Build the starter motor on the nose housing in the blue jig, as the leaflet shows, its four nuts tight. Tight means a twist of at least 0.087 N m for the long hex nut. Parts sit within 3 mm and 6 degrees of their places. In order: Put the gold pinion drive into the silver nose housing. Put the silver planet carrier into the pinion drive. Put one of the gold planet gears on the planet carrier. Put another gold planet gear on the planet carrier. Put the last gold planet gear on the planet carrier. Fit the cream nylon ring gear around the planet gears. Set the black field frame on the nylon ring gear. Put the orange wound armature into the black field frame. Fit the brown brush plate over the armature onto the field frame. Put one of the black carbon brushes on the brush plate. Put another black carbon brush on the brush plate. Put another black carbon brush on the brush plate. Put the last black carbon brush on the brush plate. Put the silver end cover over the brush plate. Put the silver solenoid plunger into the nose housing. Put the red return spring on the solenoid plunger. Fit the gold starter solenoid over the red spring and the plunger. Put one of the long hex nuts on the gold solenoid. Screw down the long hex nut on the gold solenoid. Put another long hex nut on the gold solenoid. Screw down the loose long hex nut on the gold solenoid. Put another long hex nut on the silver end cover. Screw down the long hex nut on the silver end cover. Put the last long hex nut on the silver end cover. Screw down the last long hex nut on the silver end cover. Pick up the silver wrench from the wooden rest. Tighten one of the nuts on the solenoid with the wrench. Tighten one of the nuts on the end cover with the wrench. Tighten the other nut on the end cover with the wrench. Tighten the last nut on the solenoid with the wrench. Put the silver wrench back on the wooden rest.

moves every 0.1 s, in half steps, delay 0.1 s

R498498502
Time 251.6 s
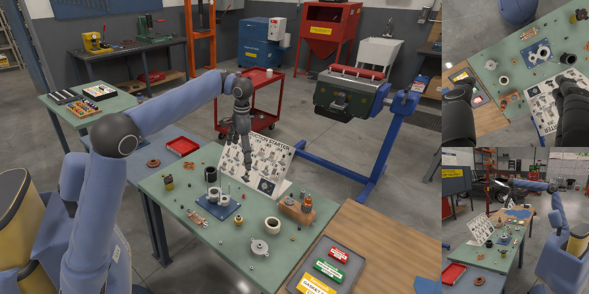C533 R520644468500600501471499596152t500408677i515590678m485590678e431584397

hold
R496498501
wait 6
Rt500501500i500499500m500499500
Rt500509500i500491500m500491500
R498500502t500512500i500488500m500488500
Rt500511499i500489499m500489499
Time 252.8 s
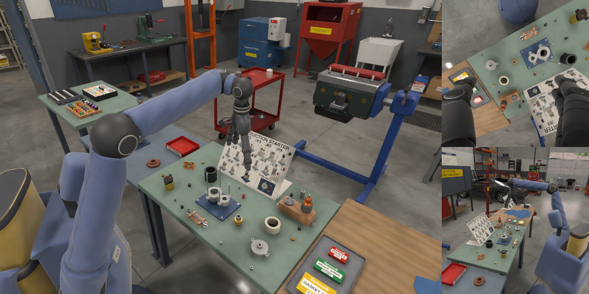C533 R519644468500600501471499596152t500411677i515587679m485587679e431584397

Rt500508499i500490499m500490499
R496498501t500506500i500489500m500489500
Rt500506500i500488500m500488500
Rt500506500i500488500m500488500
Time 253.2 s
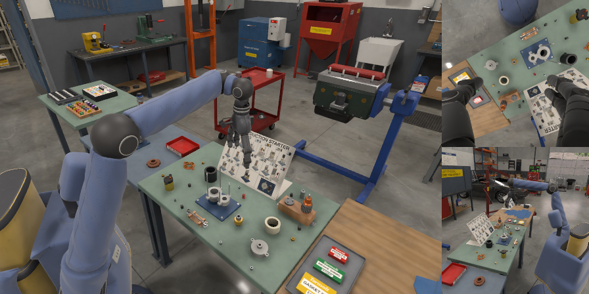C533 R519645468500600501471499596125t500424677i515571678m485571678e432584396

Rt500507500i500488500m500488500
R498494502t500508500i500488500m500488500e500494498
R498484502t500509500i500488500m500488500e500486498
R496474501t500509500i500488500m500488500e504478501
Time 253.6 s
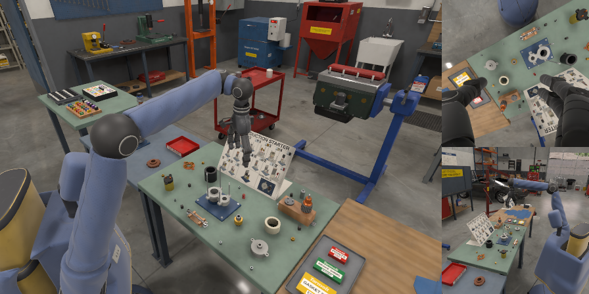C533 R520644467500600501471499596098t500434677i515555678m485555678e431582396

R495466503t500509500i500488500m500488500e508470501
R498458502t500510500i500488500m500488500e506462503
R498450502t500510500i500488500m500488500e498458510
R496442501t500511500i500490500m500490500e489458520
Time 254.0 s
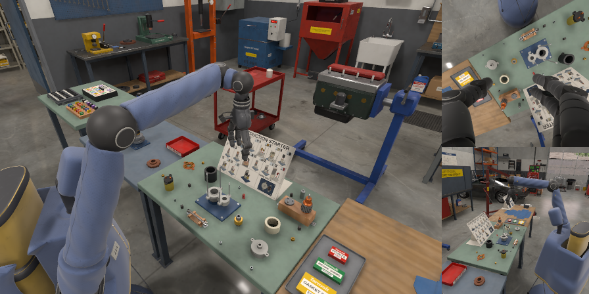C533 R519638468500600501471499596075t500444677i515542678m485542678e431577396

R495446503t500512500i500495500m500495500e491458519
R498454502t500512500i500497500m500497500e501460506
R498458500t500512500i500498500m500498500e506460503
R498456500t500504499i500494499m500494499e506460503
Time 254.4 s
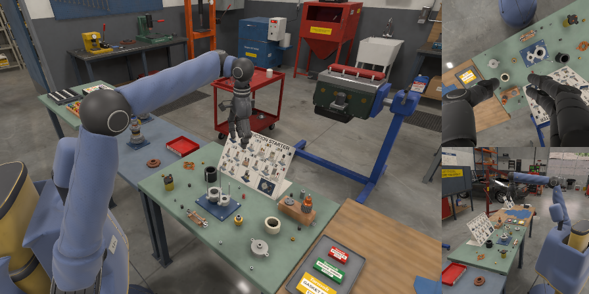C533 R519626468500600501471499596050t500460677i515533678m485533678e429565399

R495454503t500511497i500489498m500489498e503458505
R495456503t500502500i500499500m500499500e506460501
R496456501t500509498i500497499m500497499e506460503
R498458500t500498501i500506501m500506501e508460501
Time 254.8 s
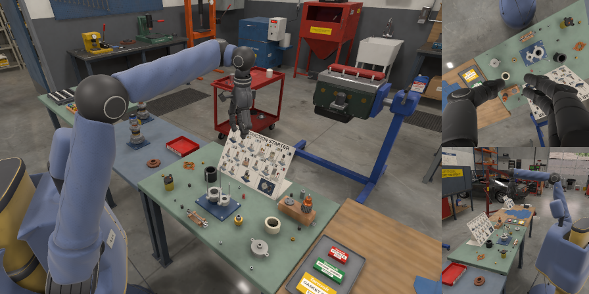C533 R519618468500600501471499596034t500469675i515526677m485526677e429558399

R498454502e503460505
R498456502e506460503
R495454503t500498501e503460505
R496458501e506460501
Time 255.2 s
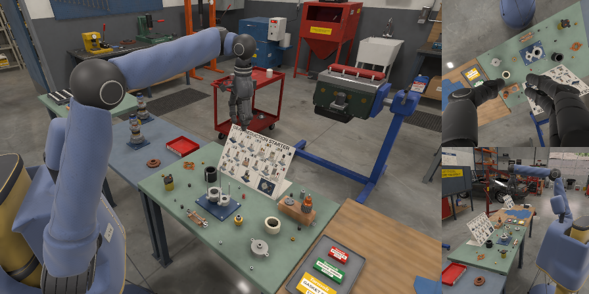C533 R520609468500600501471499596041t500468676i515531678m485531678e429549399

R496456501e503460505
R498458502e508460501
R497454504e503460507
R496454501e503460507
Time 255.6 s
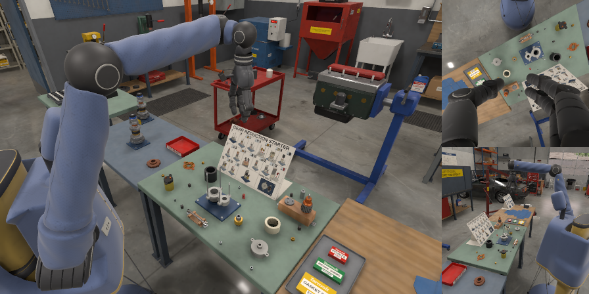C533 R519600468500600501471499596042t500467677i515531678m485531678e429540398

R496456501e506460503
R496456501e506460503
R498456502e506460503
R496456501e506460503
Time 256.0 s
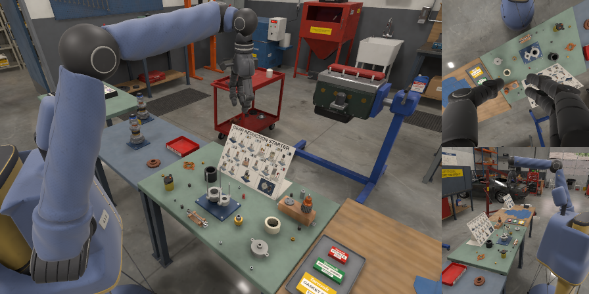C533 R520591467500600501471499596042t500467677i515531678m485531678e429531398

R496456501e506460503
R495458503e508460499
R495462503e515460492
R496470501e523464485
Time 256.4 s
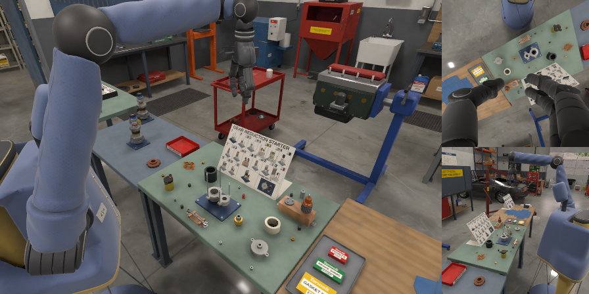C533 R519582468500600501471499596042t500467677i515531678m485531678e429522398

R498480500e515478492
R498490502e506494501
hold
hold
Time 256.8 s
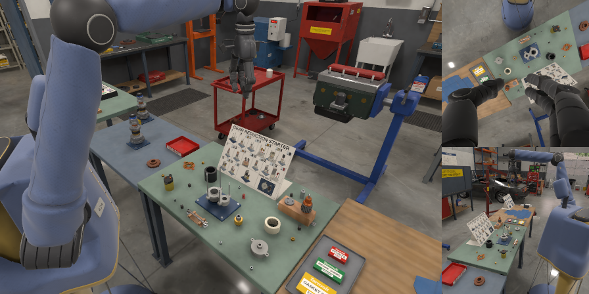C533 R520578467500600501471499596042t500467677i515531678m485531678e432517395

hold
hold
hold
R496494501e503500507
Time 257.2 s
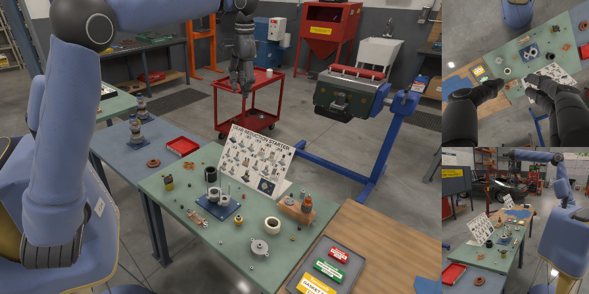C533 R520578468500600501471499596042t500467677i515531678m485531678e431517395

R496486501e503492507
R495478503e505482505
R495468503e506472503
R496460501e505464505
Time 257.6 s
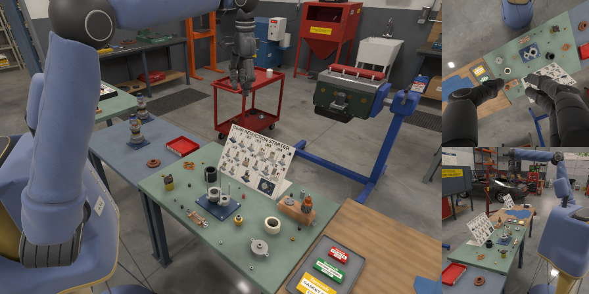C533 R519575468500600501471499596042t500467677i515531678m485531678e431513396

R496452501e500460510
R496446501e491460521
R495446503e491460521
R495450503e495460515
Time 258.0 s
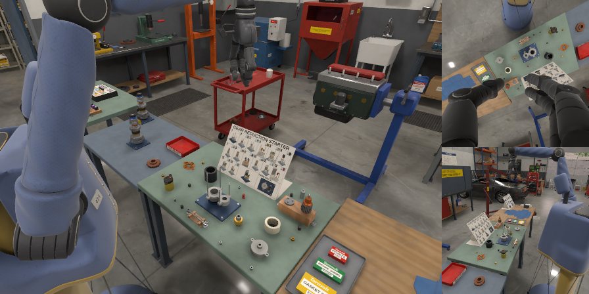C533 R519565467500600501471499596042t500467677i515531678m485531678e429504398

R498454502e503460507
R498456500e505460505
R496458501e508460499
R495458503e506460503
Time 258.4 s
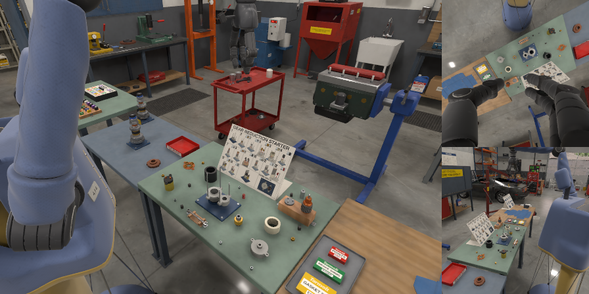C533 R520556467500600501471499596042t500467677i515531678m485531678e429497399

R496458501e506462503
R495454503e503462509
R495456503e505460505
R496454501e503460507
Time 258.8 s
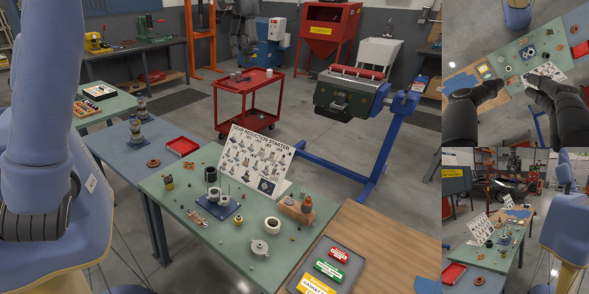C533 R520548468500600501471499596042t500467677i515531678m485531678e429488398

R496456501e506460503
R496454501e503460505
R496456501e508460503
R496456501e508460503
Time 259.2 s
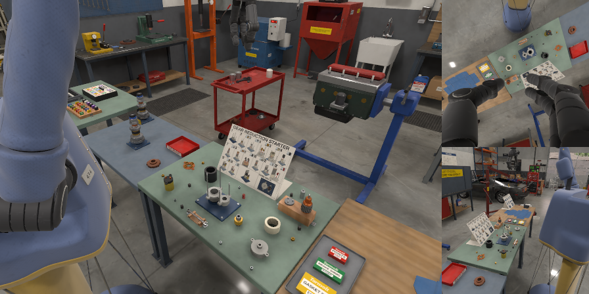C533 R520537467500600501471499596042t500467677i515531678m485531678e429476398

R495456503e505460505
R495456503e503460507
R495456503e505460505
R496456501e505460505
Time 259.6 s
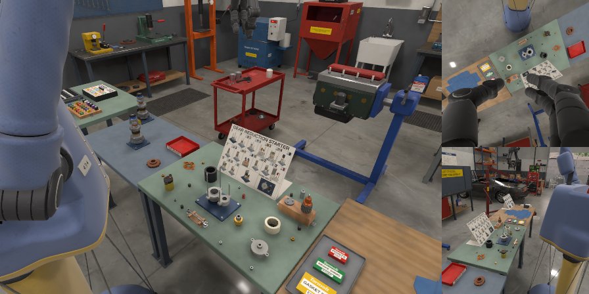C533 R520529468500600501471499596042t500467677i515531678m485531678e429470398

R496456501e505460505
R496454501e505460507
R496454501e505460505
R495456503e505460505
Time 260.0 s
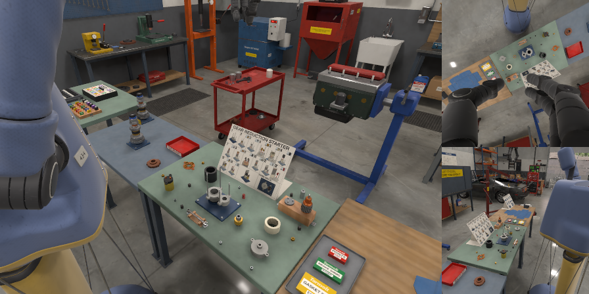C533 R520520467500600501471499596042t500467677i515531678m485531678e429461398

R495460503e512460498
R495468503e525460484
R496478501e520474487
Re510490500
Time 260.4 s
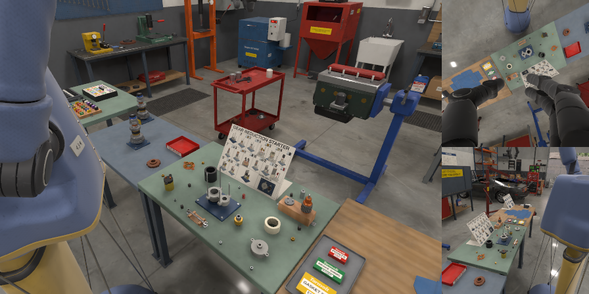C533 R519512468500600501471499596042t500467677i515531678m485531678e431452396

hold
hold
hold
hold
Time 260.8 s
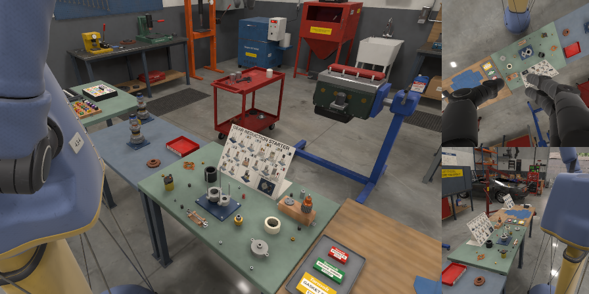C533 R520511468500600501471499596042t500467677i515531678m485531678e431450395

hold
B500500504
B500499514
B501497528
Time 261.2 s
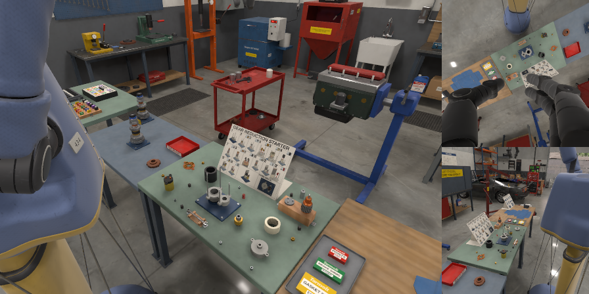C533 R519511469500600501470499595042t500467677i515531678m485531678e432450396

B501496541
B501496553
B501495563
R493496503 B502494570
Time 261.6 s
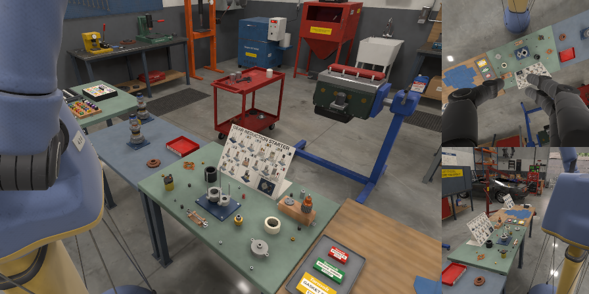C533 R513511485500600501460499592042t500467677i515531678m485531678e434450404

B502494575
B502494577
B502494576
B502494571
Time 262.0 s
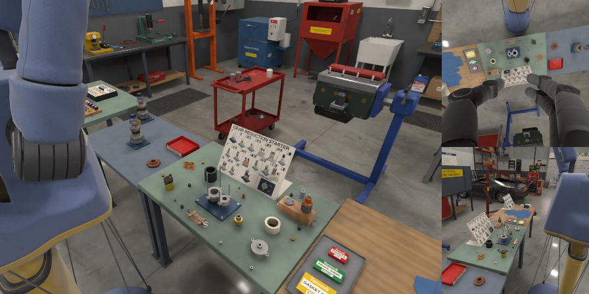C533 R493511519500600500439499579042t500467677i515531678m485531678e436450423

B502495564
B501495555
B501496543
B501498530
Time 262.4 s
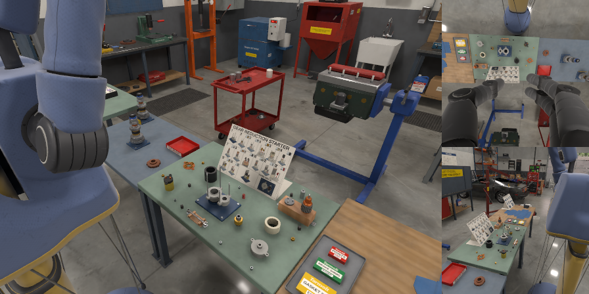C533 R474511541500600500426500567042t500467677i515531678m485531678e434450434

B501499516
hold
hold
hold
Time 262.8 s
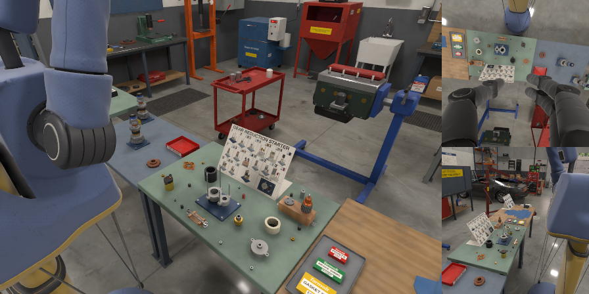C533 R469511545500600500423500564042t500467677i515531678m485531678e434450436

hold
hold
hold
R496498499
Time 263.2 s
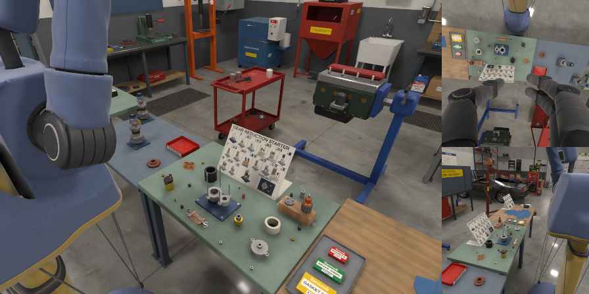C533 R469511545500600501423499564042t500467677i515531678m485531678e435450436

R498500498
R505506495
R511512494498500500500
R517516493
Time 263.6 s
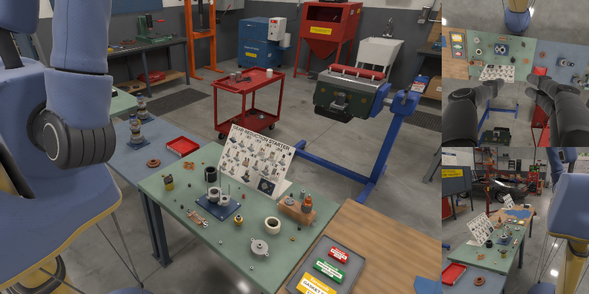C533 R470512545500600500423499564042t500467677i515531678m485531678e437450436

R519522493496502499500
R526528488496502499500
R531534487496500501500
R537538484496500501500
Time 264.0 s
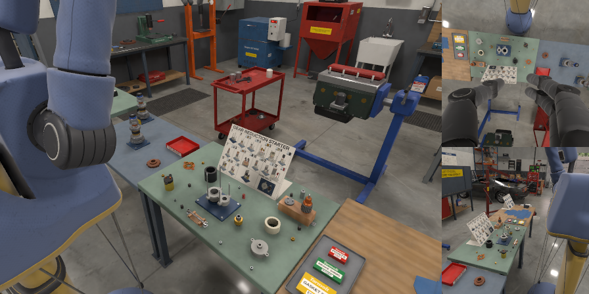C533 R475517543500600498424501565042t500467677i515531678m485531678e441451436

R542544480494502499500
R544550479494502499500
R546554479494502501500
R549558475494500501500
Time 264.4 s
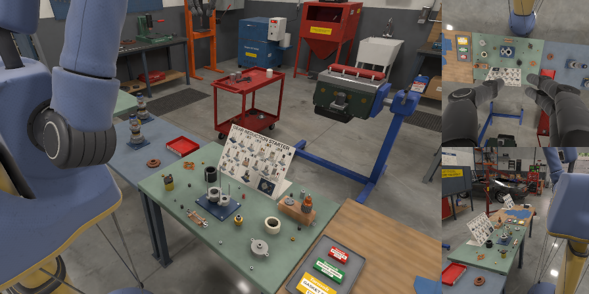C533 R485527539499600494424503565042t500467677i515531678m485531678e452453434

R551566472494500499500
R552570470494500499500
R552576468494500499500
R552578466496500499500
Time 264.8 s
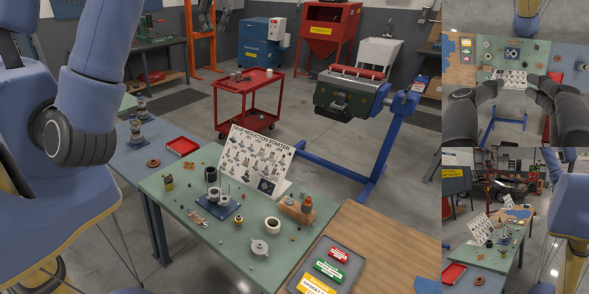C533 R497541533498599490425505565042t500467677i515531678m485531678e466457432

R551584464496500499500
R551586462494500499500
R547590461494498499500e583546487
R543592460496498499500e590552480
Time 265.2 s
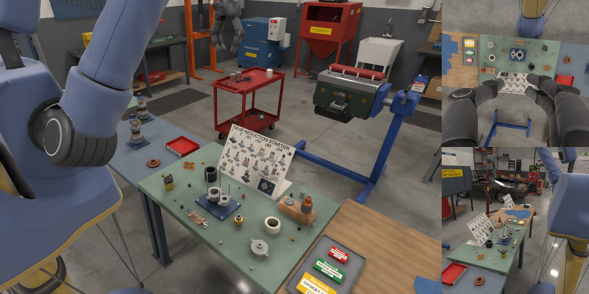C533 R510561525498599485425508565042t500467677i515531678m485531678e487466426

R542596456e591556476
R540596454498498500500e585556475
R536596453498498500500e583560475
R530596452e581562473
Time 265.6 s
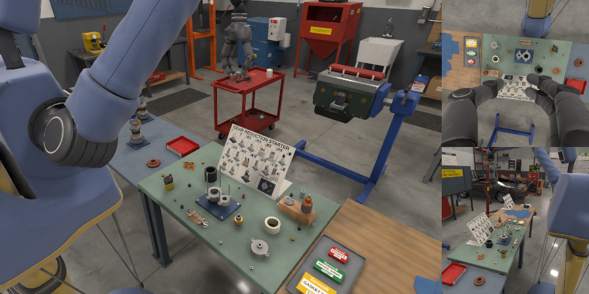C533 R519580517498599483424509564042t500467677i515531678m485531678e501474421

R526598452e578566468
R522596453500498500500e575566466
R518594450e573570463
R512592449502498500500e569570461
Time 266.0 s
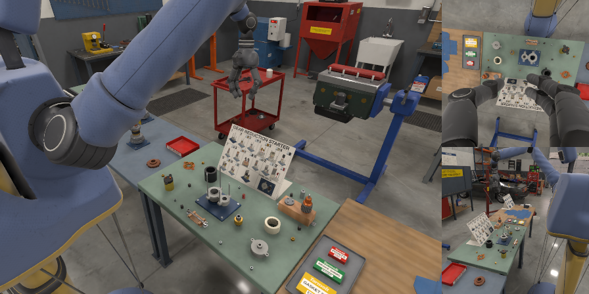C533 R526604506498598483423510563042t500467677i515531678m485531678e520490412

R510592451e566572456
R506586452504500499500e560572455
R502582452504500499500e556572452
R498580453504500499500e550570451
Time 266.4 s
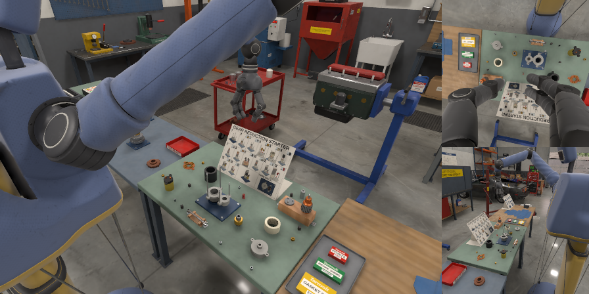C533 R529624495498599485423509563042t500467677i515531678m485531678e533505402

R495576455506500499500e547570451
R493570456506502501500e543568450
R491566456506502501500e539566450
R491562458506502499500e532562451
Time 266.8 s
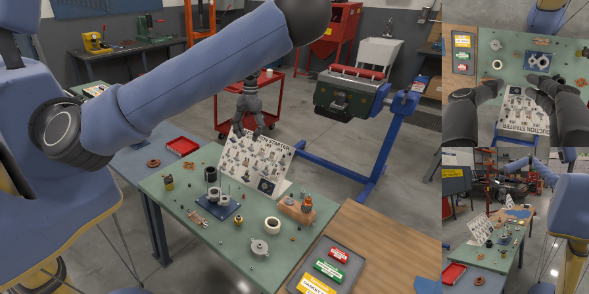C533 R529640486498599488424506564042t500467677i515531678m485531678e541518392

R488556460506502499500e528562452
R486550463506502499500e526560454
R485546465506502499500e522556455
R485542465506502499500e517552456
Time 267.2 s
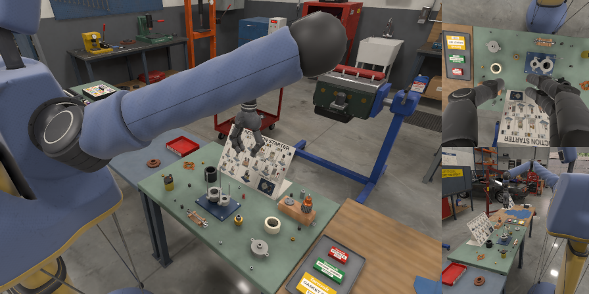C533 R527651478499600492424504565042t500467677i515531678m485531678e545527385

R487538469504502499500e515546460
R486532471504502499500e512544461
R486528475504502499500e512542461
R487524478504504501500
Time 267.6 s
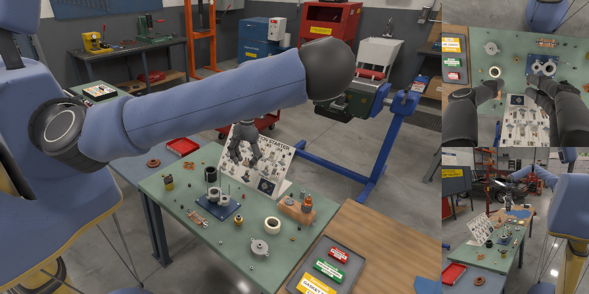C533 R525660472500600496425503567042t500467677i515531678m485531678e548536377

R487522480504502501500
R489516482504502499500
R490512486
R489508490502502500500
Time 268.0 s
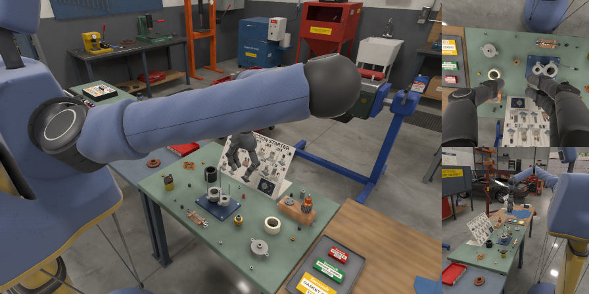C533 R523665467500600499427501568042t500467677i515531678m485531678e549542370

R493506493
R495502495
hold
hold
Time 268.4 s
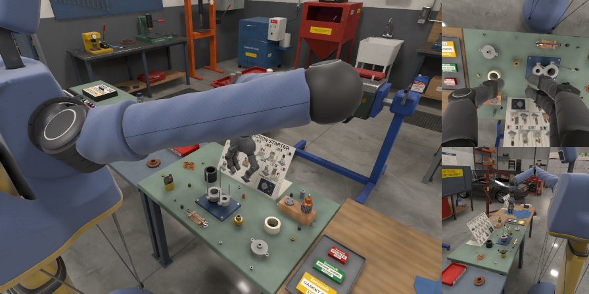C533 R522667466500600500427500569042t500467677i515531678m485531678e550543369

hold
hold
hold
R494494501
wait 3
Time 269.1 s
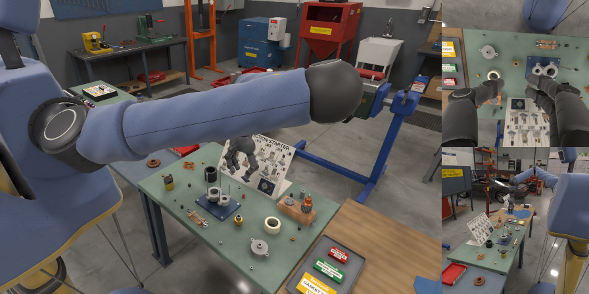C533 R522666466500600500427500569042t500467677i515531678m485531678e549543369

R498502498
R498514498
R496550497
R496584499502500498500
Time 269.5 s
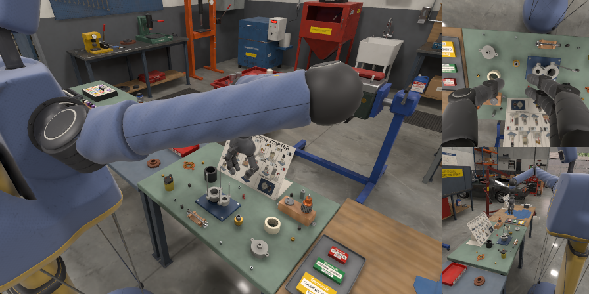C533 R522669466500600500427500569042t500467677i515531678m485531678e550544369

R498606500
R498610500e512558524
R496610499e512556526
R496610499e510560528
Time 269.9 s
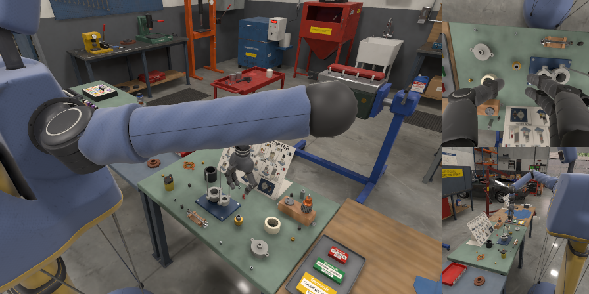C533 R522692466500600500427500569042t500467677i515531678m485531678e553554375

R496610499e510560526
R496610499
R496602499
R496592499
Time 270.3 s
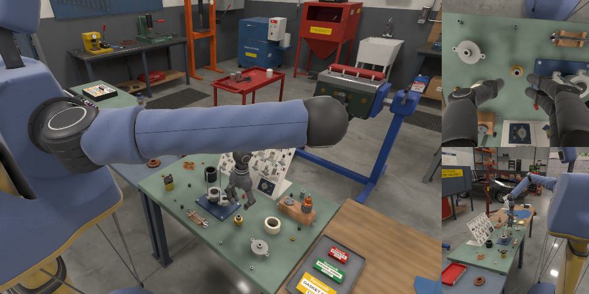C533 R522716466500600500428500569042t500467677i515531678m485531678e555566383

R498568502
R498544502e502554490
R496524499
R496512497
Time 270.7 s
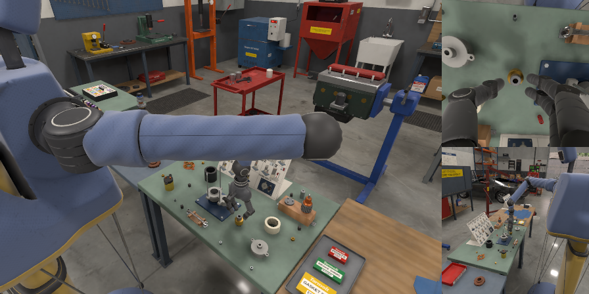C533 R522730466500600500428500569042t500467677i515531678m485531678e555578386

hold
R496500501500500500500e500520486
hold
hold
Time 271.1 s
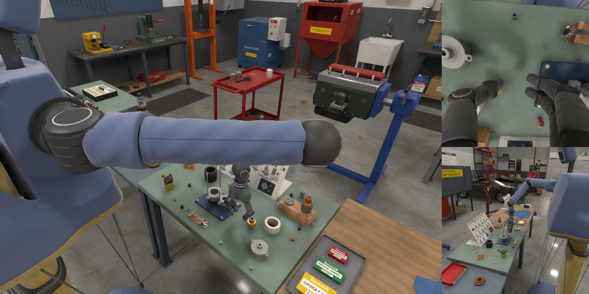C533 R522731466500600500428500569042t500466677i515531678m485531678e555581384

R502484498e499508482
R511470496e498514461
R534470491
R555478487
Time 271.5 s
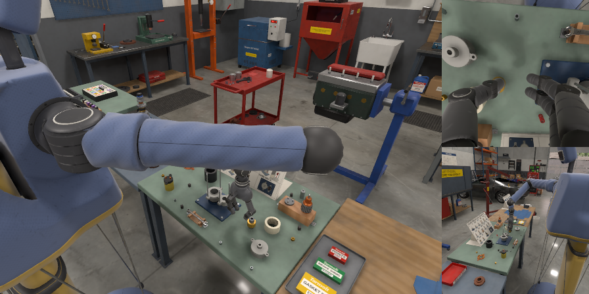C533 R524727465500600500427500569042t500467677i515531678m485531678e555583380

R557488485500502500500
R549496486
R532504491
R515510496
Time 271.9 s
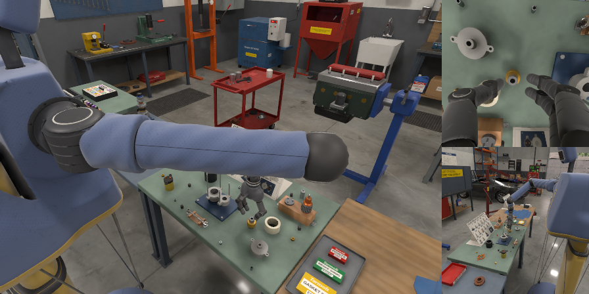C533 R536726462500600501428499569042t500467677i515531678m485531678e555582372

R502510498
R498506500
R496502499
hold
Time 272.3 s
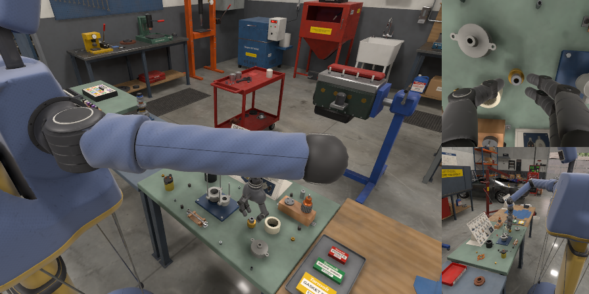C533 R537728462500600500428500569042t500467677i515531678m485531678e555584372

hold
hold
R498506500t500505500i500495500m500495500
R498516500
R498522500t500505500e501510506
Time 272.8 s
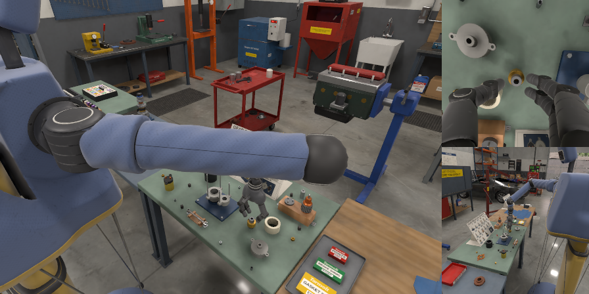C533 R537730462500600500428500569038t500469677i515529678m485529678e555584372

R496520499t500505500i500495500m500495500e501508506
R496510499t500505500
Rt500505500i500496500m500496500
Rt500505500i500495500m500495500
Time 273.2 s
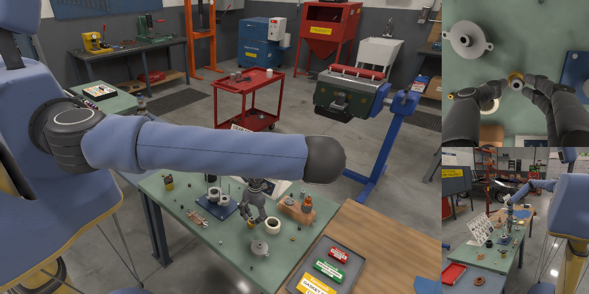C533 R537734462500600500428500569025t500476677i515523678m485523678e555586374

Rt500505500
Rt500505500i500495500m500495500
R498498502t500500499i500495500m500495500
Rt500499500i500495500m500501500
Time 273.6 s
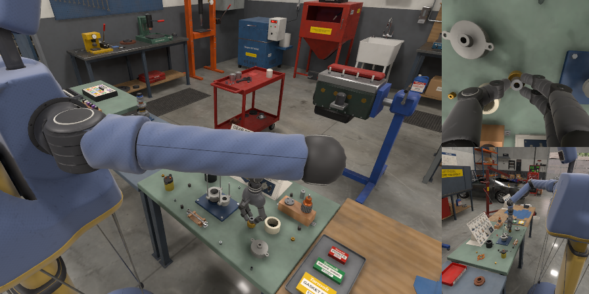C533 R537734462500600501428500569017t500480677i515519678m485520678e555586374

Rt500503499i500500499m500499499
Rt500509498i500498499m500496499
Rt500513496i500495498m500492498
Ri500493498m500491497
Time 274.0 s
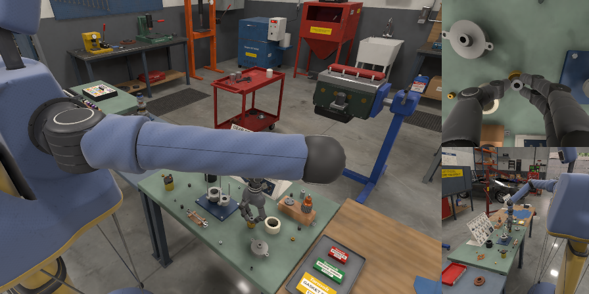C533 R537734462500600501428500569014t500482676i515517678m485520678e555586374

Rm500490496
hold
Rt500510496
Ri500493498m500490497
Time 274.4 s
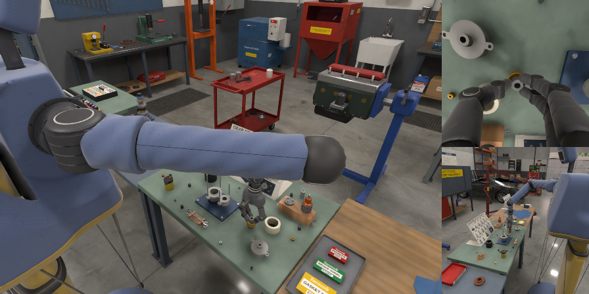C533 R537734462500600501428500569013t500482676i515516677m485519678e555586374

hold
Rt500511496m500489497
R498492500i500493497m500489496
R496476501
R489456506t500512495i500492497m500488496
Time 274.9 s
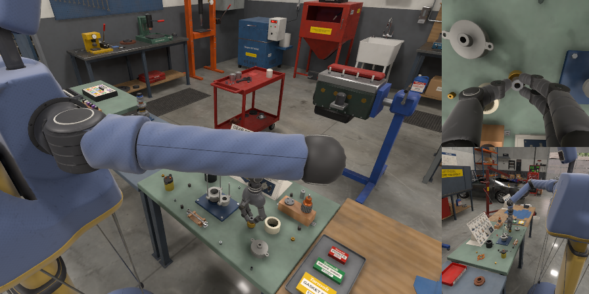C533 R537733462500600501428500569013t500482676i515516678m485519678e555586374

R470438525502496498500t500514494i500492497m500487495
R448430544502494498500e503470531
R436426558500492500500
R431426564500492500500t500513495
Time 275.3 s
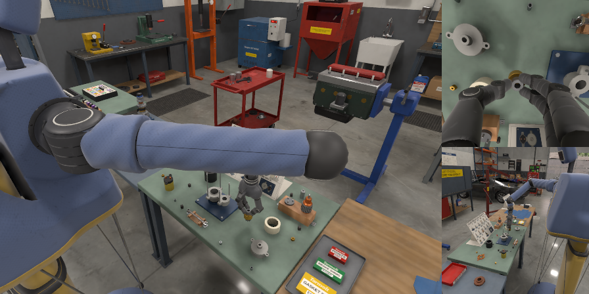C533 R532723467501600502426499568013t500482676i515516677m485519678e555581376

R431428564500490500500
R431428562500490500500e500466565
R431426562500492500500e497464568
R429426563500492500500e494462572
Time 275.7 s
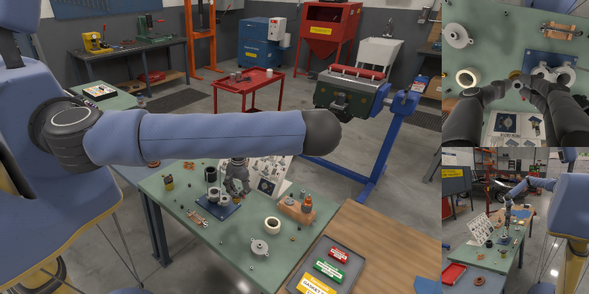C533 R518708480501600503422499563013t500482676i515516677m485519678e555574390

R429428563502490500500e491466569
R431430564502490500500e488462571
R429452563500490500500e485476583
R429480563500490500500e484494585
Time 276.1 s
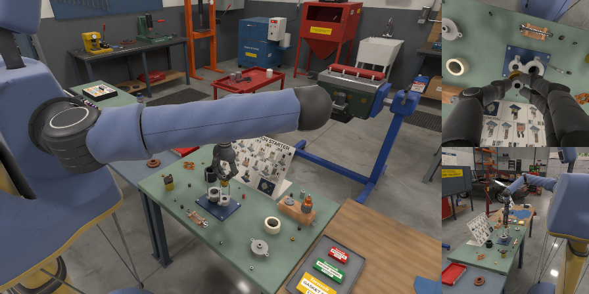C533 R503693494501600504418499557013t500482676i515516677m485519678e553566406

R448534546e489528565
R474580524e496558540
R491602505e498570522
R498594498502498500500e500564510
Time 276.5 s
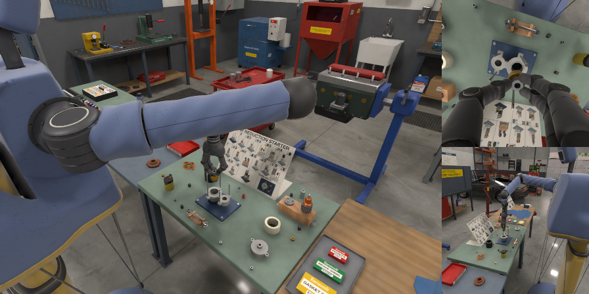C533 R493702504501600503416499554013t500482676i515516677m485519678e550573423

R498570498e502550502
R496544497e502530498
R496526497
R498510500
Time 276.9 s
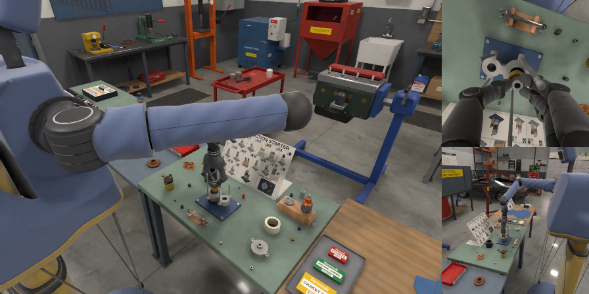C533 R493716504500600503415499553013t500482676i515516677m485519678e550580425

R498504500
hold
hold
hold
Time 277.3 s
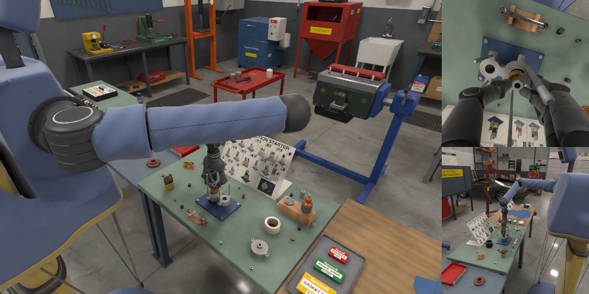C533 R493718504501600504415499553013t500482676i515516677m485519678e550581425

R498494500502500500500
R496496497504500503500
R496498497506500503500m500486494
R496498497
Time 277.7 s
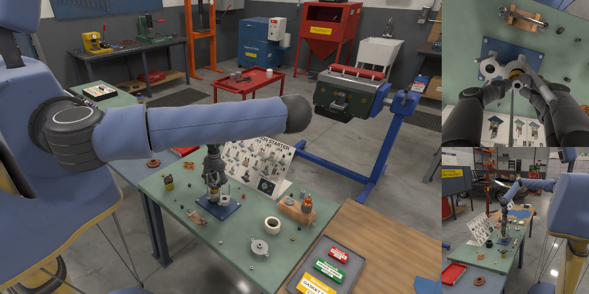C533 R493718504500600505415497553013t500482676i515516677m485519678e551582422

R496500499
R496502499
R496506499
R498506500
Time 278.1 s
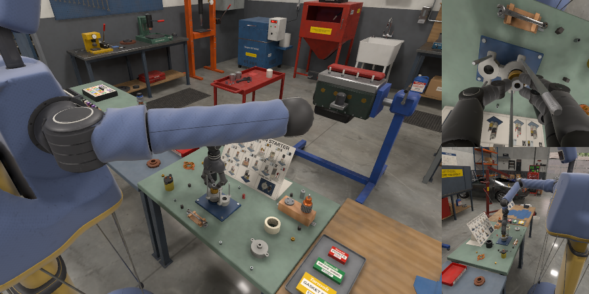C533 R493719504499600507415496553012t500482676i515516677m485519678e551583422

R498506500
R498506500
R496506499
R496506499
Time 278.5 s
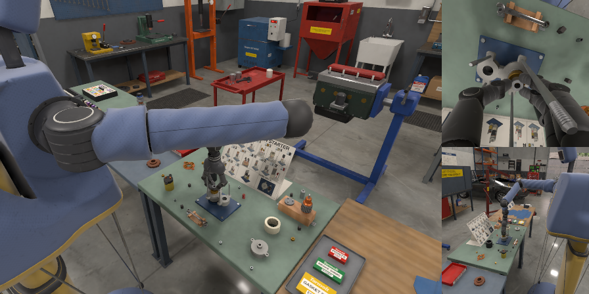C533 R493721504499600507415496553012t500482676i515516677m485519678e551584422

R498506500
R498506500
R496506499
R496506499
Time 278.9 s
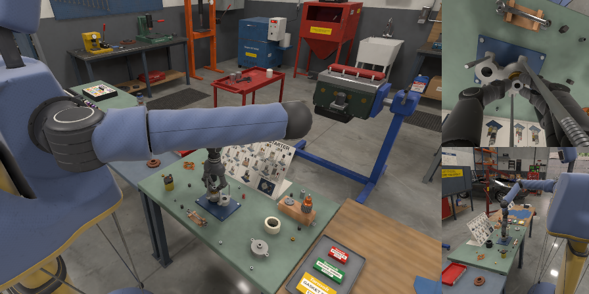C533 R493723504499600507415496553012t500482676i515516677m485519678e551586422

R496506499
R498504500
hold
R498498500
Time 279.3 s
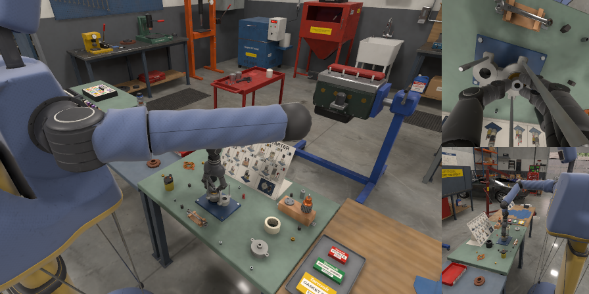C533 R493725504499600507415496553012t500482676i515516677m485519678e550587422

hold
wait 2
Rt500506498i500496499m500493498
Rt500499500i500499500m500499500
Rt500499500i500502500m500501500
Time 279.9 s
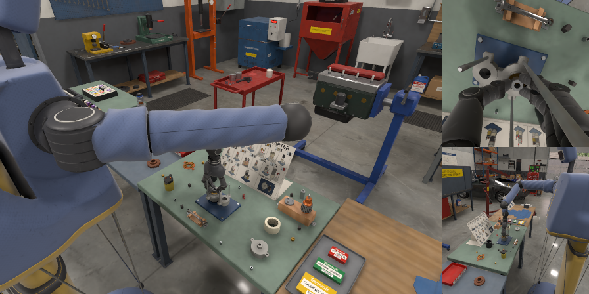C533 R493725504499600507415496553013t500482677i515516678m485519678e550587422

Rt500498500i500503500m500503500
Rt500497500i500504500m500504500
Rt500492500i500509500m500508500
Rt500484500i500518500m500515500
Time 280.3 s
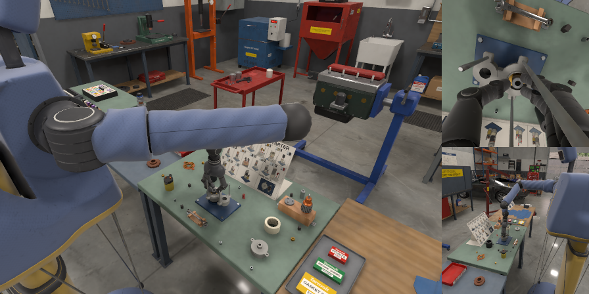C533 R493725504499600507415496553020t500478677i515519678m485522678e550587422

Rt500485500
R496498499
hold
hold
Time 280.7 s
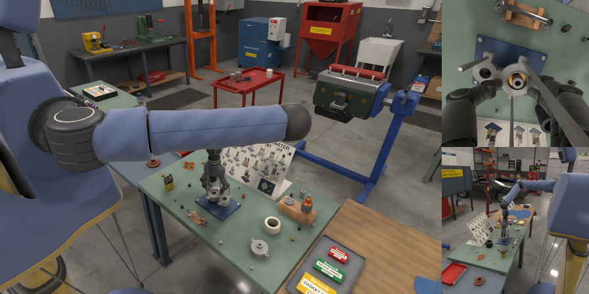C533 R493725504499600507415496553051t500463677i515536678m485536678e550587422

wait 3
R498486500
R498468500e506478491
R496442499e506462489
R496416499
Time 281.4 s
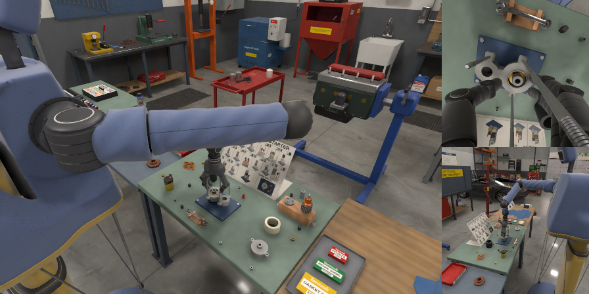C533 R493719504499600507415496553052t500462677i515537678m485536678e551583421

R498398502
R498390500e504436478
R502388500500502500500e502430476
R510388500e501430470
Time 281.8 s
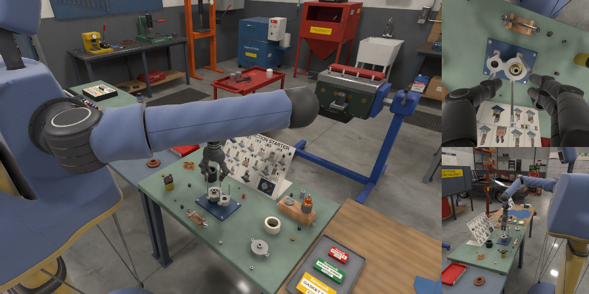C533 R493700504499600508415495553052t500462677i515537678m485536678e552573418

R531402495498506502500e503442456
R560426492496512501500
R583462489498518500500
R595500487498520500500
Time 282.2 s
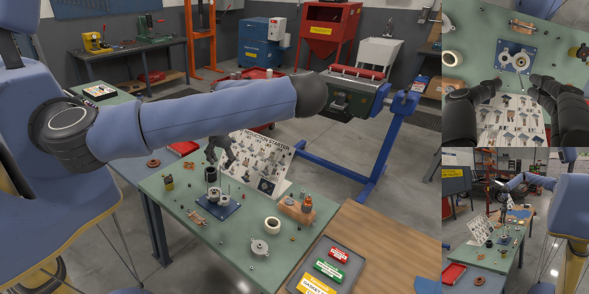C533 R502682502499600507419495558052t500462677i515537678m485536678e552561409

R598530486496520499500e509520455
R597542487498518500500e505524466
R595546489498518498500e508528465
R594546485498518498500e505528472
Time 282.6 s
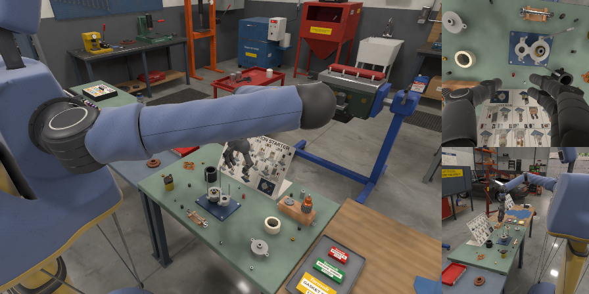C533 R524689500499600505428496569052t500462677i515537678m485536678e554563400

R594548485498520498500
R593546487500520498500
R593544487500518498500
R596546485498518498500e503526494
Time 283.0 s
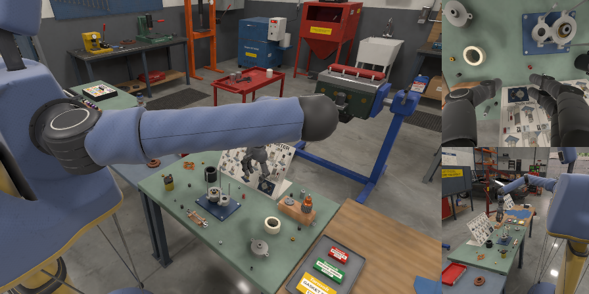C533 R545699496500600504438497579052t500462677i515537678m485536678e555569395

R593548487498518498500e502526500
R593546489500518498500e502526500
R593548487500520500500
R595544487500520500500
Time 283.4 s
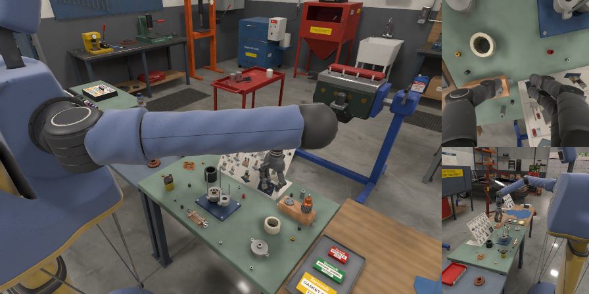C533 R568711493500600503451497587052t500462677i515537678m485536678e555576394

R589546486498518498500
R581540489498516498500
R560534494500512498500
R533528497
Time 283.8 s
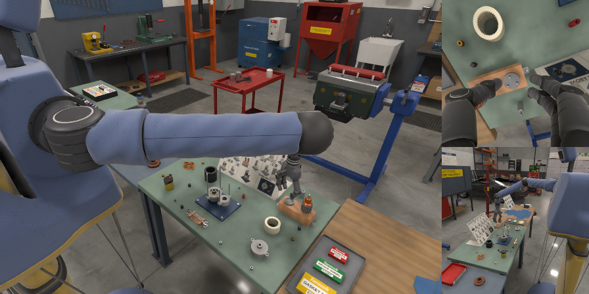C533 R584720490499600501461498592052t500462677i515537678m485536678e555581397

R510520500500502498500e497512518
R498514500500502498500
R498506502
hold
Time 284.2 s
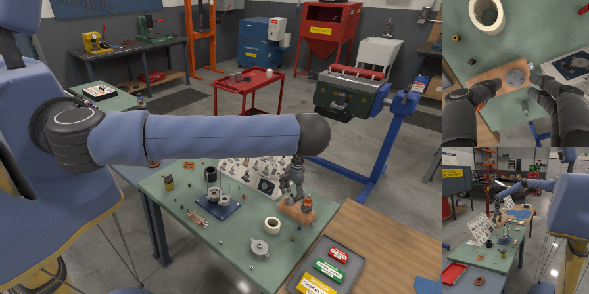C533 R587725490500600502463498593052t500462677i515537678m485536678e555584399

hold
hold
R496506499t500505500i500496500m500495500
R496518501
R496524501t500505500i500496500m500495500
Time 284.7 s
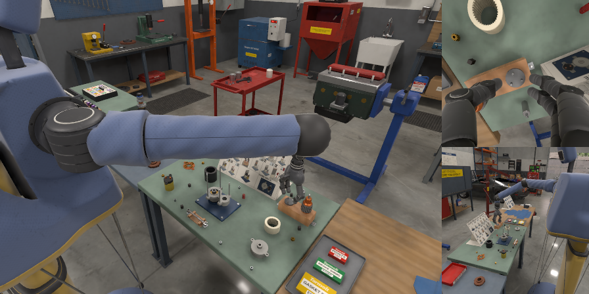C533 R587726490500600502463498593048t500464677i515535678m485534678e555585400

R498520502t500505500i500496500m500495500
Rt500505500i500496500m500495500
R496500499t500505500i500496501m500495500
Rt500505500i500496501m500495500
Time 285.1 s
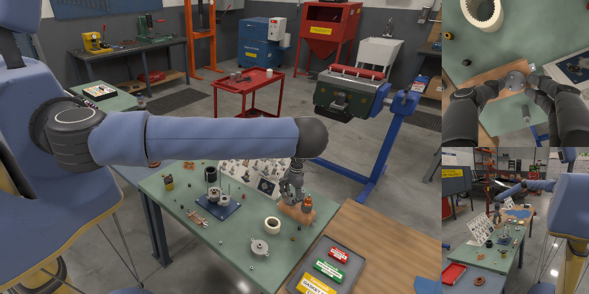C533 R588730491500600502463498593036t500471677i515530678m485528678e555587401

R496498499498500500500t500505500i500495500m500495500
Rt500505500i500494500m500495500
Rt500505500i500494500m500495500
Rt500505500i500494500m500499500
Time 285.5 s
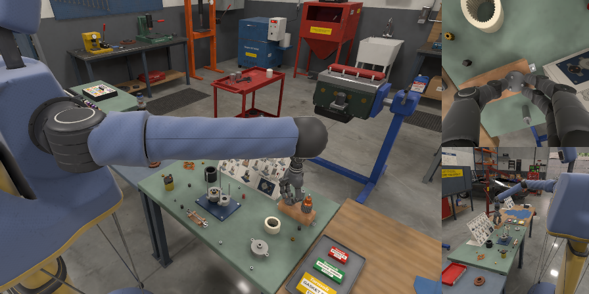C533 R587730491500600501463499593025t500476677i515524678m485524679e554587401

Rt500501500i500498500
Rt500509497i500493497m500492497
Rt500517493i500486495m500485495
Rt500524489i500480492m500479492
hold
R496494499
R496478499
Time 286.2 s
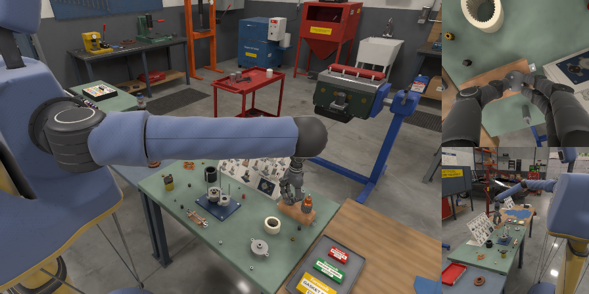C533 R587730491500600501463499593023t500478677i515523679m485523679e554587401

R498456500
R496426499
R486406500
R455412505e503456484
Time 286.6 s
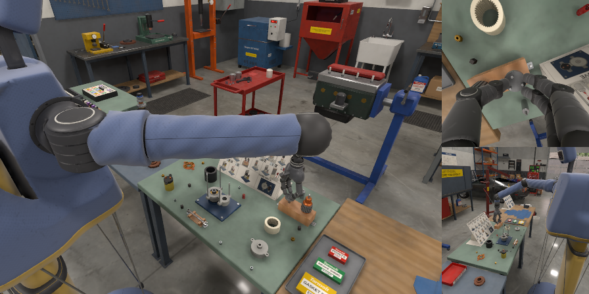C533 R587720491500600501463499593023t500478677i515523679m485523679e555583398

R421430513e502464490
R402446514e501478492
R398452516e501482496
R398456516e500486502
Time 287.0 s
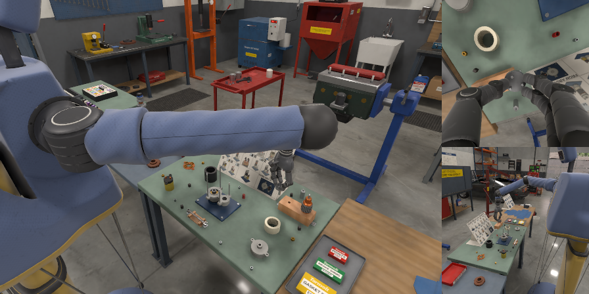C533 R568705493501600502463499593023t500478677i515523679m485523679e555574394

R398456516e499486508
R396454514e498484512
R396452516e497482518
R394454515
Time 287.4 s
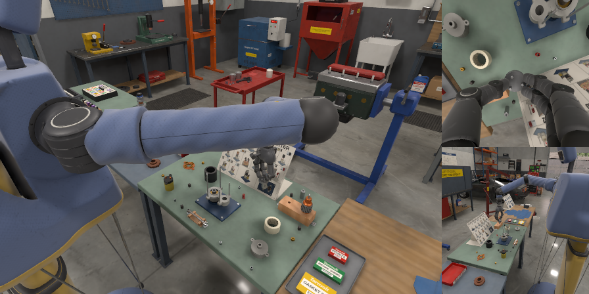C533 R550697496501600501463499593023t500478677i515523679m485523679e555571394

R396454516
R396454516
R396456516e494474538
R396456516e491450543
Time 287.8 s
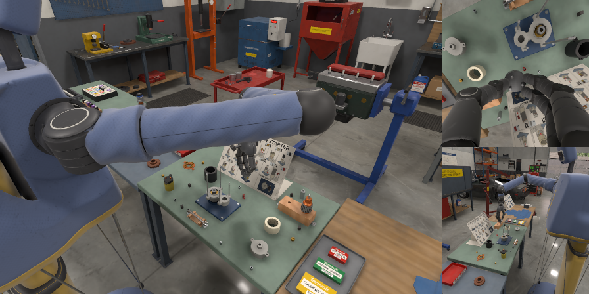C533 R528688499500600501463499593023t500478677i515523679m485523679e554567399

R398454516e488450547
R396456516e488466547
R396464514e488480549
R402496514e489502555
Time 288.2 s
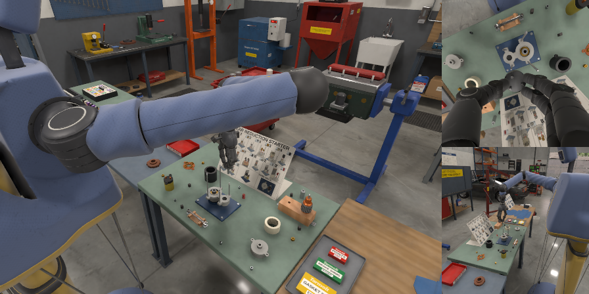C533 R507680502500600501463499593023t500478677i515523679m485523679e552558410

R415532512e491524557
R444570509e497548546
R473592504e501564529
R492596499e504566515
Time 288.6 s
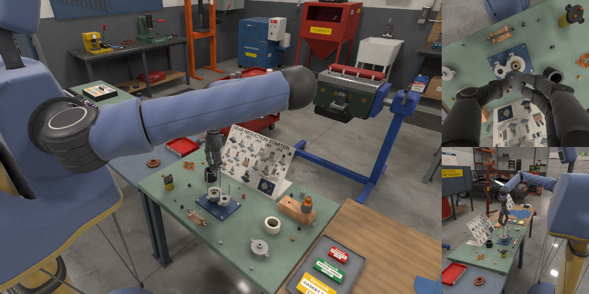C533 R492689505500600501463499593023t500478677i515523679m485523679e549561422

R496584499
R498560500e505562497
R498538500
R498520498
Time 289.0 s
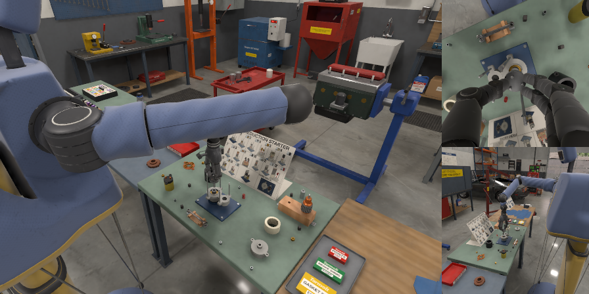C533 R492707505499600501463499593023t500478677i515523679m485523679e550576425

R496510499
R496504499
hold
hold
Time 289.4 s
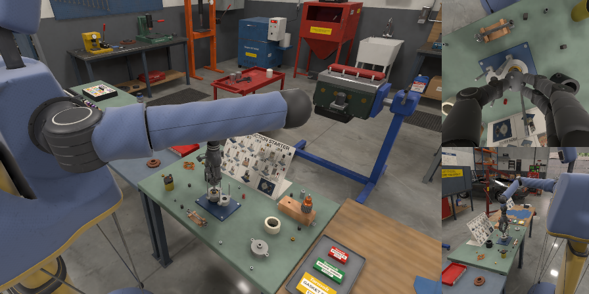C533 R492709505499600501463499593023t500478677i515523679m485523679e550578426

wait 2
R494498499
hold
R494500499500502498500
R496500499
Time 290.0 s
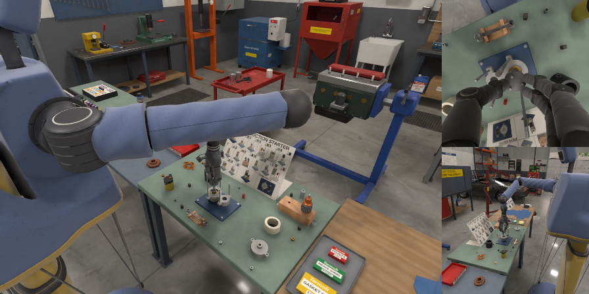C533 R492709505499600501463499593023t500478677i515523679m485523679e550578426

R496502499500500500500
R498504500
R498504500
R498504500
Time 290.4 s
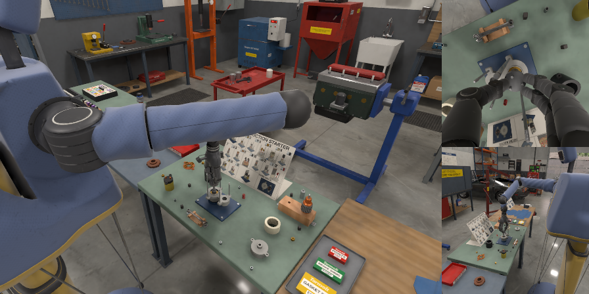C533 R492710505500600501463499593023t500478677i515523679m485523679e550579426

R496506499
R496508499
R498508500
R498508500
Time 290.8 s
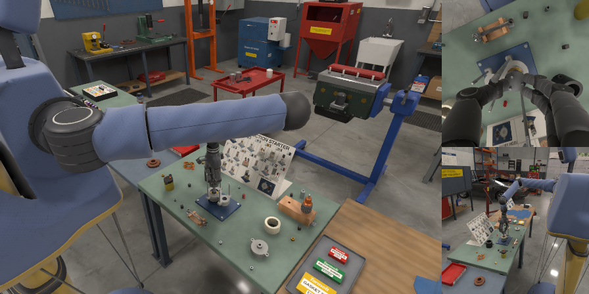C533 R492712505500600501463499593023t500478677i515523679m485523679e550580426

R498508500
R498508500
R498506502
R496506501
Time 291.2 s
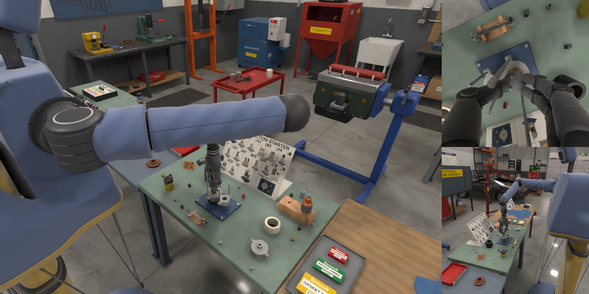C533 R492715505500600501463499593023t500478677i515523679m485523679e550582426

R496508499
R498508500
R498508500
R496508499
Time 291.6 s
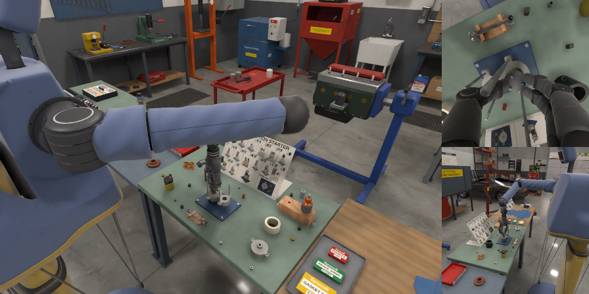C533 R492718505500600501463499593023t500478677i515523679m485523679e549584427

R496508499e500506500
R498508500e500504500
R498506500e500502500
R498506500e500506498
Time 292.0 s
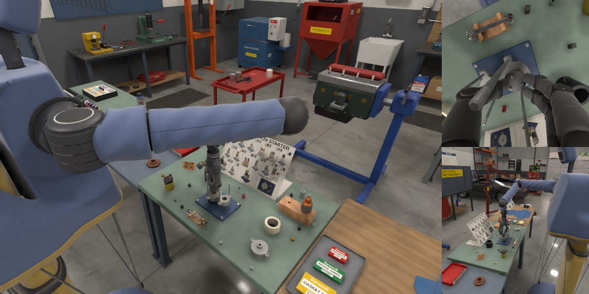C533 R492720505500600501463499593023t500478677i515523679m485523679e549585427

hold
R496500499
hold
hold
hold
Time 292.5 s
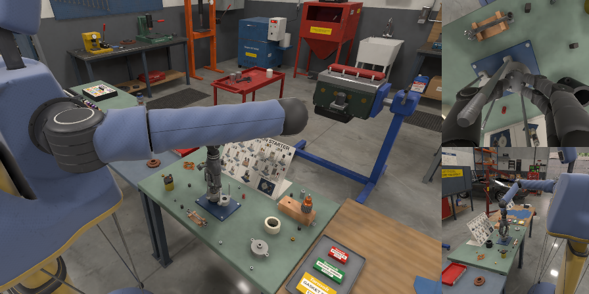C533 R492721505500600501463499593023t500478677i515523679m485523679e549585428

R498498500t500522490i500482493m500481493
Rt500511495i500490496m500490496
Rt500499499i500500499m500500499
Rt500494500i500503500m500504500
Rt500494500i500504500m500505500
Rt500494501i500504500m500504500
Rt500498500i500502500m500501500
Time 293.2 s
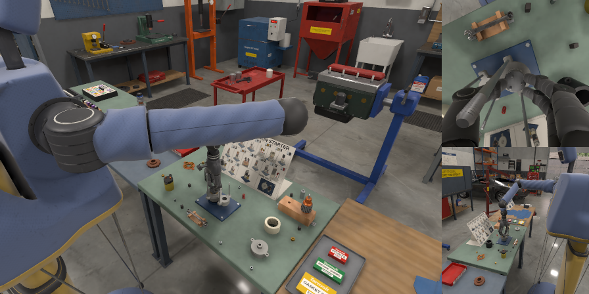C533 R492721505500600501463499593032t500472677i515526678m485526678e549585428

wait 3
R496490501
R496482499
R498474500
R498474500
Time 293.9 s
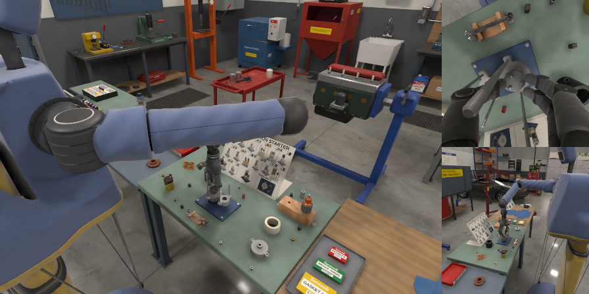C533 R492720505500600501463499593033t500471676i515527678m485527678e549584427

R496480499
R496488499
hold
hold
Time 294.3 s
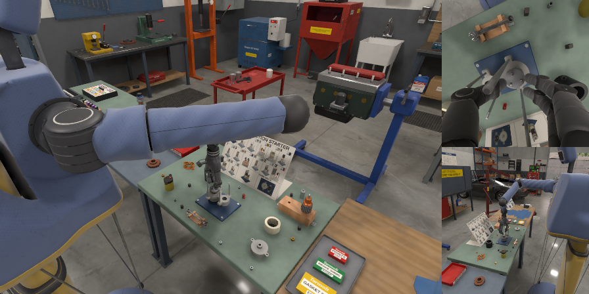C533 R492716505500600501463499593033t500471676i515527678m485527678e550582427

hold
R498478500t500502499i500498499m500498499
R498454502t500505499i500495499m500495499
R494428513t500502500i500498500m500498500
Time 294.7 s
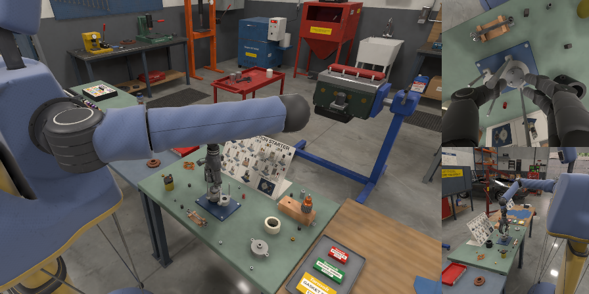C533 R492713505500600501463499593031t500472676i515526678m485526678e550582426

R491420529t500505499i500496499m500496499e493448517
R484438562t500498501i500502501m500502501
R477470590t500498501
R475508601
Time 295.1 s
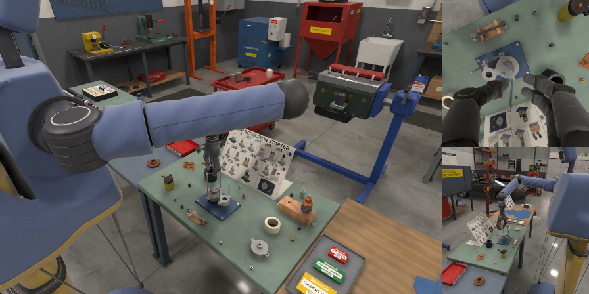C533 R490700514500600502463498593027t500475676i515524678m485524678e548572430

R477530602i500501500m500501500e461524591
R476544597e462532585
R476546595
R476546595502502498500
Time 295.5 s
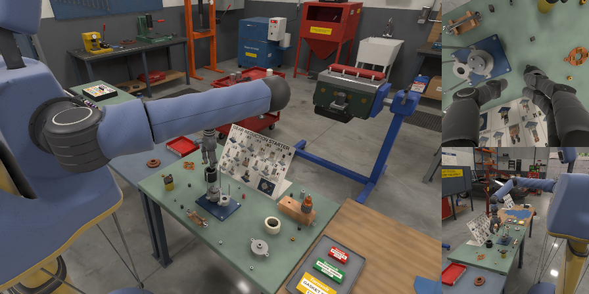C533 R486707535499600500463500593030t500473677i515526678m485525678e540576450

R476548597e450540581
R476550597e445538578
R476548597e443540574
R478546598e437540577
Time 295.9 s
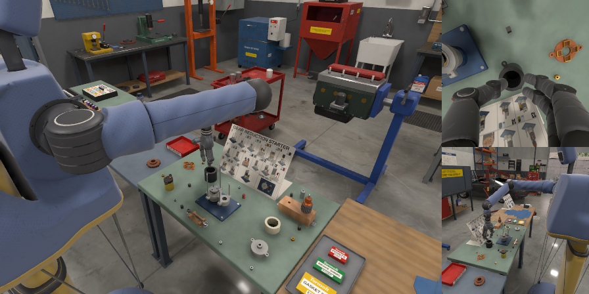C533 R481718556499600500464500593030t500473677i515526678m485525678e529584468

R477552593
R476548595
R476548595
R478546586
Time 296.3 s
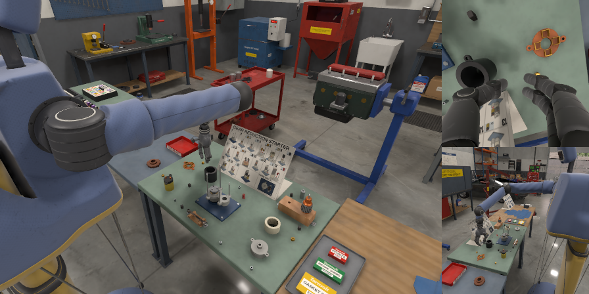C533 R477728577499600500464500593030t500473677i515526678m485525678e515593484

R482540574
R488536549e445532540
R494530525e466524521
R499520508e482520511
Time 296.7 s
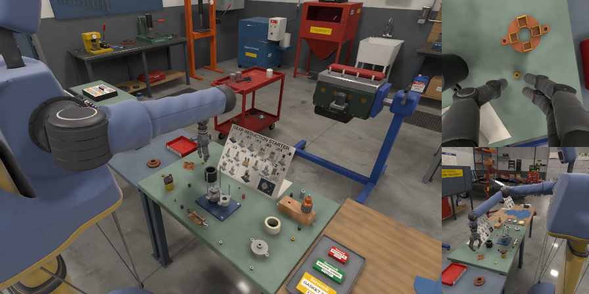C533 R474737591500600500464500593030t500473677i515526678m485525678e500601496

R500512500
hold
hold
R498498500
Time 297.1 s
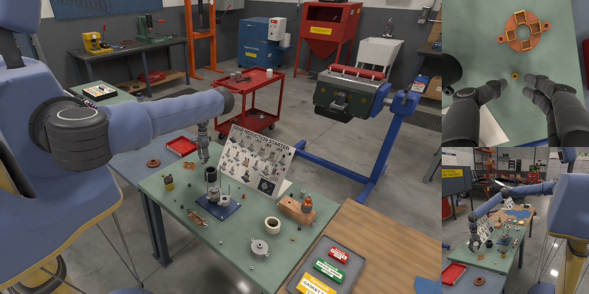C533 R474740591500600501464499593030t500473677i515526678m485525678e499603497

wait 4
R498498498
hold
hold
hold
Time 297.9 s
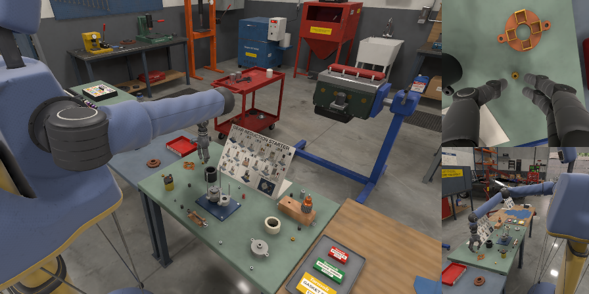C533 R474740591500600501464499593030t500473677i515526678m485525678e499603497

R496506497t500509500i500491500m500491500
R495516495t500512500i500488500m500488500
R494522497t500502499i500498499m500498499
R496520499t500505498i500496498m500496498
Rt500501500i500499500m500499500
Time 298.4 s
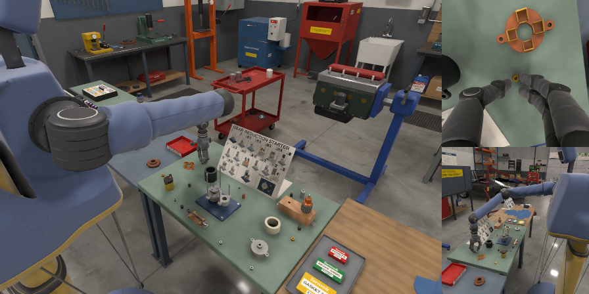C533 R473743591500600501464499593013t500482677i515517678m485517678e498605497

R496502497t500505500i500496500m500496500
Rt500506498i500494499m500495499
Rt500507497i500494498m500494498
R498498500i500494498
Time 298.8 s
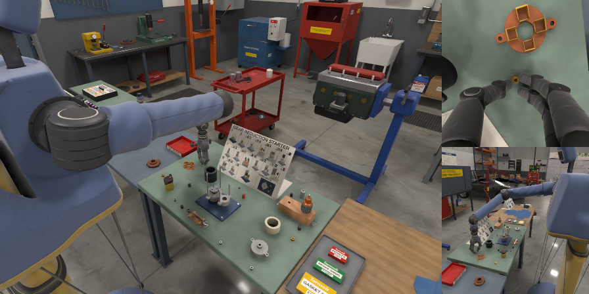C533 R473745590500600501464499593009t500484676i515516678m485514677e498606497

hold
Rt500502500i500495499m500501501
Rt500500501i500497499m500503501
R498496498
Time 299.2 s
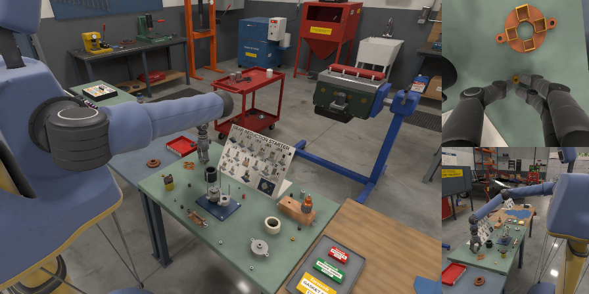C533 R473745590500600501464499593006t500485676i515516678m485511676e498606497

R500482488500498500500t500502499
R504466474500496502500
R512448451500492502500e550460470
R515438432500488500500t500503499i500496499m500499500
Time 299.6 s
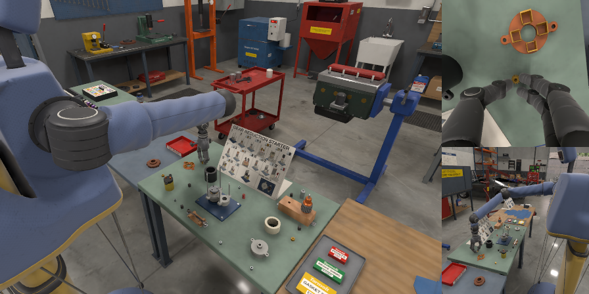C533 R474741588500600501463499593008t500484676i515516678m485513677e502604494

R517428420500484500500
R518426416500482502500
R518424416500484502500t500504499i500495499m500498500e567440434
R518426416500484502500t500505498i500494498
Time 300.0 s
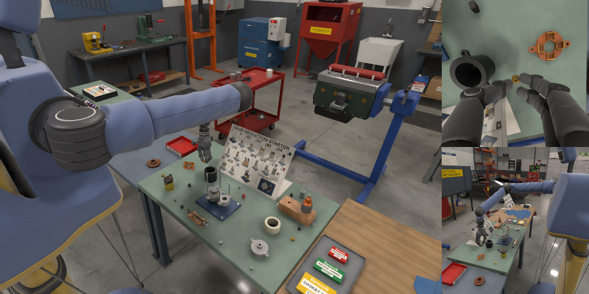C533 R478728572499600502453498588007t500485676i515516678m485513677e517592482

R518424416498484502500m500498499
R518426416498484502500t500506498i500493497m500498499
R518426416498484502500t500504499i500496499m500498499
R518426416498482502500m500498500e546444427
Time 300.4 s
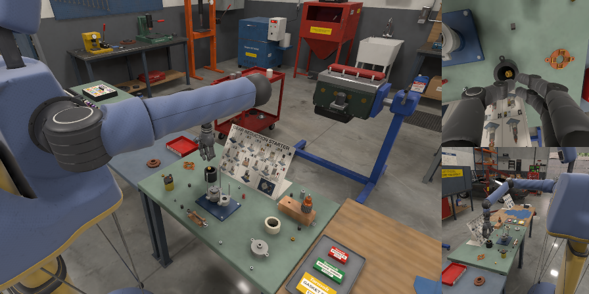C533 R482712555499600503443497582000t500489674i515511676m485511676e530579466

R515438432498486502500t500496502i500504502m500503502e534452441
R506466464t500494503i500504502
hold
hold
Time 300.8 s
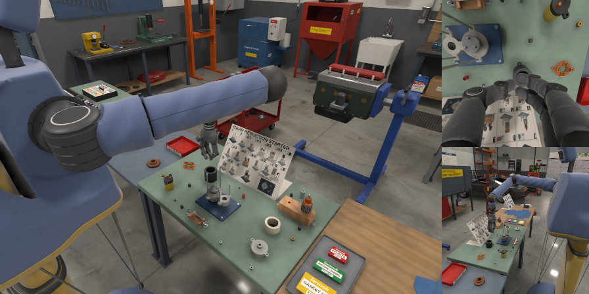C533 R485701541497600503436496577002t500488676i515512677m485512677e538570454

hold
hold
R496492497t500498500i500502500m500502500
R496486499t500490500i500510500m500510500
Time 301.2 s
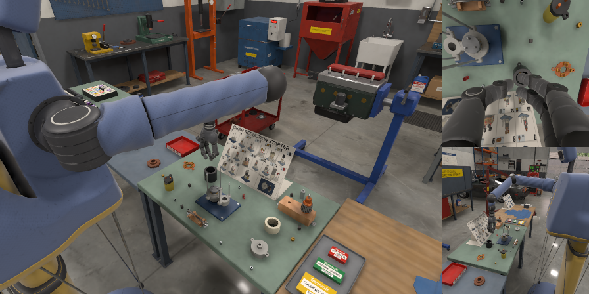C533 R485701541497600502436497577005t500486677i515513678m485513678e537570455

R497482504500498500500t500482500i500518500m500518500
R499482506500496500500t500476500i500523500m500523500
R498488510500492498500t500474499i500526500m500526500
R496494512500490498500t500474500i500527500m500528500
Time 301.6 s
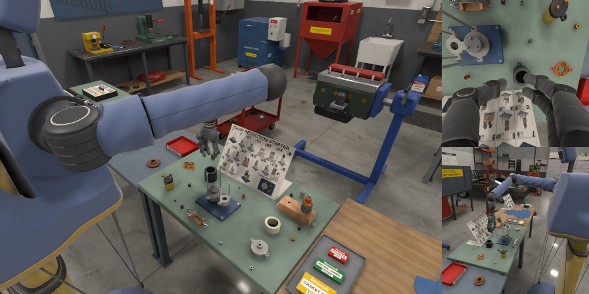C533 R485698542497600502435496576038t500468677i515529678m485529678e537568455

R496500513498490498500t500482500i500520500
R497502516498488500500t500490500
R497502518500486500500
R499504518500486498500
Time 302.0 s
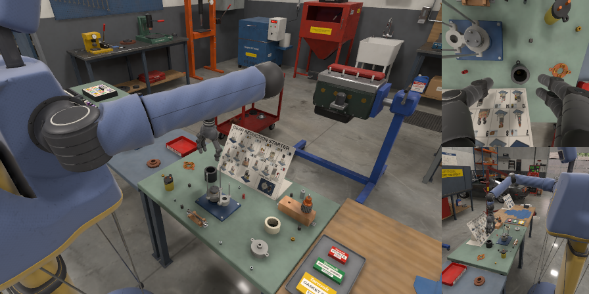C533 R485698545498600501428498570091t500442677i515556678m485556678e535568458

R499510518500486498500
R497516518500486498500
R495526515500486498500
R498534514500488498500e484516526
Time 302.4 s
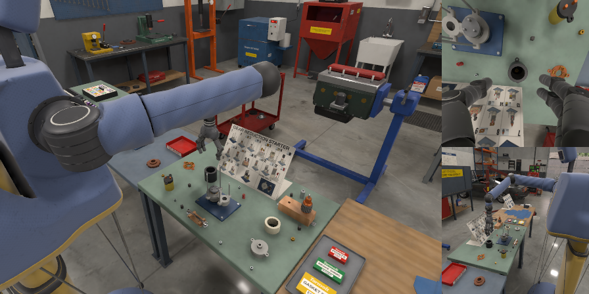C533 R485701549499600501421498562092t500442677i515557678m485556678e533569463

R498538510500490498500e489518518
R497538508500494498500
R497540504500496498500
R497540504
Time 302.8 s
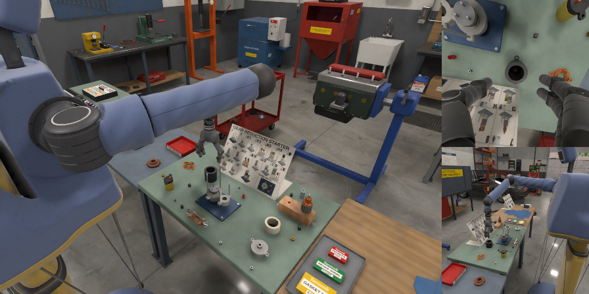C533 R485709551500600501418499557092t500442677i515557678m485556678e531572466

R498536502500498500500
R498534502500498500500
R498528502
R496524501
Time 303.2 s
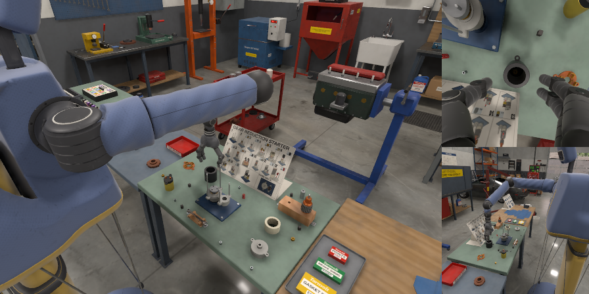C533 R486718552500600500417500555092t500442677i515557678m485556678e530578467

R496520499
R496518499
R498512500
R498508500e497508504
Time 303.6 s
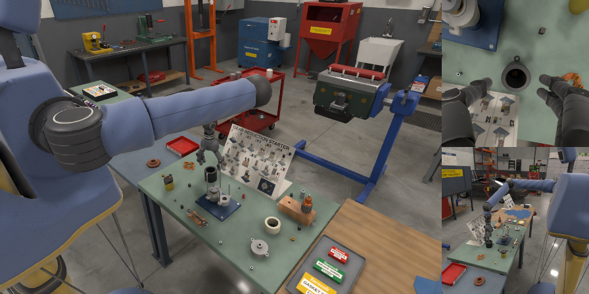C533 R485723552500600500417500555092t500442677i515557678m485556678e529582468

R498506500e497506504
R496504499e498504502
R496504499
R498502500
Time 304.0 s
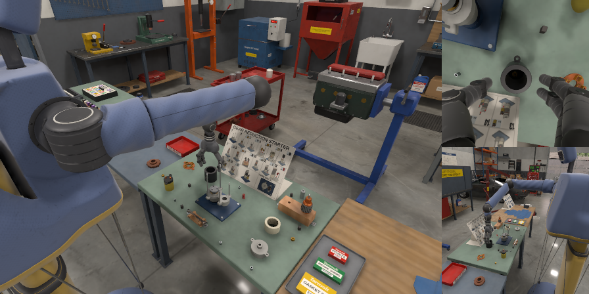C533 R486725552500600501417499555092t500442677i515557678m485556678e529583469

hold
R498500500
hold
hold
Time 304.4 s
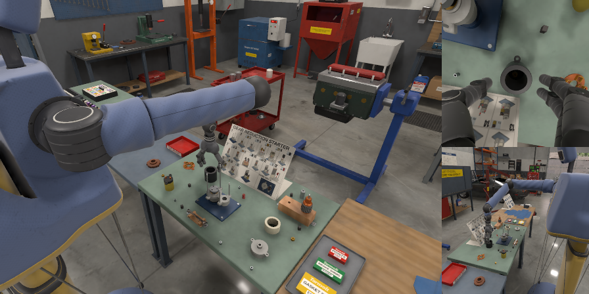C533 R486726552500600501417499555092t500442677i515557678m485556678e528583469

hold
R496512499t500505500i500495500m500495500
R496528499
R496538499t500505500i500495500m500495500
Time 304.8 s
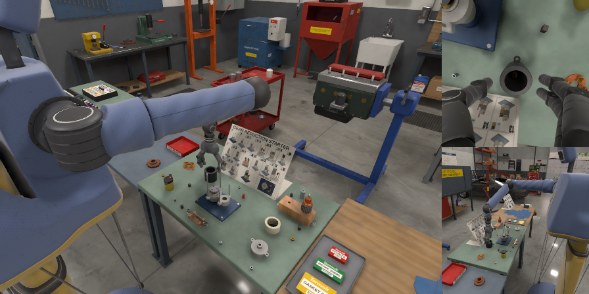C533 R485728552500600501417499555088t500444677i515555678m485554678e528584469

R498534500t500505500i500495500m500495500
R498520500i500495500m500495500
Rt500505500i500495500m500495500
Rt500505500i500495500m500495500
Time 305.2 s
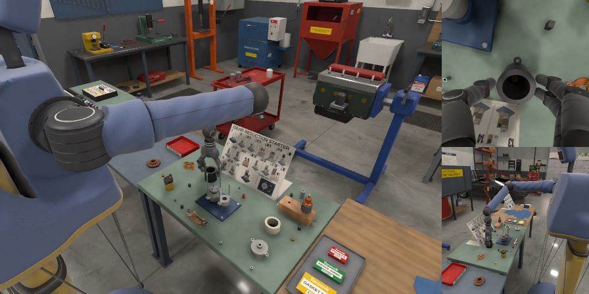C533 R486734552500600500417500555075t500450677i515548678m485548678e527589470

R496496499t500505500i500495500m500495500
Rt500505500i500495500m500495500
Rt500500499i500495500m500499500
Rt500509498i500494499m500494499
Rt500519497i500487498m500486498
Rt500527494i500481496m500480496
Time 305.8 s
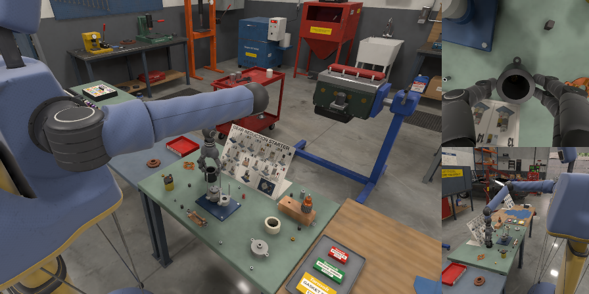C533 R485734552500600501417499555067t500454676i515544678m485544678e527589470

Rt500525494
R496494499t500526494i500479496m500479496
R496478499
R492460501e502476498
R468452507e495472507
R438452508
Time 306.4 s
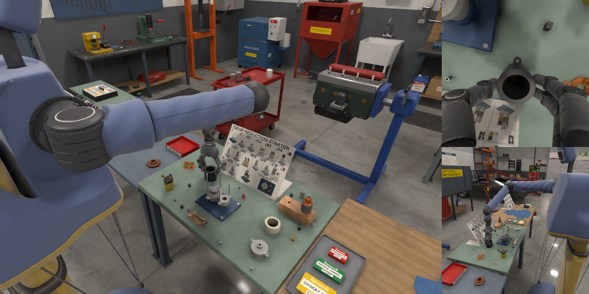C533 R485730552500600501417499555065t500456676i515543678m485543678e527585470

R411466512
R400484516
R406502515e460520546
R425510512e463518541
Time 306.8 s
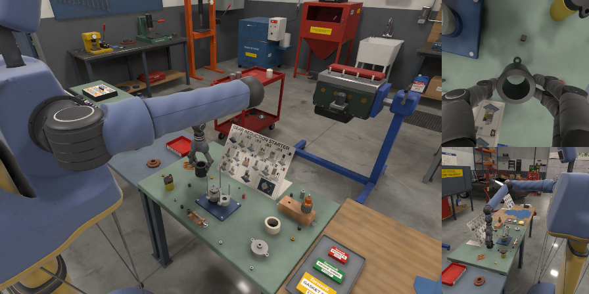C533 R466726555500600501417500555065t500456676i515543678m485543678e520587479

R455516505e476520524
R482518499e490518509
R496516497e495518503
R500506498e498512502
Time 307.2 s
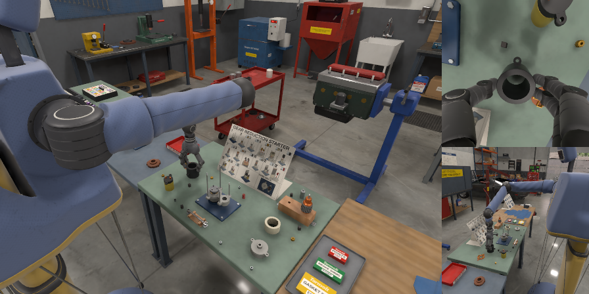C533 R458730556500600500417500555065t500456676i515543678m485543678e517589482

Re500502500
R496494499
hold
hold
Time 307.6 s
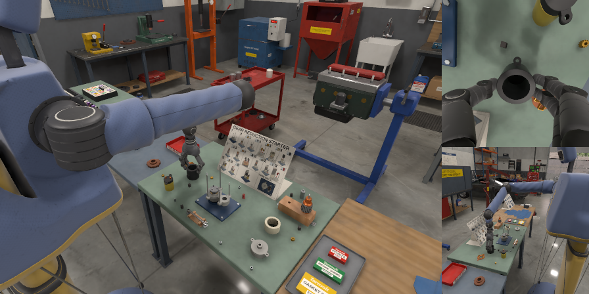C533 R459732556500600500417500555065t500456676i515543678m485543678e517591482

R498494500
R498496500
R498498500
R498500500
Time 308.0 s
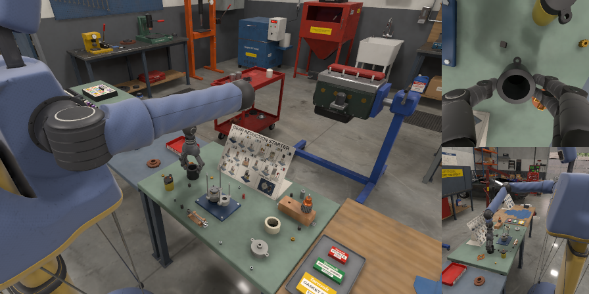C533 R459732556500600500417499555065t500456676i515543678m485543678e517591482

R496500499
R496500499
R496498499
hold
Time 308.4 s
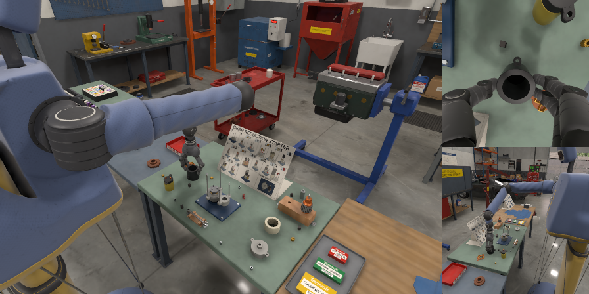C533 R459734556500600500417499555065t500456676i515543678m485543678e516592483

hold
R498492500
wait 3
R496498499t500516497i500488498m500487498
R496500499t500503500i500498500m500498500
R496502499t500499500i500501500m500501500
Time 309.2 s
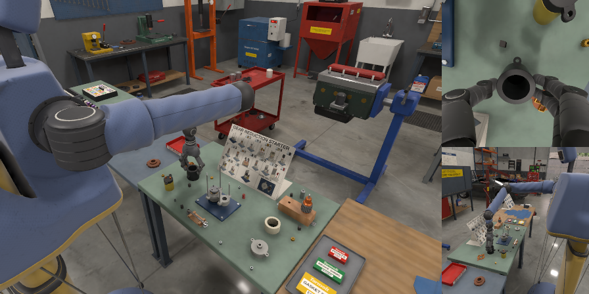C533 R459734556500600501417499555066t500455676i515544678m485544678e517592482

Rt500498500i500502500m500503500
R498502498t500497500i500503500m500503500
Rt500494500i500506500m500506500
Rt500494500i500506500m500506500
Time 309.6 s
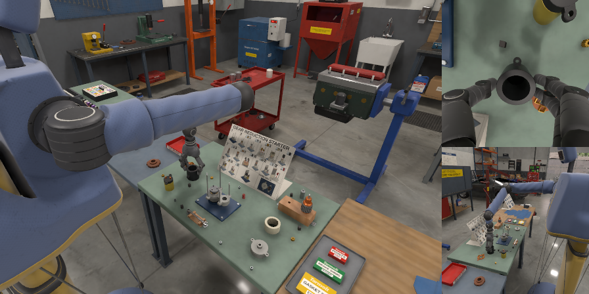C533 R459735556500600501417499555072t500452676i515546678m485547678e516593483

Rm500504500
hold
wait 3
R498490500
R498474500
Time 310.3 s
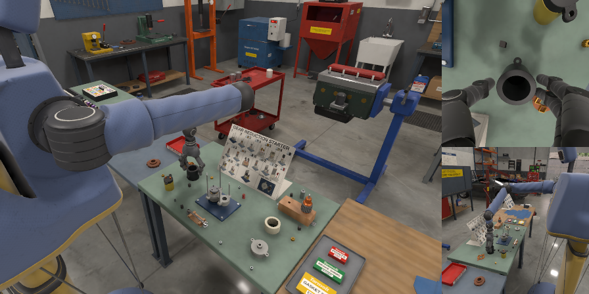C533 R459735556500600501417499555082t500447676i515551678m485551678e517593482

R498460500
R496456499
R498462500
R498478502
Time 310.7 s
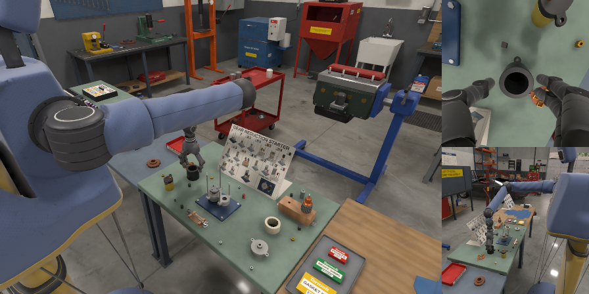C533 R459728556500600501417499555082t500447676i515551678m485551678e518589481

hold
R496498499
hold
R498494500t500507500i500493500m500493500
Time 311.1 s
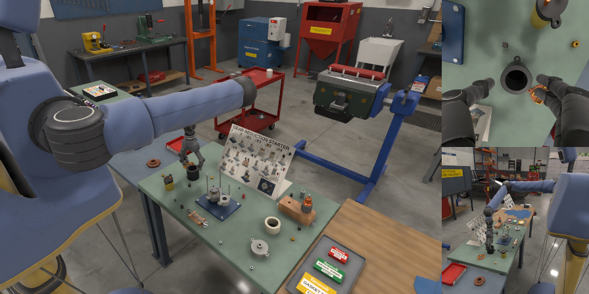C533 R459725556500600501417499555082t500447676i515551678m485551678e518587481

R500484500t500512500i500488500m500488500
R511478498t500512500i500488500m500488500e507484493
R529480497t500512500i500488500m500488500e515482484
R549486498t500512500i500488500m500488500e520486479
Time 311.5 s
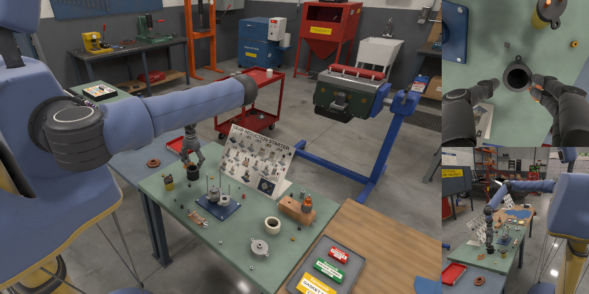C533 R461723556500600501417499555059t500459676i515540678m485540678e519585481

R563492498t500512500i500488500m500488500
R569498497t500504499i500497499m500497499
R572504495t500501500i500499500m500499500
R567516497t500503500i500497500m500497500
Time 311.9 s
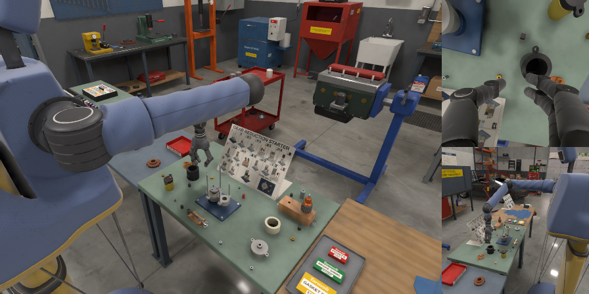C533 R475722555500600501417499555038t500470676i515530678m485530678e524583475

R557534497502502500500t500513497i500490498m500490498
R545548497t500501500i500499500m500499500e508528487
R527552498t500502500i500498500m500498500
R512546500t500496502i500502501m500501501
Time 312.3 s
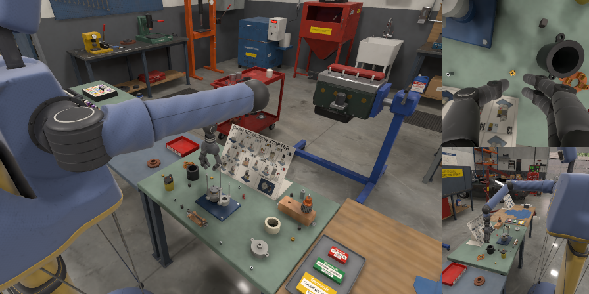C533 R487731555499600501417499556029t500475676i515526677m485526677e527588470

R502540498i500500501
R500528500
R498518500
R496512497
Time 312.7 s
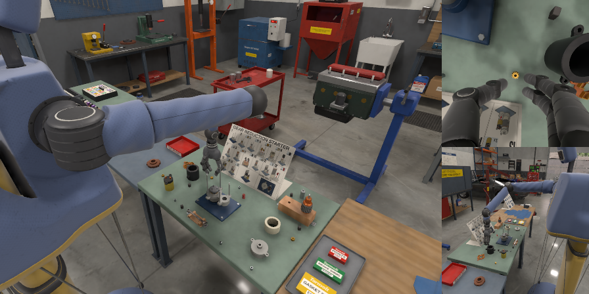C533 R488738555499600501417499556030t500473677i515526678m485525678e527592471

R498506500
R498502500
hold
hold
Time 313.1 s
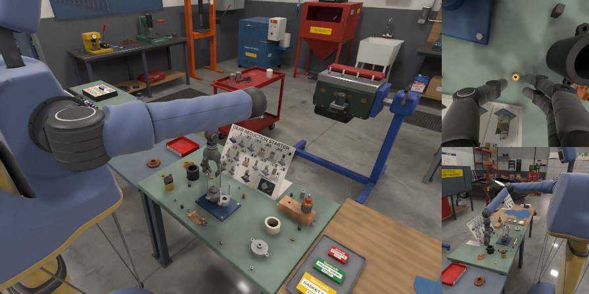C533 R488740555499600501417499556030t500473677i515526678m485525678e526594471

hold
R496506499t500507500i500493500m500494500
R496516499t500512500i500487500m500489500
R496522499t500508500i500492500m500492500
R496518499t500504499i500497499m500497500
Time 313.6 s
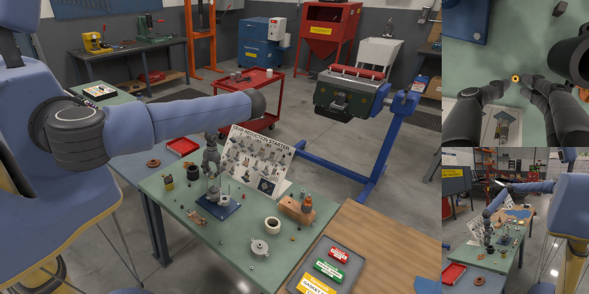C533 R488743555499600501417499556014t500481677i515518679m485518678e526595471

R496510497t500503500i500497500m500497500
Rt500502499i500497499m500499499
Rt500505499i500495499m500497499
Rt500507497i500493497m500496498
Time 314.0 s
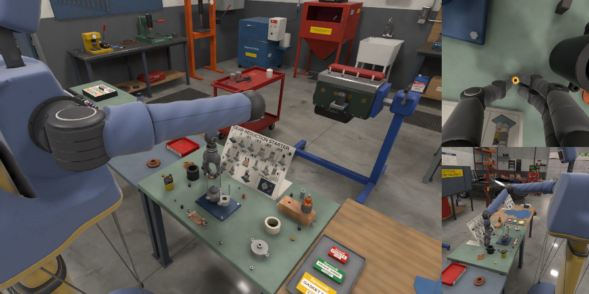C533 R488745554499600501417499556009t500484676i515516678m485515677e525597471

Rt500507497m500496499
hold
Ri500493498
Rm500499500
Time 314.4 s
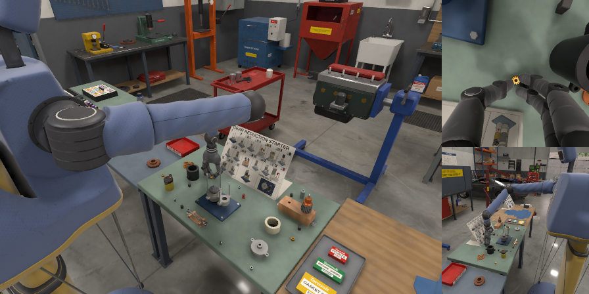C533 R488745554499600501417499556005t500486676i515515678m485511676e525597471

R498496500
R497482493e502486500
R499462484
R501438468
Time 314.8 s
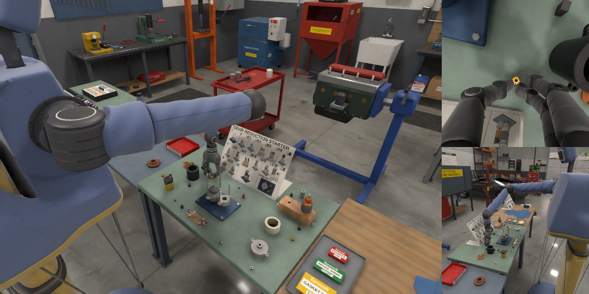C533 R488743554499600502417499556005t500486675i515516678m485511676e526596471

R504420452498502500500i500491497
R503410444
R503406442498504500500
R503406442e535438447
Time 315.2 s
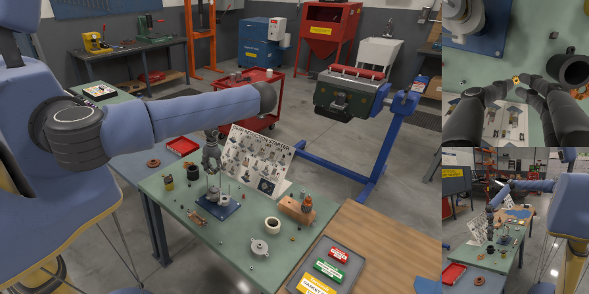C533 R489726543500600502418499557005t500486675i515516678m485511676e533586462

R503406442498502502500e529434448
R503406442498502502500e527434446
R503406442498504500500
R503404442
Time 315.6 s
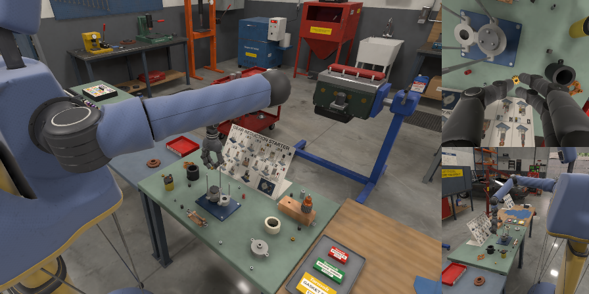C533 R490707531500600502419499559005t500486675i515516678m485511676e540572450

R504408440498502502500
R504408438498502502500e521448431
R504422436498504500500e517452436
R501478441e516488450
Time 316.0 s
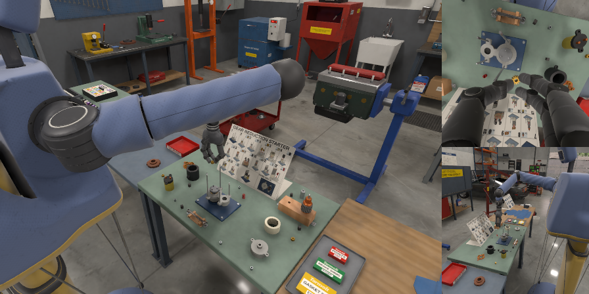C533 R491688518500600502420498560005t500486675i515516678m485511676e545560436

R501540454498502502500e512530474
R500586474e509558497
R501600492e504564511
R496598499
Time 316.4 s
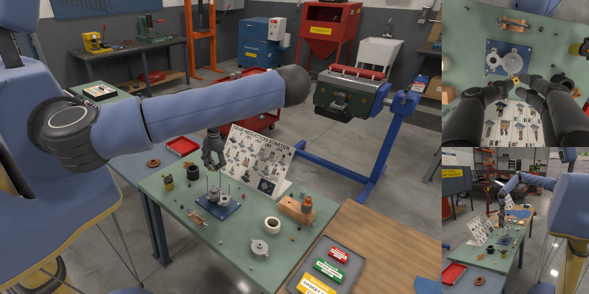C533 R492698510499600501421499561005t500486675i515516678m485511676e548562430

R496582499
R494558497
R496538497
R496520499t500504499i500490496
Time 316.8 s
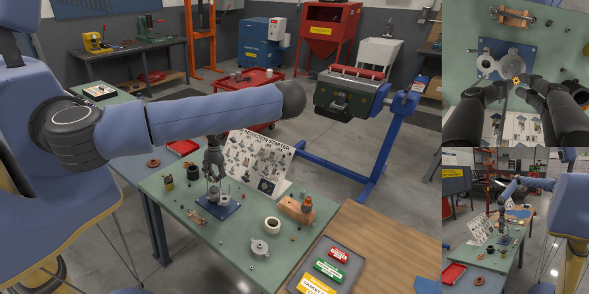C533 R492715510499600501421499561005t500486675i515516678m485511676e547576433

R496510499
R498504502
hold
R498496500
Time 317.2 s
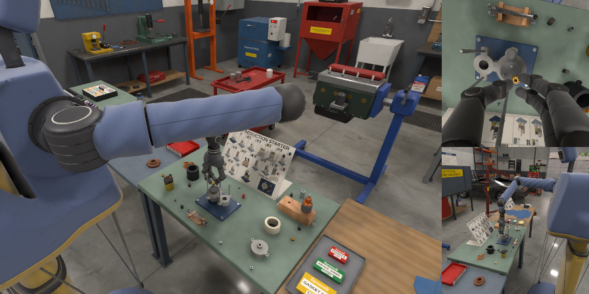C533 R492717510499600501421499561005t500485676i515515678m485511676e547577433

hold
hold
hold
R496498499498500498500
R494500499497500495500
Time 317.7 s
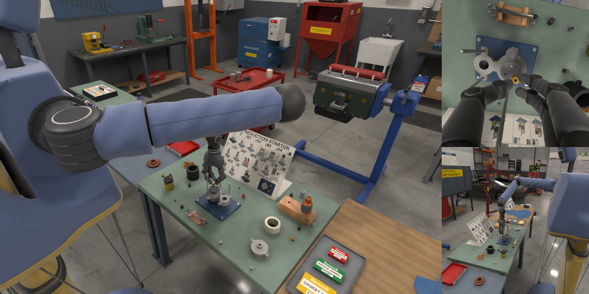C533 R492717510499600501421499561005t500485676i515515678m485511676e547577434

hold
R496500499
R498500500
R498502500
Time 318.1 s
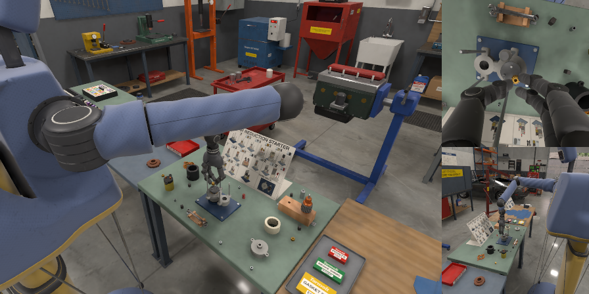C533 R492717510501600499421501561005t500485676i515515678m485511676e547577435

R498504502
R498504502
R498504502500500498500
R496502499
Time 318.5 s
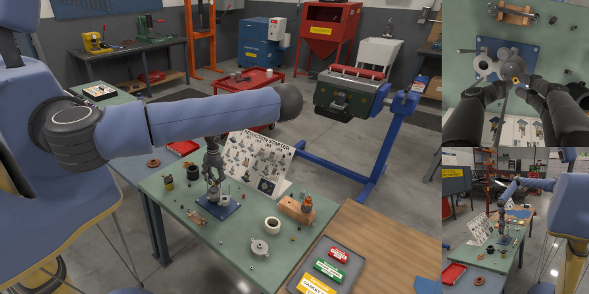C533 R492719510501600499421501561005t500485676i515515678m485511676e546578436

R496502497
R496502499
hold
R496500499
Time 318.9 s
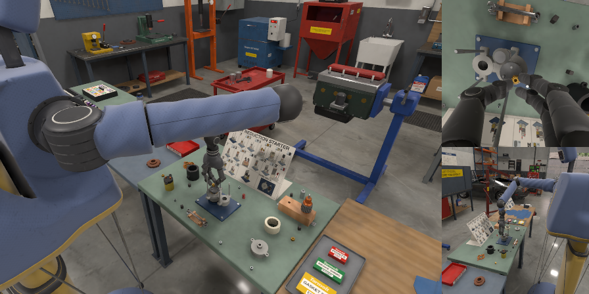C533 R492720510502600500421502561005t500485676i515514678m485511676e546578436

R496500499
hold
hold
hold
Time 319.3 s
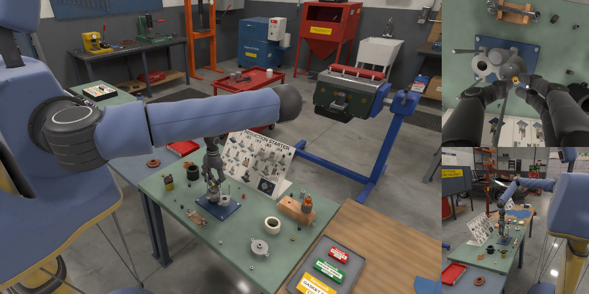C533 R492720510502600500421502561005t500485676i515515678m485511676e546579436

Rt500503499i500496499
Rt500501500i500499500
Rt500498500i500501500m500502500
Rt500497500i500503500m500503500
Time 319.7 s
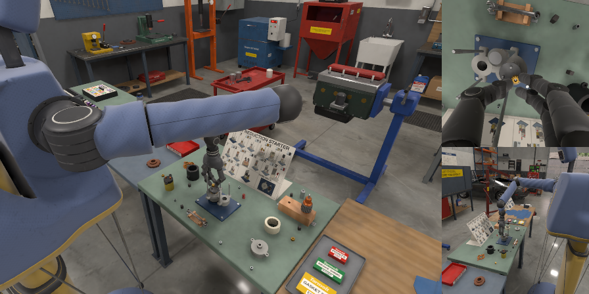C533 R492720510502600500421501561006t500484677i515515678m485511676e546579436

Rt500497499i500503499m500504500
Rt500497500m500504501
Rm500504501
Ri500501500m500504501
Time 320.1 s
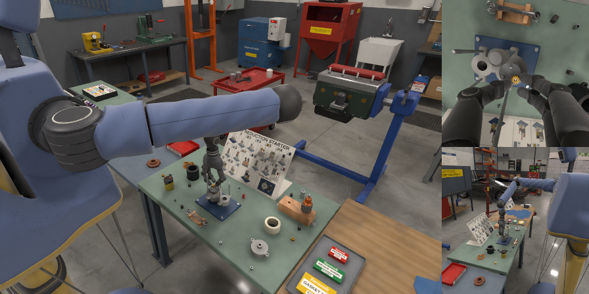C533 R492720510502600500421501561014t500481676i515518678m485515677e546579436

Rm500503501
hold
R498492500e500494500
R498480500e500486498
R498472500e501484496
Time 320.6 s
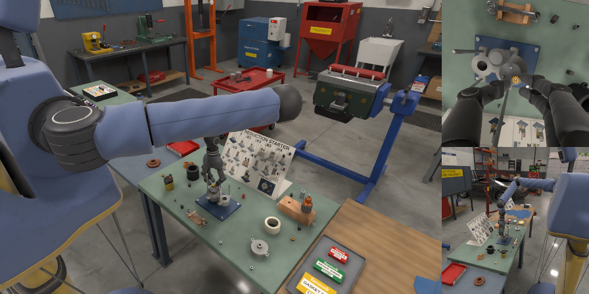C533 R492719510502600500421502561016t500480676i515519678m485518678e546577436

R496472499m500501500
R496478499
R498488500
hold
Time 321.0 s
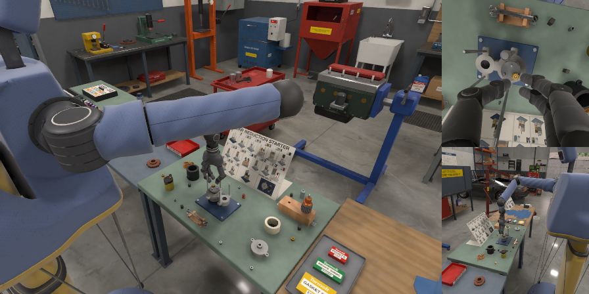C533 R492715510502600500421501561016t500480676i515519678m485519678e546575436

hold
hold
R494478501t500493500i500507500m500507500
R485464506
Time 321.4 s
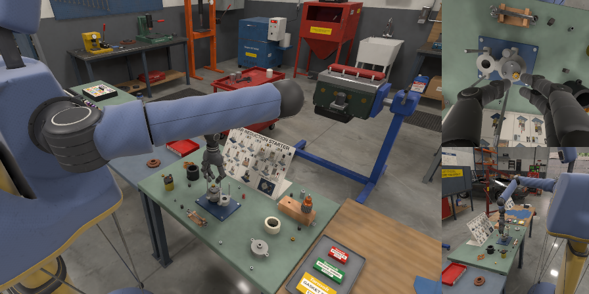C533 R492715510502600500421501561016t500480676i515519678m485519678e546575436

R458468522
R431488537e474504563
R413506549e464510583
R408516554e462522583
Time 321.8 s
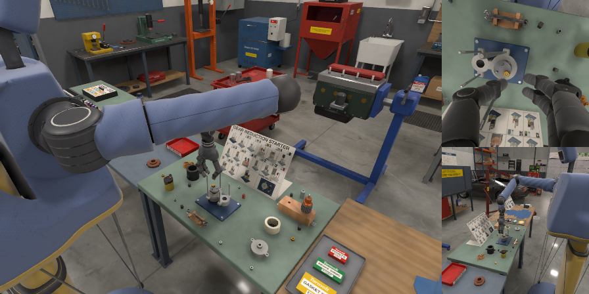C533 R484709514501600500421501561030t500473676i515525678m485526678e544572442

R406520554500502502500e456528584
R407522550
R408518552502500500500
R406520552
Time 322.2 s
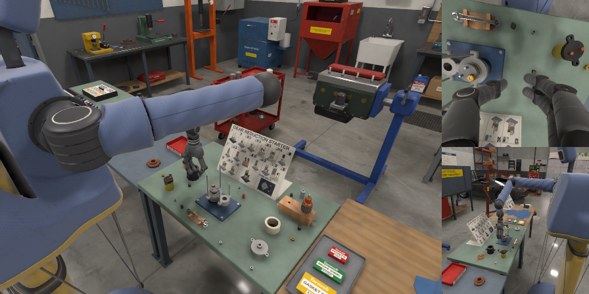C533 R465714526501600499422501562030t500473676i515526678m485526678e534577461

R405522551502500500500e441532577
R404522553e442528572
R406522554e438532569
R406522552502500502500e434532566
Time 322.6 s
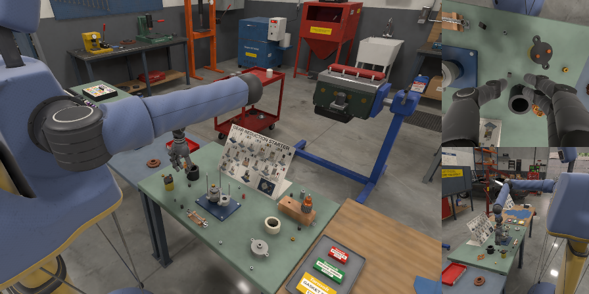C533 R446719537501600500421501562030t500473676i515526678m485526678e521584479

R406520552
R407520550
R409526550
R415534549e427538553
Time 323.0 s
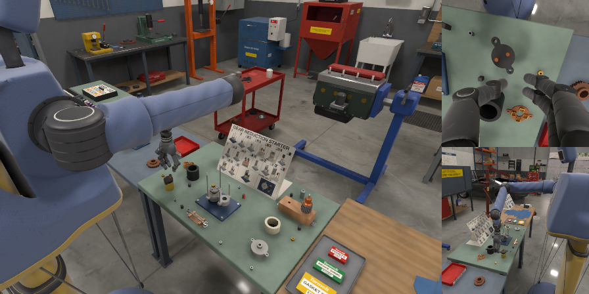C533 R424724549499600500421500562030t500473676i515526678m485526678e502592496

R433550538e437542540
R455558525e456548523
R476550510e474542510
R491536503e492526501
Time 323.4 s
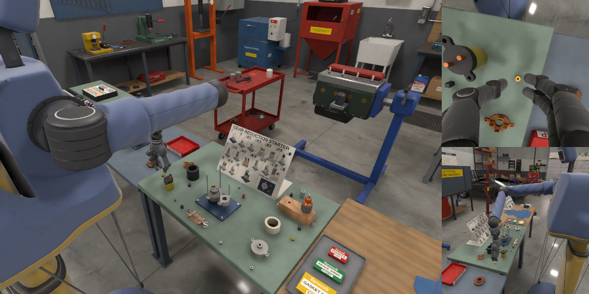C533 R411735557499600499421500562030t500473676i515526678m485526678e491601503

R498520500
R498512498
hold
R498500500
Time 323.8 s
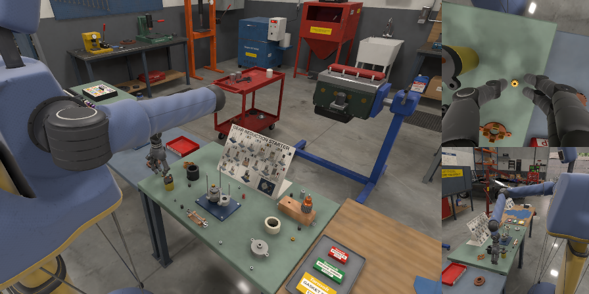C533 R411740557499600500421500562030t500473676i515526678m485526678e490603503

hold
hold
R498508500t500504500i500497500m500496500
R500516500500502500500t500512500i500489500m500489500
R498520500m500489500
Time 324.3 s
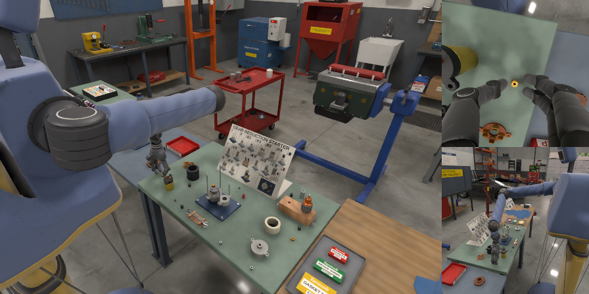C533 R411741557499600500421499562026t500475676i515524678m485524678e490605503

R498518500t500501500i500499500m500499500
R498512498t500504498i500497499m500497499
Rt500507497i500495498m500494498
Rt500509497i500493498
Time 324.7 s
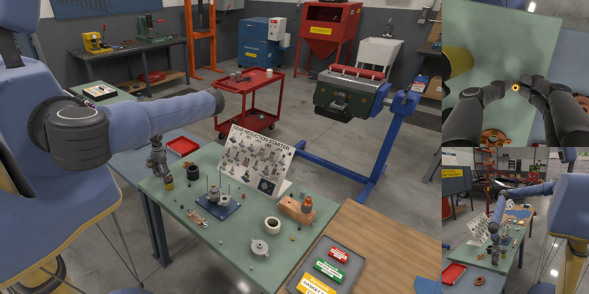C533 R411745557499600500422499563013t500482676i515518678m485518678e489607502

R498498500
Rt500505499i500498500m500494498
Rt500504499
hold
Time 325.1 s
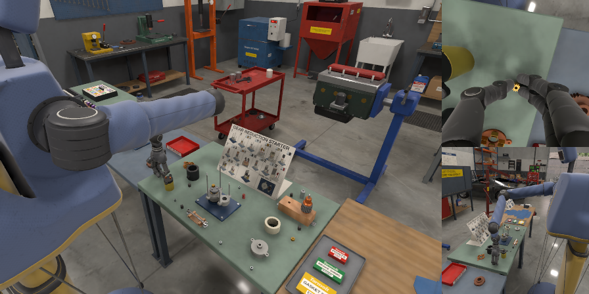C533 R411745557499600500422499563005t500487675i515512676m485516678e489607502

Ri500499500m500493498
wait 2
R498492500
R498488500
R498484500
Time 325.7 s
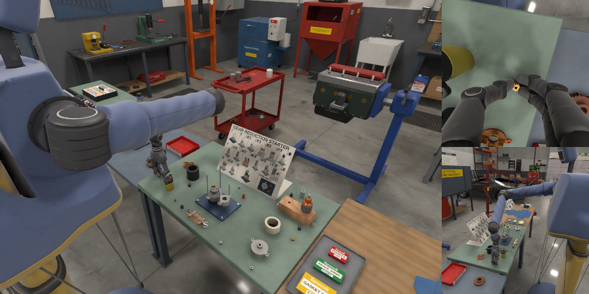C533 R411744557499600500422499562004t500486675i515511676m485516678e490606502

R498484500
hold
hold
hold
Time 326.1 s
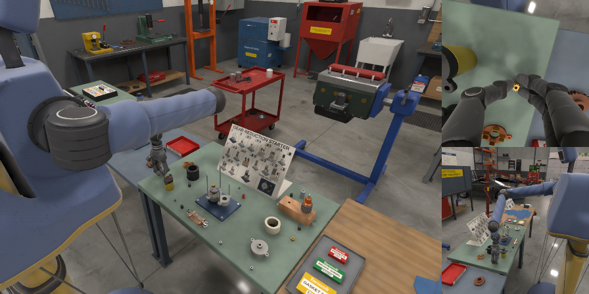C533 R411742557499600500422499562004t500486675i515511676m485516678e490605502

R496498499
hold
R496498499
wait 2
Rt500505498i500505501
Ri500504500
Ri500506502
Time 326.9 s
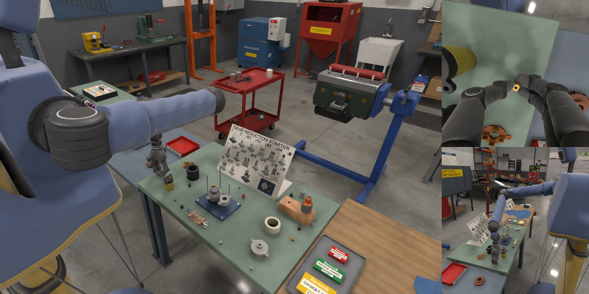C533 R411742557499600500422499562006t500487675i515513676m485516678e490605502

Ri500506502
Ri500506502m500492498
Ri500505501
Ri500504500
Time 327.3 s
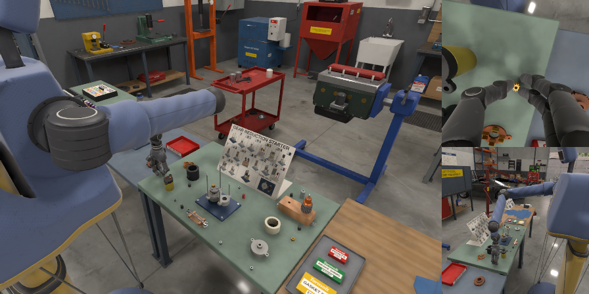C533 R411742557499600500422499562009t500487675i515520678m485516678e490605502

Ri500504500
hold
hold
hold
hold
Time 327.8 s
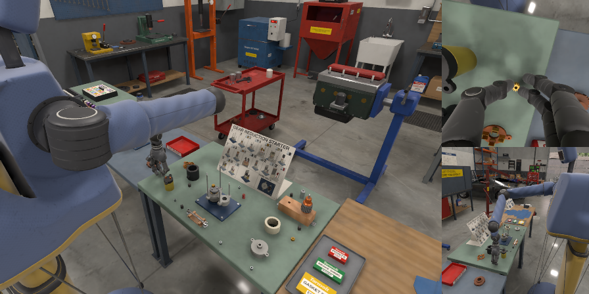C533 R411742557499600500422499562011t500486675i515524679m485516678e490605502

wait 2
Ri500504500
Ri500505501
Ri500505501
Ri500505501
Ri500505500
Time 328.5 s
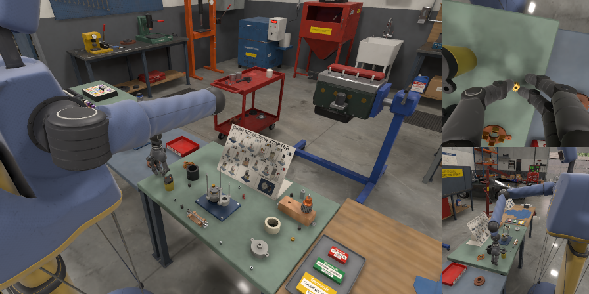C533 R411742557499600500422499562013t500486675i515529679m485516678e490605502

hold
Ri500504500
hold
hold
Ri500505500
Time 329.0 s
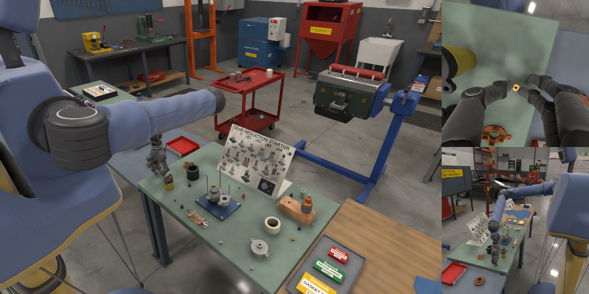C533 R411742557499600500422499562016t500486675i515534679m485516678e490605502

hold
Ri500505500
Ri500505500
Ri500505500
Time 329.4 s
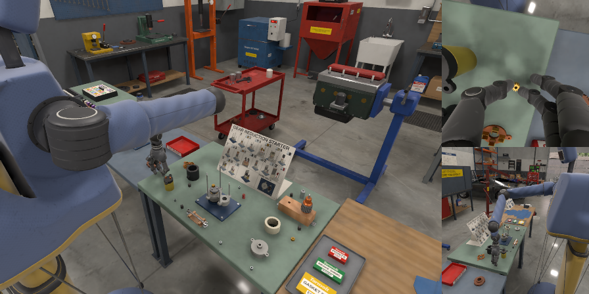C533 R411742557499600500422499562019t500486675i515539679m485516678e490605502

Ri500505500
hold
hold
hold
Ri500504499
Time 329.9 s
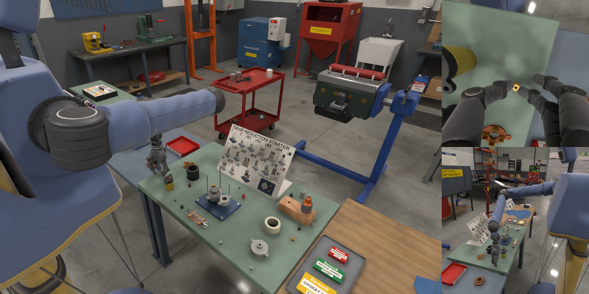C533 R411742557499600500422499562021t500486675i515545679m485516678e490605502

hold
Ri500505500
Ri500505500
Ri500505500
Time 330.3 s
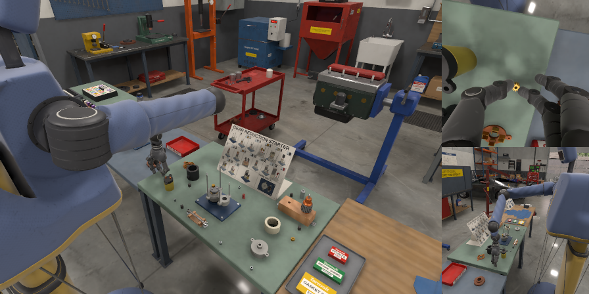C533 R411742557499600500422499562024t500486675i515550679m485516678e490605502

Ri500504499
hold
hold
hold
R500480498
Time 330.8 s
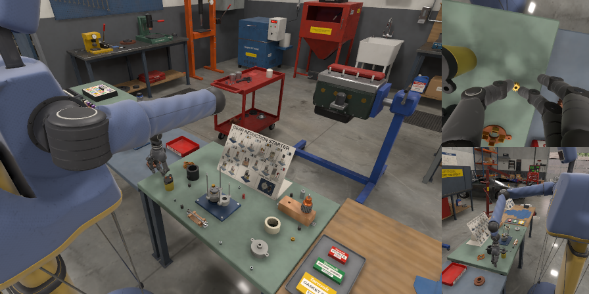C533 R411742557499600500422499562026t500486675i515554678m485516678e490605502

R503458496e512470498
R514434490502504500500e528452490
R530422480500508500500
R552426466500512500500
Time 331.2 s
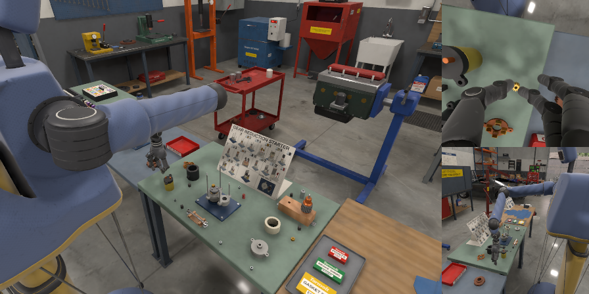C533 R413732556499600501423499564026t500486675i515554678m485516678e496596500

R568438454500516500500
R578450446500518500500e579468438
R582456444498518500500e578468434
R582460444498520500500e576468429
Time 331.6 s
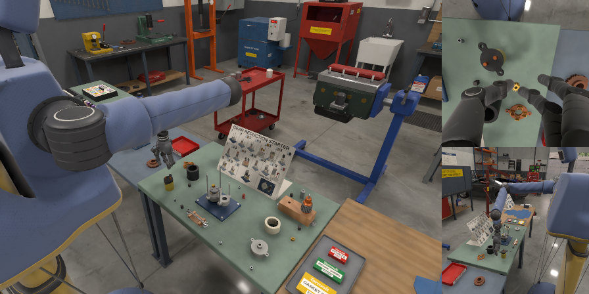C533 R426721547499600502430498571026t500486675i515554678m485516678e508590491

R580460446498520500500e573472427
R580458446498520500500e569468424
R580458446498518500500
R580458444500518500500
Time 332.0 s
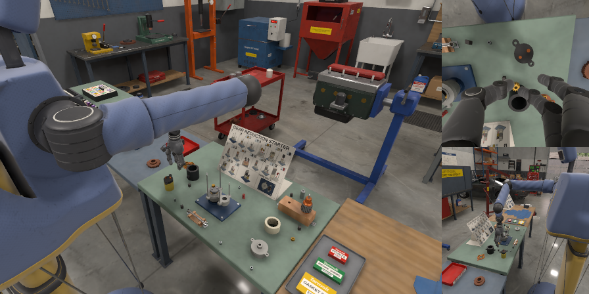C533 R444712536499600502441498581026t500486675i515554678m485516678e524583475

R580458444500520500500
R582460444498520498500
R582460446498520498500e551464411
R580460446498520500500e548468406
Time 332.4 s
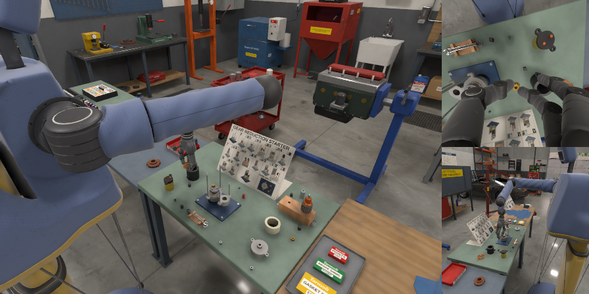C533 R462704524499600502453498588026t500486675i515554678m485516678e537578456

R580460446498520500500e547474400
R582474442498520500500e543482398
R582488444500520500500e537494399
R573522451500518500500e528518415
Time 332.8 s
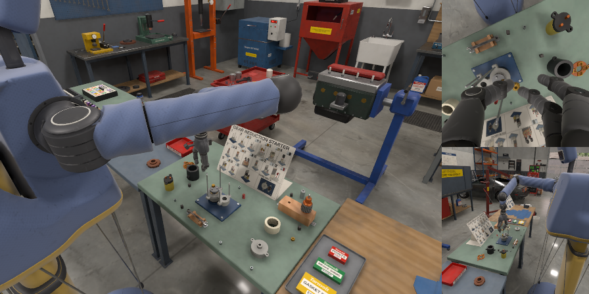C533 R480697512499600502466498594026t500486675i515554678m485516678e546571436

R559556459500514498500e520538436
R536572476498508498500e511544469
R516574486498504500500e506546489
R503558496
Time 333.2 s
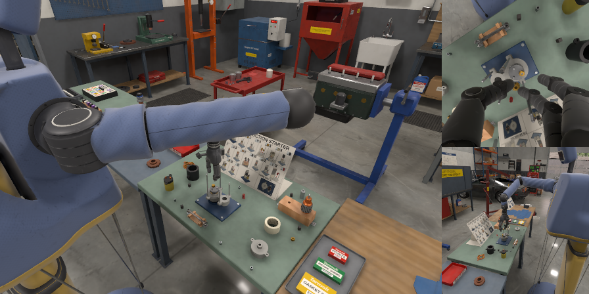C533 R493706503499600502476498597026t500486675i515554678m485516678e551577422

R498540498
R498516500502500498500
R498510500
hold
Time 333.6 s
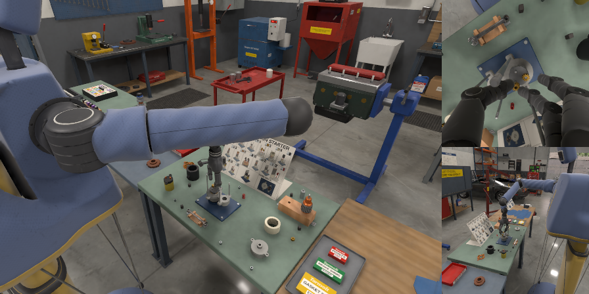C533 R494716503499600502477498597026t500486675i515554678m485516678e551583423

hold
R496498499
hold
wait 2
R496496499502500500500
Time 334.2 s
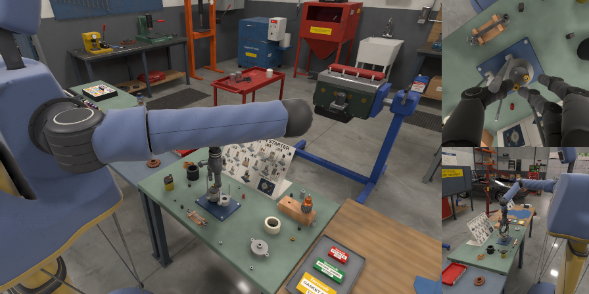C533 R494717503500600502477498597026t500486675i515554678m485516678e551584423

R494496497506500501500
R494498497508500501500
R496500497
R496502499
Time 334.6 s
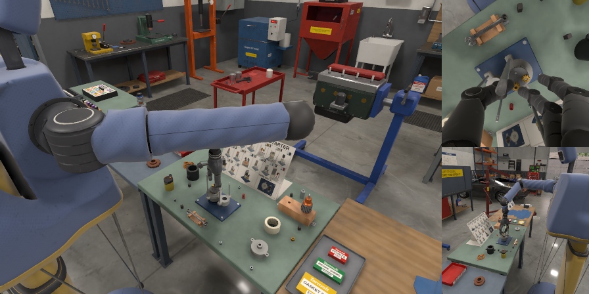C533 R494717503499600506477494597026t500486675i515554678m485516678e552585419

R498504502
R498504502
R500502502
R498502500
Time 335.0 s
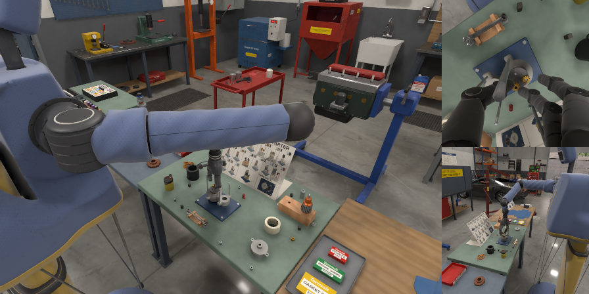C533 R494718503499600506477494597026t500486675i515554678m485516678e551585419

R498502500
R496504499
R496506499
R496506499
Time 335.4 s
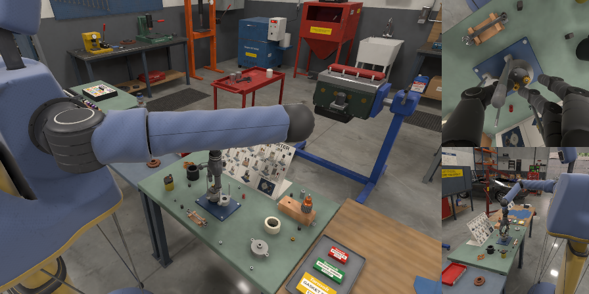C533 R494720503499600506477494597026t500486675i515554678m485516678e551586419

R498504500
hold
hold
hold
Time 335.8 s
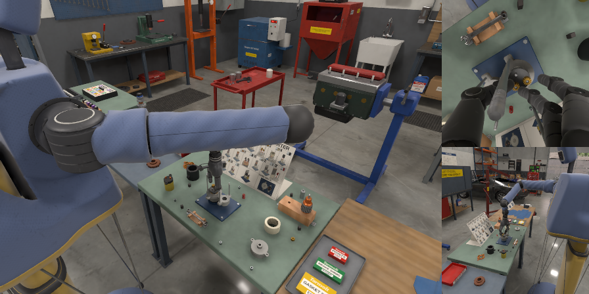C533 R494721503499600506477494597026t500486675i515554678m485516678e551587419

Rt500503499m500496499
Rt500499500m500499500
Rt500498500i500502500m500501500
Rt500497500i500503500m500503500
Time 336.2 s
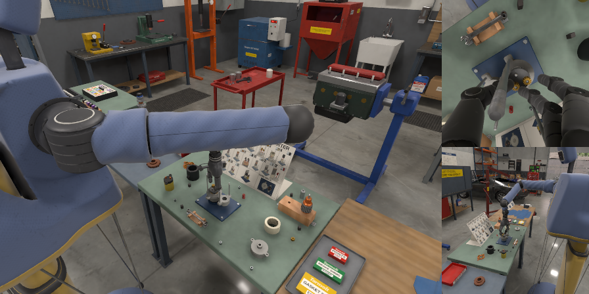C533 R494721503499600506477494597027t500485676i515554678m485517679e551587419

Rt500497500i500505500m500504500
Rt500490500m500509499
Rt500482500i500501500m500512499
Rt500480501i500497500
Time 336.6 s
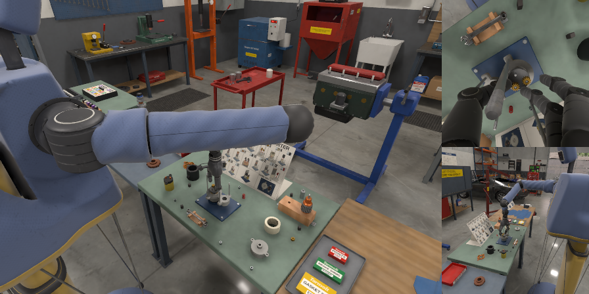C533 R494721503499600506477494597039t500479676i515558678m485523678e551587420

Rt500484500i500495500m500506500
Rt500487500i500493500
R499494492t500490500i500493500
R499486492502500500500t500492501i500493500
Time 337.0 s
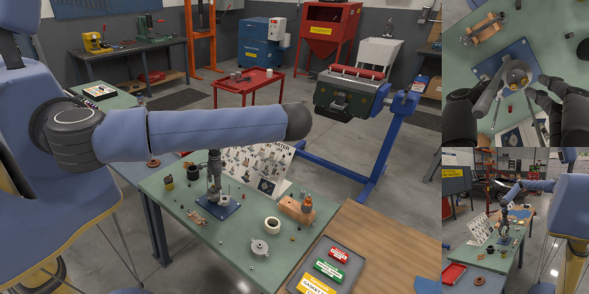C533 R493720504499600505477495597054t500465675i515552678m485531678e551587421

R501480492i500493500e505486483
R501476494t500497501i500493500
R498480498t500499501i500493500
R496490499t500501501i500493500
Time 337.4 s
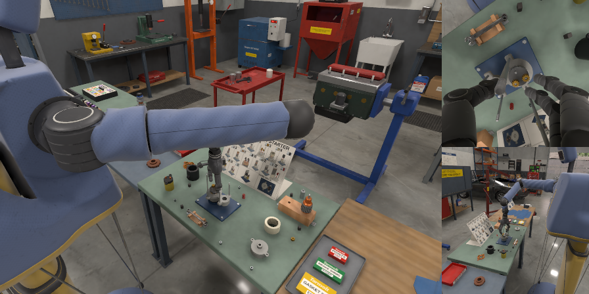C533 R494716503499600505478495597055t500460676i515544678m485531678e551584420

Rt500505500i500493500
Rt500506500i500493500
Rt500505500i500493500
Rt500503500i500494500
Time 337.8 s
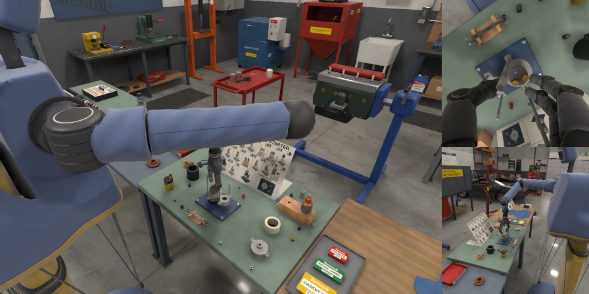C533 R494716503499600506477494597045t500466677i515535678m485531678e551583419

R498494500t500504500m500496500
R498476500t500506500i500495500m500495500
R496454499i500495500
R496424499i500495500
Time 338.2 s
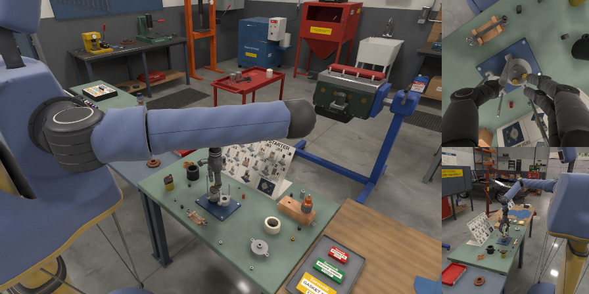C533 R494713503499600506477494597035t500471677i515530678m485527678e552582419

R498402500t500504499i500498500m500498500e503442482
R498388500t500501500i500498500m500499500e501430482
R500384498e500432478
R511388492t500499500e502436462
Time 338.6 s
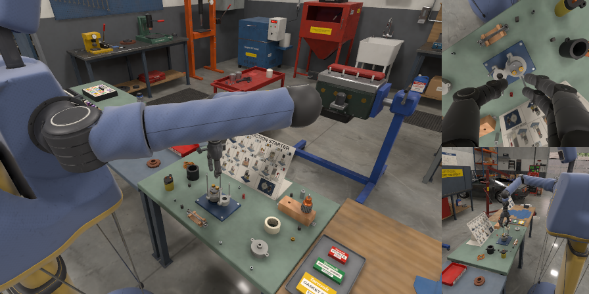C533 R494693502499600507477493597029t500474677i515526678m485525678e552571415

R530400480498498500500e502438448
R557438463e501436431
R575486449496496499500e505464422
R584524445e509506418
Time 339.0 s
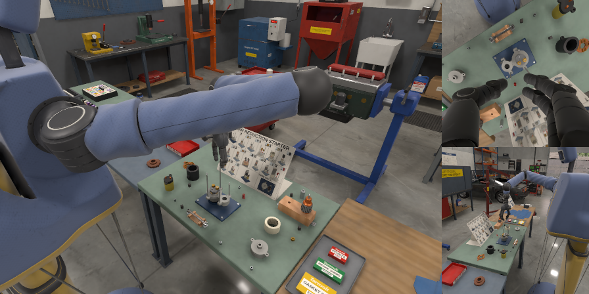C533 R503676497499600506476494597030t500473677i515526678m485525678e552557405

R582546446498496500500e511532423
R577558448498494500500e510540427
R577560448e508552428
R575560447498496498500
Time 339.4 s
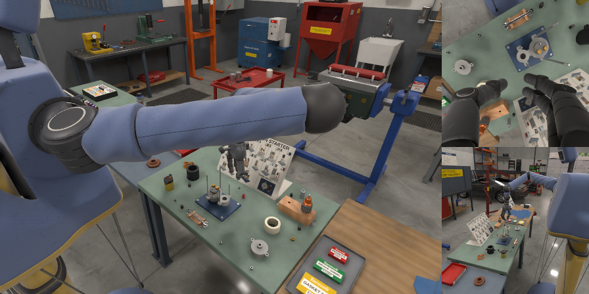C533 R523688484499600504472496596030t500473677i515526678m485525678e554563385

R575558447498496498500
R577558450500496498500
R577558450500496498500
R577560448498496498500e498528453
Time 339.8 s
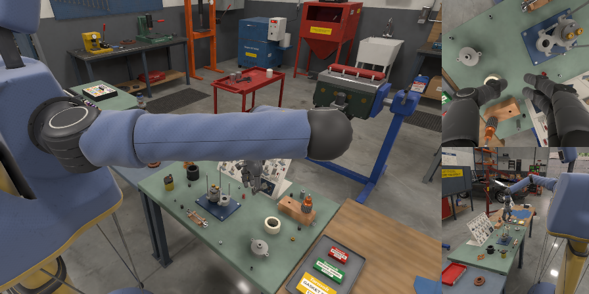C533 R538700474499600504470496595030t500473677i515526678m485525678e555569375

R577560448498496498500e498522463
R577558450498496498500e497522467
R577556450500496498500e495524469
R575560447500496498500e497530471
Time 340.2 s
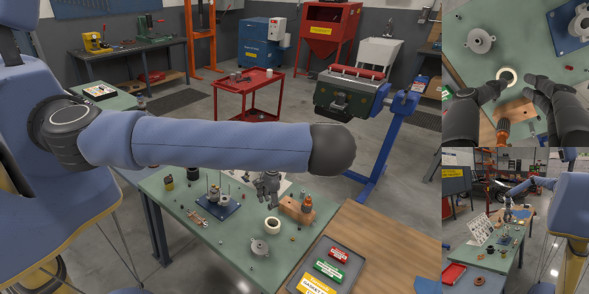C533 R555714463499600502467498594030t500473677i515526678m485525678e554574367

R577556448500496498500
R577558448498496498500
R575562447498496498500
R572552455500496498500e496542485
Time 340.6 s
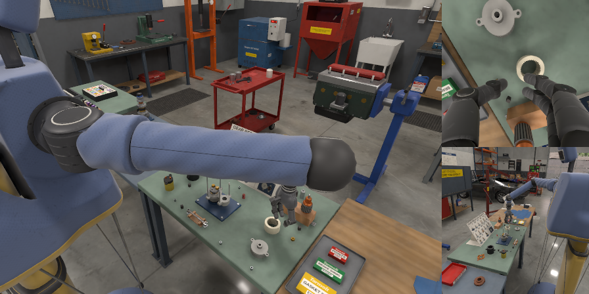C533 R572727452499600501464499593030t500473677i515525678m485525678e553580362

R563548460500496498500e495550483
R541542472
R519532485
R503518496
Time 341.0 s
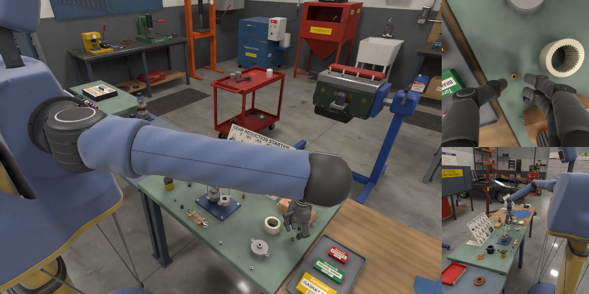C533 R584737444499600501461499592030t500473677i515525678m485525678e553588359

R498510500
R498502502
hold
hold
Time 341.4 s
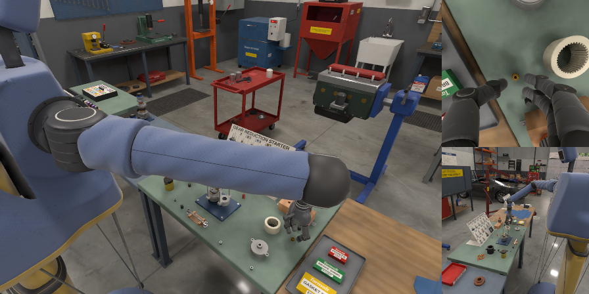C533 R585740444500600501462499592030t500473677i515525678m485525678e553589360

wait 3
R496494501
hold
R496496499
hold
R498498500t500504500i500496500m500496500
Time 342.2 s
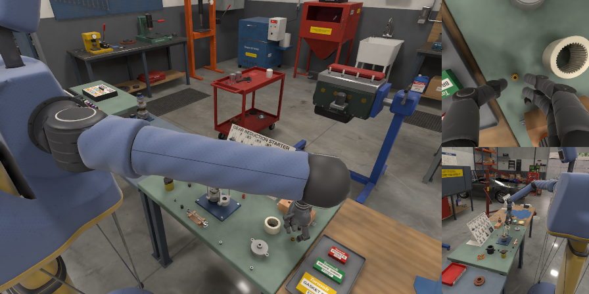C533 R584740444500600501462499592030t500473677i515525678m485525678e553589360

R498506500t500512500i500488500m500489500
R498516500t500512500m500489500
R496522499t500503499i500497499m500498499
R496520499t500502500i500497500m500498500
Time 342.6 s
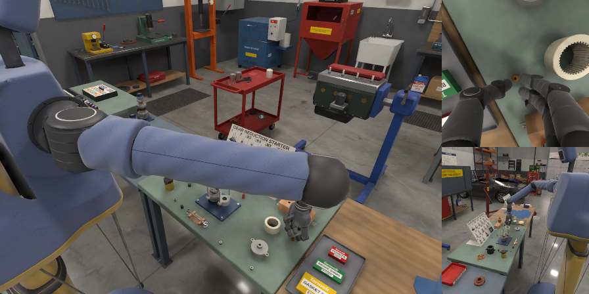C533 R584743444500600501462499592010t500484676i515515678m485516678e553591361

Rt500502500i500498500m500499500
R498500502t500506498i500495499m500496499
Rt500508497i500494497m500494498
Ri500493497
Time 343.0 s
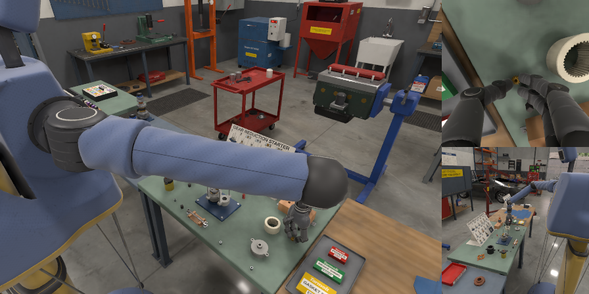C533 R584745444500600501462499592007t500485676i515515678m485514677e553592362

hold
hold
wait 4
R498492500
R498486500
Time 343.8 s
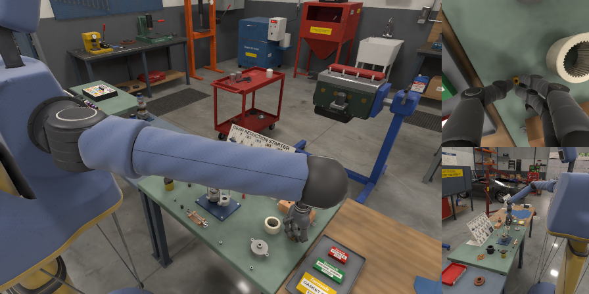C533 R584745444500600501462499592005t500486676i515515678m485510676e553592362

R498482500
R496482499
R496486499
hold
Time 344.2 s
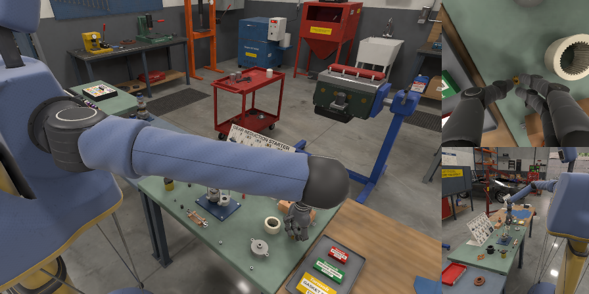C533 R584742444500600501462499592005t500486676i515515678m485510676e553591361

R498496500498500500500
hold
hold
Rm500505501
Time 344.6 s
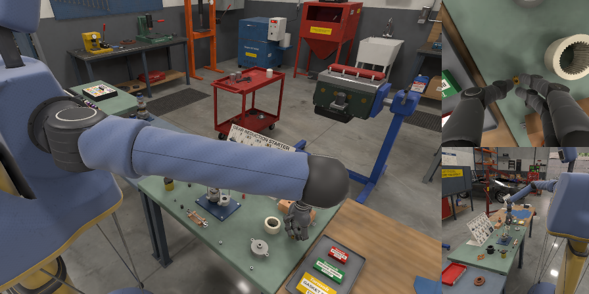C533 R585742444500600501462500592005t500486676i515515678m485510676e553591361

R496496499m500504500
Rm500505502
Rm500506502
Rm500506502
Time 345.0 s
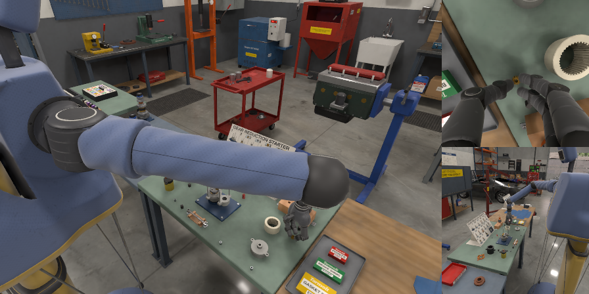C533 R584742444500600501462500592007t500486676i515515678m485515677e553591361

hold
Rm500504500
Rm500504500
hold
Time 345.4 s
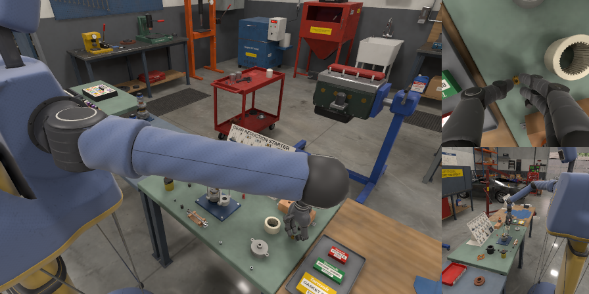C533 R585742444500600501462500592010t500486676i515515678m485521678e553591361

hold
Rm500503500
Rm500505501
Rm500505501
Rm500505501
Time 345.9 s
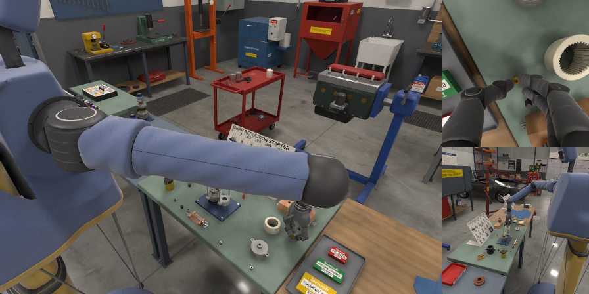C533 R584742444500600501462500592012t500486676i515515678m485526679e553591361

Rm500505501
Rm500504500
Rm500504500
hold
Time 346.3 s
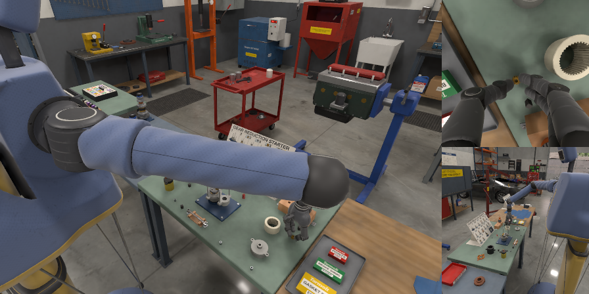C533 R584742444500600501462500592016t500486676i515515678m485532680e553591361

hold
Rm500504500
Rm500504500
Rm500504500
Rm500504500
Rm500504500
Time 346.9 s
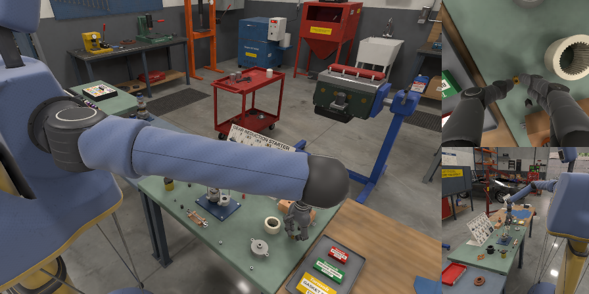C533 R584742444500600501462500592018t500486676i515515678m485537680e553591361

Rm500504500
Rm500504500
hold
hold
Rm500504500
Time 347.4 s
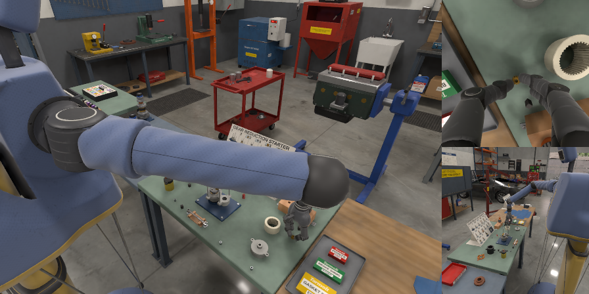C533 R584742444500600501462500592021t500486676i515515678m485543680e553591361

hold
Rm500504500
Rm500504500
Rm500504499
hold
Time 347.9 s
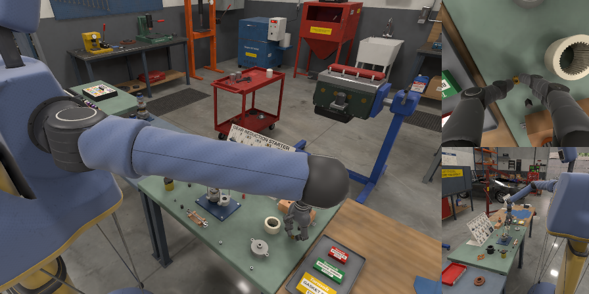C533 R584742444500600501462500592023t500486676i515515678m485547680e553591361

hold
hold
hold
R498476500
R496452499e500480490
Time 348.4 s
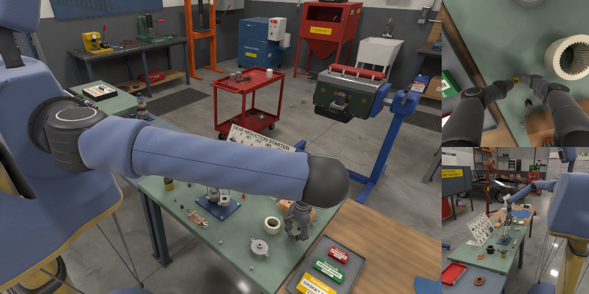C533 R584742444500600500462500592024t500486676i515515678m485549679e553591361

R494424501e499470482
R487408504e498468477
R466406521e498472486
R442418535e502474502
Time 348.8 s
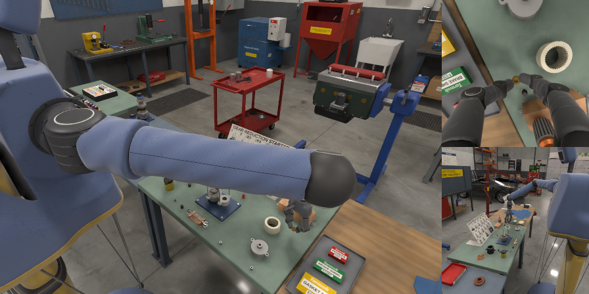C533 R583726445501600501462499592024t500486676i515515678m485549679e552585356

R421438548e503482517
R412452555e507488530
R410458556e509492534
R408458556500500502500e508490536
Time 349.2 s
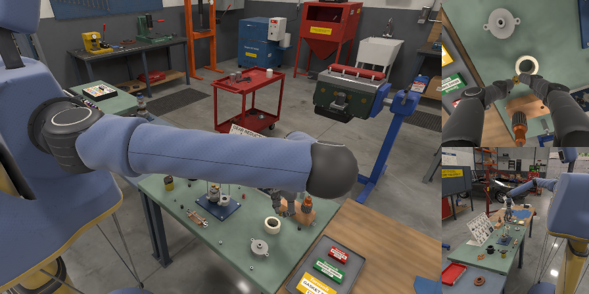C533 R567714455501600501462499592024t500486676i515515678m485549679e552580357

R406460554e508490540
R408458554e509488544
R408458556e508488550
R408460556e507488554
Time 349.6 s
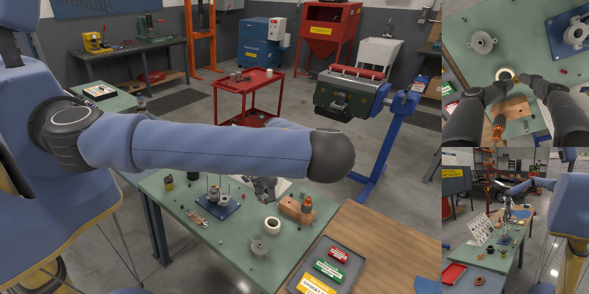C533 R548705467500600501462499592024t500486676i515515678m485549679e554577366

R408460554500500502500e504492559
R410456556e504486561
R408458554e501488569
R408460554e501486571
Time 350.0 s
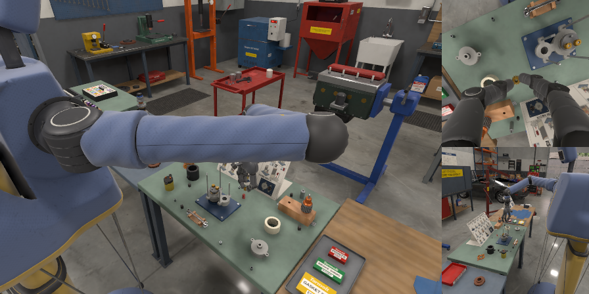C533 R529697479500600501462499592024t500486676i515515678m485549679e555574379

R408460554e498486575
R408458556e494462584
R406464554e489452589
R410464556e488460587
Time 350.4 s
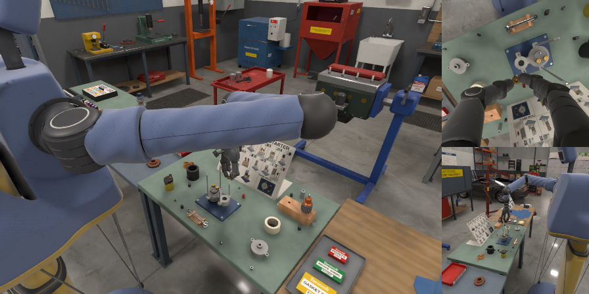C533 R507688492500600501462499592024t500486676i515515678m485549679e554565402

R413496551e486496587
R422532546e489524579
R448570530e493552558
R477592515e499562528
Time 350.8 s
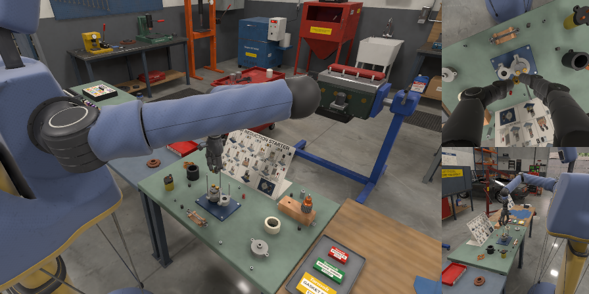C533 R492694502499600501462499592024t500486676i515515678m485550679e551568420

R492600501e502566511
R496588497
R496564499502500500500e503560492
R496542499e504548487
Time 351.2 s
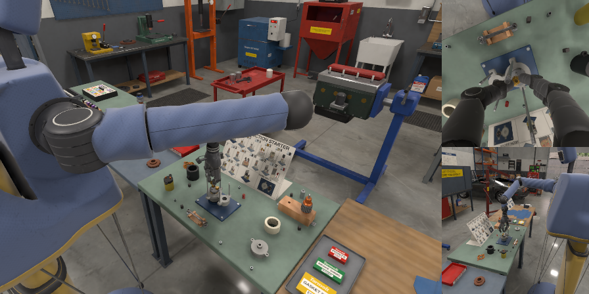C533 R491713502499600501462499592024t500486676i515515678m485550679e550581424

R496524499
R498514500
hold
R498498500
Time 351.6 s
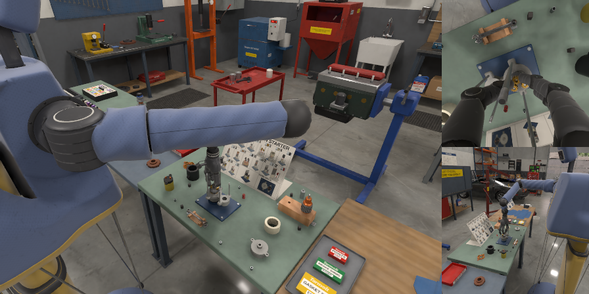C533 R491717502499600501462499592024t500486676i515515678m485550679e550585423

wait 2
R496498499
R496500499498502500500
R496502499
R498504502498500500500
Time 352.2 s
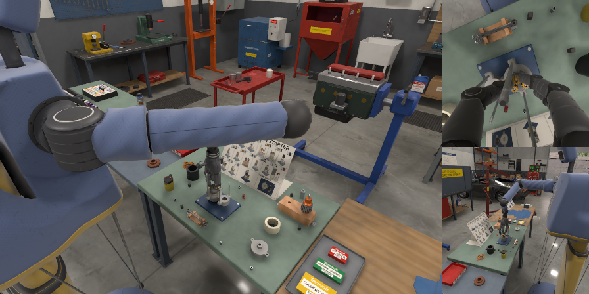C533 R491717502499600501462499593024t500486676i515515678m485550679e550585424

R498504500
R498502500
R498502500
R496504499
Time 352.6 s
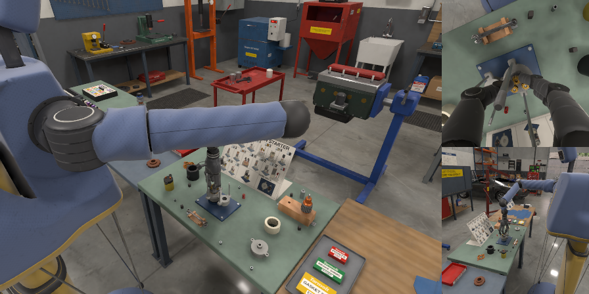C533 R491718502499600500462500593024t500486676i515515678m485550679e550586424

R496506499
R496506499
R496504499
R496502499
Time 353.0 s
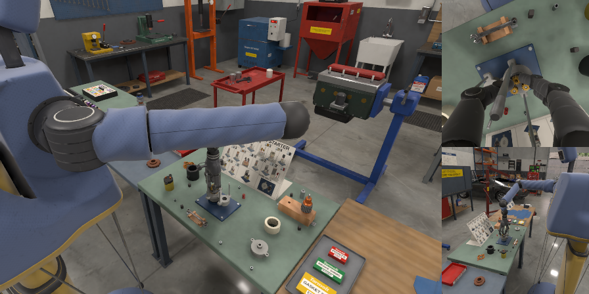C533 R491720502499600500462500593024t500486676i515515678m485550679e550587425

R498500500
hold
hold
hold
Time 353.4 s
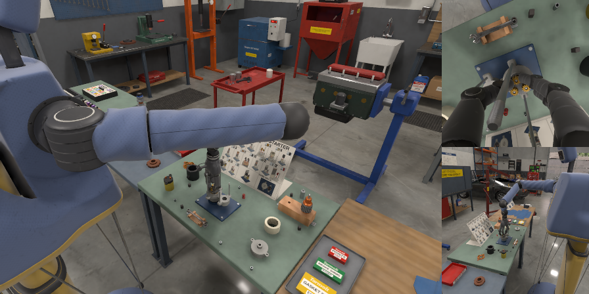C533 R491721502499600500462500593024t500486676i515515678m485550679e550587425

Rt500503499i500496499m500502500
Rt500500501i500499500m500500501
Rt500498500i500501500m500501500
Rt500497500i500503500m500502500
Rt500496499i500504499m500504499
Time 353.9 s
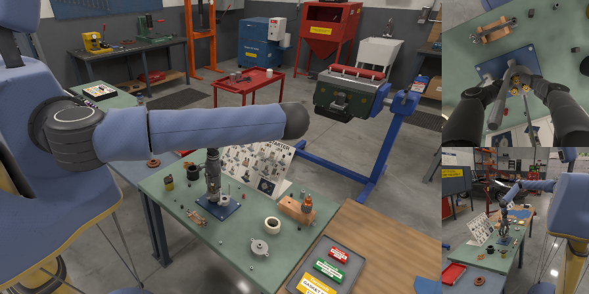C533 R491721502499600500462500593027t500484677i515516678m485550679e550587425

Rt500488500i500512500m500508500
Rt500475500i500523500m500515499
Rt500470501i500526501m500522500
Rt500471500i500528500m500524499
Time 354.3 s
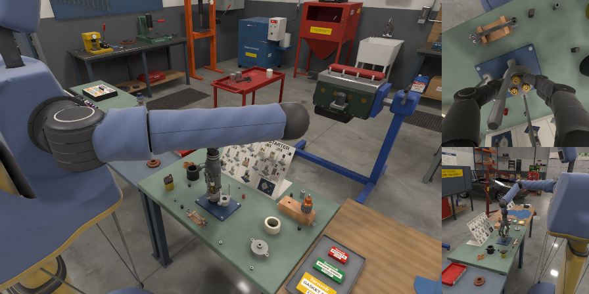C533 R491721502499600500462500593050t500471676i515529678m485559679e550587425

Rt500476500m500514500
Rt500479499i500511499m500503499
Rt500481498m500496499
Rt500482498m500494500
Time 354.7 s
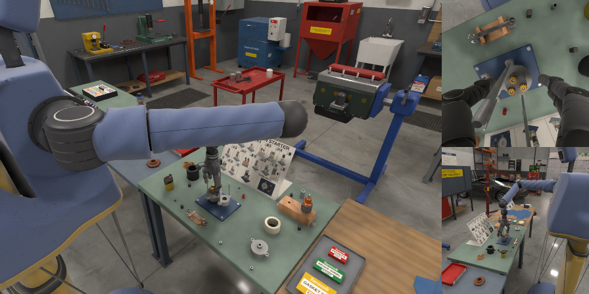C533 R490720504499600499462500593097t500448677i515555678m485580678e549587427

Rt500483498m500494500
R504490488t500483498m500494500
R504470487t500482497m500494500
R504444487m500494500e511464469
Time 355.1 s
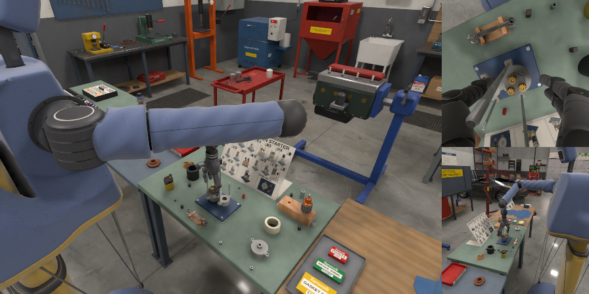C533 R490720504500600499463501593098t500444677i515557678m485572678e549587427

R504418488m500493500
R505400493t500486498m500493500
R503390494t500488499m500493500
R512394490t500502501m500493500e506436464
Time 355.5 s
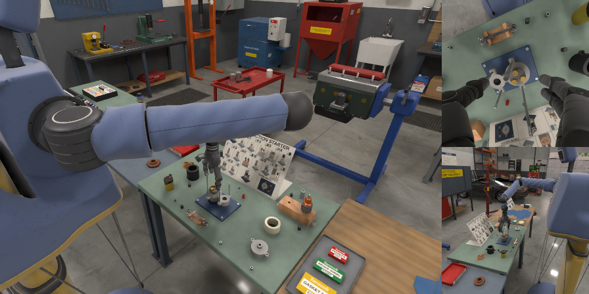C533 R491705502499600500463500593106t500432675i515557678m485564678e551577422

R530404480498494500500t500511502e508438449
R552436468498490500500t500512502e509440435
R572480455498490500500t500508501e511456423
R583518449500488500500e512486417
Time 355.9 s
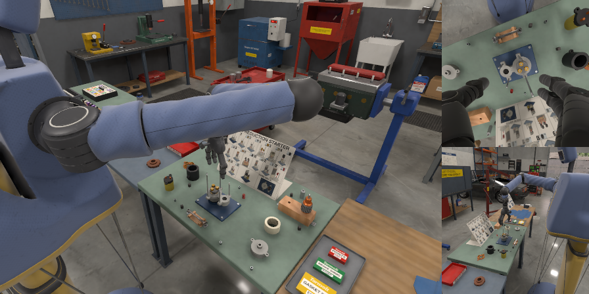C533 R500686497499600500458500591096t500439677i515557678m485558678e553562408

R583540449500488500500e514516417
R581546450500488500500e510528425
R579546452500488498500e508542426
R579546452500488498500
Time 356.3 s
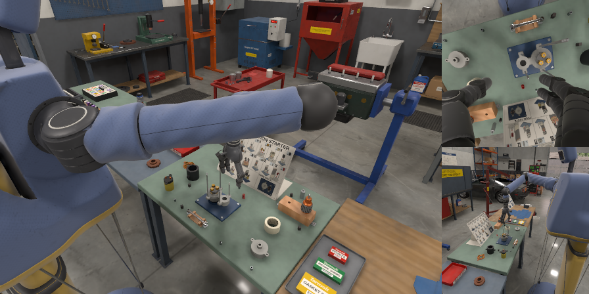C533 R516693487498600500451499587094t500441677i515557678m485558678e554564396

R579546450500490498500
R581546450500490498500
R579548450500488498500e501524443
R581548450500488498500e499522445
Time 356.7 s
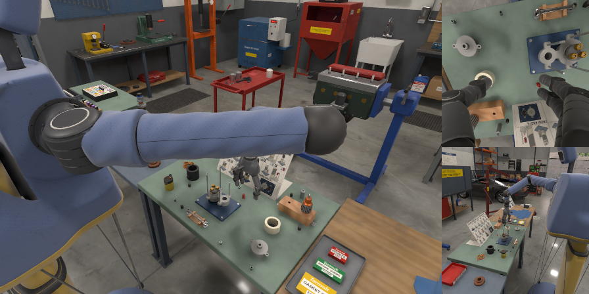C533 R534704477499600500444499583094t500441677i515557678m485558678e555572381

R581546452502490498500e498518451
R579550450500490498500
R578544454502488498500
R561560459500490498500
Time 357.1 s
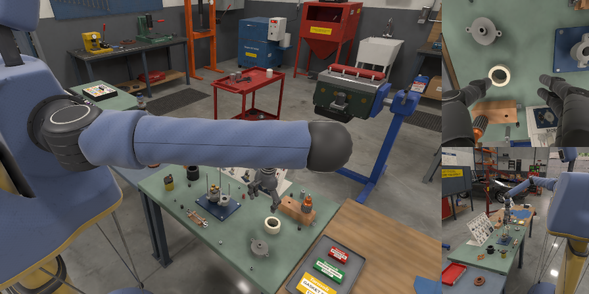C533 R552714467499600501437499578094t500441677i515557678m485558678e555575371

R540564476
R516562488500498498500
R503546496
R498528502
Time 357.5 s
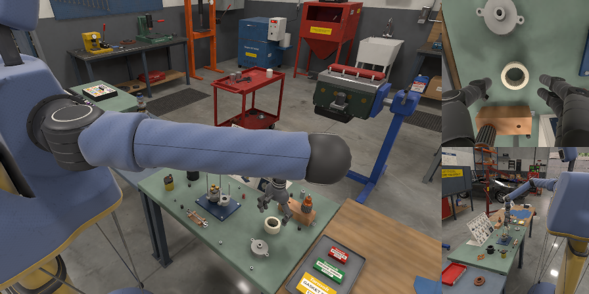C533 R562728460499600500434499575094t500441677i515557678m485558678e554582370

R496516501
hold
R496500499
hold
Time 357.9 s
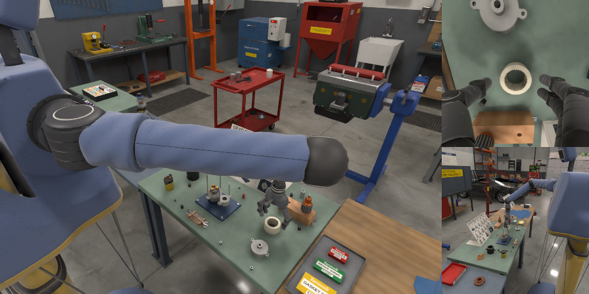C533 R562733460500600501434499575094t500441677i515557678m485558678e554584371

hold
hold
R496510499t500503500i500495500m500495500
R496526499
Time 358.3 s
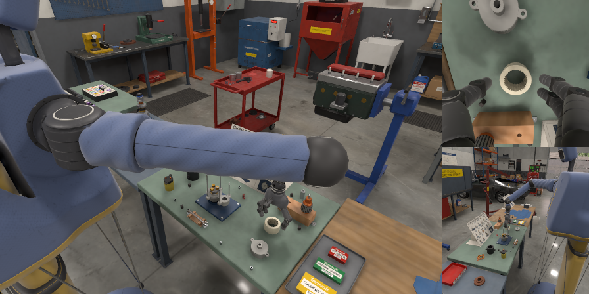C533 R562734460500600501434499575092t500442677i515556678m485557678e554585371

R498534500i500495500m500495500
R498528500t500503500i500495500m500495500
R496516499t500503500i500495500m500495500
Rt500504500i500495500m500495500
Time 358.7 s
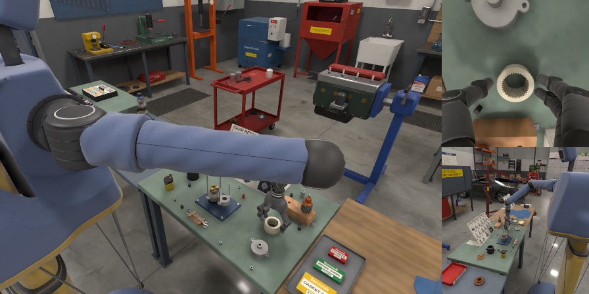C533 R562740460500600501434499575083t500445677i515550678m485551678e554588373

Rt500505500i500495500m500495500
Rt500505500i500495500m500495500
Rt500505500i500495500m500495500
Rt500505500i500495500m500495500
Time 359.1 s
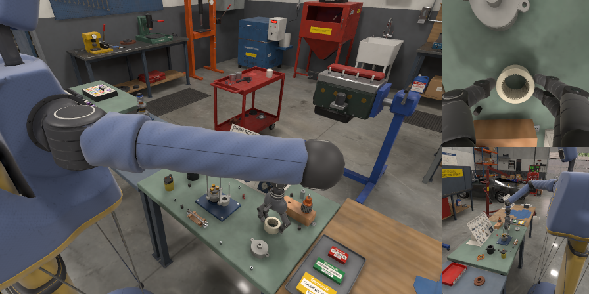C533 R562741460500600501434499575072t500450677i515544678m485545678e554589373

Rt500505500i500495500m500495500
Rt500501500i500499500m500499500
R498496500t500506499i500496499m500496499
Rt500512498i500492499m500492499
Rt500516497i500488498m500489498
Rm500489498
Rt500516497i500487498m500487498
hold
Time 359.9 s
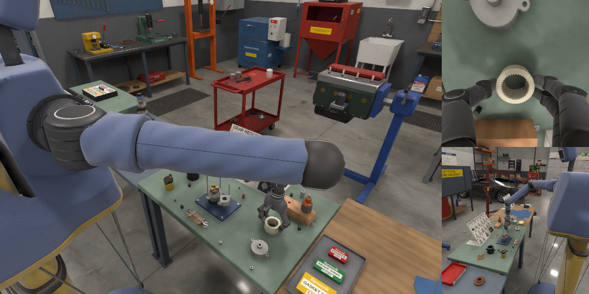C533 R562741460500600501434499575065t500454676i515541678m485542678e554589373

hold
R489480506
R476462512
R457442525500498498500e502478502
R442430533e502474511
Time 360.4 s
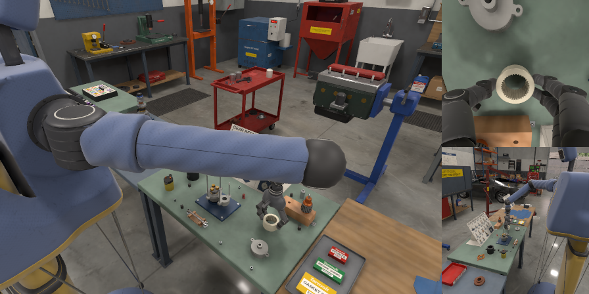C533 R559736462500600501434499575065t500454676i515541678m485542678e554587372

R432422542500498500500e503472519
R428422541500498502500e504468527
R430420543500496502500
R430418543
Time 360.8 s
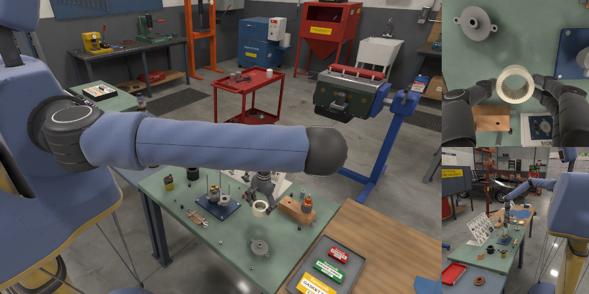C533 R545720471500600502432499574065t500454676i515541678m485542678e555581375

R428418543
R426420543498498500500
R428420543
R428418543500498502500e499462544
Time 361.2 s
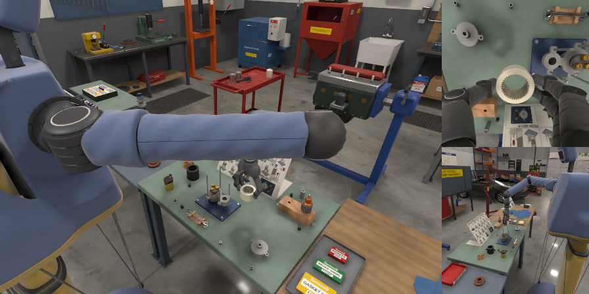C533 R530704480501600502431499572065t500454676i515541678m485542678e555574383

R428418545500498502500e499456546
R430420543500498502500
R428422543
R428418543500496502500
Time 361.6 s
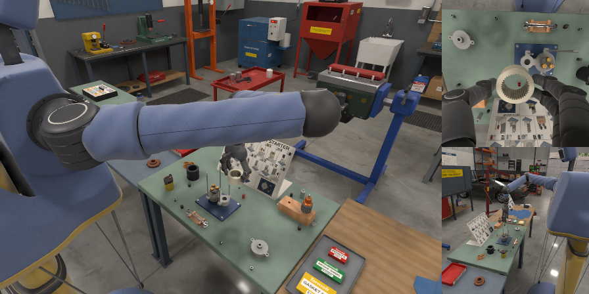C533 R516687489500600502430499572065t500454676i515541678m485542678e555565393

R428422545e489456557
R424432544e483454568
R422466546498498500500e478450584
R426508545e480474586
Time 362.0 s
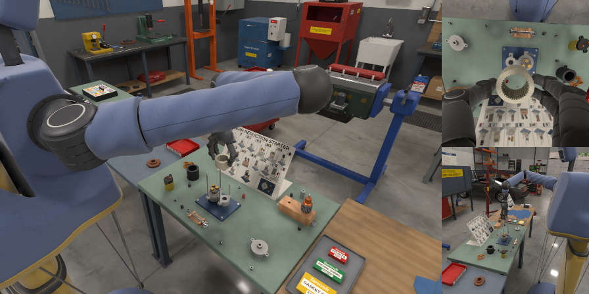C533 R500672499499600502429498570065t500454676i515541678m485542678e552556406

R448558532500498500500e489520565
R473592514e500560538
R492608501502498502500e505574519
R498608498e504576513
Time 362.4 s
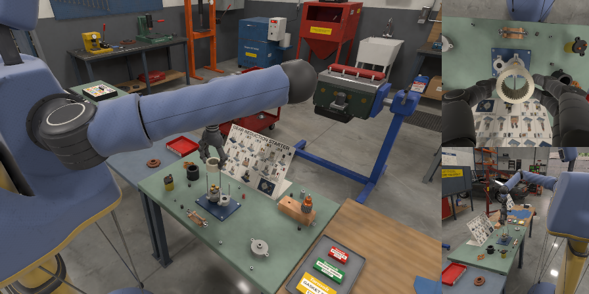C533 R491686505500600501428499569065t500454676i515541678m485542678e549557422

R498602498e502570512
R496590499e503564507
R496564499e507564497
R498544498e506554491
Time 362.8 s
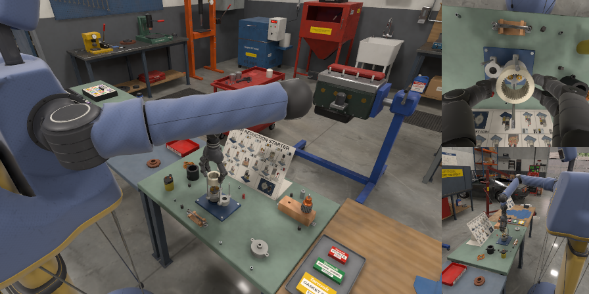C533 R491707505499600501428499569065t500454676i515541678m485542678e549571427

R500524498
R500510500
hold
hold
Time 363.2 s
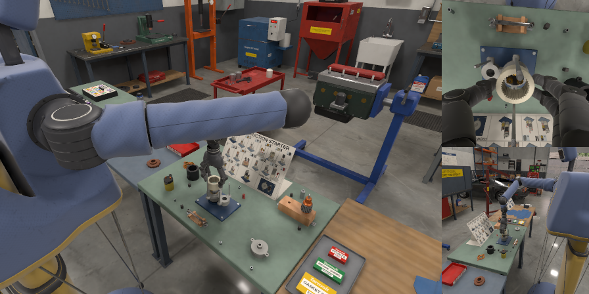C533 R492713505499600501428498569065t500454676i515541678m485542678e550578426

hold
R496500499
R496502497
R498504498
R498506500
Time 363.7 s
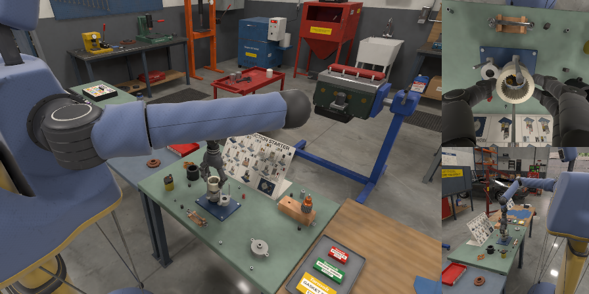C533 R492713504499600501428498569065t500454676i515541678m485542678e550579426

R496508501
R496508501
R498506500
R498506500
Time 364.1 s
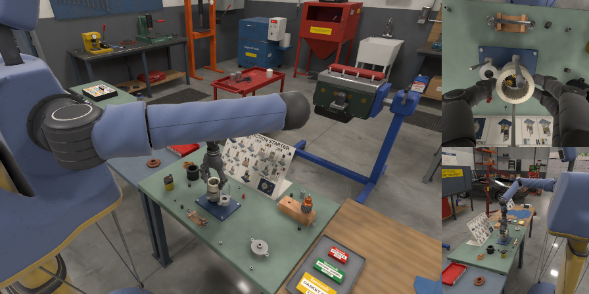C533 R492716505499600501428498569065t500454676i515541678m485542678e550580427

R496506499
R496508499
R496508499
R498508500
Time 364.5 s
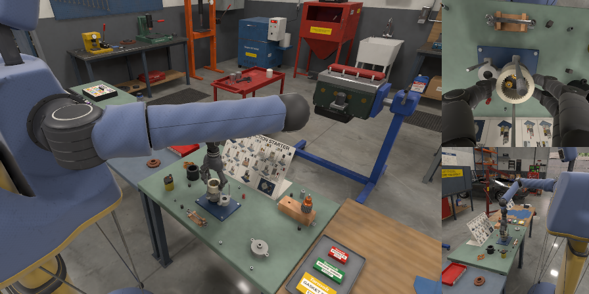C533 R492718504499600502428498569065t500454676i515541678m485542678e549581427

R498506500
R498506500
R496506499
R496508499
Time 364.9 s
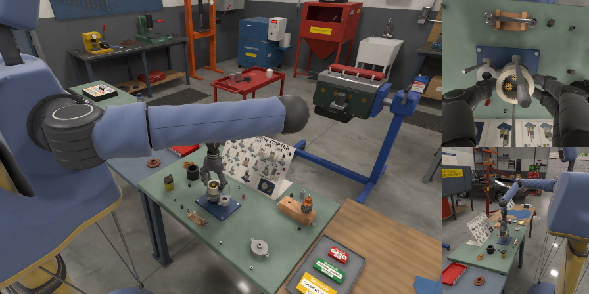C533 R492720504499600501428498569065t500454676i515541678m485542678e549583427

R498508500
R498508500
R496504499
R496502499
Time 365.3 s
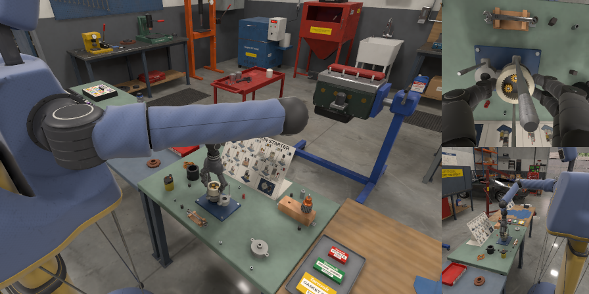C533 R492722504499600501428498569065t500454676i515541678m485542678e549585427

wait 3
R498498500t500508499i500494499m500494499
Rt500499500i500499500m500499500
Rt500499500i500501500m500501500
Rt500498500i500503500m500503500
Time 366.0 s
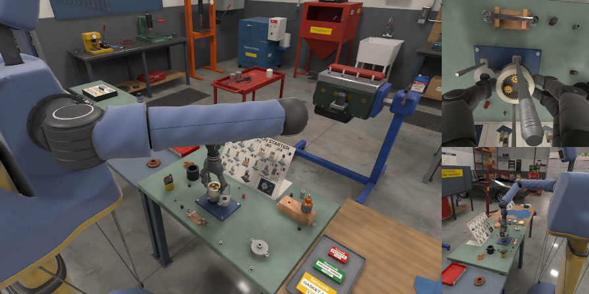C533 R492723504499600502428498569066t500453676i515542678m485542678e549585427

Rt500497500i500504500m500504500
Rt500493500i500510500m500509500
Rt500489500i500513500m500512500
Rt500492500m500510500
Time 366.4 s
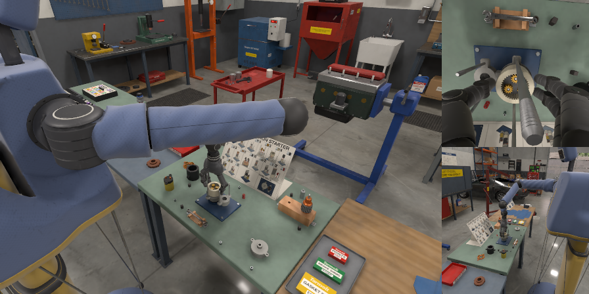C533 R492723504499600502428498569084t500445676i515551678m485551678e549585427

Rt500496500
hold
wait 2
R496486499
R496466499e503478494
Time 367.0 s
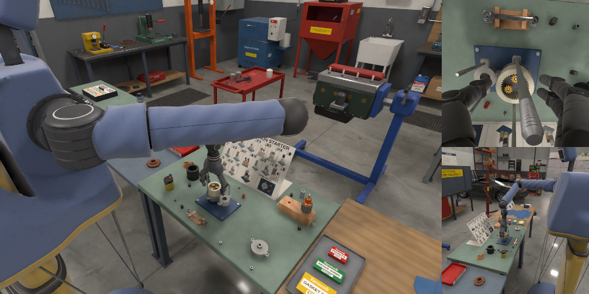C533 R492723504499600502428498569093t500441676i515557678m485557678e549585427

R495440503e503462494
R492416509e503450496
R485404520e497444508
R476402537498496500500e492440525
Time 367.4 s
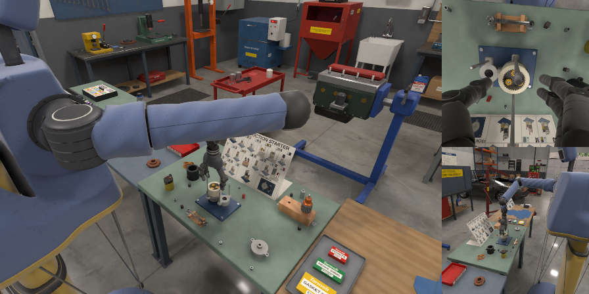C533 R491712505499600502428498569093t500441676i515557678m485557678e550578426

R463420555498494500500e482452550
R451440575498492500500
R441470586498492500500
R440490592500490500500
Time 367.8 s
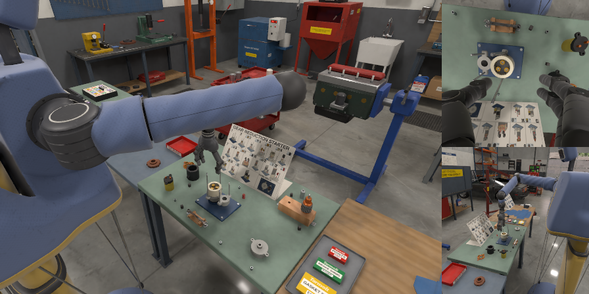C533 R484695516499600501425498566093t500441676i515557678m485557678e546567437

R439508591500490500500e452508598
R439518591500490498500
R439526589500492498500
R442538584502492500500
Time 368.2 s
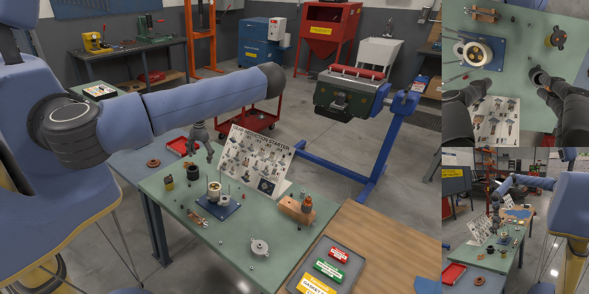C533 R472696536499600500421499561093t500441676i515557678m485557678e535568458

R449554575502492500500e452544571
R457574564502494498500
R468584549502494498500
R477588529e471564532
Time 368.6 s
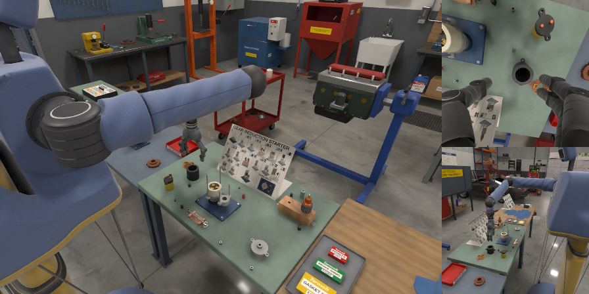C533 R461707552499600500417499556093t500441676i515557678m485557678e523577475

R490572513e483550516
R495552503e493534505
R498530500
R496518497
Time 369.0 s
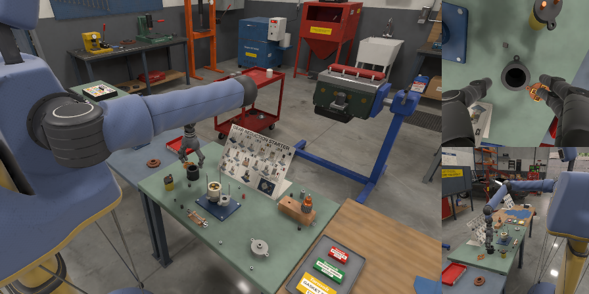C533 R459724557499600500417499555093t500441676i515557678m485557678e518588481

R498508500
hold
hold
hold
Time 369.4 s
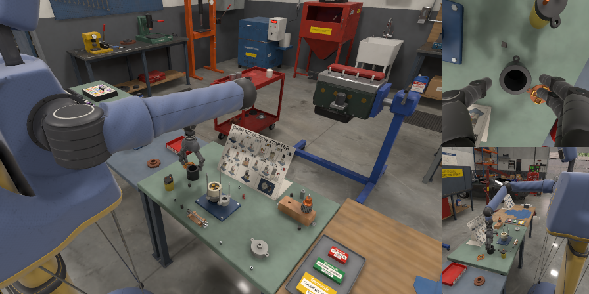C533 R459726557499600501417499555093t500441676i515557678m485557678e518589481

hold
hold
R498498498
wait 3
R498514500t500506500i500495500m500495500
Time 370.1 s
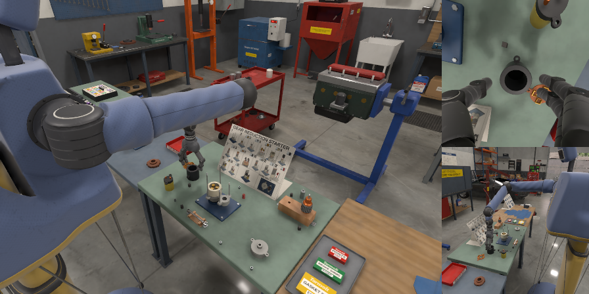C533 R459726556499600501417499555093t500441676i515557678m485557678e518589481

R498530500
R498536498t500505500i500495500m500495500
R496532499t500505500i500495500m500495500
R496518499t500505500i500495500m500495500
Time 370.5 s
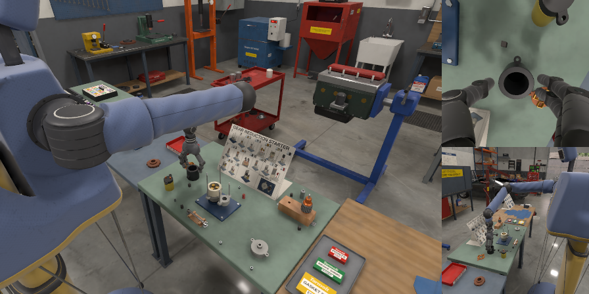C533 R459732556499600501417499555082t500447676i515552678m485552678e517594481

Rt500505500i500495500m500495500
Rt500505500i500495500m500495500
Rt500505500i500495500m500495500
Rt500505500i500495500m500495500
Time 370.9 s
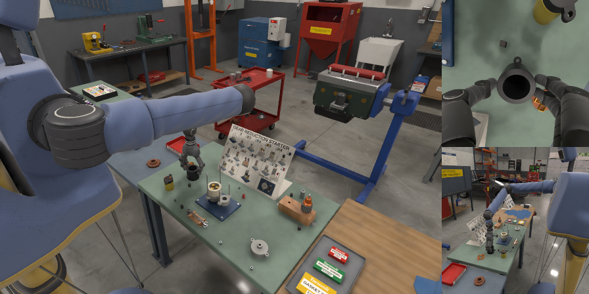C533 R459734556499600501417499555070t500453676i515546678m485546678e517594481

Rt500501500i500499500m500499500
Rt500509498i500493499m500493499
Rt500519496i500486498m500486498
Rt500526494i500480497m500480497
Ri500481497
R498494500t500526494i500479496m500479496
R498476500
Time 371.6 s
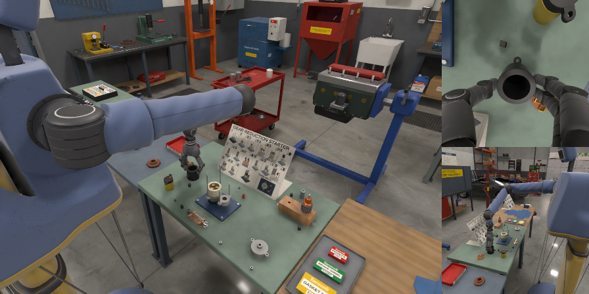C533 R459734556499600501417499555065t500456676i515544678m485544678e517595481

R498452500
R501422492e513448492
R509396479500502500500
R525394456500504500500
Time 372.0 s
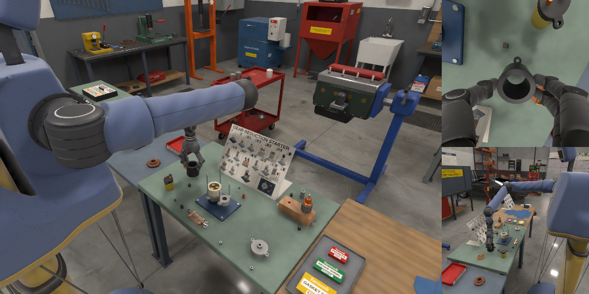C533 R459724555499600501417499555065t500456676i515544678m485544678e519589480

R539408437500506500500
R546420427498508500500e556444428
R546420427498508500500
R544418428498508500500
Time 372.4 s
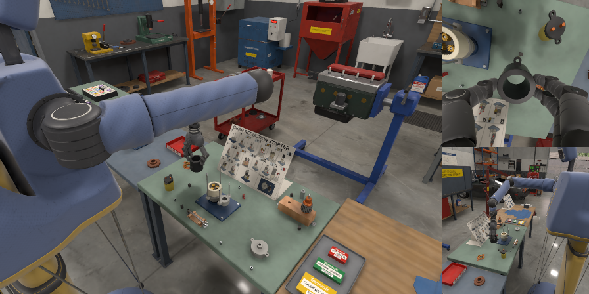C533 R469704540499600502420499560065t500456676i515544678m485544678e532573463

R544418426498508500500
R542420426498508500500e542452416
R544420426498508500500e538450413
R544420426498508500500e535452410
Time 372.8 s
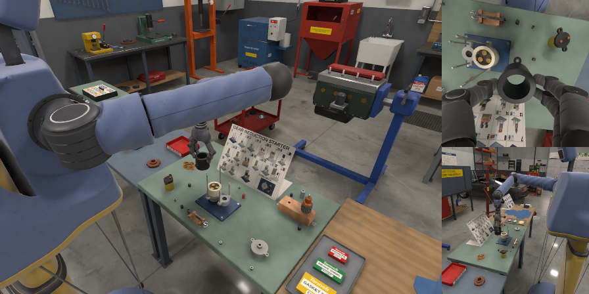C533 R478690526500600502423499564065t500456676i515544678m485544678e540566450

R544420426498508500500e534454404
R544420426498508500500e531454400
R544430430498506500500e523458407
R533478447498506500500e512466439
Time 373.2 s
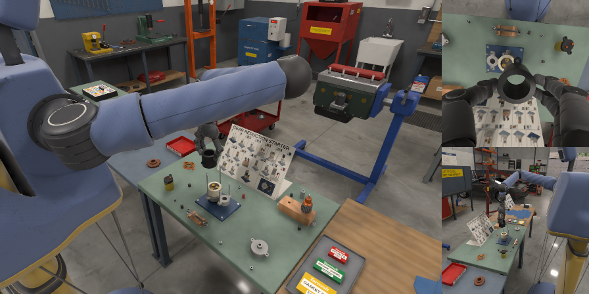C533 R488675510500600502427499568065t500456676i515544678m485544678e547556429

R518530466e504490476
R506548487e502514498
R500538498e504522501
R498520500e502518500
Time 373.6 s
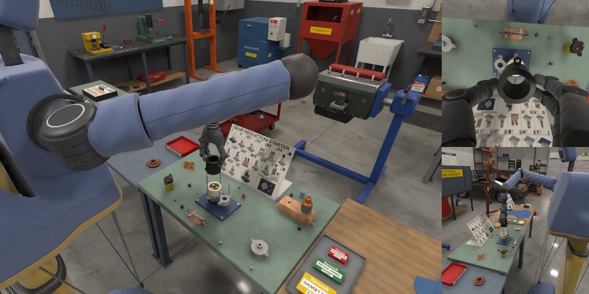C533 R492681504500600501428499569065t500456676i515544678m485544678e548553422

R496506497e503510496
R496496497e503506492
Re501502496
hold
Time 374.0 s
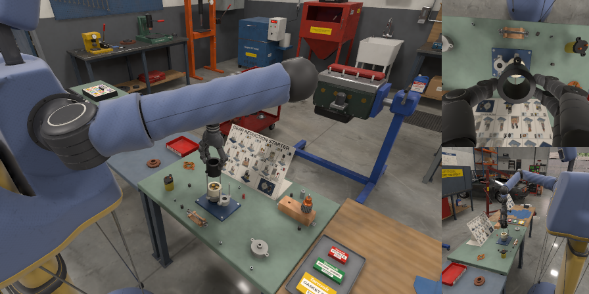C533 R492684504500600501428499569065t500456676i515544678m485544678e549555423

hold
hold
hold
hold
R496490499
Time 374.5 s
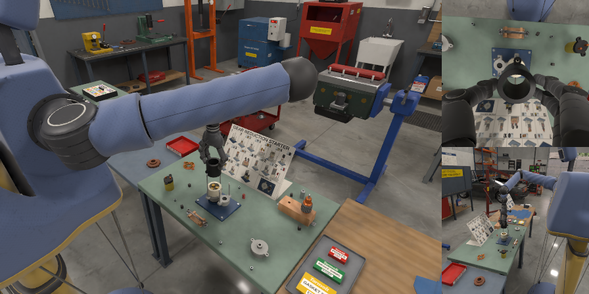C533 R492684504500600501428499569065t500456676i515544678m485544678e549555423

hold
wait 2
R496494499
R496496499
R496498499
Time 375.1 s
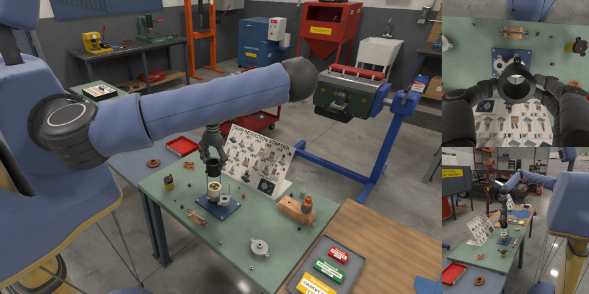C533 R492684504500600501428499569065t500456676i515544678m485544678e549556423

R496498499
R496500499
R496500499
R496500499
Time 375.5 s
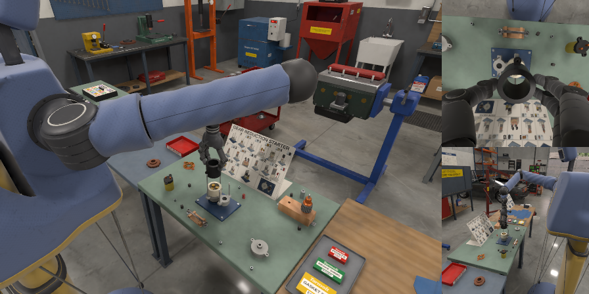C533 R492686504500600501428499569065t500456676i515544678m485544678e549556423

R496498501
R496496499
R496494499
hold
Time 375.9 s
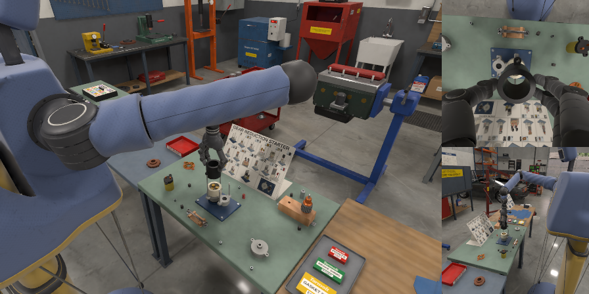C533 R492687504500600501428499569065t500456676i515544678m485544678e549557424

hold
R496512499e502512498
R498534500e504526501
R498554500e503540507
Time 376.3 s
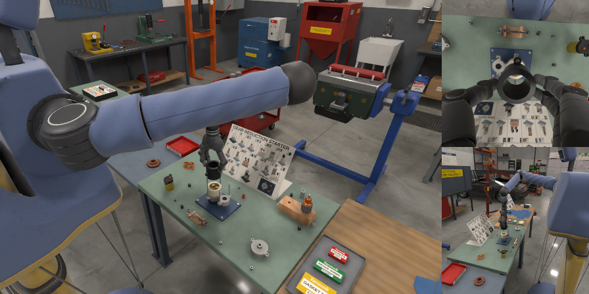C533 R492690504500600501428499569065t500456676i515544678m485544678e549558424

R498560500502502500500e501544508
R498552500e501534504
R496536499502500500500
R496518499
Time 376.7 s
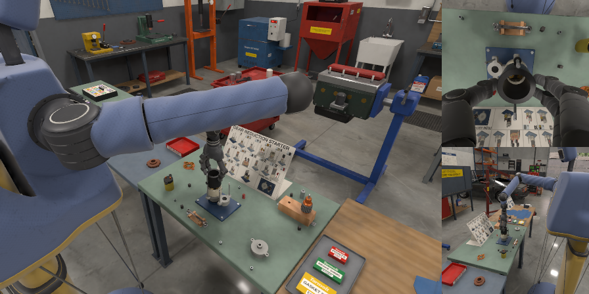C533 R492703504500600501429499570065t500456676i515544678m485544678e549566427

R496506499
hold
hold
hold
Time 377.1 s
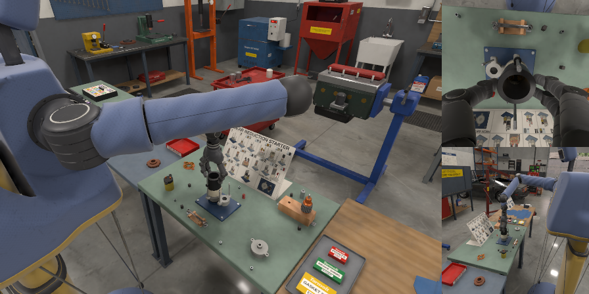C533 R492706504500600501428499570065t500456676i515544678m485544678e549569427

R496498499t500519496i500485497m500484497
Rt500507499i500495499m500495499
R498496500t500499500i500501500m500501500
R498496500t500498500i500502500m500502500
Rt500497500i500503500m500503500
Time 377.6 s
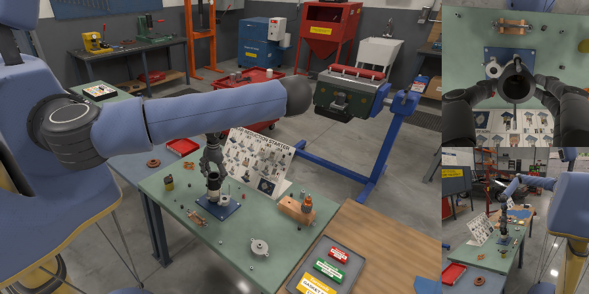C533 R492706504500600501428499570068t500455676i515545678m485546678e549569427

Rt500496500i500504500m500504500
Rt500494500i500505500m500505500
Ri500503500m500503500
hold
Rt500499500
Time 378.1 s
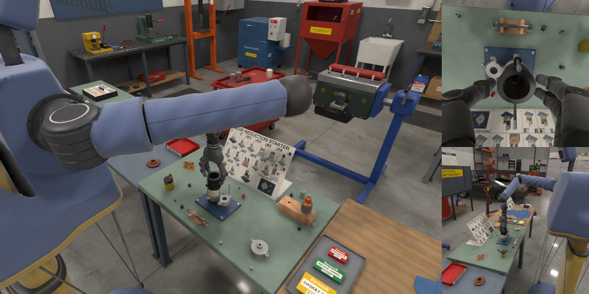C533 R492706504499600501428499570080t500448676i515550678m485550678e549569427

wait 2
R496494499
R496480499
R498466500
R498460500
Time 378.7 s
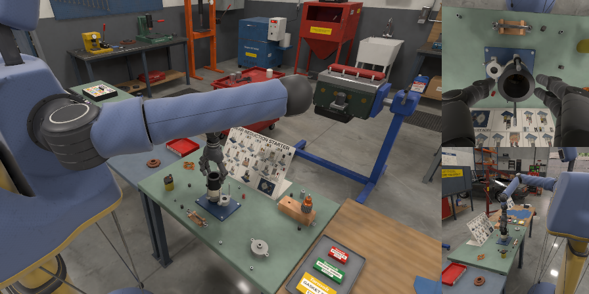C533 R492703504500600502428499570080t500448676i515550678m485550678e549568427

R496464499
R496476499
hold
hold
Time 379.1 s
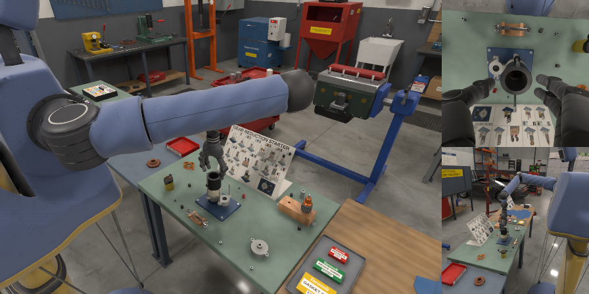C533 R492698504500600502428499570080t500448676i515550678m485550678e549564425

hold
R498478500t500509500i500492500m500492500
R500456498t500512500i500488500m500488500e500472488
R515434496t500512500i500488500m500488500e503458472
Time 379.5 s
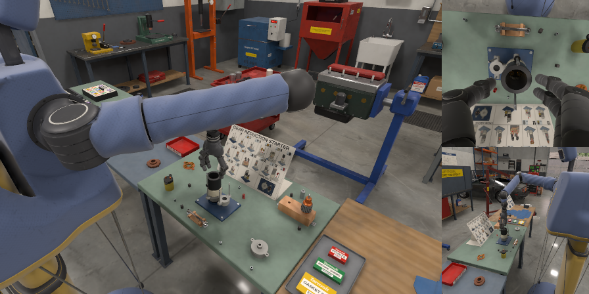C533 R492695504499600502428499570072t500452676i515546678m485547678e549564425

R532426491t500503500i500498500m500498500e505456454
R562440482t500510498i500492499m500492499e511470433
R585466475t500502500i500498500m500498500e515488423
R598492473t500511498i500491499m500491499e514502427
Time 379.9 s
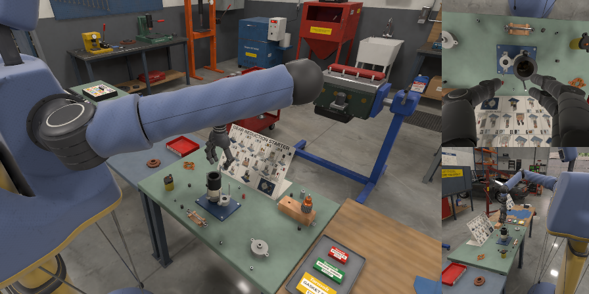C533 R502682502500600502428498570051t500463676i515537677m485537678e550555416

R600510474t500499501i500500501m500500501e510508439
R600516474
R598514473
R598514473i500501500m500501500
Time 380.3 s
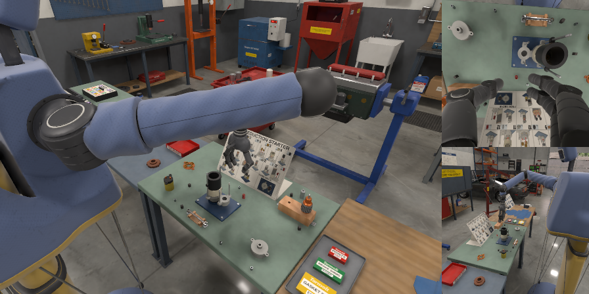C533 R524685496499600501428498570049t500464676i515535678m485535678e553556401

R598514473498502498500e504512460
R598516473t500499500e503508466
R599514476e503510468
R598514473e503514470
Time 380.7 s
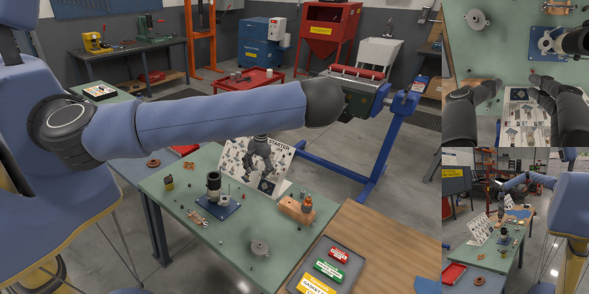C533 R546688490499600501429499570050t500463676i515536678m485536678e554558392

R598516471e502514476
R600516474e501512480
R599514476e502514488
R598514473e503516496
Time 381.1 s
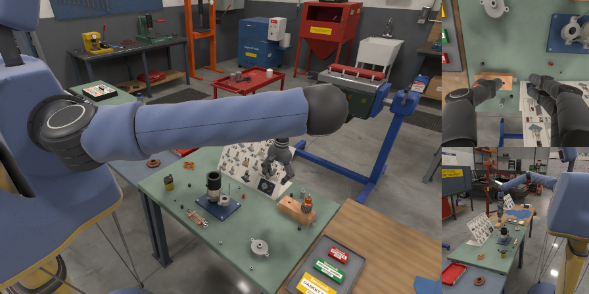C533 R568692484499600501429499570051t500463676i515536678m485536678e554560386

R598514473e502514500
R600514474e501514504
R599512476e503532507
R589512476e503538505
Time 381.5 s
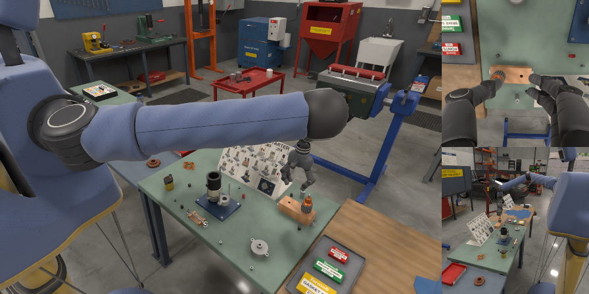C533 R592696478499600501429499570051t500463676i515536678m485536678e555564385

R573516477e503532509
R547516485e502522514
R523518496e501518516
R506514499e501518516
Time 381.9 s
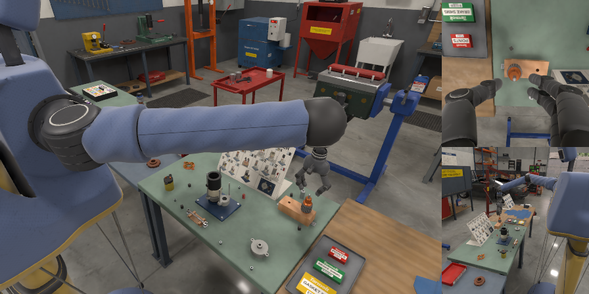C533 R604700475500600501429499570051t500463676i515536678m485536678e555568386

R498508500
hold
R496500499
hold
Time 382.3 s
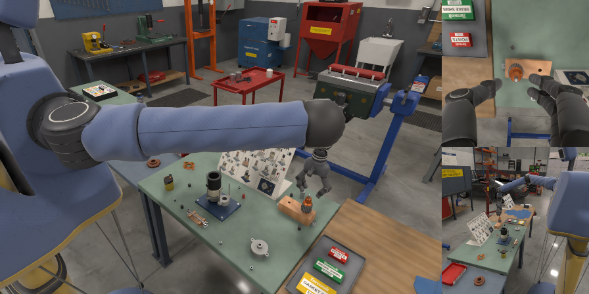C533 R604703475500600501429500570051t500463676i515536678m485536678e555569387

hold
R496510499t500505500i500495500m500495500
R496524499
R496538499t500505500i500495500m500495500
R496542499t500505500i500495500m500495500
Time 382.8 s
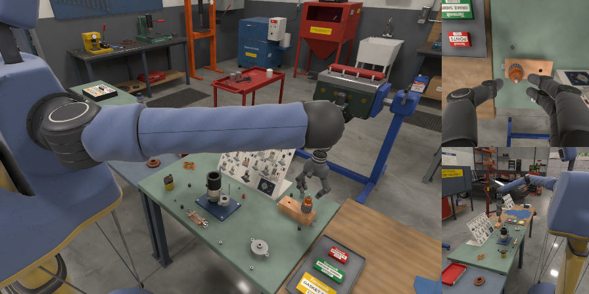C533 R604705475500600501429500570044t500466676i515532678m485533678e555571388

R496540499t500504500i500495500m500495500
R496530499t500504500i500495500m500495500
R496514499t500504500i500495500m500495500
Rt500504500i500495500m500495500
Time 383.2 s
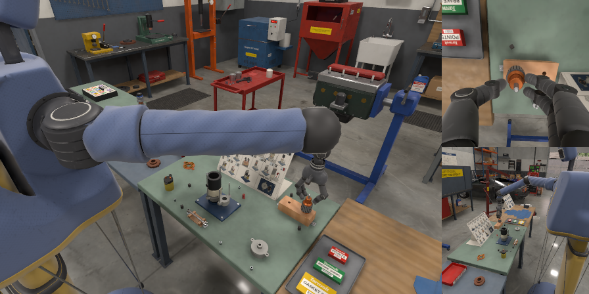C533 R604714475500600501429500570033t500471676i515527678m485527678e555576390

Rt500504500i500495500m500495500
Rt500504500i500495500m500495500
Rt500504500i500495500m500495500
Rt500501500i500495500m500495500
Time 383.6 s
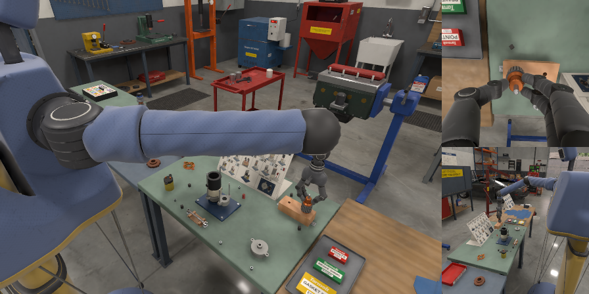C533 R604715475500600501429500570022t500476676i515521678m485521678e555576390

Rt500499500i500499500m500498500
Rt500508497i500494497m500494497
R498496500t500518493i500487495m500487495
Rt500525489i500482492m500483492
Rt500523490i500483493m500483493
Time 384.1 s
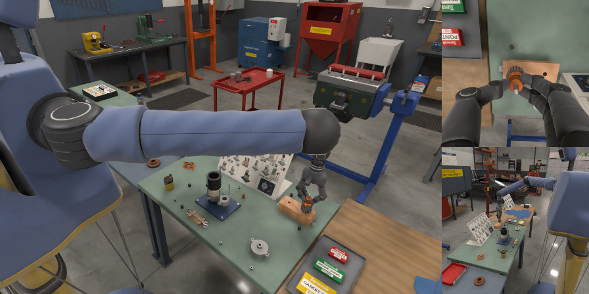C533 R604715475500600501429500570016t500479676i515518678m485517678e555576390

Ri500482493
hold
R496492501
hold
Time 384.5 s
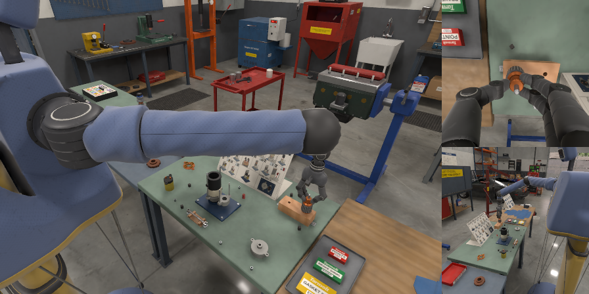C533 R604715475500600501429500570015t500480676i515518678m485517677e555576390

hold
hold
R496472499
R492450499e501478496
R471432505
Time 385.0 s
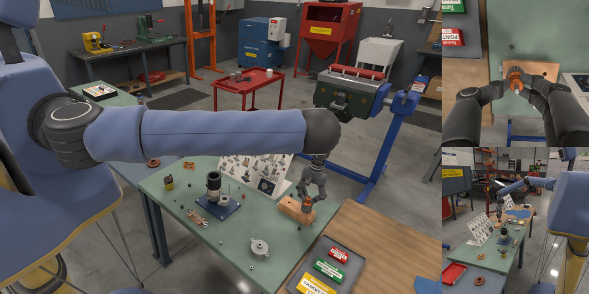C533 R604714475500600501429500570015t500480676i515518678m485517677e555575389

R443424513
R416434521
R400448526e499480496
R392458529500500502500e499488504
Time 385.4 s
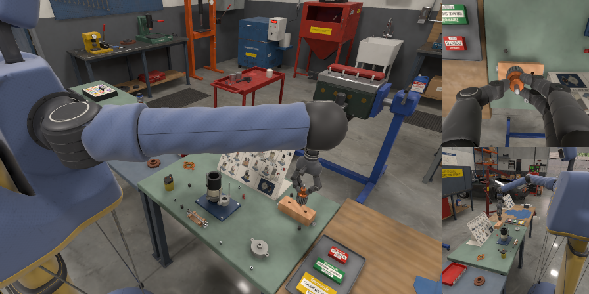C533 R591700478501600501429500570015t500480676i515518678m485517677e555567384

R394458529e499490506
R392460527e499488508
R391460525e498488510
R392456527e499488516
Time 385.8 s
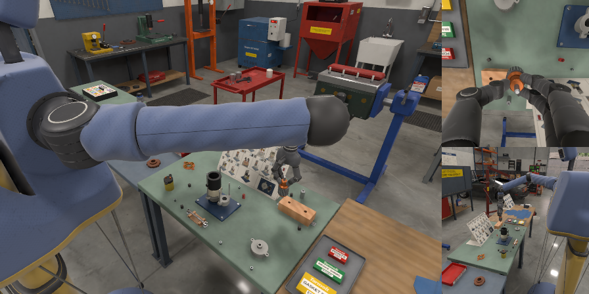C533 R569693484501600501429500570015t500480676i515518678m485517677e555564384

R392460527500498502500e499486520
R392460529e498484526
R392460529e499492528
R392456529e498486534
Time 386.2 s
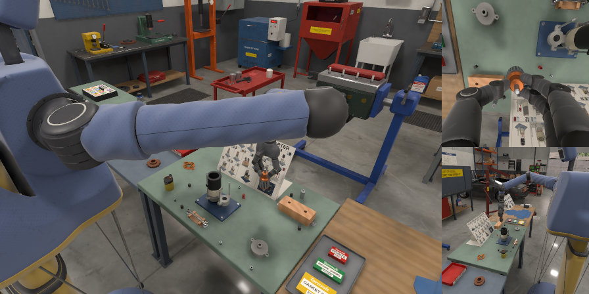C533 R547686490501600501428500570015t500480676i515518678m485517677e554561389

R392460527e498484538
R392460527502500502500e496488538
R392458527e495486542
R394460527e489464555
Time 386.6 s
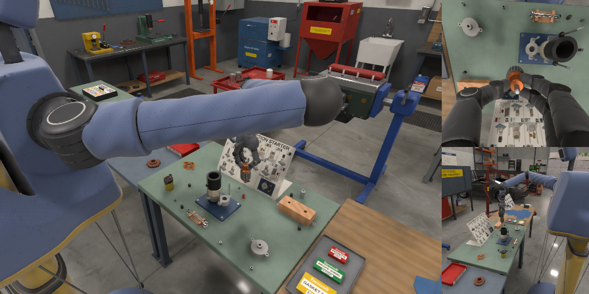C533 R525678496500600502428499570015t500480676i515518678m485517677e554557398

R394460527e483448564
R392464527e481456568
R395474525e483478566
R416508521e491510557
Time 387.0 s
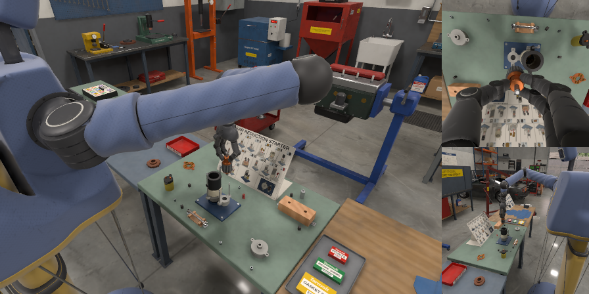C533 R505672501500600502428499570015t500480676i515518678m485517677e551549409

R441540515e497532546
R468550507e499536530
R488538502e502528511
R496520499e505518497
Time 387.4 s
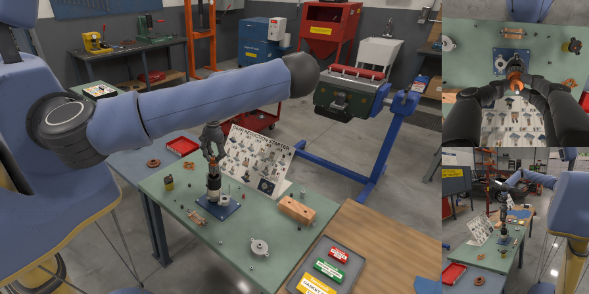C533 R492679504499600501428499570015t500480676i515518678m485517677e549553421

R496508497i500481492m500484494e503514496
Re503504492
R496494501500498500500
R498494502
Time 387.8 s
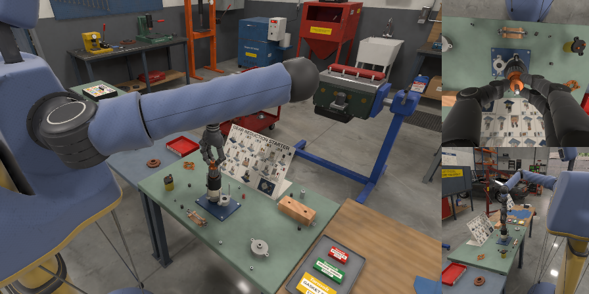C533 R492683504499600502428498570015t500480676i515518678m485517678e549555422

hold
hold
hold
hold
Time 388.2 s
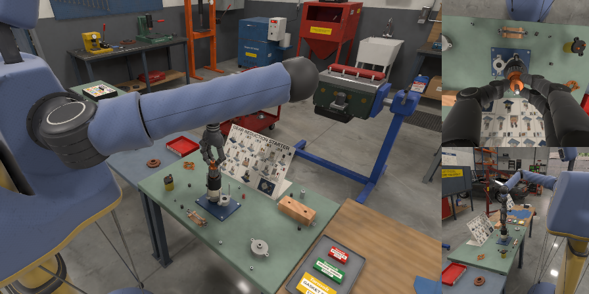C533 R492683504499600502428498569015t500480676i515518678m485517678e549555422

R496494499
hold
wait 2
R498494500502500500500
R498496498504500503500
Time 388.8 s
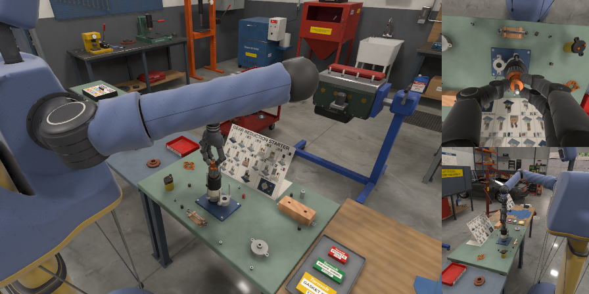C533 R492683504499600502428498569015t500480676i515518678m485517678e549555422

R498500498
R496502497
R496504499
R496504501
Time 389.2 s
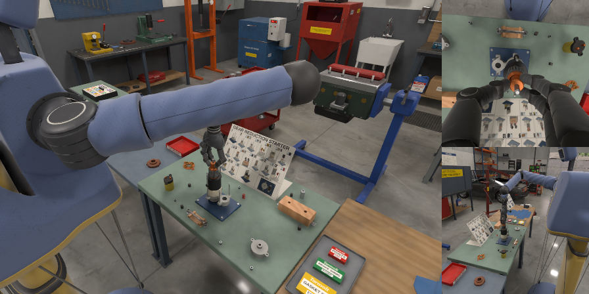C533 R492685504498600503428496569015t500480676i515518678m485517678e550557420

R498504500
R498504500
R496504499
R496504499
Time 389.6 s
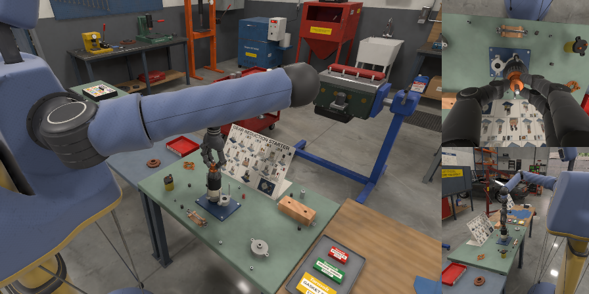C533 R492687504498600503428496569015t500480676i515518678m485517678e550558420

R496504499
R496504499
R496504499
R498504500
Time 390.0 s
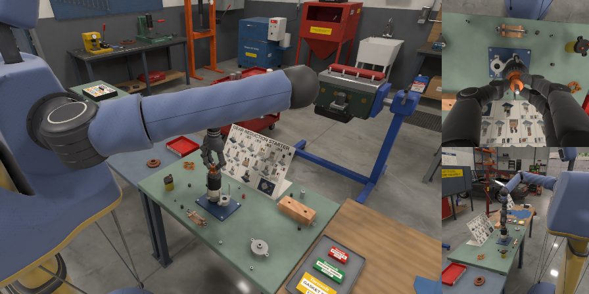C533 R492690504498600503428496569015t500480676i515518678m485517678e550560421

R498504500e503506494
R496504499e500506500
R496504499e500506500
R496504499e503508494
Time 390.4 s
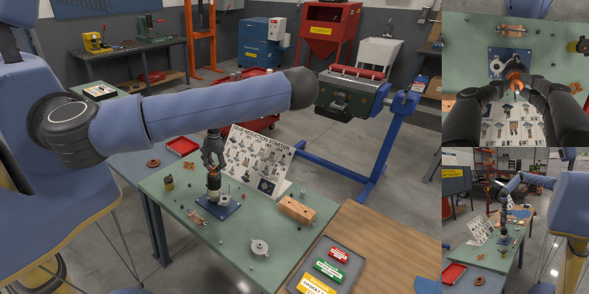C533 R492692504498600503428496569015t500480676i515518678m485517678e550561422

R498504500e503508492
R498504500e503508494
R496504499e503508496
R496504499e500508500
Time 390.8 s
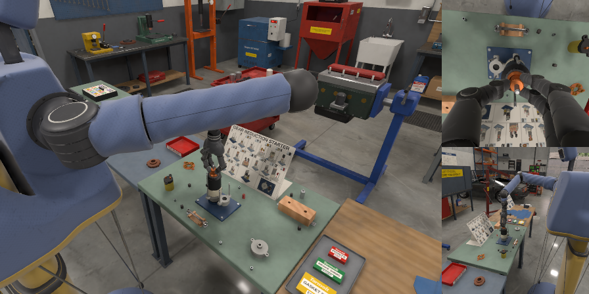C533 R492694504498600503428496569015t500480676i515518678m485517678e550563422

R496506499e500508500
R498504500e500508498
R498502500e500508498
R496504499t500521491i500480491e503508494
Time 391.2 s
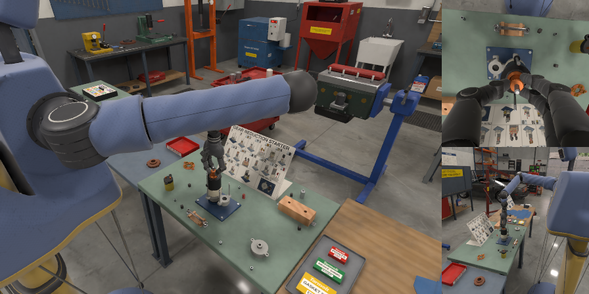C533 R492697504498600503428496569015t500480676i515518678m485517678e550564423

R496502499e500508498
R496500499e500504498
hold
hold
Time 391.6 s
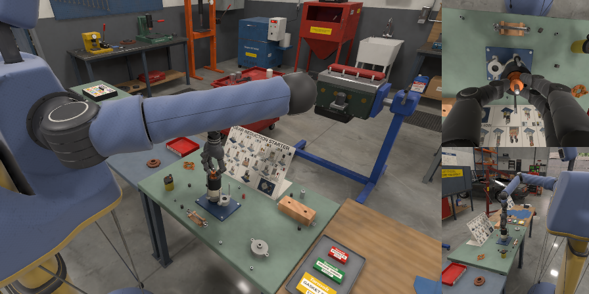C533 R492699504498600503428496569015t500480676i515518678m485517678e550565423

hold
R496498499t500511496i500490496m500492497
Rt500501500i500499500m500499500
Rt500499500i500501500m500501500
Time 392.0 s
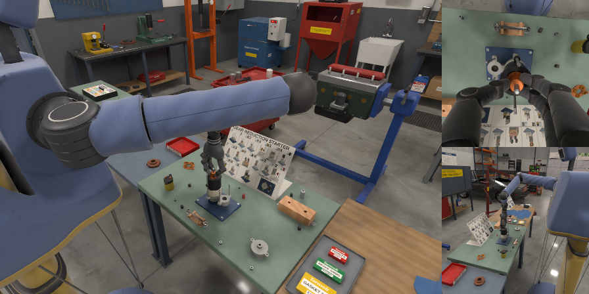C533 R492699504498600503428496569017t500479676i515518678m485517678e550565423

R498496500t500498500i500503500m500503500
Rt500497499i500503499m500504499
Rt500492500i500509500m500510500
Rt500483500i500517500m500518500
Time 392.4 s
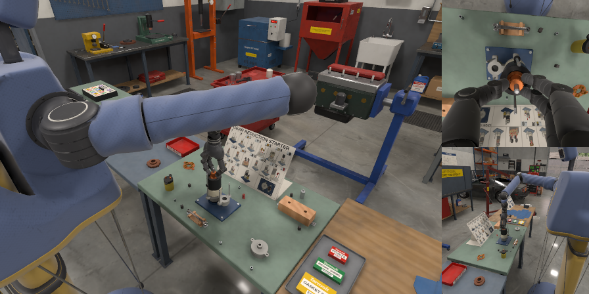C533 R492699504498600503428496569026t500474676i515523678m485522678e550565423

Rt500477500i500523500m500523500
Rt500476500i500525500m500525500
Rt500485500i500517500
hold
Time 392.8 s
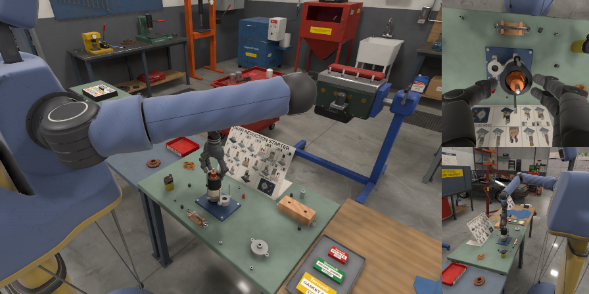C533 R492699504498600503428496569075t500450676i515547678m485547678e550565423

hold
hold
hold
hold
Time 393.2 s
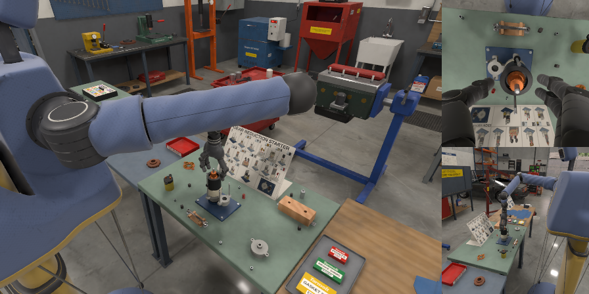C533 R492699504498600503428496569084t500446676i515553678m485553678e550565423

hold
R496486499
R496466499
R496438501
R495412505500498500500e499446482
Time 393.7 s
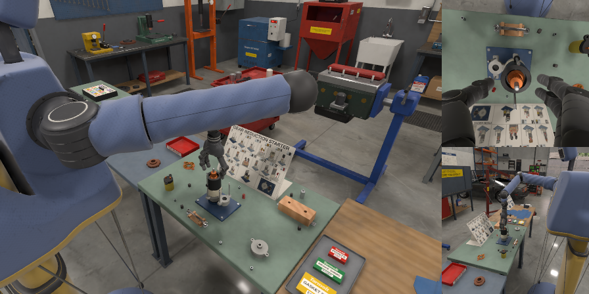C533 R492694504498600503428496569084t500446676i515553678m485553678e550564422

R486424522500490500500
R472466548498474500500
R460512569498464500500
R457540578498462500500e470520594
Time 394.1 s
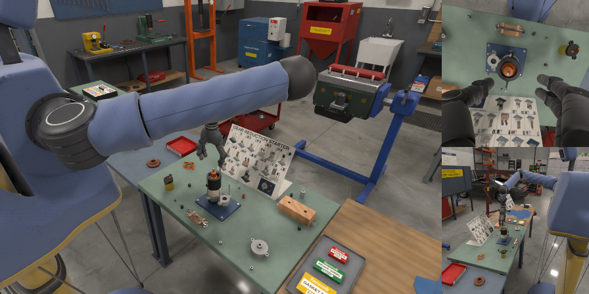C533 R488683511497600503420496559084t500446676i515553678m485553678e548555425

R457550576498462498500e466522596
R456552574500460498500e465532592
R456550570502460498500e464534583
R458550570502462498500e463532579
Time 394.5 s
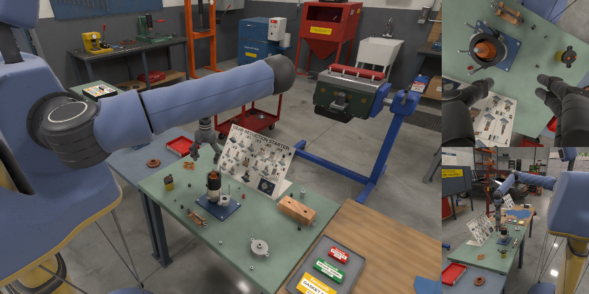C533 R480694527497600501406497534084t500446676i515553678m485553678e541560446

R458552572502462500500e457534580
R458552574500462500500e450534583
R457550576502462498500e449532579
R457550576502460498500
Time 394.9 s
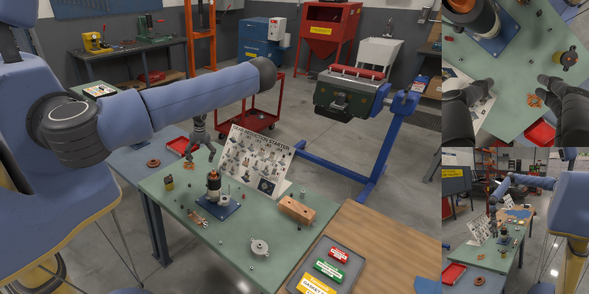C533 R470707545498600500400498503084t500446676i515553678m485553678e528567469

R458552572502460498500
R458552572502462498500
R458550572502462498500e436530571
R458550572502462498500
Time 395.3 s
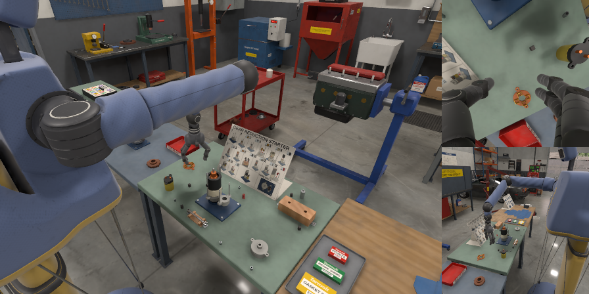C533 R462719561498600500403498474084t500446676i515553678m485553678e515574485

R458550574502462498500
R458550574502462498500
R460550571502464498500
R461546565502466498500e425534553
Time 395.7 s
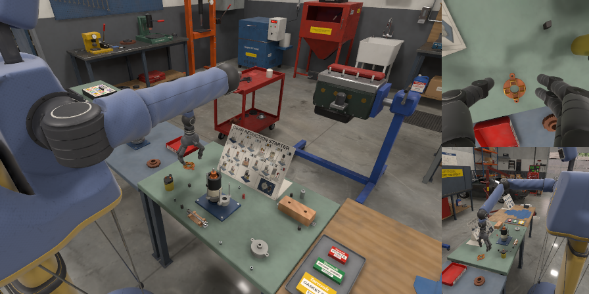C533 R454729575499600500413499451084t500446676i515553678m485553678e503580496

R470540550504472499500e438528543
R481534529504484501500
R494526511502494500500
R500516502
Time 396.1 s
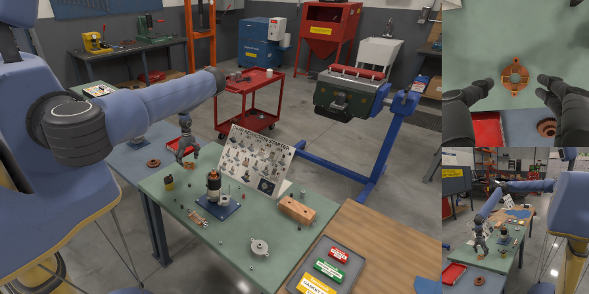C533 R449737584499600500422499437084t500446676i515553678m485553678e491585504

R498508498
hold
R498498500
hold
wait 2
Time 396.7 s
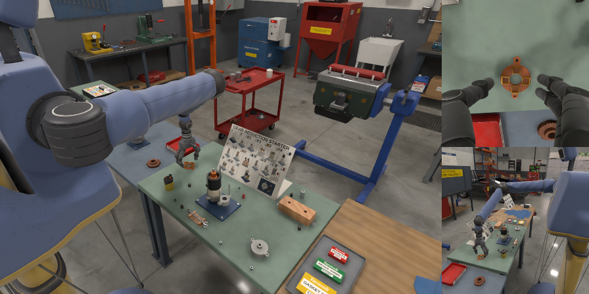C533 R449739584499600501422499437084t500446676i515553678m485553678e490587505

R496506499t500505500i500496500m500496500
R496516499i500495500m500495500
R496522499t500505500i500495500m500495500
R498518502t500505500i500495500m500495500
R498510500t500505500i500495500m500495500
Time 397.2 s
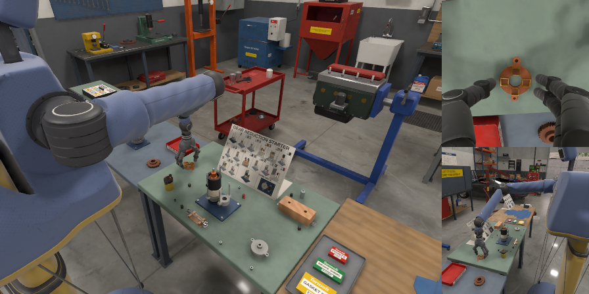C533 R449742584499600501422499437076t500450676i515549678m485549678e489590505

R496502499t500505500i500495500m500495500
Rt500505500i500495500m500495500
R496498499t500505500i500495500m500495500
Rt500505500i500495500m500495500
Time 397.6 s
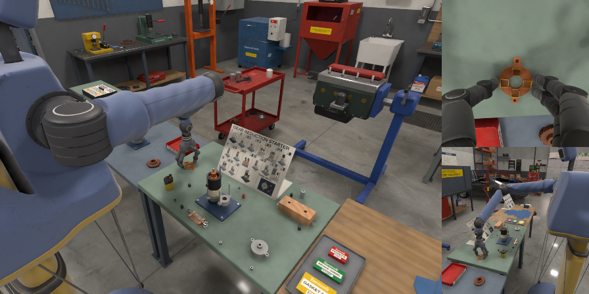C533 R449744584499600501422500437063t500457676i515542678m485542678e489591505

Rt500499500i500499500m500495500
Rt500502500i500498500m500499500
Rt500506499i500496499m500497499
Rt500511498i500493499m500495499
Rt500511498i500492499m500493499
Ri500491498m500493499
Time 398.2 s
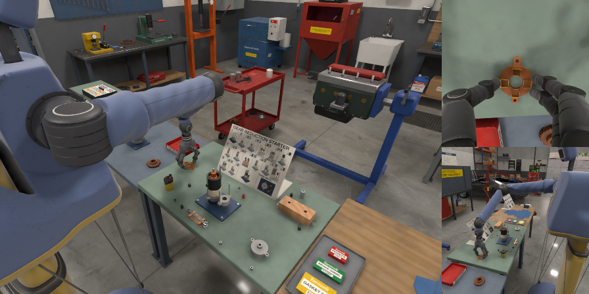C533 R449744584499600501422500437058t500460676i515541678m485539678e489591505

Rm500493499
Rt500510498
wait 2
R504484490500504500500
R510468477500510498500
R521456459500520498500
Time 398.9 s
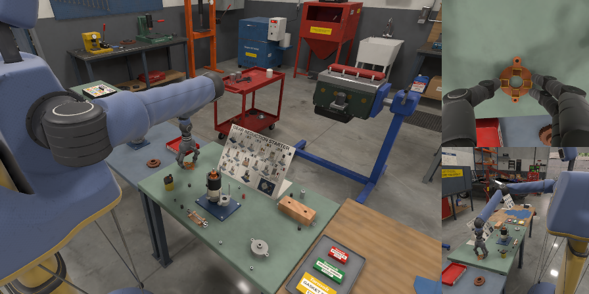C533 R450742583499600501421500439057t500460676i515540678m485539678e492589503

R527448444500528500500
R533442436500534502500e569464452
R533440432500536502500e569466448
R536440431498536500500e568472442
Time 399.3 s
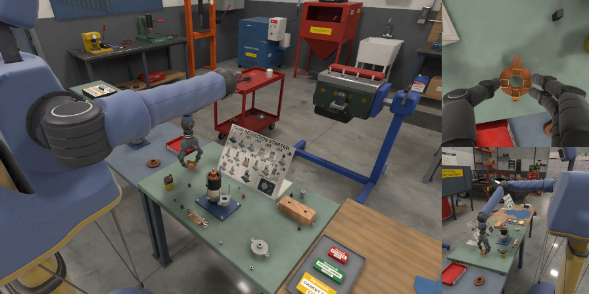C533 R455733573499600502411500454057t500460676i515540678m485539678e502583496

R536442431498536500500
R536440431498536500500e562468441
R534440430498536500500e559468439
R534440430498536500500e557470434
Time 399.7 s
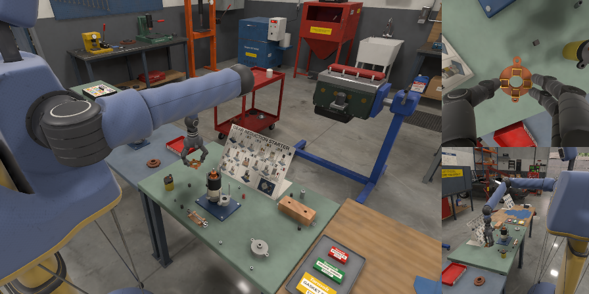C533 R463721558500600502402500479057t500460676i515540678m485538678e517576483

R534440430498538502500e553470434
R535438433498538502500
R535438433498536500500
R534444429498536500500
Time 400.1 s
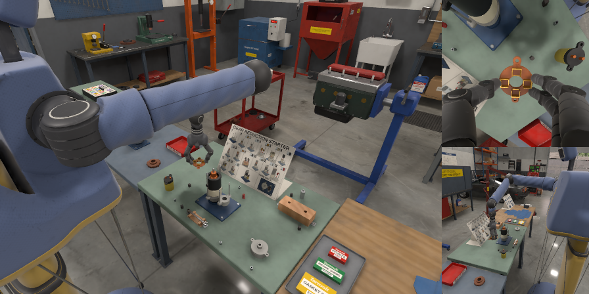C533 R472707542499600502400499510057t500460676i515540678m485538678e532567464

R533438432498536500500
R534440430498536500500e539468425
R533440432498536500500e539466419
R534440430498536502500e536470417
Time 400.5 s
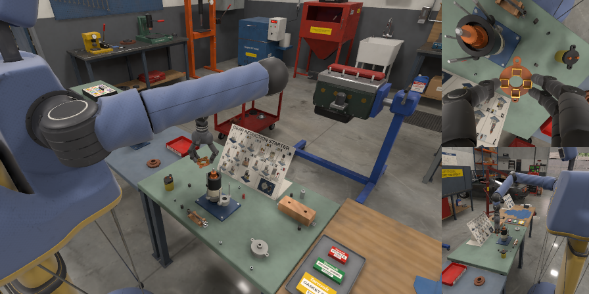C533 R479696529500600502405499532057t500460676i515540678m485538678e539562452

R535438433498536502500e535466412
R533440432498536500500
R533444434498536500500
R527472444498532500500
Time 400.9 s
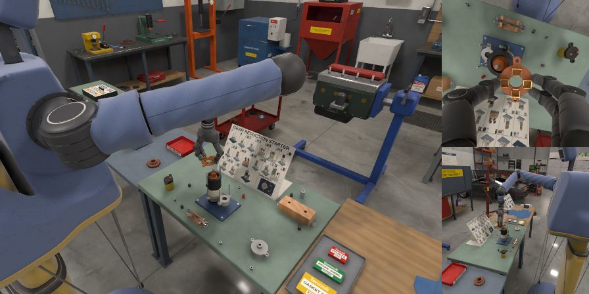C533 R487682512500600502419499559057t500460676i515540678m485538678e547554429

R522504455498524500500
R510522475498512500500
R503526492
R498520500
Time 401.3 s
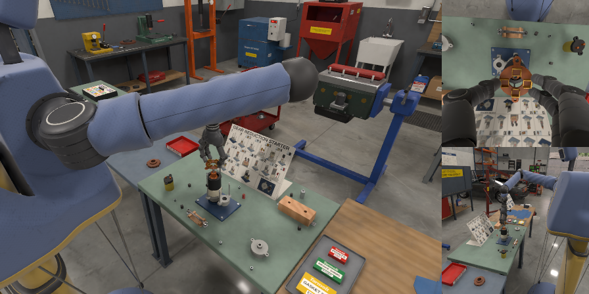C533 R492683505499600502429499570057t500460676i515540678m485538678e549556422

R496510499
R494502499
hold
hold
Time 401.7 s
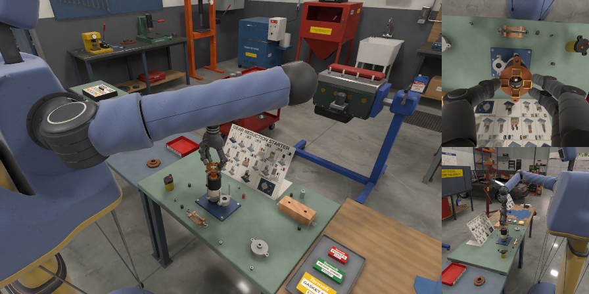C533 R492686505500600501428499570057t500460676i515540678m485538678e549558423

R498498500500502500500
Re500498498
hold
hold
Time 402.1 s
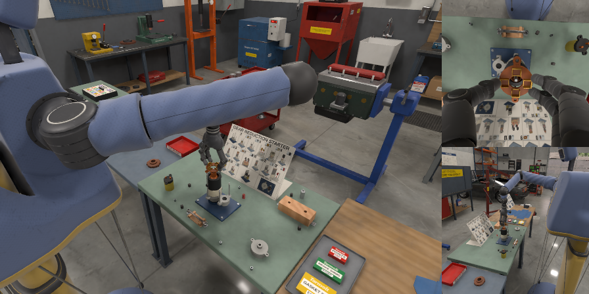C533 R492686504500600501429499570057t500460676i515540678m485538678e549557423

hold
hold
R496498499502500498500
hold
R496502499503500496500
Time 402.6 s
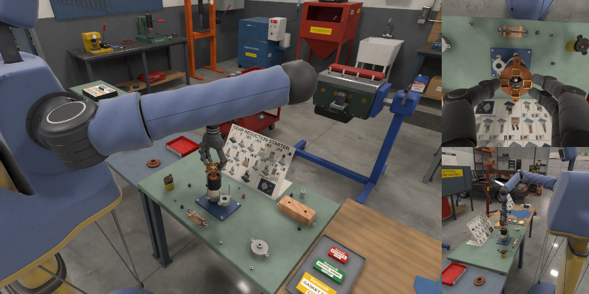C533 R492687505500600502429499570057t500460676i515540678m485538678e549558423

R498506500
R496508499
R498508500
R498508500
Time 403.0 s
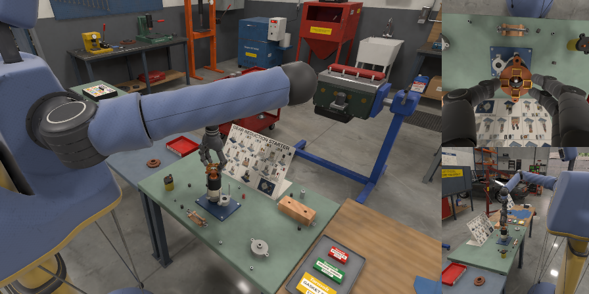C533 R492688504501600503429499570057t500460676i515540678m485538678e549559424

R496508499
R496506499
R496506499
R496508499
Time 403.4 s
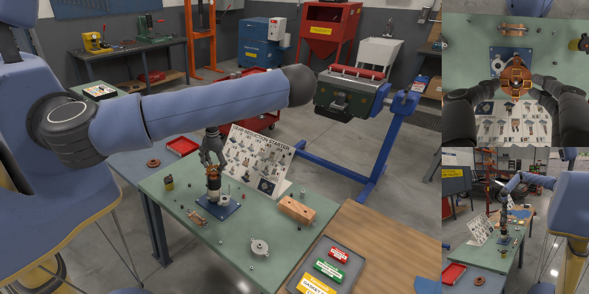C533 R492690504501600503429499570057t500460676i515540678m485538678e549560424

R496508499
R498508500
R498508500
R496508499
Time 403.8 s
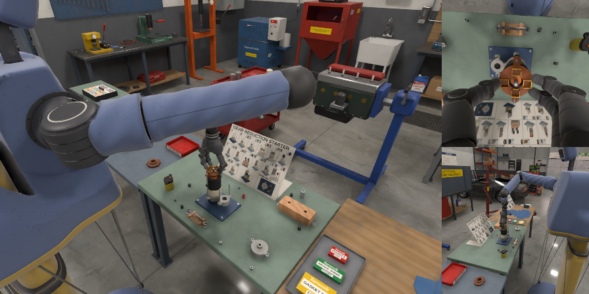C533 R492693505501600503429499570057t500460676i515540678m485538678e549562424

R496508499
R498508500
R498508500
R498506500
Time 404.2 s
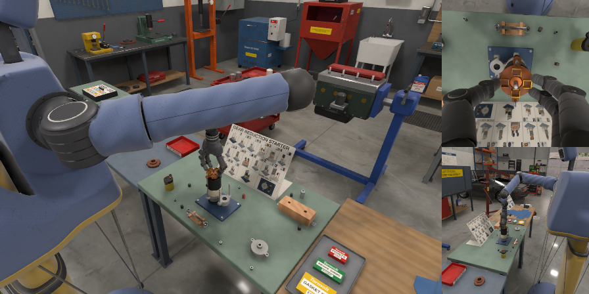C533 R492695504501600503429499570057t500460676i515540678m485538678e549563425

R496506499
R496508499
R496508499
R498506500e503504494
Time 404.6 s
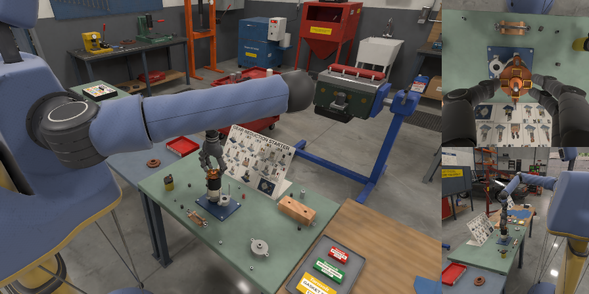C533 R492697504501600503429499570057t500460676i515540678m485538678e549565425

R498504500e500500498
hold
hold
hold
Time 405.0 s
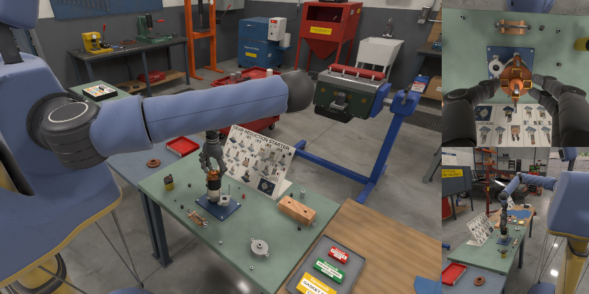C533 R492699504501600503429499570057t500460676i515540678m485538678e549565426

hold
Rt500508498i500493499m500496499
Rt500503500i500498500m500498500
Rt500499500i500501500m500501500
Rt500498500i500502500m500502500
Rt500497500i500503500m500503500
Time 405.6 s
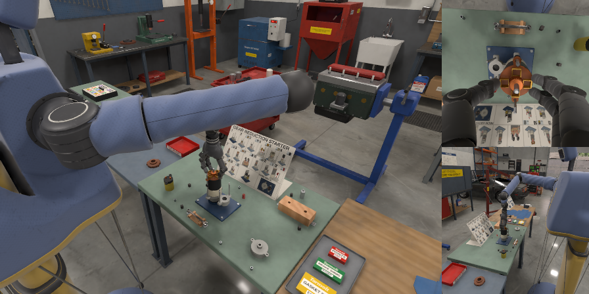C533 R492699504501600503429499570060t500458677i515542678m485540678e549565426

Rt500496500i500504500m500504500
Rt500495500i500505500m500506500
Ri500503500
hold
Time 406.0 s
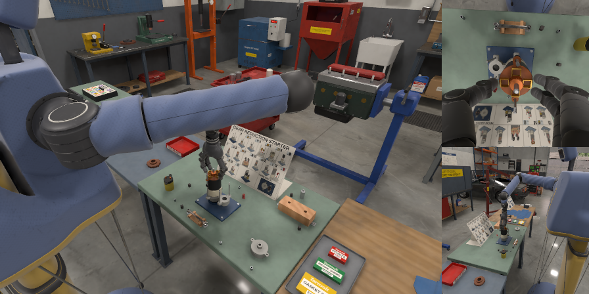C533 R492699504501600503429499570070t500453676i515546678m485545678e549565426

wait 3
R496496499
R496488499
R496480499
R496474501
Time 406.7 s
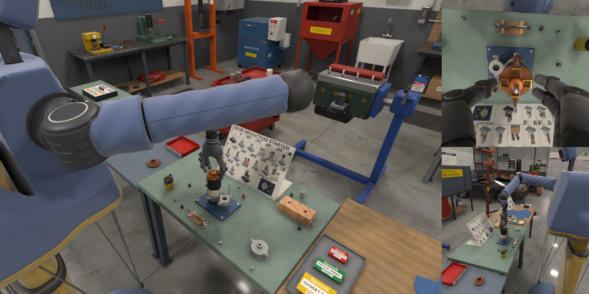C533 R492698504501600503429499570072t500452676i515547678m485546678e549565425

R496476501
R498484500
hold
hold
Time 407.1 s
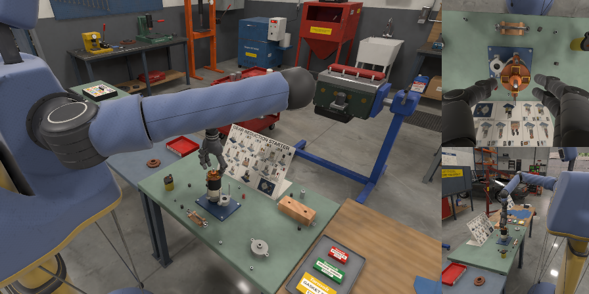C533 R492694505501600503429499571072t500452676i515547678m485546678e549562424

hold
hold
R494480501t500504500i500496500m500496500
R491460505500502500500t500512500i500488500m500488500
R475446518502510502500t500512500i500488500m500488500
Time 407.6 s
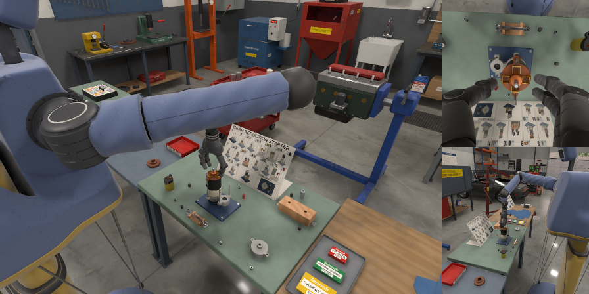C533 R492693505501600503429499570071t500453676i515546678m485546678e549562424

R455446537502518502500t500512500i500488500m500488500e487470532
R436468556502526502500t500512500i500488500m500488500
R424494567501530504500t500502500i500498500m500498500
R420512570501532504500t500505499i500496499m500496499
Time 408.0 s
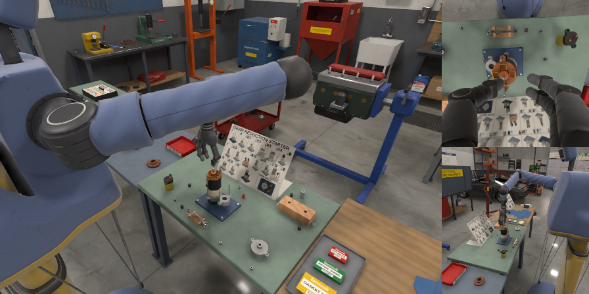C533 R484683512500600504438497578040t500468677i515531678m485531678e546556432

R422522566504532503500t500501500i500499500m500499500e468530582
R427538561504530503500t500505499i500496499m500496499e469538576
R435556552504526503500t500502500i500498500m500498500e473554565
R447574542504520503500m500499500e475566555
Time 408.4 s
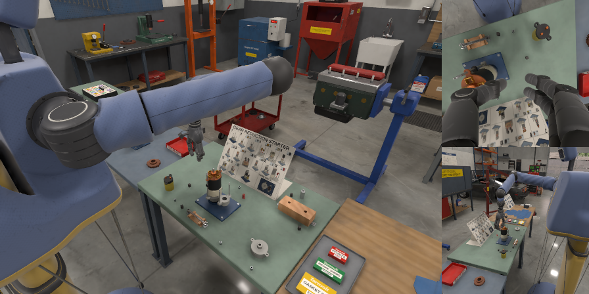C533 R466690527498600505460495592032t500473676i515527678m485527677e537566454

R458588534504516503500t500504499i500496499m500497499
R470596523504512501500t500500501i500500501m500501500
R477600517504508501500t500503500i500498500m500498500e484576524
R484602510502504500500t500499501i500500501m500499501e485574518
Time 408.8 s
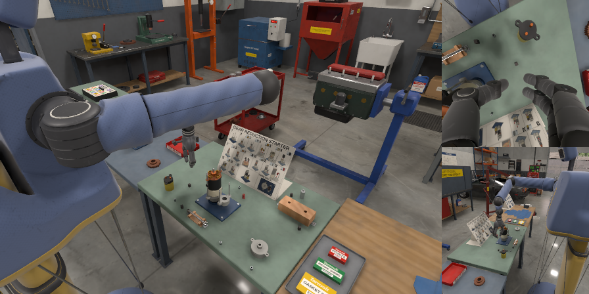C533 R458709534498600507471493595029t500475676i515526678m485526677e532581463

R489602506502504500500t500502499i500498499m500499500e489578508
R493592503t500498500i500499500m500500501e489570504
R496580499e492558501
R498556500t500498501i500501501
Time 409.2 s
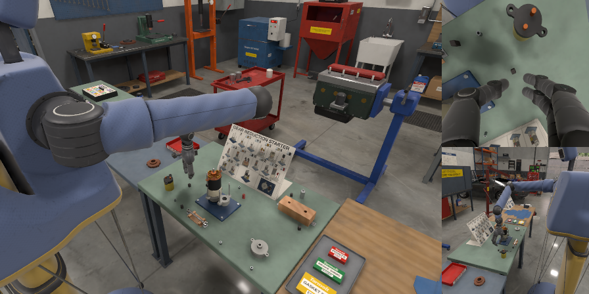C533 R457728536497600507473493596027t500476676i515524677m485525678e530592466

R498536500
R498520500
R498512498
hold
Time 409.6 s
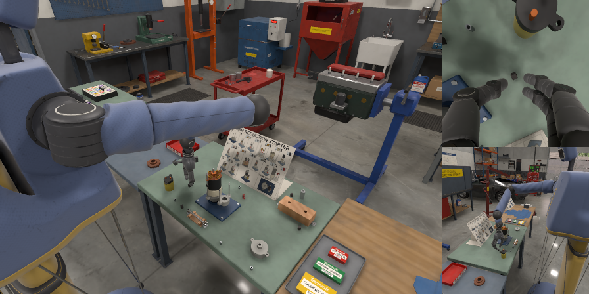C533 R457737536497600507473492596029t500474677i515525678m485525678e529599466

R498498500
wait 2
R498508500t500505500i500494500m500494500
R498518500500502500500
R498524500t500505500i500494500m500494500
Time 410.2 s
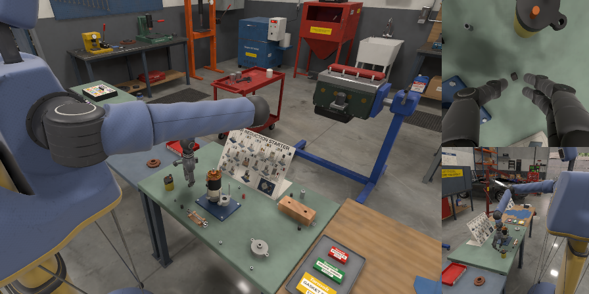C533 R457740536498600508473492596024t500476677i515523679m485523678e528601466

R496520499t500505500i500494500m500494500
R496512497t500505500i500494500m500494500
Rt500505500i500494500m500494500
R498498500t500502499i500498499m500498499
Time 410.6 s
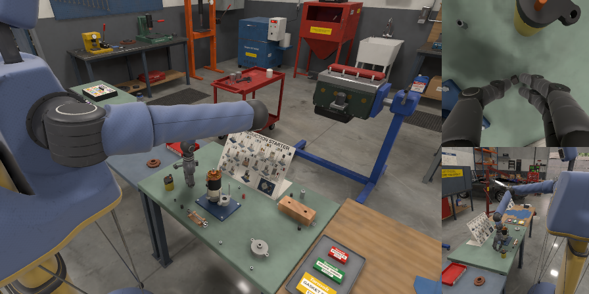C533 R457743536497600507474492596012t500482677i515516679m485517679e528603466

Rt500505498i500496498m500496498
Rt500507498i500494498m500494498
Rt500508497i500493498m500494498
Rt500506498
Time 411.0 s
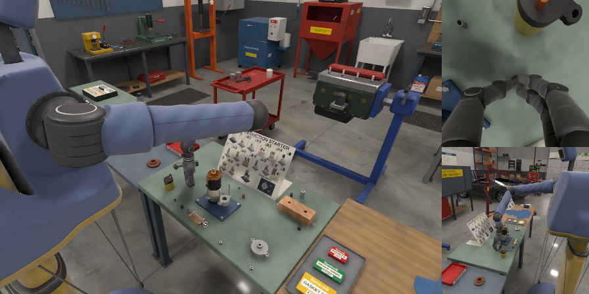C533 R457743536497600508474492596005t500485676i515514678m485511677e528603466

Ri500492497
hold
R498496500
R498492500e500492502
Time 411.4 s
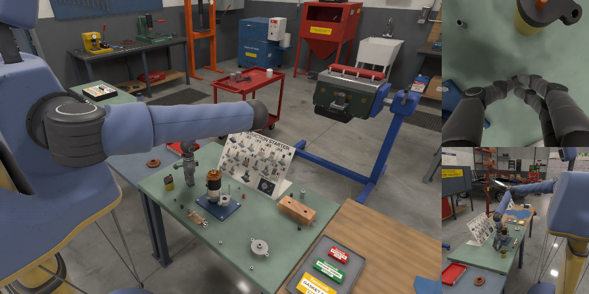C533 R457743536497600508474492596002t500487676i515514678m485508676e528603466

R498486500
R496482501
R496484499
hold
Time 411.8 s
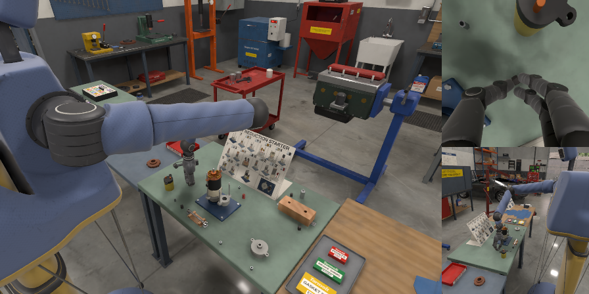C533 R457741536497600508474492596002t500487676i515514678m485508676e528601466

hold
R498498500
hold
Rm500504501
Rm500503500
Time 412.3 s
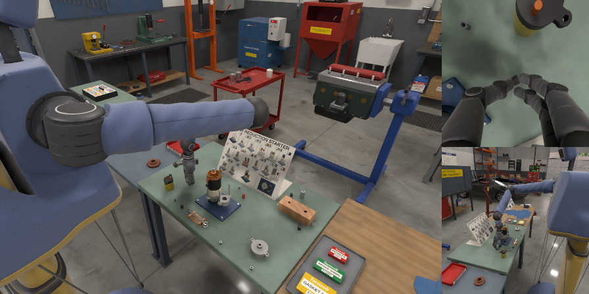C533 R457740536497600508474492596002t500487676i515514678m485508676e528601466

hold
Rm500503499
Rm500503500
Rm500504500
Rm500505501
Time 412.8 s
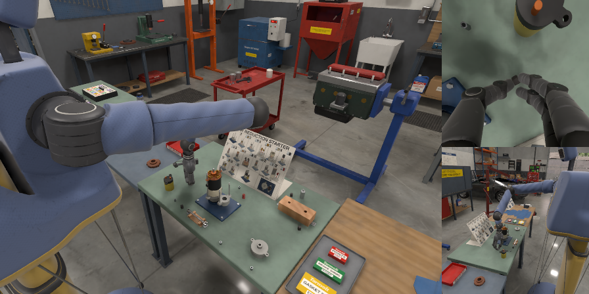C533 R457740536497600508474492596004t500487676i515514678m485512676e528601466

hold
hold
hold
Rm500505501
hold
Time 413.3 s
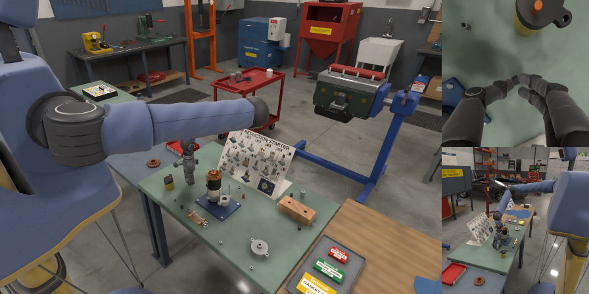C533 R457740536497600508474492596006t500487676i515514678m485517676e528601466

Rm500505501
Rm500505500
hold
Rm500505500
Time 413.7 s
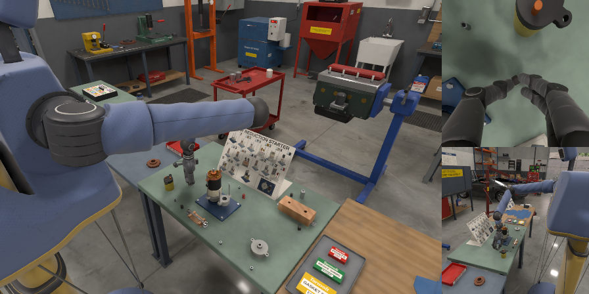C533 R457740536497600508474492596010t500487676i515514678m485523677e528601466

Rm500505501
hold
hold
Rm500505500
hold
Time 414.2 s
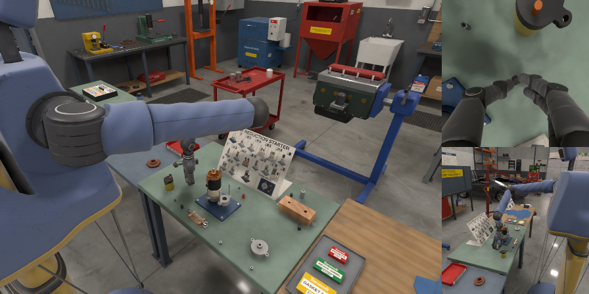C533 R457740536497600508474492596012t500487676i515514678m485528678e528601466

Rm500505500
Rm500505500
Rm500505500
Rm500505500
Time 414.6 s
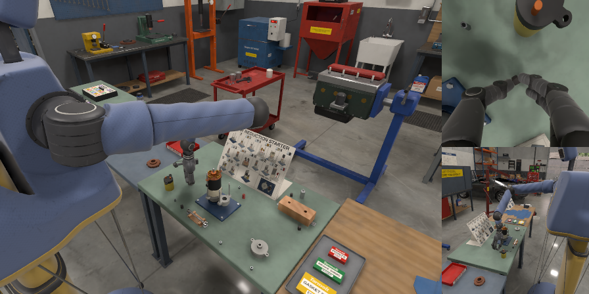C533 R457740536497600508474492596015t500487676i515514678m485535678e528601466

hold
hold
hold
R498480500
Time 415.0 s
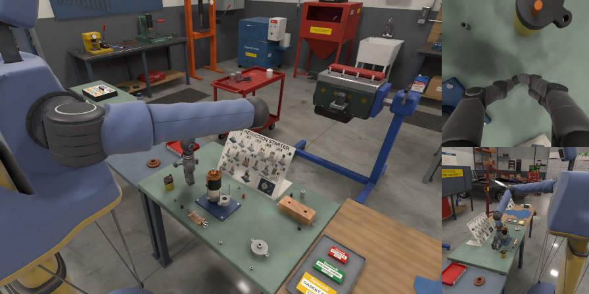C533 R457740536497600508474492596017t500486676i515514678m485538678e528601466

R498458500
R498430500e511456496
R502414498e518442489
R514404488e524434478
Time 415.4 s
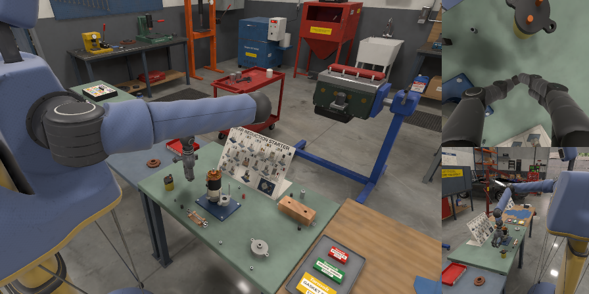C533 R457728536497600508474491596017t500486676i515514678m485538678e531592464

R530406477500502500500e536438455
R548414467e543444438
R559424459500502502500e547450423
R564428456500502502500
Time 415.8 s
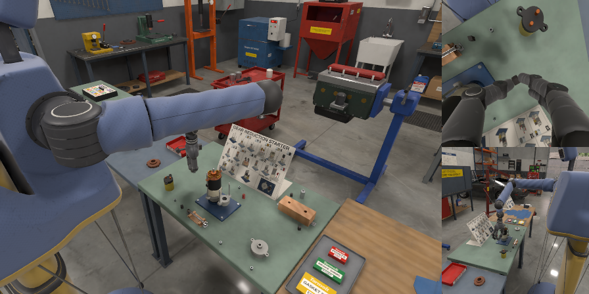C533 R465712530497600509475491596017t500487676i515514678m485538678e536582457

R564430456500502502500
R562430457500502502500e536452415
R562430457502502502500e533450410
R564428458e532454404
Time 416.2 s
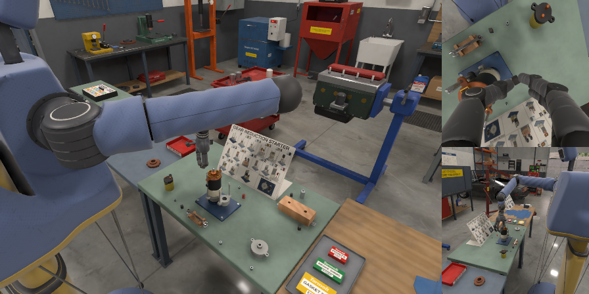C533 R479697521496599510476489597017t500487676i515514678m485538678e545572438

R562432453500502502500e525462407
R566438454500504502500e521466406
R562454457e521478408
R541500472500502500500e513506445
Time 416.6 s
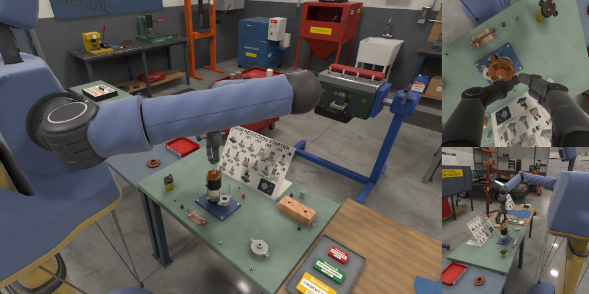C533 R493684511495599511478488597017t500487676i515514678m485538678e551562418

R516544488e507530485
R502554498e504534501
R496538501e502528502
R496520499e503516496
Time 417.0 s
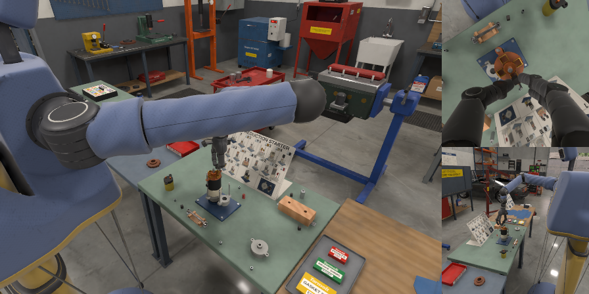C533 R498691509494599511479488597017t500487676i515514678m485538678e553566412

R496510497e503510494
R496502497e503506492
Re500504498
hold
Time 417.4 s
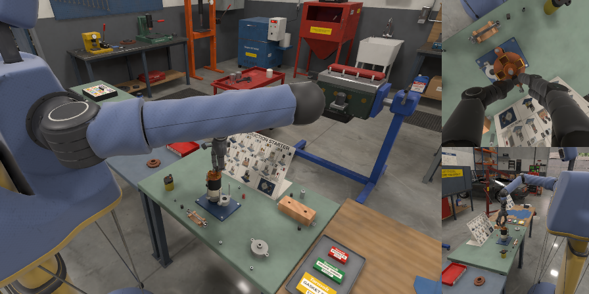C533 R498694508495599511479488597017t500487676i515514678m485538678e553568413

hold
hold
hold
R498500500
R498502500
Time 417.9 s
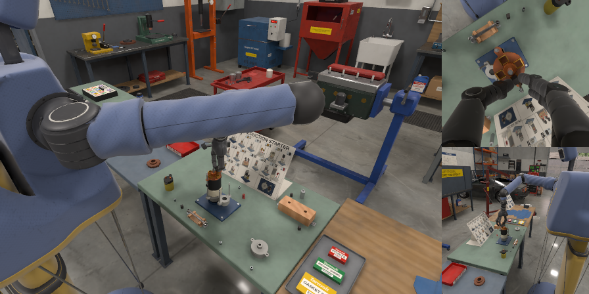C533 R498694509495599511479488597017t500487676i515514678m485538678e553568413

R498504500
R496506501
hold
hold
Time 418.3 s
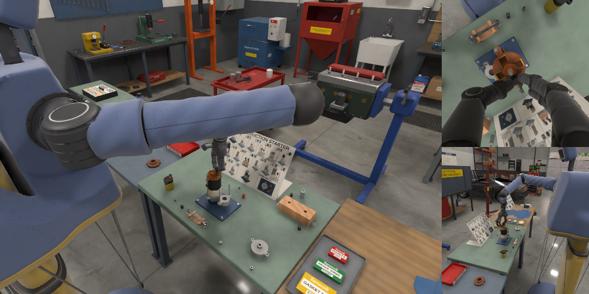C533 R498695509495599511479488597017t500487676i515514678m485538678e553568413

R498496500
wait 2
R498500500
R500502502
R500504502502498500500
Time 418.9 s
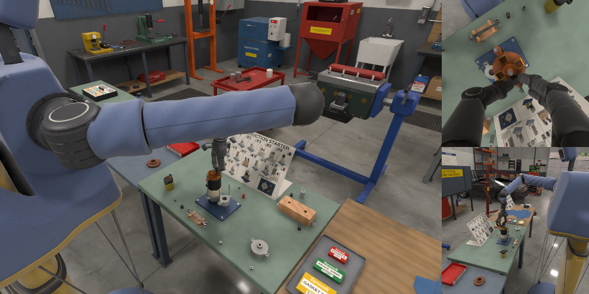C533 R498695509495599511479488597017t500487676i515514678m485538678e553569413

R498506500
R496504497500500500500
R496500499
hold
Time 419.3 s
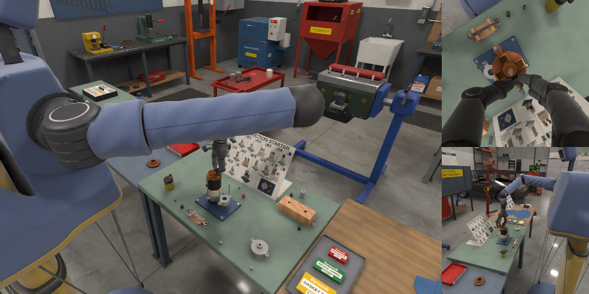C533 R498697509494599512478487597017t500487676i515514678m485538678e553570413

hold
Rt500504499i500494498
Rt500501499i500498499
Rt500499500i500501500m500501500
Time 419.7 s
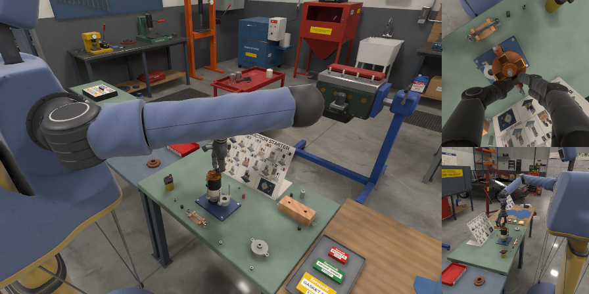C533 R498697509494599512478487597017t500486676i515514678m485538678e553570413

Rt500498500i500502500m500503500
Rt500497500i500503500m500504500
Rt500497500i500503500m500502500
Rt500496500i500504500m500499500
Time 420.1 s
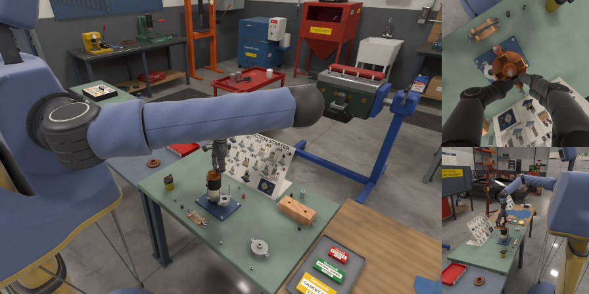C533 R498697509494599512478487597022t500484676i515516678m485541678e553570413

Rt500492500i500508500m500496500
Rt500492500m500494500
Rm500494500
R496494499t500495501m500493500
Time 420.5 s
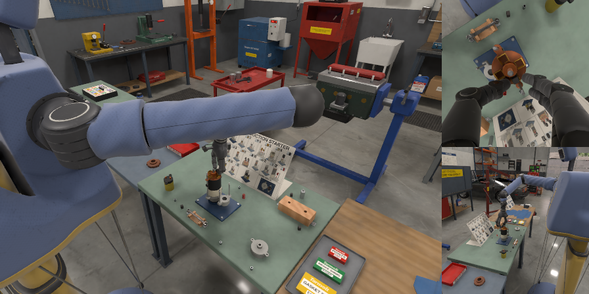C533 R498697509494599512478487597030t500478675i515523678m485538678e553570413

R496478497t500495501m500493500
R499458496t500495502m500493500
R510440491t500498501m500493500e502464474
R527438484500498500500t500501500
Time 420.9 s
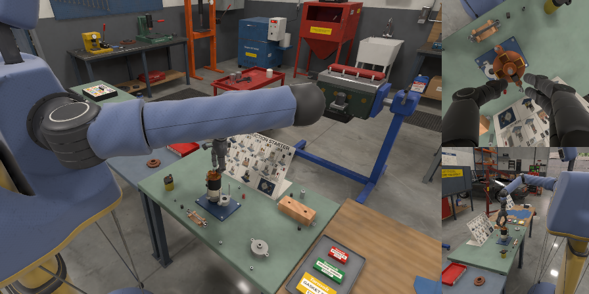C533 R499691509494599512478487597032t500472677i515525678m485529678e553565410

R551474472498496500500
R572520459498496500500
R583544453498496500500e509524435
R587546451498494498500e506524436
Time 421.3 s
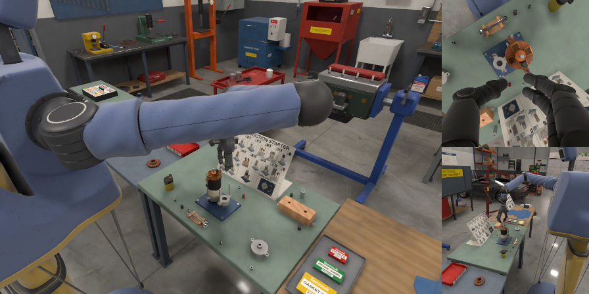C533 R511689502494599511476488596029t500473677i515525678m485525678e555566397

R585544453e506520436
R581546452498496498500e503524442
R580542454500496498500e502520448
R581548452498494498500
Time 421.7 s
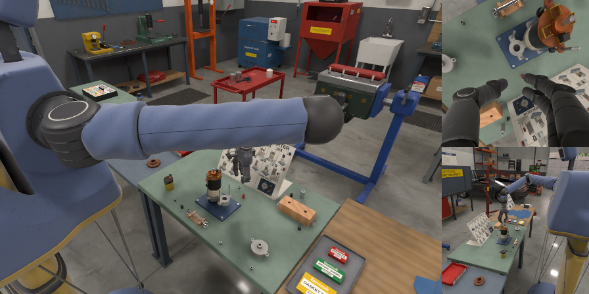C533 R529700492494599510472489595029t500474677i515525678m485525678e555570386

R585540453500494498500
R581548452498496498500
R583544453499496496500e500518464
R582544455501494496500e499512471
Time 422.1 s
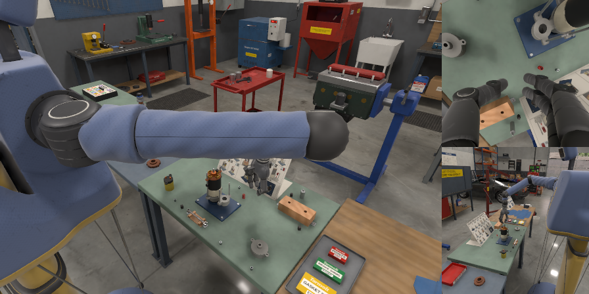C533 R546708483495599509469490594029t500474677i515525678m485525678e555573378

R583544453500494498500
R583542453498496498500
R582544455498496498500
R583544453499496496500e499520492
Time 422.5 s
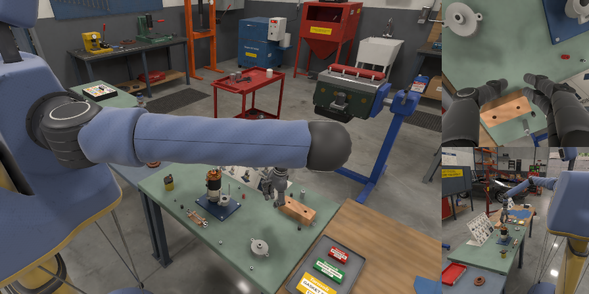C533 R564718473495600508465491593029t500474677i515525678m485525678e555576373

R583542453501496496500e501516496
R580542454501496496500
R574538457501496496500
R563538462498496498500
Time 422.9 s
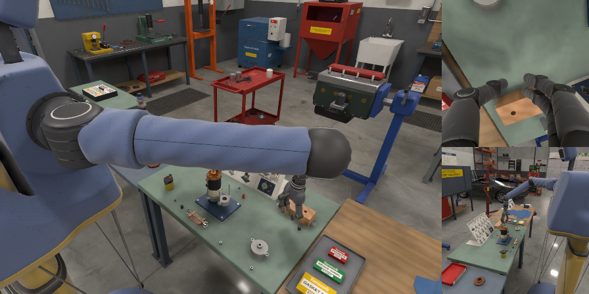C533 R582728463496600508462491592029t500474677i515525678m485525678e555580371

R540530478e499540506
R516526490500498498500
R503518496
R500506500
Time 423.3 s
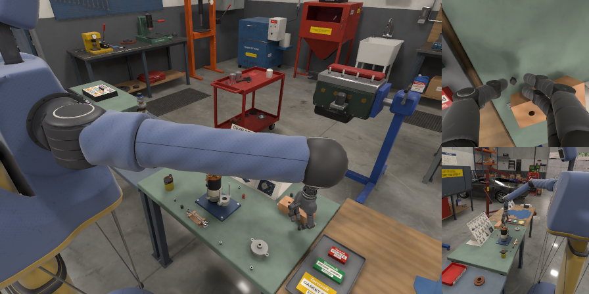C533 R592736457496600507460492591029t500474677i515525678m485525678e554586371

R496502501
hold
hold
hold
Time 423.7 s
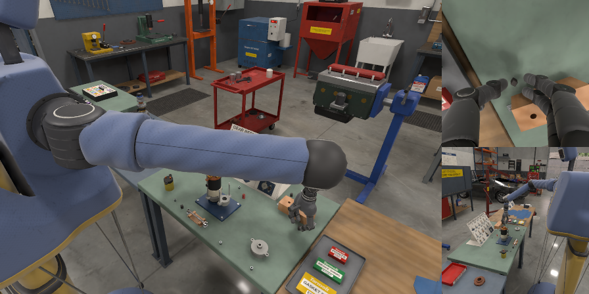C533 R592738457497600507460492591029t500474677i515525678m485525678e554587371

R496506499t500505500i500494500m500496500
R496518499
R496524499t500505500i500494499m500495500
R498520500t500505500i500494499m500495500
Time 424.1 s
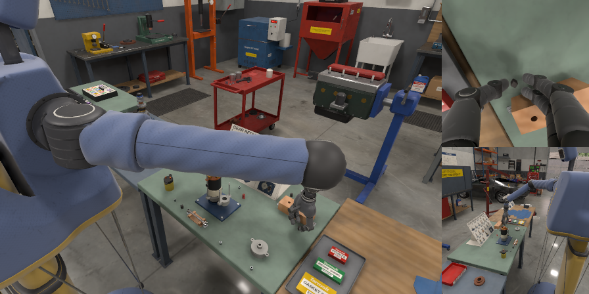C533 R592740457497600507460492591022t500477677i515521679m485522678e554588372

R498510500t500505500i500494500m500496500
Rt500505500m500495500
Rt500505500i500496500m500495500
Rm500495500
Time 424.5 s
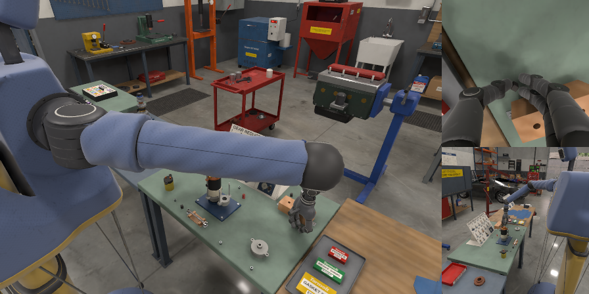C533 R592743457497600507460492591011t500483677i515515678m485517678e554590373

Rt500502499i500498499m500499499
Rt500504498i500496499m500497499
Rt500507497i500495498m500495498
Ri500495498
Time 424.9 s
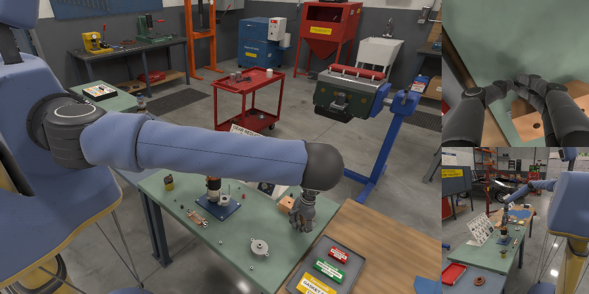C533 R592743457497600508460492591005t500486676i515512677m485515678e554590373

R496496499m500494498
Rm500493497
R498490500i500499500
R498484500
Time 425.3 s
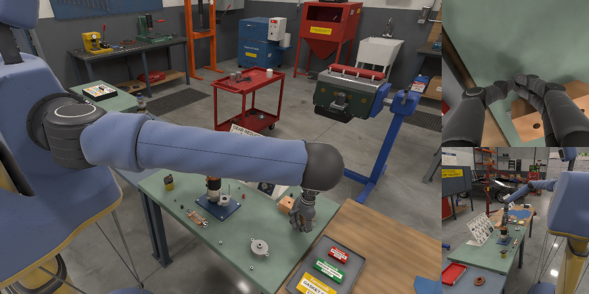C533 R592743457497600507460492591001t500488676i515507676m485515678e554590373

R498482500m500493498
R496484499
R496488499
hold
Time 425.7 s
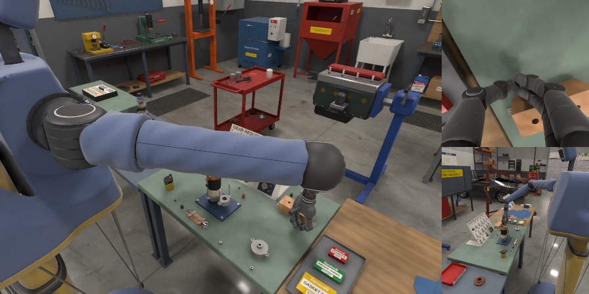C533 R592741457497600508460492591001t500488676i515507676m485515678e554589372

hold
hold
Ri500503499
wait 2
Ri500504500
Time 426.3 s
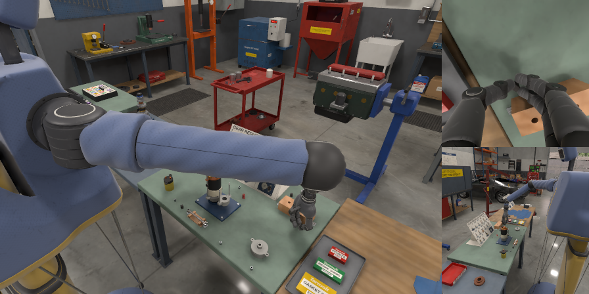C533 R592740457497600508460492591002t500488676i515508675m485515678e554588372

Ri500505501
Ri500505501
Ri500505501
hold
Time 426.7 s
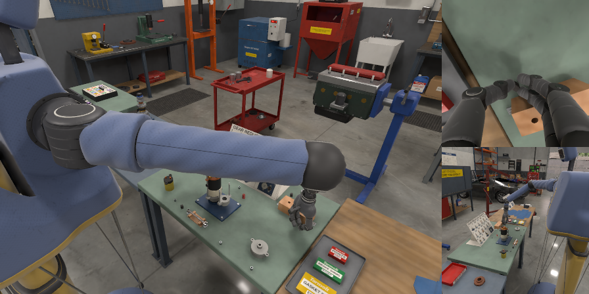C533 R592740457497600508460492591004t500488676i515513675m485515678e554588372

hold
Ri500505501
Ri500505501
Ri500505501
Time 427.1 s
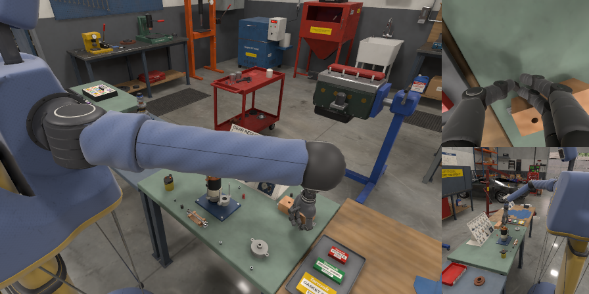C533 R592740457497600508460492591007t500488676i515519677m485515678e554588372

Ri500505501
Ri500505501
Ri500505501
Ri500505500
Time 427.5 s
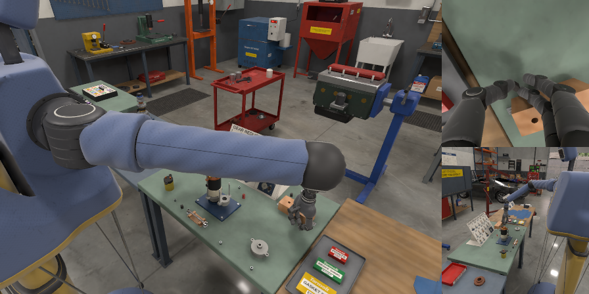C533 R592740457497600508460492591010t500487676i515524678m485515678e554588372

hold
hold
hold
Ri500505501
hold
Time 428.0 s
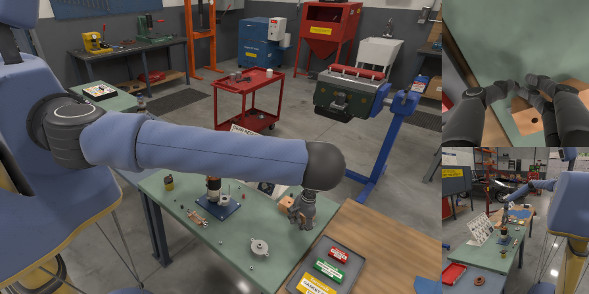C533 R592740457497600508460492591012t500487676i515528677m485515678e554588372

Ri500505501
Ri500504500
Ri500504500
Ri500504500
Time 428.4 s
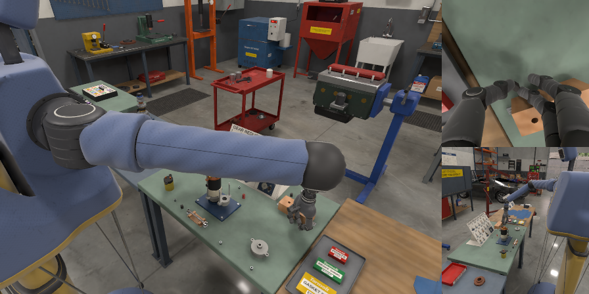C533 R592740457497600508460492591015t500487676i515534678m485515678e554588372

Ri500504500
hold
hold
R485482506500498500500
R467468513500494500500
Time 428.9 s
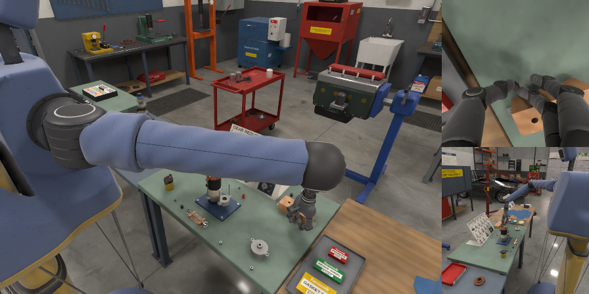C533 R592740457497600508460492591017t500487676i515538678m485515678e554588372

R444454521500486500500
R423450528500480500500e502472502
R409446534498478500500
R407442537498476500500
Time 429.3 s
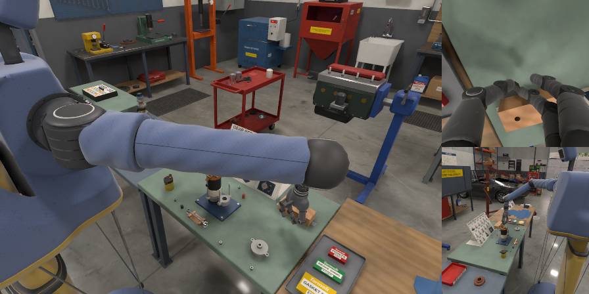C533 R581733461497600507452492587017t500487676i515539678m485515678e554584370

R405444537500474502500
R405444535500474502500
R405444535500476502500e503476521
R405442537500476502500e504472527
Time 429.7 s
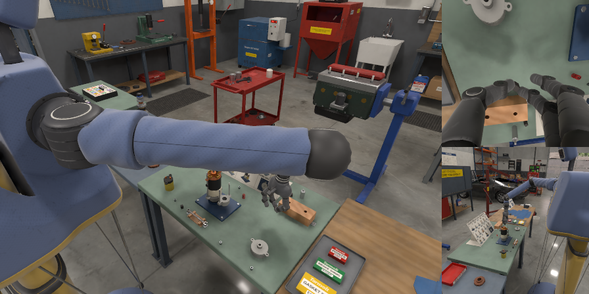C533 R562721469496600506437493577017t500487676i515539678m485515678e555579371

R405442537500476502500e501476533
R405442537500476502500e502478535
R405444535498476502500e501482541
R406440539500476502500e500476549
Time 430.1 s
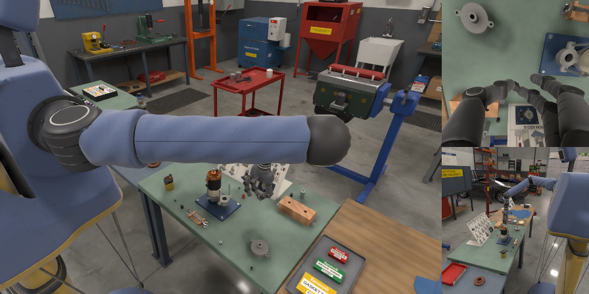C533 R540708478495600506423492563017t500487676i515539678m485515678e555571379

R405448535500476502500e501478547
R405442537500476502500
R405444537500476502500
R405446537500476502500
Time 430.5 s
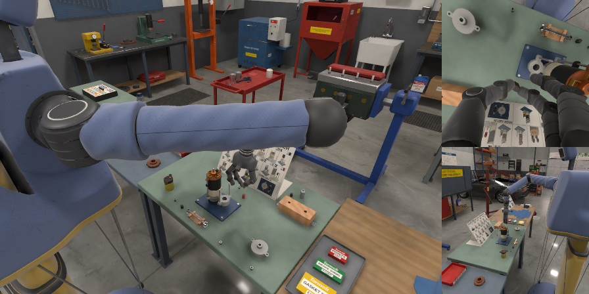C533 R523698485494600504414492550017t500487676i515539678m485515678e555567387

R407442537500474500500e491468567
R405444535498474500500e491464569
R403446537498476502500e488468573
R407456536498478502500e488476571
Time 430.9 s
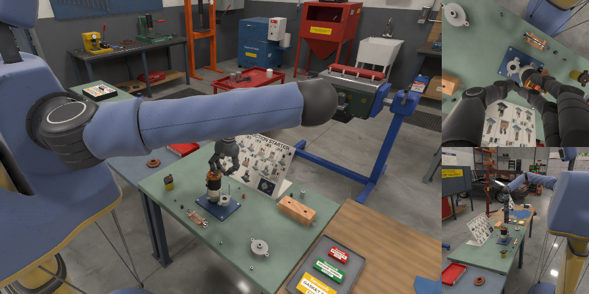C533 R503687493493600503406493533017t500487676i515539678m485515678e554560401

R433500528500482502500e491502557
R459546516500490502500e495532542
R483558505500496502500
R494544499
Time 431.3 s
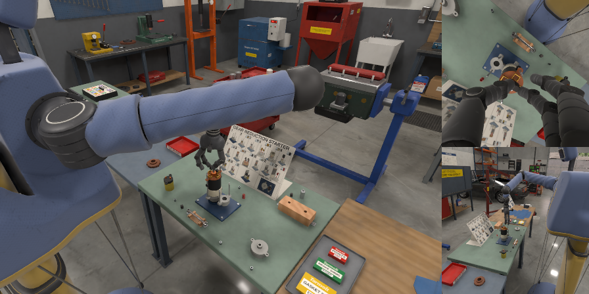C533 R488686499492600501403492521017t500487676i515539678m485515678e551560415

R498524498
R496512497
hold
hold
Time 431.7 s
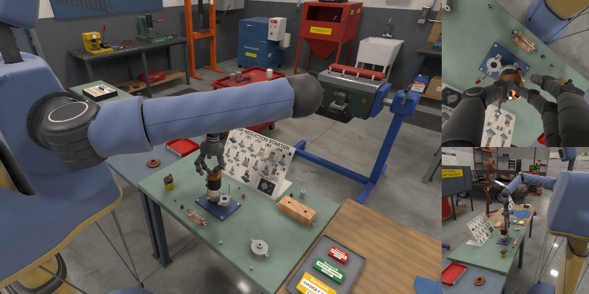C533 R488693498491600501403491521017t500487676i515539678m485515678e552564417

hold
hold
R498500500504498501500
R498502500506496503500
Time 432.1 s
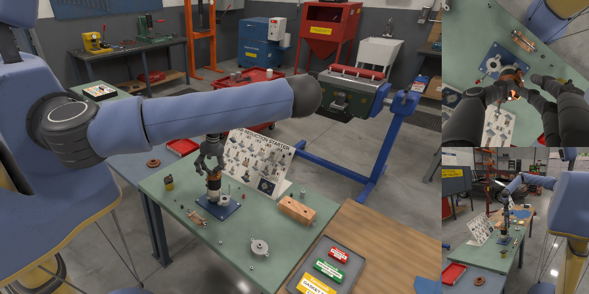C533 R488694499492600501403491521017t500487676i515539678m485515678e552565417

R496506499
R496506501
R496504501
hold
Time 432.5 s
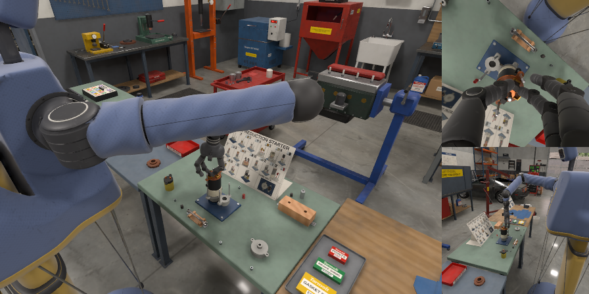C533 R488695499490599504402490519017t500487676i515539678m485515678e552566415

hold
hold
hold
R496498497504498501500
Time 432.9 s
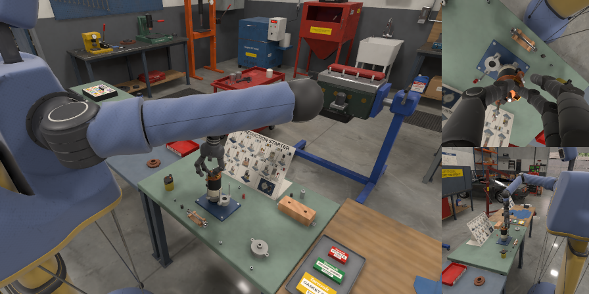C533 R488695499490599504402490519017t500487676i515539678m485515678e552566414

R494502497506498503500
R495506495
R496506497
R498502502
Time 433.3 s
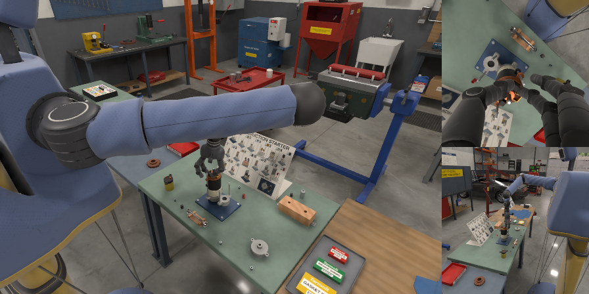C533 R488697498489599506402488518017t500487676i515539678m485515678e553568412

hold
R496498501
R496498499
hold
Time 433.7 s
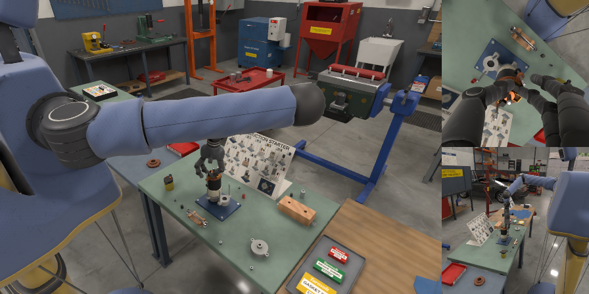C533 R488697498489599506402488518017t500487676i515539678m485515678e553568412

Rt500503499m500495499
Rt500501500m500499500
Rt500499500i500501500m500501500
Rt500498500i500503500m500502500
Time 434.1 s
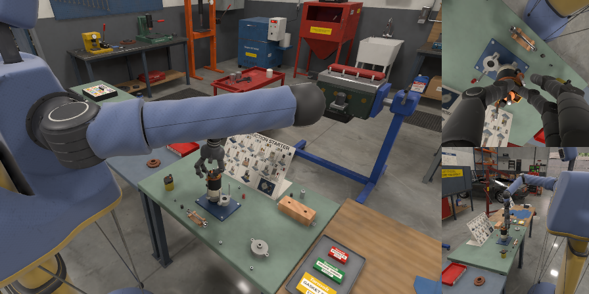C533 R488697498489599506402488518018t500487676i515539678m485516679e553568412

Rt500496500i500504500m500503500
Rt500496500i500504500m500504500
Rt500496500i500501500
Rt500491500i500497500m500507500
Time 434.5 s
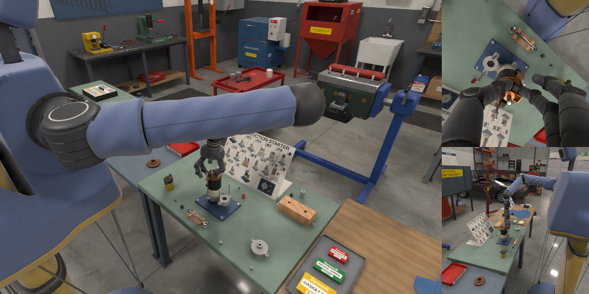C533 R488697498489599506402488518026t500482676i515542678m485520678e553568412

Ri500494500
Rt500493501i500493500
R498494500t500494501i500493500
R500484502i500493499
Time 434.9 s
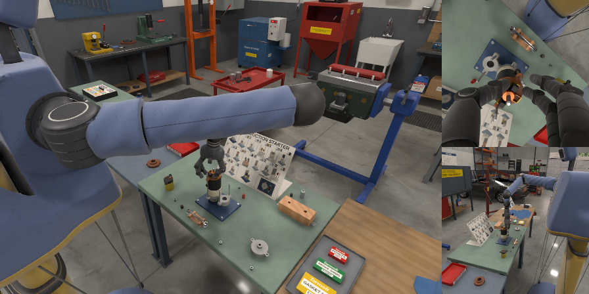C533 R487697498489599506402488518031t500477676i515537678m485525679e553568412

R500476502t500495501i500493500
R498472502t500496501i500493500e499478496
R496476499t500498500i500494500e499484496
R496484499t500501500
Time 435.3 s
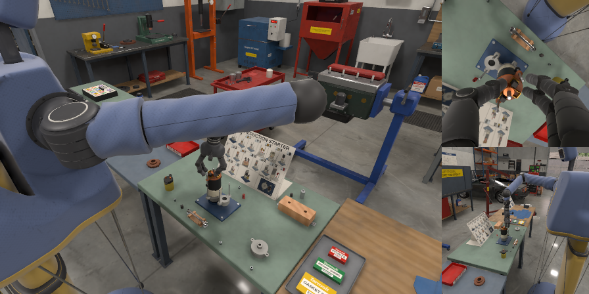C533 R488693498489599506402488518033t500472677i515528678m485525679e553566411

hold
R498496500
hold
R496492499t500501500m500499499
R496476499i500499500
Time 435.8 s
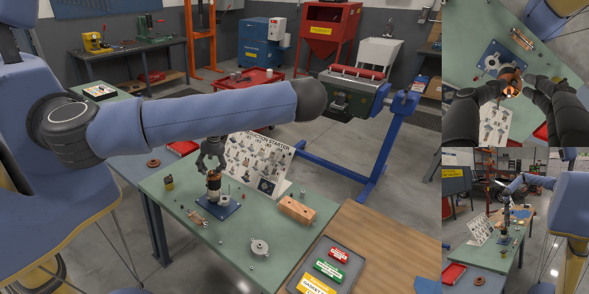C533 R488691498489599506402488518030t500473677i515526678m485525678e553564411

R496456499
R494430499500498500500
R490414498500494500500e494448487
R480414497498484498500
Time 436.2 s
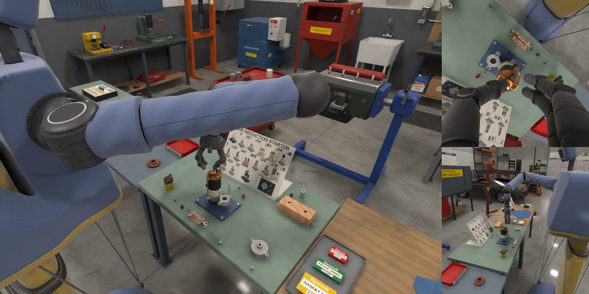C533 R487678498489599506402488516028t500474677i515525678m485524678e552557408

R470432497498474498500
R462474496498468500500
R460514496498464500500
R458546495498464498500
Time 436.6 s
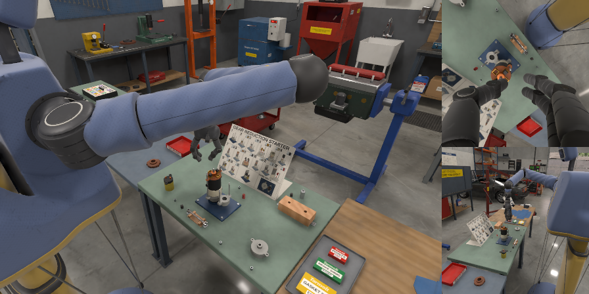C533 R480672497489599503401489494028t500474677i515525678m485524678e551552413

R459562493498464498500e494530550
R457574491498464498500e494538552
R457578493498464498500e494546552
R457584493500462498500e492556551
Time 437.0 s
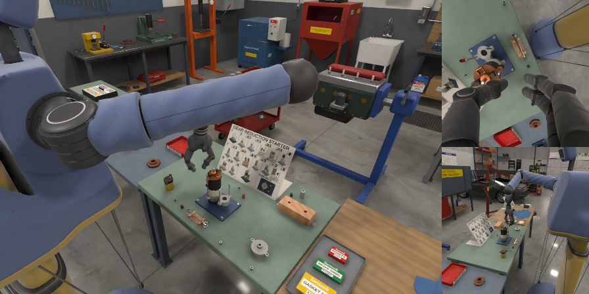C533 R473685496490600499405490471028t500474677i515525678m485524678e549556422

R459586493500464498500e490558551
R459586493500464498500e488560551
R459586493500464498500e486564548
R459584493500464498500
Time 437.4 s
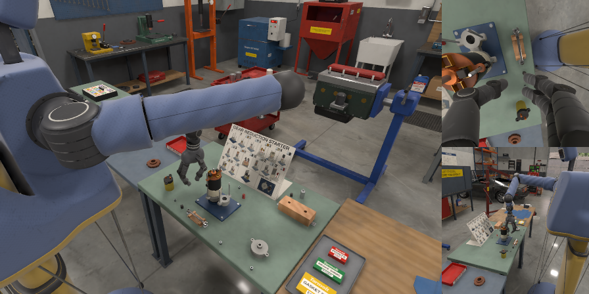C533 R465704495492600497416491447028t500474677i515525678m485524678e546568436

R457584493500464498500
R457586493502464498500e474562550
R459584491502464498500e476556545
R464574494502468498500
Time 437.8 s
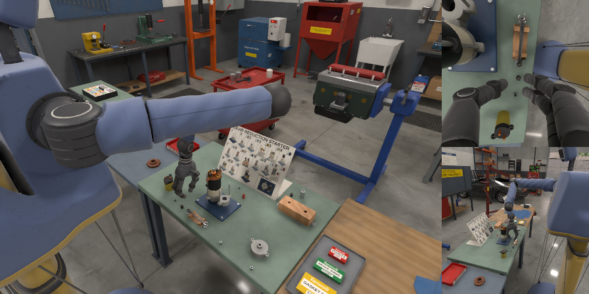C533 R456723493495600495433493426028t500474677i515525678m485524678e541582448

R468566495502474500500
R480548497500484500500
R490532496
R496518499502498498500
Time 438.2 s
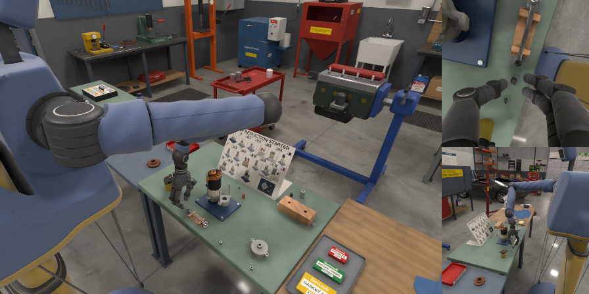C533 R451736492496600494446493416028t500474677i515525678m485524678e537592455

R496510499
hold
hold
R498500502t500501500
R496508501t500505500i500495500m500496500
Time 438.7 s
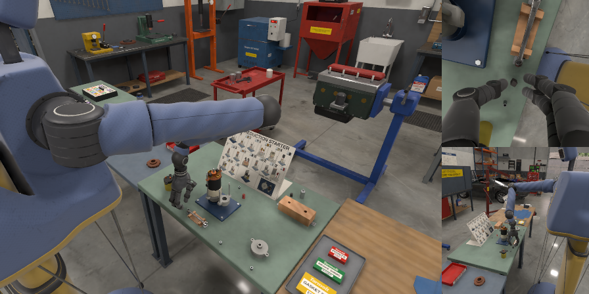C533 R451738492496600495446494416028t500474677i515525678m485524678e536595455

R496518501
R496522499t500505500i500495500
R498522500t500505500i500495500m500496500e498516498
R498514500t500505500i500495500m500496500e500504500
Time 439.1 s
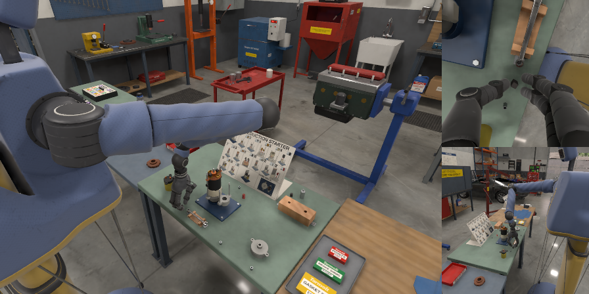C533 R451742493496600495446494416019t500479677i515520678m485521678e535598455

Rt500505500i500495500m500496500e500502498
Rt500504500i500495500m500496500
Rt500503500m500496500
Rm500496500
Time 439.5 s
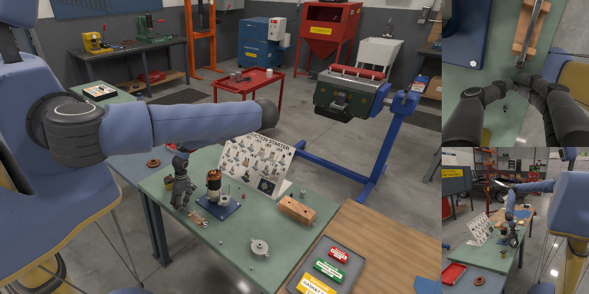C533 R451744493496600495446494416008t500485677i515514678m485516678e535599456

Rt500502499i500499499m500499500
Rt500505498i500497499m500498499
Rt500508497i500495498m500496498
hold
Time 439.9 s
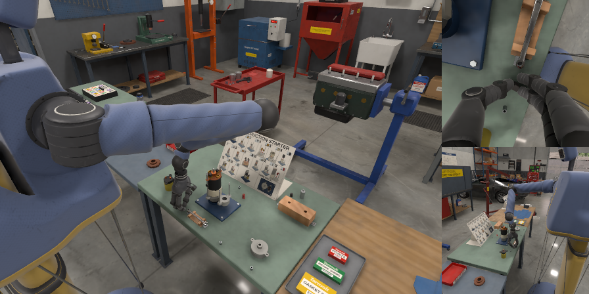C533 R451744493496600495446494416004t500487676i515511677m485516678e535599456

R496496499m500493498
R496492499i500498499m500492497
R498486500i500499500
R498484500
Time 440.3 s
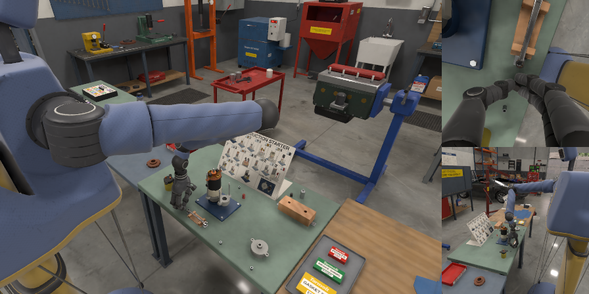C533 R451743493496600495446494416001t500488676i515508676m485516678e535598456

R498484500t500504498
Rt500504499
Rm500493498
Rt500504499
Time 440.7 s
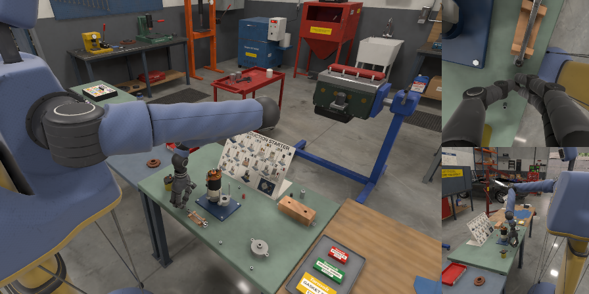C533 R451741493496600495446494416001t500488676i515507676m485516678e535597456

Ri500501500m500495498
Rt500503498i500503500m500495498
Rt500503499
Ri500503500
Ri500503500
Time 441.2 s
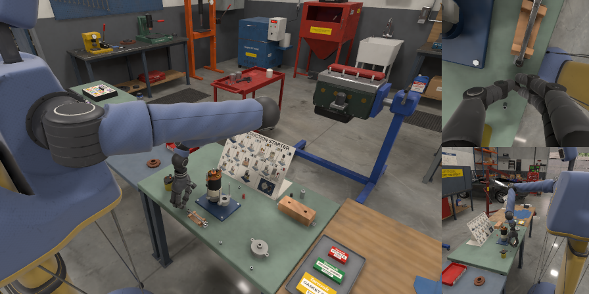C533 R451741493496600495446494416002t500488676i515509676m485516678e535597456

Ri500503500
Ri500503500
Ri500504500
Ri500504500
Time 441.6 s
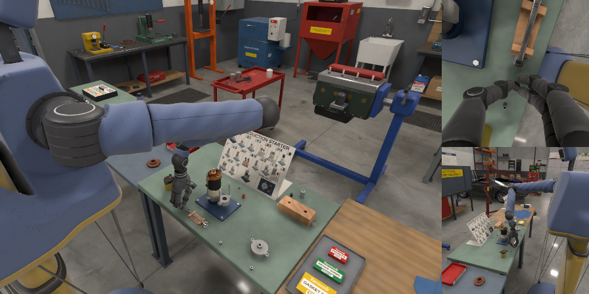C533 R451741493496600495446494416004t500488676i515513676m485516678e535597456

hold
hold
Ri500506502
Ri500505501
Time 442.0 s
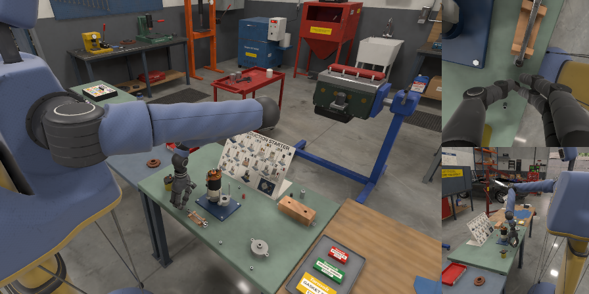C533 R451741493496600495446494416006t500488676i515517676m485516678e535597456

Ri500505501
Ri500504500
Ri500505500
Ri500505501
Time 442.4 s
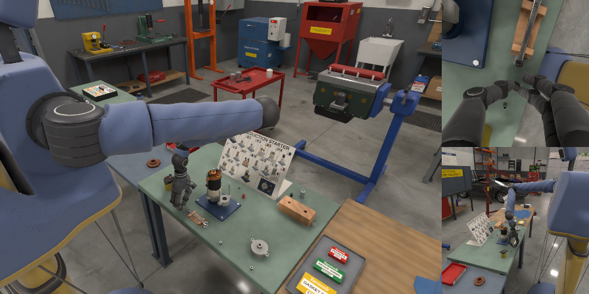C533 R451741493496600495446494416009t500488676i515523677m485516678e535597456

Ri500505501
hold
hold
Ri500504500
Ri500504500
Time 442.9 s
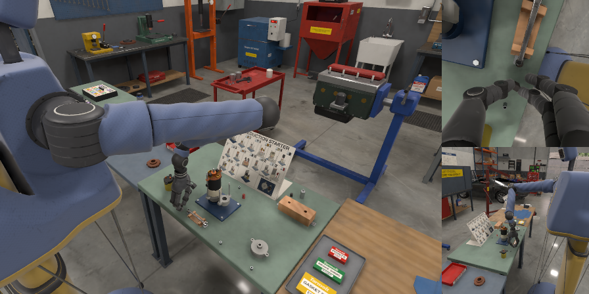C533 R451741493496600495446494416012t500488676i515528678m485516678e535597456

Ri500504500
Ri500504500
Ri500505500
hold
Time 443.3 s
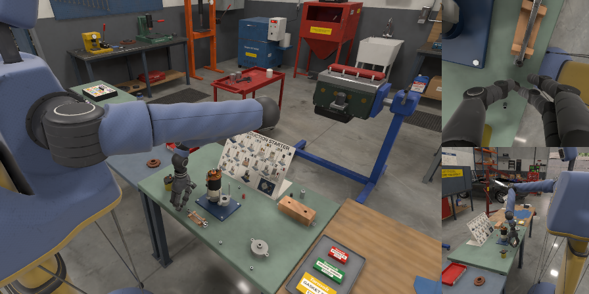C533 R451741493496600495446494416014t500488676i515533678m485516678e535597456

hold
hold
hold
R498476500
R498450500
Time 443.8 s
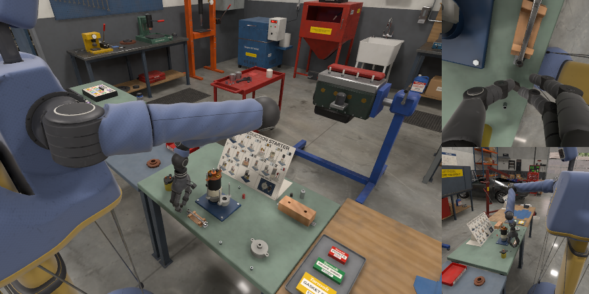C533 R451741493496600495446494416016t500488676i515536678m485516678e535597456

R498422502e511442494
R496404501e511428494
R496390499e512418490
R498384500
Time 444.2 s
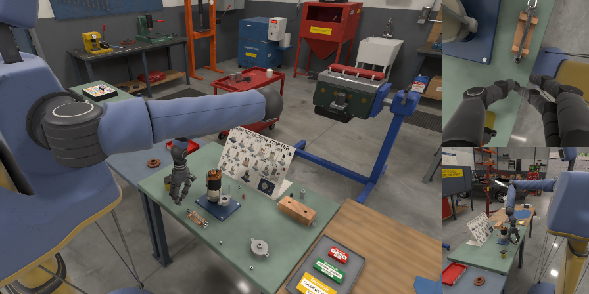C533 R451726493496600496446494416016t500488676i515536678m485516678e537586455

R508384501498498500500
R519386505498494502500e514410464
R539394508498490502500e516406452
R557404511498486502500
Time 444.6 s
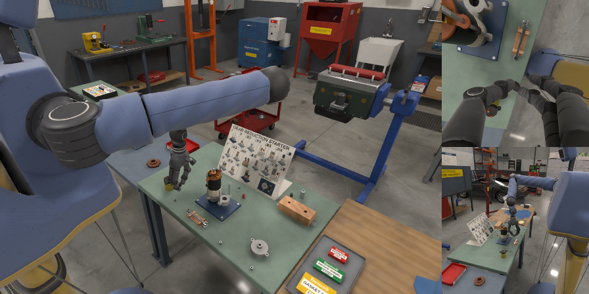C533 R453702493496600495448494415016t500488676i515536678m485516678e540567450

R577422515496482499500
R592440517496480499500
R600456520498478502500
R604468521498476502500e517470436
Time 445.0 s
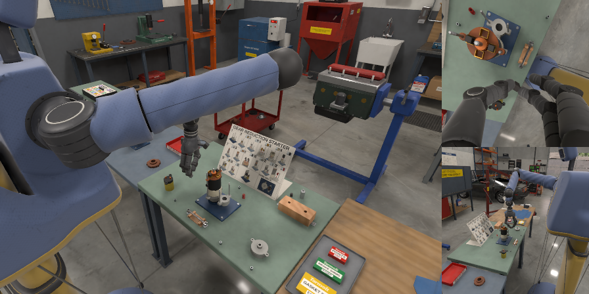C533 R469685496496600494459493409016t500488676i515536678m485516678e544552437

R606474521498474500500
R600482520498476500500
R573518514498482498500
R541556507500490498500
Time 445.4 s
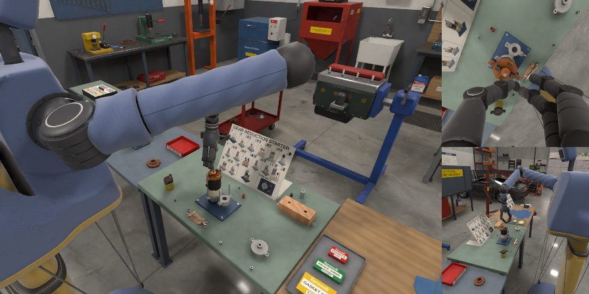C533 R492680500496600492476491403016t500488676i515536678m485516678e546547425

R512562502500496498500e504538513
R502546502e502528512
R494526501e501518508
R494514499
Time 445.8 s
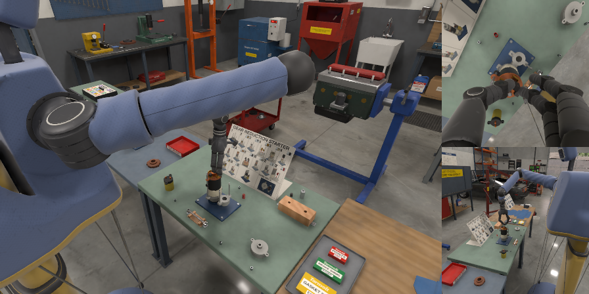C533 R498691501497600491480491402016t500488676i515536678m485516678e547553427

hold
hold
hold
R500500502502494502500
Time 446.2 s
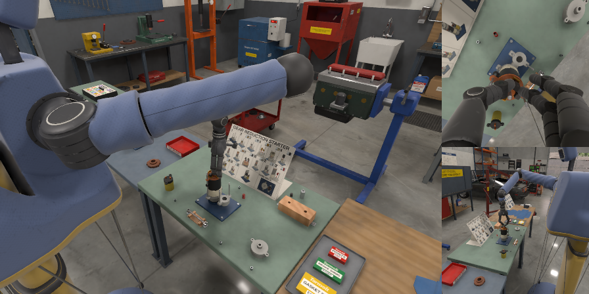C533 R498693501497600491480491402016t500488676i515536678m485516678e547554427

R500500502501490504500
R498500500502492502500
R496502499
R496504499
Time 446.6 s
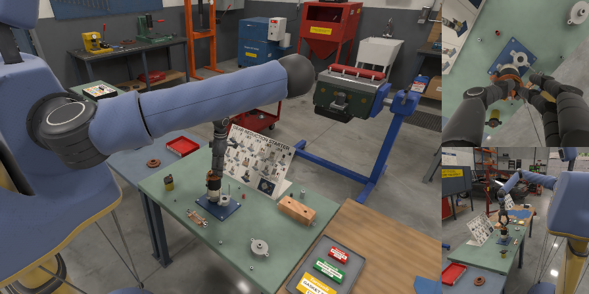C533 R498694501496600492485492401016t500488676i515536678m485516678e548555426

R496504501
R496502501
hold
R498498500
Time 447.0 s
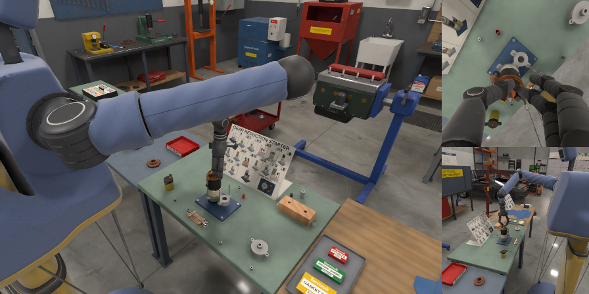C533 R498695502496600492485492401016t500488676i515536678m485516678e548555427

hold
hold
R496500497500502500500
R498502498502504500500
R498504498
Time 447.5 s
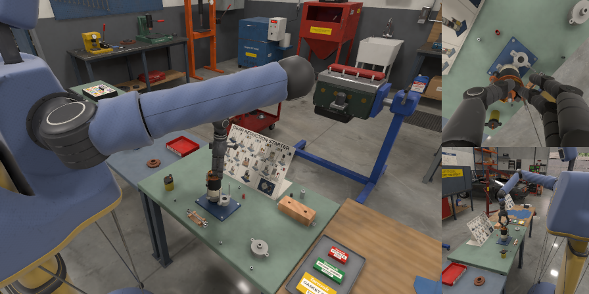C533 R498696501496600493484492402016t500488676i515536678m485516678e548556426

R498506500
hold
hold
hold
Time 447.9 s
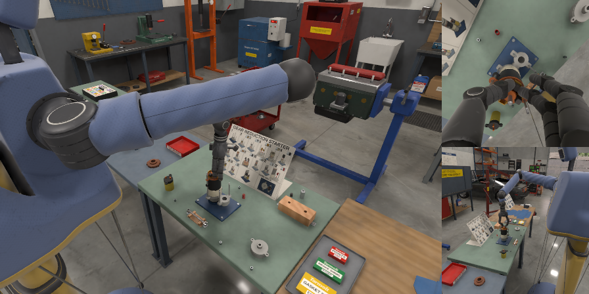C533 R498697501495600493484493402016t500488676i515536678m485516678e548557426

Rt500502499i500502500m500497499
Rt500501500i500501500m500499500
Rt500498500i500501500m500502500
Rt500497500i500502500m500503500
Rt500496500i500504500m500504500
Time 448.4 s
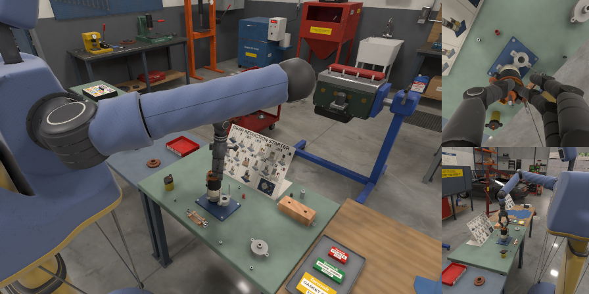C533 R498697501495600493484493402018t500487677i515537678m485517678e548557426

Rt500491500i500504500m500507500
Rt500486500i500501500
Rt500484500i500497500
Rt500485501i500495500
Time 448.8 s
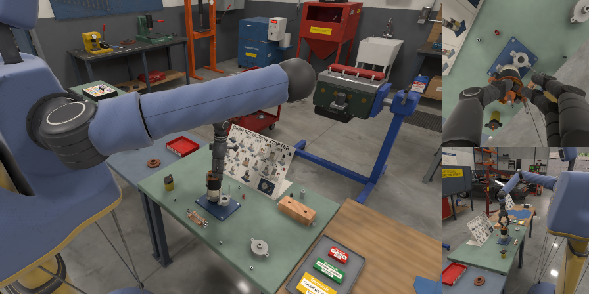C533 R498697501496600493484493402027t500482675i515541678m485523678e548557425

Rt500486502i500493500
R497490508t500486503i500493500
R497472508t500486503i500493500
R511456508498502500500t500487503i500493500
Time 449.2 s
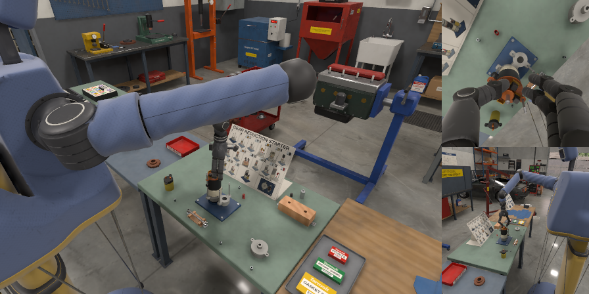C533 R498696500496600494483494402031t500476675i515534678m485525678e549557424

R535448508498506500500i500493500e502468476
R565454511498512502500t500496501e506474464
R589470511499516504500t500504500e509490457
R601484512499518504500t500509499e511504459
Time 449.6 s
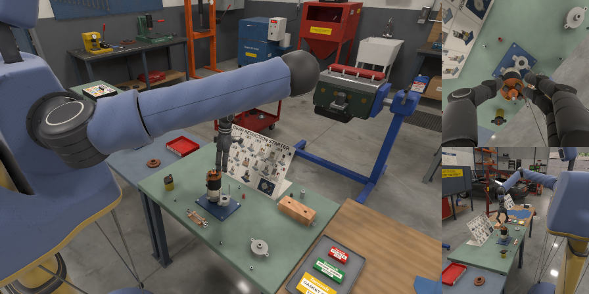C533 R506687503495600494479493402039t500464678i515526678m485525678e549551420

R605486515502518502500t500509499e507504471
R603488517502518502500e506504477
R603488517502518502500
R603488517502518500500
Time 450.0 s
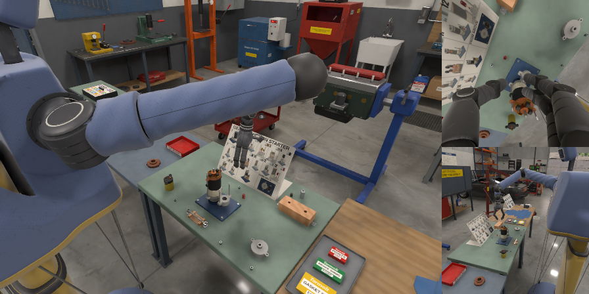C533 R528684506491599495467492406030t500473677i515525678m485525678e550551413

R601488514502518500500
R603486515502518500500
R603486515502518500500e499504508
R603488515504518501500
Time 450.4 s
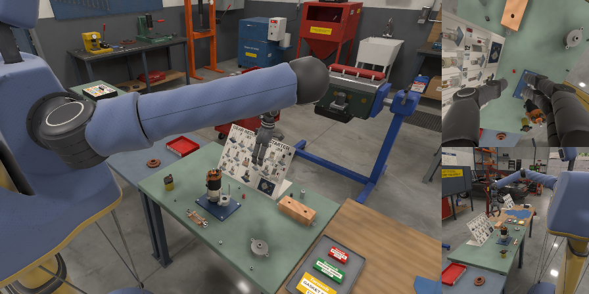C533 R551682509488599498455492411029t500473677i515525678m485525678e551552411

R603490517504518501500
R601498516502516500500
R601510516502516500500
R593530513502516500500
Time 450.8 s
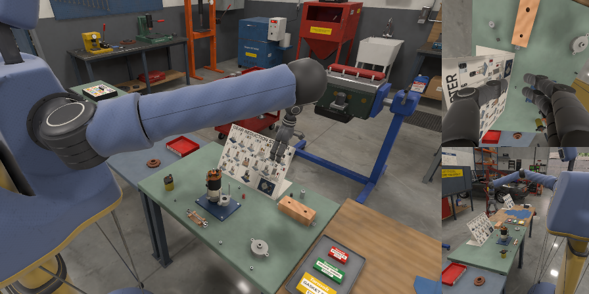C533 R576681513486599501443493418029t500473677i515525678m485525678e550556416

R583552512502516500500
R563574510502512498500
R543590507502508498500
R524600504e496590540
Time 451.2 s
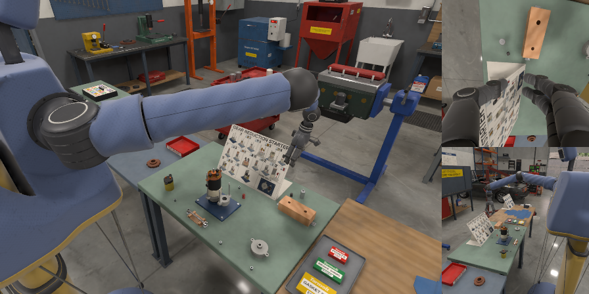C533 R592692515484599504436493424029t500473677i515525678m485525678e550564424

R508604501e493594533
R496606499e487588530
R494604499e484580536
R494602499
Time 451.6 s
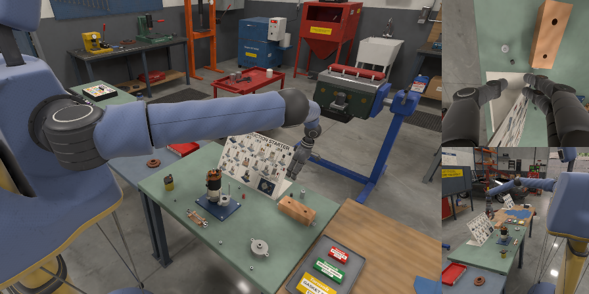C533 R596713515484599504434493425029t500473677i515525678m485525678e548580430

R494594499
R494570501502502498500
R496548499
R496528499
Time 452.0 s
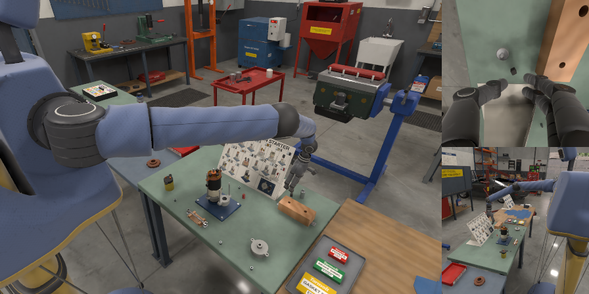C533 R596733515484599505434493425029t500473677i515525678m485525678e545594435

R496514499500500498500
R496504499
R496500497
hold
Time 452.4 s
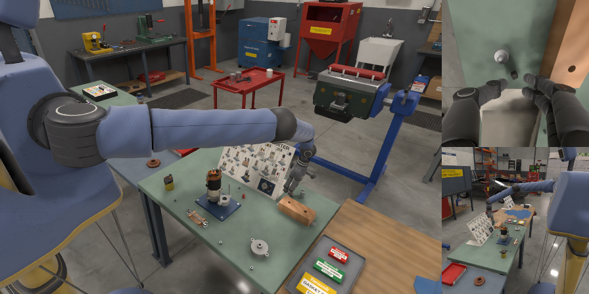C533 R596738515485599505434494425029t500473677i515525678m485525678e545597436

hold
hold
R496506499t500505500i500495500m500495500
R496516499
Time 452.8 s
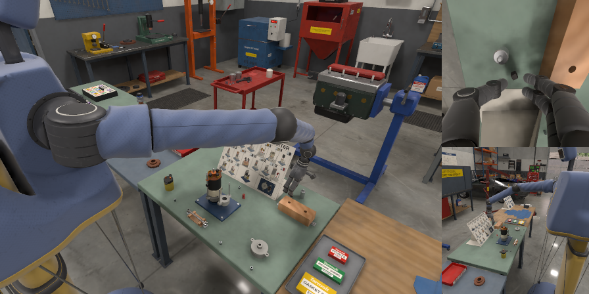C533 R596738515485599505434494425029t500474677i515525678m485525678e545597436

R496522499t500505500i500495500m500495500
R496518499t500505500i500495500m500494500
R496510499t500505500i500495500m500495500
Rt500505500i500495500m500494500
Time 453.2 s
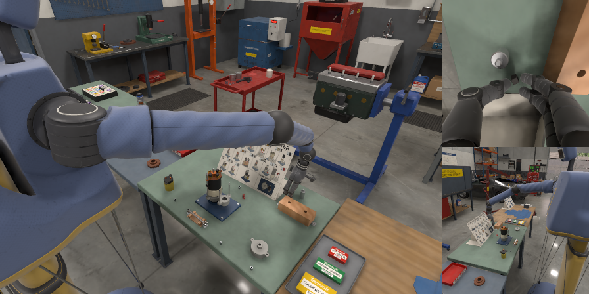C533 R596743515485599505434493425015t500481677i515518678m485518678e543601438

Rt500501500i500499500m500499500
Rt500504499i500497499m500497499
Rt500503500i500497500m500498500
Rt500503499i500497499m500497499
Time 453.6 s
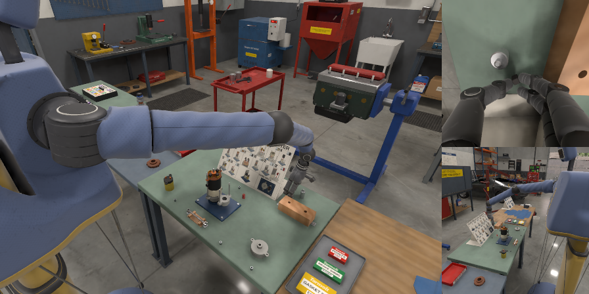C533 R596743515485599505434494425008t500484676i515515678m485514678e543601438

Rt500505498i500495498m500496498
Rt500507497i500494497m500495498
hold
Ri500493498
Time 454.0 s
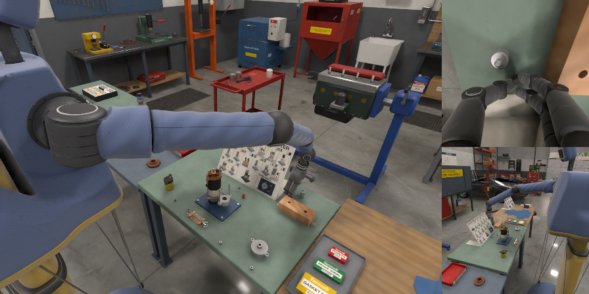C533 R596743515485599505434494425003t500487676i515514678m485509676e543601438

Rm500498500
hold
Ri500492497
hold
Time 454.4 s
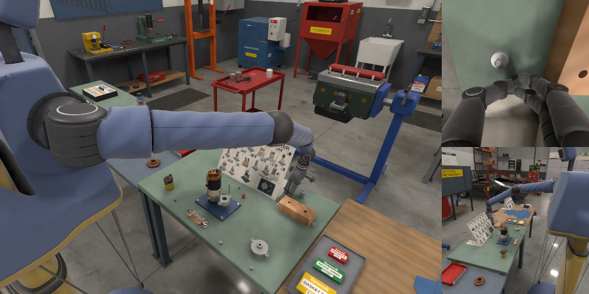C533 R596743515485599505434494425001t500487676i515515678m485507676e543601438

hold
R496476497t500504499i500493498
R496450497m500501500
R498420498
R496402497t500503499i500494498
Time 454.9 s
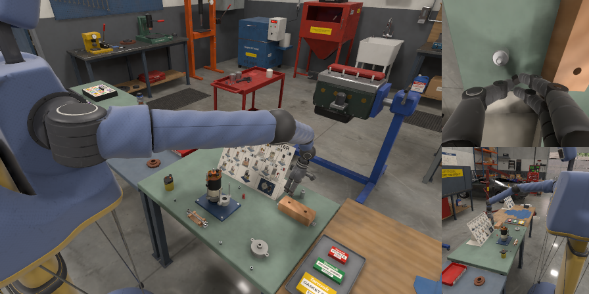C533 R596739515485599505434494425001t500487676i515514678m485507676e545598436

R496388499t500502499i500495498m500502501
R496384497
R496384499t500501499i500496498m500502501
R494384499e501436494
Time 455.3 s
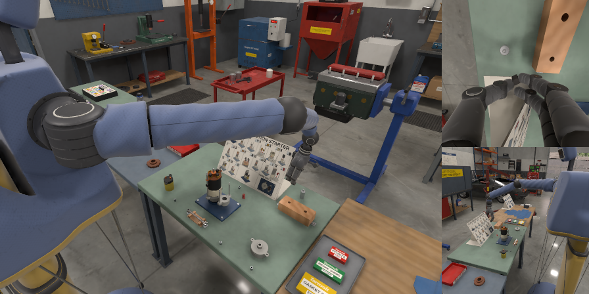C533 R596717515486599505434495425003t500486676i515514678m485509677e549583429

R488384500t500502499e501434494
R480384497498502502500t500505498i500494498m500499499
R464390496498506502500t500507498i500493498m500497499
R446400495498508502500
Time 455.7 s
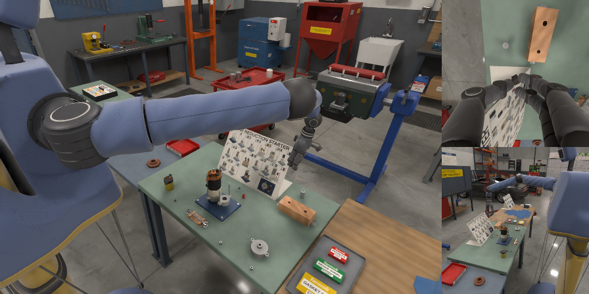C533 R593690515486599505433494426003t500486676i515514678m485509677e551564420

R424418494498512502500i500492497
R408436495496514501500t500505498i500492497
R393458495496516501500t500503499i500494498m500501501
R387478496497518504500t500501499m500502501e505496470
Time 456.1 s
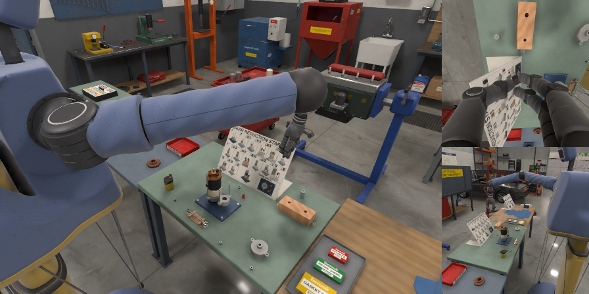C533 R580676514486599505427494432001t500487676i515515678m485507676e552558412

R384498493497518504500i500495499m500503501
R381506495497518504500t500501500i500496499
R382512493497518504500t500501500
R383512495497518504500t500502499i500495498
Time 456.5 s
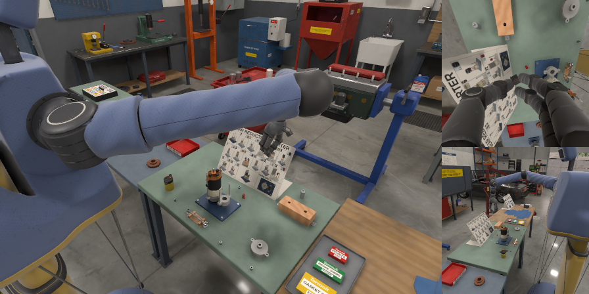C533 R556674513486599506419492442003t500486676i515514679m485509677e553558404

R384512493497518504500t500502499i500496498
R384512493497518504500e502516502
R386514494497518504500e501514508
R383512495498518502500t500504499i500495499m500499500e500516514
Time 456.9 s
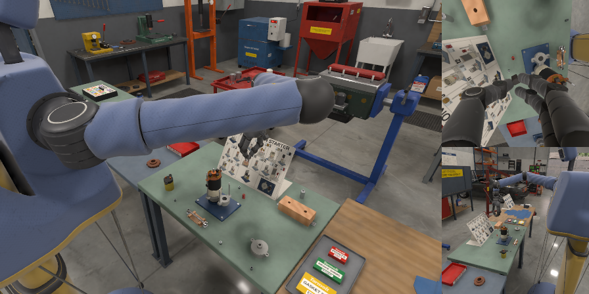C533 R532677512485599506412490454004t500485677i515514678m485510677e554561403

R385512495497518504500i500495498e499520518
R384512493499518504500
R386512494499518504500
R390514494499516504500t500502499i500496498m500501500
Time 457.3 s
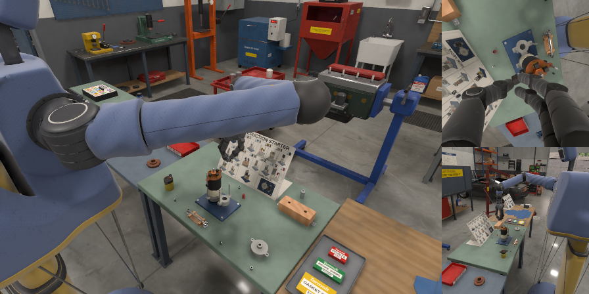C533 R505681511485599507406488468003t500486677i515514678m485509677e553566408

R410528495498514502500i500496499
R434544495498510502500t500501499i500497499
R464546498e500532514
R488538498t500502499i500496498e502520502
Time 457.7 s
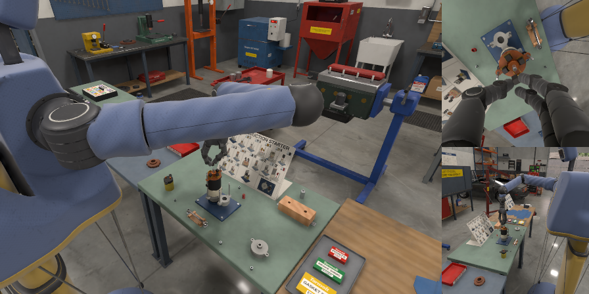C533 R488688510484599507404486477004t500486676i515514678m485510677e552572415

R498524500t500504499i500494498m500498500
R496514499t500506498i500493498m500497499
hold
R496498499i500494498m500499499
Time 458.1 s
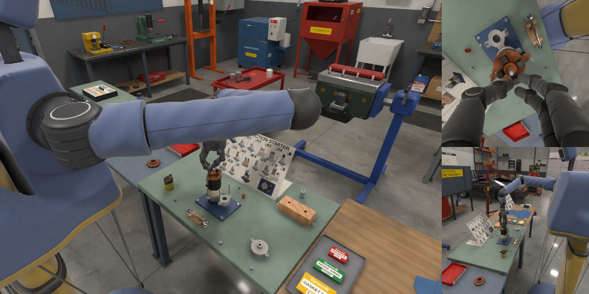C533 R488693510484598507404486477002t500486676i515514678m485508677e552573416

Rt500503499i500495498m500501500
Rt500502500m500502501
Rt500501500i500496499
R496500499502496500500m500502501
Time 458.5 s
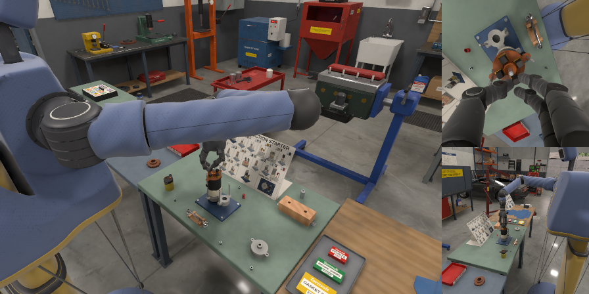C533 R488693510484598507404486476002t500486677i515514678m485508677e552573416

R496502499502494500500i500497499
R496504499500496500500
R496506499t500501499m500501500
Ri500498499
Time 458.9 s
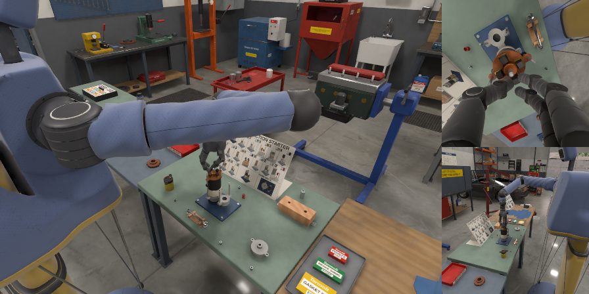C533 R488694510483598507405486474004t500486677i515514679m485510677e552574415

Rm500501500
Ri500497499
Rt500504499i500496499m500499500
Rt500505498i500494498m500498499
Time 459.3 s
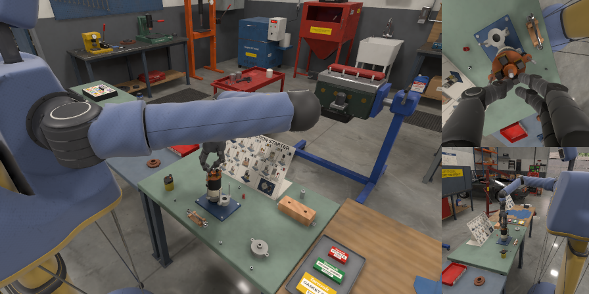C533 R488695510483598507405486474005t500485677i515514679m485511678e552575416

R496498501500496498500
R495500503498492498500t500503499i500495498
R496504501
R496508499
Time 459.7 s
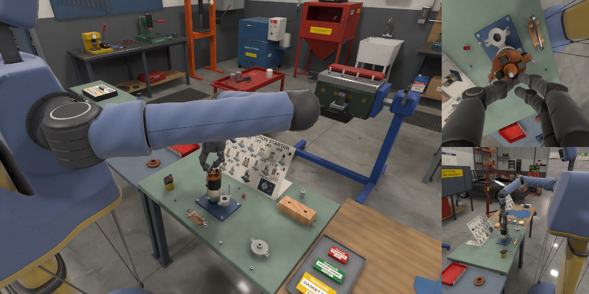C533 R488695510484598506405486471003t500486676i515514679m485509677e552574417

hold
hold
Ri500496498
Rt500502499
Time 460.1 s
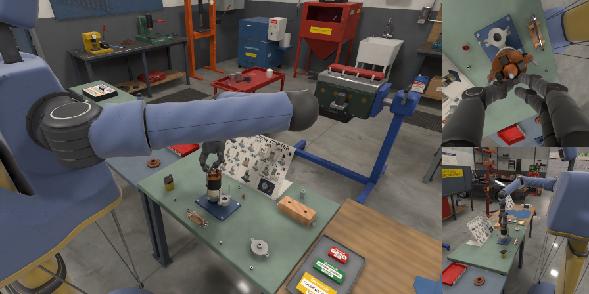C533 R488696510484599506405486470003t500486676i515514679m485509677e552575417

Rm500501500
Ri500497499
Rt500501500i500499500m500500501
Rt500499500i500501500m500501500
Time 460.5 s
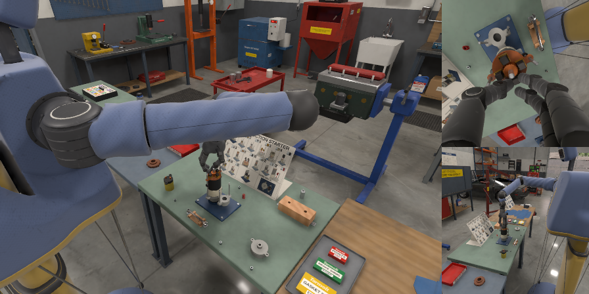C533 R487696510484599506405486470003t500486676i515514678m485509677e552575418

Rt500498500i500502500m500502500
Rt500496500i500504500m500504500
Rt500496500i500504500m500504500
Rt500496500i500502500m500503500
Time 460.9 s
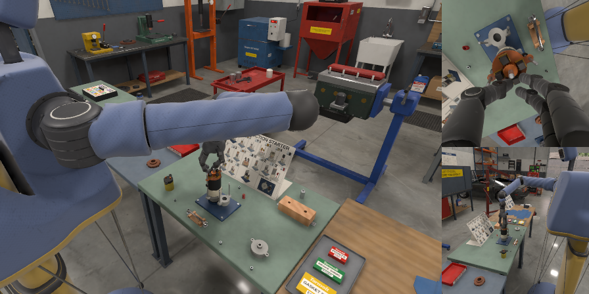C533 R487696510484599506405486470007t500484676i515517679m485511677e552575418

Rt500496501i500501500
Rt500496501
Rt500495501
R500496500
R500486500
R500478500t500495501
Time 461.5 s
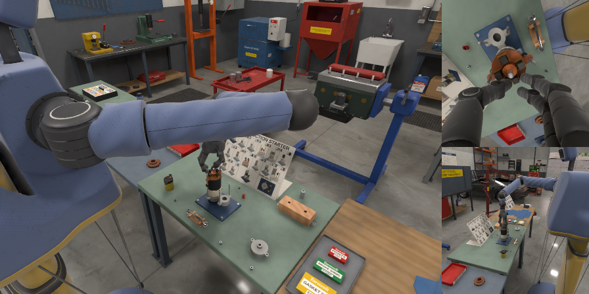C533 R487696510484599506405487470012t500482676i515519679m485514677e552575418

R498472502t500498500m500501500
R496474501t500501500m500502501
R496482501t500502500m500503501
Rt500502500i500499500
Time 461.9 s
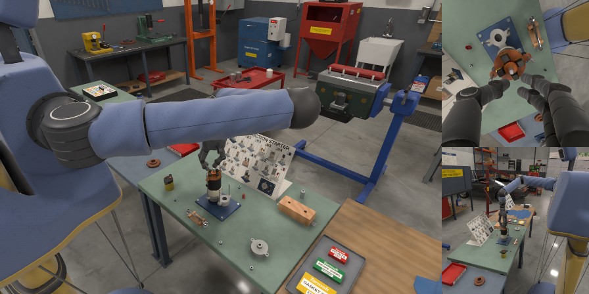C533 R488691510484599506405487470016t500478677i515519679m485515677e552572417

R496498499m500502500
hold
Rm500501500
Ri500501499m500501500
R496488499t500491500i500509499m500510500
R496472497t500483500i500518500m500518500
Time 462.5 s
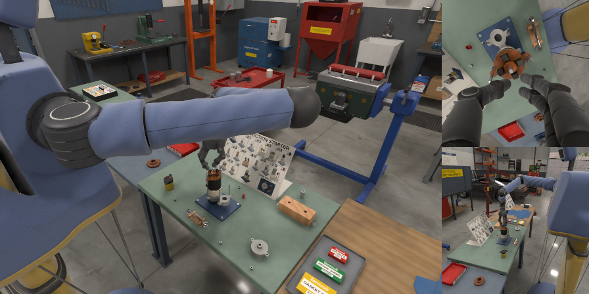C533 R488691510484599506405486470016t500480677i515518678m485518678e552572417

R504460488500498498500t500476500i500524500m500524500
R517456472t500474500i500526500m500526500e503470466
R530474454498496498500t500477500i500523500m500524500
R539504437498492498500
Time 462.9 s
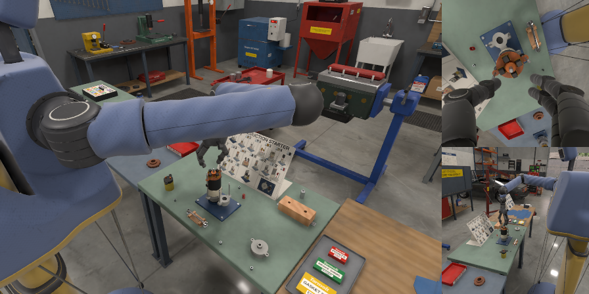C533 R489684508485599506406487470064t500456677i515542678m485542678e553568413

R543530432499490496500i500508500m500508500
R545538432499492496500
R543540434499492496500e507514432
R541540434499492496500
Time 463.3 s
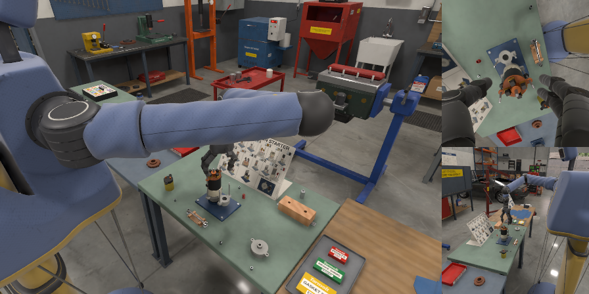C533 R499689494487599504407489464093t500441677i515557678m485557678e555570399

R539538433499492494500
R542538432499494494500
R542538432499494496500
R543540432499492496500e497518433
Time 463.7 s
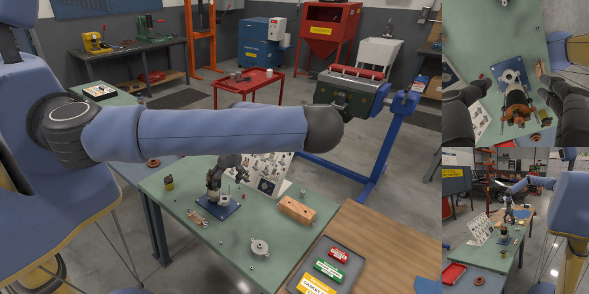C533 R508698480490599503409492459094t500441677i515557678m485557678e555573384

R543540432499492496500e498512435
R543540432499492496500
R541538434499492494500
R542540432499492494500
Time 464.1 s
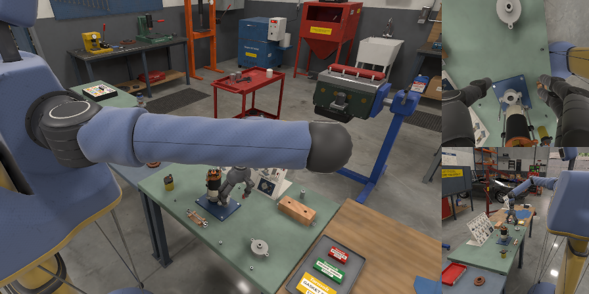C533 R519707465492600502411494454094t500441677i515557678m485557678e555576370

R543538432499492494500
R543538432501494496500
R543538434501494496500e486510439
R541540434499492496500
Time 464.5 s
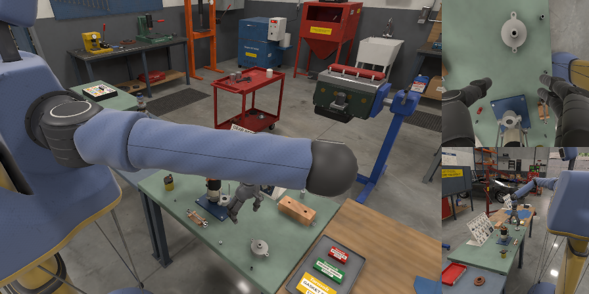C533 R529716451496600501414497449094t500441677i515557678m485557678e552580356

R541538436499492494500
R541536436501492494500
R536534443501494496500
R528532454501496496500
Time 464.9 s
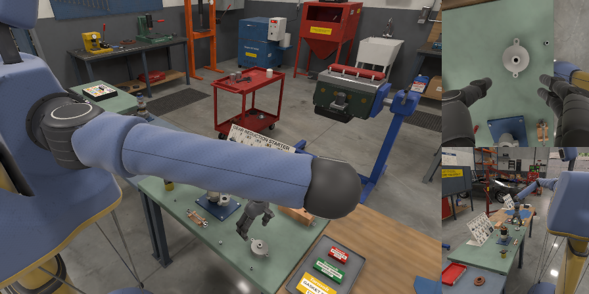C533 R538725437499600501417499444094t500441677i515557678m485557678e549582344

R517526472
R506520487500498498500
R501514496
R498508500
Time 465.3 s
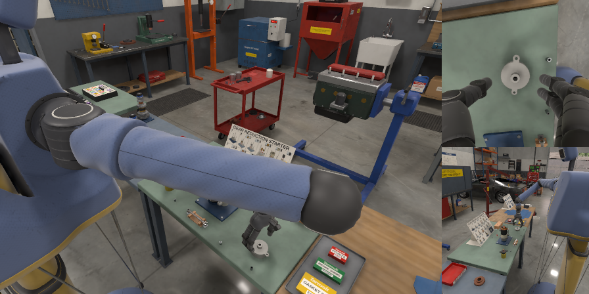C533 R543731430500600501418501442094t500441677i515557678m485557678e547584339

R496502499
hold
R496498499
hold
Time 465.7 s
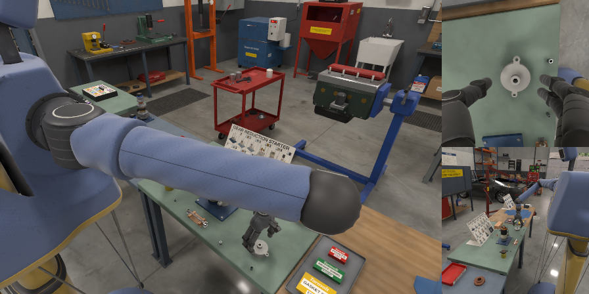C533 R543733429500600501419501442094t500441677i515557678m485557678e547585339

hold
hold
R498508500t500505500i500495500m500495500e503500509
R498522500
R498532502m500495500
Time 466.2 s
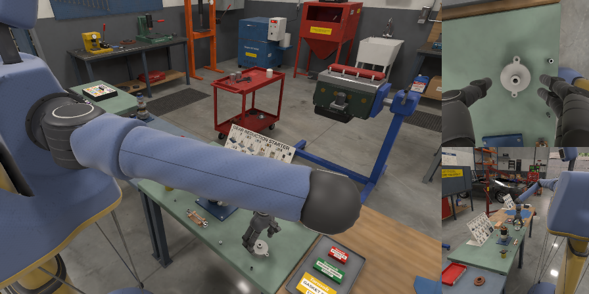C533 R543734430500600501418501442092t500442677i515556678m485557678e548584340

R498538502t500504500i500495500m500495500
R498534500t500504500i500495500m500495500e499528504
R498526500t500504500i500495500m500495500e498526502
R498512498t500504500i500495500m500495500e498514498
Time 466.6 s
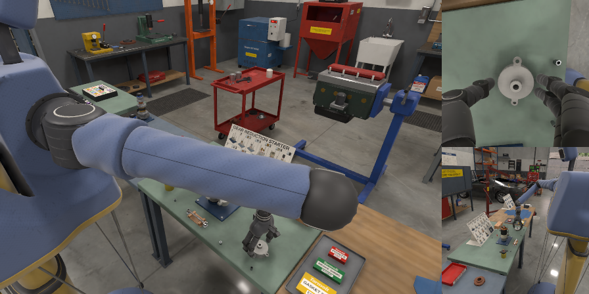C533 R543741430500600501419501442080t500448677i515550678m485550678e548588344

Rt500505500i500495500m500495500e499506496
Rt500505500i500495500m500495500
Rt500505500i500495500m500495500
Rt500504499i500497499m500497499
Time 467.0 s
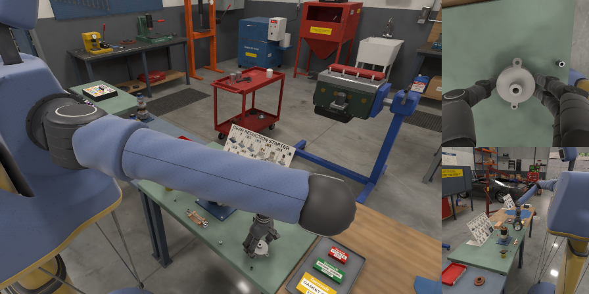C533 R543743430500600501419501442071t500452677i515545678m485545678e548590343

Rt500512498i500492499m500492499
Rt500519496i500486498m500486498
Rt500521496i500485498m500485498
Rt500521496i500483497m500483497
hold
R496494501
R490480511500506500500
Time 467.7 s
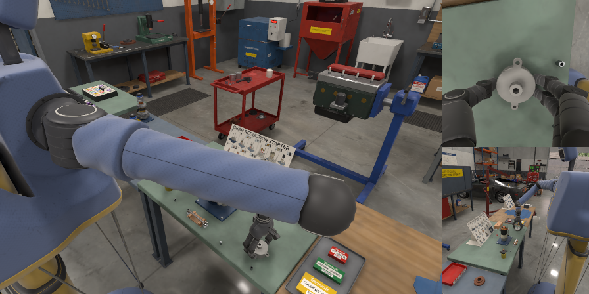C533 R543743430500600501419501442067t500454676i515544678m485544678e548590343

R482464523500512500500
R469448542500522500500
R456436560498530500500
R450428571498536500500
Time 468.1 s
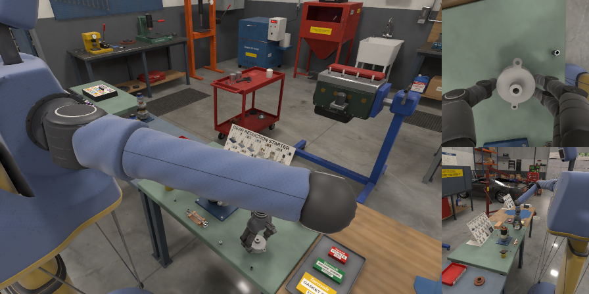C533 R540737434500600501414501450067t500454676i515544678m485544678e549589345

R449426575500538500500e515484559
R448426573500540500500e514482561
R448426573500540500500e514482565
R448426573498538500500e515480569
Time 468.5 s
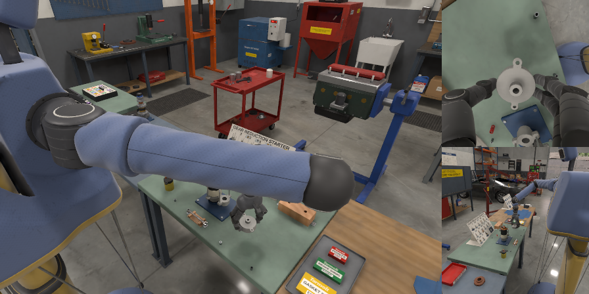C533 R529723450501600501403501475067t500454676i515544678m485544678e552586356

R448426573498538502500e513482571
R448426573500538502500e508480572
R448428573500538500500e508476572
R450426573500540500500e506472578
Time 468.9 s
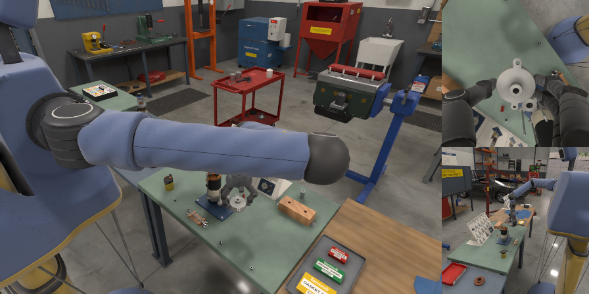C533 R517706467500600501400500507067t500454676i515544678m485544678e555580376

R448426573500540500500e504474578
R448426573500538500500
R448428571500538502500
R448430571500538502500e493470578
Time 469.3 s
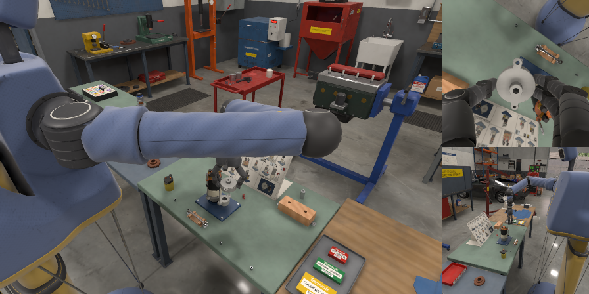C533 R508692481500600501405500531067t500454676i515544678m485544678e555575390

R450432571500538500500e491446582
R448446571500538500500e481422594
R448466569500536500500e474408595
R458510556500530500500e477440581
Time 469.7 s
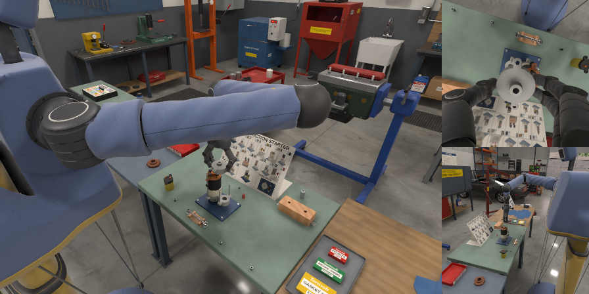C533 R498679496500600501418499557067t500454676i515544678m485544678e553563409

R474550536500520500500e487496557
R485562516500510502500e497532528
R495546503
R498526498
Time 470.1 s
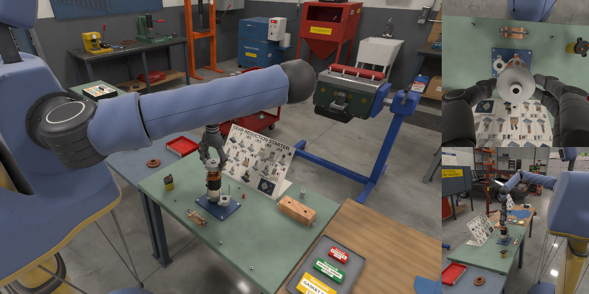C533 R492687505500600500428500569067t500454676i515544678m485544678e549558424

R496512497
hold
R496498501
hold
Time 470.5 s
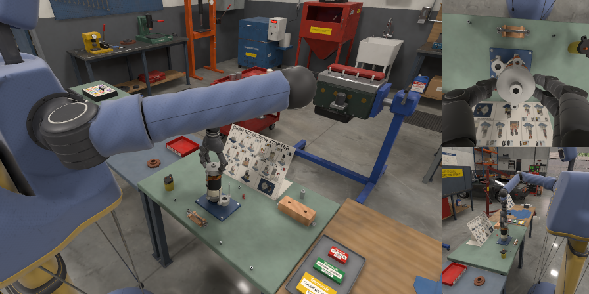C533 R492691505499600500428499569067t500454676i515544678m485544678e549561425

R498498500
hold
hold
R496498499
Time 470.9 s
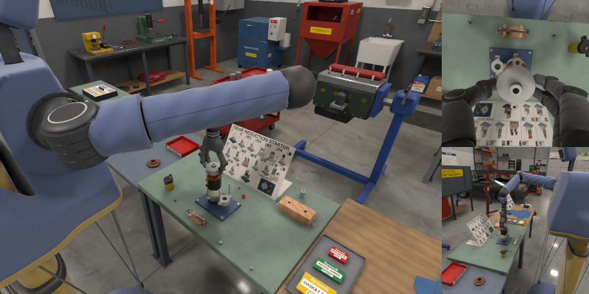C533 R492691505499600500428499569067t500454676i515544678m485544678e549561424

R496500499
R496504499
R498506500
R498508500
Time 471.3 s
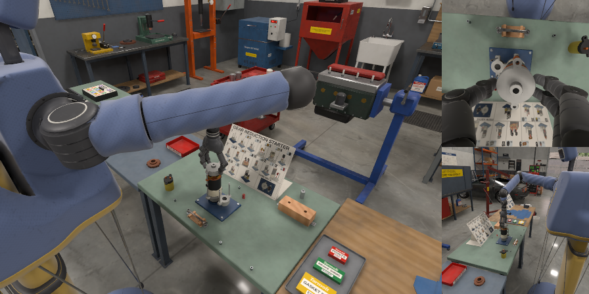C533 R492692505499600500428499569067t500454676i515544678m485544678e549562425

R496508499
R496508499502500500500
R496506499
R498506500
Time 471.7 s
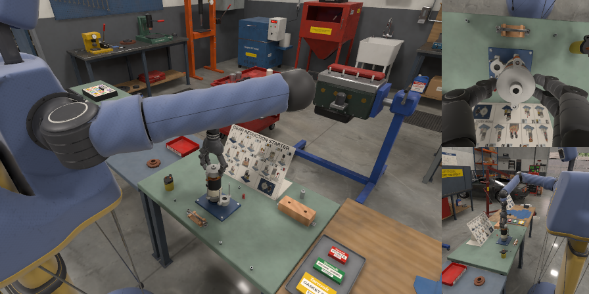C533 R492695505499600501428499569067t500454676i515544678m485544678e550564424

R498508500
R496506499
R496504499
hold
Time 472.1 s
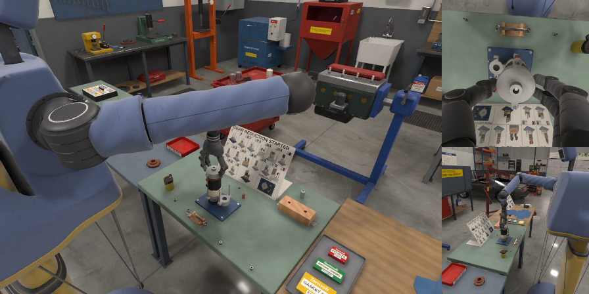C533 R492696505499600501428498569067t500454676i515544678m485544678e550565424

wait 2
Rt500512499i500491499m500490499
Rt500501500i500499500m500499500
Rt500499500i500501500m500501500
Rt500498500i500503500m500503500
Rt500497500i500503500m500503500
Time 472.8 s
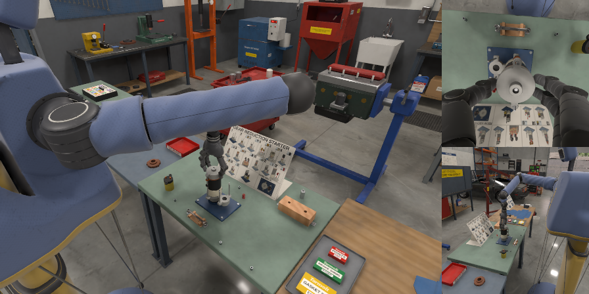C533 R492697505499600501428499569071t500452677i515545678m485545678e550566424

hold
Ri500502500m500502500
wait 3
R496488499
R496468499e499478496
R498452500
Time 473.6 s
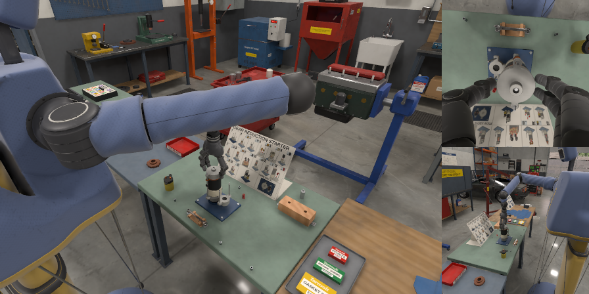C533 R492696504499600501428498569076t500450677i515548678m485548678e550565424

R498446502
R496458499
R496476501
R498492500
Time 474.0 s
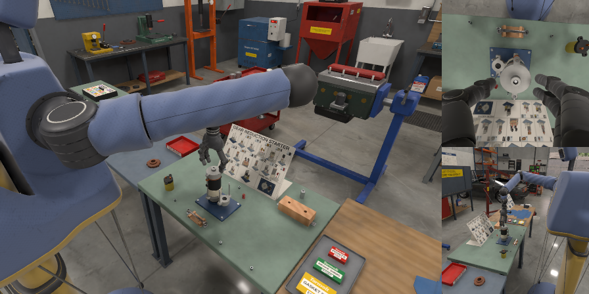C533 R492687504499600502428498569076t500450677i515548678m485548678e550559422

hold
hold
R502478500t500508500i500492500m500492500
R512464500500496498500t500512500i500488500m500488500
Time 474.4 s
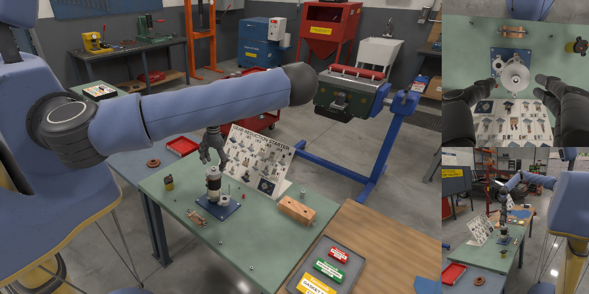C533 R492686505499600501428498569076t500450677i515548678m485548678e550559422

R542474501505486495500t500512500i500488500m500488500
R575496502509476493500t500512500i500488500m500488500e511498445
R597516504511472494500t500502500i500498500m500498500e515508432
R605526503511470494500t500509498i500493499m500493499
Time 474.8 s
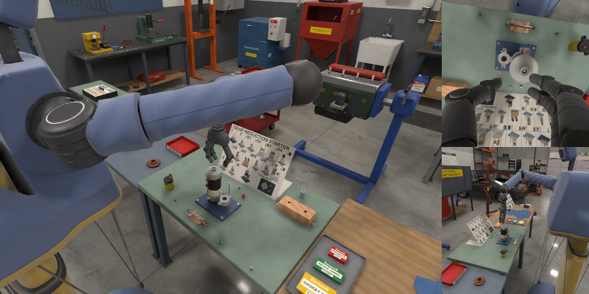C533 R501682505502600505421498562049t500463677i515535678m485535678e551556415

R605530505511468494500t500502500i500499500m500499500
R603532505513468494500t500508499i500493499m500494499
R603530505515468496500t500501500i500497500m500498500e509526431
R605530505515468496500t500505499i500496499m500496499
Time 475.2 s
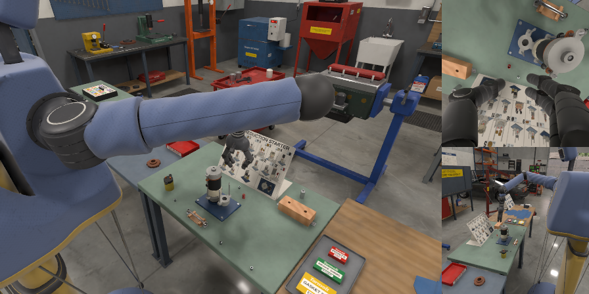C533 R524689506503599513409497542039t500469676i515531678m485531678e554560401

R605528505515468496500t500511497i500491498m500491498
R605528505515470496500t500501500i500499500m500499500
R605532503514470498500t500495501i500503501m500502501e503524456
R605532503514470498500t500493502
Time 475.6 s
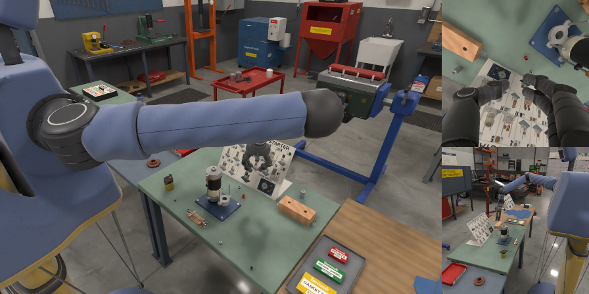C533 R547695507501597523402496520024t500477674i515524677m485524676e555565389

R604530507516468499500
R607530505516468501500
R607530503514468500500e503526505
R607530505514470502500e502526527
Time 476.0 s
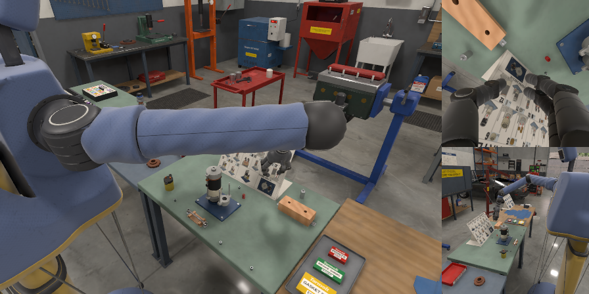C533 R570702508494595532400495496035t500471676i515528678m485528678e555570385

R606530507516470503500e500530538
R606534507516470503500
R604534507513470504500
R600538506512472504500
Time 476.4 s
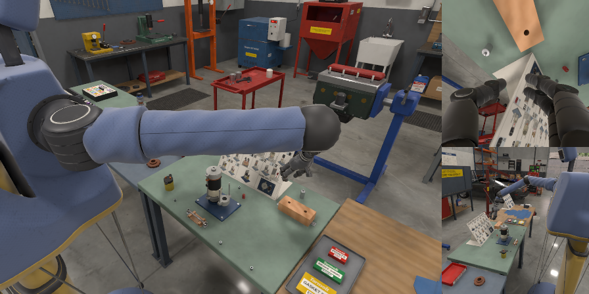C533 R596711509482590539405494470035t500471676i515529678m485528678e555578396

R578552505510478502500e486580589
R552562504508486501500e481588580
R524556500504494501500e482576560
R506542499
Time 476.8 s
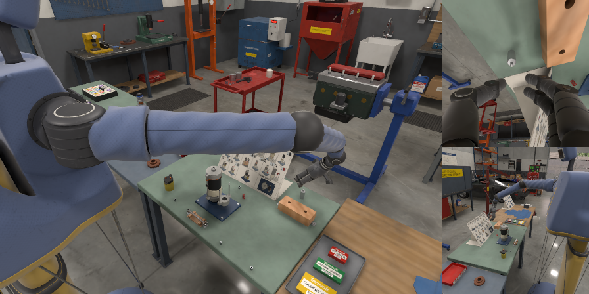C533 R610720510473587541410493456035t500471676i515529678m485528678e553588409

R498522500500500498500
R494512499
hold
hold
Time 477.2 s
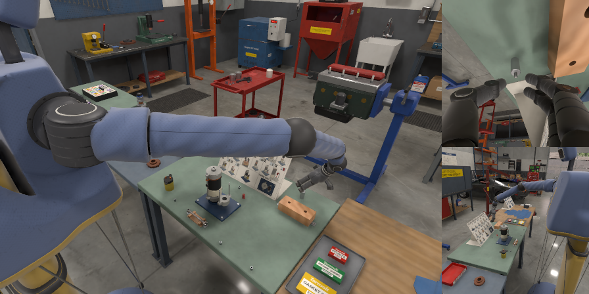C533 R612728510473587541411494455035t500471676i515529678m485528678e552595413

hold
hold
R496516499t500504500i500496500m500496500
R498534500
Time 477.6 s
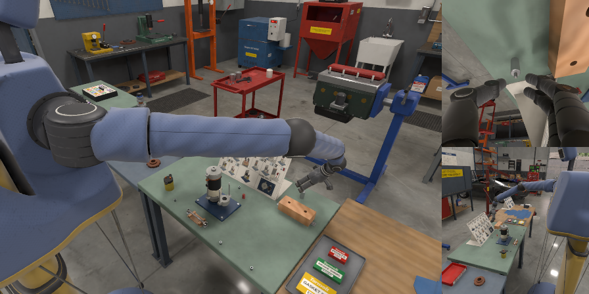C533 R612728510473587541411494455035t500471676i515529678m485528678e552595413

R496544499t500504500i500496500m500496500
R498536502t500504500i500496500m500496500
R496522497t500504500i500496500m500496500
Rt500504500i500496500m500496500
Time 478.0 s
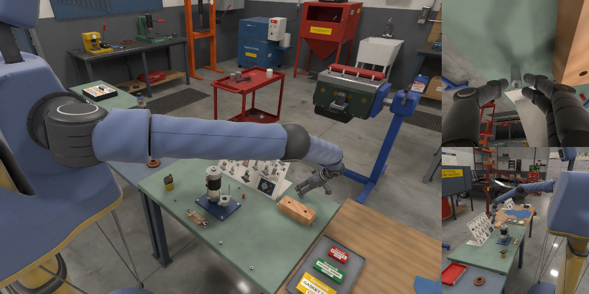C533 R612736510473587541411493455026t500475676i515524678m485524678e550602417

Rt500504500i500496500m500496500
Rt500504500i500496500m500496500
Rt500501500i500496500m500496500
Rt500499500i500495500m500499500
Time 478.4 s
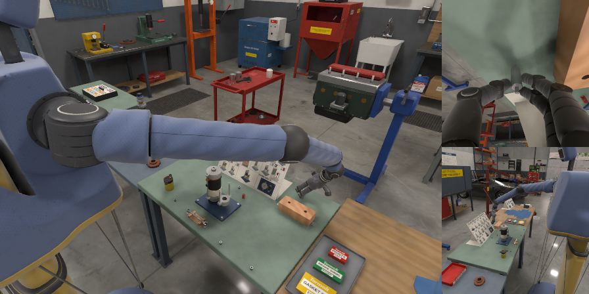C533 R612737510473587541411494455017t500480676i515519678m485519678e550602417

Rt500504498i500498499m500498499
R496496499t500512495i500494497m500493497
Rt500519492i500489495m500488495
Rt500519492i500487495m500487495
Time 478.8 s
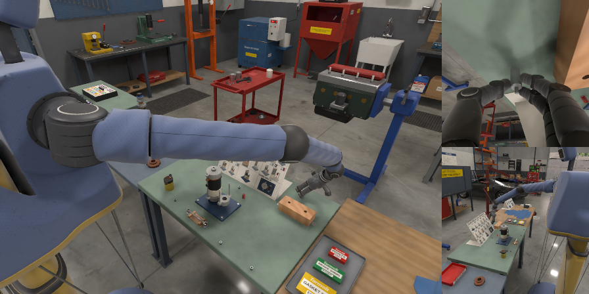C533 R612737510473587541411494455013t500482675i515517677m485518677e550602417

Rt500517493
Rm500486495
hold
R496494499
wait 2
R496474497
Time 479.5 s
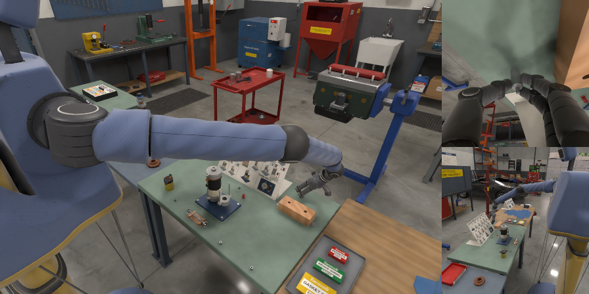C533 R612737510473587541411494455012t500483675i515517677m485517677e550602417

R496452497
R494424497
R487408496500496500500
R462408494500486500500
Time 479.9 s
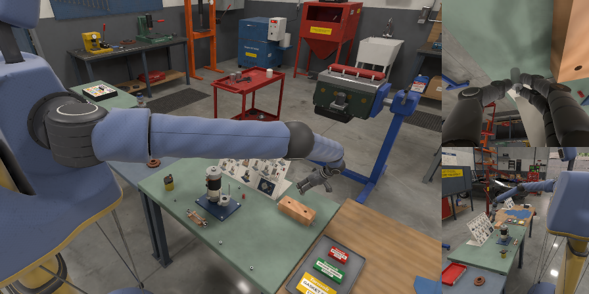C533 R611729510473587541411494455012t500483675i515517677m485517677e552596412

R433424489498474502500
R413444486498466502500e503460492
R405462485498462502500e500476498
R401472484498462502500e500482502
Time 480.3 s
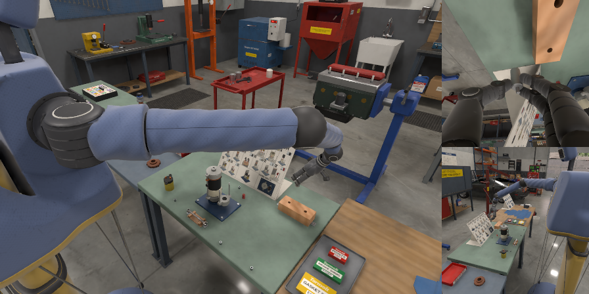C533 R600713508468587536419494442012t500483675i515517677m485517677e554581405

R401472484498462502500e498480512
R399470484497460504500e498486512
R397472485495460503500e497486520
R397476485496460501500e499482520
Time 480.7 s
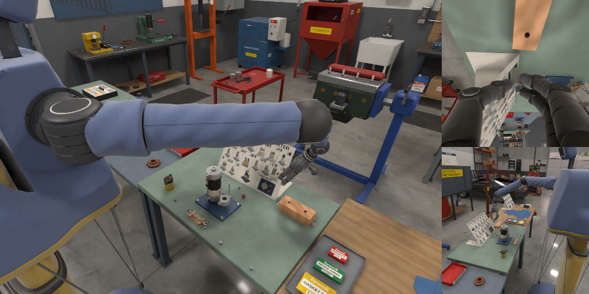C533 R577708504458588524440493420012t500483675i515517677m485517677e555575401

R401468488498460502500e497484520
R399470486498460502500e497490520
R399472484498460502500e496480526
R399472486496460501500
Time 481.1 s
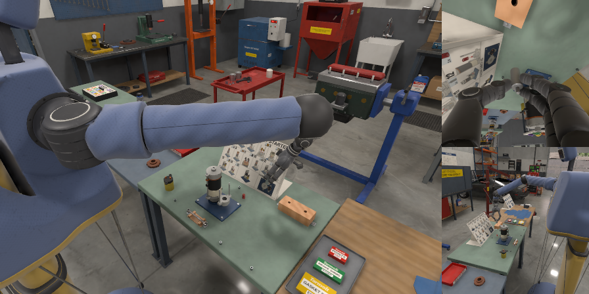C533 R559703502454588512461492408012t500483675i515517677m485517677e555572401

R399472486496462501500
R397472485496462501500e495494530
R399472486498460502500e495500530
R399472486498460502500
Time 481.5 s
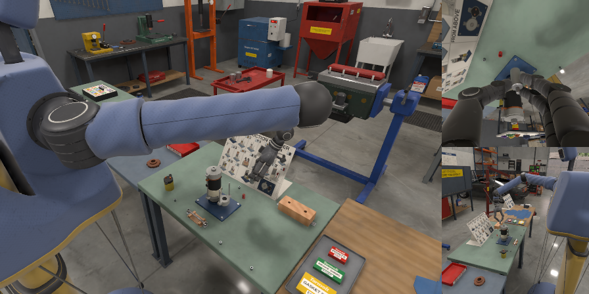C533 R538698498453588497488491401012t500483675i515517677m485517677e554566405

R399472486498462500500
R397482485498462500500
R403500486496462501500
R426540492498472502500
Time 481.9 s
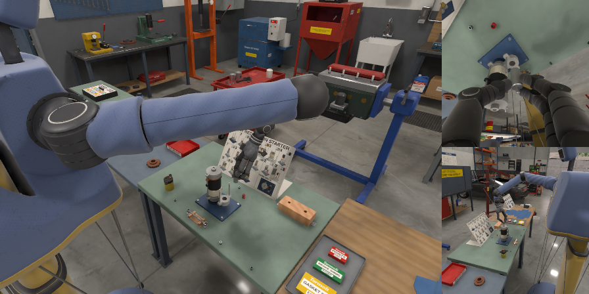C533 R517693495457589484516490402012t500483675i515517677m485517677e552562411

R452576494498482502500e491540555
R479590494e493552541
R492582499500498500500e495552530
R496562499t500515494m500486494e497542518
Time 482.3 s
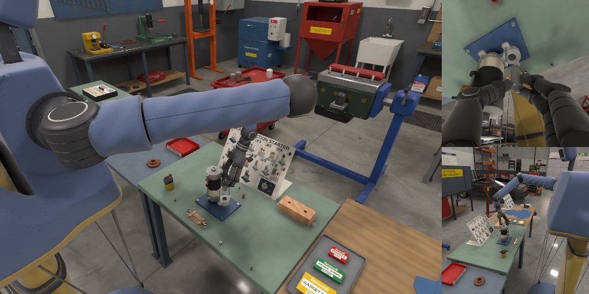C533 R506707493459588476530488405012t500483675i515517677m485517677e550568422

R498538500
R496520499
R496510499
hold
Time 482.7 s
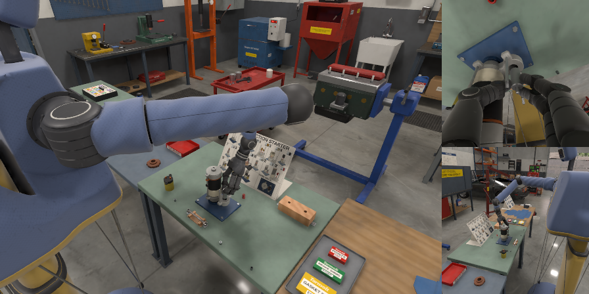C533 R506717493459588476530488405012t500482675i515517677m485517677e550575425

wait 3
R498496500
hold
R498498500
hold
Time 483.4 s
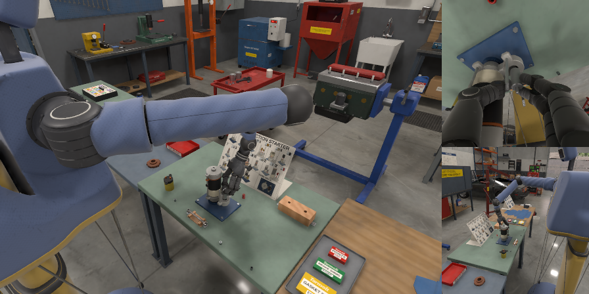C533 R506718493459588476530488405012t500482675i515516677m485517677e550575425

R498496500
hold
hold
R496498501502500498500
R493500503503500496500
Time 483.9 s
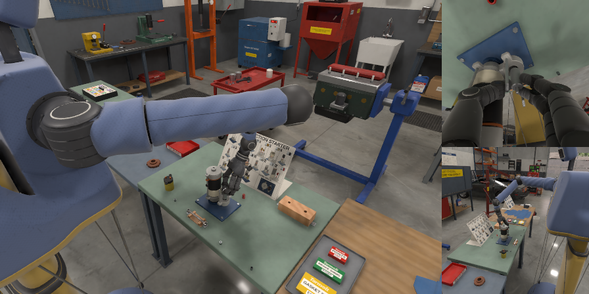C533 R506718493459588476530489405012t500482675i515516677m485517677e550575425

R494500501
R494500499500500498500
R496504499
R498506500
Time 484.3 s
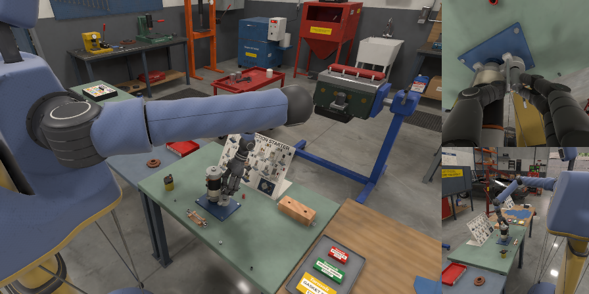C533 R506719494461589477530489405012t500482675i515516677m485517677e550575425

R498506500
R498506500
R498508500
R498508500
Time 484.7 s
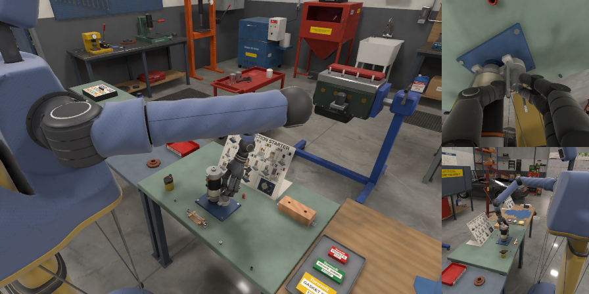C533 R506722494461589477530489405012t500482675i515516677m485517677e550577426

R496508499
R496506499
R498506500
R498506500
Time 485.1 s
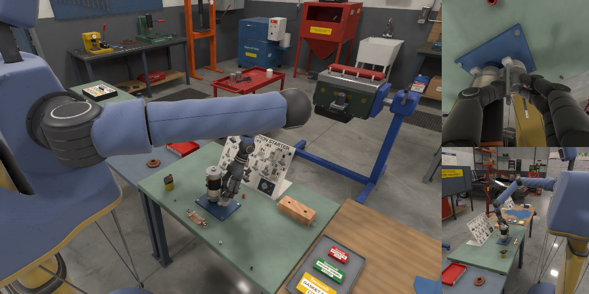C533 R506723494461589477530489405012t500482675i515516677m485517677e550578426

R496504499
R496502499
hold
hold
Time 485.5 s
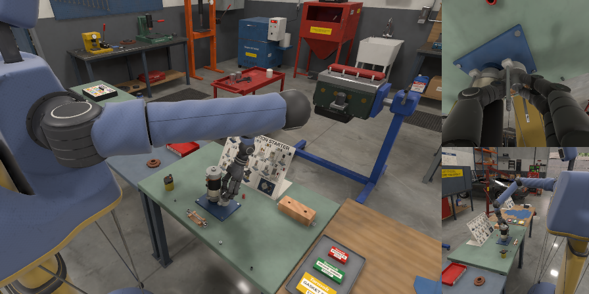C533 R506725493461589477530489405012t500482676i515516677m485517677e550579426

hold
Rt500508497i500494498m500493498
Rt500499500i500499500m500499500
Rt500499500i500502500m500501500
Rt500499500m500502500
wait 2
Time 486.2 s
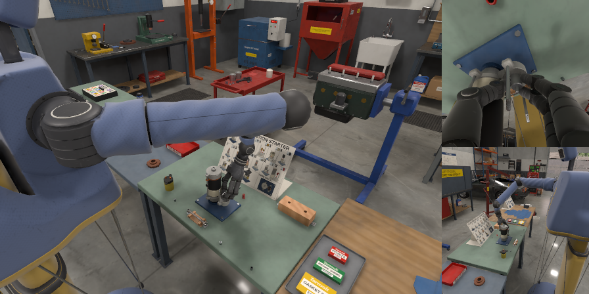C533 R506725494461589477530489405016t500480676i515518677m485519678e550579426

hold
Rt500500499m500499499
R498486500
R498468500
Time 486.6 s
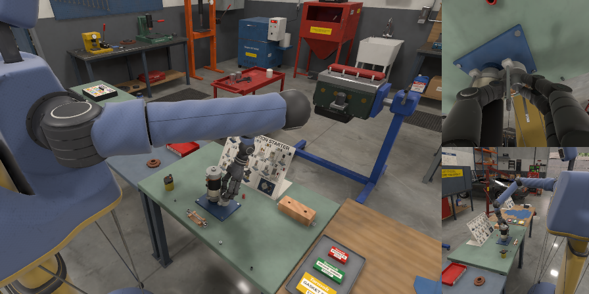C533 R506725493461589477530489405017t500480676i515519677m485519677e550579426

R498446500
R498428500i500501500
R498424500t500499501i500502500m500501501
R496438501t500498501m500502501e501464492
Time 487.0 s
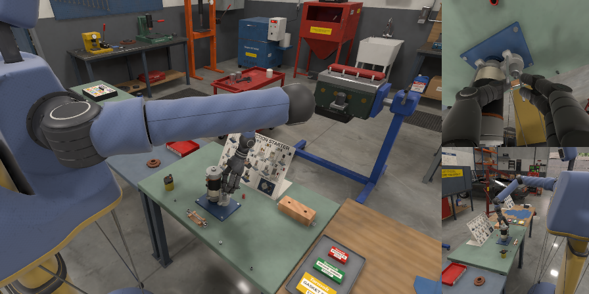C533 R506713494461590478530489405016t500480675i515519677m485519677e551573423

R496460499t500498501i500502501
R498482500
hold
R496498499
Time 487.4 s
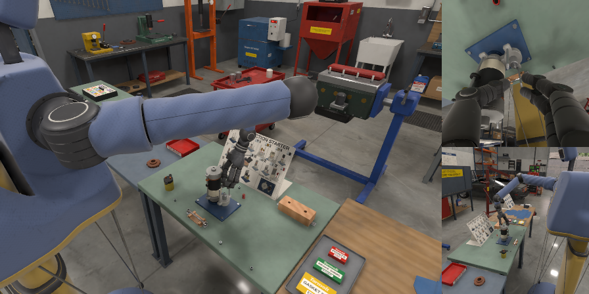C533 R506706494461589478530489405020t500478676i515521678m485520678e551568421

hold
R500490502500500498500t500495501i500504500m500505501
R507480507503502494500
R522482516506504489500t500496500m500504500
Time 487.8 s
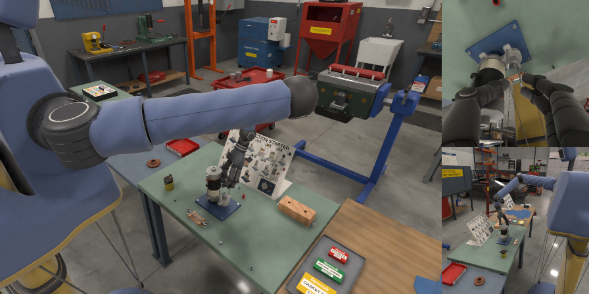C533 R507705494462590478529489405027t500475677i515524678m485524678e551567421

R540498527511508482500
R553512537514512474500
R560518542515512470500
R562528544515512468500e499502508
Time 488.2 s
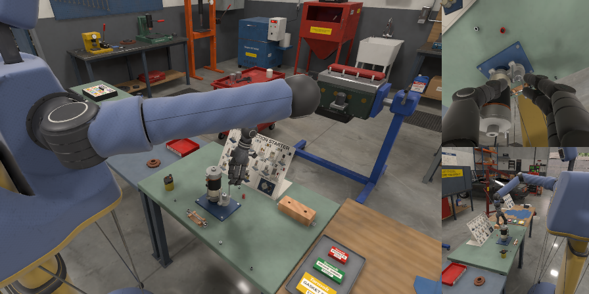C533 R516706500474596487522493403030t500473676i515525678m485525678e551566419

R560542544515512468500
R552560539515512470500
R544580529512510476500
R529588519507506483500
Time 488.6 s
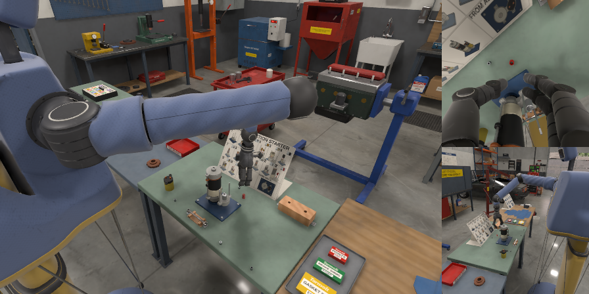C533 R529717509493600498513499401030t500473676i515525678m485525678e551568422

R515584510504504488500
R505568505503502492500e498574502
R500548500
R498528498
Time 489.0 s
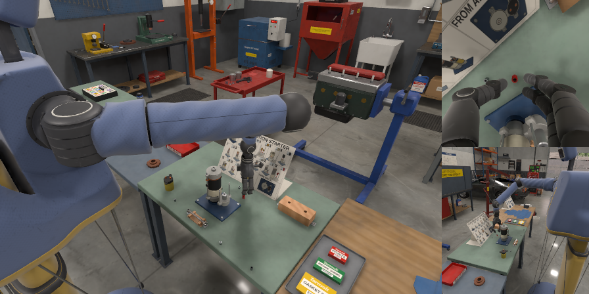C533 R533733512500600500510500400030t500473676i515525678m485525678e550581425

R496516499
R496506501
hold
hold
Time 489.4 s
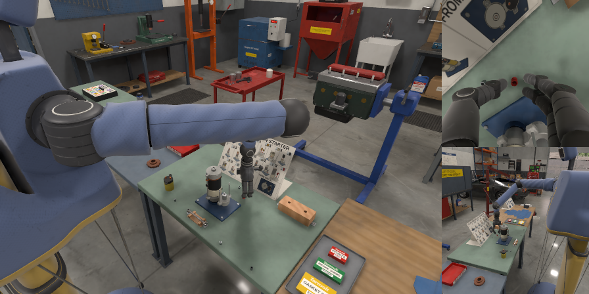C533 R533737512500600500510500400030t500473676i515525678m485525678e550585425

hold
R498510500t500508500i500491500m500492500
R498522502t500512500i500488500m500488500
R496528501t500508500i500493500m500493500
R496524501502500500500t500503499i500497499m500497499
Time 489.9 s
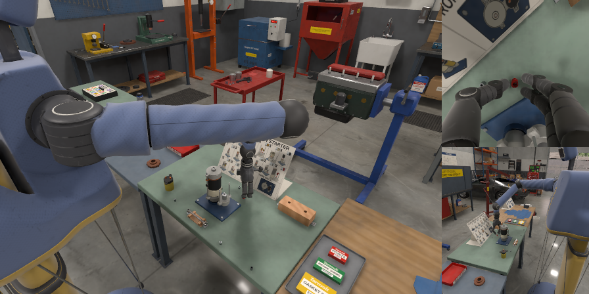C533 R533739512500600501510500400017t500479677i515519679m485519678e549587426

R496514499t500503500i500497500m500497500
Rt500502499i500498499m500498499
Rt500505499i500496499m500496499
R498496500t500507497i500495498m500494498
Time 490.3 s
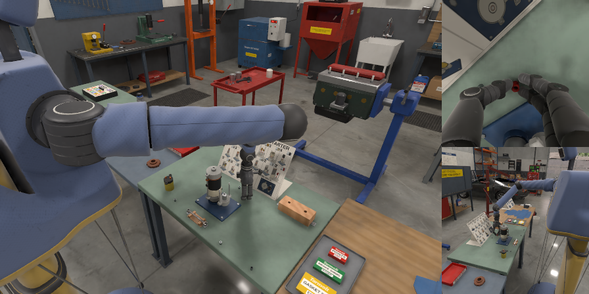C533 R533743512500600501510501401009t500484676i515514678m485516678e549590426

hold
Ri500496499m500493498
hold
Rt500504499
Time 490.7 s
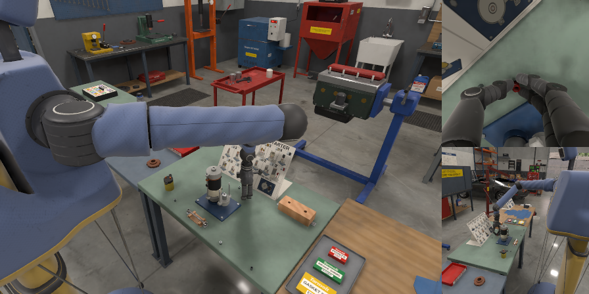C533 R533743512500600501510501401004t500486675i515509676m485516678e549590426

R498494500m500492497
R498476500
R498454500
R496428499
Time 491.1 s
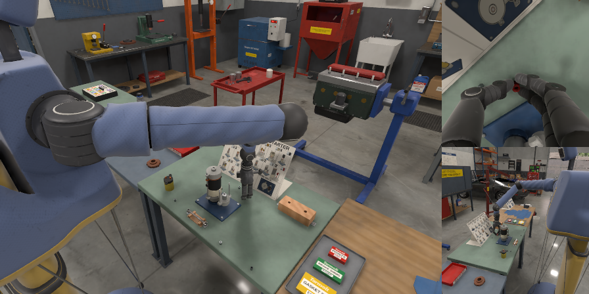C533 R533742512500600501510501401004t500486676i515508676m485516678e549589426

R493408495
R489394494e509440481
R484392489
R474392484
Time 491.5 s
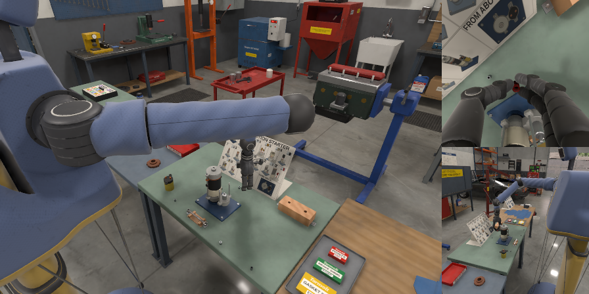C533 R532721511500600502510502401004t500486676i515508676m485515678e552574419

R463398476498502500500
R445418463e505456468
R429442450498502502500e505468468
R418470442498502502500e504488474
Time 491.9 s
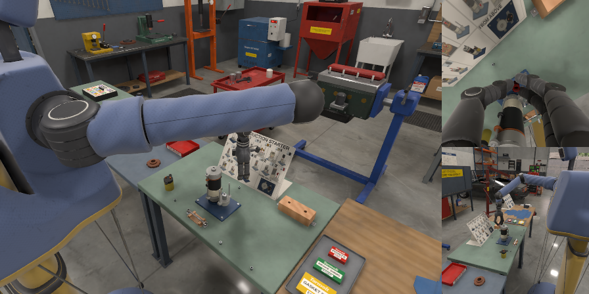C533 R523702505501600502509502400004t500486676i515508676m485515678e553565411

R417500440498502502500e503508480
R432536455
R456558471
R478554486
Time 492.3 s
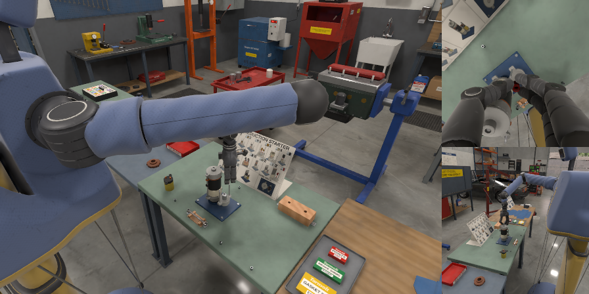C533 R509703495500600502508502400004t500486676i515508676m485515678e553567409

R489540494
R496522499
R496510499
R496502499
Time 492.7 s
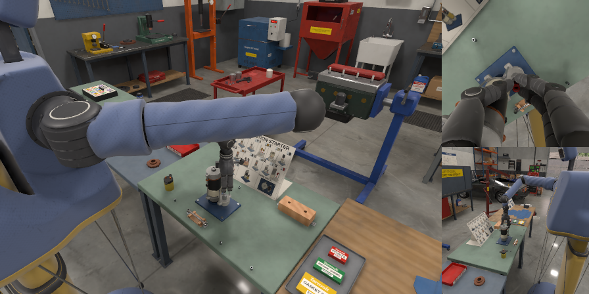C533 R507713493500600501508501400004t500486676i515508676m485515678e553573411

hold
hold
hold
R498500500
R498502500500502500500
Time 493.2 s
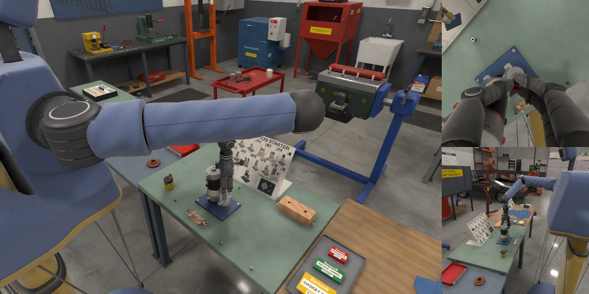C533 R507713493500600501508501400004t500486676i515508676m485515678e553573411

R496506499
R496508499
R496508499
R498506500
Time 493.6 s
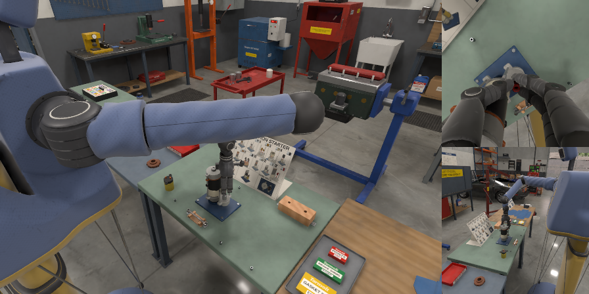C533 R507715493500600501507501400004t500486676i515508676m485515678e553575411

R498506502
R498508502
R498506500e501500504
R498502500e502496502
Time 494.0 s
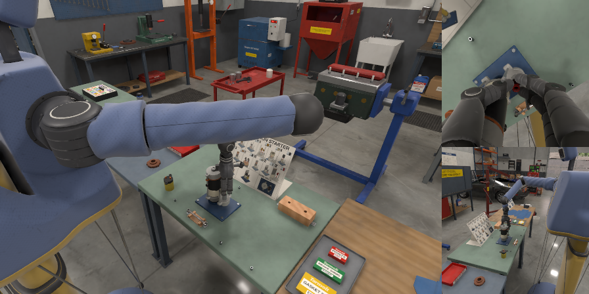C533 R507718493500600501507501400004t500486676i515508676m485515678e553576412

Re500500498
Rm500491497
hold
hold
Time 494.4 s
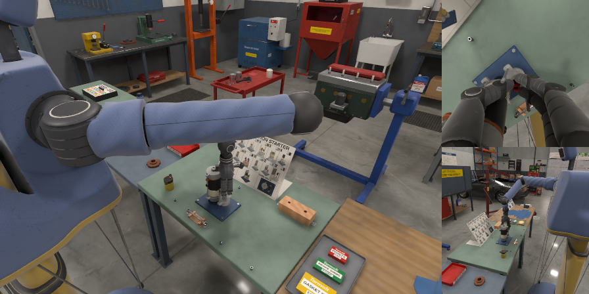C533 R507718493500600501507501400004t500486676i515508676m485515678e553575412

Rt500504499m500494498
Rt500501499m500498499
Rt500499500i500501500m500501500
Rt500498500i500503500m500502500
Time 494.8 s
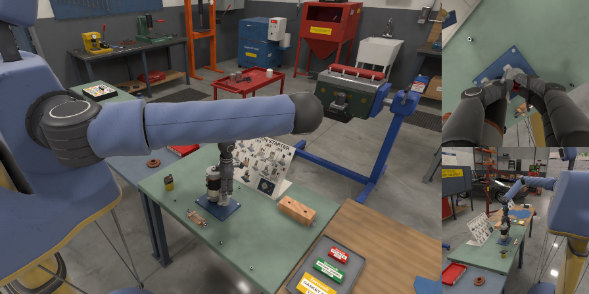C533 R507718493500600501507501400004t500485676i515508676m485515678e553575412

Rt500497500i500504500m500503500
Rt500496500i500505500m500504500
Rt500488500i500515501m500511500
Rt500481501i500523502m500518500
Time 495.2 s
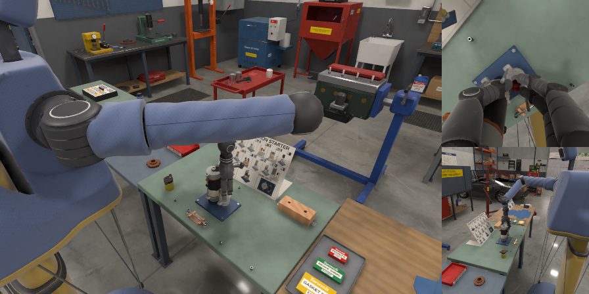C533 R507718493500600501507501400013t500481676i515513676m485520678e553575412

Rt500475500i500526502m500524500
Rt500481500i500523501m500519500
hold
hold
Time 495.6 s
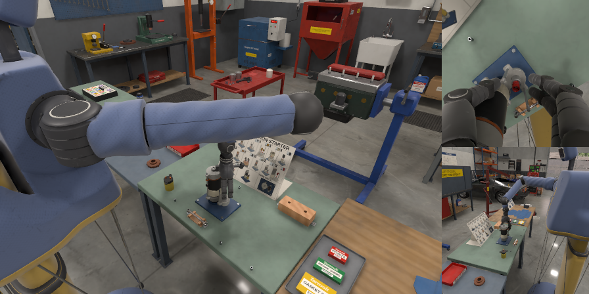C533 R507718493500600501507501400065t500455677i515542678m485544678e553575412

Rt500498500
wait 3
R496494499
R496476499
R498452500
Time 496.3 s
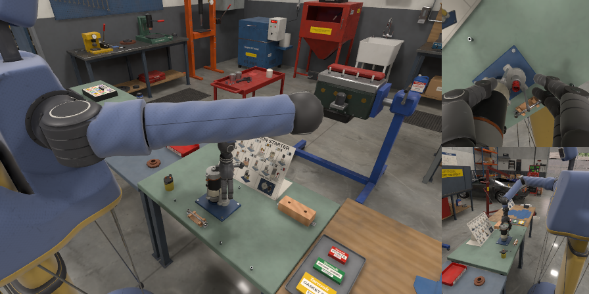C533 R507717493500600501507501400071t500453677i515546678m485546678e553574412

R498424500
R496402499
R493388503e499436480
R487386504498498500500e496432489
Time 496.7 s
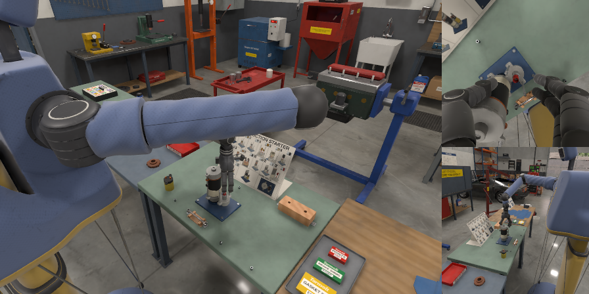C533 R507703493500600502507502400071t500453677i515546678m485546678e553567408

R467398517498492502500e493442507
R443418529497488506500e489458531
R421456540497482508500e487480557
R405492549496478510500e485504579
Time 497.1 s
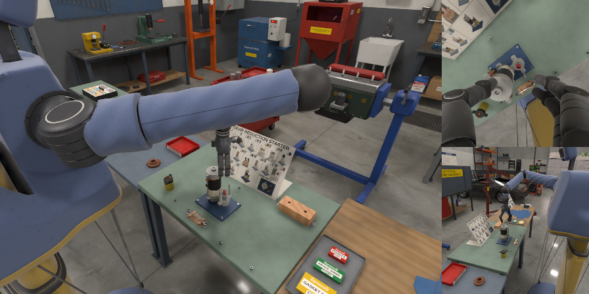C533 R501683496498600501512501401071t500453677i515546678m485546678e552555410

R399520550496478512500e482520588
R399530548498478512500e477526590
R401532547498478510500
R399532546498478510500
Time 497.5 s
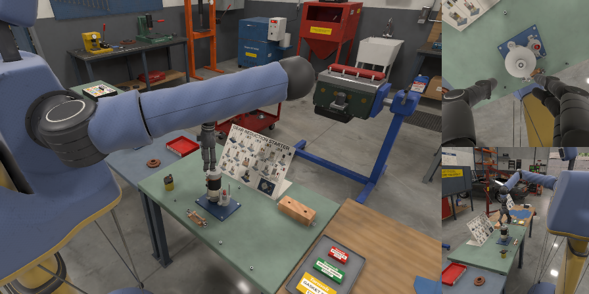C533 R478686508490599497529500404071t500452677i515546678m485546678e546558434

R399534546496478510500
R401532549496478510500e461538591
R401532549496478510500e455532592
R401532549496478510500e449536591
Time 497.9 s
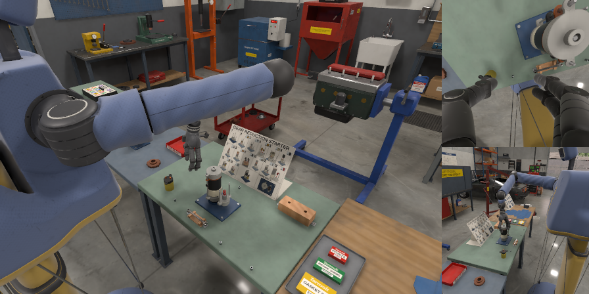C533 R460692517485599493543500410071t500452677i515546678m485546678e539564450

R401532549496478510500e447536589
R401536547496478510500e441540588
R408544544497480508500
R419560537497484506500
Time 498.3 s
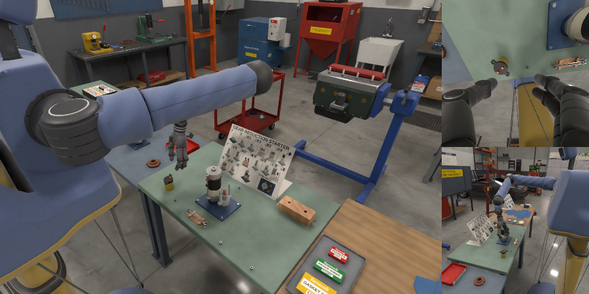C533 R436700528480597486559500419071t500452677i515546678m485546678e524573475

R447578524497490504500
R476582512500494502500
R494568501
R498546498
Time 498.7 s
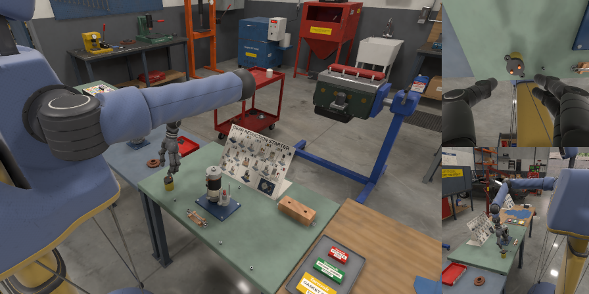C533 R427715533479596482564500423071t500452677i515546678m485546678e517583483

R498524498
R496512499
R496504501
hold
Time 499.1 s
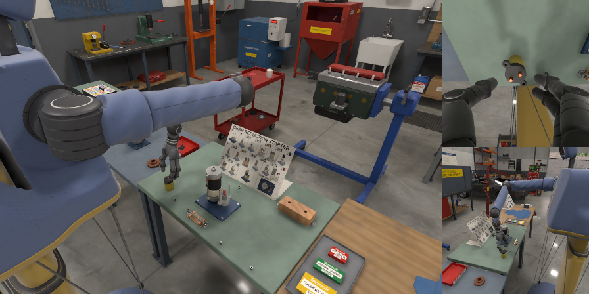C533 R427722532478596483564501423071t500452677i515546678m485546678e516588483

hold
hold
R498514500t500505500i500495500m500495500
R498530502
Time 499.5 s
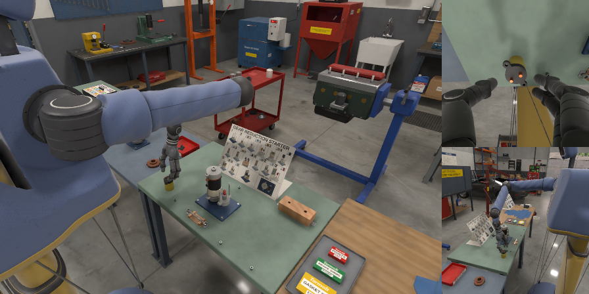C533 R427723533479596483564501423071t500453677i515546678m485546678e516588483

R498546502t500505500i500495500m500495500
R498552502t500505500i500495500m500495500
R498548500t500505500i500495500m500495500
R498538498t500505500i500495500m500495500
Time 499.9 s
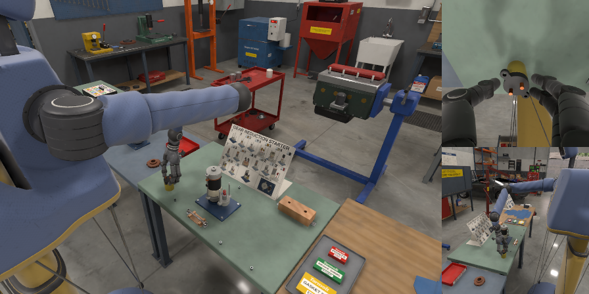C533 R427733533478596482564500423058t500459677i515540678m485540678e514594484

R498520500t500505500i500495500m500494500
Rt500505500i500495500m500494500
Rt500505500i500495500m500494500
Rt500505500i500495500m500499500
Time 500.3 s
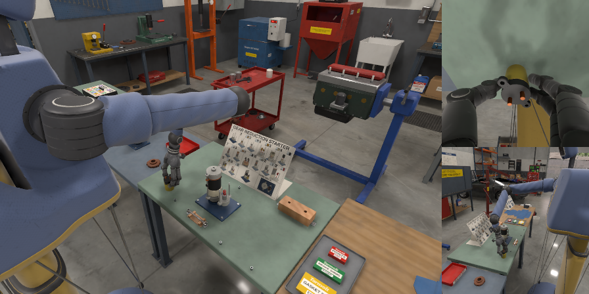C533 R427737533479596483564501423046t500465677i515534678m485534679e513598484

Rt500500499i500495500
Rt500505499i500496499m500494499
Rt500515496i500490497m500487497
R496498499t500524493i500483495m500480495
Rt500525491i500482494m500479493
Rt500525491i500481494m500479493
R498494500
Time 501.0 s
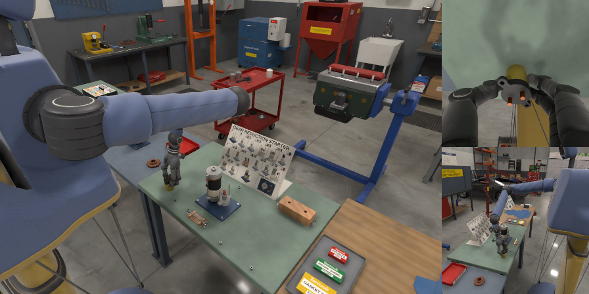C533 R427737533479596483564501423041t500468676i515531678m485532678e513598484

R498476500m500479494
R498454500
R500424500
R507400497500502500500
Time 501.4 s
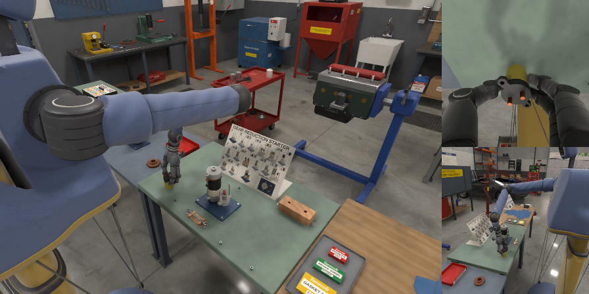C533 R427731533478596483564501423041t500468676i515531678m485532678e514595483

R527394486500506500500
R547404475500510500500e553432450
R567418464498514500500
R575428460498518500500
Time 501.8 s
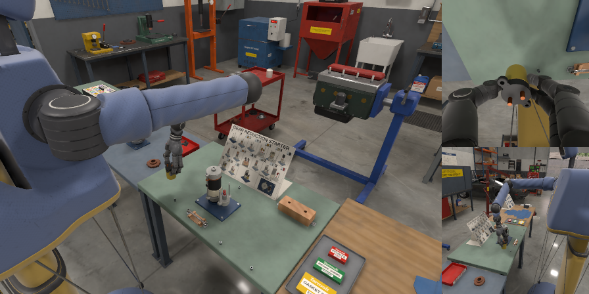C533 R435711529478596485560501420041t500468676i515531678m485532678e522582476

R580434456498518502500
R582434457498518502500
R582434459498518500500
R579434460500516500500
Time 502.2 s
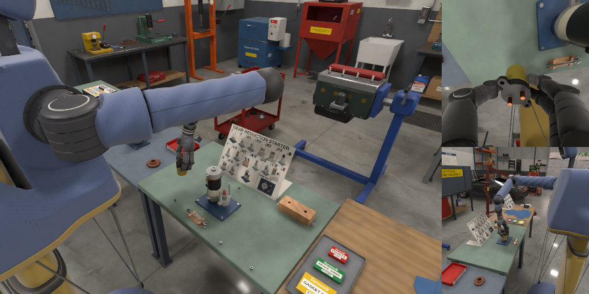C533 R452698520475596488548501412041t500468676i515531678m485532678e536572458

R578432458498516500500e544452406
R580432458498518500500
R580434458498518500500
R580434456498518500500e531460400
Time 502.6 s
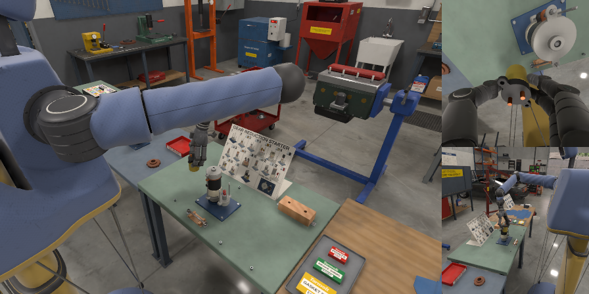C533 R470685511474596491537501407041t500468676i515531678m485532678e546563437

R580434458498518500500
R580434458500518500500
R582440457500518500500
R584452455498518498500e513476405
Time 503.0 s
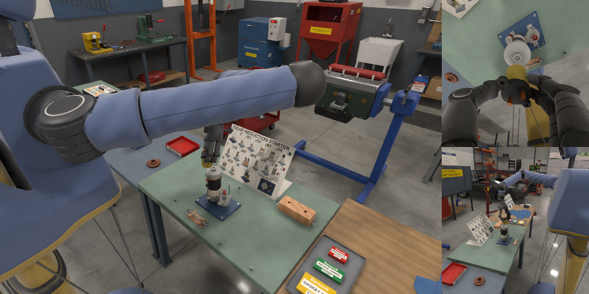C533 R488672502473596495524502403041t500468676i515531678m485532678e551555415

R580490458498518500500e509494422
R571532463498516500500
R547572475498510500500
R522594487500504498500
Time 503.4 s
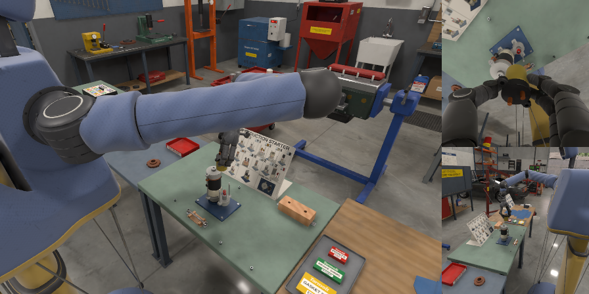C533 R504674493472596498512501401041t500468676i515531678m485532678e554555397

R505606497500502498500
R496606499
R494596501
R494584499
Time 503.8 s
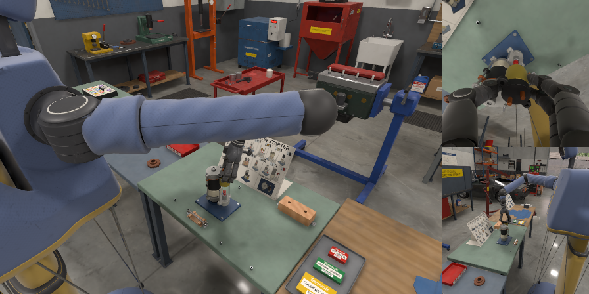C533 R506697493472596498510500401041t500468676i515531678m485532678e555567398

R496562499
R496538499
R498518502
R496508499
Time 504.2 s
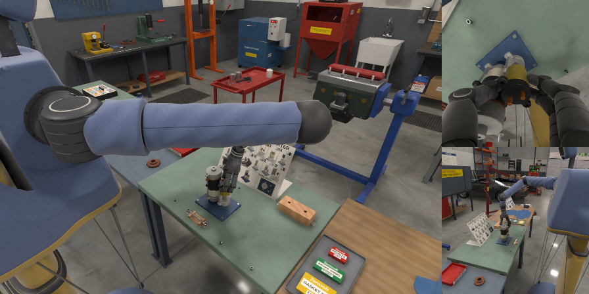C533 R506710493472596498510501401041t500468676i515531678m485532678e555576401

R496500499e501490508
hold
hold
hold
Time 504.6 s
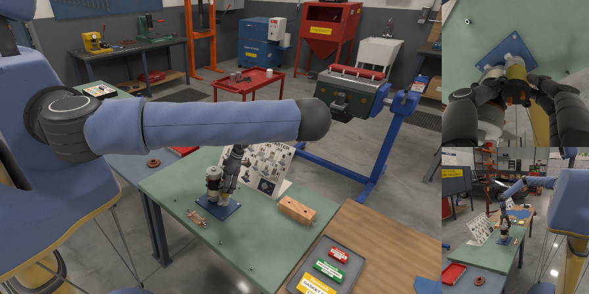C533 R506711493473596498510501401041t500468676i515531678m485532678e554575402

hold
R498496502
R498498502500502498500
R498502502
R498504500
R498504500
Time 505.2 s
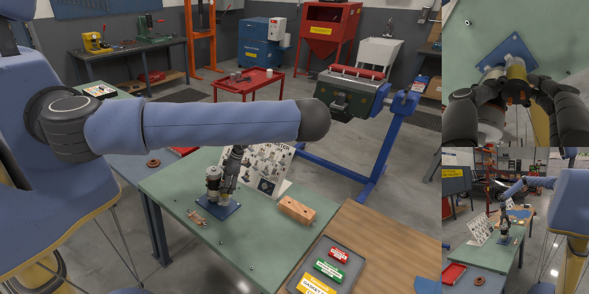C533 R506712493473596498509501400041t500468676i515531678m485532678e554576403

R496504499
R496506499
R498506500
R498506500
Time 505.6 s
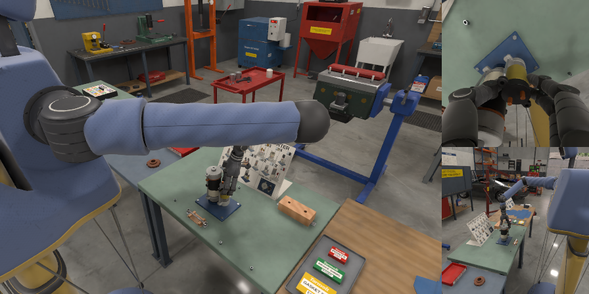C533 R506714493473596498509501400041t500468676i515531678m485532678e554577403

R498504500
R498504500
R498504500
R498506500
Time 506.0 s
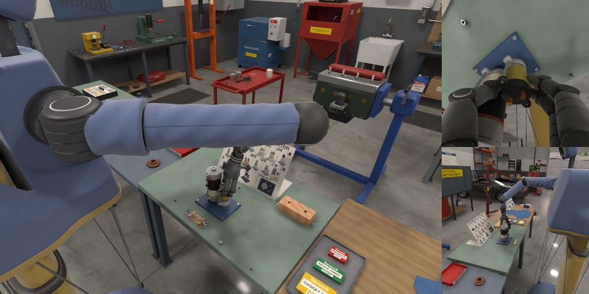C533 R506716493473596498509501400041t500468676i515531678m485532678e554578404

R498506500
R498502500
R498498500
hold
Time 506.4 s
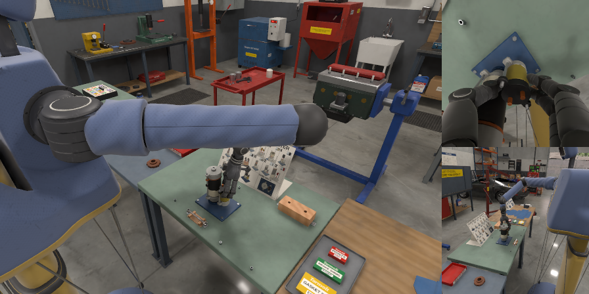C533 R506719493473596498509501400041t500468676i515531678m485532678e554580404

hold
R498498500t500519494i500486496m500484496
Rt500506499i500495499m500494499
Rt500499500i500501500m500501500
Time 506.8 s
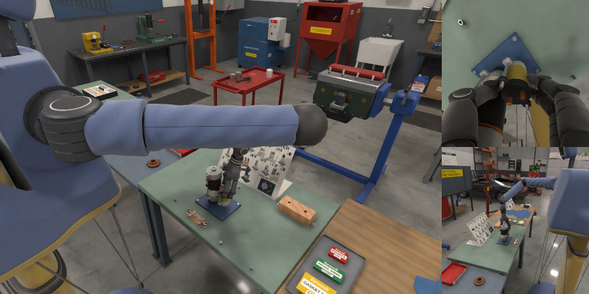C533 R506719493473596498509501400042t500467677i515531678m485532679e554580404

Rt500498500i500502500m500502500
Rt500497500i500503500m500503500
Rt500497500i500504500m500504500
Rt500496500i500505500m500504500
Rm500502499
Ri500502500
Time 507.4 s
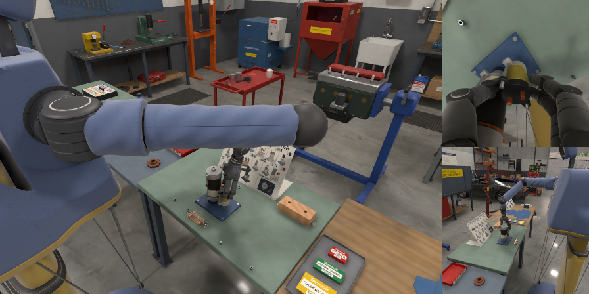C533 R506719493473596498509501400053t500462677i515537678m485538679e554580404

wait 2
R496496499
R496494499
R502484498
R508470499
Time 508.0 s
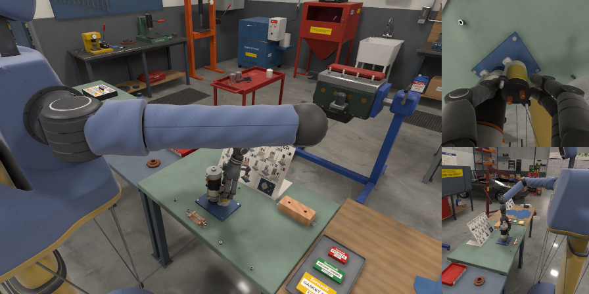C533 R507718493473596498509501400054t500461677i515538678m485538678e554579404

R514456498
R516448499
R514452498
R511464498
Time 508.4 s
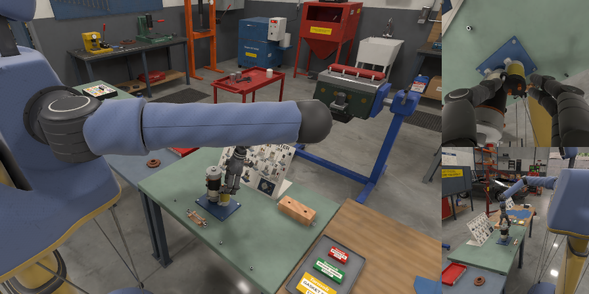C533 R510709492473596499509501400054t500461677i515538678m485538678e555574400

R504480501
R500492500
hold
hold
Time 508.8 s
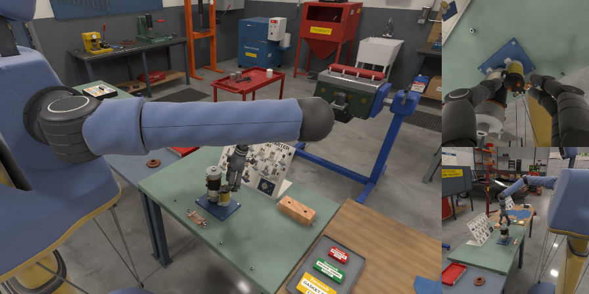C533 R511706492473596499509501400054t500461677i515538678m485538678e555573399

R497478493500502500500t500504500i500496500m500496500
R499462484500506498500t500512500i500488500m500488500
R507474459501518496500t500512500i500488500
R513502435499528494500t500507500i500489500m500489500
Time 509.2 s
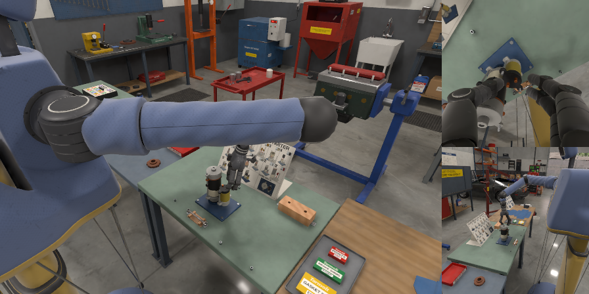C533 R512702488475597500503501400036t500471677i515529678m485529678e555571392

R515524417499534494500t500506498i500495499m500496499
R516532415499538492500t500503500i500497500m500498500
R518536414499538492500t500506498i500496499m500497499e495512408
R516536413497538491500t500512496i500490497m500490497e490508411
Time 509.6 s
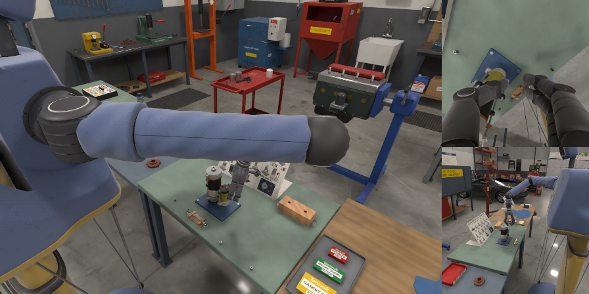C533 R516709471480598506477501403025t500476676i515523678m485524677e555575372

R516534413497538491500t500501500i500498500m500499500e488514411
R516536413497538491500t500505499i500495499m500496499e484516412
R516538413495538491500t500494503i500505502m500504502
R518530416495538493500t500495502
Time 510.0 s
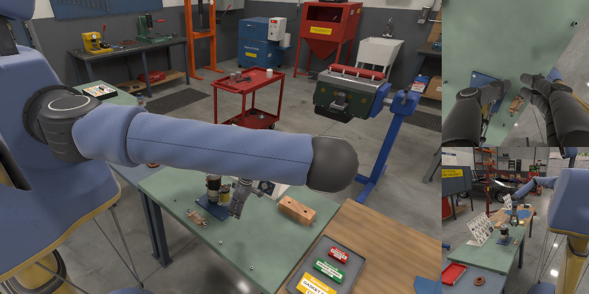C533 R521716453488599508451501413015t500481675i515518677m485519676e552577354

R516538413495538493500
R518534416495538493500
R516536413495538493500
R518536416495538493500
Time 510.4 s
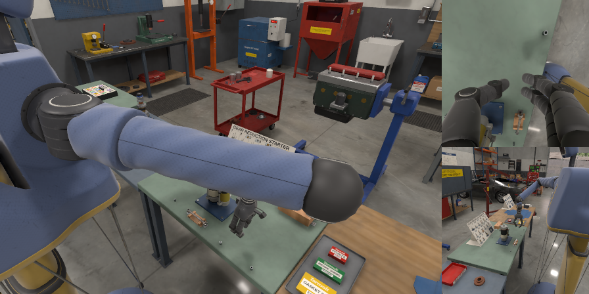C533 R525724437493600507431500428023t500476676i515522678m485522678e548580343

R518534416493538493500
R518534416493538495500
R515532421493534495500e476512447
R513532431495530495500e479514454
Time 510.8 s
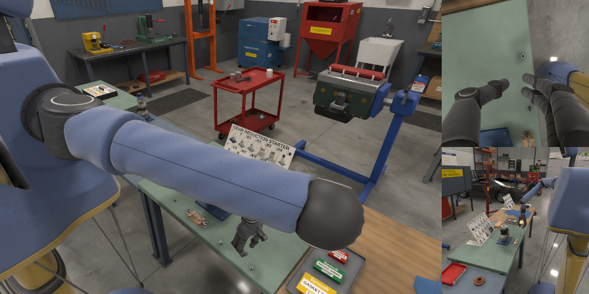C533 R529732418499600503414500450023t500476676i515522678m485522678e543582330

R508530453496522497500
R504526474498512500500
R502518490498504500500
R498512498
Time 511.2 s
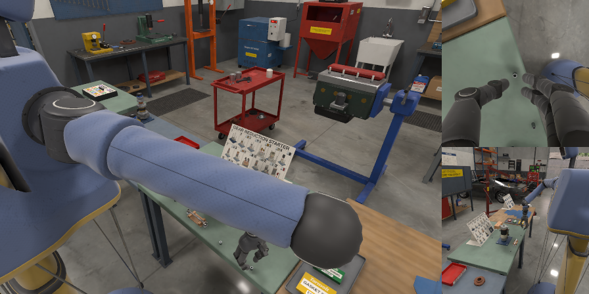C533 R531739409500600501408500462023t500476676i515522678m485522678e540584324

hold
hold
hold
R498498500500506500500t500505500i500495500m500496500
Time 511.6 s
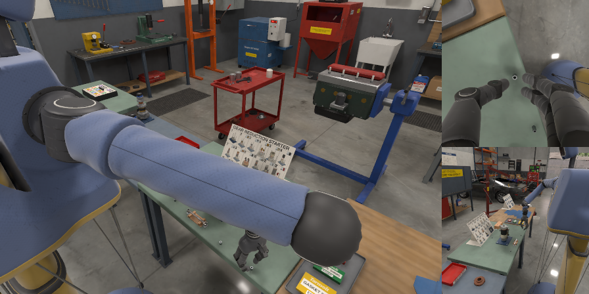C533 R531740409500600501408500462023t500476676i515522678m485522678e541585325

R498500500500512500500
R500500500500516500500t500505500i500495500m500496500
R500502502500520498500t500505500i500495500m500496500
R498502502500520498500t500505500i500495500m500496500
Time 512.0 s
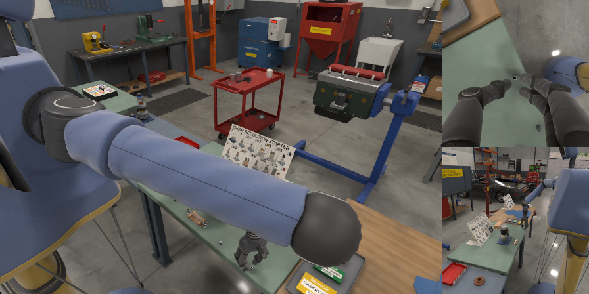C533 R532740409500600501405500470014t500482676i515517678m485518678e541585325

R498502500500520500500t500505500i500495500m500496500
R498500500500520500500t500505500i500495500m500495500
R498500500500520500500t500505500i500495500m500495500
R500502500500520500500t500505500i500495500m500495500
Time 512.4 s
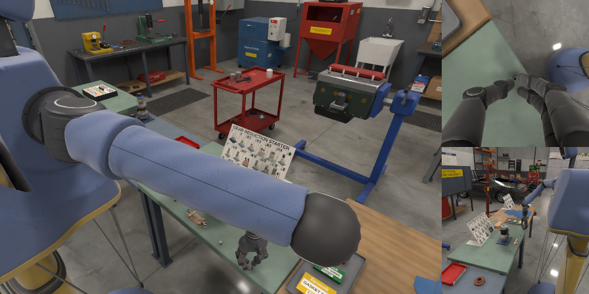C533 R532741409500600501401501487000t500489676i515511678m485512678e541586325

R500504500500520500500i500496500m500495500
R498512502500514500500t500501500i500499500m500499500
R498518502500508500500t500503499i500497499m500498499
R498514500500504500500t500505498i500495498m500497498
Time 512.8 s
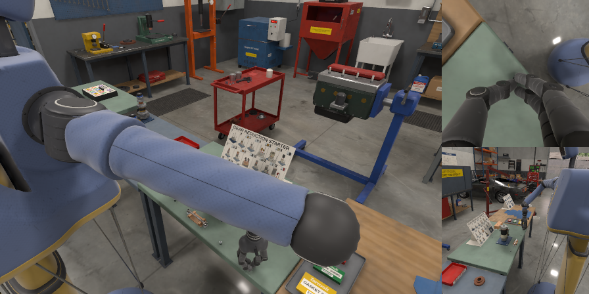C533 R532743410500600501400500497000t500492676i515508678m485509678e541586326

Rm500497499
hold
hold
R498498500500500500500
hold
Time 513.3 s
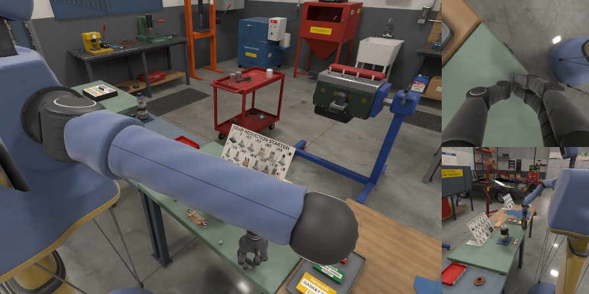C533 R532743410500600500400500498000t500493675i515508678m485507677e541587326

hold
hold
R496496499
hold
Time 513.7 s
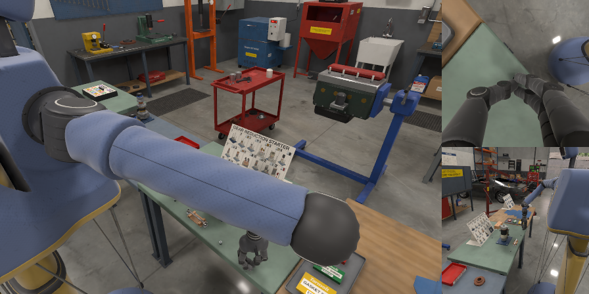C533 R532743410500600500400500499000t500494675i515507678m485507677e541587326

hold
Rt500504498m500498499
Rt500505498i500495498m500497499
R498496500i500494498
Rm500496499
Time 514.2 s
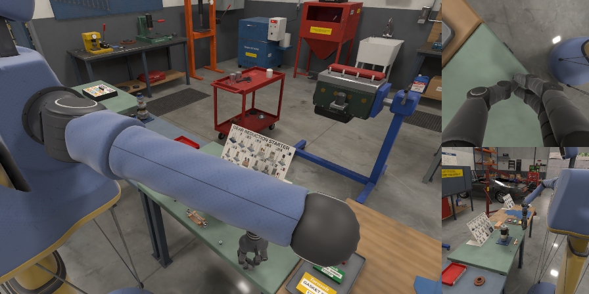C533 R532742410500600500400500498000t500494675i515507678m485507677e541586326

Rt500505498
hold
Rt500504498i500496498m500498499
Rt500497499i500503499m500504499
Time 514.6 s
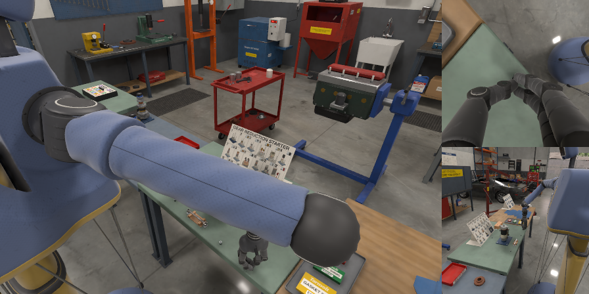C533 R532742410500600500400500498000t500494676i515506678m485507677e541586326

Rt500487501i500512500m500512501
Rt500483501i500514500m500515501
Ri500513501
hold
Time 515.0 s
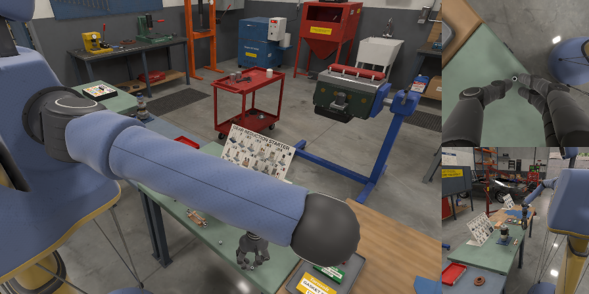C533 R532742410500600500400500498015t500480676i515517677m485518678e541586326

hold
Rt500499500
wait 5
R496496499
R496494499
R496488499
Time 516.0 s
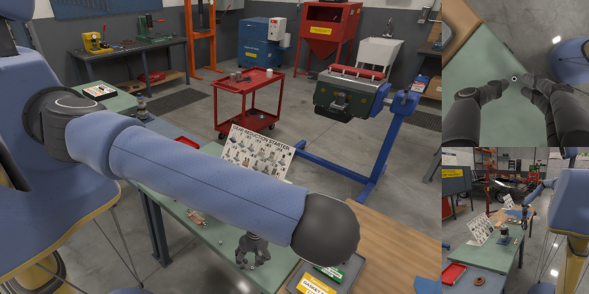C533 R532742410500600500400500498024t500476676i515522678m485522678e541586325

R498484500
R498486500
R496490499
hold
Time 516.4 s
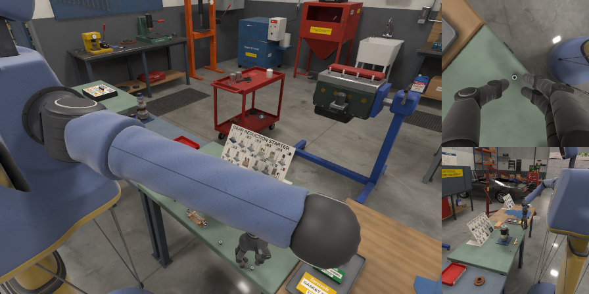C533 R532740410500600501400500498024t500476676i515522678m485522678e540586324

hold
hold
R498484500
R498474498
R498486500
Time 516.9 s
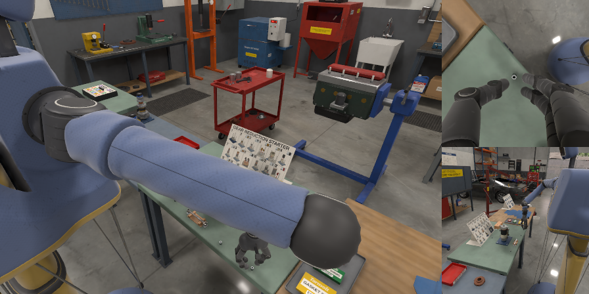C533 R532738409500600500400500498024t500476676i515522678m485522678e540585323

R498508500
R498514502
R498510502
hold
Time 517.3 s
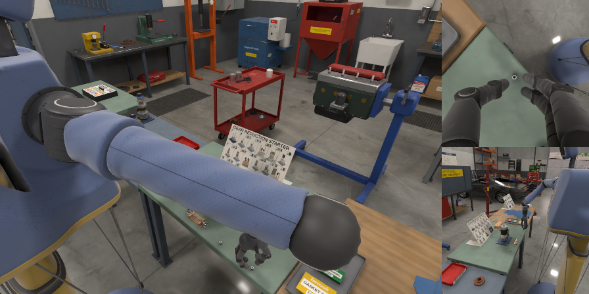C533 R532739409500600500400500498024t500476676i515522678m485522678e540585324

hold
hold
R498506498500496498500t500504500i500495500m500495500
R500518498
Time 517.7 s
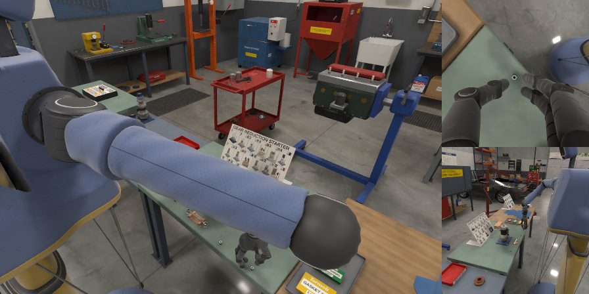C533 R532740409500600501400500498023t500476676i515522678m485522678e540586324

R500524498500496500500t500504500i500495500m500495500
R500520500t500504500i500495500m500495500
R498510500t500504500i500495500m500495500
Rt500504500i500495500m500495500
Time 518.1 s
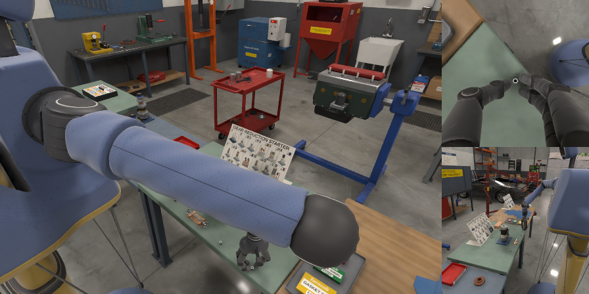C533 R533745409500600501400500496013t500481676i515516678m485517678e541587326

Rt500504500i500495500m500495500
Rt500504500i500495500m500495500
Rt500501500i500498500m500495500
R498500500t500501499i500498499m500499499
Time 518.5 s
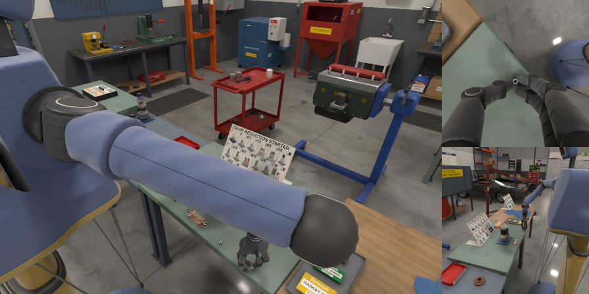C533 R533745409501600501400501496003t500485677i515512678m485511678e541587326

Rt500504498i500496498m500498498
Rt500507497i500494497m500497498
hold
Ri500494498
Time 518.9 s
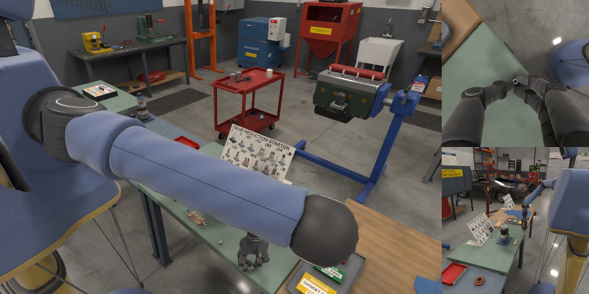C533 R533745409500600501400500496000t500487676i515511678m485507677e541588326

hold
hold
R494486513500504500500i500493498
R491472529500512500500
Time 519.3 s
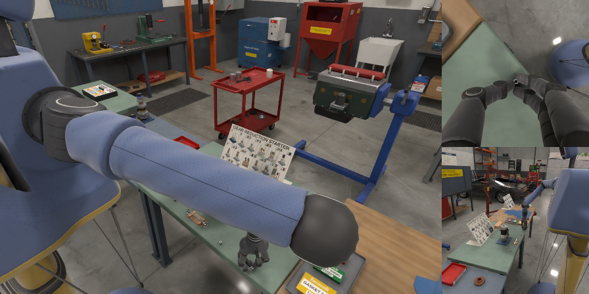C533 R533745409500600501400500496000t500487675i515511678m485506676e541588326

R486460550500522500500
R483456570500530502500e522498550
R481452582498536502500e526498565
R480448588498538502500e526498567
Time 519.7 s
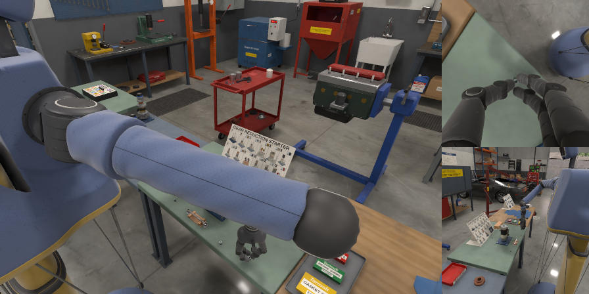C533 R530738419500600501401500510000t500487675i515511678m485506676e544587332

R478448588498538502500
R478454586500538502500
R480450586500538502500
R478452584499538504500
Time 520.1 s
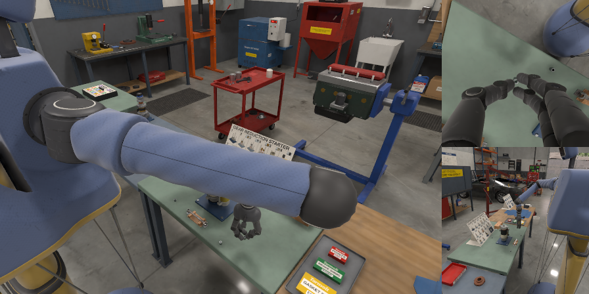C533 R527728437498600500407498537000t500487675i515511678m485506676e549587346

R480450586499538504500
R478450588500538502500e515490571
R478450588500538502500e512488573
R478450588500538502500e511488569
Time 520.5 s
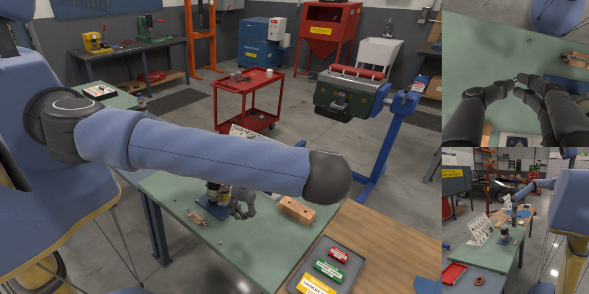C533 R522718456496600501421496561000t500487675i515511678m485506676e553586361

R480452584502538502500e509492566
R480450584502536502500
R478450584502538502500
R478448588502538502500
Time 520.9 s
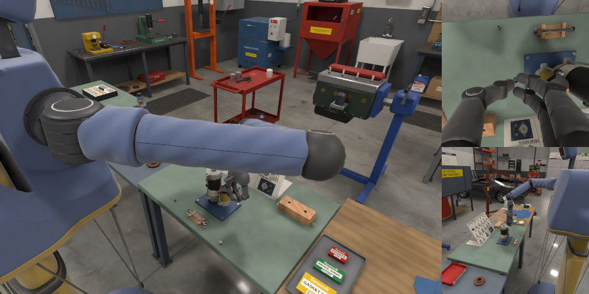C533 R518709474495600503441495581000t500487675i515511678m485506676e555584377

R476452587502538502500
R478456584502536502500
R483482568502530500500
R486512550502522500500t500504499i500492497m500499500e497510544
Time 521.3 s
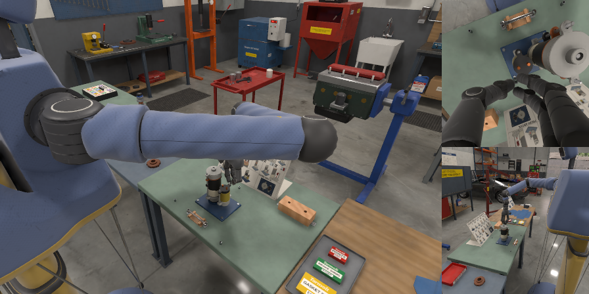C533 R514698494494600506468493595000t500487675i515511678m485506676e555582394

R492528525500512500500
R495530507
R496522497
R496512497t500506498i500492497m500499500
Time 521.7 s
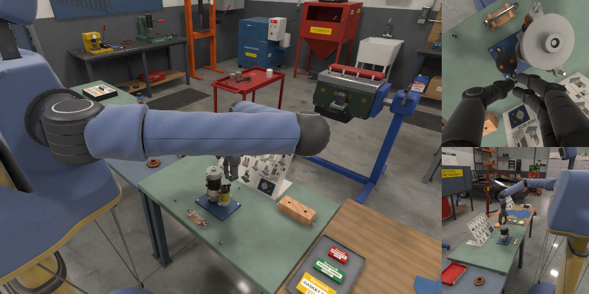C533 R513703499494600506476493597000t500487676i515511678m485505676e555584399

hold
hold
hold
R498500500i500491496
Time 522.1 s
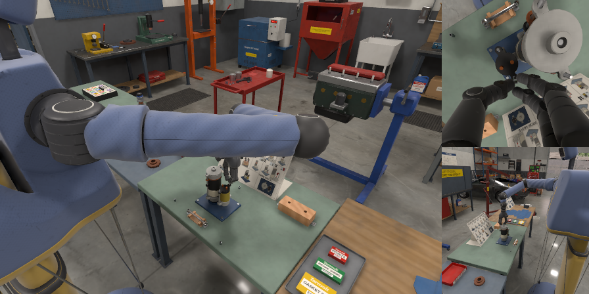C533 R513705499494600506475493597000t500488676i515511678m485504676e554585399

R496502497500500502500
R496504497
R498504500
hold
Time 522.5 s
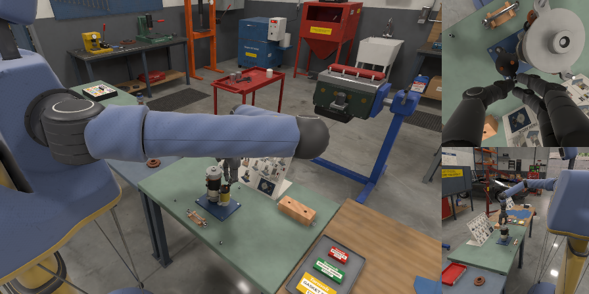C533 R513706499493600506476493597000t500488676i515511678m485504676e554586399

R498502500
R498502500
R496504499
R496502499500506500500
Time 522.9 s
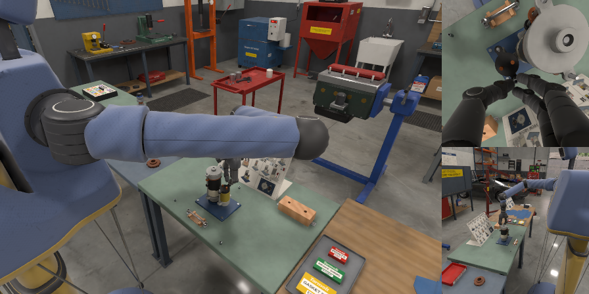C533 R513707499493600506476493597000t500488676i515511678m485504676e554587399

R496500497500518500500
R498498498500526500500
R496498499500528500500
R496496499500528500500
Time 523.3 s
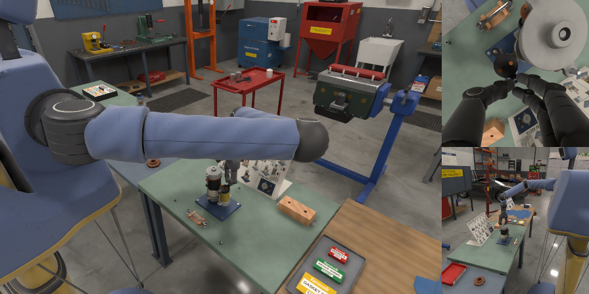C533 R513708499494600507491493599000t500487676i515511678m485504676e554588398

R498498500500500500500
hold
hold
hold
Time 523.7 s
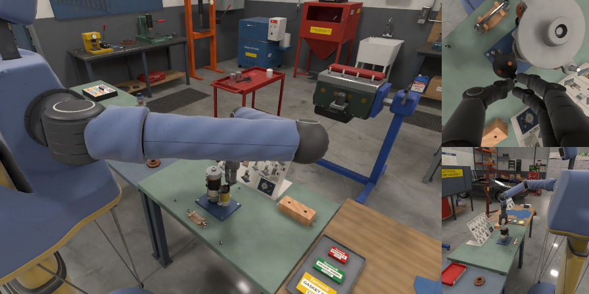C533 R513708499494600507491493599000t500487676i515511678m485504676e554588397

hold
R496496499
Ri500492497
Rt500503499i500496499
Rt500499500i500501500
Rt500498500i500501500m500502500
Rt500497500i500503500m500504500
Rt500496500i500504499m500505500
Rt500494500i500506500m500510501
Rt500496500m500510502
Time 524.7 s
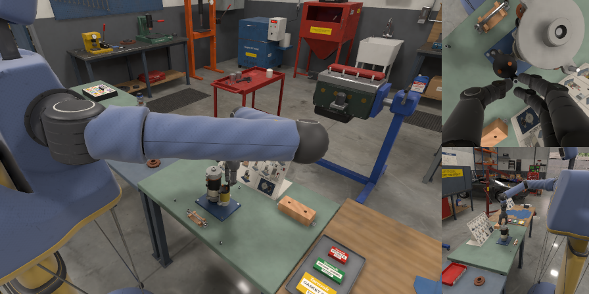C533 R513708499494600507491493599006t500483676i515515678m485508676e554588397

hold
Ri500501500m500505501
hold
hold
hold
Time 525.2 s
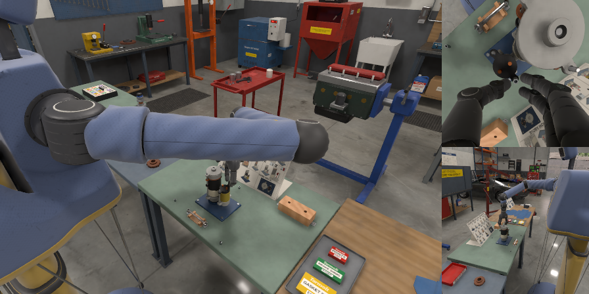C533 R513708499494600507491493599016t500480676i515519678m485518678e554588397

R498498500498508498500
R498498500496520497500
R496498499497530495500
R496498497497532495500
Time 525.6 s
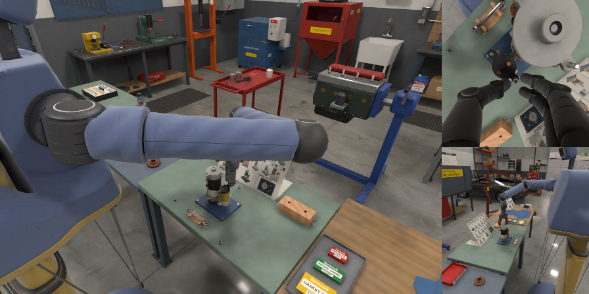C533 R513708499495600506501494600016t500480676i515519678m485518678e554589398

R498498498497532495500
R498496498494532497500e498498514
R498496498494532497500e499486520
R498498500494532497500e500474524
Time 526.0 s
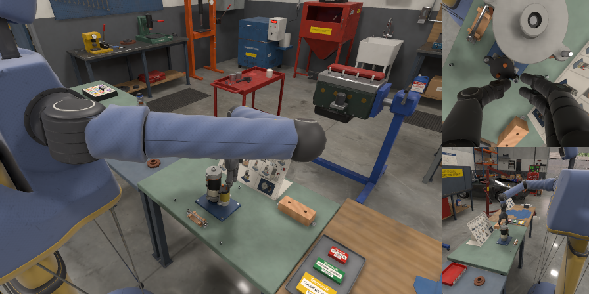C533 R513708498498600503525497597016t500480676i515519678m485518678e554589401

R508500503496524497500e501478520
R522496514e500484510
R519498517
R503496519
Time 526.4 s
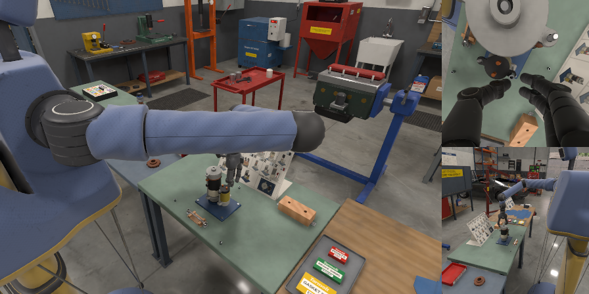C533 R516708500500600501538499593016t500480676i515519678m485518678e554585405

R488500510
R484496501500500500500
R483496495
R478496496
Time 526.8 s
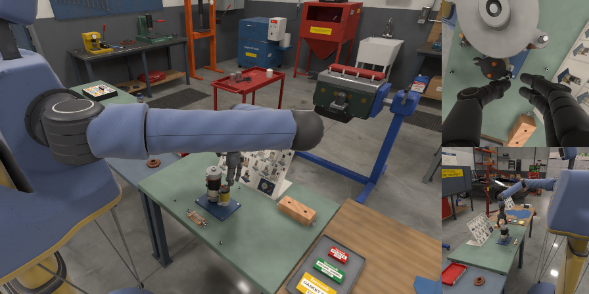C533 R516709501500600501538499593017t500479677i515519678m485518678e553585407

R475496502t500501500
R474496508
R478496513t500504499
R484496514
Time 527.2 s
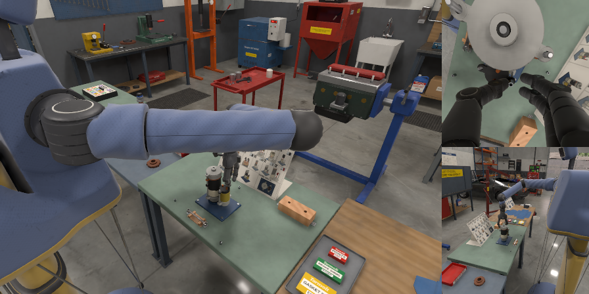C533 R511708501500600501537499593020t500476678i515519678m485518678e553585408

R490496515t500506498
R493498515t500507498
R492498511t500508498
R485496504
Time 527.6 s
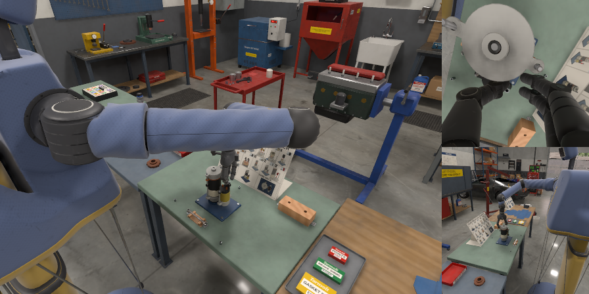C533 R509709504499600501538499593018t500478677i515519678m485518678e553586412

R488496488t500506498
R499498469t500501500
R516498464t500497501
R529496472t500496501e506494464
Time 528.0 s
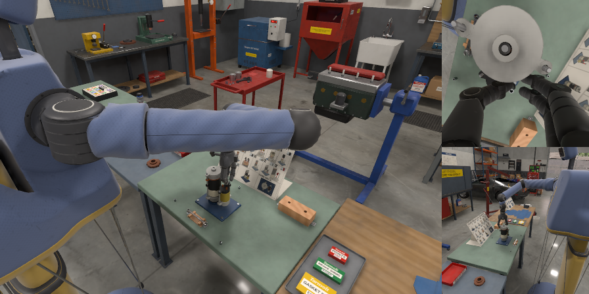C533 R510708500500600501537499593013t500483676i515519678m485518678e553586407

R536496492t500497501e504492478
R535498510t500498500e501496494
R523498520
R503498521
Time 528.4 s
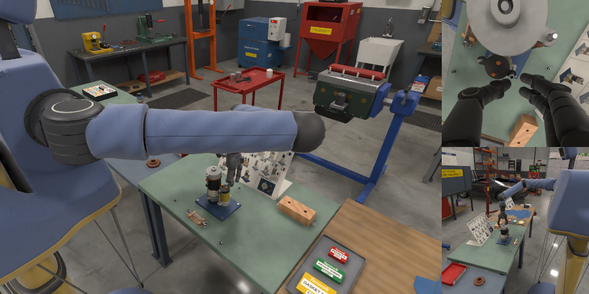C533 R517709500500600501537499593016t500480677i515519678m485518678e554585405

R488494512
R484496499
R481496493
R477496494
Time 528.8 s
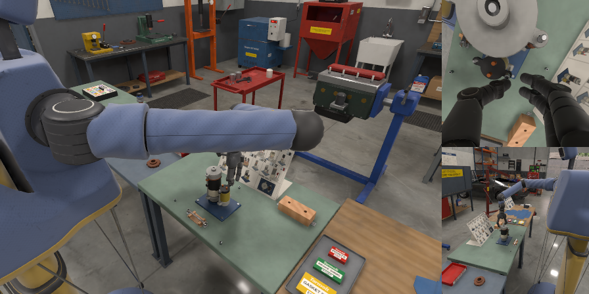C533 R516709501500600501537499593016t500480676i515519678m485518678e554585407

R475496502t500501500
R474498508
R478498513
R484498514t500505499
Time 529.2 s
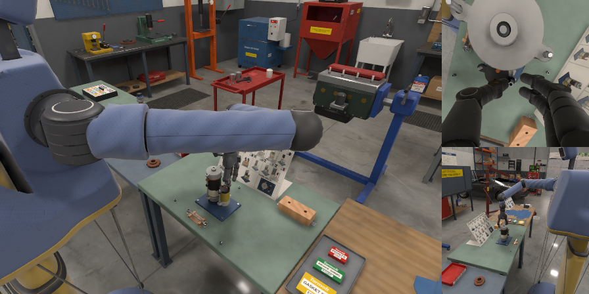C533 R511708501500600501537499593020t500476678i515519678m485518678e553586409

R490496515t500506498
R493496515t500507498
R492496511t500508498
R485498504t500508498
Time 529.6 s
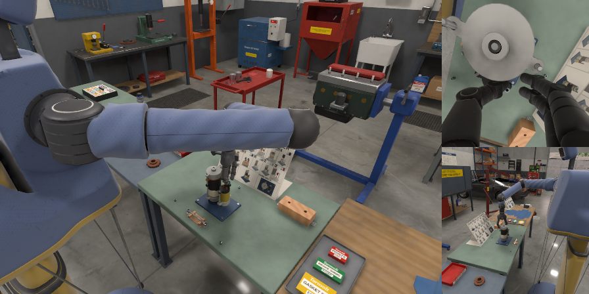C533 R509708504499600501538499593019t500477677i515519678m485518678e553586411

R488498488t500507498
R499498471t500502499
R516496466t500497501e506494462
R527496472t500496501e506492464
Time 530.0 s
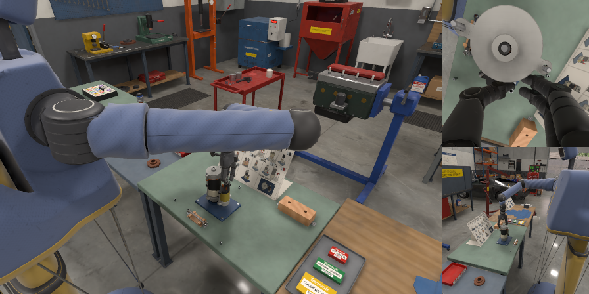C533 R509709501500600501537499593012t500484676i515519678m485518678e553586410

R536496490t500496501
R535500508t500498500
R523496520
R503498521
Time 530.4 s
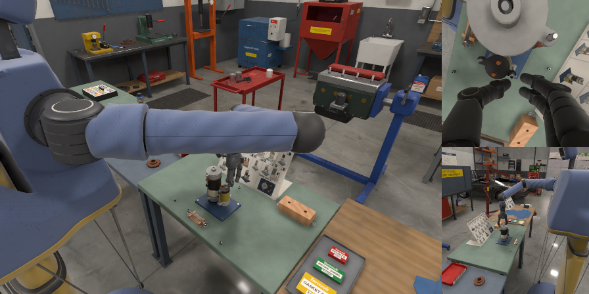C533 R517708500499600501537499593016t500480676i515519678m485518678e554585406

R488496512
R484496499
R481496493
R477496494
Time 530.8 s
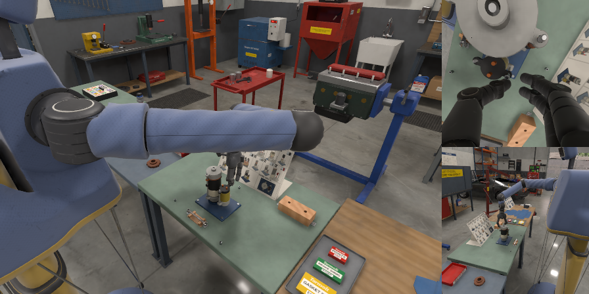C533 R516709501500600501537499593016t500480676i515519678m485518678e553585407

R475496502
R474496508t500502500
R478498513
R484498514t500506499
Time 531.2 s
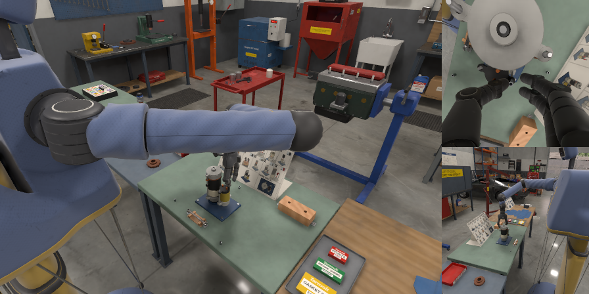C533 R511708501500600501537499593020t500476678i515519678m485518678e553586408

R490498515t500507498
R493496515t500508498
R490496511e498496512
R485496504t500509497
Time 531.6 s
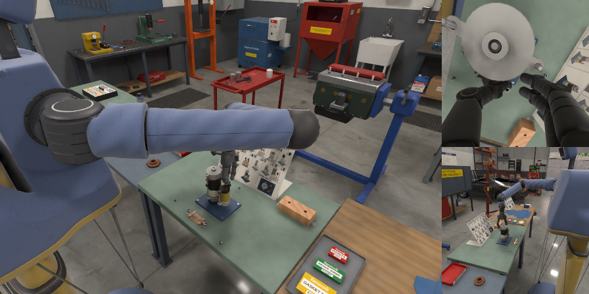C533 R509708504499600501538499593017t500479677i515519678m485518678e553586412

R488496488
R499498471t500501499
R516498466t500497501
R529496472t500496501
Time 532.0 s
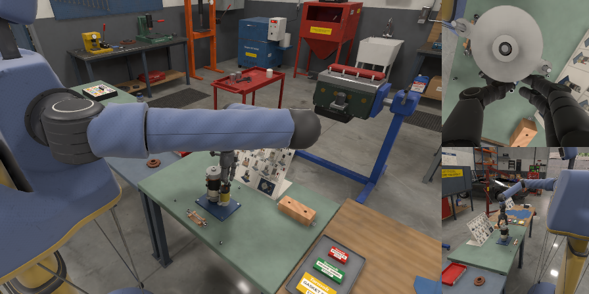C533 R510708500500600501537499593013t500483676i515519678m485518678e553586408

R527496484t500496501
Rt500498501
hold
hold
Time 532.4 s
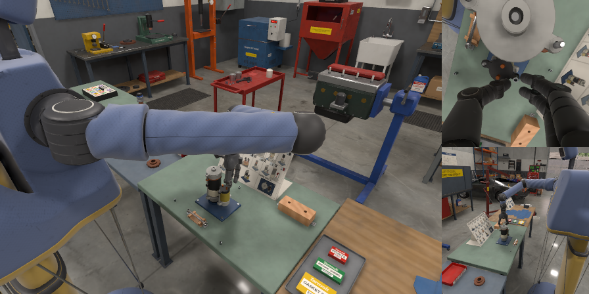C533 R513708498500600501537499593016t500480677i515519678m485518678e554585405

R500498500
R513498506
R524498516
R513498520
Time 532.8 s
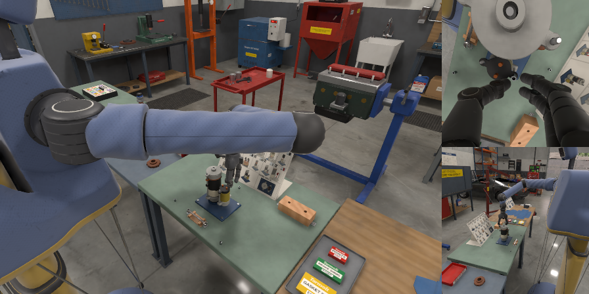C533 R515708499500600501537499593016t500480677i515519678m485518678e554585404

R495498517
R485496508
R484496497e499496504
R481496495t500501499
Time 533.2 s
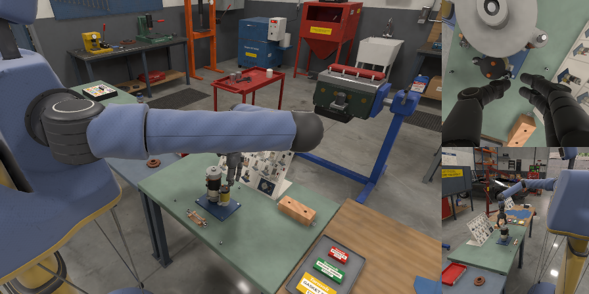C533 R516709501500600501537499593016t500480677i515519678m485518678e553586407

R476496498
R475496504
R476496510t500503499
R480496513
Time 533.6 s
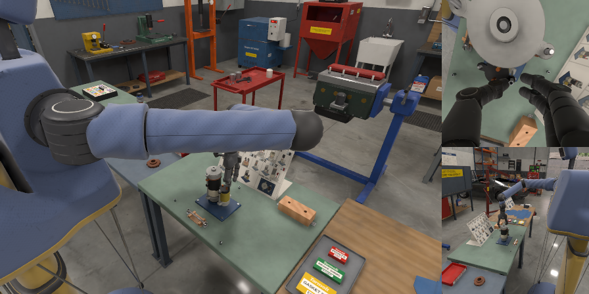C533 R512709501500600501537499593020t500476677i515519678m485518678e553585409

R485496516t500506498
R491496517t500507498
R493498515
R489498508t500508498
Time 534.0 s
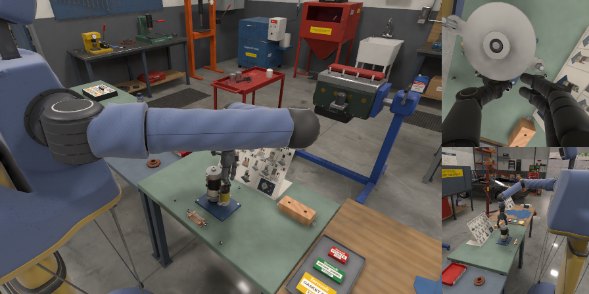C533 R509708504499600501537499593019t500477677i515519678m485518678e553586411

R484496497t500507498
R491496478
R505496466t500498501
R522498467t500496501
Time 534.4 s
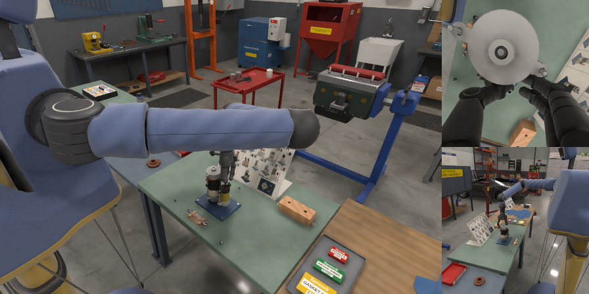C533 R508709502500600501538499593012t500484675i515519678m485518678e553586411

R532498479t500496501
R536498500e502492486
R532496515
R515496521
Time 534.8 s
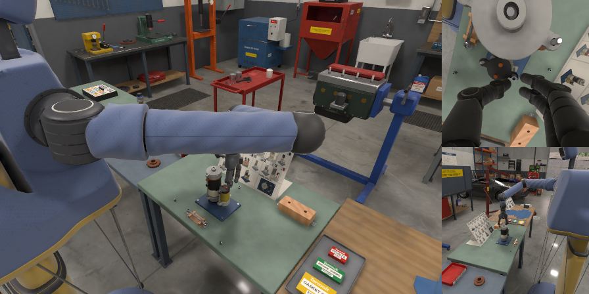C533 R516708499499600501537499593016t500480676i515519678m485518678e554585405

R493498517
R485496508
R484496497
R481496495
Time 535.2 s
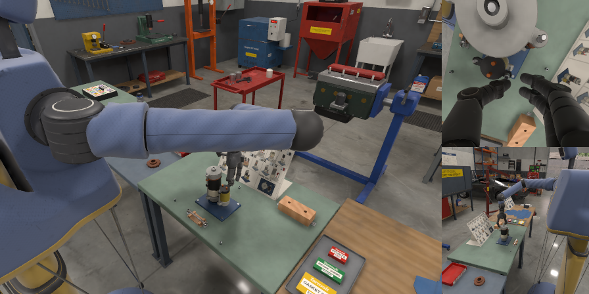C533 R516709501500600501537499593016t500480677i515519678m485518678e553585407

R476496498
R475496504t500501500
R474498508
R480498513t500505499
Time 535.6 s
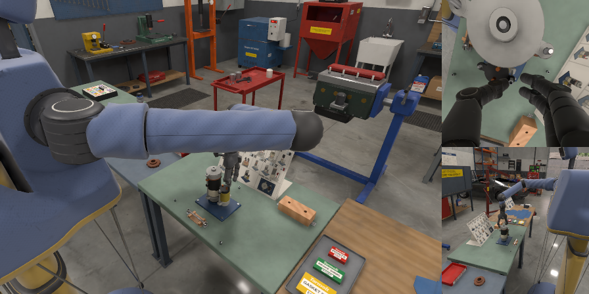C533 R512708501500600501537499593020t500476678i515519678m485518678e553585408

R483498516
R492496515t500507498
R494496513t500507498
R489498508t500508497
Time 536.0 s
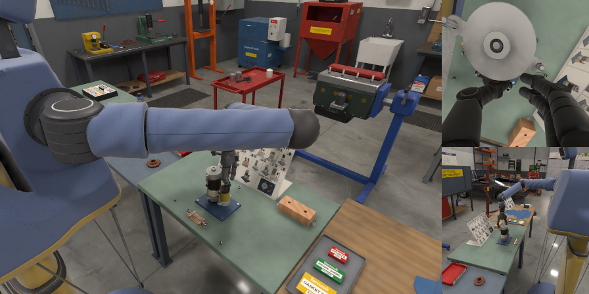C533 R509708504499600501538499593019t500477678i515519678m485518678e553586412

R484498499
R491496480
R505496466t500499501
R522496467t500496501e508494463
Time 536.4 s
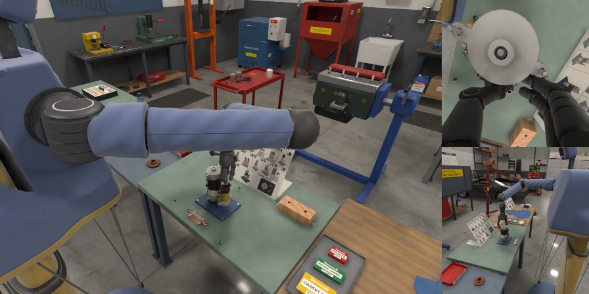C533 R508708502500600501538499593012t500484675i515519678m485518678e553586411

R532498479t500496501e505494472
R537498498e503496484
R534494516
R513500520
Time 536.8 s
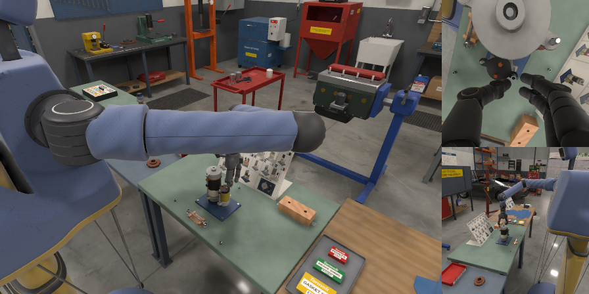C533 R516709499500600501537499593016t500480676i515519678m485518678e554585405

R495494519
R485496506
R485496495
R479498494
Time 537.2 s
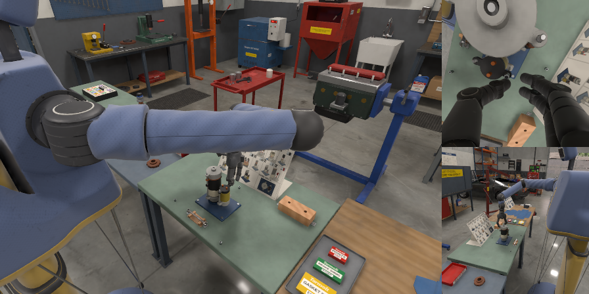C533 R516708501500600501537499593016t500480676i515519678m485518678e554585407

R474498498
R473498504t500501500
R476496508t500503500
R482496513
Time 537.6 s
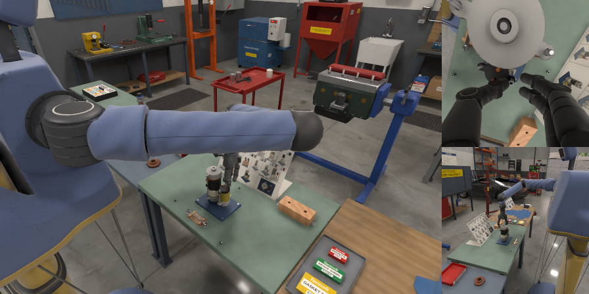C533 R512709501500600501537499593020t500476677i515519678m485518678e553585408

R486498514t500506499
R492498515t500507498
R494498513t500507498
R490498509t500507498
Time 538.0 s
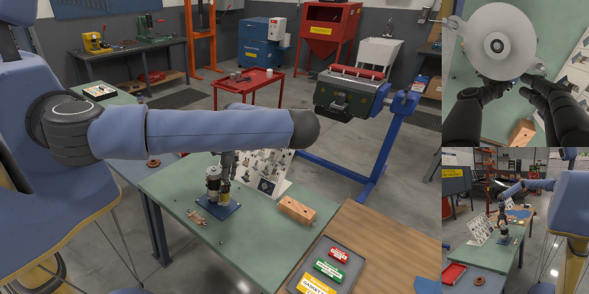C533 R509709503499600501537499593019t500477678i515519678m485518678e553586411

R486496500t500506498
R491496480
R503496466t500499500
R522496467t500497501e506492461
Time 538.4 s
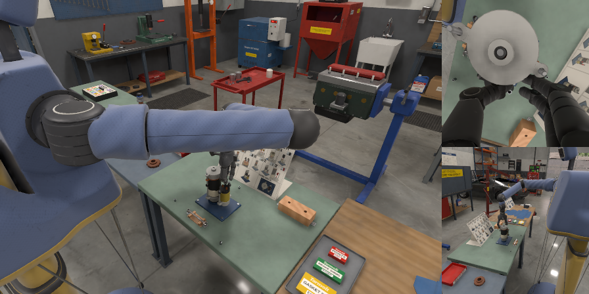C533 R508709502500600501538499593012t500484676i515519678m485518678e553586411

R530498477t500496501
R522498491
hold
R498496502
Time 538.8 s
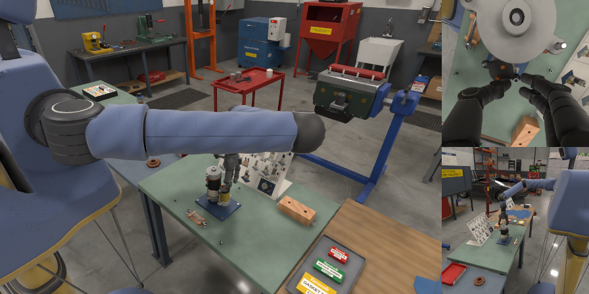C533 R513709498499600501537499593016t500480677i515519678m485518678e554585405

hold
R500496500
R513496508
R524496516
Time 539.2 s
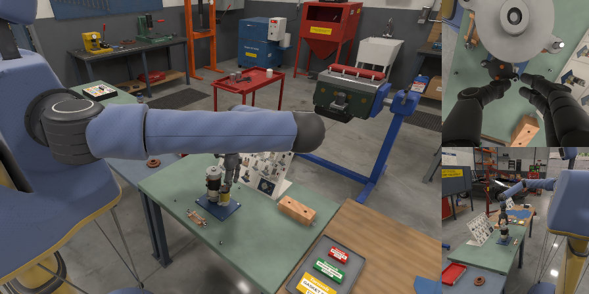C533 R514708498500600501537499593016t500480677i515519678m485518678e554585405

R513496518
R495498515
R485498508
R484496497
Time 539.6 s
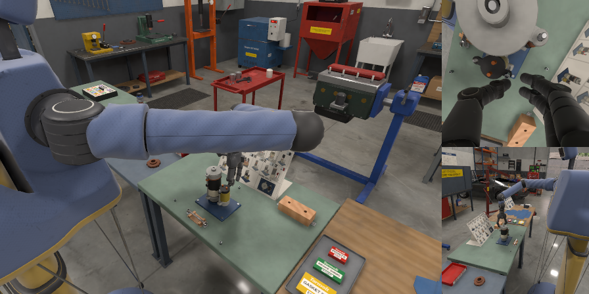C533 R516709501500600501537499593017t500480677i515519678m485518678e553585407

R481496495
R476498498
R475498504t500502499
R476496508t500503499
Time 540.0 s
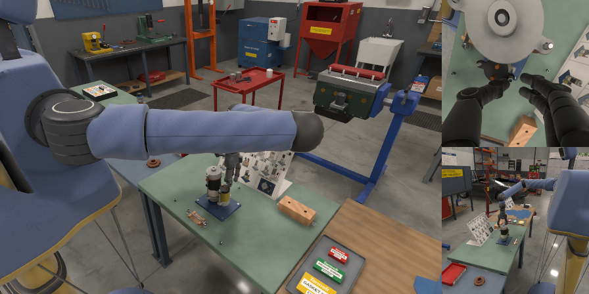C533 R513708500500600501537499593019t500477678i515519678m485518678e553586408

R480496513t500505499
R484498514t500506498
R490498515t500507498
R493498515t500507498
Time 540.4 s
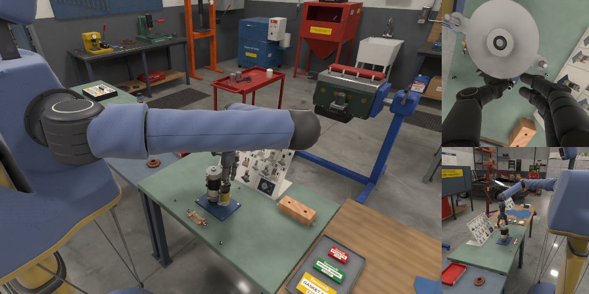C533 R510708503500600501537499593019t500477677i515519678m485518678e553586410

R489496508t500507498
R484496497t500507498e499496506
R491496480
R505496466t500498500
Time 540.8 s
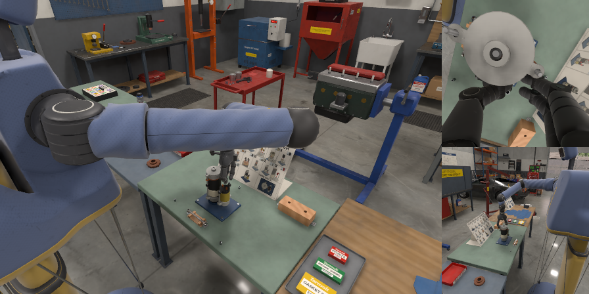C533 R508709503500600501538499593012t500484675i515519678m485518678e553586411

R522496467t500496501
R532498479t500496501
R536498500
R534498516
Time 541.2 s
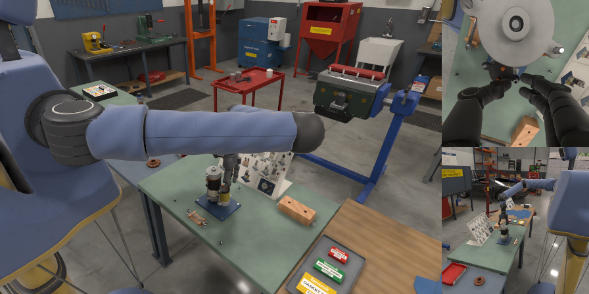C533 R513708498500600501537499593016t500481676i515519678m485518678e554585405

R515498521
R493496517
R485496506
R485496495
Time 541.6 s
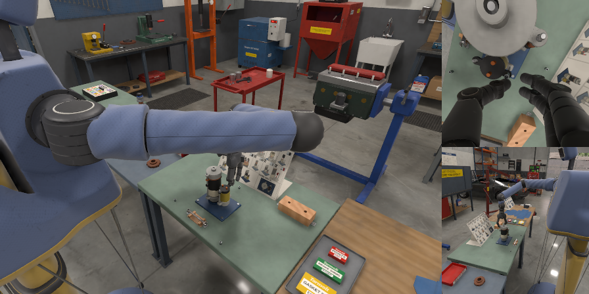C533 R516708502500600501537499593017t500480677i515519678m485518678e554586407

R479496494
R476496498
R475496504e498496512
R476498508e497498516
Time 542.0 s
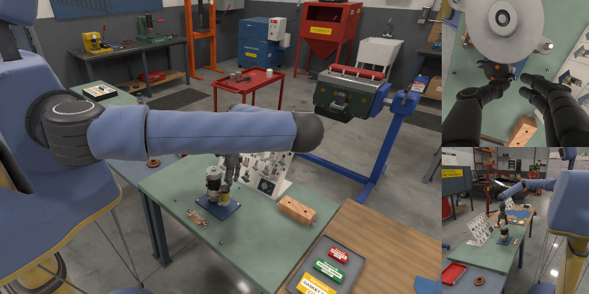C533 R513708500500600501537499593019t500477677i515519678m485518678e553586407

R480498513t500504499
R483498516t500506499
R491496517
R494496513t500507498
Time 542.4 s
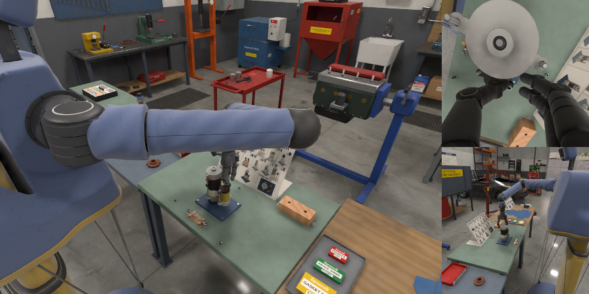C533 R510708503500600501537499593019t500477678i515519678m485518678e553585410

R489496508t500507498
R484498499t500507498
R491498480
R505498466t500498500
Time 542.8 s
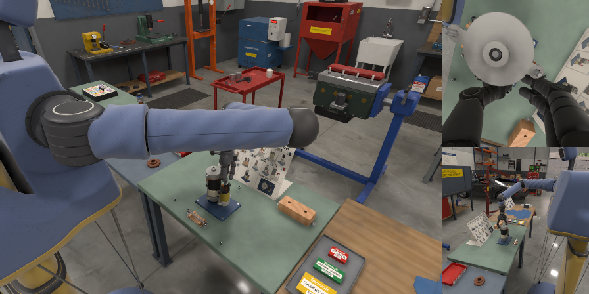C533 R508709504500600501537499593013t500483676i515519678m485518678e553586413

R522496467
R532496479t500497501
R536496500
R534498516
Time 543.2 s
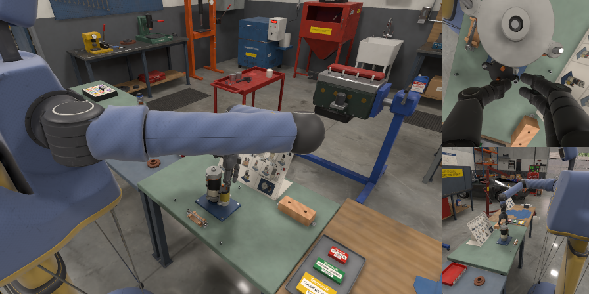C533 R513708498500600501537499593015t500481676i515519678m485518678e554586405

R515498521e498492514
R493498517e497496518
R485496506
R483498495
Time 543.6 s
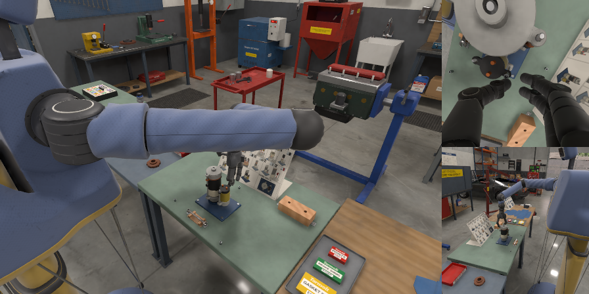C533 R516709502500600501537499593016t500480677i515519678m485518678e554584407

R479496494t500499500
R474498498t500498500
R473496504
R476496510
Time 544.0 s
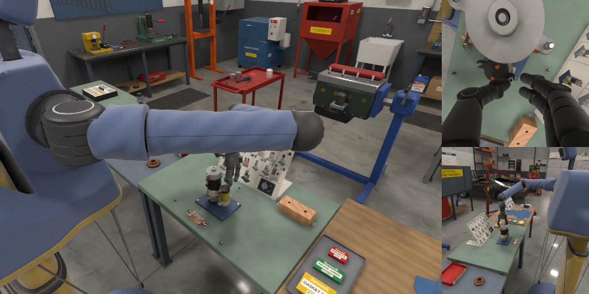C533 R513709500500600501537499593018t500478677i515519678m485518678e553585407

R480496513
R486498514t500505499
R492498515
R494496513t500506498
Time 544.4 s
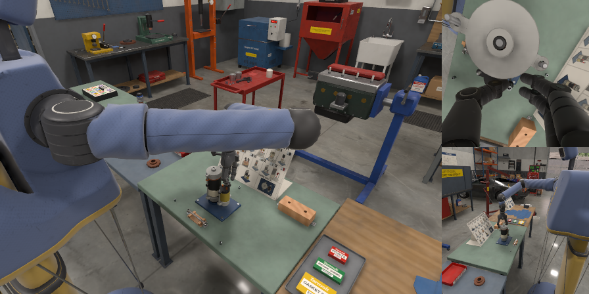C533 R510709503500600501537499593020t500476678i515519678m485518678e553586410

R489496508t500507498
R484496499
R491498480
R505498466t500499500
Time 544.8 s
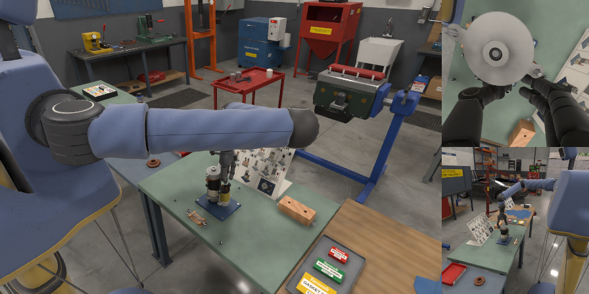C533 R508708503500600501538499593013t500483676i515519678m485518678e553586411

R522496467t500498501
R530496479t500497501e505492470
R520498491
R504498499t500499500
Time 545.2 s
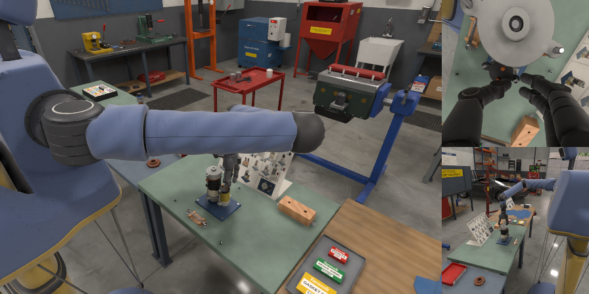C533 R513708498500600501537499593016t500480677i515519678m485518678e554585405

hold
hold
R513496508
R528496517
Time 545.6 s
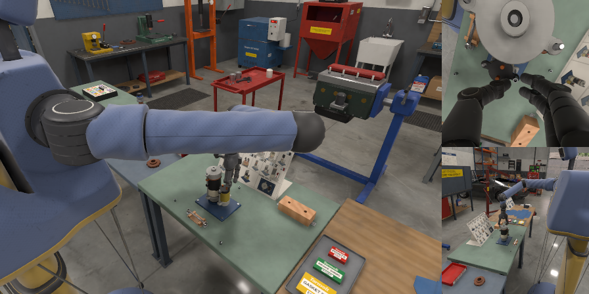C533 R514708498500600501537499593016t500480677i515519678m485518678e554585405

R517496519
R495498515
R485498508498500498500
R482496497
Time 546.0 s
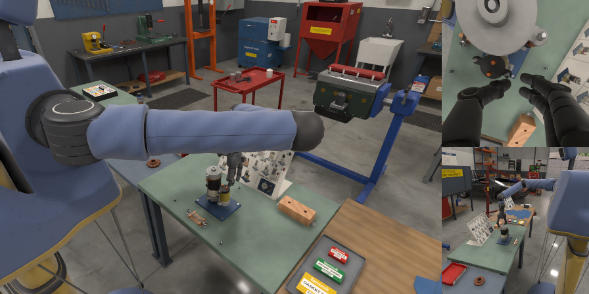C533 R516708501500600501537499593016t500480677i515519678m485518678e554585407

R481496495
R476498496
R475498502
R476498508
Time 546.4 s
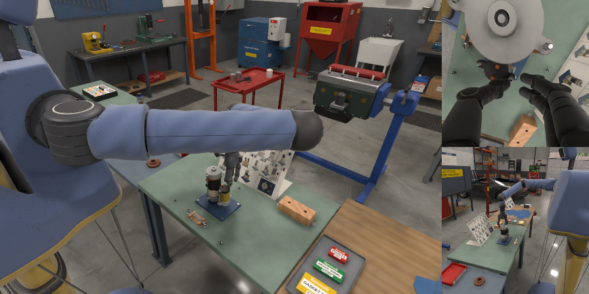C533 R513708500500600500537500593018t500478677i515519678m485518678e553585408

R480498513t500503499
R485498516t500505499
R491498517t500506499
R493498515t500507498
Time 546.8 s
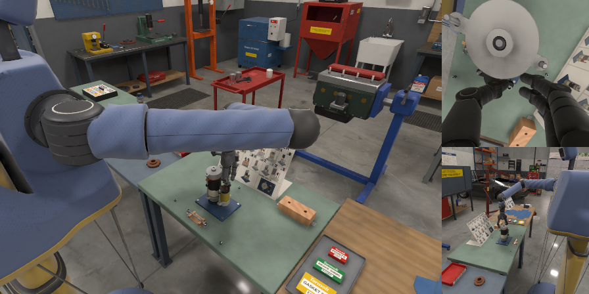C533 R510708503500600500537500593020t500476678i515519678m485518678e553586411

R489496506t500507498
R484496497t500507498
R493496481
R505498466t500499500e506496462
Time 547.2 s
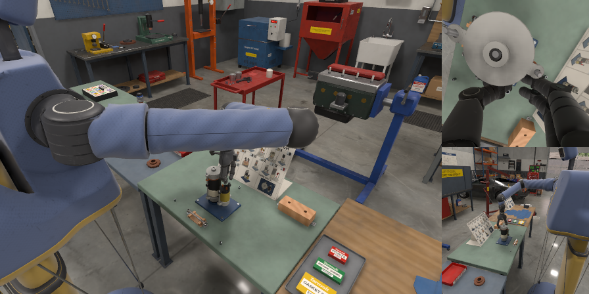C533 R508708504500600500537500593013t500483676i515519678m485518678e552586413

R522498467t500497501e507494457
R528498478t500496501e506494464
R520500489
R506496499500500500500t500499500
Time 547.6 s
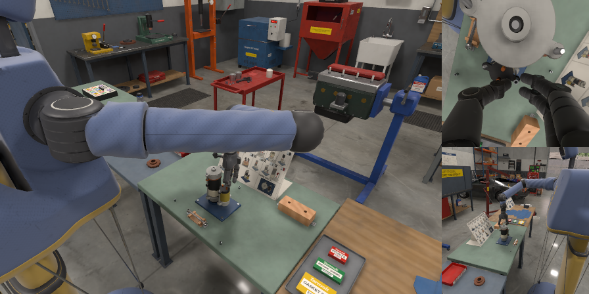C533 R513709498500600501537499593016t500480677i515519678m485518678e553585406

hold
hold
R496476497t500496500i500504500m500504500
R498454498e503460496
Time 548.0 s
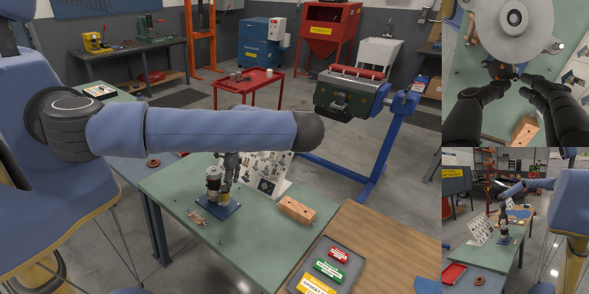C533 R513707498500600500537500593018t500479677i515519678m485519678e554584405

R496432499e504434501
R494420501
R490410500500496500500
R485392504500492500500
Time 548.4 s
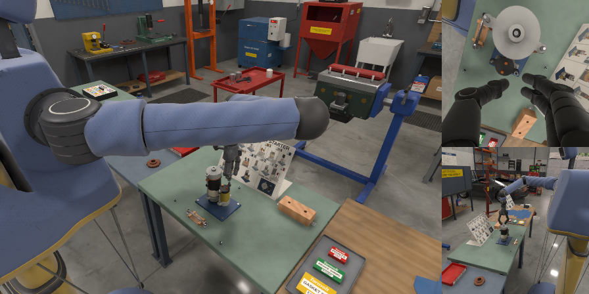C533 R513691498500600501537499593024t500476677i515522678m485522678e554572404

R469396503498486500500e497440506
R452404506498478500500e494440521
R436432510498470500500e490442535
R427468512498464500500e486438550
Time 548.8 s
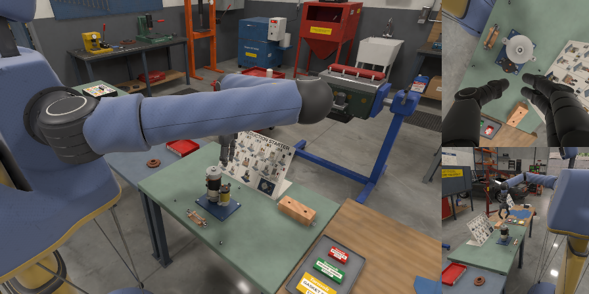C533 R506673499501600501525498597024t500476677i515522678m485522678e554563405

R423506510498462502500e482446562
R425522512498462502500e482468562
R422544508500462502500e486508563
R422556508500462500500e488536561
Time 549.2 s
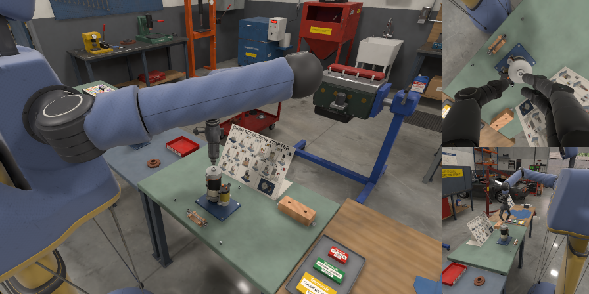C533 R488678501500600500494500600024t500476677i515522678m485522678e549553422

R425558510500462500500e485540564
R424574508500462500500e483554568
R423570512502462500500e481552568
R421576509500462502500e477558569
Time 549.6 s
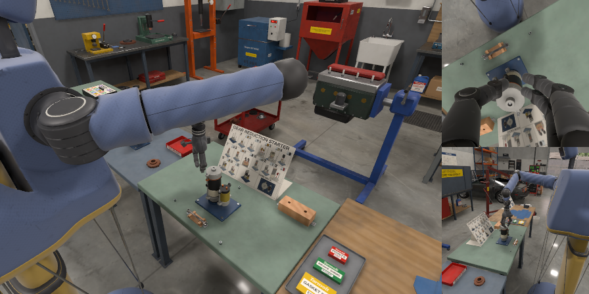C533 R475690503500600500470500595024t500476677i515522678m485522678e546559434

R422580508500462502500e473564567
R423576510500464500500
R425574510502464500500
R423576510502462500500
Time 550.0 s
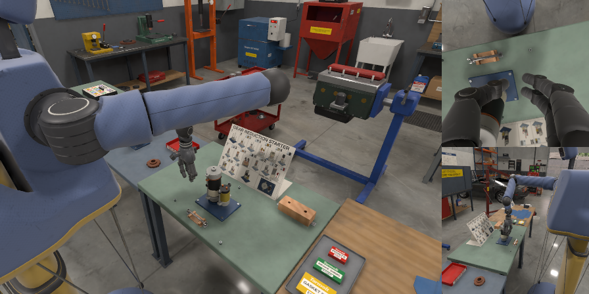C533 R459707505500600500445500584024t500476677i515522678m485522678e539571451

R424580508500462500500e459566562
R428582508500466500500e456566560
R442582507502472500500e468580533
R459584503502480500500e478588511
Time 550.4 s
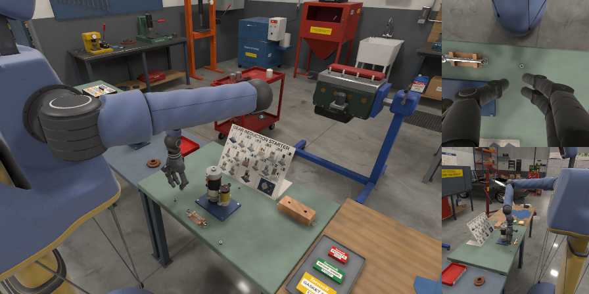C533 R444725508500600500425500566024t500476677i515522678m485522678e530585466

R480566501502488500500e488564500
R490548498
R494530499
R496512501
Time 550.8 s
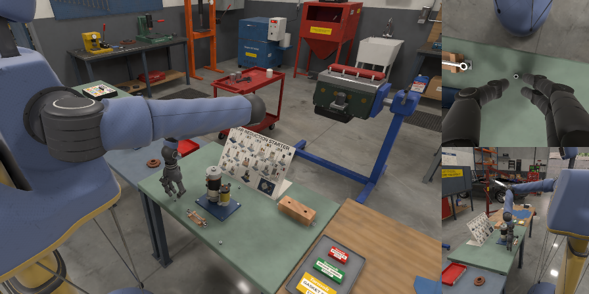C533 R440739508500600500420500560024t500476677i515522678m485522678e526600469

R496506501
R498502500
hold
hold
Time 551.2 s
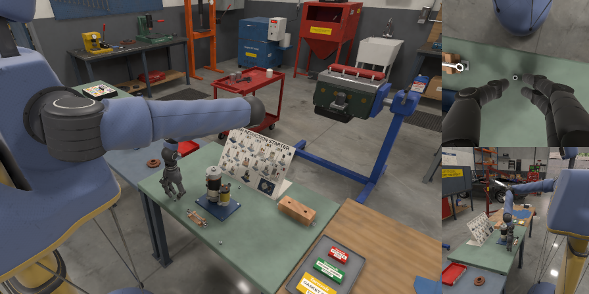C533 R440740508500600501420500561024t500476677i515522678m485522678e525601468

Rt500501500i500499500m500499500
R498502500500506500500t500505500i500495500m500495500
R498510500500510500500
R498522500500510500500t500505500i500494500m500495500
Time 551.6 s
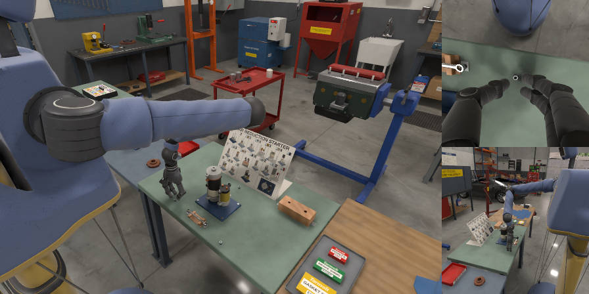C533 R440741508500600501422500563019t500479677i515520678m485520678e526602468

R498526500500508500500t500505500i500494500m500495500
R498518500t500505500i500494500m500495500
Rt500505500i500494500m500495500
Rt500505500i500495500m500495500
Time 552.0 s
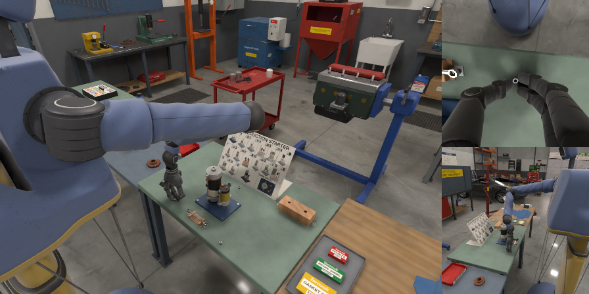C533 R440745508500600500425500566005t500485677i515513678m485513678e525606467

Rt500501500i500499500m500495500
Rt500499500m500495500
Rt500503499i500496499m500499500
Rt500506498i500494498m500498498
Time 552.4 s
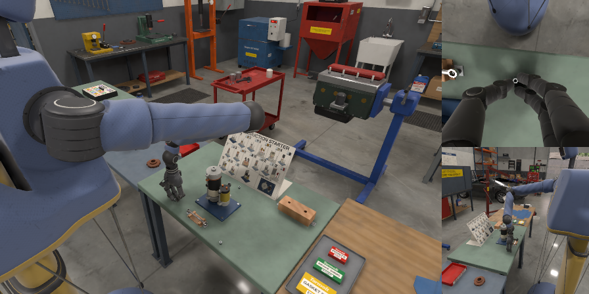C533 R440745508500600500425499566002t500486677i515512679m485508678e525606467

Rt500509496i500492497m500497497
R496496497t500508497m500497498
R498480498
R502458498500498500500i500491497e510466500
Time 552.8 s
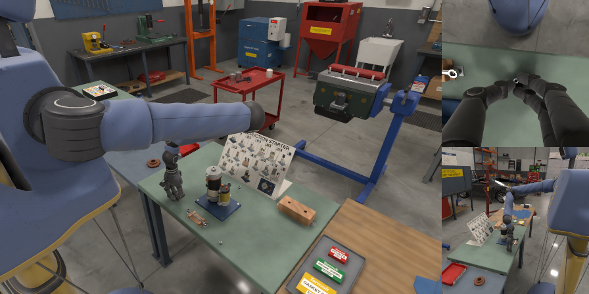C533 R440744508500600500425499566000t500489676i515512679m485506676e525606467

R513434496500488500500e520444491
R524420490500478500500e530432479
R535420485500470502500e536428467
R539430482498464502500e537432461
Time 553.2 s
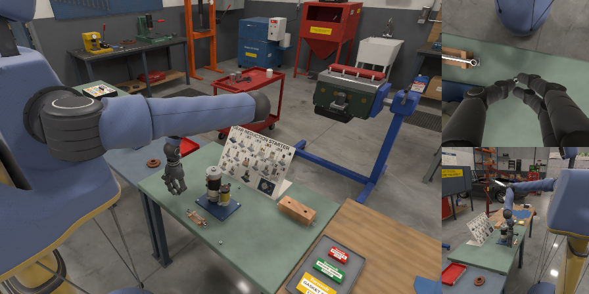C533 R444730507499600501418499558000t500489676i515512679m485505676e529595465

R543432483498462502500e533434457
R543430487498462502500e532434455
R541434484498462502500e532438453
R541432484498462502500e530436452
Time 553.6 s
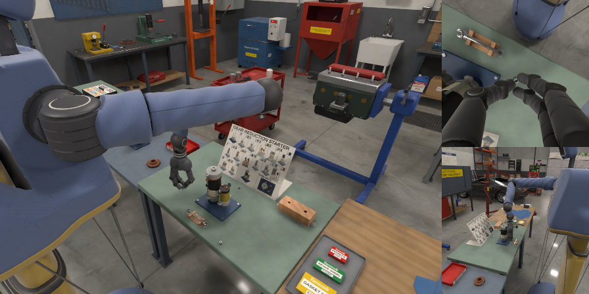C533 R453716503498600500406498533000t500489676i515512679m485505676e536581457

R541434482498464502500
R543428487500464500500
R543434483498462500500
R543432485498462502500e519436448
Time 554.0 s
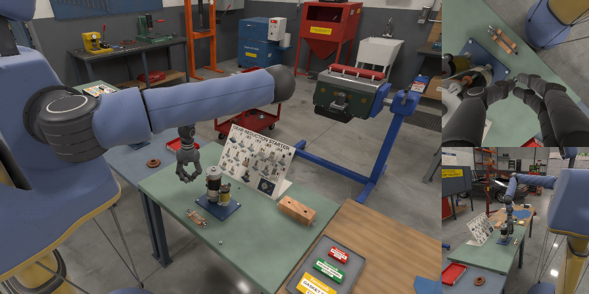C533 R463702499497600499400497506000t500489676i515512679m485505676e542567446

R543432485498462502500
R541432484498462502500
R541434484498464500500
R541432484498464500500
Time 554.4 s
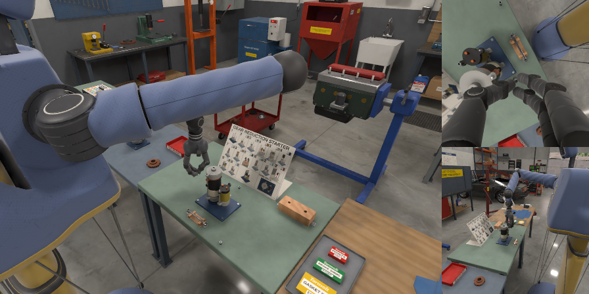C533 R474686496496600498403496475000t500489676i515512679m485505676e546551432

R541436484496464501500e506448448
R541440484496462501500t500505498i500490496
R541448484498462500500
R541458484498462500500
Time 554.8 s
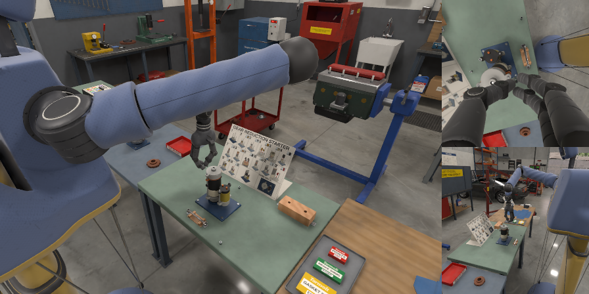C533 R483674492497600496414495449000t500489676i515512679m485505676e547541421

R541476484496462499500
R541494484496464499500
R541526486498466500500e508510477
R537560486498468500500e510530489
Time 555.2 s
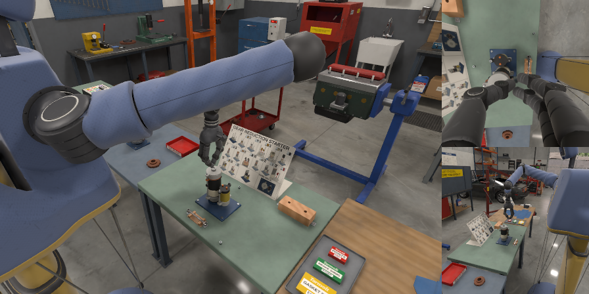C533 R493673489498600493431494428000t500489676i515512679m485505676e548540415

R524586490498474500500e509552506
R515598494500484500500e510564514
R505596497500492500500e510576512
R500584498e512590500
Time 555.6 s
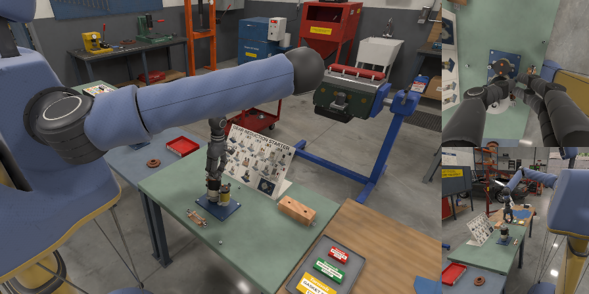C533 R497691487498600492441493420000t500489676i515512679m485505676e550548417

R496564497e511578494
R498538500
R496522499502500498500
R494514499
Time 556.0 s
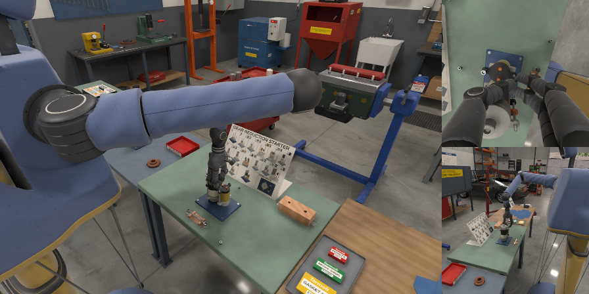C533 R497704487499600492441493420000t500489676i515512679m485505676e551562418

hold
hold
Ri500489495
hold
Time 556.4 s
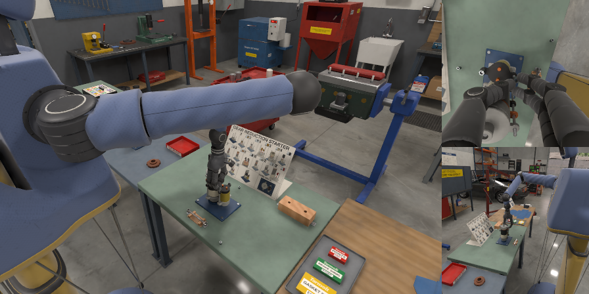C533 R497705487499600492441493419000t500489676i515512679m485505676e551563419

hold
R500498502496500499500
R499500504494500499500
R499502504
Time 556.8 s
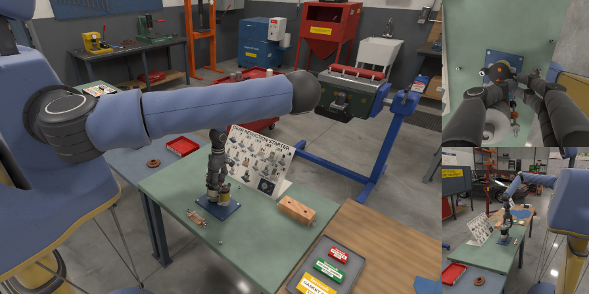C533 R498705487499600491441492420000t500489676i515512678m485505676e551563419

R498502500
R498502500
R496502499
R496502499
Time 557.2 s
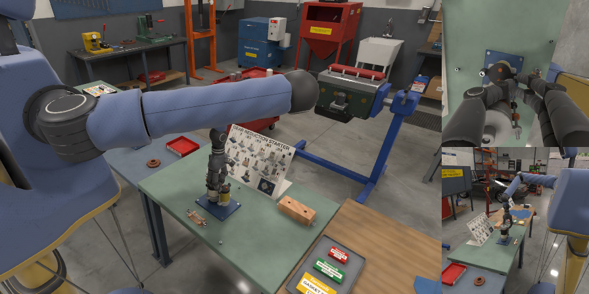C533 R498706488499599490441491420000t500489676i515512678m485505676e551564421

R496502499
R496502501
R498502500
R498502500500508500500
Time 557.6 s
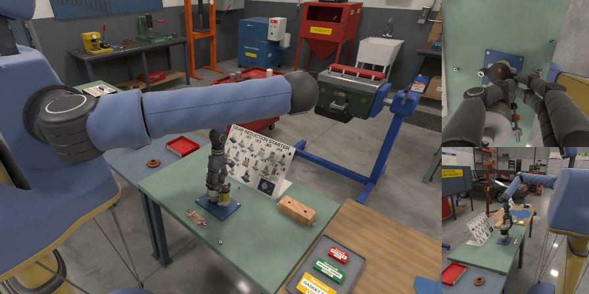C533 R497707488499599490441491420000t500489676i515512678m485505676e551565422

R498500500500518500500
R498498500500522500500
R498498500500522500500
R498498502500522500500
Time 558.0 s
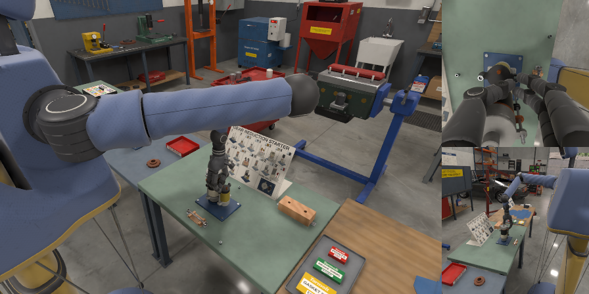C533 R498707488498599490432491427000t500489676i515512678m485505676e551566420

R498498502500522498500
R498498502500522498500
R498498500500522500500e502502490
R498498500500522500500
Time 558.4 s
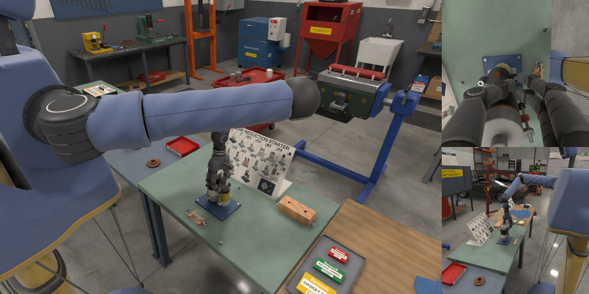C533 R498708488496599490420491441000t500488676i515512678m485505676e552567419

R500498500500522500500
R498498500500498500500
hold
R496496499
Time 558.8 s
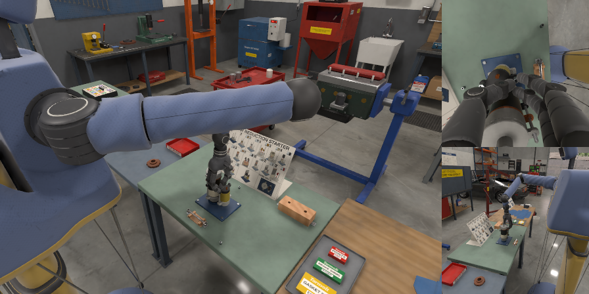C533 R498708488496599491418491444000t500489676i515512678m485505676e552568418

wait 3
Rt500504498i500491496
Rt500502499i500496498
Rt500499500i500501500m500501500
Rt500498500i500502500m500502500
Rt500497500i500503500m500504500
Rt500496500i500504500m500505500
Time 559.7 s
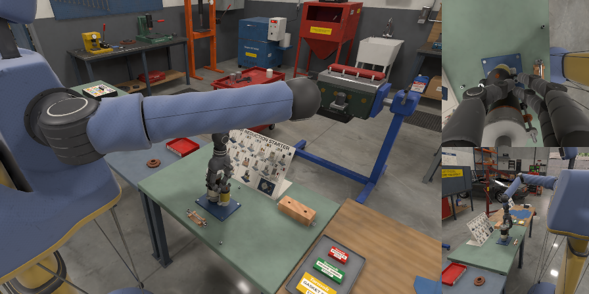C533 R498708488496599491418491444000t500487676i515514679m485506676e552567418

Rt500494500i500505500m500508501
Rm500508502
Ri500502499m500507502
hold
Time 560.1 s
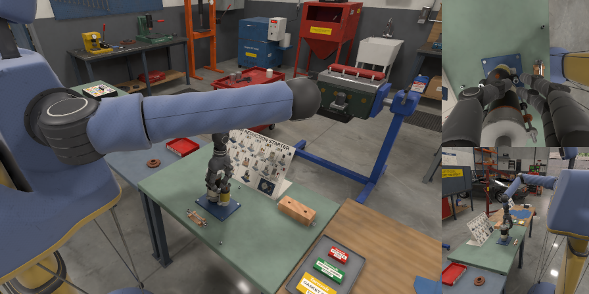C533 R498708488496599491418491444013t500481676i515518679m485514677e552567418

hold
hold
Rm500501500
R496498499505506497500
R496498499511514496500
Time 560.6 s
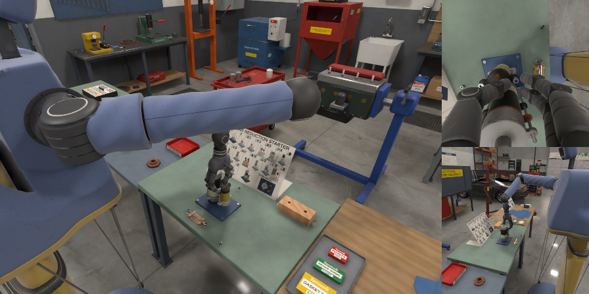C533 R498708488496599491418491444016t500480676i515519678m485518678e552567418

R496498499513520494500
R496500499513520494500
R481500503509514495500
R468498507
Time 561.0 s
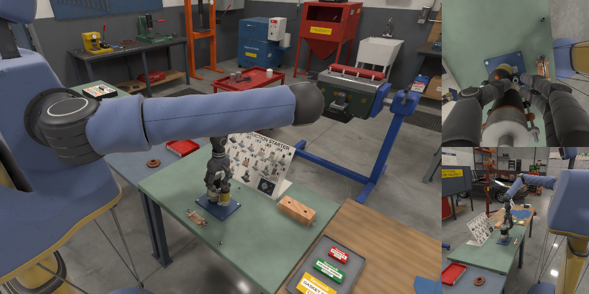C533 R498708488499600499411499454016t500480676i515519678m485518678e553569413

R469498501
R484498489e501500494
R498498486e503496480
R508496491
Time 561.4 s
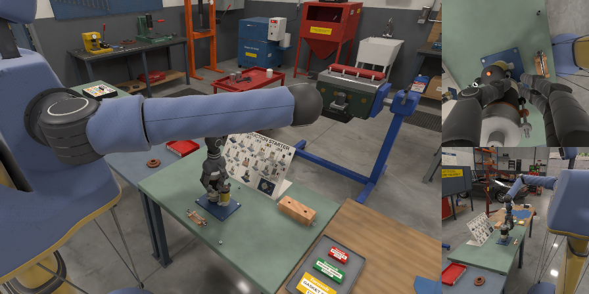C533 R493709488500600500410500456016t500480676i515519678m485518678e553570414

R512496490500500500500
R514496488
R511500484
R507498479
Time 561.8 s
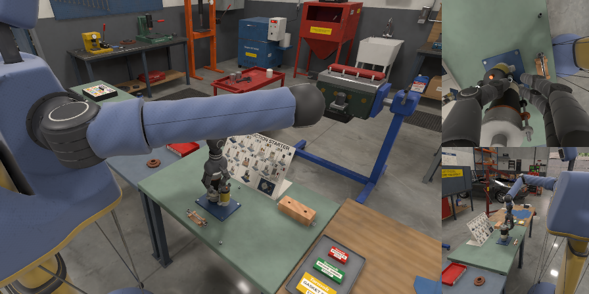C533 R496708486500600501410500456019t500477677i515519678m485518678e553570410

R502498478t500504499
R497498481t500506498
R492498485
R490496486t500507498
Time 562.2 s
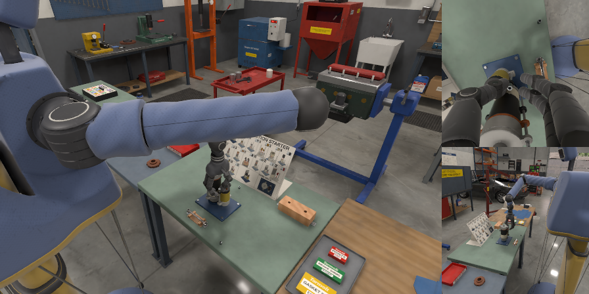C533 R497709482500600501410500456020t500477677i515519678m485518678e554570406

R496496487t500507498
R506498491t500507498
R513498506t500504499
R514498527t500499500e500494510
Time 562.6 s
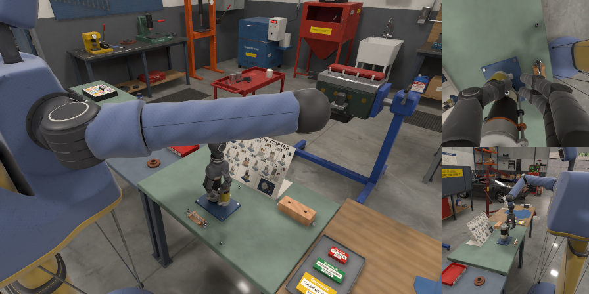C533 R497708480500600501410500456013t500483676i515519678m485518678e554570404

R502496539t500496501
R487498540
R471502528
R461496516
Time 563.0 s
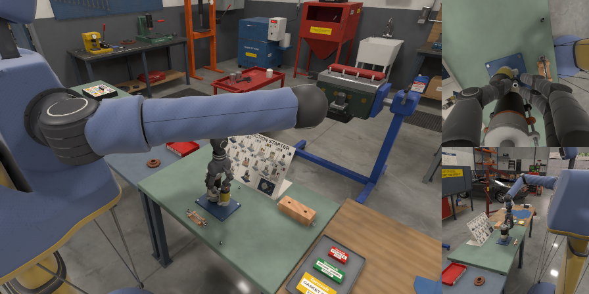C533 R499709487500600500410500456015t500481676i515519678m485518678e553569410

R468496499
R484496487
R500496486
R508498491
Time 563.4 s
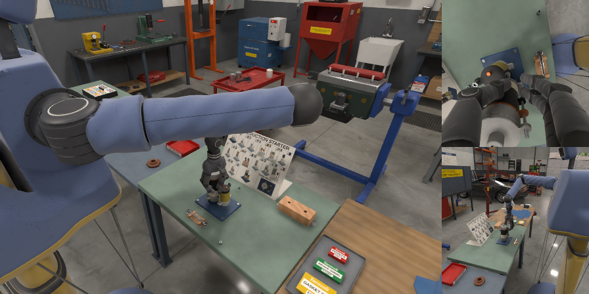C533 R493709488500600501410500456016t500480676i515519678m485518678e553570414

R511498492
R514498488
R513498482
R507498479t500502500e504498478
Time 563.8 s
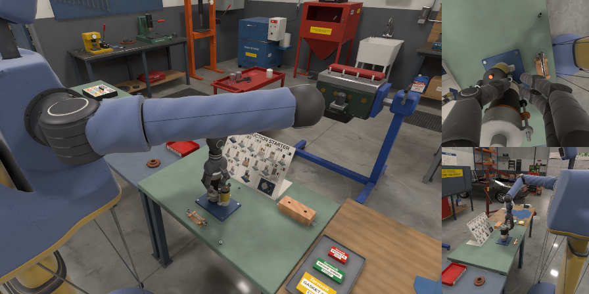C533 R496708487500600501410500456018t500478677i515519678m485518678e553570410

R502496478e503496480
R497496479t500505499
R493498483t500506498
R490500486t500507498
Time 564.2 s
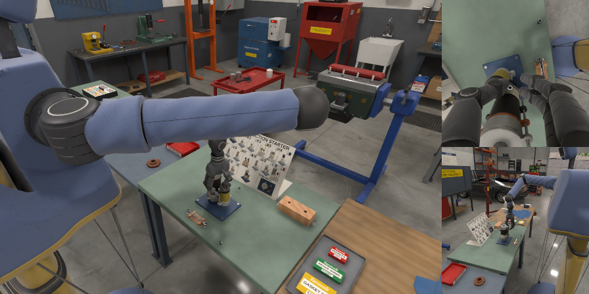C533 R497708482500600501410500456019t500477678i515519678m485518678e554569407

R496498487
R506498489t500506498
R513496506t500504499
R514498527t500499500
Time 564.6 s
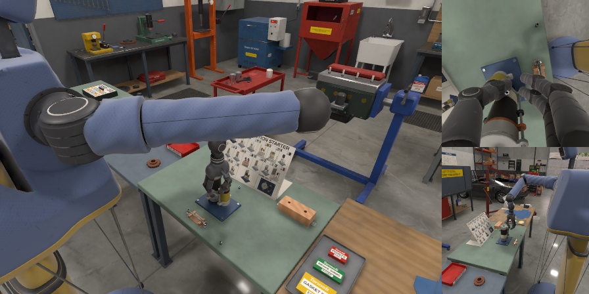C533 R498709480500600501410500456014t500482676i515519678m485518678e554570405

R502498539t500497501
R487498540
R472496532
R461496516
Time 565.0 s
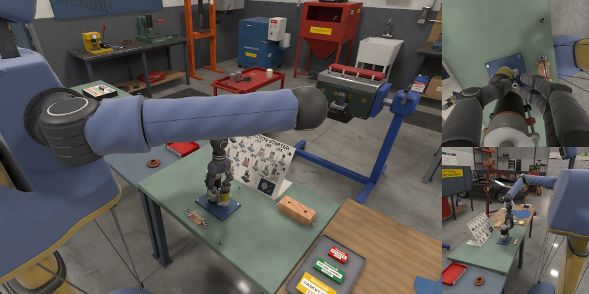C533 R499709487500600501410500456015t500481676i515519678m485518678e553570410

R468496499
R484498485e501498494
R499498484e503494484
R508498491
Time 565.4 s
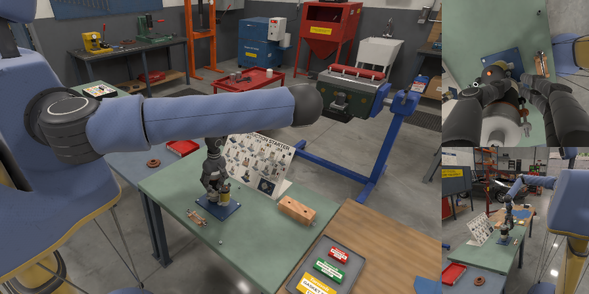C533 R493708487500600501410500456016t500480677i515519678m485518678e553570414

R511498492
R514498488
R511498482
R507498479
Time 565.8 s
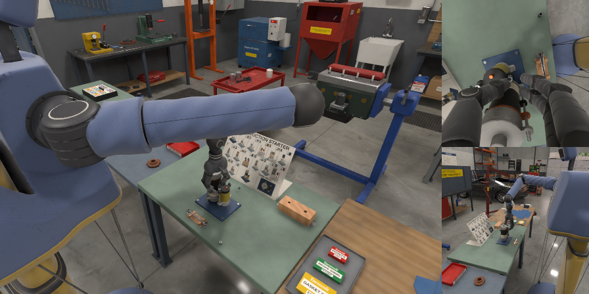C533 R495708487500600501410500456018t500478677i515519678m485518678e553569411

R502498478
R497498479t500505498
R493498483t500506498
R490498488t500507497
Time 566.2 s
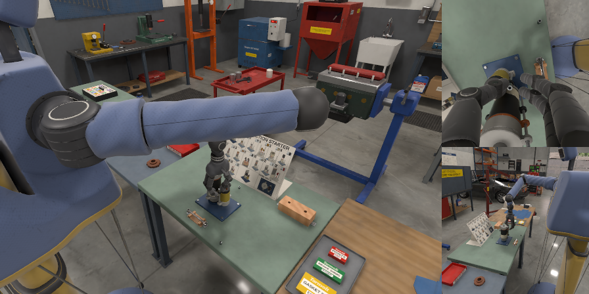C533 R497708482500600501410500456019t500477677i515519678m485518678e554570406

R496498489
R506496491t500506498
R511496506
R514498525t500499501e500496510
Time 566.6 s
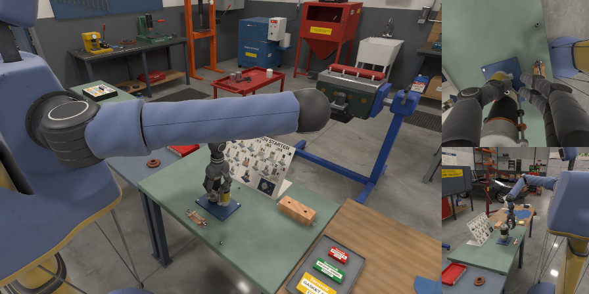C533 R497708480500600501410500456014t500482675i515519678m485518678e554570404

R504498539t500497501
R489498541t500497501
R484500526t500498501
hold
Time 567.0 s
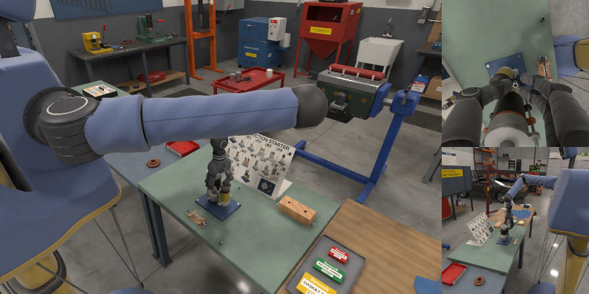C533 R499709487500600500410500456015t500481676i515519678m485518678e553569410

hold
hold
R481498505
R466498509
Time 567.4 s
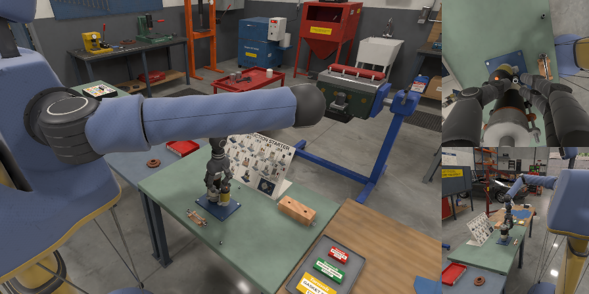C533 R498708488500600501410500456016t500480677i515519678m485518678e553569411

R470496499
R486496488
R500498486
R510498489
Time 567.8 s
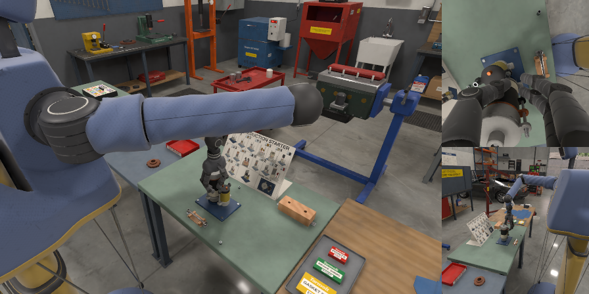C533 R493708488500600501410500456016t500480677i515519678m485518678e553570414

R514498490
R512498486
R509498483
R505498481t500503499e504496478
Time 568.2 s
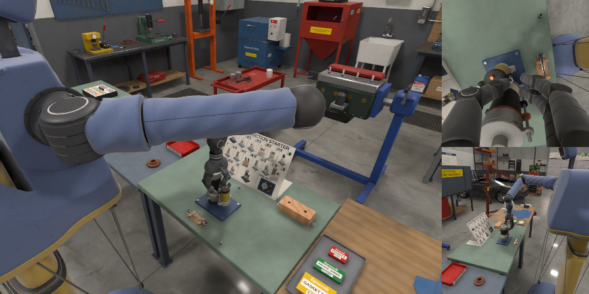C533 R496708486500600501410500456019t500477677i515519678m485518678e553570411

R501498480t500505498
R497496479
R491496482t500506498
R490498486t500506498
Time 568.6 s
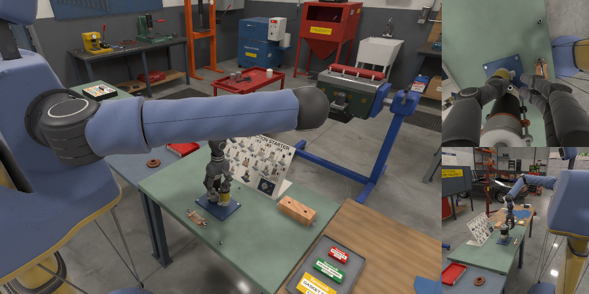C533 R497708482500600501410500456019t500477677i515519678m485518678e554569406

R498498488t500506498
R508498491
R513498510
R514498529t500498501
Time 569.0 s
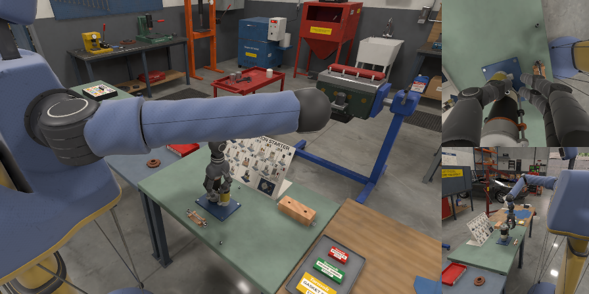C533 R498708480500600501410500456013t500483675i515519678m485518678e554569404

R499498540
R483498540t500497501e494500539
R467498527e494500538
R461496514e495502528
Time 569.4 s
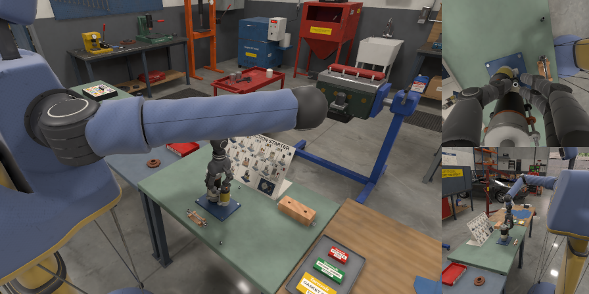C533 R498708487500600501410500456015t500481676i515519678m485518678e553569411

R470496495
R486500484
R503500484
R511496494
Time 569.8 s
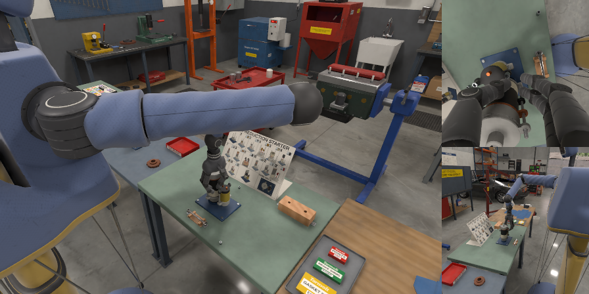C533 R493709487500600501410500456017t500479677i515519678m485518678e553570413

R515498492
R514496488
R511496482t500502500
R505496481
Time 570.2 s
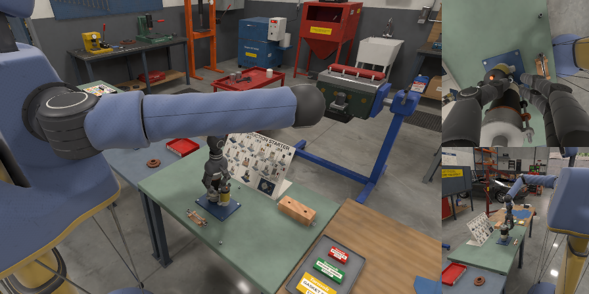C533 R496709487500600501410500456019t500478677i515519678m485518678e553570411

R501496480t500505499
R497496481t500506498
R492496485t500507498
R490496486t500507498
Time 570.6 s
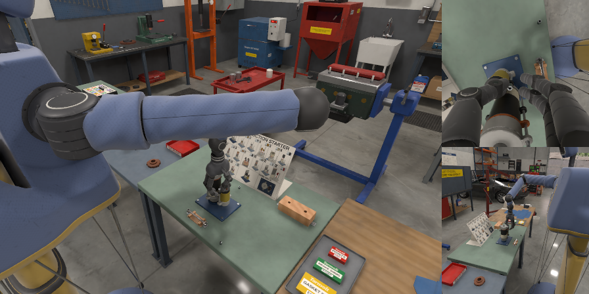C533 R497708482500600501410500456019t500477678i515519678m485518678e554570407

R498496488
R507496493
R515496510t500502499
R514498529t500498500e498496512
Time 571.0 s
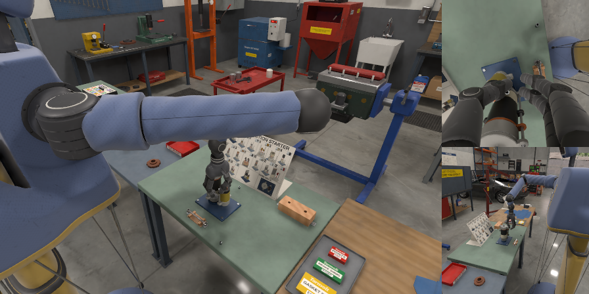C533 R498708480500600501410500456013t500483676i515519678m485518678e554570404

R499498540t500497501e496488538
R483498542t500497501e494500539
R467500527e493512531
R462496512e494508521
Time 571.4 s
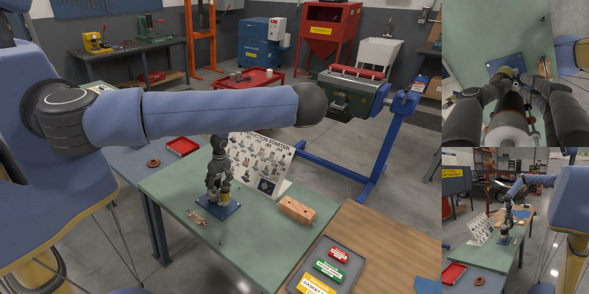C533 R498708488500600500410500456015t500481676i515519678m485518678e553569413

R471498493e499506506
R488498484e504504487
R502496486
R509494493
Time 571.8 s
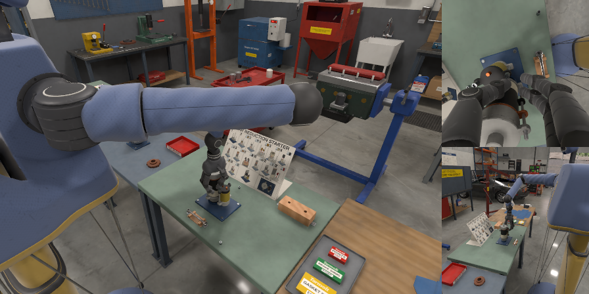C533 R493709487500600501410500456016t500480677i515519678m485518678e553570414

R513496492
R512498486
R509498481
R506498479
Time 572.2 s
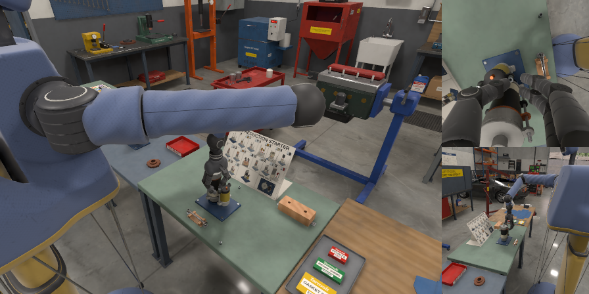C533 R496708487500600501410500456018t500478677i515519678m485518678e553569411

R502496478t500504498
R497496479t500505498
R492496485t500506498
R490498488t500506498
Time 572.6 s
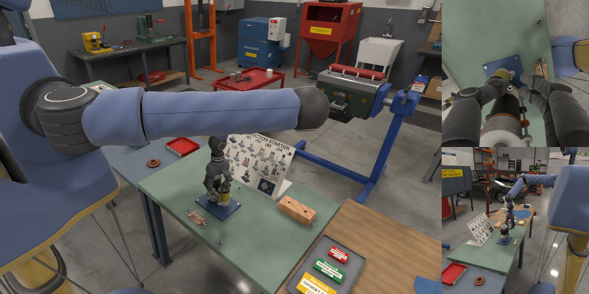C533 R497708482500600501410500456019t500477677i515519678m485518678e554569407

R498498489t500506498
R508498491t500506498
R515496510t500504499
R514496529t500499501
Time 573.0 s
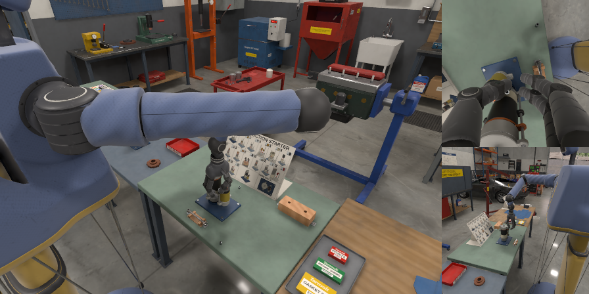C533 R498709480500600501410500456014t500483675i515519678m485518678e554570404

R501496541t500497501
R486498538e495488544
R486498524e495490532
Re500506500
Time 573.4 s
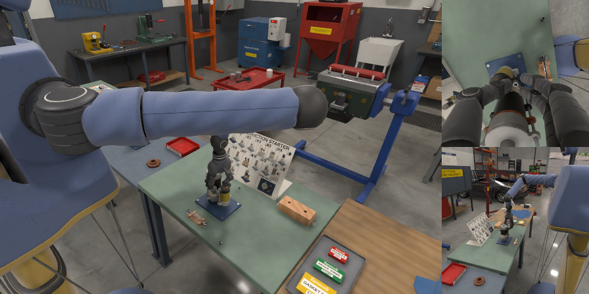C533 R499709487500600501410500456015t500481676i515519678m485518678e553569411

hold
hold
R477504502
R462500508
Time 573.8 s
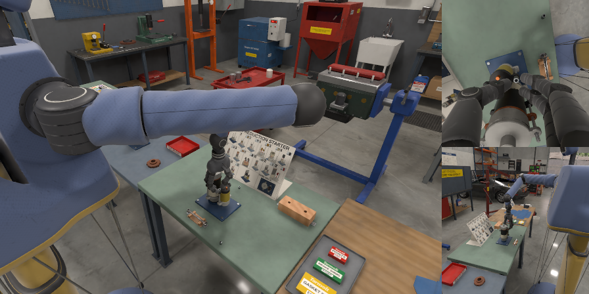C533 R498708488500600501410500456015t500481676i515519678m485518678e553569411

R468498499
R486496488
R502496486
R510498491
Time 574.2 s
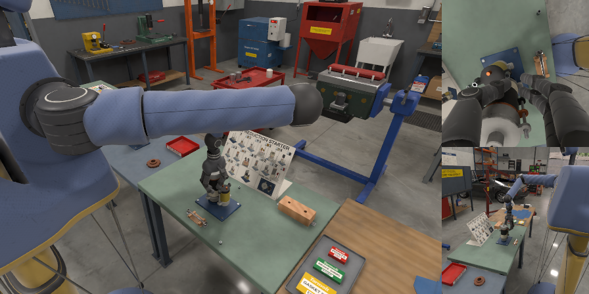C533 R493709488500600501410500456016t500481676i515519678m485518678e553570414

R514498490
R514498486t500499501
R511498482
R506498479
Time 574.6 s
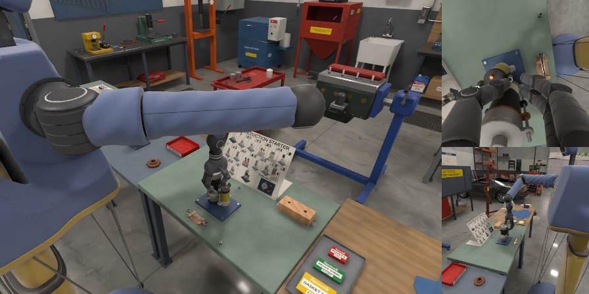C533 R496709486500600501410500456019t500477677i515519678m485518678e553570410

R500498478
R495498479t500505498
R491498482500500500500t500506498
R490498486t500506498
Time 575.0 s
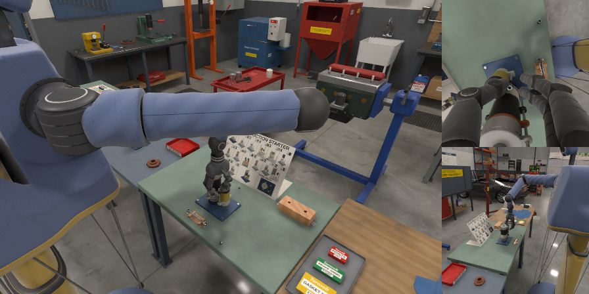C533 R497709482500600501410500456020t500476678i515519678m485518678e554570407

R498498489t500506498
R509498493t500506498e503496482
R515498510e501492496
R513496531t500499500
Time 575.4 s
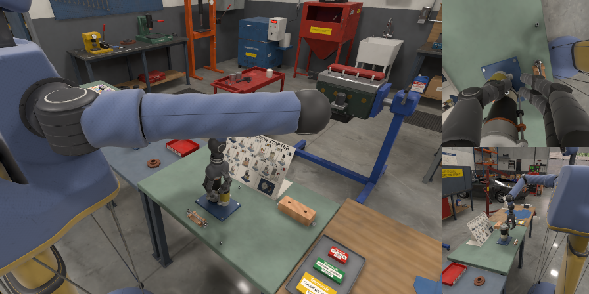C533 R498709480500600501410500456013t500483676i515519678m485518678e554569405

R499496540t500497501
R484500538
R469496527
R462498512
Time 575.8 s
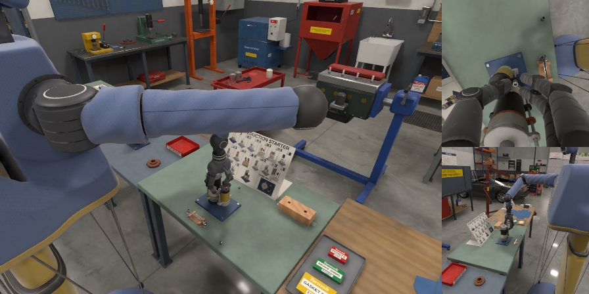C533 R498709487500600501410500456015t500481676i515519678m485518678e553570410

R470498495
R486496486
R502496486
R509498493
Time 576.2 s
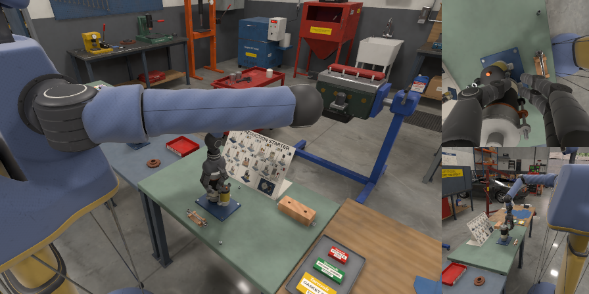C533 R493709487500600501410500456016t500480676i515519678m485518678e553571413

R513498492
R514498486
R511498482e504494478
R507498479
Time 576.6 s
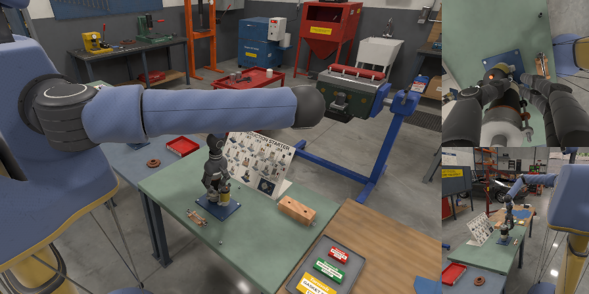C533 R496709487500600501410500456018t500478677i515519678m485518678e553570410

R502498478
R497500479t500505498
R493498483t500506498
R490498486t500507498
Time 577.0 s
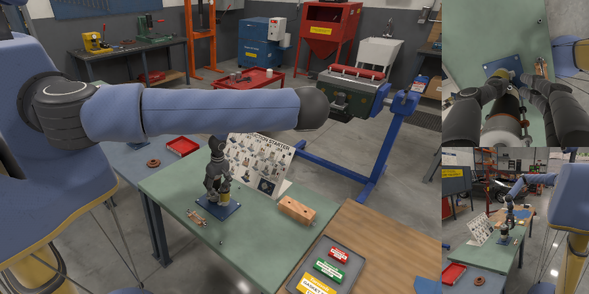C533 R497709482500600501410501456020t500477677i515519678m485518678e554570406

R496496487t500507498
R508496491
R515498508t500504499
R514498529t500499500
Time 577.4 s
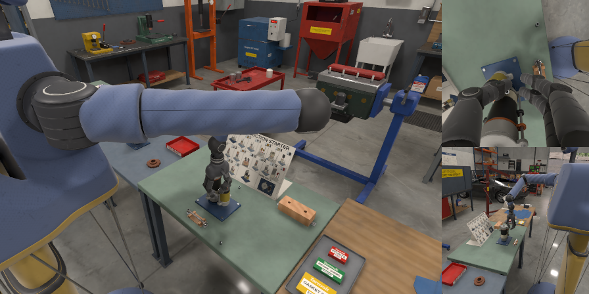C533 R498709480500600501410500456013t500483676i515519678m485518678e554570404

R499498540t500497501
R483498540
R467496529t500498501e494502539
R461496514e495500530
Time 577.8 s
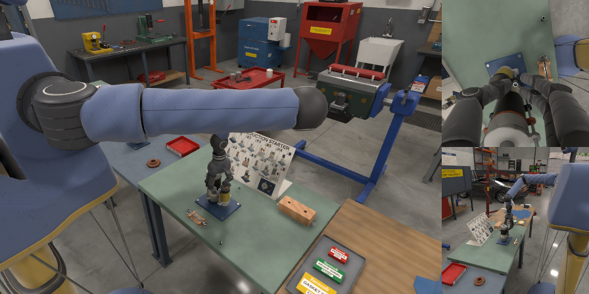C533 R498709488500600501410500456015t500481676i515519678m485518678e553570412

R470496495
R486496484
R503500484
R511498494
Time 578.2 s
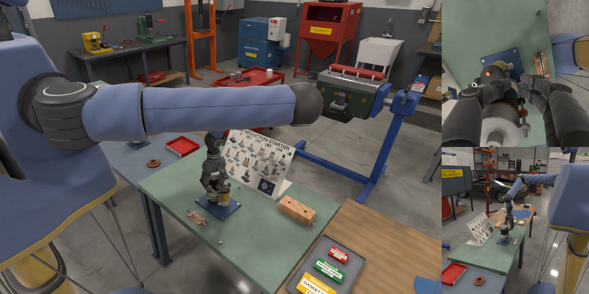C533 R493709487500600501410500456016t500480677i515519678m485518678e553570413

R513498492
R514498486
R511498482
R508498477
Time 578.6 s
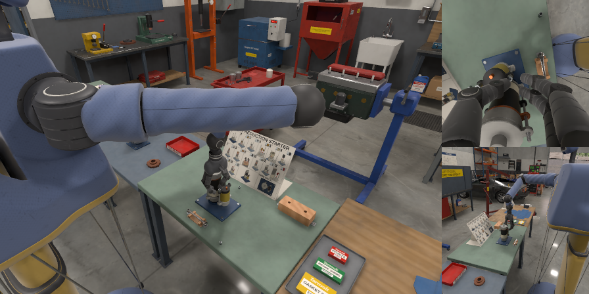C533 R496709487500600501410500456018t500478677i515519678m485518678e553570411

R502498478
R497498479t500505498
R491498482t500506498
R490498486t500507497
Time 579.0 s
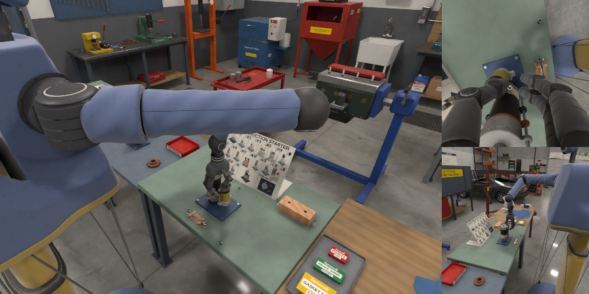C533 R497709482500600501410501456019t500477677i515519678m485518678e554570406

R498498488t500507498
R507496493t500506498
R513496510
R514498529t500498500
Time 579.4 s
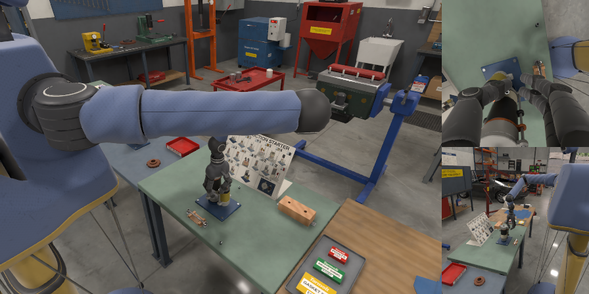C533 R498709480500600501410500456013t500483675i515519678m485518678e554570404

R500498538t500497501e497498532
R488498539e494498538
R486496524
Rt500499501
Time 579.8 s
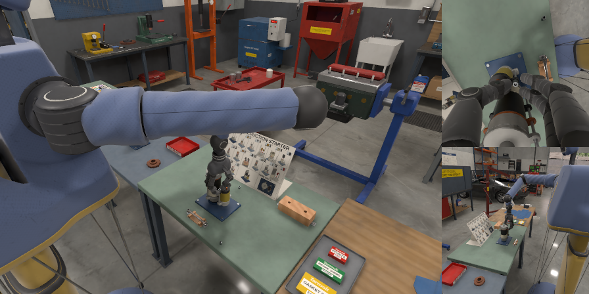C533 R498709487500600501410500456015t500481676i515519678m485518678e553570410

hold
hold
R479496505
R465494506
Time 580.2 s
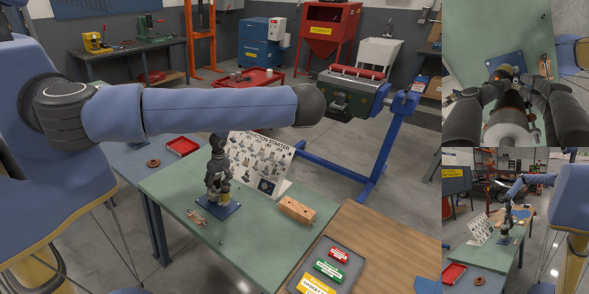C533 R498709488500600501410500456016t500480677i515519678m485518678e553570412

R470494499
R486496488
R500498486
R510498491
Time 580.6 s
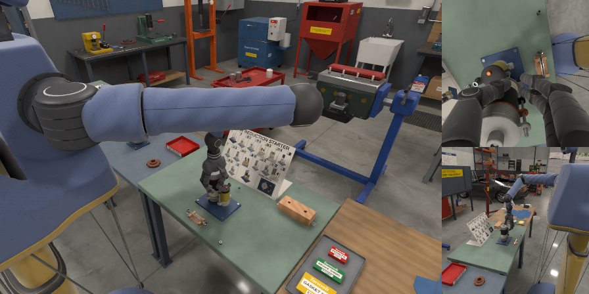C533 R493708488500600501410500456016t500480677i515519678m485518678e553570413

R513498492
R514498488t500499500
R513500482
R508500477
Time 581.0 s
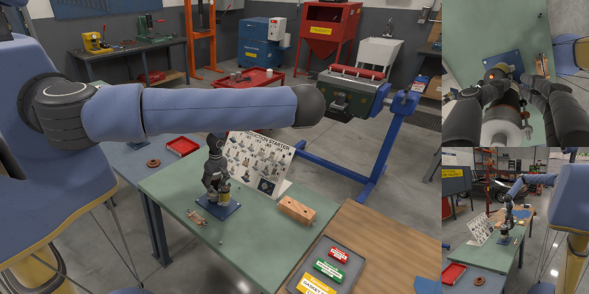C533 R496708487500600501410500456017t500479677i515519678m485518678e553570410

R502500478
R497500481t500504499
R490498484t500505498
R488498486t500506498
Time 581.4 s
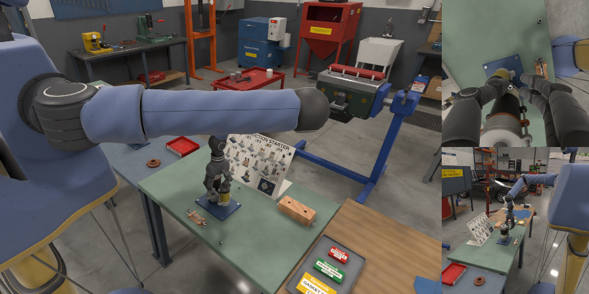C533 R498708483500600501410501456020t500476677i515519678m485518678e554570406

R498498488e503498484
R508498491t500505499e503494482
R515498510
R514498529t500499501
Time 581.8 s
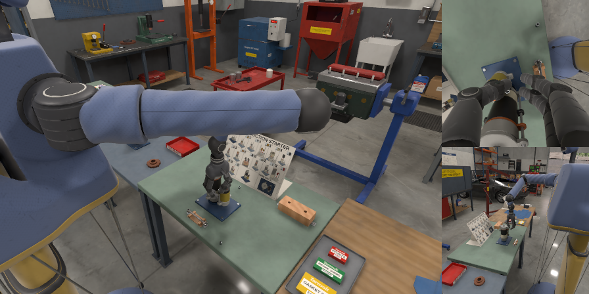C533 R498708480500600501410500456014t500482676i515519678m485518678e554569404

R500498538
R488496539t500498501
R484496524
Rt500499500
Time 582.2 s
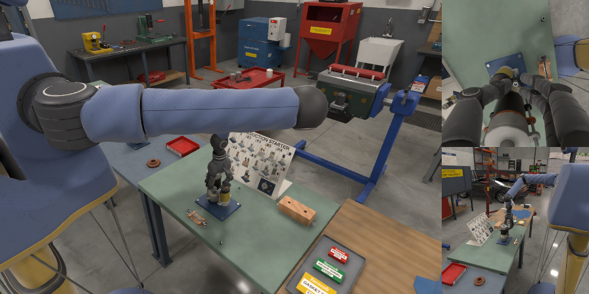C533 R499708487500600501410500456015t500481677i515519678m485518678e553570410

hold
hold
R498478500t500495500i500504500m500505500
R498456502t500494500i500506500m500506500
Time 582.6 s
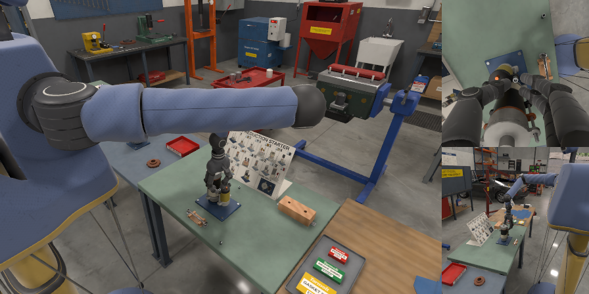C533 R498708488500600501410500456016t500480677i515519678m485518678e553570411

R496430501e504456488
R498412502t500497500e503446482
R503398509500504500500
R511402520498510500500m500501500e500444488
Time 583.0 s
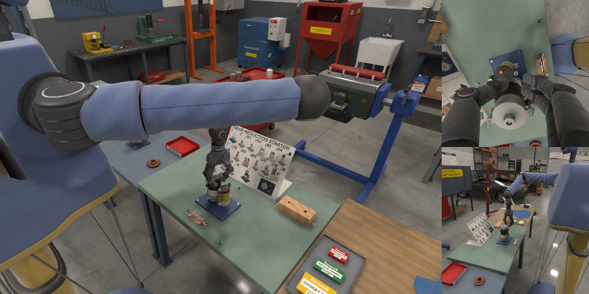C533 R498695488500600502410500456027t500474677i515524678m485524678e554561409

R525434545498522500500e496460512
R540474567498532500500e495486532
R548510579498536500500e493512541
R550530579500536500500e493524545
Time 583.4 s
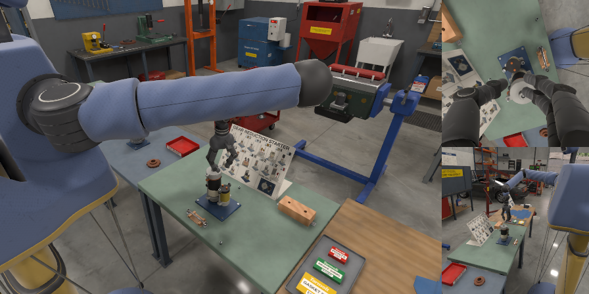C533 R505682499499600501404500473029t500474677i515525678m485525678e552554413

R549540575500538500500e493534545
R548536577502538498500e490530549
R545546574502536498500
R544548576503536496500
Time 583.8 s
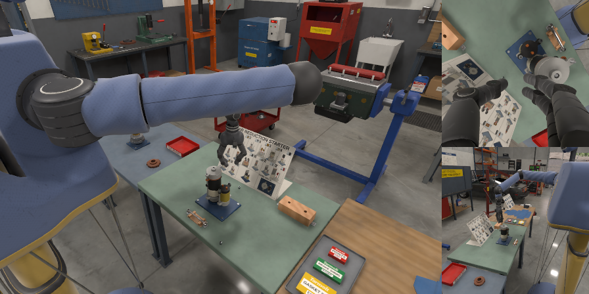C533 R516691515499600500400499500029t500474677i515525678m485525678e550560424

R543558570503534496500
R537574561502528498500
R527588545502522498500e482560546
R517598531502516498500
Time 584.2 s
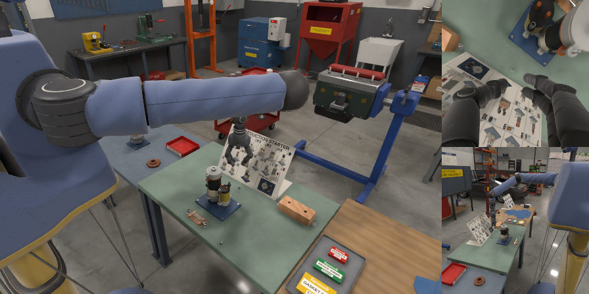C533 R524702528499600500402499520029t500474677i515525678m485525678e547568433

R508602513
R501600504
R496596497e483562519
R496584497e483554519
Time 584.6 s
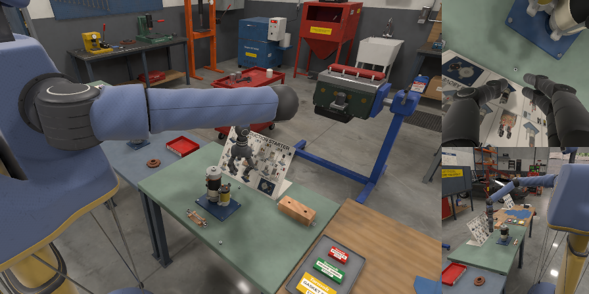C533 R527726532499600500404499527029t500474677i515525678m485525678e543585441

R498562500
R496540499
R496520499
R498510500
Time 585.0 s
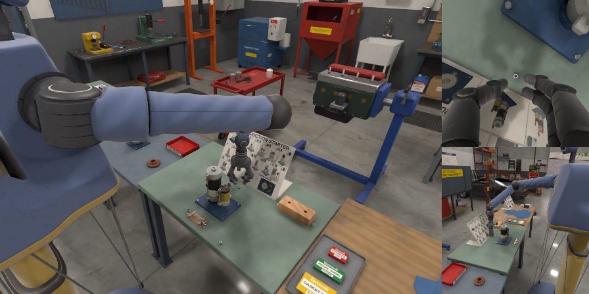C533 R527738533500600501404499527029t500474677i515525678m485525678e541590443

hold
hold
hold
R496508497500504500500t500505500i500496500m500496500
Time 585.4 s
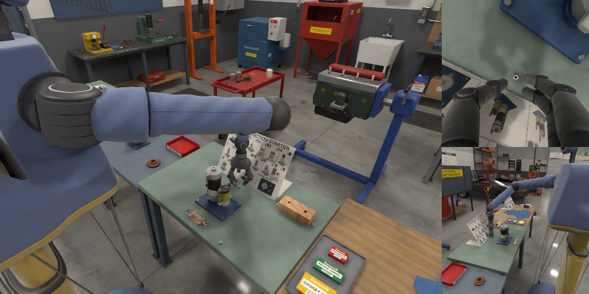C533 R527739533500600501404499527029t500474677i515525678m485525678e541591443

R496518497500506500500
R496524497t500505500i500496500m500496500
R498520502500502498500t500505500i500496500m500496500
R498510500t500505500i500496500m500496500
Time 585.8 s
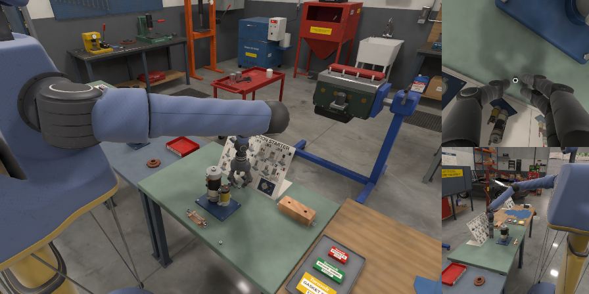C533 R527744532500600501405499530019t500479677i515521678m485521678e540594443

Rt500505500i500496500m500496500
Rt500505500i500496500m500496500
Rt500505500i500496500m500496500
Rt500505500i500496500m500496500
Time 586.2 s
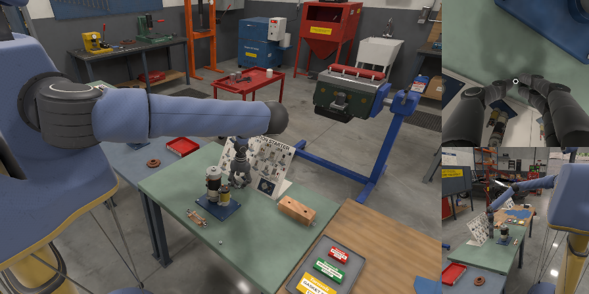C533 R527745532500600501405500530008t500485677i515516678m485516678e540595443

Rt500505500i500496500m500496500
Rt500502500i500499500m500496500
Rt500499500i500501500m500495500
Rm500495500
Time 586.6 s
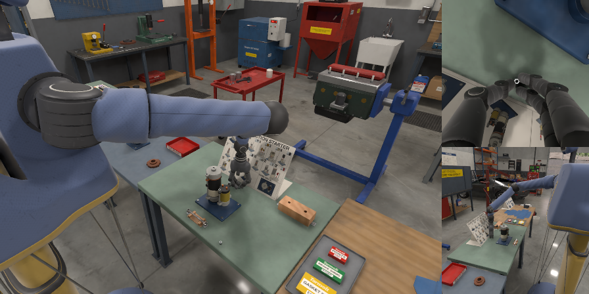C533 R527744532501600501405500530002t500488677i515515678m485511678e540595443

Rt500502499i500498499m500500499
Rt500505498i500496499m500499499
Rt500508497i500494498m500498498
Rt500508497i500493498m500497499
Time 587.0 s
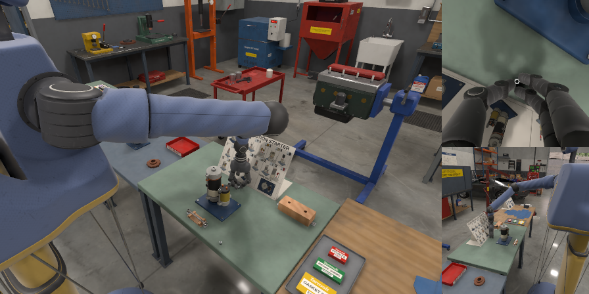C533 R527745532500600501405500530000t500490676i515515678m485508677e540595443

hold
Ri500492498
Rt500505498i500492497
hold
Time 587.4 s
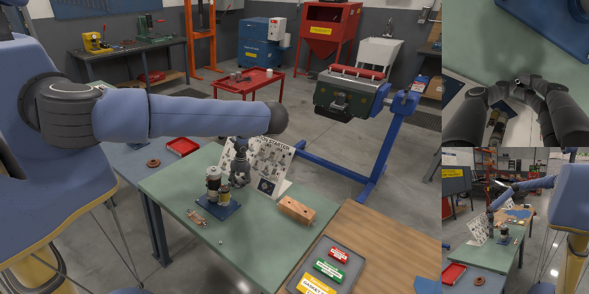C533 R527745532500600501405500530000t500491676i515515678m485506676e540595443

R498496500
R498478500
R498454500
R496424499e513456492
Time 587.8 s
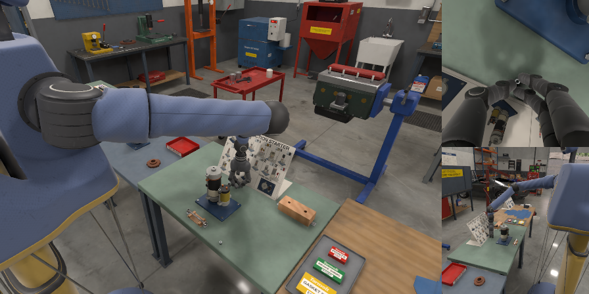C533 R527742532500600501405500530000t500491676i515514678m485506676e540594443

R494402499e516442490
R492388497e516436486
R491384494498500502500e517438483
R485386492e515440482
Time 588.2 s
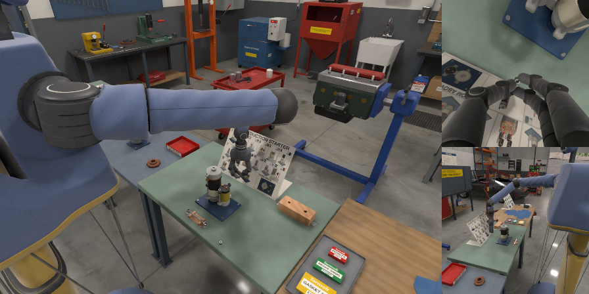C533 R527722532501600502405500530000t500491676i515514678m485506676e544582439

R480388489497500504500
R470386485497498504500
R459396475497496504500e510446475
R441414462497496506500
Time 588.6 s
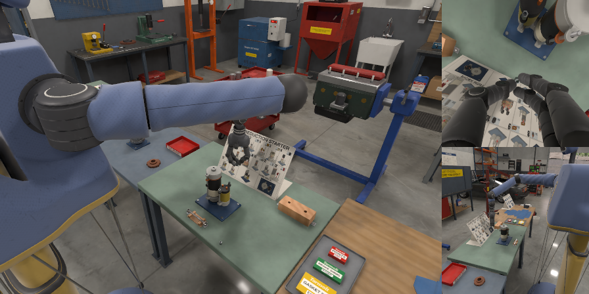C533 R521696528499600501404498529000t500491676i515514678m485506676e548566431

R425434451497496508500
R422456447494494509500
R425470451494494509500e507490481
R443488464497496508500e504496490
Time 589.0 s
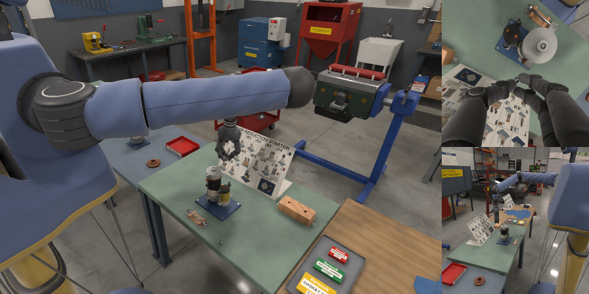C533 R507686519494600500404495526000t500491676i515514678m485506676e550562426

R463502478
R481508491
R489514494
R496502499498500502500
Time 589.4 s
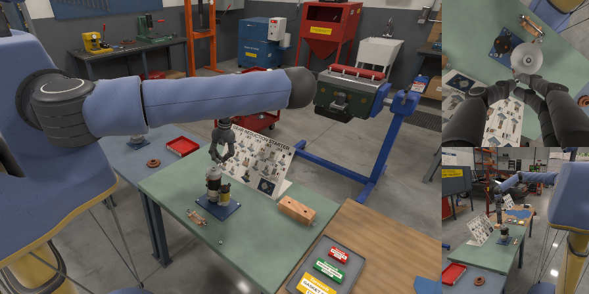C533 R501687515492600499403492525000t500491676i515514678m485506676e550562425

hold
hold
hold
R496494497
hold
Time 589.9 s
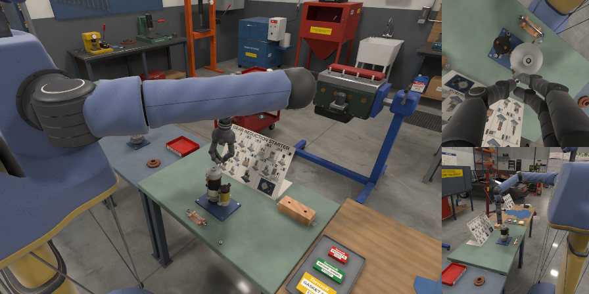C533 R501687515491600498403492525000t500491676i515514678m485506676e550562425

R498498498
R498502500500498500500
R496502499
R496502501
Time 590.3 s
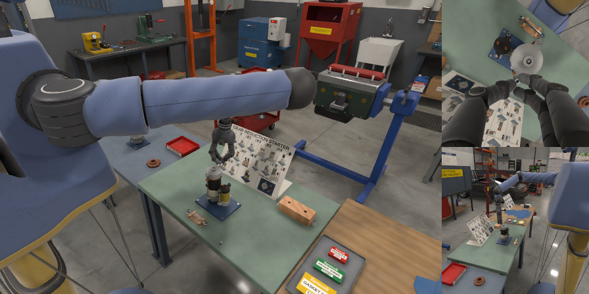C533 R501687514491600498403492524000t500491676i515514678m485506676e550562425

R496502501
R498502502
R498502500
R498502500
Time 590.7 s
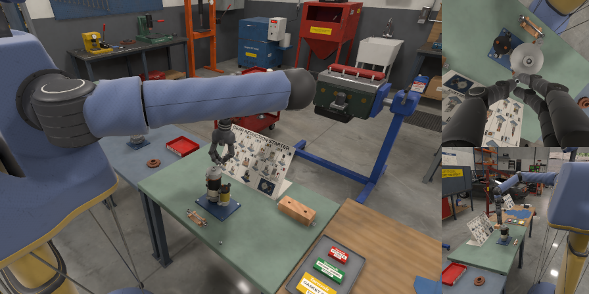C533 R501688515491600498403492524000t500491676i515514678m485506676e550563425

R496502497500506500500t500505498i500491496
R496500497500518500500
R498498498500526498500
R498498498500528498500
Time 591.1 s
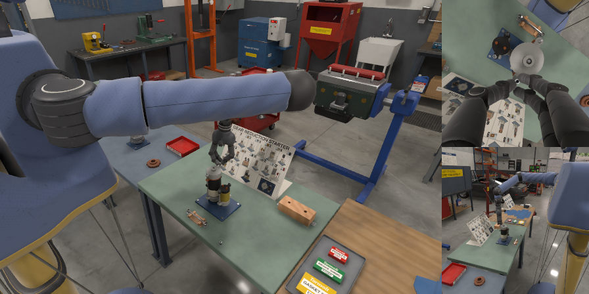C533 R501689514491600498406492532000t500491676i515514678m485506676e550565424

R498498500500528500500
R498498500500526500500
R498498498500526500500
R497498495500528500500e504506487
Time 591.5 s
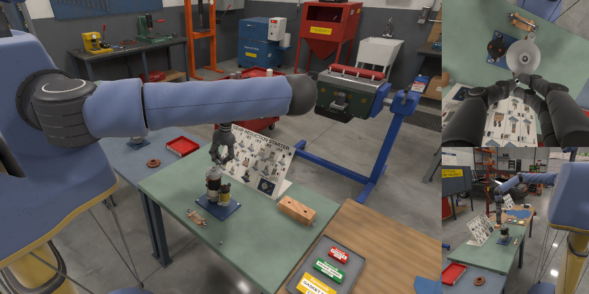C533 R502689514491600500413492548000t500491676i515514678m485506676e551566423

R497498495500528500500
R498498498500528500500
R498496500500528500500
R496500497500526500500
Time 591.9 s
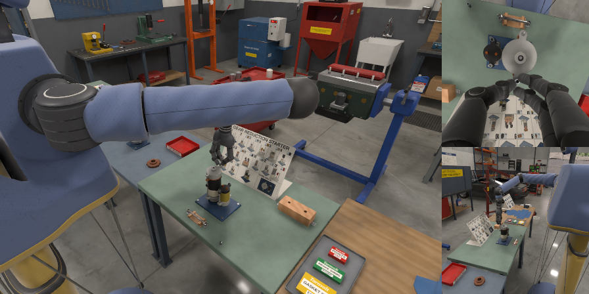C533 R502689514491600502424492565000t500491676i515514678m485506676e551567420

R496498497500520500500
hold
hold
hold
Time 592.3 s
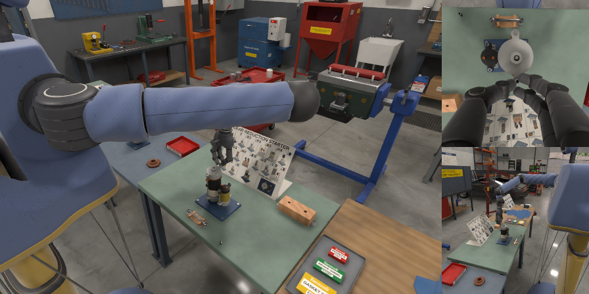C533 R502690513491600503434492575000t500491676i515514678m485506676e552569419

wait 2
R496502501500502498500
hold
R496500499500500500500
hold
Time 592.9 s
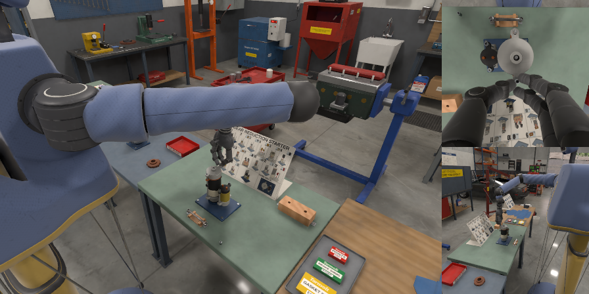C533 R502690514491600503435492575000t500491676i515514678m485506676e552569419

hold
R496500499t500503499i500495499
Rt500501500i500499500
Rt500499500i500501500m500502500
Rt500497500i500503500m500503500
Rt500496499i500504499m500505500
Rt500492500i500506500m500508501
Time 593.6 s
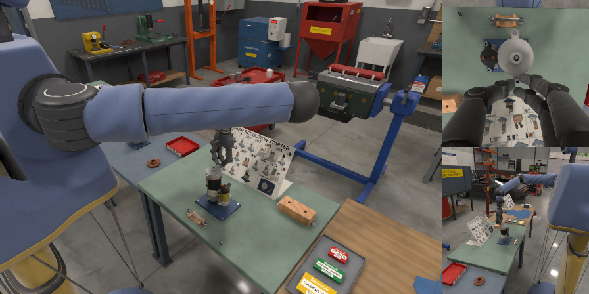C533 R502691514491600503435492575001t500489676i515516678m485508676e552569419

R498498500t500492500i500504500m500508501
Ri500500501m500506501
Rt500498500i500498500m500504501
hold
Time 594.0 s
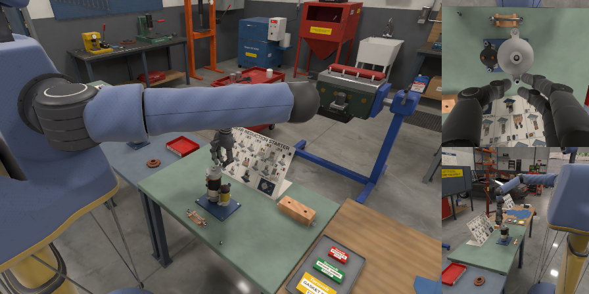C533 R502691514491600503435492575016t500480676i515520678m485516677e552570419

R495496503499500496500
R495498507496500487500
R493498515497500483500
R493498529
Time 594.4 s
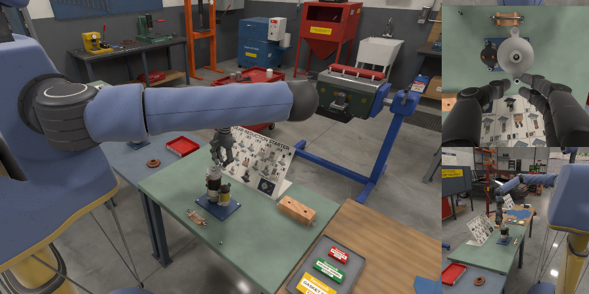C533 R502691514495600502435495575016t500480676i515519678m485518678e551569422

R491498531499500496500
R485498516
R482498499
R490498488
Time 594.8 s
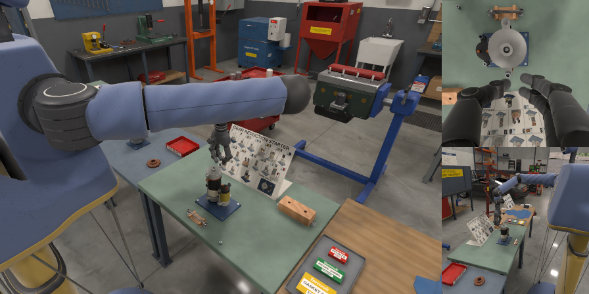C533 R500691519499600501434499575016t500480676i515519678m485518678e548569430

R495498483
R493498481
R487496482
R480496485t500502500
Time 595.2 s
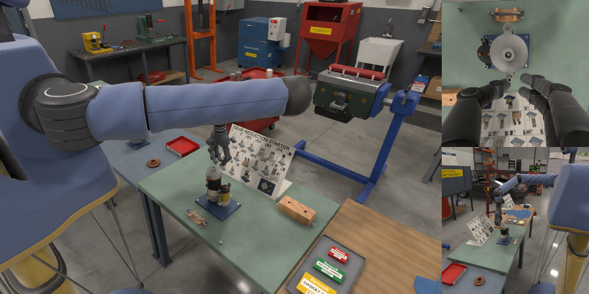C533 R500691517500600501434499575017t500479677i515519678m485518678e549569428

R478498488
R479498493t500505499e499488504
R480498499t500506499
R478498500t500507498e497476516
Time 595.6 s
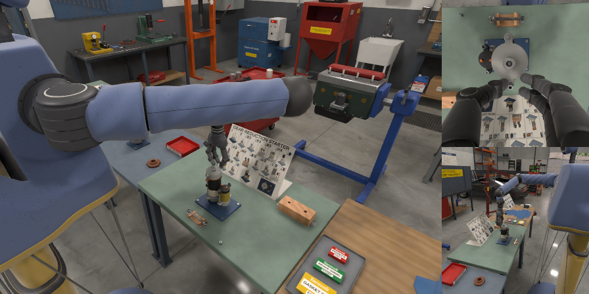C533 R497691514500600501434499575020t500476678i515519678m485518678e549568428

R474498498t500509497e498480512
R474498488t500511497e500492498
R483498479t500513496e505504483
R500498476t500514496e508506473
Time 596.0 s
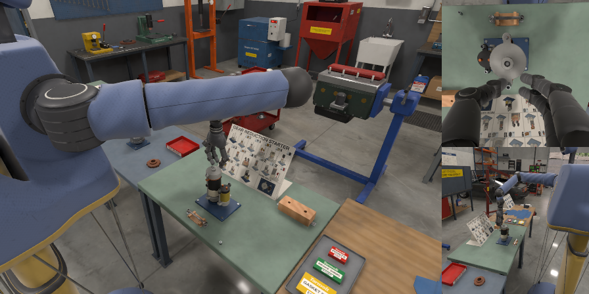C533 R496691515501600502433500575023t500473679i515519678m485518678e548563430

R512498486t500513496e508506475
R522498504t500510496e504504490
R523500522t500507497i500493498e499506506
R516498541i500492498
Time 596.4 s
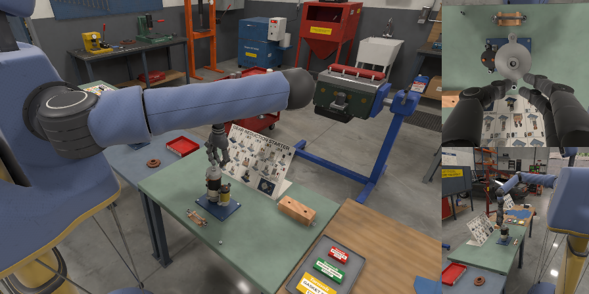C533 R500691513500600501434499575013t500484675i515522679m485518678e549563427

R499502540t500503499i500497499
R484500522t500501500i500500501
R482496499t500494502i500501500
R488496486t500493502i500501500
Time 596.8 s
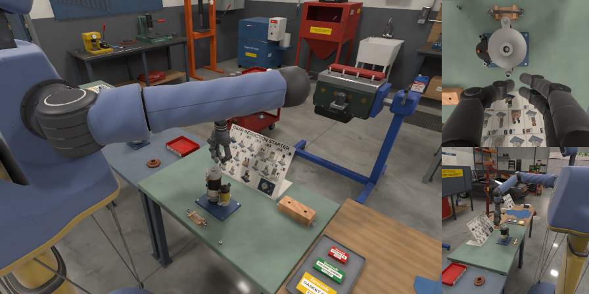C533 R500691519499600500434499575008t500487674i515518678m485518678e548564432

R495496483
R491498478t500494502
R487498480t500495502
R481500483
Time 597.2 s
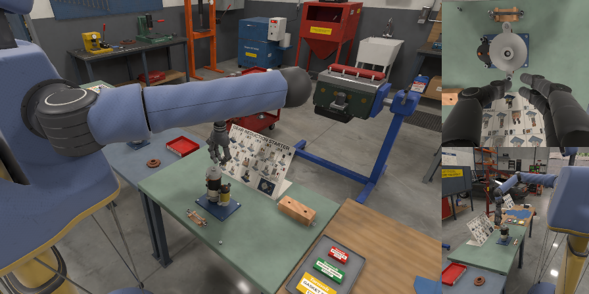C533 R500691516500600501434499575017t500478677i515518678m485518678e549564429

R480498489
R477498492t500502499
R478498498t500504499
R478500500
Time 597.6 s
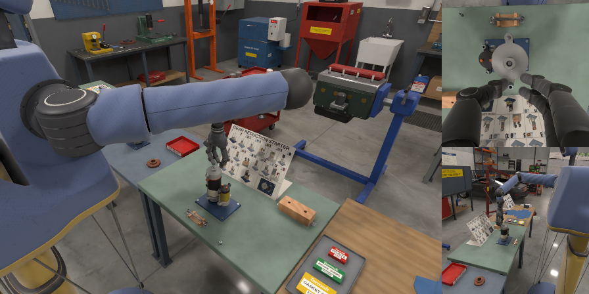C533 R497691514500600501434499575020t500475678i515518678m485518678e549564429

R476498496t500507498
R476500486t500510497
R483500479t500512496
R500500476t500513496e508502475
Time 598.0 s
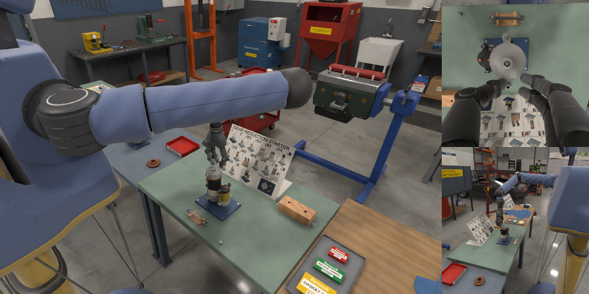C533 R496691515501600502433500575023t500472679i515518678m485518678e549564430

R515500484t500513496e508500477
R522498504
R522498524
R514502541
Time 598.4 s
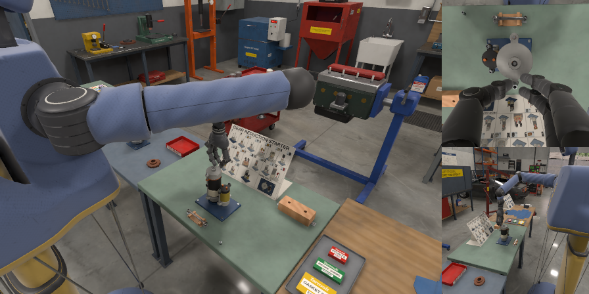C533 R499691513500600501433499575011t500484675i515519678m485518678e549563427

R499500540t500502499
R484500522t500499500
R482496499t500495502
R488494486t500494502
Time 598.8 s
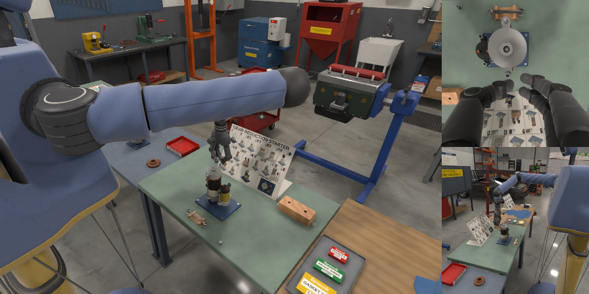C533 R500692519499600500434499575010t500485674i515519678m485518678e548564431

R495496483t500495502
R493498479t500495501
R487498480t500496501
R481498481
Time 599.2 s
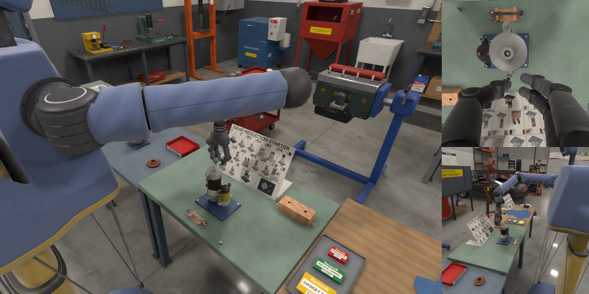C533 R500691517500600501434499575016t500479677i515519678m485518678e549564430

R480498489
R479498493t500503499
R480498499t500504499e499498506
R478498500t500506499
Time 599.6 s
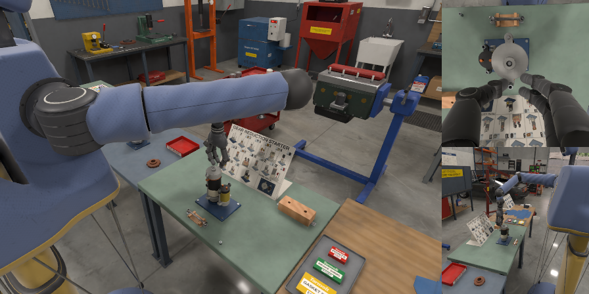C533 R497691514500600501434499575021t500475678i515519678m485518678e549564429

R476498496t500508498
R476500486t500511497
R483500479t500512497
R500500476t500514496
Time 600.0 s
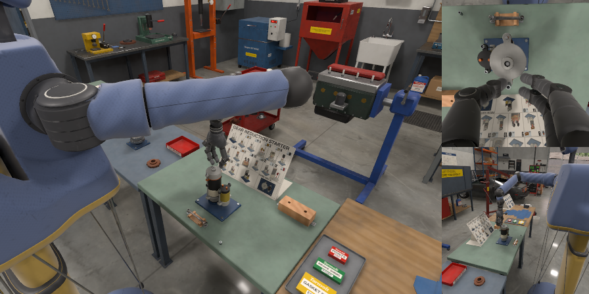C533 R496691515501600502433500575023t500473679i515519678m485518678e549563430

R515500484t500513496
R522498504
R522498516
R514500516t500502499
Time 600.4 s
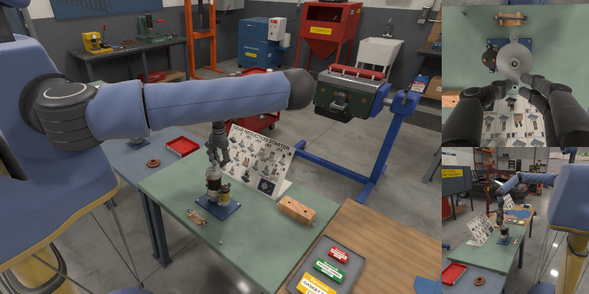C533 R499691513500600501434499575011t500485675i515519678m485518678e550564426

hold
Rt500499500
Rt500497501
Rt500495501
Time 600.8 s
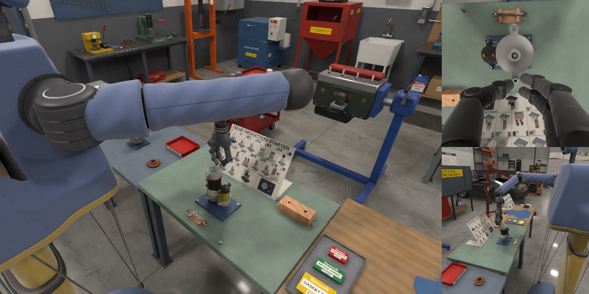C533 R502691515499600501434499575010t500486675i515519678m485518678e549564427

Rt500495501
R496494497t500497501
R496492497
Rt500499501
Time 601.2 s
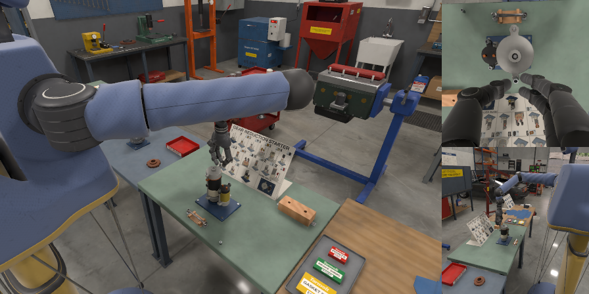C533 R501691514500600501434499575015t500481676i515519678m485518678e549564427

hold
hold
R497498520
R495498534
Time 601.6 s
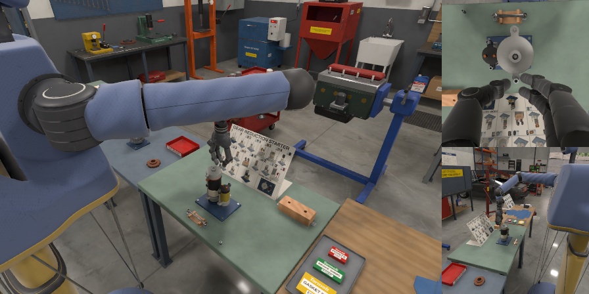C533 R501691515500600501434499575016t500480677i515519678m485518678e550564427

R486498526e494498523
R481496507
R487496492
R494496485
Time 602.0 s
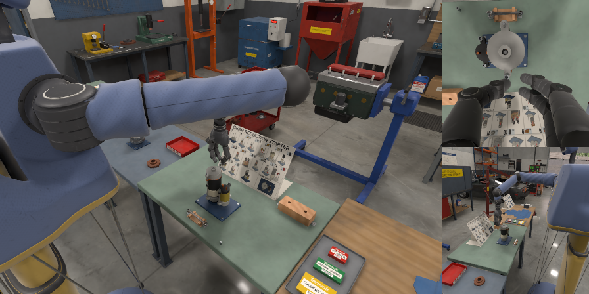C533 R499691519500600501434499575017t500479677i515519678m485518678e548563431

R493496481
R489496480
R483496483t500502499
R480498487
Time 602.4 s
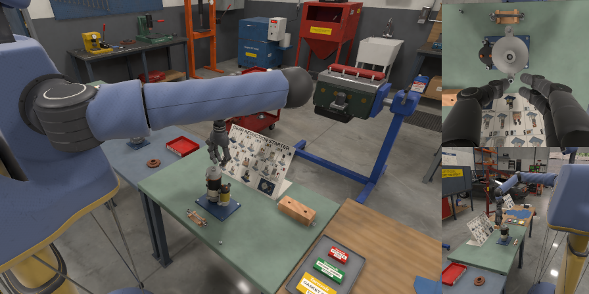C533 R499690515500600501434499575019t500477678i515519678m485518678e549563429

R479498493t500505498
R479498494t500506498
R480498501
R481498503t500507498
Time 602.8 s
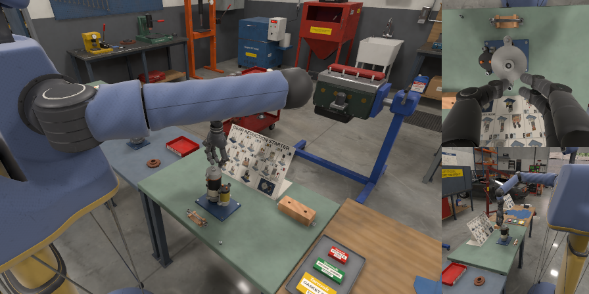C533 R496691513500600501434499575018t500477677i515519678m485518678e549564429

R485496495
R492496487t500506498
R512498486
R530498491t500498501
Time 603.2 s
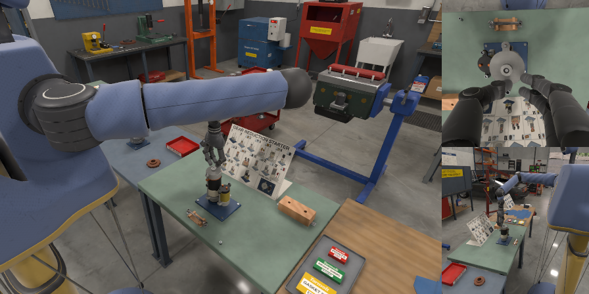C533 R494690512500600501434499575012t500484675i515519678m485518678e549564429

R536498506t500496501e505494485
R531498523
R514496537
R501492541
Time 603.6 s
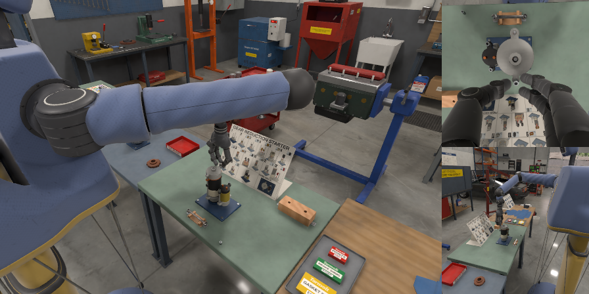C533 R501690516499600501434499575016t500480676i515519678m485518678e549563428

R486498524
R479498505
R485498490
R494498485
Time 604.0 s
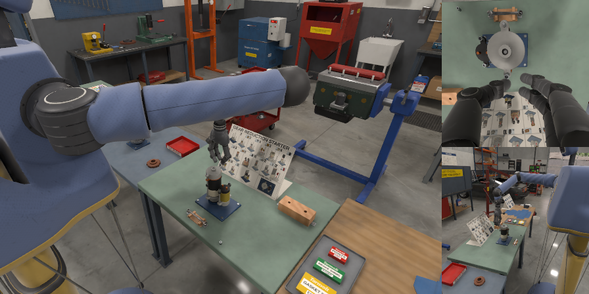C533 R499690519500600501434499575016t500479676i515519678m485518678e548563431

R493498481
R487498480
R483498483t500502500
R480498487
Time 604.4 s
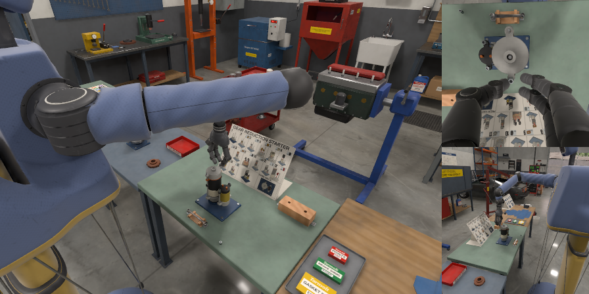C533 R499690515500600501434499575019t500477677i515519678m485518678e549564429

R479498493t500505499
R478498496
R480498501t500506498
R481496503t500507498
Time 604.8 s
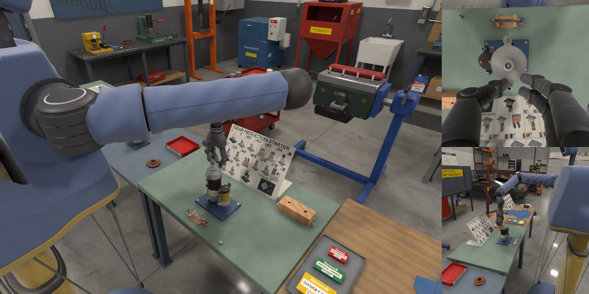C533 R495691514500600501434499575019t500477677i515519678m485518678e549564429

R485496495e500498498
R492496487t500506498e504496488
R512498486t500504499e508498477
R532496493t500498500
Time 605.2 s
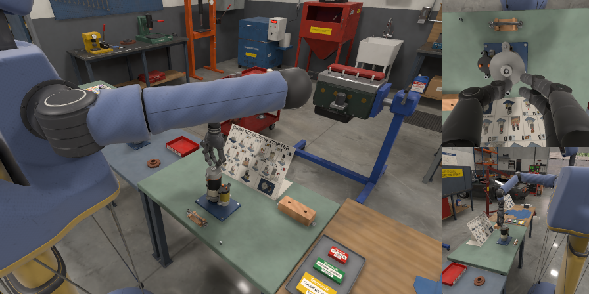C533 R495690512500600501434499575012t500484675i515519678m485518678e549563428

R534502505t500497501
R531494523t500496501
R516496537t500498501
R500498538
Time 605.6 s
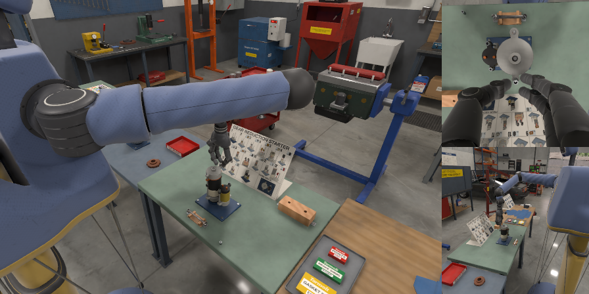C533 R501691516499600501434499575015t500480676i515519678m485518678e549563428

R486498524
R479498505
R485496490
R494496485
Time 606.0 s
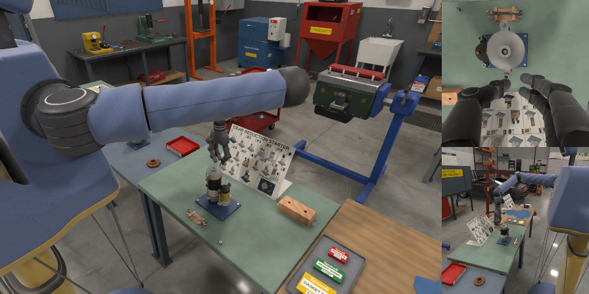C533 R499690519500600501434499575016t500480677i515519678m485518678e548564431

R493498481
R487498478
R483498481e504498490
R480498487t500503498
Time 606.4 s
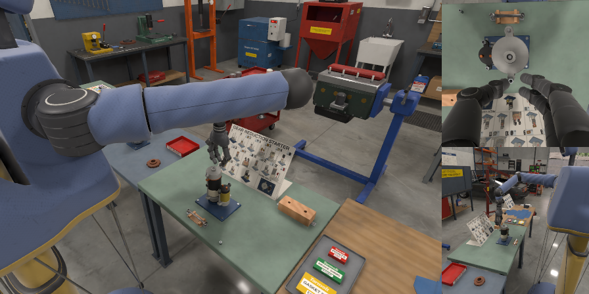C533 R499691515500600501434499575019t500477678i515519678m485518678e549563429

R479496493t500504498
R478496496t500505498
R480498501t500506498
R481498503
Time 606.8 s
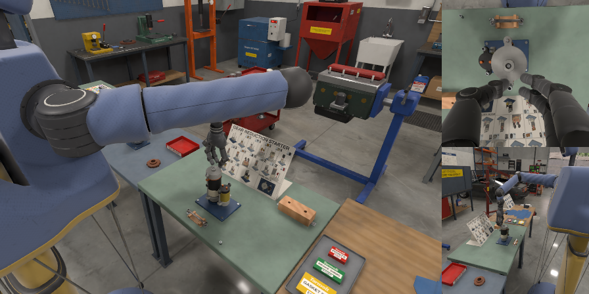C533 R495691513500600501434499575018t500477677i515519678m485518678e549563429

R487496496t500506498
R492496489t500505499
R510496485
R530498491t500498501
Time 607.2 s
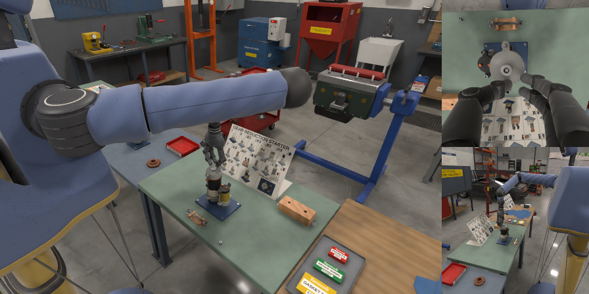C533 R495690512500600501434499575012t500483675i515519678m485518678e549564428

R538498506
R531498519t500497501
R515498519
hold
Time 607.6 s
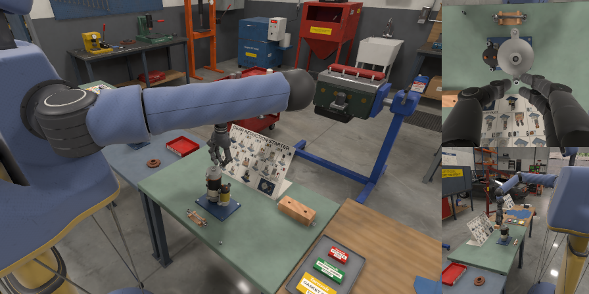C533 R501691514499600501434499575015t500481676i515519678m485518678e550564426

hold
hold
R497496516
R497498534
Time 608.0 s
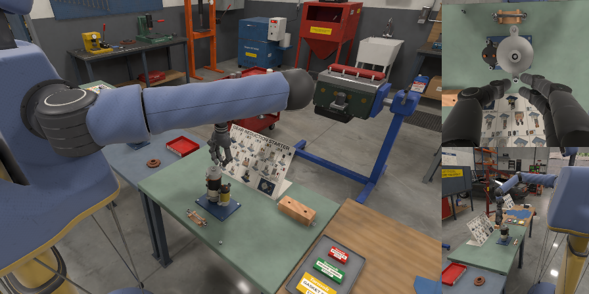C533 R501691515500600501434499575015t500480676i515519678m485518678e549564427

R488498526
R479498507
R485496492
R494496485
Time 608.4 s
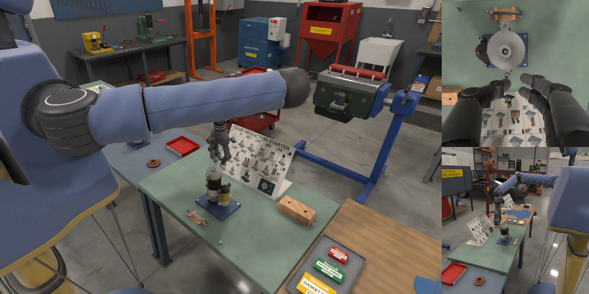C533 R499691519500600501434499575016t500480677i515519678m485518678e548564431

R493498481
R489498480
R483498483
R480498487t500503499
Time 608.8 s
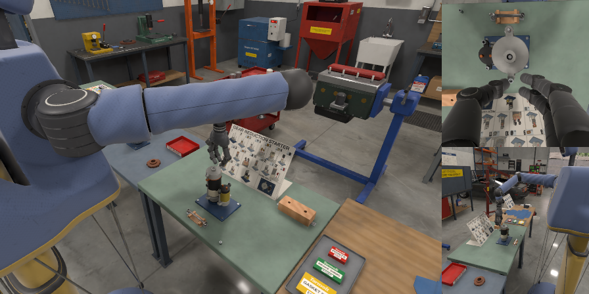C533 R499691516500600501434499575018t500477677i515519678m485518678e549564429

R477498490t500504499
R479498494t500505498
R480498501t500506498
R483496503t500506498
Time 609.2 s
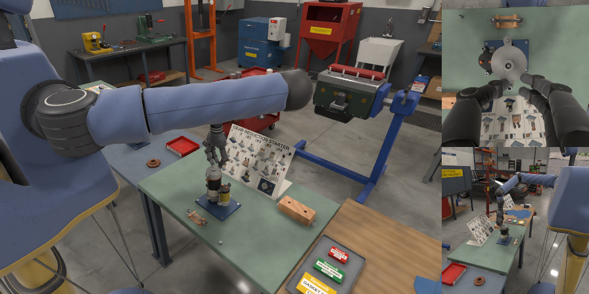C533 R495691514500600501434499575018t500477677i515519678m485518678e549565429

R485496495t500507498
R492496487
R510496485e508494477
R530496493t500498501
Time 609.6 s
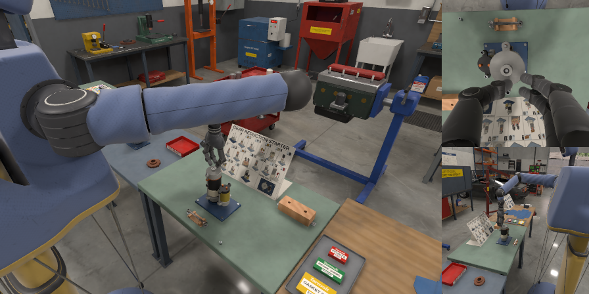C533 R494691512500600501434499575012t500483675i515519678m485518678e549565429

R537496508t500497501
R531498521t500497501
R515498535
R500498538
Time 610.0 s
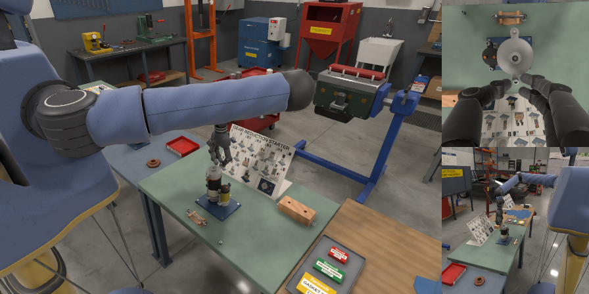C533 R501691516499600501434499575015t500481676i515519678m485518678e549564428

R486498526
R481498505
R487496490t500499500
R494496485
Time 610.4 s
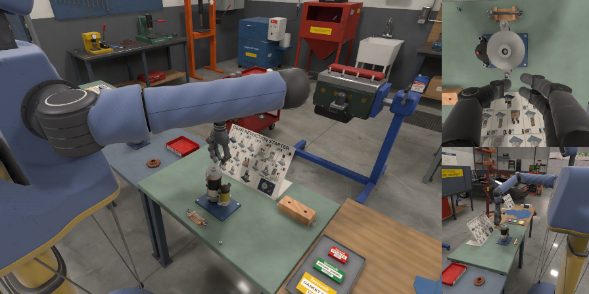C533 R499691519500600501434499575015t500481676i515519678m485518678e548565431

R493498481
R489498480
R483498483t500501500
R480498487
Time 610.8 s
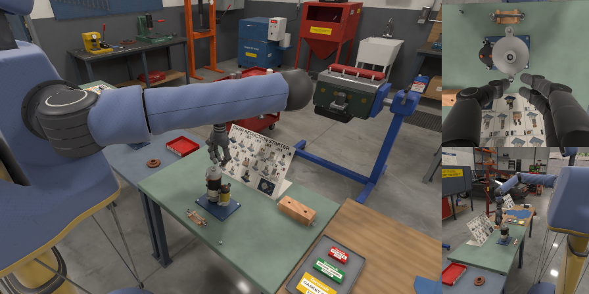C533 R499691515500600501434499575018t500478677i515519678m485518678e549565428

R477498492t500504499
R478496496
R480496501t500505499
R481496503t500506498
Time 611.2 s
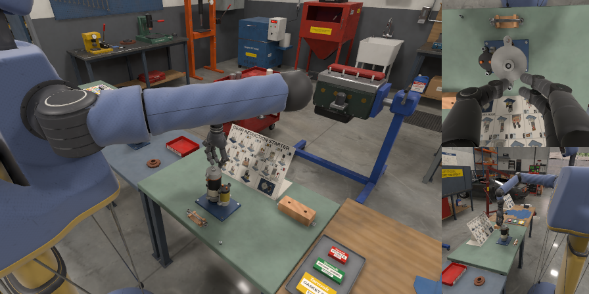C533 R496691514500600501434499575019t500477677i515519678m485518678e549565428

R485498495e500496500
R492496489t500505498
R510496485
R530498491t500499501
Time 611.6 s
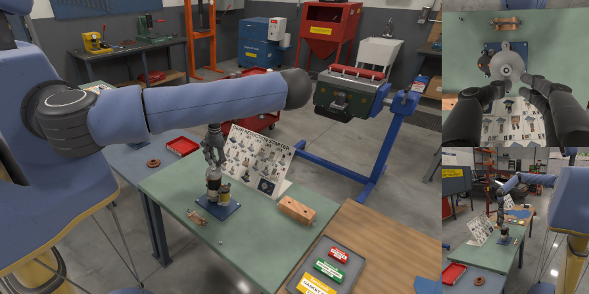C533 R495690512500600501434499575013t500483675i515519678m485518678e549564428

R538498506t500498501
R531498523t500498501
R514498537
R500498538t500499500
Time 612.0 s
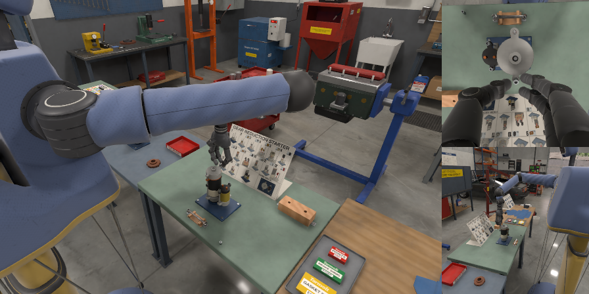C533 R501691515499600501434499575015t500481676i515519678m485518678e550565426

R486496524e492496523
R481496505
R487496492
R494498485
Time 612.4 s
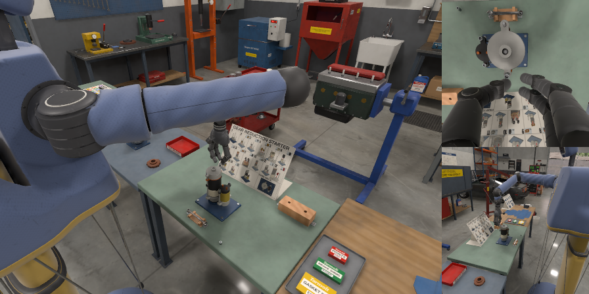C533 R500691519500600501434499575016t500480676i515519678m485518678e548564431

R493498481
R489498480
R483498483t500501500
R480498487
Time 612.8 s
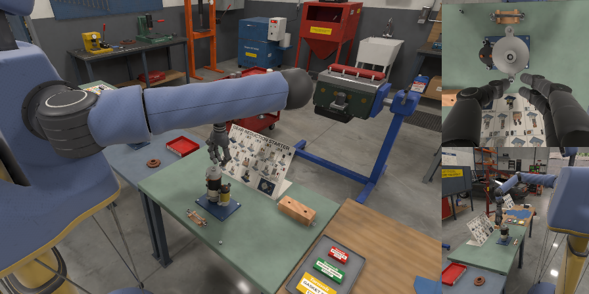C533 R499691515500600501434499575018t500478677i515519678m485518678e549564428

R477498492
R478498496t500504499
R480498501t500505498
R481496503t500506498
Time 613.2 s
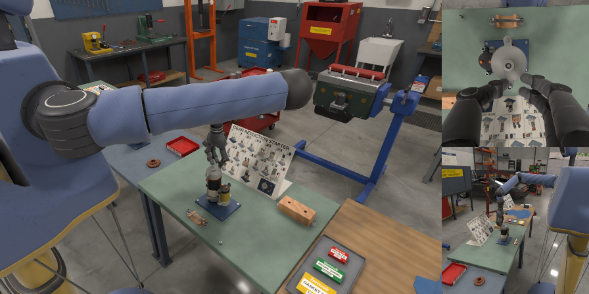C533 R496691514500600501434499575019t500477678i515519678m485518678e549565429

R485496495
R492496487t500506498
R510498485t500504499
R530498493t500499500
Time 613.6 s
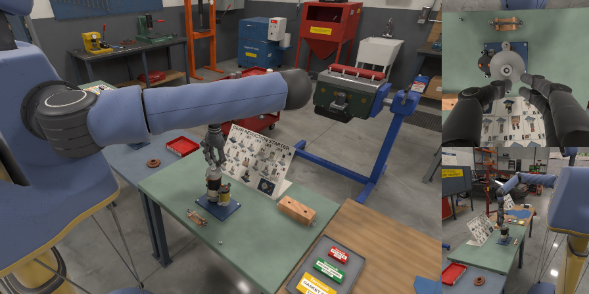C533 R494690512500600501434499575013t500483675i515519678m485518678e549565429

R535498508t500497501
R531498519e501496496
R516498517
R503496507
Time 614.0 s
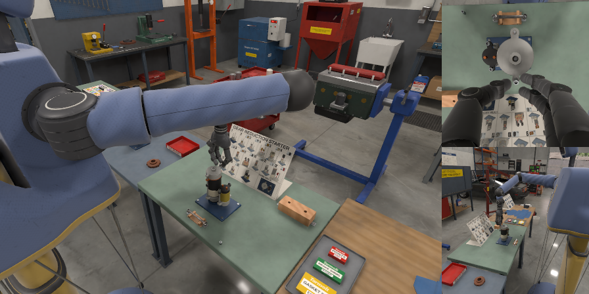C533 R501691514499600501434499575015t500481676i515519678m485518678e550564426

hold
hold
hold
hold
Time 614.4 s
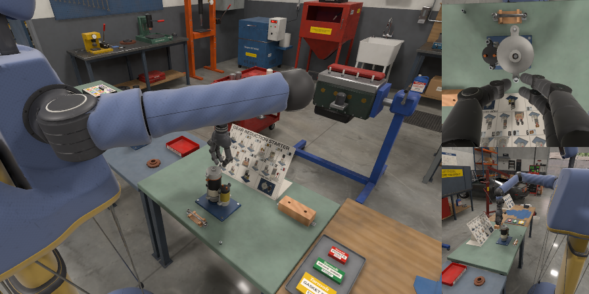C533 R501691514500600501434499575015t500481676i515519678m485518678e549564426

R498498502
R497500504
hold
hold
hold
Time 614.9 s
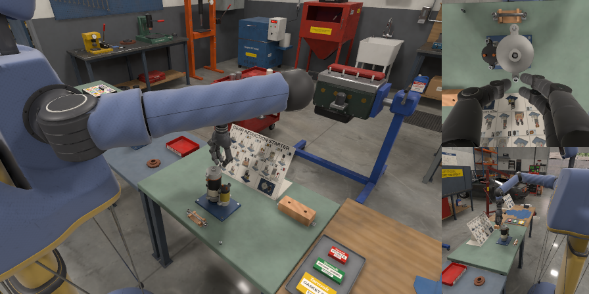C533 R502691515500600501434499575015t500481676i515519678m485518678e549564427

R495496517
R493496531
R486498526
R481498507
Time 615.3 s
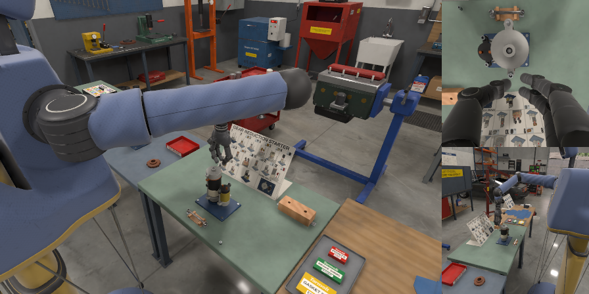C533 R501691519499600501434499575015t500481676i515519678m485518678e548564430

R487496492
R495496483
R495498479
R489498478
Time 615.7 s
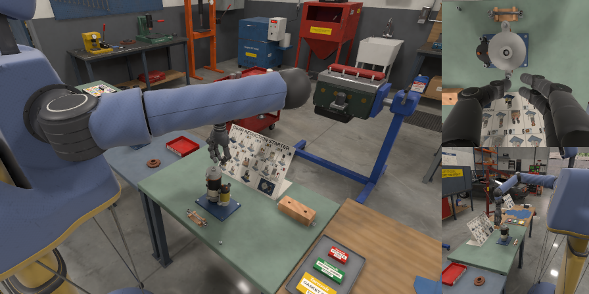C533 R500691518500600501434499575016t500480676i515519678m485518678e548565430

R483498483
R478498486
R477498490500500500500
R478498496t500505499
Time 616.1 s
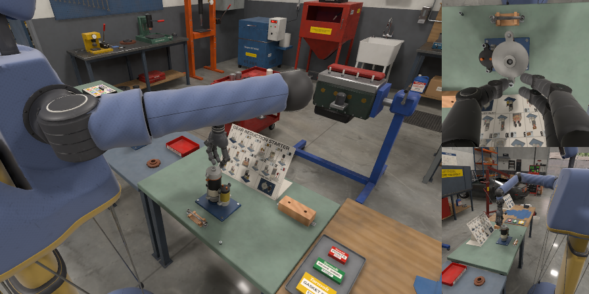C533 R497691514500600501434499575020t500476678i515519678m485518678e549565428

R480498501
R481498503t500507498
R487498496
R492498487t500507498e504498488
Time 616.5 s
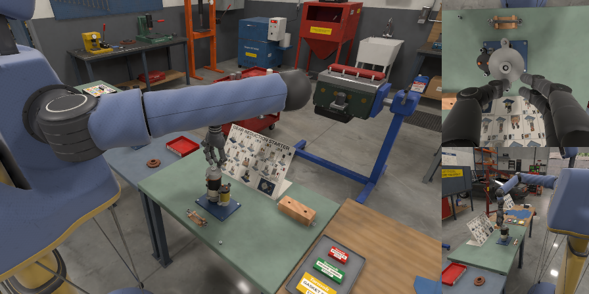C533 R494691514500600501434499575018t500478677i515519678m485518678e548565429

R512496486
R530496493t500499500
R536498506t500497501
R531498521
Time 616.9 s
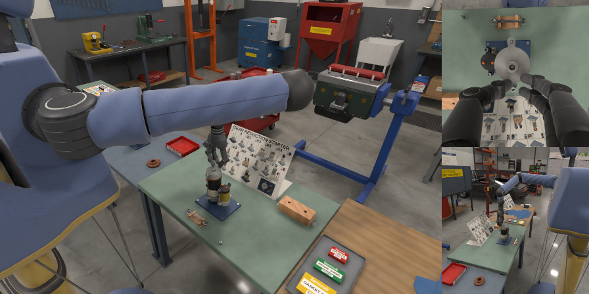C533 R498691512500600501434499575013t500482676i515519678m485518678e549565426

R517498535
R499498540t500499500
R486496526
R479496505
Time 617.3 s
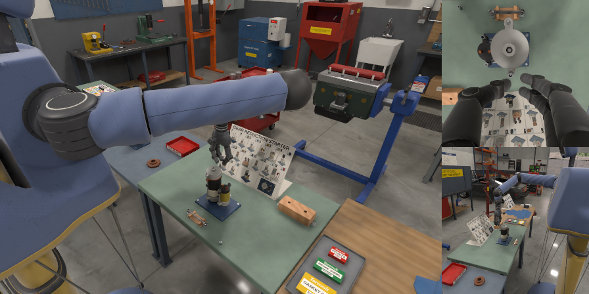C533 R501691519499600501434499575015t500480677i515519678m485518678e549565429

R487496490
R494496485e504498488
R495498481e504498487
R489498480e504500487
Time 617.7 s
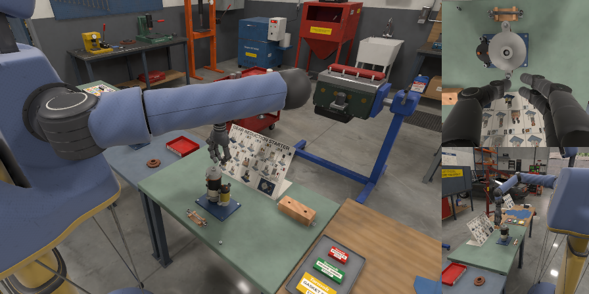C533 R500691518500600501434499575016t500480676i515519678m485518678e548565430

R483498483
R478496486
R477496490t500503499
R478498496t500505499
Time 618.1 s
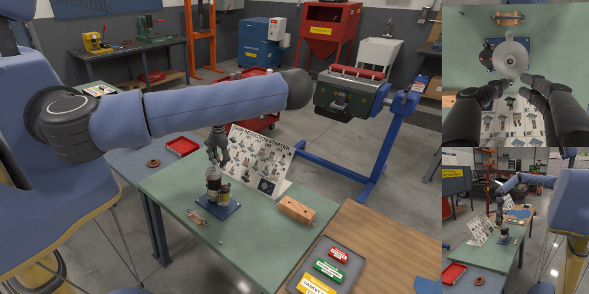C533 R498691514500600501434499575019t500476677i515519678m485518678e549564428

R478498500
R479498503t500506498
R484498497t500507498
R492498489t500507498
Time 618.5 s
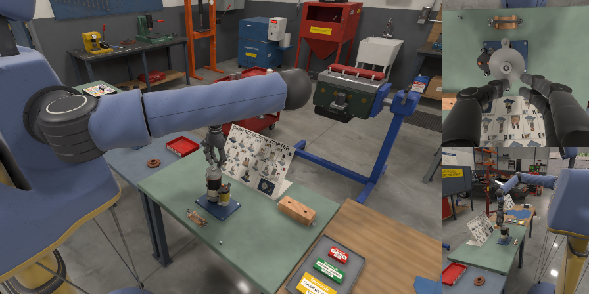C533 R494691514500600501434499575018t500478677i515519678m485518678e548565429

R512498486
R530498491t500499500
R536496506
R531496519t500497501
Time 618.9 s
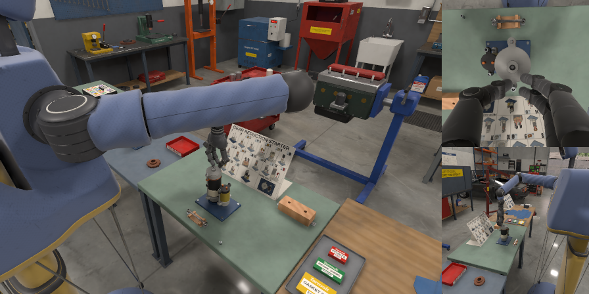C533 R498691512500600501434499575013t500482676i515519678m485518678e549565426

R515498519e499496504
hold
hold
hold
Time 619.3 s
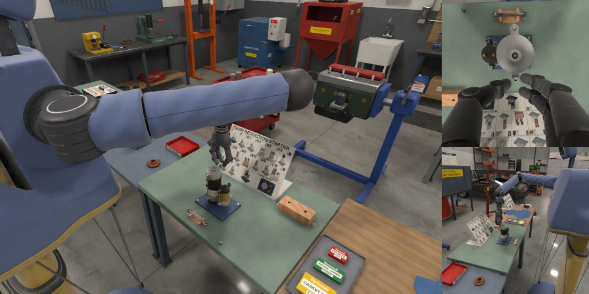C533 R501691515499600501434499575015t500480677i515519678m485518678e549564427

hold
hold
R496478497t500493500i500506500m500507500
R497458491500498500500
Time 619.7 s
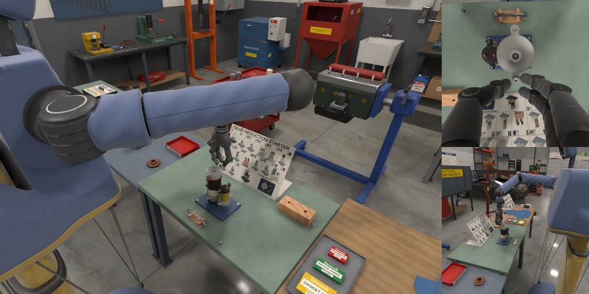C533 R502691514500600501434499575016t500480677i515519678m485518678e549564426

R498448465500492500500t500495500
R497456433500484500500
R495484406500478500500e517490420
R497512394498476500500e518504416
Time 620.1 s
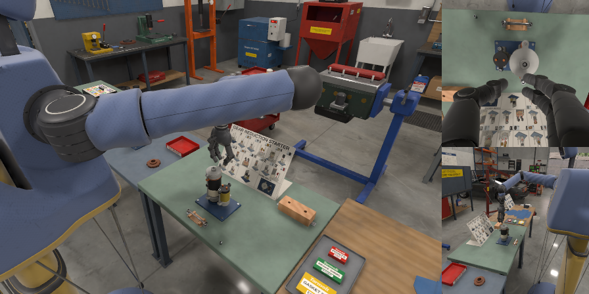C533 R501682505500600502428499570028t500474677i515524678m485525678e551559418

R497528394498474500500e516516413
R495532394498472500500e513522409
R495530394498474500500e510524404
R495530394498474500500e508524400
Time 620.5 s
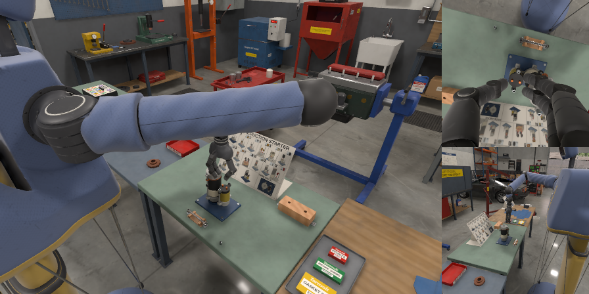C533 R501688482500600501416499555028t500474677i515525678m485525678e554561400

R495534396500474500500e504528401
R494546400500476500500e501532405
R495558406498478500500
R498568413498480500500
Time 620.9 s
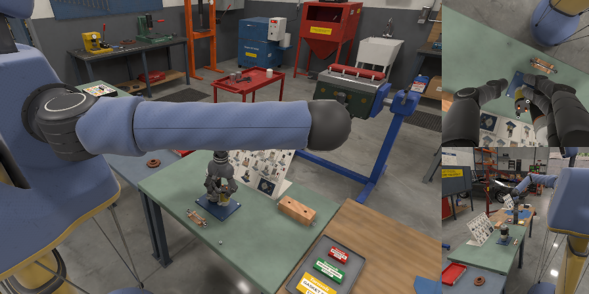C533 R501697460500600501408500539028t500474677i515525678m485525678e555567380

R496576424500482500500
R496586435500484500500
R496594451500488500500e494548463
R496598465500492500500e495548481
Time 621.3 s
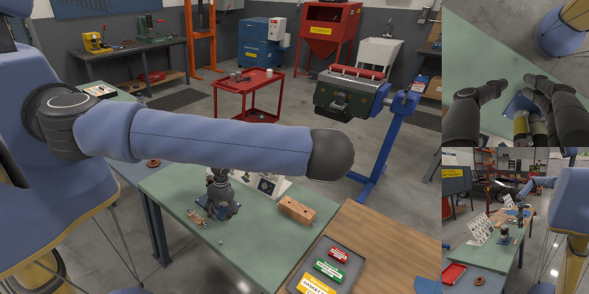C533 R501715445500600500404500526028t500474677i515525678m485525678e554577366

R498594477500494498500e495548491
R498584488e494544497
R495564495e493546491
R496542497502500500500e493544481
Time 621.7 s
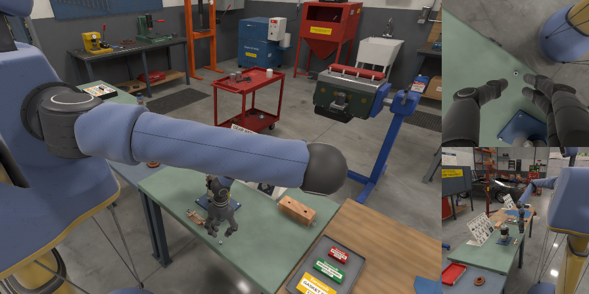C533 R501735441500600500403501523028t500474677i515525678m485525678e553587367

R498522498e495528479
R498510500
hold
hold
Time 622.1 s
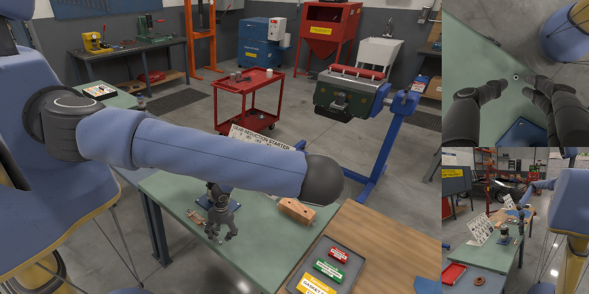C533 R501740440500600501403500523028t500474677i515525678m485525678e552593365

hold
hold
R498504500500496500500t500505500i500496500m500496500
R496512499500490500500
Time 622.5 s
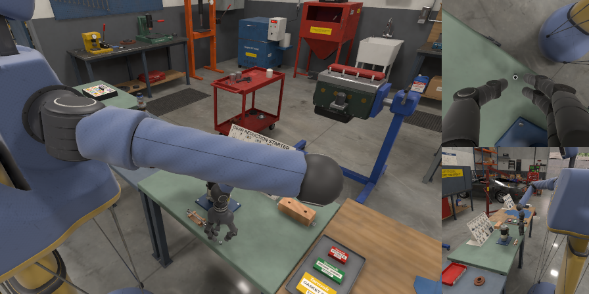C533 R501740441500600501403500523028t500474677i515524678m485525678e552593365

R496522499500490500500t500505500i500496500m500496500
R498524502500494500500t500505500i500496500m500495500
R498516502t500505500i500496500
Rt500505500i500496500m500495500
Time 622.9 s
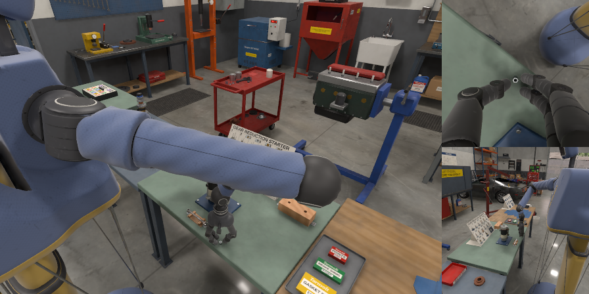C533 R501745441500600501401500517016t500481677i515519678m485519678e552596367

Rt500505500i500496500m500495500
Rt500505500i500496500m500495500
Rt500505500i500496500m500495500
Rt500505500i500496500m500495500
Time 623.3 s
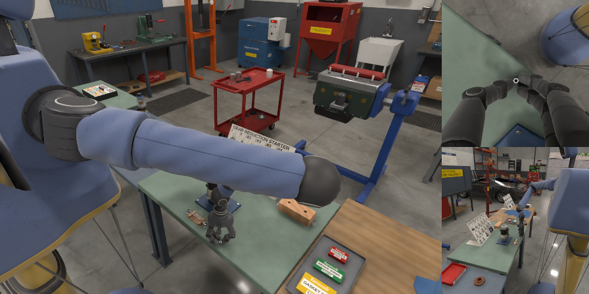C533 R501745441500600501401500517004t500487677i515514678m485513678e552596367

Rt500501500i500501500m500495500
Rt500501500i500499500m500498500
Rt500504498i500496499m500499499
Rt500506497i500494498m500498498
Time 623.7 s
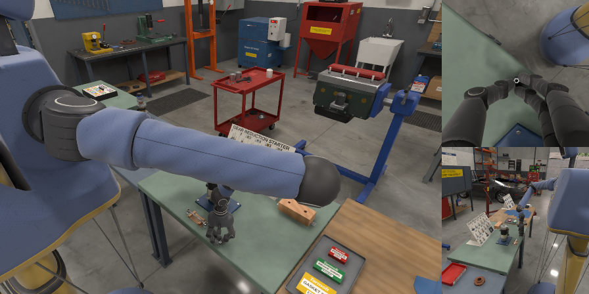C533 R501745441500600501401500517001t500488677i515515678m485509678e552596367

Rt500508496i500493497m500496498
Rt500507497i500493497m500497499
hold
hold
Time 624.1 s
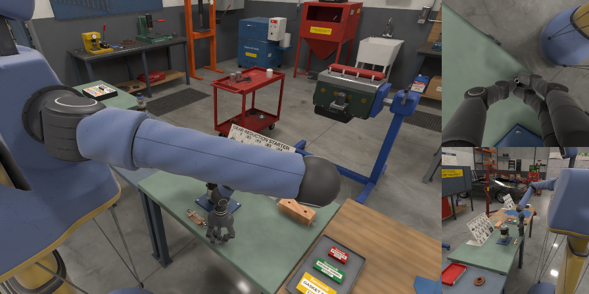C533 R501745441500600501401500517000t500491676i515514678m485506676e552596367

R496478499t500505498
R496456501i500492497
R495430505500498500500
R494412513500494500500e506454491
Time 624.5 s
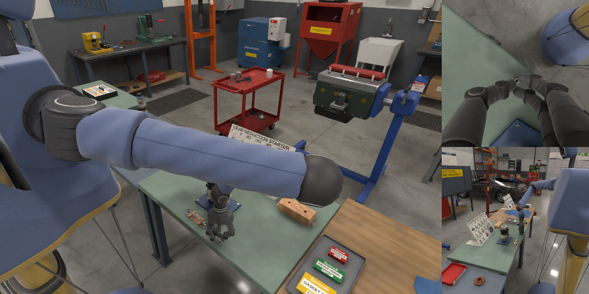C533 R500739441500600501401500517000t500491676i515514678m485506676e552594365

R492400527500490500500e507448507
R487400540498486502500e508452524
R483404556498482502500e509456546
R479414567498478502500
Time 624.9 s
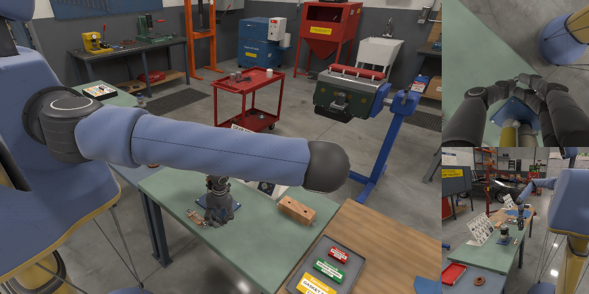C533 R499719447499600501400499509000t500491676i515514678m485506676e553584366

R476424575496474501500
R472428585495470503500
R470436586495468503500
R469438588497470504500e498462597
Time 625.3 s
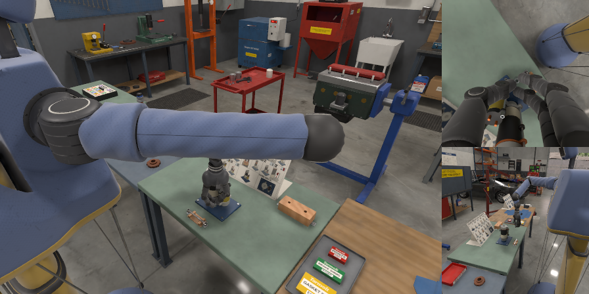C533 R493702465497600498401497486000t500491676i515514678m485506676e555575389

R471440589498470502500
R471440589498468502500
R471442589495468503500
R470442586495470503500e481456592
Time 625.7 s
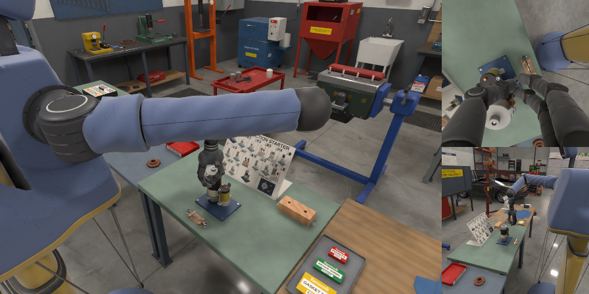C533 R488691482496600496406495467000t500491676i515514678m485506676e554568405

R473454581498472502500e475436593
R477470567498476502500e475442581
R485494540498486500500e484476548
R492518515500494500500e495512515
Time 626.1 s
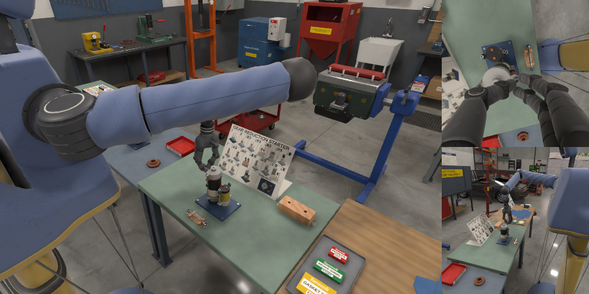C533 R483683498495600492414492450000t500491676i515514678m485506676e549556425

R498522500e502518498
R500510498
hold
hold
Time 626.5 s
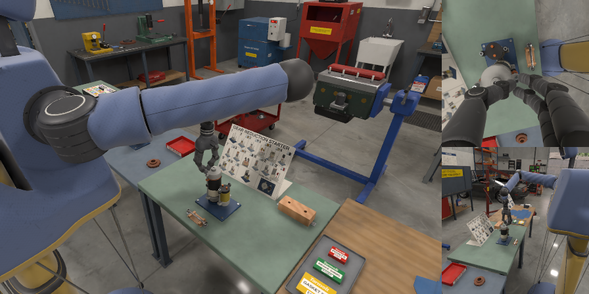C533 R483687498495600493415492448000t500491676i515514678m485506676e548558428

hold
hold
hold
R498500500
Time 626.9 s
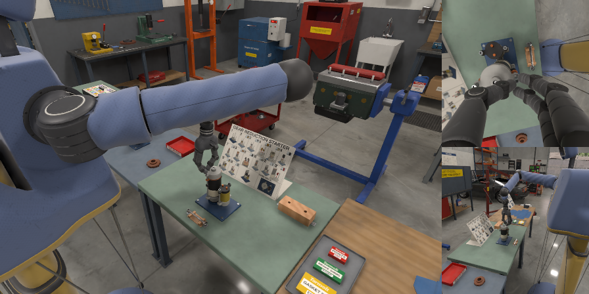C533 R483687499496600493415492448000t500491676i515514678m485506676e548558428

R498504500
R496504499
R496502501
R496502501
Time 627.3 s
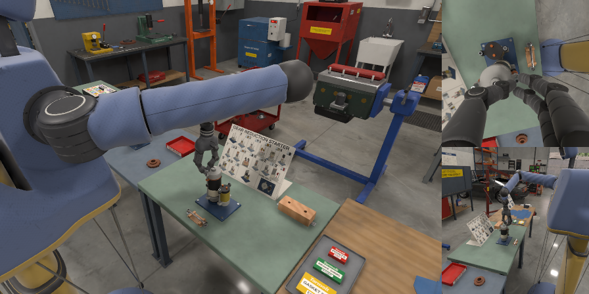C533 R483688498496600493415492448000t500491676i515514678m485506676e548559428

R496504501
R496504499
R498502500500502500500
R498500500500512500500
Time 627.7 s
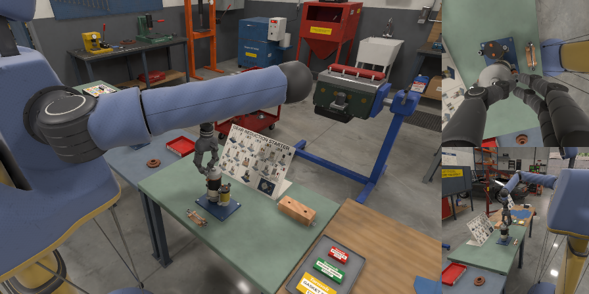C533 R483690499496600493415492448000t500491676i515514678m485506676e548560429

R498498500500522500500t500504499i500491497
R498498500500526500500
R500498500500528500500
R500500500500528500500
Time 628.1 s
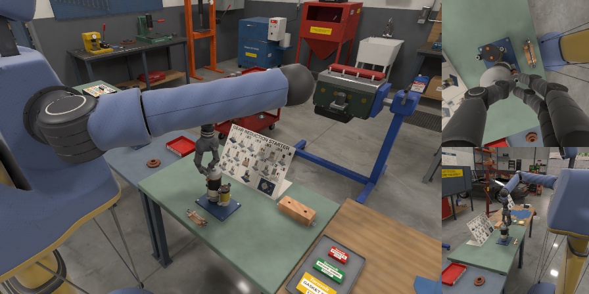C533 R483690499494600493408492462000t500490676i515513678m485506676e549561427

R498500498500528500500t500506498
R498498500500528500500
R500496500500526500500e504502487
R498498500500528500500
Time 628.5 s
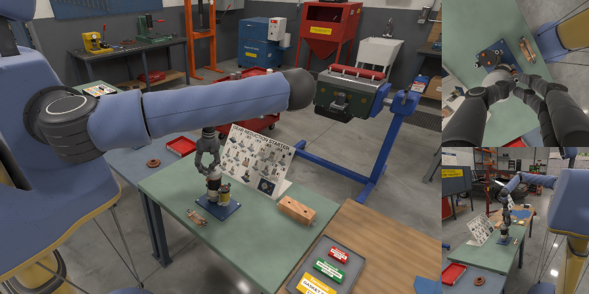C533 R484690499492600495402492484000t500490677i515514678m485506676e550563424

R498498500500528500500
R498498500500528500500
R496498499500492500500
hold
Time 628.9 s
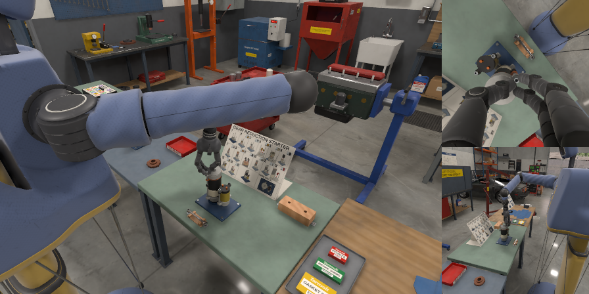C533 R484690499491600496400491500000t500490677i515514678m485506676e550564422

hold
hold
hold
hold
Rt500504499i500494498
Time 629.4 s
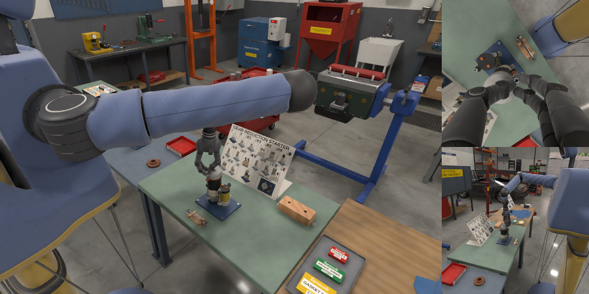C533 R484690499492600495401491491000t500490677i515514679m485506676e550564423

Rt500501500i500498500
Rt500499500i500501500m500501500
Rt500498500i500502500m500503500
Rt500496499i500504499m500504500
Rt500493499i500505499m500507500
Rt500491499i500506499m500509501
Rt500494500i500502500
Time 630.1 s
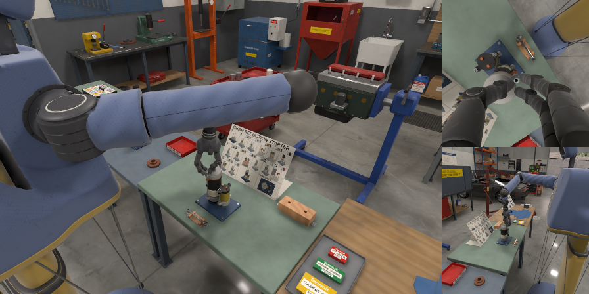C533 R484690499492600495401491491009t500484676i515519678m485511676e550564423

Ri500499500m500505501
Rm500503501
hold
hold
R496496499500504498500
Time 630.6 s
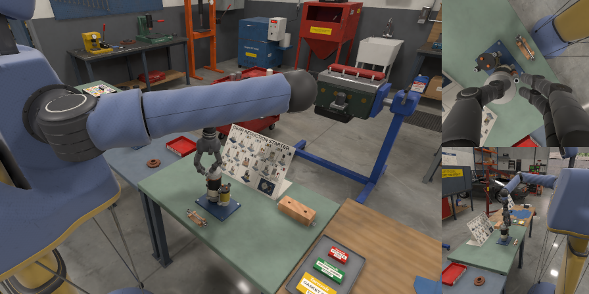C533 R484690499492600495401491491016t500480676i515519678m485518678e550564423

R496498499503512494500
R494498501508518491500
R494498499508520489500
R491498503506518489500e496498510
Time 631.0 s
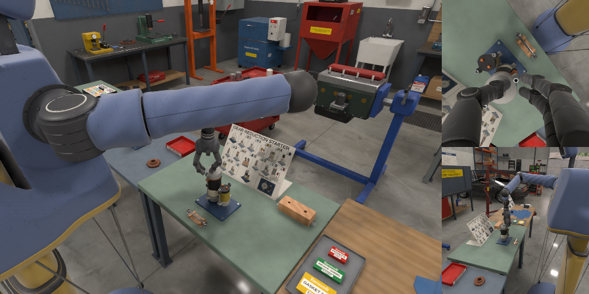C533 R484690499497600499400497503016t500480676i515519678m485518678e550564423

R479500515e492498527
R472498522500504498500e491502531
R476496508e496502513
R483498491
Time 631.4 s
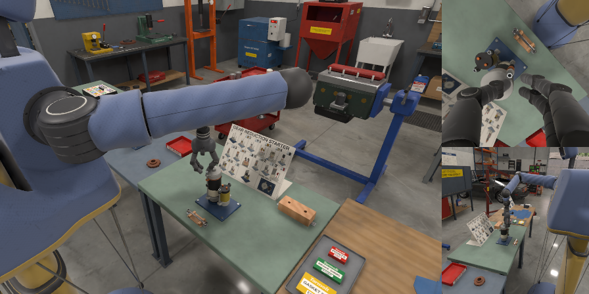C533 R480690502499600500400499507016t500480676i515519678m485518678e549564428

R497498483
R506494487t500501500
R507498485
R503498482t500501500
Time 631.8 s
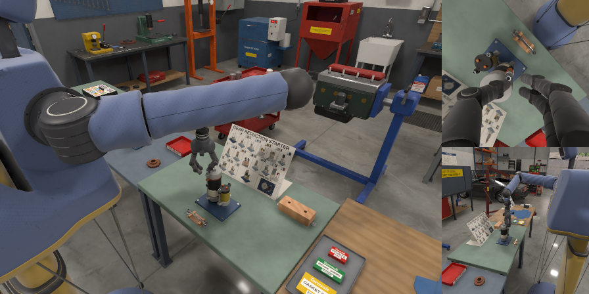C533 R481691500499600501400499507017t500479677i515519678m485518678e549564427

R498498477
R494498477t500503499
R489498480500500500500t500505499
R484498483t500506498
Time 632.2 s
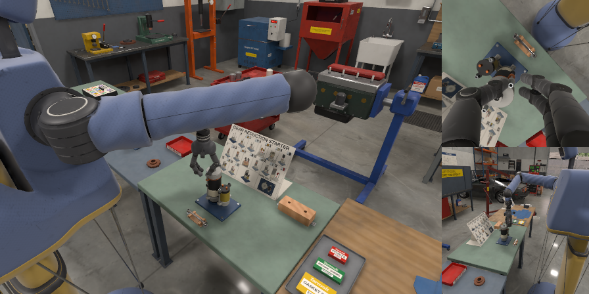C533 R481691496500600501400499507020t500476678i515519678m485518678e550564424

R484498489t500507498
R485498493t500508498
R493498491
R504498490t500506498
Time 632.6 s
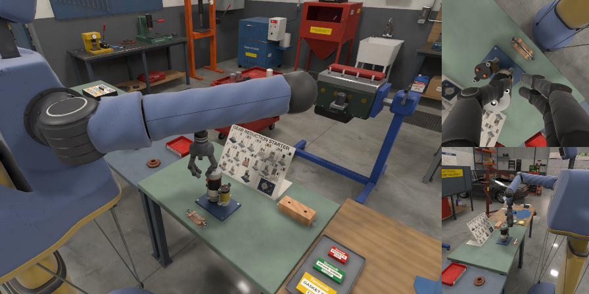C533 R479691493499600501400499508016t500480677i515519678m485518678e550564423

R520496503
R525496520t500498500e504494490
R517498535t500496501
R499498540
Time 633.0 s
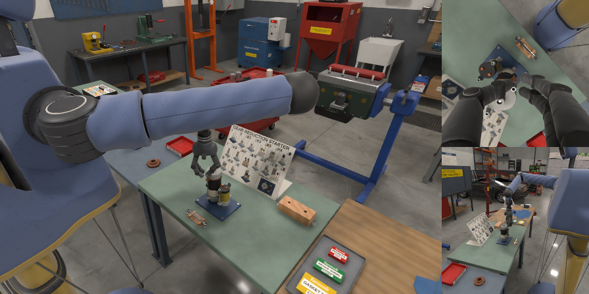C533 R483690495499600501400499507013t500483676i515519678m485518678e551564421

R482502538
R473496528
R475496504
R484496487
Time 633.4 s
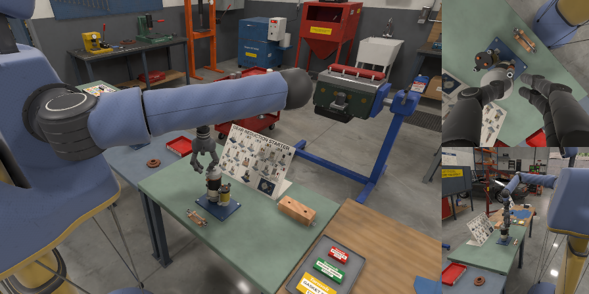C533 R480691502499600500400499507015t500480676i515519678m485518678e549564428

R496498485
R504498488
R507498485
R503498480
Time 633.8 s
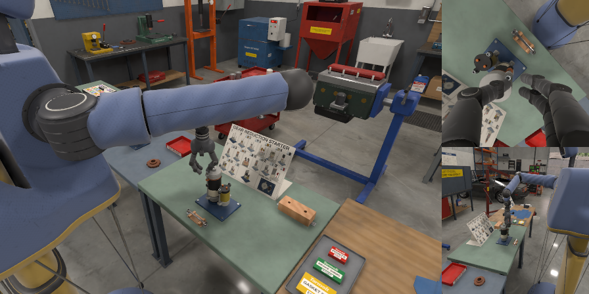C533 R480690500499600501400499507016t500480676i515519678m485518678e549564427

R500498476
R494498477
R489498480t500505499
R486498484e501498492
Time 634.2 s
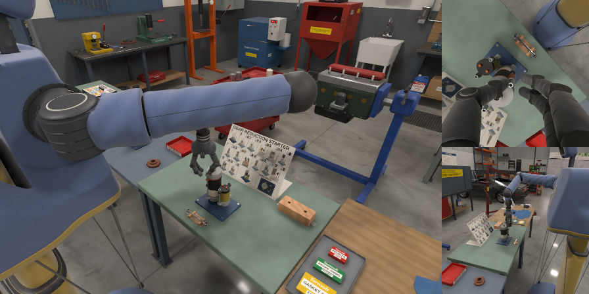C533 R481691496500600501400499507020t500476678i515519678m485518678e550564424

R484498489t500507498
R483498491t500507498
R492496489t500507498
R504496490t500507498
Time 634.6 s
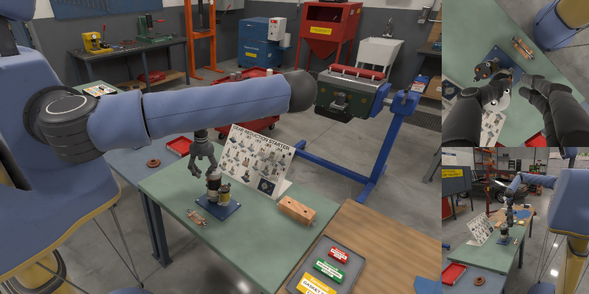C533 R479691492500600501400500507015t500481677i515519678m485518678e550564423

R520498503
R525498520t500498500
R517498535t500496501
R501498543t500496501
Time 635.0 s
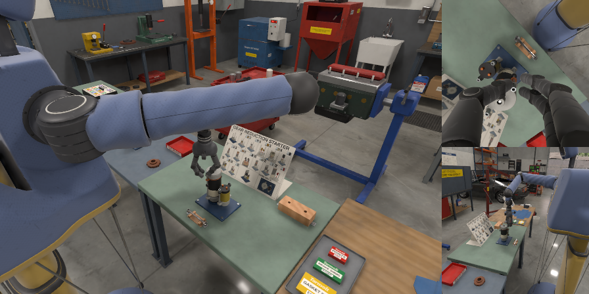C533 R484691496499600501400499507014t500482676i515519678m485518678e551564422

R482498538
R471496526e490498535
R475496506
R484498489
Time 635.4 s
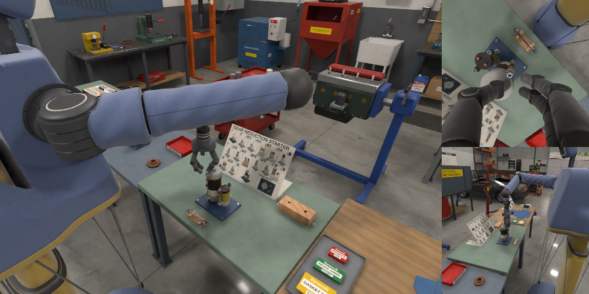C533 R480690502499600500400499507016t500480676i515519678m485518678e549564428

R497502483
R506496487
R507496485
R503496480
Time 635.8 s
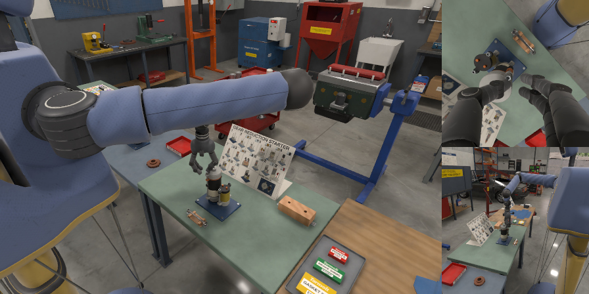C533 R480691500499600501400499507017t500479677i515519678m485518678e549564427

R500498478
R494498477t500503499
R489496480t500505499
R486496486t500506498
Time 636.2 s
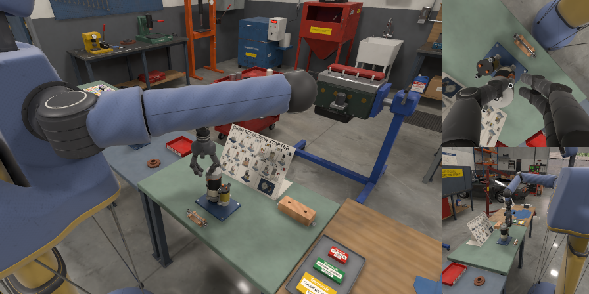C533 R481691495500600501400499507020t500476678i515519678m485518678e550564424

R483498491t500507498
R485498492t500507498
R492496489t500508498
R504496490t500507498
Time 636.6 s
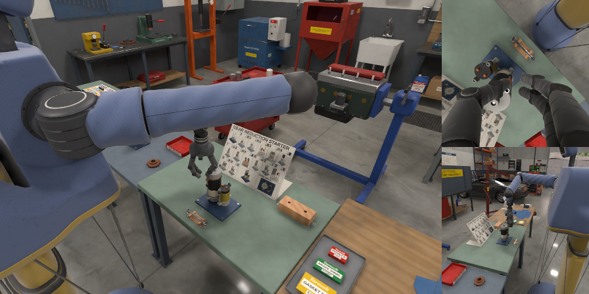C533 R479691493499600501400499507017t500479677i515519678m485518678e550565423

R520496503
R527498521t500498500e502494490
R517498535t500496501
R504496537t500496501
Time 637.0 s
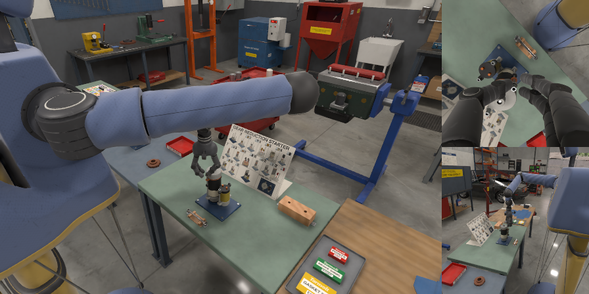C533 R484691495499600501400499507013t500483676i515519678m485518678e551564421

R498496524t500498501
hold
hold
R496496497
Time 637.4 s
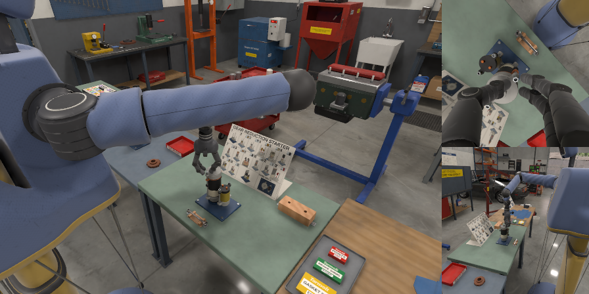C533 R484691499499600501400499507016t500480677i515519678m485518678e550564424

hold
hold
R486498510
R474498520
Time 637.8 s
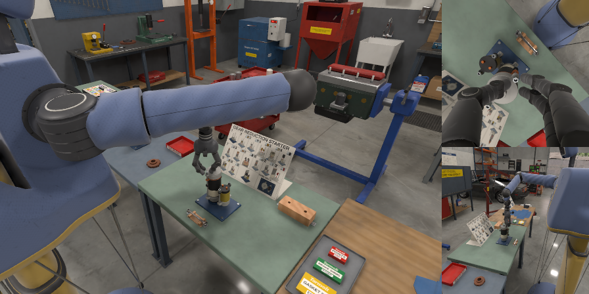C533 R483691500499600501400499507016t500480677i515519678m485518678e550564425

R473498514
R478498496
R490496486
R502496486
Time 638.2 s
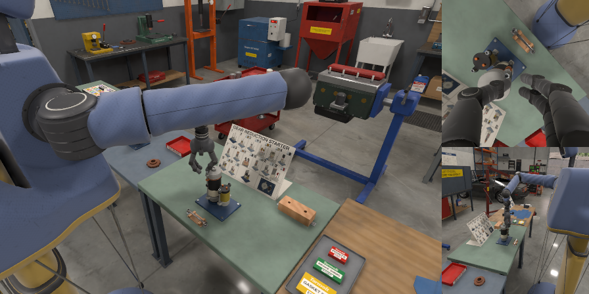C533 R479691501499600501400499507016t500480677i515519678m485518678e549564429

R507498485
R505498481
R502498478
R498498477t500503499
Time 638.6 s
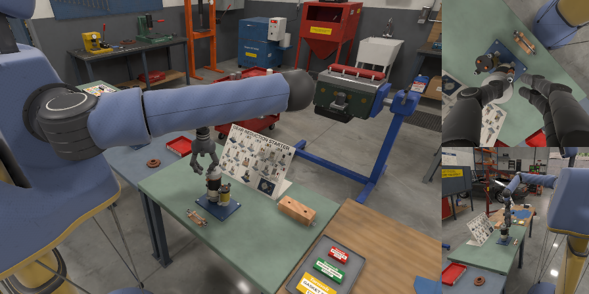C533 R481691498499600501400499507019t500477678i515519678m485518678e550564426

R491498478
R487498482t500506498e502498490
R484498487
R483496491t500507497
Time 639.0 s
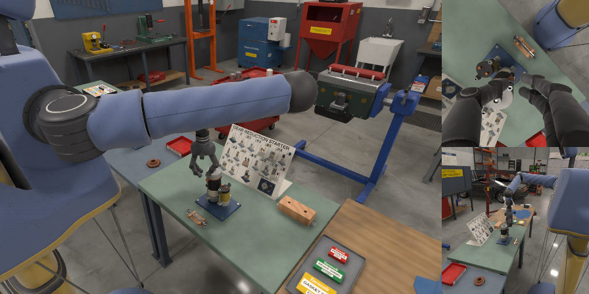C533 R481691494500600501400500507019t500477678i515519678m485518678e550564423

R489494492
R498498488t500507498
R511498496
R524498512t500501500
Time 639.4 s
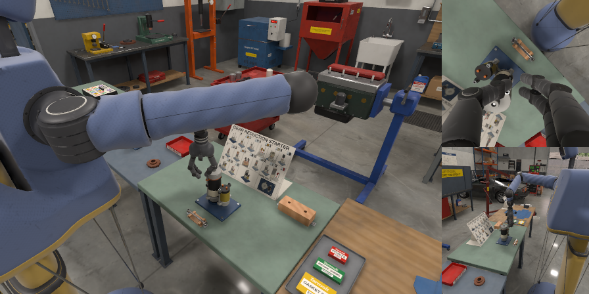C533 R480691492499600501400499507012t500484675i515519678m485518678e551564421

R521496530t500497501
R510498540t500496501
R491498541
R476498535t500498501e490498537
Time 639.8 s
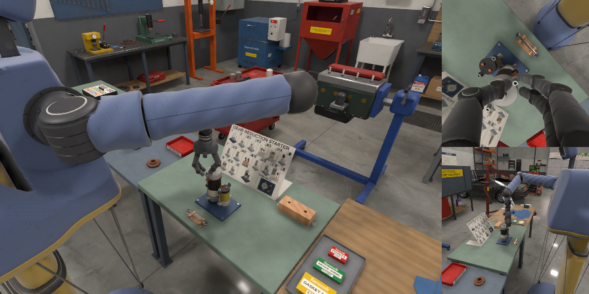C533 R484691498499600501400499507015t500481676i515519678m485518678e550564423

R471496516
R479496494
R491500482
R502498486
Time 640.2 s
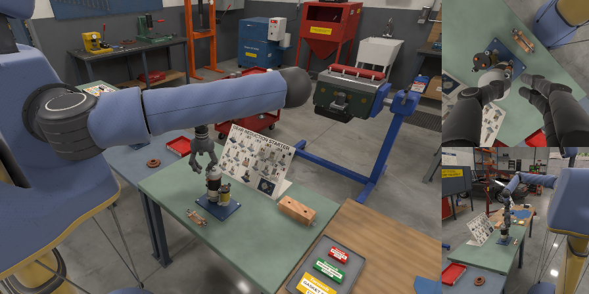C533 R479691501499600501400499507016t500480677i515519678m485518678e549564429

R506498487
R505498483
R502498478
R496498477t500502499
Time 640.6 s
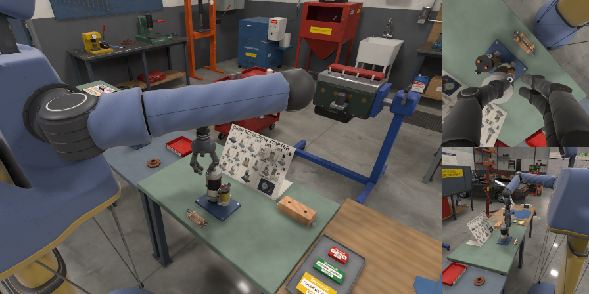C533 R481691498499600501400499507019t500477678i515519678m485518678e550564425

R491498478t500504498
R487498482t500506498
R484498487
R483496491t500507498
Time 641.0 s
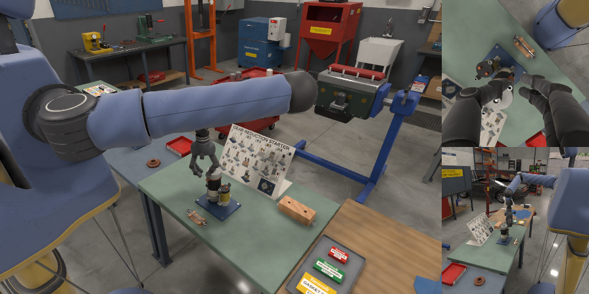C533 R481691494500600501400499507019t500477677i515519678m485518678e550564423

R489496492t500507498
R498496488t500507498
R511498496
R524498512t500501500
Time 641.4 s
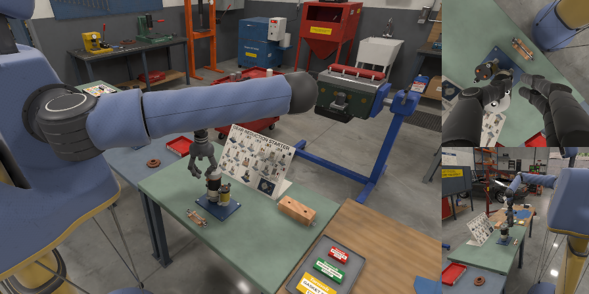C533 R480691492499600501400499507013t500483676i515519678m485518678e551565422

R522498528t500497501e500494500
R510498538t500496501
R491496541
R474498536
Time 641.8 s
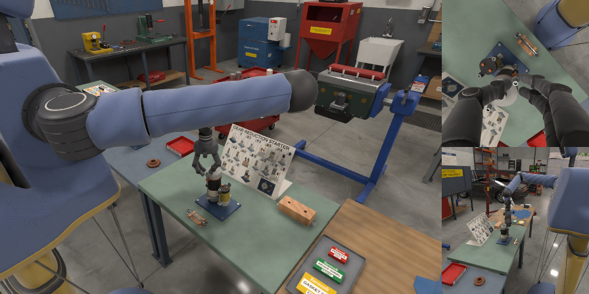C533 R484691498499600501400499507015t500481676i515519678m485518678e550563423

R471496518
R479498494
R492496485
R502498486
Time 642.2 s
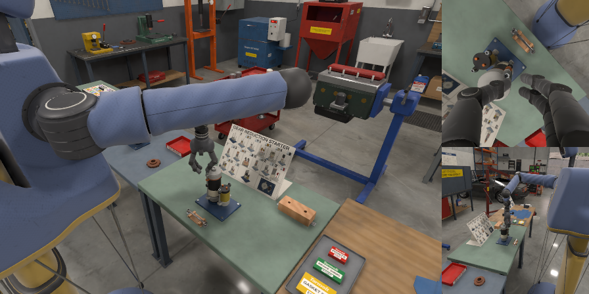C533 R479691501499600501400499507016t500480676i515519678m485518678e549564429

R506498487
R505498481
R502498478
R496498477t500502500
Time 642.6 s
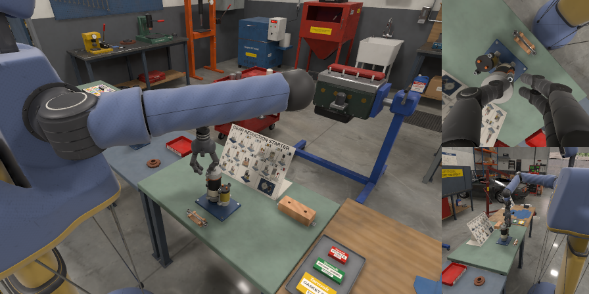C533 R481691498499600501400499507018t500477677i515519678m485518678e550564426

R491498478
R487498482t500505499
R484498487t500507498
R483498491t500507498
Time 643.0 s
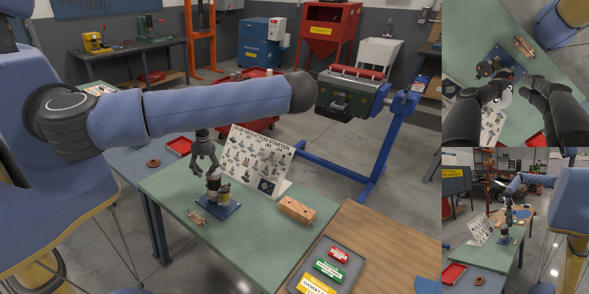C533 R480691494500600501400499507020t500476678i515519678m485518678e550565423

R489498490t500508497
R498498488e505496483
R513496496t500506498
R524496512t500501500
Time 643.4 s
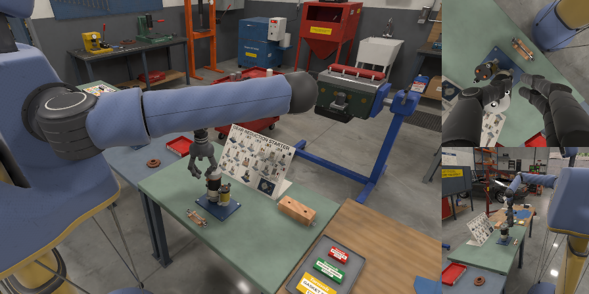C533 R480691492500600501400499507012t500484675i515519678m485518678e551564422

R522498528t500497501
R510498538
R501498533t500497501
hold
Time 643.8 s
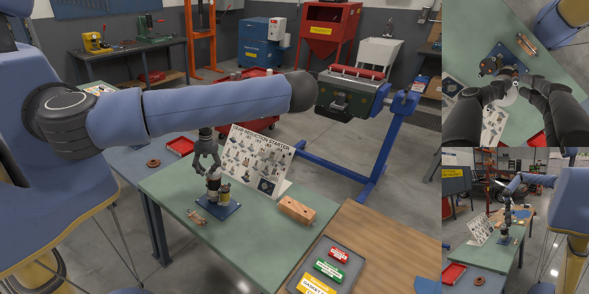C533 R484691498499600501400499507014t500481676i515519678m485518678e550564423

hold
hold
hold
hold
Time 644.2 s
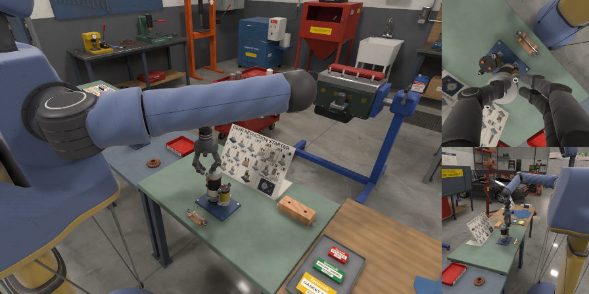C533 R484691499499600501400499507015t500480676i515519678m485518678e550564424

R484498514
R472498524
R472498512
R481496493
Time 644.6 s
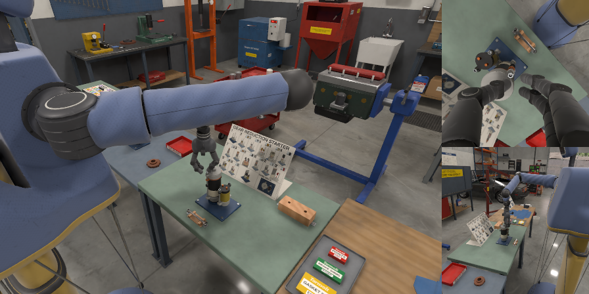C533 R480691502499600501400499507015t500480676i515519678m485518678e549565429

R494496485
R504496487
R507498485
R505500481
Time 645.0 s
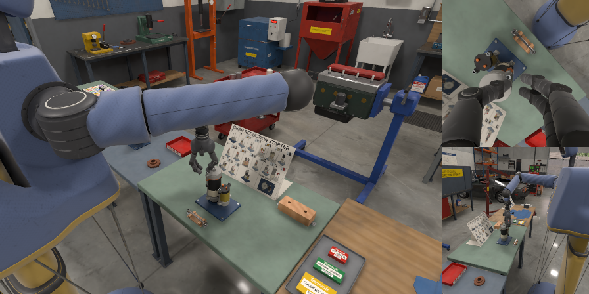C533 R481690500499600501400499507016t500479677i515519678m485518678e549565426

R500500478
R494498477
R489498478
R487498482t500505498
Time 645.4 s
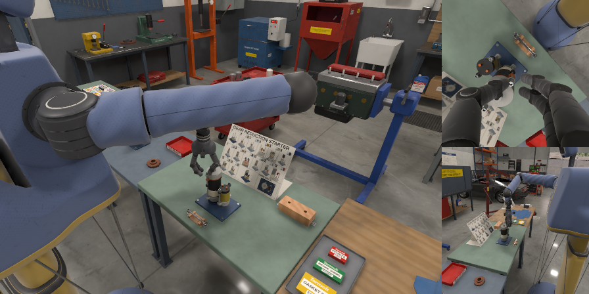C533 R481691496500600501400499507020t500476678i515519678m485518678e550565424

R484498487t500506498
R483498491t500507498
R490498488t500507498e501498492
R502498488t500507498
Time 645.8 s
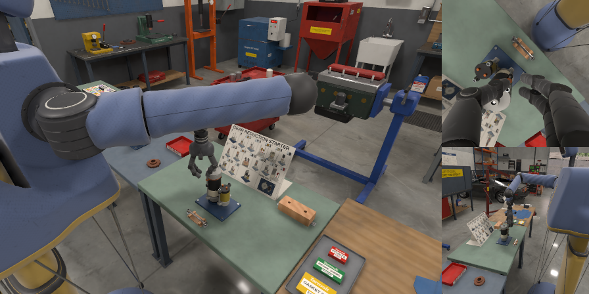C533 R479691493500600501400499507018t500478677i515519678m485518678e550565423

R516498501
R526498516t500499500
R521496532t500497501
R506498539t500497501
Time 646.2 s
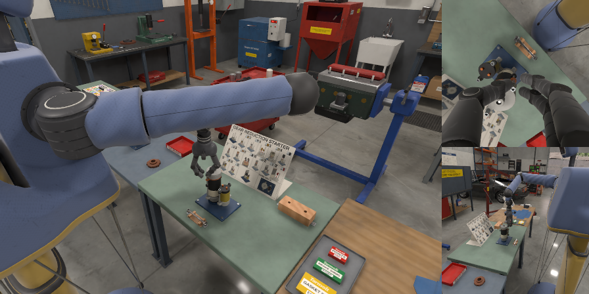C533 R484691495499600501400499507014t500482676i515519678m485518678e551565421

R485498540t500498501
R471498532
R472496510e493498521
R481496491
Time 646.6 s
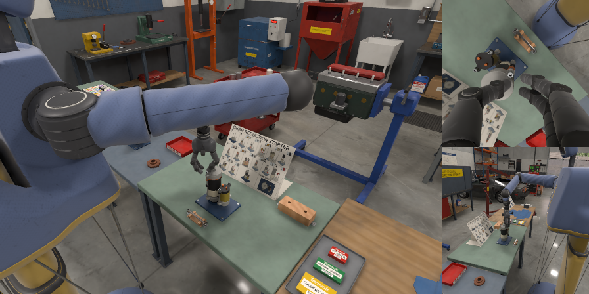C533 R481691502499600500400499507015t500480677i515519678m485518678e549565428

R494496485
R504498487
R507500485
R505500481
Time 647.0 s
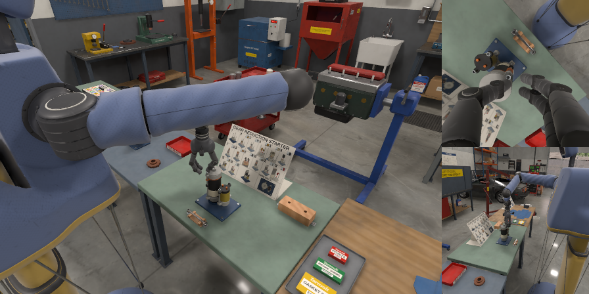C533 R480690500500600501400499507016t500480677i515519678m485518678e549564427

R500498478
R494498477
R489498480
R486498484t500505498
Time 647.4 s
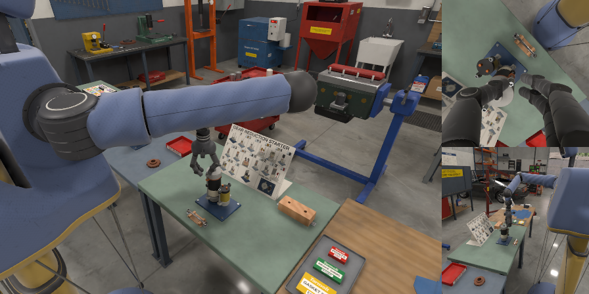C533 R481690495500600501400500507020t500476678i515519678m485518678e550564423

R484498487t500506498
R483500491t500507497
R490500488
R502498488t500507498
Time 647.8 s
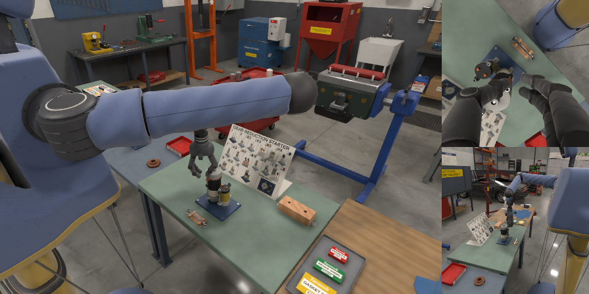C533 R479691493500600501400499507018t500478677i515519678m485518678e550565423

R516498501
R526498516t500499501
R519498531t500497501e499494506
R504498539t500496501
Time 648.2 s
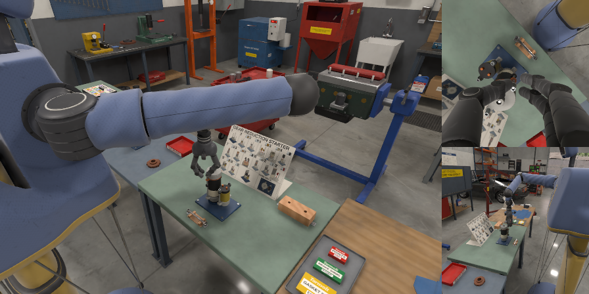C533 R483691494499600501400499507013t500483676i515519678m485518678e551565421

R485498540t500498501
R473500530
R474496510
R481496491
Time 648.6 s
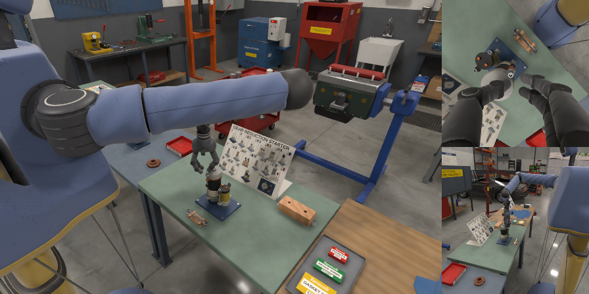C533 R480691502499600500400499507016t500480677i515519678m485518678e549565429

R492496485
R504496488
R507498485
R503500480
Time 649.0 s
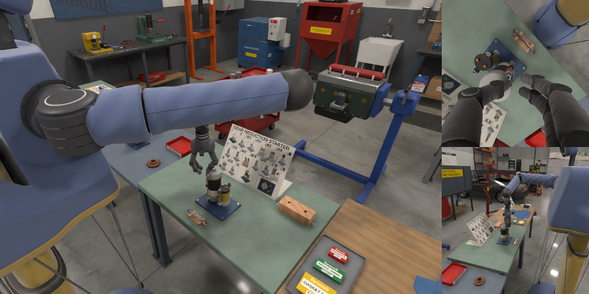C533 R481690500499600501400499507016t500480677i515519678m485518678e549565427

R500500478t500501499
R496498477
R489498480t500504498
R486498484t500506498
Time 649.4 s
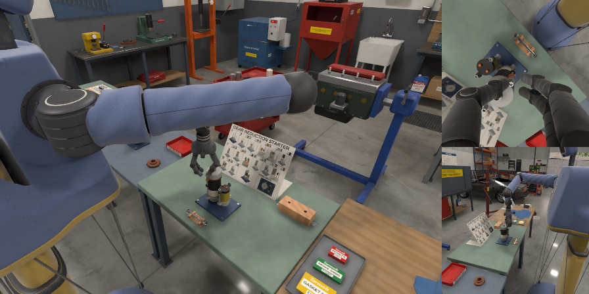C533 R481691496499600501400499507020t500476677i515519678m485518678e550565424

R484498487t500507498
R483498491t500507498
R491498490t500507498
R502498488t500507498e505496481
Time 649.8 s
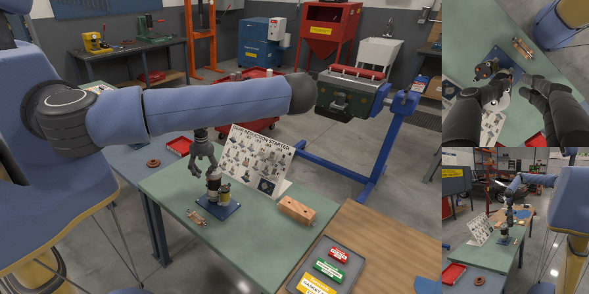C533 R479691493500600501400499507017t500479677i515519678m485518678e550565423

R516498499
R526498516t500499500
R519500531t500497501
R508496540t500496501
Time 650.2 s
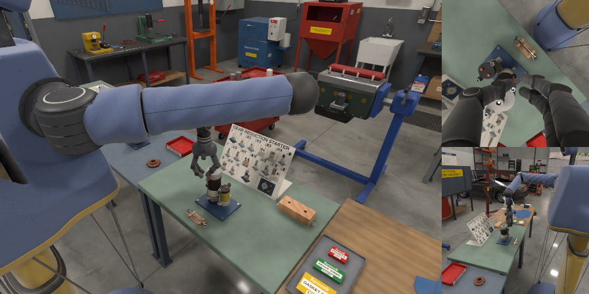C533 R484691495499600501400499507013t500482675i515519678m485518678e551565422

R497496528
hold
hold
hold
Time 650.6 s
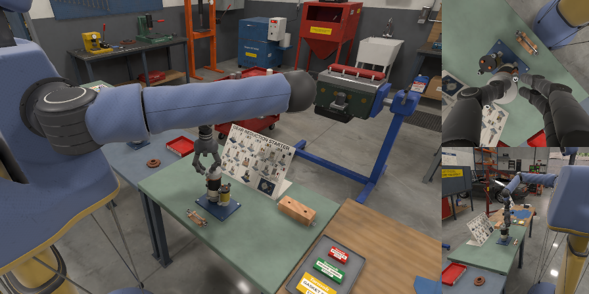C533 R484691499499600501400499507016t500480676i515519678m485518678e550564424

hold
R498498500
R498488500t500494500i500506500m500506500
R496470499500498500500
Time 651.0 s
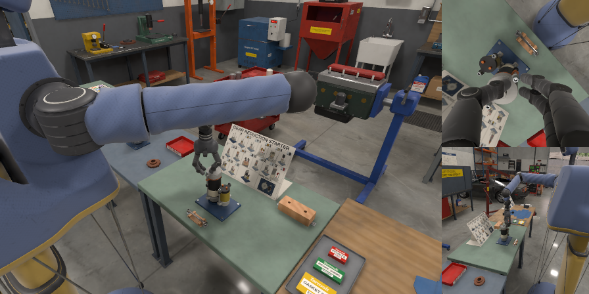C533 R484690499499600501400499507018t500479676i515520678m485519678e550564424

R491462490500490500500
R485470479500478500500
R481482469500470502500
R479496466499466504500
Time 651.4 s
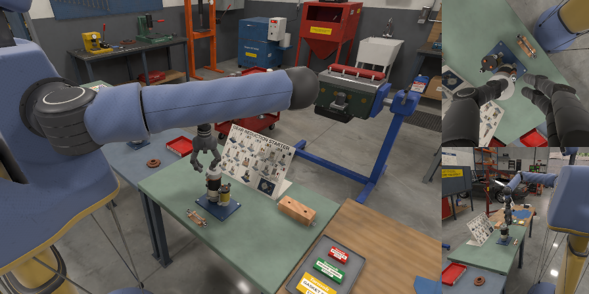C533 R482684496499600501400499496027t500474676i515524678m485524678e551561422

R478504464497464504500e505502481
R477506466498464502500e504502487
R477506468500464502500e505504485
R475510466497462504500
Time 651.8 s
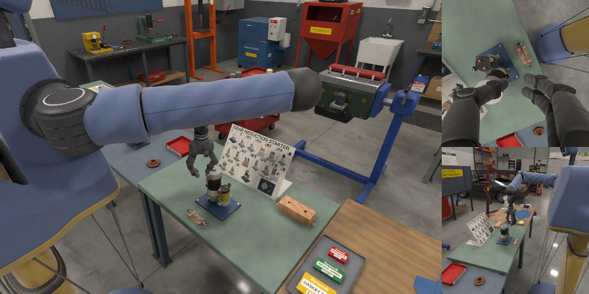C533 R478686488497600500405497467027t500474676i515524678m485524678e552561418

R478522464497462504500
R478538462498464502500
R479552466500466502500
R479574468498468502500e500552498
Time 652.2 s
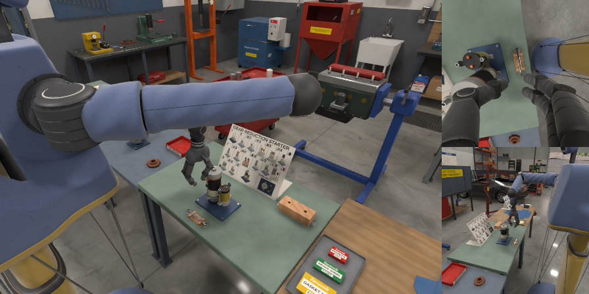C533 R474692481496600498416495446027t500474676i515524678m485524678e552564418

R482594473498474502500e497562504
R485600481500480502500e497568504
R488604486500486502500e496574499
R493600491500492500500e494572499
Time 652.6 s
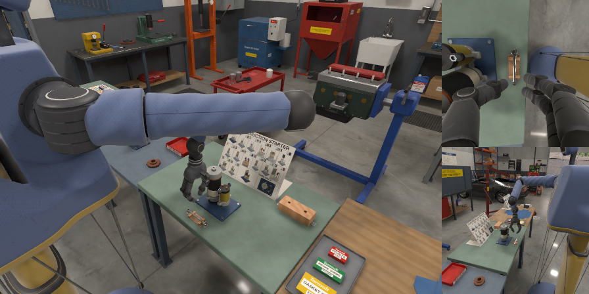C533 R471712476495600495427493432027t500474676i515524678m485524678e551577420

R495594495500496500500e490566498
R495590495e490562496
R496568499502498500500
R496550499
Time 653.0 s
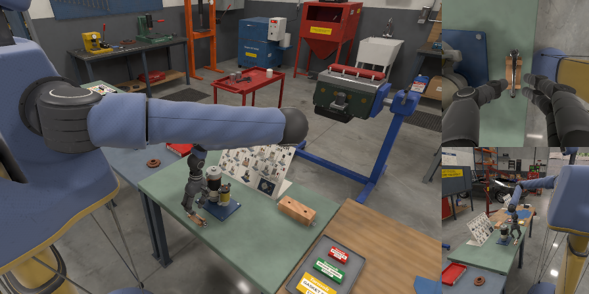C533 R470734475494600494430492429027t500474676i515524678m485524678e548594422

R498526500
R498514500
R498506500
hold
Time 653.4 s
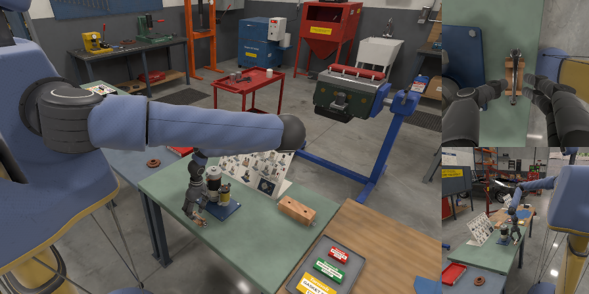C533 R471739475494600495430493429027t500474676i515524678m485524678e548597421

hold
hold
R496506499t500504500i500496500m500496500
R496518499
R496522499i500496500m500496500
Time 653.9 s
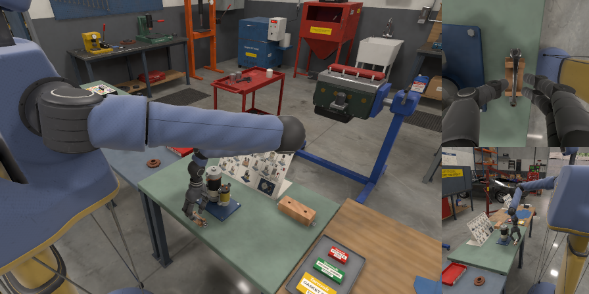C533 R470740475494600495430493429024t500476676i515523678m485522678e548597421

R498518500t500504500i500496500m500496500
R498510500i500496500m500496500
Rt500504500i500496500m500496500
Rt500504500i500496500m500496500
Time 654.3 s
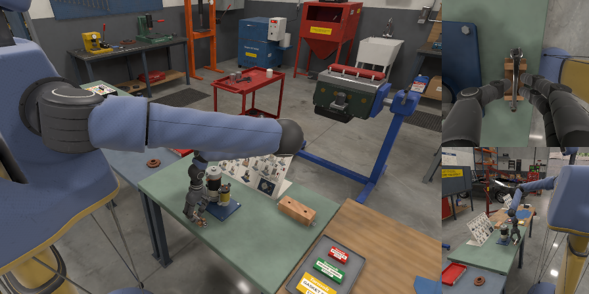C533 R470744475495600495430493429015t500481676i515518678m485517678e547600422

Ri500496500m500496500
Rt500504500i500496500m500496500
Rt500499500i500496500m500501500
Rt500503499i500497499m500497499
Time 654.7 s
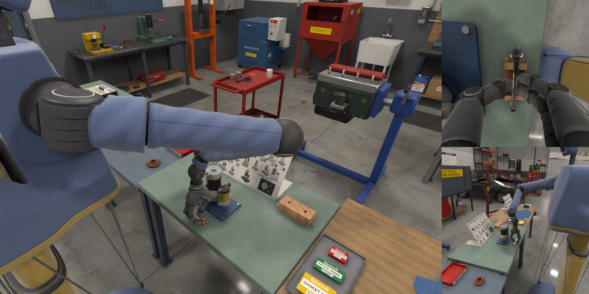C533 R470743475494600495430493429009t500483676i515514678m485514678e547600421

Rt500512495i500491496m500490496
Rt500521490i500486493m500483493
Rt500522489i500484493m500483492
Rt500522489i500484493m500482492
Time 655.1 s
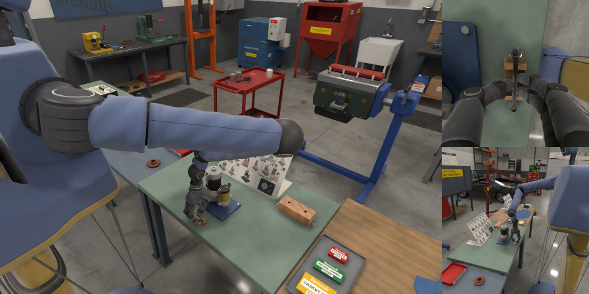C533 R470744475494600495430493429005t500485675i515513677m485513678e547600421

hold
Rt500521490
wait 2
R498476500
R498456500500496498500e509468497
R504446499500484498500e510458500
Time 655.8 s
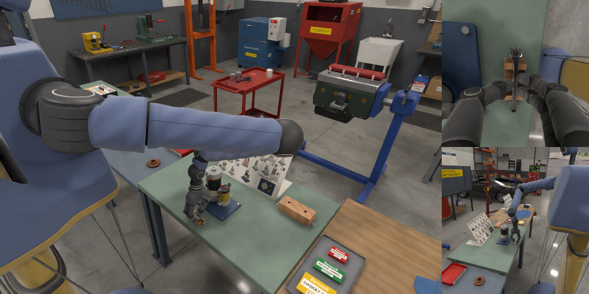C533 R470742475494600495430493429005t500485675i515513677m485513677e547599421

R511450498500474500500e511458498
R513456496498466500500e509462493
R515462496498462500500e507464495
R515466496498460500500e507464497
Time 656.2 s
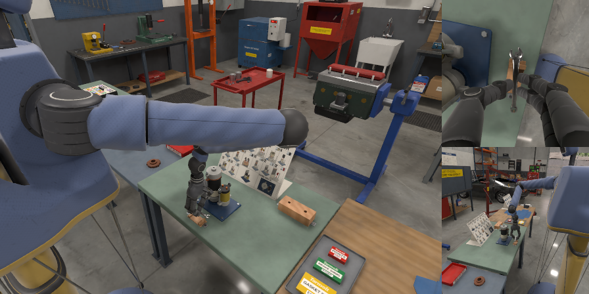C533 R473732474496600495443493418005t500485675i515513677m485513677e549591421

R513470494498462500500e507468495
R515464496500462500500e507466493
R515466494500462500500
R515466494500460500500
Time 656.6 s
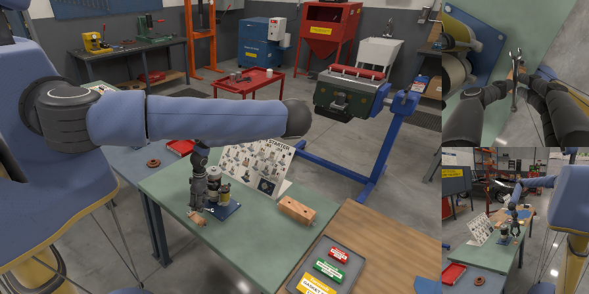C533 R477725473498600494472493404005t500485675i515513677m485513677e550582421

R517462497498460498500
R513466494498462498500
R513466496500462500500
R515466494500462500500e504466487
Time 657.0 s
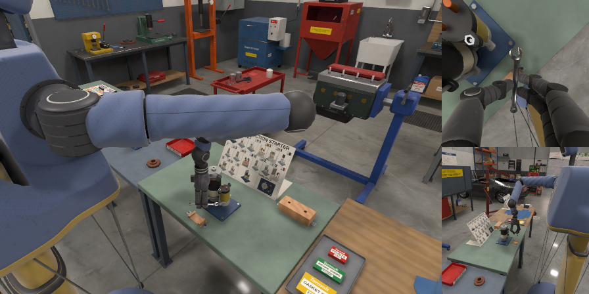C533 R480719472500600493497493400005t500485675i515513677m485513677e551577420

R515466494498462500500
R513466496498462500500
R515464496500462500500
R513468494500462500500
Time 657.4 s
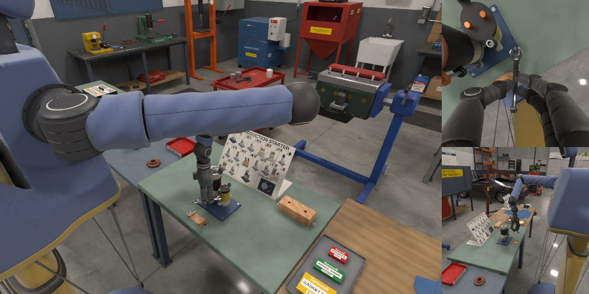C533 R484712471502600493525493403005t500485675i515513677m485513677e552570418

R513468494498462500500
R515466496498460498500e503468484
R515466496500460498500e503466480
R513466494500462500500
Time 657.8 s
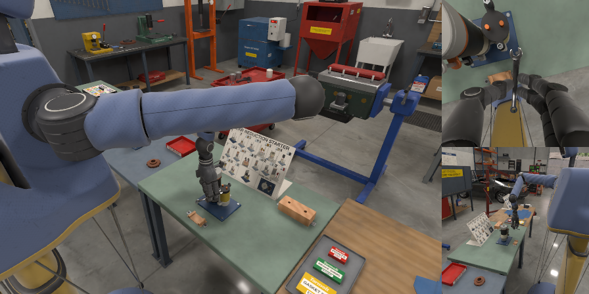C533 R487705470504600494551493414005t500485675i515513677m485513677e552564414

R513466494500462500500
R513468494498462500500
R515464496500462500500
R515466496500462500500e503472468
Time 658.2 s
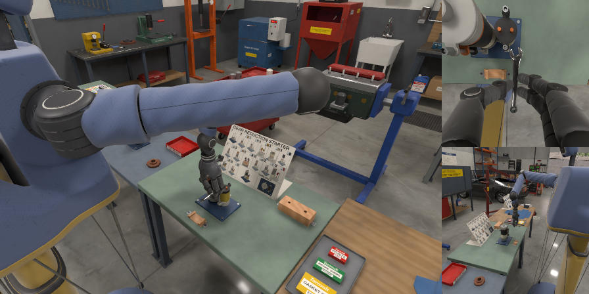C533 R491699469506600496573493432005t500485675i515513677m485513677e553558409

R515466494500462500500
R513466496500462500500
R513468494500462500500
R515472494500462498500
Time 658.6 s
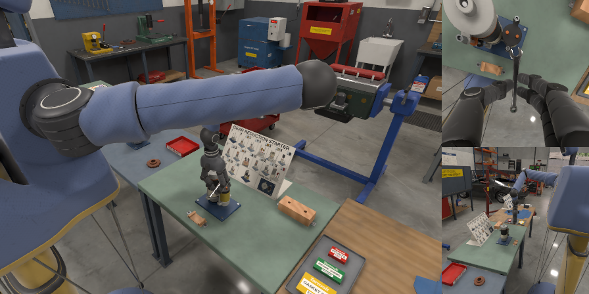C533 R495692468507600498589493456005t500485675i515513677m485513677e554552403

R515486494500462498500
R513518496498462500500e508538463
R511550496498466500500e509566467
R509576495500476500500e507570483
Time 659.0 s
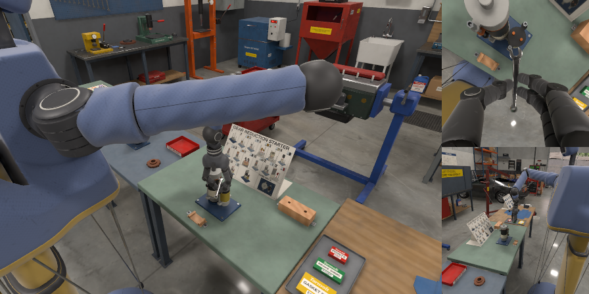C533 R498690467507600500598493482005t500485675i515513677m485513677e554553397

R502582498500486500500e505558497
R498566500e502544500
R496546499e500532498
R496526499e501522492
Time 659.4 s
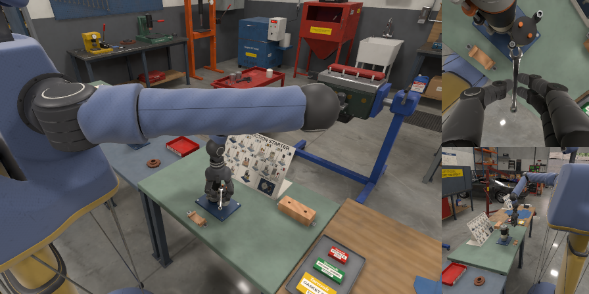C533 R500706467507600499600493495005t500485675i515513677m485513677e555565397

R496514499e502514490
Re502506488
hold
hold
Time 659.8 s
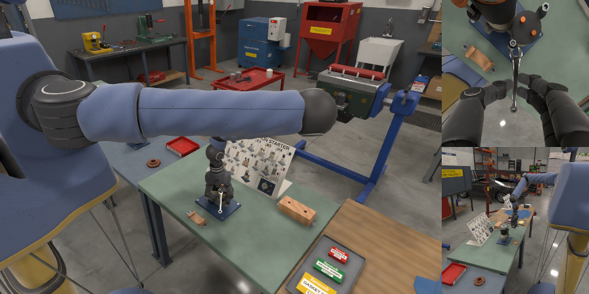C533 R500710467507600500600493494005t500485675i515513677m485513677e555568398

hold
hold
R496498499
R496498501502500500500
R493498503
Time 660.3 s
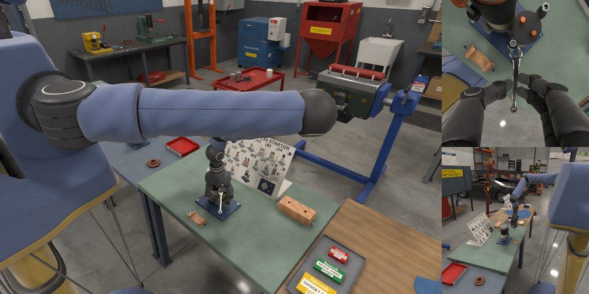C533 R500710467507600500600493494005t500485675i515513677m485513677e555568398

R493496507
R494496509
R496496510
R494498509
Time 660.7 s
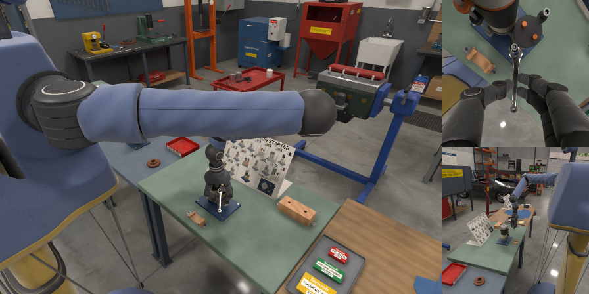C533 R500710468507600501600493494005t500485675i515513677m485513677e555568398

R495498507
R495496505
R497496506
hold
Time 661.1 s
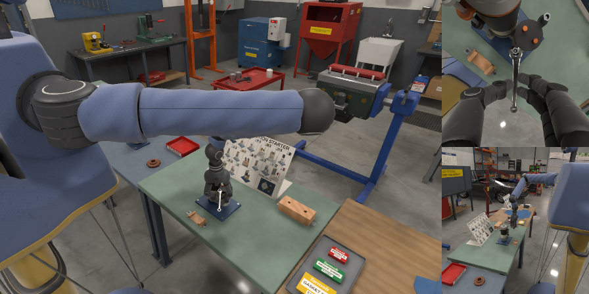C533 R499710470507600501600493494005t500485675i515513677m485513677e555568400

R495498503
hold
hold
hold
R496496501500504498500
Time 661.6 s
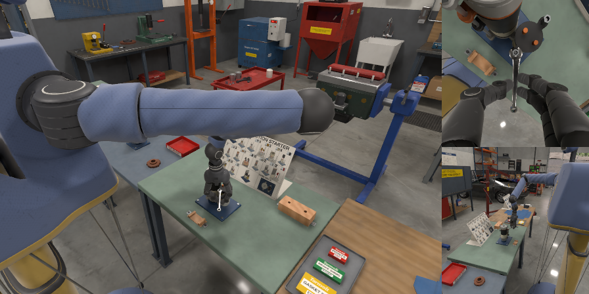C533 R499710470507600501600493494005t500485675i515512677m485513677e555569401

R492496501500510498500
R488496502500516500500
R488496502500518500500
R488496502500520500500
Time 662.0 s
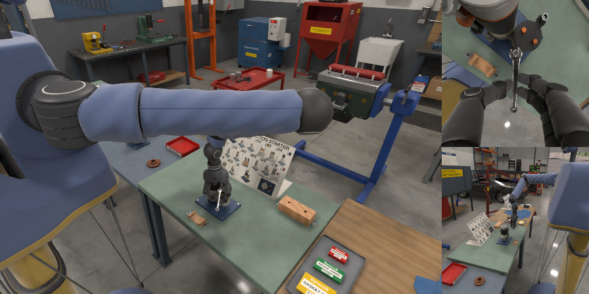C533 R497710470507600500599493485005t500485675i515512677m485513677e554569403

R488498502500520500500
R488498502500520500500
R487496504500520500500
R487496504500518500500
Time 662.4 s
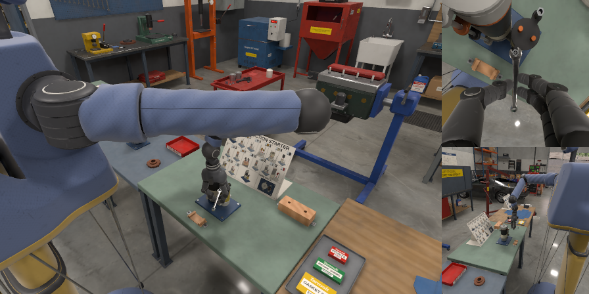C533 R496710471507600499596493472005t500485675i515512677m485513677e554570404

R487498504502518500500
R487498504502520498500
R489496504500520498500e498500510
R489496506500518500500e498498512
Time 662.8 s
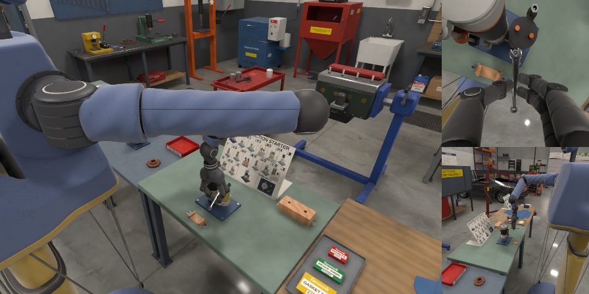C533 R493710471507600499590493457005t500485675i515512677m485513677e554571407

R489498506500518500500
R489498506500520500500
R489494506500520500500
R489498506500518500500
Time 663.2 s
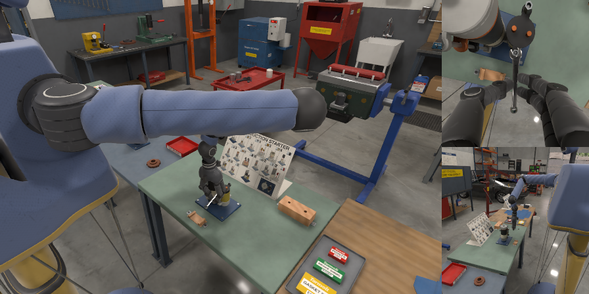C533 R491710472506600498583493445005t500485675i515512677m485513677e553572410

R489496506500518500500
R489496506500520500500
R489498508500520500500
R490498509500518500500
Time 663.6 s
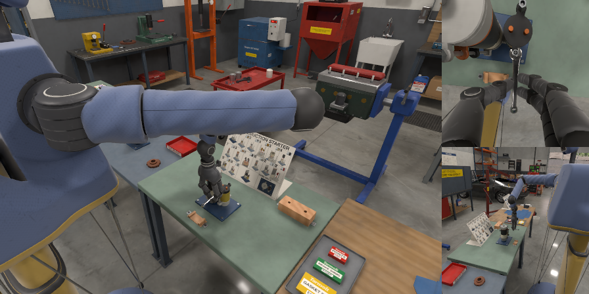C533 R489710473506600497576493435005t500485675i515512677m485513677e553572412

R491498507500518498500
R491496507500520498500
R490496509500520500500
R490498509500518500500
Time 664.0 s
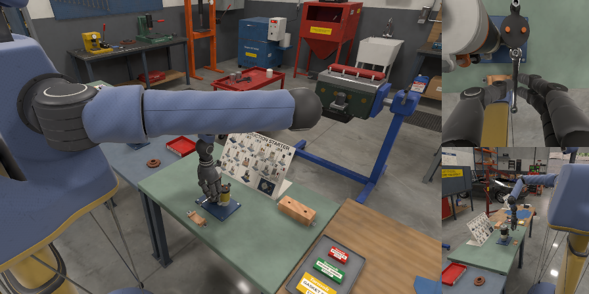C533 R488710475505600496565493424005t500485675i515513677m485513677e552573415

R490498509500518500500
R492498509500520500500
R492496509500520500500
R492496511502518500500
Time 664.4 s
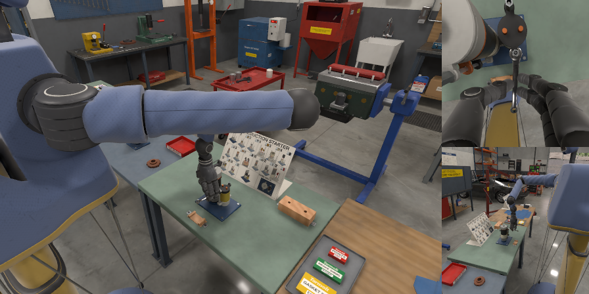C533 R486710477504600495554493416005t500485675i515512677m485513677e552575416

R492496511502518500500e497498504
R492498509500520500500e497498506
R492498511500520500500
R492498509500514498500
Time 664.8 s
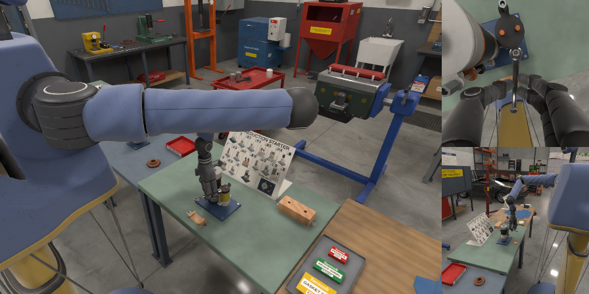C533 R485710479503600494542494409005t500485675i515513677m485513677e551574418

R495498503
R498496502500502500500
hold
hold
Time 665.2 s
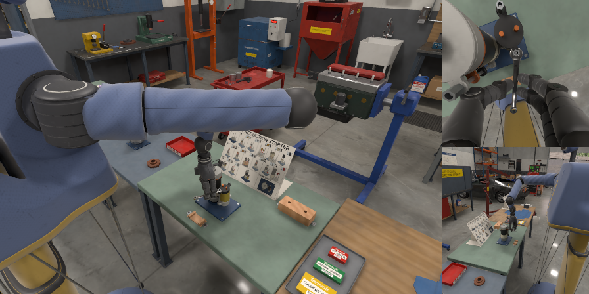C533 R485710479503600494538493408005t500485675i515513677m485513677e551575419

R498498498500496500500
R499498496500492500500
R501496496500490500500
R499496494500490498500
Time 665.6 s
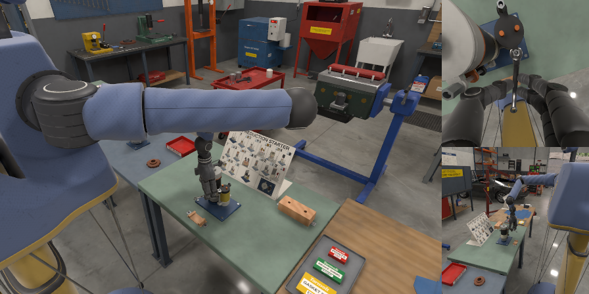C533 R485710479503600494542494409005t500485675i515513677m485513677e551575419

R490498488
R482498485
R482498485500498500500
R487496490
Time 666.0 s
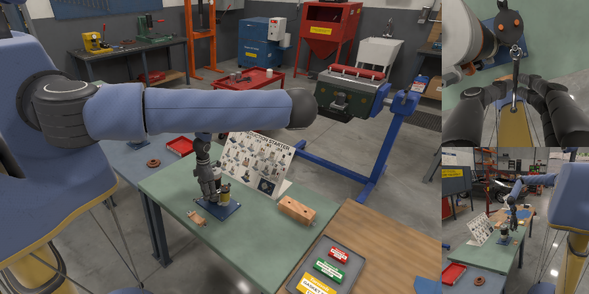C533 R483710477504600495545493411005t500485675i515513677m485513677e551575418

R493496495
hold
hold
R501498496500494500500
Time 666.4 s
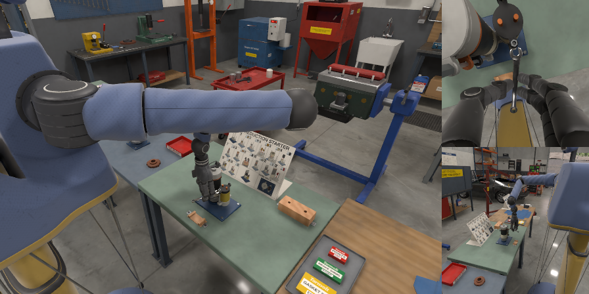C533 R482710476504600495545493411005t500485675i515513677m485513677e551575418

R503498492500486500500
R506498487500476500500
R511496484500470500500
R513496482500466500500
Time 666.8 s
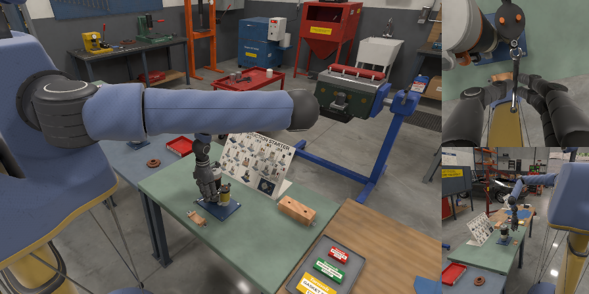C533 R484710474505600495556493417005t500485675i515513677m485513677e552575416

R513498482500462500500e507488471
R515498482500462500500
R517496484500462500500
R518496487500462500500
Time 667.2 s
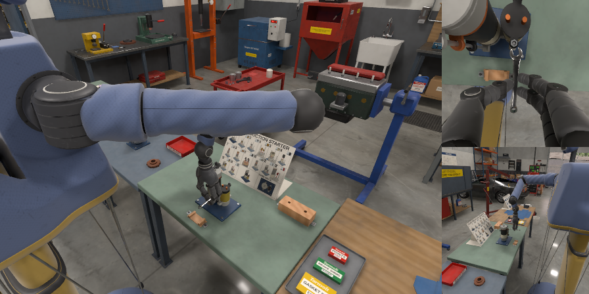C533 R488710470506600497578494438005t500485675i515513677m485513677e553572409

R520498489500462500500
R522498489500464498500
R522498489500464498500
R522496491500462500500
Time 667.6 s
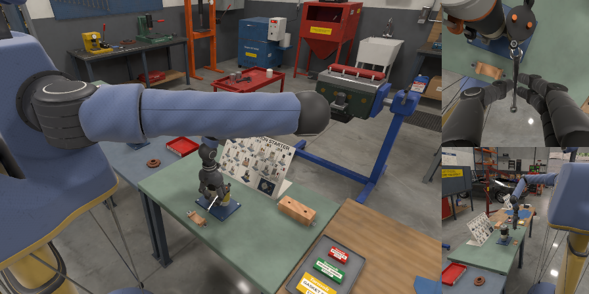C533 R493710468507600499591493459005t500485675i515513677m485513677e554572404

R521496495500464500500e505488470
R519496497500466500500
R517496497498470500500
R514494500500478500500
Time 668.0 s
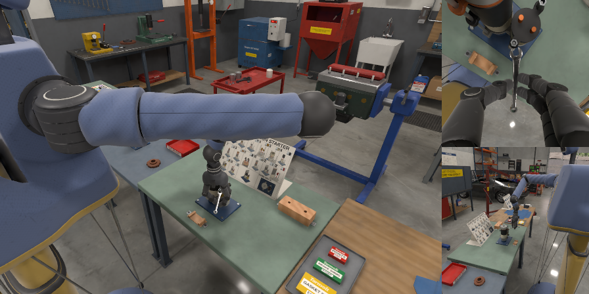C533 R498710466507600501599493486005t500485675i515513677m485513677e555569398

R508498501500486498500
R502498500500492498500
R498498500500494500500
R498498500
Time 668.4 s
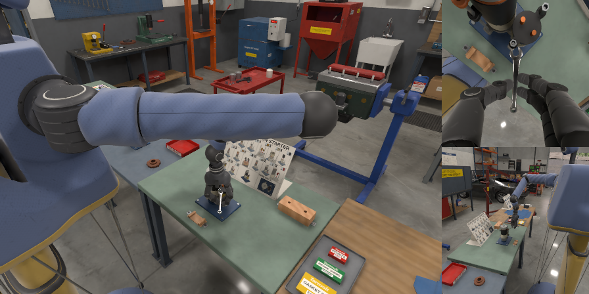C533 R500710467507600501600493494005t500485675i515513677m485513677e555569397

hold
hold
hold
R498496502500498500500
R499496506500494498500
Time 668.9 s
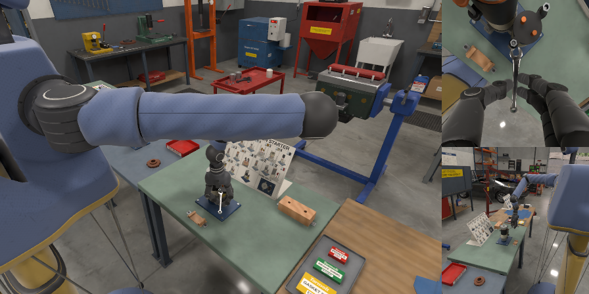C533 R500710466507600501600493495005t500485675i515513677m485513677e555569396

R499496508500494498500
R496498510
R494498509
R494498509
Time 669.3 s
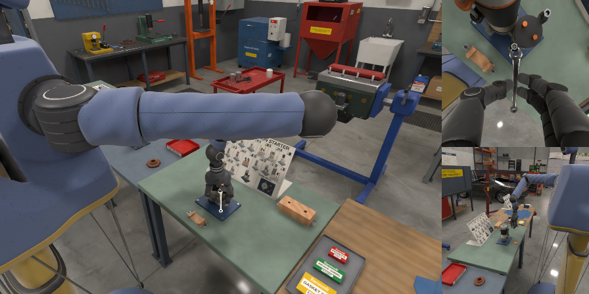C533 R500710468508600501600492498005t500485675i515513677m485513677e555569397

R495496507
R495496507
hold
R497498504
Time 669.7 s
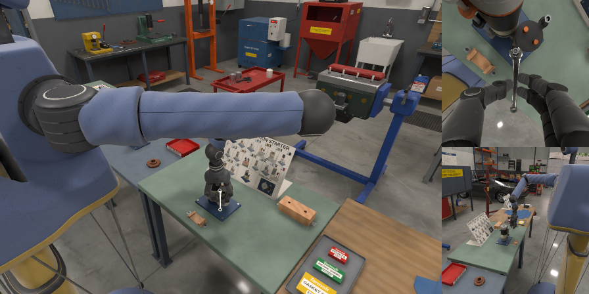C533 R500710470508600502600492498005t500485675i515513677m485513677e555569399

R497498504
hold
hold
hold
R492496501500508500500
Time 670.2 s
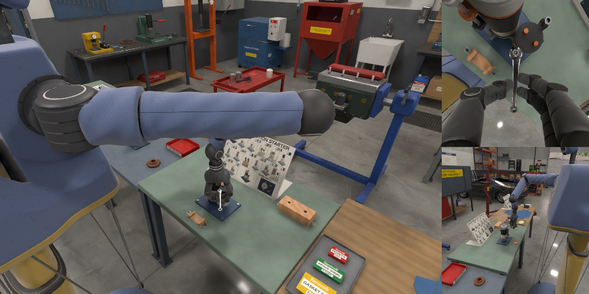C533 R500710470508600502600492498005t500485675i515513677m485513677e555569400

R488496500500516500500
R488498500500518500500
R488498500500518500500
R486498502500520500500
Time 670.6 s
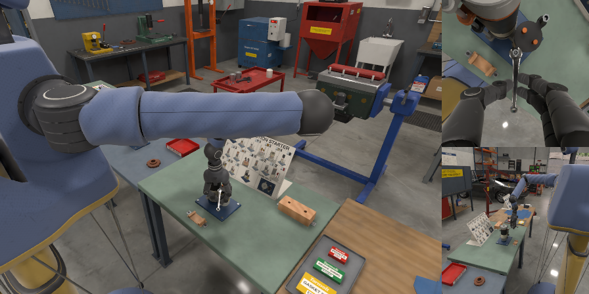C533 R498710470507600501599493488005t500485675i515513677m485513677e555570402

R486496502500520500500
R486496502500520500500
R488498502500518500500
R488498502500518500500
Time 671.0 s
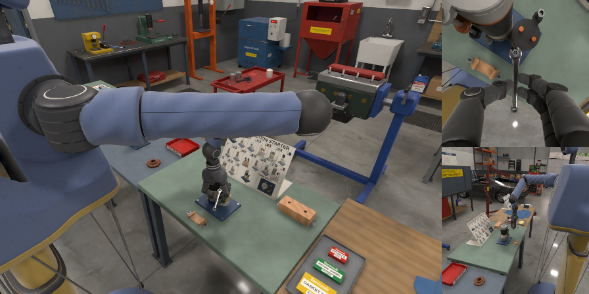C533 R496710471507600500596493474005t500485675i515513677m485513677e554571404

R487496504500520500500t500520491i500483492m500481492
R487496504500520500500e501498506
R487496504500520500500
R487496504500518498500
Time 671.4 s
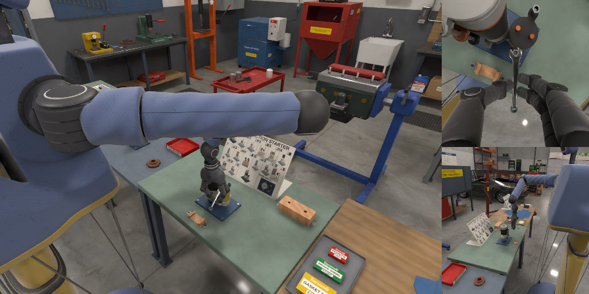C533 R494710471507600499592493462005t500485676i515512677m485513678e554571406

R487498506500518498500
R487498506500520500500
R487496506500520500500
R489496506500518500500
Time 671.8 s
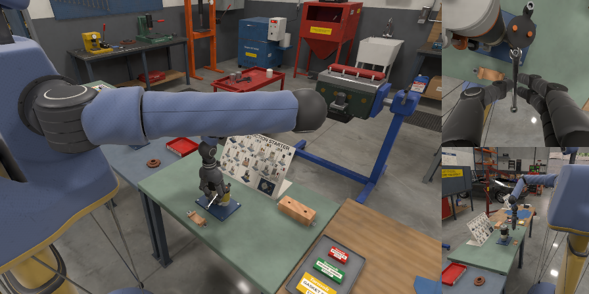C533 R492710472507600498586493450005t500485676i515512677m485513678e553572409

R489498506500518500500
R489498506502520500500
R489496506502520500500
R489496508500518500500
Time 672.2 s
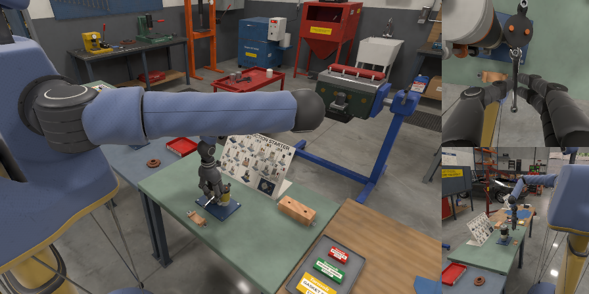C533 R490710473506600497577494437005t500485676i515512677m485513678e553573411

R489496508500518500500
R489498508500520498500
R490498509500520498500
R490498509500518500500
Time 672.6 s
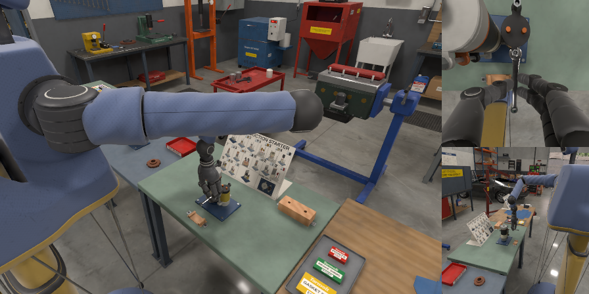C533 R488710474506600496569493428005t500485676i515512677m485513678e553574413

R490496509500518500500e499498506
R493496507500512500500
hold
hold
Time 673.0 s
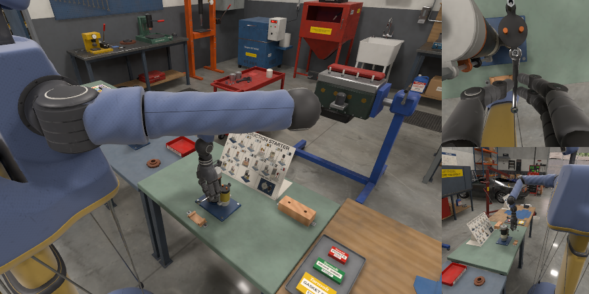C533 R487710476505600495560493420005t500486676i515512677m485513678e552574416

R498498500500496500500
R498498498500494500500
R500498498502492500500
R500498498502492500500
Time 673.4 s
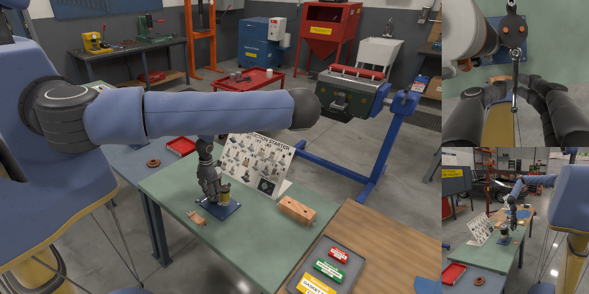C533 R487710475505600495562493422005t500485676i515512677m485513678e552574415

R500496498500492500500
R501496496500492498500
R499498496500492498500
R497498493500492500500
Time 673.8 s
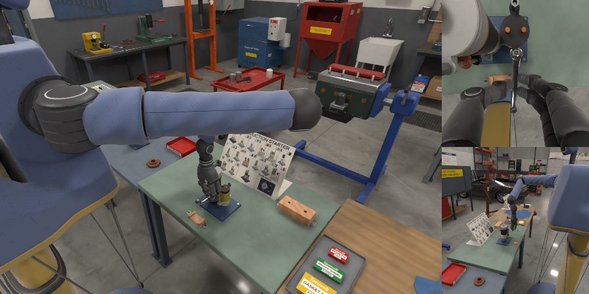C533 R488710475505600496566494425005t500485676i515512677m485513678e552574414

R492498487
R487496480
R486496484
R491498490
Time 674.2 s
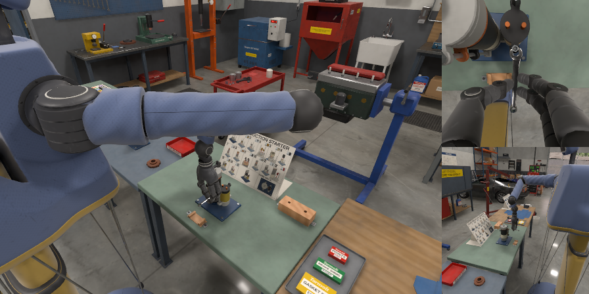C533 R486710472505600497569494427005t500485676i515512677m485513678e553574412

hold
hold
R496496499
hold
hold
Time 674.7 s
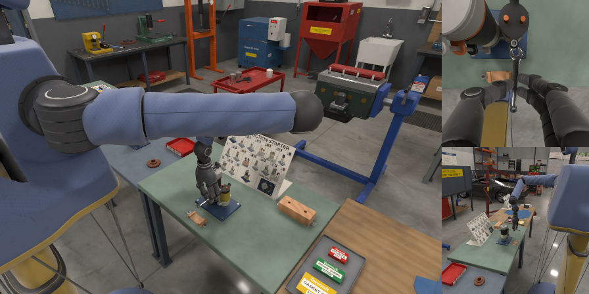C533 R486710471505600496569494427005t500485676i515512677m485513678e553574412

hold
R496480501
R493460503500496500500
R486436510500490500500
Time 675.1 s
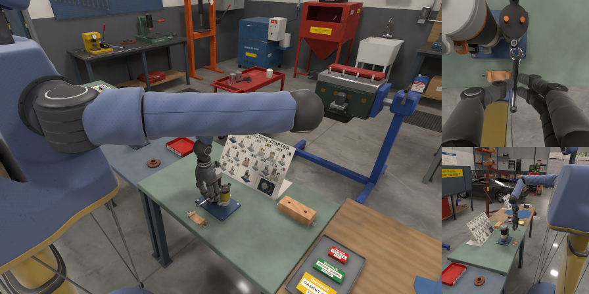C533 R486707472505600497569494428005t500485676i515512677m485513678e553572412

R475422514498482498500i500484493m500481491
R464412524498474498500
R459416530498470500500e489438545
R461452526498472500500e489458541
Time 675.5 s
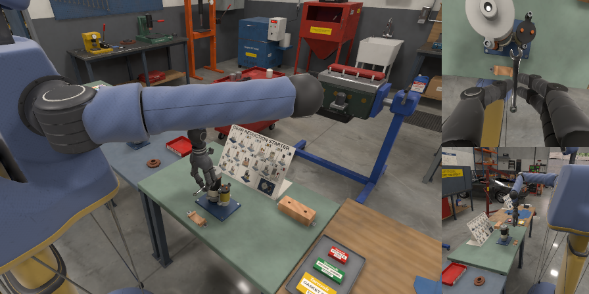C533 R480692475506600498579493439005t500485676i515512677m485512678e552564417

R469488519500478500500e491490533
R482514509
R493518505500496500500
R496524497
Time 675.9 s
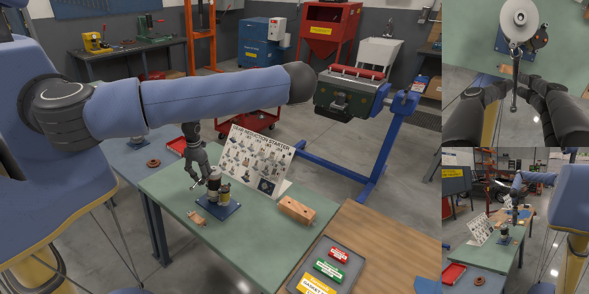C533 R476690479507600498586493449005t500485676i515512677m485512678e550559425

R496510499
R496502499
hold
hold
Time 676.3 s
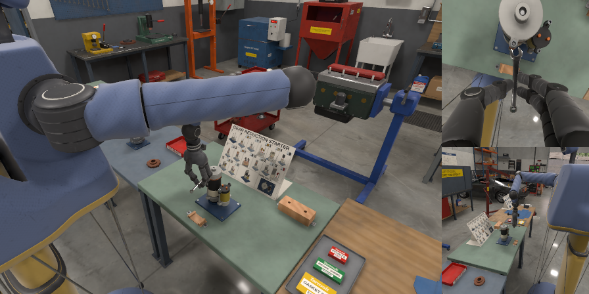C533 R476693479507600498586493450005t500485676i515512677m485512678e550562426

R498498502
R499498504
R499496506500498502500
R499496508
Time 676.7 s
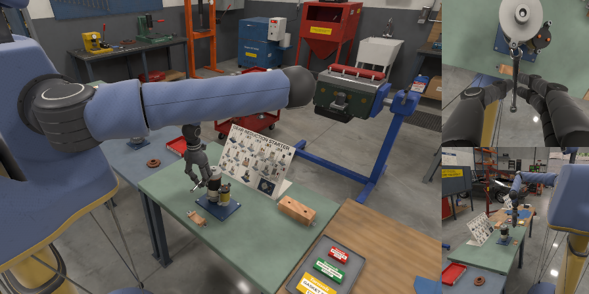C533 R476693479507600498586493450005t500485676i515512677m485512678e550562426

R498496510500500500500
R498498510
R499498508
R499498506
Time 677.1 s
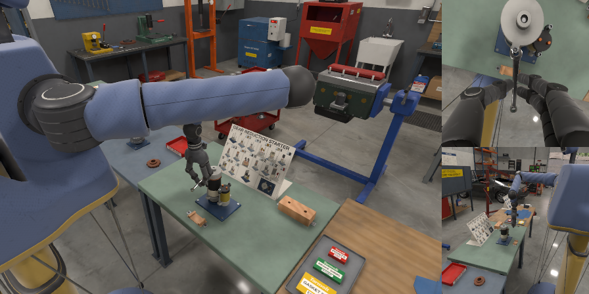C533 R476693481506600498586494450005t500485676i515512677m485512678e550562426

R497496506
R497496506
hold
hold
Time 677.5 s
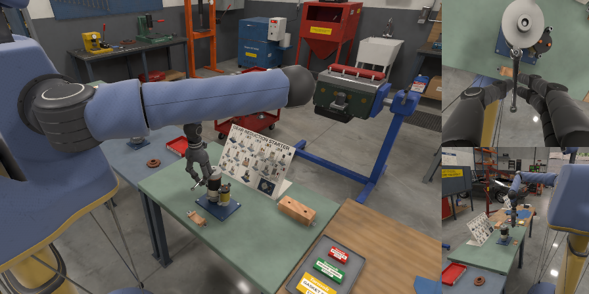C533 R477692482506600498586494450005t500485676i515512677m485512678e549562427

R498498502500502500500
R493498503500508500500
R491498505500514500500
R489498506500518498500
R489496506500520498500
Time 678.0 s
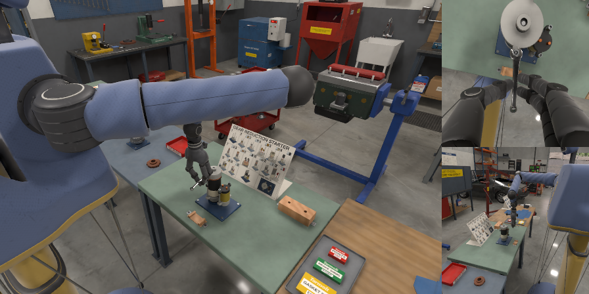C533 R476692483506600497584494446005t500485676i515512677m485512678e549562428

R489496506500520500500
R489498506500520500500
R491498507500518500500
R491496507500518500500e497498508
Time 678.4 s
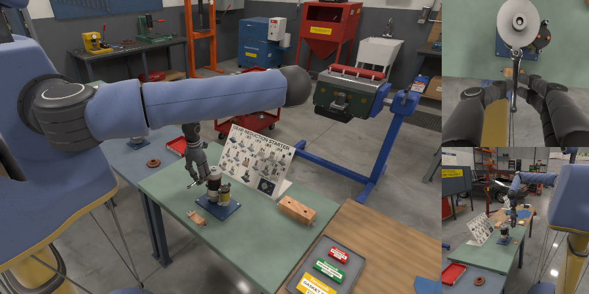C533 R474692484505600497575494434005t500485676i515512677m485512678e548563430

R491496507500520500500
R490498509500520500500
R490498509500518500500e494494511
R490498509500518498500
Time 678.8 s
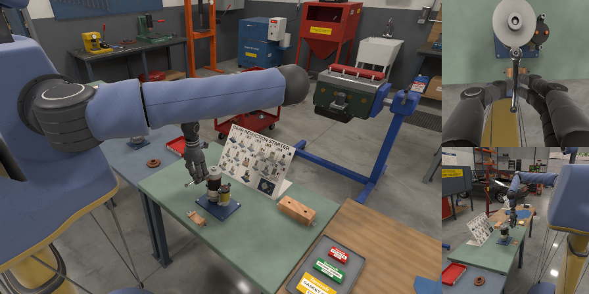C533 R472692486504600496565494424005t500485676i515512677m485512678e548563432

R490496509500520500500
R492496509500520500500e494474513
R493498507500518500500e491474517
R492496509500518500500
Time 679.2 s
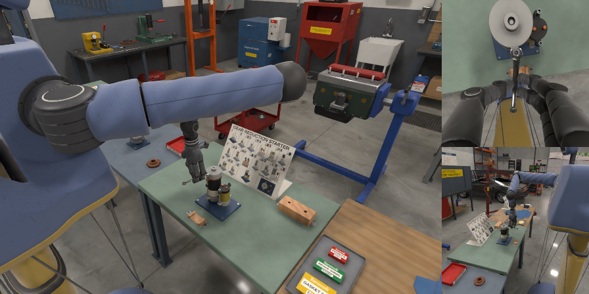C533 R471693487504600495554494416005t500485676i515512677m485512678e546560436

R492498509500520500500
R492498509500520500500
R492498509500518500500
R494498509500518500500
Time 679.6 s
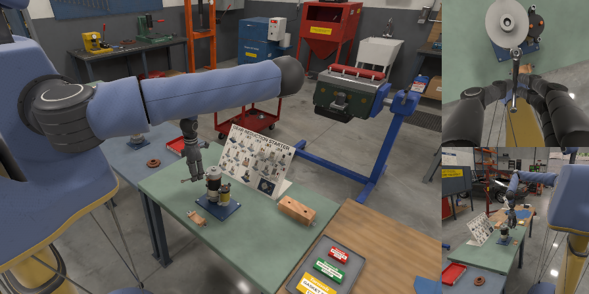C533 R470693489503600494540494409005t500485676i515513677m485512678e545559439

R494498509500520500500
R494498511500520500500
R494496511500518498500
R494496509500518498500
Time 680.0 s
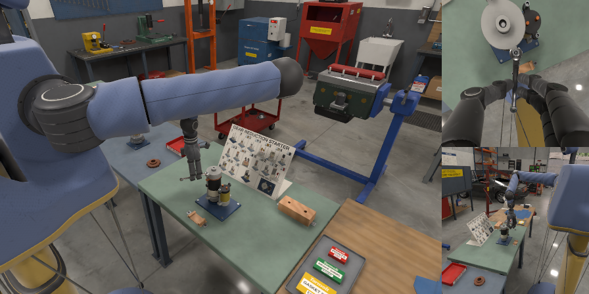C533 R469693491502600494529493404005t500485676i515512677m485512678e545560440

R494498509500520500500
R496498510500520500500
R496498510500518500500
R496498510500518500500
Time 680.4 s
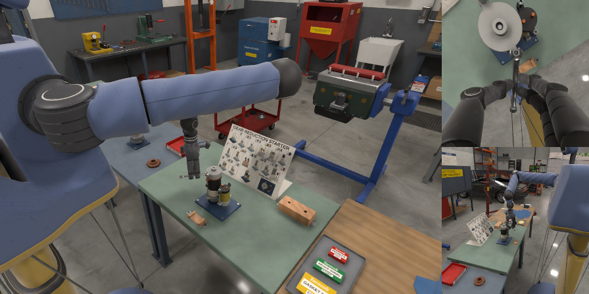C533 R468692494501600493513493401005t500485676i515513677m485512678e544561441

R496498510500518500500e498500502
R496498512500518500500
R496498512500518500500
R496498510500520500500
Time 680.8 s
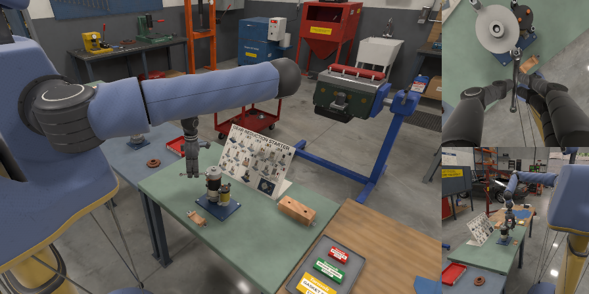C533 R468692495500600493502493400005t500485676i515513677m485512678e544561442

R496498510500520500500
R496498510500518500500
R498496510500518500500
R498496510500518498500
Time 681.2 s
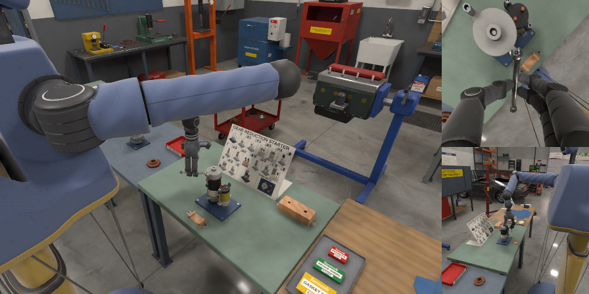C533 R468693498499600493487493401005t500485676i515513677m485512678e544562442

R498498510500518498500
R498498510500518500500
hold
hold
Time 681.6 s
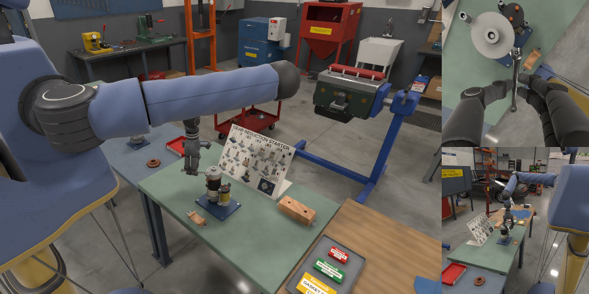C533 R468692500498600493474493404005t500485676i515513677m485512678e544563442

hold
R497498504500504500500
R497498506500512500500t500521490i500485494
R498498510500518500500
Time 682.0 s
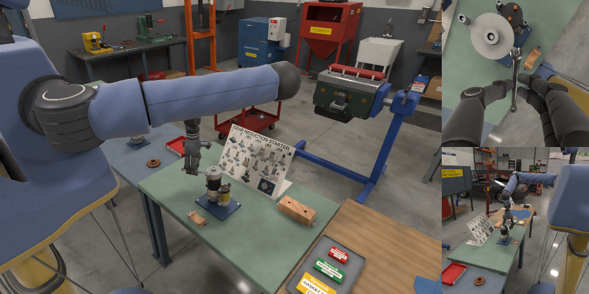C533 R468692500498600493471493405005t500485676i515513677m485512678e544563442

R500496510500520500500
R500496510500520498500
R498498510500518498500
R501498508500518500500
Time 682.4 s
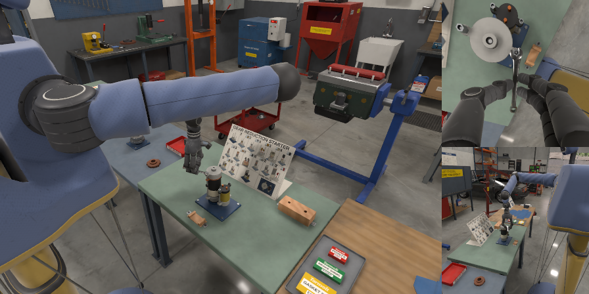C533 R469692502497600494457493410005t500485676i515513677m485512678e544564442

R501498508500520500500
R501498508500520500500
R501498508500518500500e503498494
R500498510500518500500
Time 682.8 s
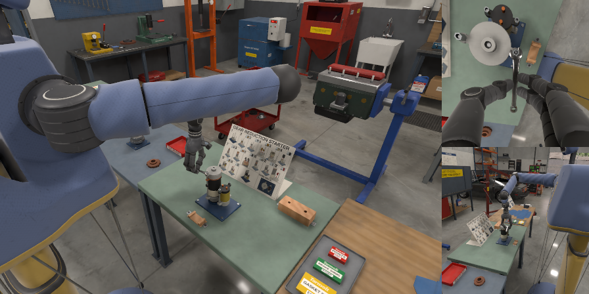C533 R470692504496600494445493417005t500485676i515513677m485513678e544565441

R502498511500520500500
R503498509502520500500
R503498509502518500500
R503498509500518500500
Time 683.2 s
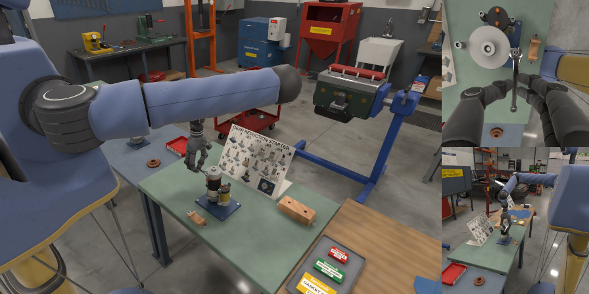C533 R471692506495600495434493425005t500485676i515513677m485513678e545565440

R503496509500520500500
R503496509500520500500
R503498509500520500500
R505498509500518500500
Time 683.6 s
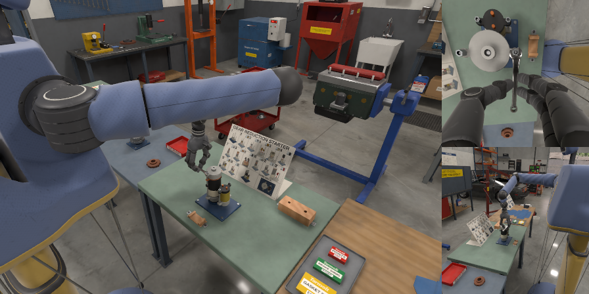C533 R473692508494600495425492435005t500485676i515512677m485513678e545566439

R505498509500518498500
R505496507500520498500
R505496507502520500500
R505496507502516500500
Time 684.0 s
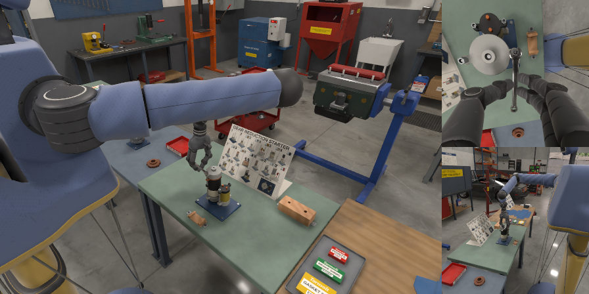C533 R474692509494600496416493446005t500485676i515512677m485513678e545567439

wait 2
R496498501
hold
R498496502500504500500
R503496505500512500500e503498492
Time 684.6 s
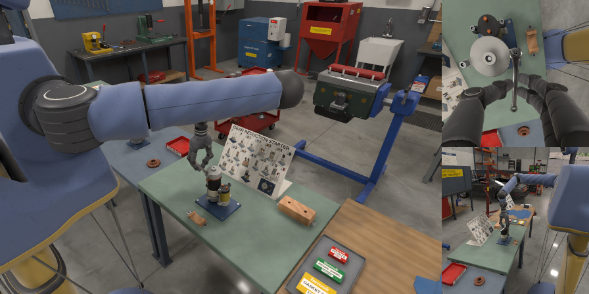C533 R475693509493600497414493450005t500485676i515512677m485513678e546568437

R505496507500516500500
R507496507500518500500
R507496505500520500500
R507498505500520500500
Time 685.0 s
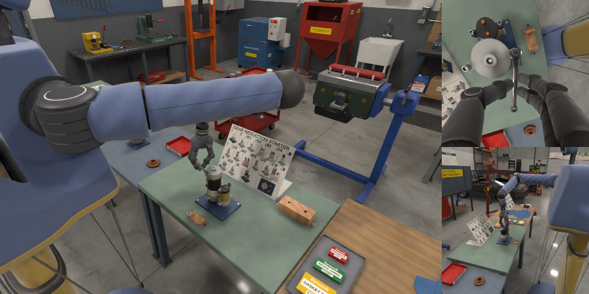C533 R476692510493600497409492459005t500485676i515512677m485513678e546568436

R505498505500516500500
hold
hold
hold
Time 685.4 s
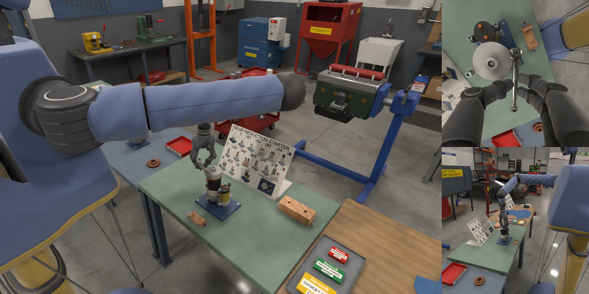C533 R478692511492600497405492469005t500485676i515512677m485513678e547568435

R496498499500496498500
R494498499500492498500
R492496499500490500500
R492496499502490500500
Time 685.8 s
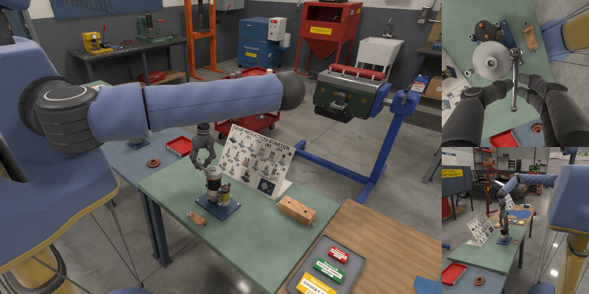C533 R477692511493600497407492465005t500485676i515512677m485513678e546568436

R492498499502490500500
R492498499500492500500
R487498506500494500500
R482498513
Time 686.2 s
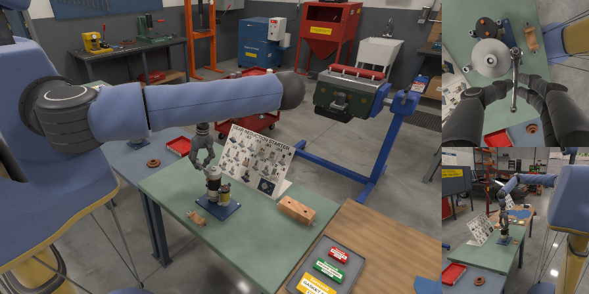C533 R476692511493600497409492459005t500485676i515513678m485513678e546568437

R484498514
R488496510
R493496505e497494508
Re499494504
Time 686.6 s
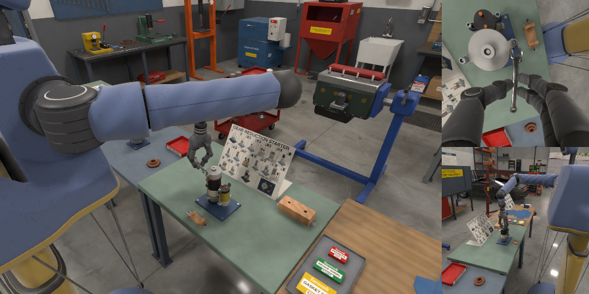C533 R474692514493600497409492459005t500485676i515513678m485513678e545569439

hold
hold
hold
hold
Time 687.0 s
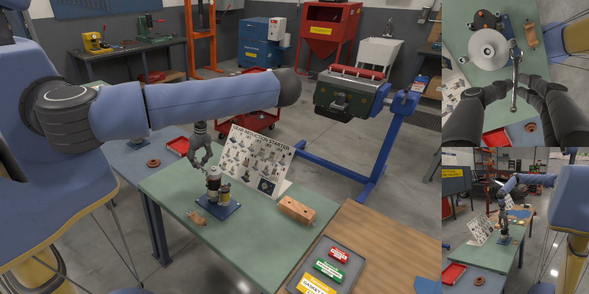C533 R474692513493600497409492459005t500485676i515513678m485513678e545567440

R496480499
R501462504
R522460524500508500500
R548472544498518500500
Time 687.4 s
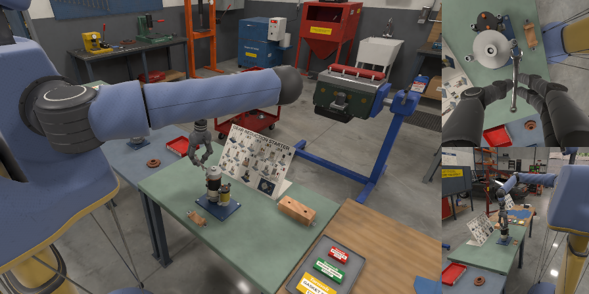C533 R476687516493600498408492461005t500485676i515513678m485513678e545564439

R567486562498524500500e497472508
R572496568500526498500e491462519
R563506561500524498500e491480519
R547518546500518498500e494508513
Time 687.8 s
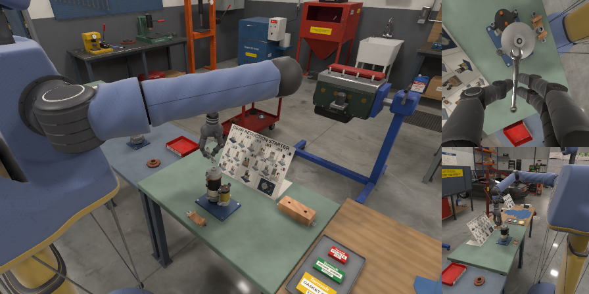C533 R490686529492600498403492478005t500485676i515513678m485513678e544559442

R526526525502510498500e499522508
R507522507
R498516500
R494516497500500500500
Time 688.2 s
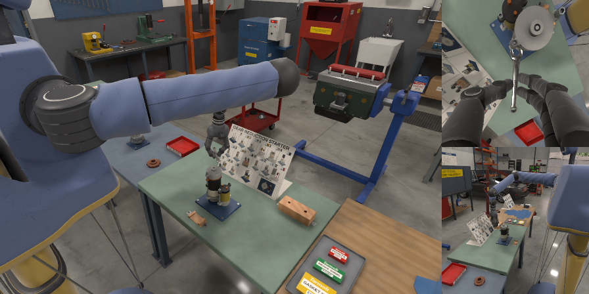C533 R494691532492600499402492482005t500485676i515513678m485513678e543561443

hold
hold
hold
R494496497500496498500
R493496495502488498500
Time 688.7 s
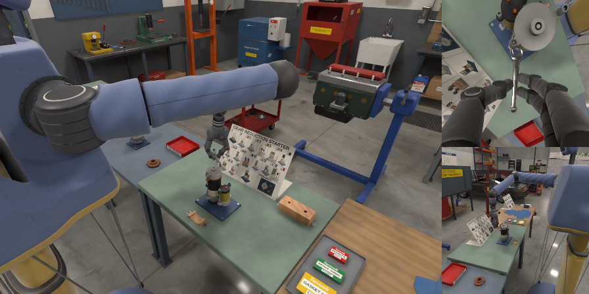C533 R494692532492600499402492482005t500485676i515513678m485513678e543563443

R489496492502484500500
R489498490502484500500
R493498491502490500500
R499498492
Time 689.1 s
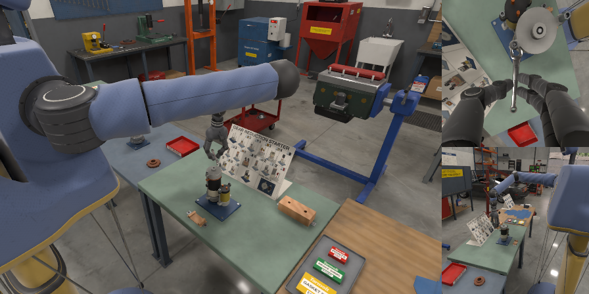C533 R493692531493600500404493472005t500485676i515513678m485513678e543562443

R501496492
R502496490
R502498488
R496498499
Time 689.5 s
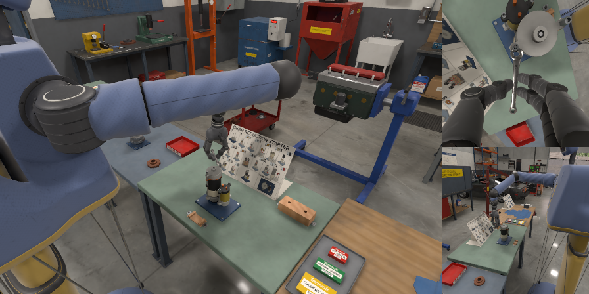C533 R493692530492600500405493471005t500485676i515513678m485512677e544562441

Ri500484492
hold
hold
hold
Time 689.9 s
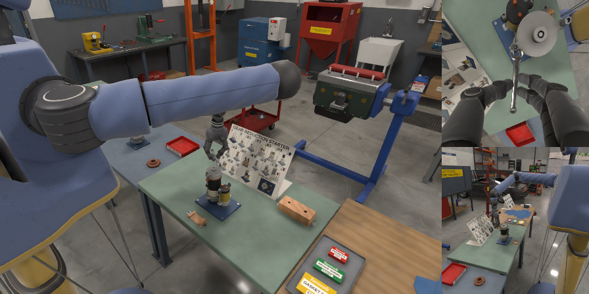C533 R493692530492600500405493471005t500485676i515513678m485512677e544562441

hold
R492500501498498500500
R489500504496496499500
R489500506496496499500
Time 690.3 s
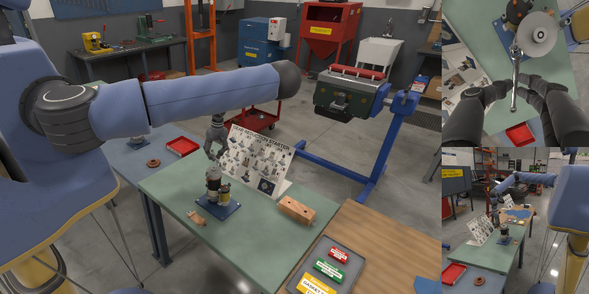C533 R493692530492600500405493471005t500485676i515513677m485512677e544562442

R491500505496496497500
R494498501498498498500
hold
R498496498
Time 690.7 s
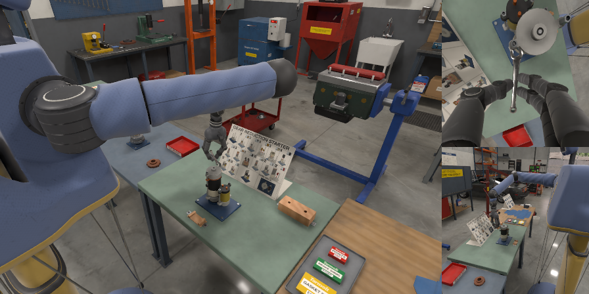C533 R492693531493600497405493468005t500485676i515513677m485512677e542562446

hold
hold
R496498497502496500500
R495496493504492501500
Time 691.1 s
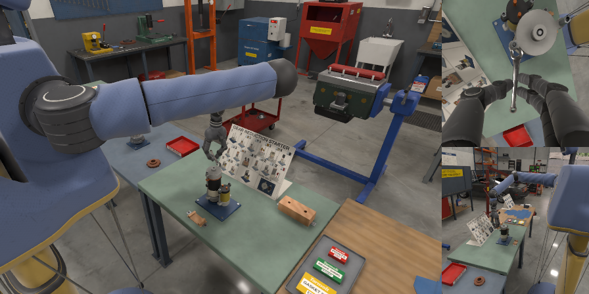C533 R492693530493600497405493468005t500485676i515513677m485512677e542562445

R497496491
R501496492
R501498492500498500500
R502498490
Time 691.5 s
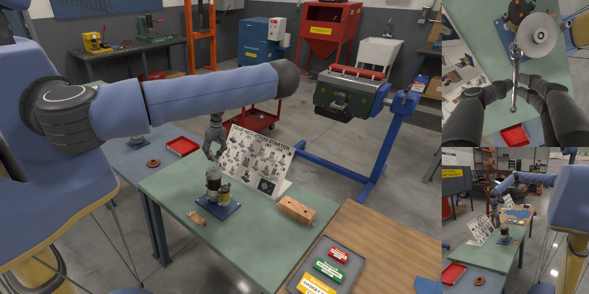C533 R492693529493600499407493465005t500485676i515513677m485512677e544562443

R501498492
R501496494
R501496496
hold
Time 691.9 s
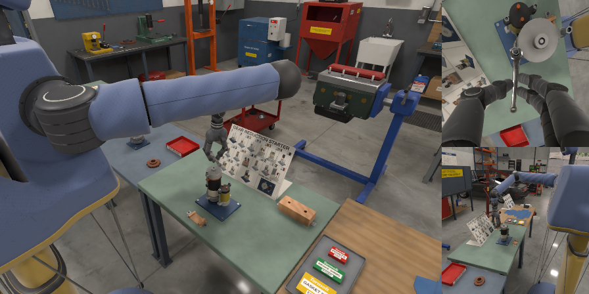C533 R493693528493600499407493464005t500485676i515513677m485512677e544562441

hold
R496498499
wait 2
R498496500500502500500
R502496500500508500500
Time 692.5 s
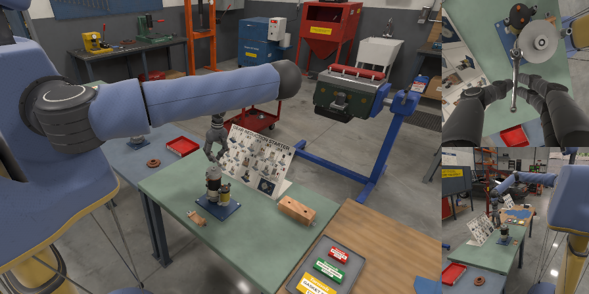C533 R493693527493600499407493464005t500485676i515513677m485512677e544562441

R506496503500516500500
R506498503500518500500
R506498503500520500500
R508496501500520500500
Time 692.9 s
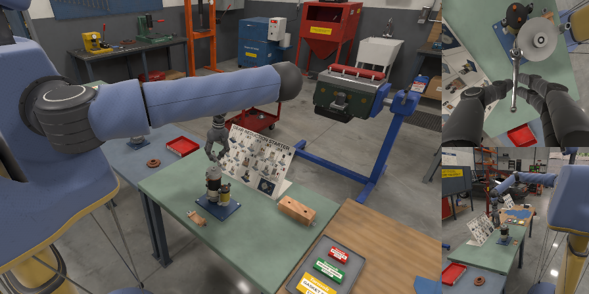C533 R495693528492600499404493474005t500485676i515513677m485512677e545563440

R508496501500520500500
R508496501500518500500
R508498501500518500500
R508498501500520500500
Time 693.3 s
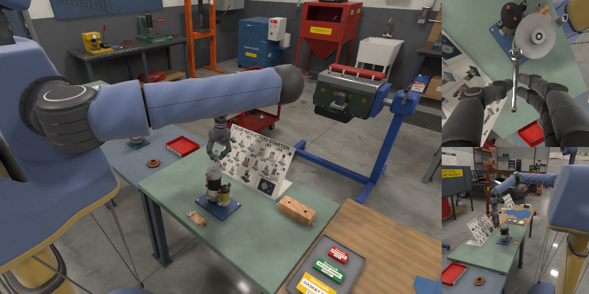C533 R497692528492600500401492488005t500485676i515513677m485512677e546564438

R508498501500520500500
R506496499500518498500
R506496499500518498500
R506496499500520500500
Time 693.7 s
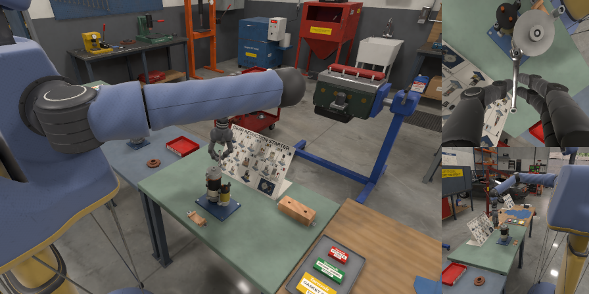C533 R499692528493600501400493502005t500485676i515513677m485512677e546566436

R508498499500520500500
R508498499500518500500i500485494e503498494
R506496499500518500500
R506496499500520500500
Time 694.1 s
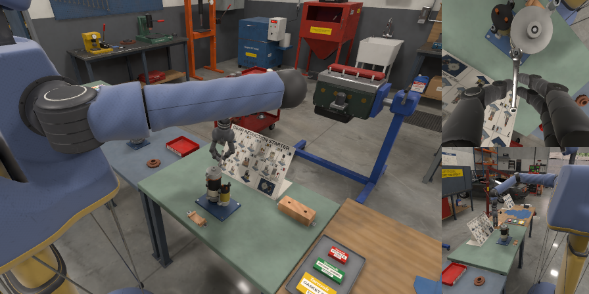C533 R502693528492600502402492516005t500485676i515513677m485513677e547566434

R507498497500520500500
R507498497500518500500
R507496497500518500500
R507496497500520500500
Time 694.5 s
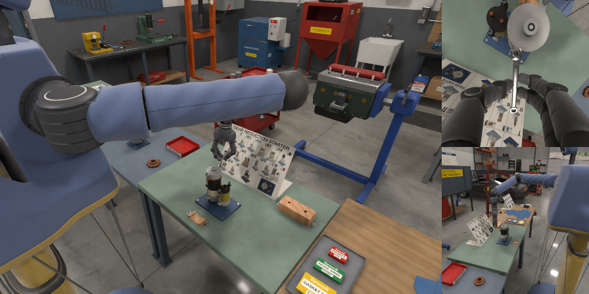C533 R504693528492600503405492531005t500485676i515513677m485513678e548567432

R507496495500520500500
R507498495500520498500
R507498495500520498500
R507498495500520500500
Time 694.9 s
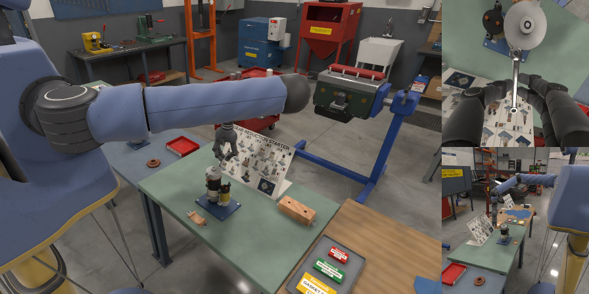C533 R506693527493600504410492543005t500485676i515513677m485513678e548568430

R507496495500518500500
R507496495500518500500
R505498495500520500500
R507498493500520500500e503502492
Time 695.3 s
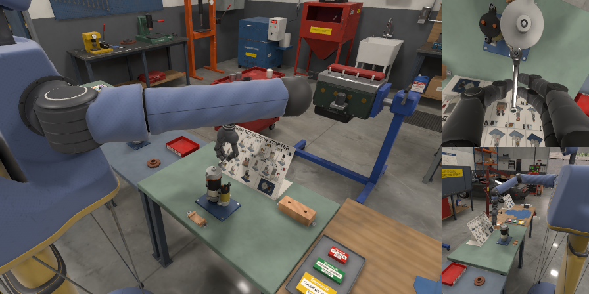C533 R508692526494600505417492555005t500485676i515513677m485513678e549569428

R507498493500518500500
R505496493500518500500
R505496493500520500500
R505498493500520498500
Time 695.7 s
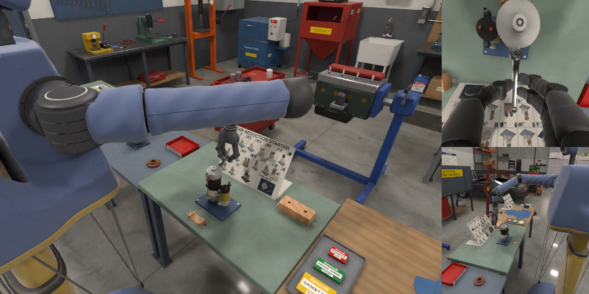C533 R509692525494600506426491567005t500486676i515513677m485513678e550570425

R506498491500520498500
R506496491500520500500
R506496491500520500500
R506496491500518500500
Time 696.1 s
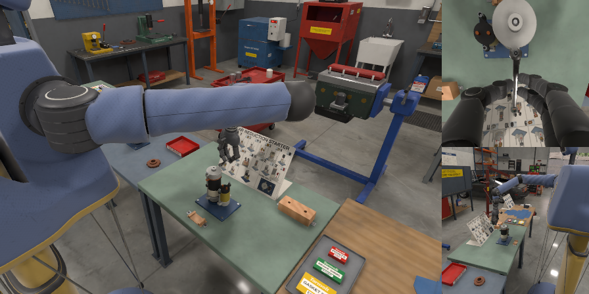C533 R511693524495600507436491577005t500486676i515513677m485513678e551571422

R503496492500518500500
R501498494498512500500
R501498496
hold
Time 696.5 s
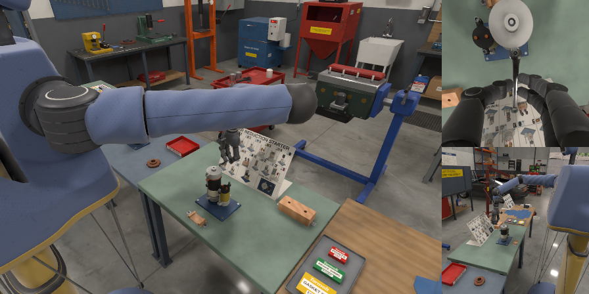C533 R512693523495600507443492582005t500486676i515513677m485513678e551572421

hold
R496496499500496498500
R496496501500494498500
R496498501500492500500
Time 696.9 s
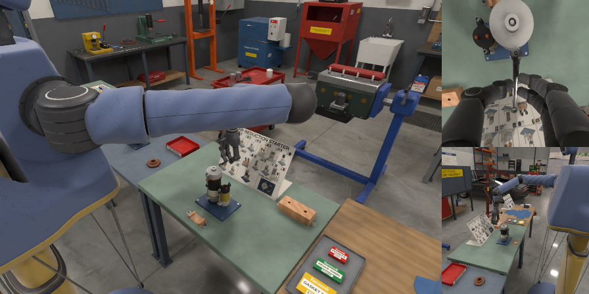C533 R512692523496600507441492580005t500486676i515513677m485513678e551571421

R493498503500490500500
R493496503500490500500
R493496503500490500500
R493496503500490500500
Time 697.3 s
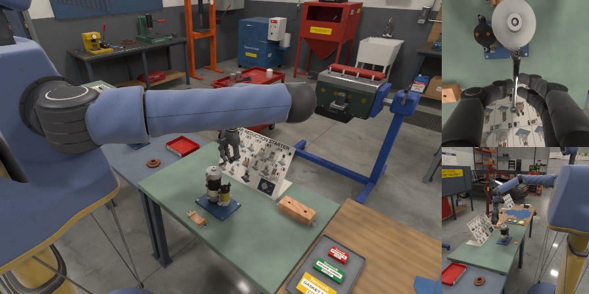C533 R511693523495600507436492577005t500486676i515513678m485513678e551571422

R495496505500492500500
R500496512500494500500
R507498517
R507498517
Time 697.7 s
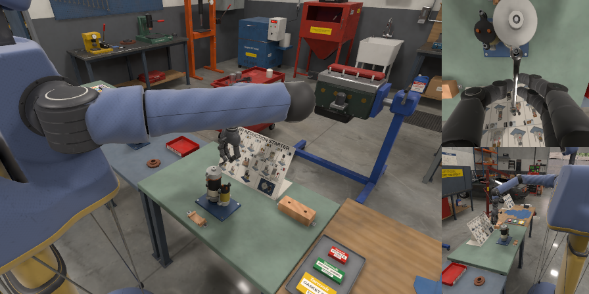C533 R512692526494600506432492573005t500486676i515513678m485513678e550571424

R504498511
R499496506
Re499494504
R496496499
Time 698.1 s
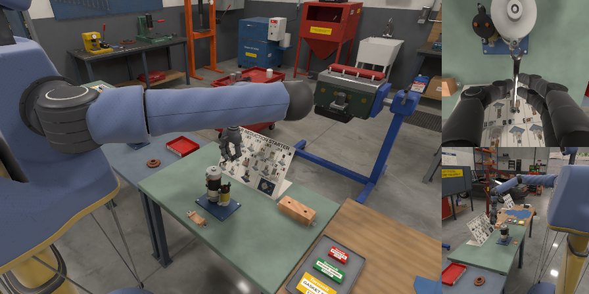C533 R513693527494600506432492573005t500486676i515513678m485513678e550571426

hold
hold
hold
R498478500
R501462494500502500500
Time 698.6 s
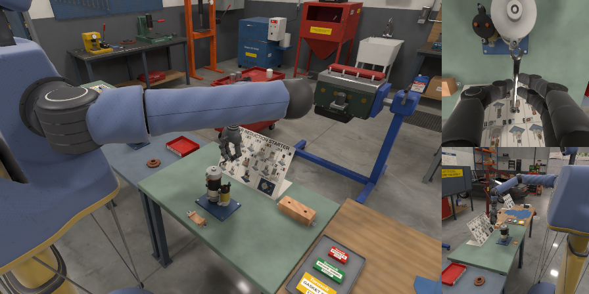C533 R513692527495600506432492573005t500486676i515513678m485513678e550569425

R516462474500512500500
R535480449500522500500
R552498431500530500500e519502422
R557516426500532500500e515510421
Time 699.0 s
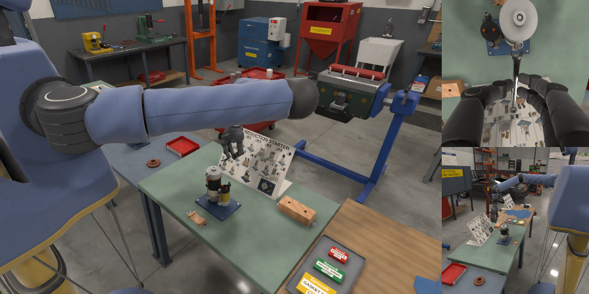C533 R517687522495600507438492578005t500486676i515513678m485513678e552568418

R544546440500528500500e510526441
R529572458498520498500
R512584478498510498500
R505570495
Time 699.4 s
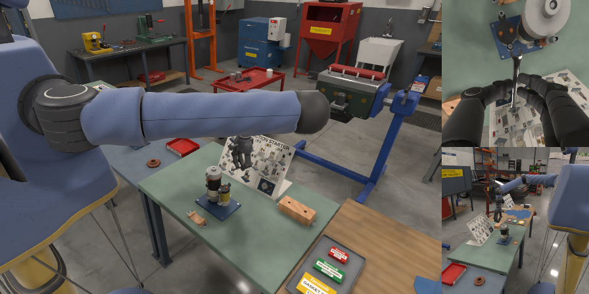C533 R527696509496600507455492589005t500486676i515513678m485513678e554572406

R498554500
R496534499
R494516497
R496508497
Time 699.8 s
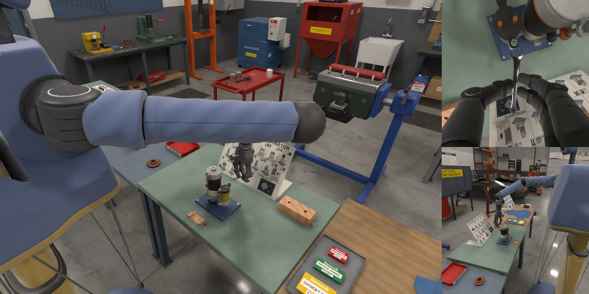C533 R528709509497600507456492590005t500486676i515513678m485513678e553579406

hold
hold
hold
hold
hold
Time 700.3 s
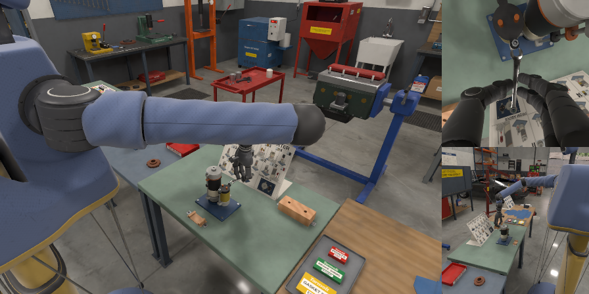C533 R528710508497600507456492589005t500486676i515513678m485513678e553580406

R496496501
hold
hold
R496496499
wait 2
R494496501500494502500
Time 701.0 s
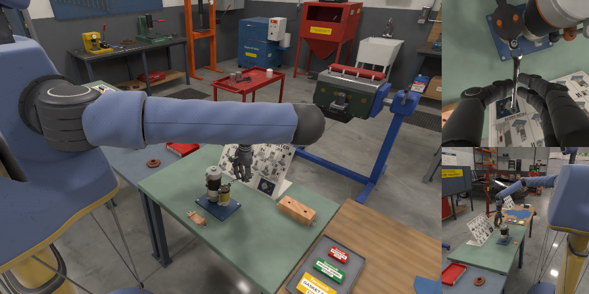C533 R528710509497600507456492589005t500486676i515513678m485513678e553580406

R489496502500486502500e501496508
R488498502500486502500e500494510
R488496498500492500500e500500502
R491494494
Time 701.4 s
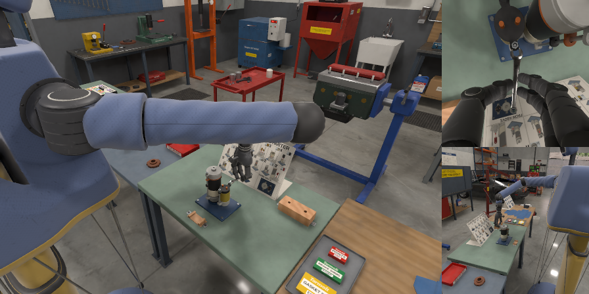C533 R526710509495600507449492586005t500486676i515513678m485513678e553579407

R489498490
R489500492
R493498495
R494496497
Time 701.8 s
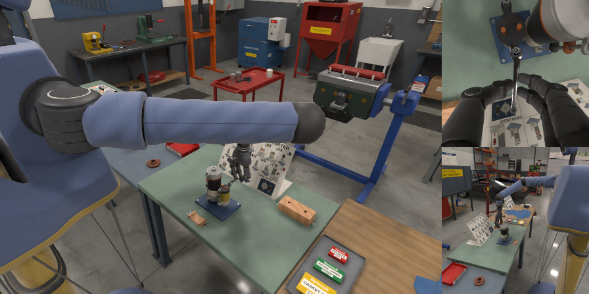C533 R525710508496600507449492586005t500486676i515513678m485513678e553579406

R494496497
R494496497
hold
hold
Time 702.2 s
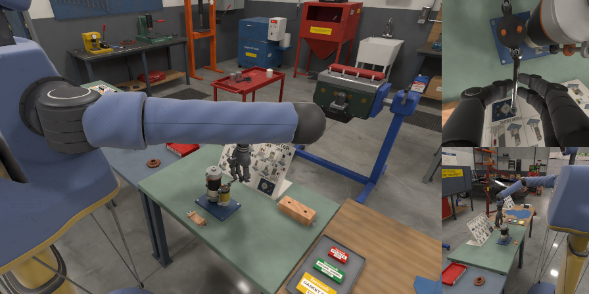C533 R524710507496600507449492586005t500486676i515513678m485513678e553579406

hold
R498498498500504500500
R499498496500510500500
R501496492500516500500
R502496490500518500500
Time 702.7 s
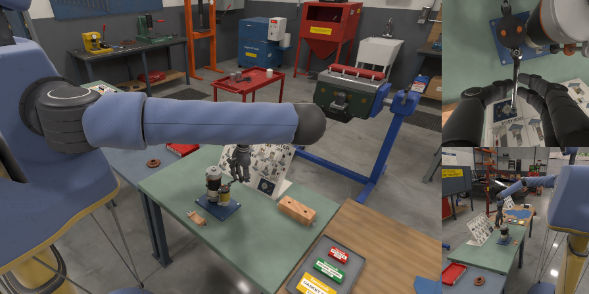C533 R524710507496600507452492587005t500486676i515513678m485513678e554580405

R502496490500520500500
R502496490500520500500i500483493
R502496490500518500500
R500498490500518500500
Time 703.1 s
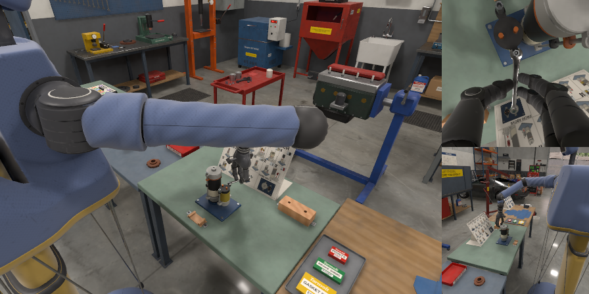C533 R525710505496600508465492593005t500486676i515513678m485513678e554581402

R500498490500520500500
R500496490500520500500e501500492
R500496490500518500500
R500496490500518500500
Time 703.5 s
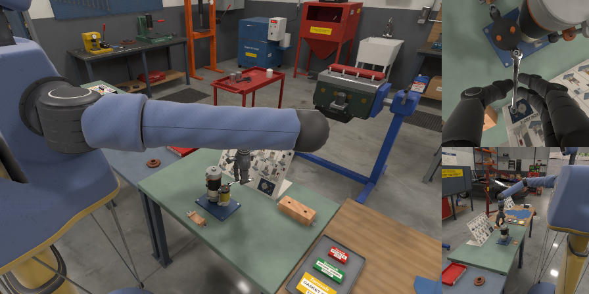C533 R526710503497600508478492597005t500486676i515513678m485513678e554581400

R498496489498520500500
R498496489498520500500
R498496489500518500500
R498498489500518500500
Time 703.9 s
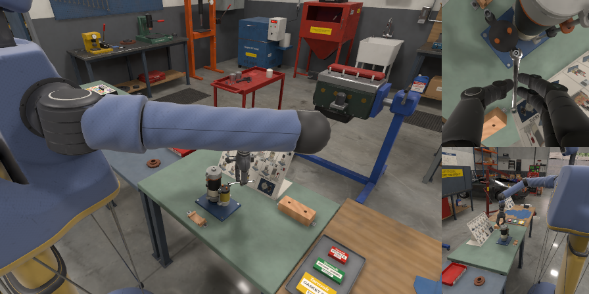C533 R527710500498600508493492599005t500486676i515513678m485513678e554582397

R498498489500518500500
R496496489500518500500
R496496489500520500500
R496498489500520500500
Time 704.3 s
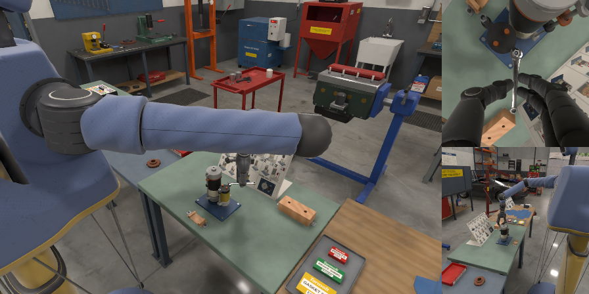C533 R527710498499600508505492600005t500486676i515513678m485513678e554583396

R496498489500518500500
R496496489500518500500
R494496489500520500500e499498494
R494496489498520500500
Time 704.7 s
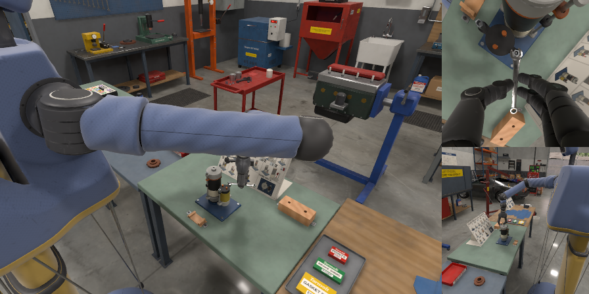C533 R527710496500600508519492598005t500486676i515513678m485513678e554584393

R494496489500518500500
R494498489500518500500
R494496489500520500500
R493496491500520500500
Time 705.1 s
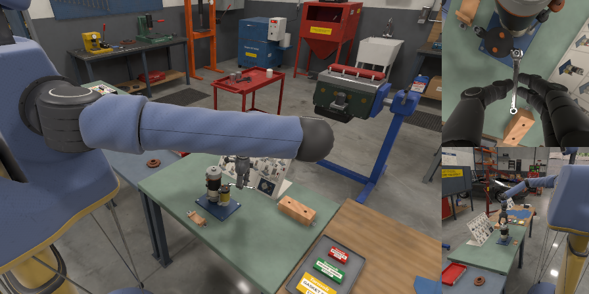C533 R526710494501600508533492594005t500486676i515513678m485513678e554583392

R493498491500518498500
R493496491500518498500
R491496490500518500500
R492496489498520500500
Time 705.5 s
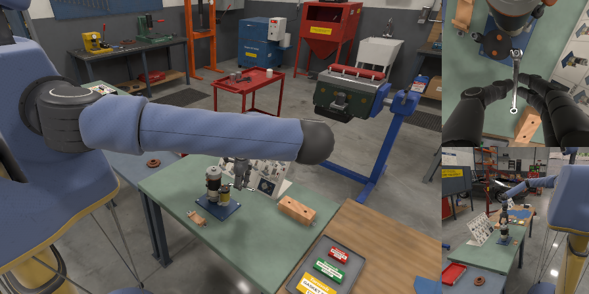C533 R525710492503600508547492588005t500486676i515513678m485513678e554584390

R492498489498520500500
R491496490500518500500
R491496490500518500500
R491496490500520500500
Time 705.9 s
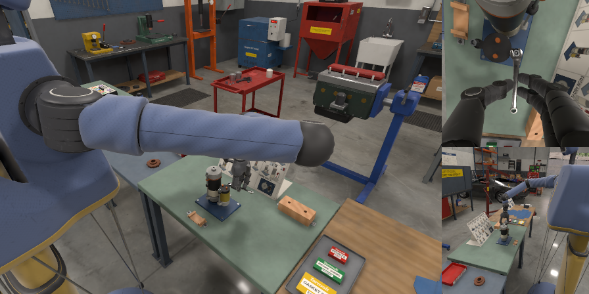C533 R524710490504600507557492582005t500486676i515513678m485513678e554585389

R491498492500520500500e501500496
R489498492500518500500
R489496492500518500500
R489496490500518500500
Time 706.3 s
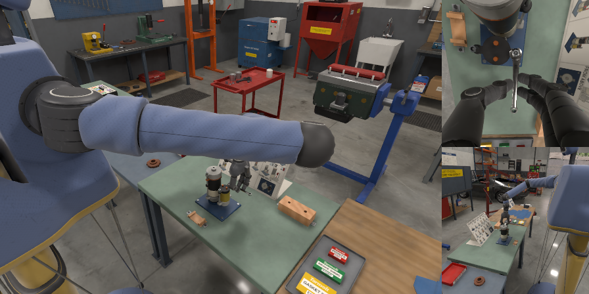C533 R523710488505600507569492572005t500486676i515513678m485513678e554585389

R489496492500516500500
hold
hold
hold
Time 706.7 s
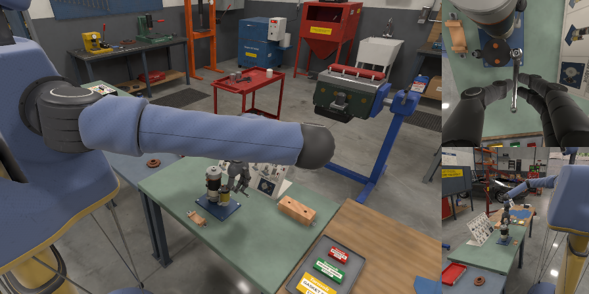C533 R522710487505600506575492565005t500486676i515513678m485513678e554586388

R498498502498496500500
R500498502500492500500
R500496502500492500500
R500496502500492500500
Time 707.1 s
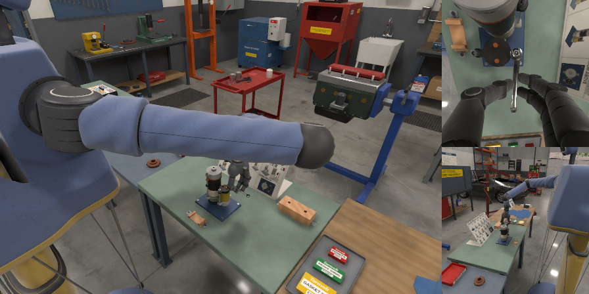C533 R522710487505600506573492568005t500486676i515513678m485513678e554586389

R502496502500492500500
R502498502500492500500
R509496497500494500500
R516496490
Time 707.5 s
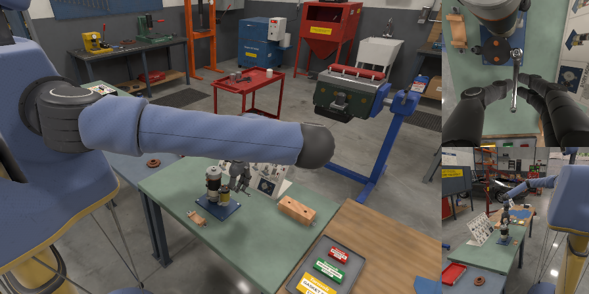C533 R523710488504600506569492572005t500486676i515513678m485513678e554586388

R516496490
R507498493
R502496498
hold
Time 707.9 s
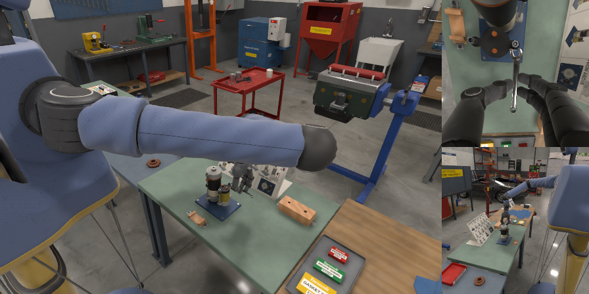C533 R526710486504600507569492572005t500486676i515513678m485513678e554585386

R498496500
hold
Rt500520490i500482491m500481491
hold
R496486499
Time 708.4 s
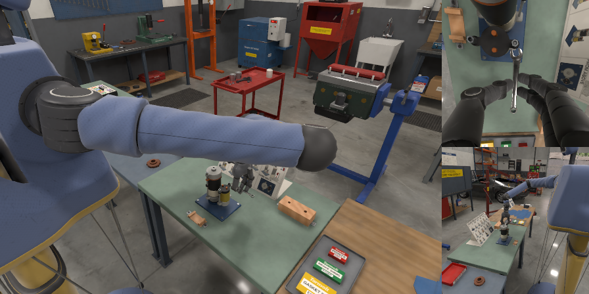C533 R526710486504600507569492572005t500485676i515512677m485513677e554585385

R494466499500498500500e503480496
R490454498500488500500
R482458497500476500500
R476470496498466500500
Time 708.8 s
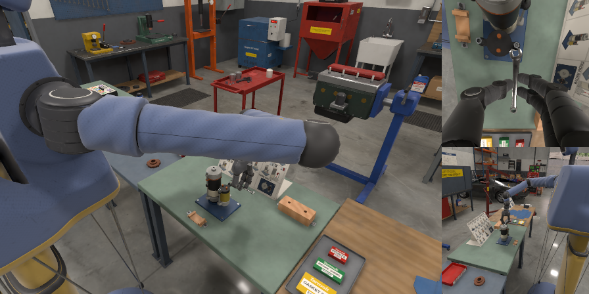C533 R525704486504600507565492576005t500485676i515512677m485513677e555582385

R474478496498462500500
R474484496500462500500
R472488495500462500500
R472488495500460500500e500492498
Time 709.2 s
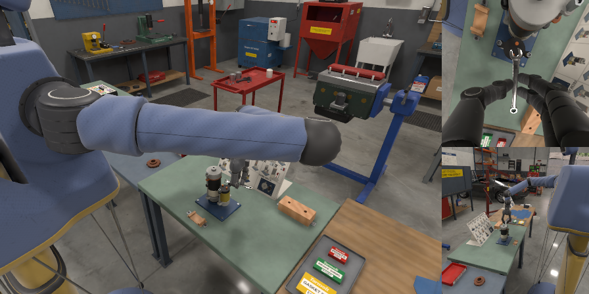C533 R520700485502600508542492591005t500485676i515512677m485513677e555580384

R473488494500460502500e500490498
R473486494500462502500
R473486494500462500500
R474486496500462500500
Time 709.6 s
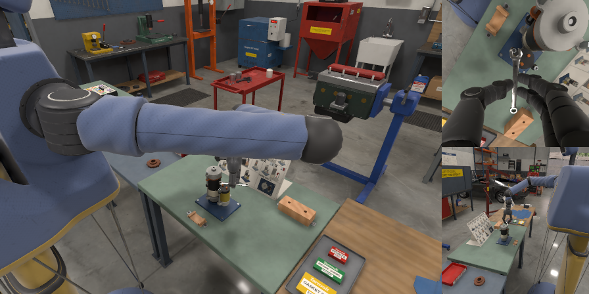C533 R515698484500600508510492599005t500485676i515512677m485513677e555578384

R472488495498460500500
R474488496498460500500
R472488495500462500500e500490500
R472486495500462500500
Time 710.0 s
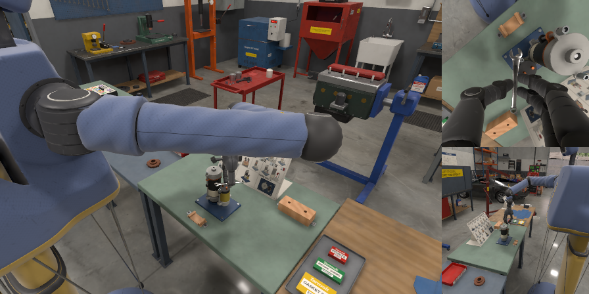C533 R510696483498600507485493599005t500485676i515512677m485513677e555577385

R473486494500460500500
R473488494500460502500
R474486496500462502500
R474486496500462500500
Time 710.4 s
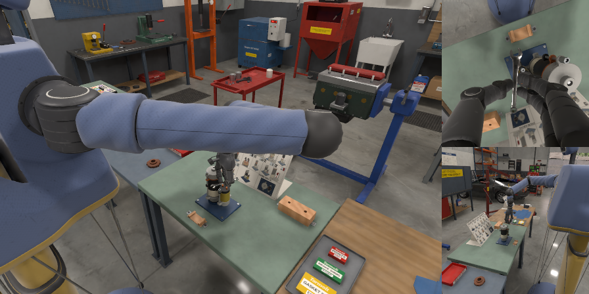C533 R505694482495600507457492590005t500485676i515512677m485513677e555575386

R472488495500462500500
R472488495498462500500i500483492e501490508
R475486494498462500500e500488510
R474486496500460500500e501490508
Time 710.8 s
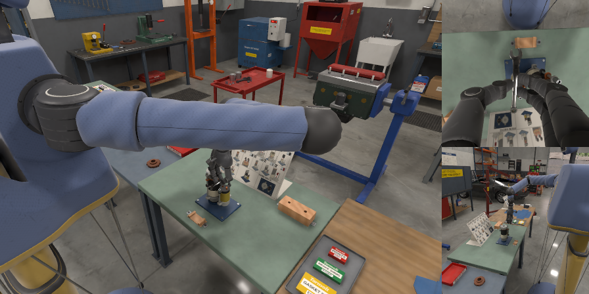C533 R500691481494600505434493575005t500485676i515512677m485513677e555574388

R471490493500460500500e501498506
R472484495500462500500e501494508
R474486496500462500500e500492510
R472488495500460500500
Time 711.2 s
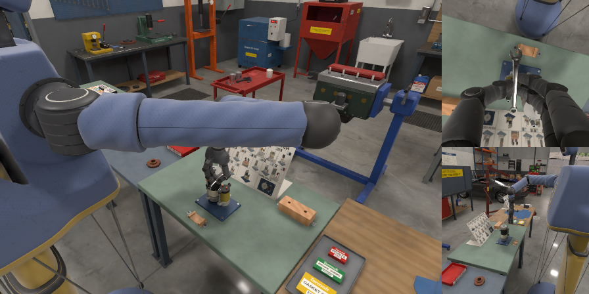C533 R495689480493600503415493553005t500485676i515512677m485513677e555572391

R472486495498462500500
R472484495498462500500e499478516
R473490494500460500500e498464522
R475488494500460500500e499468518
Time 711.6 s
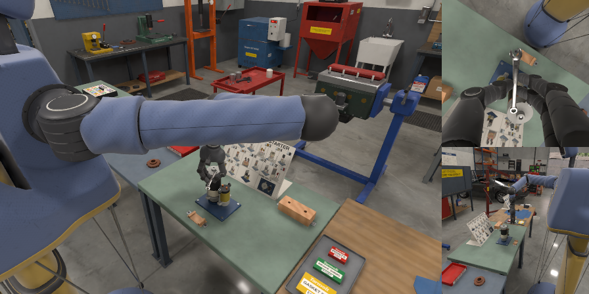C533 R489688479493600501404493526005t500485676i515512677m485513677e555569395

R474484496500462500500e499478516
R471492493498462502500
R472490495500462500500
R474492496500462500500
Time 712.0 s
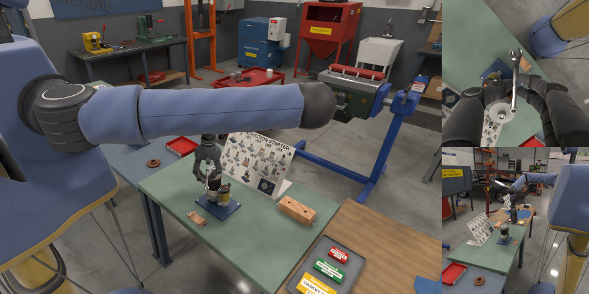C533 R484685478493600499400493498005t500485676i515512677m485513677e555564401

R472494495500462500500
R472500495500460500500
R472508495500460500500e497502520
R473520494500462500500
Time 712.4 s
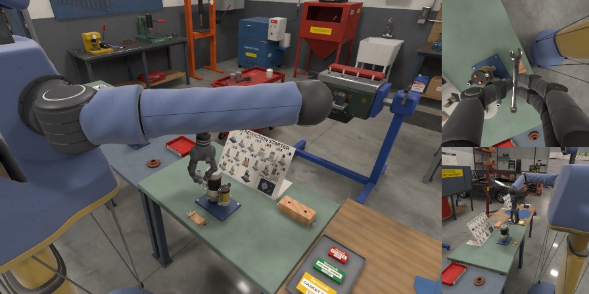C533 R479685477493600497405493469005t500485676i515512677m485513677e554564405

R472534495500462500500
R474552496500462500500
R475578494500462500500
R477596494500468500500e492564525
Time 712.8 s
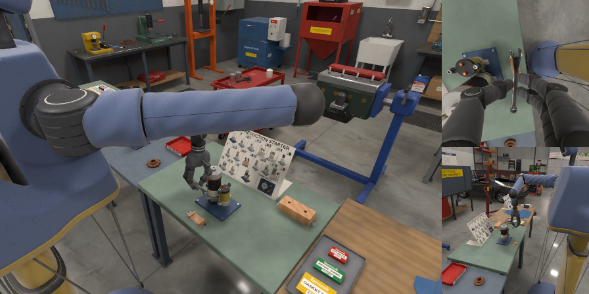C533 R473698476495600495419493441005t500485676i515512677m485513677e553572414

R480606497500476500500e491568521
R484610497502482500500e490574513
R488614496502488500500e489580504
R494606497502494500500e488572500
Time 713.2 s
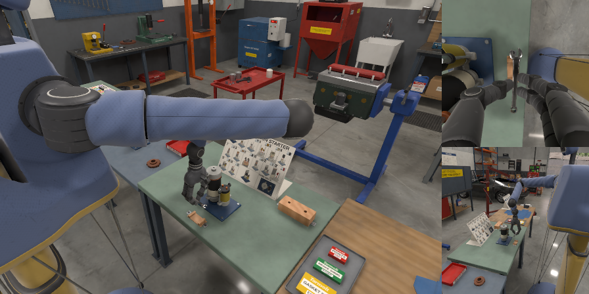C533 R471722475495600494429492430005t500485676i515512677m485513677e550588420

R496596499
R496582497502498500500e488564488
R496556499e491554480
R498534500e495534483
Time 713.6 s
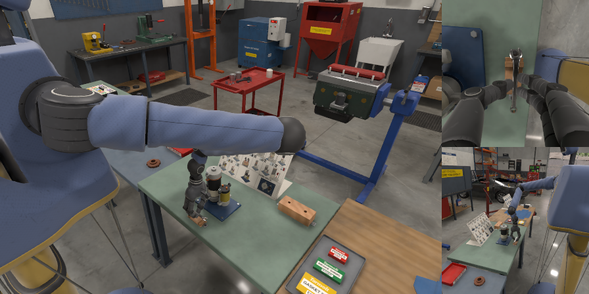C533 R470738475495600494430492429005t500485676i515512677m485513677e548598420

R498518500e498518489
R498506500e499508494
R496500499e501504494
Re501500494
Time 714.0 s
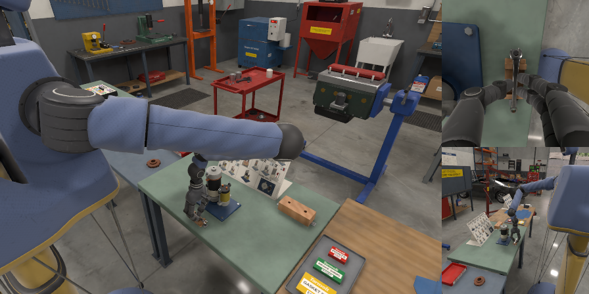C533 R471742475495600495430493429005t500485676i515512677m485513677e547603419

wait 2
R498498500
hold
R498498500
hold
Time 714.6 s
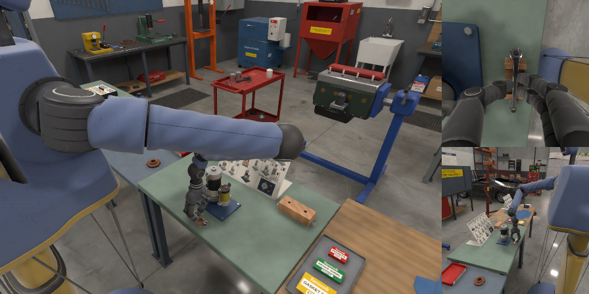C533 R471742475495600495430493429005t500485676i515512677m485513677e547603419

R498498500
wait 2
R498498500
R498500500
R496504499500502498500m500482492
R496506499
R496506499
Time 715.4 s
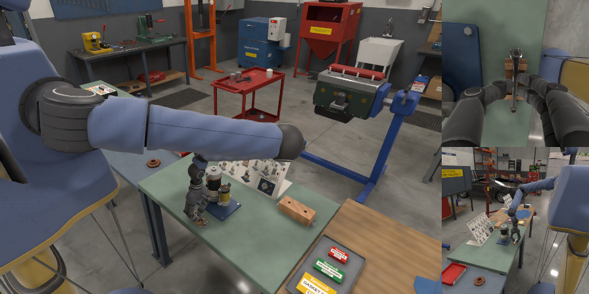C533 R471743475495600495430493429005t500485676i515512677m485513677e547603419

hold
R498498500
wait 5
Rt500518492i500486494m500485493
Rt500508497i500494498m500493498
Rt500499500i500501500m500501500
Rt500498500i500502500m500502500
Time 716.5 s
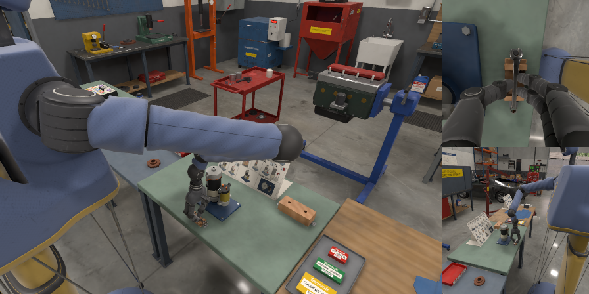C533 R471744475495600495430493429006t500485676i515513678m485513678e547604419

Rt500497500i500502500m500503500
Rt500496500i500503500m500503500
Rt500491500i500509500m500509500
Rt500489501
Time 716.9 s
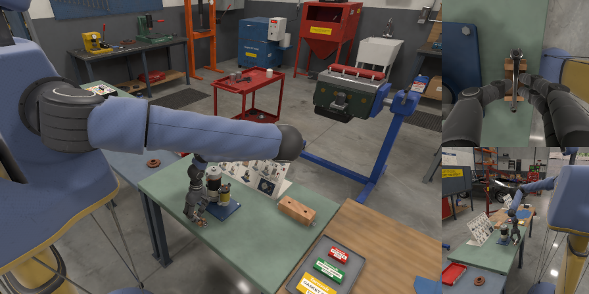C533 R471744475495600495430493429013t500482676i515517678m485517678e547604419

Rt500489501
Rt500496501
Rt500501500
Rt500503500
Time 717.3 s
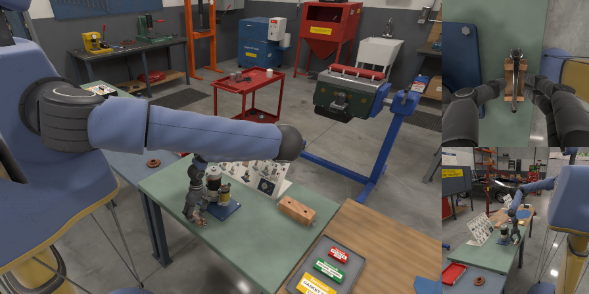C533 R471744475495600495430493429030t500472677i515524678m485524678e546604419

R496494499
R498480500
R498458500
R498430500
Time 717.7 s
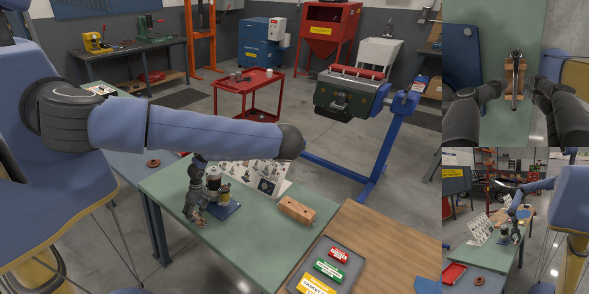C533 R471741475496600495430493429028t500474676i515524678m485524678e547603419

R498406500
R498390500e518430491
R498384498500500498500e515424492
R499390496501500496500e514428488
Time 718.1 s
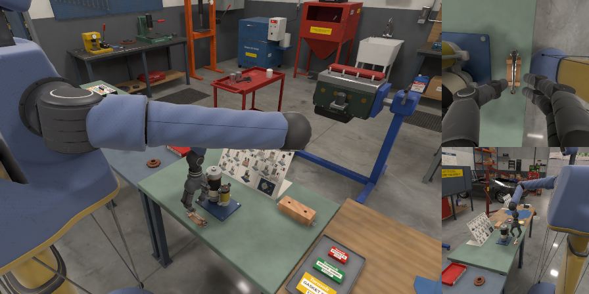C533 R471721475496600496430494429028t500474676i515524678m485524678e550592417

R501400492503500496500e511434482
R502428490503500494500
R502462486503500494500
R501488492503500496500
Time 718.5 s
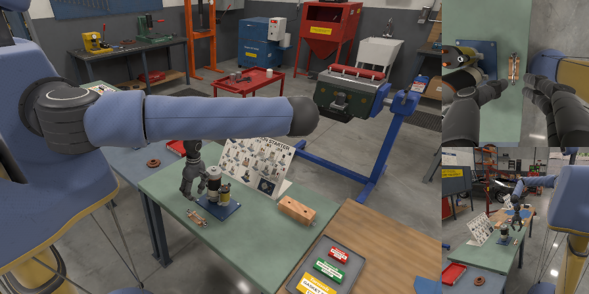C533 R471704473499600499429499429028t500474676i515524678m485524678e552579415

R501502496
R498506498
hold
hold
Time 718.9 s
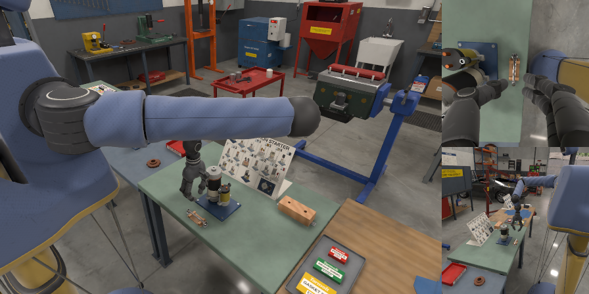C533 R472704472500600500429500429028t500474676i515524678m485524678e552579414

hold
hold
hold
hold
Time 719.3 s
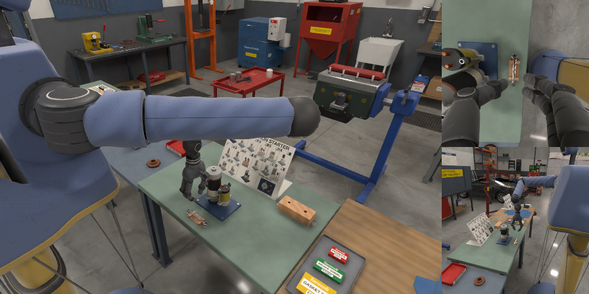C533 R472704472500600500429500429028t500474676i515524678m485524678e552579414

hold
hold
hold
hold
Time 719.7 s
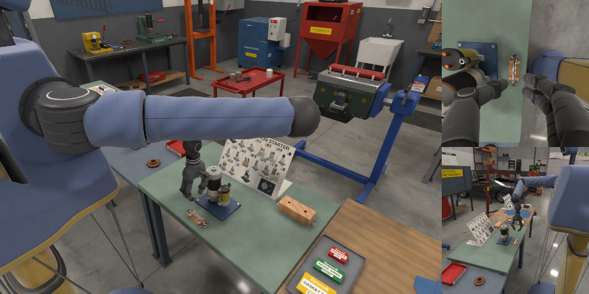C533 R472704472500600500429500429028t500474676i515524678m485524678e552579414

done
